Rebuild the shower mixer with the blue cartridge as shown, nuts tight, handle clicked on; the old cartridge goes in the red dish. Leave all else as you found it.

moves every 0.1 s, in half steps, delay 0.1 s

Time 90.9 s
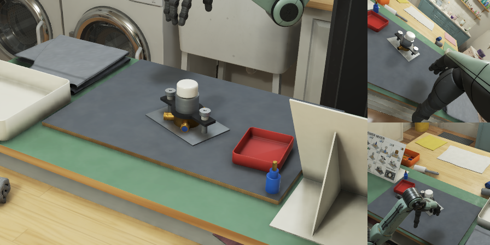C530 R508651659500600500440500420115t519487648i527625649m505626650r484626645e576659696

hold
Rm500498500
Ri497500500m500477498r500488501
Ri495500500m501448482r500451492
Ri493500499m502435455r502430465
Rm502452449r503439438
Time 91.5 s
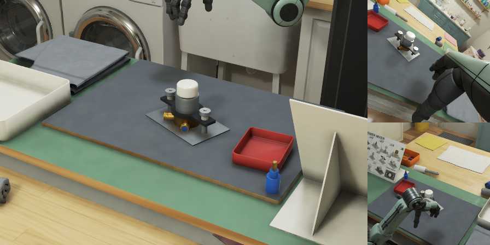C530 R508651659500600500440500420099t519487648i524624649m506587641r483593643e576659696

Rm502479463r504471444
Rm501495485
Rm501498492
Rm500500495
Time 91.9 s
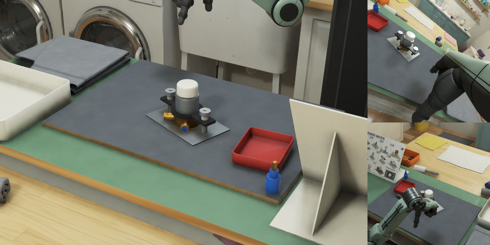C530 R508651659500600500440500420081t520487647i520621650m508553595r487548581e576659696

R500496500m500500496r500500499
R500484500e500484500
R500468500e502466500
R500456500e500456500
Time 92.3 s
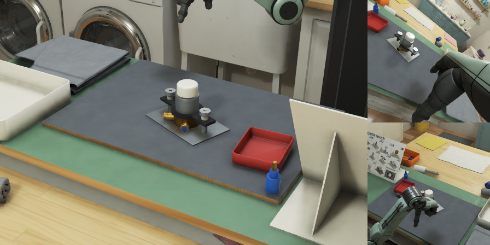C530 R507648659500600500440500420081t520487647i520621650m508552590r487548580e576657696

R502448500e494454498
R500448500e494456498
R500458500e498458500
R500462500e500460500
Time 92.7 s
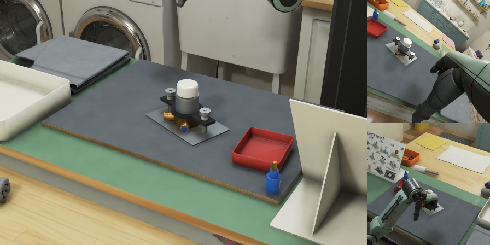C530 R508637659500600500440500420081t520487647i520621650m508552590r487548580e575647696

R500460500e500460500
R500458500e500458500
R500458500e500458500
R500466500e504462500
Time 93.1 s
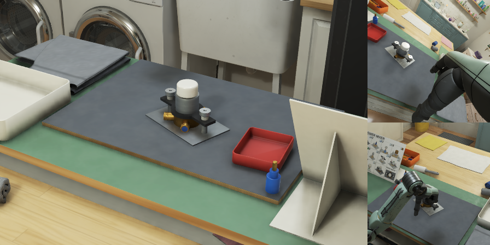C530 R508629659500600500440500420081t520487647i520621650m508552590r487548580e575638696

R500480500e510472502
hold
hold
hold
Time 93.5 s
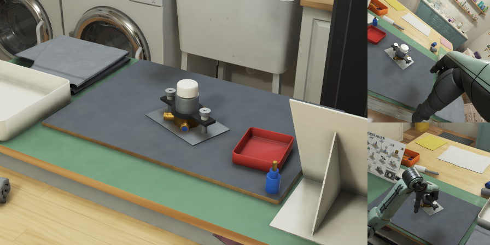C530 R508624659500600500440500420081t520487647i520621650m508552590r487548580e576632696

hold
hold
B502500500
B512500500
B526500500
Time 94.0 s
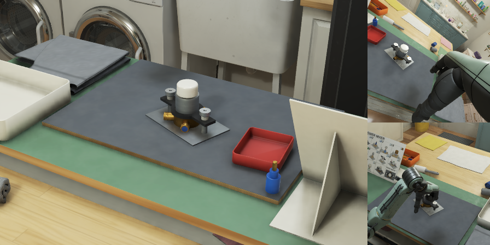C530 R507624659500600500440500420081t520487647i520621650m508552590r487548580e576632696

B538500500
B543500500
B541500501
B533500501
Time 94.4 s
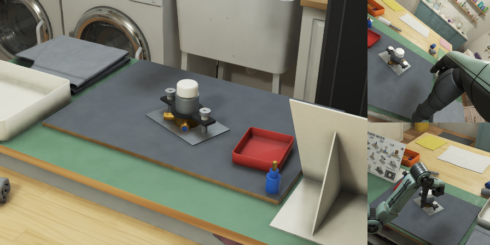C530 R498624646500600500440500420081t520487647i520621650m508552590r487548580e567632684

B520500500
hold
hold
hold
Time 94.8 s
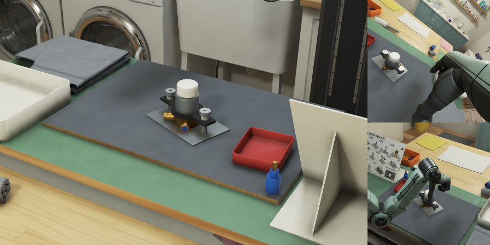C530 R492625638500600500440500420081t520487647i520621650m508552590r487548580e561632676

hold
hold
hold
hold
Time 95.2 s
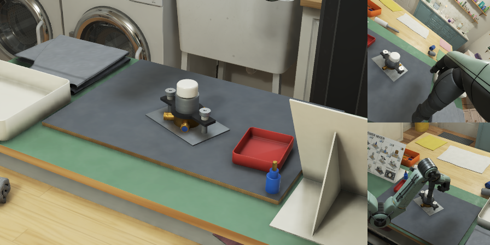C530 R493624639500600500440500420081t520487647i520621650m508552590r487548580e561632677

hold
R504510484500508500500t500503501i500498500
R507524460500518500500t500506501i500494500
R515536422500522500500t500509501i500492500
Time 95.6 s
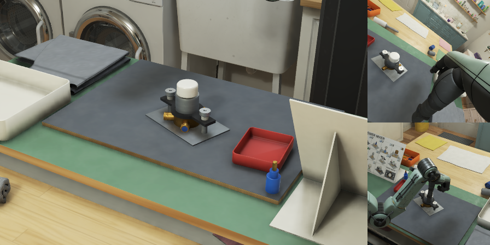C530 R493625638500600500438500421080t520487648i520619650m508552590r487548580e562633676

R520540392500522500500t500511500i500493499
R524542380500520502500t500511500i500493499
R522544378500520502500t500511500i500492500
R522550380500520502500t500511500i500490500
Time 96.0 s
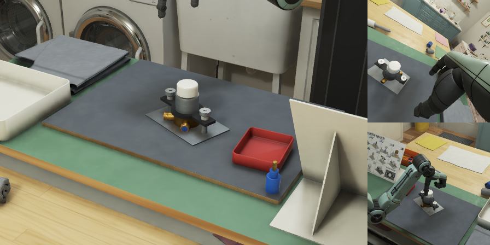C530 R497634617501600500426500433062t520500649i520609650m508552590r487548580e571636666

R522556382500518502500t500511500i500495500
R520570392498520502500t500504500i500496500
R517578408498522502500t500503500i500497500
R513570442498516502500t500502500i500496500
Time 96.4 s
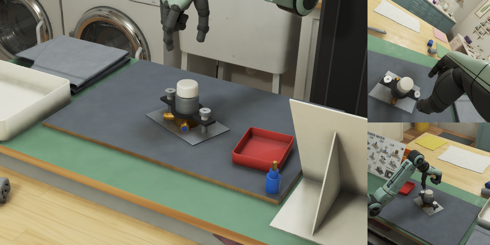C530 R501644594501600501418501443046t520512649i520601650m508552590r487548580e579637657

R506552474498512502500t500516499i501483499m500500497r500500497
R502528494t499502500i499499500m500500499r499500500
Rt500499500
R500500500m500500502r500500502
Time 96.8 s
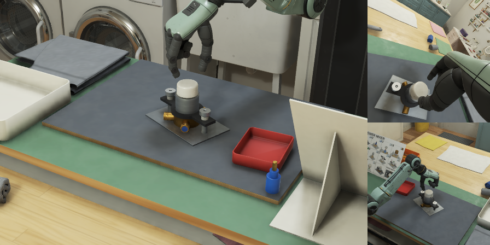C530 R504658583500600501412501453031t520521648i520589650m508552588r487548578e583638655

Ri500503500m500500501
hold
hold
R498514500
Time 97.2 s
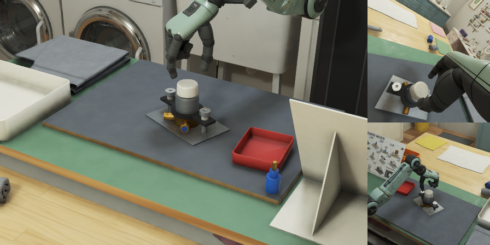C530 R504658583500600500412500453041t520515649i519597650m508552590r487548580e583638656

R498528500
R500534500
R500534498
R500532500
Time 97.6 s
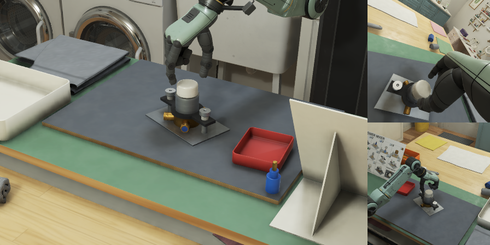C530 R503663583500600500412500453041t520515649i519597650m508552590r487548580e584639657

R500526500
R500516500
hold
hold
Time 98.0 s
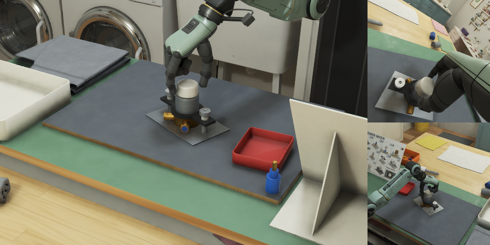C530 R503669583500600500412500453041t520515649i519597650m508552590r487548580e586640658

hold
Rt500504500i500497500
Rt500506500i500495500
Ri500495500
R500500500500498500500t500504500i500495500
Rt500504500i500495500
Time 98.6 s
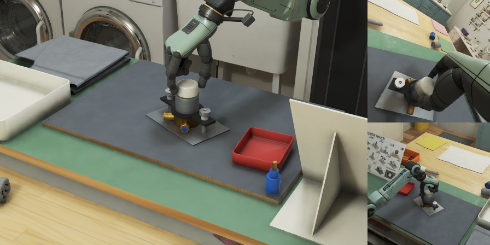C530 R503669583500600500412500453034t520520649i520593650m508552590r487548580e586640658

Ri500495500
Rt500504500i500498500
Rt500505499i500493499r500500499
Rt502520496i503479495m500500497r500500497
Rt503533491i505466490m500500496r500500496
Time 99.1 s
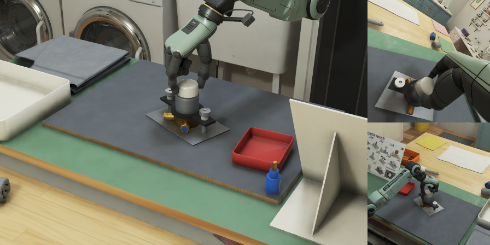C530 R503669583500600500412500452029t519523649i519590650m508552589r487548580e586640658

R500496500t503536489i506463488
R502488500t503537489i506463488m500500496r500500496
R502480500m500500496
R500472500i505462488m500500496r500500497
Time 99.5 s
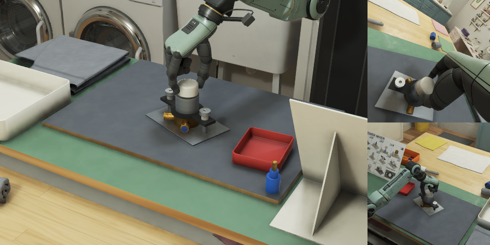C530 R503669583500600500412500452026t520525648i520588650m508552585r487548576e586640658

R502476502m500500496r500501497
R500486500
Rt504537488m500500496r500501497
hold
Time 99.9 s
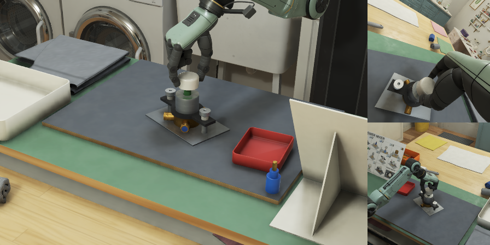C530 R503664583500600500412500452026t519525648i519588650m508552580r487549572e585639657

Rm500501497r500501497
R500496502500502500500
R488486504500514500500
R468478508500528500500t504536489m500501499r500501499
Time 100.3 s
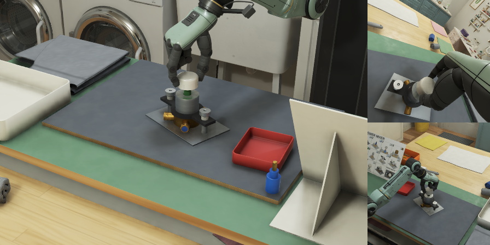C530 R503664583500600500412500452026t519525648i519588650m508553577r487550569e584639657

R430494517500540500500
R396520524500548500500
R390540526500546500500
R402550525500538502500
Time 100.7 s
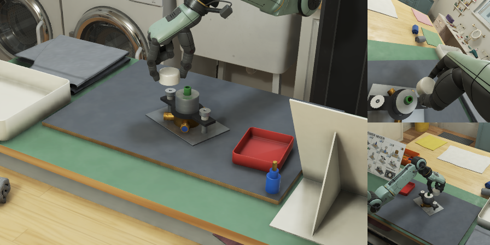C530 R489664586501600500402501480027t519525648i519588650m508554576r487551568e577634652

R420558521500534502500
R442560515500532502500
R454562511500530504500
R468562508500524504500
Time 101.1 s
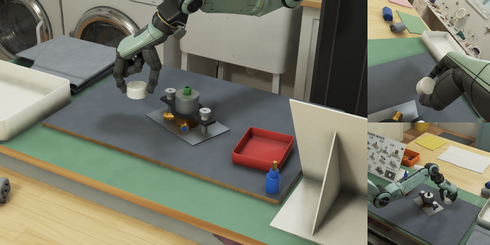C530 R471676590502600500400502507027t519525648i519588650m508554576r487551568e567627647

R484558504500516502500
R496544502500508502500
R502526500
R502512500
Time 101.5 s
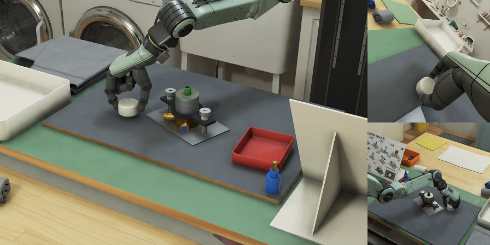C530 R466688591501600500402501520027t519525648i519588650m508554576r487551568e563623644

R502504500
hold
hold
hold
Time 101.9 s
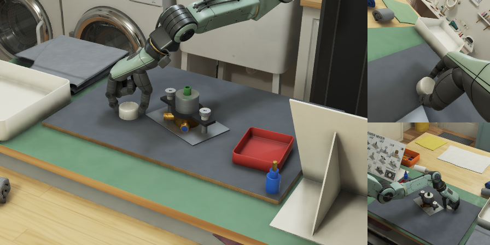C530 R466690591500600500402500520027t519525648i519588650m508554576r487551568e563623644

R500500500t502519496i503480496
Rt500499500i500499500
Ri500501500
hold
R500500500500498500500t500501500i500501500
Rt500500499
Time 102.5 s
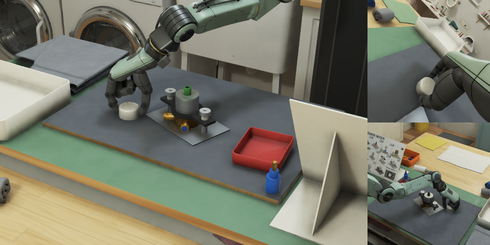C530 R466690591500600500402500520031t519523649i519590650m508554576r487551568e563623644

Rt500496500i500504500m500500501r500500501
Rt500491500i500509500m500499506r500498506
Rt500490500i500509500m500499507r500499506
Rt500494500i500504500m500500507r500499506
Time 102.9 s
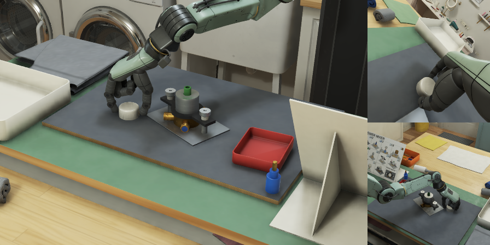C530 R466690591500600500402500520039t519517648i519597650m508553579r487550571e563623644

R502496500t500504500i500497500m500499509r500499508
R502480500t500510500i500492500
R500460500t500513500i500490500r500499504
R504432498t501511500i501489500
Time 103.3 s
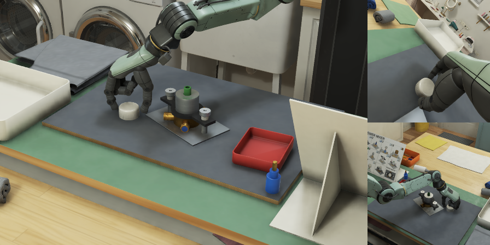C530 R466688591500600500402500520037t519518648i519596650m508552588r487549579e563623644

R512408496t500509500i501489500
R532396486500502498500t501505499i501491499m500500499r500500499
R552398475t500497500i500499500m500500501r500499500
R573416463502504496500t500499500i500499500r500499500
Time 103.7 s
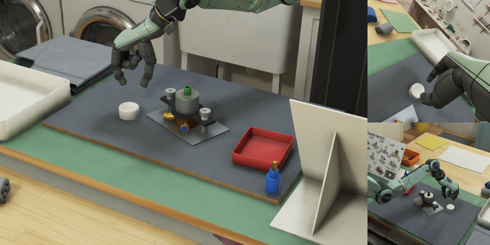C530 R471667589500600499402500521018t520530648i520582650m508552589r487549579e565624644

R591436457i500499500r500500501
R603464450502502496500t501515497i502484496m500500498r500501498
R611486448500502496500t500500501i500499500m500501500r500501500
R613496448500504498500t500499501i500502501
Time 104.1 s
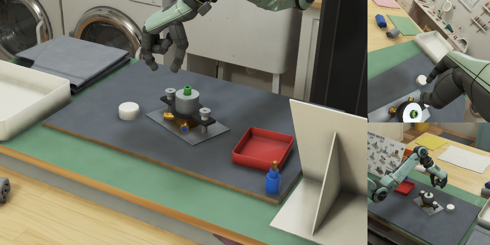C530 R492655580501600499403501523010t520535647i521575648m508552589r487549579e573626640

R609506450t500495502
R581540461502502496500
R550574475t500501500i499501500
R522574490500502496500
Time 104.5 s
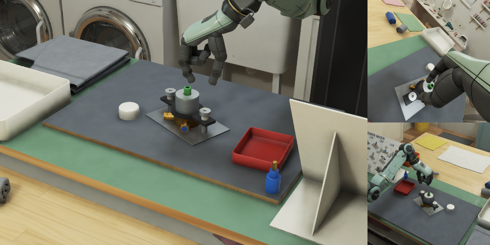C530 R512661571502600500403502525017t520530649i521580650m508553590r487549580e584630637

R506552498
R502526500
hold
hold
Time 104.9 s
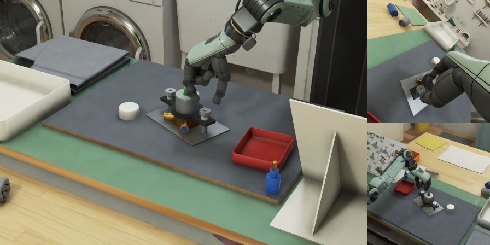C530 R514670570503600499403503526017t520531649i520581650m508553590r487549580e586631638

hold
R498518500
R496536500
R498540502
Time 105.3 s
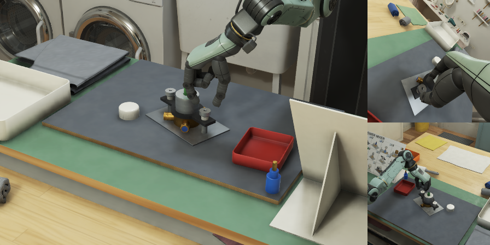C530 R514672570503600499403503525017t520531649i520581650m508553590r487549580e586631639

R500532500
R502518500
R500506500
hold
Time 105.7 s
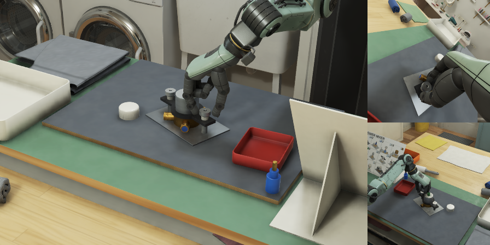C530 R514679570503600499403503525017t520531649i520581650m508553590r487549580e587632640

hold
Rt500503500i500498500
Rt500506500i501495500
R502500502500498500500
R502500502500494500500t500505500i501495500
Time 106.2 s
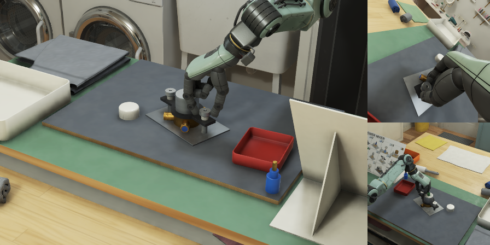C530 R514679570503600499403503525012t520534649i521578650m508553590r487549580e587632640

R500500500500480500500t500503499i500496499
R500500500500462500500t500510497i501489497m500499497r500500497
R500500500500448500500t501516495i502484495m500499496
R498500500500440500500t501517494i503482494r500500496
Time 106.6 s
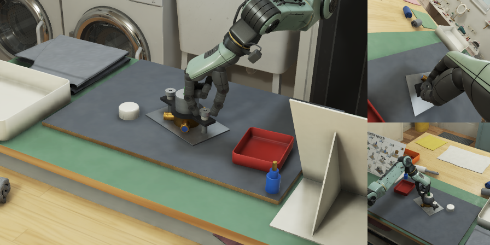C530 R514679570503600500400503504009t520537649i520577650m508553588r487549578e588634643

R498498500498442500500t500517495i503481494m500500496r500500497
R500498500498452500500m500500496r500500497
R500498500498472500500i503482495m500500496r500500497
Rm500500496r500500497
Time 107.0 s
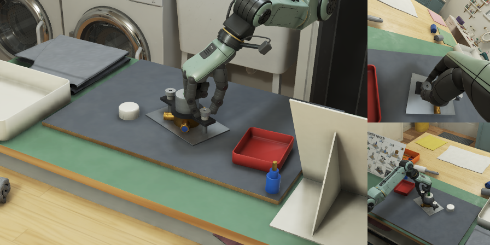C530 R513679570503600502406503465008t521537648i521576650m508552583r487549574e589638651

Rm500500496r500501497
hold
R500498500500496500500m500500496r500501497
R500500498500476500500
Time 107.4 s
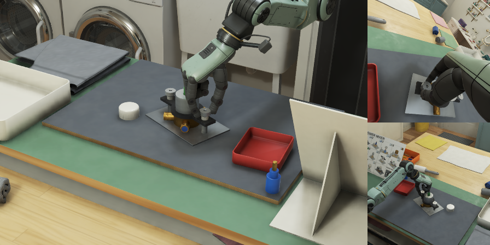C530 R513679570503600501407503464009t520537648i521576650m508552579r487550571e589639652

R502500498500454498500t500516495i502484495m500501498r500501497
R502498500500442498500
R500500500500438500500t501515496m500502499r500502499
R502500500500436500500m500501499
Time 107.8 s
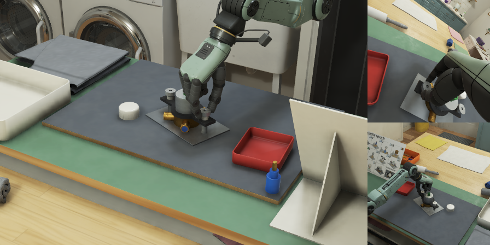C530 R513679570502600503425504433009t519537648i521576650m508553576r487551568e587639655

R502498500500434498500
R500500500500434498500
R502500500498434498500
R502498500498434498500
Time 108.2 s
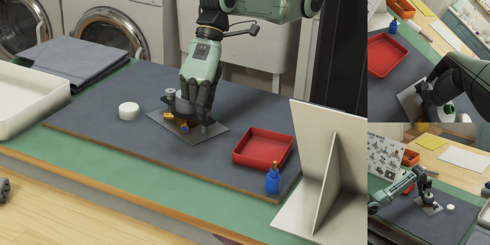C530 R513679570500600504467504406010t519537649i521576650m508554575r487552568e581637655

R502498500500438498500
R502500500500450498500
R502498500500474500500
hold
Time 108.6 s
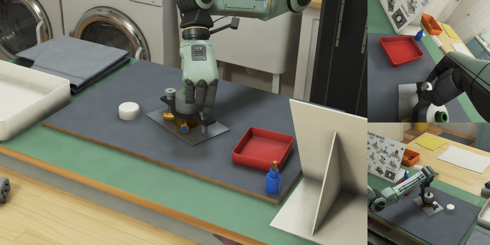C530 R513679570500600503508503400010t519537649i521576650m508554575r487552568e572632652

hold
Rt502510497i502490497
Rt500502500i500498500
R500500500500502498500t500499500i500501500
R502500500500508500500
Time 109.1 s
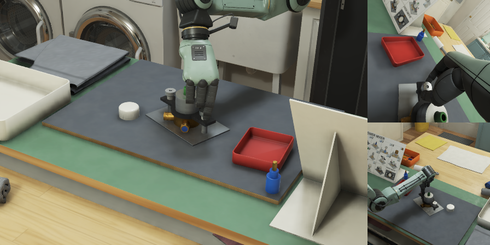C530 R513679570500600503509503400011t518536649i520577650m508554575r487552568e572632652

R500500500500526500500t500499500i500501500
R500500500500544500500
R500500502502558500500t501498500i500503500
R500500502502564500500t501497499
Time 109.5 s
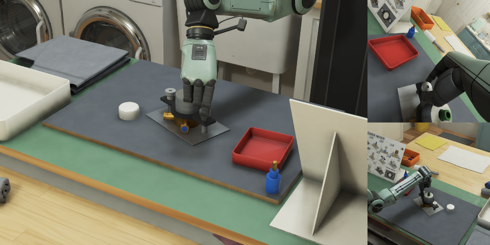C530 R513679570501600503484503401014t518534649i520579651m508554575r487552568e576634653

R500500500500564502500t500498499
R500500500500564502500t500499500m500499505r500498504
R500500500500564502500m500499507r500499506
R500498500500564502500i500499500m500500507r500499506
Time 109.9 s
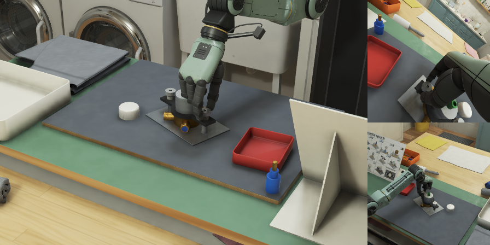C530 R513679570503600503439504421016t519532648i521581650m508553578r487551570e584638656

R500500500502564502500m499501505r500499506
R500500500502566502500t501500500m499501504r500498505
R500500498500566502500r500498505
R500500500502568500500m500500503
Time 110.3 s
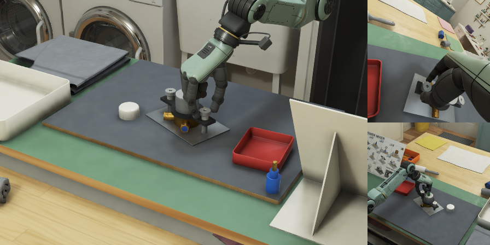C530 R513679570504600501411504454016t519532649i521580650m508554584r487550576e588639653

R500500500502572500500
R500498500502570502500m500500502
R500500500502562502500m500500502
R500500500502544500500
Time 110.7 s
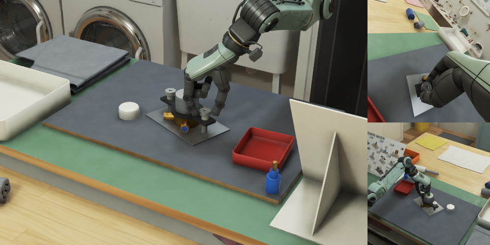C530 R514679570503600499401503511016t520532649i521580650m508554587r487548579e588635644

R500498500502520500500m500499502
hold
hold
Rt500502500i500497500
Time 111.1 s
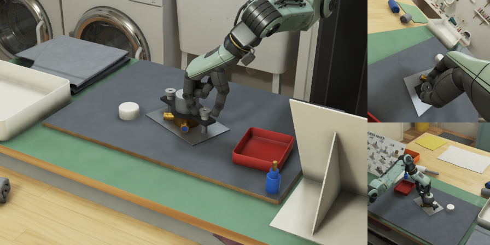C530 R513679570503600499403503526016t520532649i521580650m508553589r487548579e587632640

Rt500505500i500494500
R500500500500498500500i500494500
R500500500500494500500t500505500i500498500
R500500500500476500500t500503499i501495498
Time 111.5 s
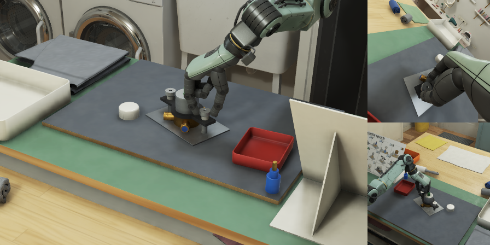C530 R513678570503600499403503524011t520534649i520577651m508553589r487548579e587632640

R500500500500456500500t501508498i502489497m500500497r500500498
R500502502500442498500t501514496i503483495m500500496r500500496
R500500502500434498500t501515496
R502500500498432500500i502483495m500500496r500500496
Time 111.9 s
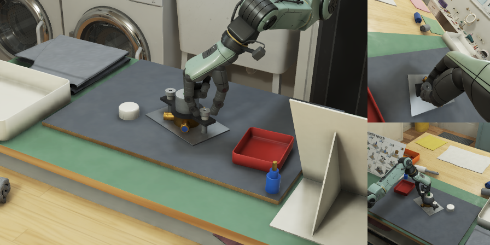C530 R513679570504600501401504489010t520536649i521576650m508553586r487549577e588636646

R502500500498432500500m500500496r500500497
R502500500498434500500m500500496r500500497
R500500500498434500500m500500496r500501497
R500500502500436498500
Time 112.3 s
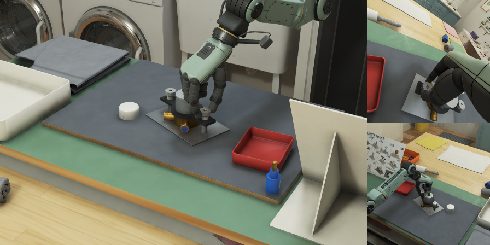C530 R513679570502600502419503441010t520536649i521576650m508553582r487549573e588639654

R502500502500436498500m500500496r500501497
R502500500498436498500
R500500502498434498500m500500497r500501497
R500500502500434498500t501515496m500501498
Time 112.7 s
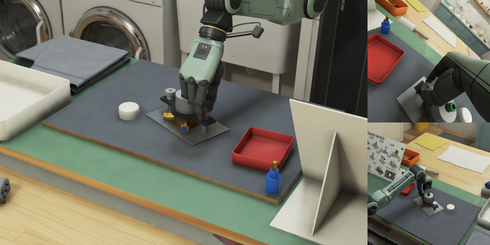C530 R513678570501600503457503410010t520536649i521576650m508553578r487550569e583638655

R500500502500436498500
R500500502500440498500m500501499r500501499
R500500502500454498500
R500500502500476498500
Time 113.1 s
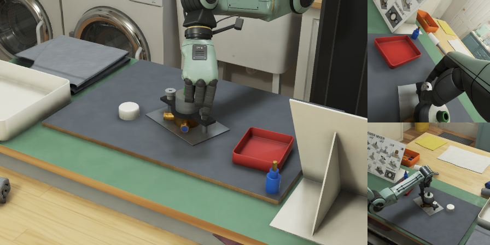C530 R513678569499600503503503400010t520536649i521576650m508554576r487551568e574633653

hold
hold
Rt501512497i502487496
R500500502502502500500t501504499i501495499
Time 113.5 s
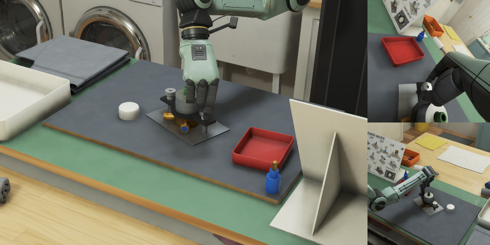C530 R513678570500600503509503400010t519536649i521576650m508554576r487551567e572632652

R500500502502504500500t500499500i500501500
R500500500500506500500
R500500500500524500500t500499500
R500500502500546500500t500499500i500500499
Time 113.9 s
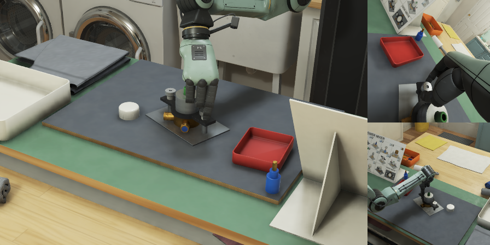C530 R513678570500600503504503400013t519534649i521578651m508554576r487551567e572632652

R502500502500558500500t500497500i499502500
R502500500500564500500i499503500
R500500500500564502500t500498500
R500500500500564502500i500501500
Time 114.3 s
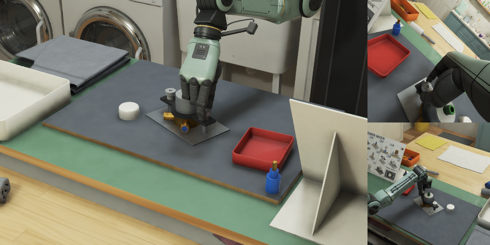C530 R513678570502600503465504406016t519532649i520580650m508554576r487551567e580637655

R500500500500564500500m500498504r500498505
R500500498500562502500m500496507r500497508
R500500498502562502500i500499500m500500507r500497508
R502500500502564500500m500500505r500499507
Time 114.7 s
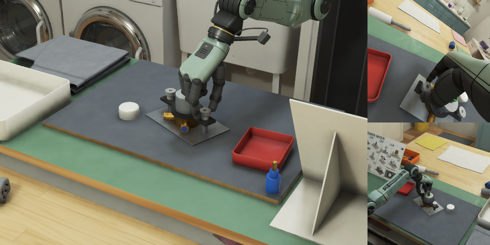C530 R513679570503600501422503438015t519532649i520581651m508551581r487549573e587639655

R502500500502566500500m500500503r500500505
R500500500502568500500m500500503
R500500500502572502500m500500503
R500500500502570502500
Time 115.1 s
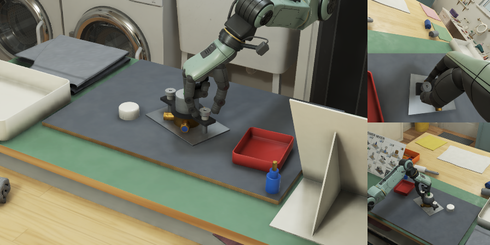C530 R513678570504600500401504486015t519532649i520581651m508552585r487548579e589638649

R502500500502562500500m500500503
R502500500502544500500
R500500500502520500500m500501502
Rm499501502
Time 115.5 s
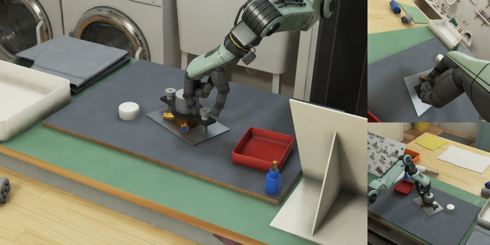C530 R513679570503600499403503525015t519532649i520580651m508552588r487548579e587633640

hold
hold
Rt500503500i500495500
Rt501505500i501493500
R500500500500498500500t500505500i501493500
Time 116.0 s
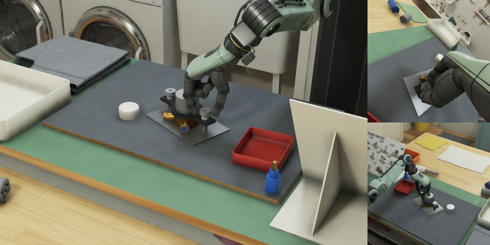C530 R513679570503600499403503526015t519532649i520580651m508553590r487548579e587632640

R500500500500494500500t500499500i500496499
R500500500500476500500t500505498i501492497m500500499r500500499
R502500500500456500500t501511497i502486496m501499496r500500497
R502500500500442498500t502516496i503483495r500500496
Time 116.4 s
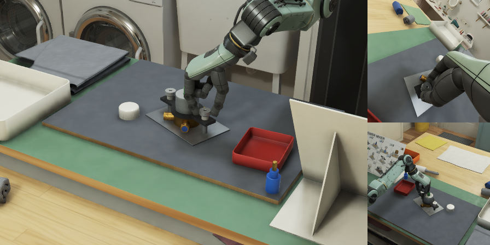C530 R513679570503600500402503517012t519534649i521576651m507553590r487548579e587633642

R502498500500434498500m500500496
R502498498498430500500t501514496m500500496r500500497
R502500498498430500500m500500496r500500497
R502500500498434500500m500500496r500500497
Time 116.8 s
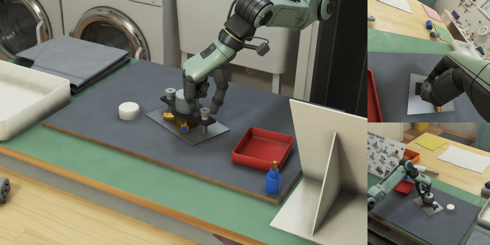C530 R513679570503600502405504469009t520536648i521576651m508552585r487548575e589638650

R502500500498436500500m500500496r500501497
R502500498500436498500m500500496r500501497
R502500500500434498500
R502500500498434498500m500501497r500501497
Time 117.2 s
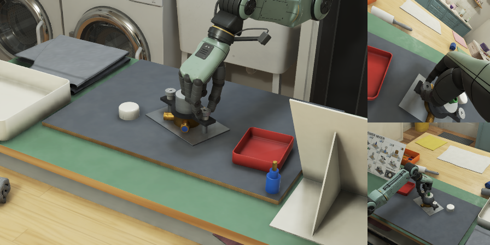C530 R513679570502600503427503432009t520536648i521576651m508552580r487549572e586639655

R502500500498436498500
R502498500500434498500
R502500500500436498500m500501499r500502499
R502500500500440498500
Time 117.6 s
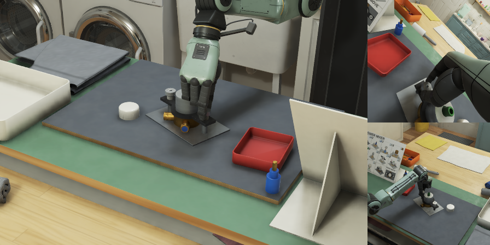C530 R513679570500600504476503403009t520536648i521576651m508553577r487550568e579636654

R502498502500454498500
R502498502500478498500
hold
hold
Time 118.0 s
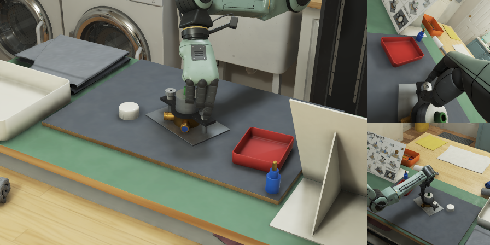C530 R513679569500600503509503400010t520536648i521576651m508554576r487552568e572632651

Rt501511497i502486496
Rt501504499i501495499
R502500500500504500500t500499500i500501500
R502500502500508500500
R500498502502526500500t500499500i500501500
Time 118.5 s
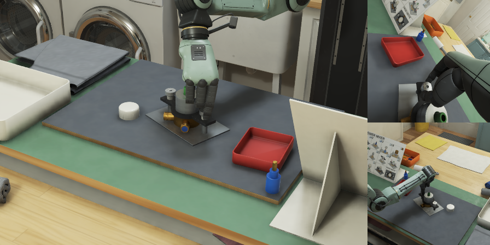C530 R513679569500600503508503400012t519535648i521577651m508554576r487552568e572632652

R500500500502546500500
R500500500500558502500t501497500i500502500
R500500500500564502500
R500500500500564502500i499502499
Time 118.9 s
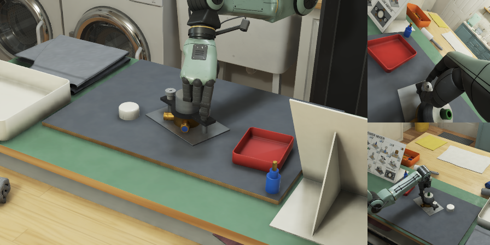C530 R514679570501600503478504403014t519534648i521579651m508554576r487552568e578636654

R500498500500564502500t500500501i499502499m500499504r500498503
R500498500500564502500t500501500i500501499m500500507r500497507
R500500500500564502500r500497508
R500502500502564500500i500499500m500501505r500498507
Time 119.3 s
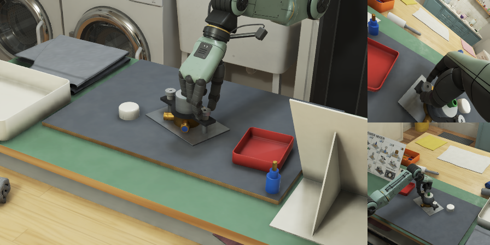C530 R514678570503600503439504421017t520532649i520581650m508553578r487551569e586639656

R500498500502564500500r500500505
R498498498502566502500t500499500m500500503r500500504
R500500500502568502500
R500500500502572502500m499500502
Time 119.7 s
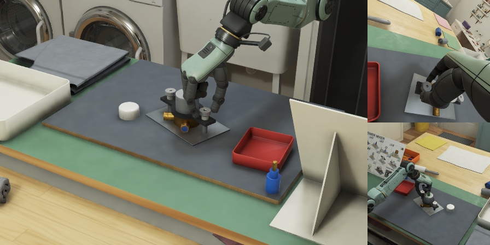C530 R513679570504600501406504466016t520533648i520581650m508554585r487549578e588638651

R500498500502570502500m499500502
R500498500502562500500
R500500500500544500500m500500502
R500500500502520500500m500499502
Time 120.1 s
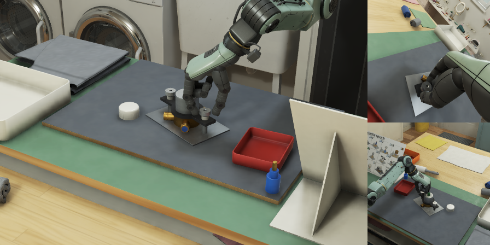C530 R514678570504600499402504517016t520532648i520581650m508554587r487548580e587634642

R500498500502504500500
R500498500
hold
Rt500502500i500497500m500500501
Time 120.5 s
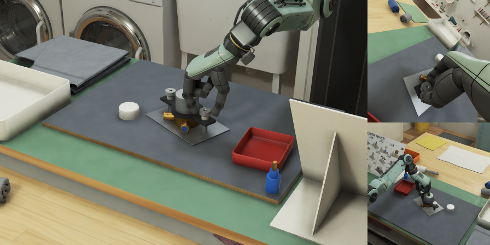C530 R514678570503600499403503526016t520532648i520581650m508553589r487548580e586632640

Rt499504500i500496500
R500500500500498500500i500495500
Rt500503500i501495500
R500500500500486500500t500501500i500497499
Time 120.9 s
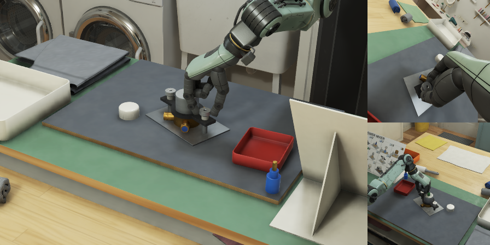C530 R513678570503600499403503525012t519534648i520578650m508553590r487548580e587632640

R500500500500466500500t501507499i501492498m500500497r500500498
R500500500500448500500t501513497i502487496m500499496r500500496
R500500500500436500500t501514496i502486496
R500500500498432500500t501515496i502484496m500500496r500500496
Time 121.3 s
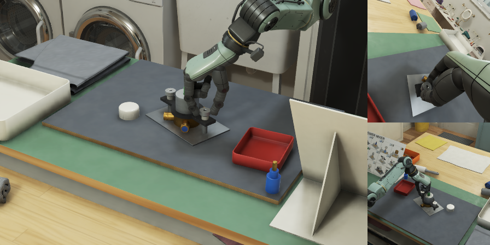C530 R513678570503600501400504495010t520536649i521576650m508552587r487549577e588635645

R500500500498432500500m500500496r500500497
R500500500498434500500m500500496r500500497
R500500500498434498500m500500496r500501497
R502500500500436498500
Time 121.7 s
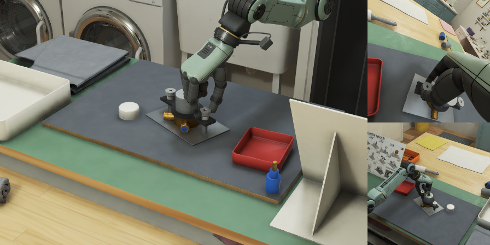C530 R513678570502600502416503446009t520536648i521576650m508552582r487549573e588639653

R502500500500436500500m500500496r500501497
R500500500498436498500
R500500500498436498500m500500497r500501497
R502500500500434498500
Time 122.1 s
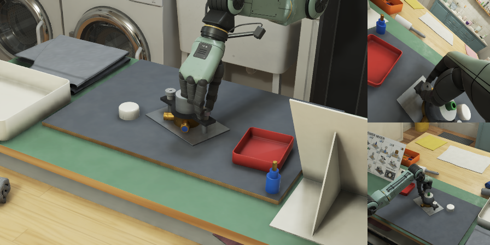C530 R513678570501600503452503412009t519536648i521576650m508552578r487550570e584638655

R502500500500434498500m500501498r500501498
R500500500500438498500
R500500502500446498500
R502500502500466498500
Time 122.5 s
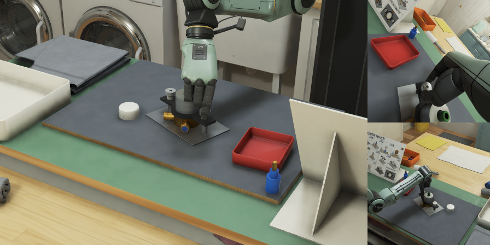C530 R513678570499600503499503400010t519536648i521576650m508553576r487551568e575634653

hold
hold
Rt502512497i502488496r500501500
R500500500t501504499i501495499
R500500500500502500500t500499500i500501500r500499500
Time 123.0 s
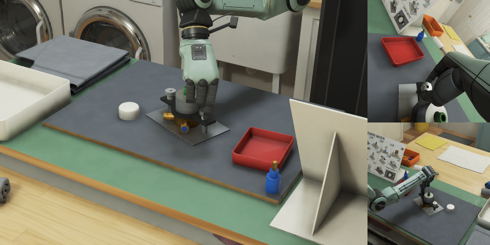C530 R513678570500600503509503400010t519536648i521576650m508553576r487551567e572632652

R500500500500506500500r500499500
R500500500502524500500t500499500
R500500500502546500500i500501500
R502500500500558502500t500497500i499502500
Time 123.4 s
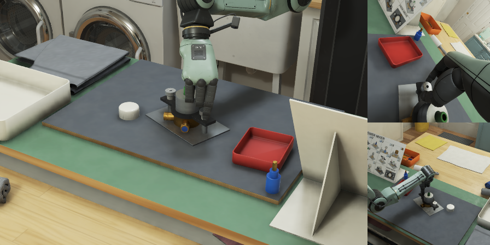C530 R513678570500600504500504400012t519534649i521578651m508553576r487551567e573633652

R502500500500564502500i499503500
R500500502500566502500
R500500500500564502500m500500501r500500501
R500500500500564502500t501500500m500500505r500498506
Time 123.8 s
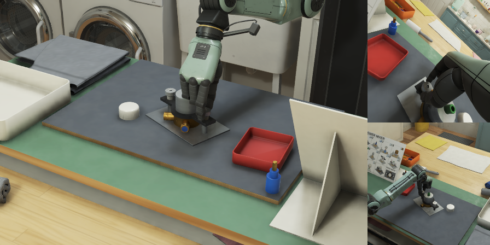C530 R514678570502600503454504411016t519532649i520581651m508553576r487551567e582638655

R500498498500564502500i500499499m500499505r500499508
R500500500500564500500m500499509r500500508
R500500500500564500500m500500506r500499506
R500500500502564502500m500501505r500499504
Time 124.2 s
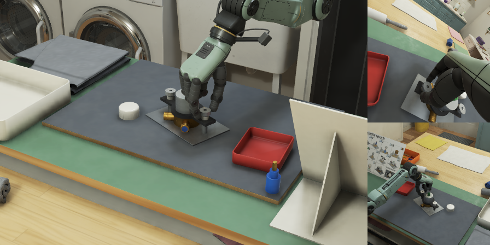C530 R513678570504600501418504444016t519532649i520581650m508552581r487549575e588639654

R500500500502568502500m500500503
R500500500502572500500m500500503r500500501
R500498498502568500500r500500501
R500498500502562500500m500500502
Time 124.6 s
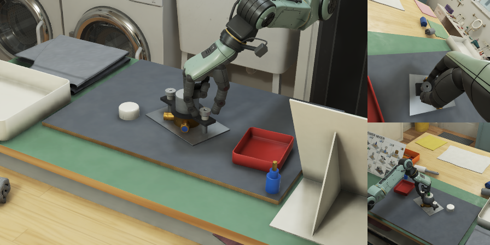C530 R513678570504600499400504493016t519532649i520580650m508552587r487548579e588636647

R502500500502546500500
R500500500502520500500
R500498500502504500500
hold
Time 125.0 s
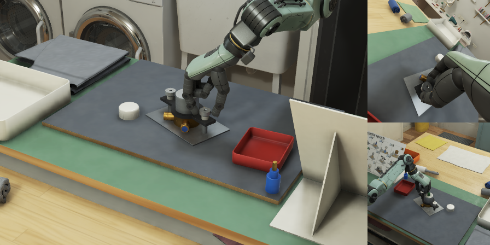C530 R513678570503600498403504526016t519532649i520580650m508552589r487548580e587632640

hold
Rt500503500i500497500
R500502498500498500500t500505500i500496500
hold
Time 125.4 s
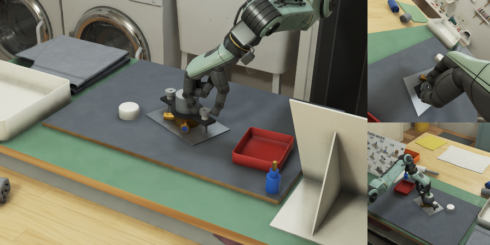C530 R513678570503600499403503526014t519533649i520579650m508552589r487548580e586632640

R500500500500494500500t500499500
R500500500500476500500t501504499i501495499r500500499
R500500500500456500500t501510497i502489497m500500497r500500497
R500500502500442500500t501515496i502486496m500500496r500500496
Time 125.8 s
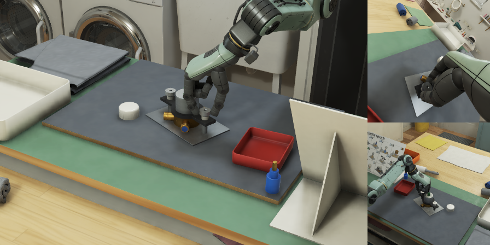C530 R513678570504600500401503513011t520535648i521577650m508552589r487548579e587633641

R500500502500434500500
R500498500498432500500t500514496i502486496m500500496r500500497
R500498500498432500500m500500496r500500497
R500500500498432500500m500500496r500500497
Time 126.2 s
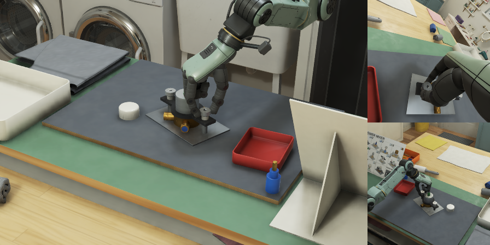C530 R513678570503600502407503463009t521536648i521576650m508552584r487548575e589638650

R500498500498434498500m500500496r500501497
R500498500498436498500m500500496r500501497
R500500500500436498500
R500498500500436500500m500501497r500501497
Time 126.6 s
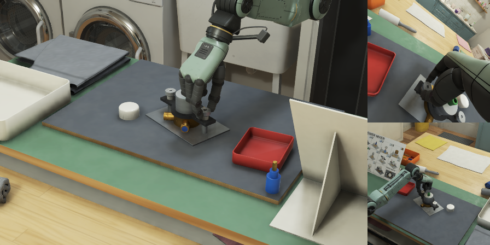C530 R513678570502600503437504423009t521536648i521576650m509552579r487549571e586639655

R500498500498436498500
R500500500498436498500
R500500500500436498500m500501499r500501498
R500498500500440498500
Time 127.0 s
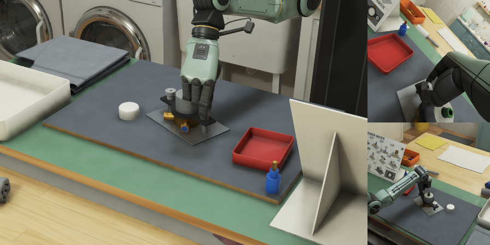C530 R513678570500600503481503402009t520536648i521576650m509553576r487550569e579636655

R500498500500454498500
R500498500500476498500
hold
hold
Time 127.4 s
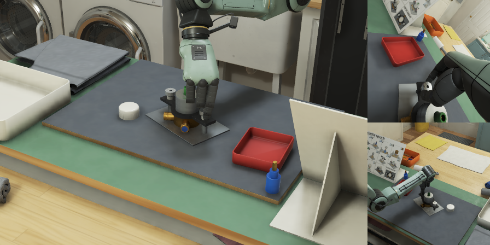C530 R513678570499600503509503400010t520536648i521576650m509554576r487551567e572632652

R500498500500502500500t500510497i502489497
Rt500504499i501496499
R500500500500502500500t500499500i500501500
R500500500500506500500
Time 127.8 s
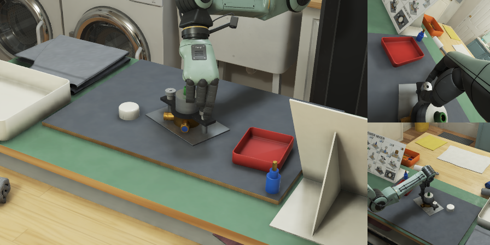C530 R513678570500600503508503400011t520536648i521577650m509554576r487551567e572632652

R500498500500524500500
R500500500500544500500t500499500i500501500
R502500500500558500500
R502500500502564500500
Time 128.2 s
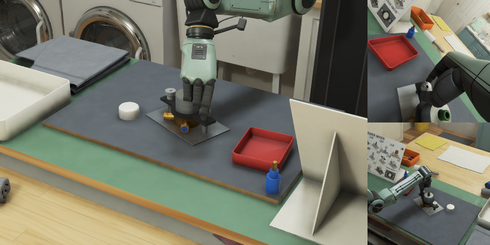C530 R513678570501600503484503401014t520534648i521579650m509554576r487551567e576634653

R502500500502566500500
R500500500500564502500m500500501r500500501
R500502500500564502500
R500500500500564502500
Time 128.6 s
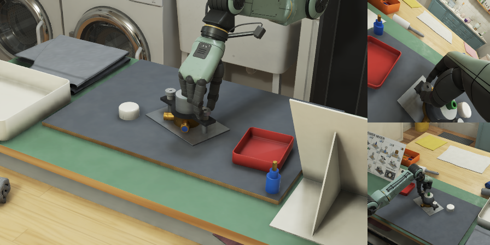C530 R513678570503600503439504421014t520534648i521579650m509554576r487551567e584638655

R500500500502564502500
R502500500502564502500
R502500500502566500500m500499502r500499502
R500502500502568500500
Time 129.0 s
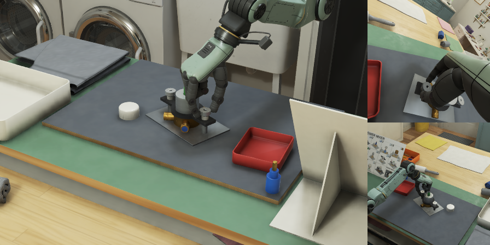C530 R514678570504600501409504460014t520534648i521579650m509554577r487551568e588639653

R500502500502570502500
R500500500502568502500m500500502r500499502
R500498500502564500500m500500502
R502498500502546500500
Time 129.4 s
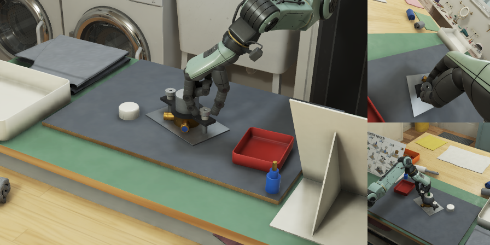C530 R513678570503600499401503511014t520533648i521579650m509553579r487550571e588635644

R500500502502520500500
Rm500500502r500500502
Rt499499500i499501500m500498504r500499505
hold
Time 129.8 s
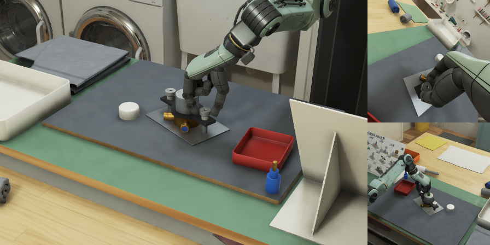C530 R513678570503600499403503526014t520533648i521579650m509553581r487549572e587632640

Rt499502500i500497500m499500508r500499506
Rt500504500i501495500m499501506
R502500500500498500500r500500503
Rt500499500i500499500
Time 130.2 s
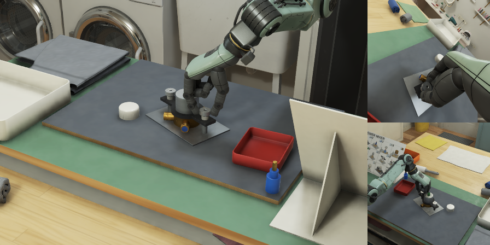C530 R513678570503600499403503525012t520534648i521578650m508552589r487548579e586632640

R500500500500486500500t500504499i500494498m500500499r500501500
R500500498500466500500t501510497i502488496m500500496r500500497
R500500500500448500500t501515496i502485495r500500496
R500500500500434500500m500500496
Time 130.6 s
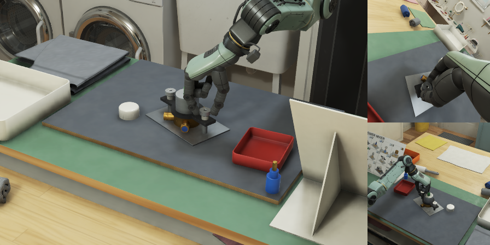C530 R513678570503600500400503507010t520535648i521576650m508552587r487548578e587634642

R500500500500430500500i502486496m500500496r500500497
R500498500498430500500m500500496r500500497
R500500500498432498500m500500496r500500497
R500500500498434498500m500500496r500501497
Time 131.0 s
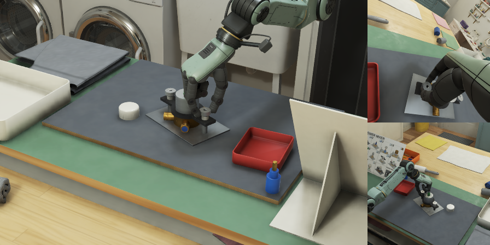C530 R513678570503600502410504456009t520536648i521576650m508553582r487548574e589638651

R502500500498436500500r500501497
R502500500498436500500m500500497r500501497
R500500500500436498500m500501497r500501497
R500500500500436498500
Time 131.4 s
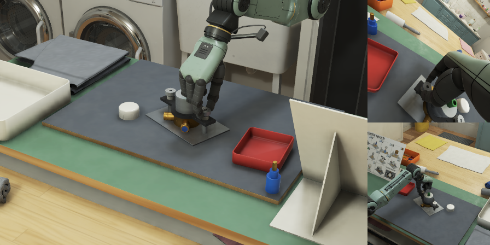C530 R513678570501600503443503418009t519536648i521576650m508553578r487549570e585639655

R502500500500436498500
R502500500500434498500m500501499r500502499
R500498500500438498500
R500498500498446498500
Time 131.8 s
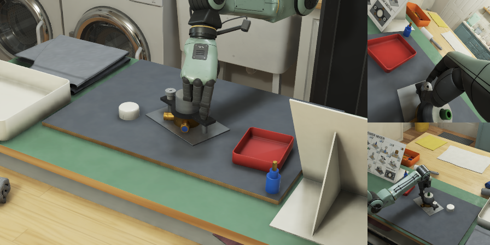C530 R513678570500600504489504401010t519536648i521576650m508554576r487551568e577635654

R502500500498468500500
R500498502500490500500
hold
R500500500
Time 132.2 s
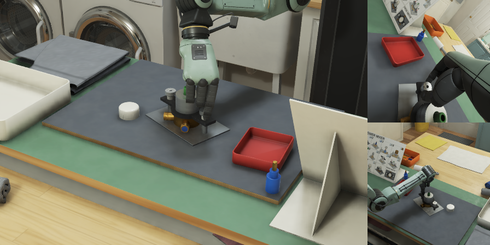C530 R513678570499600503509503400010t519536648i521576650m508555576r487552568e572632651

Rt502510497i502490497
Rt501503499i501497499
R502500500500502500500t500499500i500501500
hold
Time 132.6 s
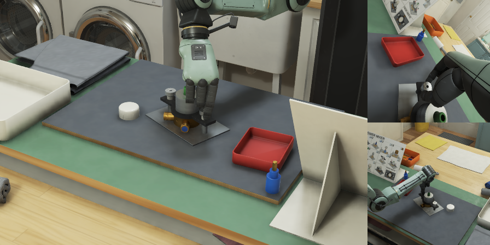C530 R513678570500600503509503400011t519535648i521577650m508555576r487552568e572632651

R500500500500506500500t500499500
R500500500500524500500i499501500
R500500500500544500500
R502500502500558500500i500501500
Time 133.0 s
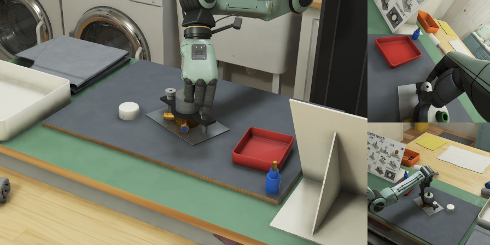C530 R513678570500600503495503400014t519534648i520578650m508555576r487552568e574633652

R502498500500564500500
R500500500500566502500
R500500500502564502500
R500500500502564502500m500500501r500500501
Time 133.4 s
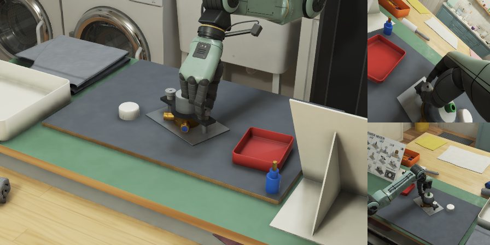C530 R513678570502600503449504414014t519534648i521579650m508555576r487552568e582638655

R500500500500564502500r500499501
R500500500500564500500
R500500500502564500500
R500500500502564502500t500499500
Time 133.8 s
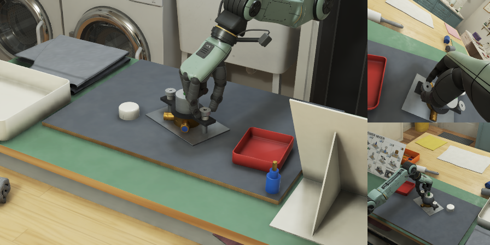C530 R513678570504600501414504449014t519534648i521579650m508554577r487551569e588639654

R502502500502568502500m500500502r500499502
R500500500502570500500m500499505r500499504
R500498500502568500500m500498504r500499504
R500500500502564500500m500498504r500499504
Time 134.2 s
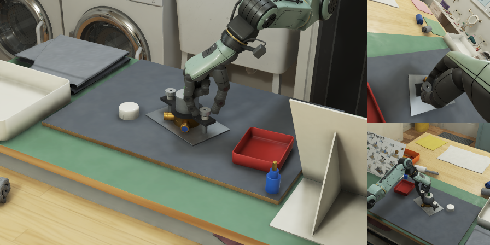C530 R513678570504600500400504492015t519533648i521579650m508554579r487550571e588636647

R502500500502546500500i500501500m500499506r500499505
R500498500502520500500t501499501m500500506r500499505
Rm500500506r500499504
R500500502502500500500m500500503r500500503
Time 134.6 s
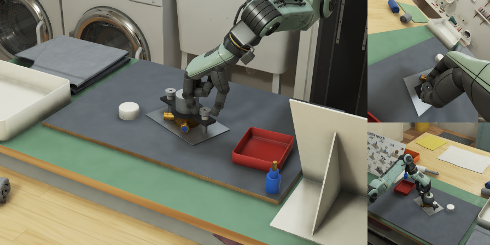C530 R513678570503600498404504526015t519532648i521580650m508552586r487549577e586632640

Rm500500502r500500502
hold
Rt500504500i500497500m500501501
R502500500500498500500t500506500i500496500
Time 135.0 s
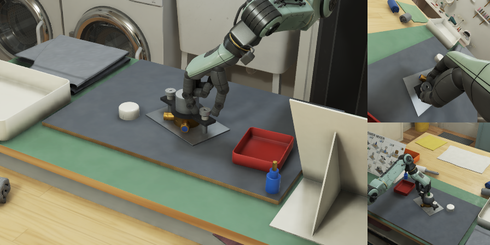C530 R513678570503600499403503526015t520532649i521580650m508552589r487549580e586632639

Ri500496500
R500500500500498500500t500501500i499500500
R500500500500486500500t500506498i500494498m500500499r500500499
R500500500500466500500t501512497i502489497m500500496r500500496
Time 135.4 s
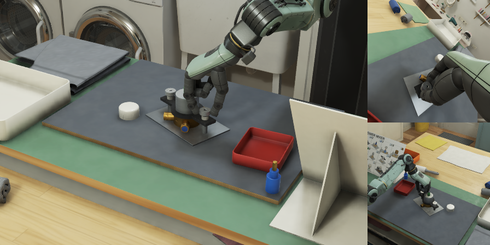C530 R514678570503600499403503523012t520535649i520579650m508553589r487549580e587632640

R500500500500448500500t501516495i503485495
R498500500500434500500i502486496m500500496r500500496
R498500500498430500500i502485496m500500496r500500497
R500498500498432500500m500500496r500500497
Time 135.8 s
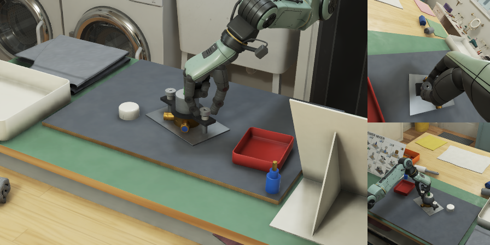C530 R514678570503600502402504481009t520537648i521577649m508553585r487549575e588636647

R500500500498432500500m500500496r500500497
R500500500498434498500t500514496m500500496r500501497
R500498500498436498500
R500500500500436500500m500500497r500501497
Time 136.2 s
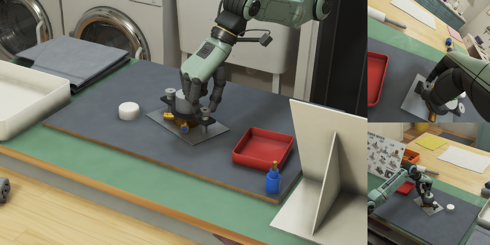C530 R514678570502600503424504435009t520537648i521577650m508553580r487549571e588639654

R500500498500436500500m500501497r500501497
R500500498498436498500
R500500500498434498500
R500500500500434498500r499501499
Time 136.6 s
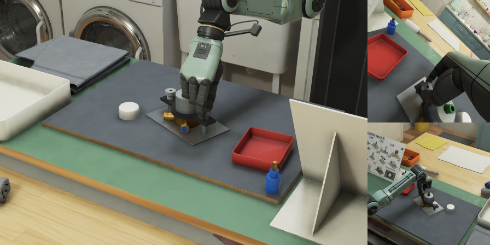C530 R513678570500600503465503407009t520537648i521577650m509554576r487550568e582638655

R500500498500438498500
R500500500500446498500
R500498500500468498500
hold
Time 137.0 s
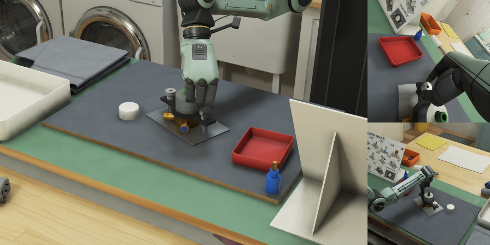C530 R513678570499600503507503400010t520537648i521576650m509554576r486551567e573632652

hold
Rt500511497i502490497
Rt500504499i501496499
R502500500502502500500t500499500i500501500
R502500500500506500500
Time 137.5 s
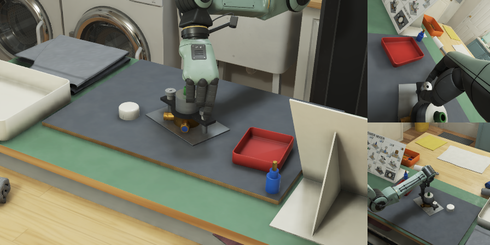C530 R513678570500600503509503400010t520536649i521577650m509554576r486551567e572632652

R500500500500524500500t500499500
R500500500500546500500i499501500
R502500500500558500500t500499500
R502500500500564502500i500501500
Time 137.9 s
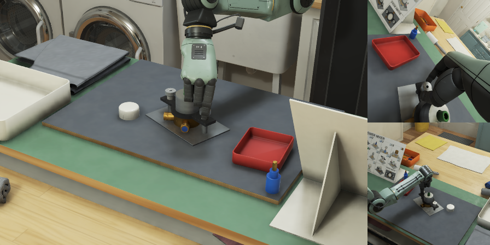C530 R513678570501600503490503401013t520534649i521578650m509554576r486551567e576634653

R500500500500564502500
R500500500502564502500t500499500m500500502r500499502
R500500500502564502500m500499506r500498506
R500500500500564502500t500499500m500499506
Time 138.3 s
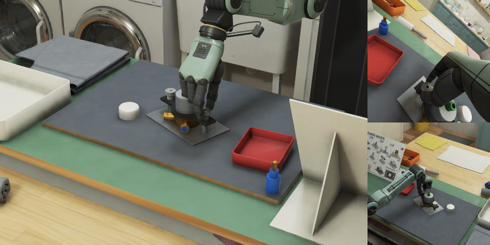C530 R514678570502600503444504417014t520533649i521579650m508554576r486551568e584638655

R500502502500564500500t500499500m500498505r501499506
R500500500500564500500m500498505r501499506
R500500500502566502500m500498505
R502500500502568502500i500501500r500500504
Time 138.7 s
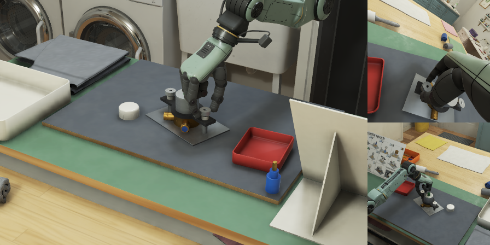C530 R513678570504600501411504454014t520532649i521580650m509552583r487549576e588639653

R502500500502570500500m499500502r500500502
R500500500502568500500m499501502
R500500500502564500500
R500500500502546500500m500501502
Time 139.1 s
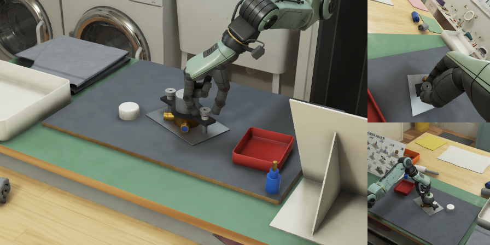C530 R514678570504600499400504505014t520532649i521581650m508551587r487548579e588635645

R500498500502520500500m500501502
R500498500502504500500m500501501
hold
hold
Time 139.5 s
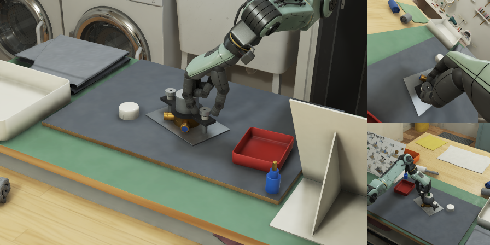C530 R513678570503600499403504526015t520532649i521581650m508552589r487548579e586632640

Rt500503500i500497500
R500502500t500505500i500496500
R500502500500498500500i500495500
R502500500500494500500t500499500i500495500
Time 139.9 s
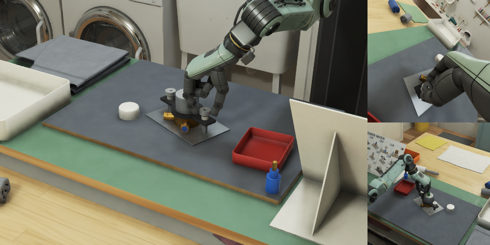C530 R513678570503600499403503525012t520535649i521578650m508552589r487548579e586632640

R500500500500476500500t500502499i500497499
R500500500500456500500t500508498i501492498m500500498r500500498
R500500500500440500500t501515496i502487496m500500496r500500496
R500500500500430500500t501516496i502485496
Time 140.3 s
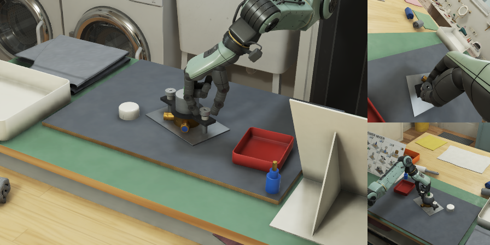C530 R513678570503600500400503507011t520535648i521577650m508552589r487548579e588634643

R500500500498430500500m500500496r500500496
R500500500498432500500m500500496r500500497
R500500500500434500500m500500496r500500497
R500500500500436498500m500500496r500501497
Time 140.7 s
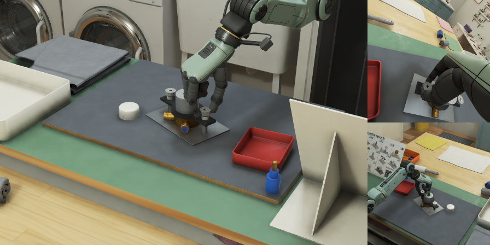C530 R513678570502600503413503450009t520536648i521577650m508552583r487548574e588639652

R500500500498436498500
R500500500498436498500m500500496r500501497
R500500500498436498500
R500500500500436498500m500501497r500501497
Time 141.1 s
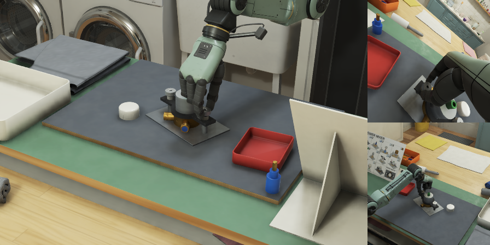C530 R513678570501600503443504418009t520536648i521577650m508553580r487550571e585638655

R500500500500434498500
R500500500500436498500
R500500500500440498500m500501499r499501499
R500500500500456498500
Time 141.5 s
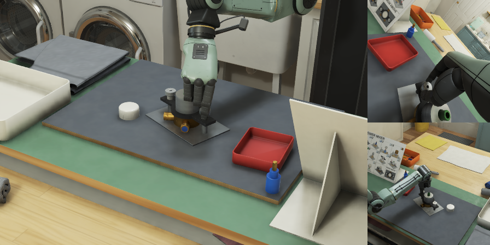C530 R513678570500600504494504400010t520536648i521576650m508554577r487551568e576634653

R500498500500480498500
hold
R500500500500500500500
hold
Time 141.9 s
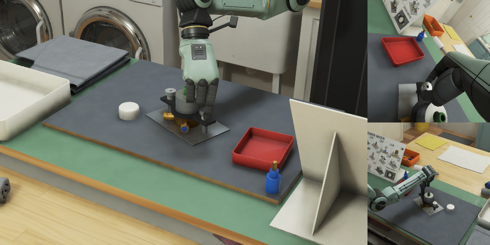C530 R513678570500600504509504400010t520536648i521576650m508554576r486551567e572631651

Rt501508498i501493498
R500500500500502500500t500499500i500499500
Ri500501500
R502500500500502500500t500499500
R500500500500514500500i500501500
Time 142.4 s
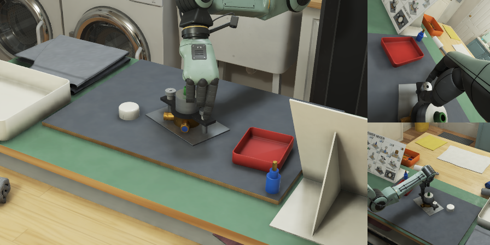C530 R513678570500600503508503400012t519535649i520578650m508554576r486551567e572632651

R500500500500534500500t500499500i500501500
R500500500500552500500t500498500i499502500
R502500500500562500500
R502500500500566502500i500501500m500499502r500499502
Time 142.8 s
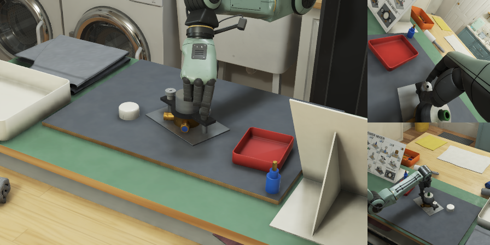C530 R513678570501600503490504401014t519534649i521579650m508554576r486551567e577635654

R500500500500566502500m500501505r500498506
R500500500500564502500m500500506r501497508
R500500500502564500500m500497507r501498508
R500500500502564500500m500498507r501499506
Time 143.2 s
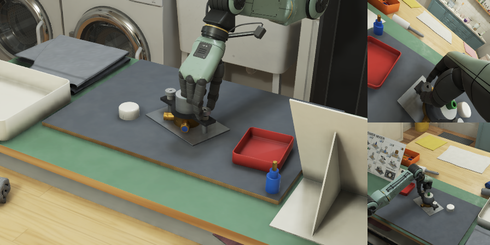C530 R513678570502600502439503421016t519533649i520580650m508554580r486549573e585639656

R500500500500564502500m500499506r500500504
R502500500500564502500m500501504
R502500500502566502500m500500503
R500500500502570500500r500500501
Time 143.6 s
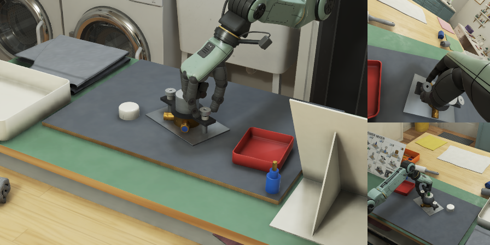C530 R514678570504600501409504460015t519532649i520580650m508552588r487548579e588639652

R500500500502570500500
R500500500502566500500
R500500500502556500500
R500498500502534500500
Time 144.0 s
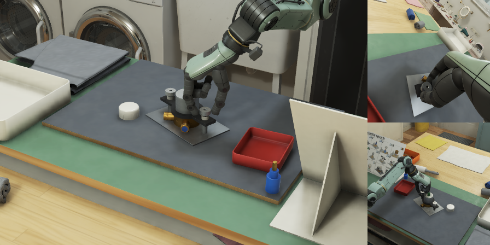C530 R513678570504600499400504505015t519532649i520580650m508552589r487548580e588634643

hold
hold
Rt500502500i500497500
R502500500502498500500t500505500i500494500
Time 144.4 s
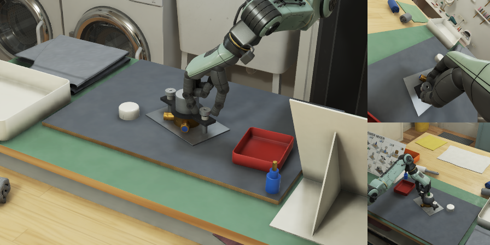C530 R513678570504600499403504526015t519532649i520580650m508552589r487548580e586632640

hold
R500500500500494500500t500505500i500499500
R500500500500476500500t501504499i501493498m500501499r500500499
R500502500500456500500t501510497i502487496m500500497r500500497
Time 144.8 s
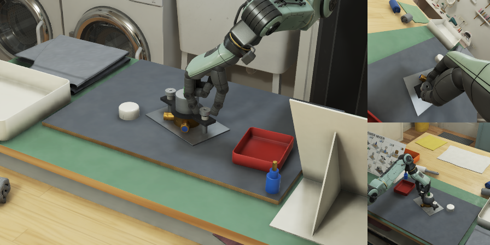C530 R514678570504600500403504523011t519535649i520578651m508552589r487548580e587632640

R500502500498440500500t501514495i503482494m500500496r500500496
R500500500498430500500i503483495m500500496
R500500500500430500500t501514496m500500496r500500496
R500500500500432500500m500500496
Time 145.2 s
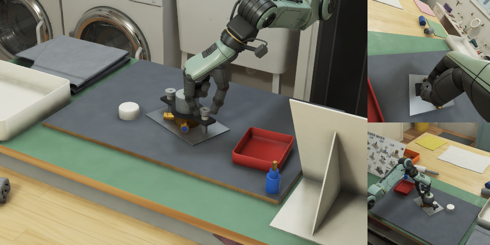C530 R513678570503600501402504481009t520536648i521576650m508552586r487548576e589637649

R500500500498434500500m500500496r500500497
R502500500498436498500m500500496r500501497
R502500500498436498500
R502500500498436498500t500514496m500500496r500501497
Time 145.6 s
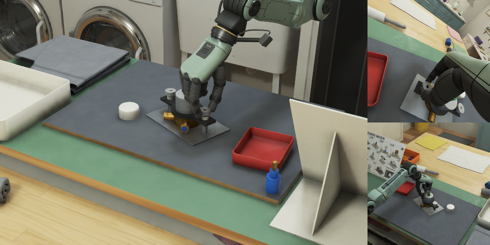C530 R513678570502600503424504435009t520536648i521576650m508553581r487548572e587639654

R502500500500436498500
R502500500500436498500m500501497r500501497
R502500500500434498500
R502500500500436498500
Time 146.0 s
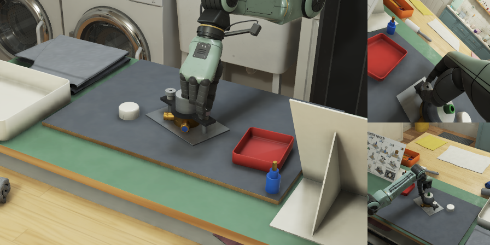C530 R513678570501600504464504407009t519536648i521576650m509553577r487550569e581637655

R500500500500440498500t502514496m500501500r500502499
R500498500500456500500
R502498500500480500500
hold
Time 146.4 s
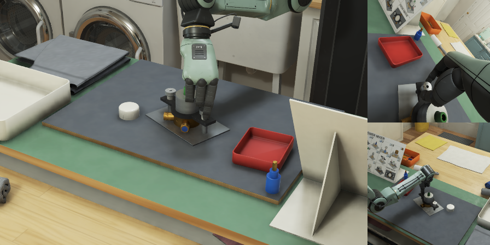C530 R513678570499600504507504400010t520536648i521576650m509554576r487552567e572632652

hold
Rt501511498i502488497
Rt500504499i500496499
R500500500500502500500t500499500i500501500
R500500500500508500500
R500500502500526500500t500499500i500501500
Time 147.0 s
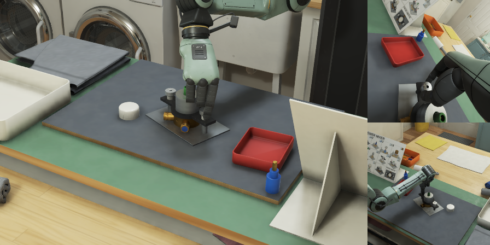C530 R513678570499600503508503400012t519535648i521577650m509554576r487552567e572632651

R500500500500544500500
R502500500500558500500t501498500i500501500
R500500500500564500500
R500500500500566502500i500501500
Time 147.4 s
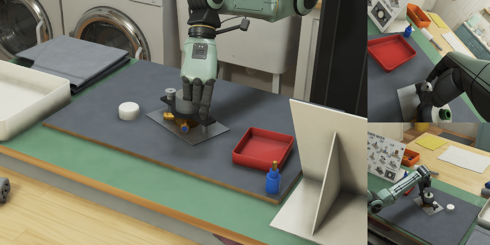C530 R513678570501600504484504401014t519534649i521578650m509554576r487552567e578636654

R500500500500564502500t500501500
R500500500500564502500t500501500m500499503r500499503
R500498500502564502500m500499505r500498504
R500500500502562500500t499500500m500499506r500498506
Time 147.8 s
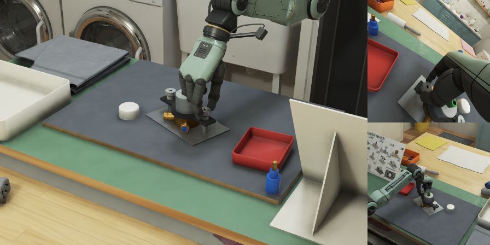C530 R513678570503600502434503425015t520533649i521580650m509554577r487552568e586639655

R500500500500564500500t499499500m500499506r500498507
R500500500500566502500m499499506r500499506
R502500500502568502500t500499500m499500506r500499505
R502500500502570500500m500499504r500499503
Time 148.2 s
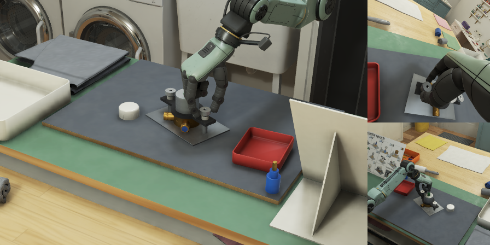C530 R513678570504600500406504466014t519533649i521580650m508552584r487549576e589638651

R500500498502568500500m500500503r500499502
R500500500502562500500
R500498500502546500500m500501501r500500501
hold
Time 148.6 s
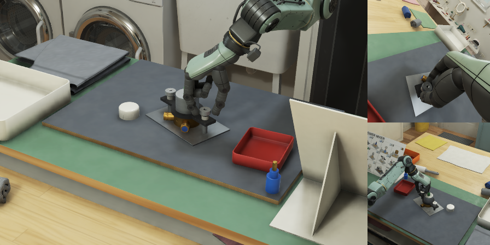C530 R514678570504600498401504517015t519532648i521580650m508552589r487548579e587634642

R500498500502504500500
hold
hold
Rt500503500i500495500
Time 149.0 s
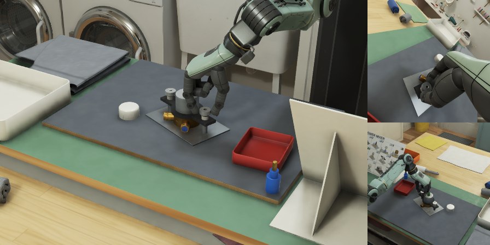C530 R513678570503600499404503526015t519532648i521580650m508552589r487548580e586632640

R500502500500498500500t500505500i500494500
Ri500493500
R502500500500494500500t500501500i500497499
R502500500500476500500t500506498i501492497m500500499r500500499
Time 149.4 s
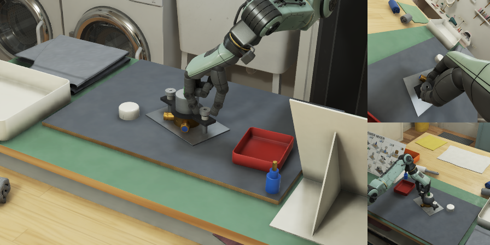C530 R513678570503600499403503524011t520534649i520577651m508552589r487548580e587632640

R500502500500456500500t501511497i502486496m500500496r500500496
R500500500500440500500t501514496i503483495
R502500500500430500500m500500496r500500496
R502500500500428500500t501514496m500500496r500500497
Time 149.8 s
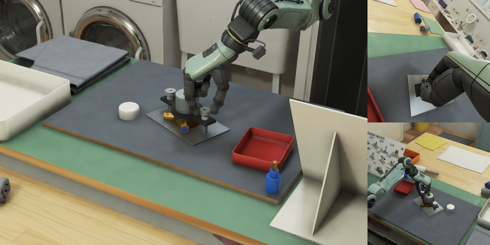C530 R513678570503600501401503488010t520536648i521576650m508553586r487548576e588636646

R502500500498432498500m500500496r500500497
R502500500498434498500i502483495m500500496r500500497
R502500500498434500500m500500496r500501497
R502500500500436500500
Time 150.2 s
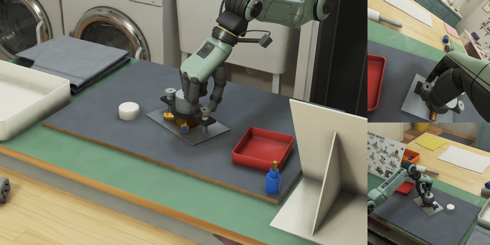C530 R513678570502600503420504440009t520536648i521576650m508553581r487548572e588639654

R502500500500436498500m500500497r500501497
R502500500498436498500m500501497r500501497
R502500500498434498500
R502500500500434498500
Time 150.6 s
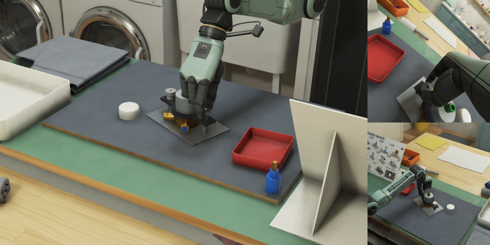C530 R513678570500600503459503409010t519536648i521576650m508553577r487550569e583638655

R500500502500436498500r500502499
R500500502500440498500
R500500502500456498500
hold
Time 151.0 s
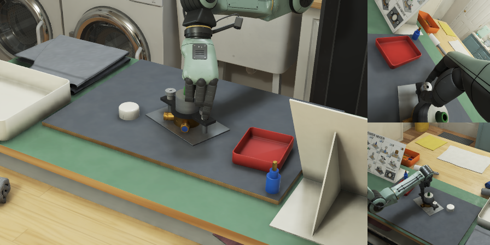C530 R513678569499600503500503400010t519536648i521575650m508554576r487551567e574633652

R500498502500496500500
hold
hold
R500500500502502498500t501507499i502492498
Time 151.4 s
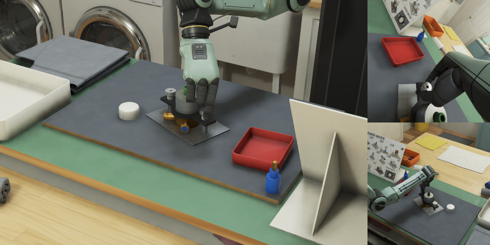C530 R513678569499600503510503400010t519536648i521575650m508554576r487552567e572632652

Rt501500500i500499500
R502500502500502500500t500499500i500501500
R502500502500506500500
R500500500500526500500t500499500i500501500
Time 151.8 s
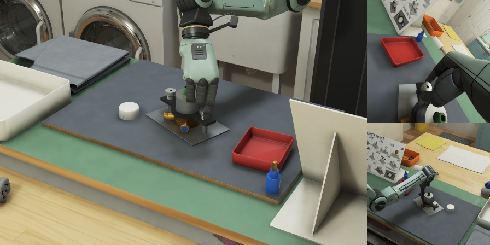C530 R514678570500600503508503400012t519534648i521578651m508554576r487552567e572632651

R500500500500546500500
R500500502500558502500t500497500i499502500
R500500500502564502500t500498500i499502499
R500500500500564500500t500499500
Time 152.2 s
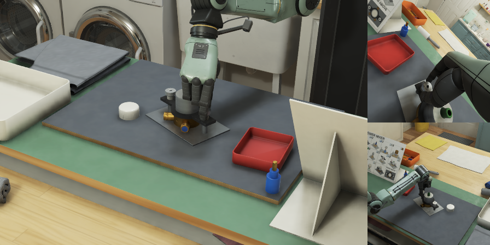C530 R513678570501600503472504404015t519532648i520579651m508554576r487552567e578636654

R500500500500564502500t500501500
R500500500500564502500i500501500m500501504r500498505
R500498498500564502500m500500507r500497508
R500500500502564502500m500499505r500497509
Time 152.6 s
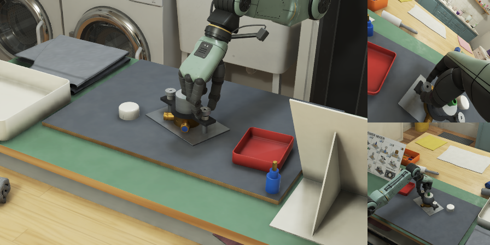C530 R513678570503600502430503429016t519533648i520581650m508554578r487550570e586639655

R500500500502564500500t500499500m499499507r500499507
R500500498500566500500m499499506
R502500498502568502500i500499500m500500506r500500503
R502498500502570502500m500500503
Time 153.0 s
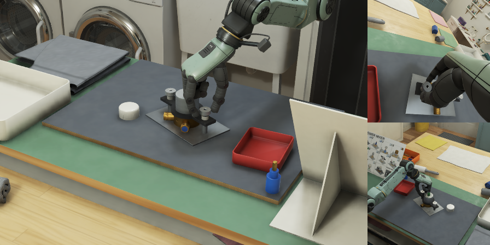C530 R513678570504600500404504472016t519532648i520581650m508552587r487549578e588638651

R500498500502568500500m500500502
R500500500502562500500
R500500498502546500500
hold
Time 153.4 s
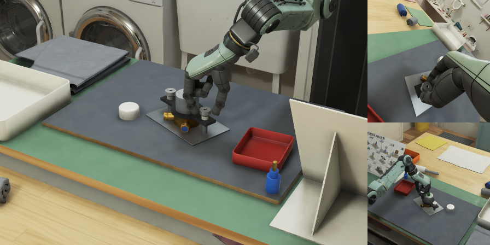C530 R514678570503600499402503521015t519532648i520580650m508552589r487548580e587634642

R500498500502504500500
hold
hold
Rt500503500i500496500
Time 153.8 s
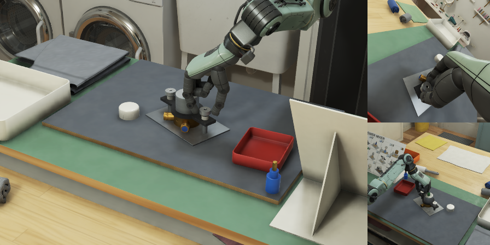C530 R514678570503600499403503526015t519532648i520580650m508552589r487548580e586632639

R500500500500498500500t500504500i500495500
Rt500504500i500494500
R500500500500494500500t500499500i500498500
R500500500500476500500t501505499i501493498m500500499r500500499
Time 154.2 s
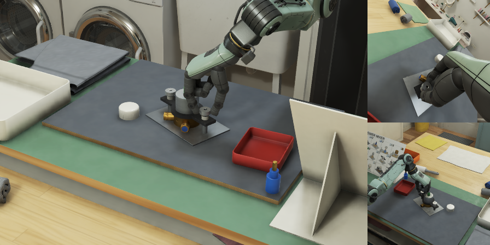C530 R513678570503600499403503524012t519534649i520577651m508552589r487548580e587632640

R502500500500456500500t501511497i502488496m500500496r500500496
R502502500500440500500t501515496i502485495
R500500500500430500500m500500496r500500496
R500500500498430500500t500514497i502485496m500500496r500500497
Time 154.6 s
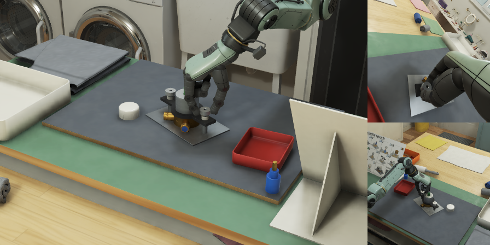C530 R513678570503600501401503488009t520536648i521576650m508552586r487548576e588636646

R500500500498432498500m500500496r500500497
R502500500500434498500m500500496r500500497
R502500500498434500500t500513496m500500496r500501497
R502500500498436500500
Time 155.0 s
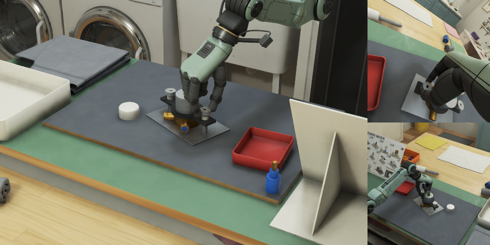C530 R513678570502600503420504440009t520536648i521576650m508553581r487549572e588639653

R500500500498436498500i503484495m500500497r500501497
R500500500500436498500
R500500500500436498500m500501497r500501498
R502500500500434498500
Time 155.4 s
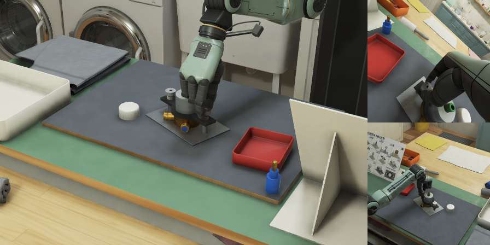C530 R513678570501600504459504409009t519536648i521576650m508553578r487550569e583638655

R502500500500436498500r499502499
R502500500500440498500
R500500502500456498500
R500498502500480500500
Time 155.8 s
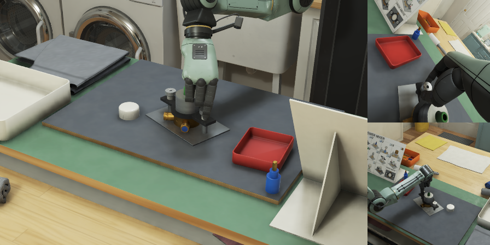C530 R513678569499600504504504400010t519536648i521576650m508554576r486552568e574633652

R500498502500496500500
hold
hold
R500500500t501507498i501492498
R502500500500502500500t500499500i500499500
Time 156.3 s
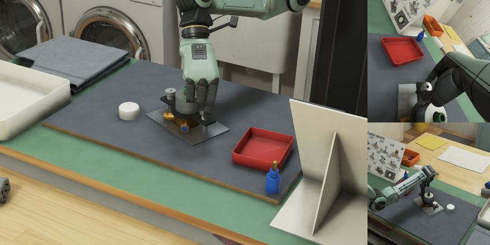C530 R513678570499600503509503400010t519536648i521576650m508554576r486552568e572632651

Ri500501500
R500500502500506500500
R500500500500524500500t500499500i500501500
R500500500500544500500
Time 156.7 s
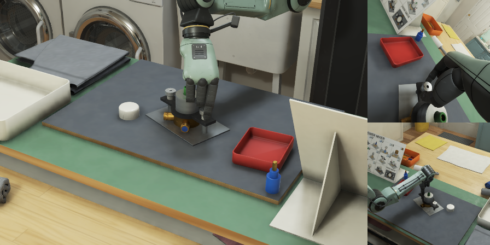C530 R513678570500600503504503400013t519534648i521578650m508554576r486552568e572632652

R500500502500558500500t500498500i500501500
R500500500500564502500
R500500500500566502500t501500500i500501499
R500500500500564500500
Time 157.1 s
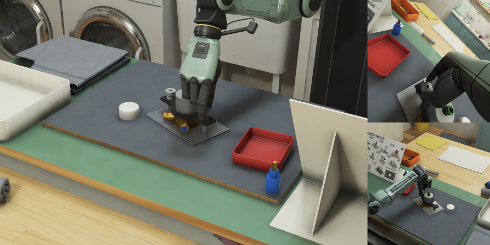C530 R513678570501600503460504408015t519532648i521579650m508554576r486552568e580637655

R500500500500564500500t500501500
R500498500502564502500i500499500
R502500500502564502500i499500500m500499505r500498504
R502500498500564502500t500499500m500499507r500499506
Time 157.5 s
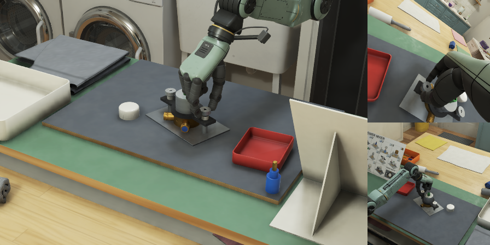C530 R513678570503600502425504434015t519533648i521580650m508554576r486552568e587639655

R500500498502564502500m500500507r500499506
R500500500502568500500m500500503r501499506
R500500500502572500500m500500503r501498505
R500500500502568500500r501498504
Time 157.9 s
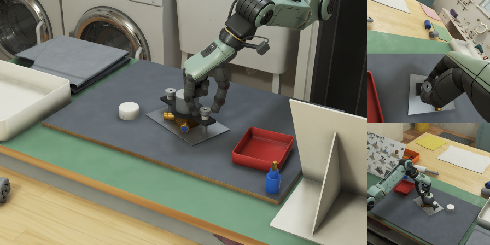C530 R513678570504600500401504486015t519532648i520580650m508553583r486550576e589637649

R500498500502562500500m500501504r500499503
R502498500502546500500m500500503
hold
R500500500502504500500m500500502
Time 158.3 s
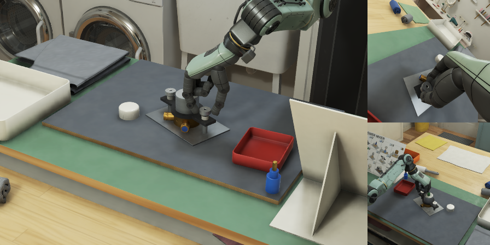C530 R514678570504600499403504525015t519532648i520580650m508553587r487548579e587632640

Rm499500502
Rm499500502
Rt500502500i500498500
R500500498500498500500t500504500i500497500m500500501
hold
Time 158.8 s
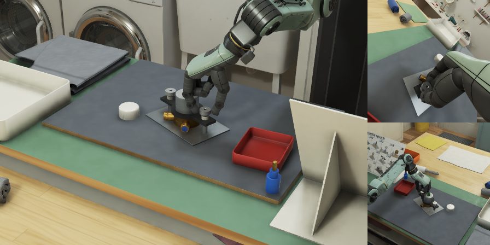C530 R514678570503600499403504526015t519533648i520580650m508552589r487548580e586632639

R500500500500498500500t500504500i500496500
R500500500500486500500t501499500i500501500
R500500500500466500500t501504499i501495499m500500499r500500499
R500500502500448500500t501510497i502490497m500500496r500500497
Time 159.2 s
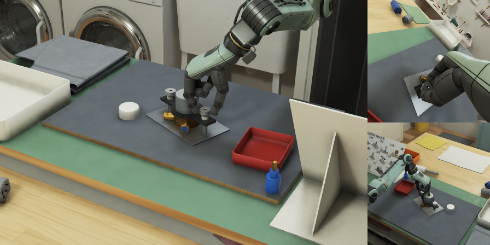C530 R514678570504600500402504521011t519535649i520578650m508552589r487548580e587633640

R500500502500434500500t501515496i502485496r500500496
R500500500500430500500t500514496m500500496
R500500500498430500500m500500496r500500497
R500500502498432500500m500500496r500500497
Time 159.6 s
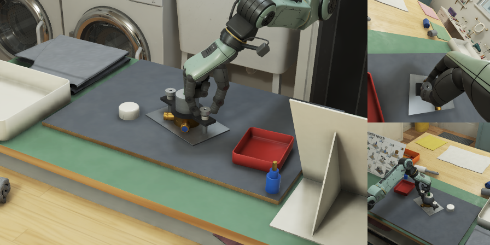C530 R514678570503600502403504475009t520536648i521577650m508552585r487548576e588637649

R500500502498434500500m500500496r500500497
R500500500498436498500m500500496r500501497
R498500500500436498500m500500496r500501497
R498500502500436498500
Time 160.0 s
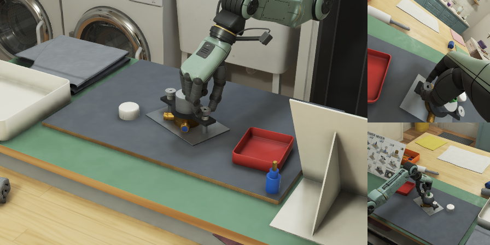C530 R514678570502600503428503430009t520536648i521577650m508553580r487548572e587639655

R500500502498436498500m500501497r500501497
R500500500498434498500
R498500500500434498500
R498500500500438498500r500502499
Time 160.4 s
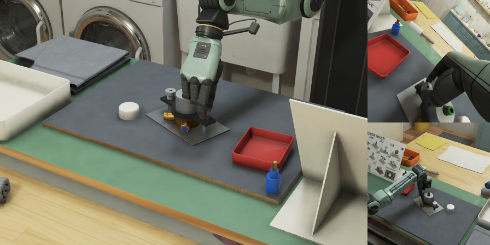C530 R514678570500600503471503405010t520536648i521577650m508553576r487550569e580637655

R500500500500446498500
R500498500500468498500
R498498500500488498500
hold
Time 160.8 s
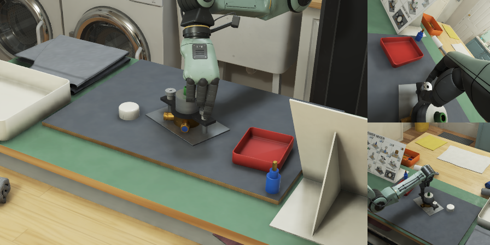C530 R514678570499600503508503400010t520536648i521577650m508554576r487552568e572632652

R500500500500500500500t499512497i502488497r500500499
Rt499509498i501490498
R500500500500502500500t500503499i501497499r499500500
Rt501500500i500500499r500500501
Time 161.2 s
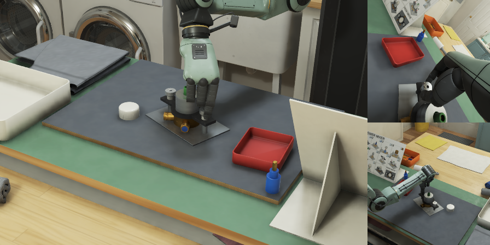C530 R514678570499600503509503400010t520536648i521577650m508554576r487552567e572632651

R500500500500502500500t500499500i500501500
R500500500500506500500
R500500500500524500500t500499500i500501500
R500500500500544500500
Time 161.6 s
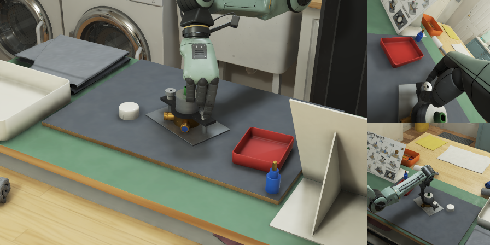C530 R513678570499600503506503400013t520534648i521579650m508554576r487552568e572632652

R500500500500558500500
R500500500500564500500
R502500500500564500500
R502500500502564502500i500499500
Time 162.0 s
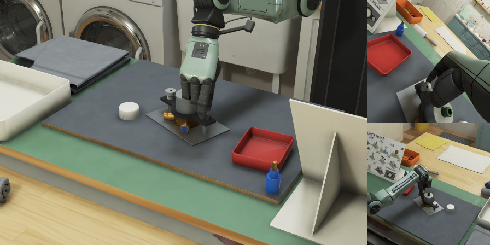C530 R513678570502600503466503406014t520534648i521579650m508554576r487552568e580637655

R500500500502564502500
R500500500500564502500
R500502500500564502500
R500500500502564500500
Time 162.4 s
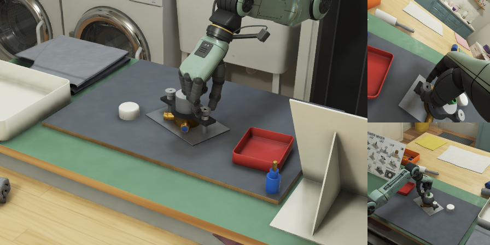C530 R513678570503600502425504434014t520534648i521579650m508554576r487552568e587639655

R502500500502564500500
R502500500502568502500
R500500500502572502500
R500500500502568500500
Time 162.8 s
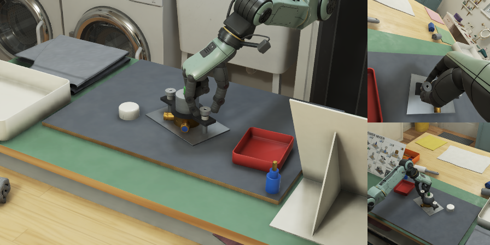C530 R513678570504600500402504479014t520534648i521579650m508554576r487552568e589637649

R500500500502562500500
R502500500502546500500
hold
R500500500502504500500
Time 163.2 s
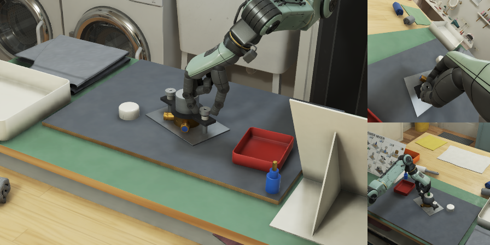C530 R513678570503600499403503524014t520533648i521578650m508554576r487552568e587632640

hold
hold
Rt499503500i500498500m500499514r500497512
R500500500500498498500t499504500i500497500
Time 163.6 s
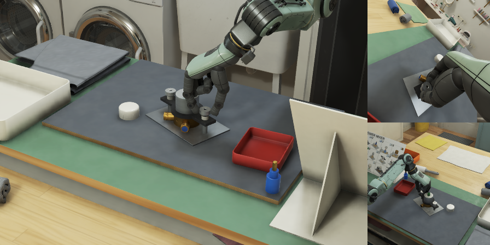C530 R513678570503600499403503526014t520533648i521578650m508554576r487552568e586632639

Rt499501500
R500500500500494500500t500502499m500501503r500500502
R500500500500476500500t501508498i501493498m500500497r500500498
R500500500500456500500t501514496i502488496r500500496
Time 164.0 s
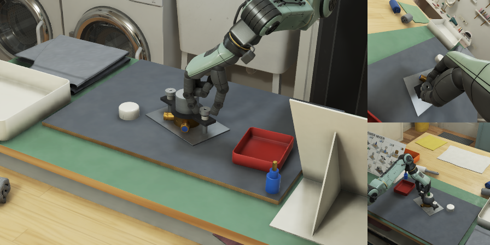C530 R513678570504600499403504524012t519534649i521578650m508552589r487549580e586632640

R500500500500440500500t501514496i502487496m500500496
R500500502500430500500t501514496i502487496m500500496r500500497
R500498500498430500500m500500496r500500497
R500500500498432500500m500500496r500500497
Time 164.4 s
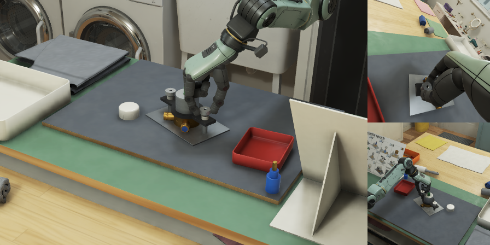C530 R514678570504600502402504480009t520537648i521576649m508553585r487549576e588637648

R500500500498434500500m500500496r500500497
R500498500498436500500t500513497m500500496r500501497
R500500500498436498500
R500500500498436498500m500500497r500501497
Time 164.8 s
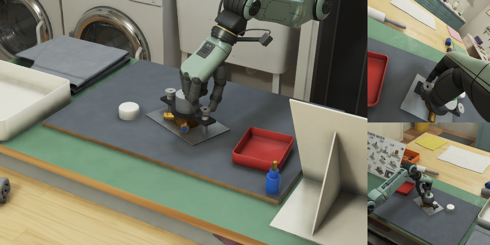C530 R513678570502600503424503435009t521536648i521576649m508553580r487549572e587639654

R500500500500436498500
R500500500500434498500m500501498r500501497
R500500500498434498500
R500500500498436498500
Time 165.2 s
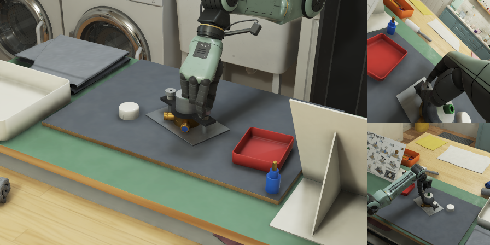C530 R513678570500600504465504407009t520536648i521576649m508553577r487550569e581637655

R500500500500440498500
R500498500500456498500
R500498500500480498500
hold
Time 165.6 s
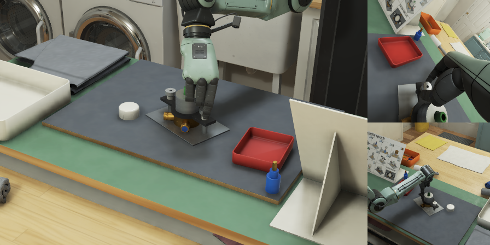C530 R513678570499600503507503400010t520536648i521576649m508554576r487551567e572632652

hold
Rt500510497i502490497r500501500
R500500500t500503499i501497499r500501500
R500500500500502500500t500499500i500501500r500499500
R502500500500506500500r500499500
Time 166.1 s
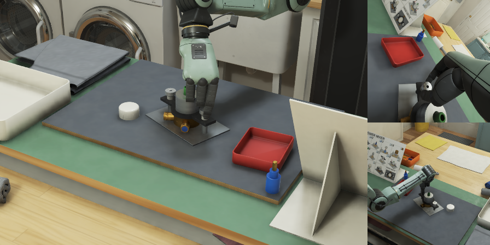C530 R513678570500600503509503400010t521536648i521577649m508554576r487552567e572632651

R502500500500526500500t500499500
R500500500500548500500i500501500
R500500500500562500500
R502500500500566502500
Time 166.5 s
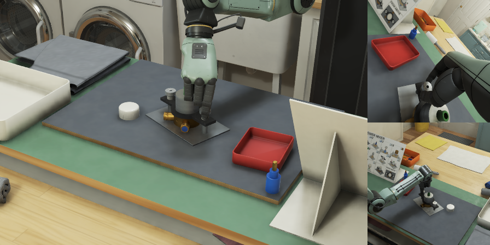C530 R513678570501600503489503401013t520534648i521578650m508554576r487551567e576634653

R502500500500566502500
R500500500500566500500i500499500
R500500500502566500500
R500500500502566502500
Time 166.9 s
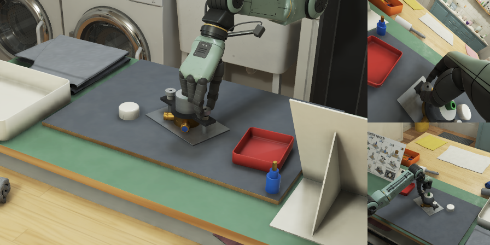C530 R514678570503600502441503419013t520534648i521579650m508554576r487551567e584638656

R500502500502566502500
R500500500502566502500
R500500500502566502500
R500500500500566500500
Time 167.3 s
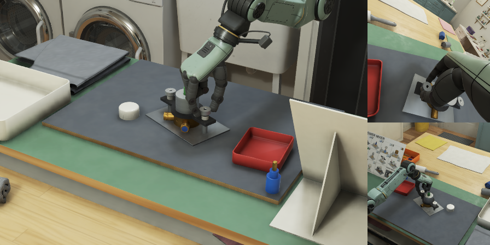C530 R513678570503600502412504452013t520534648i521578650m508554576r487551567e588638652

R500500500500566500500
R502500500502556500500
R502498500504530500500i500499500
R500500500
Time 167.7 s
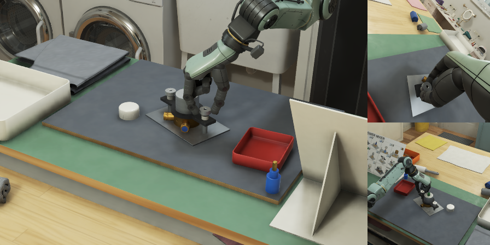C530 R513678570504600499400504500013t520534648i521578650m508554576r487551567e588635644

R500500500502500500500
R500500502500500500500
hold
Rt499503500i500498500m499499513r500498512
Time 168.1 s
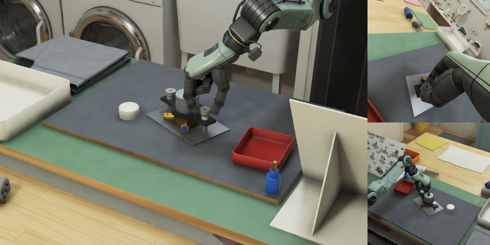C530 R513678570504600500400504508013t520534648i521578650m508554576r487551567e588634643

Rt500508498i501492498m499499510r500498510
R500500500500498500500t500514496i502487496m500500504r500500504
Rt501514496i502487496m500500496r500500497
R500500500500492500500t501514496i502487496r500500497
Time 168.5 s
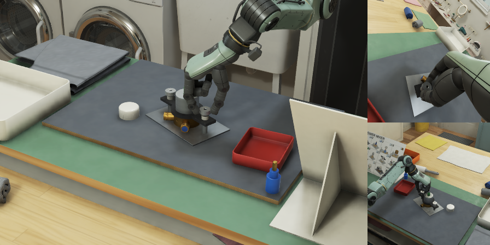C530 R513678570504600500400504508010t520536648i521577649m508552586r487549577e588634643

R500500500500472500500m500500496r500500497
R500500500500454500500m500500496r500501497
R500500500500442500500r500501497
R500500500500436500500m500501497r500501497
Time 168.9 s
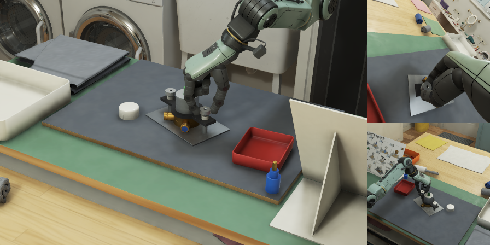C530 R514678570504600501401504488009t521536648i521576649m508553580r487549572e588636647

R500500500498434500500
R500500500498434500500t500513497m500501498r500501498
R500500500498436498500
R500500500498436498500
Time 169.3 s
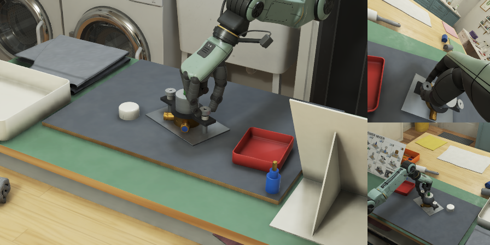C530 R513678570502600503419503442010t521536648i521577649m508554577r487550569e588639654

R500500498500436498500
R500500498500436498500
R502500500498436498500
R502500500498440500500
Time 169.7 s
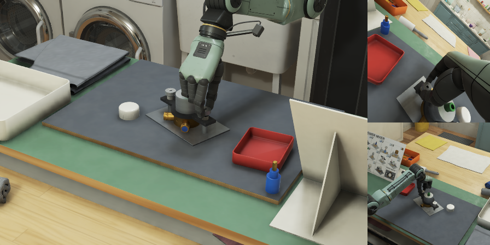C530 R513678570501600504457504410010t521536648i521576649m508554576r487551568e582637655

R500500500500450500500
R500500500500472498500
R500500500500490498500
hold
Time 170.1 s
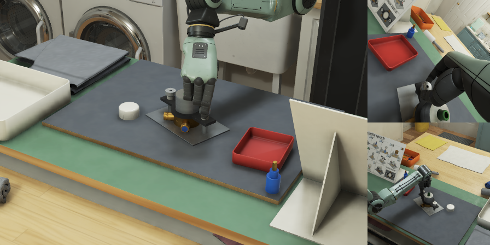C530 R513678570500600503491503400010t520536648i521577649m508554576r487551568e576634653

hold
R500500500500502500500t500509498i501491498r500501499
R500500500500504500500t500503499i500497499r500500499
Rt500499500i500501500r500499500
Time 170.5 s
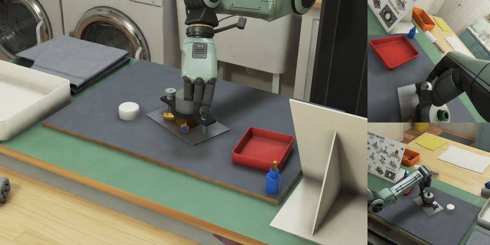C530 R513678570500600503492503400010t520536648i521577649m508554576r487551568e575634653

R500500500500506500500r500499501
R500500500500526500500t500499500i500501500r500500501
R502500500500548500500
R502500500500560502500
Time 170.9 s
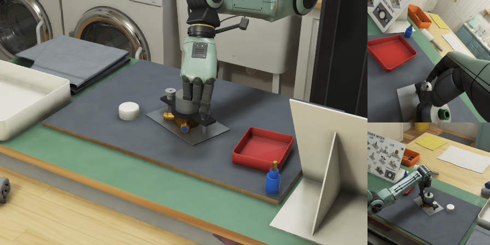C530 R513678570501600504482504402013t520535648i521579649m508554576r487551568e577635654

R500500500500564502500i500499500
R500498500498566502500
R500498500498566502500
R500500500500564502500
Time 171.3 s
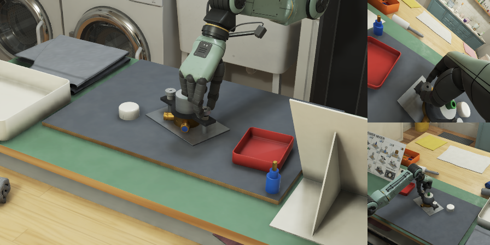C530 R514677570502600502438503421013t520534648i521579650m508554576r487551568e585639656

R500498500502564502500
R500498500502566502500
R500500500500568502500
R500500500500568502500
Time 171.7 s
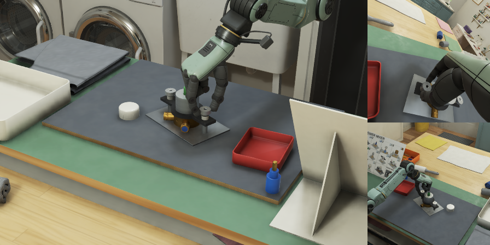C530 R514677570502600501408502461013t520534648i521579650m508554576r487551568e589639652

R500498500502570502500i500499499
R500498498502568500500
R500498498502556500500
R500498500504530502500
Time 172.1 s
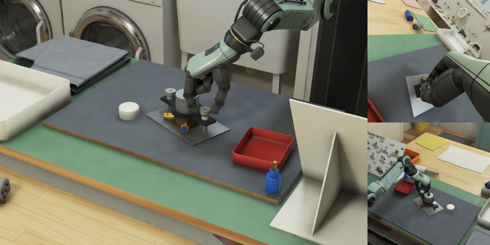C530 R514677570502600499401502513013t520534648i521578649m508554576r487551568e588634643

Ri500500501
Rt500501500
hold
Rt499500500i500500501m500499514r500497511
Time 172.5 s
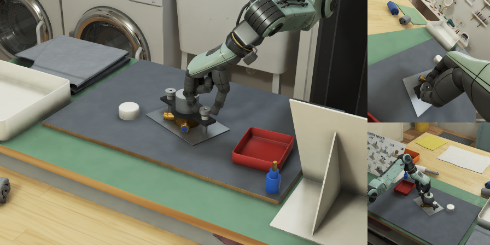C530 R514677570501600500403501526013t520534649i521579650m508554576r487551568e587632639

Ri500497500
R500500500500498498500i500495500
Ri501494500
R500500500498494500500t500504499i500495499
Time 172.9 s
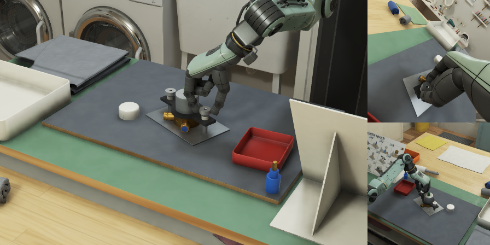C530 R514677570501600500403501525012t520534649i520578650m508552589r487548579e587632639

R502500500498480500500t501510498i502491497m500500497r500501497
R502500500500466500500t501516496i502486495m500499496r500500496
R502500500500454500500i502485495
R500500500500444500500m500500496r500500497
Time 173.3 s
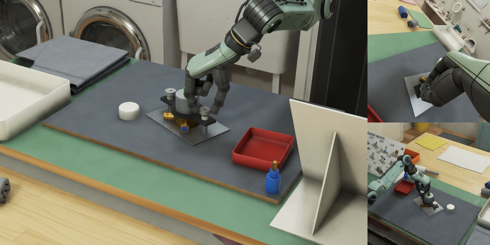C530 R513677570501600500401501511010t520535648i521576650m508552587r487549577e588634643

R500500500500440500500i503484495m500500496r500500497
R500500500498440500500m500500496r500500497
R500500500498440500500t498513496m500500496r500501497
R502500500498440500500t496513496i502485496m500500496r500501497
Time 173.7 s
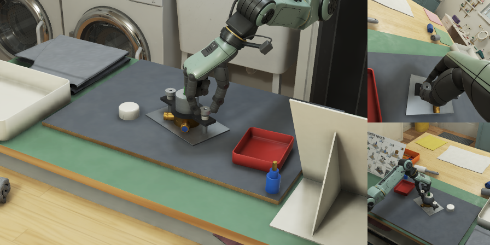C530 R513677570501600501406501467009t523536648i521576650m508552583r487548573e589638651

R500500502500440500500
R498500504500440498500m500500497r500501497
R498500506498440498500
R496500506498440500500t494512497m500501498r500501498
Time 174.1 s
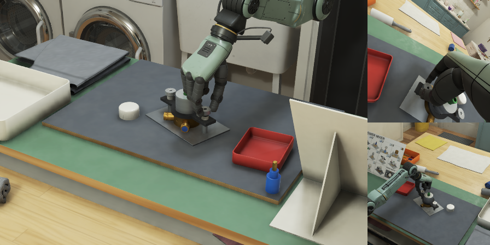C530 R514677569500600502426501432008t524537648i521576650m508552579r487549570e587639655

R494498506500440500500t493511497i503485495m500501498r500502499
R494498506500440498500
R494500504500440498500
R492500504500444498500
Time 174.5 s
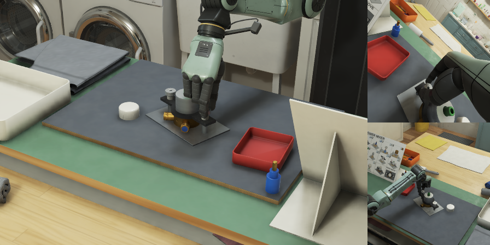C530 R515677569500600501470501405006t525538648i522574650m508553576r487552568e581637656

R490498504500452498500t491511496i501487496m500501500
R488498504500462500500
R488498502500480500500
hold
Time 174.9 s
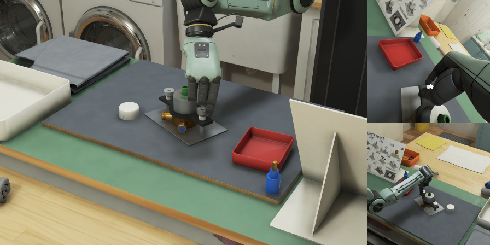C530 R515677570499600501507501400000t521542647i522570648m508554576r487552568e573633653

Rt502508498
Ri501495499
hold
R494494500t500506498i500496499
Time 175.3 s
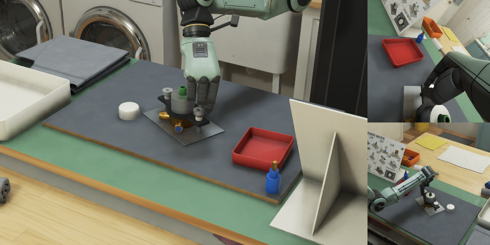C530 R514677570499600501509501400000t520547646i523563646m508554576r487552568e572632652

R496492500t500507498i500495498
hold
Ri501495499
hold
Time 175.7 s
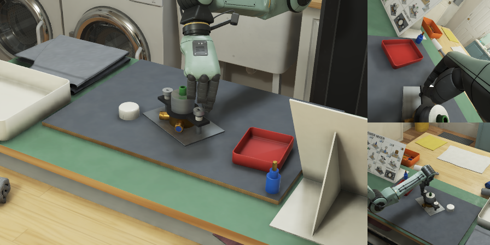C530 R514676570499600501509501400000t520548646i523562647m508554576r487552568e572632652

Rt499494503i498509504m499498514r500497512
R498500500t499498503i498506503
R498492500i499504503
R498488498502514500500t500504500i500499501m500501503
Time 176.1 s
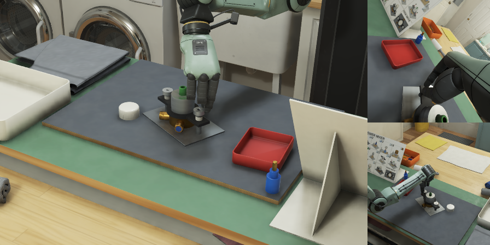C530 R514675570499600501509501400000t519544648i522565649m508552586r487549577e572632652

R498488490500540500500t500506500i500496500
R502490486500554500500t500504499i500496499
R502494492500536500500t501509497i502491497m500500497r500500497
Rt502515494i503485494m500500496r500500496
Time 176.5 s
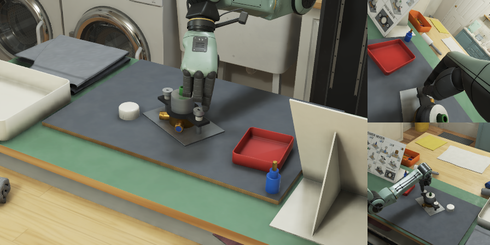C530 R513673568500600501484501401000t519548649i522565650m508553589r487549580e576635653

Rt502516494i503485494
R498500500500502500500t501514495m500500497r500500497
R498496500500524500500t501507497i501493497m500500499r500500499
R498490502500550500500t500492500i499507500m500500502r500500502
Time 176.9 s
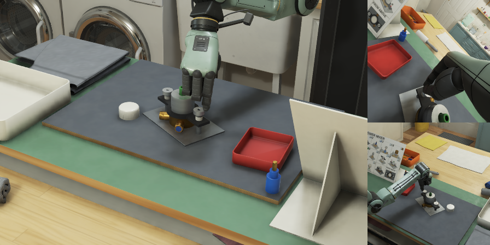C530 R513673568500600501479501402000t520550648i523563650m508553585r487549575e578635653

R496486502500564500500t500481501i498518501m500500505r500499505
R492488504500568500500t499481501i497519501
R488490502500568500500
R488492504502570500500t500495500
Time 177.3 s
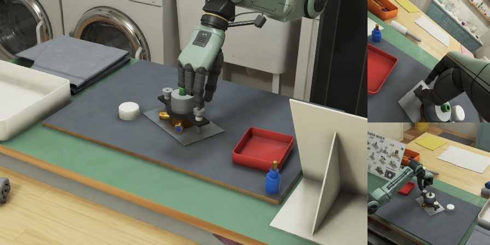C530 R512670568501600501439501421011t519535649i522578651m508553589r487548579e583637654

R488494504502570502500i499501500
R492498502502566502500
R496500500502558500500
R498498500500534500500
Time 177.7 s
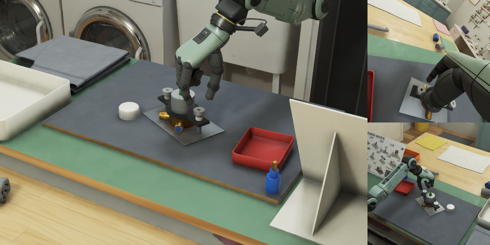C530 R510669569502600500407502462019t519530649i520582651m508553590r487548580e586637649

Rt500501500
R502502502502502500500
hold
hold
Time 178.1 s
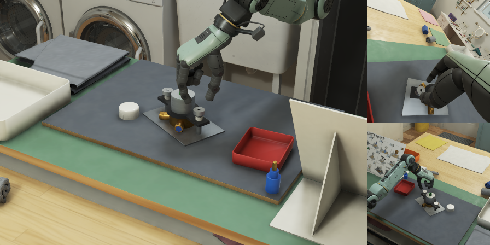C530 R510669569502600500403502477018t519531649i520582651m508553590r487548580e586636647

R500516498
R500534498
R500538500
R500532502
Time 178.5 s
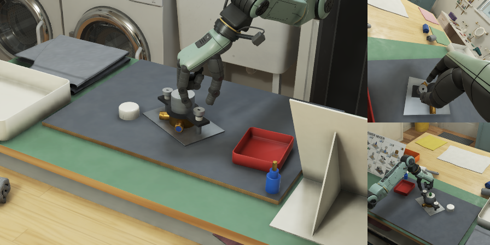C530 R510673569502600500403502477018t519531649i520582651m508553590r487548580e586636647

R500518502
hold
hold
R500500500500498500500t500501500i500497500
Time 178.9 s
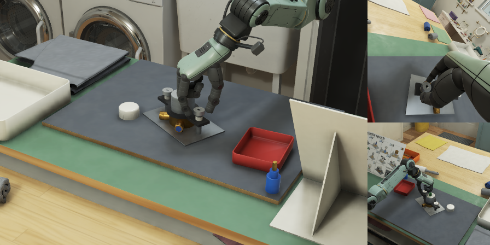C530 R510677569502600500403502477018t519531649i520582651m508553590r487548580e587636648

Rt500505500i500494500
R500500500500498500500i501494500
R500498500500494500500t500504500i501494500
R500498500500480500500t500500499i500498500
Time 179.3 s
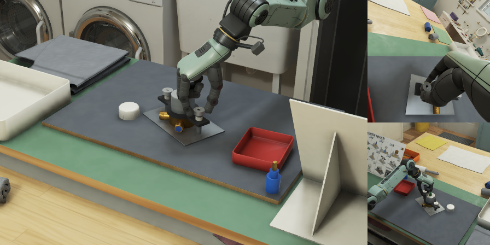C530 R510677569502600500403502475012t519534649i521578651m508553589r487548580e587637648

R500500498500462500500t501505499i501492498m500500499r500501499
R500500500500450500500t501511497i502487496m500500496r500500497
R500500500498444500500t501515496i502484494r500500496
R500500500498440500500i502484495m500500496
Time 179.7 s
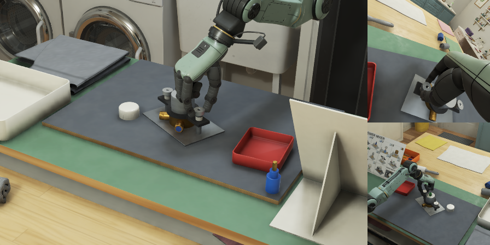C530 R510677569501600502415502447010t520535648i521576650m508553587r487548578e586638652

R500498500500438500500t500515496m500500496r500500496
R500498500500438500500m500500496
R500498500498440498500t496514496i503483495m500500496r500500497
R498500502498444498500t495514496m500500496r500501497
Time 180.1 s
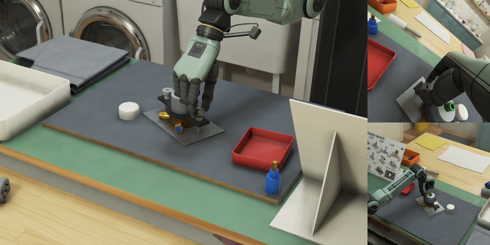C530 R510677569500600502448502414009t524536648i521575650m508553582r487548573e582637654

R498500502500452498500
R498498502500472498500m500500497r500501497
Rt495514496m500500497r500501497
R500500502500498500500
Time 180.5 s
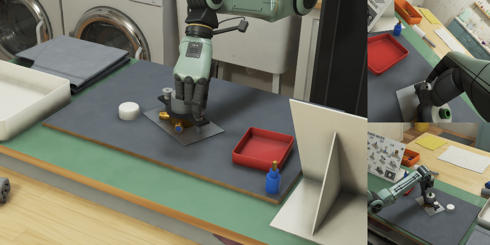C530 R509677569500600502474502403010t523536648i521575650m508553578r487549570e577635654

Rm500501498r500501498
hold
R500498500t495514496r500502499
R500496500
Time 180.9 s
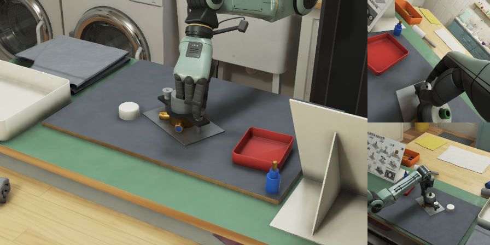C530 R510677569500600501474501403010t523536648i521576650m508554576r487551568e576635654

R500492502
hold
hold
R500494500500484500500
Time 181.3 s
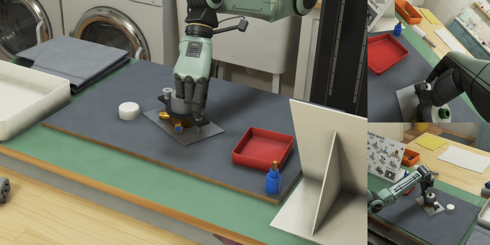C530 R510677569500600502474502403010t522536648i521576650m508554576r487552567e576635654

R500496500500470500500
R498502500500466500500
R498504500500468498500
R500502502500480498500
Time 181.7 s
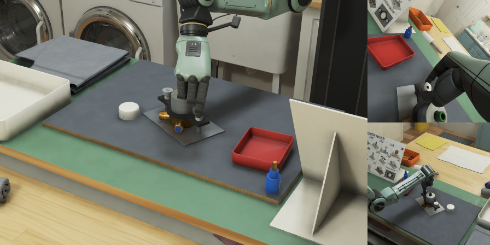C530 R509676569500600502495501400009t516536648i521575650m508554576r487552567e573632652

Rt503514497
hold
hold
R498496500
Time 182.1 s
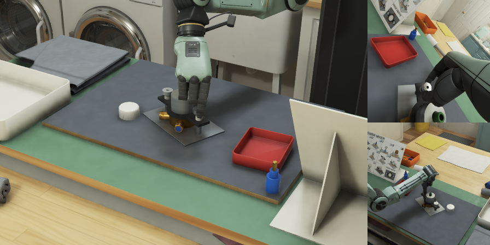C530 R510677569500600501501501400010t517536648i521575650m508554576r487552567e571631651

R498490500t504514496
R500486500
R500488502
R502492500
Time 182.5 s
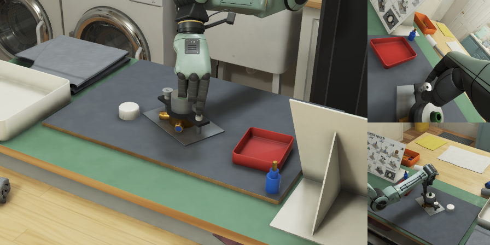C530 R509674569500600502501502400010t518536648i521575650m508554576r487552567e570631651

hold
hold
R500500500
R500500500500504500500
R500496496500528500500
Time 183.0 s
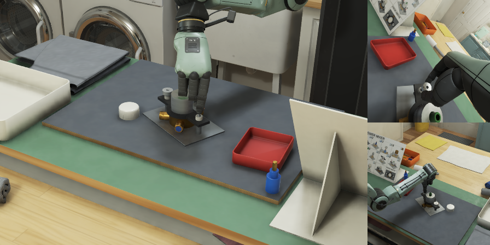C530 R510674569500600502501502400010t518536648i521575650m508554576r487552567e570631651

R502492490500552500500
R504496480500560502500
R506502472500562502500
R504506466500562502500t504515496i502484495
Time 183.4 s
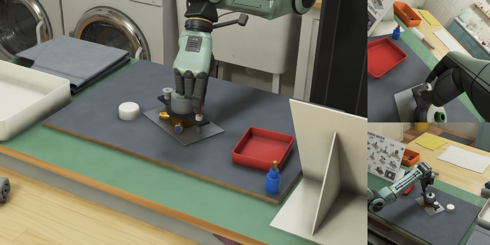C530 R510673566501600502469502405010t518536648i521575650m508554576r487552567e576634652

R503512464500560502500
R505514460500558502500
R505516460500556502500
R505520462500558502500
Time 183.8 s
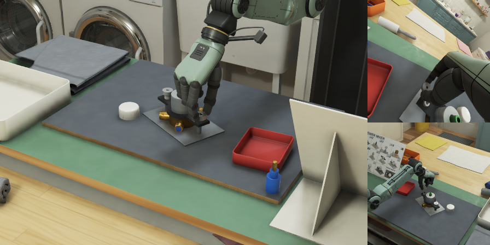C530 R511676559502600501430502429010t520536649i521575650m508554576r487552567e582634647

R505524464500558500500
R504524466500558502500
R504526472500560502500
R504526476500560502500
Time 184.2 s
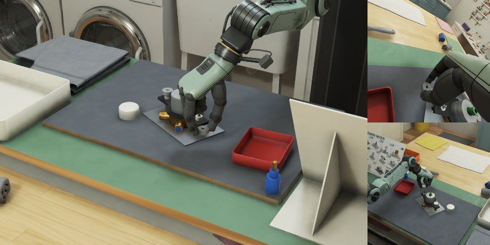C530 R512680552502600500408502461010t520536649i521575650m508554576r487552567e584630637

R504532484502548502500
R502538494502532500500
R500534500500518500500
R500522500
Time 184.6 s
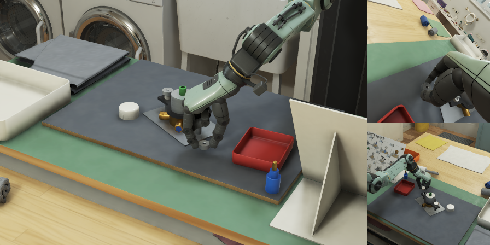C530 R512687547502600500400502500010t520536649i521575650m508554576r487552567e582622626

hold
R502504500
hold
hold
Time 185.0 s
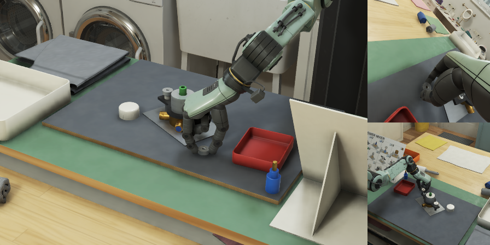C530 R512691547501600500400502505010t520535649i521575650m508554576r487552567e582620625

Rt501510497i501490497
Rt500502500i500498500
Rt500499500i500501500
R500504500500498498500
Ri500502500
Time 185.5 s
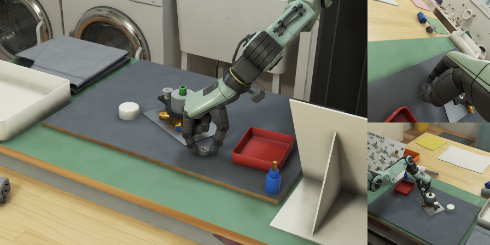C530 R512691547501600500400501505012t520533649i521575650m508554576r487552567e582621625

R500504500500498500500t500500499
Rt500497500i499505500
R500504500t500496500i499509500m500498504r500498504
Rt500496500i499510500m500499504r500497507
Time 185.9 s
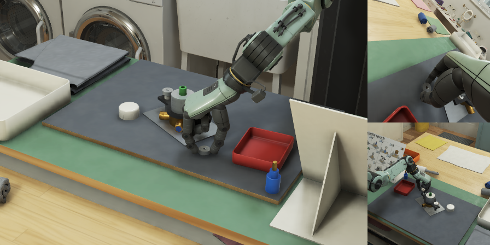C530 R512691547501600499400501504014t520532649i521576650m508554576r487552567e582621625

Rt500499500m500499509r500497509
R500500502t500501500i499508501m500501506r500498508
R500482502m500500504
R498458504502504498500m500500503r500500503
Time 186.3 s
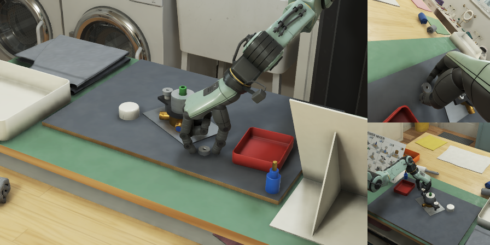C530 R512691547501600499400501504020t520529649i520584650m508553584r487548576e582621626

R490428516500530498500i500497500m500500503
R482410534500560496500i500495500
R473410560500572496500m500500503
R463418583500574496500
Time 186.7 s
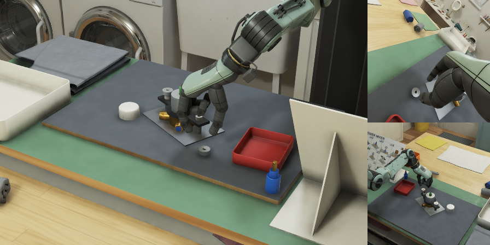C530 R511677551503600498404503527020t520530649i520585650m508553587r487548579e581619623

R455434601500572494500
R452450611500568494500
R450470617500556496500
R450488615500544496500
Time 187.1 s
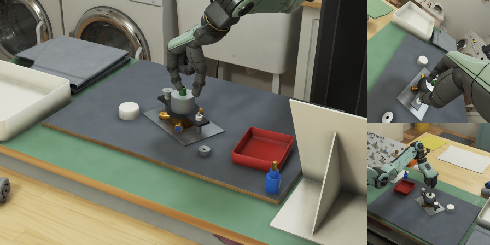C530 R501662572504600494432507573019t520530649i520583650m508552589r487548579e572615625

R455518603500538496500
R465540583498538498500
R479546550498538498500
R492540522500536498500
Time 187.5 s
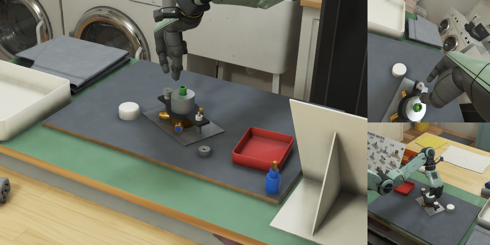C530 R492665594504599491458510590019t520530649i520583650m508552589r487548579e565618634

R498522504502522500500
R500506500
hold
hold
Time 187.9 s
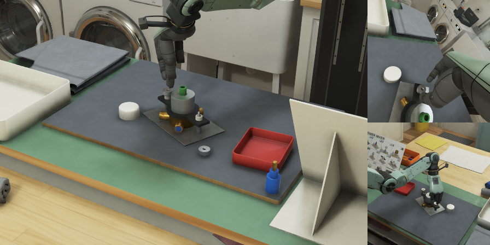C530 R491670596503599490474510596019t520530649i520583650m508552589r487548579e562615634

R500518502500518500500
R500536500500538500500
R500538498498542500500
R500532500498536500500
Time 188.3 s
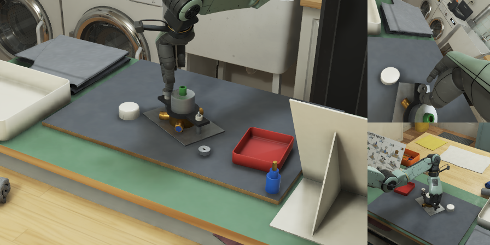C530 R491674596501600490488510599019t520530649i520583650m508552589r487548579e559612632

R500518502500520500500
R502504502500506500500
R502498500
hold
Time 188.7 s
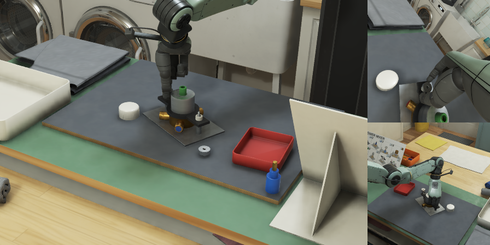C530 R490679597499599490505510599019t520530649i520583650m508552589r487548579e556607630

hold
hold
Rt500503500i501495500
R500500500500498500500t500505500i501494500
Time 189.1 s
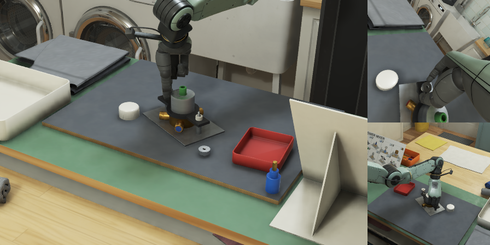C530 R491679596499599490505511599019t520530649i520583650m508552589r487548579e556607630

Ri501494500
R500500500500496500500t499504500i500494500
R500500500500480500500t499500500i500498500
R500500500500462500500t500507498i501492498m500500499r500500499
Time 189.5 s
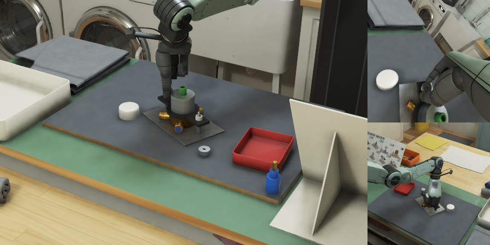C530 R491679596499599490503511599012t520534649i521577651m508552589r487548579e556607630

R500500500500448500500t501514496i502486495m500500496r500500496
R500500500500438500500t501518495i503482494
R500500500500442500500m500500496r500500496
R500500500500452502500t500518495i503482495m500500496r500500497
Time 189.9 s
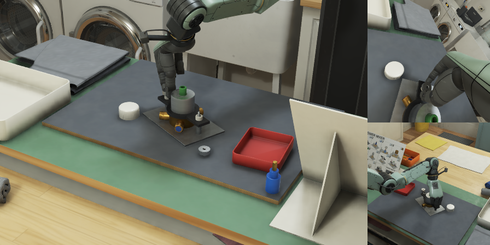C530 R490679596504599490466511594010t521535648i521576650m508553586r487548576e564618635

R500500500500472502500m500500496r500500497
Rm500500496r500501497
R500500500
Rm500500496r500501497
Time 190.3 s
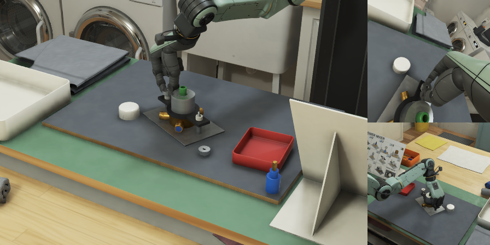C530 R490679597506599492446510583010t521535649i521575650m508553581r487549572e568623639

R500500500500496500500
R498500500500478500500t500517495i503483494m500500497r500501497
R498500498498456500500t499516496m500501498
R498500498498438500500i502484495m500501498r500501498
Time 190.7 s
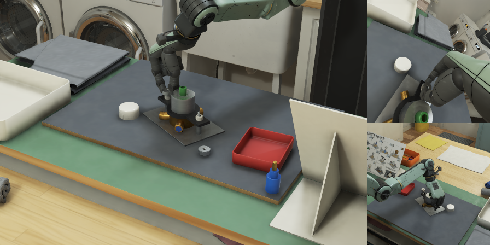C530 R490679596506599492440510579010t521535649i521575650m509553578r487550569e569624640

R498500498500426500500r500501499
R498500498500422500500i502485495
R500500498498424500500
R500500500498426500500
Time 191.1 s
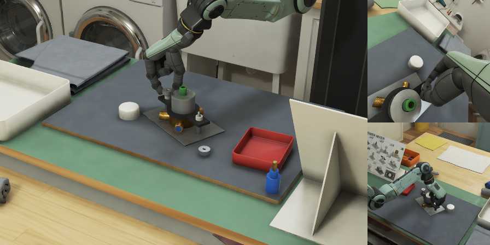C530 R490679596510599496411511544010t520535649i521575650m509554576r487551567e575632649

R500500500498426500500
R500500500498428500500
R500500500498430500500
R500500500498432500500
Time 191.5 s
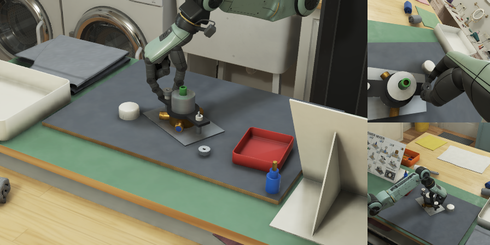C530 R490679596511599502401511488010t520535649i521576650m509554576r487551567e578637657

R500500500498432500500
R500500500498434498500
R500500500500432498500
R500500500500430498500
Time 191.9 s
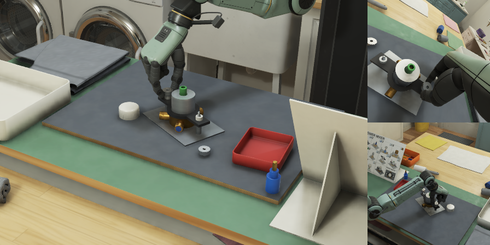C530 R490679596507599507425510435010t520535649i521576650m509554576r487551567e576637661

R500500500498430498500
R500500500498430498500
R500500500500434498500
R500500500500440498500
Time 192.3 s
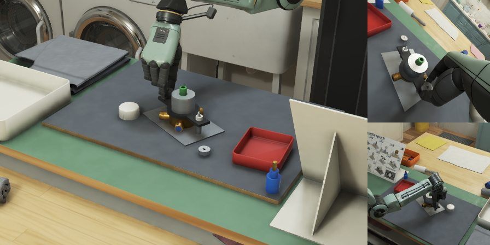C530 R490679596502599510469510406010t520535649i521575650m509554576r487551567e568633661

R500500500500458498500
R500498502500482498500
hold
hold
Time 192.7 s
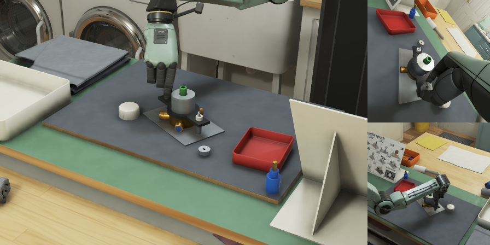C530 R490679596499599510500510401010t520536649i521576650m509554576r487551567e562629659

R498500500t500511497i502488497
Rt500504499i501496499
R500500502500502498500t500499500i500501500
R500498500500506498500
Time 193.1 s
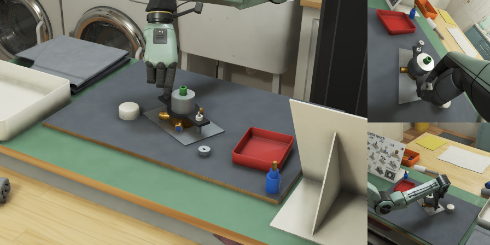C530 R490679596499599510500510401010t521535649i521576650m509554576r487551567e561628659

R500494500502522500500t500499500
R500490500502540500500t500499500i500500499
R500496500500556500500t500498500i500502500
R500506500500568502500t500497500
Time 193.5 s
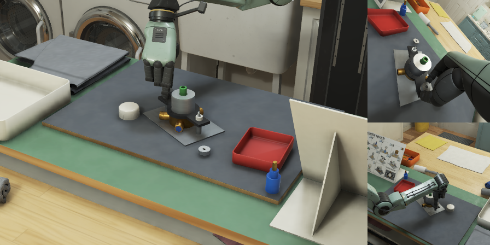C530 R490678596502599511483511402013t521534649i521578650m509554576r487551567e564631660

R500510500500570502500t500498500m500500501r500500501
R500506500500568500500t499499500m500499506r500498506
R500502500500566500500m500498509r500499506
R500500502500566502500t499501500m500498509r500499506
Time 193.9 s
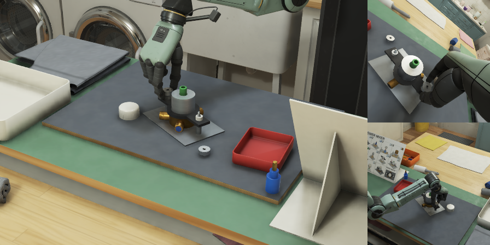C530 R490679596507599508436511424016t520531649i521580650m509553577r487551569e573636661

R500500502502568502500m499500506r500499506
R500500500502568500500m499501504r500499506
R502500500502566500500m500500503r500499504
R500496500502568500500m500500503
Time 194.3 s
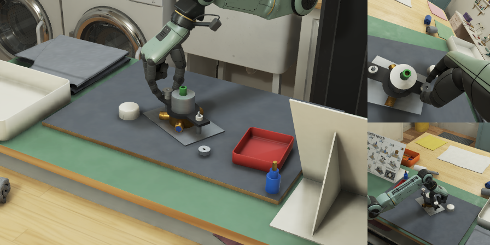C530 R490678596510599503407511466015t520532649i521580650m508552587r487549577e578637659

R500490500502572500500
R502486500502574500500r500500501
R502486502502574500500
R500486500502576500500
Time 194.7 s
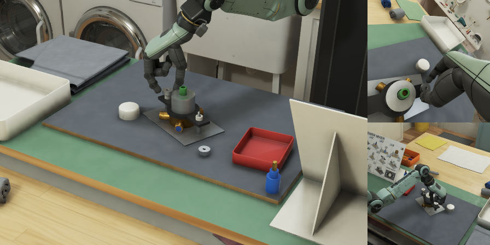C530 R490677596511599498401511512015t520532649i521580650m508552589r487548579e577635653

R502492500502578500500
R502496500502580498500
R502500500502578498500
R502500502502576498500
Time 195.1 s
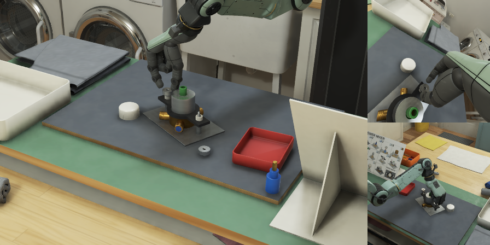C530 R490675596507599492425511566015t520532649i521580650m508552589r487549580e571627642

R504500502502574498500
R502502500502572498500
R500514500502562498500
R500522500500550498500
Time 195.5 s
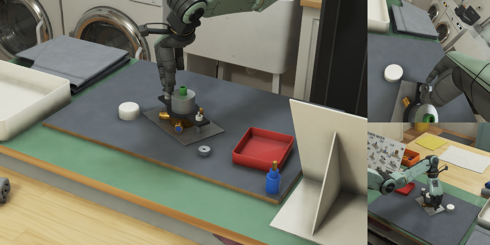C530 R490675596501599489481511598015t520532649i521580650m508552589r487549580e561614633

R502516500500530498500
hold
hold
hold
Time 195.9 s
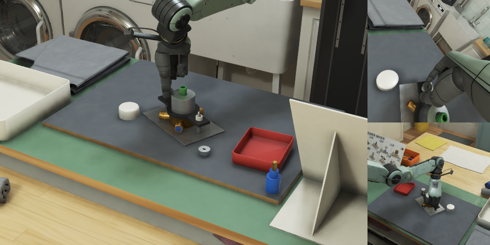C530 R490679596500599490506510599015t520532649i521580650m508552589r487549580e555606630

hold
Rt500504500i500496500
R500500500500498500500t500506500i500494500
R500500502
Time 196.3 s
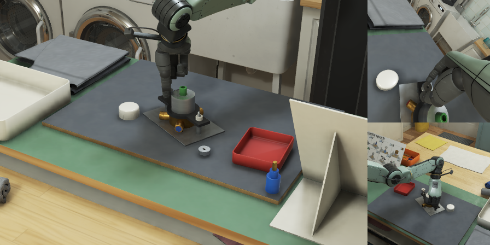C530 R490679596500599490505510599012t520534649i521579650m508552589r487549580e555606630

R500500502500494500500t500503499i500497499
R500500500500480500500t500509497i501492497m500500498r500500498
R500500500500464500500t501515496i502487496m500500496r500500496
R500500500500446502500t501516495i502485495
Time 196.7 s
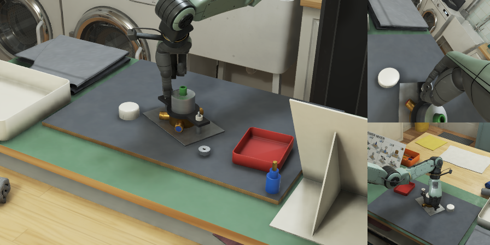C530 R490679596501599490497510599010t520535649i521577650m508552589r487549580e557608631

R500500500500432502500i502485496m500500496r500500496
R498500500498426500500m500500496r500500497
R498500500498422500500m500500496r500500497
R498500500500422502500m500500496r500500497
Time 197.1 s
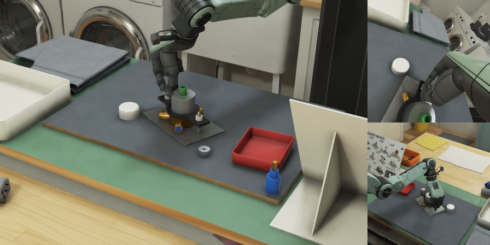C530 R490679596507599491445511583009t520536648i521576650m508552583r487549574e566621638

R498500500500424502500
R498500500498424500500m500500496r500501497
R500500500498424500500
R500500500498426500500t500516496m500501497r500501497
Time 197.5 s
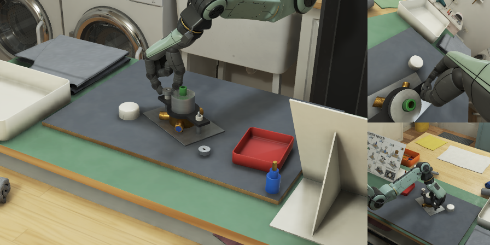C530 R490679596510599497408511537009t521536648i521576650m508552579r487549571e575632648

R498500500498428500500
R498500500498430500500m500501498r500501498
R500500500498432500500
R500500500498432500500
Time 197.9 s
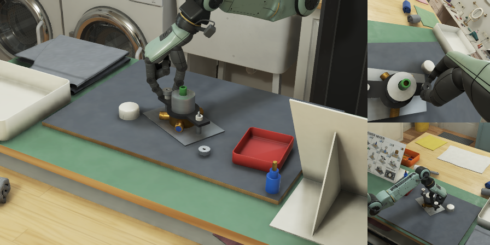C530 R490679596510599503402510483010t521536649i521576650m508554576r487550568e578636656

R498500500498432498500t499515496r500501499
R498500500498432498500
R500500500498434498500
R500500500498434498500
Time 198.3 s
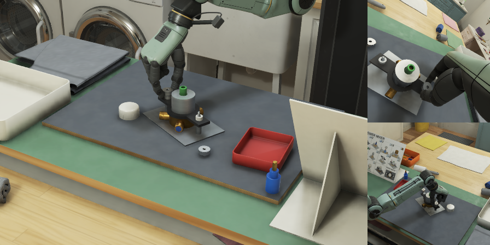C530 R490678596507599507424511436010t521536649i521576650m508554576r487551567e576637661

R500500500498432498500
R500500500498430498500
R498500500500430498500
R498500500500436498500
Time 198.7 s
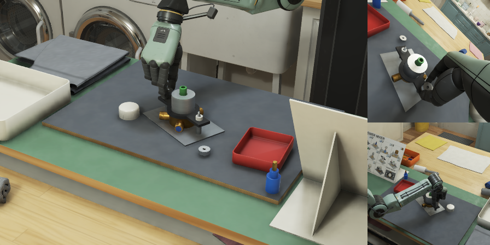C530 R490679596503599510466510406010t520536649i521576650m508554576r487551567e570634661

R498500500500446498500
R498500500500464498500
hold
hold
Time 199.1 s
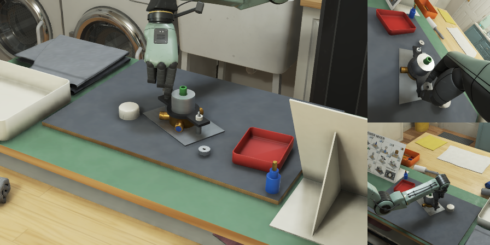C530 R490679596499599511500511401010t521536649i521576650m508554576r487551567e562629659

Rt498515496
Rt499507498i501493498
R498500502500502498500t501500500i500501500
Rt500499500
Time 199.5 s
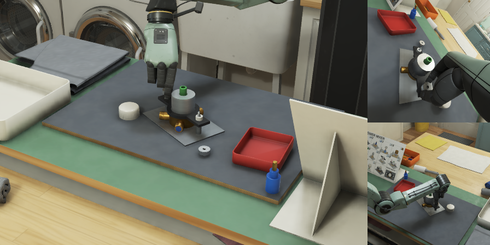C530 R490678596499599511500511401010t520536649i521576650m508554576r487551567e561628659

R498498500500506498500t500499500
R498492500500522500500t500499500i500500499
R498490500500540500500t500498500i500501500
R500498500500558500500t500497500i500502500
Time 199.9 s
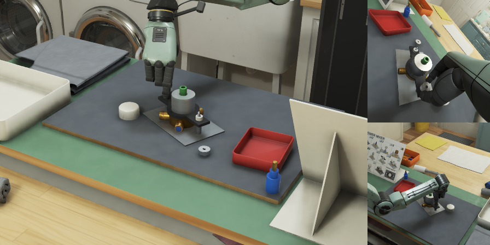C530 R490678596501599510488511401013t521534649i521578650m508554576r487551567e562629660

R500506500500568500500
R500510500500570500500t499499500m500499505r500498504
R500506500500568502500m500499507r500497507
R500502500500568502500m500501508r500498509
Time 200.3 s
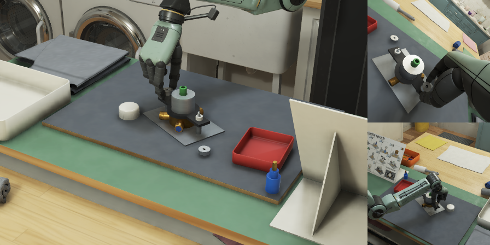C530 R490678596507599508441511420016t520531649i521580650m508553578r487550569e571635661

R500500500502568500500m500497505r500499507
R500500500502568500500m500498505r500500505
R500500500500568502500m500499504r500500503
R502500500502566502500m500500503r500500502
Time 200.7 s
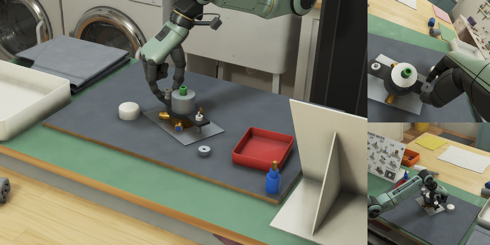C530 R490678596510599504412511454015t520532649i521580650m508551585r487548577e577637660

R502494502502568500500m500501502
R500488502502570500500m500501502r500500501
R500486500502574500500
R500486498502576500500
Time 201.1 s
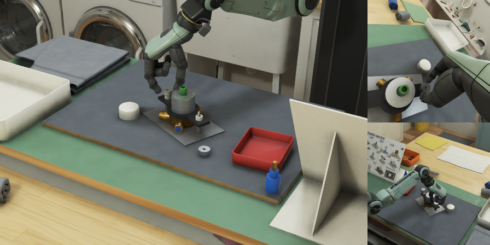C530 R490677596510599499401510505015t520532649i521580650m508551588r487548579e578636655

R502488500502576500500
R502492500502578498500
R502496500502580498500
R502498500502578498500
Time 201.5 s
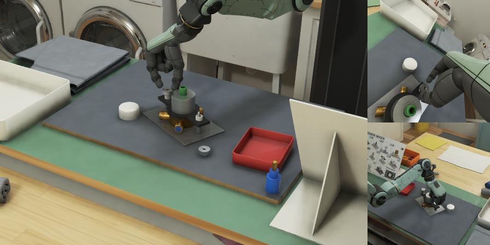C530 R490675596508599492425511566016t520532649i521580650m508552589r487549580e573629645

R502500502502576498500
R502500500502576498500
R502502500500572498500
R500514500500562500500
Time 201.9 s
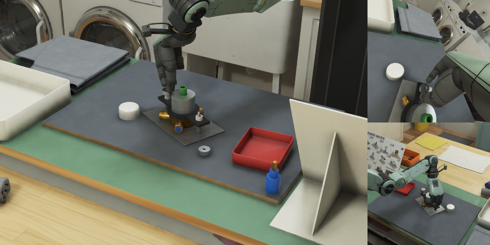C530 R490675596502599489475511596016t520532649i521580650m508552589r487549580e563617635

R500524502502550500500
R502516502500530498500
hold
hold
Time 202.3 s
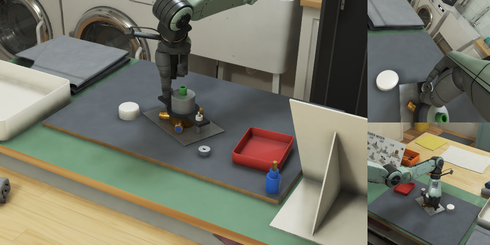C530 R490679596499599489506511599016t520532649i521580650m508552589r487549580e556607630

hold
R500500500500498500500t500503500i500498500
Rt499506500i500495500
R500500500500498500500i500495500
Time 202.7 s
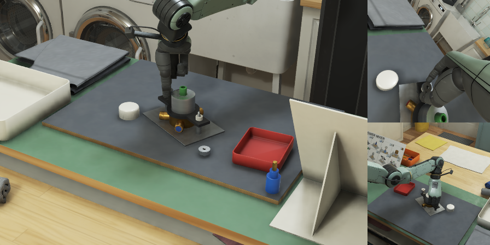C530 R490678596499599489505511599014t520533649i521579650m508552589r487549580e555607630

R500500500500494500500t499500500i500494500
R500500500500480500500t501504499i501496499
R500500500500462500500t501510497i501491497m500500497r500500497
R500500498500444500500t501517495i502486495m500499496r500500496
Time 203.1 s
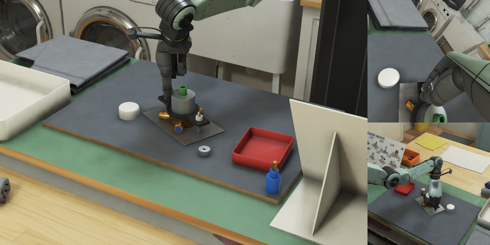C530 R490678596501599489493511599011t520534649i521577651m508552589r487549580e557609631

R500500498500432502500t501517495i502485495
R498500500500428502500m500500496r500500497
R498500500500424500500m500500496r500500497
R498500500500422500500m500500496r500500497
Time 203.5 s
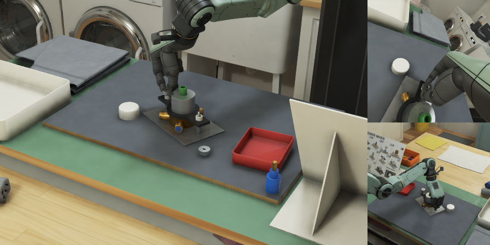C530 R490679596506599491445511583009t520536648i521576650m509552584r487549575e567622638

R498500500498424502500m500500496r500500497
R500500500498424502500m500500496r500501497
R500500500500426500500
R498500500500428500500m500501497r500501497
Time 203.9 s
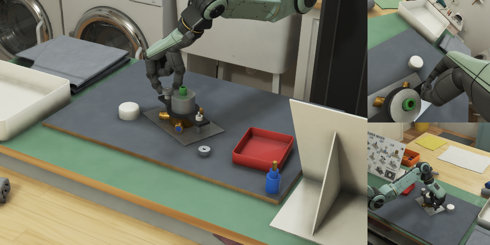C530 R490678596510599497408510537009t521536649i521576650m509552579r487549571e575632648

R498500500498428500500
R500500500498428500500
R500500500498432498500t499516496m500502498r500501498
R498500500498434498500
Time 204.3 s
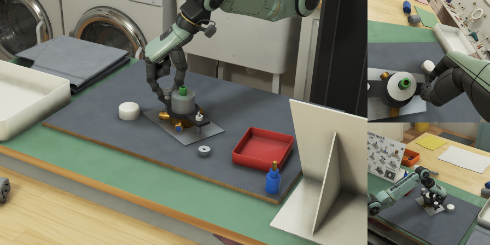C530 R490678596510599503402510483009t521536648i521576650m509553577r487550569e579637656

R500500500498432500500
R500500500498432498500
R500500500498434498500
R500500500498432498500
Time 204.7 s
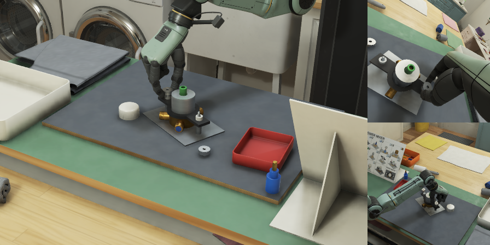C530 R490678596508599507424511436010t520536649i521576650m509555575r487551567e577637661

R500500500498432498500
R500500500500432498500
R500500500500430498500
R498500500500436496500
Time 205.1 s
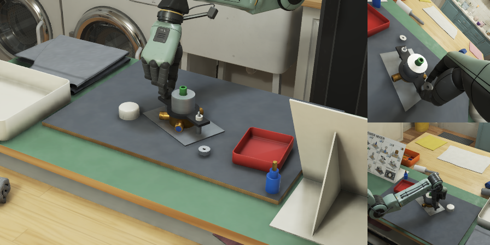C530 R490678596503599510460511409010t520536649i521576650m509555575r487551567e570634661

R498500500500446496500
R498500500498464498500
R498498500498486498500
hold
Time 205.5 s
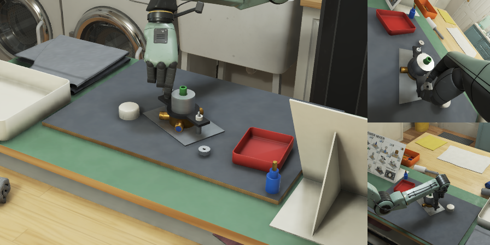C530 R490678596499599510500510401010t520536649i521576650m509555575r487551567e562629659

R498500500
Rt499515496r500501500
Rt499507498i501493498
Rt500499500i500501500r500499500
R498500500502502498500r500499500
R498500500502504498500t500499500
R500496500500516500500t500499500i500500499
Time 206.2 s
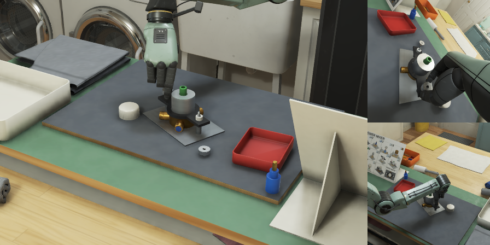C530 R490678596500599510500510401012t521535649i521578650m509555575r487551567e561628659

R500488500500532500500t500499500i500501500
R500492500500550500500t500498500i500502500
R500504500500564500500
R502512500500570500500t500498500m500499504r500499504
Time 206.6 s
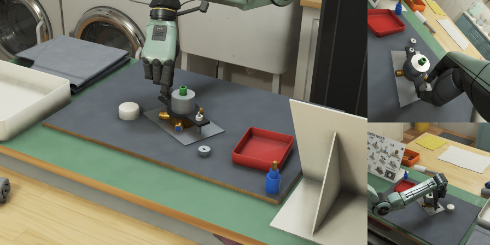C530 R490677596502599510476511403014t520534649i521579650m509555575r487551567e565631660

R500508500500570500500t499499500m500499507r500499506
R500502500500568502500r500500508
R500500500500568502500m499499505r500499507
R500502500500566500500m499500503r500499506
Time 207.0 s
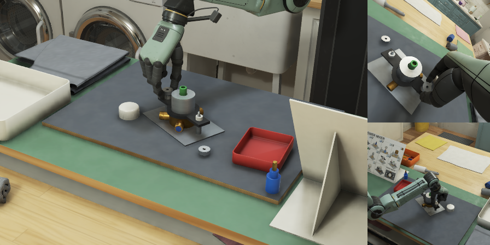C530 R490678596508599508435511425016t520532649i521580650m509553580r487549572e574636661

R500500502502566500500r500499504
R500500502502568500500m500500503
R500498500502568500500
R502492500502570500500m500500503
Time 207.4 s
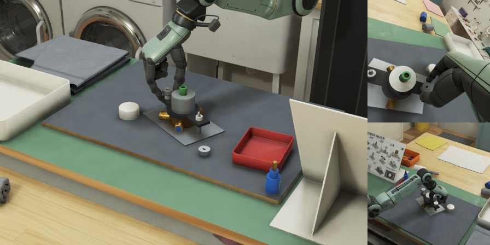C530 R490678596510599503406511467016t520532649i521580650m508553584r487549579e578637659

R502488500502572500500m500500503
R502486500502574500500
R502486502502576500500m500500502
R502490500502578500500
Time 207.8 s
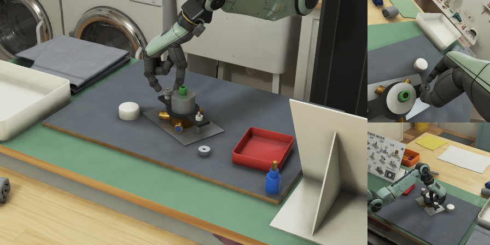C530 R490676596510599496404511527016t520532649i521580650m508553588r487549579e577634651

R500496500502580498500m500500501
R502498500502580498500
R502498502502578498500
R502500502502576498500
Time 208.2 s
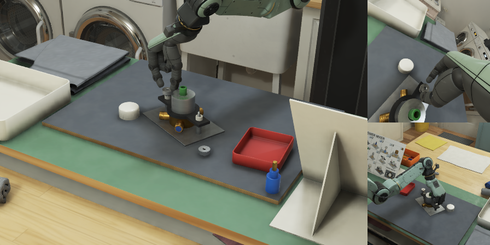C530 R490674596506599491438511577016t520532649i521580650m508552589r487549579e570625641

R502502502502574498500
R502510500502566498500
R502522500500556498500
R502520500500538498500
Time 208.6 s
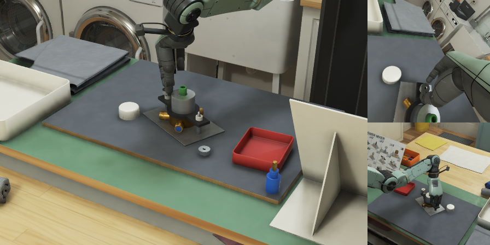C530 R490676596500599489488510599016t520532649i521580650m508552589r487549579e560612632

hold
hold
R500500502500500500500
R500500502
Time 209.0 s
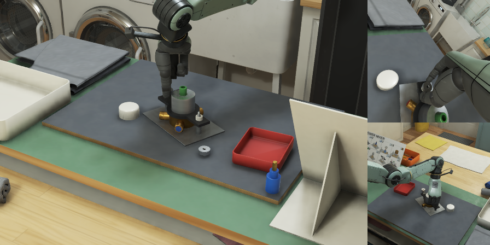C530 R490678596499599490505510599016t520532649i521580650m508552589r487549579e555606630

R500500500t500502500i499500500
Rt500505500i500497500
R500500500500498500500t500506500i500496500
Rt500506500i501495500
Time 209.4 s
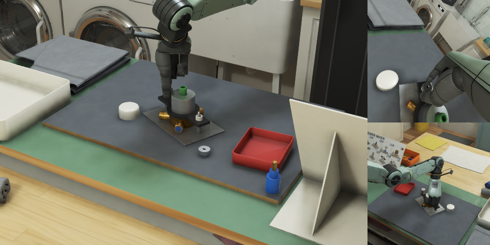C530 R490678596499599490505510599013t520534649i520579650m508552589r487549579e555606630

R500500500500498500500t500500499i501495500
R500500500500486500500t500506498i500496499
R500500500500470500500t501511496i501491497m500500497r500500497
R500500500500452500500t501518495i502486495m500500496
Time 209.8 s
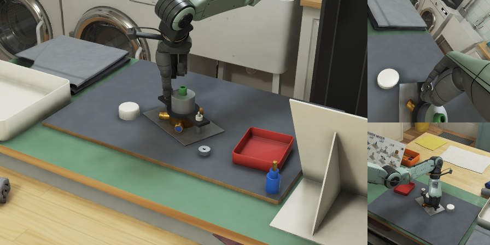C530 R490678596500599490497510599011t520535649i521577650m508552589r487549579e557608631

R500500500500436500500r500500496
R498498500500428500500t501516496m500500496r500500497
R498500500500424500500m500500496r500500497
R498500500498424502500m500500496r500500497
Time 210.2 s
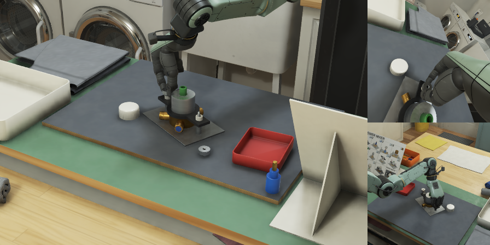C530 R490678596506599491450510586009t520537649i521577650m508553584r487549575e565620637

R498498500498424502500m500500496r500501497
R498500500500422500500
R498500500500422500500m500500496r500501497
R498500500498424502500
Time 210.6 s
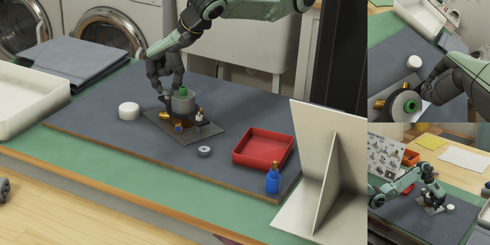C530 R490678596510599497410511542009t520536649i521576649m508553580r487550571e574631647

R498500500498426500500m500501497r500501497
R498500500498428500500
R498500500498430500500
R498500500498432500500r500501499
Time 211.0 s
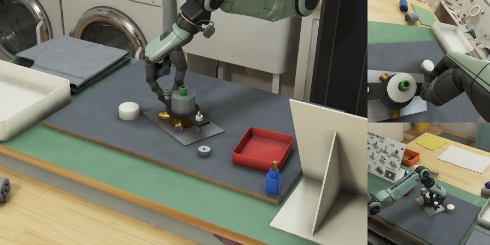C530 R490678596510599502401510487010t521536649i521576649m508554576r487551568e578636656

R498500500498434498500
R500500500498434498500
R498500498498432498500
R500500498498432498500
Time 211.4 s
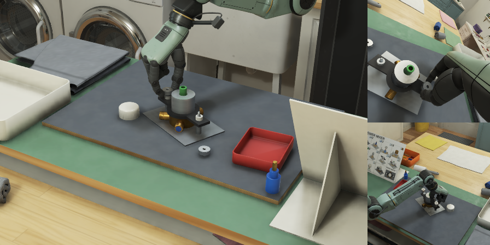C530 R490678596508599507421511440010t521537649i521576649m508554576r487551567e577637660

R500500500498432498500
R498500500498432498500
R500500498498430498500t499515495
R500498498500434498500
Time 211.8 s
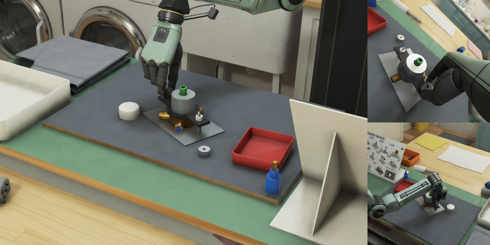C530 R490678596503599510462511408009t521537649i521577649m508554576r487551567e570634661

R498498500500444498500
R498498500498458498500
R498498500498478498500
hold
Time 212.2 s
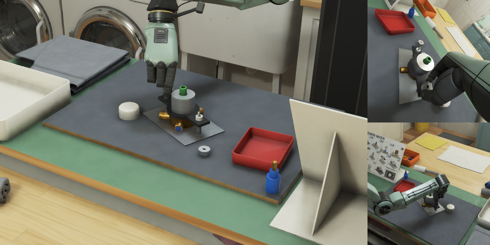C530 R490678596499599510500510401009t521537648i521577649m508554576r487551567e562629660

hold
R498498498502502498500t499513497i502488497
R498500498502504498500t500505499i501495499
Rt500499500i500501500
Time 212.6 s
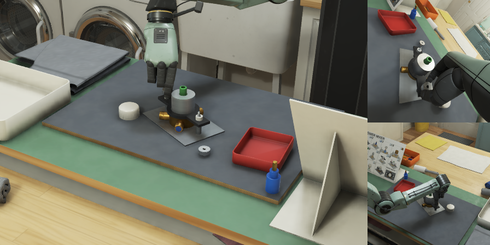C530 R490678596499599511500511401010t521536649i521577650m508554576r487551567e561628659

R498498500500506498500
R498492500500522498500
R500488500500540500500t500500499i500501500
R502498500500556500500
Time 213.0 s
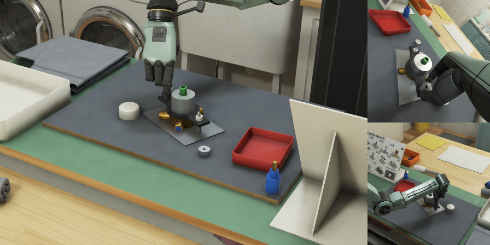C530 R490677596501599511488511401012t521535649i521579650m508554576r487551567e562629660

R500508500500568500500
R500510500500570500500
R500504500500568502500
R500502500500568502500t500500501
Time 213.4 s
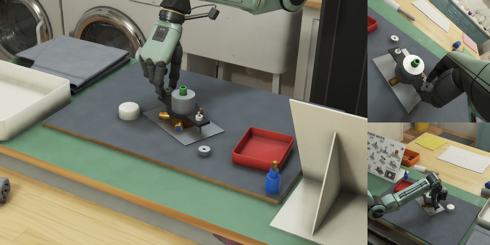C530 R490678596507599508442511420013t521534648i521579650m508554576r487551567e571635661

R500502500500568500500i500499500
R500500500502568500500
R500500500502568500500
R500500500502566500500
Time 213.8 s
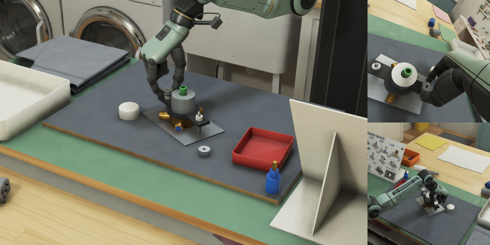C530 R490678596510599504412511454013t520534649i521579650m508554576r487551567e577637660

R500496500502568500500
R500490500502572502500
R500486500502574502500t501501499
R502484500502576500500
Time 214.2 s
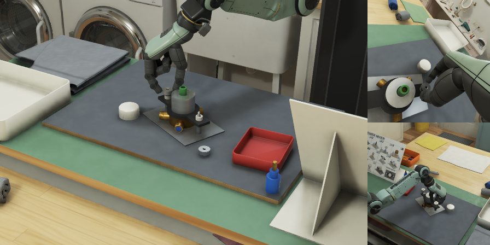C530 R490676596510599498401510512013t520534649i521578650m508554576r487551567e578636655

R502486500502576498500t500499500m500499504r500498504
R500492500502578498500t499498500i499501500m500500507r500499506
R500498500502580498500m500500507r500499507
R502500500502580498500m500497506r500499507
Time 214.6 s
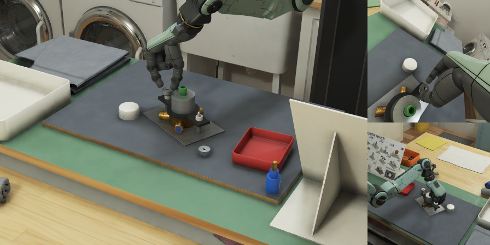C530 R490674596507599492425511566014t521533648i521579650m508553581r487550572e573629645

R502500502502578498500t499499500i500501500m500498505r500499506
R502500502502574498500m500499504r500499504
R502502500502570498500
R502514500502562498500m499501502
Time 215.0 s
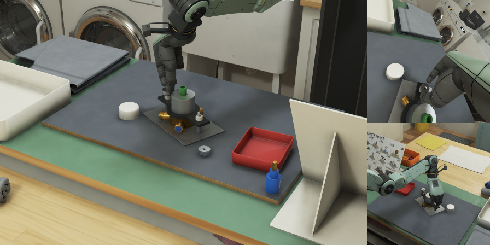C530 R490675596502599489474511596015t520532648i520580650m508551587r487549579e563618635

R502522500500552500500m499501502r500500501
R502516500500530500500
hold
R500498502
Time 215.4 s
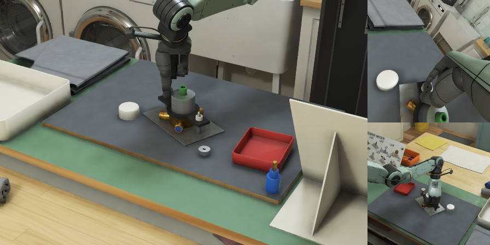C530 R490678596499599490506510599015t520532648i520581650m508552589r487549580e556607630

hold
hold
hold
Rt500502500i500497500
R500500500500498500500t500504500i500496500
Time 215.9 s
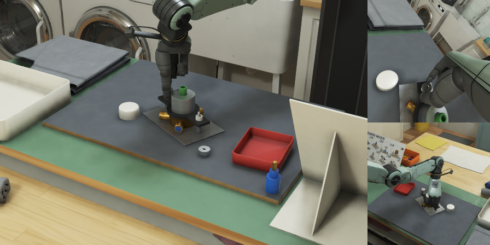C530 R490678596499599490505510599015t520532648i520581650m508552589r487549580e555606630

Ri500496500
R502500500500494500500t500504500i500495500
R500500500500480500500t499500500i500499500
R500500500500464500500t500505498i501494498m500500499r500500499
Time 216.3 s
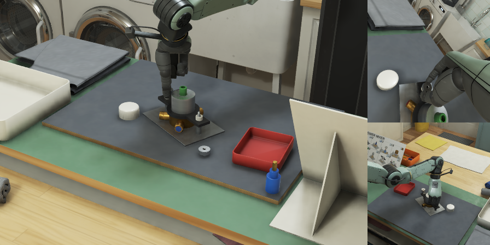C530 R490678596500599490503510599011t520535649i521578650m508552589r487549580e556607630

R500500500500444500500t501511497i502489497m500500496r500500496
R500500498500432500500t501515496i502485496
R498500500500426500500i502486496m500500496r500500496
R498500500500424502500m500500496r500500497
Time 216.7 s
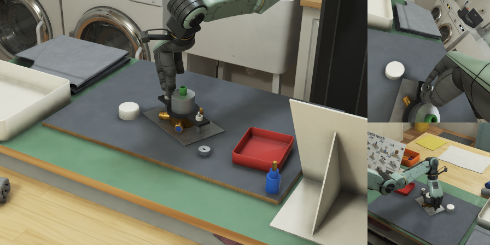C530 R490678596504599490464510593010t520536648i521576650m508552586r487549577e564618636

R500500498498422502500t500514496i502486496r500500497
R500500500498422500500m500500496r500500497
R498500500498422500500m500500496r500501497
R500500498498422502500
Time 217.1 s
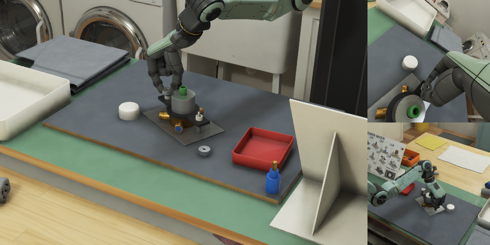C530 R490678596509599494418511557009t520536648i521576650m508552582r487549573e573630646

R500500498498424502500m500500497r500501497
R500500500500428500500m500501497r500501497
R500500500500430500500
R500500500498430500500
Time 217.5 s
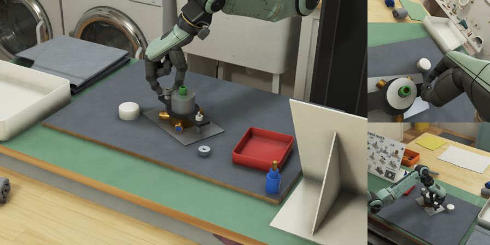C530 R490678596510599501401510502010t520536648i521576650m508553578r487550569e578636655

R500500500498430498500m500501499r500501499
R500500500498432498500
R500500500498432498500
R500500500498434498500
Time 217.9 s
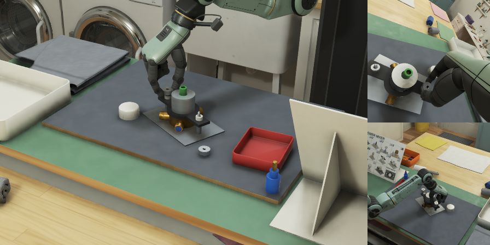C530 R490678596509599506413511451010t520536648i521576650m508554576r487551568e577637660

R500500500498434498500
R500500500498432498500
R500500500498430498500
R500500500500430498500
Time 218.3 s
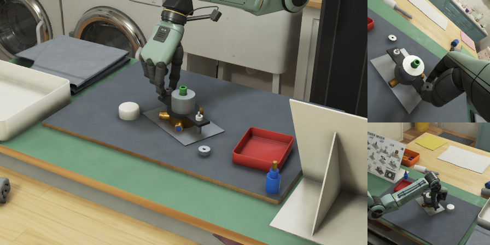C530 R490678596505599510449511415010t520536648i521576650m508554576r487551568e571635661

R500500500500436498500
R498500500498446498500
R498500500498466498500
R498498500500488498500
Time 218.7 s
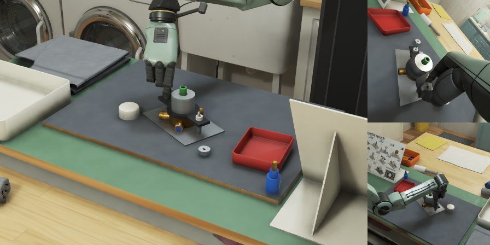C530 R490678596500599510495510401010t520536648i521576650m508554576r487551568e562629660

hold
R498500500
Rt500513497i502487496
Rt500506499i501494499
R498500500500502500500t500499500i500501500
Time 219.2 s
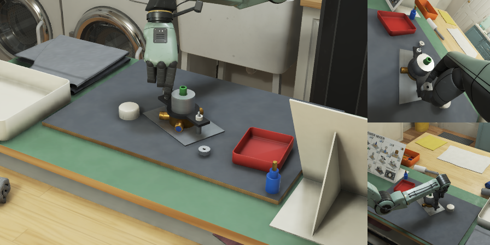C530 R490678596500599510500510401010t520536648i521576650m508554576r487551568e561628659

hold
R500500500500502500500t500499500
R500496500500516500500i500501500
R500488500500534500500t500499500
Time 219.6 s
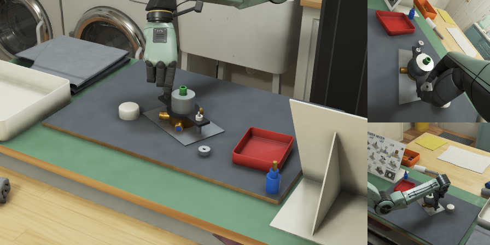C530 R490678596500599510497510401013t520534649i521578650m508554576r487551568e561628659

R500494502500552500500
R500506500500566500500
R502512500502570500500i500501500m500499502r500499502
R500506500502570500500
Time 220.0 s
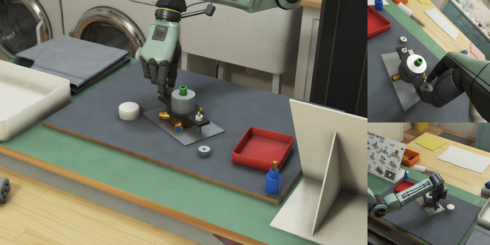C530 R490678596505599509456511411015t520533648i521579650m508554576r487551568e568633661

R500502500500570502500
R500500500500570502500m500500502r500499505
R500500500500568502500m500500502
R500500500502566502500m500500502r500499504
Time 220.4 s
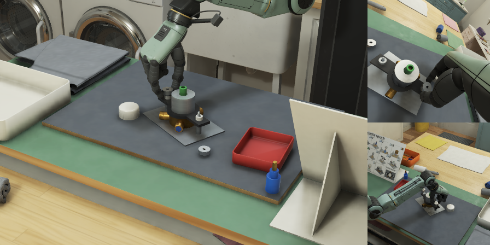C530 R490678596509599505416510446015t520533648i521580650m508553578r487550572e576637661

R502500502502566500500t499500500m500500502
R500496500502568500500m500501504r500499501
R500492500502570500500i499500500m500501504r500500502
R502488500502572500500m500501504r500500503
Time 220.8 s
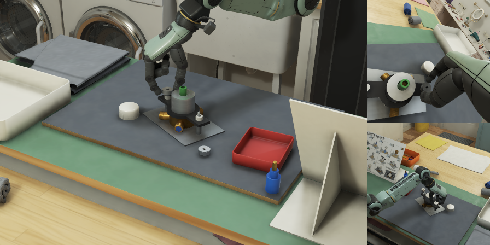C530 R490677596511599500401511495015t519533648i521580650m508554582r487549574e578637657

R502484502502576500500r500500503
R500486502502578500500m500500503r500499503
R500492500502578498500
R502496500502580498500m500500502r500500502
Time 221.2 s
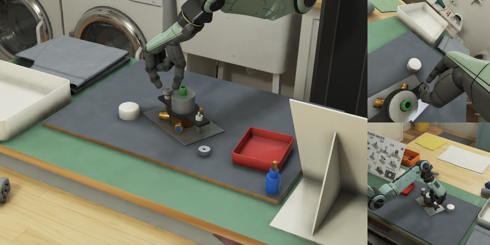C530 R490675596509599494411510544016t519533648i520580650m508554585r487549578e575632648

R504498500502578498500m500500502
R502500500502576498500
R502500502502576498500m500500502
R502502502502574498500m500499502
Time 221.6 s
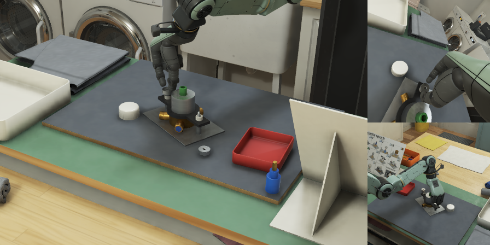C530 R490674596504599490459511590015t519533648i520580650m508554587r487549580e567622638

R502512500502564498500
R502522500500554498500
R502518502500532500500
R500506500500512500500
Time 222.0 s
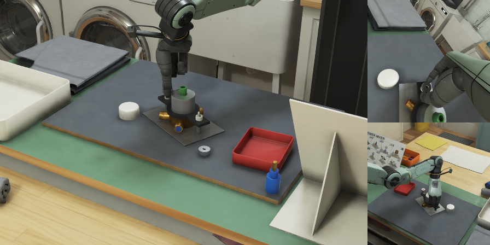C530 R490677596500599489500511599015t519533648i520580650m508553589r487549580e557608631

hold
hold
R500500502500498498500i500498500
Rt500504500i501494500
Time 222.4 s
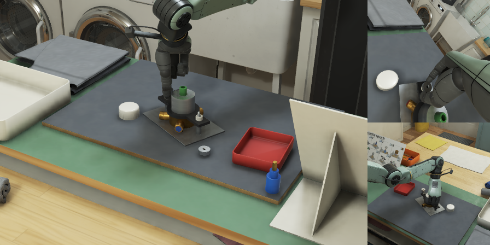C530 R490678596499599489505511599015t519533648i520580650m508553589r487549580e555606630

R500500500500498500500i501494500
R502500500500494500500t500504500i501493500
R502500500500480500500t500502499i500495498
R500500500500462500500t501508498i502490497m500500498r500500498
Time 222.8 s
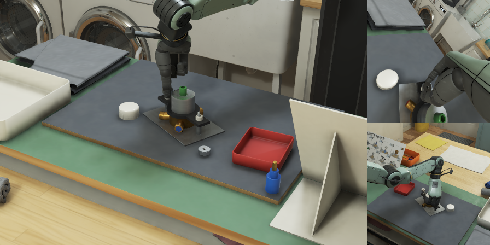C530 R490678596500599489501511599011t520534649i521577651m508553589r487549580e556607630

R498500498500444500500t501514496i503485495m500500496r500500496
R498500498500432502500t501516496i503484495
R500500498500426502500m500500496r500500496
R500500498500424502500m500500496r500500497
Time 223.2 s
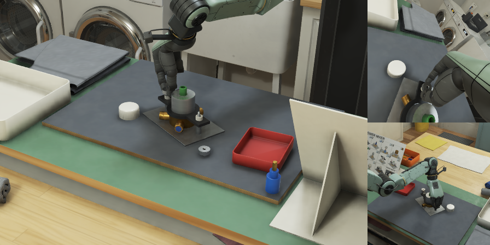C530 R490678596505599491457510590010t520536648i521576650m508553585r487549576e564618636

R498500498498424500500m500500496r500500497
R498500500498422500500m500500496r500500497
R500500500500422502500
R500500498500424502500m500500496r500501497
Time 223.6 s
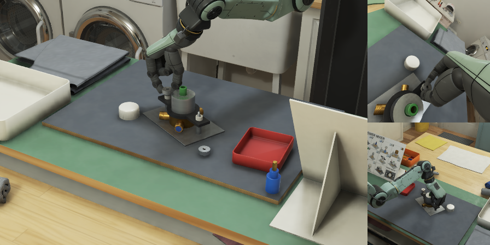C530 R490678596509599495414511550010t520535648i522575650m508553580r487549572e573630646

R500500498498424500500
R500500500498426498500m500501497r500501497
R500500500498430500500
R500500498498432500500r500501498
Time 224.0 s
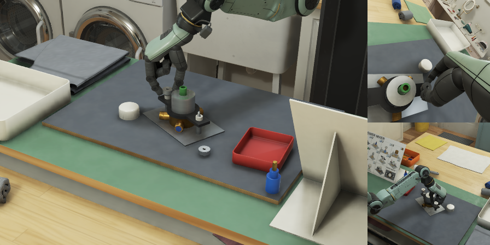C530 R490678596511599501401511495010t520535649i522575650m508554577r487550569e578636655

R500500498498432500500
R500500500498432498500
R500500500500434498500
R502500500500434498500
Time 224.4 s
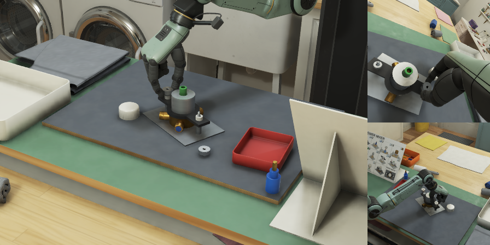C530 R490678596508599506417510446010t520535649i522575650m508554576r487551568e577637660

R502500500498432498500
R502500500498432498500
R502500500500430498500
R500500500500428498500
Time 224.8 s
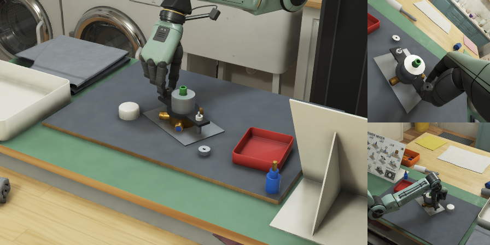C530 R490678596504599510455510411010t520536648i521576650m508554576r487551568e572635661

R500500500500436498500
R500500502500448498500
R500500502500468496500
R500500502500488496500
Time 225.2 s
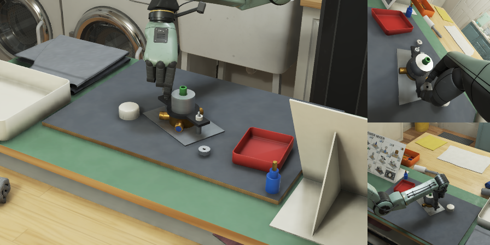C530 R490678596499599510495510401010t520536649i522575650m508554576r487551568e563629660

hold
hold
Rt500509498i501490498r500501500
R500500500500502500500t500501500i500498500r500501500
Rt500499500i500501500r500499500
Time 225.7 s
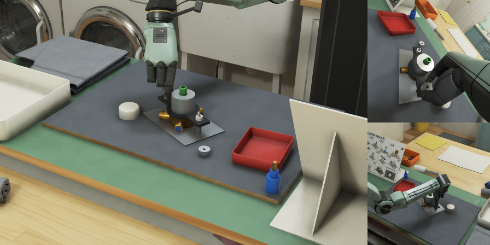C530 R490678596500599510500510401010t520536649i522576650m508554576r487551568e561628659

R500500500502506500500r500499500
R500494500502522500500t500499500
R500490500500540500500t500499500i500500499
R500496502500558500500t501497500i500502500
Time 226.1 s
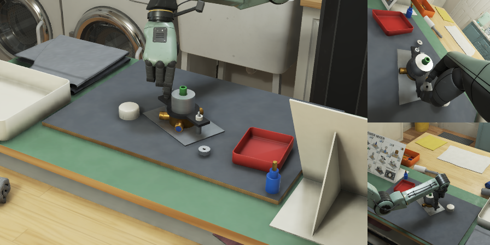C530 R490677596501599511492511401013t520534649i521578651m508554576r487550568e562629660

R500506502500570500500i500502500
R500508500500572500500t500499500
R498506500500570502500
R500502500500568502500m500499502r500500502
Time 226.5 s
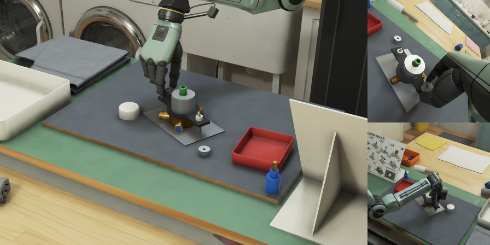C530 R490678596506599509451511413017t521531649i521580650m508554576r487550568e571635661

R500500500500568502500i499500500m500499506r500499506
R500500500502568502500t499500500m500500507r500497507
R502500500502566500500m500500507r500498508
R500498500502566500500m500500503r500499506
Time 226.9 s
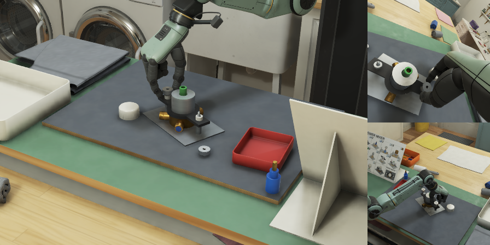C530 R490678596509599504411510456016t520532649i521580650m508553581r487549573e578637660

R500494500502570500500m500500503
R500490500502572500500m500500503r500501502
R500486500502574500500r500500501
R502484502502576500500m499500503r500500501
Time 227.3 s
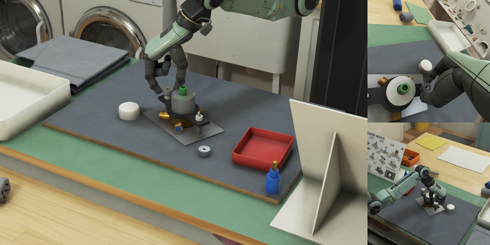C530 R490677596511599498401511507016t520532649i520580650m508553586r487548579e578635654

R502486502502578500500
R502492500502578500500m500500502
R502498500502578498500
R502500500502578498500
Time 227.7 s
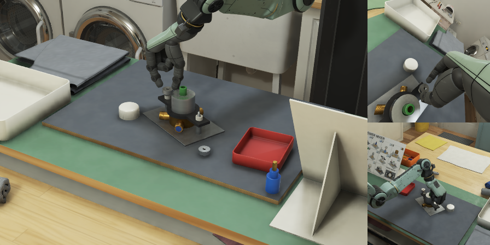C530 R490674596507599492422510562016t520532649i520580650m508553589r487548579e573629645

R502500500502578498500
R502500500502576498500
R502502500502572498500
R502512502500562498500
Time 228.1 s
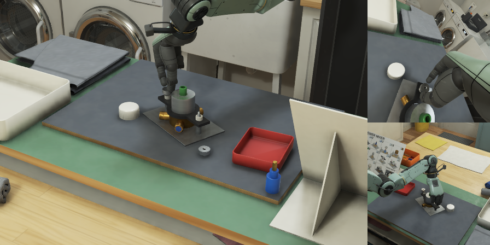C530 R490674596502599490471511595016t520532649i520580650m508553589r487548579e563617635

R500522502500552498500
R502518500500534498500
hold
hold
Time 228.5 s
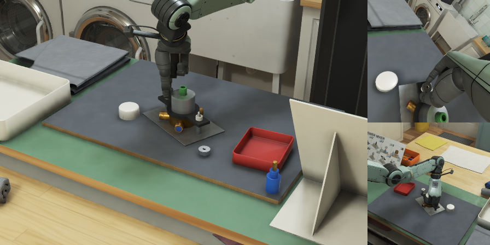C530 R490678596499599490510510599016t520532649i520580650m508553589r487548579e554605629

hold
Rt500501500i500498500
R498500500500498500500t500505500i500494500
hold
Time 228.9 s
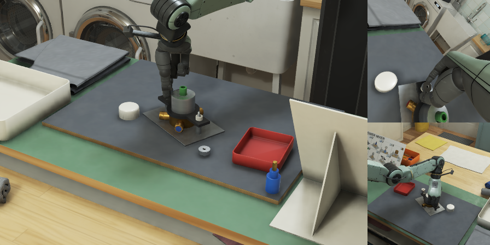C530 R491678596499599490510511599016t520532649i520580650m508553589r487548579e554605629

R500500500500494500500t500505500i500498500
R500500500500480500500t500502499i501495498
R500500500500462500500t501508498i502489497m500500498r500501498
R500500500500446500500t501513496i503483495m500499496r500500496
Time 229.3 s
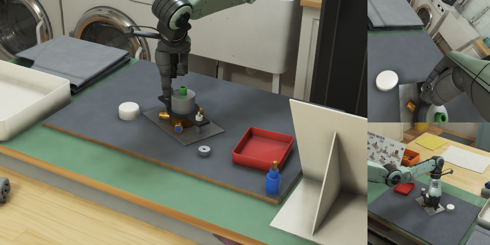C530 R490678596500599489506511599011t520535649i520578651m508553589r487548579e556607630

R500500500500434502500t501515496i503483495
R500500498500428502500m500500496r500500496
R500500498500426500500m500500496r500500497
R498500498500424500500m500500496r500500497
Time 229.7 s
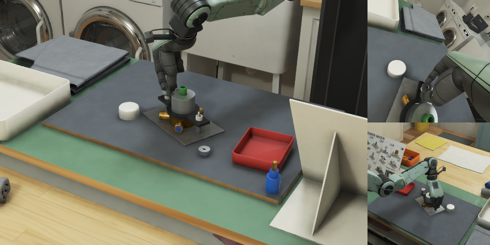C530 R490678596505599491456510589009t520536649i521576650m508552585r487548575e566620637

R498500498498422502500m500500496r500501497
R500500500498422502500
R500500500498424500500t501515496m500500496r500501497
R500500498500426500500
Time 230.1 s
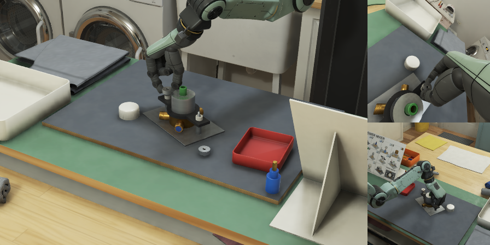C530 R490678596509599495414510549010t520536649i521575650m508553581r487549571e574631647

R500500498498428500500m500500497r500501497
R500500498498428500500
R500500500498430500500m500501498r499501498
R500500500498430500500
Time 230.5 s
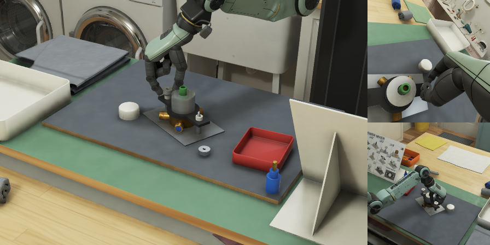C530 R490678596510599501401510495010t520536649i521575650m508553577r487550568e578636656

R500500498498430498500
R502500500498432498500
R502500500498432498500
R502500500500432498500
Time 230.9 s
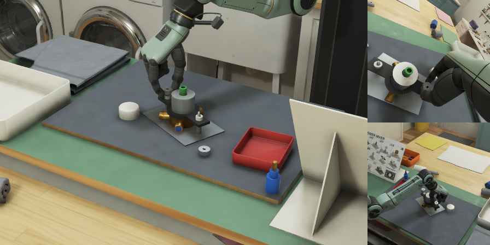C530 R490678596508599506417510445010t521536649i521576650m508553576r486551567e577637661

R502500500500432498500
R500500500498430498500
R500500500498428498500
R502500500500434498500
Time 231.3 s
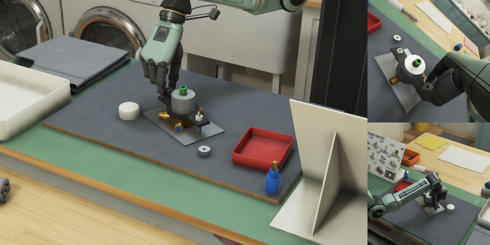C530 R490678596503599510457510410010t521536649i521576650m508553576r486551567e570634661

R500500500500444496500
R500500500500460496500
R500500502500480498500
hold
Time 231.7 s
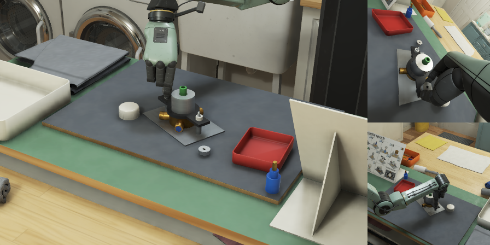C530 R490678596499599510498510401010t521536649i521575650m508553576r486551567e562629659

hold
Rt500512497i501487497r500501500
R500500500500502498500t500505499i500495499
R500500500500504498500t500499500i501500500r500499500
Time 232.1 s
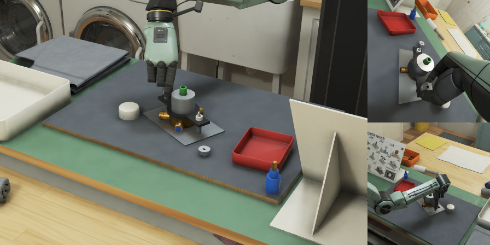C530 R490678596499599510500510401010t521536649i521576650m508553576r486551567e561628659

R500498500502506500500i501501500r500499500
R498494500502520500500t500499500
R500490500500540500500t500499500i499500500
R500496502500558500500t500498500i499502500
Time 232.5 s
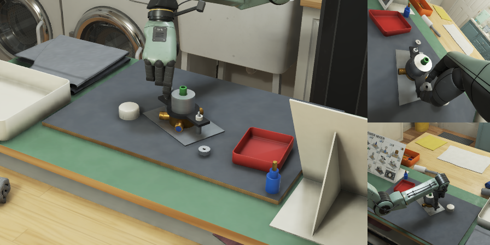C530 R490677596501599511488511401013t521534649i522578651m508553576r486551567e562629659

R500506502500568500500t500498500i499502499
R500510500500570500500i500502499
R500506500500570502500
R500502500500570502500m500499503r500499502
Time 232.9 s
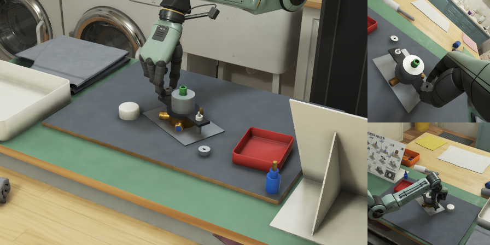C530 R490678596507599508441511420016t520532649i521580650m508553576r486551567e571635661

R500500500502568502500m500499507r501499506
R500498500502568500500t499500500m500498509r501497508
R500500500500568500500i499500500m500499508r501498508
R500500500502566502500m500500503r500500506
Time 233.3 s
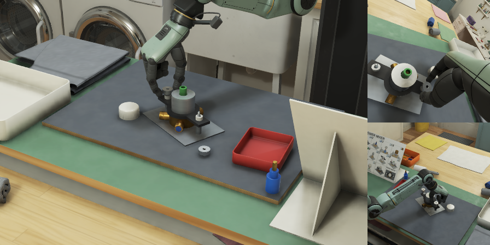C530 R490678596510599504411511455015t520532649i521581650m508552582r487549573e577637660

R502494500502568500500m499500503r500501504
R500488500502572500500m499500503
R500486500502572500500
R502486500502574500500m500501502r500500501
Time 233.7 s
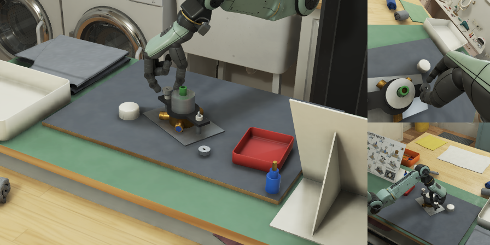C530 R490676596510599498402511514015t520532649i520581650m508551588r487549579e578636654

R502488502502576500500
R502492502502580498500m500501501
R502496500502580498500m500501501
R502498498502578498500
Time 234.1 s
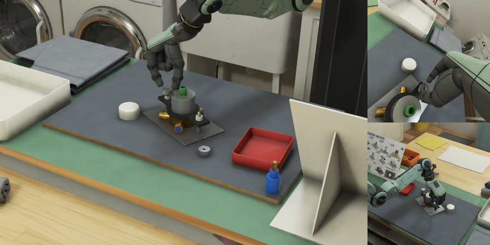C530 R490674596507599492427511567016t520532649i520581650m508552589r487549580e573629645

R502500500502576498500
R502500502502574498500
R500504500502570498500
R500516500502562498500
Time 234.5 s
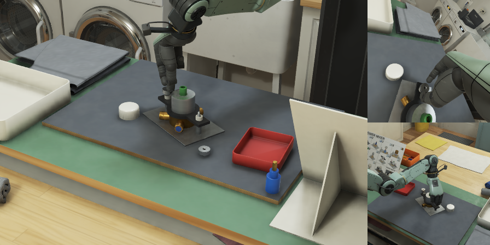C530 R490674596503599489469511595016t520532649i520581650m508552589r487549580e563618635

R502522500500548498500
R502514500500526500500
R500504500500508500500
hold
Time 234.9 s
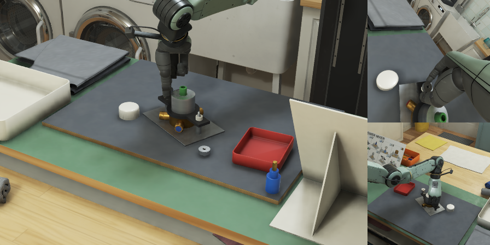C530 R490678596499599490505510599016t520532649i520581650m508552589r487549580e556607630

hold
Rt500503500i500498500
R500500502500498500500t500506500i501496500
Ri501495500
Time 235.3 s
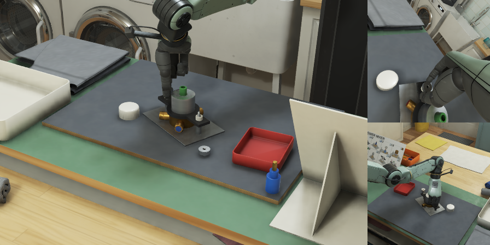C530 R490678596499599490505510599014t520533649i520580650m508552589r487549580e555606630

R502500500500494500500t499500500i501495500
R500500500500478500500t500502499i499500500
R500500500500460500500t500507498i500495499m500500499r500500499
R500500500500444500500t501514497i501490497m500500496r500500496
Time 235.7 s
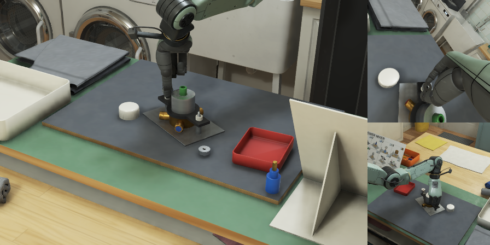C530 R490678596501599490493510599012t520534649i521578650m508552590r487549580e557609631

R500500500500432500500t501517495i503485495
R498500500500426500500m500500496r500500496
R498500500500424502500i502485496m500500496r500500497
R498500500498422502500t500516496m500500496r500500497
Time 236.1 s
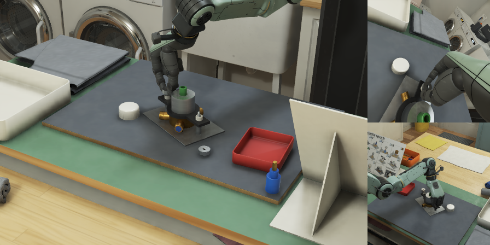C530 R490678596507599492444511582009t520536648i521576650m508553585r487549575e567622638

R498498500498422500500m500500496r500500497
R498500500500424500500m500500496r500501497
R498500500498424502500
R500500500498424500500m500500497r500501497
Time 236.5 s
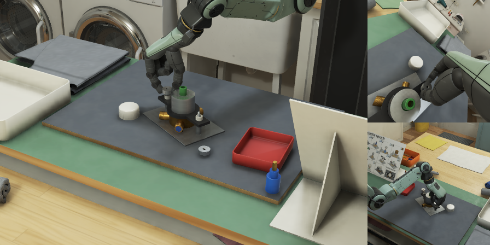C530 R490678596510599497407511536009t520536649i521576650m508553580r487549571e575632648

R500500500498426500500m500500497r500501497
R498500500498428500500
R498500500498430500500m500501498r499501498
R500500500498430500500
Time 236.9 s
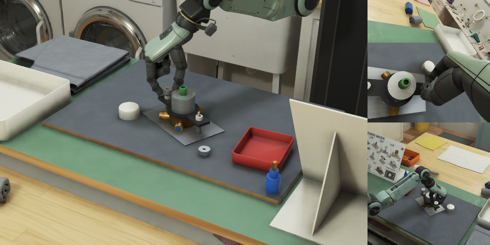C530 R490678596510599503402511480009t520536649i521576650m508553577r487550568e578637657

R500500500498432500500
R498500500498436498500
R498500500498442498500
R498500500498456498500
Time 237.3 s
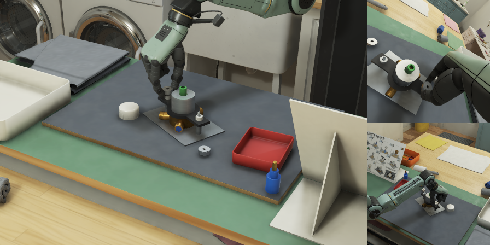C530 R490678596507599508424510435010t520537649i521577650m508554576r486551567e576637661

R498500500498478498500
hold
hold
Rt500513496i502487496r500501500
R498500500500502500500t500506499i501495499
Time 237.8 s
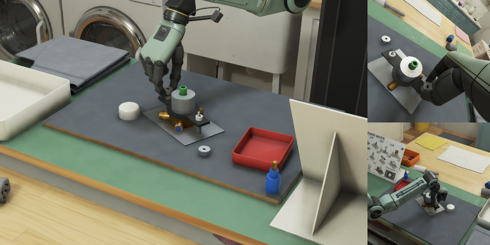C530 R490678596506599508435510425010t520537649i521577650m508554576r486551567e574636662

R498500500500504500500t500499500i500501500r500499500
R500500500500506500500r500499500
R500500500500524500500
R498500502500544500500t500500499i500501500
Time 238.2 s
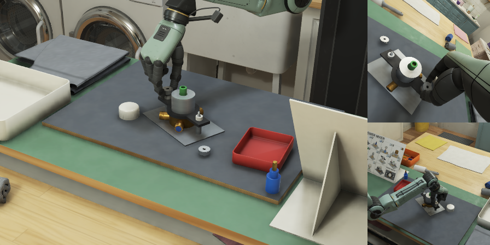C530 R490678596507599508434510426012t520535649i521578650m508554576r486551567e574636662

R500500502500558500500t500498500i499502500
R502500500500564502500t500497500i499504500
R502498500500568504500i499502500
R500494500500570502500m500500502r500499502
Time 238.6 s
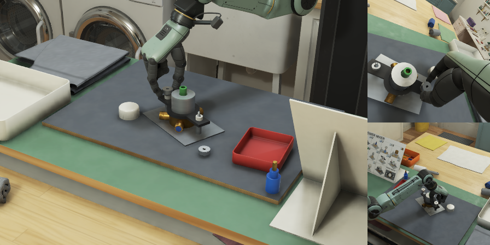C530 R490678596509600504409510459015t520533649i520580650m508554576r486551567e578638660

R500490500500570502500i500499500m500499507r500499506
R500488500502570502500r501498509
R502486500502574502500r501498508
R502484498502576502500t500501500m500498505r500499506
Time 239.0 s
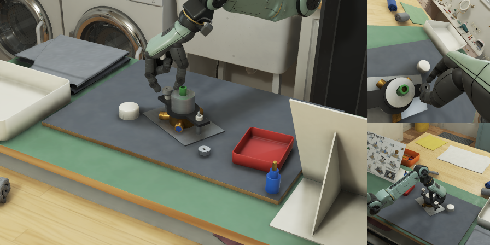C530 R490676596508600498401508512016t520531649i520581650m508553581r486549573e579636654

R502488498504576502500m500498505
R502494500504576502500r500500502
R502498500502576500500m500500503
R502498500502578500500m500501502
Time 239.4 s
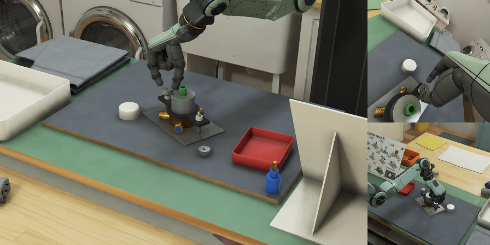C530 R490674596504600495424506565014t520532649i520581650m508551587r486548579e573628643

R500498500504574500500
R500500500504566498500m499501501
R502502500502560498500m499501501
R502508500502548500500
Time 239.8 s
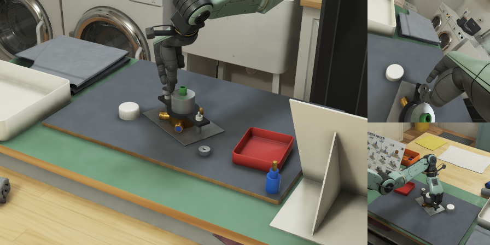C530 R490674596501600495465505593015t520532649i520581650m508551589r487548579e563615633

R500514500502538500500m500501501
R500518500500532498500
R500512500500520498500
hold
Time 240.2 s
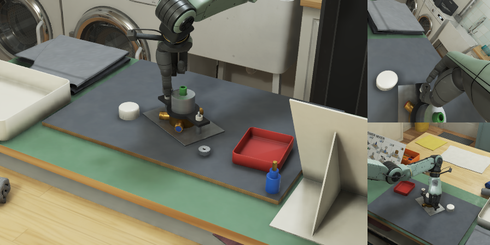C530 R491677596500600497502503600015t520532649i520581650m508552590r487548579e554602626

hold
hold
R500500500500498500500t499502500i500497500
R500500500t500505500i501494500
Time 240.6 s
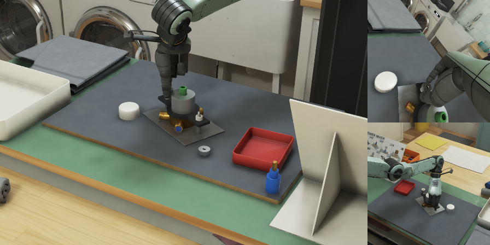C530 R491677596500600497505503600015t520532649i520581650m508552590r487548579e553599626

R500500500500498500500t500506500i501493500
R500500500500496500500t500501500i501493500
R500500500500484500500t500505498i500495498m500500499
R500500500500470500500t500511497i501490497m500500497r500501497
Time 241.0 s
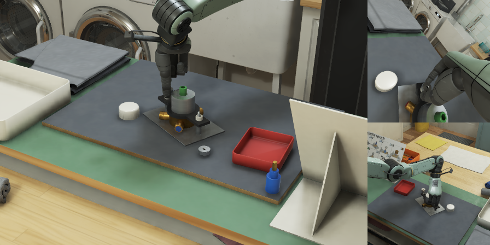C530 R490677596500600497503503600011t520534650i521577651m508552590r487548579e554600626

R500500500500458500500t501517495i502485495m500499496r500500496
R500500500500452500500t501517495m500500496
R502500500500446502500t501517495i503484495m500500496r500500497
R500500500498442502500m500500496r500500497
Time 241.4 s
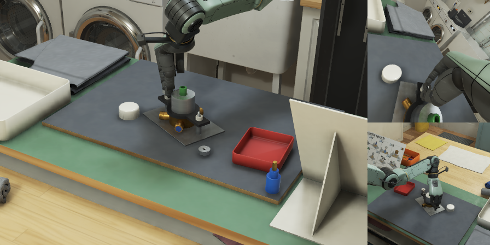C530 R490677596502600497478503598010t520535649i521576650m508552587r487548576e561613631

R500500500498440500500m500500496r500500497
R500500500500440500500t500516496i502484495m500500496r500501497
R500500500500440502500m500500496r500501497
R500500500500438502500
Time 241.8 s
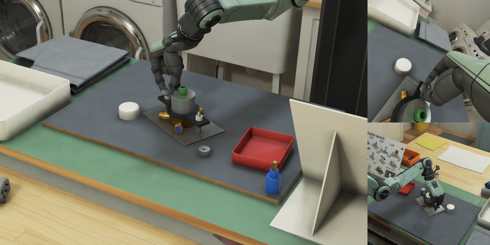C530 R490677596503600498434504575009t521536649i521576650m508553581r487548572e571625640

R500500500500440500500m500500497r500501497
R500500500498440500500
R500500500498440500500m500501498r500501498
R500500500498440500500r500502499
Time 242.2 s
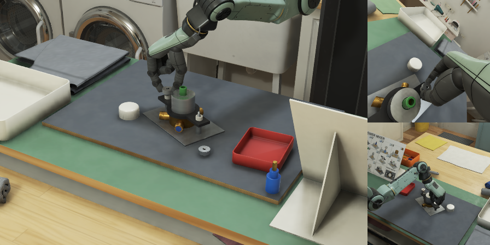C530 R490677596504600499409504542009t520536649i521576650m508553578r487550569e578634650

R500500500498440500500
R500500502500440500500
R500500500500440500500
R500500500498440500500
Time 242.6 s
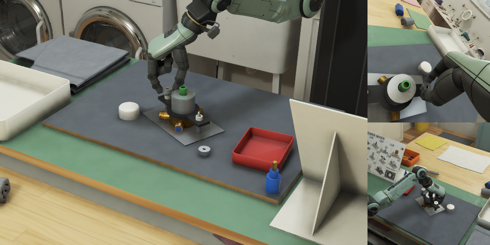C530 R490677596503600501401503490010t520536649i521576650m508553576r487552568e582638658

R500502500498446498500
R500502500498456498500
R500500500498474498500
R500500502498490500500
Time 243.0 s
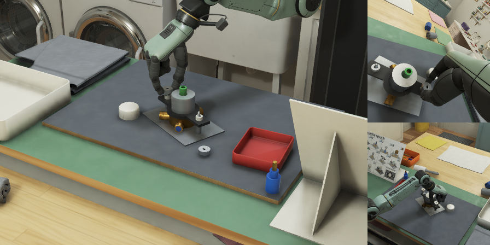C530 R490677596503600502413503451010t520536649i521576650m508553576r487552568e581639662

R500500500500498500500
hold
hold
R500498500
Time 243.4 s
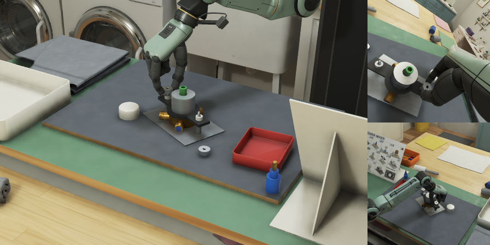C530 R490677596502600502415503448010t520536649i521576650m508553576r487552568e581639663

R500494500
R500494500
hold
hold
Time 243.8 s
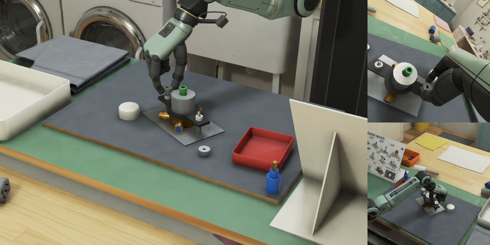C530 R490676596503600502415503448010t520536649i521576650m508553576r487552568e580639663

R500490500500498500500
R496482506500492500500
R482490526500474500500
R469504546500456498500
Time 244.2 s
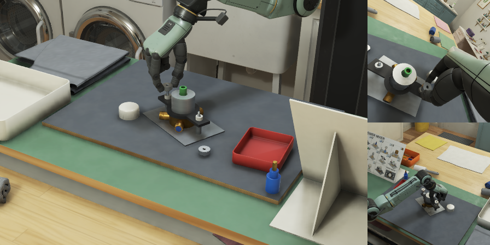C530 R490674597502600502416503445010t520536649i521576650m508553576r487552568e580639663

R459520559500448498500
R455538561498448500500
R459552559498450500500
R473554540500462500500
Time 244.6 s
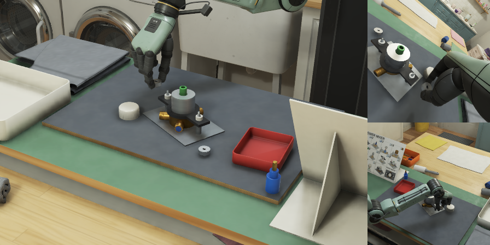C530 R482679608502600503442504419010t520536649i521576650m508553576r487552568e571637668

R488552518500478500500
R498538504500490500500
R502522500
R502508500
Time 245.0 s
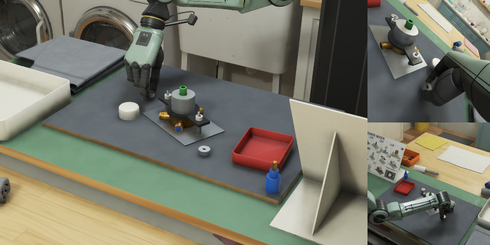C530 R478689614502600503459504409010t520536649i521576650m508553576r487552568e566634670

hold
hold
R500502500t500514496i502486496
R500502500500498500500t500506499i501494499
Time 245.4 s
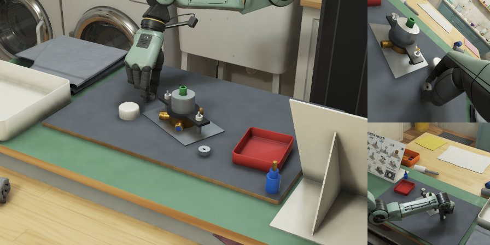C530 R478691614501600503459503409010t520536649i521576650m508553576r487552568e566634670

Rt500499500i500501500
hold
Ri500501500
R500502500502498500500t500500499i499502500
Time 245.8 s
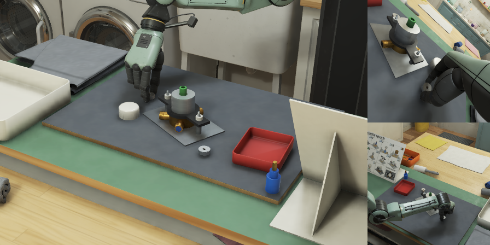C530 R478691614501600503460503408013t519533649i521576650m508553576r487552568e566634670

Rt500499500i499503500
Rt500496500i499507500m500500502r500499502
Rt500496500i499508500r500498506
R500502498t500498500i499508500m500499508r500499506
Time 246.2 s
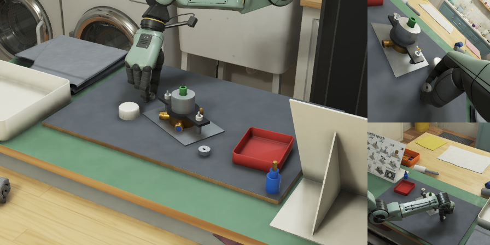C530 R478691614501600503461504408016t519531649i520578650m508553577r487551569e565634670

R500500498t500501500m500500506r500499507
R500484498t500498500i499508500m500500504r500499506
R500462498500498500500t500494500i499511500m500500503r500498505
R508432488498488500500t500490500m500500503
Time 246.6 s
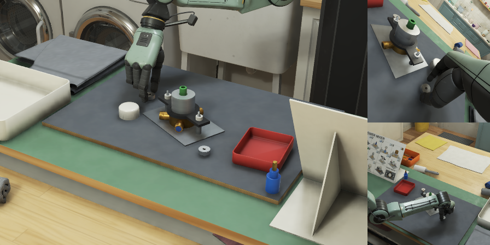C530 R478688614501600504461504408022t519529649i519587650m508553584r487549577e566634670

R518410476498476500500t500489500i500507501m500500506
R531406456500470500500t500489500i500506501r500500501
R543414437500470500500t500491500i500506500
R553428423498470498500
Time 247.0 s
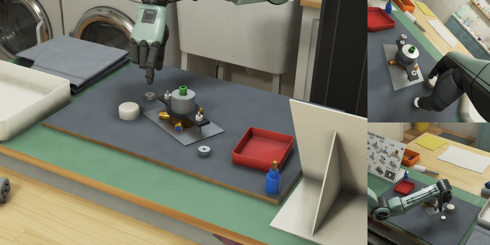C530 R483670606500600503478502402040t519516649i519597650m508553589r487548579e563632667

R559442415498468498500
R563468413498464498500
R559490419498462498500
R539512445498468498500
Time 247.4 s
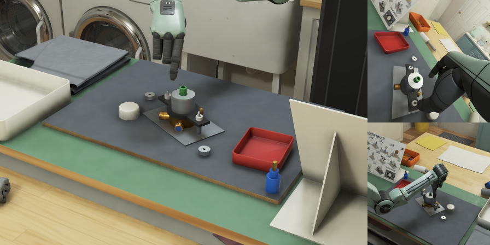C530 R496659588499600501504501400045t519512649i519600650m508553590r487548580e562628658

R518524474498476498500
R506520492498488498500
hold
hold
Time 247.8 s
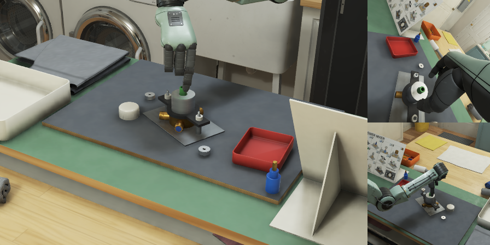C530 R500663582500600501518501402045t519512649i519600650m508553590r487548580e561626654

R500516500
R500534500
R500542500
R500542500
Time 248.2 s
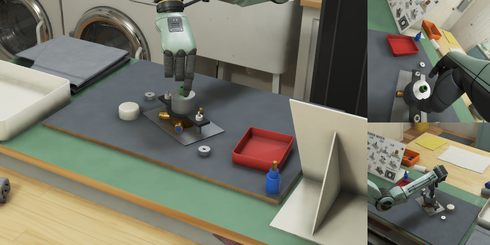C530 R500667582500600500518500402045t519512649i519600650m508553590r487548580e561627655

R500538500
R500532500
R500518500
hold
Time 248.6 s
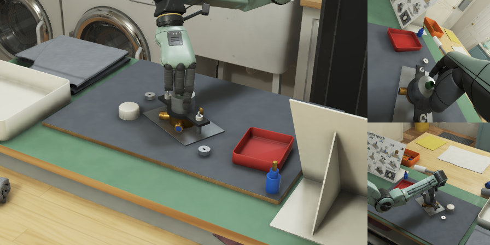C530 R500676582500600500518500402045t519512649i519600650m508553590r487548580e562628655

hold
Rt501503500i501498500
R500500500500498500500t501507500i501495500
Rt500506500i500495500
Rt500505500i500495500
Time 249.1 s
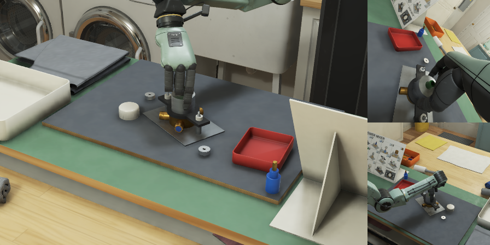C530 R500676582500600500519500402040t520516649i520597650m508553590r487548580e562628655

R500500500500498500500t500504500i500495500
Rt500504500i500495500
Rt500499500i500499500
Rt500508498i501491499m500500498r500500498
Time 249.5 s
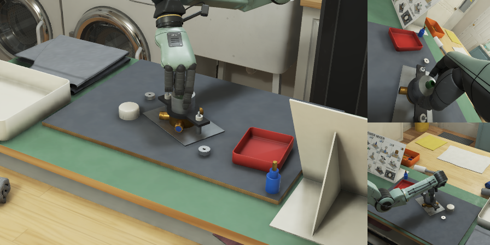C530 R500676582500600500520500402035t520520649i519594650m508553590r487548580e562627655

Rt501518496i502481497m500499496r500500496
Rt502526495i503475495
R500498500m500500496r500500496
R502490500t502526495i504474495m500500496r500500497
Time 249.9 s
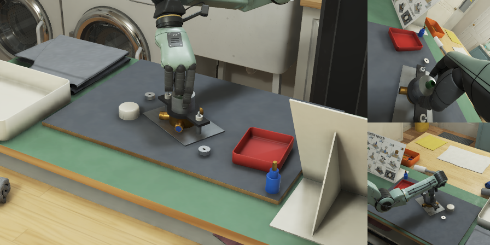C530 R500676582500600500520500402032t520521648i519592650m508552586r487548576e562627655

R502482500m500500496r500500497
R500468500m500500496r500501497
R500456500m500500496r500501497
R500448500
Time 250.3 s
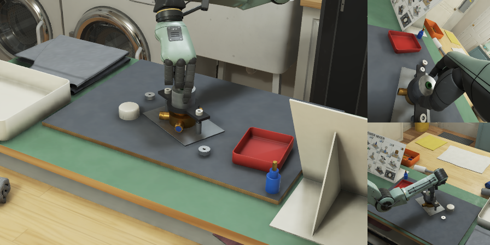C530 R500671582500600500520500402032t519521649i520591650m508552581r487549572e562627655

R502444502m500500497r500501497
R502442502
R506446502m500501497r500501497
R528458514
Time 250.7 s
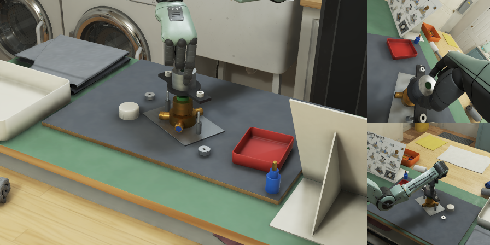C530 R500659583500600500520500402032t519521649i520591650m508553578r487550569e560626654

R554474527
R571500535
R577522537
R575540535
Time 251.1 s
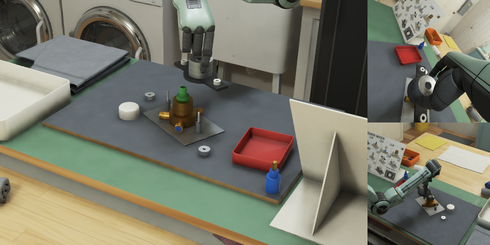C530 R512655589499600500520500402032t519521649i520591650m508553576r487551567e567631658

R568550531
R562558529
R554564527
R540570521
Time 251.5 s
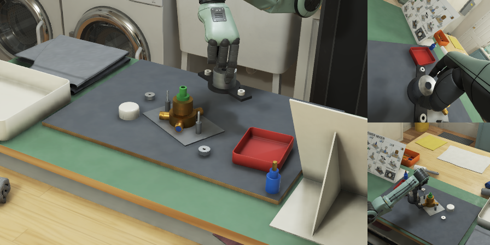C530 R527667596500600500520500402032t519521649i520591650m508553576r487551567e582641666

R526568514
R512558506
R502544500
R500526500
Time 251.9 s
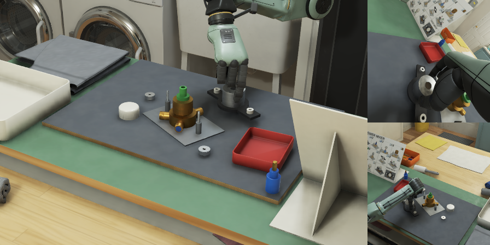C530 R532680598500600500520500402032t519521649i520591650m508553576r487551567e591644671

R500514500
R500506500
hold
hold
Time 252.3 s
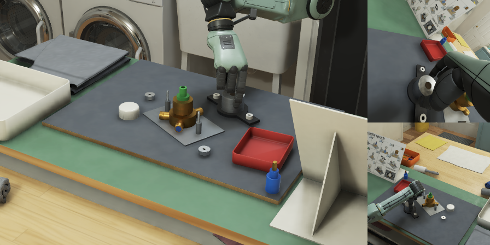C530 R532684598500600500520500402032t519521649i520591650m508553576r487551567e592644672

Rt503520497i502481497r500501500
R500502500500498500500t501507499i501493499
Rt500499500i500501500r500499500
Rr500499500
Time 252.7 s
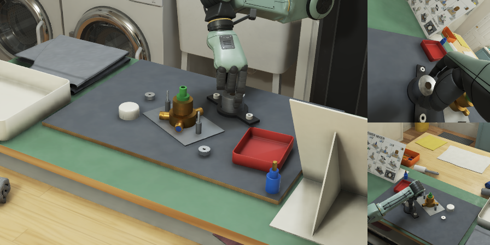C530 R532684598500600500521500402033t520521649i520592650m508553576r487551567e591644672

Rt500499500
R502500500500498500500i500501500
Rt500498500i500503500
R500500500t500493500i500507500m500499504r500499504
Rt500491500i500507500m500499508r500499506
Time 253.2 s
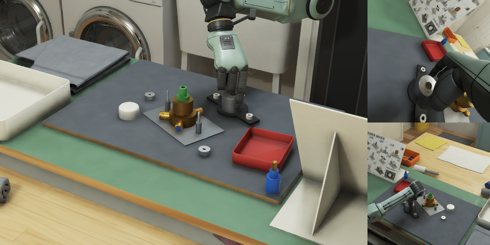C530 R532684598500600500521500402037t520518649i520595650m508553576r487550567e591644672

Rt500494500i500504500m500498509r500499506
R500496500t500504500i500497500m500500510r500499509
R500478500t500510500i500493500
R498456500500506500500t500513500i500490500
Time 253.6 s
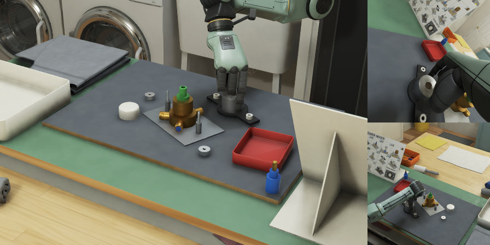C530 R532684598500600500521500402046t520511649i520601650m508551584r487549574e591644672

R488440496500528500500t500511500i500489500
R476434488498554500500t500510500i500489500
R454436477498570500500t500509500i500489500
R436440467498574500500t500501500i500497500
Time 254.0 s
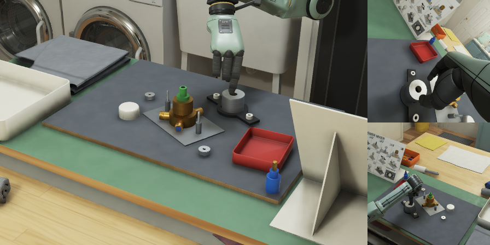C530 R529672597500600499499499400025t519526649i520587650m508552589r487548580e592644672

R421450461498576502500i500499500
R413460457498576502500t500501500i500498500
R417474459498576502500t500504500i500496500
R427486463500576504500t500505500
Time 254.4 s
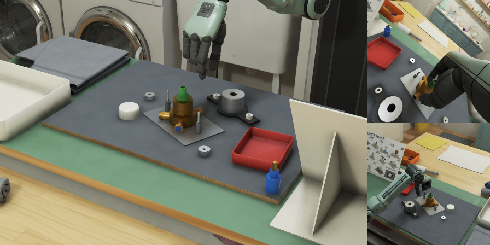C530 R515662590500600499451499413021t519528649i520583650m508552589r487548580e586642665

R450502473500568504500t500508498i501492498m500500499r500500499
R472514484500558506500t500501500i500499500m499500500r499500500
R488516494500538506500t500502500i500498500r499500500
R496508498500516504500t501508498i501492498m500500498r500500498
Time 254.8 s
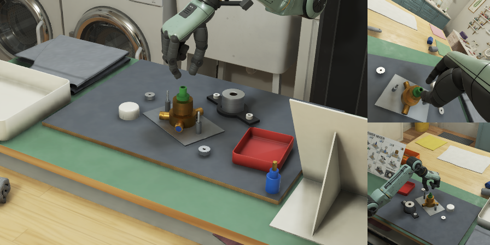C530 R501660583498600498410498456010t520535648i521576649m508552589r486548579e583638656

Rt500499500i500501500m500500501r501500500
Rm500500501
hold
Rr500500501
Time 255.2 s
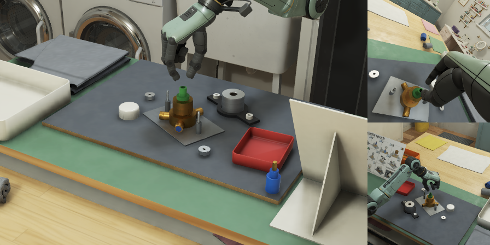C530 R500661583496600498407496462009t520536648i521576649m508552589r487548579e584638656

R502506500
R502524500
R500538500
R500540500
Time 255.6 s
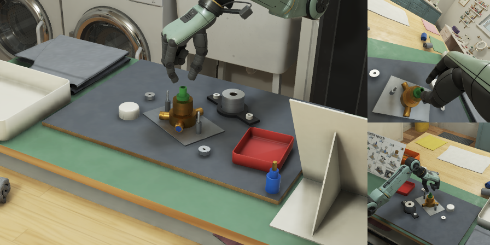C530 R500662583496600498407496462012t519534648i521578650m508552590r487548580e585639656

R500532500
R500518500500500500500
hold
hold
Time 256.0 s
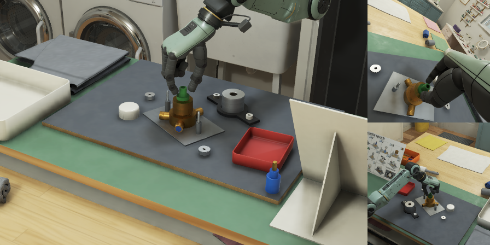C530 R500670583497600499408496462012t519534648i521578650m508552590r487548580e586640657

hold
R500500500500498500500t500504500i500498500
Ri500497500
Rt500504500i500497500
Rt500503500i500496500
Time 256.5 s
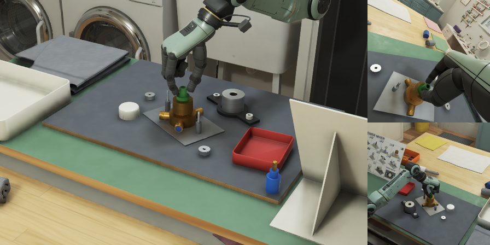C530 R500670583496600499408496461008t519537648i521575650m508552590r487548580e586640658

Rt500503500
Rt500503500i500496500
Rt500499500i500501500
R500498500t501504499i501496499m500500499r500500499
R500490500t501509497i502491497m500499496r500500496
R500480500t501512496i502488496
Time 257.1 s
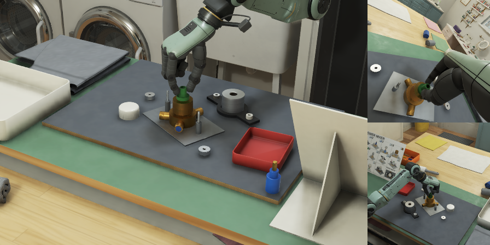C530 R500670583497600499408496461005t520538648i521573650m508552590r487548580e586640658

R500464506500510500500t501511497m500500496r500500496
R500458520500522500500m500500496r500500497
R503478560500538500500m500500496r500500497
R505508600502550498500i501490497m500500496r500500497
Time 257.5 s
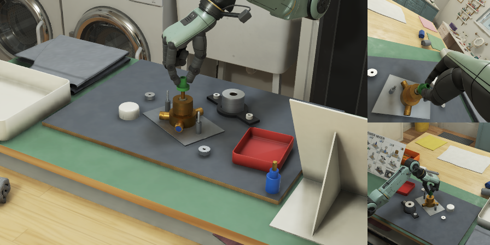C530 R500663585496600499405496469003t520540648i522572649m508552585r487548575e585639656

R506538616502552498500t501511497m500500496r500501497
R504560614500550500500
R503578596502548500500m500500496r500501497
R503584572502544500500
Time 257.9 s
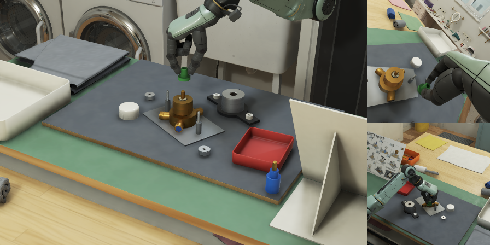C530 R501670608497600499400497507003t520540648i521572649m508552580r487549571e593644666

R503574540502530500500m500501497r500501497
R502556514502516500500
R502536502
R502520500m500501499r499501499
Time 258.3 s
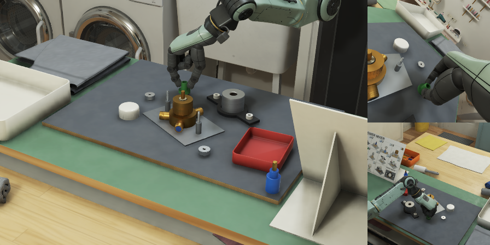C530 R501685618497600500405497530003t520540648i521572650m508553576r487550568e596645670

R500508500
hold
hold
Rt500508498i501492498
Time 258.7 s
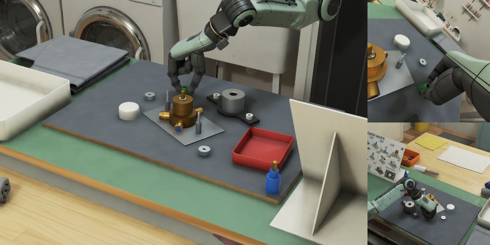C530 R501688618497600501405497530004t520540648i521572650m508554575r486551567e596645670

Rt500503499i500497499
R500500500500498500500t500499500i500501500
hold
Rt500499500i500501500
R500500500500498500500t500499500i500501500
Rt500497500i499503500
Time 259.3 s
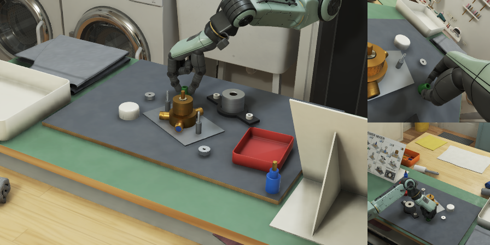C530 R501688618497600501405497529006t520538648i521574650m508554575r486551567e597645670

Rt500497500
Rm500500502r500499502
Rt500498500i500502500r500499506
R500496500t500498500i500502500m500499508r501497508
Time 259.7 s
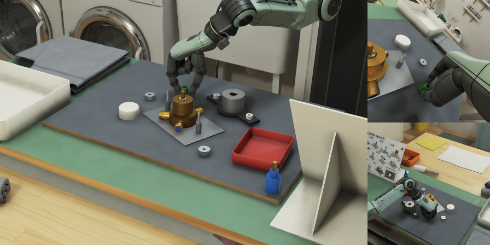C530 R501688618497600501404497529010t520536648i521576650m508554575r486551567e597645670

R500478500t500494500i499506500m500499505r501498508
R500456496500506500500t500491500i499508500m500499509r500499506
R500442476500530500500t500489500i499510500m500500506r500500504
R497436452500556498500t500489500i499511500m500500506r500500503
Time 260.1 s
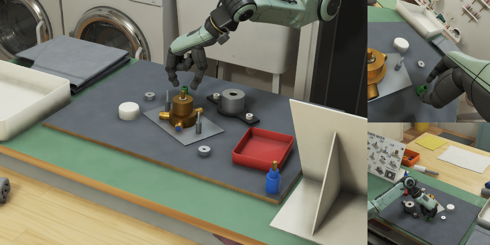C530 R501683618497600501405497530018t519530648i520582650m508552583r487548577e596645669

R495444434500562496500
R495456422500554496500m500500502
R495462420500550498500
R497470426500544498500
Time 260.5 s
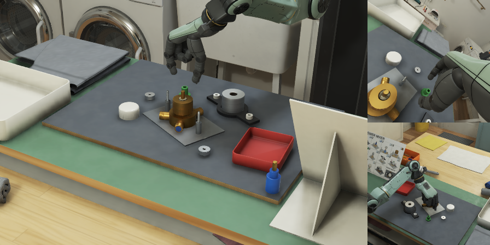C530 R501671604498600501425498567034t519520648i519593650m508552589r487548580e583636650

R499482434500534498500
R497492438500530498500
R497496442498530498500
R497502458498534498500
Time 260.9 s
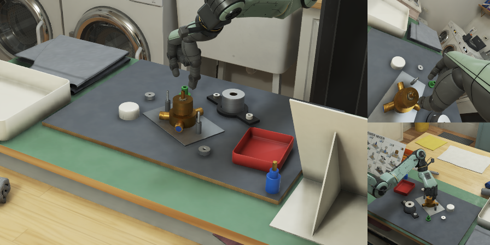C530 R501667589499600501448499585034t519519648i519593650m508552589r487548580e573621632

R500510478498538500500
R500514490498536500500
R500508496498520498500
R500500498498506498500
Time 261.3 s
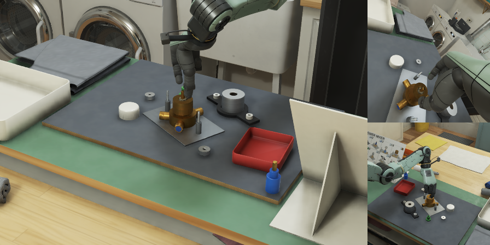C530 R500669583500600501473499596034t519519648i519593650m508552589r487548580e565607622

hold
hold
R500514502500500500500
R500528500500502500500
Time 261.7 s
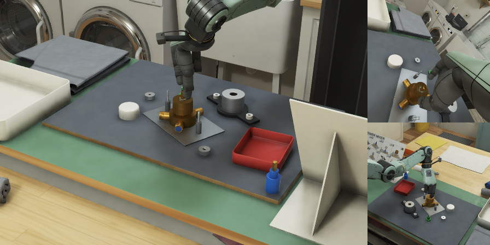C530 R500669582500600500476500597034t519519648i519593650m508552589r487548580e564606621

R500532500
R500530500500502500500
R500528500
R498524500500502502500
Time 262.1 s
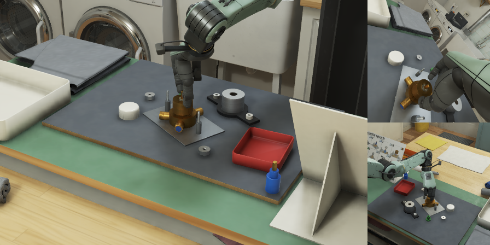C530 R501676583501600500478500597034t519519648i519593650m508552589r487548580e564604620

R500514500
hold
hold
R500500500
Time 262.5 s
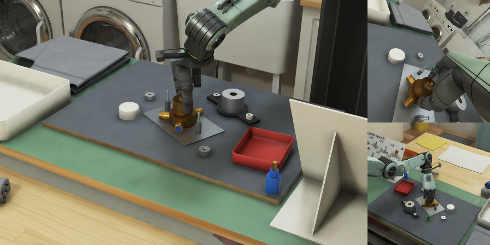C530 R500679583500600500479500598034t519519648i519593650m508552589r487548580e563602619

hold
Rt500503500i500498500
Rt500506500i500495500
R500500500500498500500
Ri500495500
R502500500500496500500t500499500i500499500
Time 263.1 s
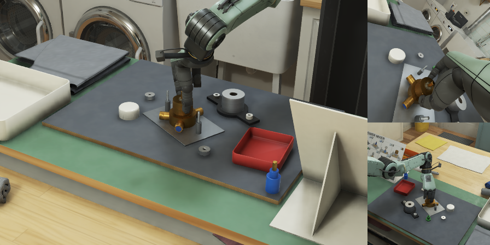C530 R500679582500600500478500598029t519523648i519590650m508552589r487548580e563602619

R500500500500482500500t500506499i501493499m500500499r500500499
R500500500500466500500t501513498i502487498m500500496r500500496
R502500502500456500500t501517497i502482496
R502500502500448500500m500500496r500500496
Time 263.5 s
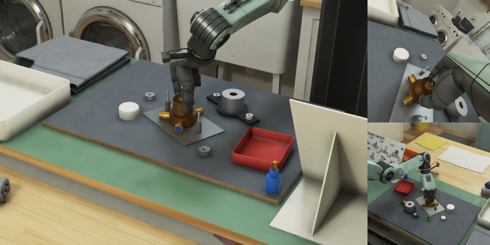C530 R500679582500600500465500594027t520524648i519588650m508552588r487548578e567609623

R500500502500446500500t500517497i503482497m500500496r500500497
R500500502500448500500m500500496r500500497
R502500500500460502500m500500496r500500497
R502500500m500500496r500501497
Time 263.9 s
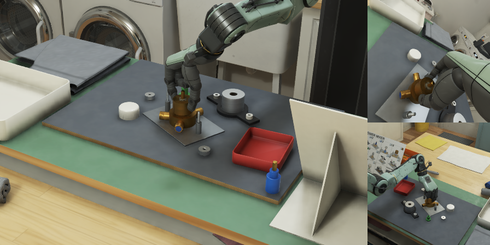C530 R500679583501600500431500572026t521525648i520587650m508553582r487548574e575623633

R500500500500496500500
Rm500500497r500501497
hold
R500500500498490500500t499516497i501484496m500501498r500501497
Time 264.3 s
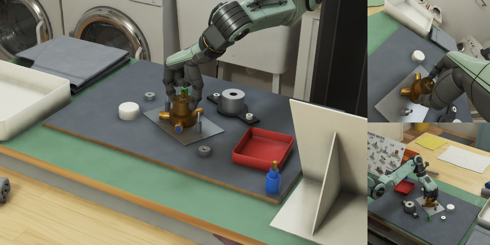C530 R500679583500600501425500567026t521525648i520587650m508553578r487549570e577625635

R500500500498472500500t499515497m500501498
R500500500500452500500i502485497r500502499
R500500500500434500500m500501499
R500500500500426500500t500514497i502486497
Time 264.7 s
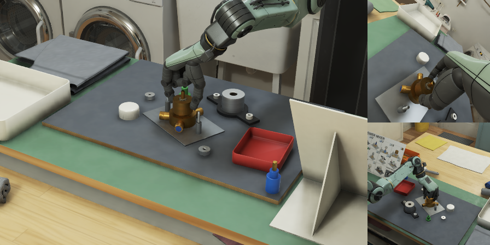C530 R500679583500600500413500550026t520525648i519587650m508554576r487551568e580630640

R500500500498424500500
R500500500498426500500t500513498
R500500500498432500500
R500500500498436500500
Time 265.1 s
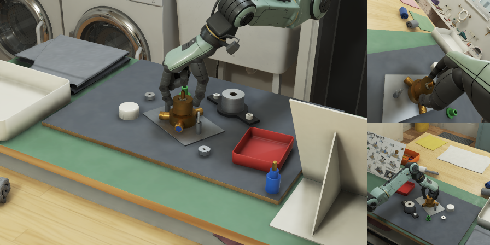C530 R500679583501600501400501495027t520525648i519587650m508554575r487552568e585637652

R500500500498436500500
R500500500498438500500
R500500500498438500500
R500500500498438500500
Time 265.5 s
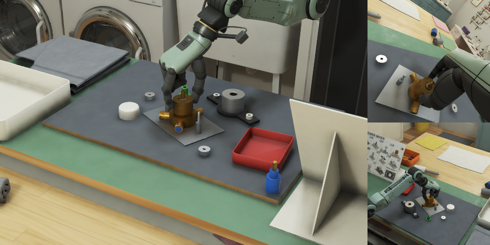C530 R500679583500600501414500448027t520525648i519587650m508554575r487552568e585640659

R500500500498438500500
R500500500500436498500
R500500500500434498500
R500500500498434498500
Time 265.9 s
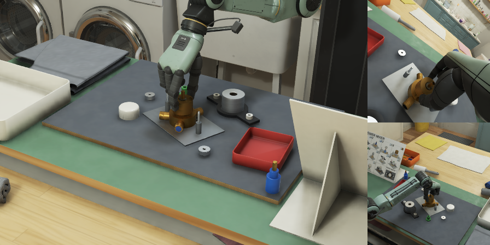C530 R500679583499600501448500414027t520525648i519587650m508554575r487552568e580638661

R500500500498432498500
R500500500500430498500
R500500500500428498500
R500500500500428498500
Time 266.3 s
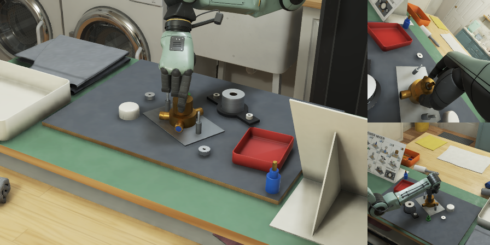C530 R500679582499600500492500400027t520525649i519587650m508554575r487552568e568632658

R500500500500428500500
R500500500500436500500
R500500500500444498500
R500500500502448498500
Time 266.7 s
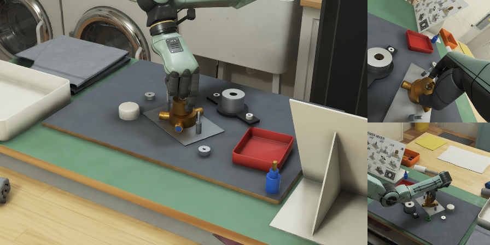C530 R500679582499600500550500413027t520525649i519587650m508554575r487552568e554620651

R500500500502454500500
R500500500500462500500
R500500500500470500500
R500500500500484500500
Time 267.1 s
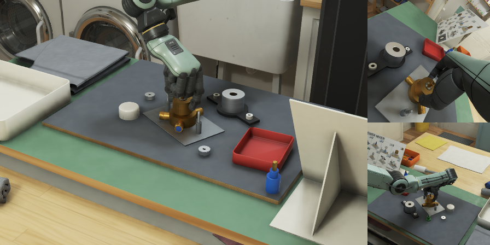C530 R500679582500600500577500436027t520525649i519587650m508554575r487552568e545605643

hold
hold
Rt499508499i501492499
R500500500500502500500t500501500i500499500
Rt500499500i500501500
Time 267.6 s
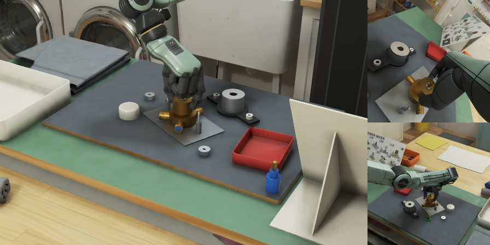C530 R500679582500600500581500442027t520524649i519588650m508554575r487552568e542601641

R500500500500504500500
R500500500500518500500t500499500i500501500
R500500500500532500500
R500500502500538500500t500497500i500502500
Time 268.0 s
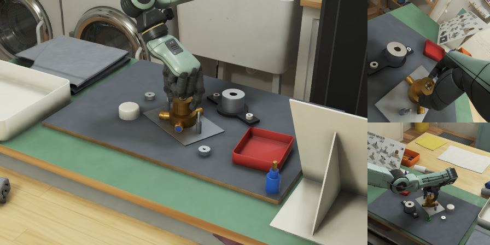C530 R500679582500600500575500434030t520522649i519590650m508554575r487552568e545605643

R500500502500546500500i500502500
R502502500500554500500t500498500
R502502500498560500500m500499504r500499503
R500500500498566500500m500498508r500499506
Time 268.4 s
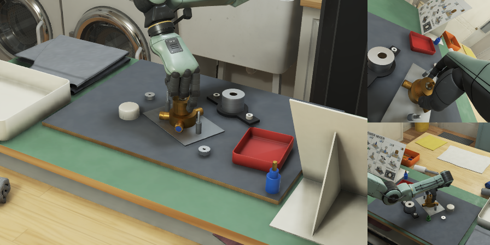C530 R500679582500600501550501414034t519520649i519591650m508554575r487552568e554619650

R500500500500572500500m500498509r500499506
R502502500500574502500m500499509r500499507
R502502500500572502500r500499505
R502500498500570502500m500501504r500498505
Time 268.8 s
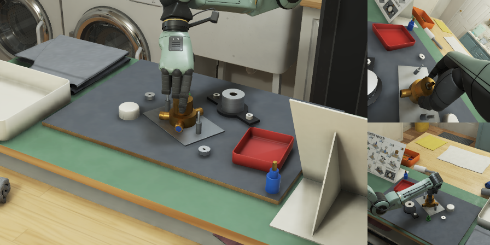C530 R500679583501600500492500400033t519520649i519592650m508552586r487550576e568632658

R500500498500568502500
R500502500500566502500
R498500500500564502500
R500500498500562502500
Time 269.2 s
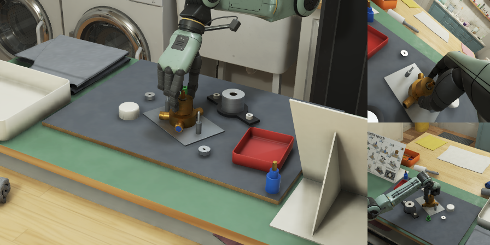C530 R500679583501600500443500418033t519520649i519592650m508553589r487548579e579638661

R500502498502560502500
R500502498502560502500
R500500498502562500500
R500500500502564500500
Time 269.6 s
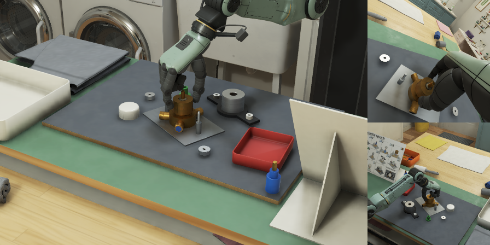C530 R500679582501600499412500453033t519520649i519592650m508553589r487548579e585640659

R500500500502564502500
R500500498502566502500
R500500498502568500500
R500500498502570500500
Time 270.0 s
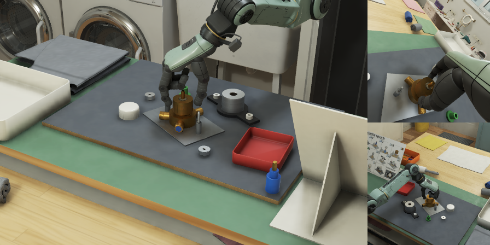C530 R500679583500600499400500502033t519520649i519592650m508553589r487548579e586638653

R500500498504574500500
R500500500504576500500
R500498500502576500500
R502498498502574498500
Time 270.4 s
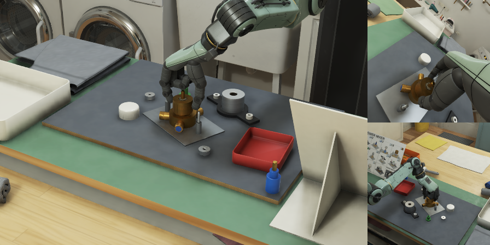C530 R500679583500600499413500549033t519520649i519592650m508553589r487548579e580630640

R500498498502566498500
R500498500502560498500
R500498502502554498500
R500498500502544498500
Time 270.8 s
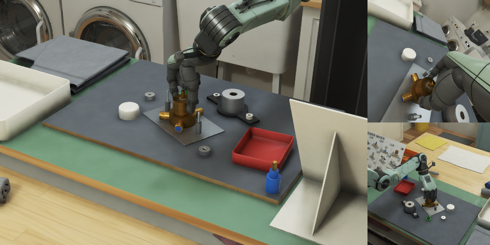C530 R500679582500600499454501589033t519520649i519592650m508553589r487548579e571617628

R500498498502538498500
R500498500500530500500
R500496502500514500500
R502498502
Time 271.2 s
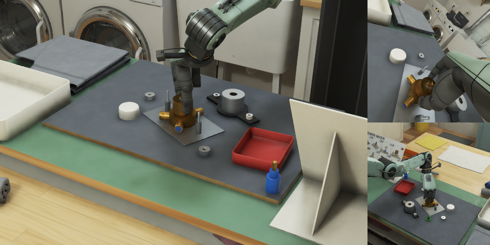C530 R500679582499600500478500598033t519520649i519592650m508553589r487548579e563603620

hold
hold
Rt500503500i500497500
Rt500505500i500495500
R500500500500498500500t500505500
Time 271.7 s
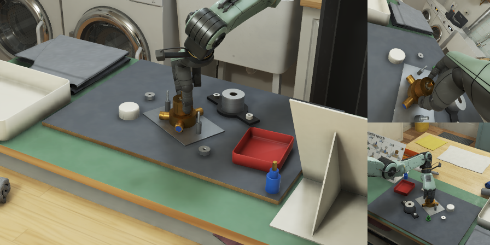C530 R500679582500600500478500598033t519520649i519591650m508553589r487548579e563602619

R500500500500494500500t500505500i500495500
R500500500500484500500t500502500i501498500
R500500500500470500500t500507499i501492499m500500498r500500498
R500500500500458500500t500512498i502487498m500500496r500500496
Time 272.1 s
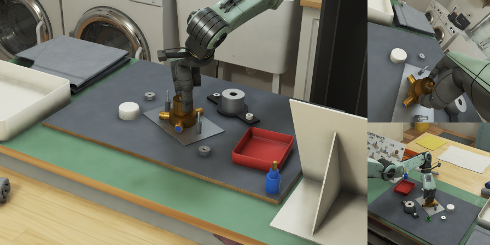C530 R500679582500600500475500597028t520524649i519589650m508553589r487548579e565605621

R500500500500452500500t500513497i502486497
R502500500500448500500t500515497i502484497m500500496r500500496
R502500500500440502500m500500496r500500497
R500500500500432502500m500500496r500500497
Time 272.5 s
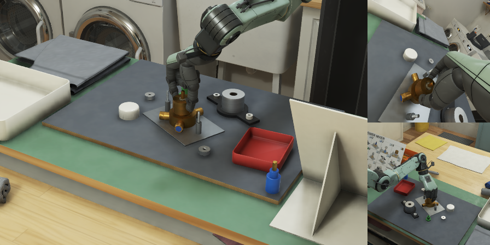C530 R500679582501600500445500583026t520525649i520588650m508553585r487548576e573619629

R500500502498428500500m500500496r500501497
R500500502498424500500
R500500500500424500500m500500497r500501497
R500500500500426500500m500500497r500501497
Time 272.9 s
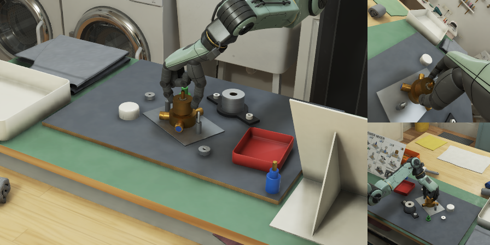C530 R500679582501600500410501544026t520525649i519587650m508553580r487549572e582632643

R500500502498428500500
R500500502498432500500m500501498r500501498
R500500500498434500500
R500500500498436500500
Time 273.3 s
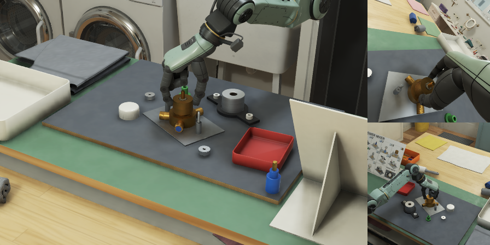C530 R500679583500600501402500483026t520525649i519587650m508553577r487550568e586638654

R500500502498438498500
R500500500498438498500
R500502500498438498500
R500500500498438498500
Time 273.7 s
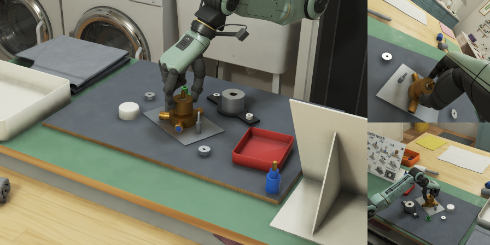C530 R500679582499600501421500438027t520525649i519587650m508554576r487551568e584640660

R500500500498436498500
R498502500498436498500
R500500500500434498500
R500500500500430498500
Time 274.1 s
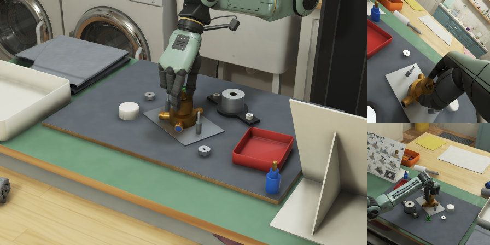C530 R500679582499600500460500409027t520525649i519587650m508554576r487551568e578637661

R498500500500428496500
R498500500500428496500
R500500500500428496500
R500500500500428498500
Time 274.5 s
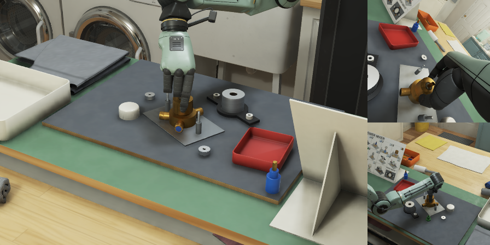C530 R500679582499600500513500401027t520525649i519587650m508554576r487551568e565630656

R500500500500434498500
R500500500502442498500
R500500500502446498500
R500500500502454498500
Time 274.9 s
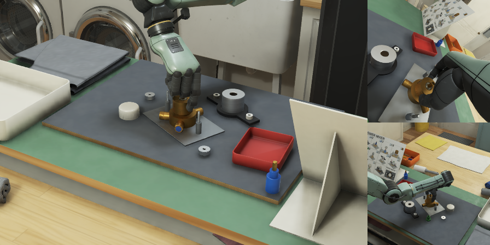C530 R500679582499600499559500420027t520525649i519587650m508554576r487551568e552616649

R500500498502462498500
R500500500502472500500
R500500500500486500500
hold
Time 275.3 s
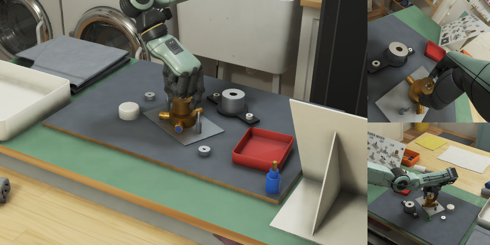C530 R500679582500600500581500441026t520525649i519587650m508554576r487551568e543602641

hold
R500500500500502500500t499511498i502489498r500501500
Rt500504500i501496500
R500500500502502500500t500499500i500501500r500499500
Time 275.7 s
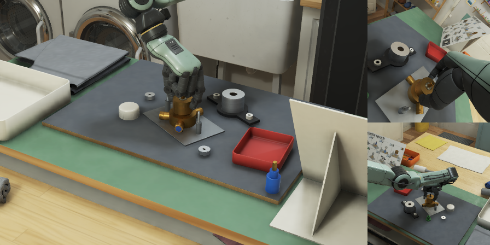C530 R500679582500600500581500442027t520525649i519587650m508554576r487551568e543602641

R500500500502506500500r500499500
R500502500500518500500t500499500i500501500
R500500500500532500500
R502500502500540500500t501497500i500503500
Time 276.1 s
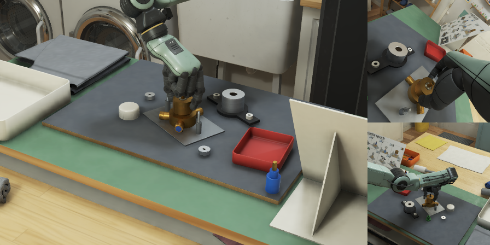C530 R500679582500600500579500438029t520523649i519589650m508554576r487550568e545605643

R502500500498548500500i500503500
R502502500498554500500i500503500
R500502500500560500500t500499500i500501500m500499505r500499504
R500502500500568500500t499499500m500500507r500499506
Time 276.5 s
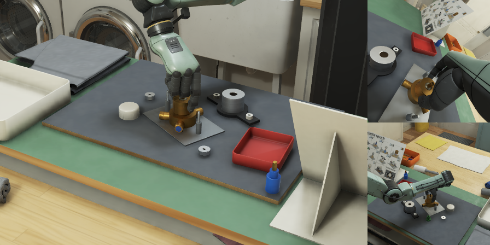C530 R500679582500600500549500413034t521521649i519592650m508554576r487550568e554620650

R500500500500572500500m500500507r500498509
R502500500500574502500t499500500m500500507r500499507
R502500500500572502500m499499506r500499505
R502502500500570502500m499499505r500500503
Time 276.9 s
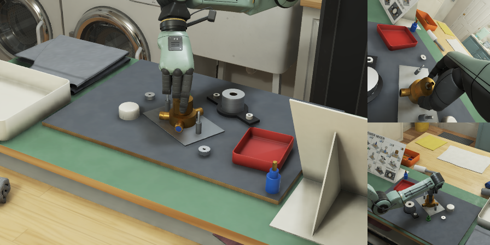C530 R500679582500600500497500400034t520520649i519593650m508553584r487548576e568632658

R500502500500568502500
R500502498500564502500
R500500498500562502500
R500500500500562502500
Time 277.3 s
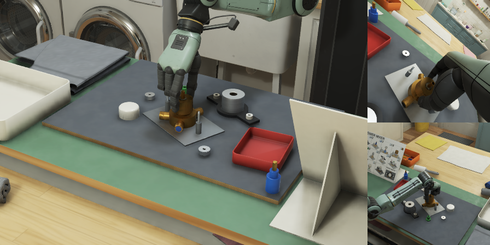C530 R500679583501600500447500415033t520520649i520593650m507552589r487548579e580638661

R502502500502560502500
R500500498502560500500
R500502498502562500500
R500502498502564502500
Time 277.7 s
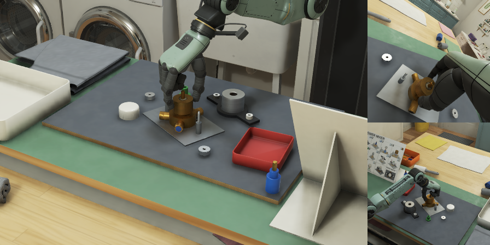C530 R500679583500600499417500444033t520520649i520593650m507552589r487548579e585640659

R502500498502564502500
R502500500502566500500
R500500500502568500500
R500500498504570500500
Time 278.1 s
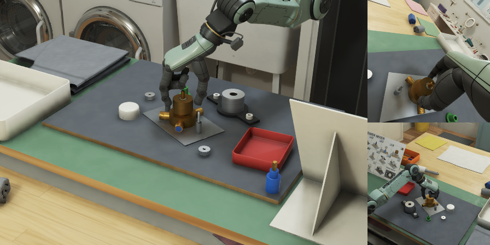C530 R500679583500600499400500497033t520520649i520593650m507552589r487548579e586638653

R500500498504574498500
R500500498502576498500
R500500500502576500500
R502500500504572500500
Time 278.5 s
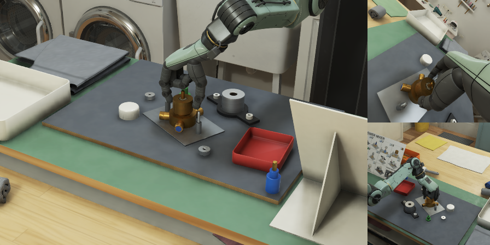C530 R500679582500600499414501551033t520520649i520593650m507552589r487548579e580630640

R502498500504566498500
R500498500502560498500
R500498500502552498500
R500498500500544498500
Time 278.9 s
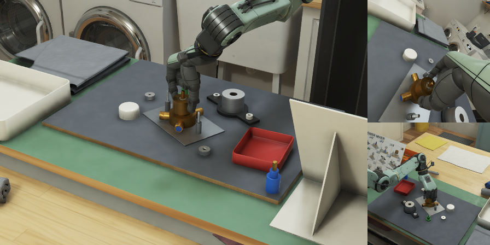C530 R500679582499600500450500587033t520520649i520593650m507552589r487548579e571616627

R500498500500540498500
R500498500500528498500
R500496500
R500498502500502500500
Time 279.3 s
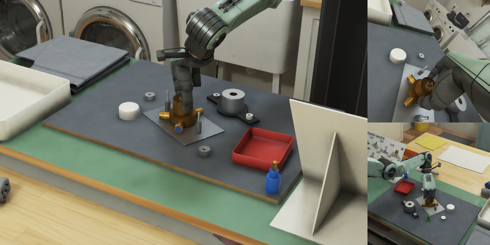C530 R500679582500600500478500598033t520520649i520593650m507552589r487548579e563602619

hold
R500500500i500499500
Rt500504500i500496500
R500500500500498500500t500505500i500495500
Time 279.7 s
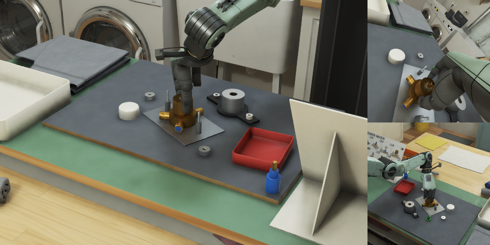C530 R500679583500600500479500598033t520520649i520593650m507552589r487548579e563602619

Rt500505500i500494500
R502500500500498500500t499500500i500494500
R500500500500488500500t500501500i500498500
R500500500500474500500t500506499i501493499m500500499r500500499
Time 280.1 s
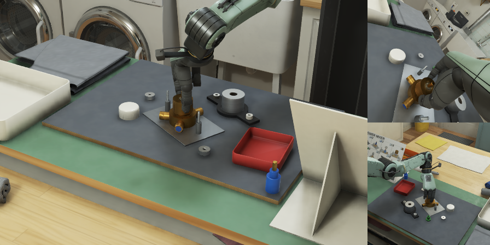C530 R500679582500600500478500598028t520523649i520589650m507552589r487548579e563603620

R500500500500464500500t500512498i501488498m501500496r500500496
R502500500500454500500t500515497i502485497
R502500500500448500500m500500496r500500496
R502500500500442500500t500515497i502484497m500500496r500500497
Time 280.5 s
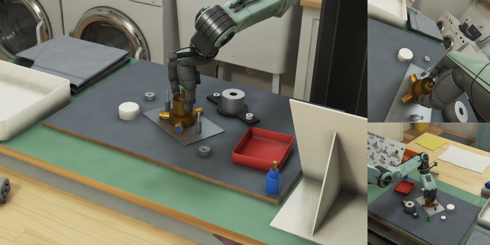C530 R500679582500600500453500588027t520524649i520588650m508552586r487548576e570615626

R502500500500436502500m500500496r500500497
R500500500500430502500m500500496r500501497
R500500500500426500500m500500496r500501497
R500500502498424500500
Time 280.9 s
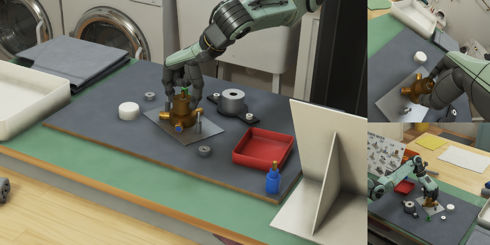C530 R500679582500600501417500556026t521525649i519588650m508552581r487549572e579628638

R500500502498424500500m500500497r500501497
R500500502498426500500
R500500500498430500500t499515497m500501498r500501498
R500500500498432500500
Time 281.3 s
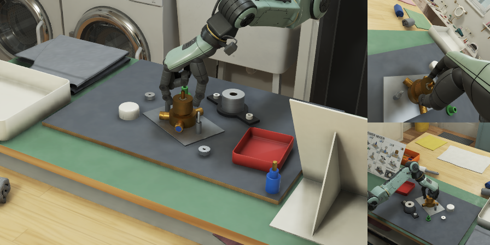C530 R500679582500600501400500501026t521525649i519588650m508552577r487550569e585637651

R500500502498434500500m500501499r500502499
R500500502498438500500
R500500502498438500500
R500500500498438498500
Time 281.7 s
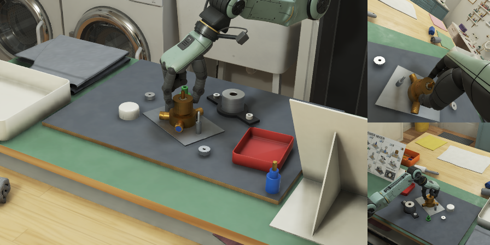C530 R500679582500600501409500458027t520525649i519588650m508554576r487551568e586640658

R500500500498438498500
R498500502498436498500
R498500502498436498500
R498500500500434498500
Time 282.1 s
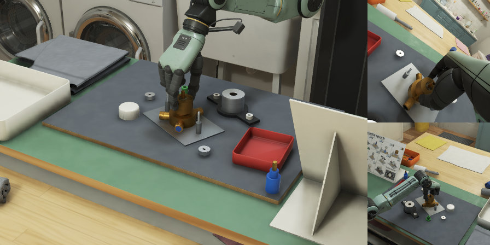C530 R500679582499600500444500417027t520525648i519588650m508554576r487552568e581639661

R498500500500432498500
R498500500500430498500
R498500500500426496500
R498500500500426496500
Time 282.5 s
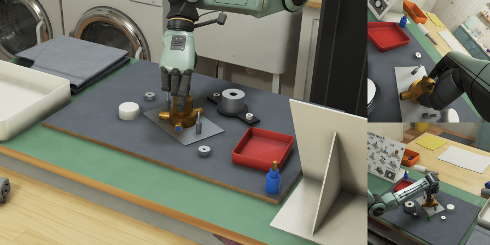C530 R500679582499600500493500400027t520525648i519588650m508554576r487552568e570633658

R498500500500428498500
R498500500500432498500
R498500500500438498500
R498500500502444498500
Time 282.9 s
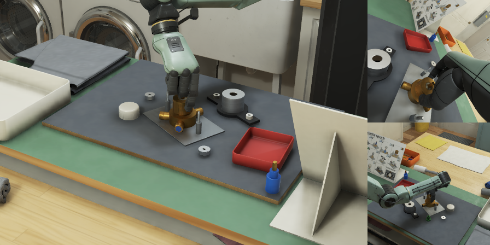C530 R500679582499600500547500412027t520525648i519588650m508554576r487552568e556621651

R500498498502450498500
R500498498502458498500
R500500500500468498500
R500500500500482500500
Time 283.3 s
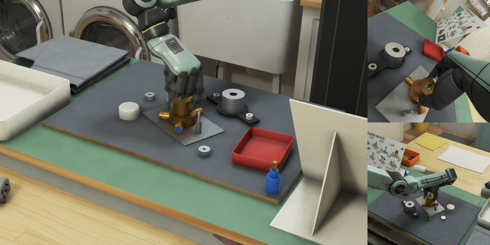C530 R500679582500600500577500436027t520525648i519588650m508554576r487552568e545606643

hold
Rt499514498
hold
Rt499509498i502489498
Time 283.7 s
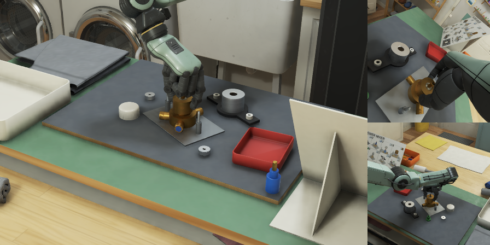C530 R500679583500600500581500442027t520525649i519588650m508554576r487552568e543602641

R500500498500502500500t500502500i500498500
Rt501500500i500501500
R498500500500502500500t501500500
R498500500500506500500t500500499i500501500
R500500500500520500500t500499500i500501500
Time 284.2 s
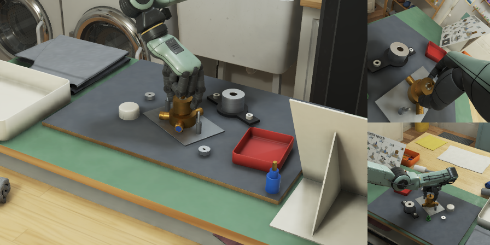C530 R500679582500600500581500441030t520523649i519589650m508554576r487552568e543602641

R502500500500534500500t499496500i500503500
R502500502500542500500
R502500500500550500500t500498500m500499504r500498503
R502502500500554500500m500499508r500497507
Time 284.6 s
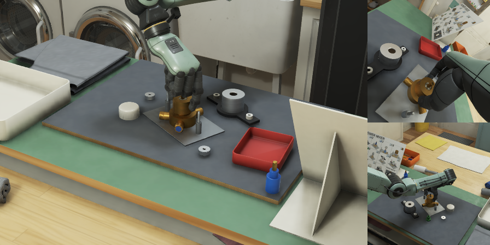C530 R500679582500600500565500424034t520520649i519592650m508554576r487552568e549613647

R500502500500560500500m500498509r500497508
R500502500500570500500t499500500m500500507r500498508
R502502502498574500500m500500506
R502500502498574502500r500500503
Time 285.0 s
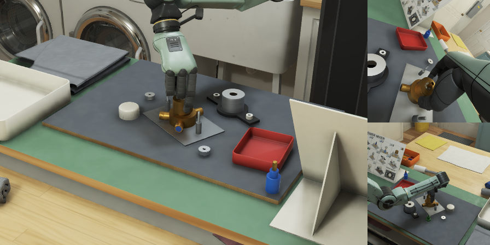C530 R500679582500600501522501403033t520520649i519592650m508552585r487549576e561627655

R502500500500572502500r500500502
R502502498500568500500
R500502498500566500500
R500502498502564502500
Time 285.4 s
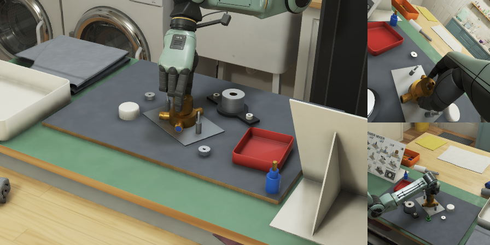C530 R500679583501600500467500405034t519520649i519593650m508552589r487548579e575636660

R500502500502562502500m500500501
R500500500500562502500
R500500500502562502500
R500500498502560502500
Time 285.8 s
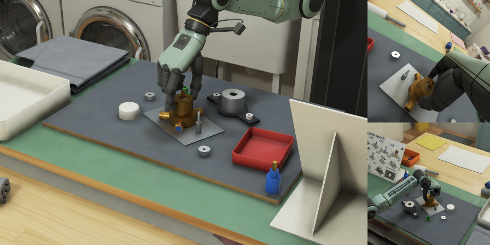C530 R500679583501600499427500432034t519520649i519593650m508552590r487548580e583640661

R500502498502560500500
R502504500502562500500
R502502498502564502500
R500500498502568500500
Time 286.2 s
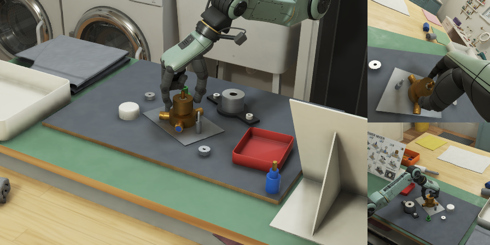C530 R500679583501600499404500473034t519520649i519593650m508552590r487548580e586639656

R500500498502572500500
R500500498504574500500
R500500500504576500500
R500500500504576498500
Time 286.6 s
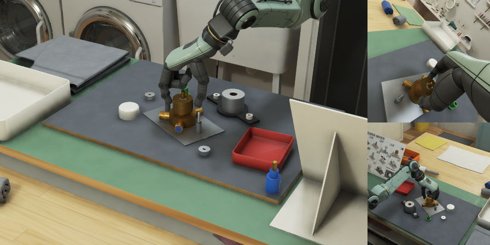C530 R500679582500600499404500528034t519520649i519593650m508552590r487548580e583634646

R500500500502576498500
R500498498502570500500
R500498500504564498500
R502496500502558498500
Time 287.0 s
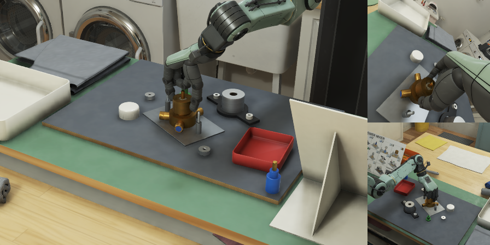C530 R500679582499600499434500575034t519520649i519593650m508552590r487548580e575623632

R500496500502550498500
R500498500502542498500
R500498500500538498500
R502500502500524498500
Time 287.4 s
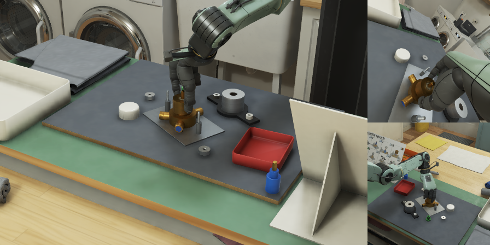C530 R500679582500600500468500595034t519520649i519593650m508552590r487548580e566607622

hold
R500498500500500500500
hold
hold
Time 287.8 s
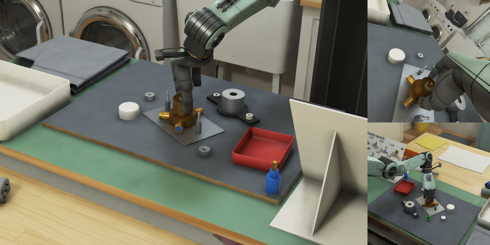C530 R500679582500600500479500598034t519520649i519593650m508552590r487548580e563602619

hold
Rt500503500i500496500
R500500502500498500500t500505500i500494500
Ri500494500
R500500500500496500500t500504500i500493500
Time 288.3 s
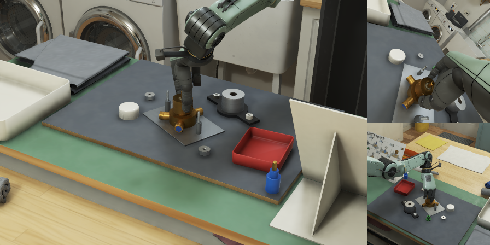C530 R500679583500600500478500598029t519522649i519589650m508552590r487548580e563602619

R500500498500484500500i500495499m500500499
R500500498500470500500t500508499i501490498m500500497r500501497
R502500500500458500500t501513498i502485497m500499496r500500496
R502500500500450500500i502485497m500500496
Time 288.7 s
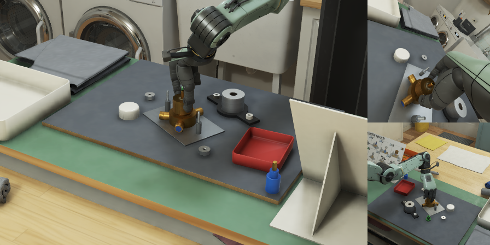C530 R500679583501600500462500593027t519524649i519587650m508552588r487549578e566608622

R502500500500444502500t500514498i502484497m500500496r500500497
R500500500500438502500m500500496r500500497
R500500500500432500500m500500496r500500497
R500500500498426500500m500500496r500500497
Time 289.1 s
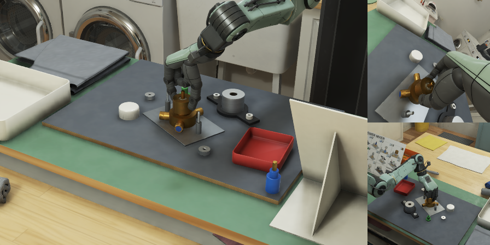C530 R500679583500600501425500567026t520525649i519587650m508552583r487549574e576623633

R500500500498424500500m500500496r500501497
R500500500500424502500
R500500500498426502500t500514497m500501497r500501497
R500500500498430500500
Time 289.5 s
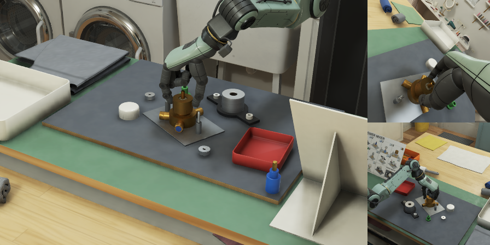C530 R500679583500600501401500515026t520525649i519587650m508552578r487549571e583634646

R500500500498432500500
R500500500498434500500t499514497m500501499r500501498
R500500500498436500500
R500500500498438498500
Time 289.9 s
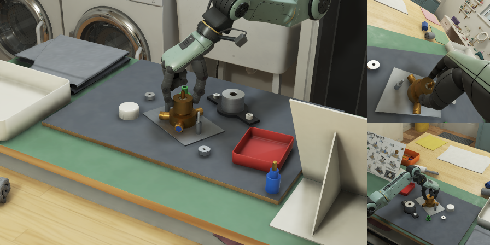C530 R500679583500600501407500463026t520525649i519587650m508553576r487550568e586639656

R500500500498438498500
R500500500498438498500
R500500500498438498500
R500500500498436498500
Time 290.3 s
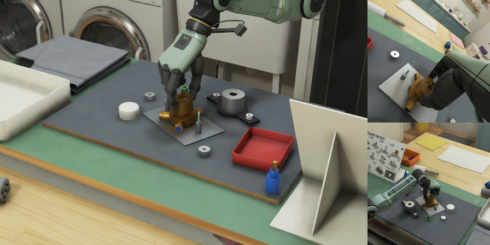C530 R500679582499600501430500429027t519525649i519587650m508554576r487551567e583639660

R500500500500434498500
R500500500500432498500
R500500500500430498500
R498500500500430496500
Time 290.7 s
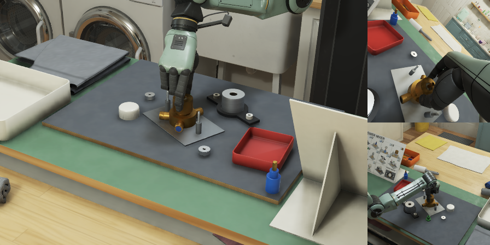C530 R500679582499600500480500402027t519525649i519587650m508554576r487551567e574636660

R498500500500428496500
R500500500500428498500
R500500500500428498500
R498500500500434498500
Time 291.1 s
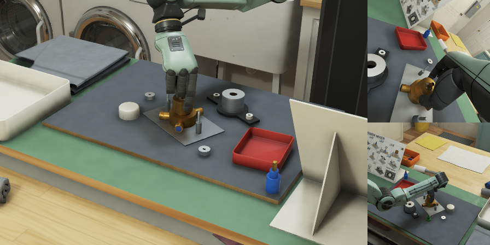C530 R500679582499600500528500404027t519524649i519587650m508554576r487551567e561626654

R500498500502442498500
R500498500502448498500
R500500500502454498500
R500500500502462498500
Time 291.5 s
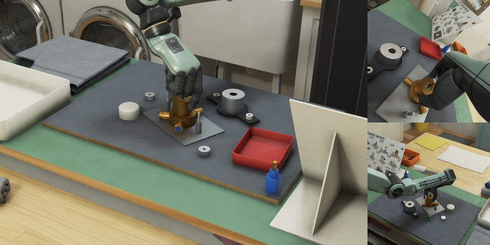C530 R500679582499600499571500430027t520525648i519587650m508554576r487551567e549612646

R500498500502476498500
R500498500500490500500
hold
hold
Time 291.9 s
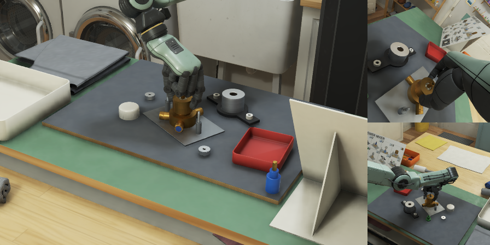C530 R500679582500600499581500442027t519524648i519587650m508554576r487551567e543602641

Rt500509498i502490498r500501500
R500500500502502500500t500502500i500498500r500501500
Rt500499500i500501500r500499500
R500500500500504500500r500499500
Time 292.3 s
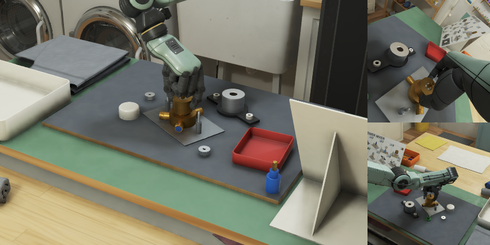C530 R500679582500600500581500441028t519523649i519588650m508554576r487551567e543602641

R498500500500518500500t500499500i500501500
R500500500500534500500
R502500502500542500500t500496500i500503500
R502500502500548500500i500504500
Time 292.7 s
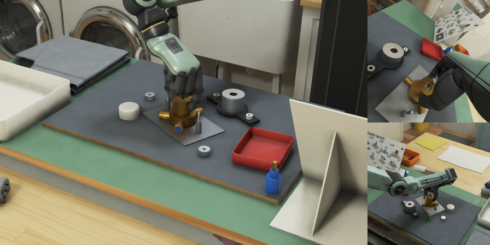C530 R500678582500600500572500430030t519522649i519589650m508554576r487550567e547609644

R502502500500554500500t500498500
R500502500498562500500i500501500m500499506r500499505
R500502500498570500500m500498509r500499508
R502502500500574500500m500498509r500500508
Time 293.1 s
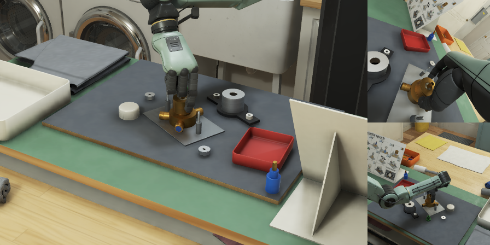C530 R500678582500600500531500405034t519519649i519593650m508553579r487550570e557623653

R502500500500572502500m500500507r500499507
R502500500500572502500m500501505r500499505
R502502500500570502500
R500502500500568502500
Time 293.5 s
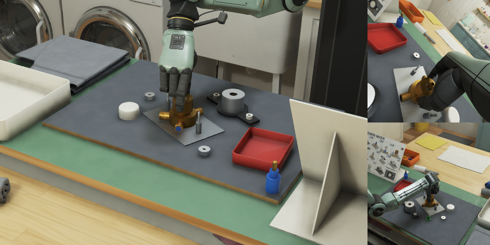C530 R500678582501600500482500402034t519519649i519593650m508552588r487549578e572634659

R500502498500564502500
R500502498500562502500
R500500500502562500500
R502500500502562500500
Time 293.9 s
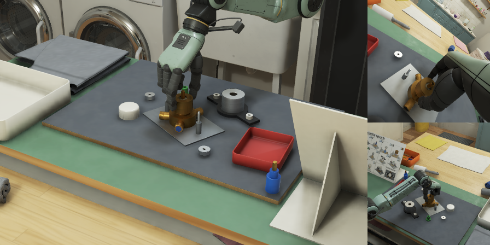C530 R500678582500600499436500423034t519519649i519593650m508553589r487548579e582639661

R500500498502560502500
R500502498502560502500
R500502500502562502500
R500502500502564500500
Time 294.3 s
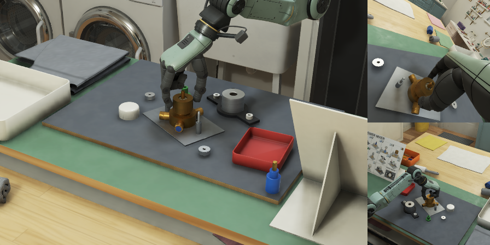C530 R500678583500600499408500461034t519519649i519593650m508553589r487548579e586640658

R500500498502568500500
R502500498502572500500
R500500498504574500500
R500500498504576500500
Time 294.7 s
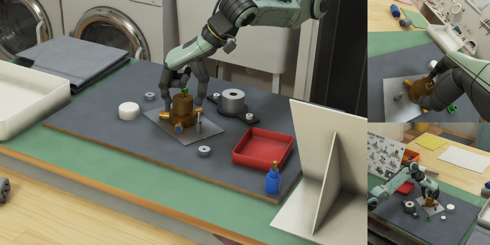C530 R500679583500600499402501519034t519519649i519593650m508553589r487548579e585636650

R500500498502576500500
R500500500502576498500
R502498500504570498500
R502498500504564498500
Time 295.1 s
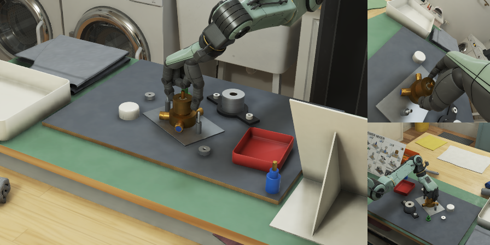C530 R500679582500600499429501570034t519519649i519593650m508553589r487548579e577626636

R500498500502560498500
R500498500502552500500
R500498500500542500500
R500498500500538498500
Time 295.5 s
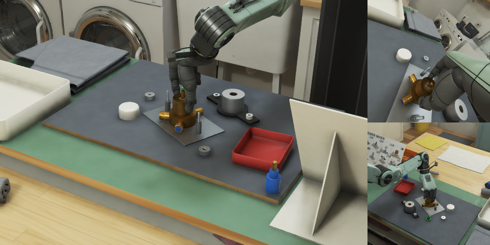C530 R500679582499600500465500594034t519519649i519593650m508553589r487548579e568611624

R500498500500524498500
hold
hold
hold
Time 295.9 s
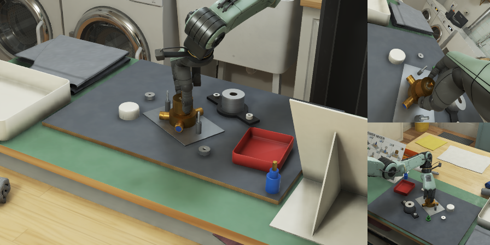C530 R500679582500600500478500598034t519519649i519593650m508553589r487548579e563602619

Rt500501500i500497500
R500500502t500505500i500494500
R500500502500498500500i500494500
R500500500500496500500t500505500i500493500
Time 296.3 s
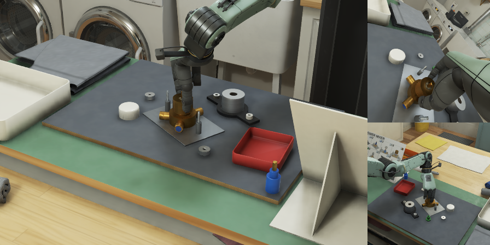C530 R500679583500600500478500598030t519522649i519589650m508553589r487548579e563603620

R500500500500484500500t501500500i500497499
R500500500500470500500t500505499i501492498m500500499r500500499
R502500500500458500500t500510498i502487497m500500496r500500497
R502500500500452500500t500514497i502485497r500500496
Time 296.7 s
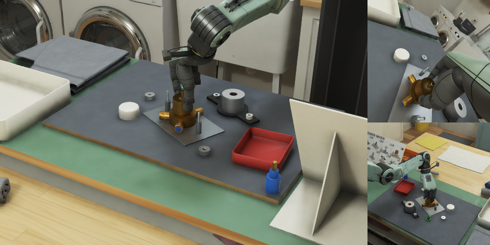C530 R500679583500600500462500593028t520523649i519587650m508553589r487548579e566609623

R502500500500448500500t500513498m500500496
R500500498500440502500i502485497m500500496r500500497
R502500500500432502500m500500496r500500497
R502500500500426502500t500513498m500500496r500500497
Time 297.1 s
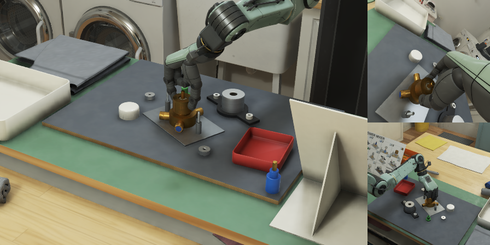C530 R500679583501600500426500568026t520524648i519587650m508553583r487548574e575623632

R500500500500424500500m500500496r500501497
R500500500498424500500r500501497
R502500500498426500500m500500497r500501497
R502500500498428500500
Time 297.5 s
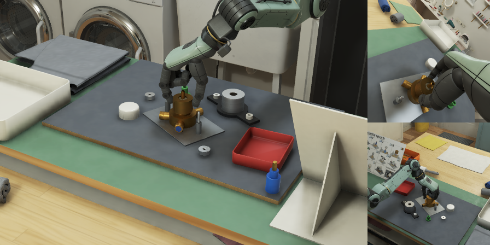C530 R500679583501600501403500523026t520524648i519587650m508553579r487549571e583634646

R500500500498432500500m500501498r500501498
R500500500498434500500
R500500500498436500500
R500500502498438500500r499501499
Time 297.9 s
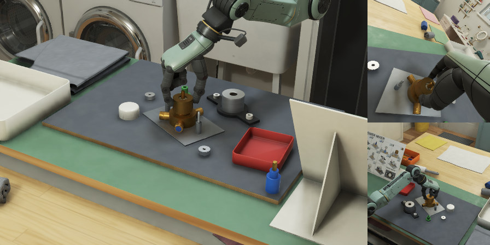C530 R500678583500600501406500465027t520525649i519587650m508554576r487550568e586639656

R500500500498438498500
R500500500498438498500
R500500500498438498500
R500500500498436498500
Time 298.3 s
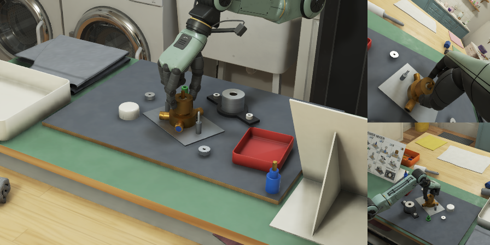C530 R500678582499600501429500430027t520525649i519587650m508554576r486551568e583639660

R500500500498434498500
R500500500500432498500
R500500500500430498500
R500500502500428496500
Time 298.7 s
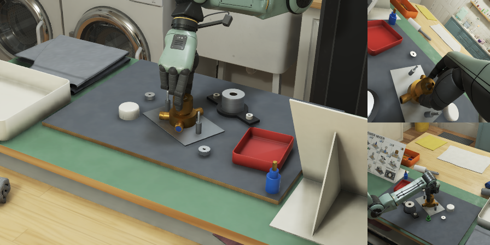C530 R500678582499600501479500402027t520524649i519587650m508554576r486551567e575636660

R500500500500428496500
R500500500500428498500
R500500502500428498500
R500500500500434496500
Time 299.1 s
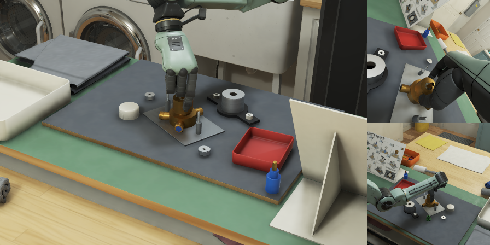C530 R500678582498600500527500404027t520524649i519587650m508554576r486551567e561627654

R500498500502442496500t499513498m500500499
R500498500502446498500
R500498500500452498500
R500498500500460498500
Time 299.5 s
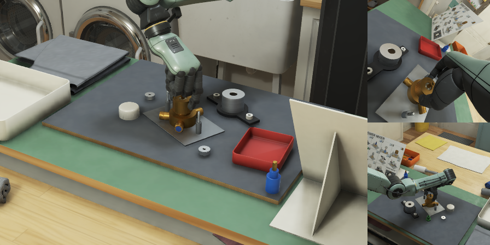C530 R500678582499600500571500430027t520524649i519587650m508554576r486551567e549612646

R500500500502474498500
hold
hold
Rt499512498i502486498
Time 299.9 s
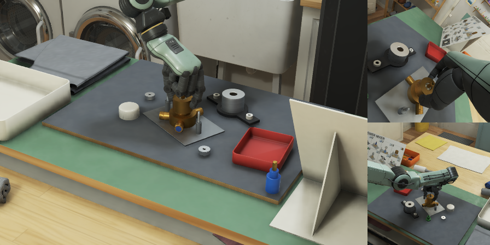C530 R500678582500600500581500442027t520524649i519587650m508554575r486551567e543602641

R500500502500502500500t500505499i501494499
Rt501500500i500501500
R500500500500504500500t500499500
R500500500500518500500
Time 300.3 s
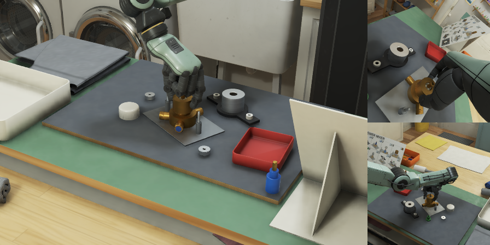C530 R500678582500600500580500441029t520523649i519588650m508554575r486551567e543603641

R500500500500534500500t500499500i500501500
R500500502500542500500t500498500
R500500500500548500500t500496500i500503500
R502500500500554500500t500497500
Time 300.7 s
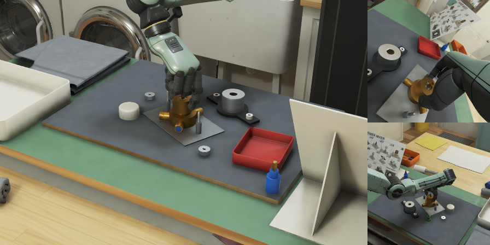C530 R500678582500600500562500421031t519522649i519590650m508554575r486551567e549613647

R502502500498562500500m500500501r500499501
R500502500498568500500m500499507r500498506
R500500500500574500500r501497508
R502500500500574502500t500501500m500500507r501498508
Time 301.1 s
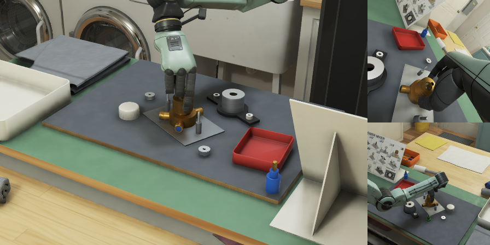C530 R500678582500600500524500403034t519519649i519592650m508553577r486550569e561627655

R502502500500572502500m499500507r501499506
R502502500500570500500m499500507r500500504
R500502500500566502500
R500502498500564502500m500500502
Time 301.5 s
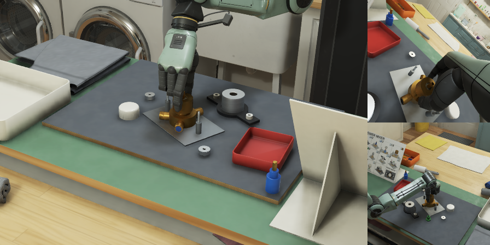C530 R500678583501600500462500407033t519520649i519592650m508552588r487548579e575636660

R500500498500564502500r500500501
R500500500502564502500
R502502500502562502500
R500500498502562502500
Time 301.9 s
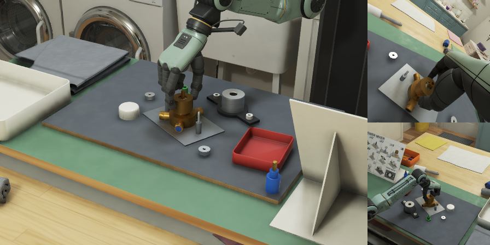C530 R500678583501600500423500436033t519520649i519592650m508552589r487548580e583640660

R500502498502562500500
R500502500502562500500
R500502500502564500500
R500500498502568500500
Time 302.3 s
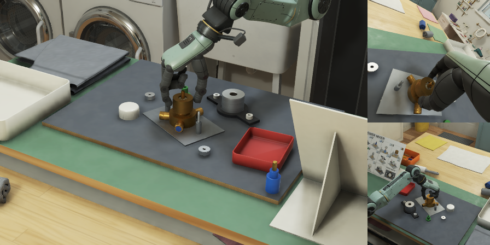C530 R500678583501600499402500479033t519520649i519592650m508552589r487548580e586639656

R502500498504572500500
R500500498504574500500
R500500498502576500500
R500500498502576500500
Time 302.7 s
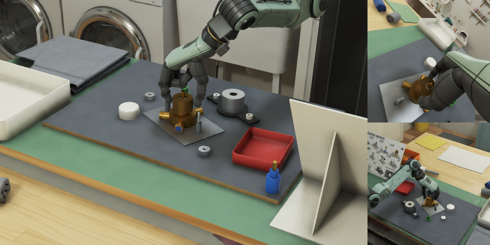C530 R500678582500600499406501535033t519520649i519592650m508552589r487548580e583634646

R500498500504576500500
R502498500504570498500
R502498500502564498500
R500498500502558498500
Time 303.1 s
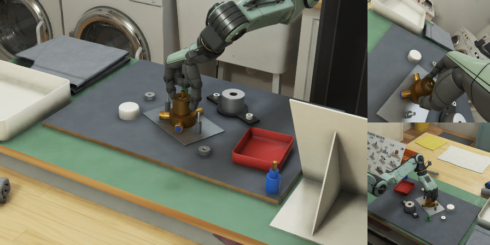C530 R500679582500600499439501579033t519520649i519592650m508552589r487548580e575622632

R500498500502550498500
R500498500502544498500
R500498500500538498500
R500496500500522500500
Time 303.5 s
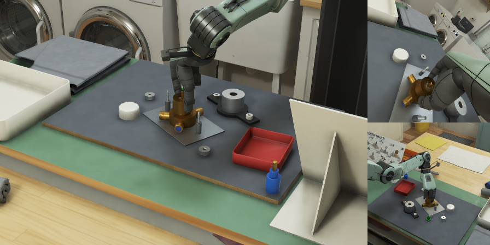C530 R500679582500600500473500596033t519520649i519592650m508552589r487548580e566608622

hold
hold
hold
R500500500t500503500i500497500
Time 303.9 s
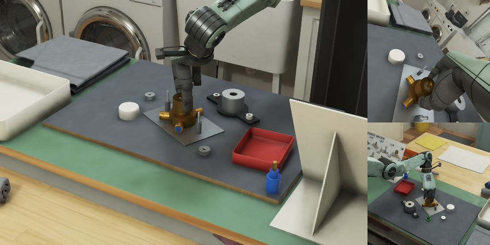C530 R500678582500600500479500598033t519520649i519592650m508552589r487548580e563602619

Rt500505500i500495500
R500500500500498500500i500495500
R500500500500494500500t500504500i500495500
R500500500500484500500t500502500i500497500
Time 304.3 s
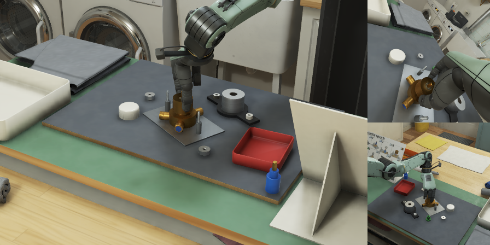C530 R500678582500600500478500598029t519523649i519589650m508552589r487548580e563603620

R500500500500470500500t500507499i501492499m500500498r500501497
R500500502500458500500t501513498i502487498m500500496r500500496
R500500502500452500500t501513497i502486497
R500500500500448500500t501515497i502485497m500500496r500500497
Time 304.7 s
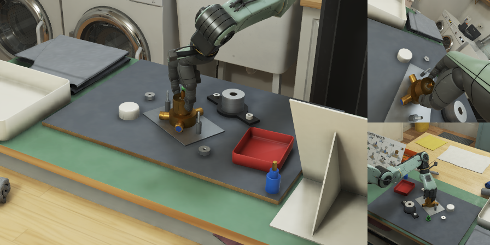C530 R500678583500600500454500589027t520524649i520588650m508552586r487549577e569613625

R500500500500440502500m500500496r500500497
R500500500500432502500m500500496r500500497
R500500500500426500500m500500496r500500497
R500500500500424500500m500500496r500501497
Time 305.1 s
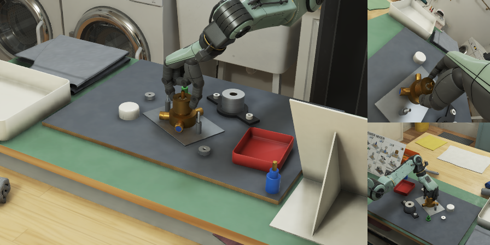C530 R500678583500600501418500557026t520525648i520587650m508553581r487548573e578626636

R500500500498424500500
R500500500498426500500m500501497r500501497
R500500502498430500500
R500500500498432500500
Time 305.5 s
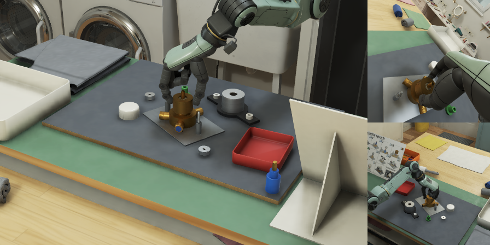C530 R500678583500600501400500502027t520525649i519587650m508553577r487550570e584636649

R500500500498434500500t500515497m500501499r500502498
R500500500498436500500
R500500500498438500500
R500500500500438500500
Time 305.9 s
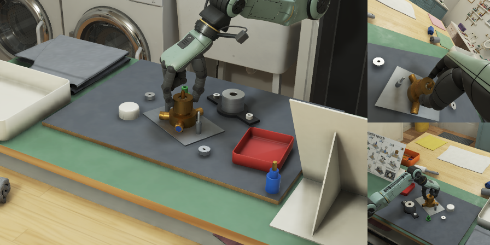C530 R500678583500600501411500454027t520525648i520587650m508554576r487552567e586640658

R500500500500438498500
R500500500498438498500
R500500500498436498500
R500500500500434498500
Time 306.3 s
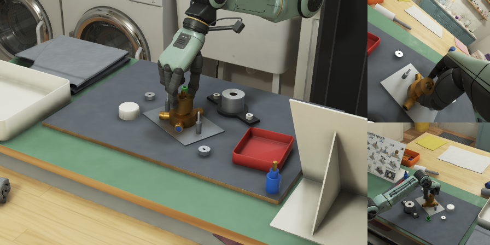C530 R500678582499600500443500418027t520525648i519587650m508554576r487552567e582639661

R500500500500432498500
R500500500500432498500
R500500500500428498500
R500500500500426496500
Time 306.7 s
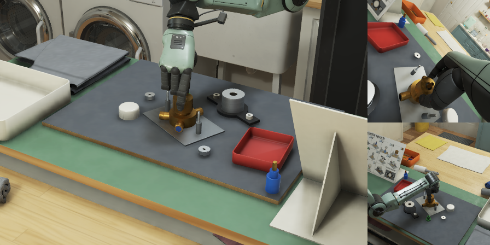C530 R500678582498600500492500400027t520525648i520587650m508554576r487552567e572634659

R500500500502428496500
R500500500502428498500
R500500500500434498500
R500500500500442498500
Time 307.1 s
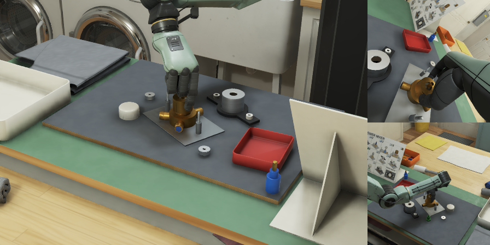C530 R500678582499600499546500411027t520525648i520587650m508554576r487552567e557623652

R500500500502446498500
R502500500502452498500
R502500500502458498500
R500500500502472498500
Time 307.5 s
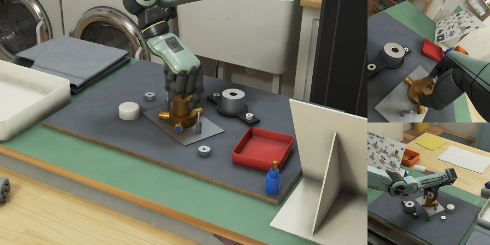C530 R500678582499600499576500435027t520525648i520587650m508554576r487552567e547609645

Rt499514497
hold
R502500500
R502500500502500500500
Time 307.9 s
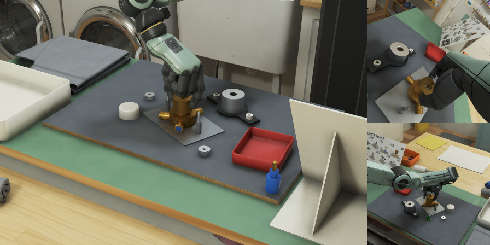C530 R500678582500600499581499442027t520525648i520587650m508554576r487552567e543602641

hold
Rt499513498i502487498
Rt500506499i501494499
R500500500500502500500t501500500i500501500
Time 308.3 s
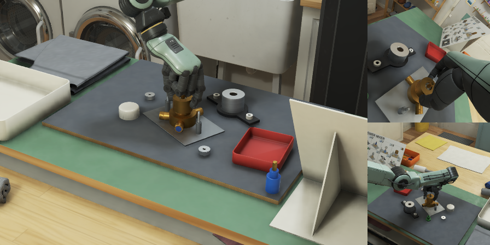C530 R500678582500600500581500442027t519525648i520587650m508554576r487552567e543602641

Rt501500500
R500500500500502500500t501499500i500501500
R500500500500514500500t500499500
R500500500500532500500t500498500i500502500
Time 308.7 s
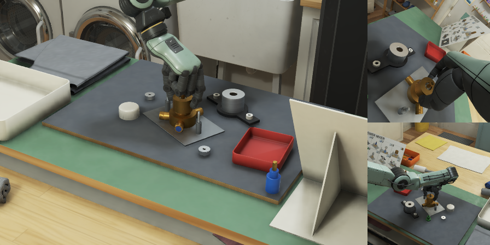C530 R500678582500600500580500439030t520523648i520589650m508554576r487552567e543603641

R502500502500542500500t500497500i500503500
R502500502500548500500t500498500
R502502500500556500500i500501500m500499504r500498504
R502502500500562500500m500500507r500497507
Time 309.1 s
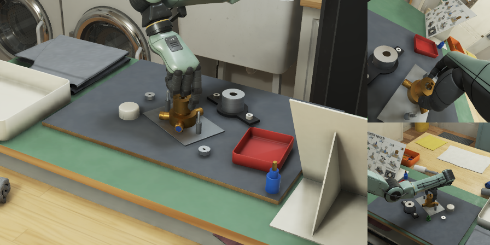C530 R500678582500600500555500416034t520520648i520592650m508554576r487552567e551616648

R500502500500568500500m500500507r500497508
R500500500500574500500m500500507r500499507
R502500500500574502500m500499506r500500505
R502502500500572502500m500499505r500500504
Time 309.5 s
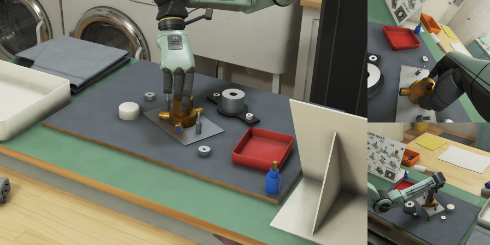C530 R500678582501600501504501400034t520520648i520592650m508554585r487548577e564629656

R502502500500570502500m500499503
R500500500500568502500
R500500498500566502500m500500501
R500502498500564502500
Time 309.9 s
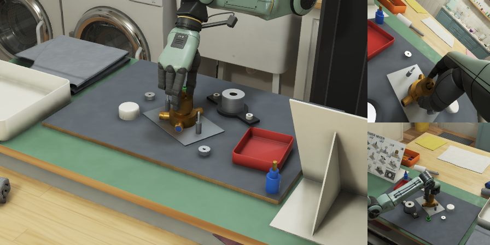C530 R500678583501600500458500409033t520520648i520592650m508552589r487548579e577637660

R500502500500562502500
R500502500502564502500
R500500498502564502500
R502502498502564500500
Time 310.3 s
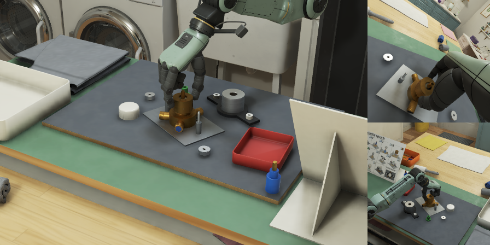C530 R500678582500600500416500446033t520520648i520592650m508553589r487548580e584640660

R500502500502564500500
R500500500502564500500
R500500498502566500500
R500502498504570500500
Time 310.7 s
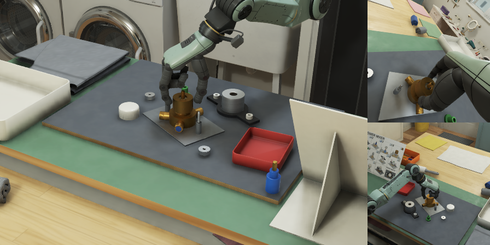C530 R500678583501600499400501493033t520520648i520592650m508553589r487548580e586638654

R500500498504574500500
R500500498502576500500
R500500498502576500500
R500498500504576500500
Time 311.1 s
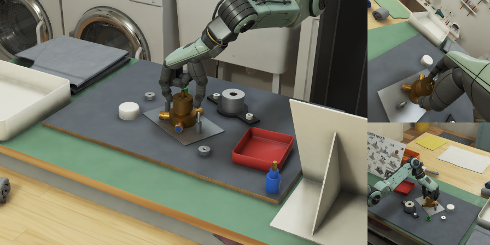C530 R500678582500600498412501548033t520520648i520592650m508553589r487548580e581632643

R502498500504570498500
R502498500502564498500
R500498500502560498500
R500498500502552498500
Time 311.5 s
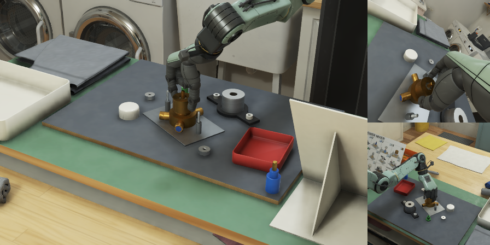C530 R500678582499600499448500586033t520520648i520592650m508553589r487548580e573619629

R500498500502542498500
R500498500500536498500
R500496500500522500500
hold
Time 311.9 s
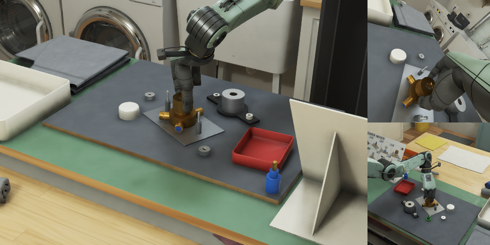C530 R500678582500600500477500597033t520520648i520592650m508553589r487548580e564604620

hold
hold
R500500500t500503500i500497500
Rt500505500i500495500
R500500500500498500500
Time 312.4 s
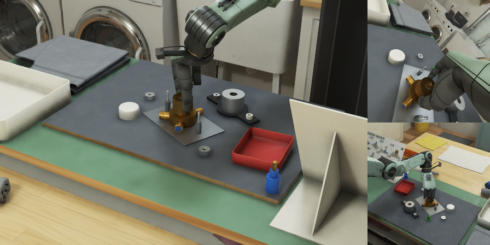C530 R500678582500600500478500598031t520521648i520591650m508553589r487548580e563602619

R500500500500496500500t500504500i499500500
R500500500500488500500t500502500i500496500
R500500502500478500500t500507499i501491499m500500497r500500497
R502500502500468500500t500512498i502485498m500500496r500500496
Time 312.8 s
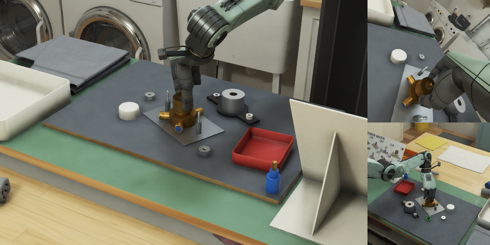C530 R500678582500600500472500596028t520524649i519589650m508553589r487548580e564605621

R502500500500458500500t500513497i502486497
R500500500500450500500t500515497i502485497m500500496r500500496
R500500500500446500500m500500496
R500500500500444500500m500500496r500500497
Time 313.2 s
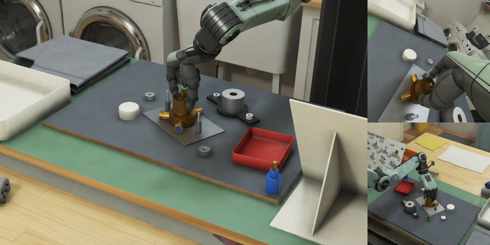C530 R500678583501600500441500581026t520525648i520587650m508553584r487548574e572617628

R500500500500444502500m500500496r500501497
R502500500498444502500
R502500500498442500500m500500496r500501497
R500500500500442500500
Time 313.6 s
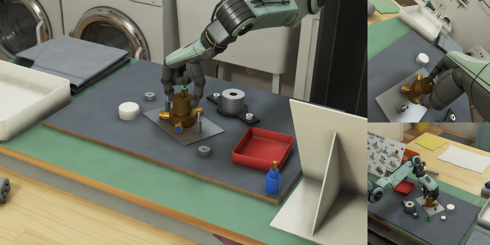C530 R500678583500600500412500548026t520525648i519587650m508553580r487549571e579629638

R500500500500444500500m500501497r500501497
R500500500498444500500
R500500500498442500500
R500500500498442500500r500502499
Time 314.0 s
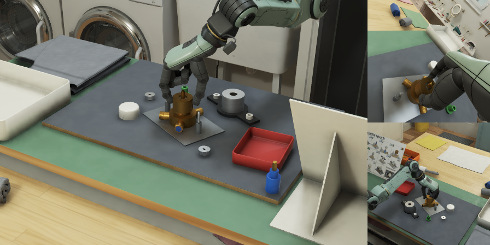C530 R500678583500600501401500512027t520525648i519587650m508554576r487550568e584636649

R500500500498444500500
R500500500500444500500
R500500500500444500500
R500500500498444500500
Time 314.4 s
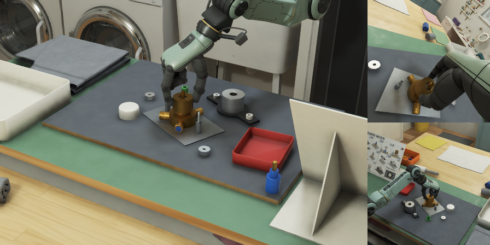C530 R500678582500600501405500468027t520525648i519587650m508554576r487552567e586639656

R500500502498442498500
R500500502500442498500
R500500500500444500500
R500500500500444500500t499514497
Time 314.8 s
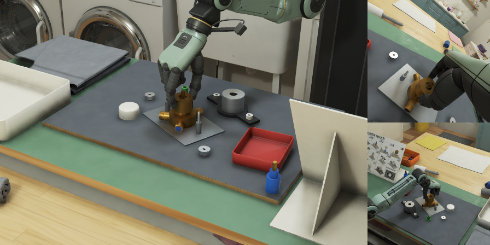C530 R500678582500600501432500427027t520525648i519587650m508554576r487552567e583639660

R500500500500442498500
R500500500500442498500
R500500500500444498500
R500500500500444498500
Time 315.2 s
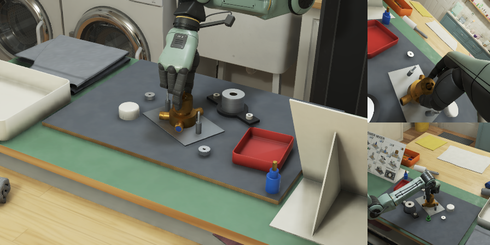C530 R500678582499600500470500405027t519525648i520587650m508554576r487552567e576637660

R500500502500444498500
R500500502500444500500
R500500500500442500500
R500500500500442498500
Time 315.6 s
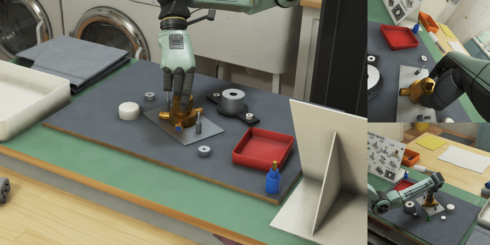C530 R500678582499600500514500401027t519525648i520587650m508554576r487552567e566630657

R500500500500444498500
R500498500502444500500
R500498500502444500500
R500500500500450500500
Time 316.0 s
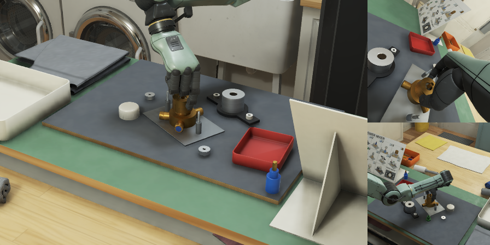C530 R500678582499600500555500416027t519525648i520587650m508554576r487552567e554620650

R500498500500456500500
R500498500502462500500
R500500498502472500500
R500498500500484500500
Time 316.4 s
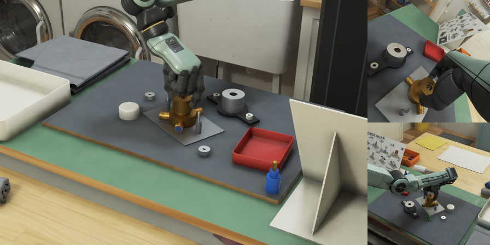C530 R500678582500600500579500438027t519525648i520587650m508554576r487552567e545606643

hold
hold
hold
hold
R500496500
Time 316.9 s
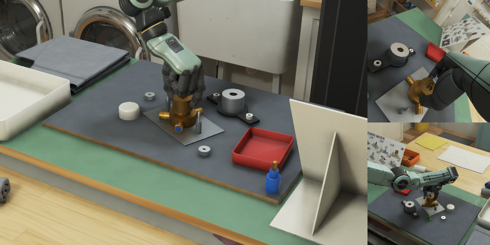C530 R500678582500600500581500442027t519525648i520587650m508554576r487552567e543603641

R500492500
Rt502514498
hold
hold
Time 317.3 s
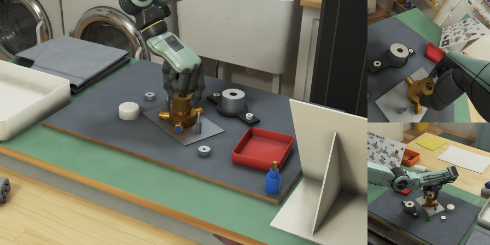C530 R500677582500600500581500442027t519525648i520587650m508554576r487552567e543603641

R500488500
R500476500
R502460500
R502450500500502500500
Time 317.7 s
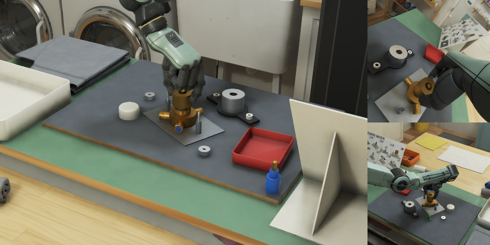C530 R500673582500600500581500442027t520525648i520587650m508554576r487552567e544604642

R498446498502514500500
R494448498502532498500
R484460492500554498500
R470476484500572500500
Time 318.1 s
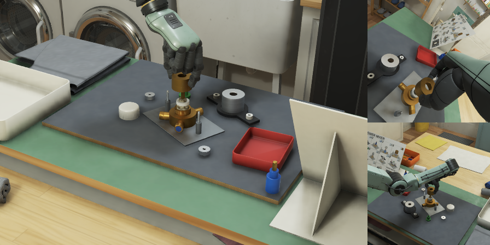C530 R499662582500600500570500428027t520525648i520587650m508554576r487552567e546609644

R458494477500580500500
R446508471498582500500
R439526465498584502500
R437538465500582502500
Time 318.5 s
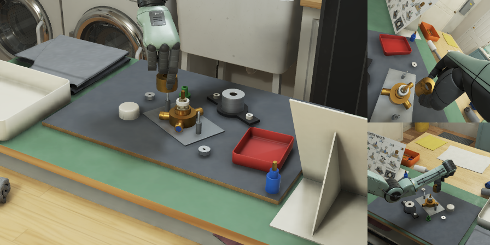C530 R489662576501600500515500401027t520525648i520587650m508554576r487552567e551616649

R442548469500580502500
R448552471498576504500
R462554479500568506500
R474554484500562504500
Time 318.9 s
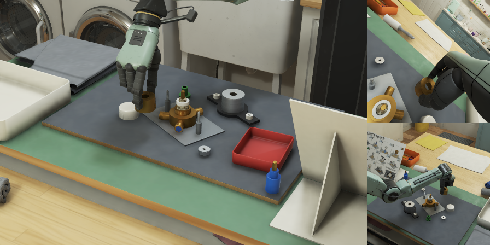C530 R478671570502600500463501407027t520525648i520587650m508554576r487552567e555618647

R482554488500556504500t500515497
R490554492500540504500
R498548498500522504500
R500534500500510504500
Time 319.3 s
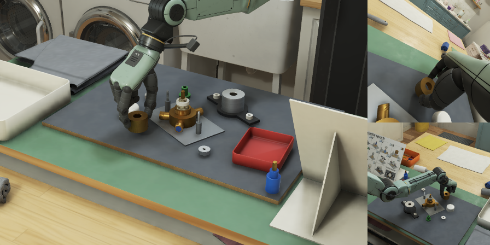C530 R473684567501600500428501431027t520525648i520587650m508554576r487552567e559620644

R500520500
R500508500
hold
hold
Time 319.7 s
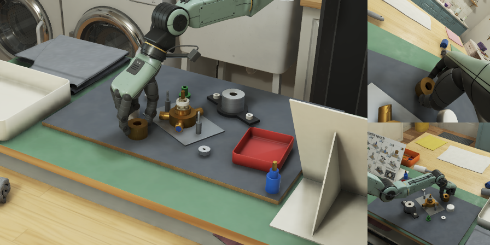C530 R473688567500600500426500433027t520525648i520587650m508554576r487552567e559620644

hold
Rt500511498i501489498
Rt500504500i500496500
R500502500500498500500t500499500i500501500
hold
Rt500499500i500501500
R500502500500498500500i500501500
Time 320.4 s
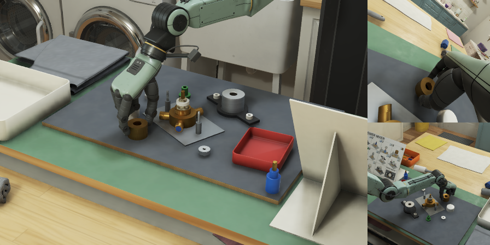C530 R473688567500600500427500432029t520523649i519589650m508554576r487552567e559620644

Rt500497500i500503500
Rt500494500i500507500m500499504r500498503
Rt500495500i500505500m500499508r500497507
Rm500498509r500497508
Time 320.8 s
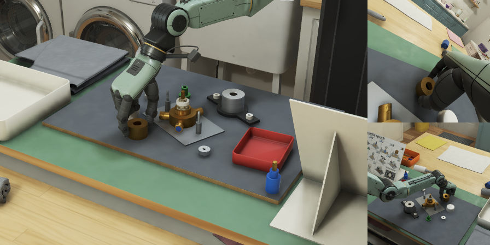C530 R473689567500600500427500432034t519520649i519592650m508553577r487552568e559620644

R500496500t500504500i500497500m500500510r500498510
R500478500t500508500i500493500
R502458502t500511500i500490500
R512440508500504500500t500511500i501489500
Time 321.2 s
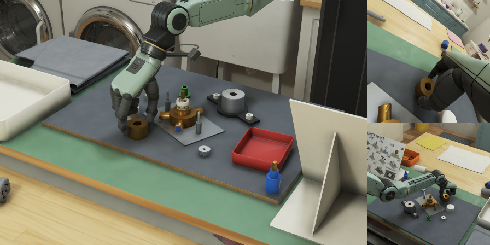C530 R473686567500600500427500432032t519521649i519592650m508552589r487548579e560620644

R522428512500508500500t500497500i501489500
R532426516500508500500i501494500
R546436525500508500500i500494500
R556446529500508500500t500505499i500498499r500500499
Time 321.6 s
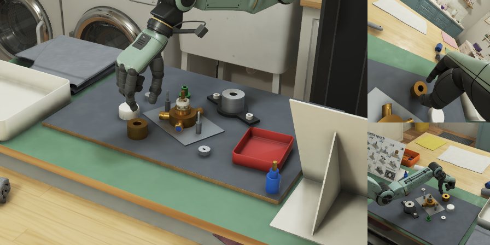C530 R477671570499600499424498435023t519524649i520580650m508553590r487548580e565625647

R565456535500510500500t500502500i500498500r500501500
R579468541500512500500t500505500i500498500r500501500
R581484543502512500500t500506500r500500501
R560506531502510500500t500510500
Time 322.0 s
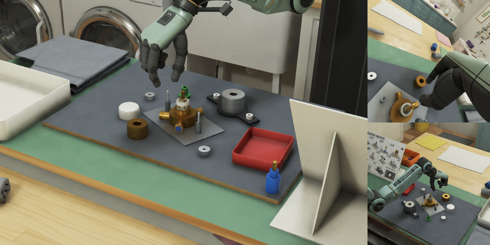C530 R491661578497600498419496441020t519526649i521577650m508553590r487549580e576634653

R532524518500508498500t500502500i500497500r500499500
R512522506t500506499i501492498m500500497r500500497
R502508500502502498500t500501500i500501500m499500500r500500499
R500500500t500504500i500503500
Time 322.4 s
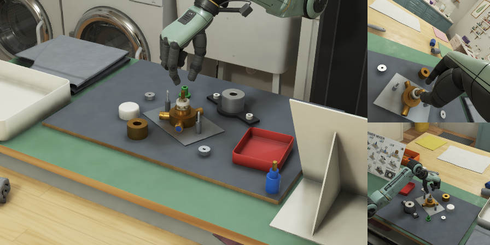C530 R500664583497600498416496446012t519532648i521573650m508553589r487548580e584639658

Rt500501500i500502500m500500501
Rt501506498i501494498m501500498r500500498
Rt500499500i499501500m501500500r500500501
R500514500t500504500i500498500m500500499r499500500
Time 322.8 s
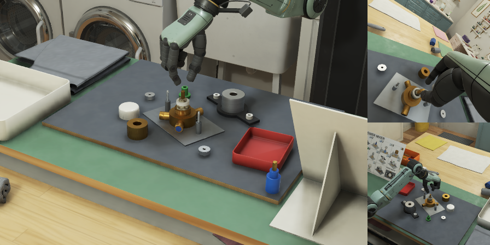C530 R500664583497600498416497447007t520536648i522573649m508553589r487548579e584639658

R500532500t500507499i500495499m500500497r500501497
R500540500t501512497i502489497r500500496
R500536500t499497501i499505501m500500502r500500502
R500526500t499493502m500500503
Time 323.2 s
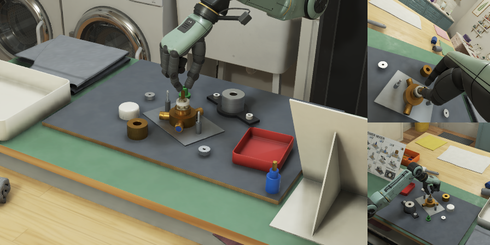C530 R500669583497600499416497446000t520544647i522567648m508553586r487549576e585640659

R502516502t499491503i498512503
Rt500496501i499504501m500500501r500500501
Rt500499500i500501500
Rt500503500i500499500
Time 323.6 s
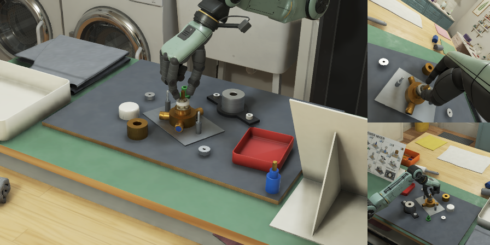C530 R500673583497600499416497447009t519536649i521577650m508553589r486549580e586640660

Rt500506500i500496500
Ri500495500
Rt500505500i501494500
R500500500500498500500t500505500i501494500
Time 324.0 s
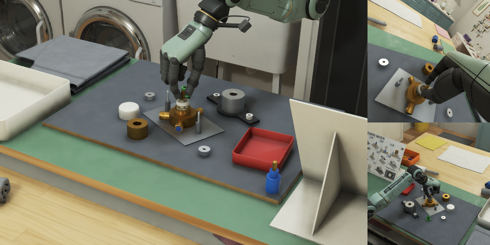C530 R500673583497600499416497447003t519541649i521573650m508553590r486548580e586640660

Rt500505500i501495500
Rt500501500i500498500
Rt501506498i501494498m500500499r500500499
Rt501511495i502488495m500499496r500500496
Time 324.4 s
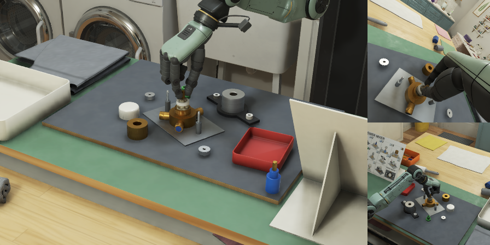C530 R500673583497600498416497446000t519544649i522569651m508553590r486548580e586640660

Rt502516494i503485494
R500494500m500500496r500500496
R500486500i502486495m500500496r500500497
R500474500m500500496r500500497
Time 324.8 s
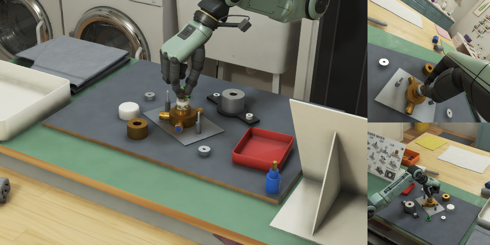C530 R500672583497600499416497446000t519545648i523568650m508552585r486549575e586640660

R500462500m500500496r500501497
R506448494500498500500m500500496r500501497
R516438488500494500500
R534446474500490500500m500500496r500501497
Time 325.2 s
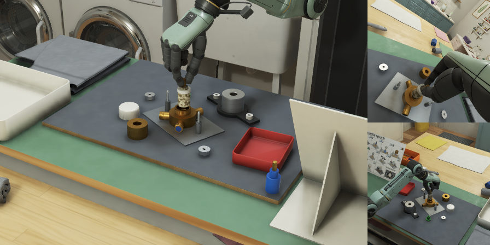C530 R501663582497600498417496445000t519545648i522568650m508552580r486550572e584639658

R553470457500490500500
R567488447500490500500
R571496447500488498500m500502498r500501498
R571500447500488498500
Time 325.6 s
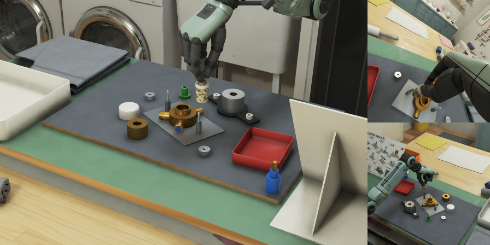C530 R514657572497600498421496438000t519545648i522568650m508553577r486550569e586639655

R569500447500490500500
R569502447500490500500
R571506445500488498500
R569510445500488498500
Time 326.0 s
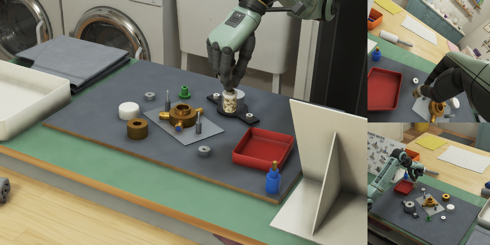C530 R529657561497600498427496432000t519545648i522568650m508555575r486551568e591639651

R567516447500490500500
R563524453500490500500
R557532459498490498500
R540534469498492498500
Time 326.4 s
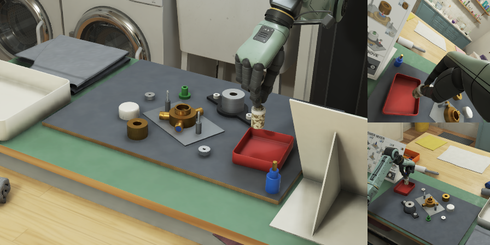C530 R544662549497600498433497426000t519545648i522568650m508555575r486551568e596639648

R520530486498494500500
R508518496
hold
hold
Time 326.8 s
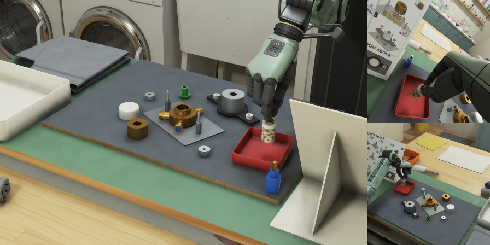C530 R549667546497600497435496424000t519545648i522568650m508555575r486551568e598639648

hold
hold
R498516500
R498532500
R500538500
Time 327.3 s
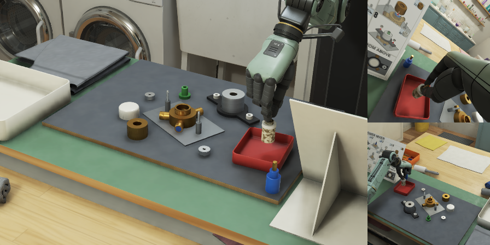C530 R548668546498600497435496424000t519545648i522568650m508555575r486551568e598639648

R500534500
R500526500
R500514500
hold
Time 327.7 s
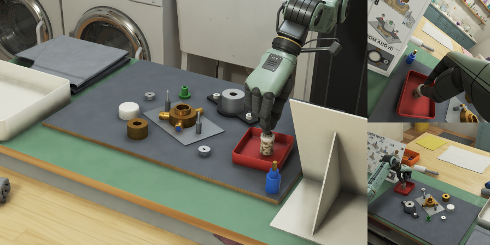C530 R548676546498600497435496424000t519545648i522568650m508555575r486551568e599640650

hold
hold
R500500500t503511497i502489497
R500500500500498500500t501504499i501496499
Rt500499500i500500499
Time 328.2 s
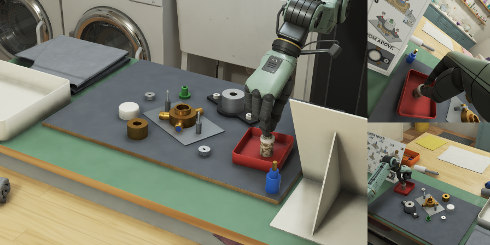C530 R548677546498600497435496424000t519545648i522568650m508555575r486551568e599640650

Ri500501500
Rt500499500
R500500500500498500500i500501500
Rt500497500i499503500
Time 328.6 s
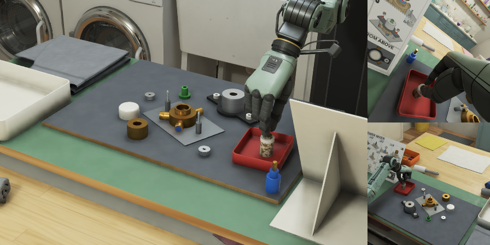C530 R548677546498600497436496423000t519543649i522570650m508554575r486551568e599640650

Rt500494499i499506499m500498503r500499503
Rt500494500m500500505r500498507
Ri499503500m500499505r500497508
R500496500t500497501i499502501m500499509r500498508
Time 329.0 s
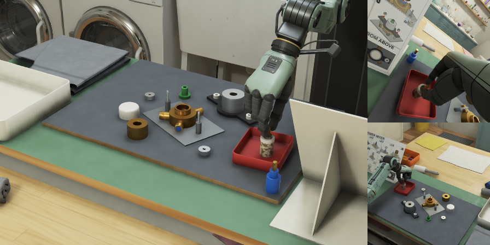C530 R548677546498600497437496423005t519539648i521573650m508553577r486551569e599640650

R500474500t500495500i499505500m500500506
R500452492500500498500m499501505r500500503
R497448450498496492500m499500503
R495454404494490486500m500499504r500500501
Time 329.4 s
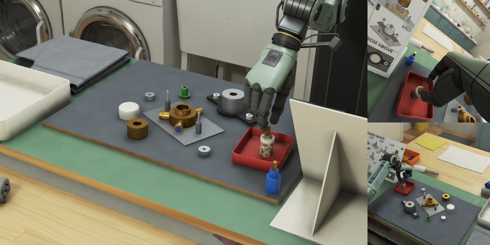C530 R548671545498600497437496423014t519533648i520579650m508553586r486548579e598639649

R492474388494490486500m500500502
R494492394494492488500m500500502
R497504408494494490500
R497514434492494490500
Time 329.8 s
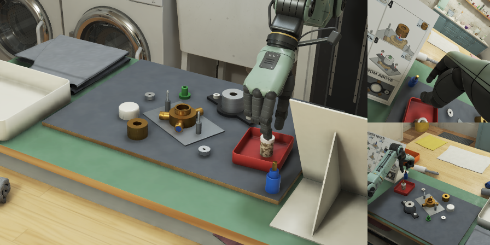C530 R548665523508599494442500419015t519532648i520581650m508553589r486548579e591628631

R497520460494496492500
R498514482496498496500
hold
hold
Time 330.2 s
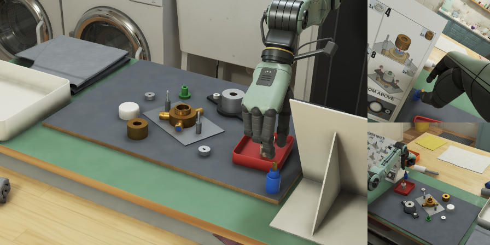C530 R547668513514599492445501417015t519532648i520581650m508553590r486548579e587621623

hold
R500518500
R500536500
R502544500
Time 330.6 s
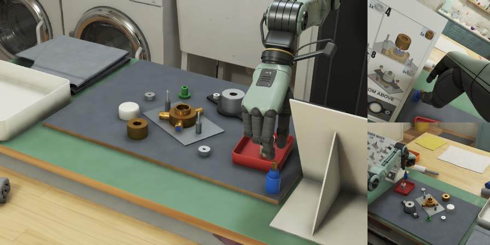C530 R548670513514599491445500417015t519532648i520581650m508552590r486548579e587621624

R500542500
R500540500
R500532500
R500518500
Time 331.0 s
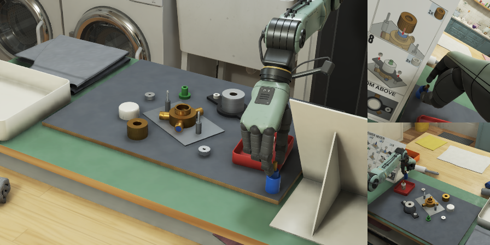C530 R548679512514599491445500417015t519532648i520581650m508552590r486548579e587622624

R500506500
hold
hold
Rt500501500
Rt500504500i500497500
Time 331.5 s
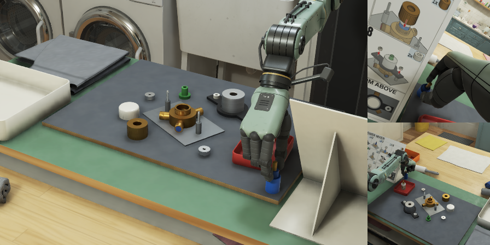C530 R548682512514599491445500417015t519532648i520581650m508552590r486548579e587622624

R500500500500498500500
Rt500504500
Rt500503500i500497500
Rt500503500i500497500
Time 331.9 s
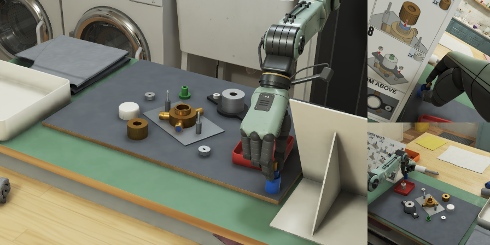C530 R548682512514599491445500416010t519536648i520578650m508552590r486548579e587622624

Rt500503500i500497500
Rt500503500i500496500
Rt500503500
Rt500498500i500499500
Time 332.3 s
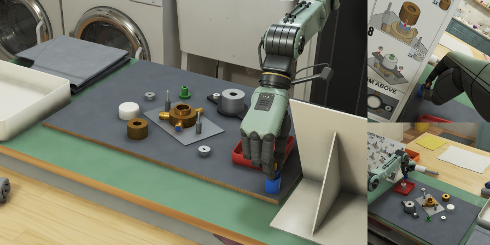C530 R548682512514599491445500416006t519539649i521575650m508553590r486548579e587622624

Rt501505499i501496499m500500499r500500499
Rt501511497i501491497m500499496r500500497
Rt501516496i502487496r500500496
Rt501514496m500500496
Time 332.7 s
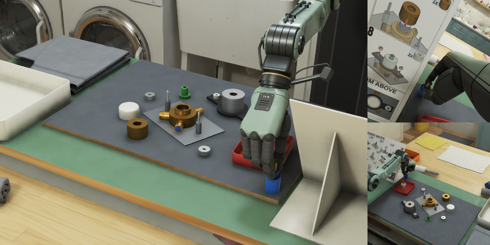C530 R548682512514599491445500416004t520540648i521573650m508552588r486548578e587622624

Rt501514496i502486496m500500496r500500497
Rm500500496r500500497
R500498500m500500496r500501497
R500490500m500500496r500501497
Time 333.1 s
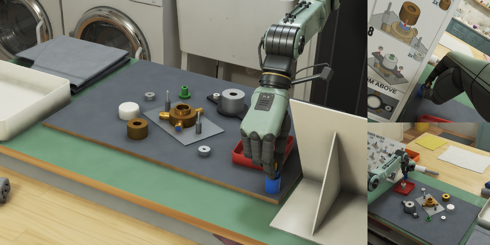C530 R548682512514599491445500416003t519541648i521573650m508552583r486548574e587622624

R498478504m500500496r500501497
R490454516
R478436532500502500500m500500497r500501497
R459432561
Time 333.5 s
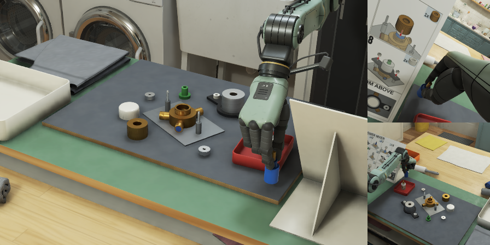C530 R546674515514599490445500417003t519541648i521573650m508552579r486549570e587623625

R443438585500502498500m500501498r500501498
R435450595
R431462599502502498500m500502499r500502499
R431472601
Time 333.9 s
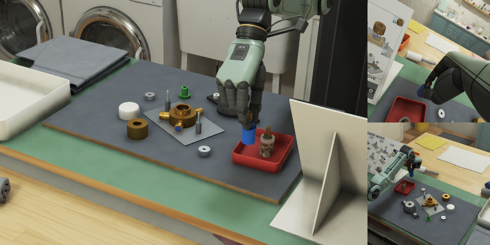C530 R533662533514598489443499418003t519541648i521573650m508553576r486550568e584629635

R431478603502502500500
R430486605
R430494607
R430504607502502498500
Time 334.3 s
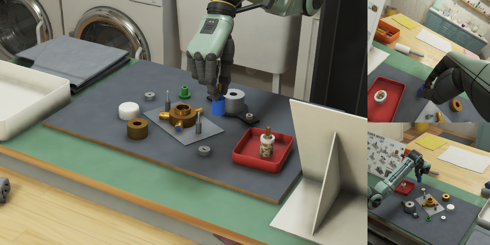C530 R518657556513599489442499418004t519541648i521573650m508554576r486552567e579633646

R430514605
R433532597502502500500
R445546583502502500500
R467548552502502500500
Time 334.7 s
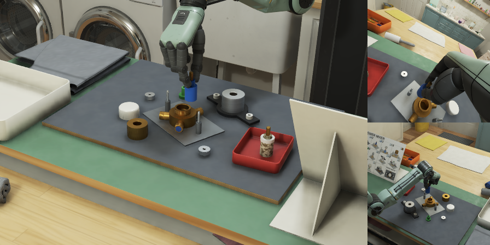C530 R503662578514598489441499419004t519541648i521573650m508554576r486552567e575635657

R486540522
R496522506
hold
R500498500500502500500
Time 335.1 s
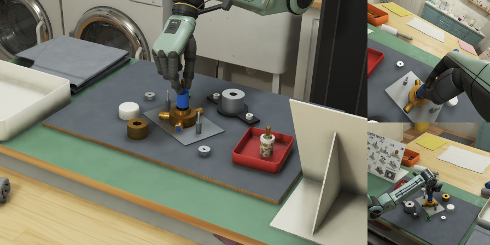C530 R500669583514598490441500420004t519541648i521573650m508554576r486552567e575637661

R500498500
hold
R500502498
R500506498t502514496
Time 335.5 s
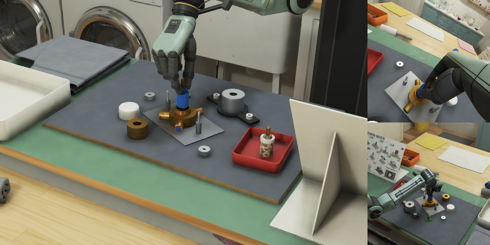C530 R500669583514598490440500420004t519541648i521573650m508554576r486552567e576637661

R500512500
R500512500
R500510500
hold
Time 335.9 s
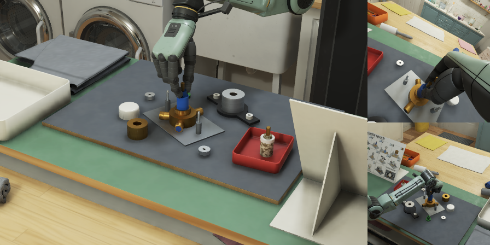C530 R500672583514598490440500420004t519541648i521573650m508554576r486552567e576637661

hold
R500500500
R500506502
R500512502
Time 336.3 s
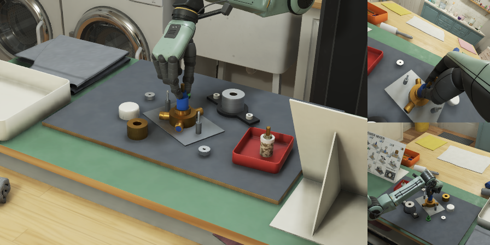C530 R500672583514598490440500420004t519541648i521573650m508554576r486552567e576637661

R500516500
R502516500
R502516500
R500512500
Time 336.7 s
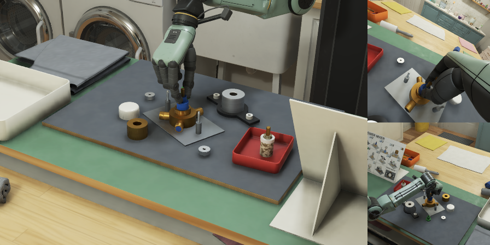C530 R500676583514598490440500420004t519541648i521573650m508554576r486552567e577637662

R500506500
hold
hold
Rt501507498i501493498
R500502500500498500500t501500500i500499500
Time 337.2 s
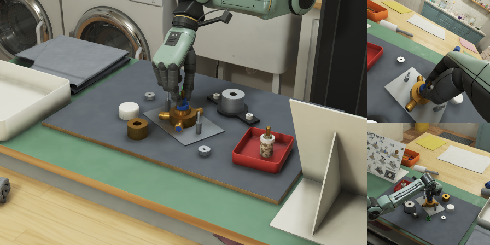C530 R500677583514598490440500420004t519541648i521573650m508554576r486552567e577638662

Rt500499500i500501500
hold
R500500500500498500500t500499500i500501500
Ri500501500
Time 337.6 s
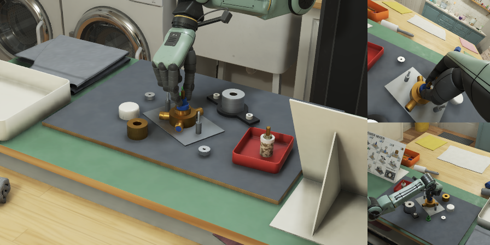C530 R500677583514598490441500419007t520539649i521575650m508555576r486552567e577637662

Rt500495500i499505500m500500501r500500501
Rt500492500i499507500m500501504r500498505
R500500500t500494500i499505500m500498508r500499506
Rm500498509r500499506
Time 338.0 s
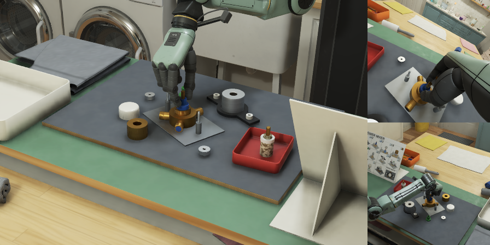C530 R500677583514598490441500419013t519534649i520579650m508555577r486552569e577637662

R500498500m500498507r500499506
R502482500502500502500t500496500i500503500m500501504r500498505
R504460498504500504500t500494500i499505500m500500503r500498505
R512440490504502506500m499500503
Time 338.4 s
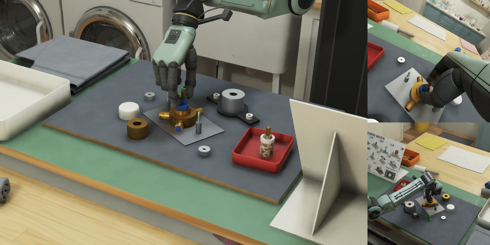C530 R500675583513599491441500419019t519530649i520583650m508553587r486549578e577637662

R528432478502502506500
R557446455502504506500i500501500
R585468435504504506500
R597486427504502506500
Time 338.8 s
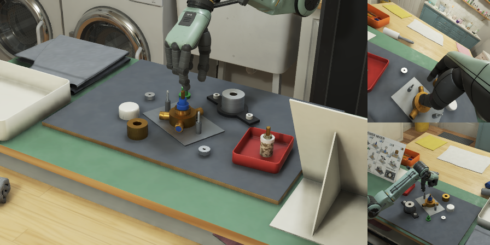C530 R509662576508599492439499421025t519526649i520586650m508553589r486548580e579638659

R599494423504502506500
R599500423504504504500
R599506427502504504500
R595514429502502506500
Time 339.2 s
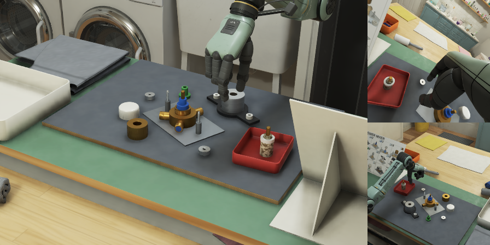C530 R531661559503600495437499422025t519526649i520586650m508553589r486548580e589639653

R587522433502502506500
R563526451502502506500
R536526473502502506500
R514516490
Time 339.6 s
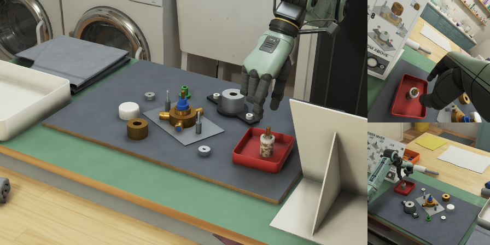C530 R548666547498600498436497423025t519526649i520586650m508553589r486548580e597639648

hold
hold
hold
R500518500
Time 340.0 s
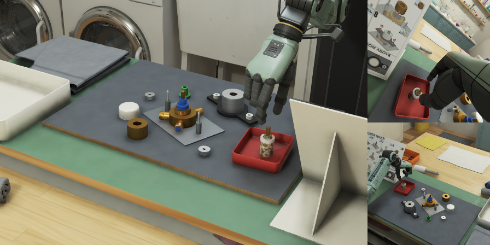C530 R548667546497600498436497424025t519526649i520586650m508553589r486548580e598639648

R500538500
R498546500
R498544500
R500542502
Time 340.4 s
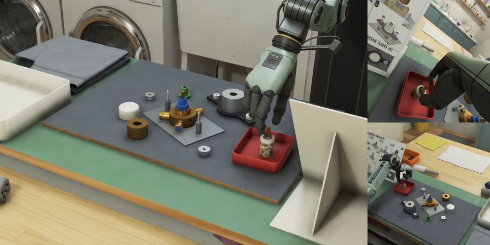C530 R548675546498600498436497424025t519526649i520586650m508553589r486548580e599640649

R502538502
R500522500
hold
hold
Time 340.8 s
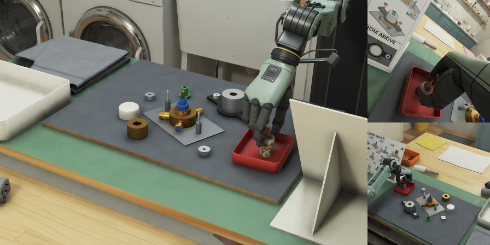C530 R548682546498600498436497424025t519526649i520586650m508553589r486548580e599641651

hold
Rt500504500i500495500
Rt500506500i500494500
Ri500494500
R500500500500498500500t500505500i501494500
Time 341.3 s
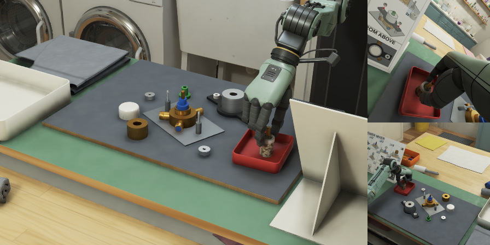C530 R548682546498600498436497424020t519529649i520583650m508552589r486548580e599641651

Rt500504500i501494500
Rt500499500i500498500
Rt500504499i500494498m500500499r500500499
Rt501510498i501490497m501500496r500500496
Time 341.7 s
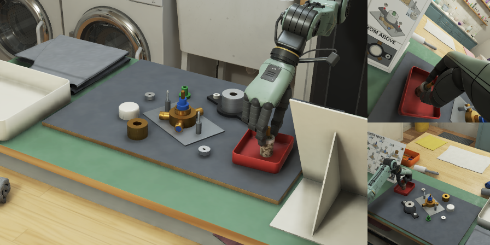C530 R548682546498600498436497423016t519531649i521579651m508552589r486548580e599641651

R502498500t502514496i502488496
R500492500m500500496r500500496
R500482500t502514497i502488497m500500496r500500497
R500468500t501513497m500500496r500500497
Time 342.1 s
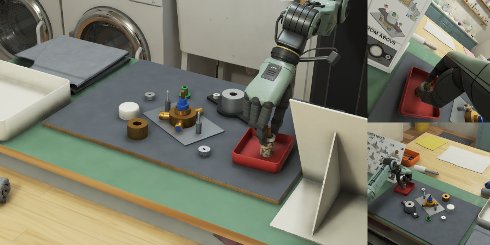C530 R548681546498600498436497423014t519533648i521578650m508553585r486548576e599641651

R498456502m500500496r500501497
R488450510500502500500m500500496r500501497
R472450522500506500500
R445458543500506500500t502513497m500500497r500501497
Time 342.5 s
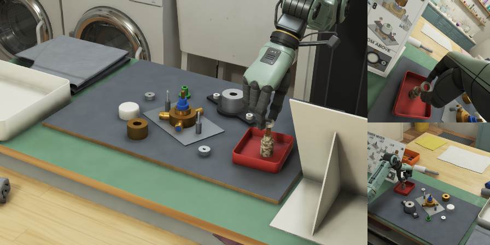C530 R546671547497600497435496424013t519533648i521578650m508553579r486549571e599640650

R417468561502506498500
R405478571502506498500m500501498r500501497
R403484575500506500500
R403490575500506500500
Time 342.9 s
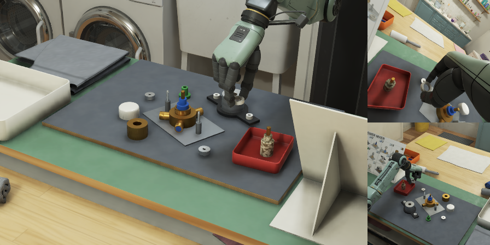C530 R528664561498600497432497427014t519533648i521578650m508553577r486550568e593640653

R405496573500506500500
R407506571502508502500
R415514567502508502500
R439520547500506502500
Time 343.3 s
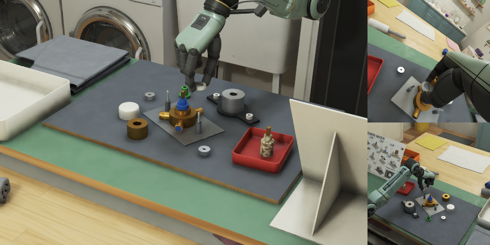C530 R507664577498600498428497431014t519533648i521578650m508554576r486551568e586639658

R464522527500506502500
R488514510
hold
R500500500
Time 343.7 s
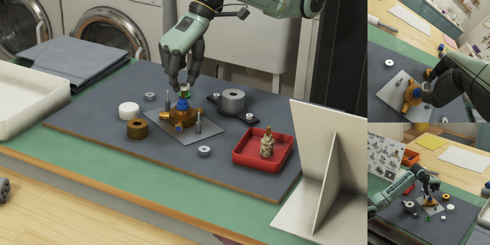C530 R500668583497600497426496433014t519533648i521578650m508554576r486551568e583639660

Rt503513497m500500499r500501500
R500500500
hold
R502508500
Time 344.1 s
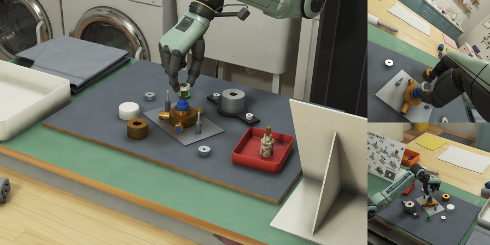C530 R500668583497600498426496433014t520533648i521578650m508554576r486551568e583639660

R500524500
R500532500
R500528502
R500522502
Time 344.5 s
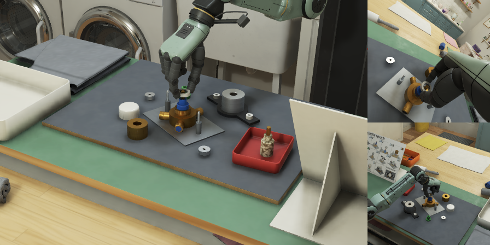C530 R500673583497600498426496433014t520533648i521578650m508554576r486551568e584640661

R500516500
R500508500
hold
R500500500
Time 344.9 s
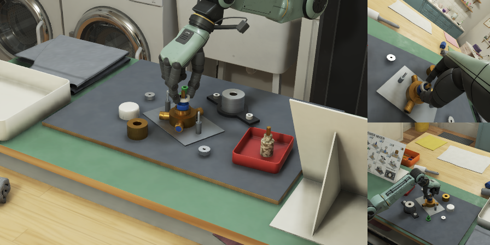C530 R500676583497600498426496433014t520533648i521578650m508554576r486551568e585640661

hold
hold
R500510500
R500518500
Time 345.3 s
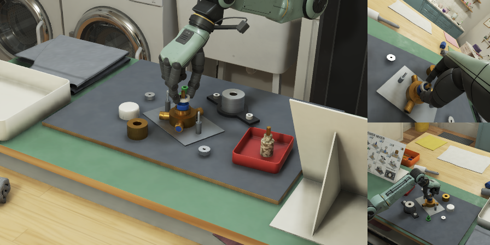C530 R500676583497600498426496433014t520533648i521578650m508554576r486551568e585640661

hold
R500502500
hold
hold
Rt501506499i501493499
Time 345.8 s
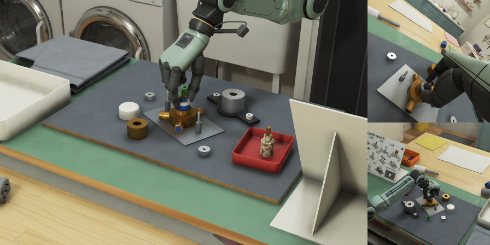C530 R500678583497600498426496433014t520533648i521578650m508554576r486551568e585641662

R500500500500498500500t500499500i500499500
Ri500501500
hold
Rt500499500i500501500
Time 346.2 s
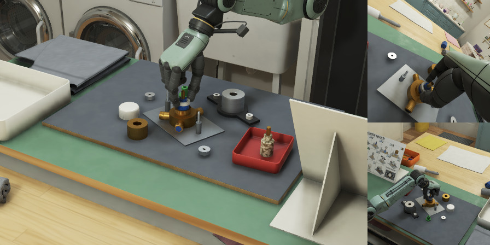C530 R500678583497600498427496432017t520531649i521579650m508554576r486551568e585641662

R500500500500498500500i500501500
Rt500495500i499505500m500500501r500500501
Rt500494500i499507499m500499506r500498505
Rt500495500m500498509r500499506
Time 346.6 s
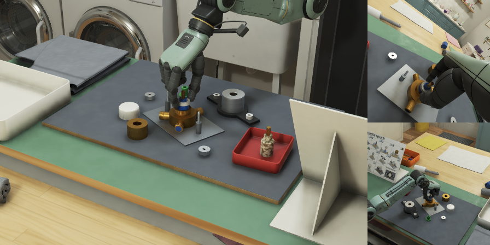C530 R500678583497600498427496432021t520528649i520583650m508554576r486551568e585641662

Rt500499500m500498509r500499506
R500496500t500499500m500500507r500499506
R500478500t500496500i500504500m500501505r500499505
R498458498500498500500t500492500i500507500r500499504
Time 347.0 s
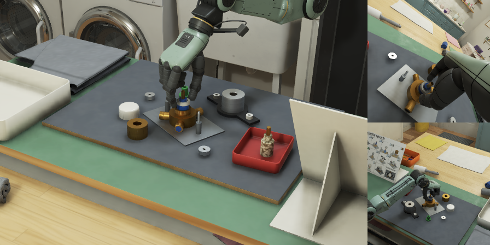C530 R500677583497600498427496432025t520525649i520587649m508552587r486549576e585641662

R490440494500488498500i500507500
R476436486502476498500
R456464475502472498500r500500501
R438498467502470498500t500499500
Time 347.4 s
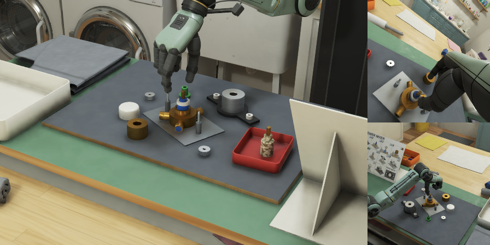C530 R496665580498600498436497423037t520518649i520594649m508553589r486549579e579637659

R431514463502470498500m500500501
R442518467500474498500
R454522475500480500500
R460526479500482502500
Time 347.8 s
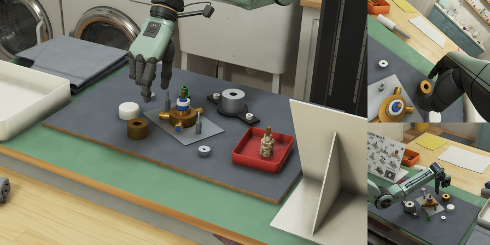C530 R483668573500600499454500411038t520517649i520595649m508553590r486549580e564627651

R460528479500482502500
R462530479500482500500
R472532484500480500500
R482532490498480500500
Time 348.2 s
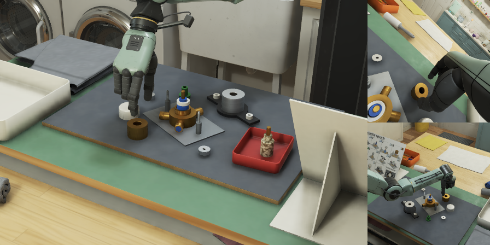C530 R475674568500600501467501406038t520517649i520595649m508553590r486549580e553616646

R492520496498488502500
R498506500
hold
R502500500500500500500
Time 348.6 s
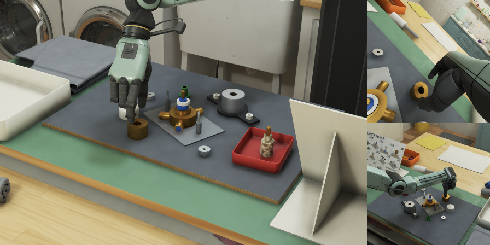C530 R473678567500600500474500403038t520517649i520595649m508553590r486549580e548610644

R500502500
R498514500
R500526500
R502532500
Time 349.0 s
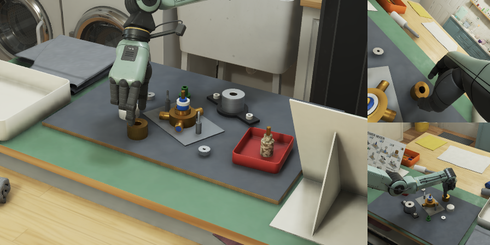C530 R473680567500600500474500403038t520517649i520595649m508553590r486549580e547609644

R500532500
R500528500
R500522500
R500514500
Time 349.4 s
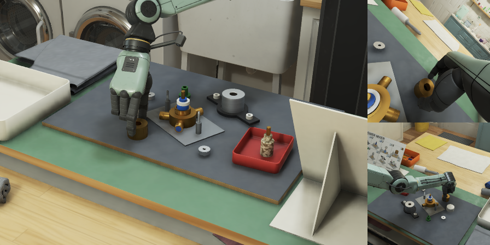C530 R473687567500600500474500403038t520517649i520595649m508553590r486549580e546607643

hold
hold
Rt500502500i500499500
Rt500505500i500496500
R500500500500498500500
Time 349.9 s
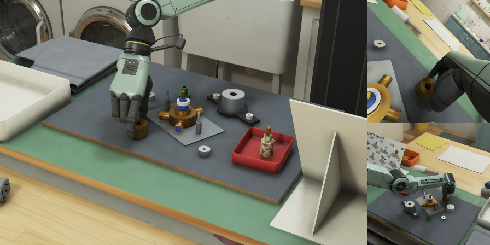C530 R473688567500600500474500403037t520517649i520595649m508553590r486549580e545606642

Rt500504500i500496500
Rt500504500i500496500
Ri500496500
Rt500503500
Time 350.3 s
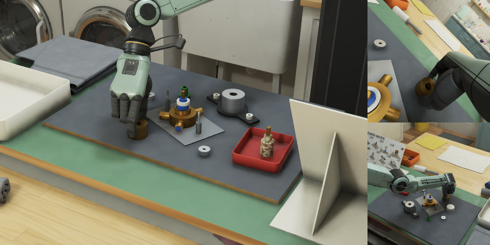C530 R473688567500600500475500403029t520523649i520589650m508553590r486549580e545605642

Rt500501500i500499500
R500498500t501507499i501494499m500500497r500500498
R500492500t501512498i501488498m500499496r500500496
R502480500500496500500t501513498i502487498
R506456504500482500500t501514498i502486498m500500496r500500496
R514432508500466500500m500500496r500500497
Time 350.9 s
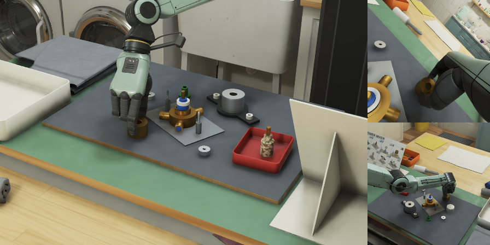C530 R473686567500600500476500403026t520524649i520587649m508552586r486549576e545606643

R530420518500452500500i501487498m500500496r500500497
R546418525500444498500m500500496r500501497
R562422533500440498500
R579428543502432498500m500500496r500501497
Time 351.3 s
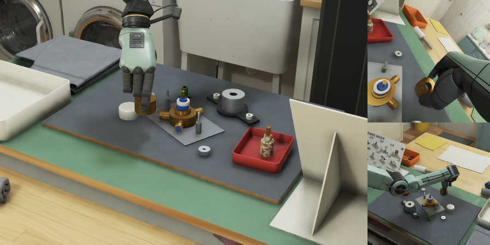C530 R479670571499600500510500400026t520525649i520587650m508552581r486549573e545608645

R585454547502426496500
R577482541502424496500m500501497r500501497
R554508529504434496500
R530524516502450496500
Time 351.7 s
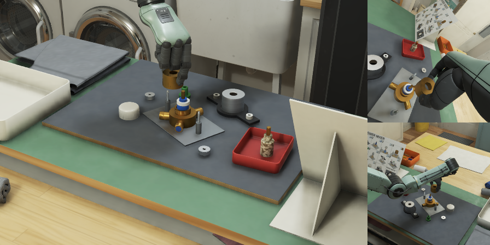C530 R496660580498600499560500420026t520525649i520587650m508552577r486550569e548611646

R514522506502468496500
hold
hold
hold
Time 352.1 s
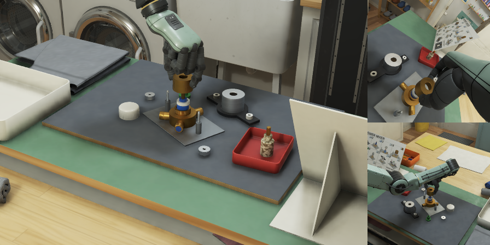C530 R500664582500600500578500437026t520525649i520587650m508553577r486551568e546607643

hold
R500512500
R500524500
R500532500
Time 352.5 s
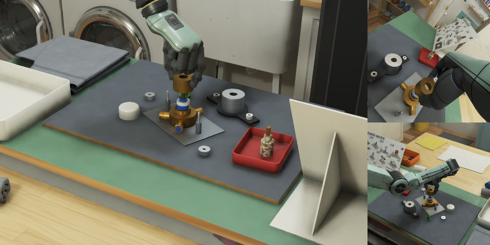C530 R500664582500600500578500437026t520525649i520587650m508553577r486551568e546607643

R500536500
R500536500
R500534500
R500524500
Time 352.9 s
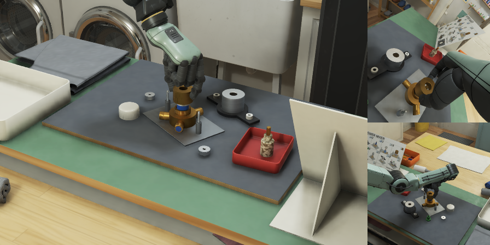C530 R500673582500600500578500437026t520525649i520587650m508553577r486551568e545606643

R500514500
R500508500
R500506500
hold
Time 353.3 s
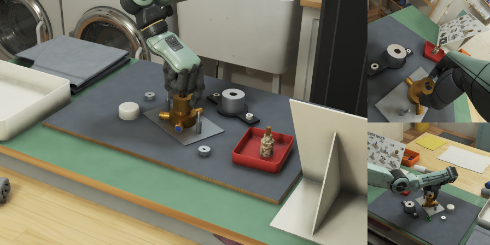C530 R500677582500600500578500437026t520525649i520587650m508553577r486551568e545605643

hold
hold
R502500500
R500502500
R500502500
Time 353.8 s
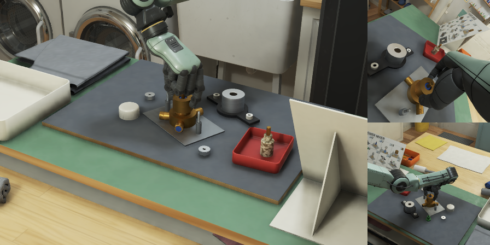C530 R500678582500600500578500437026t520525649i520587650m508553577r486551568e545605643

hold
hold
R500502500500512500500
R500502500500528500500
R500502500500540500500
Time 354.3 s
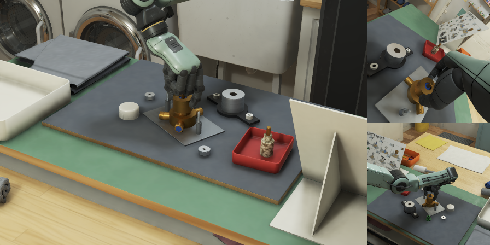C530 R500678582500600500575500434026t520525649i520587650m508553577r486551568e545607643

R500502500500550500500
R500502500500558500500
R500502500500562502500
R500502500500562502500
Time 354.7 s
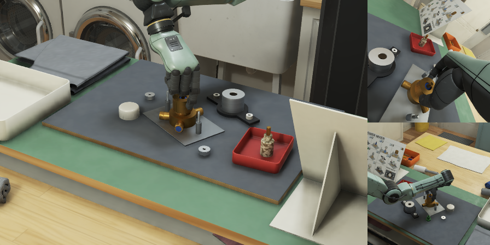C530 R500678582500600501547500412026t519525649i520587650m508553577r486551568e555620651

R500502500498564500500
R500502500498564500500
R500502500500562502500
R500502500500562502500
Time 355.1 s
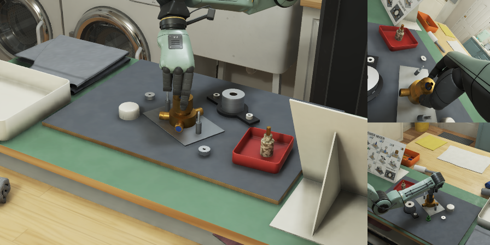C530 R500678582500600500501500400026t519525649i520587650m508553577r486551568e567631657

R500502500500564500500
R500502500500564500500
R500502500500562502500
R502502500500562502500
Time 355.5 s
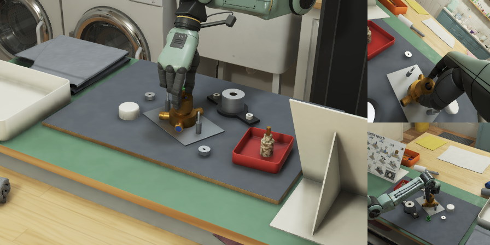C530 R500678583501600500454500411026t519525649i520587650m508553577r486551568e578637660

R500502500500562502500
R500502500502562500500
R500502500502562500500
R500502500502562502500
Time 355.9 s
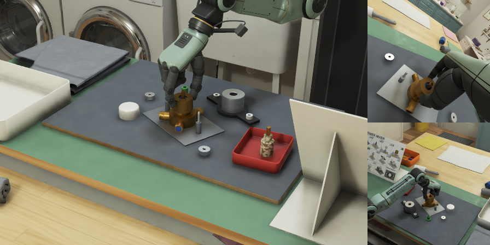C530 R500678583500600500418500443026t519525649i520587650m508553577r486551568e584640660

R500502500502562502500
R500502500500562500500
R500502500500562500500
R500502500502562500500
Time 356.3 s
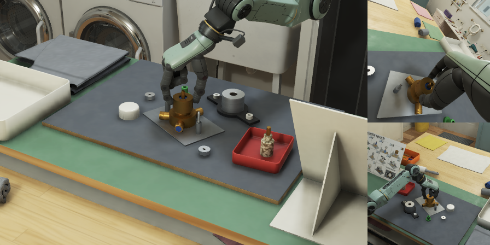C530 R500678583500600499401500487026t519525649i520587650m508553577r486551568e586638654

R500502500502562500500
R500502500502564500500
R500502500500562500500
R500502500500562498500
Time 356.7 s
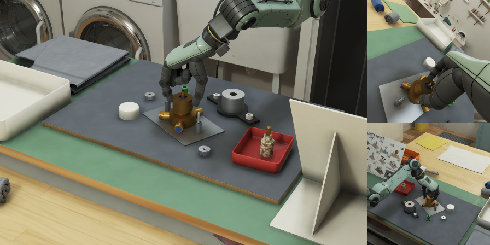C530 R500678583500600500404500529026t519525649i520587650m508553577r486551568e582633644

R500502498502562498500
R500502498502562500500
R500502500500562500500
R500502500500558498500
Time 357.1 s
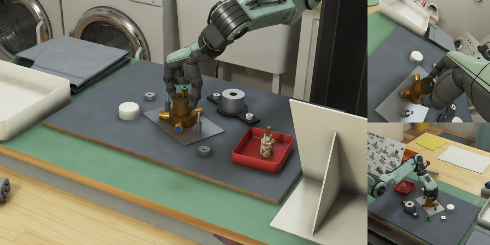C530 R500678583499600500433500575026t519525649i520587650m508553577r486551568e575622632

R500502500500552498500
R500502500500542500500
R500500500500532500500
R500500500500518498500
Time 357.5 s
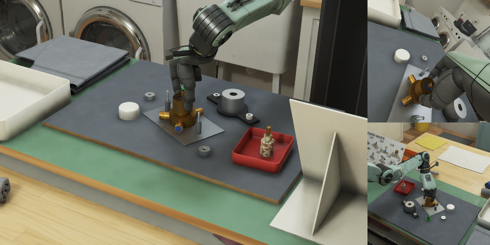C530 R500678583499600500468500595026t519525649i520587650m508553577r486551568e566609623

hold
hold
hold
R500502500t501507499i501493499
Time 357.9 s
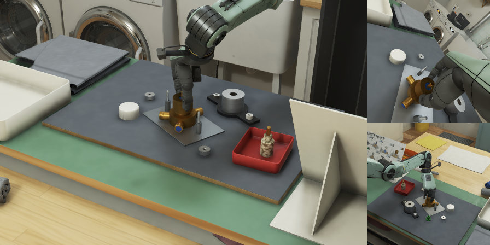C530 R500678583500600500475500597026t519525649i520587650m508553577r486551568e564604620

R500502500500498500500t499500500i500499500
Rt500499500i500501500
R500502500500494500500
R500502500500478500500t500499500i500501500
R500500500500464500500i500501500
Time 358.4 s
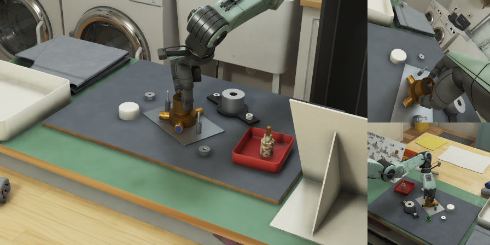C530 R500678583500600500473500596029t519523649i520589650m508553577r486551568e565606621

R502500500500452500500t500497500i500504500
R502500500500444500500t500497500
R500500500500440502500i500502500m500500502r500499502
R500500500498432502500t500499500m500499507r500498506
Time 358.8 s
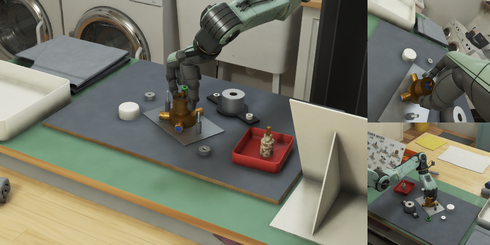C530 R500678583501600500441500581033t519521649i520592650m508553577r486551568e573619629

R500502500498424500500m500500507r500498508
R500502500500422500500m500500507r500499507
R500500500500422502500m500500506r500500505
R500500500498426502500m500500505r500500503
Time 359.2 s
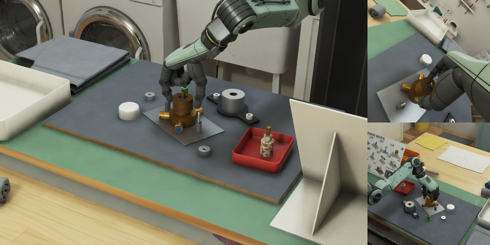C530 R500678582501600501407501538034t519519649i520593650m508553584r486549576e581632642

R498500502498428500500r500500502
R500500500498430500500m499500502
R500500500498434500500r500500501
R498500500498436500500m500500501
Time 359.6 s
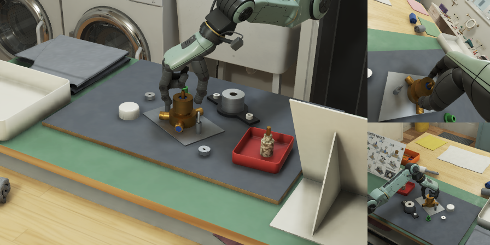C530 R500678583500600501401500489034t519519649i520592650m508553589r486549579e586638654

R498500500498436500500
R498500500498436498500
R500500500498438498500
R500500500498438498500
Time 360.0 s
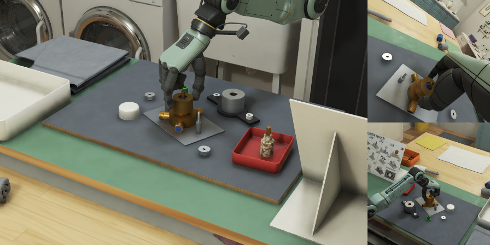C530 R500678583500600501422501437034t519519649i520592650m508553590r486549580e584640660

R498500498498438498500
R498500498498436498500
R500500500498434498500
R500498500498432498500
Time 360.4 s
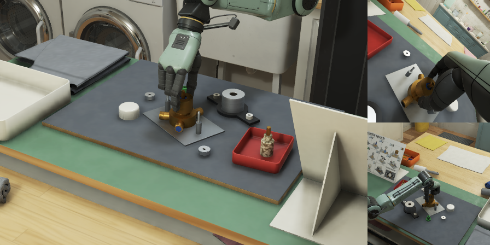C530 R500678582499600501460500408034t519519649i520592650m508553590r486549580e577637660

R498498500500430498500
R498498500500428498500
R498498500500424496500
R500498498500426496500
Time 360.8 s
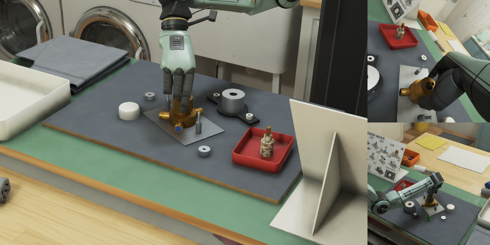C530 R500678583499600500513500401034t519519649i520592650m508553590r486549580e565630656

R500498500500434498500
R500498500500440498500
R500496500500450498500
R500496500502456500500
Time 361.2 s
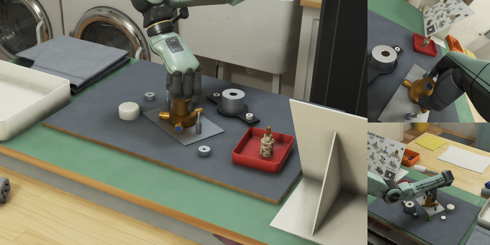C530 R500679582500600500561500421034t519519649i520592650m508553590r486549580e551615648

R500498500502468500500
R500498498500486500500
hold
hold
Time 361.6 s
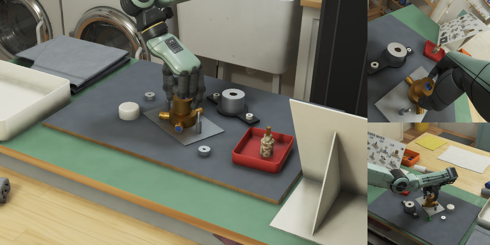C530 R500678582500600500578500437034t519519649i520592650m508553590r486549580e544605643

hold
Rt501504500i500497500
R500500500500502500500t501505500i500495500
Rt500505500
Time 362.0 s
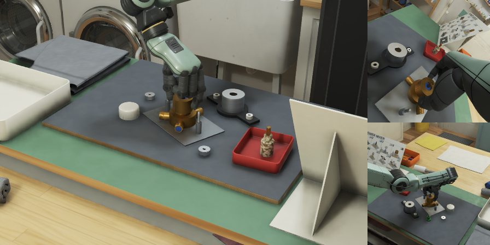C530 R500678582500600500578500437033t519520649i520592650m508553590r486549580e545605643

R500500500500504500500t500505500i500495500
R500500500500518500500t500502500i500497500
R500500500500532500500t501507499i501492499m500500497r500500498
R500500500500544500500t501513497i501487497m500499496r500500496
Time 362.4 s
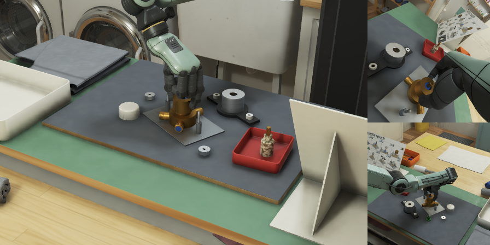C530 R500678582500600500574500432028t519524649i520589650m508553590r486549580e546608644

R500500500500554500500t502514497i502486497
R500500502500558500500t501515497i501485497m500500496r500500496
R500500502500564500500m500500496r500500497
R502500500498570500500m500500496r500500497
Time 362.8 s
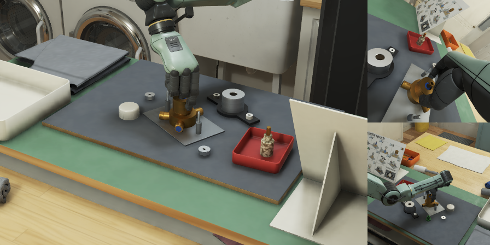C530 R500678582500600501542500409026t519525649i520587650m508552585r486549575e556622652

R502500500498574502500m500500496r500501497
R502500500500574500500
R500500500500572500500t502515497m500500496r500501497
R500500500500570502500
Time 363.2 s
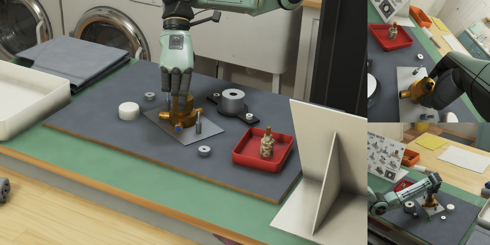C530 R500678582501600500488500401026t519525649i519587650m508552580r486549572e570633659

R502500500500566502500m500501497r500501497
R502500500500564502500
R500500500502564500500
R502500498502562500500m500501499r500501499
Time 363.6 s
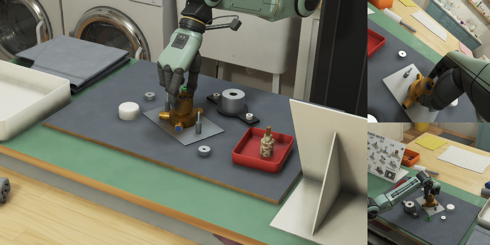C530 R500678583500600499440500420026t519525648i519588650m508553577r486551568e581639661

R502500498502562502500
R500500500502564502500
R500500500502564500500
R500500498502564500500
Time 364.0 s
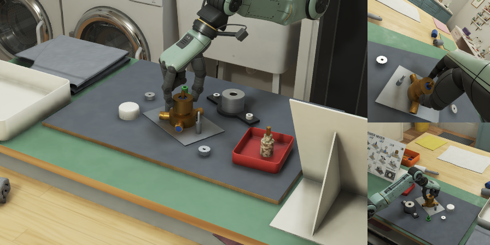C530 R500678583500600499409500458027t519525648i519588650m508554576r486551567e586640658

R500500498502566500500
R500500498502568500500
R500500498502572500500
R502500498502576500500
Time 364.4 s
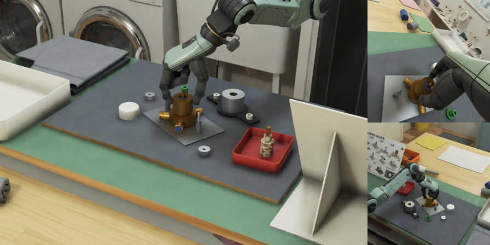C530 R500678583500600499400500501027t519525648i519587650m508554576r486551567e585637650

R500500498502576500500
R500500498502576498500
R500500498502574498500
R500498498502566498500
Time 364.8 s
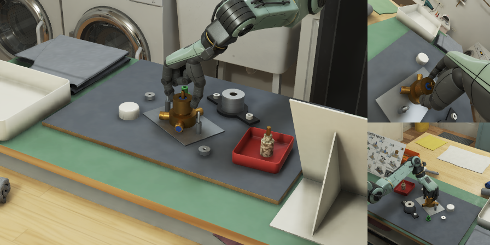C530 R500678583499600499421500561027t519525648i519587650m508554576r486551567e578627637

R500498500502558498500
R500498500502554498500
R500498500502548496500
R500498498500540496500
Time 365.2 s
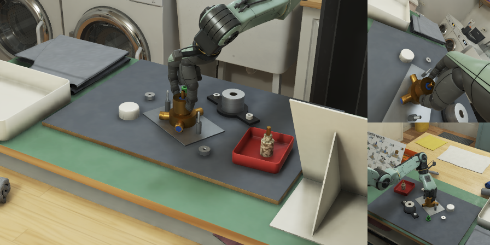C530 R500678583499600500457500590027t518525648i519587650m508554576r486551567e569614625

R500498500500524498500
R500498500
hold
hold
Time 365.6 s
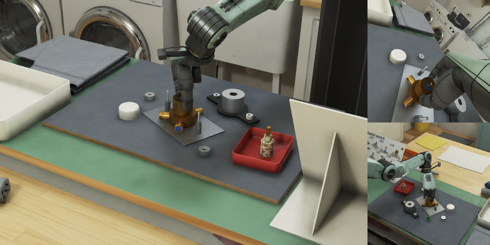C530 R500678582499600500475500597027t518525648i519587650m508554576r486551567e564605620

Rt502507499i501493499
Rt499500500i500499500
R500500500500498500500t500499500i500501500
R500500500500494500500
R502500500500480500500t500499500i500501500
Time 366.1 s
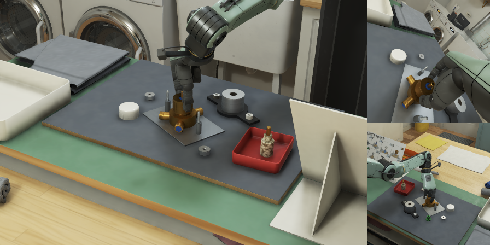C530 R500678582500600500475500597029t518523649i519589650m508554576r486551567e564605620

R502500500500464500500i500501500
R502500500500454500500t500497500i500503500
R502500500500446500500
R500502500500440500500i500501500m500500501r500500501
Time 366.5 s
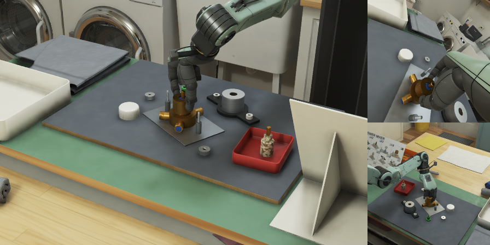C530 R500678582500600500452500588031t518522649i519591650m508554576r486551567e570615626

R500502502500432500500m500499506r500498505
R500502502500426502500t501500500m500498509r500497508
R500502502500422502500t501500500m500498509r500497508
R500502500498422500500m500500507r500499507
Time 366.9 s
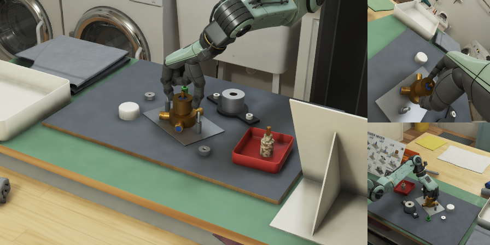C530 R500678582501600500419500559033t518520648i519592650m508553579r486550570e579629639

R500502500498426500500m500501505
R500500500498428500500
R500500500498430500500r500500501
R500500500498432500500
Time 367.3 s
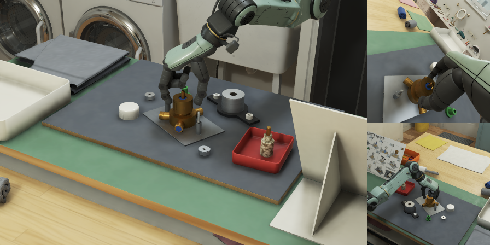C530 R500678582500600501400500504033t519520648i519592650m508553588r486548579e585637651

R500502500498436500500r500500501
R500502500498438500500
R500500500498438500500
R498502500498436498500
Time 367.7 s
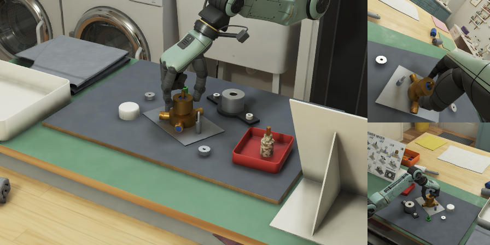C530 R500678582499600501414500449033t519520648i519592650m508553589r486548580e585640659

R498502500498436498500
R500500500498438498500
R500500498498438498500
R500502498500434496500
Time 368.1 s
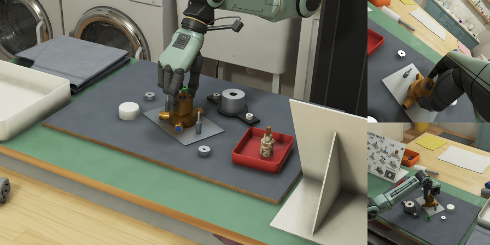C530 R500678582499600501448500415033t519520648i519592650m508553589r486548580e580638661

R498500500500432496500
R498500500498430498500
R500500500500428498500
R500498500500424498500
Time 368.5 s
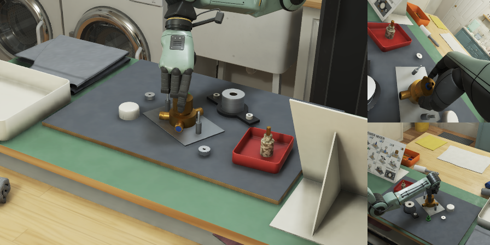C530 R500679582499600500498500400033t519520648i519592650m508553589r486548580e569632658

R500498498500428496500
R500498500500434496500
R500496500500440498500
R500496500500450498500
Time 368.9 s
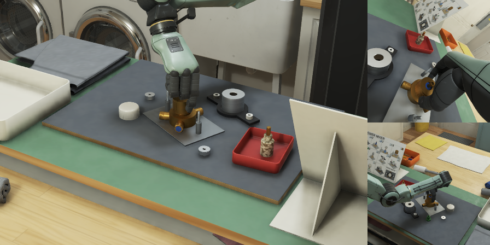C530 R500679582499600500545500411033t519520648i519592650m508553589r486548580e554619650

R502498500502456498500
R502500500502464500500
R500498498500482500500
hold
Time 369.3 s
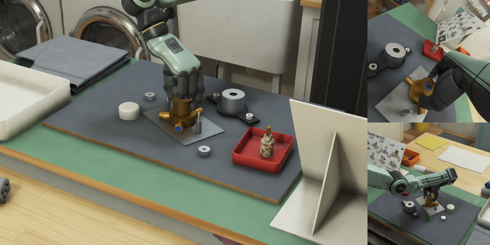C530 R500679582500600500577500436033t519520648i519592650m508553589r486548580e545606643

hold
hold
R500500502t500503500i500497500
R500500500500502500500t500505500i500495500
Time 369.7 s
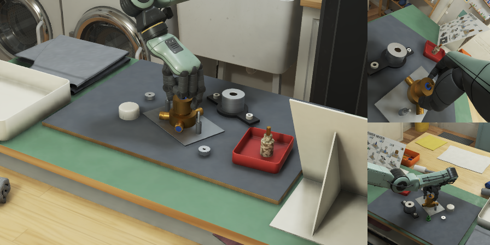C530 R500678582500600500578500437033t519520648i519592650m508553589r486548580e544604642

R500500500i500495500
R500500500500504500500t500499500i500495500
R500500500500518500500t501502500i501497500
R500500500500532500500t501508499i501492499m500500498r500500497
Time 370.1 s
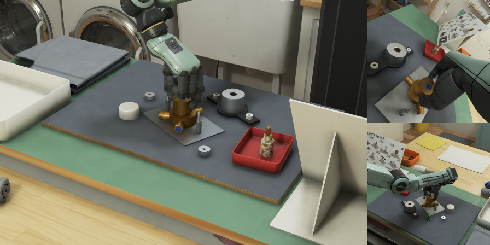C530 R500678582500600500577500436029t519523649i519588650m508553589r486548580e545606643

R500500502500544500500t501514498i502487497m500500496r500500496
R500500502500552500500i502486497
R500500500500558500500t501514498i502485497m500500496r500500496
R500500500500564500500m500500496
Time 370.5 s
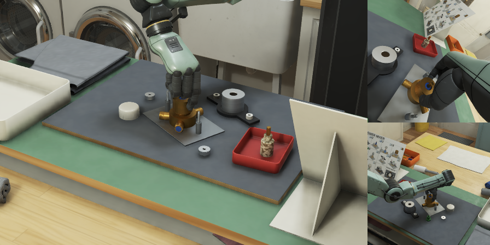C530 R500678582500600500553500415026t519524648i520587650m508553586r486548576e553618650

R500500502500570502500m500500496r500500497
R500500502500574502500m500500496r500501497
R502500500500574500500
R502500500498572500500t502514497m500500496r500501497
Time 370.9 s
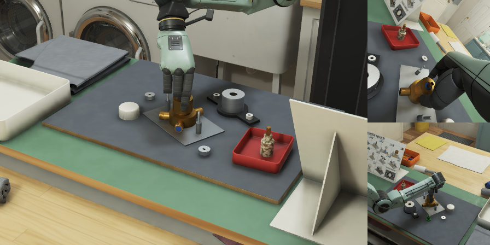C530 R500678582500600501502501400026t519525649i520587650m508553581r486549573e567631657

R500500500500568502500
R500500500500564502500t503514497m500501497r500501497
R502500500500564502500
R502500500500562502500
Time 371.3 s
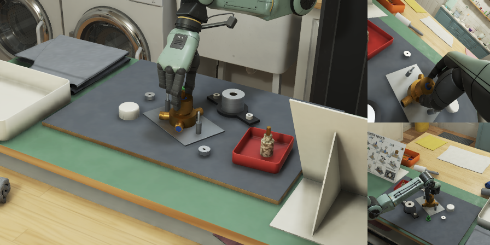C530 R500678583501600500451500413026t519525648i520587650m508553577r486550569e579638661

R502500500502562500500i501485497r500501499
R502500500502562500500
R502500500502564502500
R502500500502564500500
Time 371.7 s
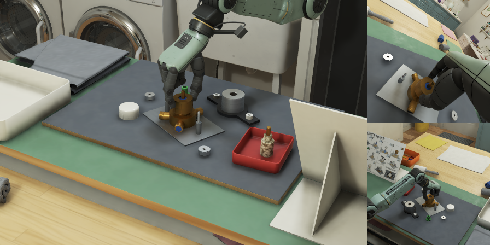C530 R500678583501600499419500441027t520525648i520587650m508554576r486551568e585640660

R502500500502564500500
R500500500502566500500
R500500498502570500500
R502500498502572500500
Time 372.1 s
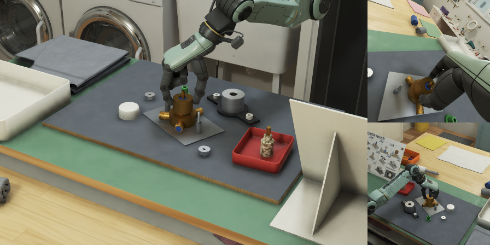C530 R500678583500600499400500493027t520525648i519587650m508554576r486551567e586638653

R502500498502574500500
R500500498502576498500
R500500498502576498500
R502500498504574498500
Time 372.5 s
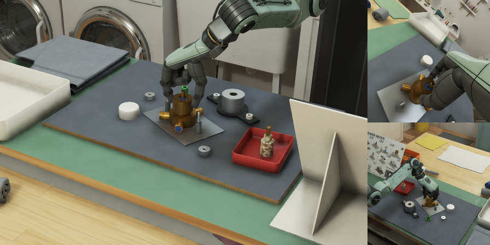C530 R500679583499600498412500548027t519524648i519587650m508554576r486551567e581631641

R502500498504566498500
R500500498502558498500
R500498498500554498500
R502498500500550498500
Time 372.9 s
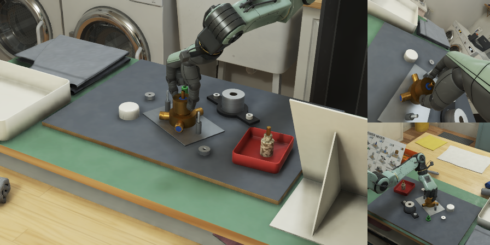C530 R500679583499600500447500585027t518525648i519587650m508554576r486551567e572618628

R500500498502542496500
R500500498502526496500
R502498500
hold
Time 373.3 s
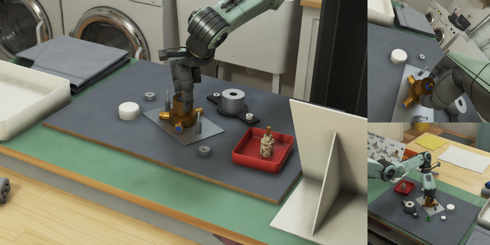C530 R500679582499600500475500597027t518525648i519587650m508554576r486551567e564604620

hold
hold
hold
Rt501508499i501492499
R500500500500498500500t500501500i500499500
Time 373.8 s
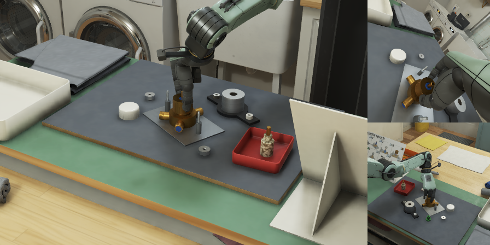C530 R500679583500600500475500597027t519525648i519587650m508554576r486551567e564604620

Rt500499500i500501500
R500500500500496500500
R500500500500480500500t500499500i500501500
R500500500500464500500t500499500
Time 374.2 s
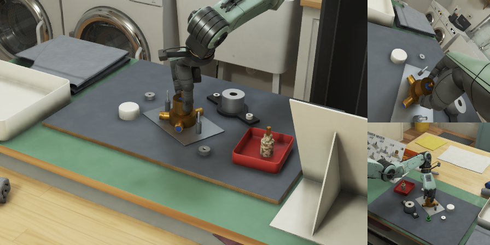C530 R500678582500600500471500596030t519523648i519589650m508554576r486551567e564605621

R502500500500454500500t500497500i500503500
R502500500500446500500t500497500
R502502500500440500500t500498500
R500502500500432500500m500499505r500498504
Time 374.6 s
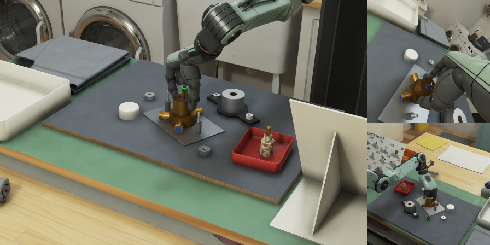C530 R500678582501600500438500578034t519520648i519592650m508554576r486551567e572618629

R500502502498426502500m500500507r500497507
R500500502498424502500m500500507r500498509
R500500502500422500500m500500507r500499507
R500502500498424500500m500499506r500500505
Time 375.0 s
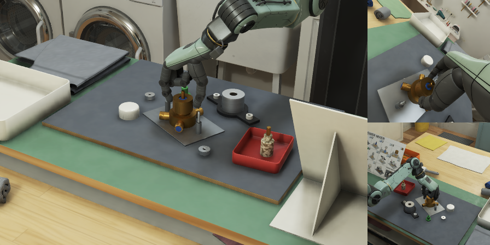C530 R500678582501600501405500532034t519520648i519592650m508554583r486548575e581632642

R500502500498428500500m500499505
R500500500498430500500r500500502
R498500500498434500500
R498502500498436500500
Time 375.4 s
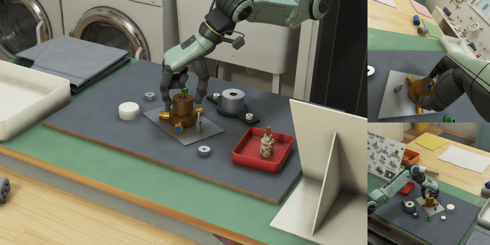C530 R500678582500600501403501477033t519520648i519592650m508552589r486548579e586638654

R500502500498436500500
R500500500498436500500
R500500500498438498500
R500502500498438498500
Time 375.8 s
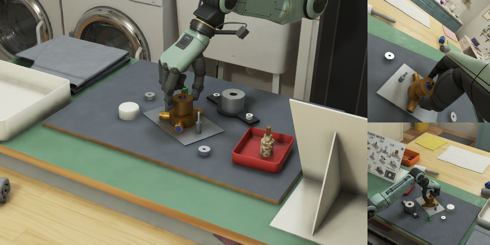C530 R500678582499600501425500434033t519520648i519592650m508552589r486548580e585640660

R498500500498438498500
R498500498498436498500
R500500498498434496500
R498500500500432496500
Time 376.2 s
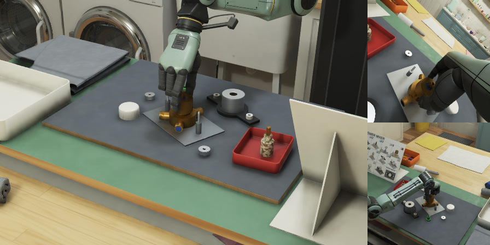C530 R500679582499600501459500409033t519520648i519592650m508552589r486548580e578637660

R498500500500430498500
R500500500500428498500
R500498500500426496500
R500498500500428496500
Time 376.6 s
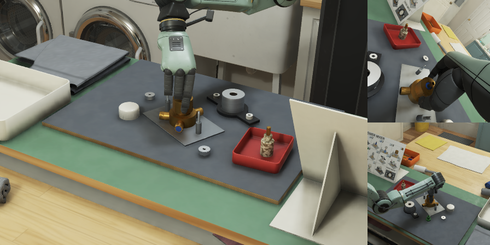C530 R500679582499600500519501402033t519520648i519592650m508552589r486548580e565630656

R500498500500434498500
R500498500500440498500
R500498500500450498500
R500498500502456498500
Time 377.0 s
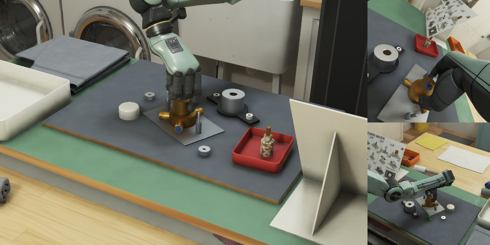C530 R500679582500600500564500423033t519520648i519592650m508552589r486548580e551616648

R500498500502464500500
R500496498500482500500
hold
hold
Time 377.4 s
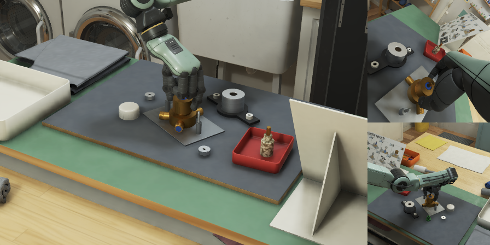C530 R500679582500600500578500438033t519520648i519592650m508552589r486548580e544604642

R500500502
hold
Rt500501500i500498500
Rt500504500i500495500
R500500500500502500500t500505500i500494500
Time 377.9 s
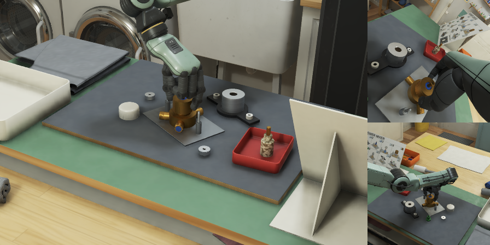C530 R500679582500600500578500437033t519520648i519592650m508552589r486548580e544604642

Ri500494500
R500500500500502500500t500499500i500499500
R500500500500514500500t501503500i501494499r500500499
R500500500500530500500t501509499i501489498m500500497r500500497
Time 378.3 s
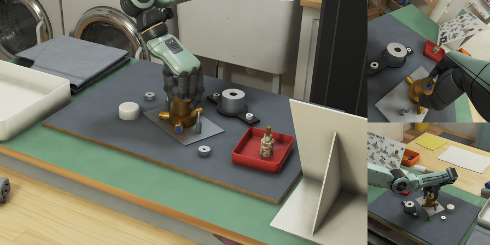C530 R500679582500600500577500436029t519523649i519589650m508552589r486548580e544605643

R500500502500542500500t502515498i502485497m500500496r500500496
R500500502500552500500
R500500502500556500500t502514497i502485497m500500496r500500497
R500500502500562500500m500500496r500500497
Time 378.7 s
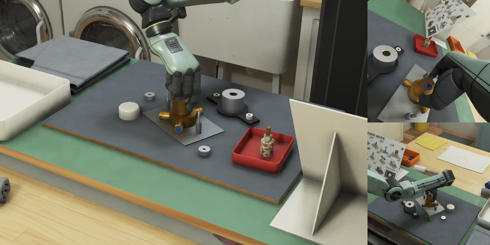C530 R500679582500600500554500416027t519524649i519587650m508552586r486548576e552617649

R500500500500570502500m500500496r500500497
R502500500500574502500m500500496r500501497
R502500502498574502500m500500496r500501497
R502500500498572502500
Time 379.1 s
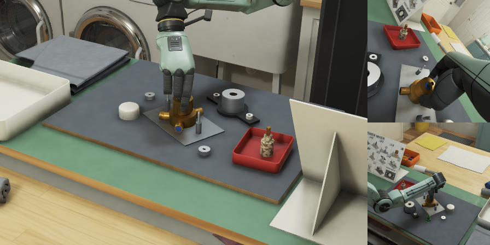C530 R500679582500600501505501400027t519524648i519587650m508553581r486549572e566630657

R502500500500568500500t502514498m500501497r500501497
R502500500500566500500
R502500500502564502500
R502500500502564502500m500501499r500502498
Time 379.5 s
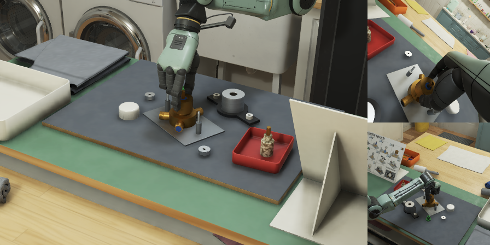C530 R500679583501600499453500412027t519524648i519587650m508553577r486550569e578638661

R502500500500562502500
R500500500500562500500
R500500500502562500500
R502500500502564502500
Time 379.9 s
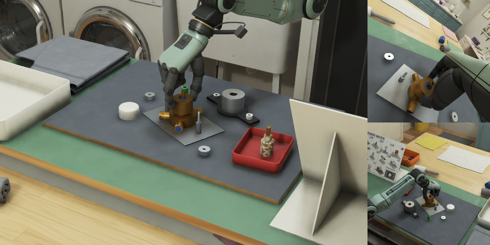C530 R500679583501600499417500444027t519524648i519587650m508554576r486552567e585640660

R502500498502564502500
R502500498502566500500
R500500498502570500500
R500500498504572500500
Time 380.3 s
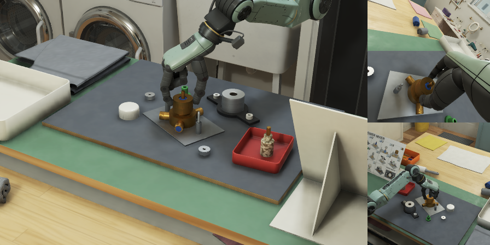C530 R500679583500600499401500483027t519524648i519587650m508554576r486552567e586638654

R502500498504574500500
R502500498502576500500
R500500498502576498500
R500500498502574498500
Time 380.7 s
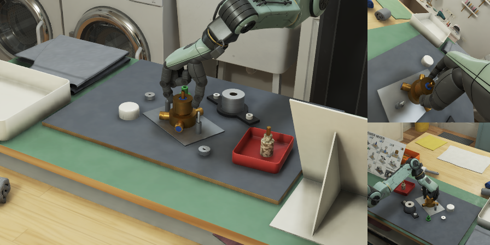C530 R500679583499600499411500546028t519524649i519587650m508554576r486552567e581631642

R500498498502568498500
R500498498502560498500
R500498498502554498500
R500498500502550498500
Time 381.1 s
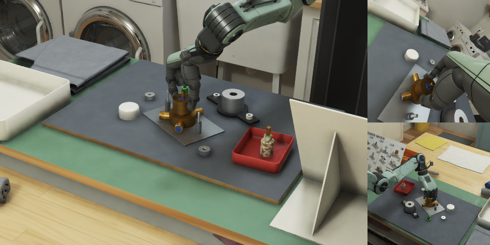C530 R500679583499600499441501581027t518524648i519587650m508554576r486552567e572618629

R500498498502544498500
R500498498502528498500t505514498
R500498500500512498500
hold
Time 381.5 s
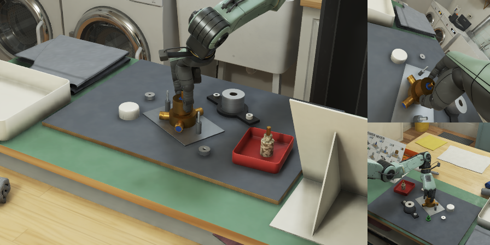C530 R500679583499600500474500597027t518524648i519587650m508554576r486552567e564605621

hold
Rt503514498i502486498
Rt501507499i501493499
R500498498502498498500t499500500i500499500
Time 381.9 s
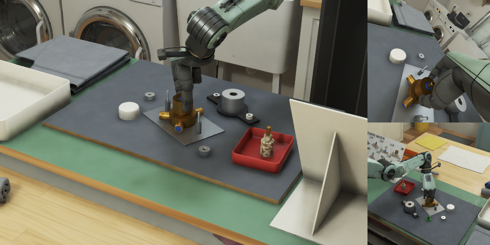C530 R500679583499600499476500597028t520524649i519587650m508554576r486552567e564605621

R500498500502496498500t500499500i500501500
R500500500500494500500t500499500
R500500500500480500500t500499500
R500500500500464500500t500498500i500501500
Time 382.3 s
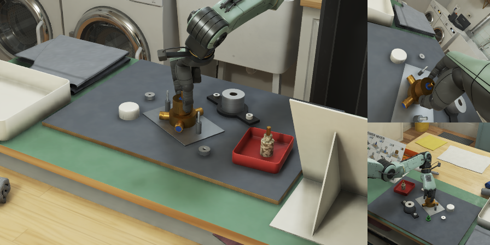C530 R500679583500600500473500596030t519522649i519589650m508554576r486552567e564605621

R502500500500452500500t500497500i500503500
R502500500500444500500
R502502500500440500500i500502500m500499504r500498504
R500502500500432500500m500498508r500497507
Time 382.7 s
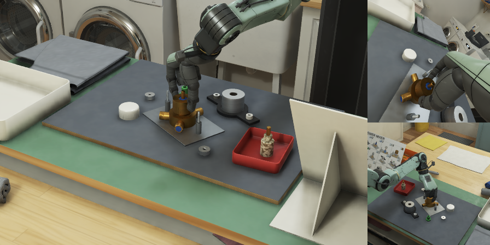C530 R500678582500600500442500582034t519520649i519592650m508554576r486552567e572619629

R500502500500426502500m500498509r500497508
R500502502500422502500m499499508r500498507
R500500502498422500500m499500506r500499506
R500500500498424500500r500500504
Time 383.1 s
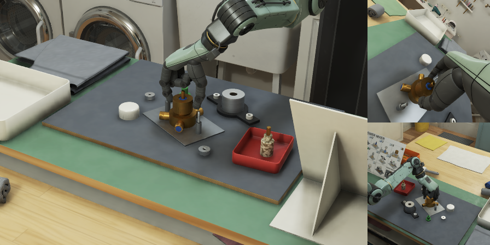C530 R500679582500600501408500539034t519520649i519592650m508552585r486548575e582632642

R500502500498428500500
R500502500498430500500
R500502500498432500500
R500500500498434500500
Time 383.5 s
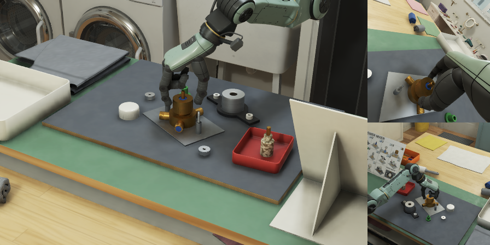C530 R500679582500600501401500483034t519519649i519593650m508552589r486548579e586638654

R500502500498436500500m500500501
R498500500498438498500
R498502500498438498500
R498502498498438498500
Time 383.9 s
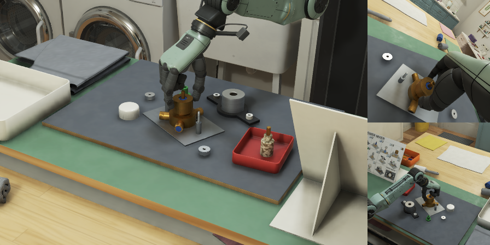C530 R500679583499600501418500443034t519519649i519593650m508552589r486548579e584640660

R500500500498436498500
R500500500498436498500
R500500500500434498500
R498500498500432498500
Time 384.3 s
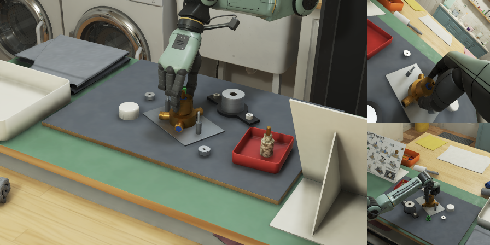C530 R500679583499600500460500408034t519519649i519593650m508552589r486548579e578637661

R498500498500430498500
R498500500500426496500
R498498500500424496500
R500498498500428498500
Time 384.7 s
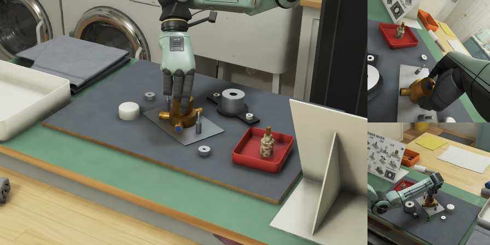C530 R500679582499600501506501400034t519519649i519593650m508552589r486548579e565629656

R500498500500434498500
R502498500500440496500
R502496500500450498500
R500498500500456500500
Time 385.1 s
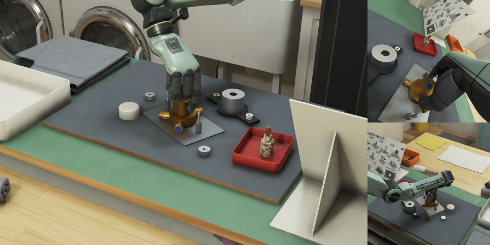C530 R500679582499600500556500417034t519519649i519593650m508552589r486548579e551615648

R500498500502464500500
R500496500502482498500
R500498500
R500500500500500500500
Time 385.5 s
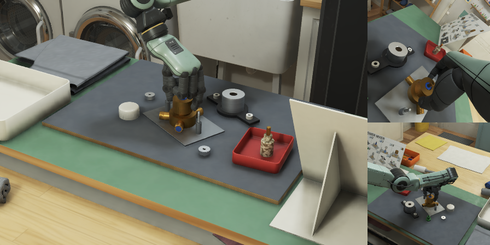C530 R500679582500600500579500438034t519519649i519593650m508552589r486548579e544603642

hold
Rt500503500i500497500
R500500500500502500500t500505500i500494500
hold
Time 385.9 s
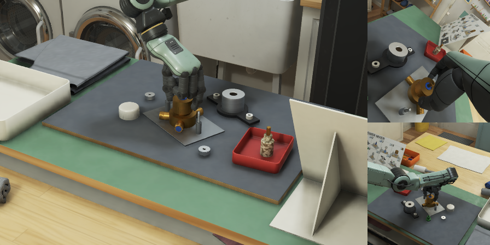C530 R500679582500600500579500439033t519520649i519592650m508552589r486548579e543603642

R500500500500502500500t500505500i500494500
R500500500500506500500t500501500i500498500
R500500500500520500500t501506499i501493499m500501498r500500499
R500500500500534500500t502511498i502488498m500500496r500500496
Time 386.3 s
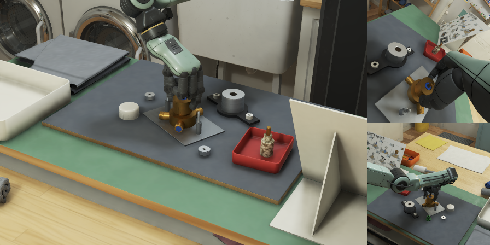C530 R500679582500600500577500437028t519523649i519588650m508552589r486548579e544605642

R500500502500546500500t502514498i502485497
R500500502500552500500t502515498i502484497m500500496r500500496
R502500502500558500500m500500496r500500497
R502500502500566502500r500500497
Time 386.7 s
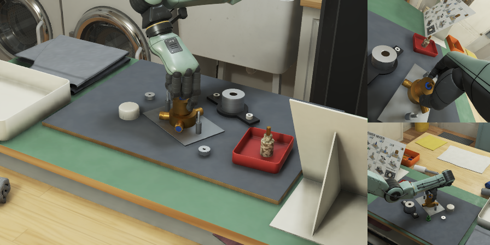C530 R500679582500600500553500415026t519525649i520587650m508552585r486548575e553618649

R500500500500572502500m500500496r500501497
R502500500498574500500
R502502500498574500500m501500496r500501497
R502502500500570502500
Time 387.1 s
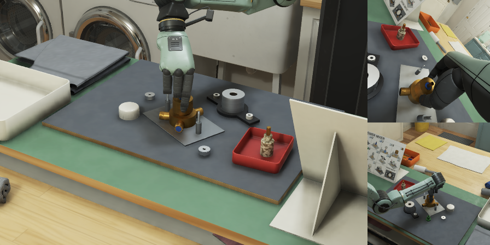C530 R500679582501600500502500400026t518525649i520587650m508552580r486549572e567631657

R502500500500568502500t503514497m500501497r500501497
R502500500500566502500
R500500500500564502500
R502500500502564500500m500501499r500501499
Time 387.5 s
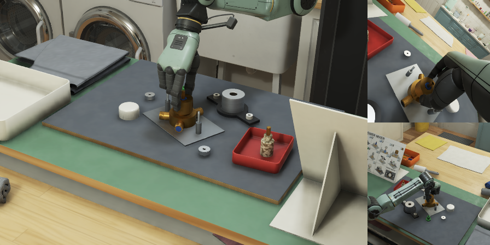C530 R500679583500600500451500413026t518525649i520587650m508553577r486550568e579638661

R502500500502564500500
R502500500502562502500
R502500500502562502500
R502500498502564502500
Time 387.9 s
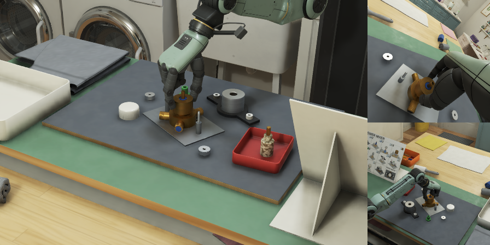C530 R500679583501600500416500446027t519525649i520587650m508554576r486551568e585640660

R502500498502566500500
R500500498502568500500
R500500498502570500500
R502500498502572500500
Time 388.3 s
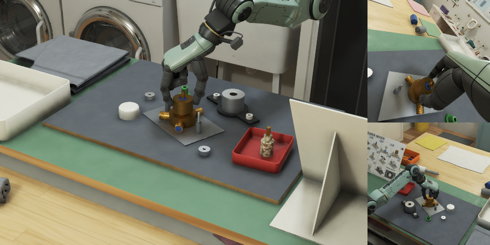C530 R500679583500600499400500494027t519525649i520587650m508554576r486551568e586638653

R502500498502574500500
R500500498502576500500
R500500498504576498500
R500500498504574498500
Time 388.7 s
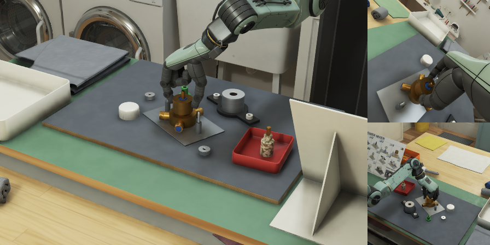C530 R500679583500600498413500548027t519524648i520587650m508554576r486551568e581631641

R500500498502568500500t504515498i501485497
R500500498502560498500
R500500498502554498500
R500500498502548498500
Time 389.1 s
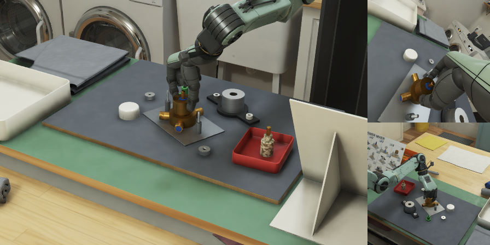C530 R500679583499600499444500583027t519525649i519587650m508554576r486551568e571617628

R500500498500540498500
R500500498500524498500
hold
hold
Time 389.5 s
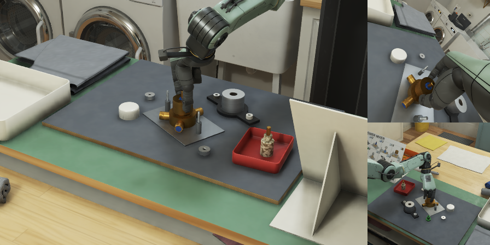C530 R500679583499600500475500597027t520525649i519587650m508554576r486551568e564605621

hold
Rt501507499i501492499
R498500500500498500500t499500500i500499500
Rt500499500i500501500
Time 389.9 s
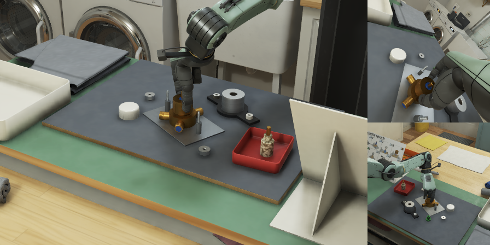C530 R500679583500600500475500597027t520525649i519587650m508554576r486551568e564604620

R500500500502494500500
R500500498502478498500t500499500i500501500
R500500500500464498500i500501500
R502500502500454500500t500496500i500504500
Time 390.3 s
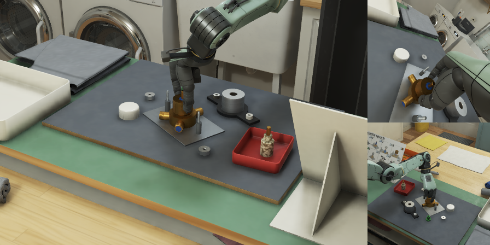C530 R500679582501600500464500593030t519523649i519590650m508554576r486551568e566607622

R502500500500446502500
R502500500500440502500m500500501r500500501
R500502500500432500500t500499500m500499506r500498505
R500502500500426500500i500499500m500498509r500499506
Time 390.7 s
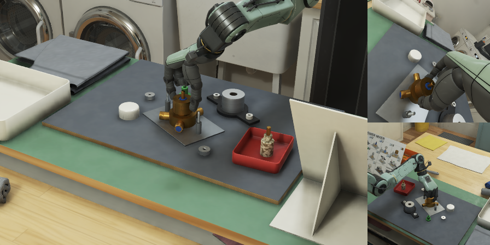C530 R500679582500600500428500570035t519519649i519593650m508554576r486551568e575622632

R500502500498422500500t500501500m500498509r500499506
R500502500498422500500m500500507r500499506
R500500500498424502500m500500505r500499506
R500500500498426502500r500499504
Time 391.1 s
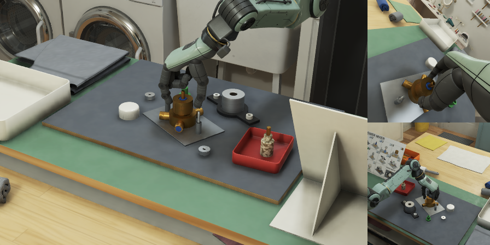C530 R500679582501600500402501518033t519520649i519592650m508552587r486549576e583634646

R500502500498430500500
R500502500498434500500r500500501
R498500500498436500500r500500501
R498500500498436500500
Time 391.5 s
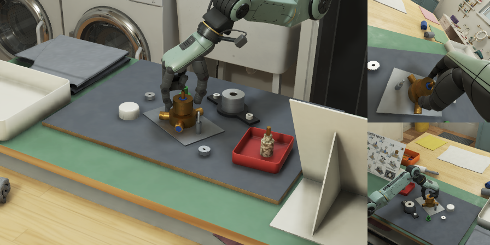C530 R500679582500600501406500465033t519520649i519592650m508552589r486549579e586639656

R500500500498436500500
R500502500498438498500
R498502500498438498500
R498500500500436498500
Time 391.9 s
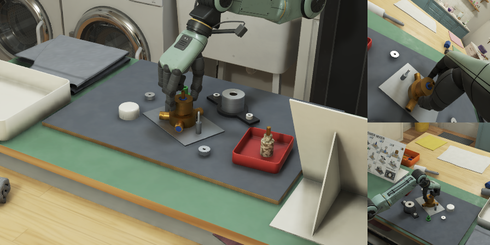C530 R500679582499600500433500426033t519520649i519592650m508552589r486549580e583640661

R500500498500436498500
R500500498498436498500
R498500500498432498500
R498500500500430498500
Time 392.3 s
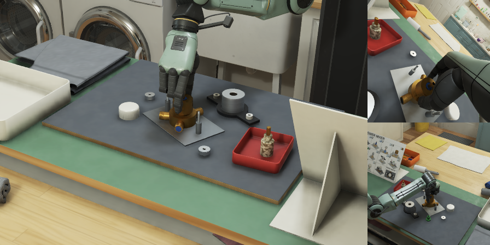C530 R500679582499600500477500403033t519520649i519592650m508552589r486549580e575636660

R500498500500426496500
R500498500500424496500
R500498498500428498500
R500498500500434498500
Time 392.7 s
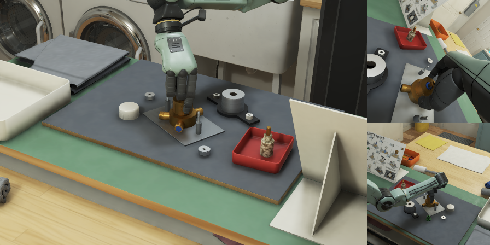C530 R500679582499600500533500406033t519520649i519592650m508552589r486549580e561627655

R500498500500440498500
R500498500500450498500
R500498500502458498500
R500498500502466500500
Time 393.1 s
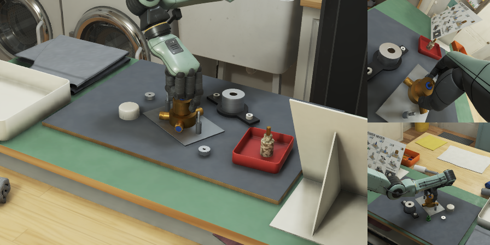C530 R500679582500600499567500425033t519520649i519592650m508552589r486549580e549613647

R500496498500480500500
R500498500
hold
hold
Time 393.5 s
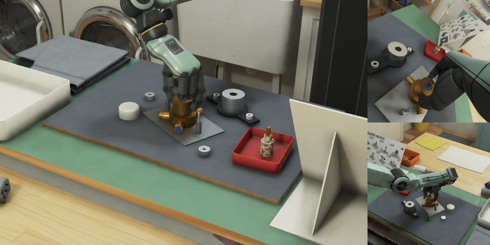C530 R500679582500600500578500438033t519520649i519592650m508552589r486549580e544604642

R500500500t500503500i500496500
R500500500500502500500t500505500i500493500
Rt500505500
R500500500500506500500t500505500i500498500
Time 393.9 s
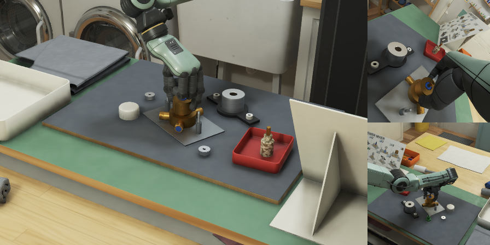C530 R500679582500600500578500437029t519523649i519589650m508552589r486549580e544605643

R500500500500518500500t500503499i501494499r500500499
R500500500500532500500t501508499i502489498m500500497r500500497
R502500500500544500500t502513498i502484497m500500496r500500496
R500500502500552500500t502514498i502484497
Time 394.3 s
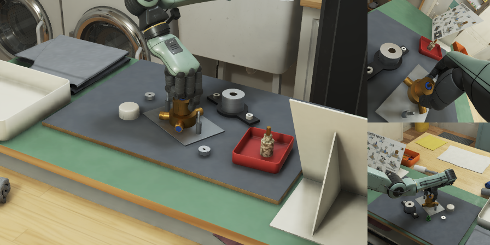C530 R500679582500600500565500424027t519524649i520588650m508552588r486549578e548611646

R500500502500558500500t503515497i502484497m500500496r500500497
R500500502500564500500m500500496r500500497
R502500502500570500500m500500496r500500497
R502500502500574500500m500500496r500501497
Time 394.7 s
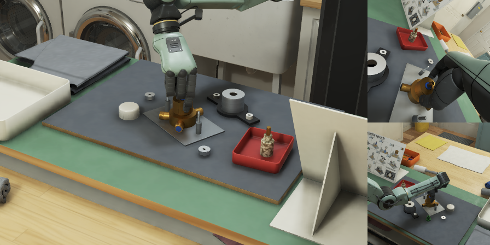C530 R500679582500600500524500403026t519524649i520587650m508552582r486549574e559625654

R502500502500576502500m500500496r500501497
R502500500500572502500
R502500500500568502500m500501497r500501497
R502500500500566502500
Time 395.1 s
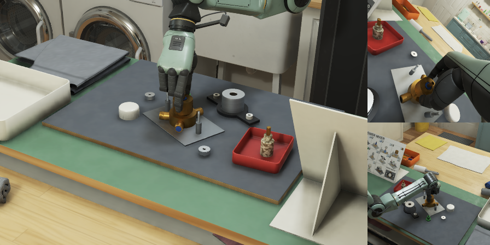C530 R500679583501600500468500405026t519524648i520587650m508552578r486550571e573635660

R502500500500564502500
R502500500500562500500m500501499r500501498
R502500500502562500500
R502500500502564502500
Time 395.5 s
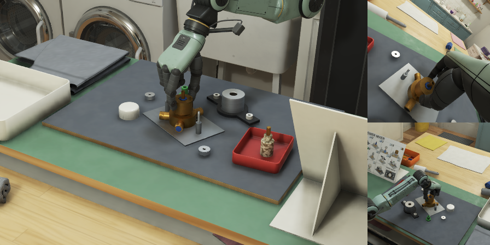C530 R500679583501600499427500431027t519525648i520587650m508554576r486551568e582639661

R502500498502564502500
R502500498502564500500
R502500498502564500500
R502500498502566500500
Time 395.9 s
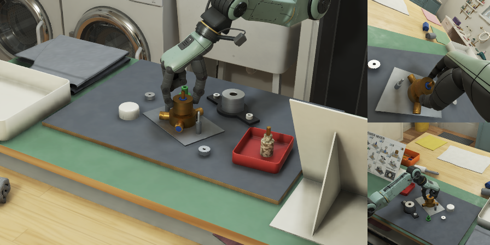C530 R500679583501600499403500474027t519524648i520587650m508554576r486551567e586639657

R502500498502568500500
R502500498502572500500
R502500498502576500500
R500500496504576500500
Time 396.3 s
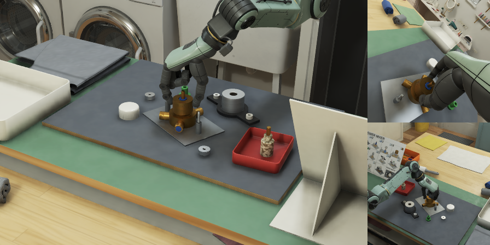C530 R500679583500600498404500527027t519524648i520587650m508554576r486551567e584635648

R500500496504576498500
R500500498502574498500t504515498
R500498498502568500500
R500498498502560500500
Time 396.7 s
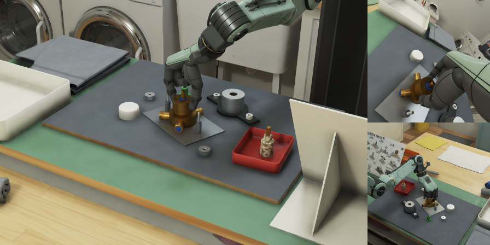C530 R500679583500600499434500575027t519524649i520587650m508554576r486551567e576624634

R500500496502554498500
R498500498500548498500
R498500498500542498500
R500498498500526498500
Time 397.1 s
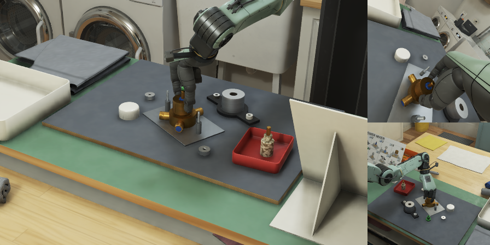C530 R500679583499600499468500595027t519524649i520587650m508554576r486551567e567610623

hold
hold
Rt503512498i501487498
R498500498502498500500t501504499i500495499
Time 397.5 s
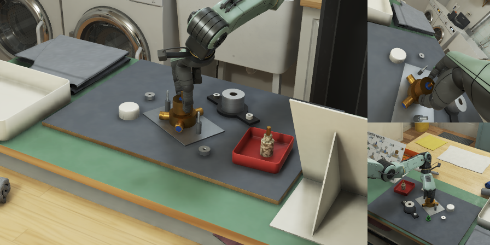C530 R501679583500600499475501597027t520524649i520587650m508554576r486551567e564605621

Rt499500500i500501500
R498500500500494500500t499499500
R498500500500480498500t500499500
R500500500500464498500t501499500i501500500
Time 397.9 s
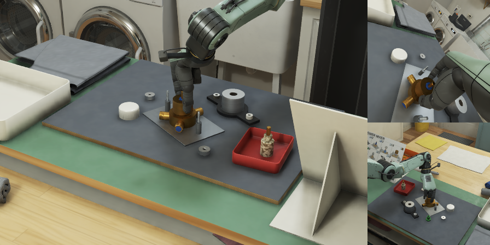C530 R500679582500600500471500596030t519523649i519589650m508554576r486551567e564605621

R502500500500452500500t500497500i500502500
R502500500500446502500t500496500i500504500
R502500500500440502500t500497500
R502502500500432500500t500499500m500499503r500499502
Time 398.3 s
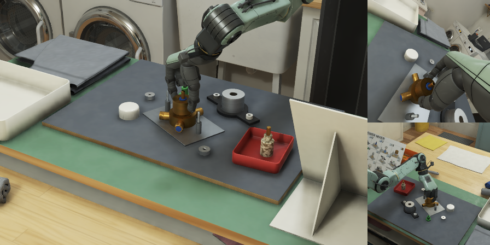C530 R500679582500600500438500578034t519520649i519592650m508554576r486551567e572618629

R500502502500426500500m500499507r500499506
R500502502498422500500t500501500i500499500r500499507
R500502500498420500500m500500507r500499507
R500500500498424502500m500500507r500499506
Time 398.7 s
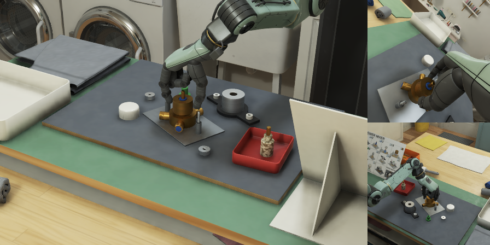C530 R500679582501600500405501532034t519520649i519593650m508553582r486550573e581632642

R500500500498428502500r500499505
R500502500498430500500m500500504r500499503
R498502500498432500500
R498502500498434500500
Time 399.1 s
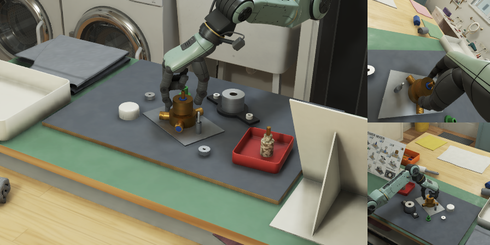C530 R500679582500600501403500477033t519520649i519592650m508553589r486549579e586638654

R500502500498436500500
R500500500498438500500
R500500500498438498500
R498500500500436498500
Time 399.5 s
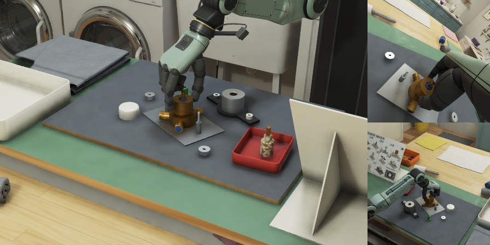C530 R500679582499600500425500434033t519520649i519592650m508553590r486548579e585640660

R498500500500436498500
R498500498498436498500
R500502498498434498500
R500500500500432498500
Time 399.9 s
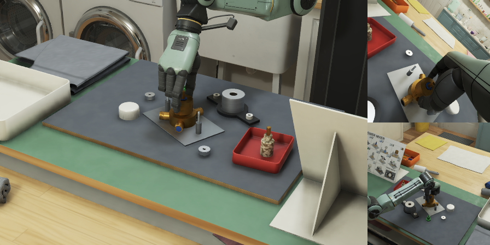C530 R500679582499600500466500406033t519520649i519592650m508553590r486548579e577637660

R500500500500430496500
R498500500500428496500
R498498500500424498500
R500498498500428498500
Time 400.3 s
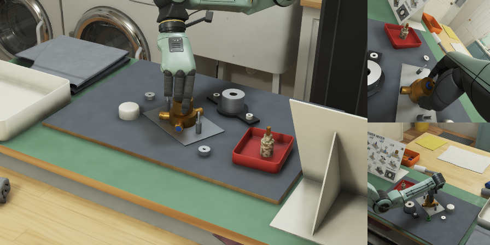C530 R500680583499600500520501402033t519520649i519592650m508553590r486548579e565629656

R500498500500436496500
R500498500500442496500
R500496500500448498500
R500498500500456500500
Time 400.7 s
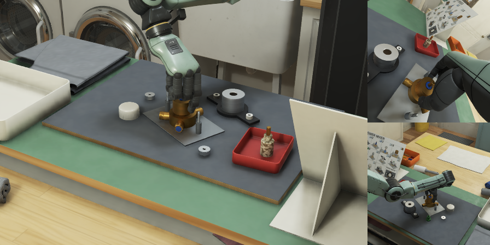C530 R500680582500600500560500420033t519520649i519592650m508553590r486548579e551615648

R500498500500464500500
R502498500502480500500
R502498500502494500500
hold
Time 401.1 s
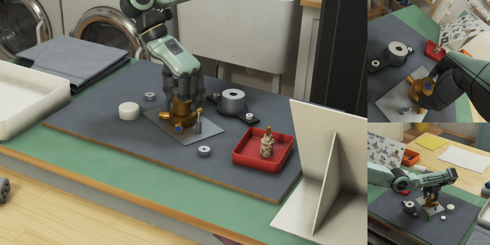C530 R500679582500600500579500439033t519520649i519592650m508553590r486548579e544604642

hold
Rt500502500i500497500
R500500500500502500500t500505500i500494500
Ri500494500
R500500500500506500500t500505500i500494500
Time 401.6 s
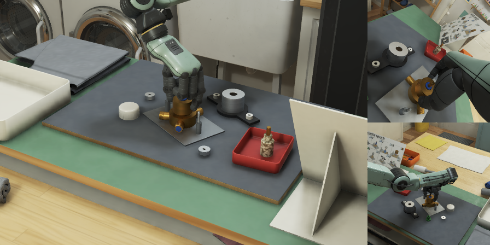C530 R500679582500600500579500438030t519522649i519590650m508553590r486548579e544604642

R500500500500518500500t500502499i500496499
R500500500500532500500t501507499i501491498m500500497r500500498
R500500500500542500500t502513498i502486497m500499496r500500496
R500500502500550500500t502514498i502485497
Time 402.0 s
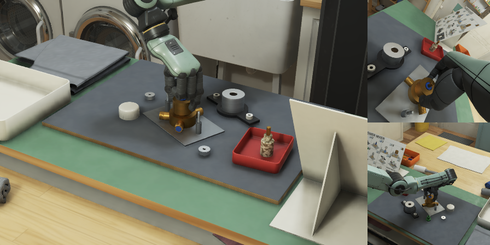C530 R500679582500600500570500428028t519523648i519587650m508553589r486548579e547610645

R500500502498554500500t502514497i502485497m500500496r500500497
R500500502498560500500m500500496r500500497
R500500502500570500500t502514498m500500496r500500497
R500500500500574502500m500500496r500501497
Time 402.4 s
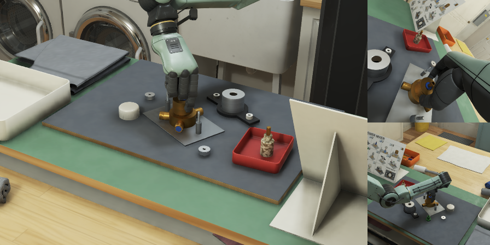C530 R500679582501600500534500406026t519525648i520587650m508552584r486549574e558624653

R500500500500574502500m500500496r500501497
R500500502500572502500
R500500502500568502500m500501497r500501497
R500500500500566500500
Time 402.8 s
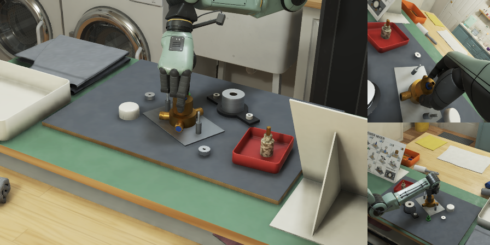C530 R500679582500600500478500402026t519525649i520587650m508552579r486550571e573635659

R502500500500564500500
R502500500500564502500m500501498r500502498
R500500500502564502500
R500500500502562502500
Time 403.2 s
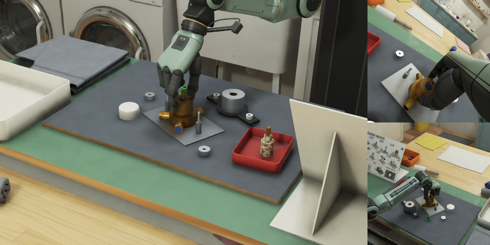C530 R500679582501600499434500425026t519525649i520587650m508553577r486551568e582639661

R502500500502562502500
R502500500502564502500
R500500500502566500500
R500500500502566500500
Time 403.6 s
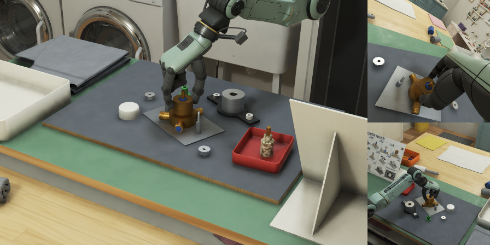C530 R500679583500600499406500465027t519525649i520587650m508554575r486552567e586640658

R502500500502568500500
R502500500502570500500
R502500498504574500500
R502500498504578500500
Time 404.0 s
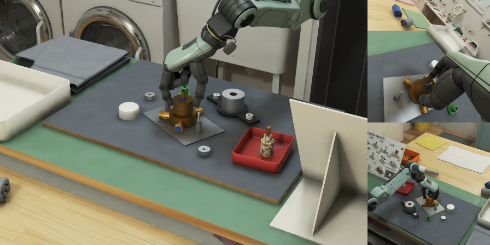C530 R500679583500600498401501517027t519525649i520587650m508554575r486552567e584636649

R500500498502576500500
R500500498502574500500
R502500500502568498500t504514497
R502500500502560498500
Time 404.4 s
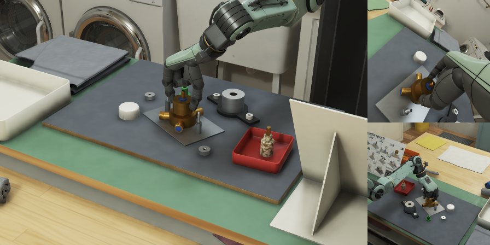C530 R500680583499600499427500568027t518525649i520587650m508554575r486552567e577625635

R500500500502556498500
R500498498502552498500
R502498498502546498500
R502498500500530498500t507514498i501485497
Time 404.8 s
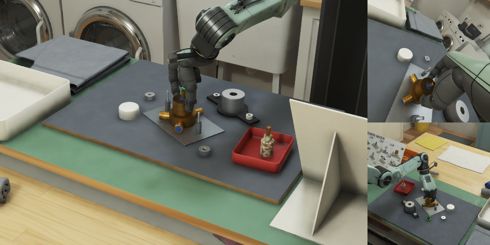C530 R500680583499600500463500593027t517525648i520587650m508554575r486552567e567611624

hold
R502498500
hold
Rt507513498i500487497
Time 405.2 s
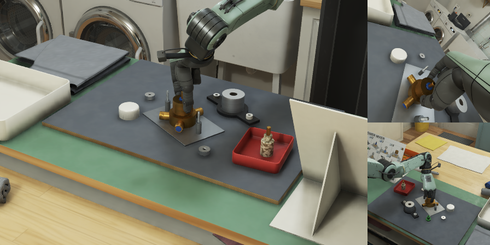C530 R500680583500600500475500597027t517525648i521587650m508554575r486552567e564604620

Rt503506499i500494499
Rt499500500i501500500
R502498500500500500500t500499500i501500500
R502498500500498500500t500499500i500501500
R500500500500486500500t500499500
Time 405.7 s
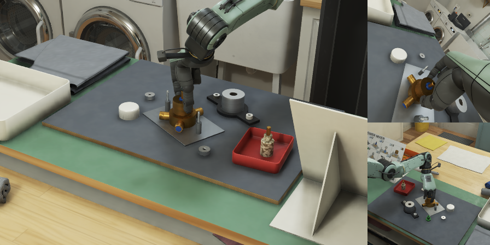C530 R500679583500600500474500597029t516523648i521588650m508554575r486552567e564605620

R500500500500470500500t500498500i499501500
R500500500500460500500t500497500i500503500
R500500500500450500500
R500502500500444500500m500500501r500500501
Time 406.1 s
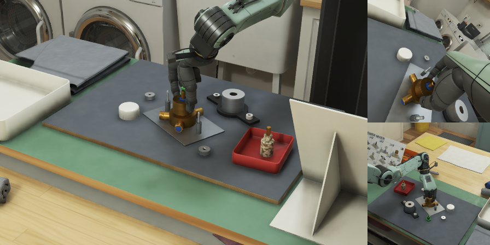C530 R500679582500600500456500590032t516521648i520590650m508554575r486552567e569613625

R500502500500440502500t502499500m500499506r500498505
R500500500500440502500i499500500m500499507r500499506
R500500500500450502500m500500507r500499506
R500500500500474500500t502500501m500500507r500499506
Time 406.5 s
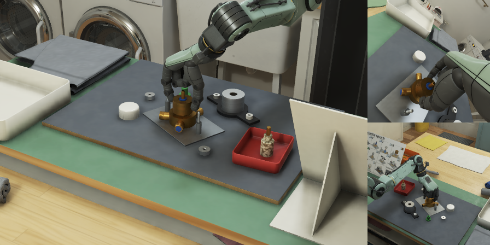C530 R500679582500600500421500561034t518520648i521592650m508553580r486551571e578626636

R500502500500492500500m500500506r500498505
Rt501500500m500499505r500498505
hold
Rt500503500i500497500
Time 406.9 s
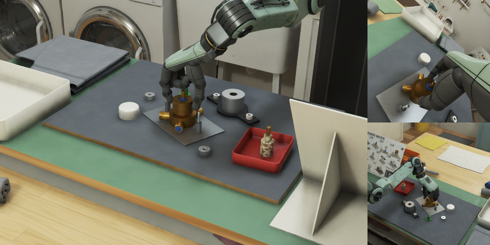C530 R500680582500600501414500551034t519520649i520592650m508553588r486549578e580629639

R500498500498502500500t500505500i500495500
R500500500i500495500
R500500500500502500500t500505500i500495500
R500500500500510500500t500504499i500495499
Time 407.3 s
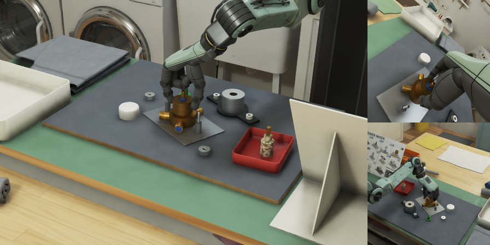C530 R500679582500600500414500551029t519523649i520589650m508552589r486548579e580629639

R500500500500526500500t501511498i501489498m500500497r500500497
R500500500500540500500t502517496i502482496m500500496r500500496
R500500500500548500500t503518497
R500500500500554500500t504518497i502482496m500500496r500500497
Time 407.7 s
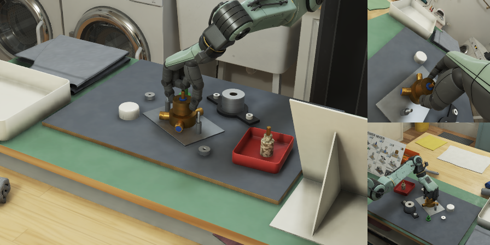C530 R500680582500600499425500566026t518525648i520587650m508552587r486548577e577625635

R500498500502556500500m500500496r500500497
R500498500502554498500t509517497m500500496r500500497
R500498500500548498500t510518497m500500496r500501497
R500498500500540500500t511518497m500500496r500501497
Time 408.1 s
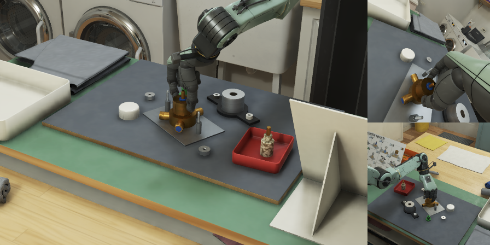C530 R500680582500600500457500590025t513525648i521587650m508552582r486548573e568612624

R502498500500524500500
Rt513518497m500501497r500501497
hold
hold
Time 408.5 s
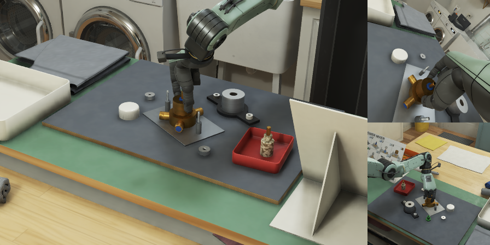C530 R500680582499600500474500597025t513525648i521587650m508553578r486550570e564604620

Rt507509499i500491498
Rt499500500i500499500m500499501r500499501
Ri500501500
Rt496499499
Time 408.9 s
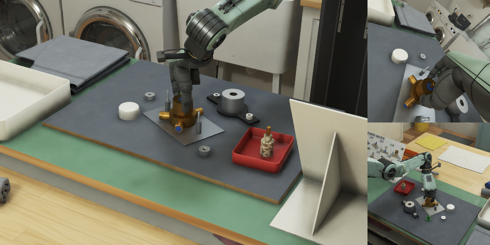C530 R499680582499600500474500597027t517525648i521588650m508553576r486550569e564603620

R504500502500500500500i500501500
R502500502500498500500t499499500
R500500500t499495500i500504500m500500501r500500501
Rt503492501i499507500m500500506r500499505
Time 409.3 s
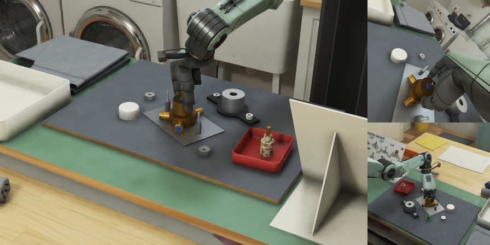C530 R500680582500600500474500597029t513523648i522590650m508552577r486549569e564604620

Rt505495501i499506500m500500507r500499507
Ri498502500m500500507r500499507
R500496500t504504500i499498500m499500507r500500506
R500480500t502508500i499494500
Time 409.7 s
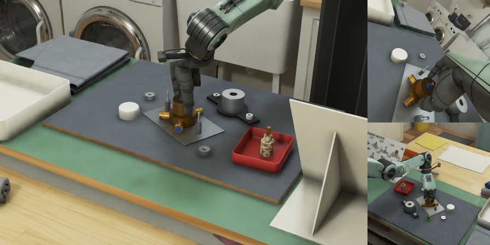C530 R500680582500600500474500597038t517516649i520596650m508552584r486548576e564604620

R500464500500498500500t502511500i500492500
R500450502500492500500t500511500i500490500
R500446502500482500500t500510500i501489500
R500456510500472500500t500500499i500497500
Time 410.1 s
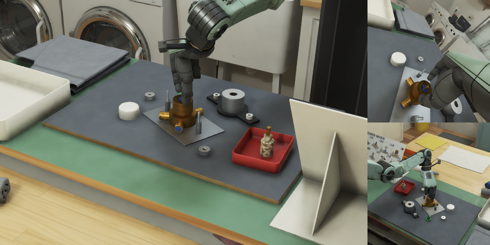C530 R500672582500600500471500596024t520527649i520588650m508552589r486548580e565608622

R502470518502464500500t501506498i501492498m500501499r500500498
R502480526502460500500t500501500i500498500m500501501r501500500
R503492540502460500500i500496500r500500501
R503504554502462502500t499501501r500500501
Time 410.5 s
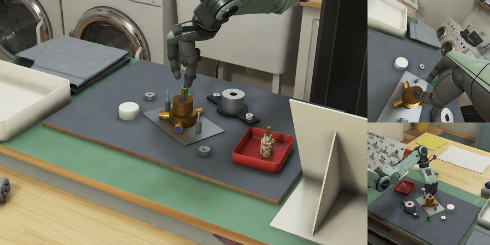C530 R500664586500600500448500585014t520533648i521580649m508552588r487548579e572619630

R503510560502462502500t500505499i500494499m500500499r500500499
R503518568502456502500t500501500i500499500m501500500r500500499
R505526576502448502500t500503499i500497499
R505532578502444502500t500498501i500502501m500500501r500500501
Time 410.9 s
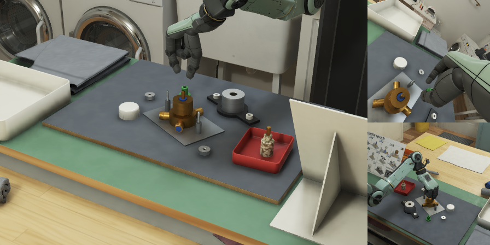C530 R500666599499600501424499565010t520535648i521576649m508553589r487548579e580633645

R505540576500440502500
R505546566500438502500
R503542544500446502500
R500532522500460502500
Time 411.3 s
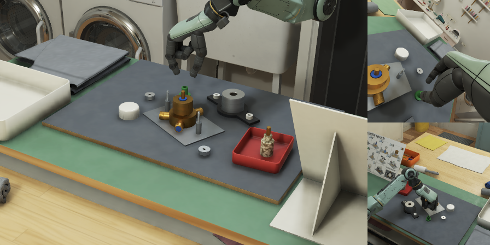C530 R501674615498600501403498524013t519533649i521579650m508553590r487548580e594644667

R500518506500478502500
hold
hold
hold
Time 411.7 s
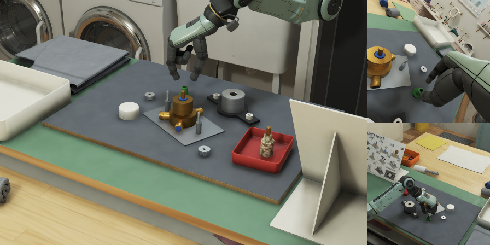C530 R501679618497600500400497505013t520533649i521579650m508553590r487548580e598646673

R500520500
R500538500
R500542500
R500536500
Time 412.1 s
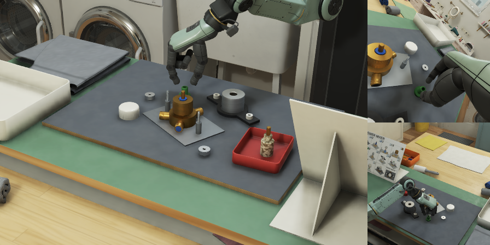C530 R501683618497600500400497505013t520533649i521579650m508553590r487548580e599646673

R500520500
hold
hold
Rt500503500i500497500
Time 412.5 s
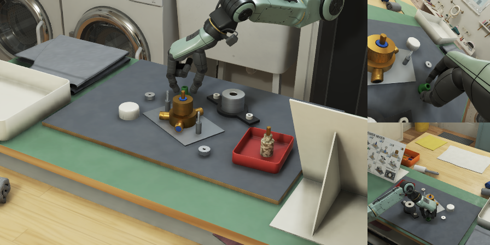C530 R501688618497600500400497505013t520533649i521579650m508553590r487548580e599646674

Rt500506500i500494500
R500500500500498500500t500506500i500494500
Rt500506500i501493500
Rt500505500i501493500
Rt500504499i501495499
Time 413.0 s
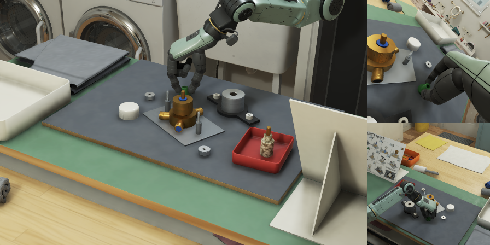C530 R501688618497600500400497504005t520539649i521573651m508553590r487548580e600646674

Rt500508497i501491497m500500497r500500497
Rt501513495i502487494m500499496r500500496
Ri502488495
R500498500t502515496i502487496m500500496r500500496
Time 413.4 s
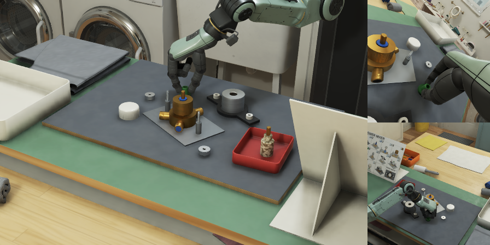C530 R501688618497600500400497504003t519539649i521571650m508552587r487548577e600646674

R500490500m500500496
R500474496500496500500t503514496m500500496r500500497
R500444480500488500500m500500496r500501497
R497416460500480500500
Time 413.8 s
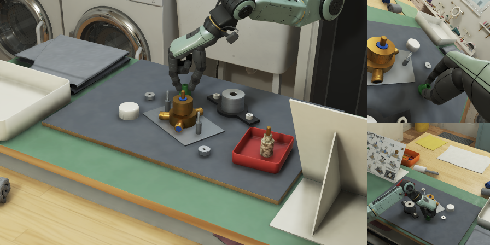C530 R501685617497600500400497503002t519540649i521571651m508552583r487548573e599646674

R497406430500476500500m500500496r500501497
R495414402500472500500
R494432382500470500500m500501497r500501497
R494456382500468498500
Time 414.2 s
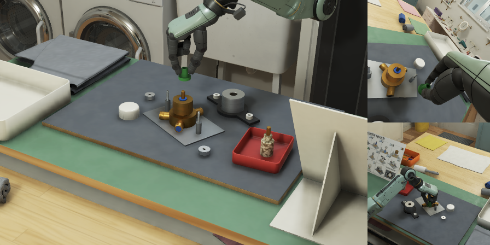C530 R501666603496600499401496485002t519540648i521571651m508552578r487550570e591643665

R497490412500470498500
R499516450498476500500m500501499r499502499
R500518480
R500506498498496500500
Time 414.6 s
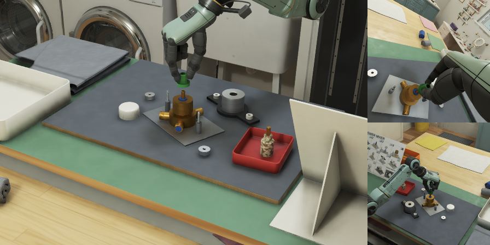C530 R500663583497600500407497464003t519540648i521571651m508554577r487551568e584638655

R500502502
hold
hold
hold
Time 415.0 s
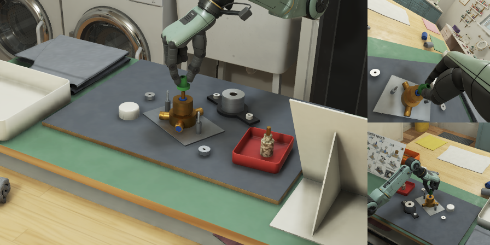C530 R500663582497600499407497462003t519540648i521571651m508554576r486552567e584638656

R500506502
R500512500
R500514500
R500512500
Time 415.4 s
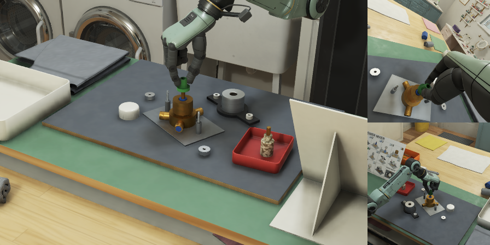C530 R500665583497600499407497462003t519540648i521571651m508554576r486552567e585639656

hold
hold
hold
R500508500
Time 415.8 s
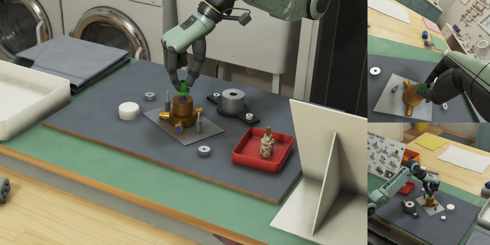C530 R500666582497600499407497462003t519540648i521571651m508554576r486552567e585639656

R500516500
R500518500
R500516500
hold
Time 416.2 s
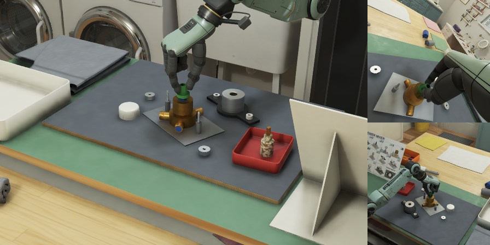C530 R500669582497600499407497462003t519540648i521571651m508554576r486552567e586639657

hold
Rt503513496i502486495
hold
Rt503510498i502489497
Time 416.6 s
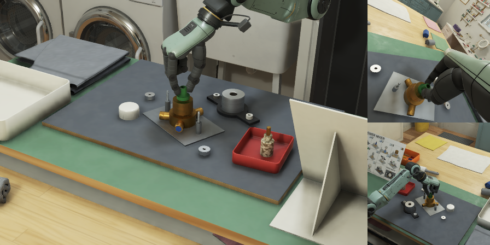C530 R500670583497600499407497462003t519540648i521571651m508554576r486552567e586640657

Rt500504499i500497499
Rt499500500i500501500
R500500500500498500500i500501500
Rt500500499i500501500
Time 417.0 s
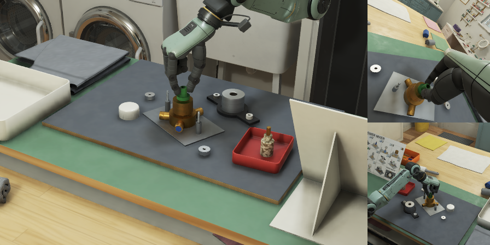C530 R500670583497600499407497462005t519539649i521572651m508554576r486552567e586640657

Rt501499500i500501500
R500500500500498500500t500497500i499503500
Rt501493500i499507499m500499503r500498503
Rt500495500m500499504r501497507
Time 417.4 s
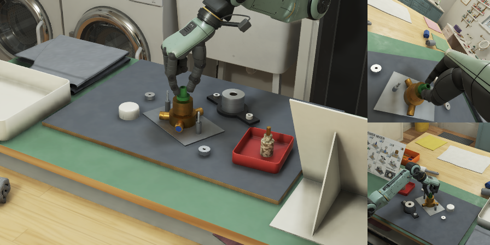C530 R500670583497600499408497461007t519538649i521574651m508554576r486552567e586640657

Rt500498500i499503500m500499509r501497508
Rm500500505r501498508
R500496500t500499500i500501500m500500503r500499505
R500480500t500495500i499505500m500500503r500500504
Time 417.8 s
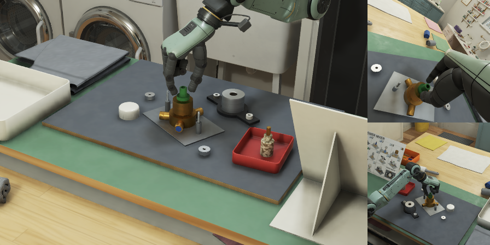C530 R500670583497600499408497461014t519533649i520580650m508553584r487549576e586640657

R502464500500496500500t500491500i499508500
R512462506500470500500t500489500i499511500
R526472514500444498500t500488500i500511500m500500503
R548488525502430498500t500488500i500511500
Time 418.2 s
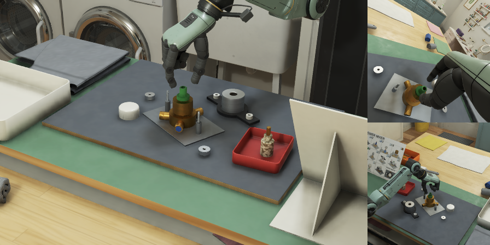C530 R501664583497600498412496452026t519525649i519587650m508553586r487549580e585639658

R569500535502426498500t500490500i500509500m500500503
R583514541500426496500
R589526543502424496500
R585536541502422498500
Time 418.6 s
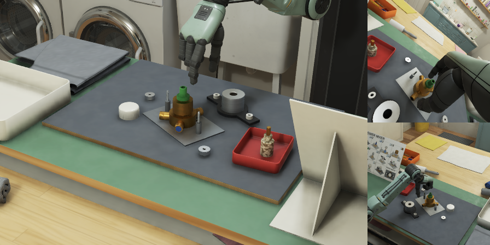C530 R515663590498600498450498413044t519513649i519599650m508553590r487549580e589643667

R573540537502424496500
R550538525502432496500
R526532514502444496500
R510518504502468496500
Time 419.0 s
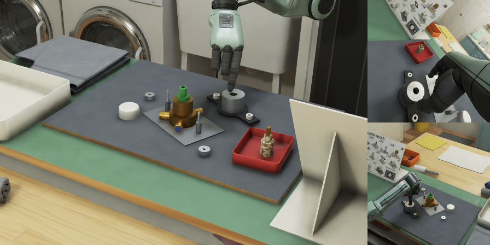C530 R531671598499600499504499400045t519512649i519600650m508553590r487549580e592645672

hold
R502500500
R502500502500500500500
hold
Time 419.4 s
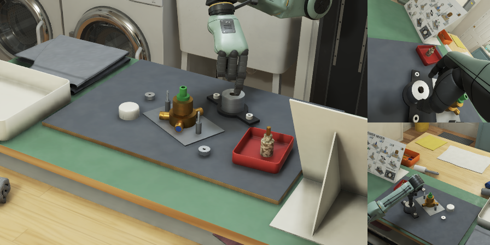C530 R532674598500600500518500402045t519512649i519600650m508553590r487549580e590644671

R500502500
R500512500
R502526500
R502532500
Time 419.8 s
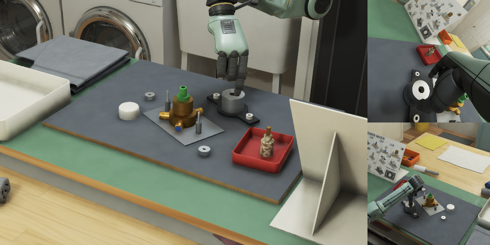C530 R532674598500600500518500402045t519512649i519600650m508553590r487549580e590644671

R502532500
R500530500
R500526500
R500516500
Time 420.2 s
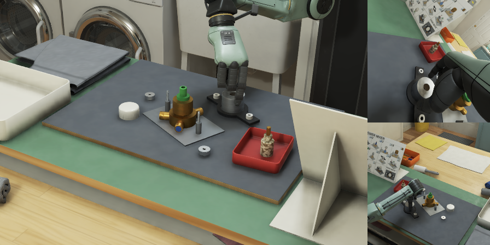C530 R532682598500600500518500402045t519512649i519600650m508553590r487549580e592645672

hold
hold
Rt500503500
R500500500500498500500t500507500i500496500
hold
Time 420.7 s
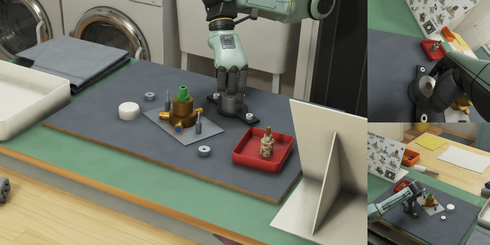C530 R532684598500600500518500402045t519512649i519600650m508553590r487549580e592645672

Rt500505500
R500500500500498500500t500504500i500495500
Rt500504500i500495500
Rt500499500i500494500
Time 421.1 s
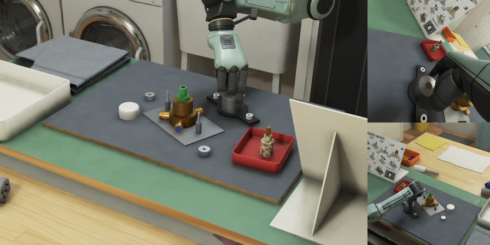C530 R532684598500600500520500402036t519519649i519595650m508553590r487549580e592645672

Rt501503499i501495499m500500499
Rt501513498i502486498m500500497r500500497
Rt502524496i503478496m500499496r500500496
R500498500t502527495i503476495m500500496
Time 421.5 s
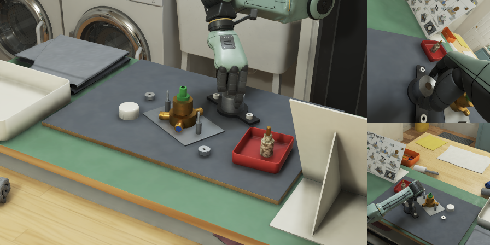C530 R532684598500600500520500402034t520520648i520591650m508553588r487549578e592645672

R500492500t502527494i503474494m500500496r500500497
R500484500m500500496r500500497
R498470500m500500496r500500497
R494454498m500500496r500500497
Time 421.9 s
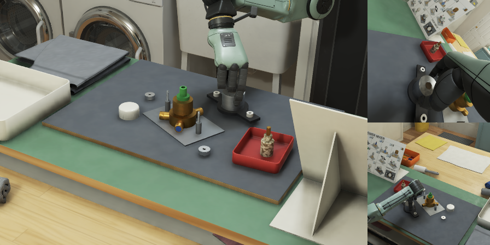C530 R532682598500600500520500402032t520521648i519591650m508552583r487549574e592645672

R484438492m500500496r500501497
R470430484
R458430479m500500497r500501497
R450436475
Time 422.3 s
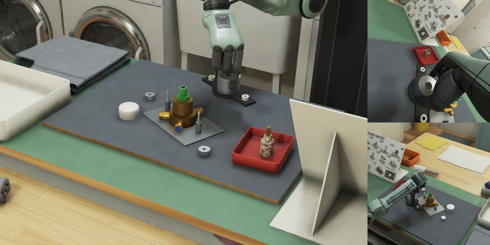C530 R527668596500600499520500402032t520521648i519591650m508552578r487550571e586642668

R444444473502502500500t501526495m500501498r500501498
R438450471
R434458467m500501499r499502499
R431468465
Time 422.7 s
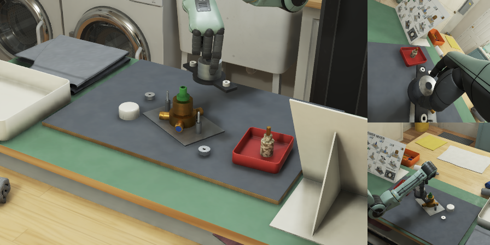C530 R514656590500600501519501402032t519521648i519591650m508553576r487551568e572635660

R436488467498502500500
R444506473
R466518484
R488520494
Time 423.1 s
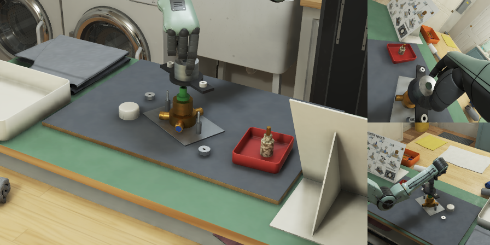C530 R501655583501600500518500402033t519521648i519591650m508554576r486552568e560626654

R498514500
hold
hold
hold
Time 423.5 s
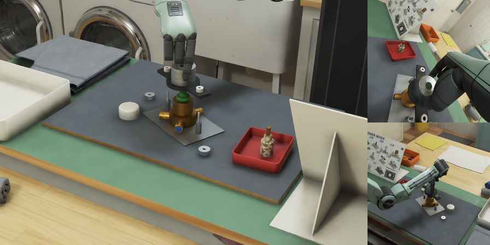C530 R500657582501600500518500402033t519521648i519591650m508554576r486552568e559625654

R500512500500502502500
R502526500
R502534500
R500536500
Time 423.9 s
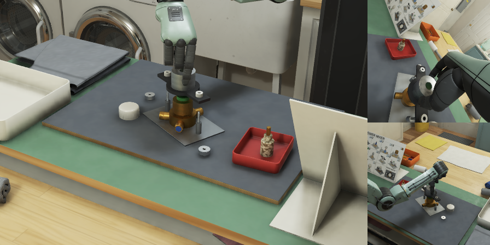C530 R500661582500600500517500402033t519521648i519591650m508554576r486552568e561626654

R500530500
R500520500
R502512500
R502508500
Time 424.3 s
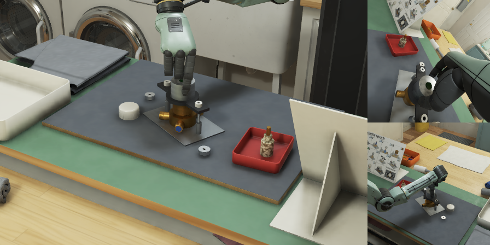C530 R500667582500600500517500402033t519521648i519591650m508554576r486552568e562627655

hold
hold
hold
R500502500
R500506502
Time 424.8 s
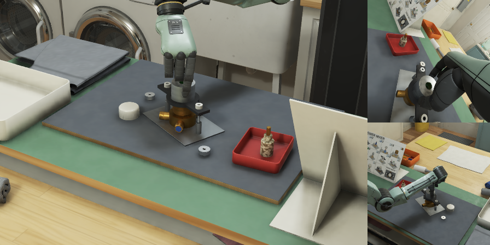C530 R500668582500600500517500402033t519521648i519591650m508554576r486552568e562627655

R502508502
R502508500
R500510500t503527495
R500512500
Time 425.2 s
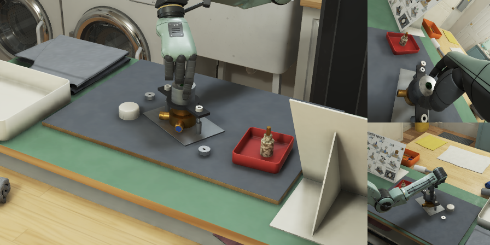C530 R500670582500600500517500402033t519521648i519591650m508554576r486552568e563628655

R500516500
R500518500
R500518500
R500518500
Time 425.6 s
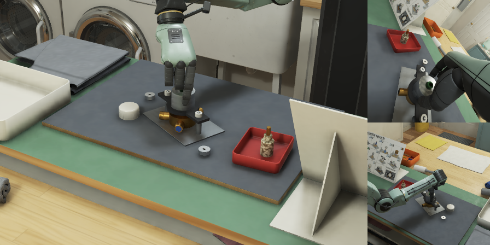C530 R500674582500600500517500402033t519521649i519591650m508554576r486552568e563628655

R500510500
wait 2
Rt502520496i503480496
Rt501507499i501493499
R502500500500498498500t500499500i500501500
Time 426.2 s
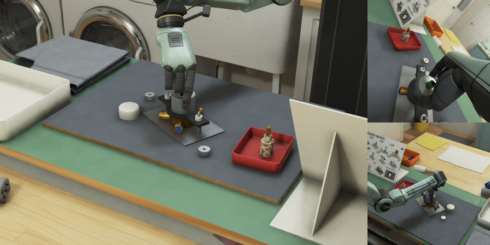C530 R500676582500600500517500402033t519521649i519591650m508554576r486552568e563628656

hold
Rt500499500
R500500500i500501500
Rt500498500i500503500
Rt500493500i500507500m500499504r500498503
Rt500492500i500507500m500499507r501497507
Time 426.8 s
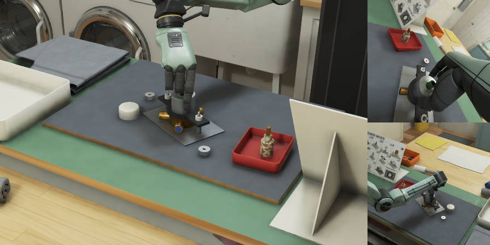C530 R500676582501600500518500402037t519518649i519594650m508554576r486552568e563628655

Rt500495500i500504500m500500507r501497508
R500498500t500504500i500497500m500500510r501498509
R500480500t500509500i500493500
R500460498t500512500i500490500
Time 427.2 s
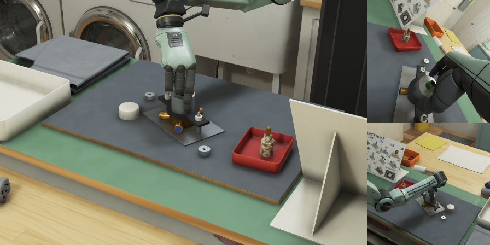C530 R500676582501600500518500402043t519514649i519598650m508553586r487548578e563628655

R504446488t500512500i500489500
R512442472t501510500i501489500
R523460434500502500500t501501500i501496500
R535488399500506500500t501509498i501489498m500500498r500501498
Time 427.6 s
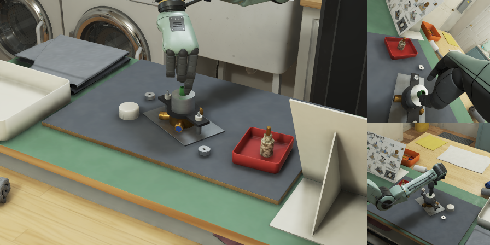C530 R502664578500600500518500402023t519527649i520585650m508553589r487548579e562626653

R538512385500506500500t500499500i500498500m499500500r499500500
R538532389500506500500i499500500
R531560412500506500500t500506499i501494499m500500499r500500499
R521582438498506502500t500500501i500500501m500500501r500500501
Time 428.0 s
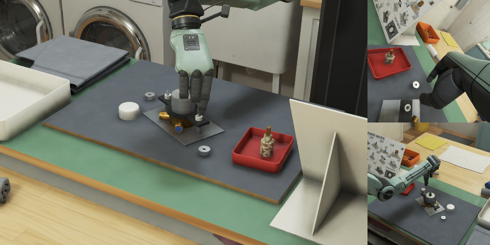C530 R510668553501600501514501401021t520528649i520583650m508553589r486548579e563621641

R512576466t500503500i500498500
R504552488498504502500t499498501i499504501
R500526498
hold
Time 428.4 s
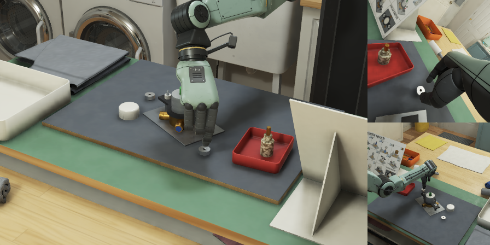C530 R513682547501600501510501401017t519530649i520581650m508552589r486548580e565619637

hold
R500518502
R500534500
R500536500
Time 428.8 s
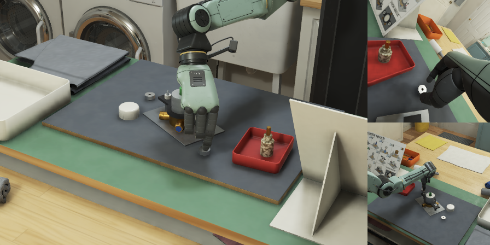C530 R513686547500600501510501401018t519530649i520582650m508553590r486548580e565620637

R500530500
R500518500
hold
hold
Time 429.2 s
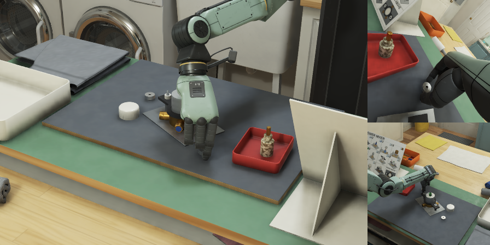C530 R512691547500600500510500401018t519530649i520582650m508553590r486548580e564619636

Rt500503500i500498500
R500502500498498500500t501507500i501494500
hold
Rt500506500i501494500
Rt500501500i500498500
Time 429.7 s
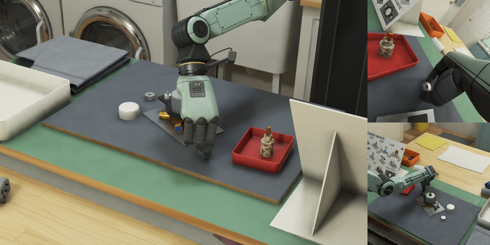C530 R512691547500600499511499401012t520535649i521579651m508553590r486548580e564619636

Rt500506498i500492498m500500499r500500499
Rt501511496i502487496m500500496r500500496
Rt502516495i503483495
R500498502m500500496r500500496
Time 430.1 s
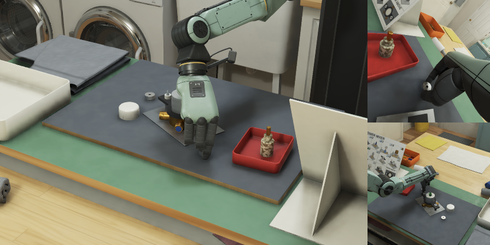C530 R513691547500600499511499401010t519536649i520578650m508553588r486548579e564619636

R502490502m500500496r500500497
R500474502m500500496r500500497
R498448514502502500500m500500496r500501497
R496428528502504500500m500500496r500501497
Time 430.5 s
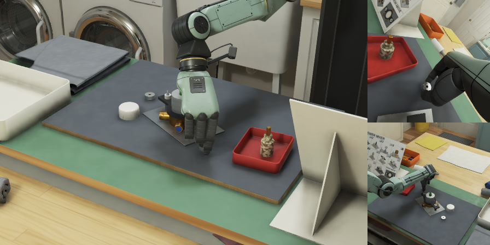C530 R513687548500600500511500401009t519537648i521577650m508553582r486548574e565620637

R495426546500506500500
R491436570500508500500m500500497r500501497
R491450584500508498500m500500497r500501497
R493484570502506498500
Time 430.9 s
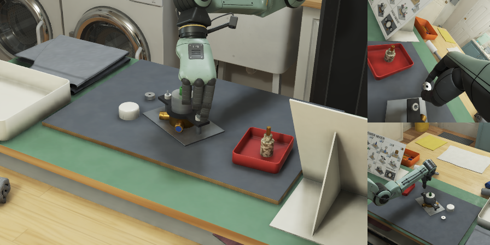C530 R511672560499600499506499400009t519537648i521577650m508553578r486550570e568627645

R495518546502506498500m500501498r500501498
R496522522
R498508506
hold
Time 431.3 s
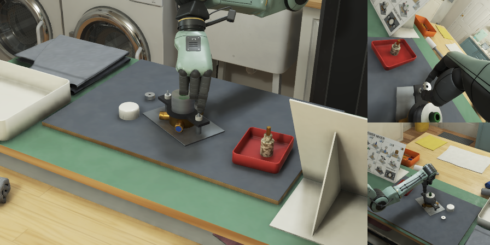C530 R510673569500600499502499400009t519537648i521577650m508554576r486551568e571631652

hold
R500506502
R500512502
R500514500
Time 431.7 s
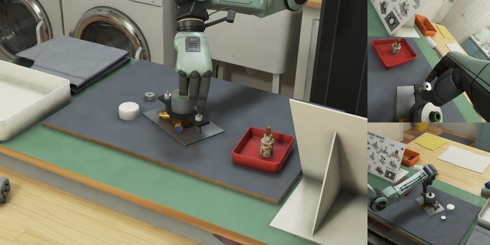C530 R510674569500600500502500400009t519537648i521577650m508554576r486551568e570631652

R500510500
R500506500
hold
hold
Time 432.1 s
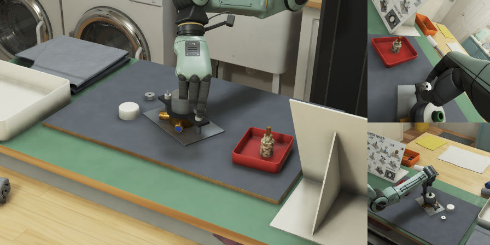C530 R510676569500600500502500400009t519537648i521577650m508554576r486551568e571631652

R500504500
R500508500t504515496r500501500
hold
hold
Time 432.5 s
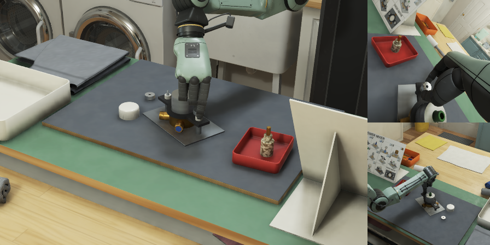C530 R510677569500600500502500400010t519537648i521576650m508554576r486551567e571631652

R502500500500518500500
R502500500500536500500
R502500500500548500500
R502502498500556500500
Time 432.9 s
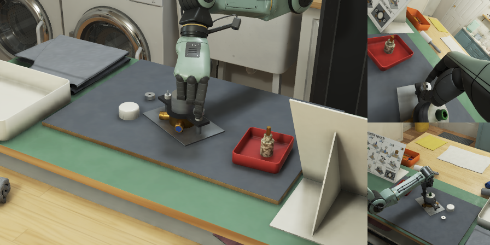C530 R509677569500600500484500401010t520537648i522576650m508554576r486552567e574633653

R502502498500558500500
R502500500502560502500
R502500498502560502500
R502502498500560502500
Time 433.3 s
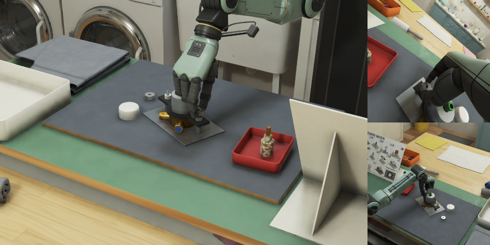C530 R510677569500600500443500418010t520536648i522576650m508554576r486552567e582637655

R502500500500560502500
R502500498500562500500
R502502498500562500500
R502500498502560502500
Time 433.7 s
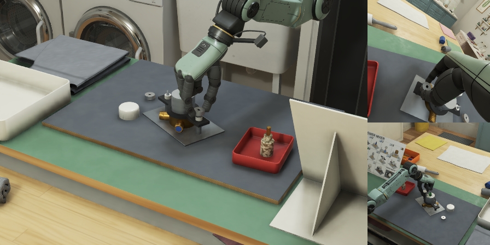C530 R510677569501600499415500448010t519536648i522576650m508554576r486552567e587639653

R502500498502560500500
R502500498502560500500
R500500498502560500500
R500500498502558500500
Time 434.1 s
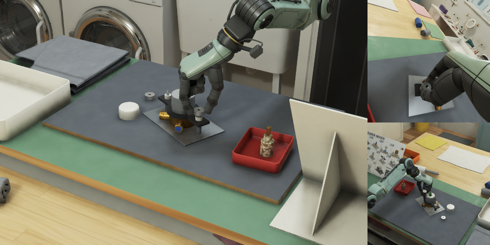C530 R510677569500600499400500496010t519536648i522576650m508554576r486552567e587636646

R500500498502552500500
R500500498502542500500t505516496i501486496
R500500498502524500500
hold
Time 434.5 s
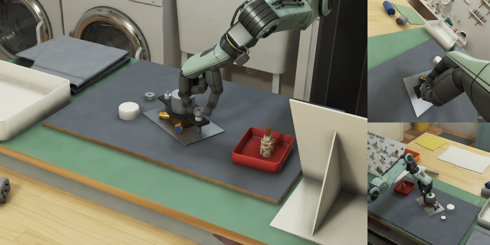C530 R510677569500600500405500531010t520536649i521576650m508554576r486552567e585630637

hold
R500500498500498500500t503512497i501490497
Rt501504499i501496499
Rt499500500i500501500
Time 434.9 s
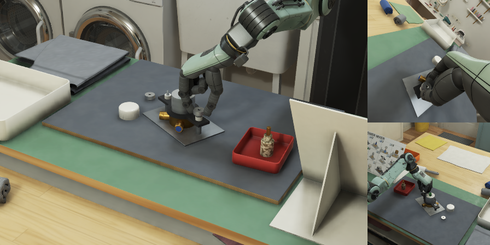C530 R510677569500600500405500532010t520536649i521577650m508554576r486552567e585630636

R500500498500494500500t500499500
R500502500500476500500t500499500
R498502500500456498500i500500499
R500502502500440498500t500497500i499502500
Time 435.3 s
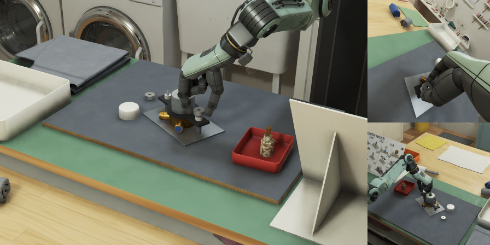C530 R510678569500600500402500519013t520534649i520579650m508554576r486552567e585631638

R500500502498432498500
R500500502498430498500i500501500
R498500500498432500500m500500502r500498504
R498500500498434500500m500499508r500497507
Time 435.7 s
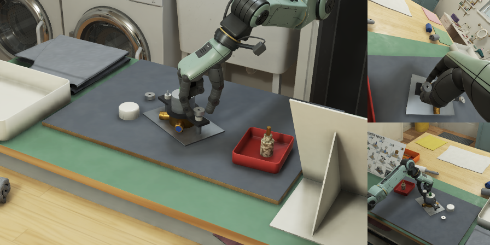C530 R510678569501600501405502468016t520532649i520580650m508554576r486552568e587637648

R500500500500436498500m500499510r500497508
R500502500500436498500r500499507
R498500500498436498500m500501504r500500505
R498500500500436498500m500500503
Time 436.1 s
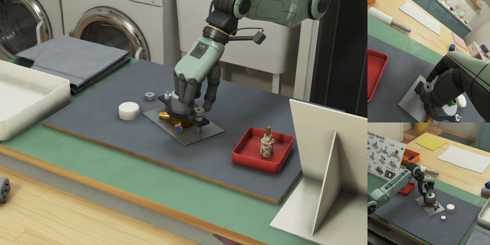C530 R510678569501600502432502426015t520532649i520580650m508553585r486548577e585638654

R500500500500436498500m500500503r500500502
R500500500500434498500
R498500500500436498500m500500502
R500500500500440498500
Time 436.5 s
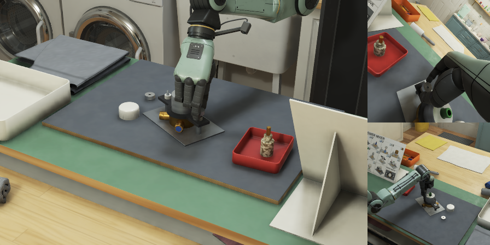C530 R510678569500600503476503403015t520532649i520580650m508553588r486549579e577635653

R500500502500456498500
R500498502500480498500
hold
R500500500
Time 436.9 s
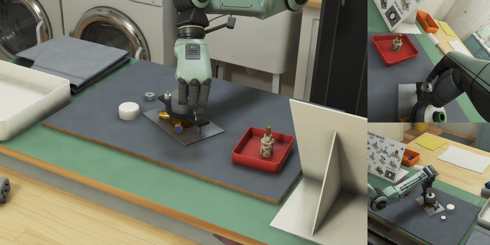C530 R510678569500600503502503400015t520532649i520580650m508552589r486549579e571631651

hold
hold
Rt500504500i500498500
Rt500505500i500496500
R502500500500502500500t500505500
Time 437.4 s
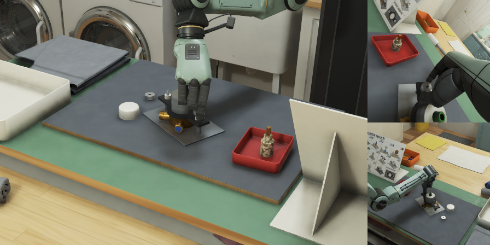C530 R510678569500600503502503400013t520534649i521579650m508552589r486549579e570631651

R502500500500506500500t499500500i500496500
R500500500500524500500t500504499i500497499
R500500500500544500500t501510498i501492498m500500497r500500497
R500500500502556500500t502516495i502487496m500499496
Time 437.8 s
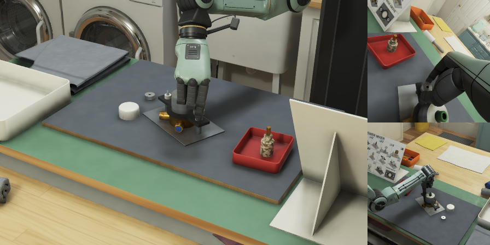C530 R510678569501600503488503401011t519535649i521577650m508553589r486549579e572632652

R500500500500564500500t503516495i502487496r500500496
R500500500500566502500t503516496i502486496m500500496r500500497
R500500500500564502500m500500496r500500497
R500500500500564502500i502486496m500500496r500500497
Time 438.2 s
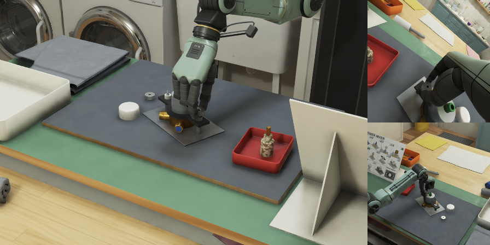C530 R510678569503600503449504414009t519537648i521576650m508552585r486549575e581636654

R500500500502564502500m500500496r500501497
R500500500502564500500
R500500498502566500500m500500496r500501497
R500500498502566502500
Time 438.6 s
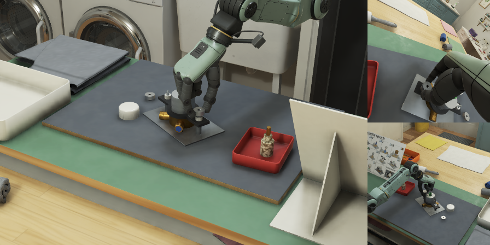C530 R510678569504600501411504454009t519537649i521576650m508552580r486550572e586638652

R500500500502568502500m500501497r500501497
R500500500502572500500
R500500500502570500500
R500500500502562500500m500501499r500501499
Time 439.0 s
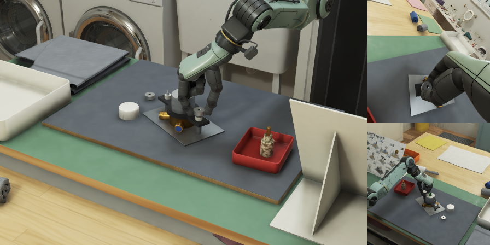C530 R510678569504600499400504506009t519537649i521576650m508553577r486551568e586634644

R500498500502544500500
R500498500502520500500
hold
hold
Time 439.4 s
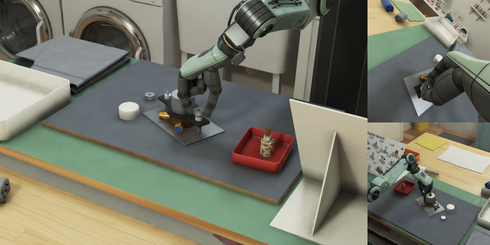C530 R510678569503600499405503532010t519537649i521576650m509554576r486551568e584630637

Rt502512497i501489497
Rt501504499i501496499
R500500500500498500500t500499500i500501500
R500500500500494500500
R500500500500476500500t500499500i500501500
R500500500500456500500
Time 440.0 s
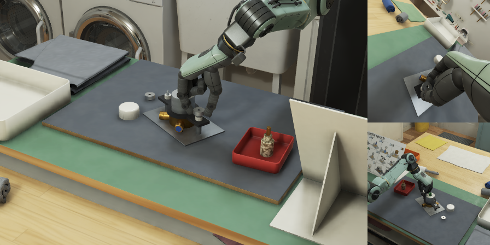C530 R510678569503600499405503530012t519535649i521578650m509554576r486552568e584630637

R500500500500440500500t500498500i500502500
R500500500500430500500t500498500
R500500500498430500500t500498500
R500500500498432500500t500498500m500499503r500499503
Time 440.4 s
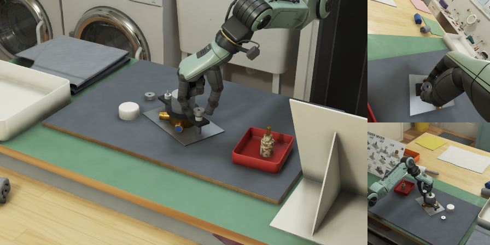C530 R510678569503600501401504487015t519533649i521580650m508554576r486552568e586635646

R500500500498434500500m500498508r500499506
R498500500498436498500m500498509r500499506
R500500500498436498500m499499508r500499507
R500500500498436500500m499500506r500499506
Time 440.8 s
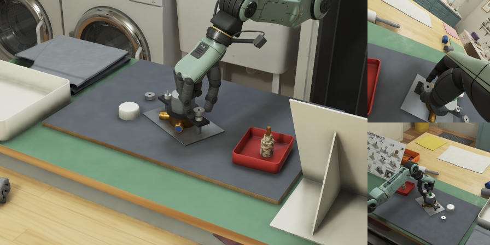C530 R510678569503600503420504440016t519532649i521581650m509552583r486550573e585637652

R500502500500436500500m500500503r500498505
R500500500500436498500m500501502
R500500500498436498500m500501502
R500500500498436498500t500501500
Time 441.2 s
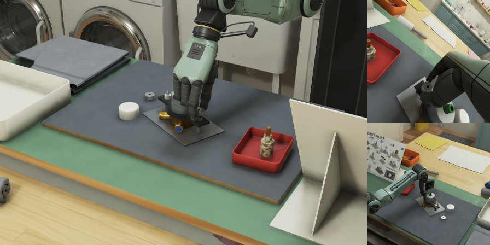C530 R510678569501600504458504409016t519532649i521581650m508552588r486548579e579636654

R500500500500438498500
R500498500500454498500
R500498500500480498500
hold
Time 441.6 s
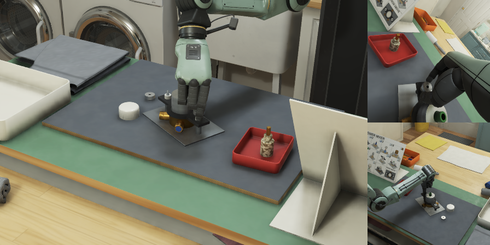C530 R510678569499600504500504400015t519532649i521581650m508552589r486548579e571631651

hold
hold
Rt500503500i499499500
R500502500500502500500t500506500i500496500
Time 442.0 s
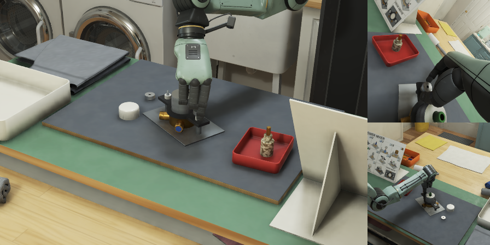C530 R510678569500600504502504400015t519532649i521581650m508552589r486548579e570630651

hold
R500500500500506500500t500501500i500495500
R500500498500524500500t500504499i500497499
R500500498500544500500t501510497i501492498m500500497r500501498
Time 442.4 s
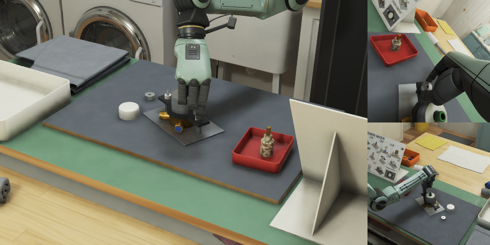C530 R510678569500600504497504400011t519535649i520578650m508552589r486548579e571631651

R500500500500556500500t502517495i502487496m500500496r500500496
R500500500500564500500t503517495i502487496
R502500500500566502500t503517495i502486496m500500496r500500497
R500498498500566502500m500500496r500500497
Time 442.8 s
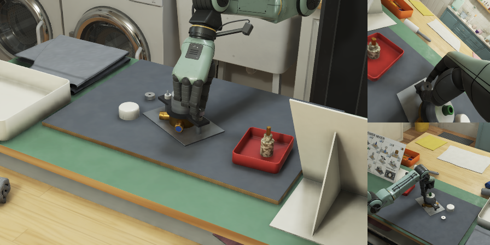C530 R510678569503600503454504411009t518537649i521577650m508553586r486548576e578635653

R500498498500564502500t504516496m500500496r500500497
R500498500500564502500m500500496r500501497
R500498500502564502500m500500496r500501497
R500500498502566500500
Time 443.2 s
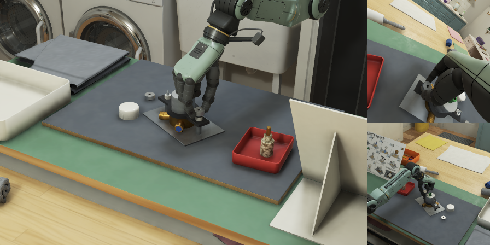C530 R510678569503600502421504438009t518537649i521577650m508553581r486549573e585638653

R500500498500568500500m500500497r500501497
R500498500502570502500
R500498498502570502500t504516495m500501498r500501498
R500500498502568500500
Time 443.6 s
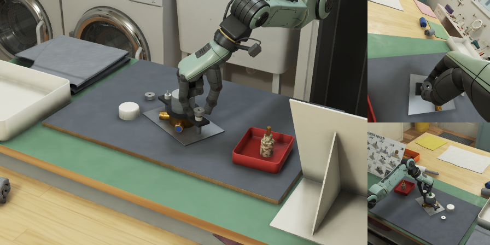C530 R510678569504600500400504492009t518537649i521577650m508553577r486550569e586636647

R500498500502564500500m500501499r500501499
R500498500502546500500
R498498498502520500500
hold
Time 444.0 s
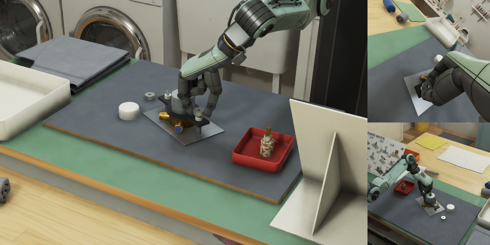C530 R510678569503600498405504531009t518537648i521577650m508554576r486551568e584630637

hold
Rt504512497i502490497
Rt501504499i500497499
R500498500500498500500t500499500i500501500
R500498500500494500500
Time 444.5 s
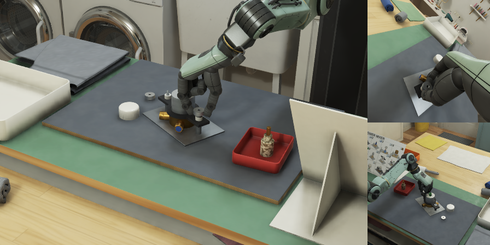C530 R510678569503600499405503532010t518536649i521577650m508554576r486551568e584629636

R500500500500476500500t500499500i500501500
R500500500500454500500
R500500500500440500500t500498500i499502500
R498500500500432500500
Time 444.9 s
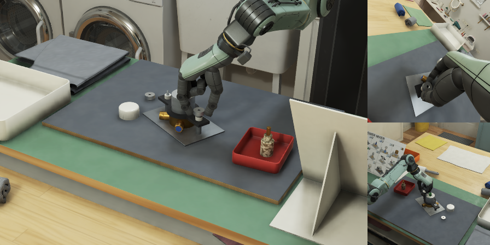C530 R510678569503600500401503513013t518534649i520579650m508554576r486551568e585632641

R498500500498430500500i500501500
R500500502498432498500t501498500m500499505r500498505
R500500502498434498500t501499500i500499500m500499507r500499506
R500500500498436500500m500501505r500499506
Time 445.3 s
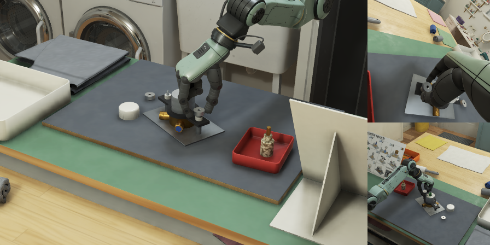C530 R510678569503600502408504462015t518533649i520580650m508554577r486551569e586637650

R500502500498436500500t501500500m500501505r500499506
R500502500500436500500m500501504r500499505
R500500500500436498500m500500503r500499504
R500500500498436498500i500501500m499500503
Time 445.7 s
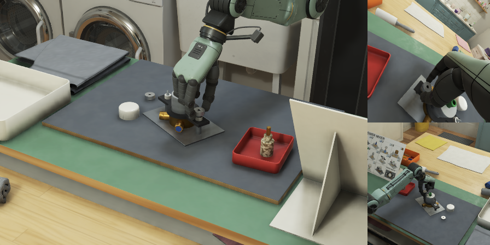C530 R510678569501600503437504423016t519532649i520580650m508554584r486549577e583637654

R500500500498434498500r500500501
R500500500500436498500r500500501
R500500500500440498500m500500502
R500500500500454498500i500499500m500499502
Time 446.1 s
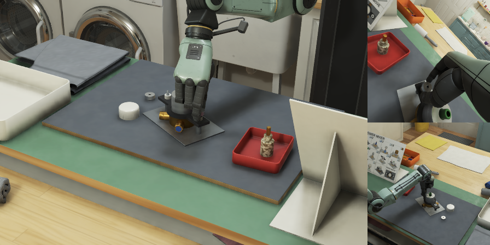C530 R510678569500600504481504402016t519532649i520581650m508554587r486549579e575633652

R500498500498478498500
Rm500499501
hold
hold
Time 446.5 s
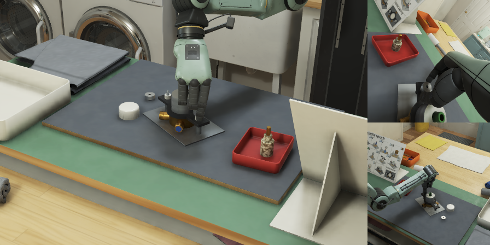C530 R510678569500600503502503400015t519532649i521580650m508553589r486549580e570630651

R500502500502502500500t500504500i500497500
R500502500t500505500i500495500
R502500500500502500500t500505500i500495500
R502498500500506500500t500501500i500499500
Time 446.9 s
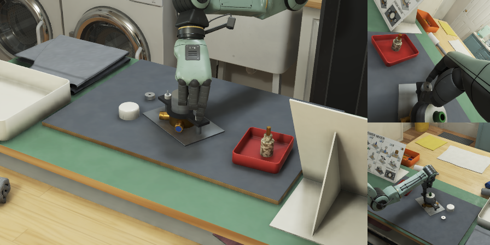C530 R510678569500600504502504400012t519534649i521578650m508552589r486549580e570630651

R500500500500524500500t501506498i501494498m500500499r500500499
R500500500500544500500t502512497i502488497m500500496r500500496
R500500500500556500500t502516495i502485495
R500500500500564502500m500500496r500500496
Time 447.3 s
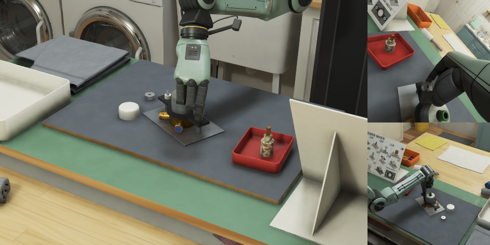C530 R510678569501600504483504401010t519535649i521577650m508552588r486549578e574633652

R502498500500566502500t502516496i502485496m500500496r500500497
R500498500500566502500m500500496r500500497
R500498500500564502500t503515496m500500496r500501497
R500498500500564500500
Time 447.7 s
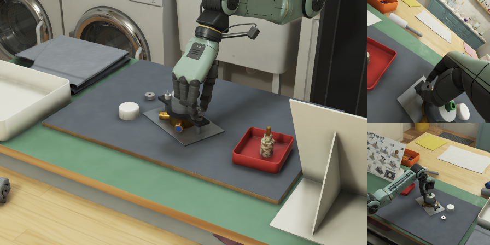C530 R510678569503600503438504421009t518536648i521576650m508553583r486549574e582637654

R500500500500564500500m500500496r500501497
R500500500502566502500
R502498500502568502500m500500497r500501497
R502500500502568500500m500501498
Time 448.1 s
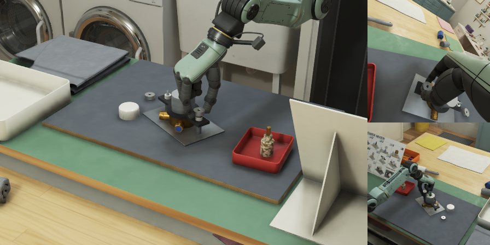C530 R510678569504600501408504460009t519536649i521576650m508553578r486550570e586637651

R500500500502570500500
R500498500502570500500m500501499r500501499
R502498500502564500500
R500498500502546500500
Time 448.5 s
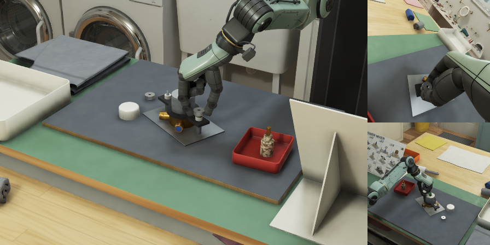C530 R510678569504600499401504512010t519536648i521576650m508554576r486551568e585633641

R500498500502520500500
hold
hold
Rt501511497i501489497
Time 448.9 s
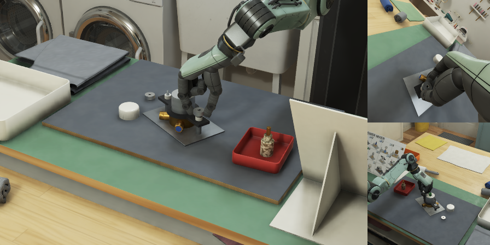C530 R510678569503600499405503532010t520536648i521576650m508554576r486551568e584629637

R500500498500498500500t500504499i500496499
Rt500499500i500501500
R500498500500494500500
R500498500500476500500t500499500i500501500
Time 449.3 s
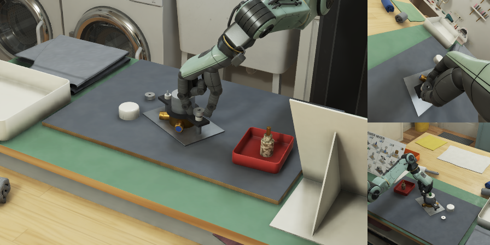C530 R510678569503600499405503531012t519535649i520578650m508554576r486551568e584629637

R500500500500456500500
R500500502500440500500t500497500i500502500
R500500502500430498500
R500500500498430500500t500498500
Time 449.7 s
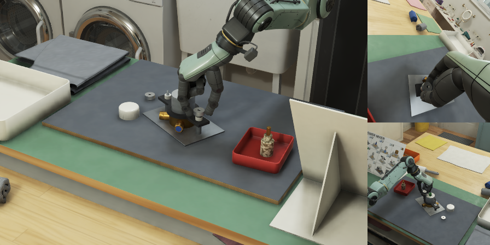C530 R510678569504600501400504494015t519533649i521580651m508554576r486551568e586634643

R500502500498432500500m500499502r500499502
R500502500500434500500m500499507r500498506
R498500500498436500500m500498509r500499506
R500500500498436498500m500499508r500499507
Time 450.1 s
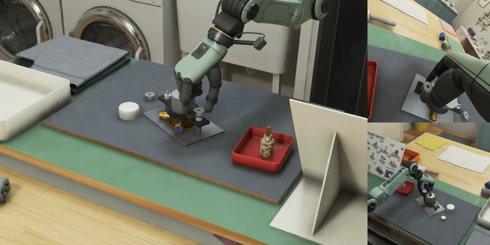C530 R510678569502600503416504445016t519532649i521580651m508553580r486550571e586637651

R500500500498436498500m500500506r500499506
R500500500498436498500m500500503r500499505
R500500500500436498500m500500503r500499503
R500500500500434500500m500501502
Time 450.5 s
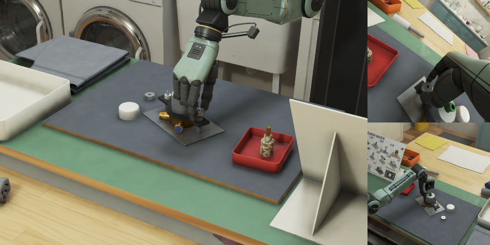C530 R510678569502600504452504412015t519532649i521581651m508552587r486549579e581637654

R500500500498436498500
R500500500498440498500
R498498500500456498500
R500500500500480498500
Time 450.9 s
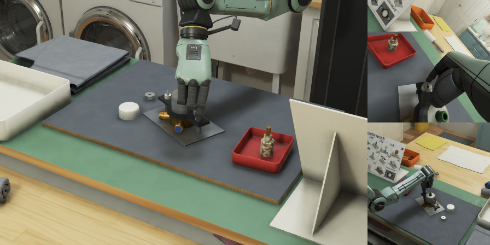C530 R510678569499600503497503400016t519532649i521581651m508553589r486548579e573632652

R500500500
hold
R500498500500500500500
hold
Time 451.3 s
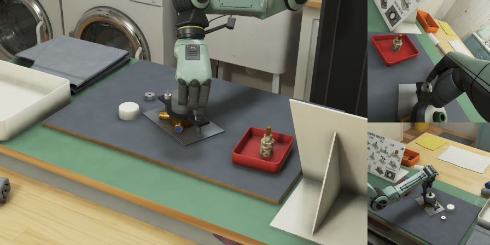C530 R510678569500600503502503400016t519532649i521581651m508553589r486548579e570630651

R500500500
Rt500503500i500495500
R502500500500502500500t500505500i500493500
Ri500493500
R500500500500502500500t500501500i500497499
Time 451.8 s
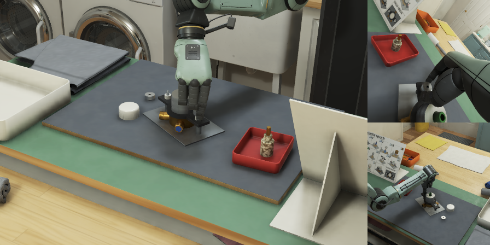C530 R510678569500600503501503400012t519534649i520577651m508553589r486548579e570631651

R500502500500514500500t501506498i501492497m500500499r500500499
R500502502500534500500t501512497i502486496m500500496r500500496
R500500502500550500500t502516496i503484495
R500500502500562500500m500500496r500500496
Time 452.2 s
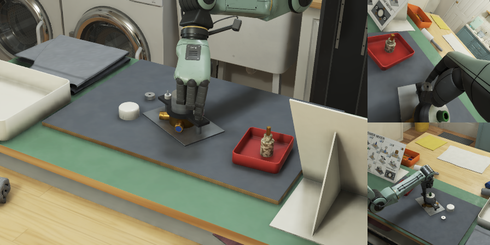C530 R510678569501600503483503401010t518535648i521575650m508553587r486548577e573632652

R500500502500566500500i503484495m500500496r500500497
R500500502500564502500i502484495m500500496r500500497
R502500502502564502500t504514496m500500496r500501497
R502500500502564500500m500500496r500501497
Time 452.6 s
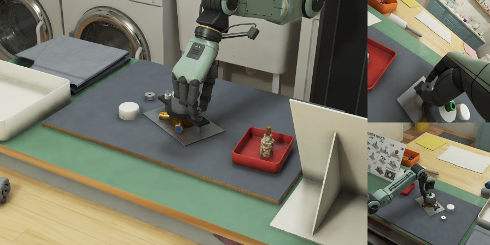C530 R510678569503600502439503421009t518536648i522575650m508553582r486548573e582637654

R500500502502564500500
R500500502502566502500m500500497r500501497
R502500500502566502500m500501497
R502500500502566500500
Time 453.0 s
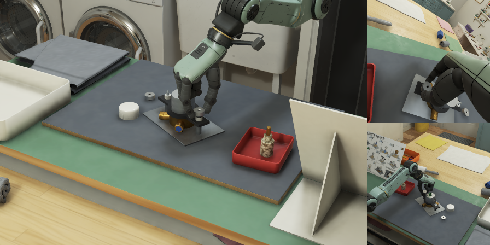C530 R510678569504600501408504461010t519536648i521575650m508553578r486550570e586637651

R502500500502570500500r500502498
R502498500502572500500
R502498500502566500500
R502500500502554500500
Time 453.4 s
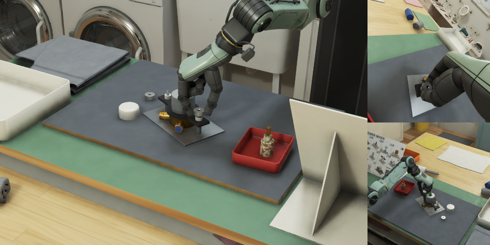C530 R510678569504600499401504513010t519535648i521575650m508554576r486552567e585633643

R502498500502532500500
hold
hold
hold
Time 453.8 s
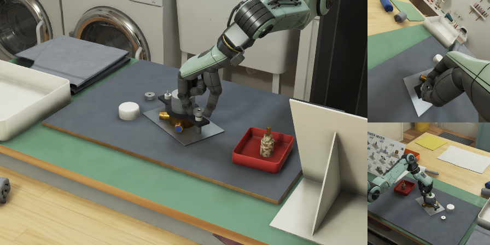C530 R510678569503600499405503532010t519536648i521575650m508554576r486552567e584629637

hold
Rt502507498i501492498
R502500500500498500500t499500500i500499500
Rt500499500i500501500
R502500500500494500500
R500500500500476500500t500499500i500500499
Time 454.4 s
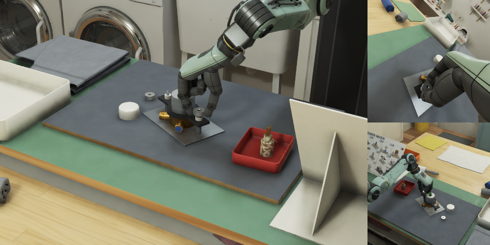C530 R510678569503600499405503531012t518534648i521577651m508554576r486552567e584629637

R500500500500456500500i500500499
R500500500500440500500t500497500i500502500
R500500500500432500500
R500500500498430500500t501499500
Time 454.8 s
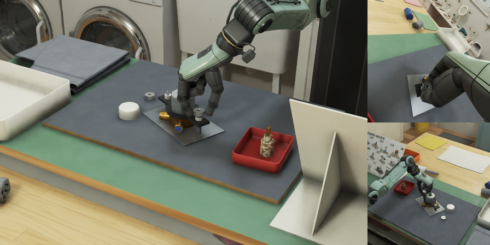C530 R510678569503600501400503501014t518533648i521579650m508554576r486552567e586634643

R498500500498432500500m500499503r500499503
R498500500498434500500i499501500m500498508r500499506
R500498500498436498500m500498509r500499506
R500500500498438498500m500500507r500499507
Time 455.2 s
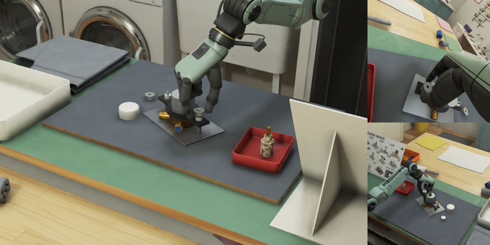C530 R510678569503600502410503456016t519532648i521580650m508553578r486551569e586637651

R500500500498436500500m499501506r500499506
R500500500500436500500m500500503r500498505
R500500500500436498500m500500503
R498500500500434498500r500499502
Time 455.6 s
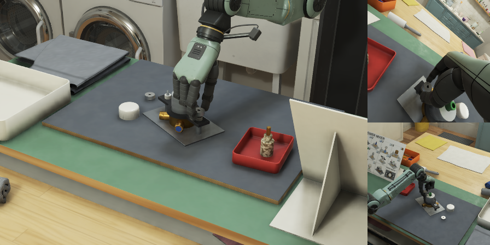C530 R510678569501600504447504415016t519532648i520581650m508552588r486549578e581637654

R498500500498436498500
R500500500498440498500
R500498502500456498500
R500498500500480498500
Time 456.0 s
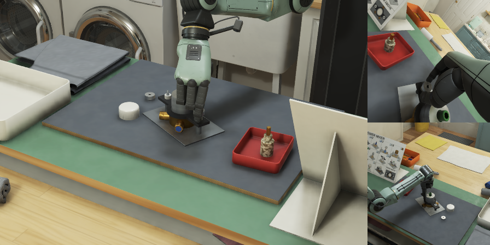C530 R510678569499600503493503400016t519532648i520581650m508552589r486548580e573632652

R500500500
hold
hold
Rt500503500i500495499
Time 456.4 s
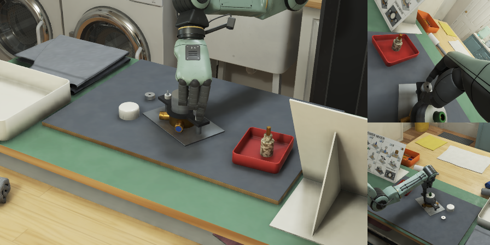C530 R510678569500600503502503400016t519532648i520581650m508552589r486548580e570631651

R500500500500502500500t500504500i501493500
Rt500504500
R500500500500506500500t500501500i500501500
R500500500500524500500t501505499i501495498m500500499r500500499
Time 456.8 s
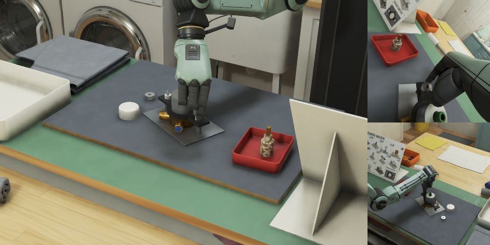C530 R510678569500600503501503400011t519534649i521577651m508552589r486548580e571631651

R500500500500544500500t501510497i501489496m500500496r500500496
R500500500500556500500t502515496i502484495
R502500502500564500500m500500496r500500496
R502500502500566500500m500500496r500500497
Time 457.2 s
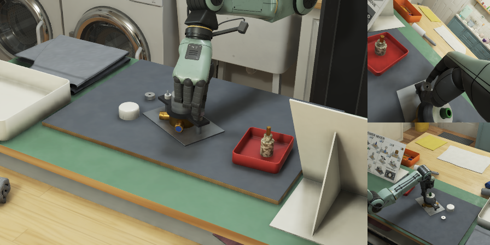C530 R510678569502600503466504406010t519536648i521576650m508553586r486549576e576634653

R500500500502566502500m500500496r500500497
R500498500502564502500m500500496r500501497
R502500500500564502500m500500496r500501497
R502500500500564502500
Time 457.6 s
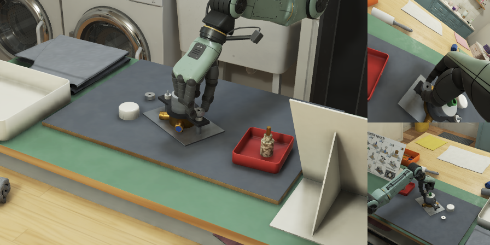C530 R510678569503600502425504434010t519536648i521576650m508553581r486549572e584637653

R502498500502566500500m500500497r500501497
R502500500502568500500m500501497r500501497
R502500500502568500500
R502498500502570500500t503514496r500501498
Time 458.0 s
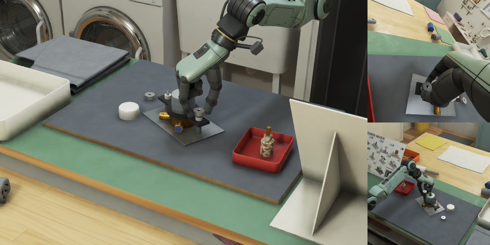C530 R510678569504600500402504479010t519536648i521576650m509553577r486550569e586636649

R502500500502570500500
R502498500502564502500
R500498500502544502500
R500498498502520500500
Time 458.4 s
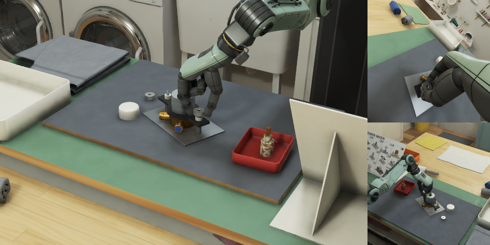C530 R510678569503600498404503527010t520536648i521576650m509554576r486551567e585631639

hold
hold
hold
hold
hold
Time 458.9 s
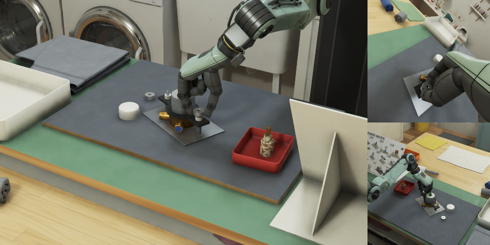C530 R510678569503600499405503532010t520536648i521576650m509554576r486551567e584629636

R500498498
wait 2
Rt501507498i501493498
Rt501500500i500499500
R500498498500498500500t500499500i500501500
R500498500500494500500
R500500500500476500500t500499500i500501500
R500500500500454500500
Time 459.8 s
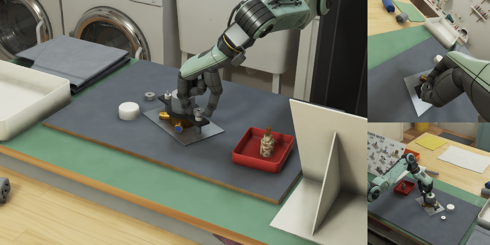C530 R510678569503600499405503530013t519534648i521578650m509554576r486551567e584629637

R500500502498440500500
R500500502498432498500
R500500500500430500500
R500502500500432500500
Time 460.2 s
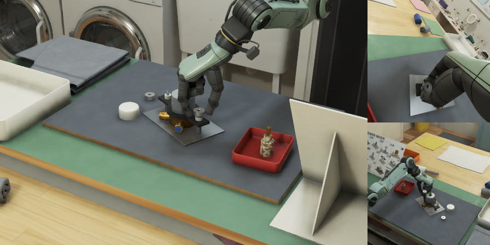C530 R510678569504600501401504487014t519534648i520579650m509554576r486551567e586635646

R500502500498434500500
R500500500498436500500m500499503r500499503
R500500502498436498500m500499504
R500500502498436498500m500500502r500499503
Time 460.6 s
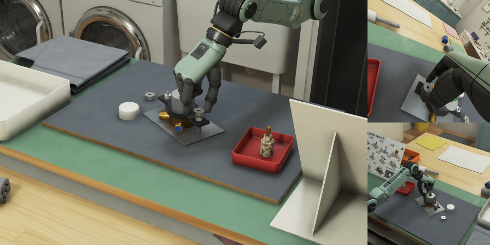C530 R510678568502600503420503440014t519533648i520579650m509553577r486551568e585638652

R498500500498436498500m500500502r500499502
R500502500500436498500t500499500i500501500m499501504r500499505
R500502500500436500500m499501505r500499506
R500500500500436498500
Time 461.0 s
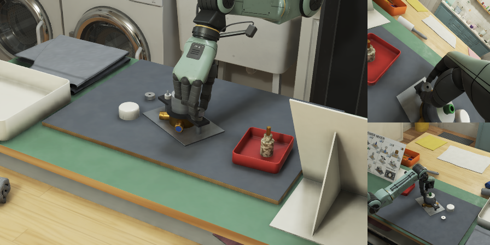C530 R510678569501600504458504409014t519533648i521579650m508553581r486549572e579636653

R500498500500438498500m500500503r500500503
R498500500498454498500m500500503r500500502
R500500500498480498500r500499502
Rm500500503
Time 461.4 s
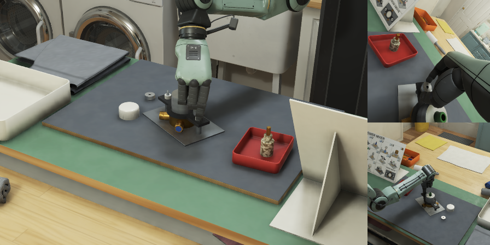C530 R510678568499600504498504400015t519532648i521580650m508553585r486549577e571631651

Rr500500501
hold
Rm500499502
Rr500500501
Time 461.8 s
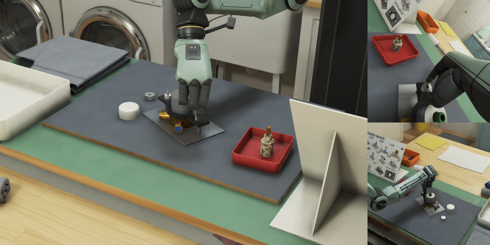C530 R510678569500600503502503400015t519532648i521580650m508553588r486548579e570630651

R498502502
R500502502
hold
hold
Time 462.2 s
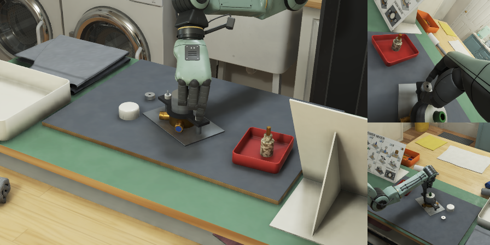C530 R510678569500600503502503400015t519532648i521580650m508552589r486548580e570631651

hold
Rt500503500i500496500
R500500500500502500500t500504500i500495500
Ri500495500
R500500500500506500500t501500500i500498499
R500500500500524500500t501505499i501493498m500500499r500500499
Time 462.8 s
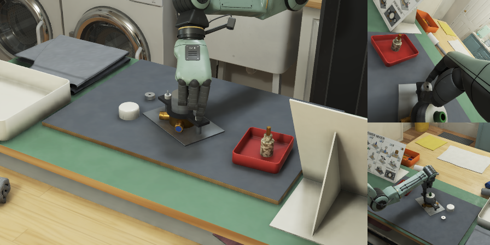C530 R510678569500600503500503400012t519534649i520577651m508552589r486548580e570631651

R500500500502544500500t501511497i502488496m500500496r500500496
R500500502502556500500t501515496i502485496
R500500502500562500500m500500496r500500496
R500500502500566502500m500500496r500500497
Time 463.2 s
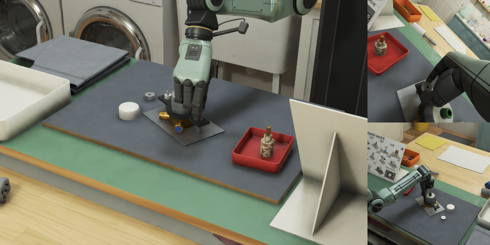C530 R510679569502600504466504406009t519536648i521576650m508552586r486548576e576634653

R500500502500566502500t503514496m500500496r500500497
R500500502500564502500m500500496r500501497
R500500500502564502500m500500496r500501497
R500500500502564500500
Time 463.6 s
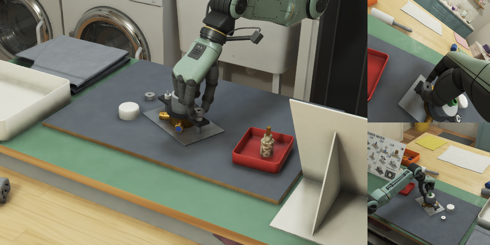C530 R510679569503600502425504434009t519536648i521576650m508553581r486549572e584638654

R500500500500564500500m500500497r500501497
R500500500502566500500m500501497r500501497
R502500500502568500500
R502500500502570500500m500501498r500501498
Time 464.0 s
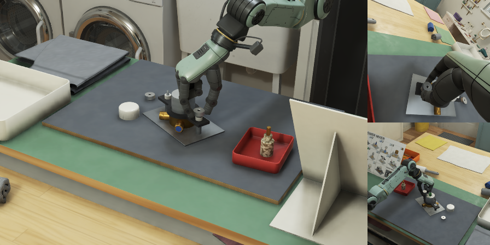C530 R510679569504600500402504479010t519536648i521575650m508553577r486550569e586636649

R500500500502568500500
R500498500502562500500
R502498500502544500500
R500498500502520500500
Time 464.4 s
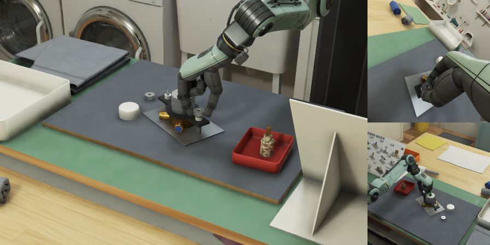C530 R510679569503600498404503528010t519536648i521575650m508554576r486551567e584631639

R500498500
hold
hold
hold
hold
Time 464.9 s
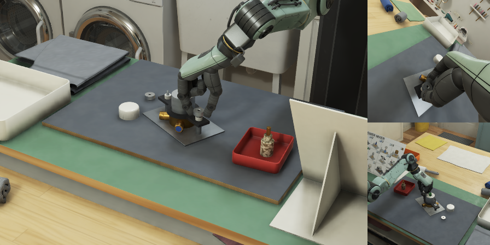C530 R510679569503600499405503532010t519536648i521575650m508554576r486551567e584629636

R502498500
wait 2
Rt501507498i501493498
Rt501500500i500499500
R502498500500498500500t500499500i500501500
R500498500500494500500t500499500
R500498500500476500500t500499500i500500499
R500500500500454498500t500499500i500501500
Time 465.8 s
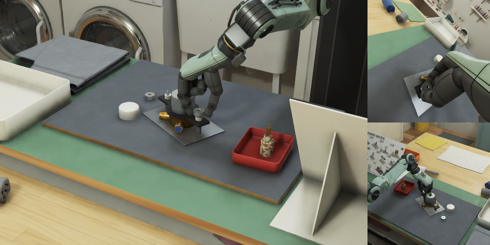C530 R510678569503600499405503531012t519534648i521578650m508554576r486551567e584630637

R500500502500440498500t500498500i500501500
R500500500498432500500
R500500500498430500500t500499500
R500500500498432500500t500501500i500501500m500499502r500499502
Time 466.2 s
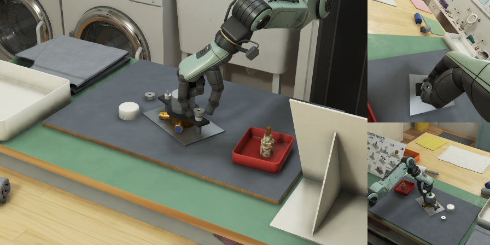C530 R510678569504600501401504487015t519532648i521579650m508554576r486551567e586635646

R500500500498434500500m500499503r500499503
R500500500498436500500
R500500500498436500500t501500500m500500506r500499505
R500502500500436498500m500500506r500499506
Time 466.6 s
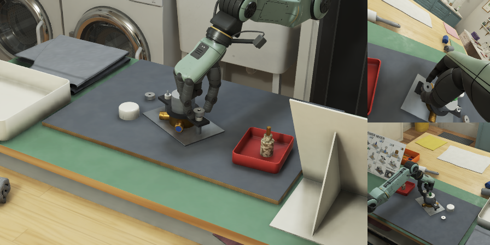C530 R510678569503600503420504440014t519533648i521580650m508553578r486550570e585638652

R500502500500436498500t501499501m500500504r500499507
R500500500498436498500m500500503r500499505
R498500500498436498500m500500503r500499504
R498500502500436498500
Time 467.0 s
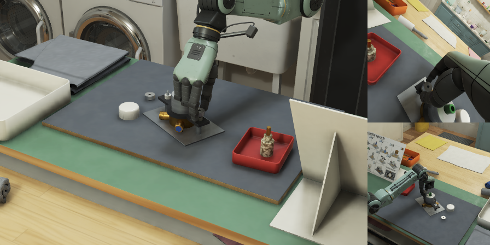C530 R510678569501600504458504409015t520532649i521580650m508553584r487549577e579636654

R500500500500440498500m500500503
R500498500498456498500m500500503
R500498500500480498500
Rm499500502
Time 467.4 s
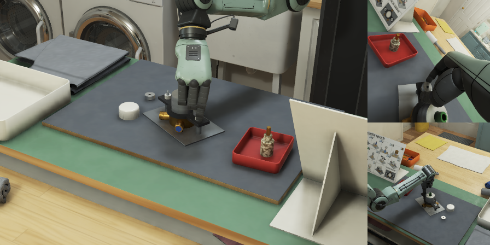C530 R510678569500600504497504400015t520532649i521580650m508552587r487548579e571631651

R502500500500500500500
hold
hold
hold
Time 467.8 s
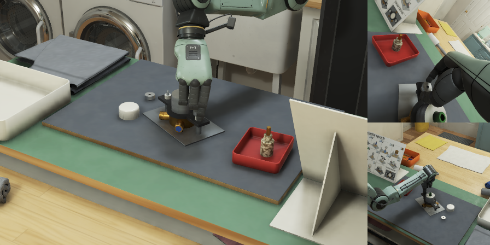C530 R510678569500600504502504400015t520532649i521580650m508552589r487548579e570630651

hold
R500502500
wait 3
Rt500505500i500496500
R500500500500502500500t500506500i500494500
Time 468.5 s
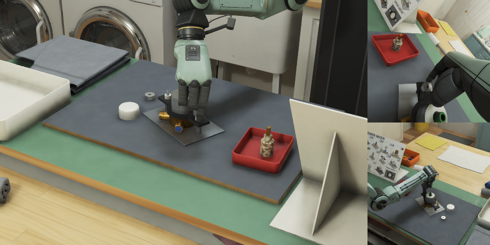C530 R510678569500600504502504400015t520532649i521580650m508552589r487548579e570630651

Rt499506500
R500500500500506500500t500503499i500498499
R500500500500524500500t501508498i501493498m500500499r500500499
R500500500500544500500t502514496i502487496m501500496r500500496
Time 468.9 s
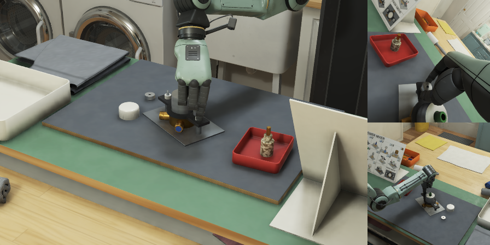C530 R510678569500600504497504400011t519535649i521577650m508552589r487548579e571631651

R500500500500556500500t502517495i502484495
R500500502500564500500t502517495m500500496r500500496
R500500500500566502500t502517495m500500496r500500497
R500500500500564502500m500500496r500500497
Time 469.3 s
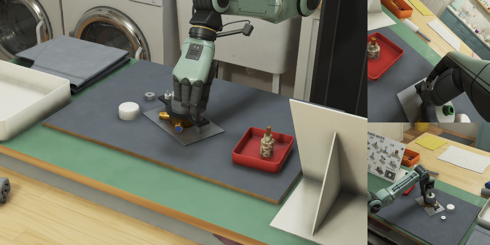C530 R510679569502600503454504411009t519536649i521576650m508552585r487548575e579636654

R500500500500564502500m500500496r500501497
R500500500502564500500m500500496r500501497
R500500500502564500500
R500500500502564502500m500500496r500501497
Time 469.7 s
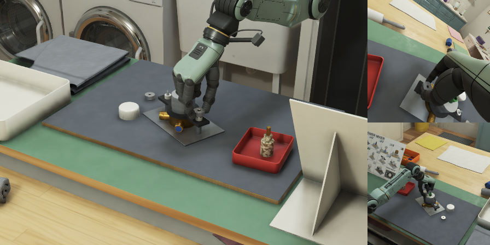C530 R510679569504600502417504444009t519536649i521576650m508553580r487549571e585638653

R502498500502566502500
R500500500502568500500
R500500500502570500500m500501498r500502498
R500498500502570500500
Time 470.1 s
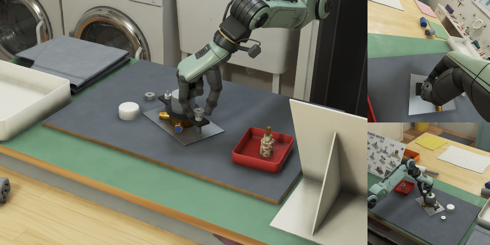C530 R510679569504600499400504492009t519536649i521576650m508553577r486550569e586636647

R500498500502564500500
R500498500502544500500
R500498500502520500500
hold
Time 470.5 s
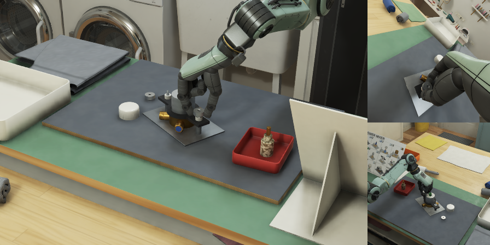C530 R510679569503600498405504532010t519536649i521576650m508554575r486552567e584630637

hold
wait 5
R500498500t501508498i501492498
R500498500500498500500t500501500i500499500
Rt500499500i500501500
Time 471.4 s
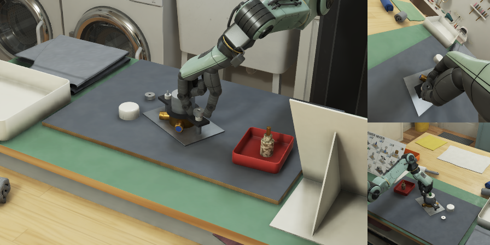C530 R510679569503600499405503532010t519536649i521576650m508554575r486552567e584629636

R500498500500494500500
R500498500500476500500t500499500i500501500
R500500500500456500500
R500500502500440500500t500498500i500502500
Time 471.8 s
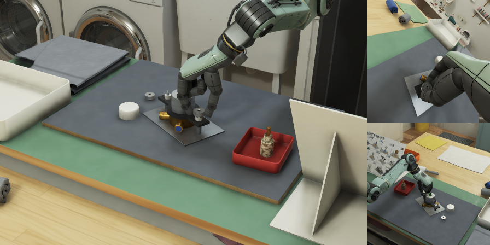C530 R510678569503600499403503523013t519534649i520578650m508554575r486552567e584631638

R500500502498430500500
R500500500498430500500
R500500500500432500500t500499500m500499505r500498504
R500502500500434498500m500499507r500499506
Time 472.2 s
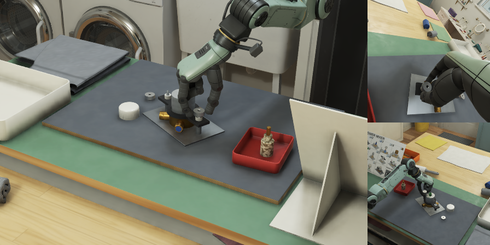C530 R510678569503600501403503474015t519532649i520580650m508554575r486552567e586636648

R500502500498436498500m500500507r500499508
R500500500498436500500m500497506r500499507
R500500500498436500500m500498505r500499506
R500500500498436498500m500499504r500498504
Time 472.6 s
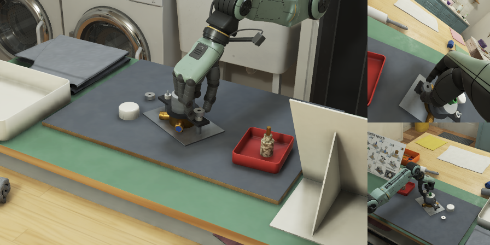C530 R510678569502600503428504431015t519532649i521581650m508552583r487550575e584638653

R500500500500436498500
R500500500500434498500m500501502
R500500500498436498500m499501502
R500500500498440498500
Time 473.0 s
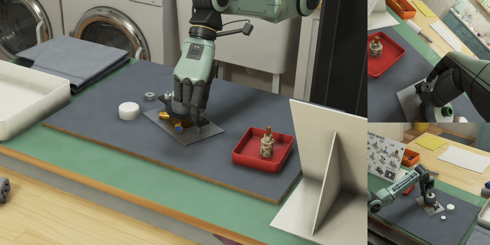C530 R510678569500600504470504405015t519532649i521581650m508551587r487548579e577635653

R500500500500456498500m500501502
R500500500500480498500
Rm500501501
hold
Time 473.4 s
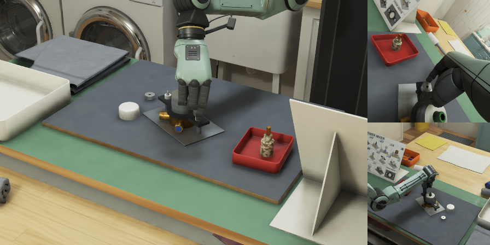C530 R510678569499600504501504400015t519532649i521581650m508552589r487548579e570631651

hold
hold
hold
hold
hold
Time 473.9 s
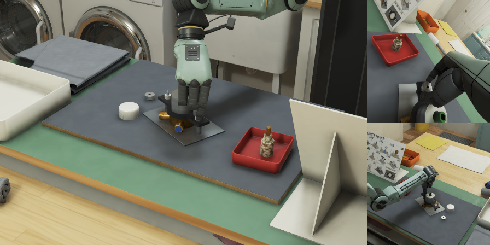C530 R510678569500600504502504400016t519532649i521581650m508553589r487548579e570631651

Rt501505500i500496500
Rt500506500i500495500
R500502500500502500500t500506500i500495500
R500502500500506500500t500503499i500497499
R500500500500524500500t501508497i501492497m500500498r500501498
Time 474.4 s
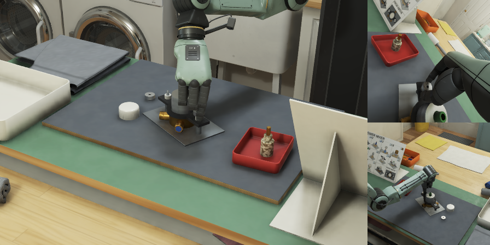C530 R510678569500600503500503400011t519535649i520578651m508553589r487548579e570631651

R500500500500544500500t501514496i502486496m500500496r500500496
R500500500500556500500t502516496i502485496
R500500500500564500500i502486496m500500496r500500497
R500500500500566502500m500500496r500500497
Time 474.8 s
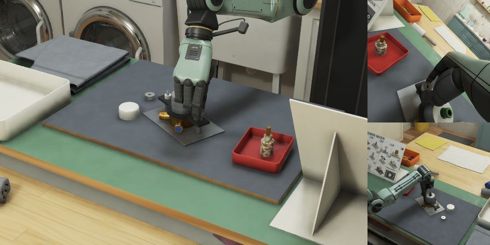C530 R510679569502600503466504406009t518536649i521576650m508553586r487548576e576634653

R500500500502564502500m500500496r500500497
R500500500502564502500t504515496m500500496r500501497
R500500500500564502500m500500496r500501497
R500500500500564502500
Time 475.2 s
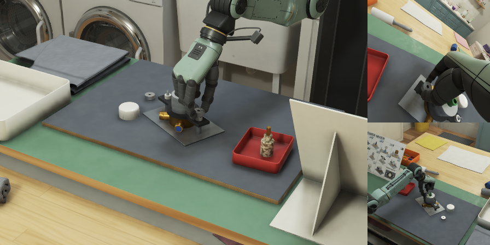C530 R510679569503600502425504434009t518536649i521576650m508553581r486549572e584637653

R500500500502564500500m500500497r500501497
R500500500502566500500m500501497r500501497
R500500500502568500500
R500500500502570500500m500501498r500502498
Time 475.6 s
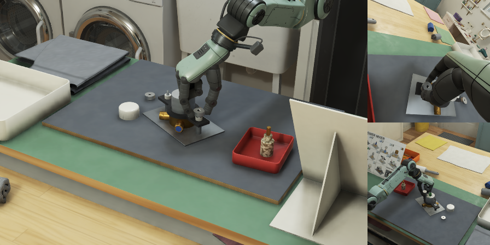C530 R510679569504600500404504473009t519536649i521576650m508553577r486550569e586637649

R500500500502568500500
R502500500502562500500
R500500500502546500500
R500498500502520500500
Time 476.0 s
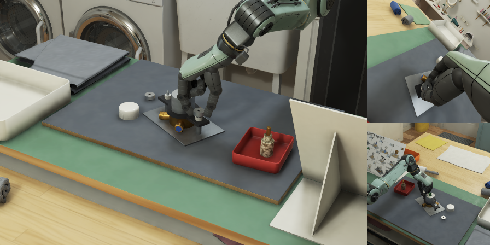C530 R510679569503600498404504527010t519536649i521576650m508554576r486552567e585631639

hold
hold
hold
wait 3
R500498500
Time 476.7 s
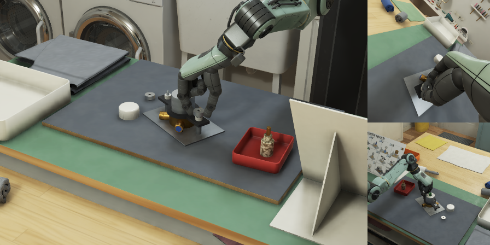C530 R510679569503600499405504532010t519536649i521576650m508554576r486552567e584630637

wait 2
Rt502508498i501493498
Rt501500500i500499500
R500498500500498500500t500499500i500501500
R500498500500494500500
R500500500500476500500t500499500i500501500
R500500500500456500500
R500500502500440500500t500498500i499502500
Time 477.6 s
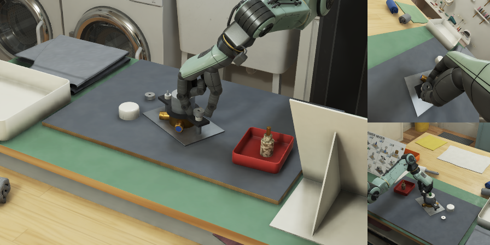C530 R510678569503600499403504523013t519534649i521578650m508554576r486552567e584631639

R500500500500432500500
R500500500500430500500i500501500
R500502500498432500500t500499500m500499506r500498505
R500502500498434500500t501499500m500498509r500496508
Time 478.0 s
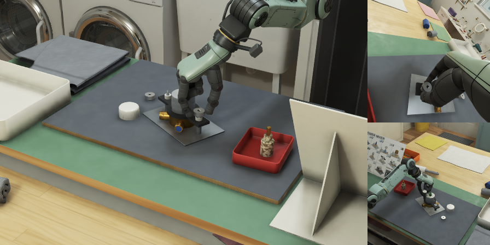C530 R510678569503600502403504474016t519532649i520580650m508554576r486552567e586636648

R500500500498436498500t501500500m500499510r500497509
R500500500498436498500m500500505r500499507
R500500500498436500500m500501504r500500505
R500500500500436500500
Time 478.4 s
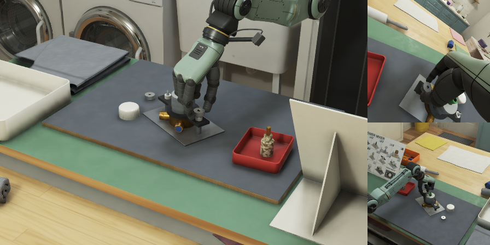C530 R510678569503600503428504431015t519532649i520580650m508552585r487548576e584637653

R502500500500436498500m500500503
R500500500498434498500
R500500500498436498500m500500502
R500500500500440498500
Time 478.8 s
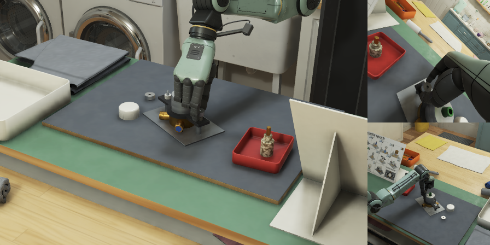C530 R510678569500600504470504405015t519532649i520580650m508553588r487548579e577635653

R500500500500454498500
hold
R500500502500496498500
R502500502
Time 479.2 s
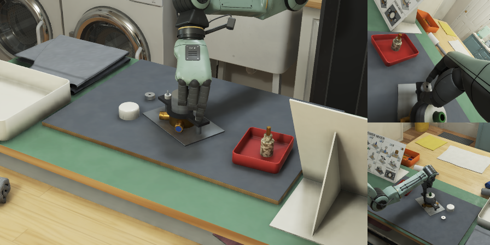C530 R509678569499600503502503400015t519532649i520580650m508553590r487548579e570631651

hold
Rt500505500i500496500
R500500500500502500500t500506500i500495500
Rt500506500i500495500
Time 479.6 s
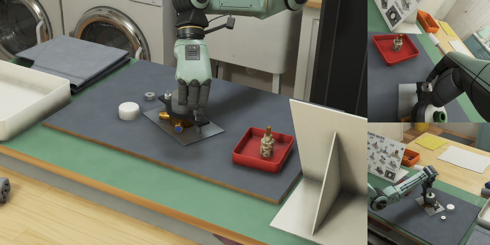C530 R510678569500600503502503400014t519533649i521579650m508553590r487548579e570630651

R502500500500502500500t500503499i500497499
R500502500500514500500t501508497i501491497m500500498r500500498
R500502500500534500500t502514496i502486496m500499496r500500496
R500500500500550500500t502516495i502485495
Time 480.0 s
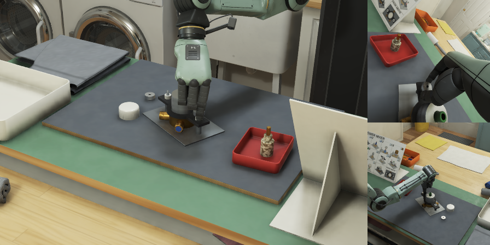C530 R510678569500600503497503400011t519535649i521577650m508553589r487548579e571631651

R500500500500562500500m500500496r500500496
R502500500500566500500i502486496m500500496r500500497
R500498500500566502500m500500496r500500497
R500500500502564502500m500500496r500501497
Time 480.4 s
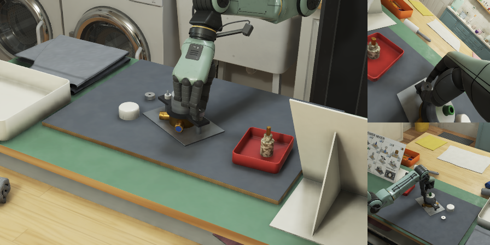C530 R510678569503600503454504411009t519536648i521576650m508553584r487549574e580636654

R500500500502564502500
R500498500502564502500m500500496r500501497
R500498500500564500500
R500500500500566500500i502485496m500500497r500501497
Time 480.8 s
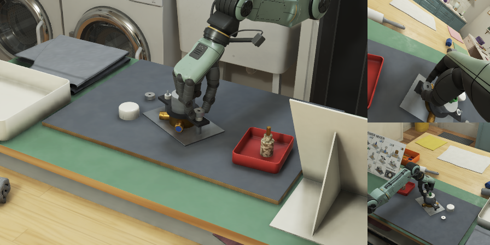C530 R510678569503600502417504444009t519537648i521577650m509553580r487550571e585638652

R500500500502568500500
R500498500502570500500m500501498r500502498
R500498500502570500500
R500498500502566500500
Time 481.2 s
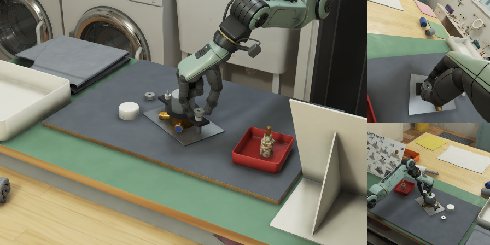C530 R510679569504600499400504492009t519537648i521576650m509553577r486551568e586635646

R500498500502556500500
R500498500502532500500
R500498500502510500500
hold
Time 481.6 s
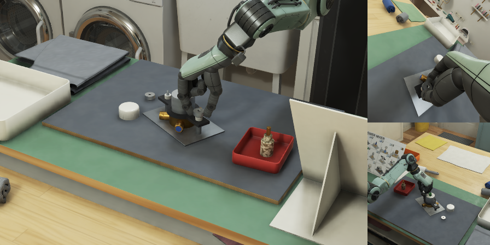C530 R510679569503600498405504531010t519536648i521576650m509554576r486552567e584630637

hold
Rt501508498i501493498
Rt499500500i500499500
R500500500500498500500t500499500i500501500
R500500500500494500500
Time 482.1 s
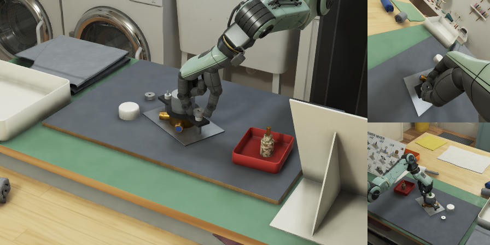C530 R510678569503600498405503532011t519535649i520577650m509554576r486552567e584629637

R500500500500476500500t501500500i500501500
R500500500500456500500t500499500i500501500
R500500502500440498500t500498500i500502500
R500500500500432498500i500501500
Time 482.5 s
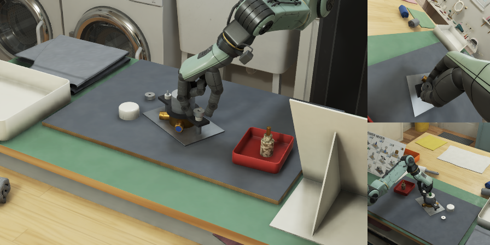C530 R510678569504600500400504508013t519534649i520579650m509554576r486552567e585632641

R500500500500432500500t500499500
R500500500498432500500m500499505r500498504
R500500500498434500500m500499507r500499506
R500500500498436500500m499501508r500499506
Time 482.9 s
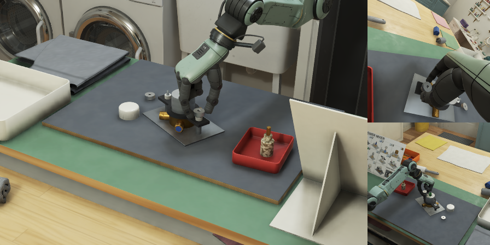C530 R510678569503600502410504457015t519533649i520580650m509553578r487551569e586637650

R500500500498436500500m500497505r500499507
R500500500498436498500m500498505r500499506
R500502500498438498500i500501500m500499504r500498505
R500502500500436498500r500499503
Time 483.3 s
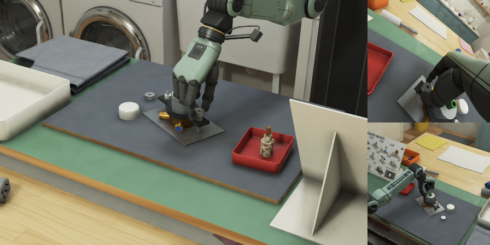C530 R510678569502600503441504419014t519533649i521580650m508550586r487549578e583637654

R500500500500434498500
R500498500498436498500m500501502
R500500500498440498500
R500500500500456498500
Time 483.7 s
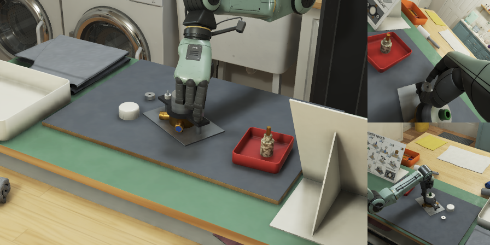C530 R510679569500600504486504401015t519533649i521581650m508552589r487548580e575634652

R500498500500480498500
hold
hold
hold
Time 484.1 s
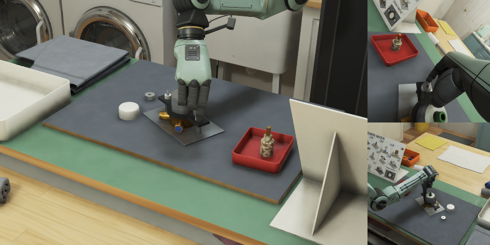C530 R510678569500600504501504400015t519532649i521581650m508552589r487548580e571631651

R500500500500502500500t501503500i500496500
Rt500505500i500494500
R502502500500502500500i500494500
R502500500500506500500t501500500i500498500
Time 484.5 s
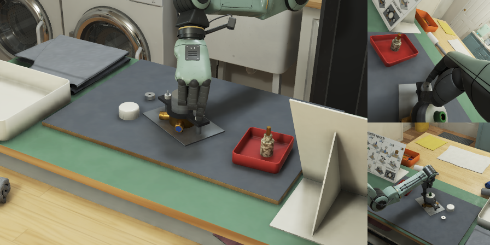C530 R510678569500600504500504400011t519535649i521578651m508552589r487548580e571631651

R500500500500524500500t501505498i501493498m500500499r500500499
R500502500500544500500t502511497i502488496m500500496r500500496
R500500502500556500500t502515496i503485495
R500500502500562502500t502515496i502486496m500500496r500500496
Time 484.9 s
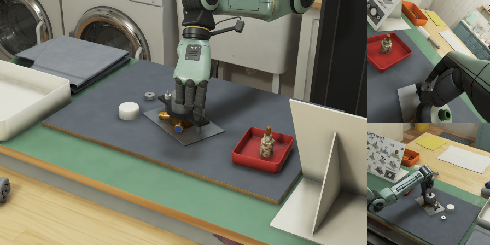C530 R510679569502600503476504403010t519536648i521576650m508552587r487549577e575633652

R500500502500564502500m500500496r500500497
R502500500500564500500m500500496r500500497
R500500500502564500500m500500496r500501497
R500500500502564502500m500500496r500501497
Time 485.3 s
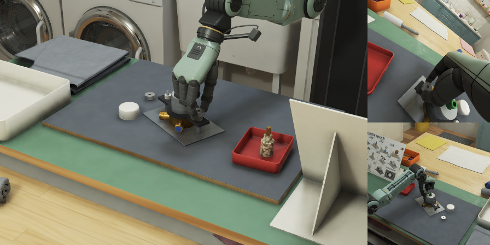C530 R510679569503600502433504426009t518536648i521576650m508552582r487549573e583637654

R500500500502564502500
R500500502502564500500m500500496r500501497
R500500502502566500500
R502500500502568502500
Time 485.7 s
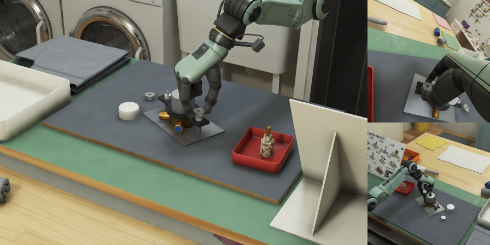C530 R510679569504600501406504467009t519536648i521576650m509553578r487550570e586637650

R502500500502570502500t503514496m500502499r500501498
R500500502500568500500
R500498500500562500500
R502498500502544500500
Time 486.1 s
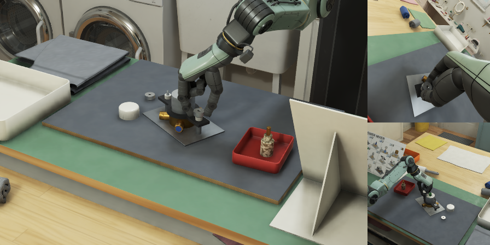C530 R510679569503600498402504518010t520536648i521576650m509554576r487551567e585633642

R500498500502520500500
hold
hold
hold
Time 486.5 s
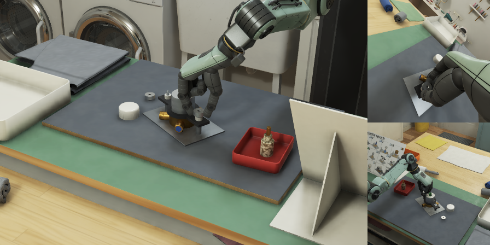C530 R510679569503600499406503533010t520536648i521576650m509554576r487551567e584629637

R500500500500498498500t501507498i501493498
Rt499500500i500500501
R500500500500498500500t500499500i500501500
R500500500500494500500
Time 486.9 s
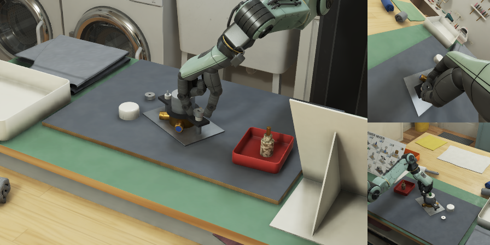C530 R510678569503600499405504532012t519535648i521577651m509554576r487551567e584629637

R502500500500476500500t501500500i500501499
R500500500500456500500t500499500
R500500500500440500500t500498500i500501500
R500500500500430500500
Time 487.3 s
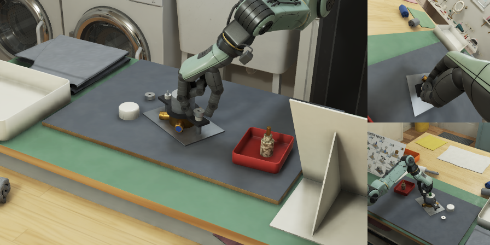C530 R510679569504600500400504508014t520534648i521579650m509554576r487551567e585632641

R500500500498430500500
R500500500498432500500t500501500i500501500m500499503r500499502
R500500500498434500500t500501500m500498508r500499506
R500500500498436498500t500500501r500498507
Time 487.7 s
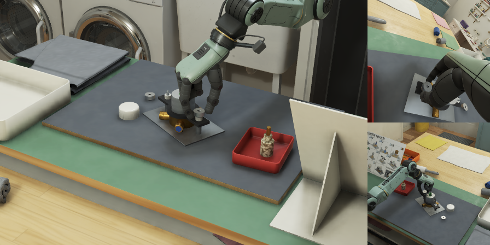C530 R510678569503600502410504456015t520533648i521580650m509554578r487551568e586637650

R500500500498436498500t500499500m499499507r500499507
R500500500498436500500m499500506r500499506
R498500500498436500500m500499504
R500500500500436498500m500500503r500499503
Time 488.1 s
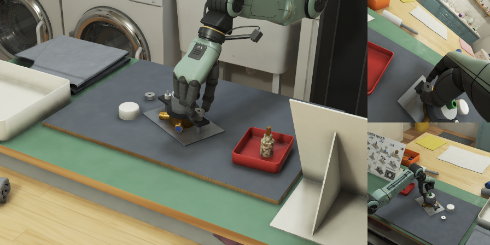C530 R510679569502600503437504422015t520533649i521581650m508552586r487549576e583637654

R500500500500436498500m500501502
R498500500500436498500r500500501
R500500500500438498500
R500498500498454498500
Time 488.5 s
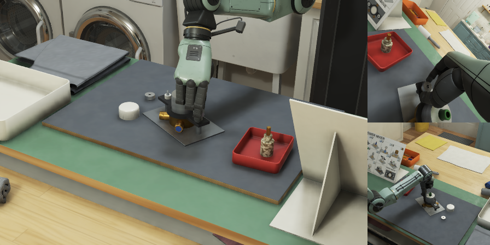C530 R510679569500600504482504402015t519532648i521581650m508552589r487548579e575633652

hold
R500500500500496498500
R502500500
hold
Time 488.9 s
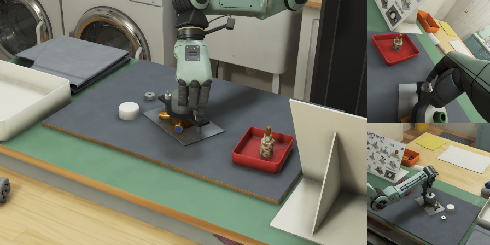C530 R510679569500600504503504400015t519532648i521581650m508553589r487548579e570630651

R500500500500502500500t500502500i500496500
Rt500504500i500494500
R500500500500502500500i500494500
Rt500504500i500499499
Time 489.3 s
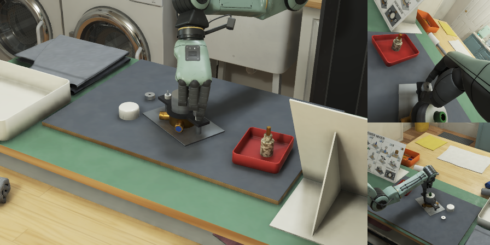C530 R510679569500600504502504400012t520534648i521578651m508553589r487548579e570631651

R502500500500514500500t500504499i501494498m500500499
R500500500500534500500t501509497i502488496m500500496r500500497
R500500500500552500500t502514496i502483496r500500496
R500500502500562500500i502484496m500500496
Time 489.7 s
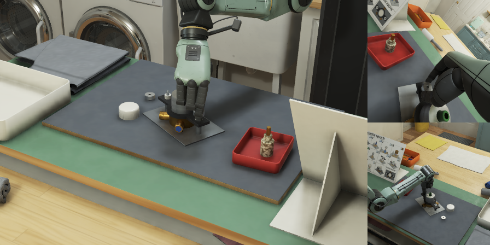C530 R510679569501600503483504401010t519535648i521576650m508553587r487549578e573632652

R500498502500564502500i502485496m500500496r500500497
R500500502502566502500m500500496r500500497
R502500502502564500500m500500496r500500497
R502500502500564502500m500500496r500501497
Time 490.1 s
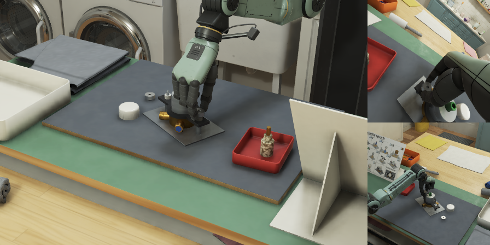C530 R510679569503600503443504418010t519535648i521576650m508553583r487549574e582637654

R502500502500564502500r500501497
R502500502502564500500m500500497r500501497
R502500500502566500500m500500497r500501497
R502500500502568500500
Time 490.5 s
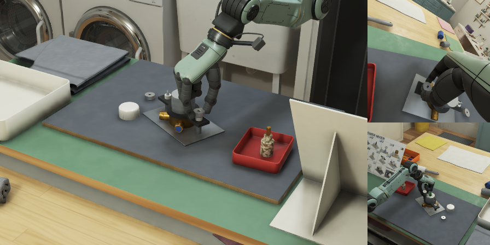C530 R510679569504600501408504460010t519536648i521576650m508553578r487550570e586637651

R502500502502570500500
R502500500502570500500m500501499r500502499
R502500500502566500500
R502500500502556500500
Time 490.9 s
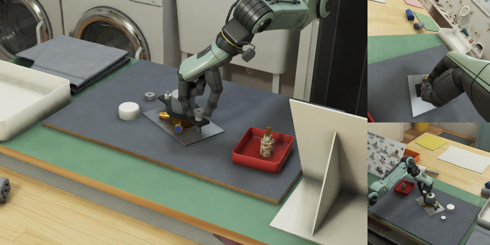C530 R510679569504600498401504512010t519536648i521576650m508554576r487551568e586634643

R502498500504532500500
hold
R502500500502502498500
hold
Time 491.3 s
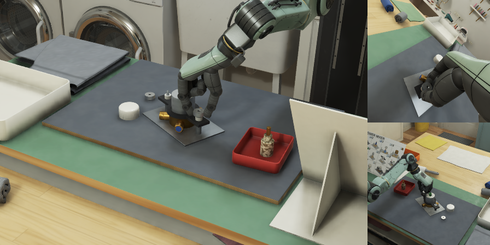C530 R510679569503600499405503532010t519536648i521576650m508554576r487552568e584630637

Rt502510498i502489497
Rt500503499i500496499
R502500500500498500500t500499500i500501500
hold
R502500500500494500500t500499500
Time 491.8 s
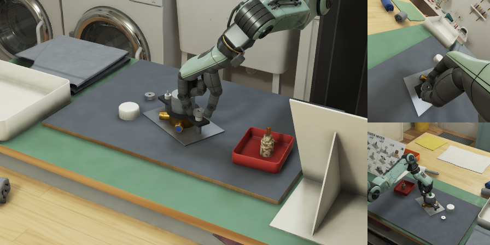C530 R510679569503600499405503532012t519535648i521577650m508554576r487552568e584629636

R500500500500476500500t500499500i500500499
R500500500500456500500t500497500i500501500
R500500500498442500500t500498500
R500500500498432500500t500499500i500501500
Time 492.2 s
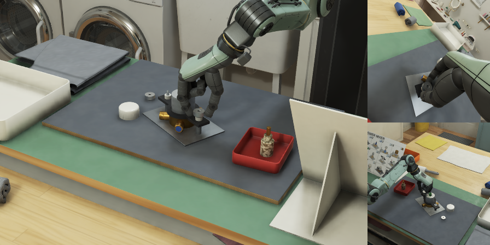C530 R510679569503600500401503514014t519533648i521579650m508554576r487552568e585632641

R500500500500430500500t500501500
R498500500500432500500
R498500500498436500500
R500498500498438498500i500501500m500499504r500498503
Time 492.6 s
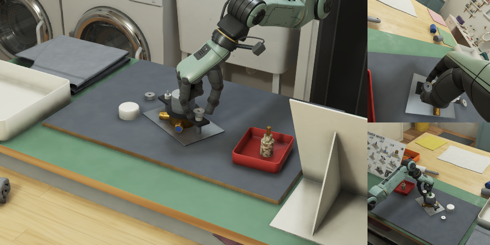C530 R510679569503600502408504462015t519533648i521580650m508554576r487552568e586637650

R500500502498436498500t500499500m500500507r500497507
R500500500498436500500m500500507r500497508
R500500500498436500500m500500503r500498508
R498500500500436498500m500498505
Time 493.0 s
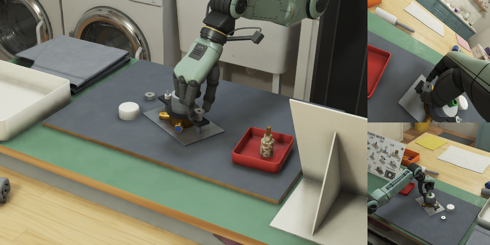C530 R510679569502600503436504423016t519532648i521581650m508554582r487549574e583637654

R498500500500436498500m500498505r500500503
R498498500498438498500
R500500500500440498500m500500503r500500501
R500500500500456498500
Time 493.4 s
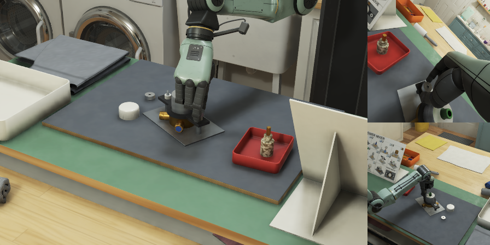C530 R510679569500600504480504402015t519532648i521581650m508552587r487548579e575634653

R500498500500480498500m499501502
hold
hold
hold
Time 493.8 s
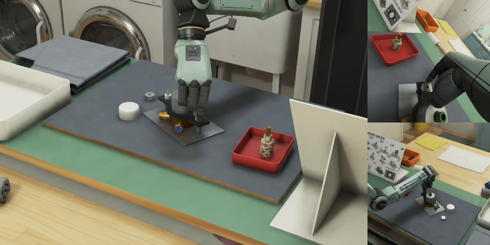C530 R510679569500600504501504400015t519532648i521581650m508552589r487548579e571631651

Rt500502501i500496500
R500502500500502500500t500504501i500495500
Rt500504500i500494500
R500500500500506500500t500506500i500499500
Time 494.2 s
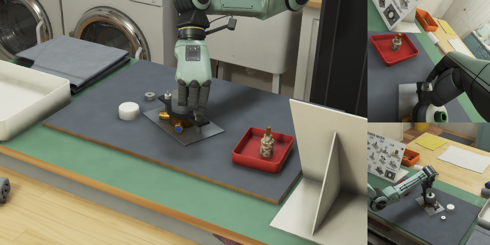C530 R510679569500600504500504400012t519534649i521578651m507552590r487548579e571631651

R500500500500524500500t500504499i500495499
R500500500500544500500t501510497i501490497m500500497r500500498
R500500500500556500500t502515495i502484495m501500496r500500496
R500500500500562500500t502516495i502484495
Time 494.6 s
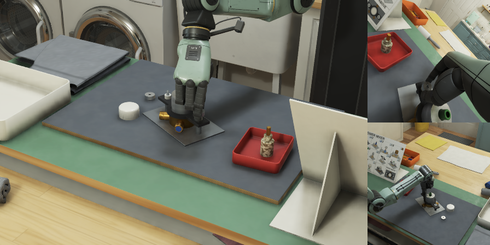C530 R510679569501600504482504402010t519536649i521577650m507552589r487548579e575633652

R500498500500564502500t503516496m500500496r500500496
R502498500500566502500m500500496r500500497
R500498502500564502500m500500496r500500497
R500498502500564502500m500500496r500501497
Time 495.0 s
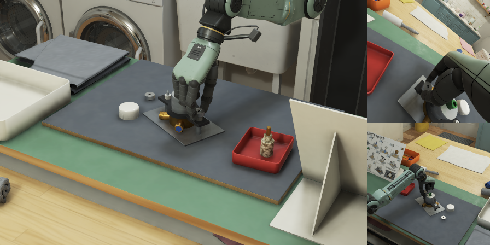C530 R510679569503600503437504422009t518536649i521576650m508553584r487548574e583637654

R502498500502564500500
R502498500502564500500m500500496r500501497
R500498500502566502500
R502498500502568502500m500500497r500501497
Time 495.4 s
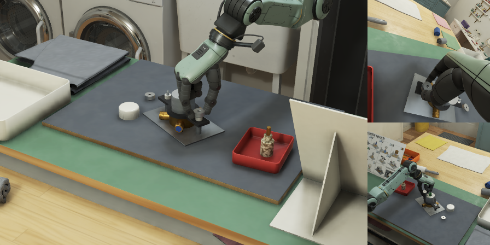C530 R510679569504600501408504461009t519537649i521576650m508553580r487549571e586637651

R502498500502570500500m500501498
R500500500500568500500
R500498500502562500500m500501499r500502499
R502498500502544500500
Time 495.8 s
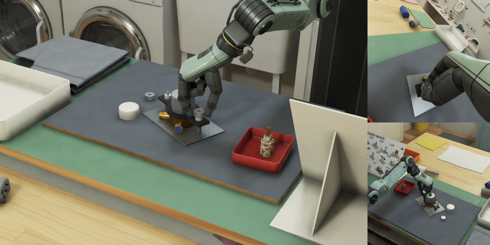C530 R510679569503600498401504513009t519536649i521576650m508554576r487550568e585633642

R500498500
hold
hold
Rt501508498i501492498
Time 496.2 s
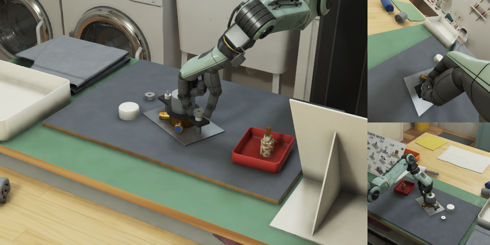C530 R510679569503600498405503532010t519537649i521576650m508554576r487552567e584630637

Rt499500500i500499500
Rt500499500i500501500
R500498500500494500500
R500500500500476500500t500499500i500501500
R500500500500456500500
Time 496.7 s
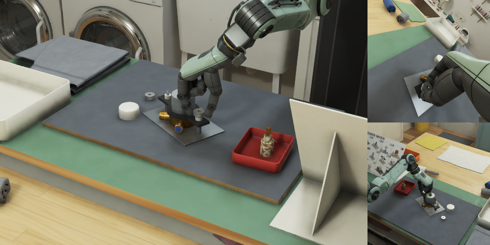C530 R510679569503600499405503530013t518534649i521578650m508554576r487552567e584630637

R500500502500440500500t500497500i499503500
R500500500500432500500
R500500500500430500500m500500501r500500501
R500500500498432500500i500500499m500499506r500498505
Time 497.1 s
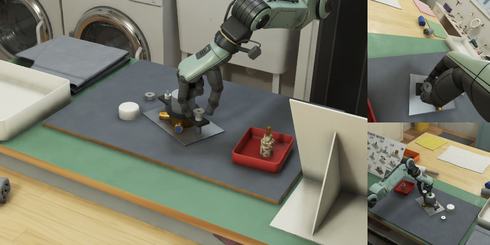C530 R510679569503600501402504481017t518532649i520581650m508554576r487552567e586635646

R500502500498436498500t501500500i500499500m500498509r500499506
R500500500498436498500i500499500m500500506r500499506
R500500500498436500500m500500503r500499506
R500502500498438500500m500500503r500498505
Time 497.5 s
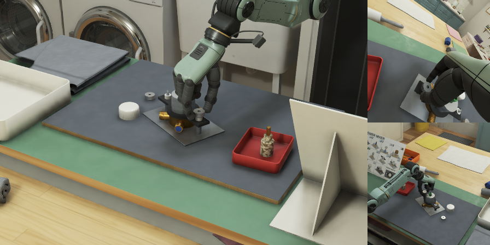C530 R510679569503600503419504441016t519532649i520581650m508552584r487551573e585638652

R500502500500438498500m499500503r500498505
R500500500500436498500
R500500500498434498500m500500503
R500500500498436498500m500500503
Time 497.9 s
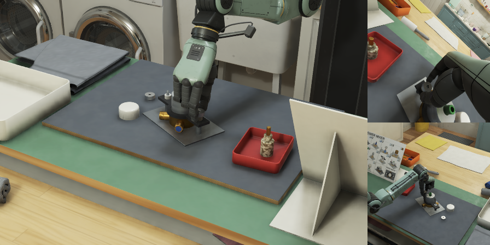C530 R510679569501600504462504407016t519532649i520581650m508553586r487548579e580636654

R500500500500440498500
R502498500500456498500
R502498500500480498500m500500501
hold
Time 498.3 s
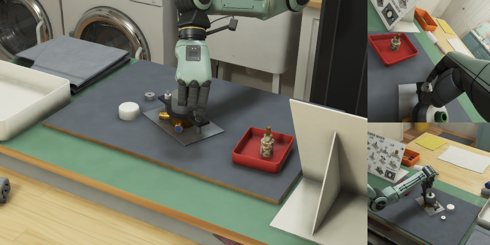C530 R510679569500600504498504400016t519532649i520581650m508552589r487548580e571631651

hold
hold
hold
R500502500
R500502500
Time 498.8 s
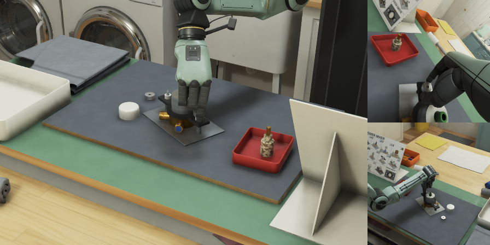C530 R510679569500600504500504400016t519532649i520580650m508552590r487548580e571631651

hold
R500500500
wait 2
Rt500505500i500496500
R500500500500502500500t500506500i500494500
Rt500506500i501494500
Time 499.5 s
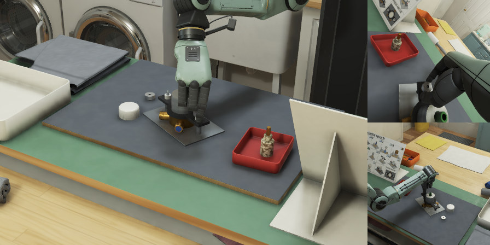C530 R510679569500600504500504400015t519532649i520580650m508552590r487548580e571631651

R500500500500506500500t500503499i500497499
R500500500500524500500t501509497i501492497m500500498r500500498
R500500500500542500500t502514496i502486496m500499496r500500496
R500500500500556500500t502516495i502484495
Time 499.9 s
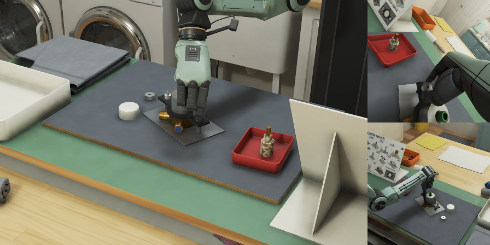C530 R510679569501600504491504400011t519535649i521577650m508552589r487548579e573632652

R500500500500564502500m500500496r500500496
R502500500500564502500m500500496r500500497
R502498500500564500500m500500496r500500497
R500498500500564500500t503515496m500500496r500501497
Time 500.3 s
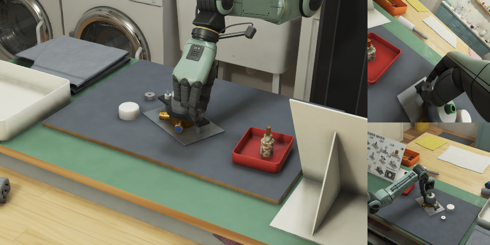C530 R510679569502600503448504415009t518536648i521576650m508552584r487548574e581637654

R500500502502564502500
R502498500502564502500t504515496i502486496m500500496r500501497
R502498500502564502500
R500498500502566500500m500501497r500501497
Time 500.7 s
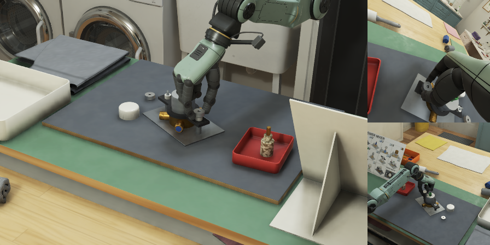C530 R510679569504600501414504450009t518536648i521576650m508552580r487549571e586638652

R500500500502568500500
R502498500502570500500
R502498500502568500500m500501498r500502499
R502498500502562500500
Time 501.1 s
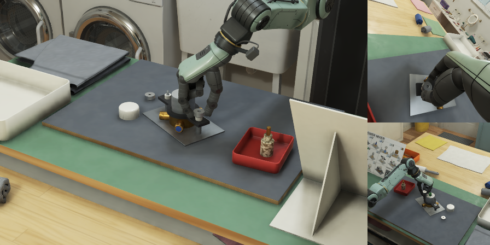C530 R510679569504600499400504500010t519536648i521576650m508553577r487550568e586634644

R502498500502544500500
R500498500502520500500
hold
hold
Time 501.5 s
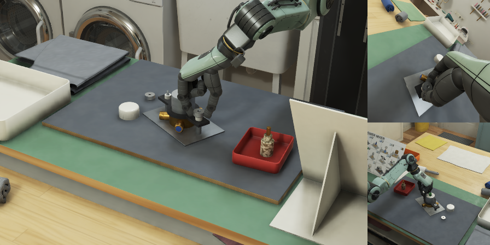C530 R510679569503600498405504532010t518536648i521576650m508554575r487552567e584630637

hold
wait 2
R500496500t505515496
hold
hold
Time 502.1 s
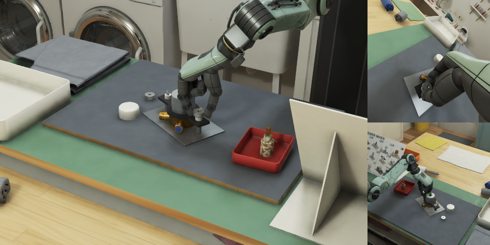C530 R510679569503600499405504532010t519536648i521576650m508554575r487552567e584629637

Rt503512497i501490497
Rt501504499i500496499
R500498500500498500500t500499500i500501500
R500498500500494500500
R500498500500476500500t500499500i500501500
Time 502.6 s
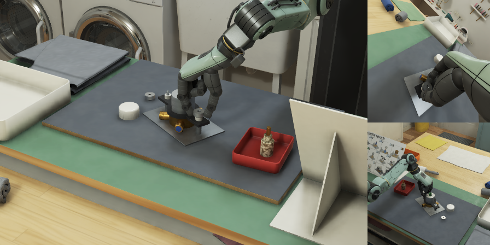C530 R510679569503600499405503531012t519535648i521577650m508554575r487552567e584629637

R500500500500456500500
R502500502500440500500t500498500i500501500
R500500502498430500500
R500502500498430500500t500499500
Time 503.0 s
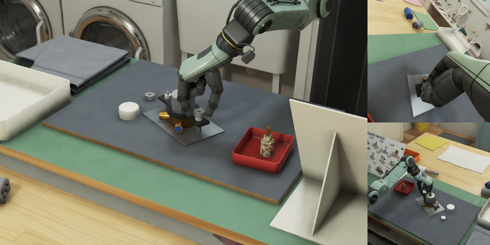C530 R510679569504600500400503508014t519534649i520578650m508554575r487552567e586634643

R500502500500432500500m500499503r500499502
R500502500500434500500i500501500m500498508r500497507
R500500500498436498500
R500500500498436498500t501500500m500500508r500498507
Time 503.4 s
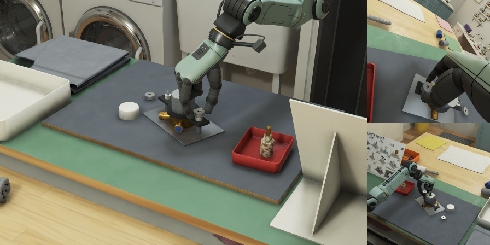C530 R510679569503600503413504451015t519532648i520580650m508553578r487551570e586637651

R500500500498436498500m500500505r500499505
R500500500498436498500m500501505r500499504
R502502500498436498500r500500503
R500502500500434498500m499500503
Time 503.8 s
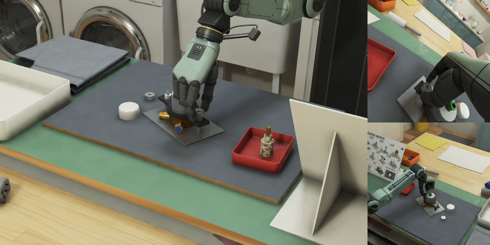C530 R510679569502600503442504419015t519532649i521580650m508552586r487549577e581637654

R500500500500436500500
R500500500498440498500m500500501
R500500502500456498500
R500498500500480498500
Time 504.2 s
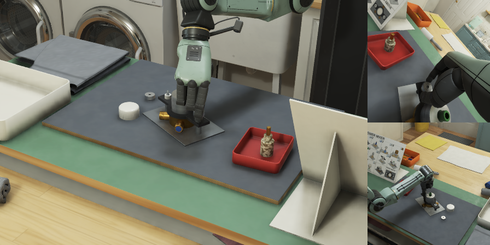C530 R510679569500600503493503400015t519532648i521580650m508552589r487549579e573632652

hold
hold
hold
Rt500503500i500496500
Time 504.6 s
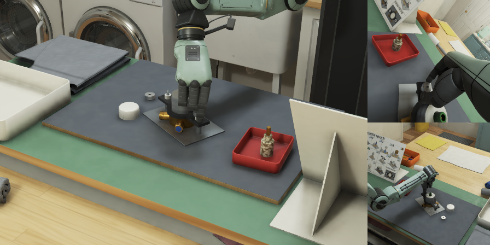C530 R510679569500600503502503400015t519532648i521580650m508552589r487549579e570631651

Rt500504500i500495500
R500500500500502500500t500504500i500495500
R500500500500506500500t500499500
R500500500500524500500t500505499i501494498m500500499
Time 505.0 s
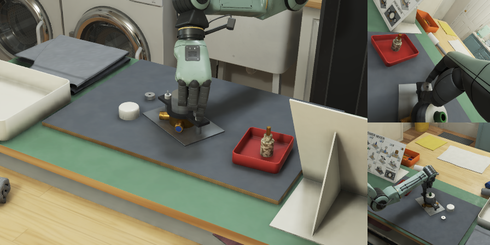C530 R510679569500600503501503400011t519534649i521577651m508552589r487549579e570631651

R500502502500544500500t501511497i502489496m500500496r500500497
R500500502500556500500t502516495i502485495
R502500502500564500500t503515496m500500496r500500496
R502500502500566502500m500500496r500500497
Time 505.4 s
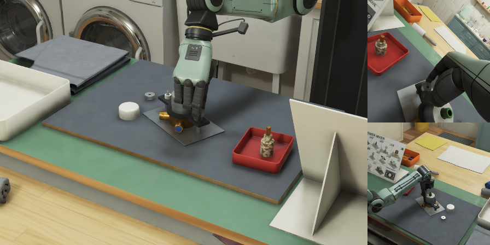C530 R510679569502600503466504406009t518536648i521576650m508552586r487549577e576634653

R500500500502564502500m500500496r500500497
R500500500502564502500m500500496r500500497
R500500502500564502500m500500496r500501497
R502500502500566500500
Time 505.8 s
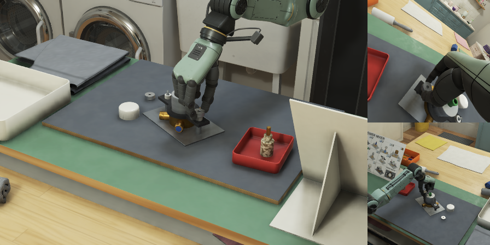C530 R510679569503600502429504429010t518536648i521576650m508553582r487549573e584638654

R502500502502566500500t505514496m500500497r500501497
R502500500502566500500m500501497r500501497
R502500498502568500500
R502500500502572500500t506514497m500501498r500501498
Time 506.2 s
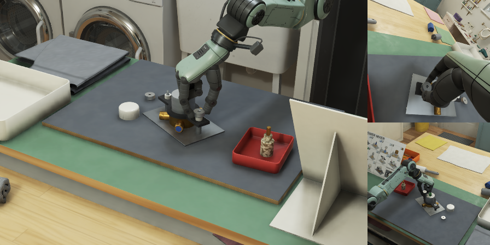C530 R510679569504600500404504472009t517536648i521576650m509553578r487550570e587637649

R502500500502570500500
R502500500504562500500
R502498500504544500500t508514496i502486496r500501499
R502498498502522500500
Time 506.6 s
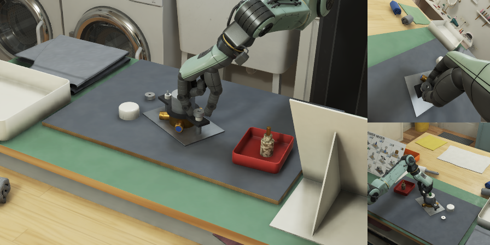C530 R510679569503600498404503527009t516536648i521575650m509554576r487551568e585631639

hold
hold
R500500496500498498500t507510498i501490498
Rt502503499i500497499
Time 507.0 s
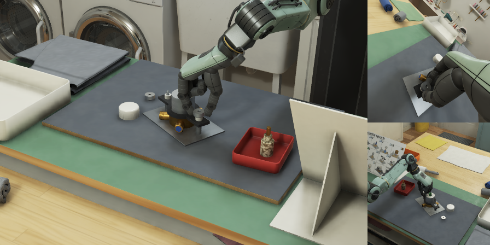C530 R510679570503600499405503532009t516536648i521575650m509554576r487552567e584630637

R500500496500498498500t500499500i500501500
R500500496500494500500
R502500496500474500500t501499500
R502500498500452500500i500501500
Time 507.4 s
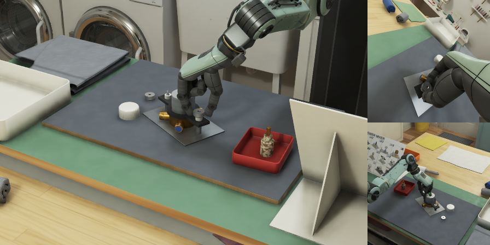C530 R510679569503600498405503530012t515534648i521577650m509554576r487552567e584630637

R500500500500438500500t501499500
R500500500500432500500t500499500
R500500498500432500500i500499499
R500500498500436500500
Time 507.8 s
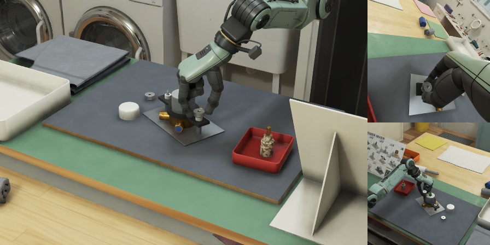C530 R510679569503600501402503480014t516534648i521579650m509554576r487552567e586635646

R500500500498458500500
R500500500498484498500
hold
hold
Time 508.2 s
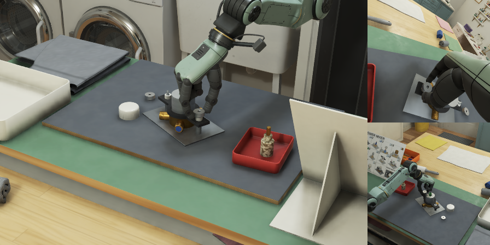C530 R510679569503600502410504456014t516533648i521578649m509554576r487552567e586637651

hold
hold
Ri500500501
R502502502
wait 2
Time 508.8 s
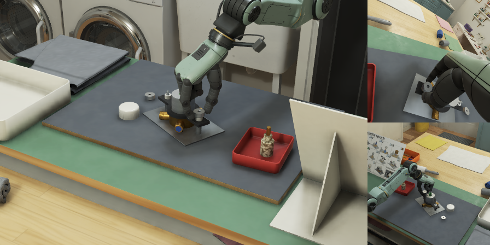C530 R510679569504600501410504456014t516533648i520579650m509554576r487552567e586637651

Rt504499501m500499506r500498506
Rt504503501m499499514r500496513
R500500500500502500500t503504501
R500500500500506500500t501505500r500499507
R500500500500520500500t500501500i500498500
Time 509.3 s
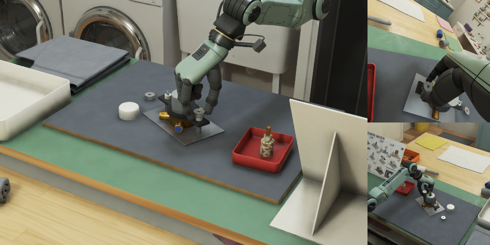C530 R510679569504600501410504457012t519535649i521579650m508552587r487548578e586637651

R500500500500536500500t501507498i501491498m500500499r500501499
R500500498500546500500t501514496i502484496m500500496r500500496
R500500500502552500500t502519494i503480493
R500500500502554500500i503481494m500500496r500500496
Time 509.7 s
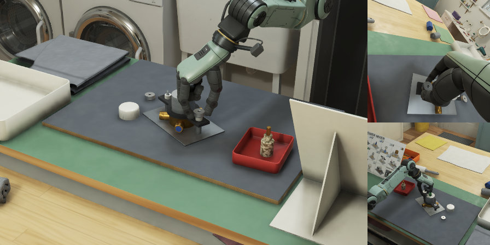C530 R510679569504600500402504480009t518537648i521577650m508553588r487549578e586636648

R500498500502554502500t504516495i502484495m500500496r500500497
R500498502502552502500t507518495i502483495r500500497
R500498502500546500500t509519495i502482495m500500496r500500497
R500498502500526500500m500500496r500501497
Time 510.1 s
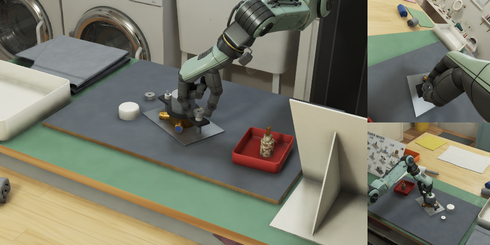C530 R510679568503600499401503516008t514537648i522576650m508553583r487549574e585631639

R500498502502508500500t510519494r500501497
Rt511520494m500500497r500501497
Rm500501497r500501497
Rt509515496i501487496r500501499
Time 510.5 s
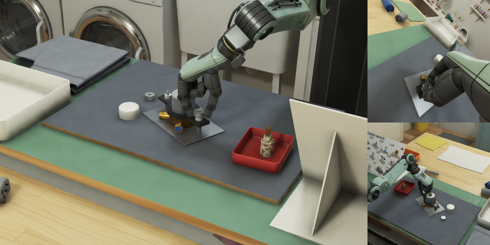C530 R510679569503600499405503532009t514537648i522575650m508553579r487550570e584629636

Rt502505499i500496499m500500501r500500501
Rt499500500i500501500r500499502
Rt500499500
R502500500500500498500
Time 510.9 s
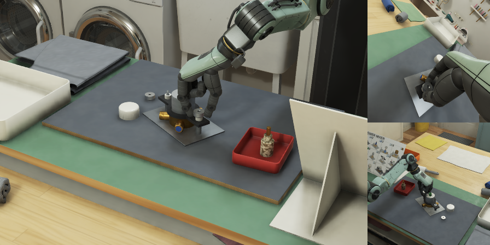C530 R510679569503600499405503531010t514536648i522576650m508553578r487550570e584629636

Rt501499500i500500499
R500500500500498500500t501497500i500502500
Rt500496500i499503500
Rt500497500
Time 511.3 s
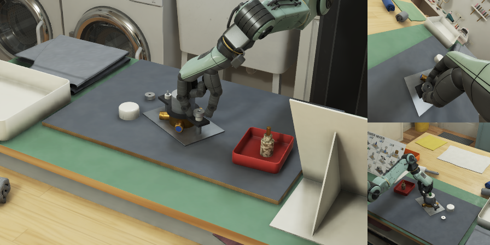C530 R510679569504600499405504531013t514534648i522578650m508553578r487549570e584629636

Rt501499500m500499503r500500502
Rt503500500m500499507r500499506
R500496500t504499500m500500503r500499507
R500478500i499501499m500498505r500499506
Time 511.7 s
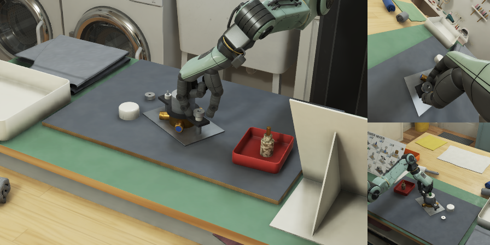C530 R510679569503600499405503530017t515531648i521581650m508553580r487549571e584629637

R498456502500498500500t502499500m500499504r500500504
R490432516500482500500i499501500
R478418532500466500500t501500500m500501502
R459432561500456502500m500501502
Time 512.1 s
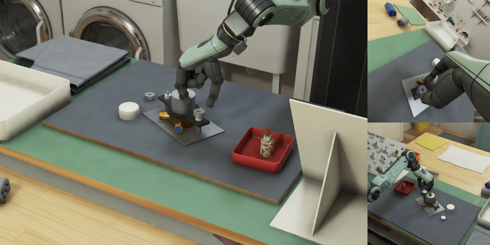C530 R509670570503600499403503525017t518530648i520582650m508551587r487548579e583630638

R439456587500452502500
R429484601500454500500m500501502
R428508605500456500500
R429532603500458502500
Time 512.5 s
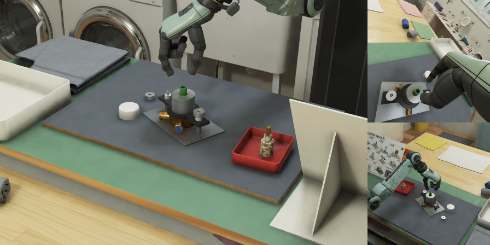C530 R497659587502600500401502490018t519530648i520583650m508552589r487548579e580635651

R435550597500460502500
R443570585500458502500
R453586569498456504500
R471580544498466502500
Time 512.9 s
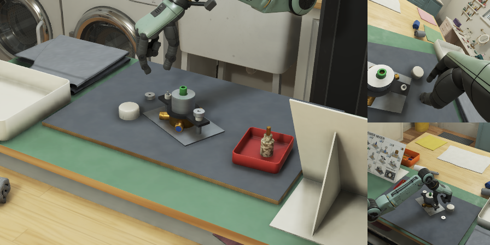C530 R482670608502600501409502458018t519530648i520583650m508552589r487548579e577639665

R488560518498478502500
R498534504500488502500
hold
hold
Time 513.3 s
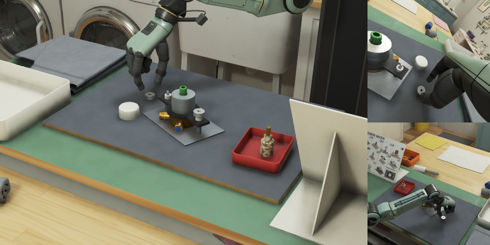C530 R478683614500600500419500441018t519530648i520583650m508552589r487548579e577639670

hold
R500518502
R500534502
R500536502
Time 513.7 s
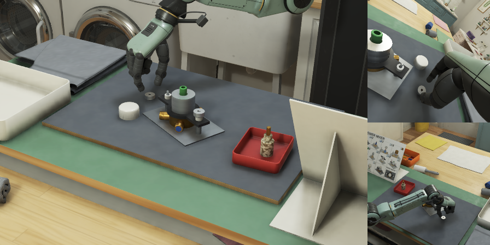C530 R478685614500600500419500441018t519530648i520583650m508552589r487548579e577640670

R500530500
R500518500
hold
hold
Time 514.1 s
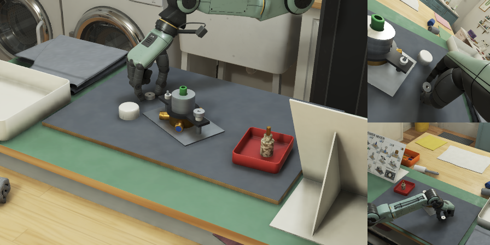C530 R478691614500600500419500441018t519530648i520582650m508552589r487548579e578640671

R500502500500498500500t500502500i500496500
Rt501504500i501494500
hold
Rt500503500i501493499
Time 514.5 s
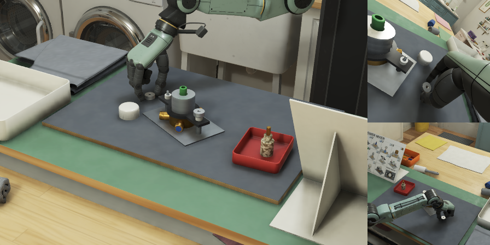C530 R478691614500600500420500441016t519532648i520581651m508552589r487548579e578640671

Rt500503500i501493499
Ri501493500
Ri500496499
Rt501507498i501491497m500500497r500500498
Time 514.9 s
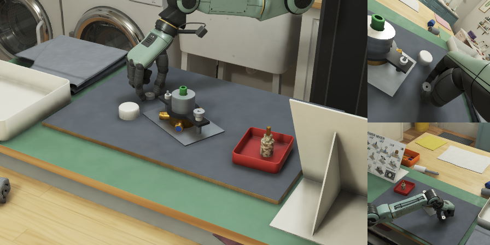C530 R478691614500600500419500441012t519534648i521578650m508552589r487548579e578640671

R502502500t501513496i502485495m500500496r500500496
R502494500t501514496
R502482500500496500500t501514496i502485495m500500496r500500496
R504460494500484500500i502485496m500500496r500500497
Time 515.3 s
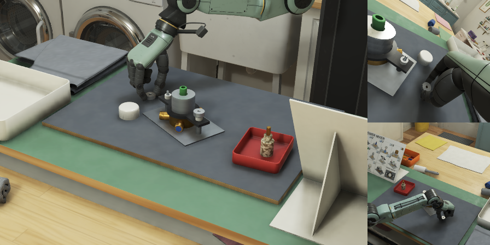C530 R478691614500600500420500441010t520535648i521576650m508553586r487548577e578640671

R508440486500472500500m500500496r500500497
R522422466500458500500i502486496m500500496r500501497
R535418443500444498500
R545440429500434498500m500500496r500501497
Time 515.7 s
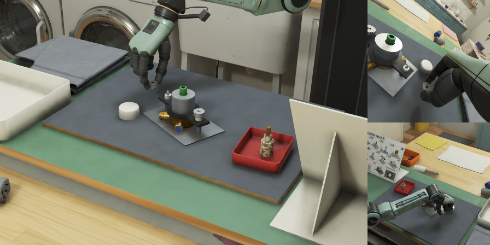C530 R481678611499600500433500425009t520535648i521575650m508553581r487549572e575639670

R547470427500434498500
R533500450498446498500m500501497r500501497
R516518476498462498500
R506516492498480498500
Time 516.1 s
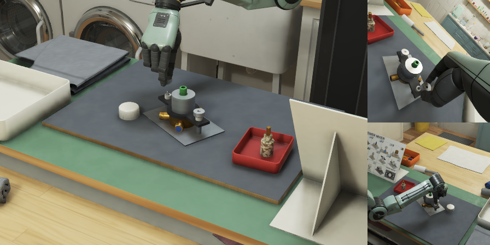C530 R490671597499600500474500404010t520536648i521575650m508553577r487550569e568634664

Rm500501499r499502499
hold
R500498500500500500500
R500500500
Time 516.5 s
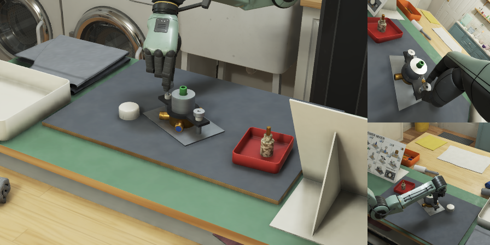C530 R491673596500600500482500402010t520536648i521575650m508554576r486552567e567633664

R500506500
R500512500
R500512498
R500510498
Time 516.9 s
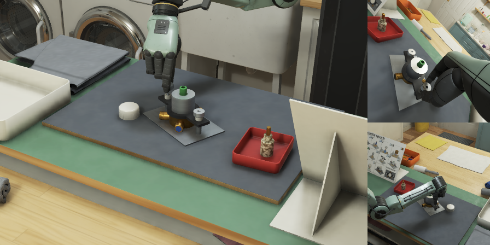C530 R490675596500600500483500402010t520536648i521575650m508555576r486552567e567633664

R500506500
hold
hold
hold
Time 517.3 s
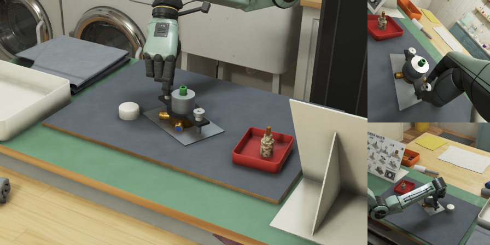C530 R490676596500600500483500402010t520536648i521575650m508555576r486552567e567633664

R500504500
R500508500
R502506500
hold
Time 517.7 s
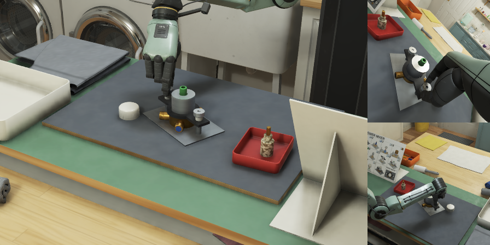C530 R490677596500600500483500402010t519536648i521575650m508555576r486552567e567633664

hold
R502500500500514500500
R500500502500530500500
R502500502500546500500
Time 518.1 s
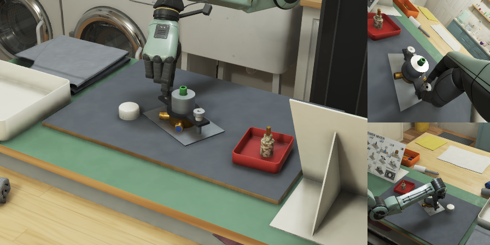C530 R490677596500600500478500402010t519536648i521575650m508555576r486552567e568634664

R502502500502558500500
R502502500502564500500
R502500500500566500500
R502500500500564502500
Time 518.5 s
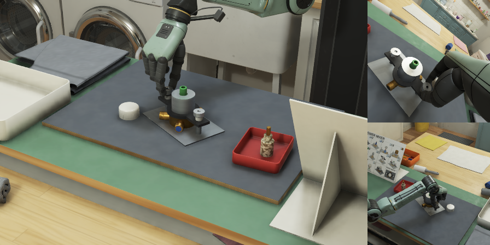C530 R490677596501600500436500423010t519536648i521576650m508555576r486552567e577638665

R502502500500564502500
R502500500502564500500
R502500500502562500500
R502502500502562500500
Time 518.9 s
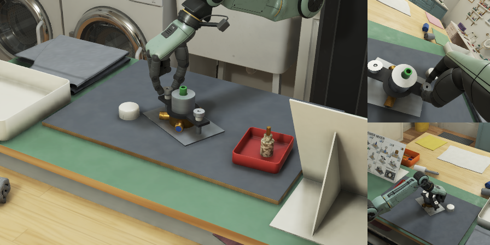C530 R490677596501600499407500462010t519536648i521576650m508555576r486552567e583640663

R502500500502564500500
R502500500502566500500
R502500500502566500500
R502500500502566500500
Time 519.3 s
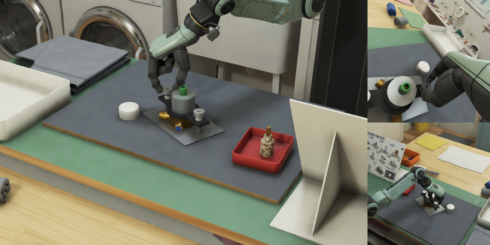C530 R490677596500600499401500511010t519536648i521576650m508555576r486552567e583638657

R502500498502566500500
R502500498502566500500
R502500498502564500500
R500500498502564498500
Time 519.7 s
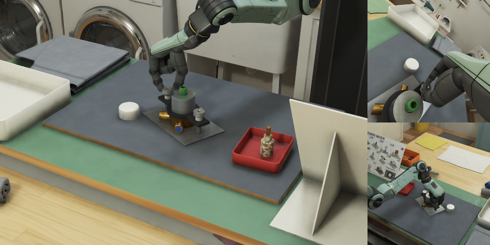C530 R491677596499600499418500558010t519536648i521576650m508555576r486552567e577632646

R500500500500566498500t503513497
R502500500500566498500
R500500498502564498500
R500502498502556498500
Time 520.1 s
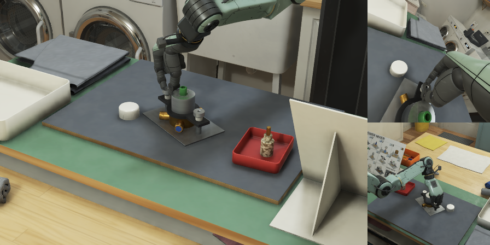C530 R491677596499600499450501587010t519536648i521576650m508555576r486552567e568621636

R500500498500548500500
R500500498500544500500
R500500498500538498500
R498500498500532498500
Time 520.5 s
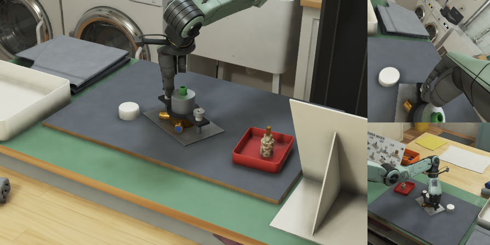C530 R491677596499600500491500600010t520536648i521576650m508555576r486552567e558607627

R500500500500524498500
R500500500500512498500
hold
hold
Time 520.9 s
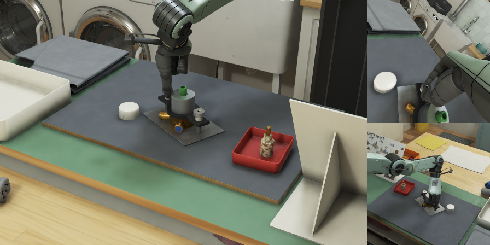C530 R491677596500600501505499600010t520536648i521576650m508555576r486552567e551594623

Rt502512497i502487496
R500500500500498500500t501506499i501494499
Rt500499500i500501500
R500500498498496500500
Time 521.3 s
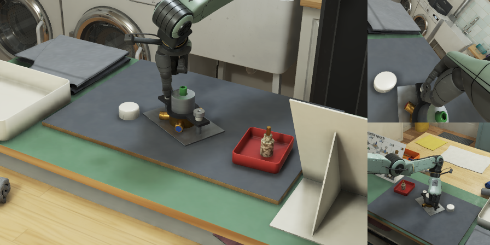C530 R491677596500600500504500600011t520535648i521576650m508555576r486552567e552594623

R500494498498490500500t500499500
R500488500500482500500t500499500i500500499
R500486500500480500500t500498500i500501500
R502488500500478500500t500499500
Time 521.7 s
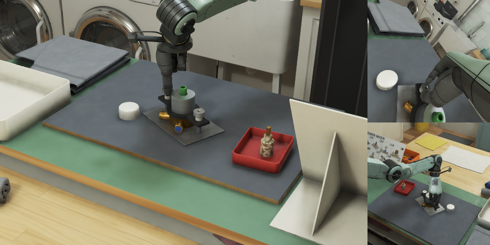C530 R490676596500600500495500600013t519534648i521578650m508555576r486552567e555602626

R500490500500466500500t500499500i499502500m500500502r500499503
R500494502498454500500m500498508r500499506
R500498502498448500500t500499500i500501500m500499505r500499506
R500500502498440500500m500499508r500499506
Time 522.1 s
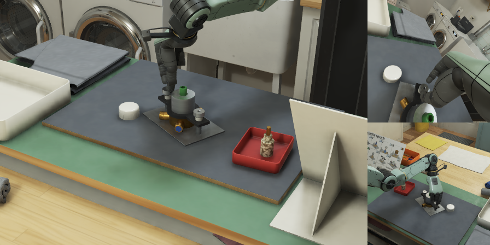C530 R491674596501600498466502594015t519533648i520580650m508553580r486551571e562613631

R500502500498432500500m499501505r501499505
R500502500498426500500r501498505
R500502500498424500500m500500503r501498504
R498506500498424498500m500500502
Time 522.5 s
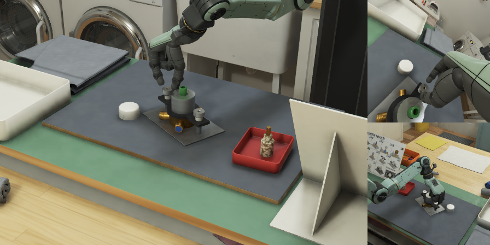C530 R491673596503600498423503564016t519532648i521581650m508553586r487549578e572627641

R498512500498424498500m500500502
R498516500498426498500m500500502
R498516500498428498500
R500512500498428498500
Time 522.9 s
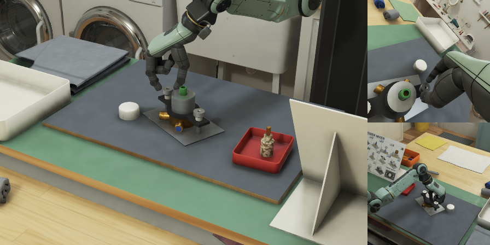C530 R490676596505600500402505518016t519532648i521581650m508553588r487548580e579635653

R500510500498430498500
R498508498498432496500
R498504498498434496500
R498502498498434498500
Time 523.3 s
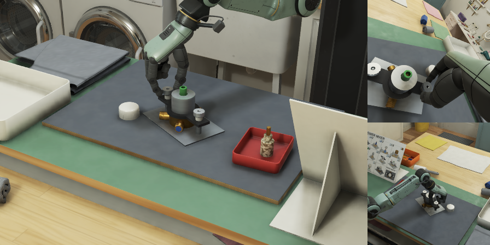C530 R490678596506600504409508458015t519532648i521580650m508553589r487548580e580638660

R500502498500434498500
R500500498500434496500
R500496498500434496500
R500494500500432496500
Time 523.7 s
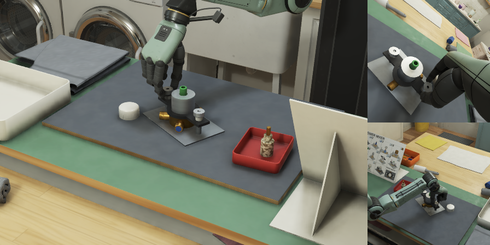C530 R490678596505600508442509419015t519532648i521580650m508553589r487548580e575637662

R500498500500438496500
R500504498500448498500
R500506500500470498500
R500502500500490498500
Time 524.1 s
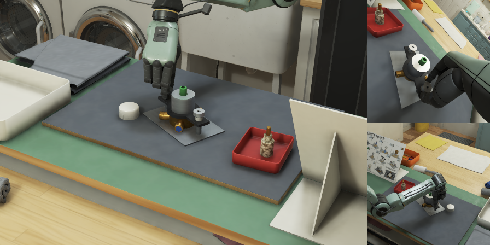C530 R490678596501599510481510402015t519532648i521580650m508553589r487548580e566632661

hold
hold
Ri500498500
R500500500500502500500t500503501i500495500
Rt500504501i500494500
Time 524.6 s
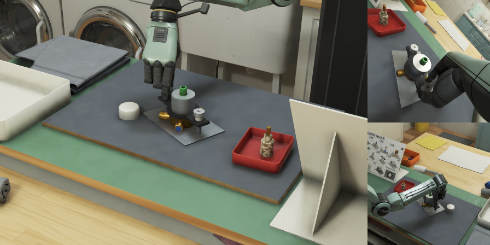C530 R490678596502599510483510402015t519532648i521580650m508553589r487548580e565631660

R500500500500506500500t500504500i500494500
R500500500500520500500i500496499
R500502502500534500500t501509497i502490497m500500498r500500498
R500502502500552500500t502514496i502485495m500500496r500500496
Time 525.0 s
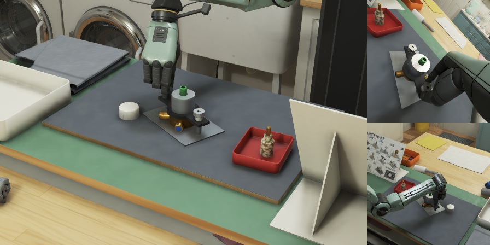C530 R490678596503599510475510404012t519534649i520577651m508553589r487548580e566632661

R500500502502564500500t503515496i503484495
R500500502502568500500m500500496r500500496
R500500502500568502500m500500496r500500497
R500500502500568502500m500500496r500500497
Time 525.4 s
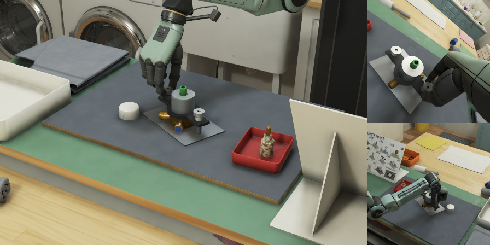C530 R490678596508599508436511424010t518535648i521576650m508553585r487548575e573636661

R500500502502568500500m500500496r500500497
R502500502502568500500m500500496r500501497
R502500502502568500500
R502500502502570500500m500500497r500501497
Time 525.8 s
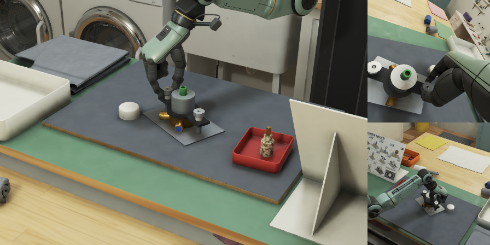C530 R490678596510599503406511466010t518535648i522576650m508553580r487549571e578637659

R502500502502572500500
R502498502502572500500t504514496m500501497r499501498
R502500500502574500500
R502500500502576500500r499502499
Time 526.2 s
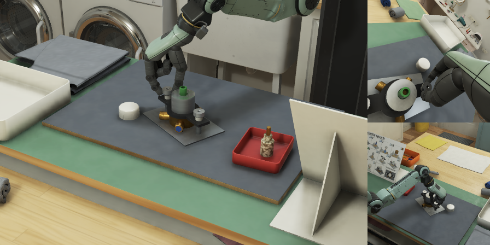C530 R490678596510599497403511520010t519535648i522575650m508553577r487550569e577635653

R504498500502578500500
R502500500502578498500
R502500500502576498500
R502498500502576498500
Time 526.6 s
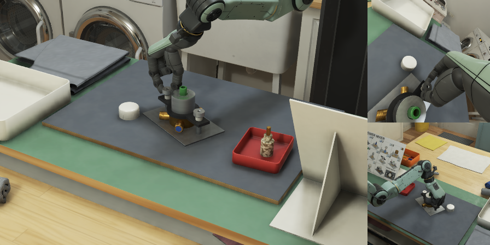C530 R490678597507599492430511571010t519535648i522575650m508554575r486552567e571627643

R502498498500576498500
R502498498500574498500
R502498498500564498500
R502498498500550498500
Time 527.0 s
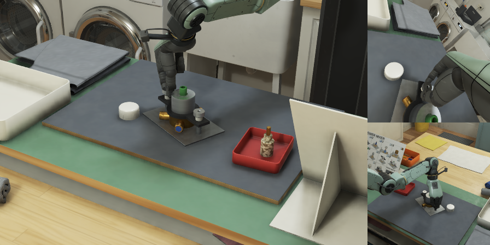C530 R491678596502599490474511596010t519535648i522576650m508554575r486552567e561615634

R502498498500530498500
R500498498500512498500
hold
hold
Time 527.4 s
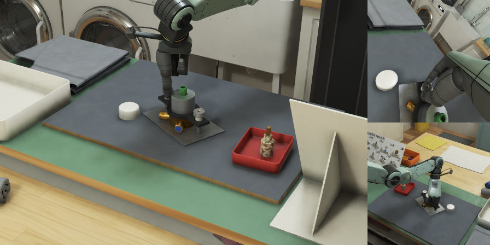C530 R491678596499599490505510599010t519535648i522576650m508554575r486552567e556607630

Rt503509498i501491498
R500498498500498500500t500501500i500498500
Rt500499500i500501500
R500498500500494500500
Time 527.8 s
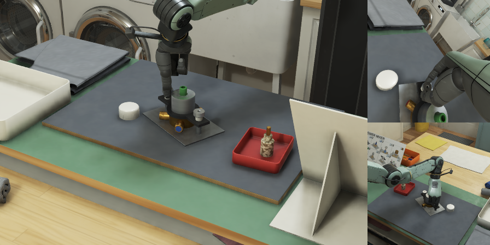C530 R491678596499599490504510599012t519535649i521577651m508554575r486552567e556607630

R500488500498480500500t500499500
R500476500500462500500t500499500i500500499
R500480500500446500500t500498500i500501500
R500492500500434500500t500499500i500501500
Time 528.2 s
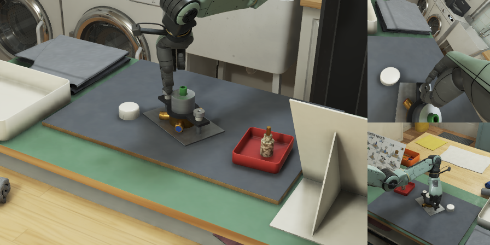C530 R490675596501599490489510599013t519534648i521578650m508554575r486552567e559612632

R500500500500428500500i499502500m500499505r500498504
R498500500500424500500m500498509r500499506
R498500500500424502500m500499510r500499506
R498502500500424502500t500499500m500498505r501499507
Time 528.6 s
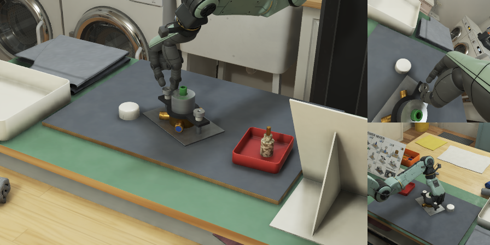C530 R490674596508599492434511574014t519533648i521580650m508552582r486550572e569624640

R500506500500424500500m500499504r501499506
R500512500498424500500m500500503r500499505
R498516498498426502500
R498516498498428502500m500501502r500499501
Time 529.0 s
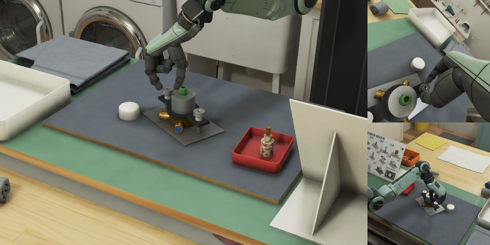C530 R491675596511599497406511531015t519532648i521580650m508551587r487549579e576633650

R500512498498428500500m499501502
R500508500498430500500
R500506500498432500500
R500504498498434498500
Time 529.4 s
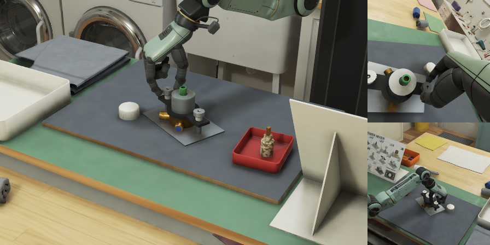C530 R490678596510599504405510470015t519532648i521580650m508553589r487548580e578637658

R500502498498434498500
R500500498498432498500
R502500500498432498500
R500496500498432498500
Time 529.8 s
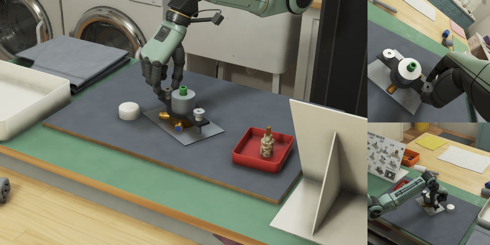C530 R490678596507599508433511427016t519532648i521580650m508553589r487548580e575637661

R500496500498432498500
R500500500500440498500
R502504500500450498500
R500502500498470498500
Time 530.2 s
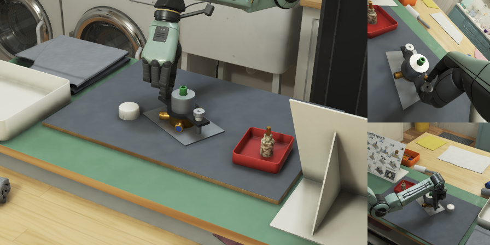C530 R490678596502599511474511404016t519532648i521580650m508553589r487548580e567633661

hold
R502500500
hold
hold
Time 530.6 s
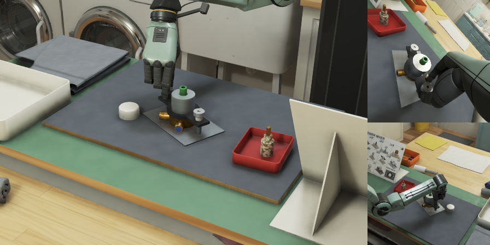C530 R490678596502599510483510402016t519532648i521580650m508553589r487548580e565631660

hold
Rt501503500i500497500
R500500500500502500500t500504500i500495500
Rt500504500i500495500
R500500500500504500500t500504500i500498500
R500500500500520500500t501504499i501495498m500500499
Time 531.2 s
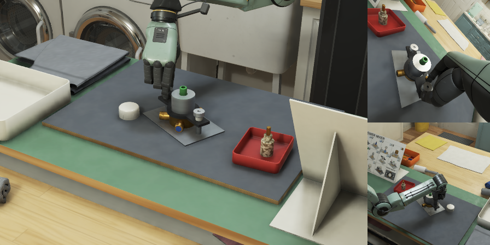C530 R490678596502599510482510402012t519534649i521578650m508553589r487548580e565631660

R500500500500536500500t501509498i501489497m500500496r500500497
R498500500500552500500t502514496i502484495r500500496
R498500500502564500500i502486496m500500496
R500500502502568502500t502515496i502486496m500500496r500500496
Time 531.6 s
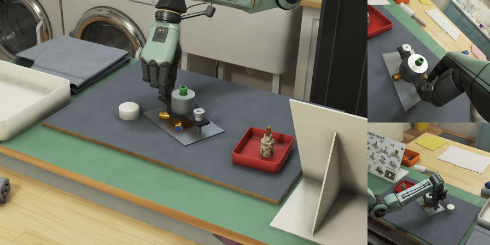C530 R490678596505599509458510410010t519535649i521576650m508553586r487548577e569634661

R500500502500566502500
R500500502500566502500m500500496r500500497
R500500502502566500500m500500496r500501497
R500500502502568500500
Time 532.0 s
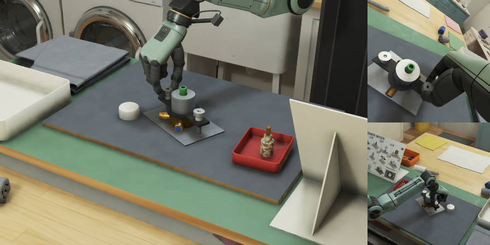C530 R490678596509599505418510443010t519536648i521576650m508553582r487548573e577637661

R500500502502568500500i502485496m500500497r500501497
R502500502500568500500m500500497r500501497
R502500502500570500500
R502500502502574500500m500501498r500501498
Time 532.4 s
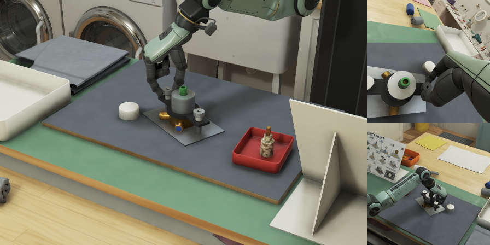C530 R490678596511599500401511492010t519536648i521576650m508553578r487550569e579637657

R502500500502574500500
R502500500502576500500r500502499
R502500502502576498500
R502500500502576498500
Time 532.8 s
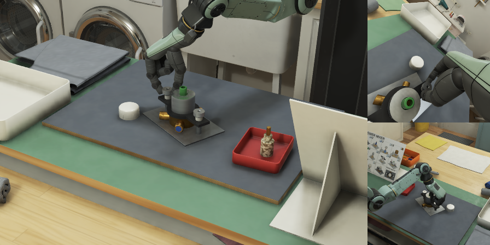C530 R490678596509599494413510548010t519536648i521576650m508554576r487551567e575632648

R502500500500576500500
R502500500500576500500
R502500500500576498500
R502500500500574498500
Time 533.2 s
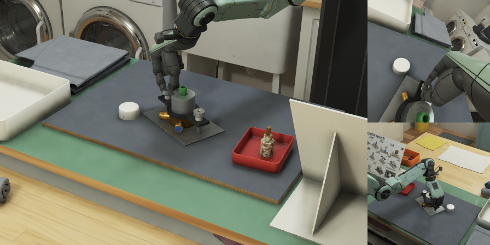C530 R490678596504599490454510588010t519536648i521576650m508554576r487552567e567622638

R502498500500562498500
R502498500500548498500
R502498500500530498500
hold
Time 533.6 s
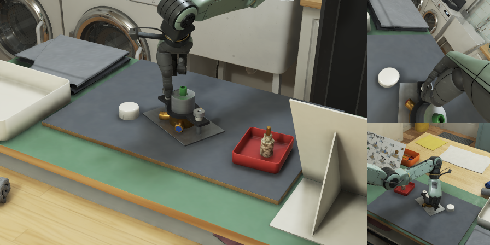C530 R491678596499599490500510599010t519536648i521576650m508554576r487552567e557609631

hold
Rt502512497i502488497
R500500500500498500500t501505499i501495499
Rt499500500i500501500
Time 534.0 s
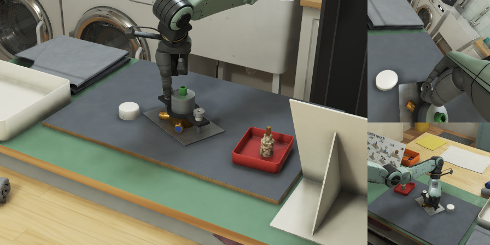C530 R491678596500599490505510599010t520536648i521576650m508554576r487552567e556607630

R500498500500494500500t500499500
R500486498498478500500
R500474498498458500500t500499500i500501500
R500480500500442502500t500498500i500501500
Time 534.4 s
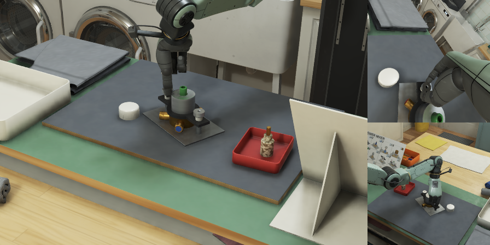C530 R491676596501599489492511599013t520534649i521578650m508554576r487552567e557609631

R500492500500430502500i500501500
R498500500500424500500i499502500m500498504r500498504
R496500500500422500500m500499504r500497507
R498502498500422502500m500499509r500497509
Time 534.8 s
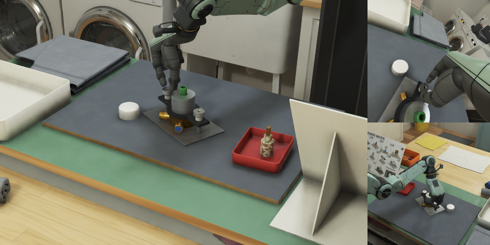C530 R491674596507599491442511581015t519532649i520580650m508553578r487551569e567622638

R498502500500422502500m500501506r500498508
R498506500500422502500m500500504
R500512498498422500500m500500503r500500503
R500516498498422500500m500500503
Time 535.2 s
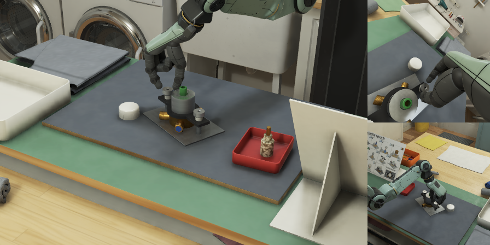C530 R490675596510599497407511534015t519532649i520581651m508553584r487548578e575632648

R498516500498426502500
R500514498498428500500m500500503
R500508498498430500500
R498502498498432500500m500500502
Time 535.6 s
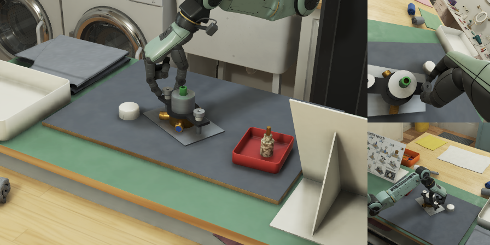C530 R490678596510599503403511478015t519532649i520581651m508552588r487548579e578637657

R500500498498432500500
R500500498498432498500
R500500500498432498500
R500498500498432498500
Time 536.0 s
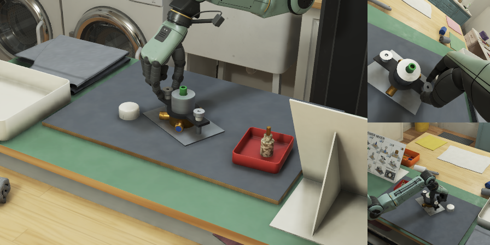C530 R490678596507599508428511432015t519532649i520581651m508552589r487548579e576637661

R500496500498432498500
R500500498498438498500
R500502498498448498500
R500502500498468498500
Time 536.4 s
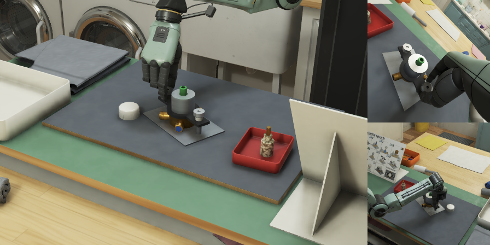C530 R490678596503599510469511406015t519532649i520581651m508552589r487548579e568633661

hold
hold
hold
hold
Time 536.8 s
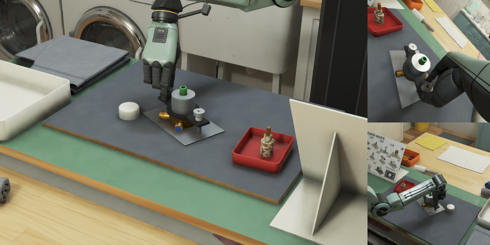C530 R490678596502599510478510403015t519532649i520581651m508552589r487548579e566632661

Rt500502500i500496500
R500500500500502500500t500505500i501493500
Ri501493500
R502500500500504500500t500501500i500497499
R500500500500518500500t500506498i501492497m500500499r500500499
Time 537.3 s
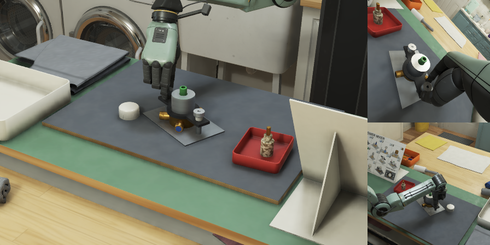C530 R490678596503599510477510403012t519534649i520578651m508552589r487548579e566632661

R500500500502536500500t501512497i502486496m500500496r500500496
R500500502502552500500t502516495i503484495
R500500502500564500500t503515496m500500496r500500496
R500500502500568502500t503515496i502484495m500500496r500500497
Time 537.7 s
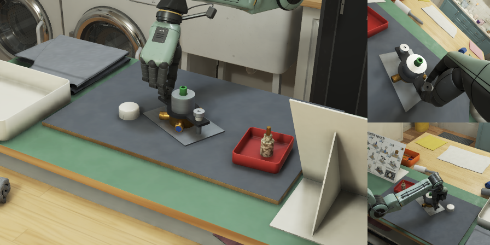C530 R490678596506599510453511412010t518535648i521576650m508553586r487548576e570634661

R500498502500568502500t504515496m500500496r500500497
R502500502500568500500m500500496r500501497
R502500502502568500500
R502500502502566500500t504515496i502485496m500500496r500501497
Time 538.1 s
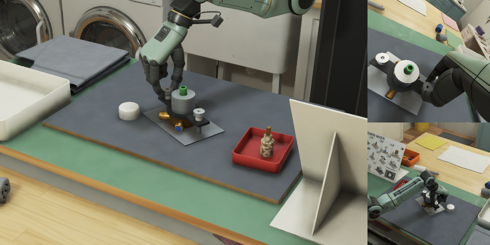C530 R490678596509599505415510448010t518535648i521575650m508553582r487549572e577637661

R502498502502568500500
R502498502502570500500m500500497r500501497
R502500500502570500500m500501498
R502500500502572500500
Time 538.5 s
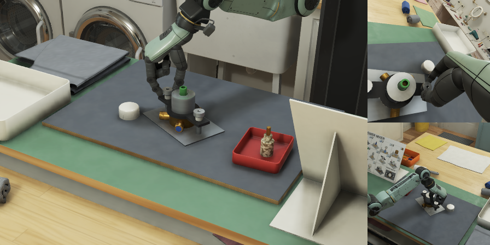C530 R490678596511599499401511497010t519536648i521576650m508553578r487550569e578636656

R502500500502576500500t504515496m500501499r500501499
R502498500502576500500
R502498500502576498500
R502500500502578498500
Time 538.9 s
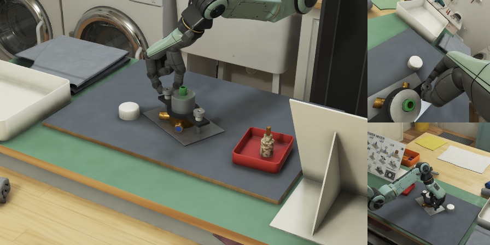C530 R490678596508599493415510552010t519535648i521576650m508554576r487551568e575631647

R502500500502578498500
R502498498502576498500
R502498498500574498500
R502498498500574498500
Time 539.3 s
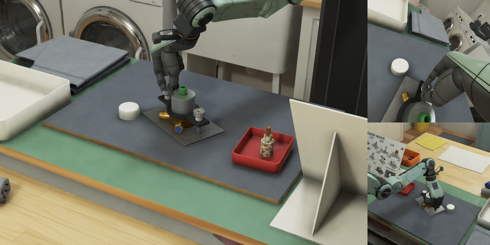C530 R491679596503599490459510590010t519535648i521576650m508554576r487551567e566620637

R502498498500564498500
R500498498500550498500
R500498500500530498500
hold
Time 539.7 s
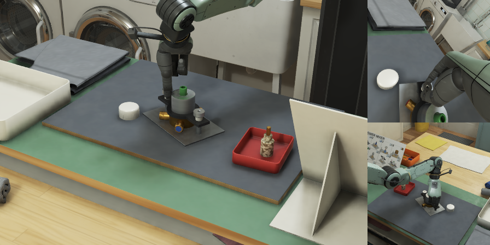C530 R491679596498599490505510599010t519536648i521576650m508554576r487551567e556607630

hold
R500498500498500498500
hold
Rt502509498i501491498
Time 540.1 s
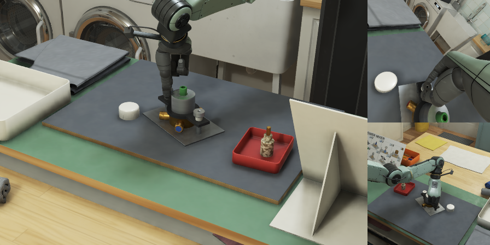C530 R491678596498599490510510599010t519536648i521576650m508554576r487551567e555605630

Rt500502500i500498500
R500500498500498500500t500499500i500501500
hold
R500496500500492500500t500499500
R500484500500474500500t500499500i500500499
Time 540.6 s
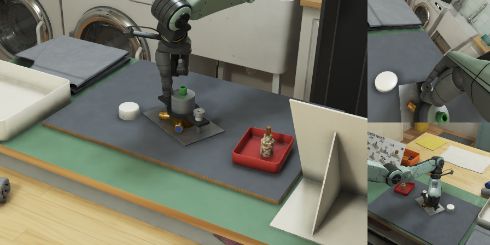C530 R491678596499599490509510599013t519534649i520578651m508554576r487551567e555605629

R500478500500456500500t500497500i499502500
R500484500500440500500
R500492500500430500500t501499500i500502500m500500501r500500501
R500498500500424500500m500501504r500498506
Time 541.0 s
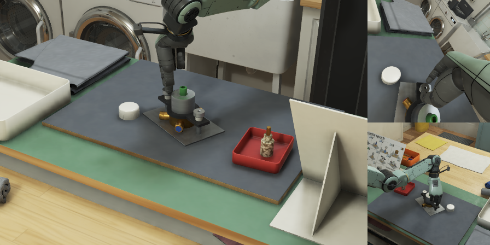C530 R490675596502599490478511597016t519532649i520580651m508554576r487551567e561615634

R498502500500422500500t500501500m500499508r500499506
R498502498500422502500m500496507r500499506
R498502500500424502500m500499507r500499506
R500506500500424500500m499500506r500499506
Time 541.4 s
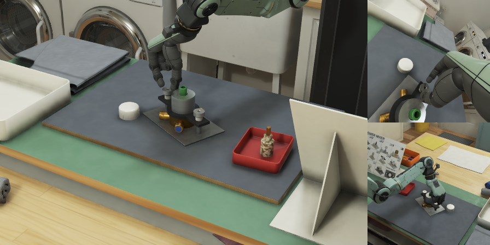C530 R490674596508599493428511568016t519532649i520581650m508553583r487550574e571627643

R500512500498424500500r500499504
R500516498498424502500i500499500
R500514498498426502500m500500501
R500512498498428500500
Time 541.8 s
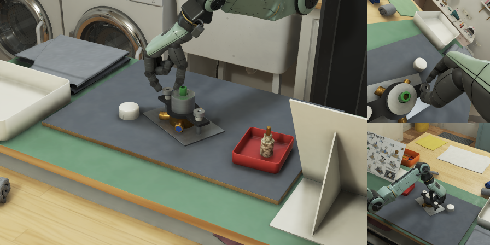C530 R490676596511599499402511516016t519532649i520581650m508552589r487549579e577634652

R500510500498430500500
R500506500498430500500
R500502498498432500500
R500502498498434498500
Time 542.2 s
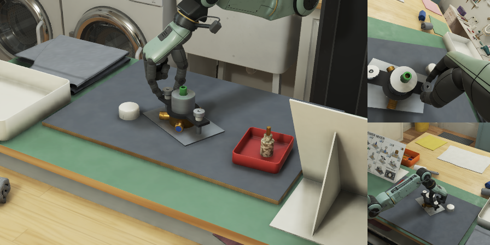C530 R490678596510599505408511462015t519532649i521580650m508552589r487549579e578637659

R500502500498434498500
R500500500498432498500
R500496500498430498500
R500494500498432498500
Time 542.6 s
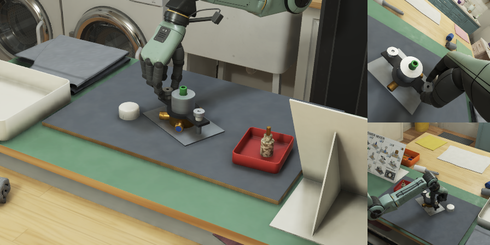C530 R490678596506599509439511422015t519532649i521580650m508552589r487549579e573636661

R500500500500442498500
R502504498500454498500
R502504500498474498500
R500500500
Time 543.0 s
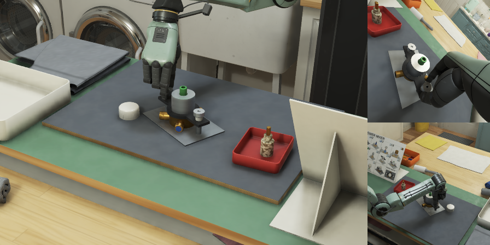C530 R490678596502599511479511403015t519532649i521580650m508552589r487549579e565631660

R500500500500500500500
hold
Rt500502500i500497500
Rt500505500i500494500
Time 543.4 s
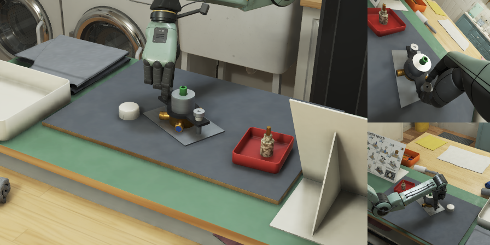C530 R490678596502599510483510402015t519532649i521580650m508552589r487549579e565631660

R502500500500502500500i500494500
Rt500499500i501493500
R500500500500506500500t501504499i501494498
R500500500500520500500t502510497i502489496m500500497r500500497
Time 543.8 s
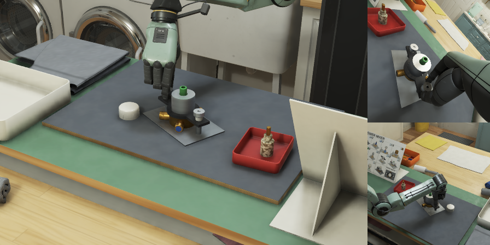C530 R490678596502599510482510402011t519534649i520577651m508552589r487549579e565631660

R500502502500538500500t502516496i502485495m500500496
R500500502500554500500t502516496i502485495r500500496
R500498502500564500500m500500496r500500497
R500500502500568500500m500500496r500500497
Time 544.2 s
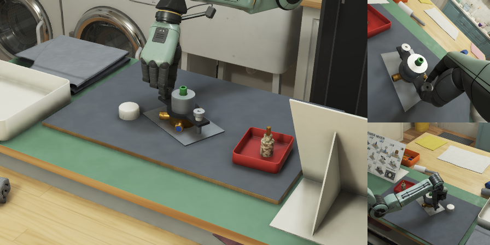C530 R490679596504599509462510408010t519535648i521575650m508552586r487549577e570634661

R500500502502568500500m500500496r500500497
R500500502502568500500t503515496m500500496r500501497
R500500502502568502500
R502500502502568502500m500500496r500501497
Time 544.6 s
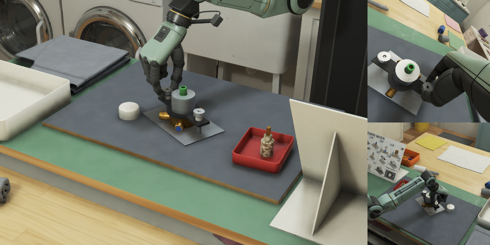C530 R490678596510599505418511444010t518535648i521575650m508553581r487549572e576637661

R502500502500568500500
R502500502500570500500m500501497r500501497
R502500502502572500500
R502498500502574500500
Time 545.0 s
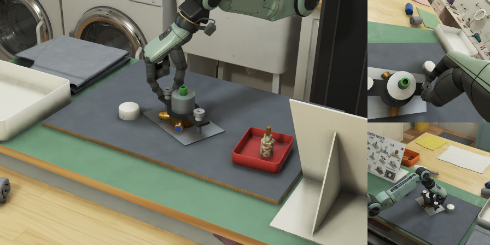C530 R490679596511599499401511493010t519536648i521575650m508553577r487550569e579637657

R502500500502574500500t503514496r500501499
R502500500502576500500
R502498500502578498500
R502498500502578498500
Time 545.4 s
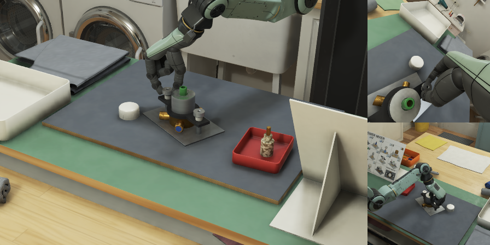C530 R490679596509599494413511548010t519536648i521575650m508554576r487551567e575632648

R502500500502576498500
R502498498502576498500
R502498498502576498500
R502498498500574500500
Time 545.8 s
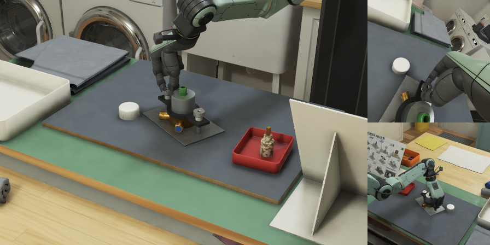C530 R490679596504599490455511589010t519536648i521576650m508554576r487551567e566621638

R502498498500562500500
R502498500500548498500
R500498500500528498500
R500498498500510498500
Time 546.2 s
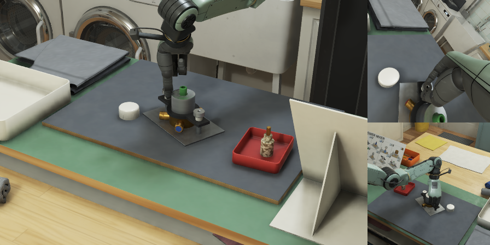C530 R491679596499599490501510599010t519536648i521576650m508554576r487551567e557609631

hold
hold
Rt501508498i501491498
Rt500501500i500499500
R500498498500498500500t500499500i500501500
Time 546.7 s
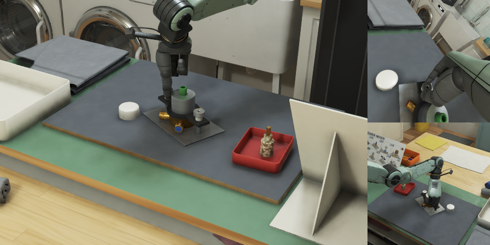C530 R491679596499599490505510599010t519536648i521576650m508554576r487551567e556607630

R500498500500494500500
R500488500500480500500t500499500i500500499
R500476500500462500500t500499500
R500480500500446500500t500498500i500501500
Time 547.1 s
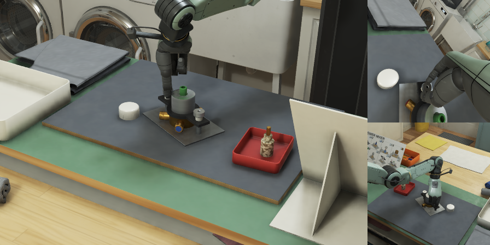C530 R490678596500599490501510599013t519534648i521578650m508554576r487551567e557609631

R500492500500434500500t500499500i500501500
R498498500500426500500i500502500m500498504r500498504
R498500500500424500500t501499500m500497505r500499506
R498502500500424502500m500499508r500499508
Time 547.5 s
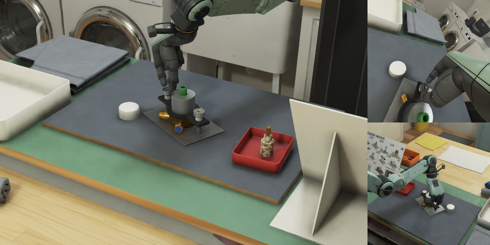C530 R491674596505599490458511590014t519533648i521579650m508554576r487551567e566621638

R498502500500424502500m500500505r500499507
R500506500498424500500m500500504r500499506
R500512500498424500500m500500503r500499504
R500516500498426500500
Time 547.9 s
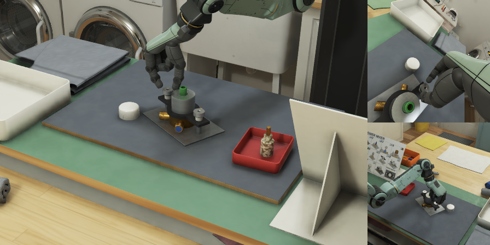C530 R490674596509599495415511551015t520532648i521580650m508552584r487549577e574631647

R500514498498428500500m500500503
R500512498498430500500m500500503
R498510498498430500500m500501502
R500508498498432500500m500501502
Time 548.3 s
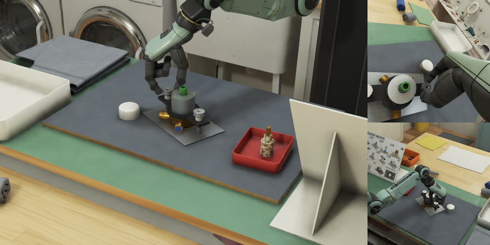C530 R490678596511599502401511490015t520532648i521580650m508551588r487549579e578636656

R500502500498434500500
R500502500498434500500
R500502498498434498500
R502500500498434498500
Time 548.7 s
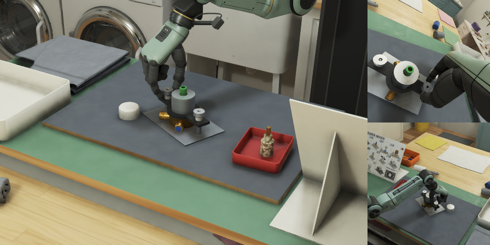C530 R490678596509599507416511447015t520532648i521580650m508552589r487549579e577637661

R500496500498432498500
R500494500498432498500
R500498498498440498500
R502504498500450498500
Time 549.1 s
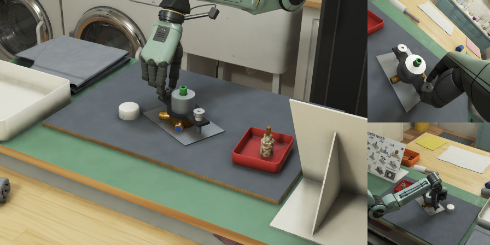C530 R490678596504599510459511409015t520532648i521580650m508552589r487549579e570634661

R500504500500468498500
hold
hold
hold
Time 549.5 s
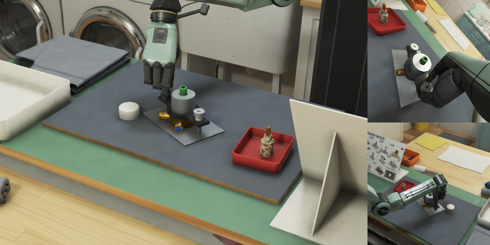C530 R490678596501599511483511402015t520532648i521580650m508552589r487549579e565631660

hold
R500502500500502500500t500504500i500496500
hold
R502500500500504500500i500496500
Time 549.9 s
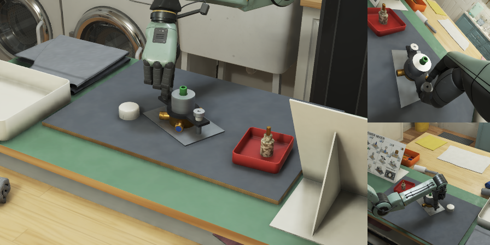C530 R490679596502599510482511402014t520533648i521580650m508552589r487549579e565631660

R502498500500520500500t499500500i500499500
R500500500500536500500t501505499i501494499m500501499r500500499
R500500500500552500500t502511497i502488497m500500496r500500496
R500500502500564500500t502515496i502486496
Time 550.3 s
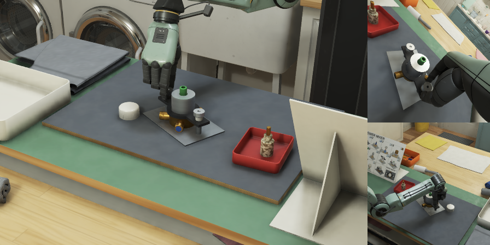C530 R490679596504599510468511406012t519534649i521578650m508552589r487549579e568633661

R498500502500568500500m500500496r500500496
R500500502500568502500t503515496i502485495m500500496r500500497
R500498502502566502500i502486496m500500496r500500497
R500498502502566500500m500500496r500500497
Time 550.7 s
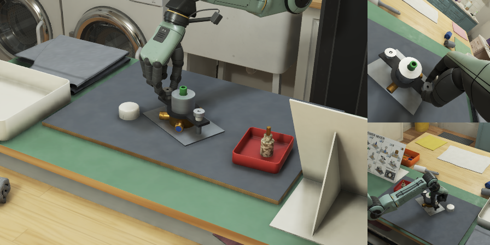C530 R490679596508599506426510433009t519536648i521576650m508552584r487549574e575637661

R500500502502568500500m500500496r500501497
R500500502502568502500
R500500502502568502500m500500496r500501497
R500498502500572500500
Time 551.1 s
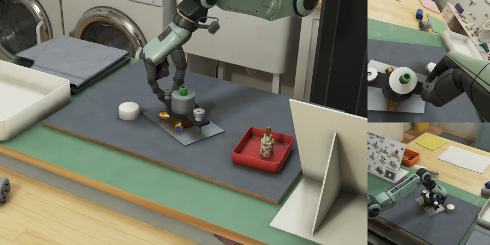C530 R490679596510599502403510479009t519536648i521576650m508552579r487550571e579637658

R500498502500574500500
R502500500502574500500m500502499r500501498
R502500500502574498500
R502500500502576498500
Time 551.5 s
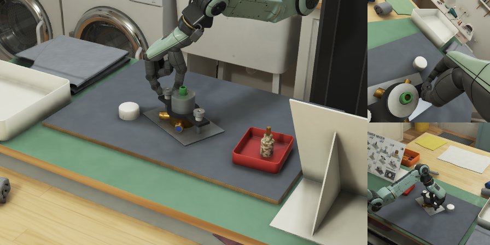C530 R490679596509599496407510534009t519536648i521576650m508553576r487550568e577634650

R502498500502576500500
R502498500500576500500
R502498500500576498500
R502500500500574498500
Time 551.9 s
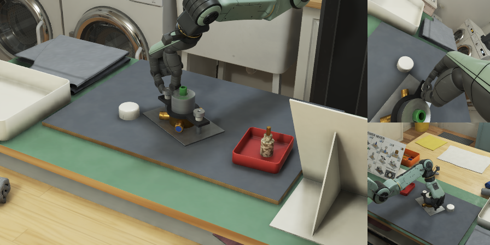C530 R490679596505599491442510581010t519536648i521576650m508554576r487551567e569625640

R502500500500574498500
R502498500500564498500
R502498500500550498500
R502498500500530500500
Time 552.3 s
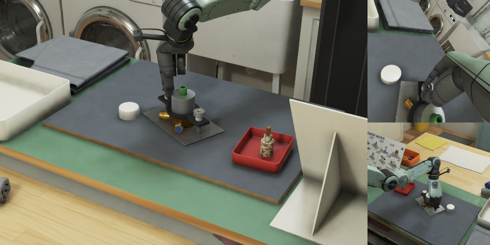C530 R491679596500599489492511599010t519536648i521576650m508554576r487551567e559611632

hold
hold
hold
Rt502509498i501491498
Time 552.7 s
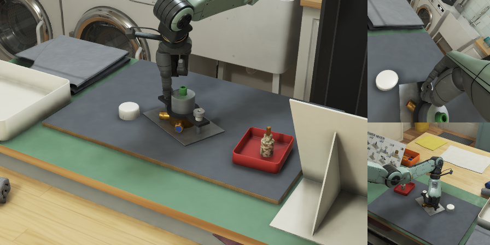C530 R491679596499599490505510599010t520536648i521576650m508554576r487551567e556607630

R500498500500498498500t500501500i500498500
Rt500499500i500501500
R500498500500494500500
R500488500500480500500t500499500i500501500
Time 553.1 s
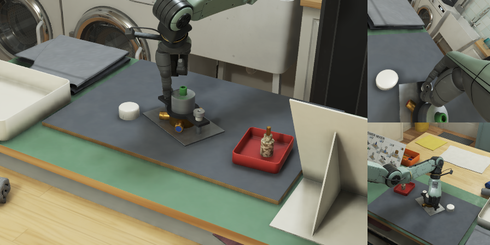C530 R491679596500599490504510599013t520534649i521578650m508554576r487551567e555606630

R500476500500464500500
R500480500498446500500t500499500i500501500
R500490498498430500500
R498498500500426502500m500499506r500498505
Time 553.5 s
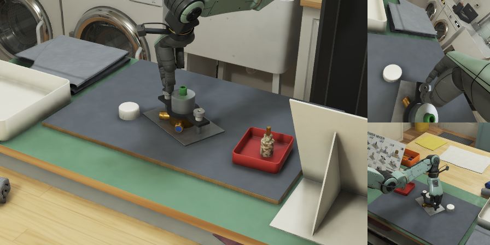C530 R491675596504599489471511595014t519534648i521579650m508554576r487551567e561615634

R498500500500426502500t500499500i499501500m500498509r500499506
R498502498500424502500m500498509r500499506
R498502500500424502500r500499507
R500506500500424500500m499499504r500499506
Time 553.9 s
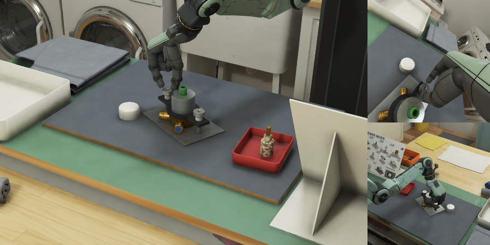C530 R490675596508599493423511563014t519533648i520580650m509552585r487549573e571627642

R500512500498426500500m499500503r500499505
R500514498498426500500
R498514498498426502500m500501502
R498512498498428502500
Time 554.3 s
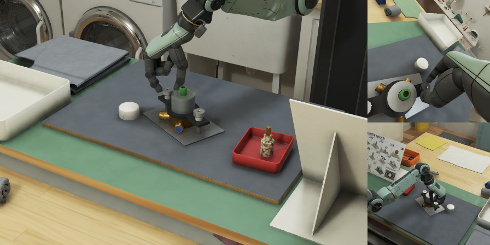C530 R490677596511599500401511511014t519533648i520580650m508552588r487548579e577634652

R500510500498430500500
R502506500498432498500
R500504498498432500500
R500502498498432500500
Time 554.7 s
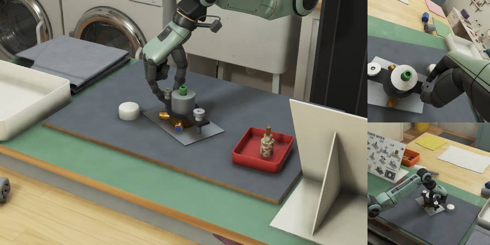C530 R490678596510599505407511464015t519533648i520580650m508552589r487548579e578637659

R500502500498432498500
R500500500498432498500
R500496498498430498500
R500496498498432498500
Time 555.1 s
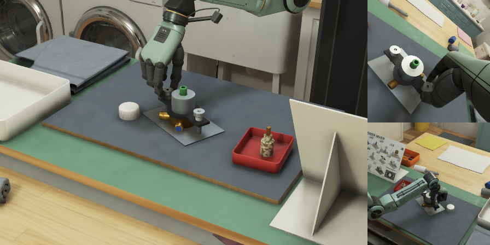C530 R490678596505599509444511418015t519533648i520580650m508552589r487548579e574636661

R500500500500442498500
R502504500500458498500
R500502500498480498500
hold
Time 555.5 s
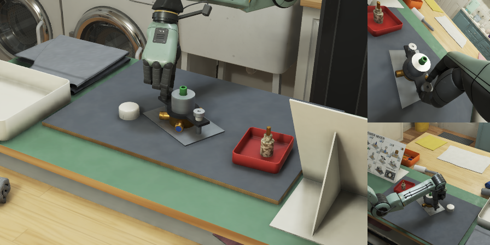C530 R490679596502599511477511403015t519533648i520580650m508552589r487548579e566632660

hold
hold
Rt500502500i500496500
R500500500500502500500t500504500i501494500
Rt500504500i501494500
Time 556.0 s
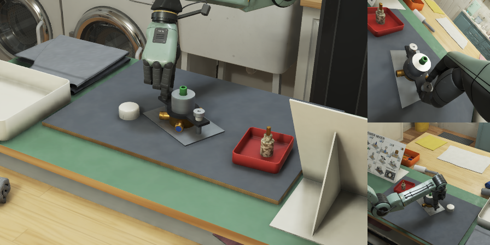C530 R490679596502599510479510403014t519533648i520580650m508552589r487548579e565631661

R502500500500504500500t500499500i500498499
R500500500500520500500t501505499i501493498m500500499r500500499
R500500500500536500500t501511497i501487496m500500496r500500497
R500500502502552500500t502516496i503484495r500500496
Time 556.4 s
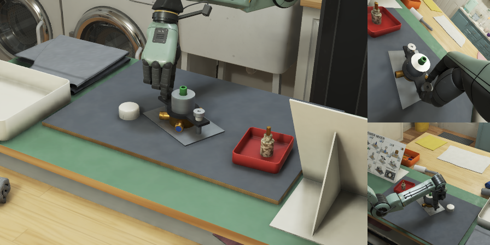C530 R490679596503599510472510405012t519534649i521577650m508552589r487548579e567632661

R500500502502564500500m500500496
R500500502500568500500m500500496r500500497
R500500502500568502500m500500496r500500497
R502500502502568502500i501485496m500500496r500500497
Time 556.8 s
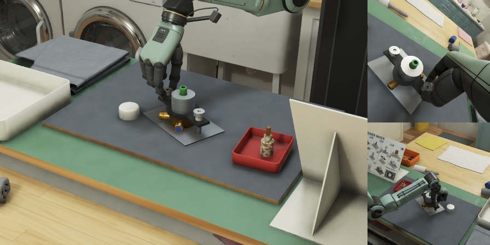C530 R490679596508599507433511426010t519535648i522576650m508553584r487548575e574636661

R502500502502568500500t503515496m500500496r500501497
R502500502500568500500m500500496r500501497
R502500502502568500500
R502500502502570500500m500501497r500501497
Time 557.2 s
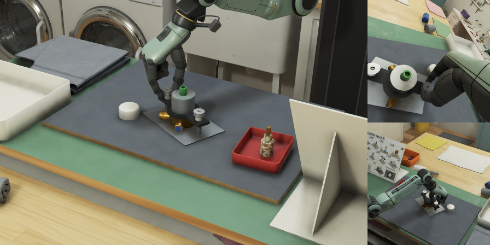C530 R490679596510599502405511470010t519536648i521576650m508553579r487549571e578637659

R502500500502572500500
R502500500502574500500
R502500500502576500500r500502499
R502500500502576500500
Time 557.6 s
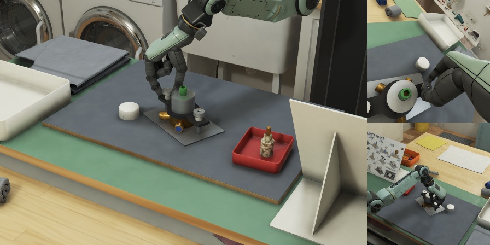C530 R490679596510599496404511524010t519536648i521576650m508554576r487550568e577635652

R502500500502576498500
R502500500502578498500
R502500500502578498500
R502500500502578498500
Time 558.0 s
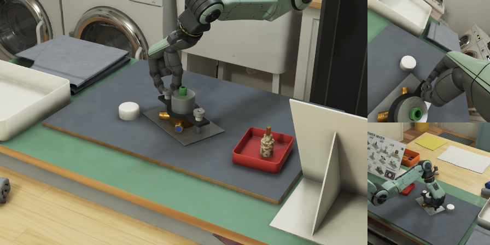C530 R490679596506599491434511574010t519536648i521576650m508554576r487552568e571627642

R502500498500576498500
R502498498500574498500
R502498500500564498500
R502500500500550498500
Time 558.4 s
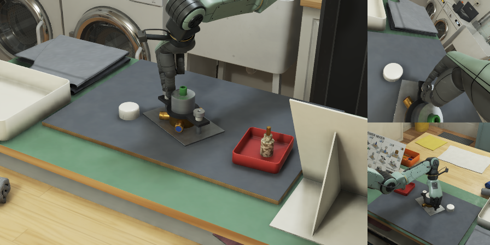C530 R491679596500599489485511598010t519536648i521576650m508554576r487552568e560613633

R502498498500530498500
R502498500500512498500
hold
hold
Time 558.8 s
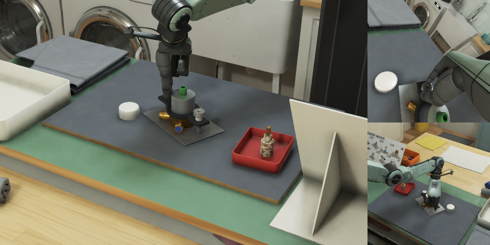C530 R491679596498599490510510599010t520536648i521576650m508554576r487552568e555605629

Rt502512497i502487496
R500500498500498500500t501505499i501494499
Rt499500500i500501500
R500498498498494500500t500499500
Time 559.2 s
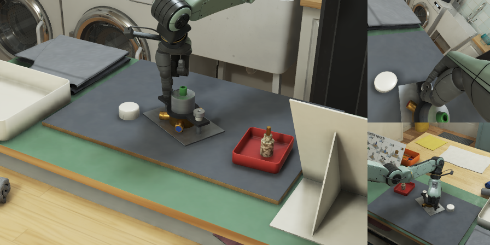C530 R491679596499599490510510599010t520535648i521576650m508554576r487552568e555605629

R500486500498480500500
R500476500500462500500t500499500i500500499
R498482500500444500500t500497500i500501500
R500492500500432500500t500498500i500502500
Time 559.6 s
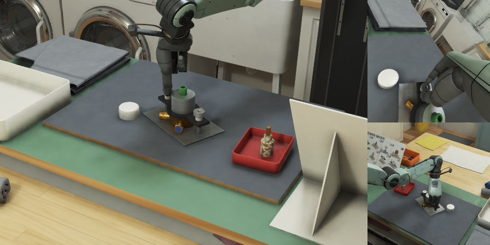C530 R491676596500599489494511599013t520534648i521578651m508554576r487552568e558611632

R500498500502426500500i499503500m500500502r500499502
R498500500502422500500m500497505r500498506
R498502500500422500500m500499509r500499506
R498502500498422502500i500499500m500500505r500499507
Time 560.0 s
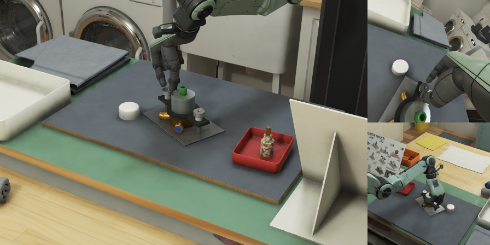C530 R491675596507599492442511581015t520532649i520581650m508553578r487551570e568623639

R500504500498424502500i500499500m500500503r500499506
R500510500500424502500m500500503r500498505
R500514498500424502500
R500516498498426500500
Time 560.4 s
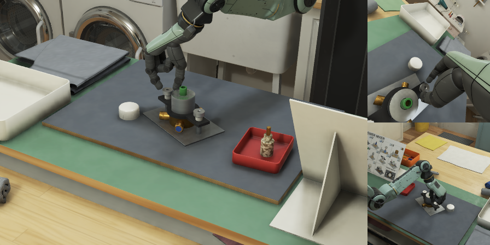C530 R490676596510599497407511535015t520532648i520581650m508552584r487549578e576633649

R498514500498428500500m500500503r500500501
R498510500498428500500
R500506498498430500500m500500503
R500502498498432500500m500501502
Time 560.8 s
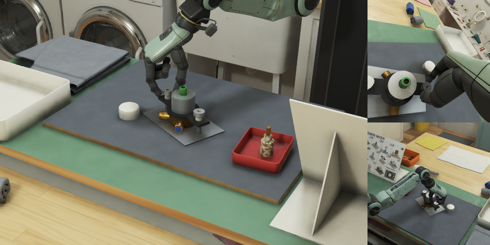C530 R490678596510599503403511479015t520532648i520581650m508552588r487548580e578637657

R502502500498434498500
R502502500498434498500
R500502500498432498500
R500498498498432498500
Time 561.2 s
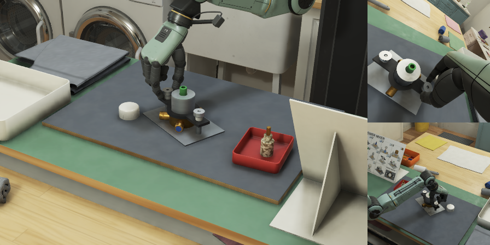C530 R490679596507599508426511433015t520532648i520581650m508552590r487548580e576637661

R500494498498432498500
R502498500500438498500
R500504500500448498500
R500504500498468498500
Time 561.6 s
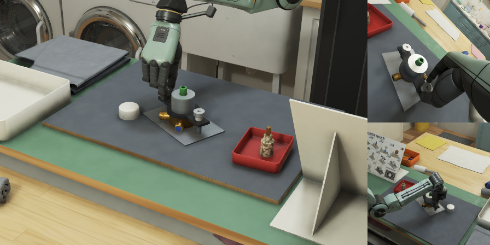C530 R490678596503599510464510407015t520532648i520581650m508552590r487548580e568633661

R500500500498488498500
hold
hold
R502502500500502500500i500498500
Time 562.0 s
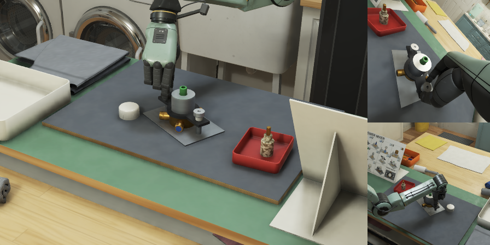C530 R490679596502599510483510402015t520532648i520581650m508552590r487548580e565631660

Rt500504500i501494500
R500500500502502500500
R500498500502506500500t500504500i501494500
R500500500500518500500t500502499i501495498
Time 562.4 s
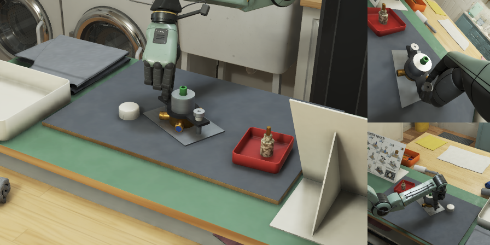C530 R490679596502599510482510402012t520534649i521578651m508552590r487548580e565631660

R500500500500534500500t500508498i501490497m500500497r500500497
R500500502500552500500t502514496i502485495m500499496r500500496
R498500502500566500500t502515496
R498498502500568502500t502515496i502485495m500500496r500500496
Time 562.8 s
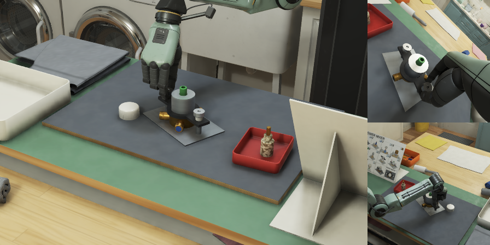C530 R490679596504599510464511408011t519534648i521576650m508553588r487548578e569634661

R500498502500566502500m500500496
R500500502500566500500m500500496r500500497
R500498502502568500500m500500496r500501497
R500498502502568500500
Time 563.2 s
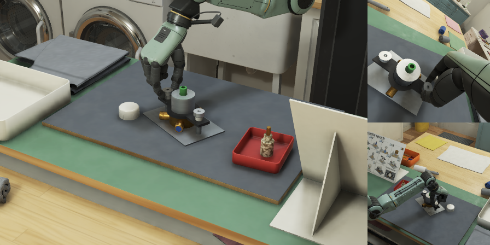C530 R490679596509599505419511443010t519535648i521576650m509552583r487548573e577637661

R502500502502568502500i502485496m500500496r500501497
R502498502502568502500
R502498504500570500500t502514496m500501497r500501497
R502500502500574500500
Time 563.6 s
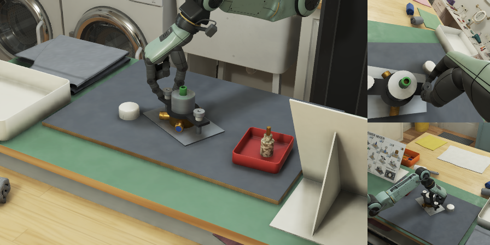C530 R490679596510599501401510492010t519536648i521576650m509552578r487550570e579637657

R502500502502576498500
R502498502502576498500m500501499r499502499
R502500502502576500500
R502500500502576500500
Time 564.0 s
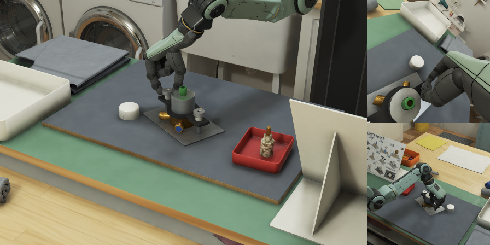C530 R490679596509599494413511548010t520535648i521576650m509553577r487551568e575632648

R502498500500576498500
R502498500500576498500
R502500500500574498500
R504498500500572498500
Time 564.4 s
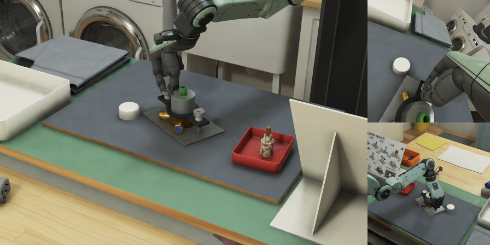C530 R490679596504599490454511588011t520535648i521576650m509554576r486552567e566621638

R504498500500564500500
R502498500500550500500
R502498500500530498500
hold
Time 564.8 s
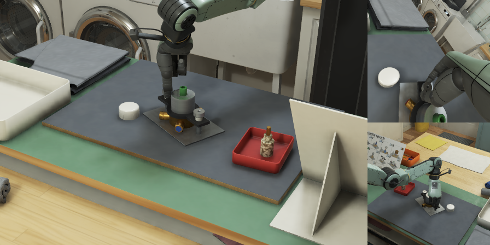C530 R491679596499599489501511599011t520535648i521576650m509554576r486552567e557609631

hold
Rt501512497i502487496
R500498498500498500500t500505499i501495499
Rt499500500i500501500
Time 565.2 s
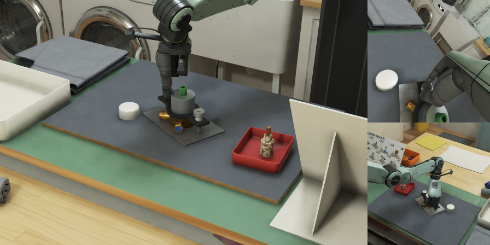C530 R491679596499599490505510599011t521535648i521576650m509554576r486552567e556607630

R500496498500494500500t500499500
R500486500500480500500t500499500
R500478500498462500500t500499500i500500499
R500482500498444500500t500498500i500501500
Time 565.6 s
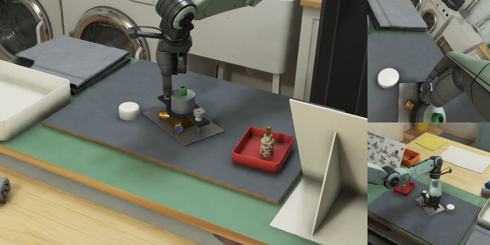C530 R490677596501599490494510599013t520534648i521578650m509554576r486552567e557609631

R500490500500432500500t500499500
R500498500500426502500i500502500m500499503r500499503
R498500500500424502500m500499508r500499506
R498502500500424500500t499499500m499498509r500499506
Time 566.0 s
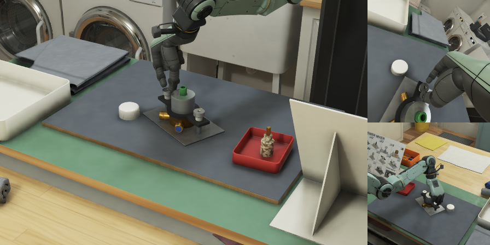C530 R491675596506599491445511583015t520533648i521580650m509553578r486552569e567622638

R498502500500426500500m500498505r500499506
R498506500500426502500m500499504r501499505
R498510498498426502500m500500503r501498505
R500514498498424500500m499501504r501498504
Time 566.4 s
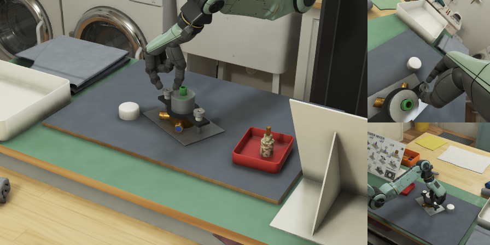C530 R490676596510599497408511539015t520532648i521580650m508551586r486550577e574631647

R500516500498426500500
R500514500498428502500m500501502
R500510498498430500500
R500506498498432500500
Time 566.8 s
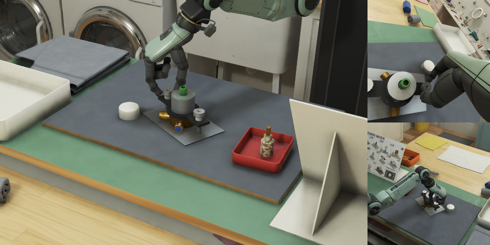C530 R490678596510599502401511490015t520532648i521581650m508552589r487548580e578636656

R500502498498432500500
R500502500498432498500
R500500500498432498500
R500500498498432498500
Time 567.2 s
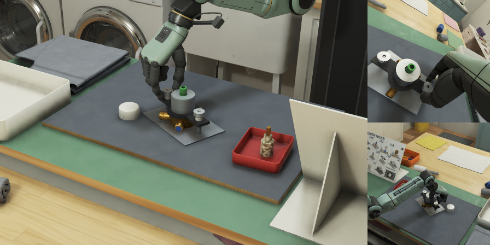C530 R490679596508599508424511436015t520532648i521580650m508552589r487548580e577637661

R500496498498432498500
R500496500498436498500
R502500500498444498500
R502504500500456498500
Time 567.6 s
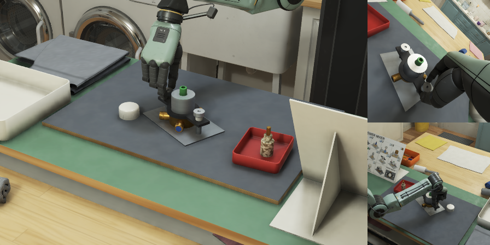C530 R490678596503599510465511407015t519532648i521580650m508552589r487548580e569634661

R500502500500476498500
hold
hold
hold
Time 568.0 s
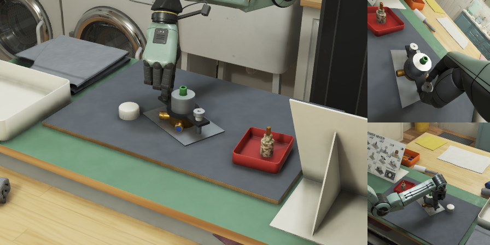C530 R490679596502599511480511403015t519532648i521580650m508552589r487548580e565631660

hold
R500500500500502500500t500503500i500496500
Rt500504500
R500500500500506500500i500495500
R500500500500520500500t500501500i499500500
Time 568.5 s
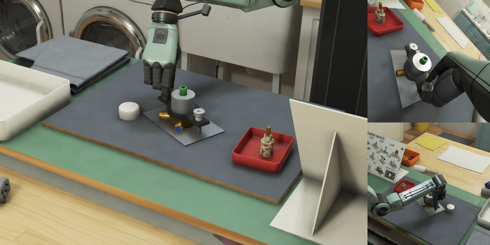C530 R490679596503599510478511403012t520534649i521578650m508552589r487548580e566631660

R500500500500536500500t500504499i500494499m500500499r500500499
R500500502500552500500t501510498i502489497m500500496r500500497
R498500502500564502500t502514496i503485495r500500496
R500500502500568502500m500500496
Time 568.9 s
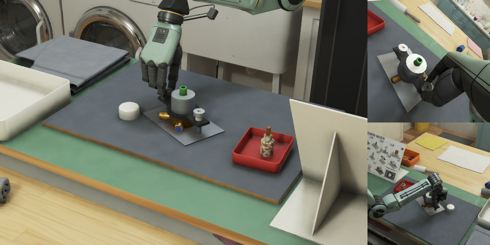C530 R490679596506599509448511415010t519536648i521577650m508553587r487548578e570634661

R500500502500568500500t502515496i502485496m500500496r500500496
R500500500502568500500m500500496
R500500502502566502500m500500496r500500497
R500500502502566502500t503514496m500500496r500501497
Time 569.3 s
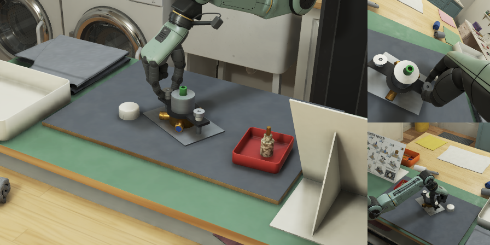C530 R490679596510599505413511452009t518536648i522576650m508553582r487548573e577637661

R502500502502568500500
R502500502500570500500t504514496m500500497r500501497
R500500502500572500500
R502500502502574500500m500501498r499501498
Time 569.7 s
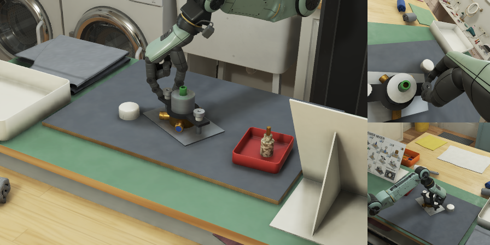C530 R490679596510599499401510503009t519536648i522576650m508553578r487549570e579637656

R502500500502574498500
R502500500502576498500
R502500502502578498500m500501499r500502499
R502500500502578500500
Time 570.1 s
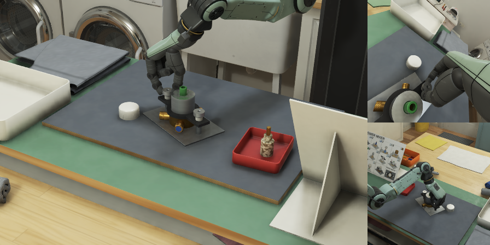C530 R490679596508599493419511558010t518536648i522576650m508554577r486550569e575631647

R502500500500576500500
R504500500500576498500
R504500500500576498500t506514496
R502500500500574498500
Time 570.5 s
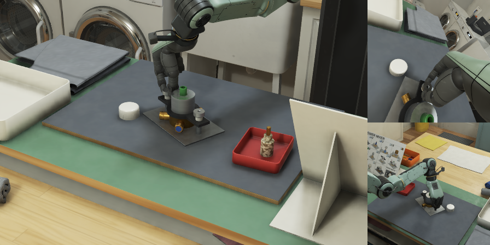C530 R490679596503599490465511593010t518536648i522576650m508554576r486552568e566621637

R502498500500564498500
R502498500500550498500
R502498500500532498500t508515497
hold
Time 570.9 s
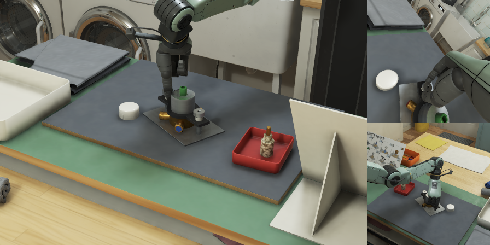C530 R491679596499599490508510599010t516536648i522576650m508554576r486552568e556607630

hold
hold
R498500498t507513497i501488497
Rt502505499i500495499
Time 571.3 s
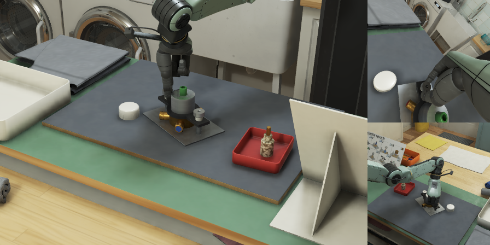C530 R491679596499599490510510599010t519536649i521576650m508554576r486552568e555605629

R496500500500498500500t499499500i501500500
R496498500500494500500i501500500
R496488498498480500500t500499500i501501500
R498478498498462500500t500499500
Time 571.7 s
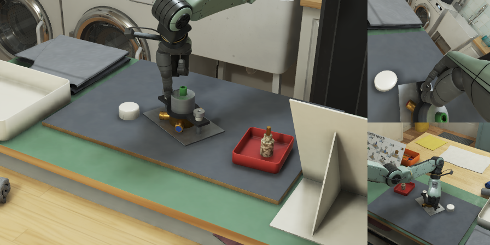C530 R491678596500599490506510599013t517534649i522578651m508554576r486552568e555605629

R500482500500444500500t500497500i500501499
R500490500500430502500
R500498500500424502500t501498500i499502500m500499503r500499503
R500500500500424500500m500499507r500498506
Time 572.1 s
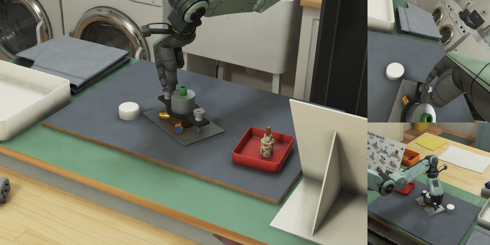C530 R490675596504599489468511594016t517532649i522579650m508554576r486552568e563617635

R498502498500422500500t502500500i499501500r500499506
R498506498500424502500i499500500m500500507r500499506
R500516500500436502500m500500503r500499506
R500526500500448502500m500500503r500498505
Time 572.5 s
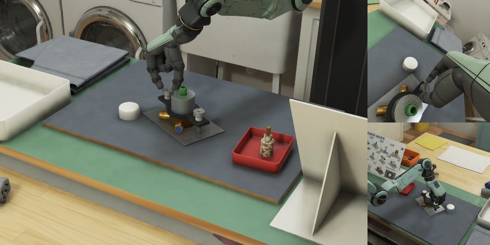C530 R490675596509599494421511561016t519531649i521580650m508553583r486550574e572628644

R500520500500468502500m499500503
hold
R500502500498500500500m500500503
Rm500500502
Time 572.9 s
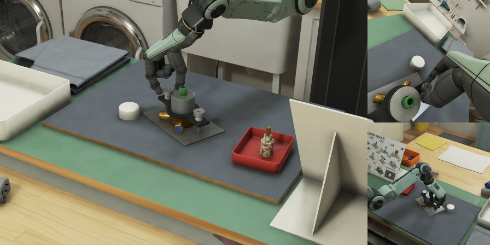C530 R490679596510599496408510539016t519532649i520580650m508553587r486548579e576633649

R500500500t500502500i500498500m500499502
Rt500505500i500494500
Rm500500501
R500500500500502500500t500505500i500498500
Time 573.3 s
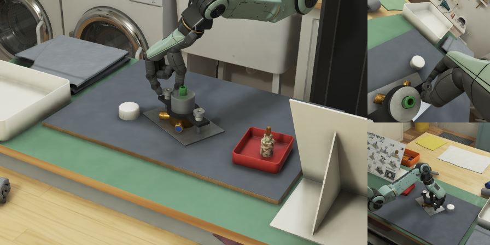C530 R490679596510599496409511539012t519534649i520578651m508552589r486548579e576633649

R500500500500504500500t501502499i501495498
R500500500500516500500t501510497i502488496m500500497r500500498
R500500500500530500500t502516495i503481494m500499496r500500496
R500500500500540500500t502519494i503480494
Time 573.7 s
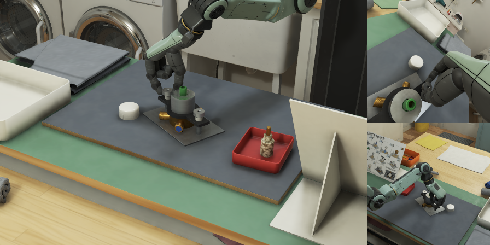C530 R490679596509599495411511544011t519535649i521577650m508553589r486548579e575632648

R502500500500548500500m500500496r500500497
R502498502500550500500t504514496i501487496m500500496r500500497
R504500504502550498500t505514497i502485496m500500496r500500497
R504500504502552498500t506516496i502483495m500500496r500501497
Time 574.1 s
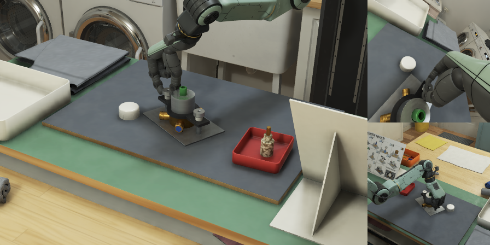C530 R490679596506599491435510575009t517536648i521576650m508552583r486549574e571627642

R502498502500552498500t506518495i503481494m500500496r500501497
R502500500500552498500t507519495m500500496r500501497
R502500498500552500500i502482494m500500497r500501497
R502498500500546500500t509518495m500501497
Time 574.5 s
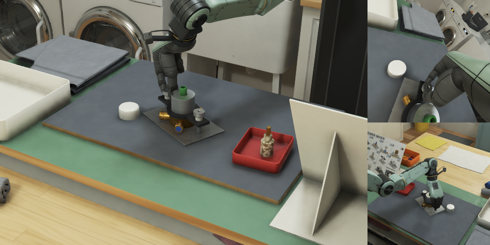C530 R490679596503599490464511593009t515536648i522575650m508552579r486550570e564618636

R502498500500540498500
R502498500500526498500t511519495m500502499r500502498
hold
hold
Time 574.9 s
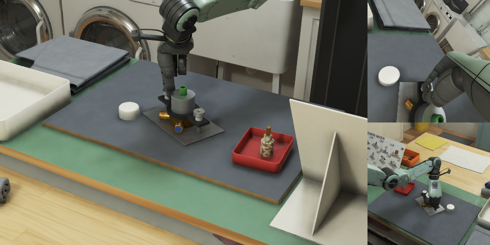C530 R491679597500599490492510599009t515536648i521575650m508553576r486551568e559611632

hold
Rt508515496i502486496
R496500498498498500500t503506499i501495499
Rt500499500i500501500
R496498498500494500500
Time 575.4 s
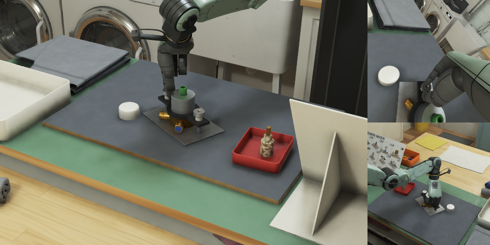C530 R491679597501599490492510599010t516536648i521575650m508554576r486552567e559611632

R494486498500476500500t501499500
R496474498498456500500t501499500i500500499
R500478498498440500500t501498500i500501500
R502492500500428500500t500498500
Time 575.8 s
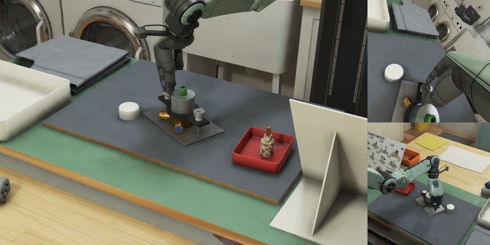C530 R490675596504599489469511595013t516534648i521577650m508554576r486552567e562615634

R500500500500424502500t501499500i499503500m500500502r500498505
R498502498500422502500t502500500m500497506r500496508
R498510498500426502500t503500500m500498510r500497509
R500524500500436500500m500500506r500499507
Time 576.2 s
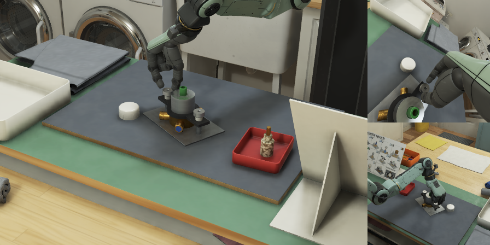C530 R490675596509599494422511562015t517532648i520580650m508552580r486549573e571627643

R502526500500456500500m500500504r500500505
R500514500498480502500m500500503
Rm500499504
Rm500500503
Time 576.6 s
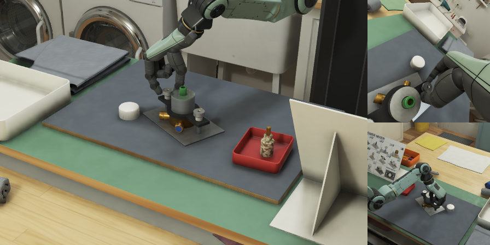C530 R490679596510599496408511538015t519532648i520581650m508552586r486549579e576632649

Rm500501502
R500500500500502500500t500503500i500498500r500500501
Rt500504500i500496500
R500500500500502500500
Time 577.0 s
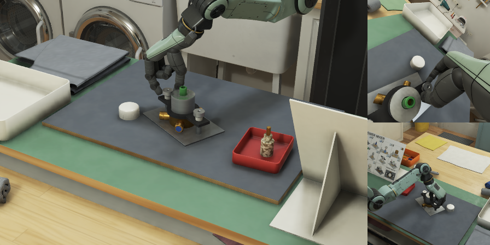C530 R490679596510599496408511539015t519533648i520580650m508552589r486549579e576633649

Rt501500500i500496500
R500500500500510500500t501503499r500500499
R500500500500524500500t501510497i501490497m500500497r500500497
R502500500500536500500t502518495i503484495m500500496r500500496
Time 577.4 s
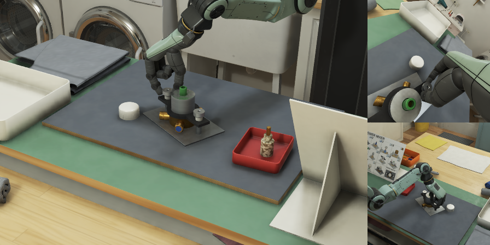C530 R490679596509599495410510542012t519534648i520577650m508553589r486549580e575632649

R500500500500546500500t502518495i503483494
R500498502500550500500t503518495m500500496r500500497
R502498502502550498500t505518495m500500496r500500497
R502498502502552498500t507518495r500500497
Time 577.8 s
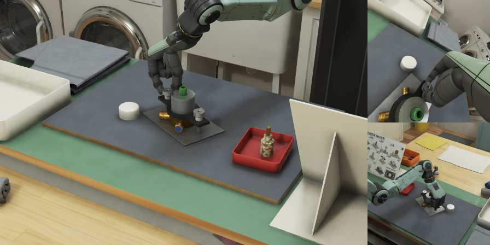C530 R490679596507599492432511572009t515536648i522575649m508553584r486549575e572628643

R502498502500552500500t508519495m500500496r500501497
R504498502500552500500t509518495m500500496r500501497
R504498502500552498500
R504498502500548498500t507519495m500500497r500501497
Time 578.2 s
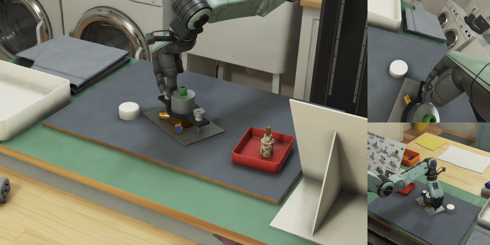C530 R490679596503599490465511593009t517536648i522575649m508553579r486550571e565619636

R502498500500544498500
R502498500500532498500t508518495m500501498r500501497
R500498500500514498500
Rt510519495i501485496r500501499
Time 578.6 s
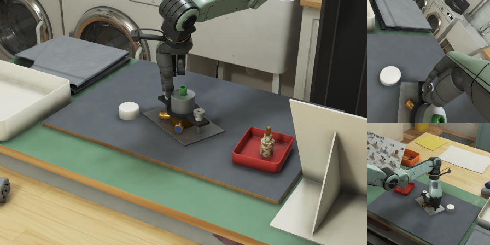C530 R490679596500599490492510599010t515536648i522575649m509553576r486551568e559611632

hold
hold
R504500500t501509498i501492498
R504500500500500500500t496499500i501500500
R504500500500498500500i500501500
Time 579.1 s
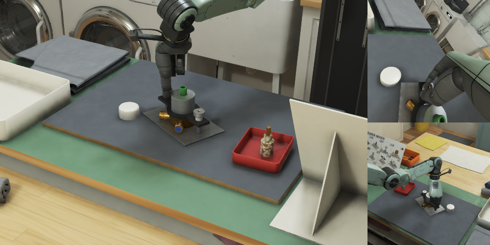C530 R490679596501599490493510599009t521536649i521575650m508554576r486551568e558610631

R504498500500494500500t497499500
R502486498500476500500t499499499i500501499
R500474498500456500500t499499499
R500480500500440500500
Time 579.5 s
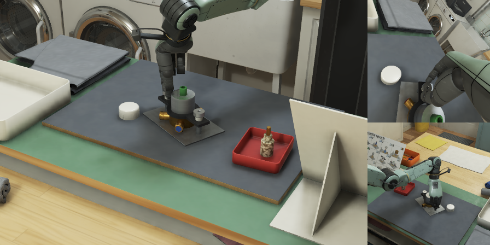C530 R490678596502599490484510598013t518534649i522578650m508554576r486551568e560613633

R500492500500430500500t500499500m500500501r500499501
R500500500500424500500t501499501i499501501m500499506r500498505
R500502500500422500500i498502501m500498509r500497508
R498510500500428502500m500498509r500498508
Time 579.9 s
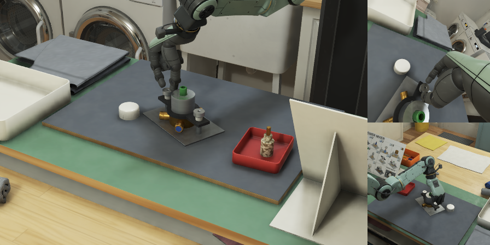C530 R490675596507599491444511582014t518533648i522577649m508554576r486551568e569624640

R498524498498438502500t501500500i499501500m500500503r500499507
R500526500498456500500m499500503
R500514500498480500500m499500503
Rm500500503r500500501
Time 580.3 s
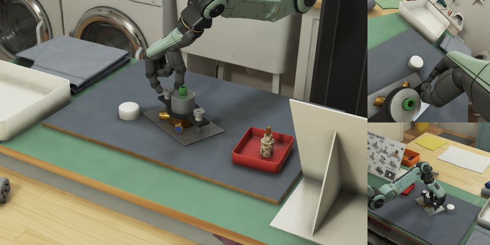C530 R490679596510599496409511541015t519532649i520580650m508552585r486548579e575632649

R500500500500500502500m500501502
Rm500501502
hold
Rt500504500i500497500
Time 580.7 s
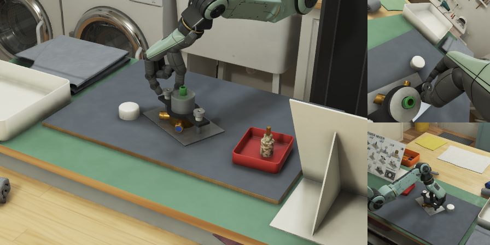C530 R490679596509599496408510539015t519532649i520580650m508552589r486548579e576633649

R500502500500502500500t500505500i500496500
Rt500505500i500496500
R500500500500502500500t500501500i500499500
R500500500500510500500t501508498i501493498m500500498r500500499
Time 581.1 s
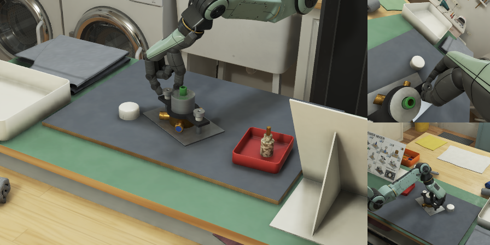C530 R490679596509599496409510539011t519535649i520578650m508552589r486548579e576633649

R500500500500524500500t502515496i502486496m500500496r500500496
R500500500500536500500t502519494i503482494
R500500500500544500500m500500496r500500496
R500500502500550498500t503516496i502485496m500500496r500500497
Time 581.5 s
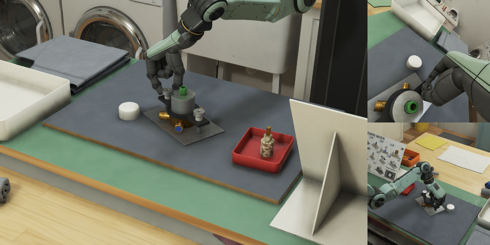C530 R490679596508599494417510554009t518536649i521576650m508553586r486548576e574630646

R500498502500552498500t505510498i501491498m500500496r500500497
R502498502500552500500i501492498m500500496r500501497
R502498502502552500500t509512497i501490497m500500496r500501497
R502498500502550498500t509515497i501488497r500501497
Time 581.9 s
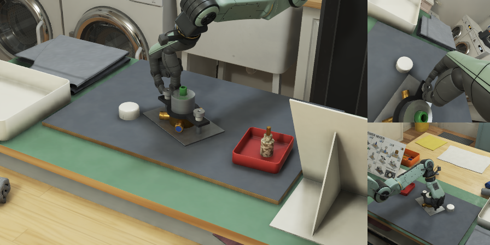C530 R490679596506599491440511579009t514536648i521576650m508553582r486548573e569624640

R498498498500550498500t509517495i501487496m500500497r500501497
R496500498500548500500t510518495i502485495m500501497
R498500500500544500500t508519494i502482494r500501498
R500498502500532498500t508519494r500502499
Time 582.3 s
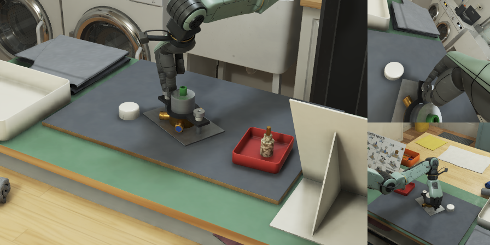C530 R490679596502599490478510597009t516537648i521576650m508553577r486550569e561614633

R500498500498516498500t509520494i502483495r500502499
Rt510520494
hold
R498498500500500500500
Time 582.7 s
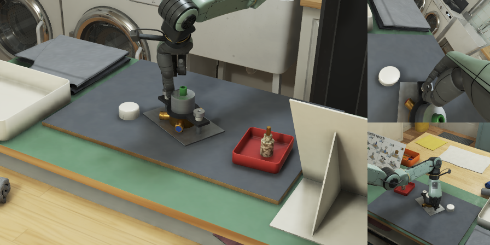C530 R491679596501599490493510599009t516536648i521576650m508554576r486552568e558610631

Rt505510498i501492498
Rt499500500i500501500
R494498498498498500500t499499500
R496500498i500501500
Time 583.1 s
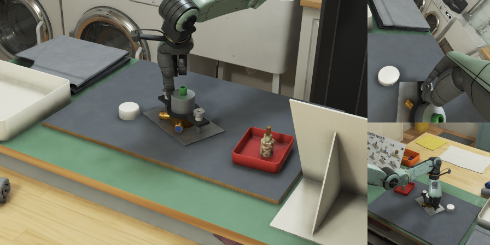C530 R491679596501599490493510599010t516536649i521576650m508554576r486552568e558610631

R498500500500498500500t501499500
Ri500501500
Rt501498500i500502500
hold
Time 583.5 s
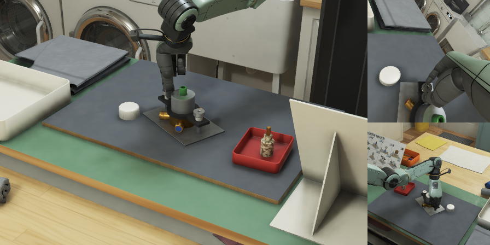C530 R490679596501599490492510599014t515533649i521579650m508554576r486552568e558610631

hold
Rt502499500m500499504r500498504
Rm500500507r500499506
R500490500t502497500i499503500m500500507r500499506
R500472500t502494500i499506500m500497506r500499506
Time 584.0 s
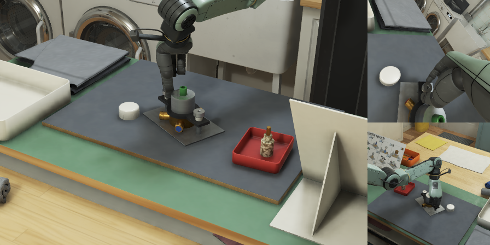C530 R490679596501599490492510599016t517532649i521580650m508553581r486551572e558610631

R498462498500486500500t502491500i499509500m500498505r500499505
R492466498502460500500t501489500i499511500m500499504r500498505
R482478496504440502500t501489500i500511500
R468490492504430502500t500491500i500508500m500502503
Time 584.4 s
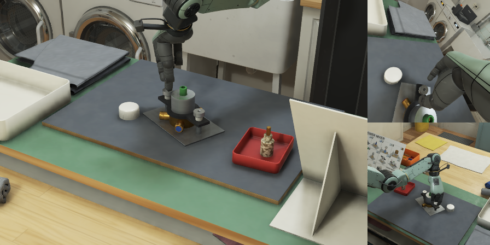C530 R489671596503600491472510595031t519521649i519591650m508551587r486549578e560613633

R456500491506426504500t500495500
R448508491504424504500
R444514491502424504500
R444520491502424506500
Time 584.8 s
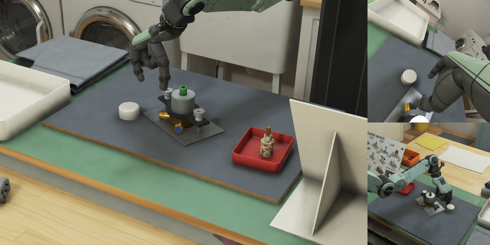C530 R479672594506600496425506565041t519515649i519597650m508553590r486548579e564619637

R448522491500424508500
R456528491500424508500
R466526494498430506500
R480524498498438506500
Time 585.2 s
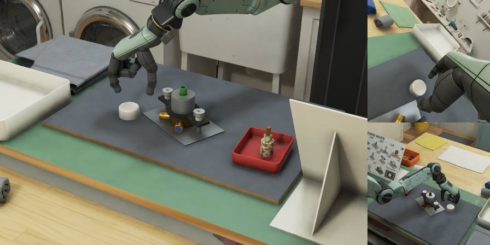C530 R468677592503600501401503513041t519515649i519597650m508553590r486548579e564624645

R492516500498458506500
R498508500496482504500
hold
hold
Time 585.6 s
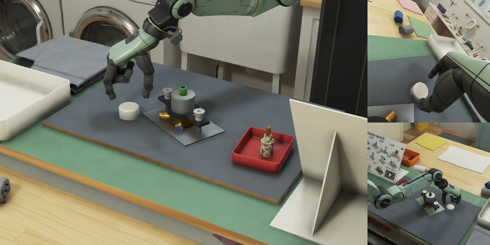C530 R466679592500600500401500488041t519515649i519597650m508553590r486548579e565627650

R500502500500500500500
R500508502
R498520502
R500532500
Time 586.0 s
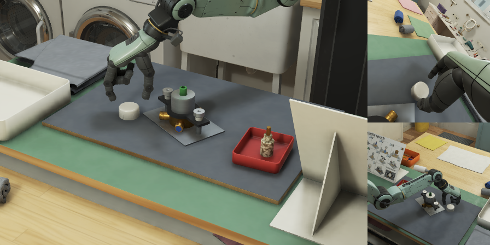C530 R466681592500600500401500488041t519515649i519597650m508553590r486548579e565628651

R500534500
R500532500
R500528500
R500520500500500500500
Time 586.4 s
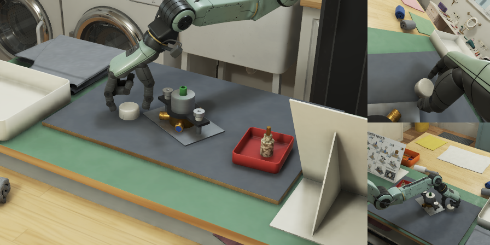C530 R466688592500600500401500488041t519515649i519597650m508553590r486548579e565628651

hold
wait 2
Rt500505500i500497500
R500502500500498500500t500507500i500495500
Ri500495500
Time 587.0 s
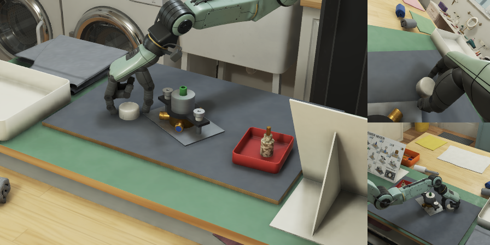C530 R466690592500600500401500487039t519516649i519596650m508553590r486548579e565627650

Ri500495500
R500502500500498500500t500504500i500495500
Ri500495500
Rt500504500i500500499
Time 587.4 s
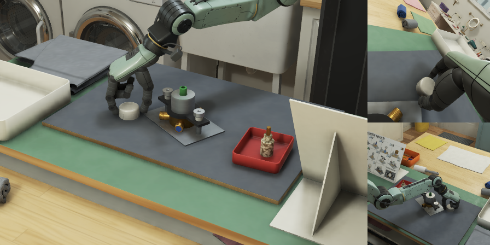C530 R466690592500600500401500486032t519520649i519590650m508553590r486548579e565627651

Rt500504500i500501500
Rt501500500i500499500
Rt501513498i502485498m500499498r500500499
Rt502527493i504471493m500499496r500500496
Rt504539489i506463488
Rm500500496r500500496
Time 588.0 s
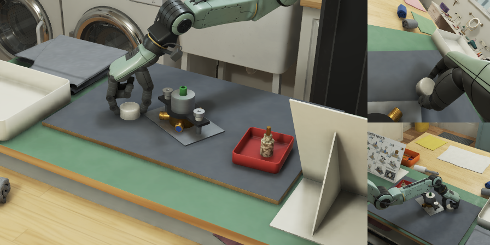C530 R466690592500600500401500486028t519522649i520587650m508552588r486548578e565627651

Rt503538489i505464488m500500496r500500497
Rm500500496r500500497
Rm500500496r500501497
hold
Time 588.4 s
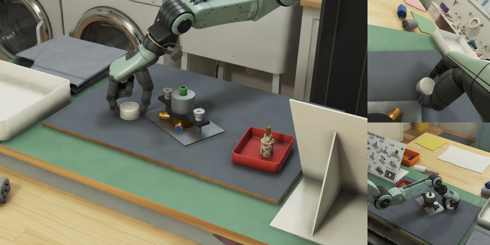C530 R466690592500600500401500486027t519524649i519587650m508552583r486548573e565627651

R500500500t504538488m500500496r500501497
R500494500
R500482500m500501497r500501497
R506454498500494500500
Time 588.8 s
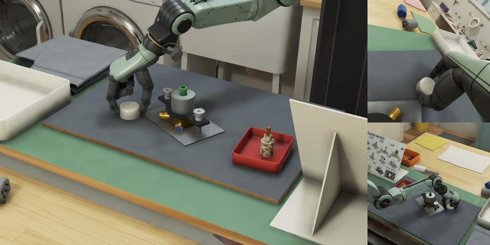C530 R466690592500600500401500486027t519524648i519587650m508552578r486550570e565628651

R518430496500490500500
R538416489500486500500i506463488m500501499r500502499
R560410483500484500500
R578416477500482500500
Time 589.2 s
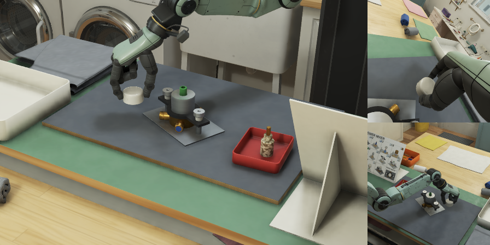C530 R470676591500600500402500479027t520524648i519587650m508553577r486551568e568630652

R592428473500480498500
R600450471502478498500
R602474473502476498500
R574504479500480496500
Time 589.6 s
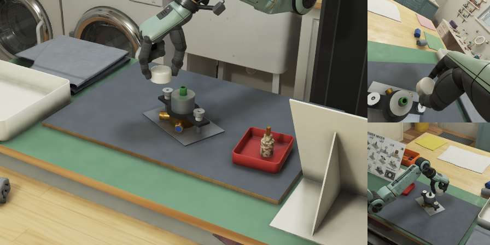C530 R490661585499600500406499465027t520524648i519587650m508554576r486552567e577635653

R538524489500484496500
R514520496
R502508498
hold
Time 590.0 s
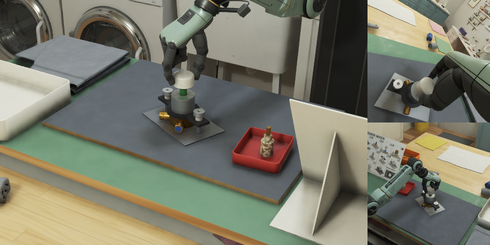C530 R500663583500600500411500455027t520524648i519587650m508554576r486552567e583638656

hold
R502498500
hold
R500502500
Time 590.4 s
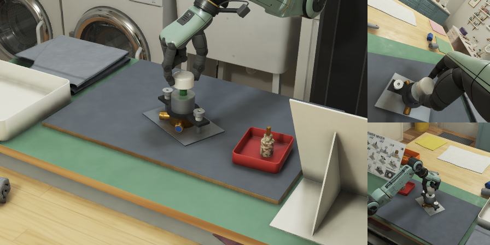C530 R500663582501600500411500455027t520524648i519587650m508554576r486552567e583638656

R500508500
R500512500
R500512500
R500508502t502537489
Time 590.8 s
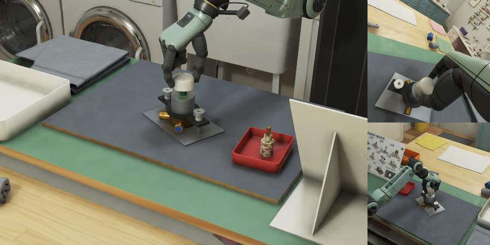C530 R500665582501600500411500455027t520524648i519587650m508554576r486552567e583638656

R500504502
hold
hold
hold
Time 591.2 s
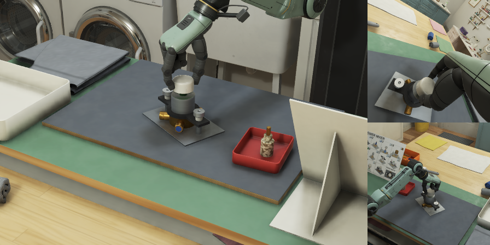C530 R500666583501600500411500455027t519524648i519587650m508554576r486552567e583638656

R502506500
R502512500
R500510500
hold
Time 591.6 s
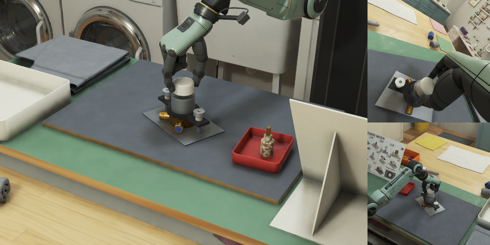C530 R500668582501600500411500455027t519524648i519587650m508554576r486552567e584639657

hold
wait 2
R500502500
R500508500
R500512500
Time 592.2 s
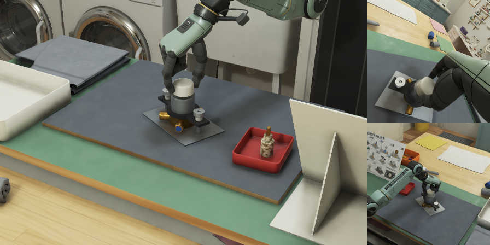C530 R500669582501600500411500455027t519524648i519587650m508554576r486552567e584639657

R502514500
R502518500
R500524500
R500528502
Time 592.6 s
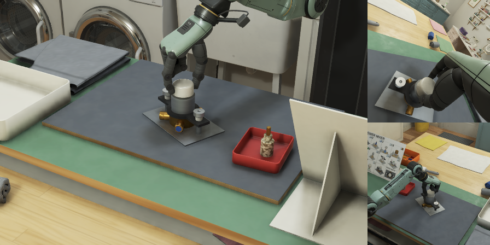C530 R500669582500600499411499455027t518524648i519587650m508554576r486552567e584639657

R502530502
R500530502
hold
hold
R500520502
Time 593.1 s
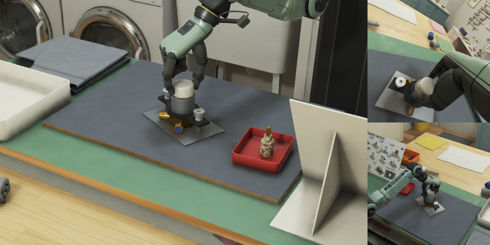C530 R500670582499600499411499455027t518524648i519587650m508554576r486552567e584639657

R500510502
R500500500
R502492502
R502492502
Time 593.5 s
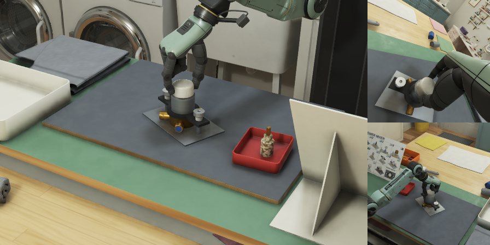C530 R500669582501600500411500455027t518524648i519587650m508554576r486552567e584639657

hold
hold
R500498502
R500500502
R500500502
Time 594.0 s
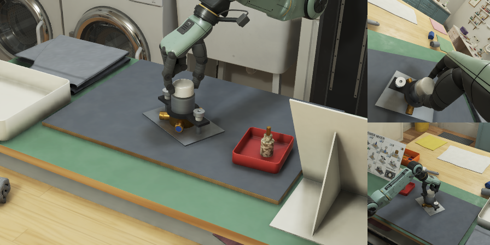C530 R500669582500600500411500455027t518525648i519587650m508554576r486552567e584639657

hold
R500500500
hold
Rt503528493i505471492
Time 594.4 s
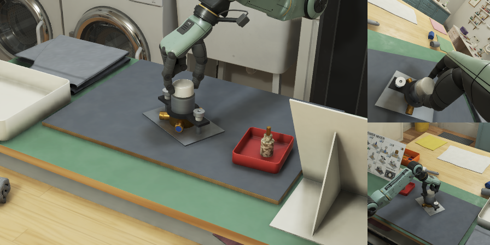C530 R500669582500600500411500455027t518525648i519587650m508554576r486552567e584639657

Rt501510498i501490498
R500500500500498500500t500499500i500501500
hold
hold
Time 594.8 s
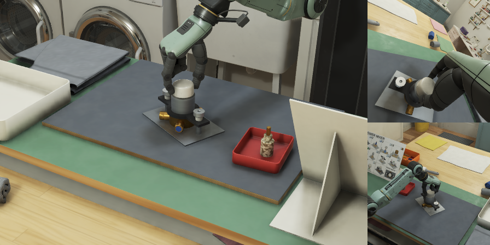C530 R500669582501600500411500454029t519523648i519588650m508554576r486552567e584639657

R500500502500498500500t499500500i501500500
Rt500498500i500502500
Rt500493500i500506500m500499504r500498503
Rt501490500i500511500m500500507r500497507
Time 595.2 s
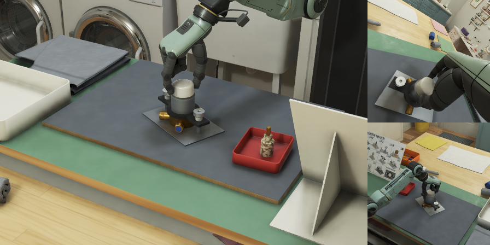C530 R500669582500600500412500453032t518521649i520590650m508554576r486552567e584639657

Rt501494500i500507500m500500507r500497508
Ri500502500m500500507r500498508
R502498500t500501500m500499506r500499505
R502482500t500501500m500499505r500500504
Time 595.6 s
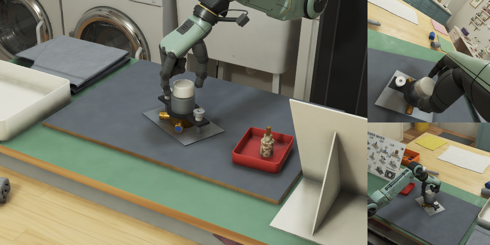C530 R500669583500600500412500453044t519514648i519599650m508553584r486549576e584639657

R502458500
R506430506
R516410514m500500501
R532404530
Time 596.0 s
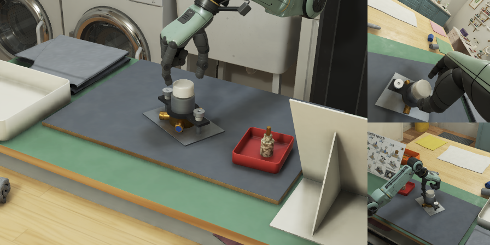C530 R501660583500600500412500453042t519514648i519598650m508552589r486549580e582638656

R547414541
R545446539
R532474530
R516492514
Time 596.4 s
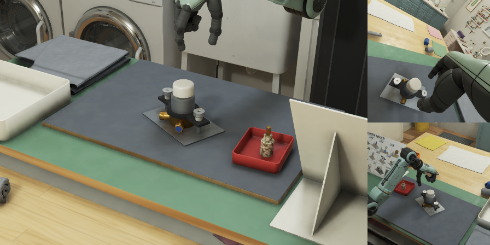C530 R509643591500600499412499453041t519515648i519598650m508552589r486549580e583638656

hold
hold
hold
hold
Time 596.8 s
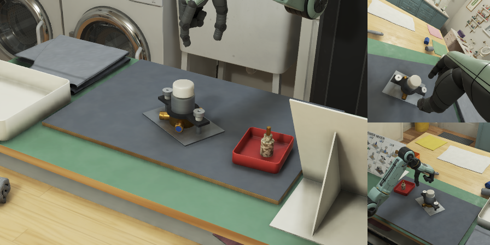C530 R511642592500600500412500453041t519515648i519598650m508552589r486549580e584639657

hold
hold
hold
hold
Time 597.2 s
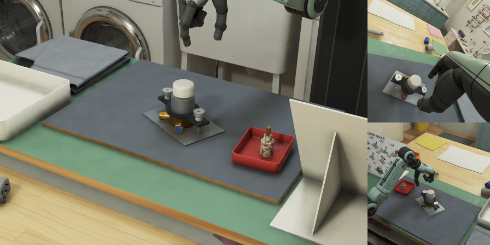C530 R511642592500600500412500453041t519515648i519598650m508552589r486549580e584639657

hold
hold
hold
hold
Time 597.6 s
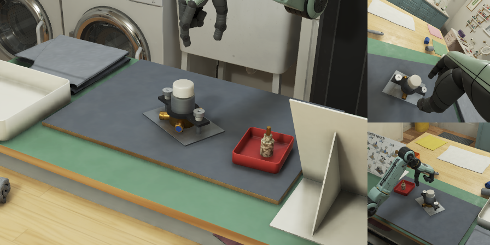C530 R511642592500600500412500453041t519515648i519598650m508552589r486549580e584639657

hold
hold
hold
hold
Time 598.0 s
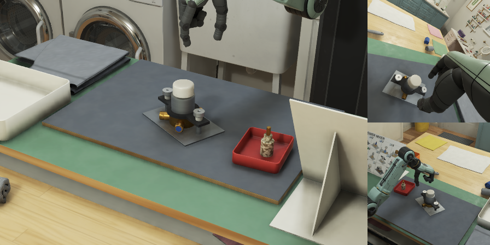C530 R511642592500600500412500453041t519515648i519598650m508552589r486549580e584639657

done
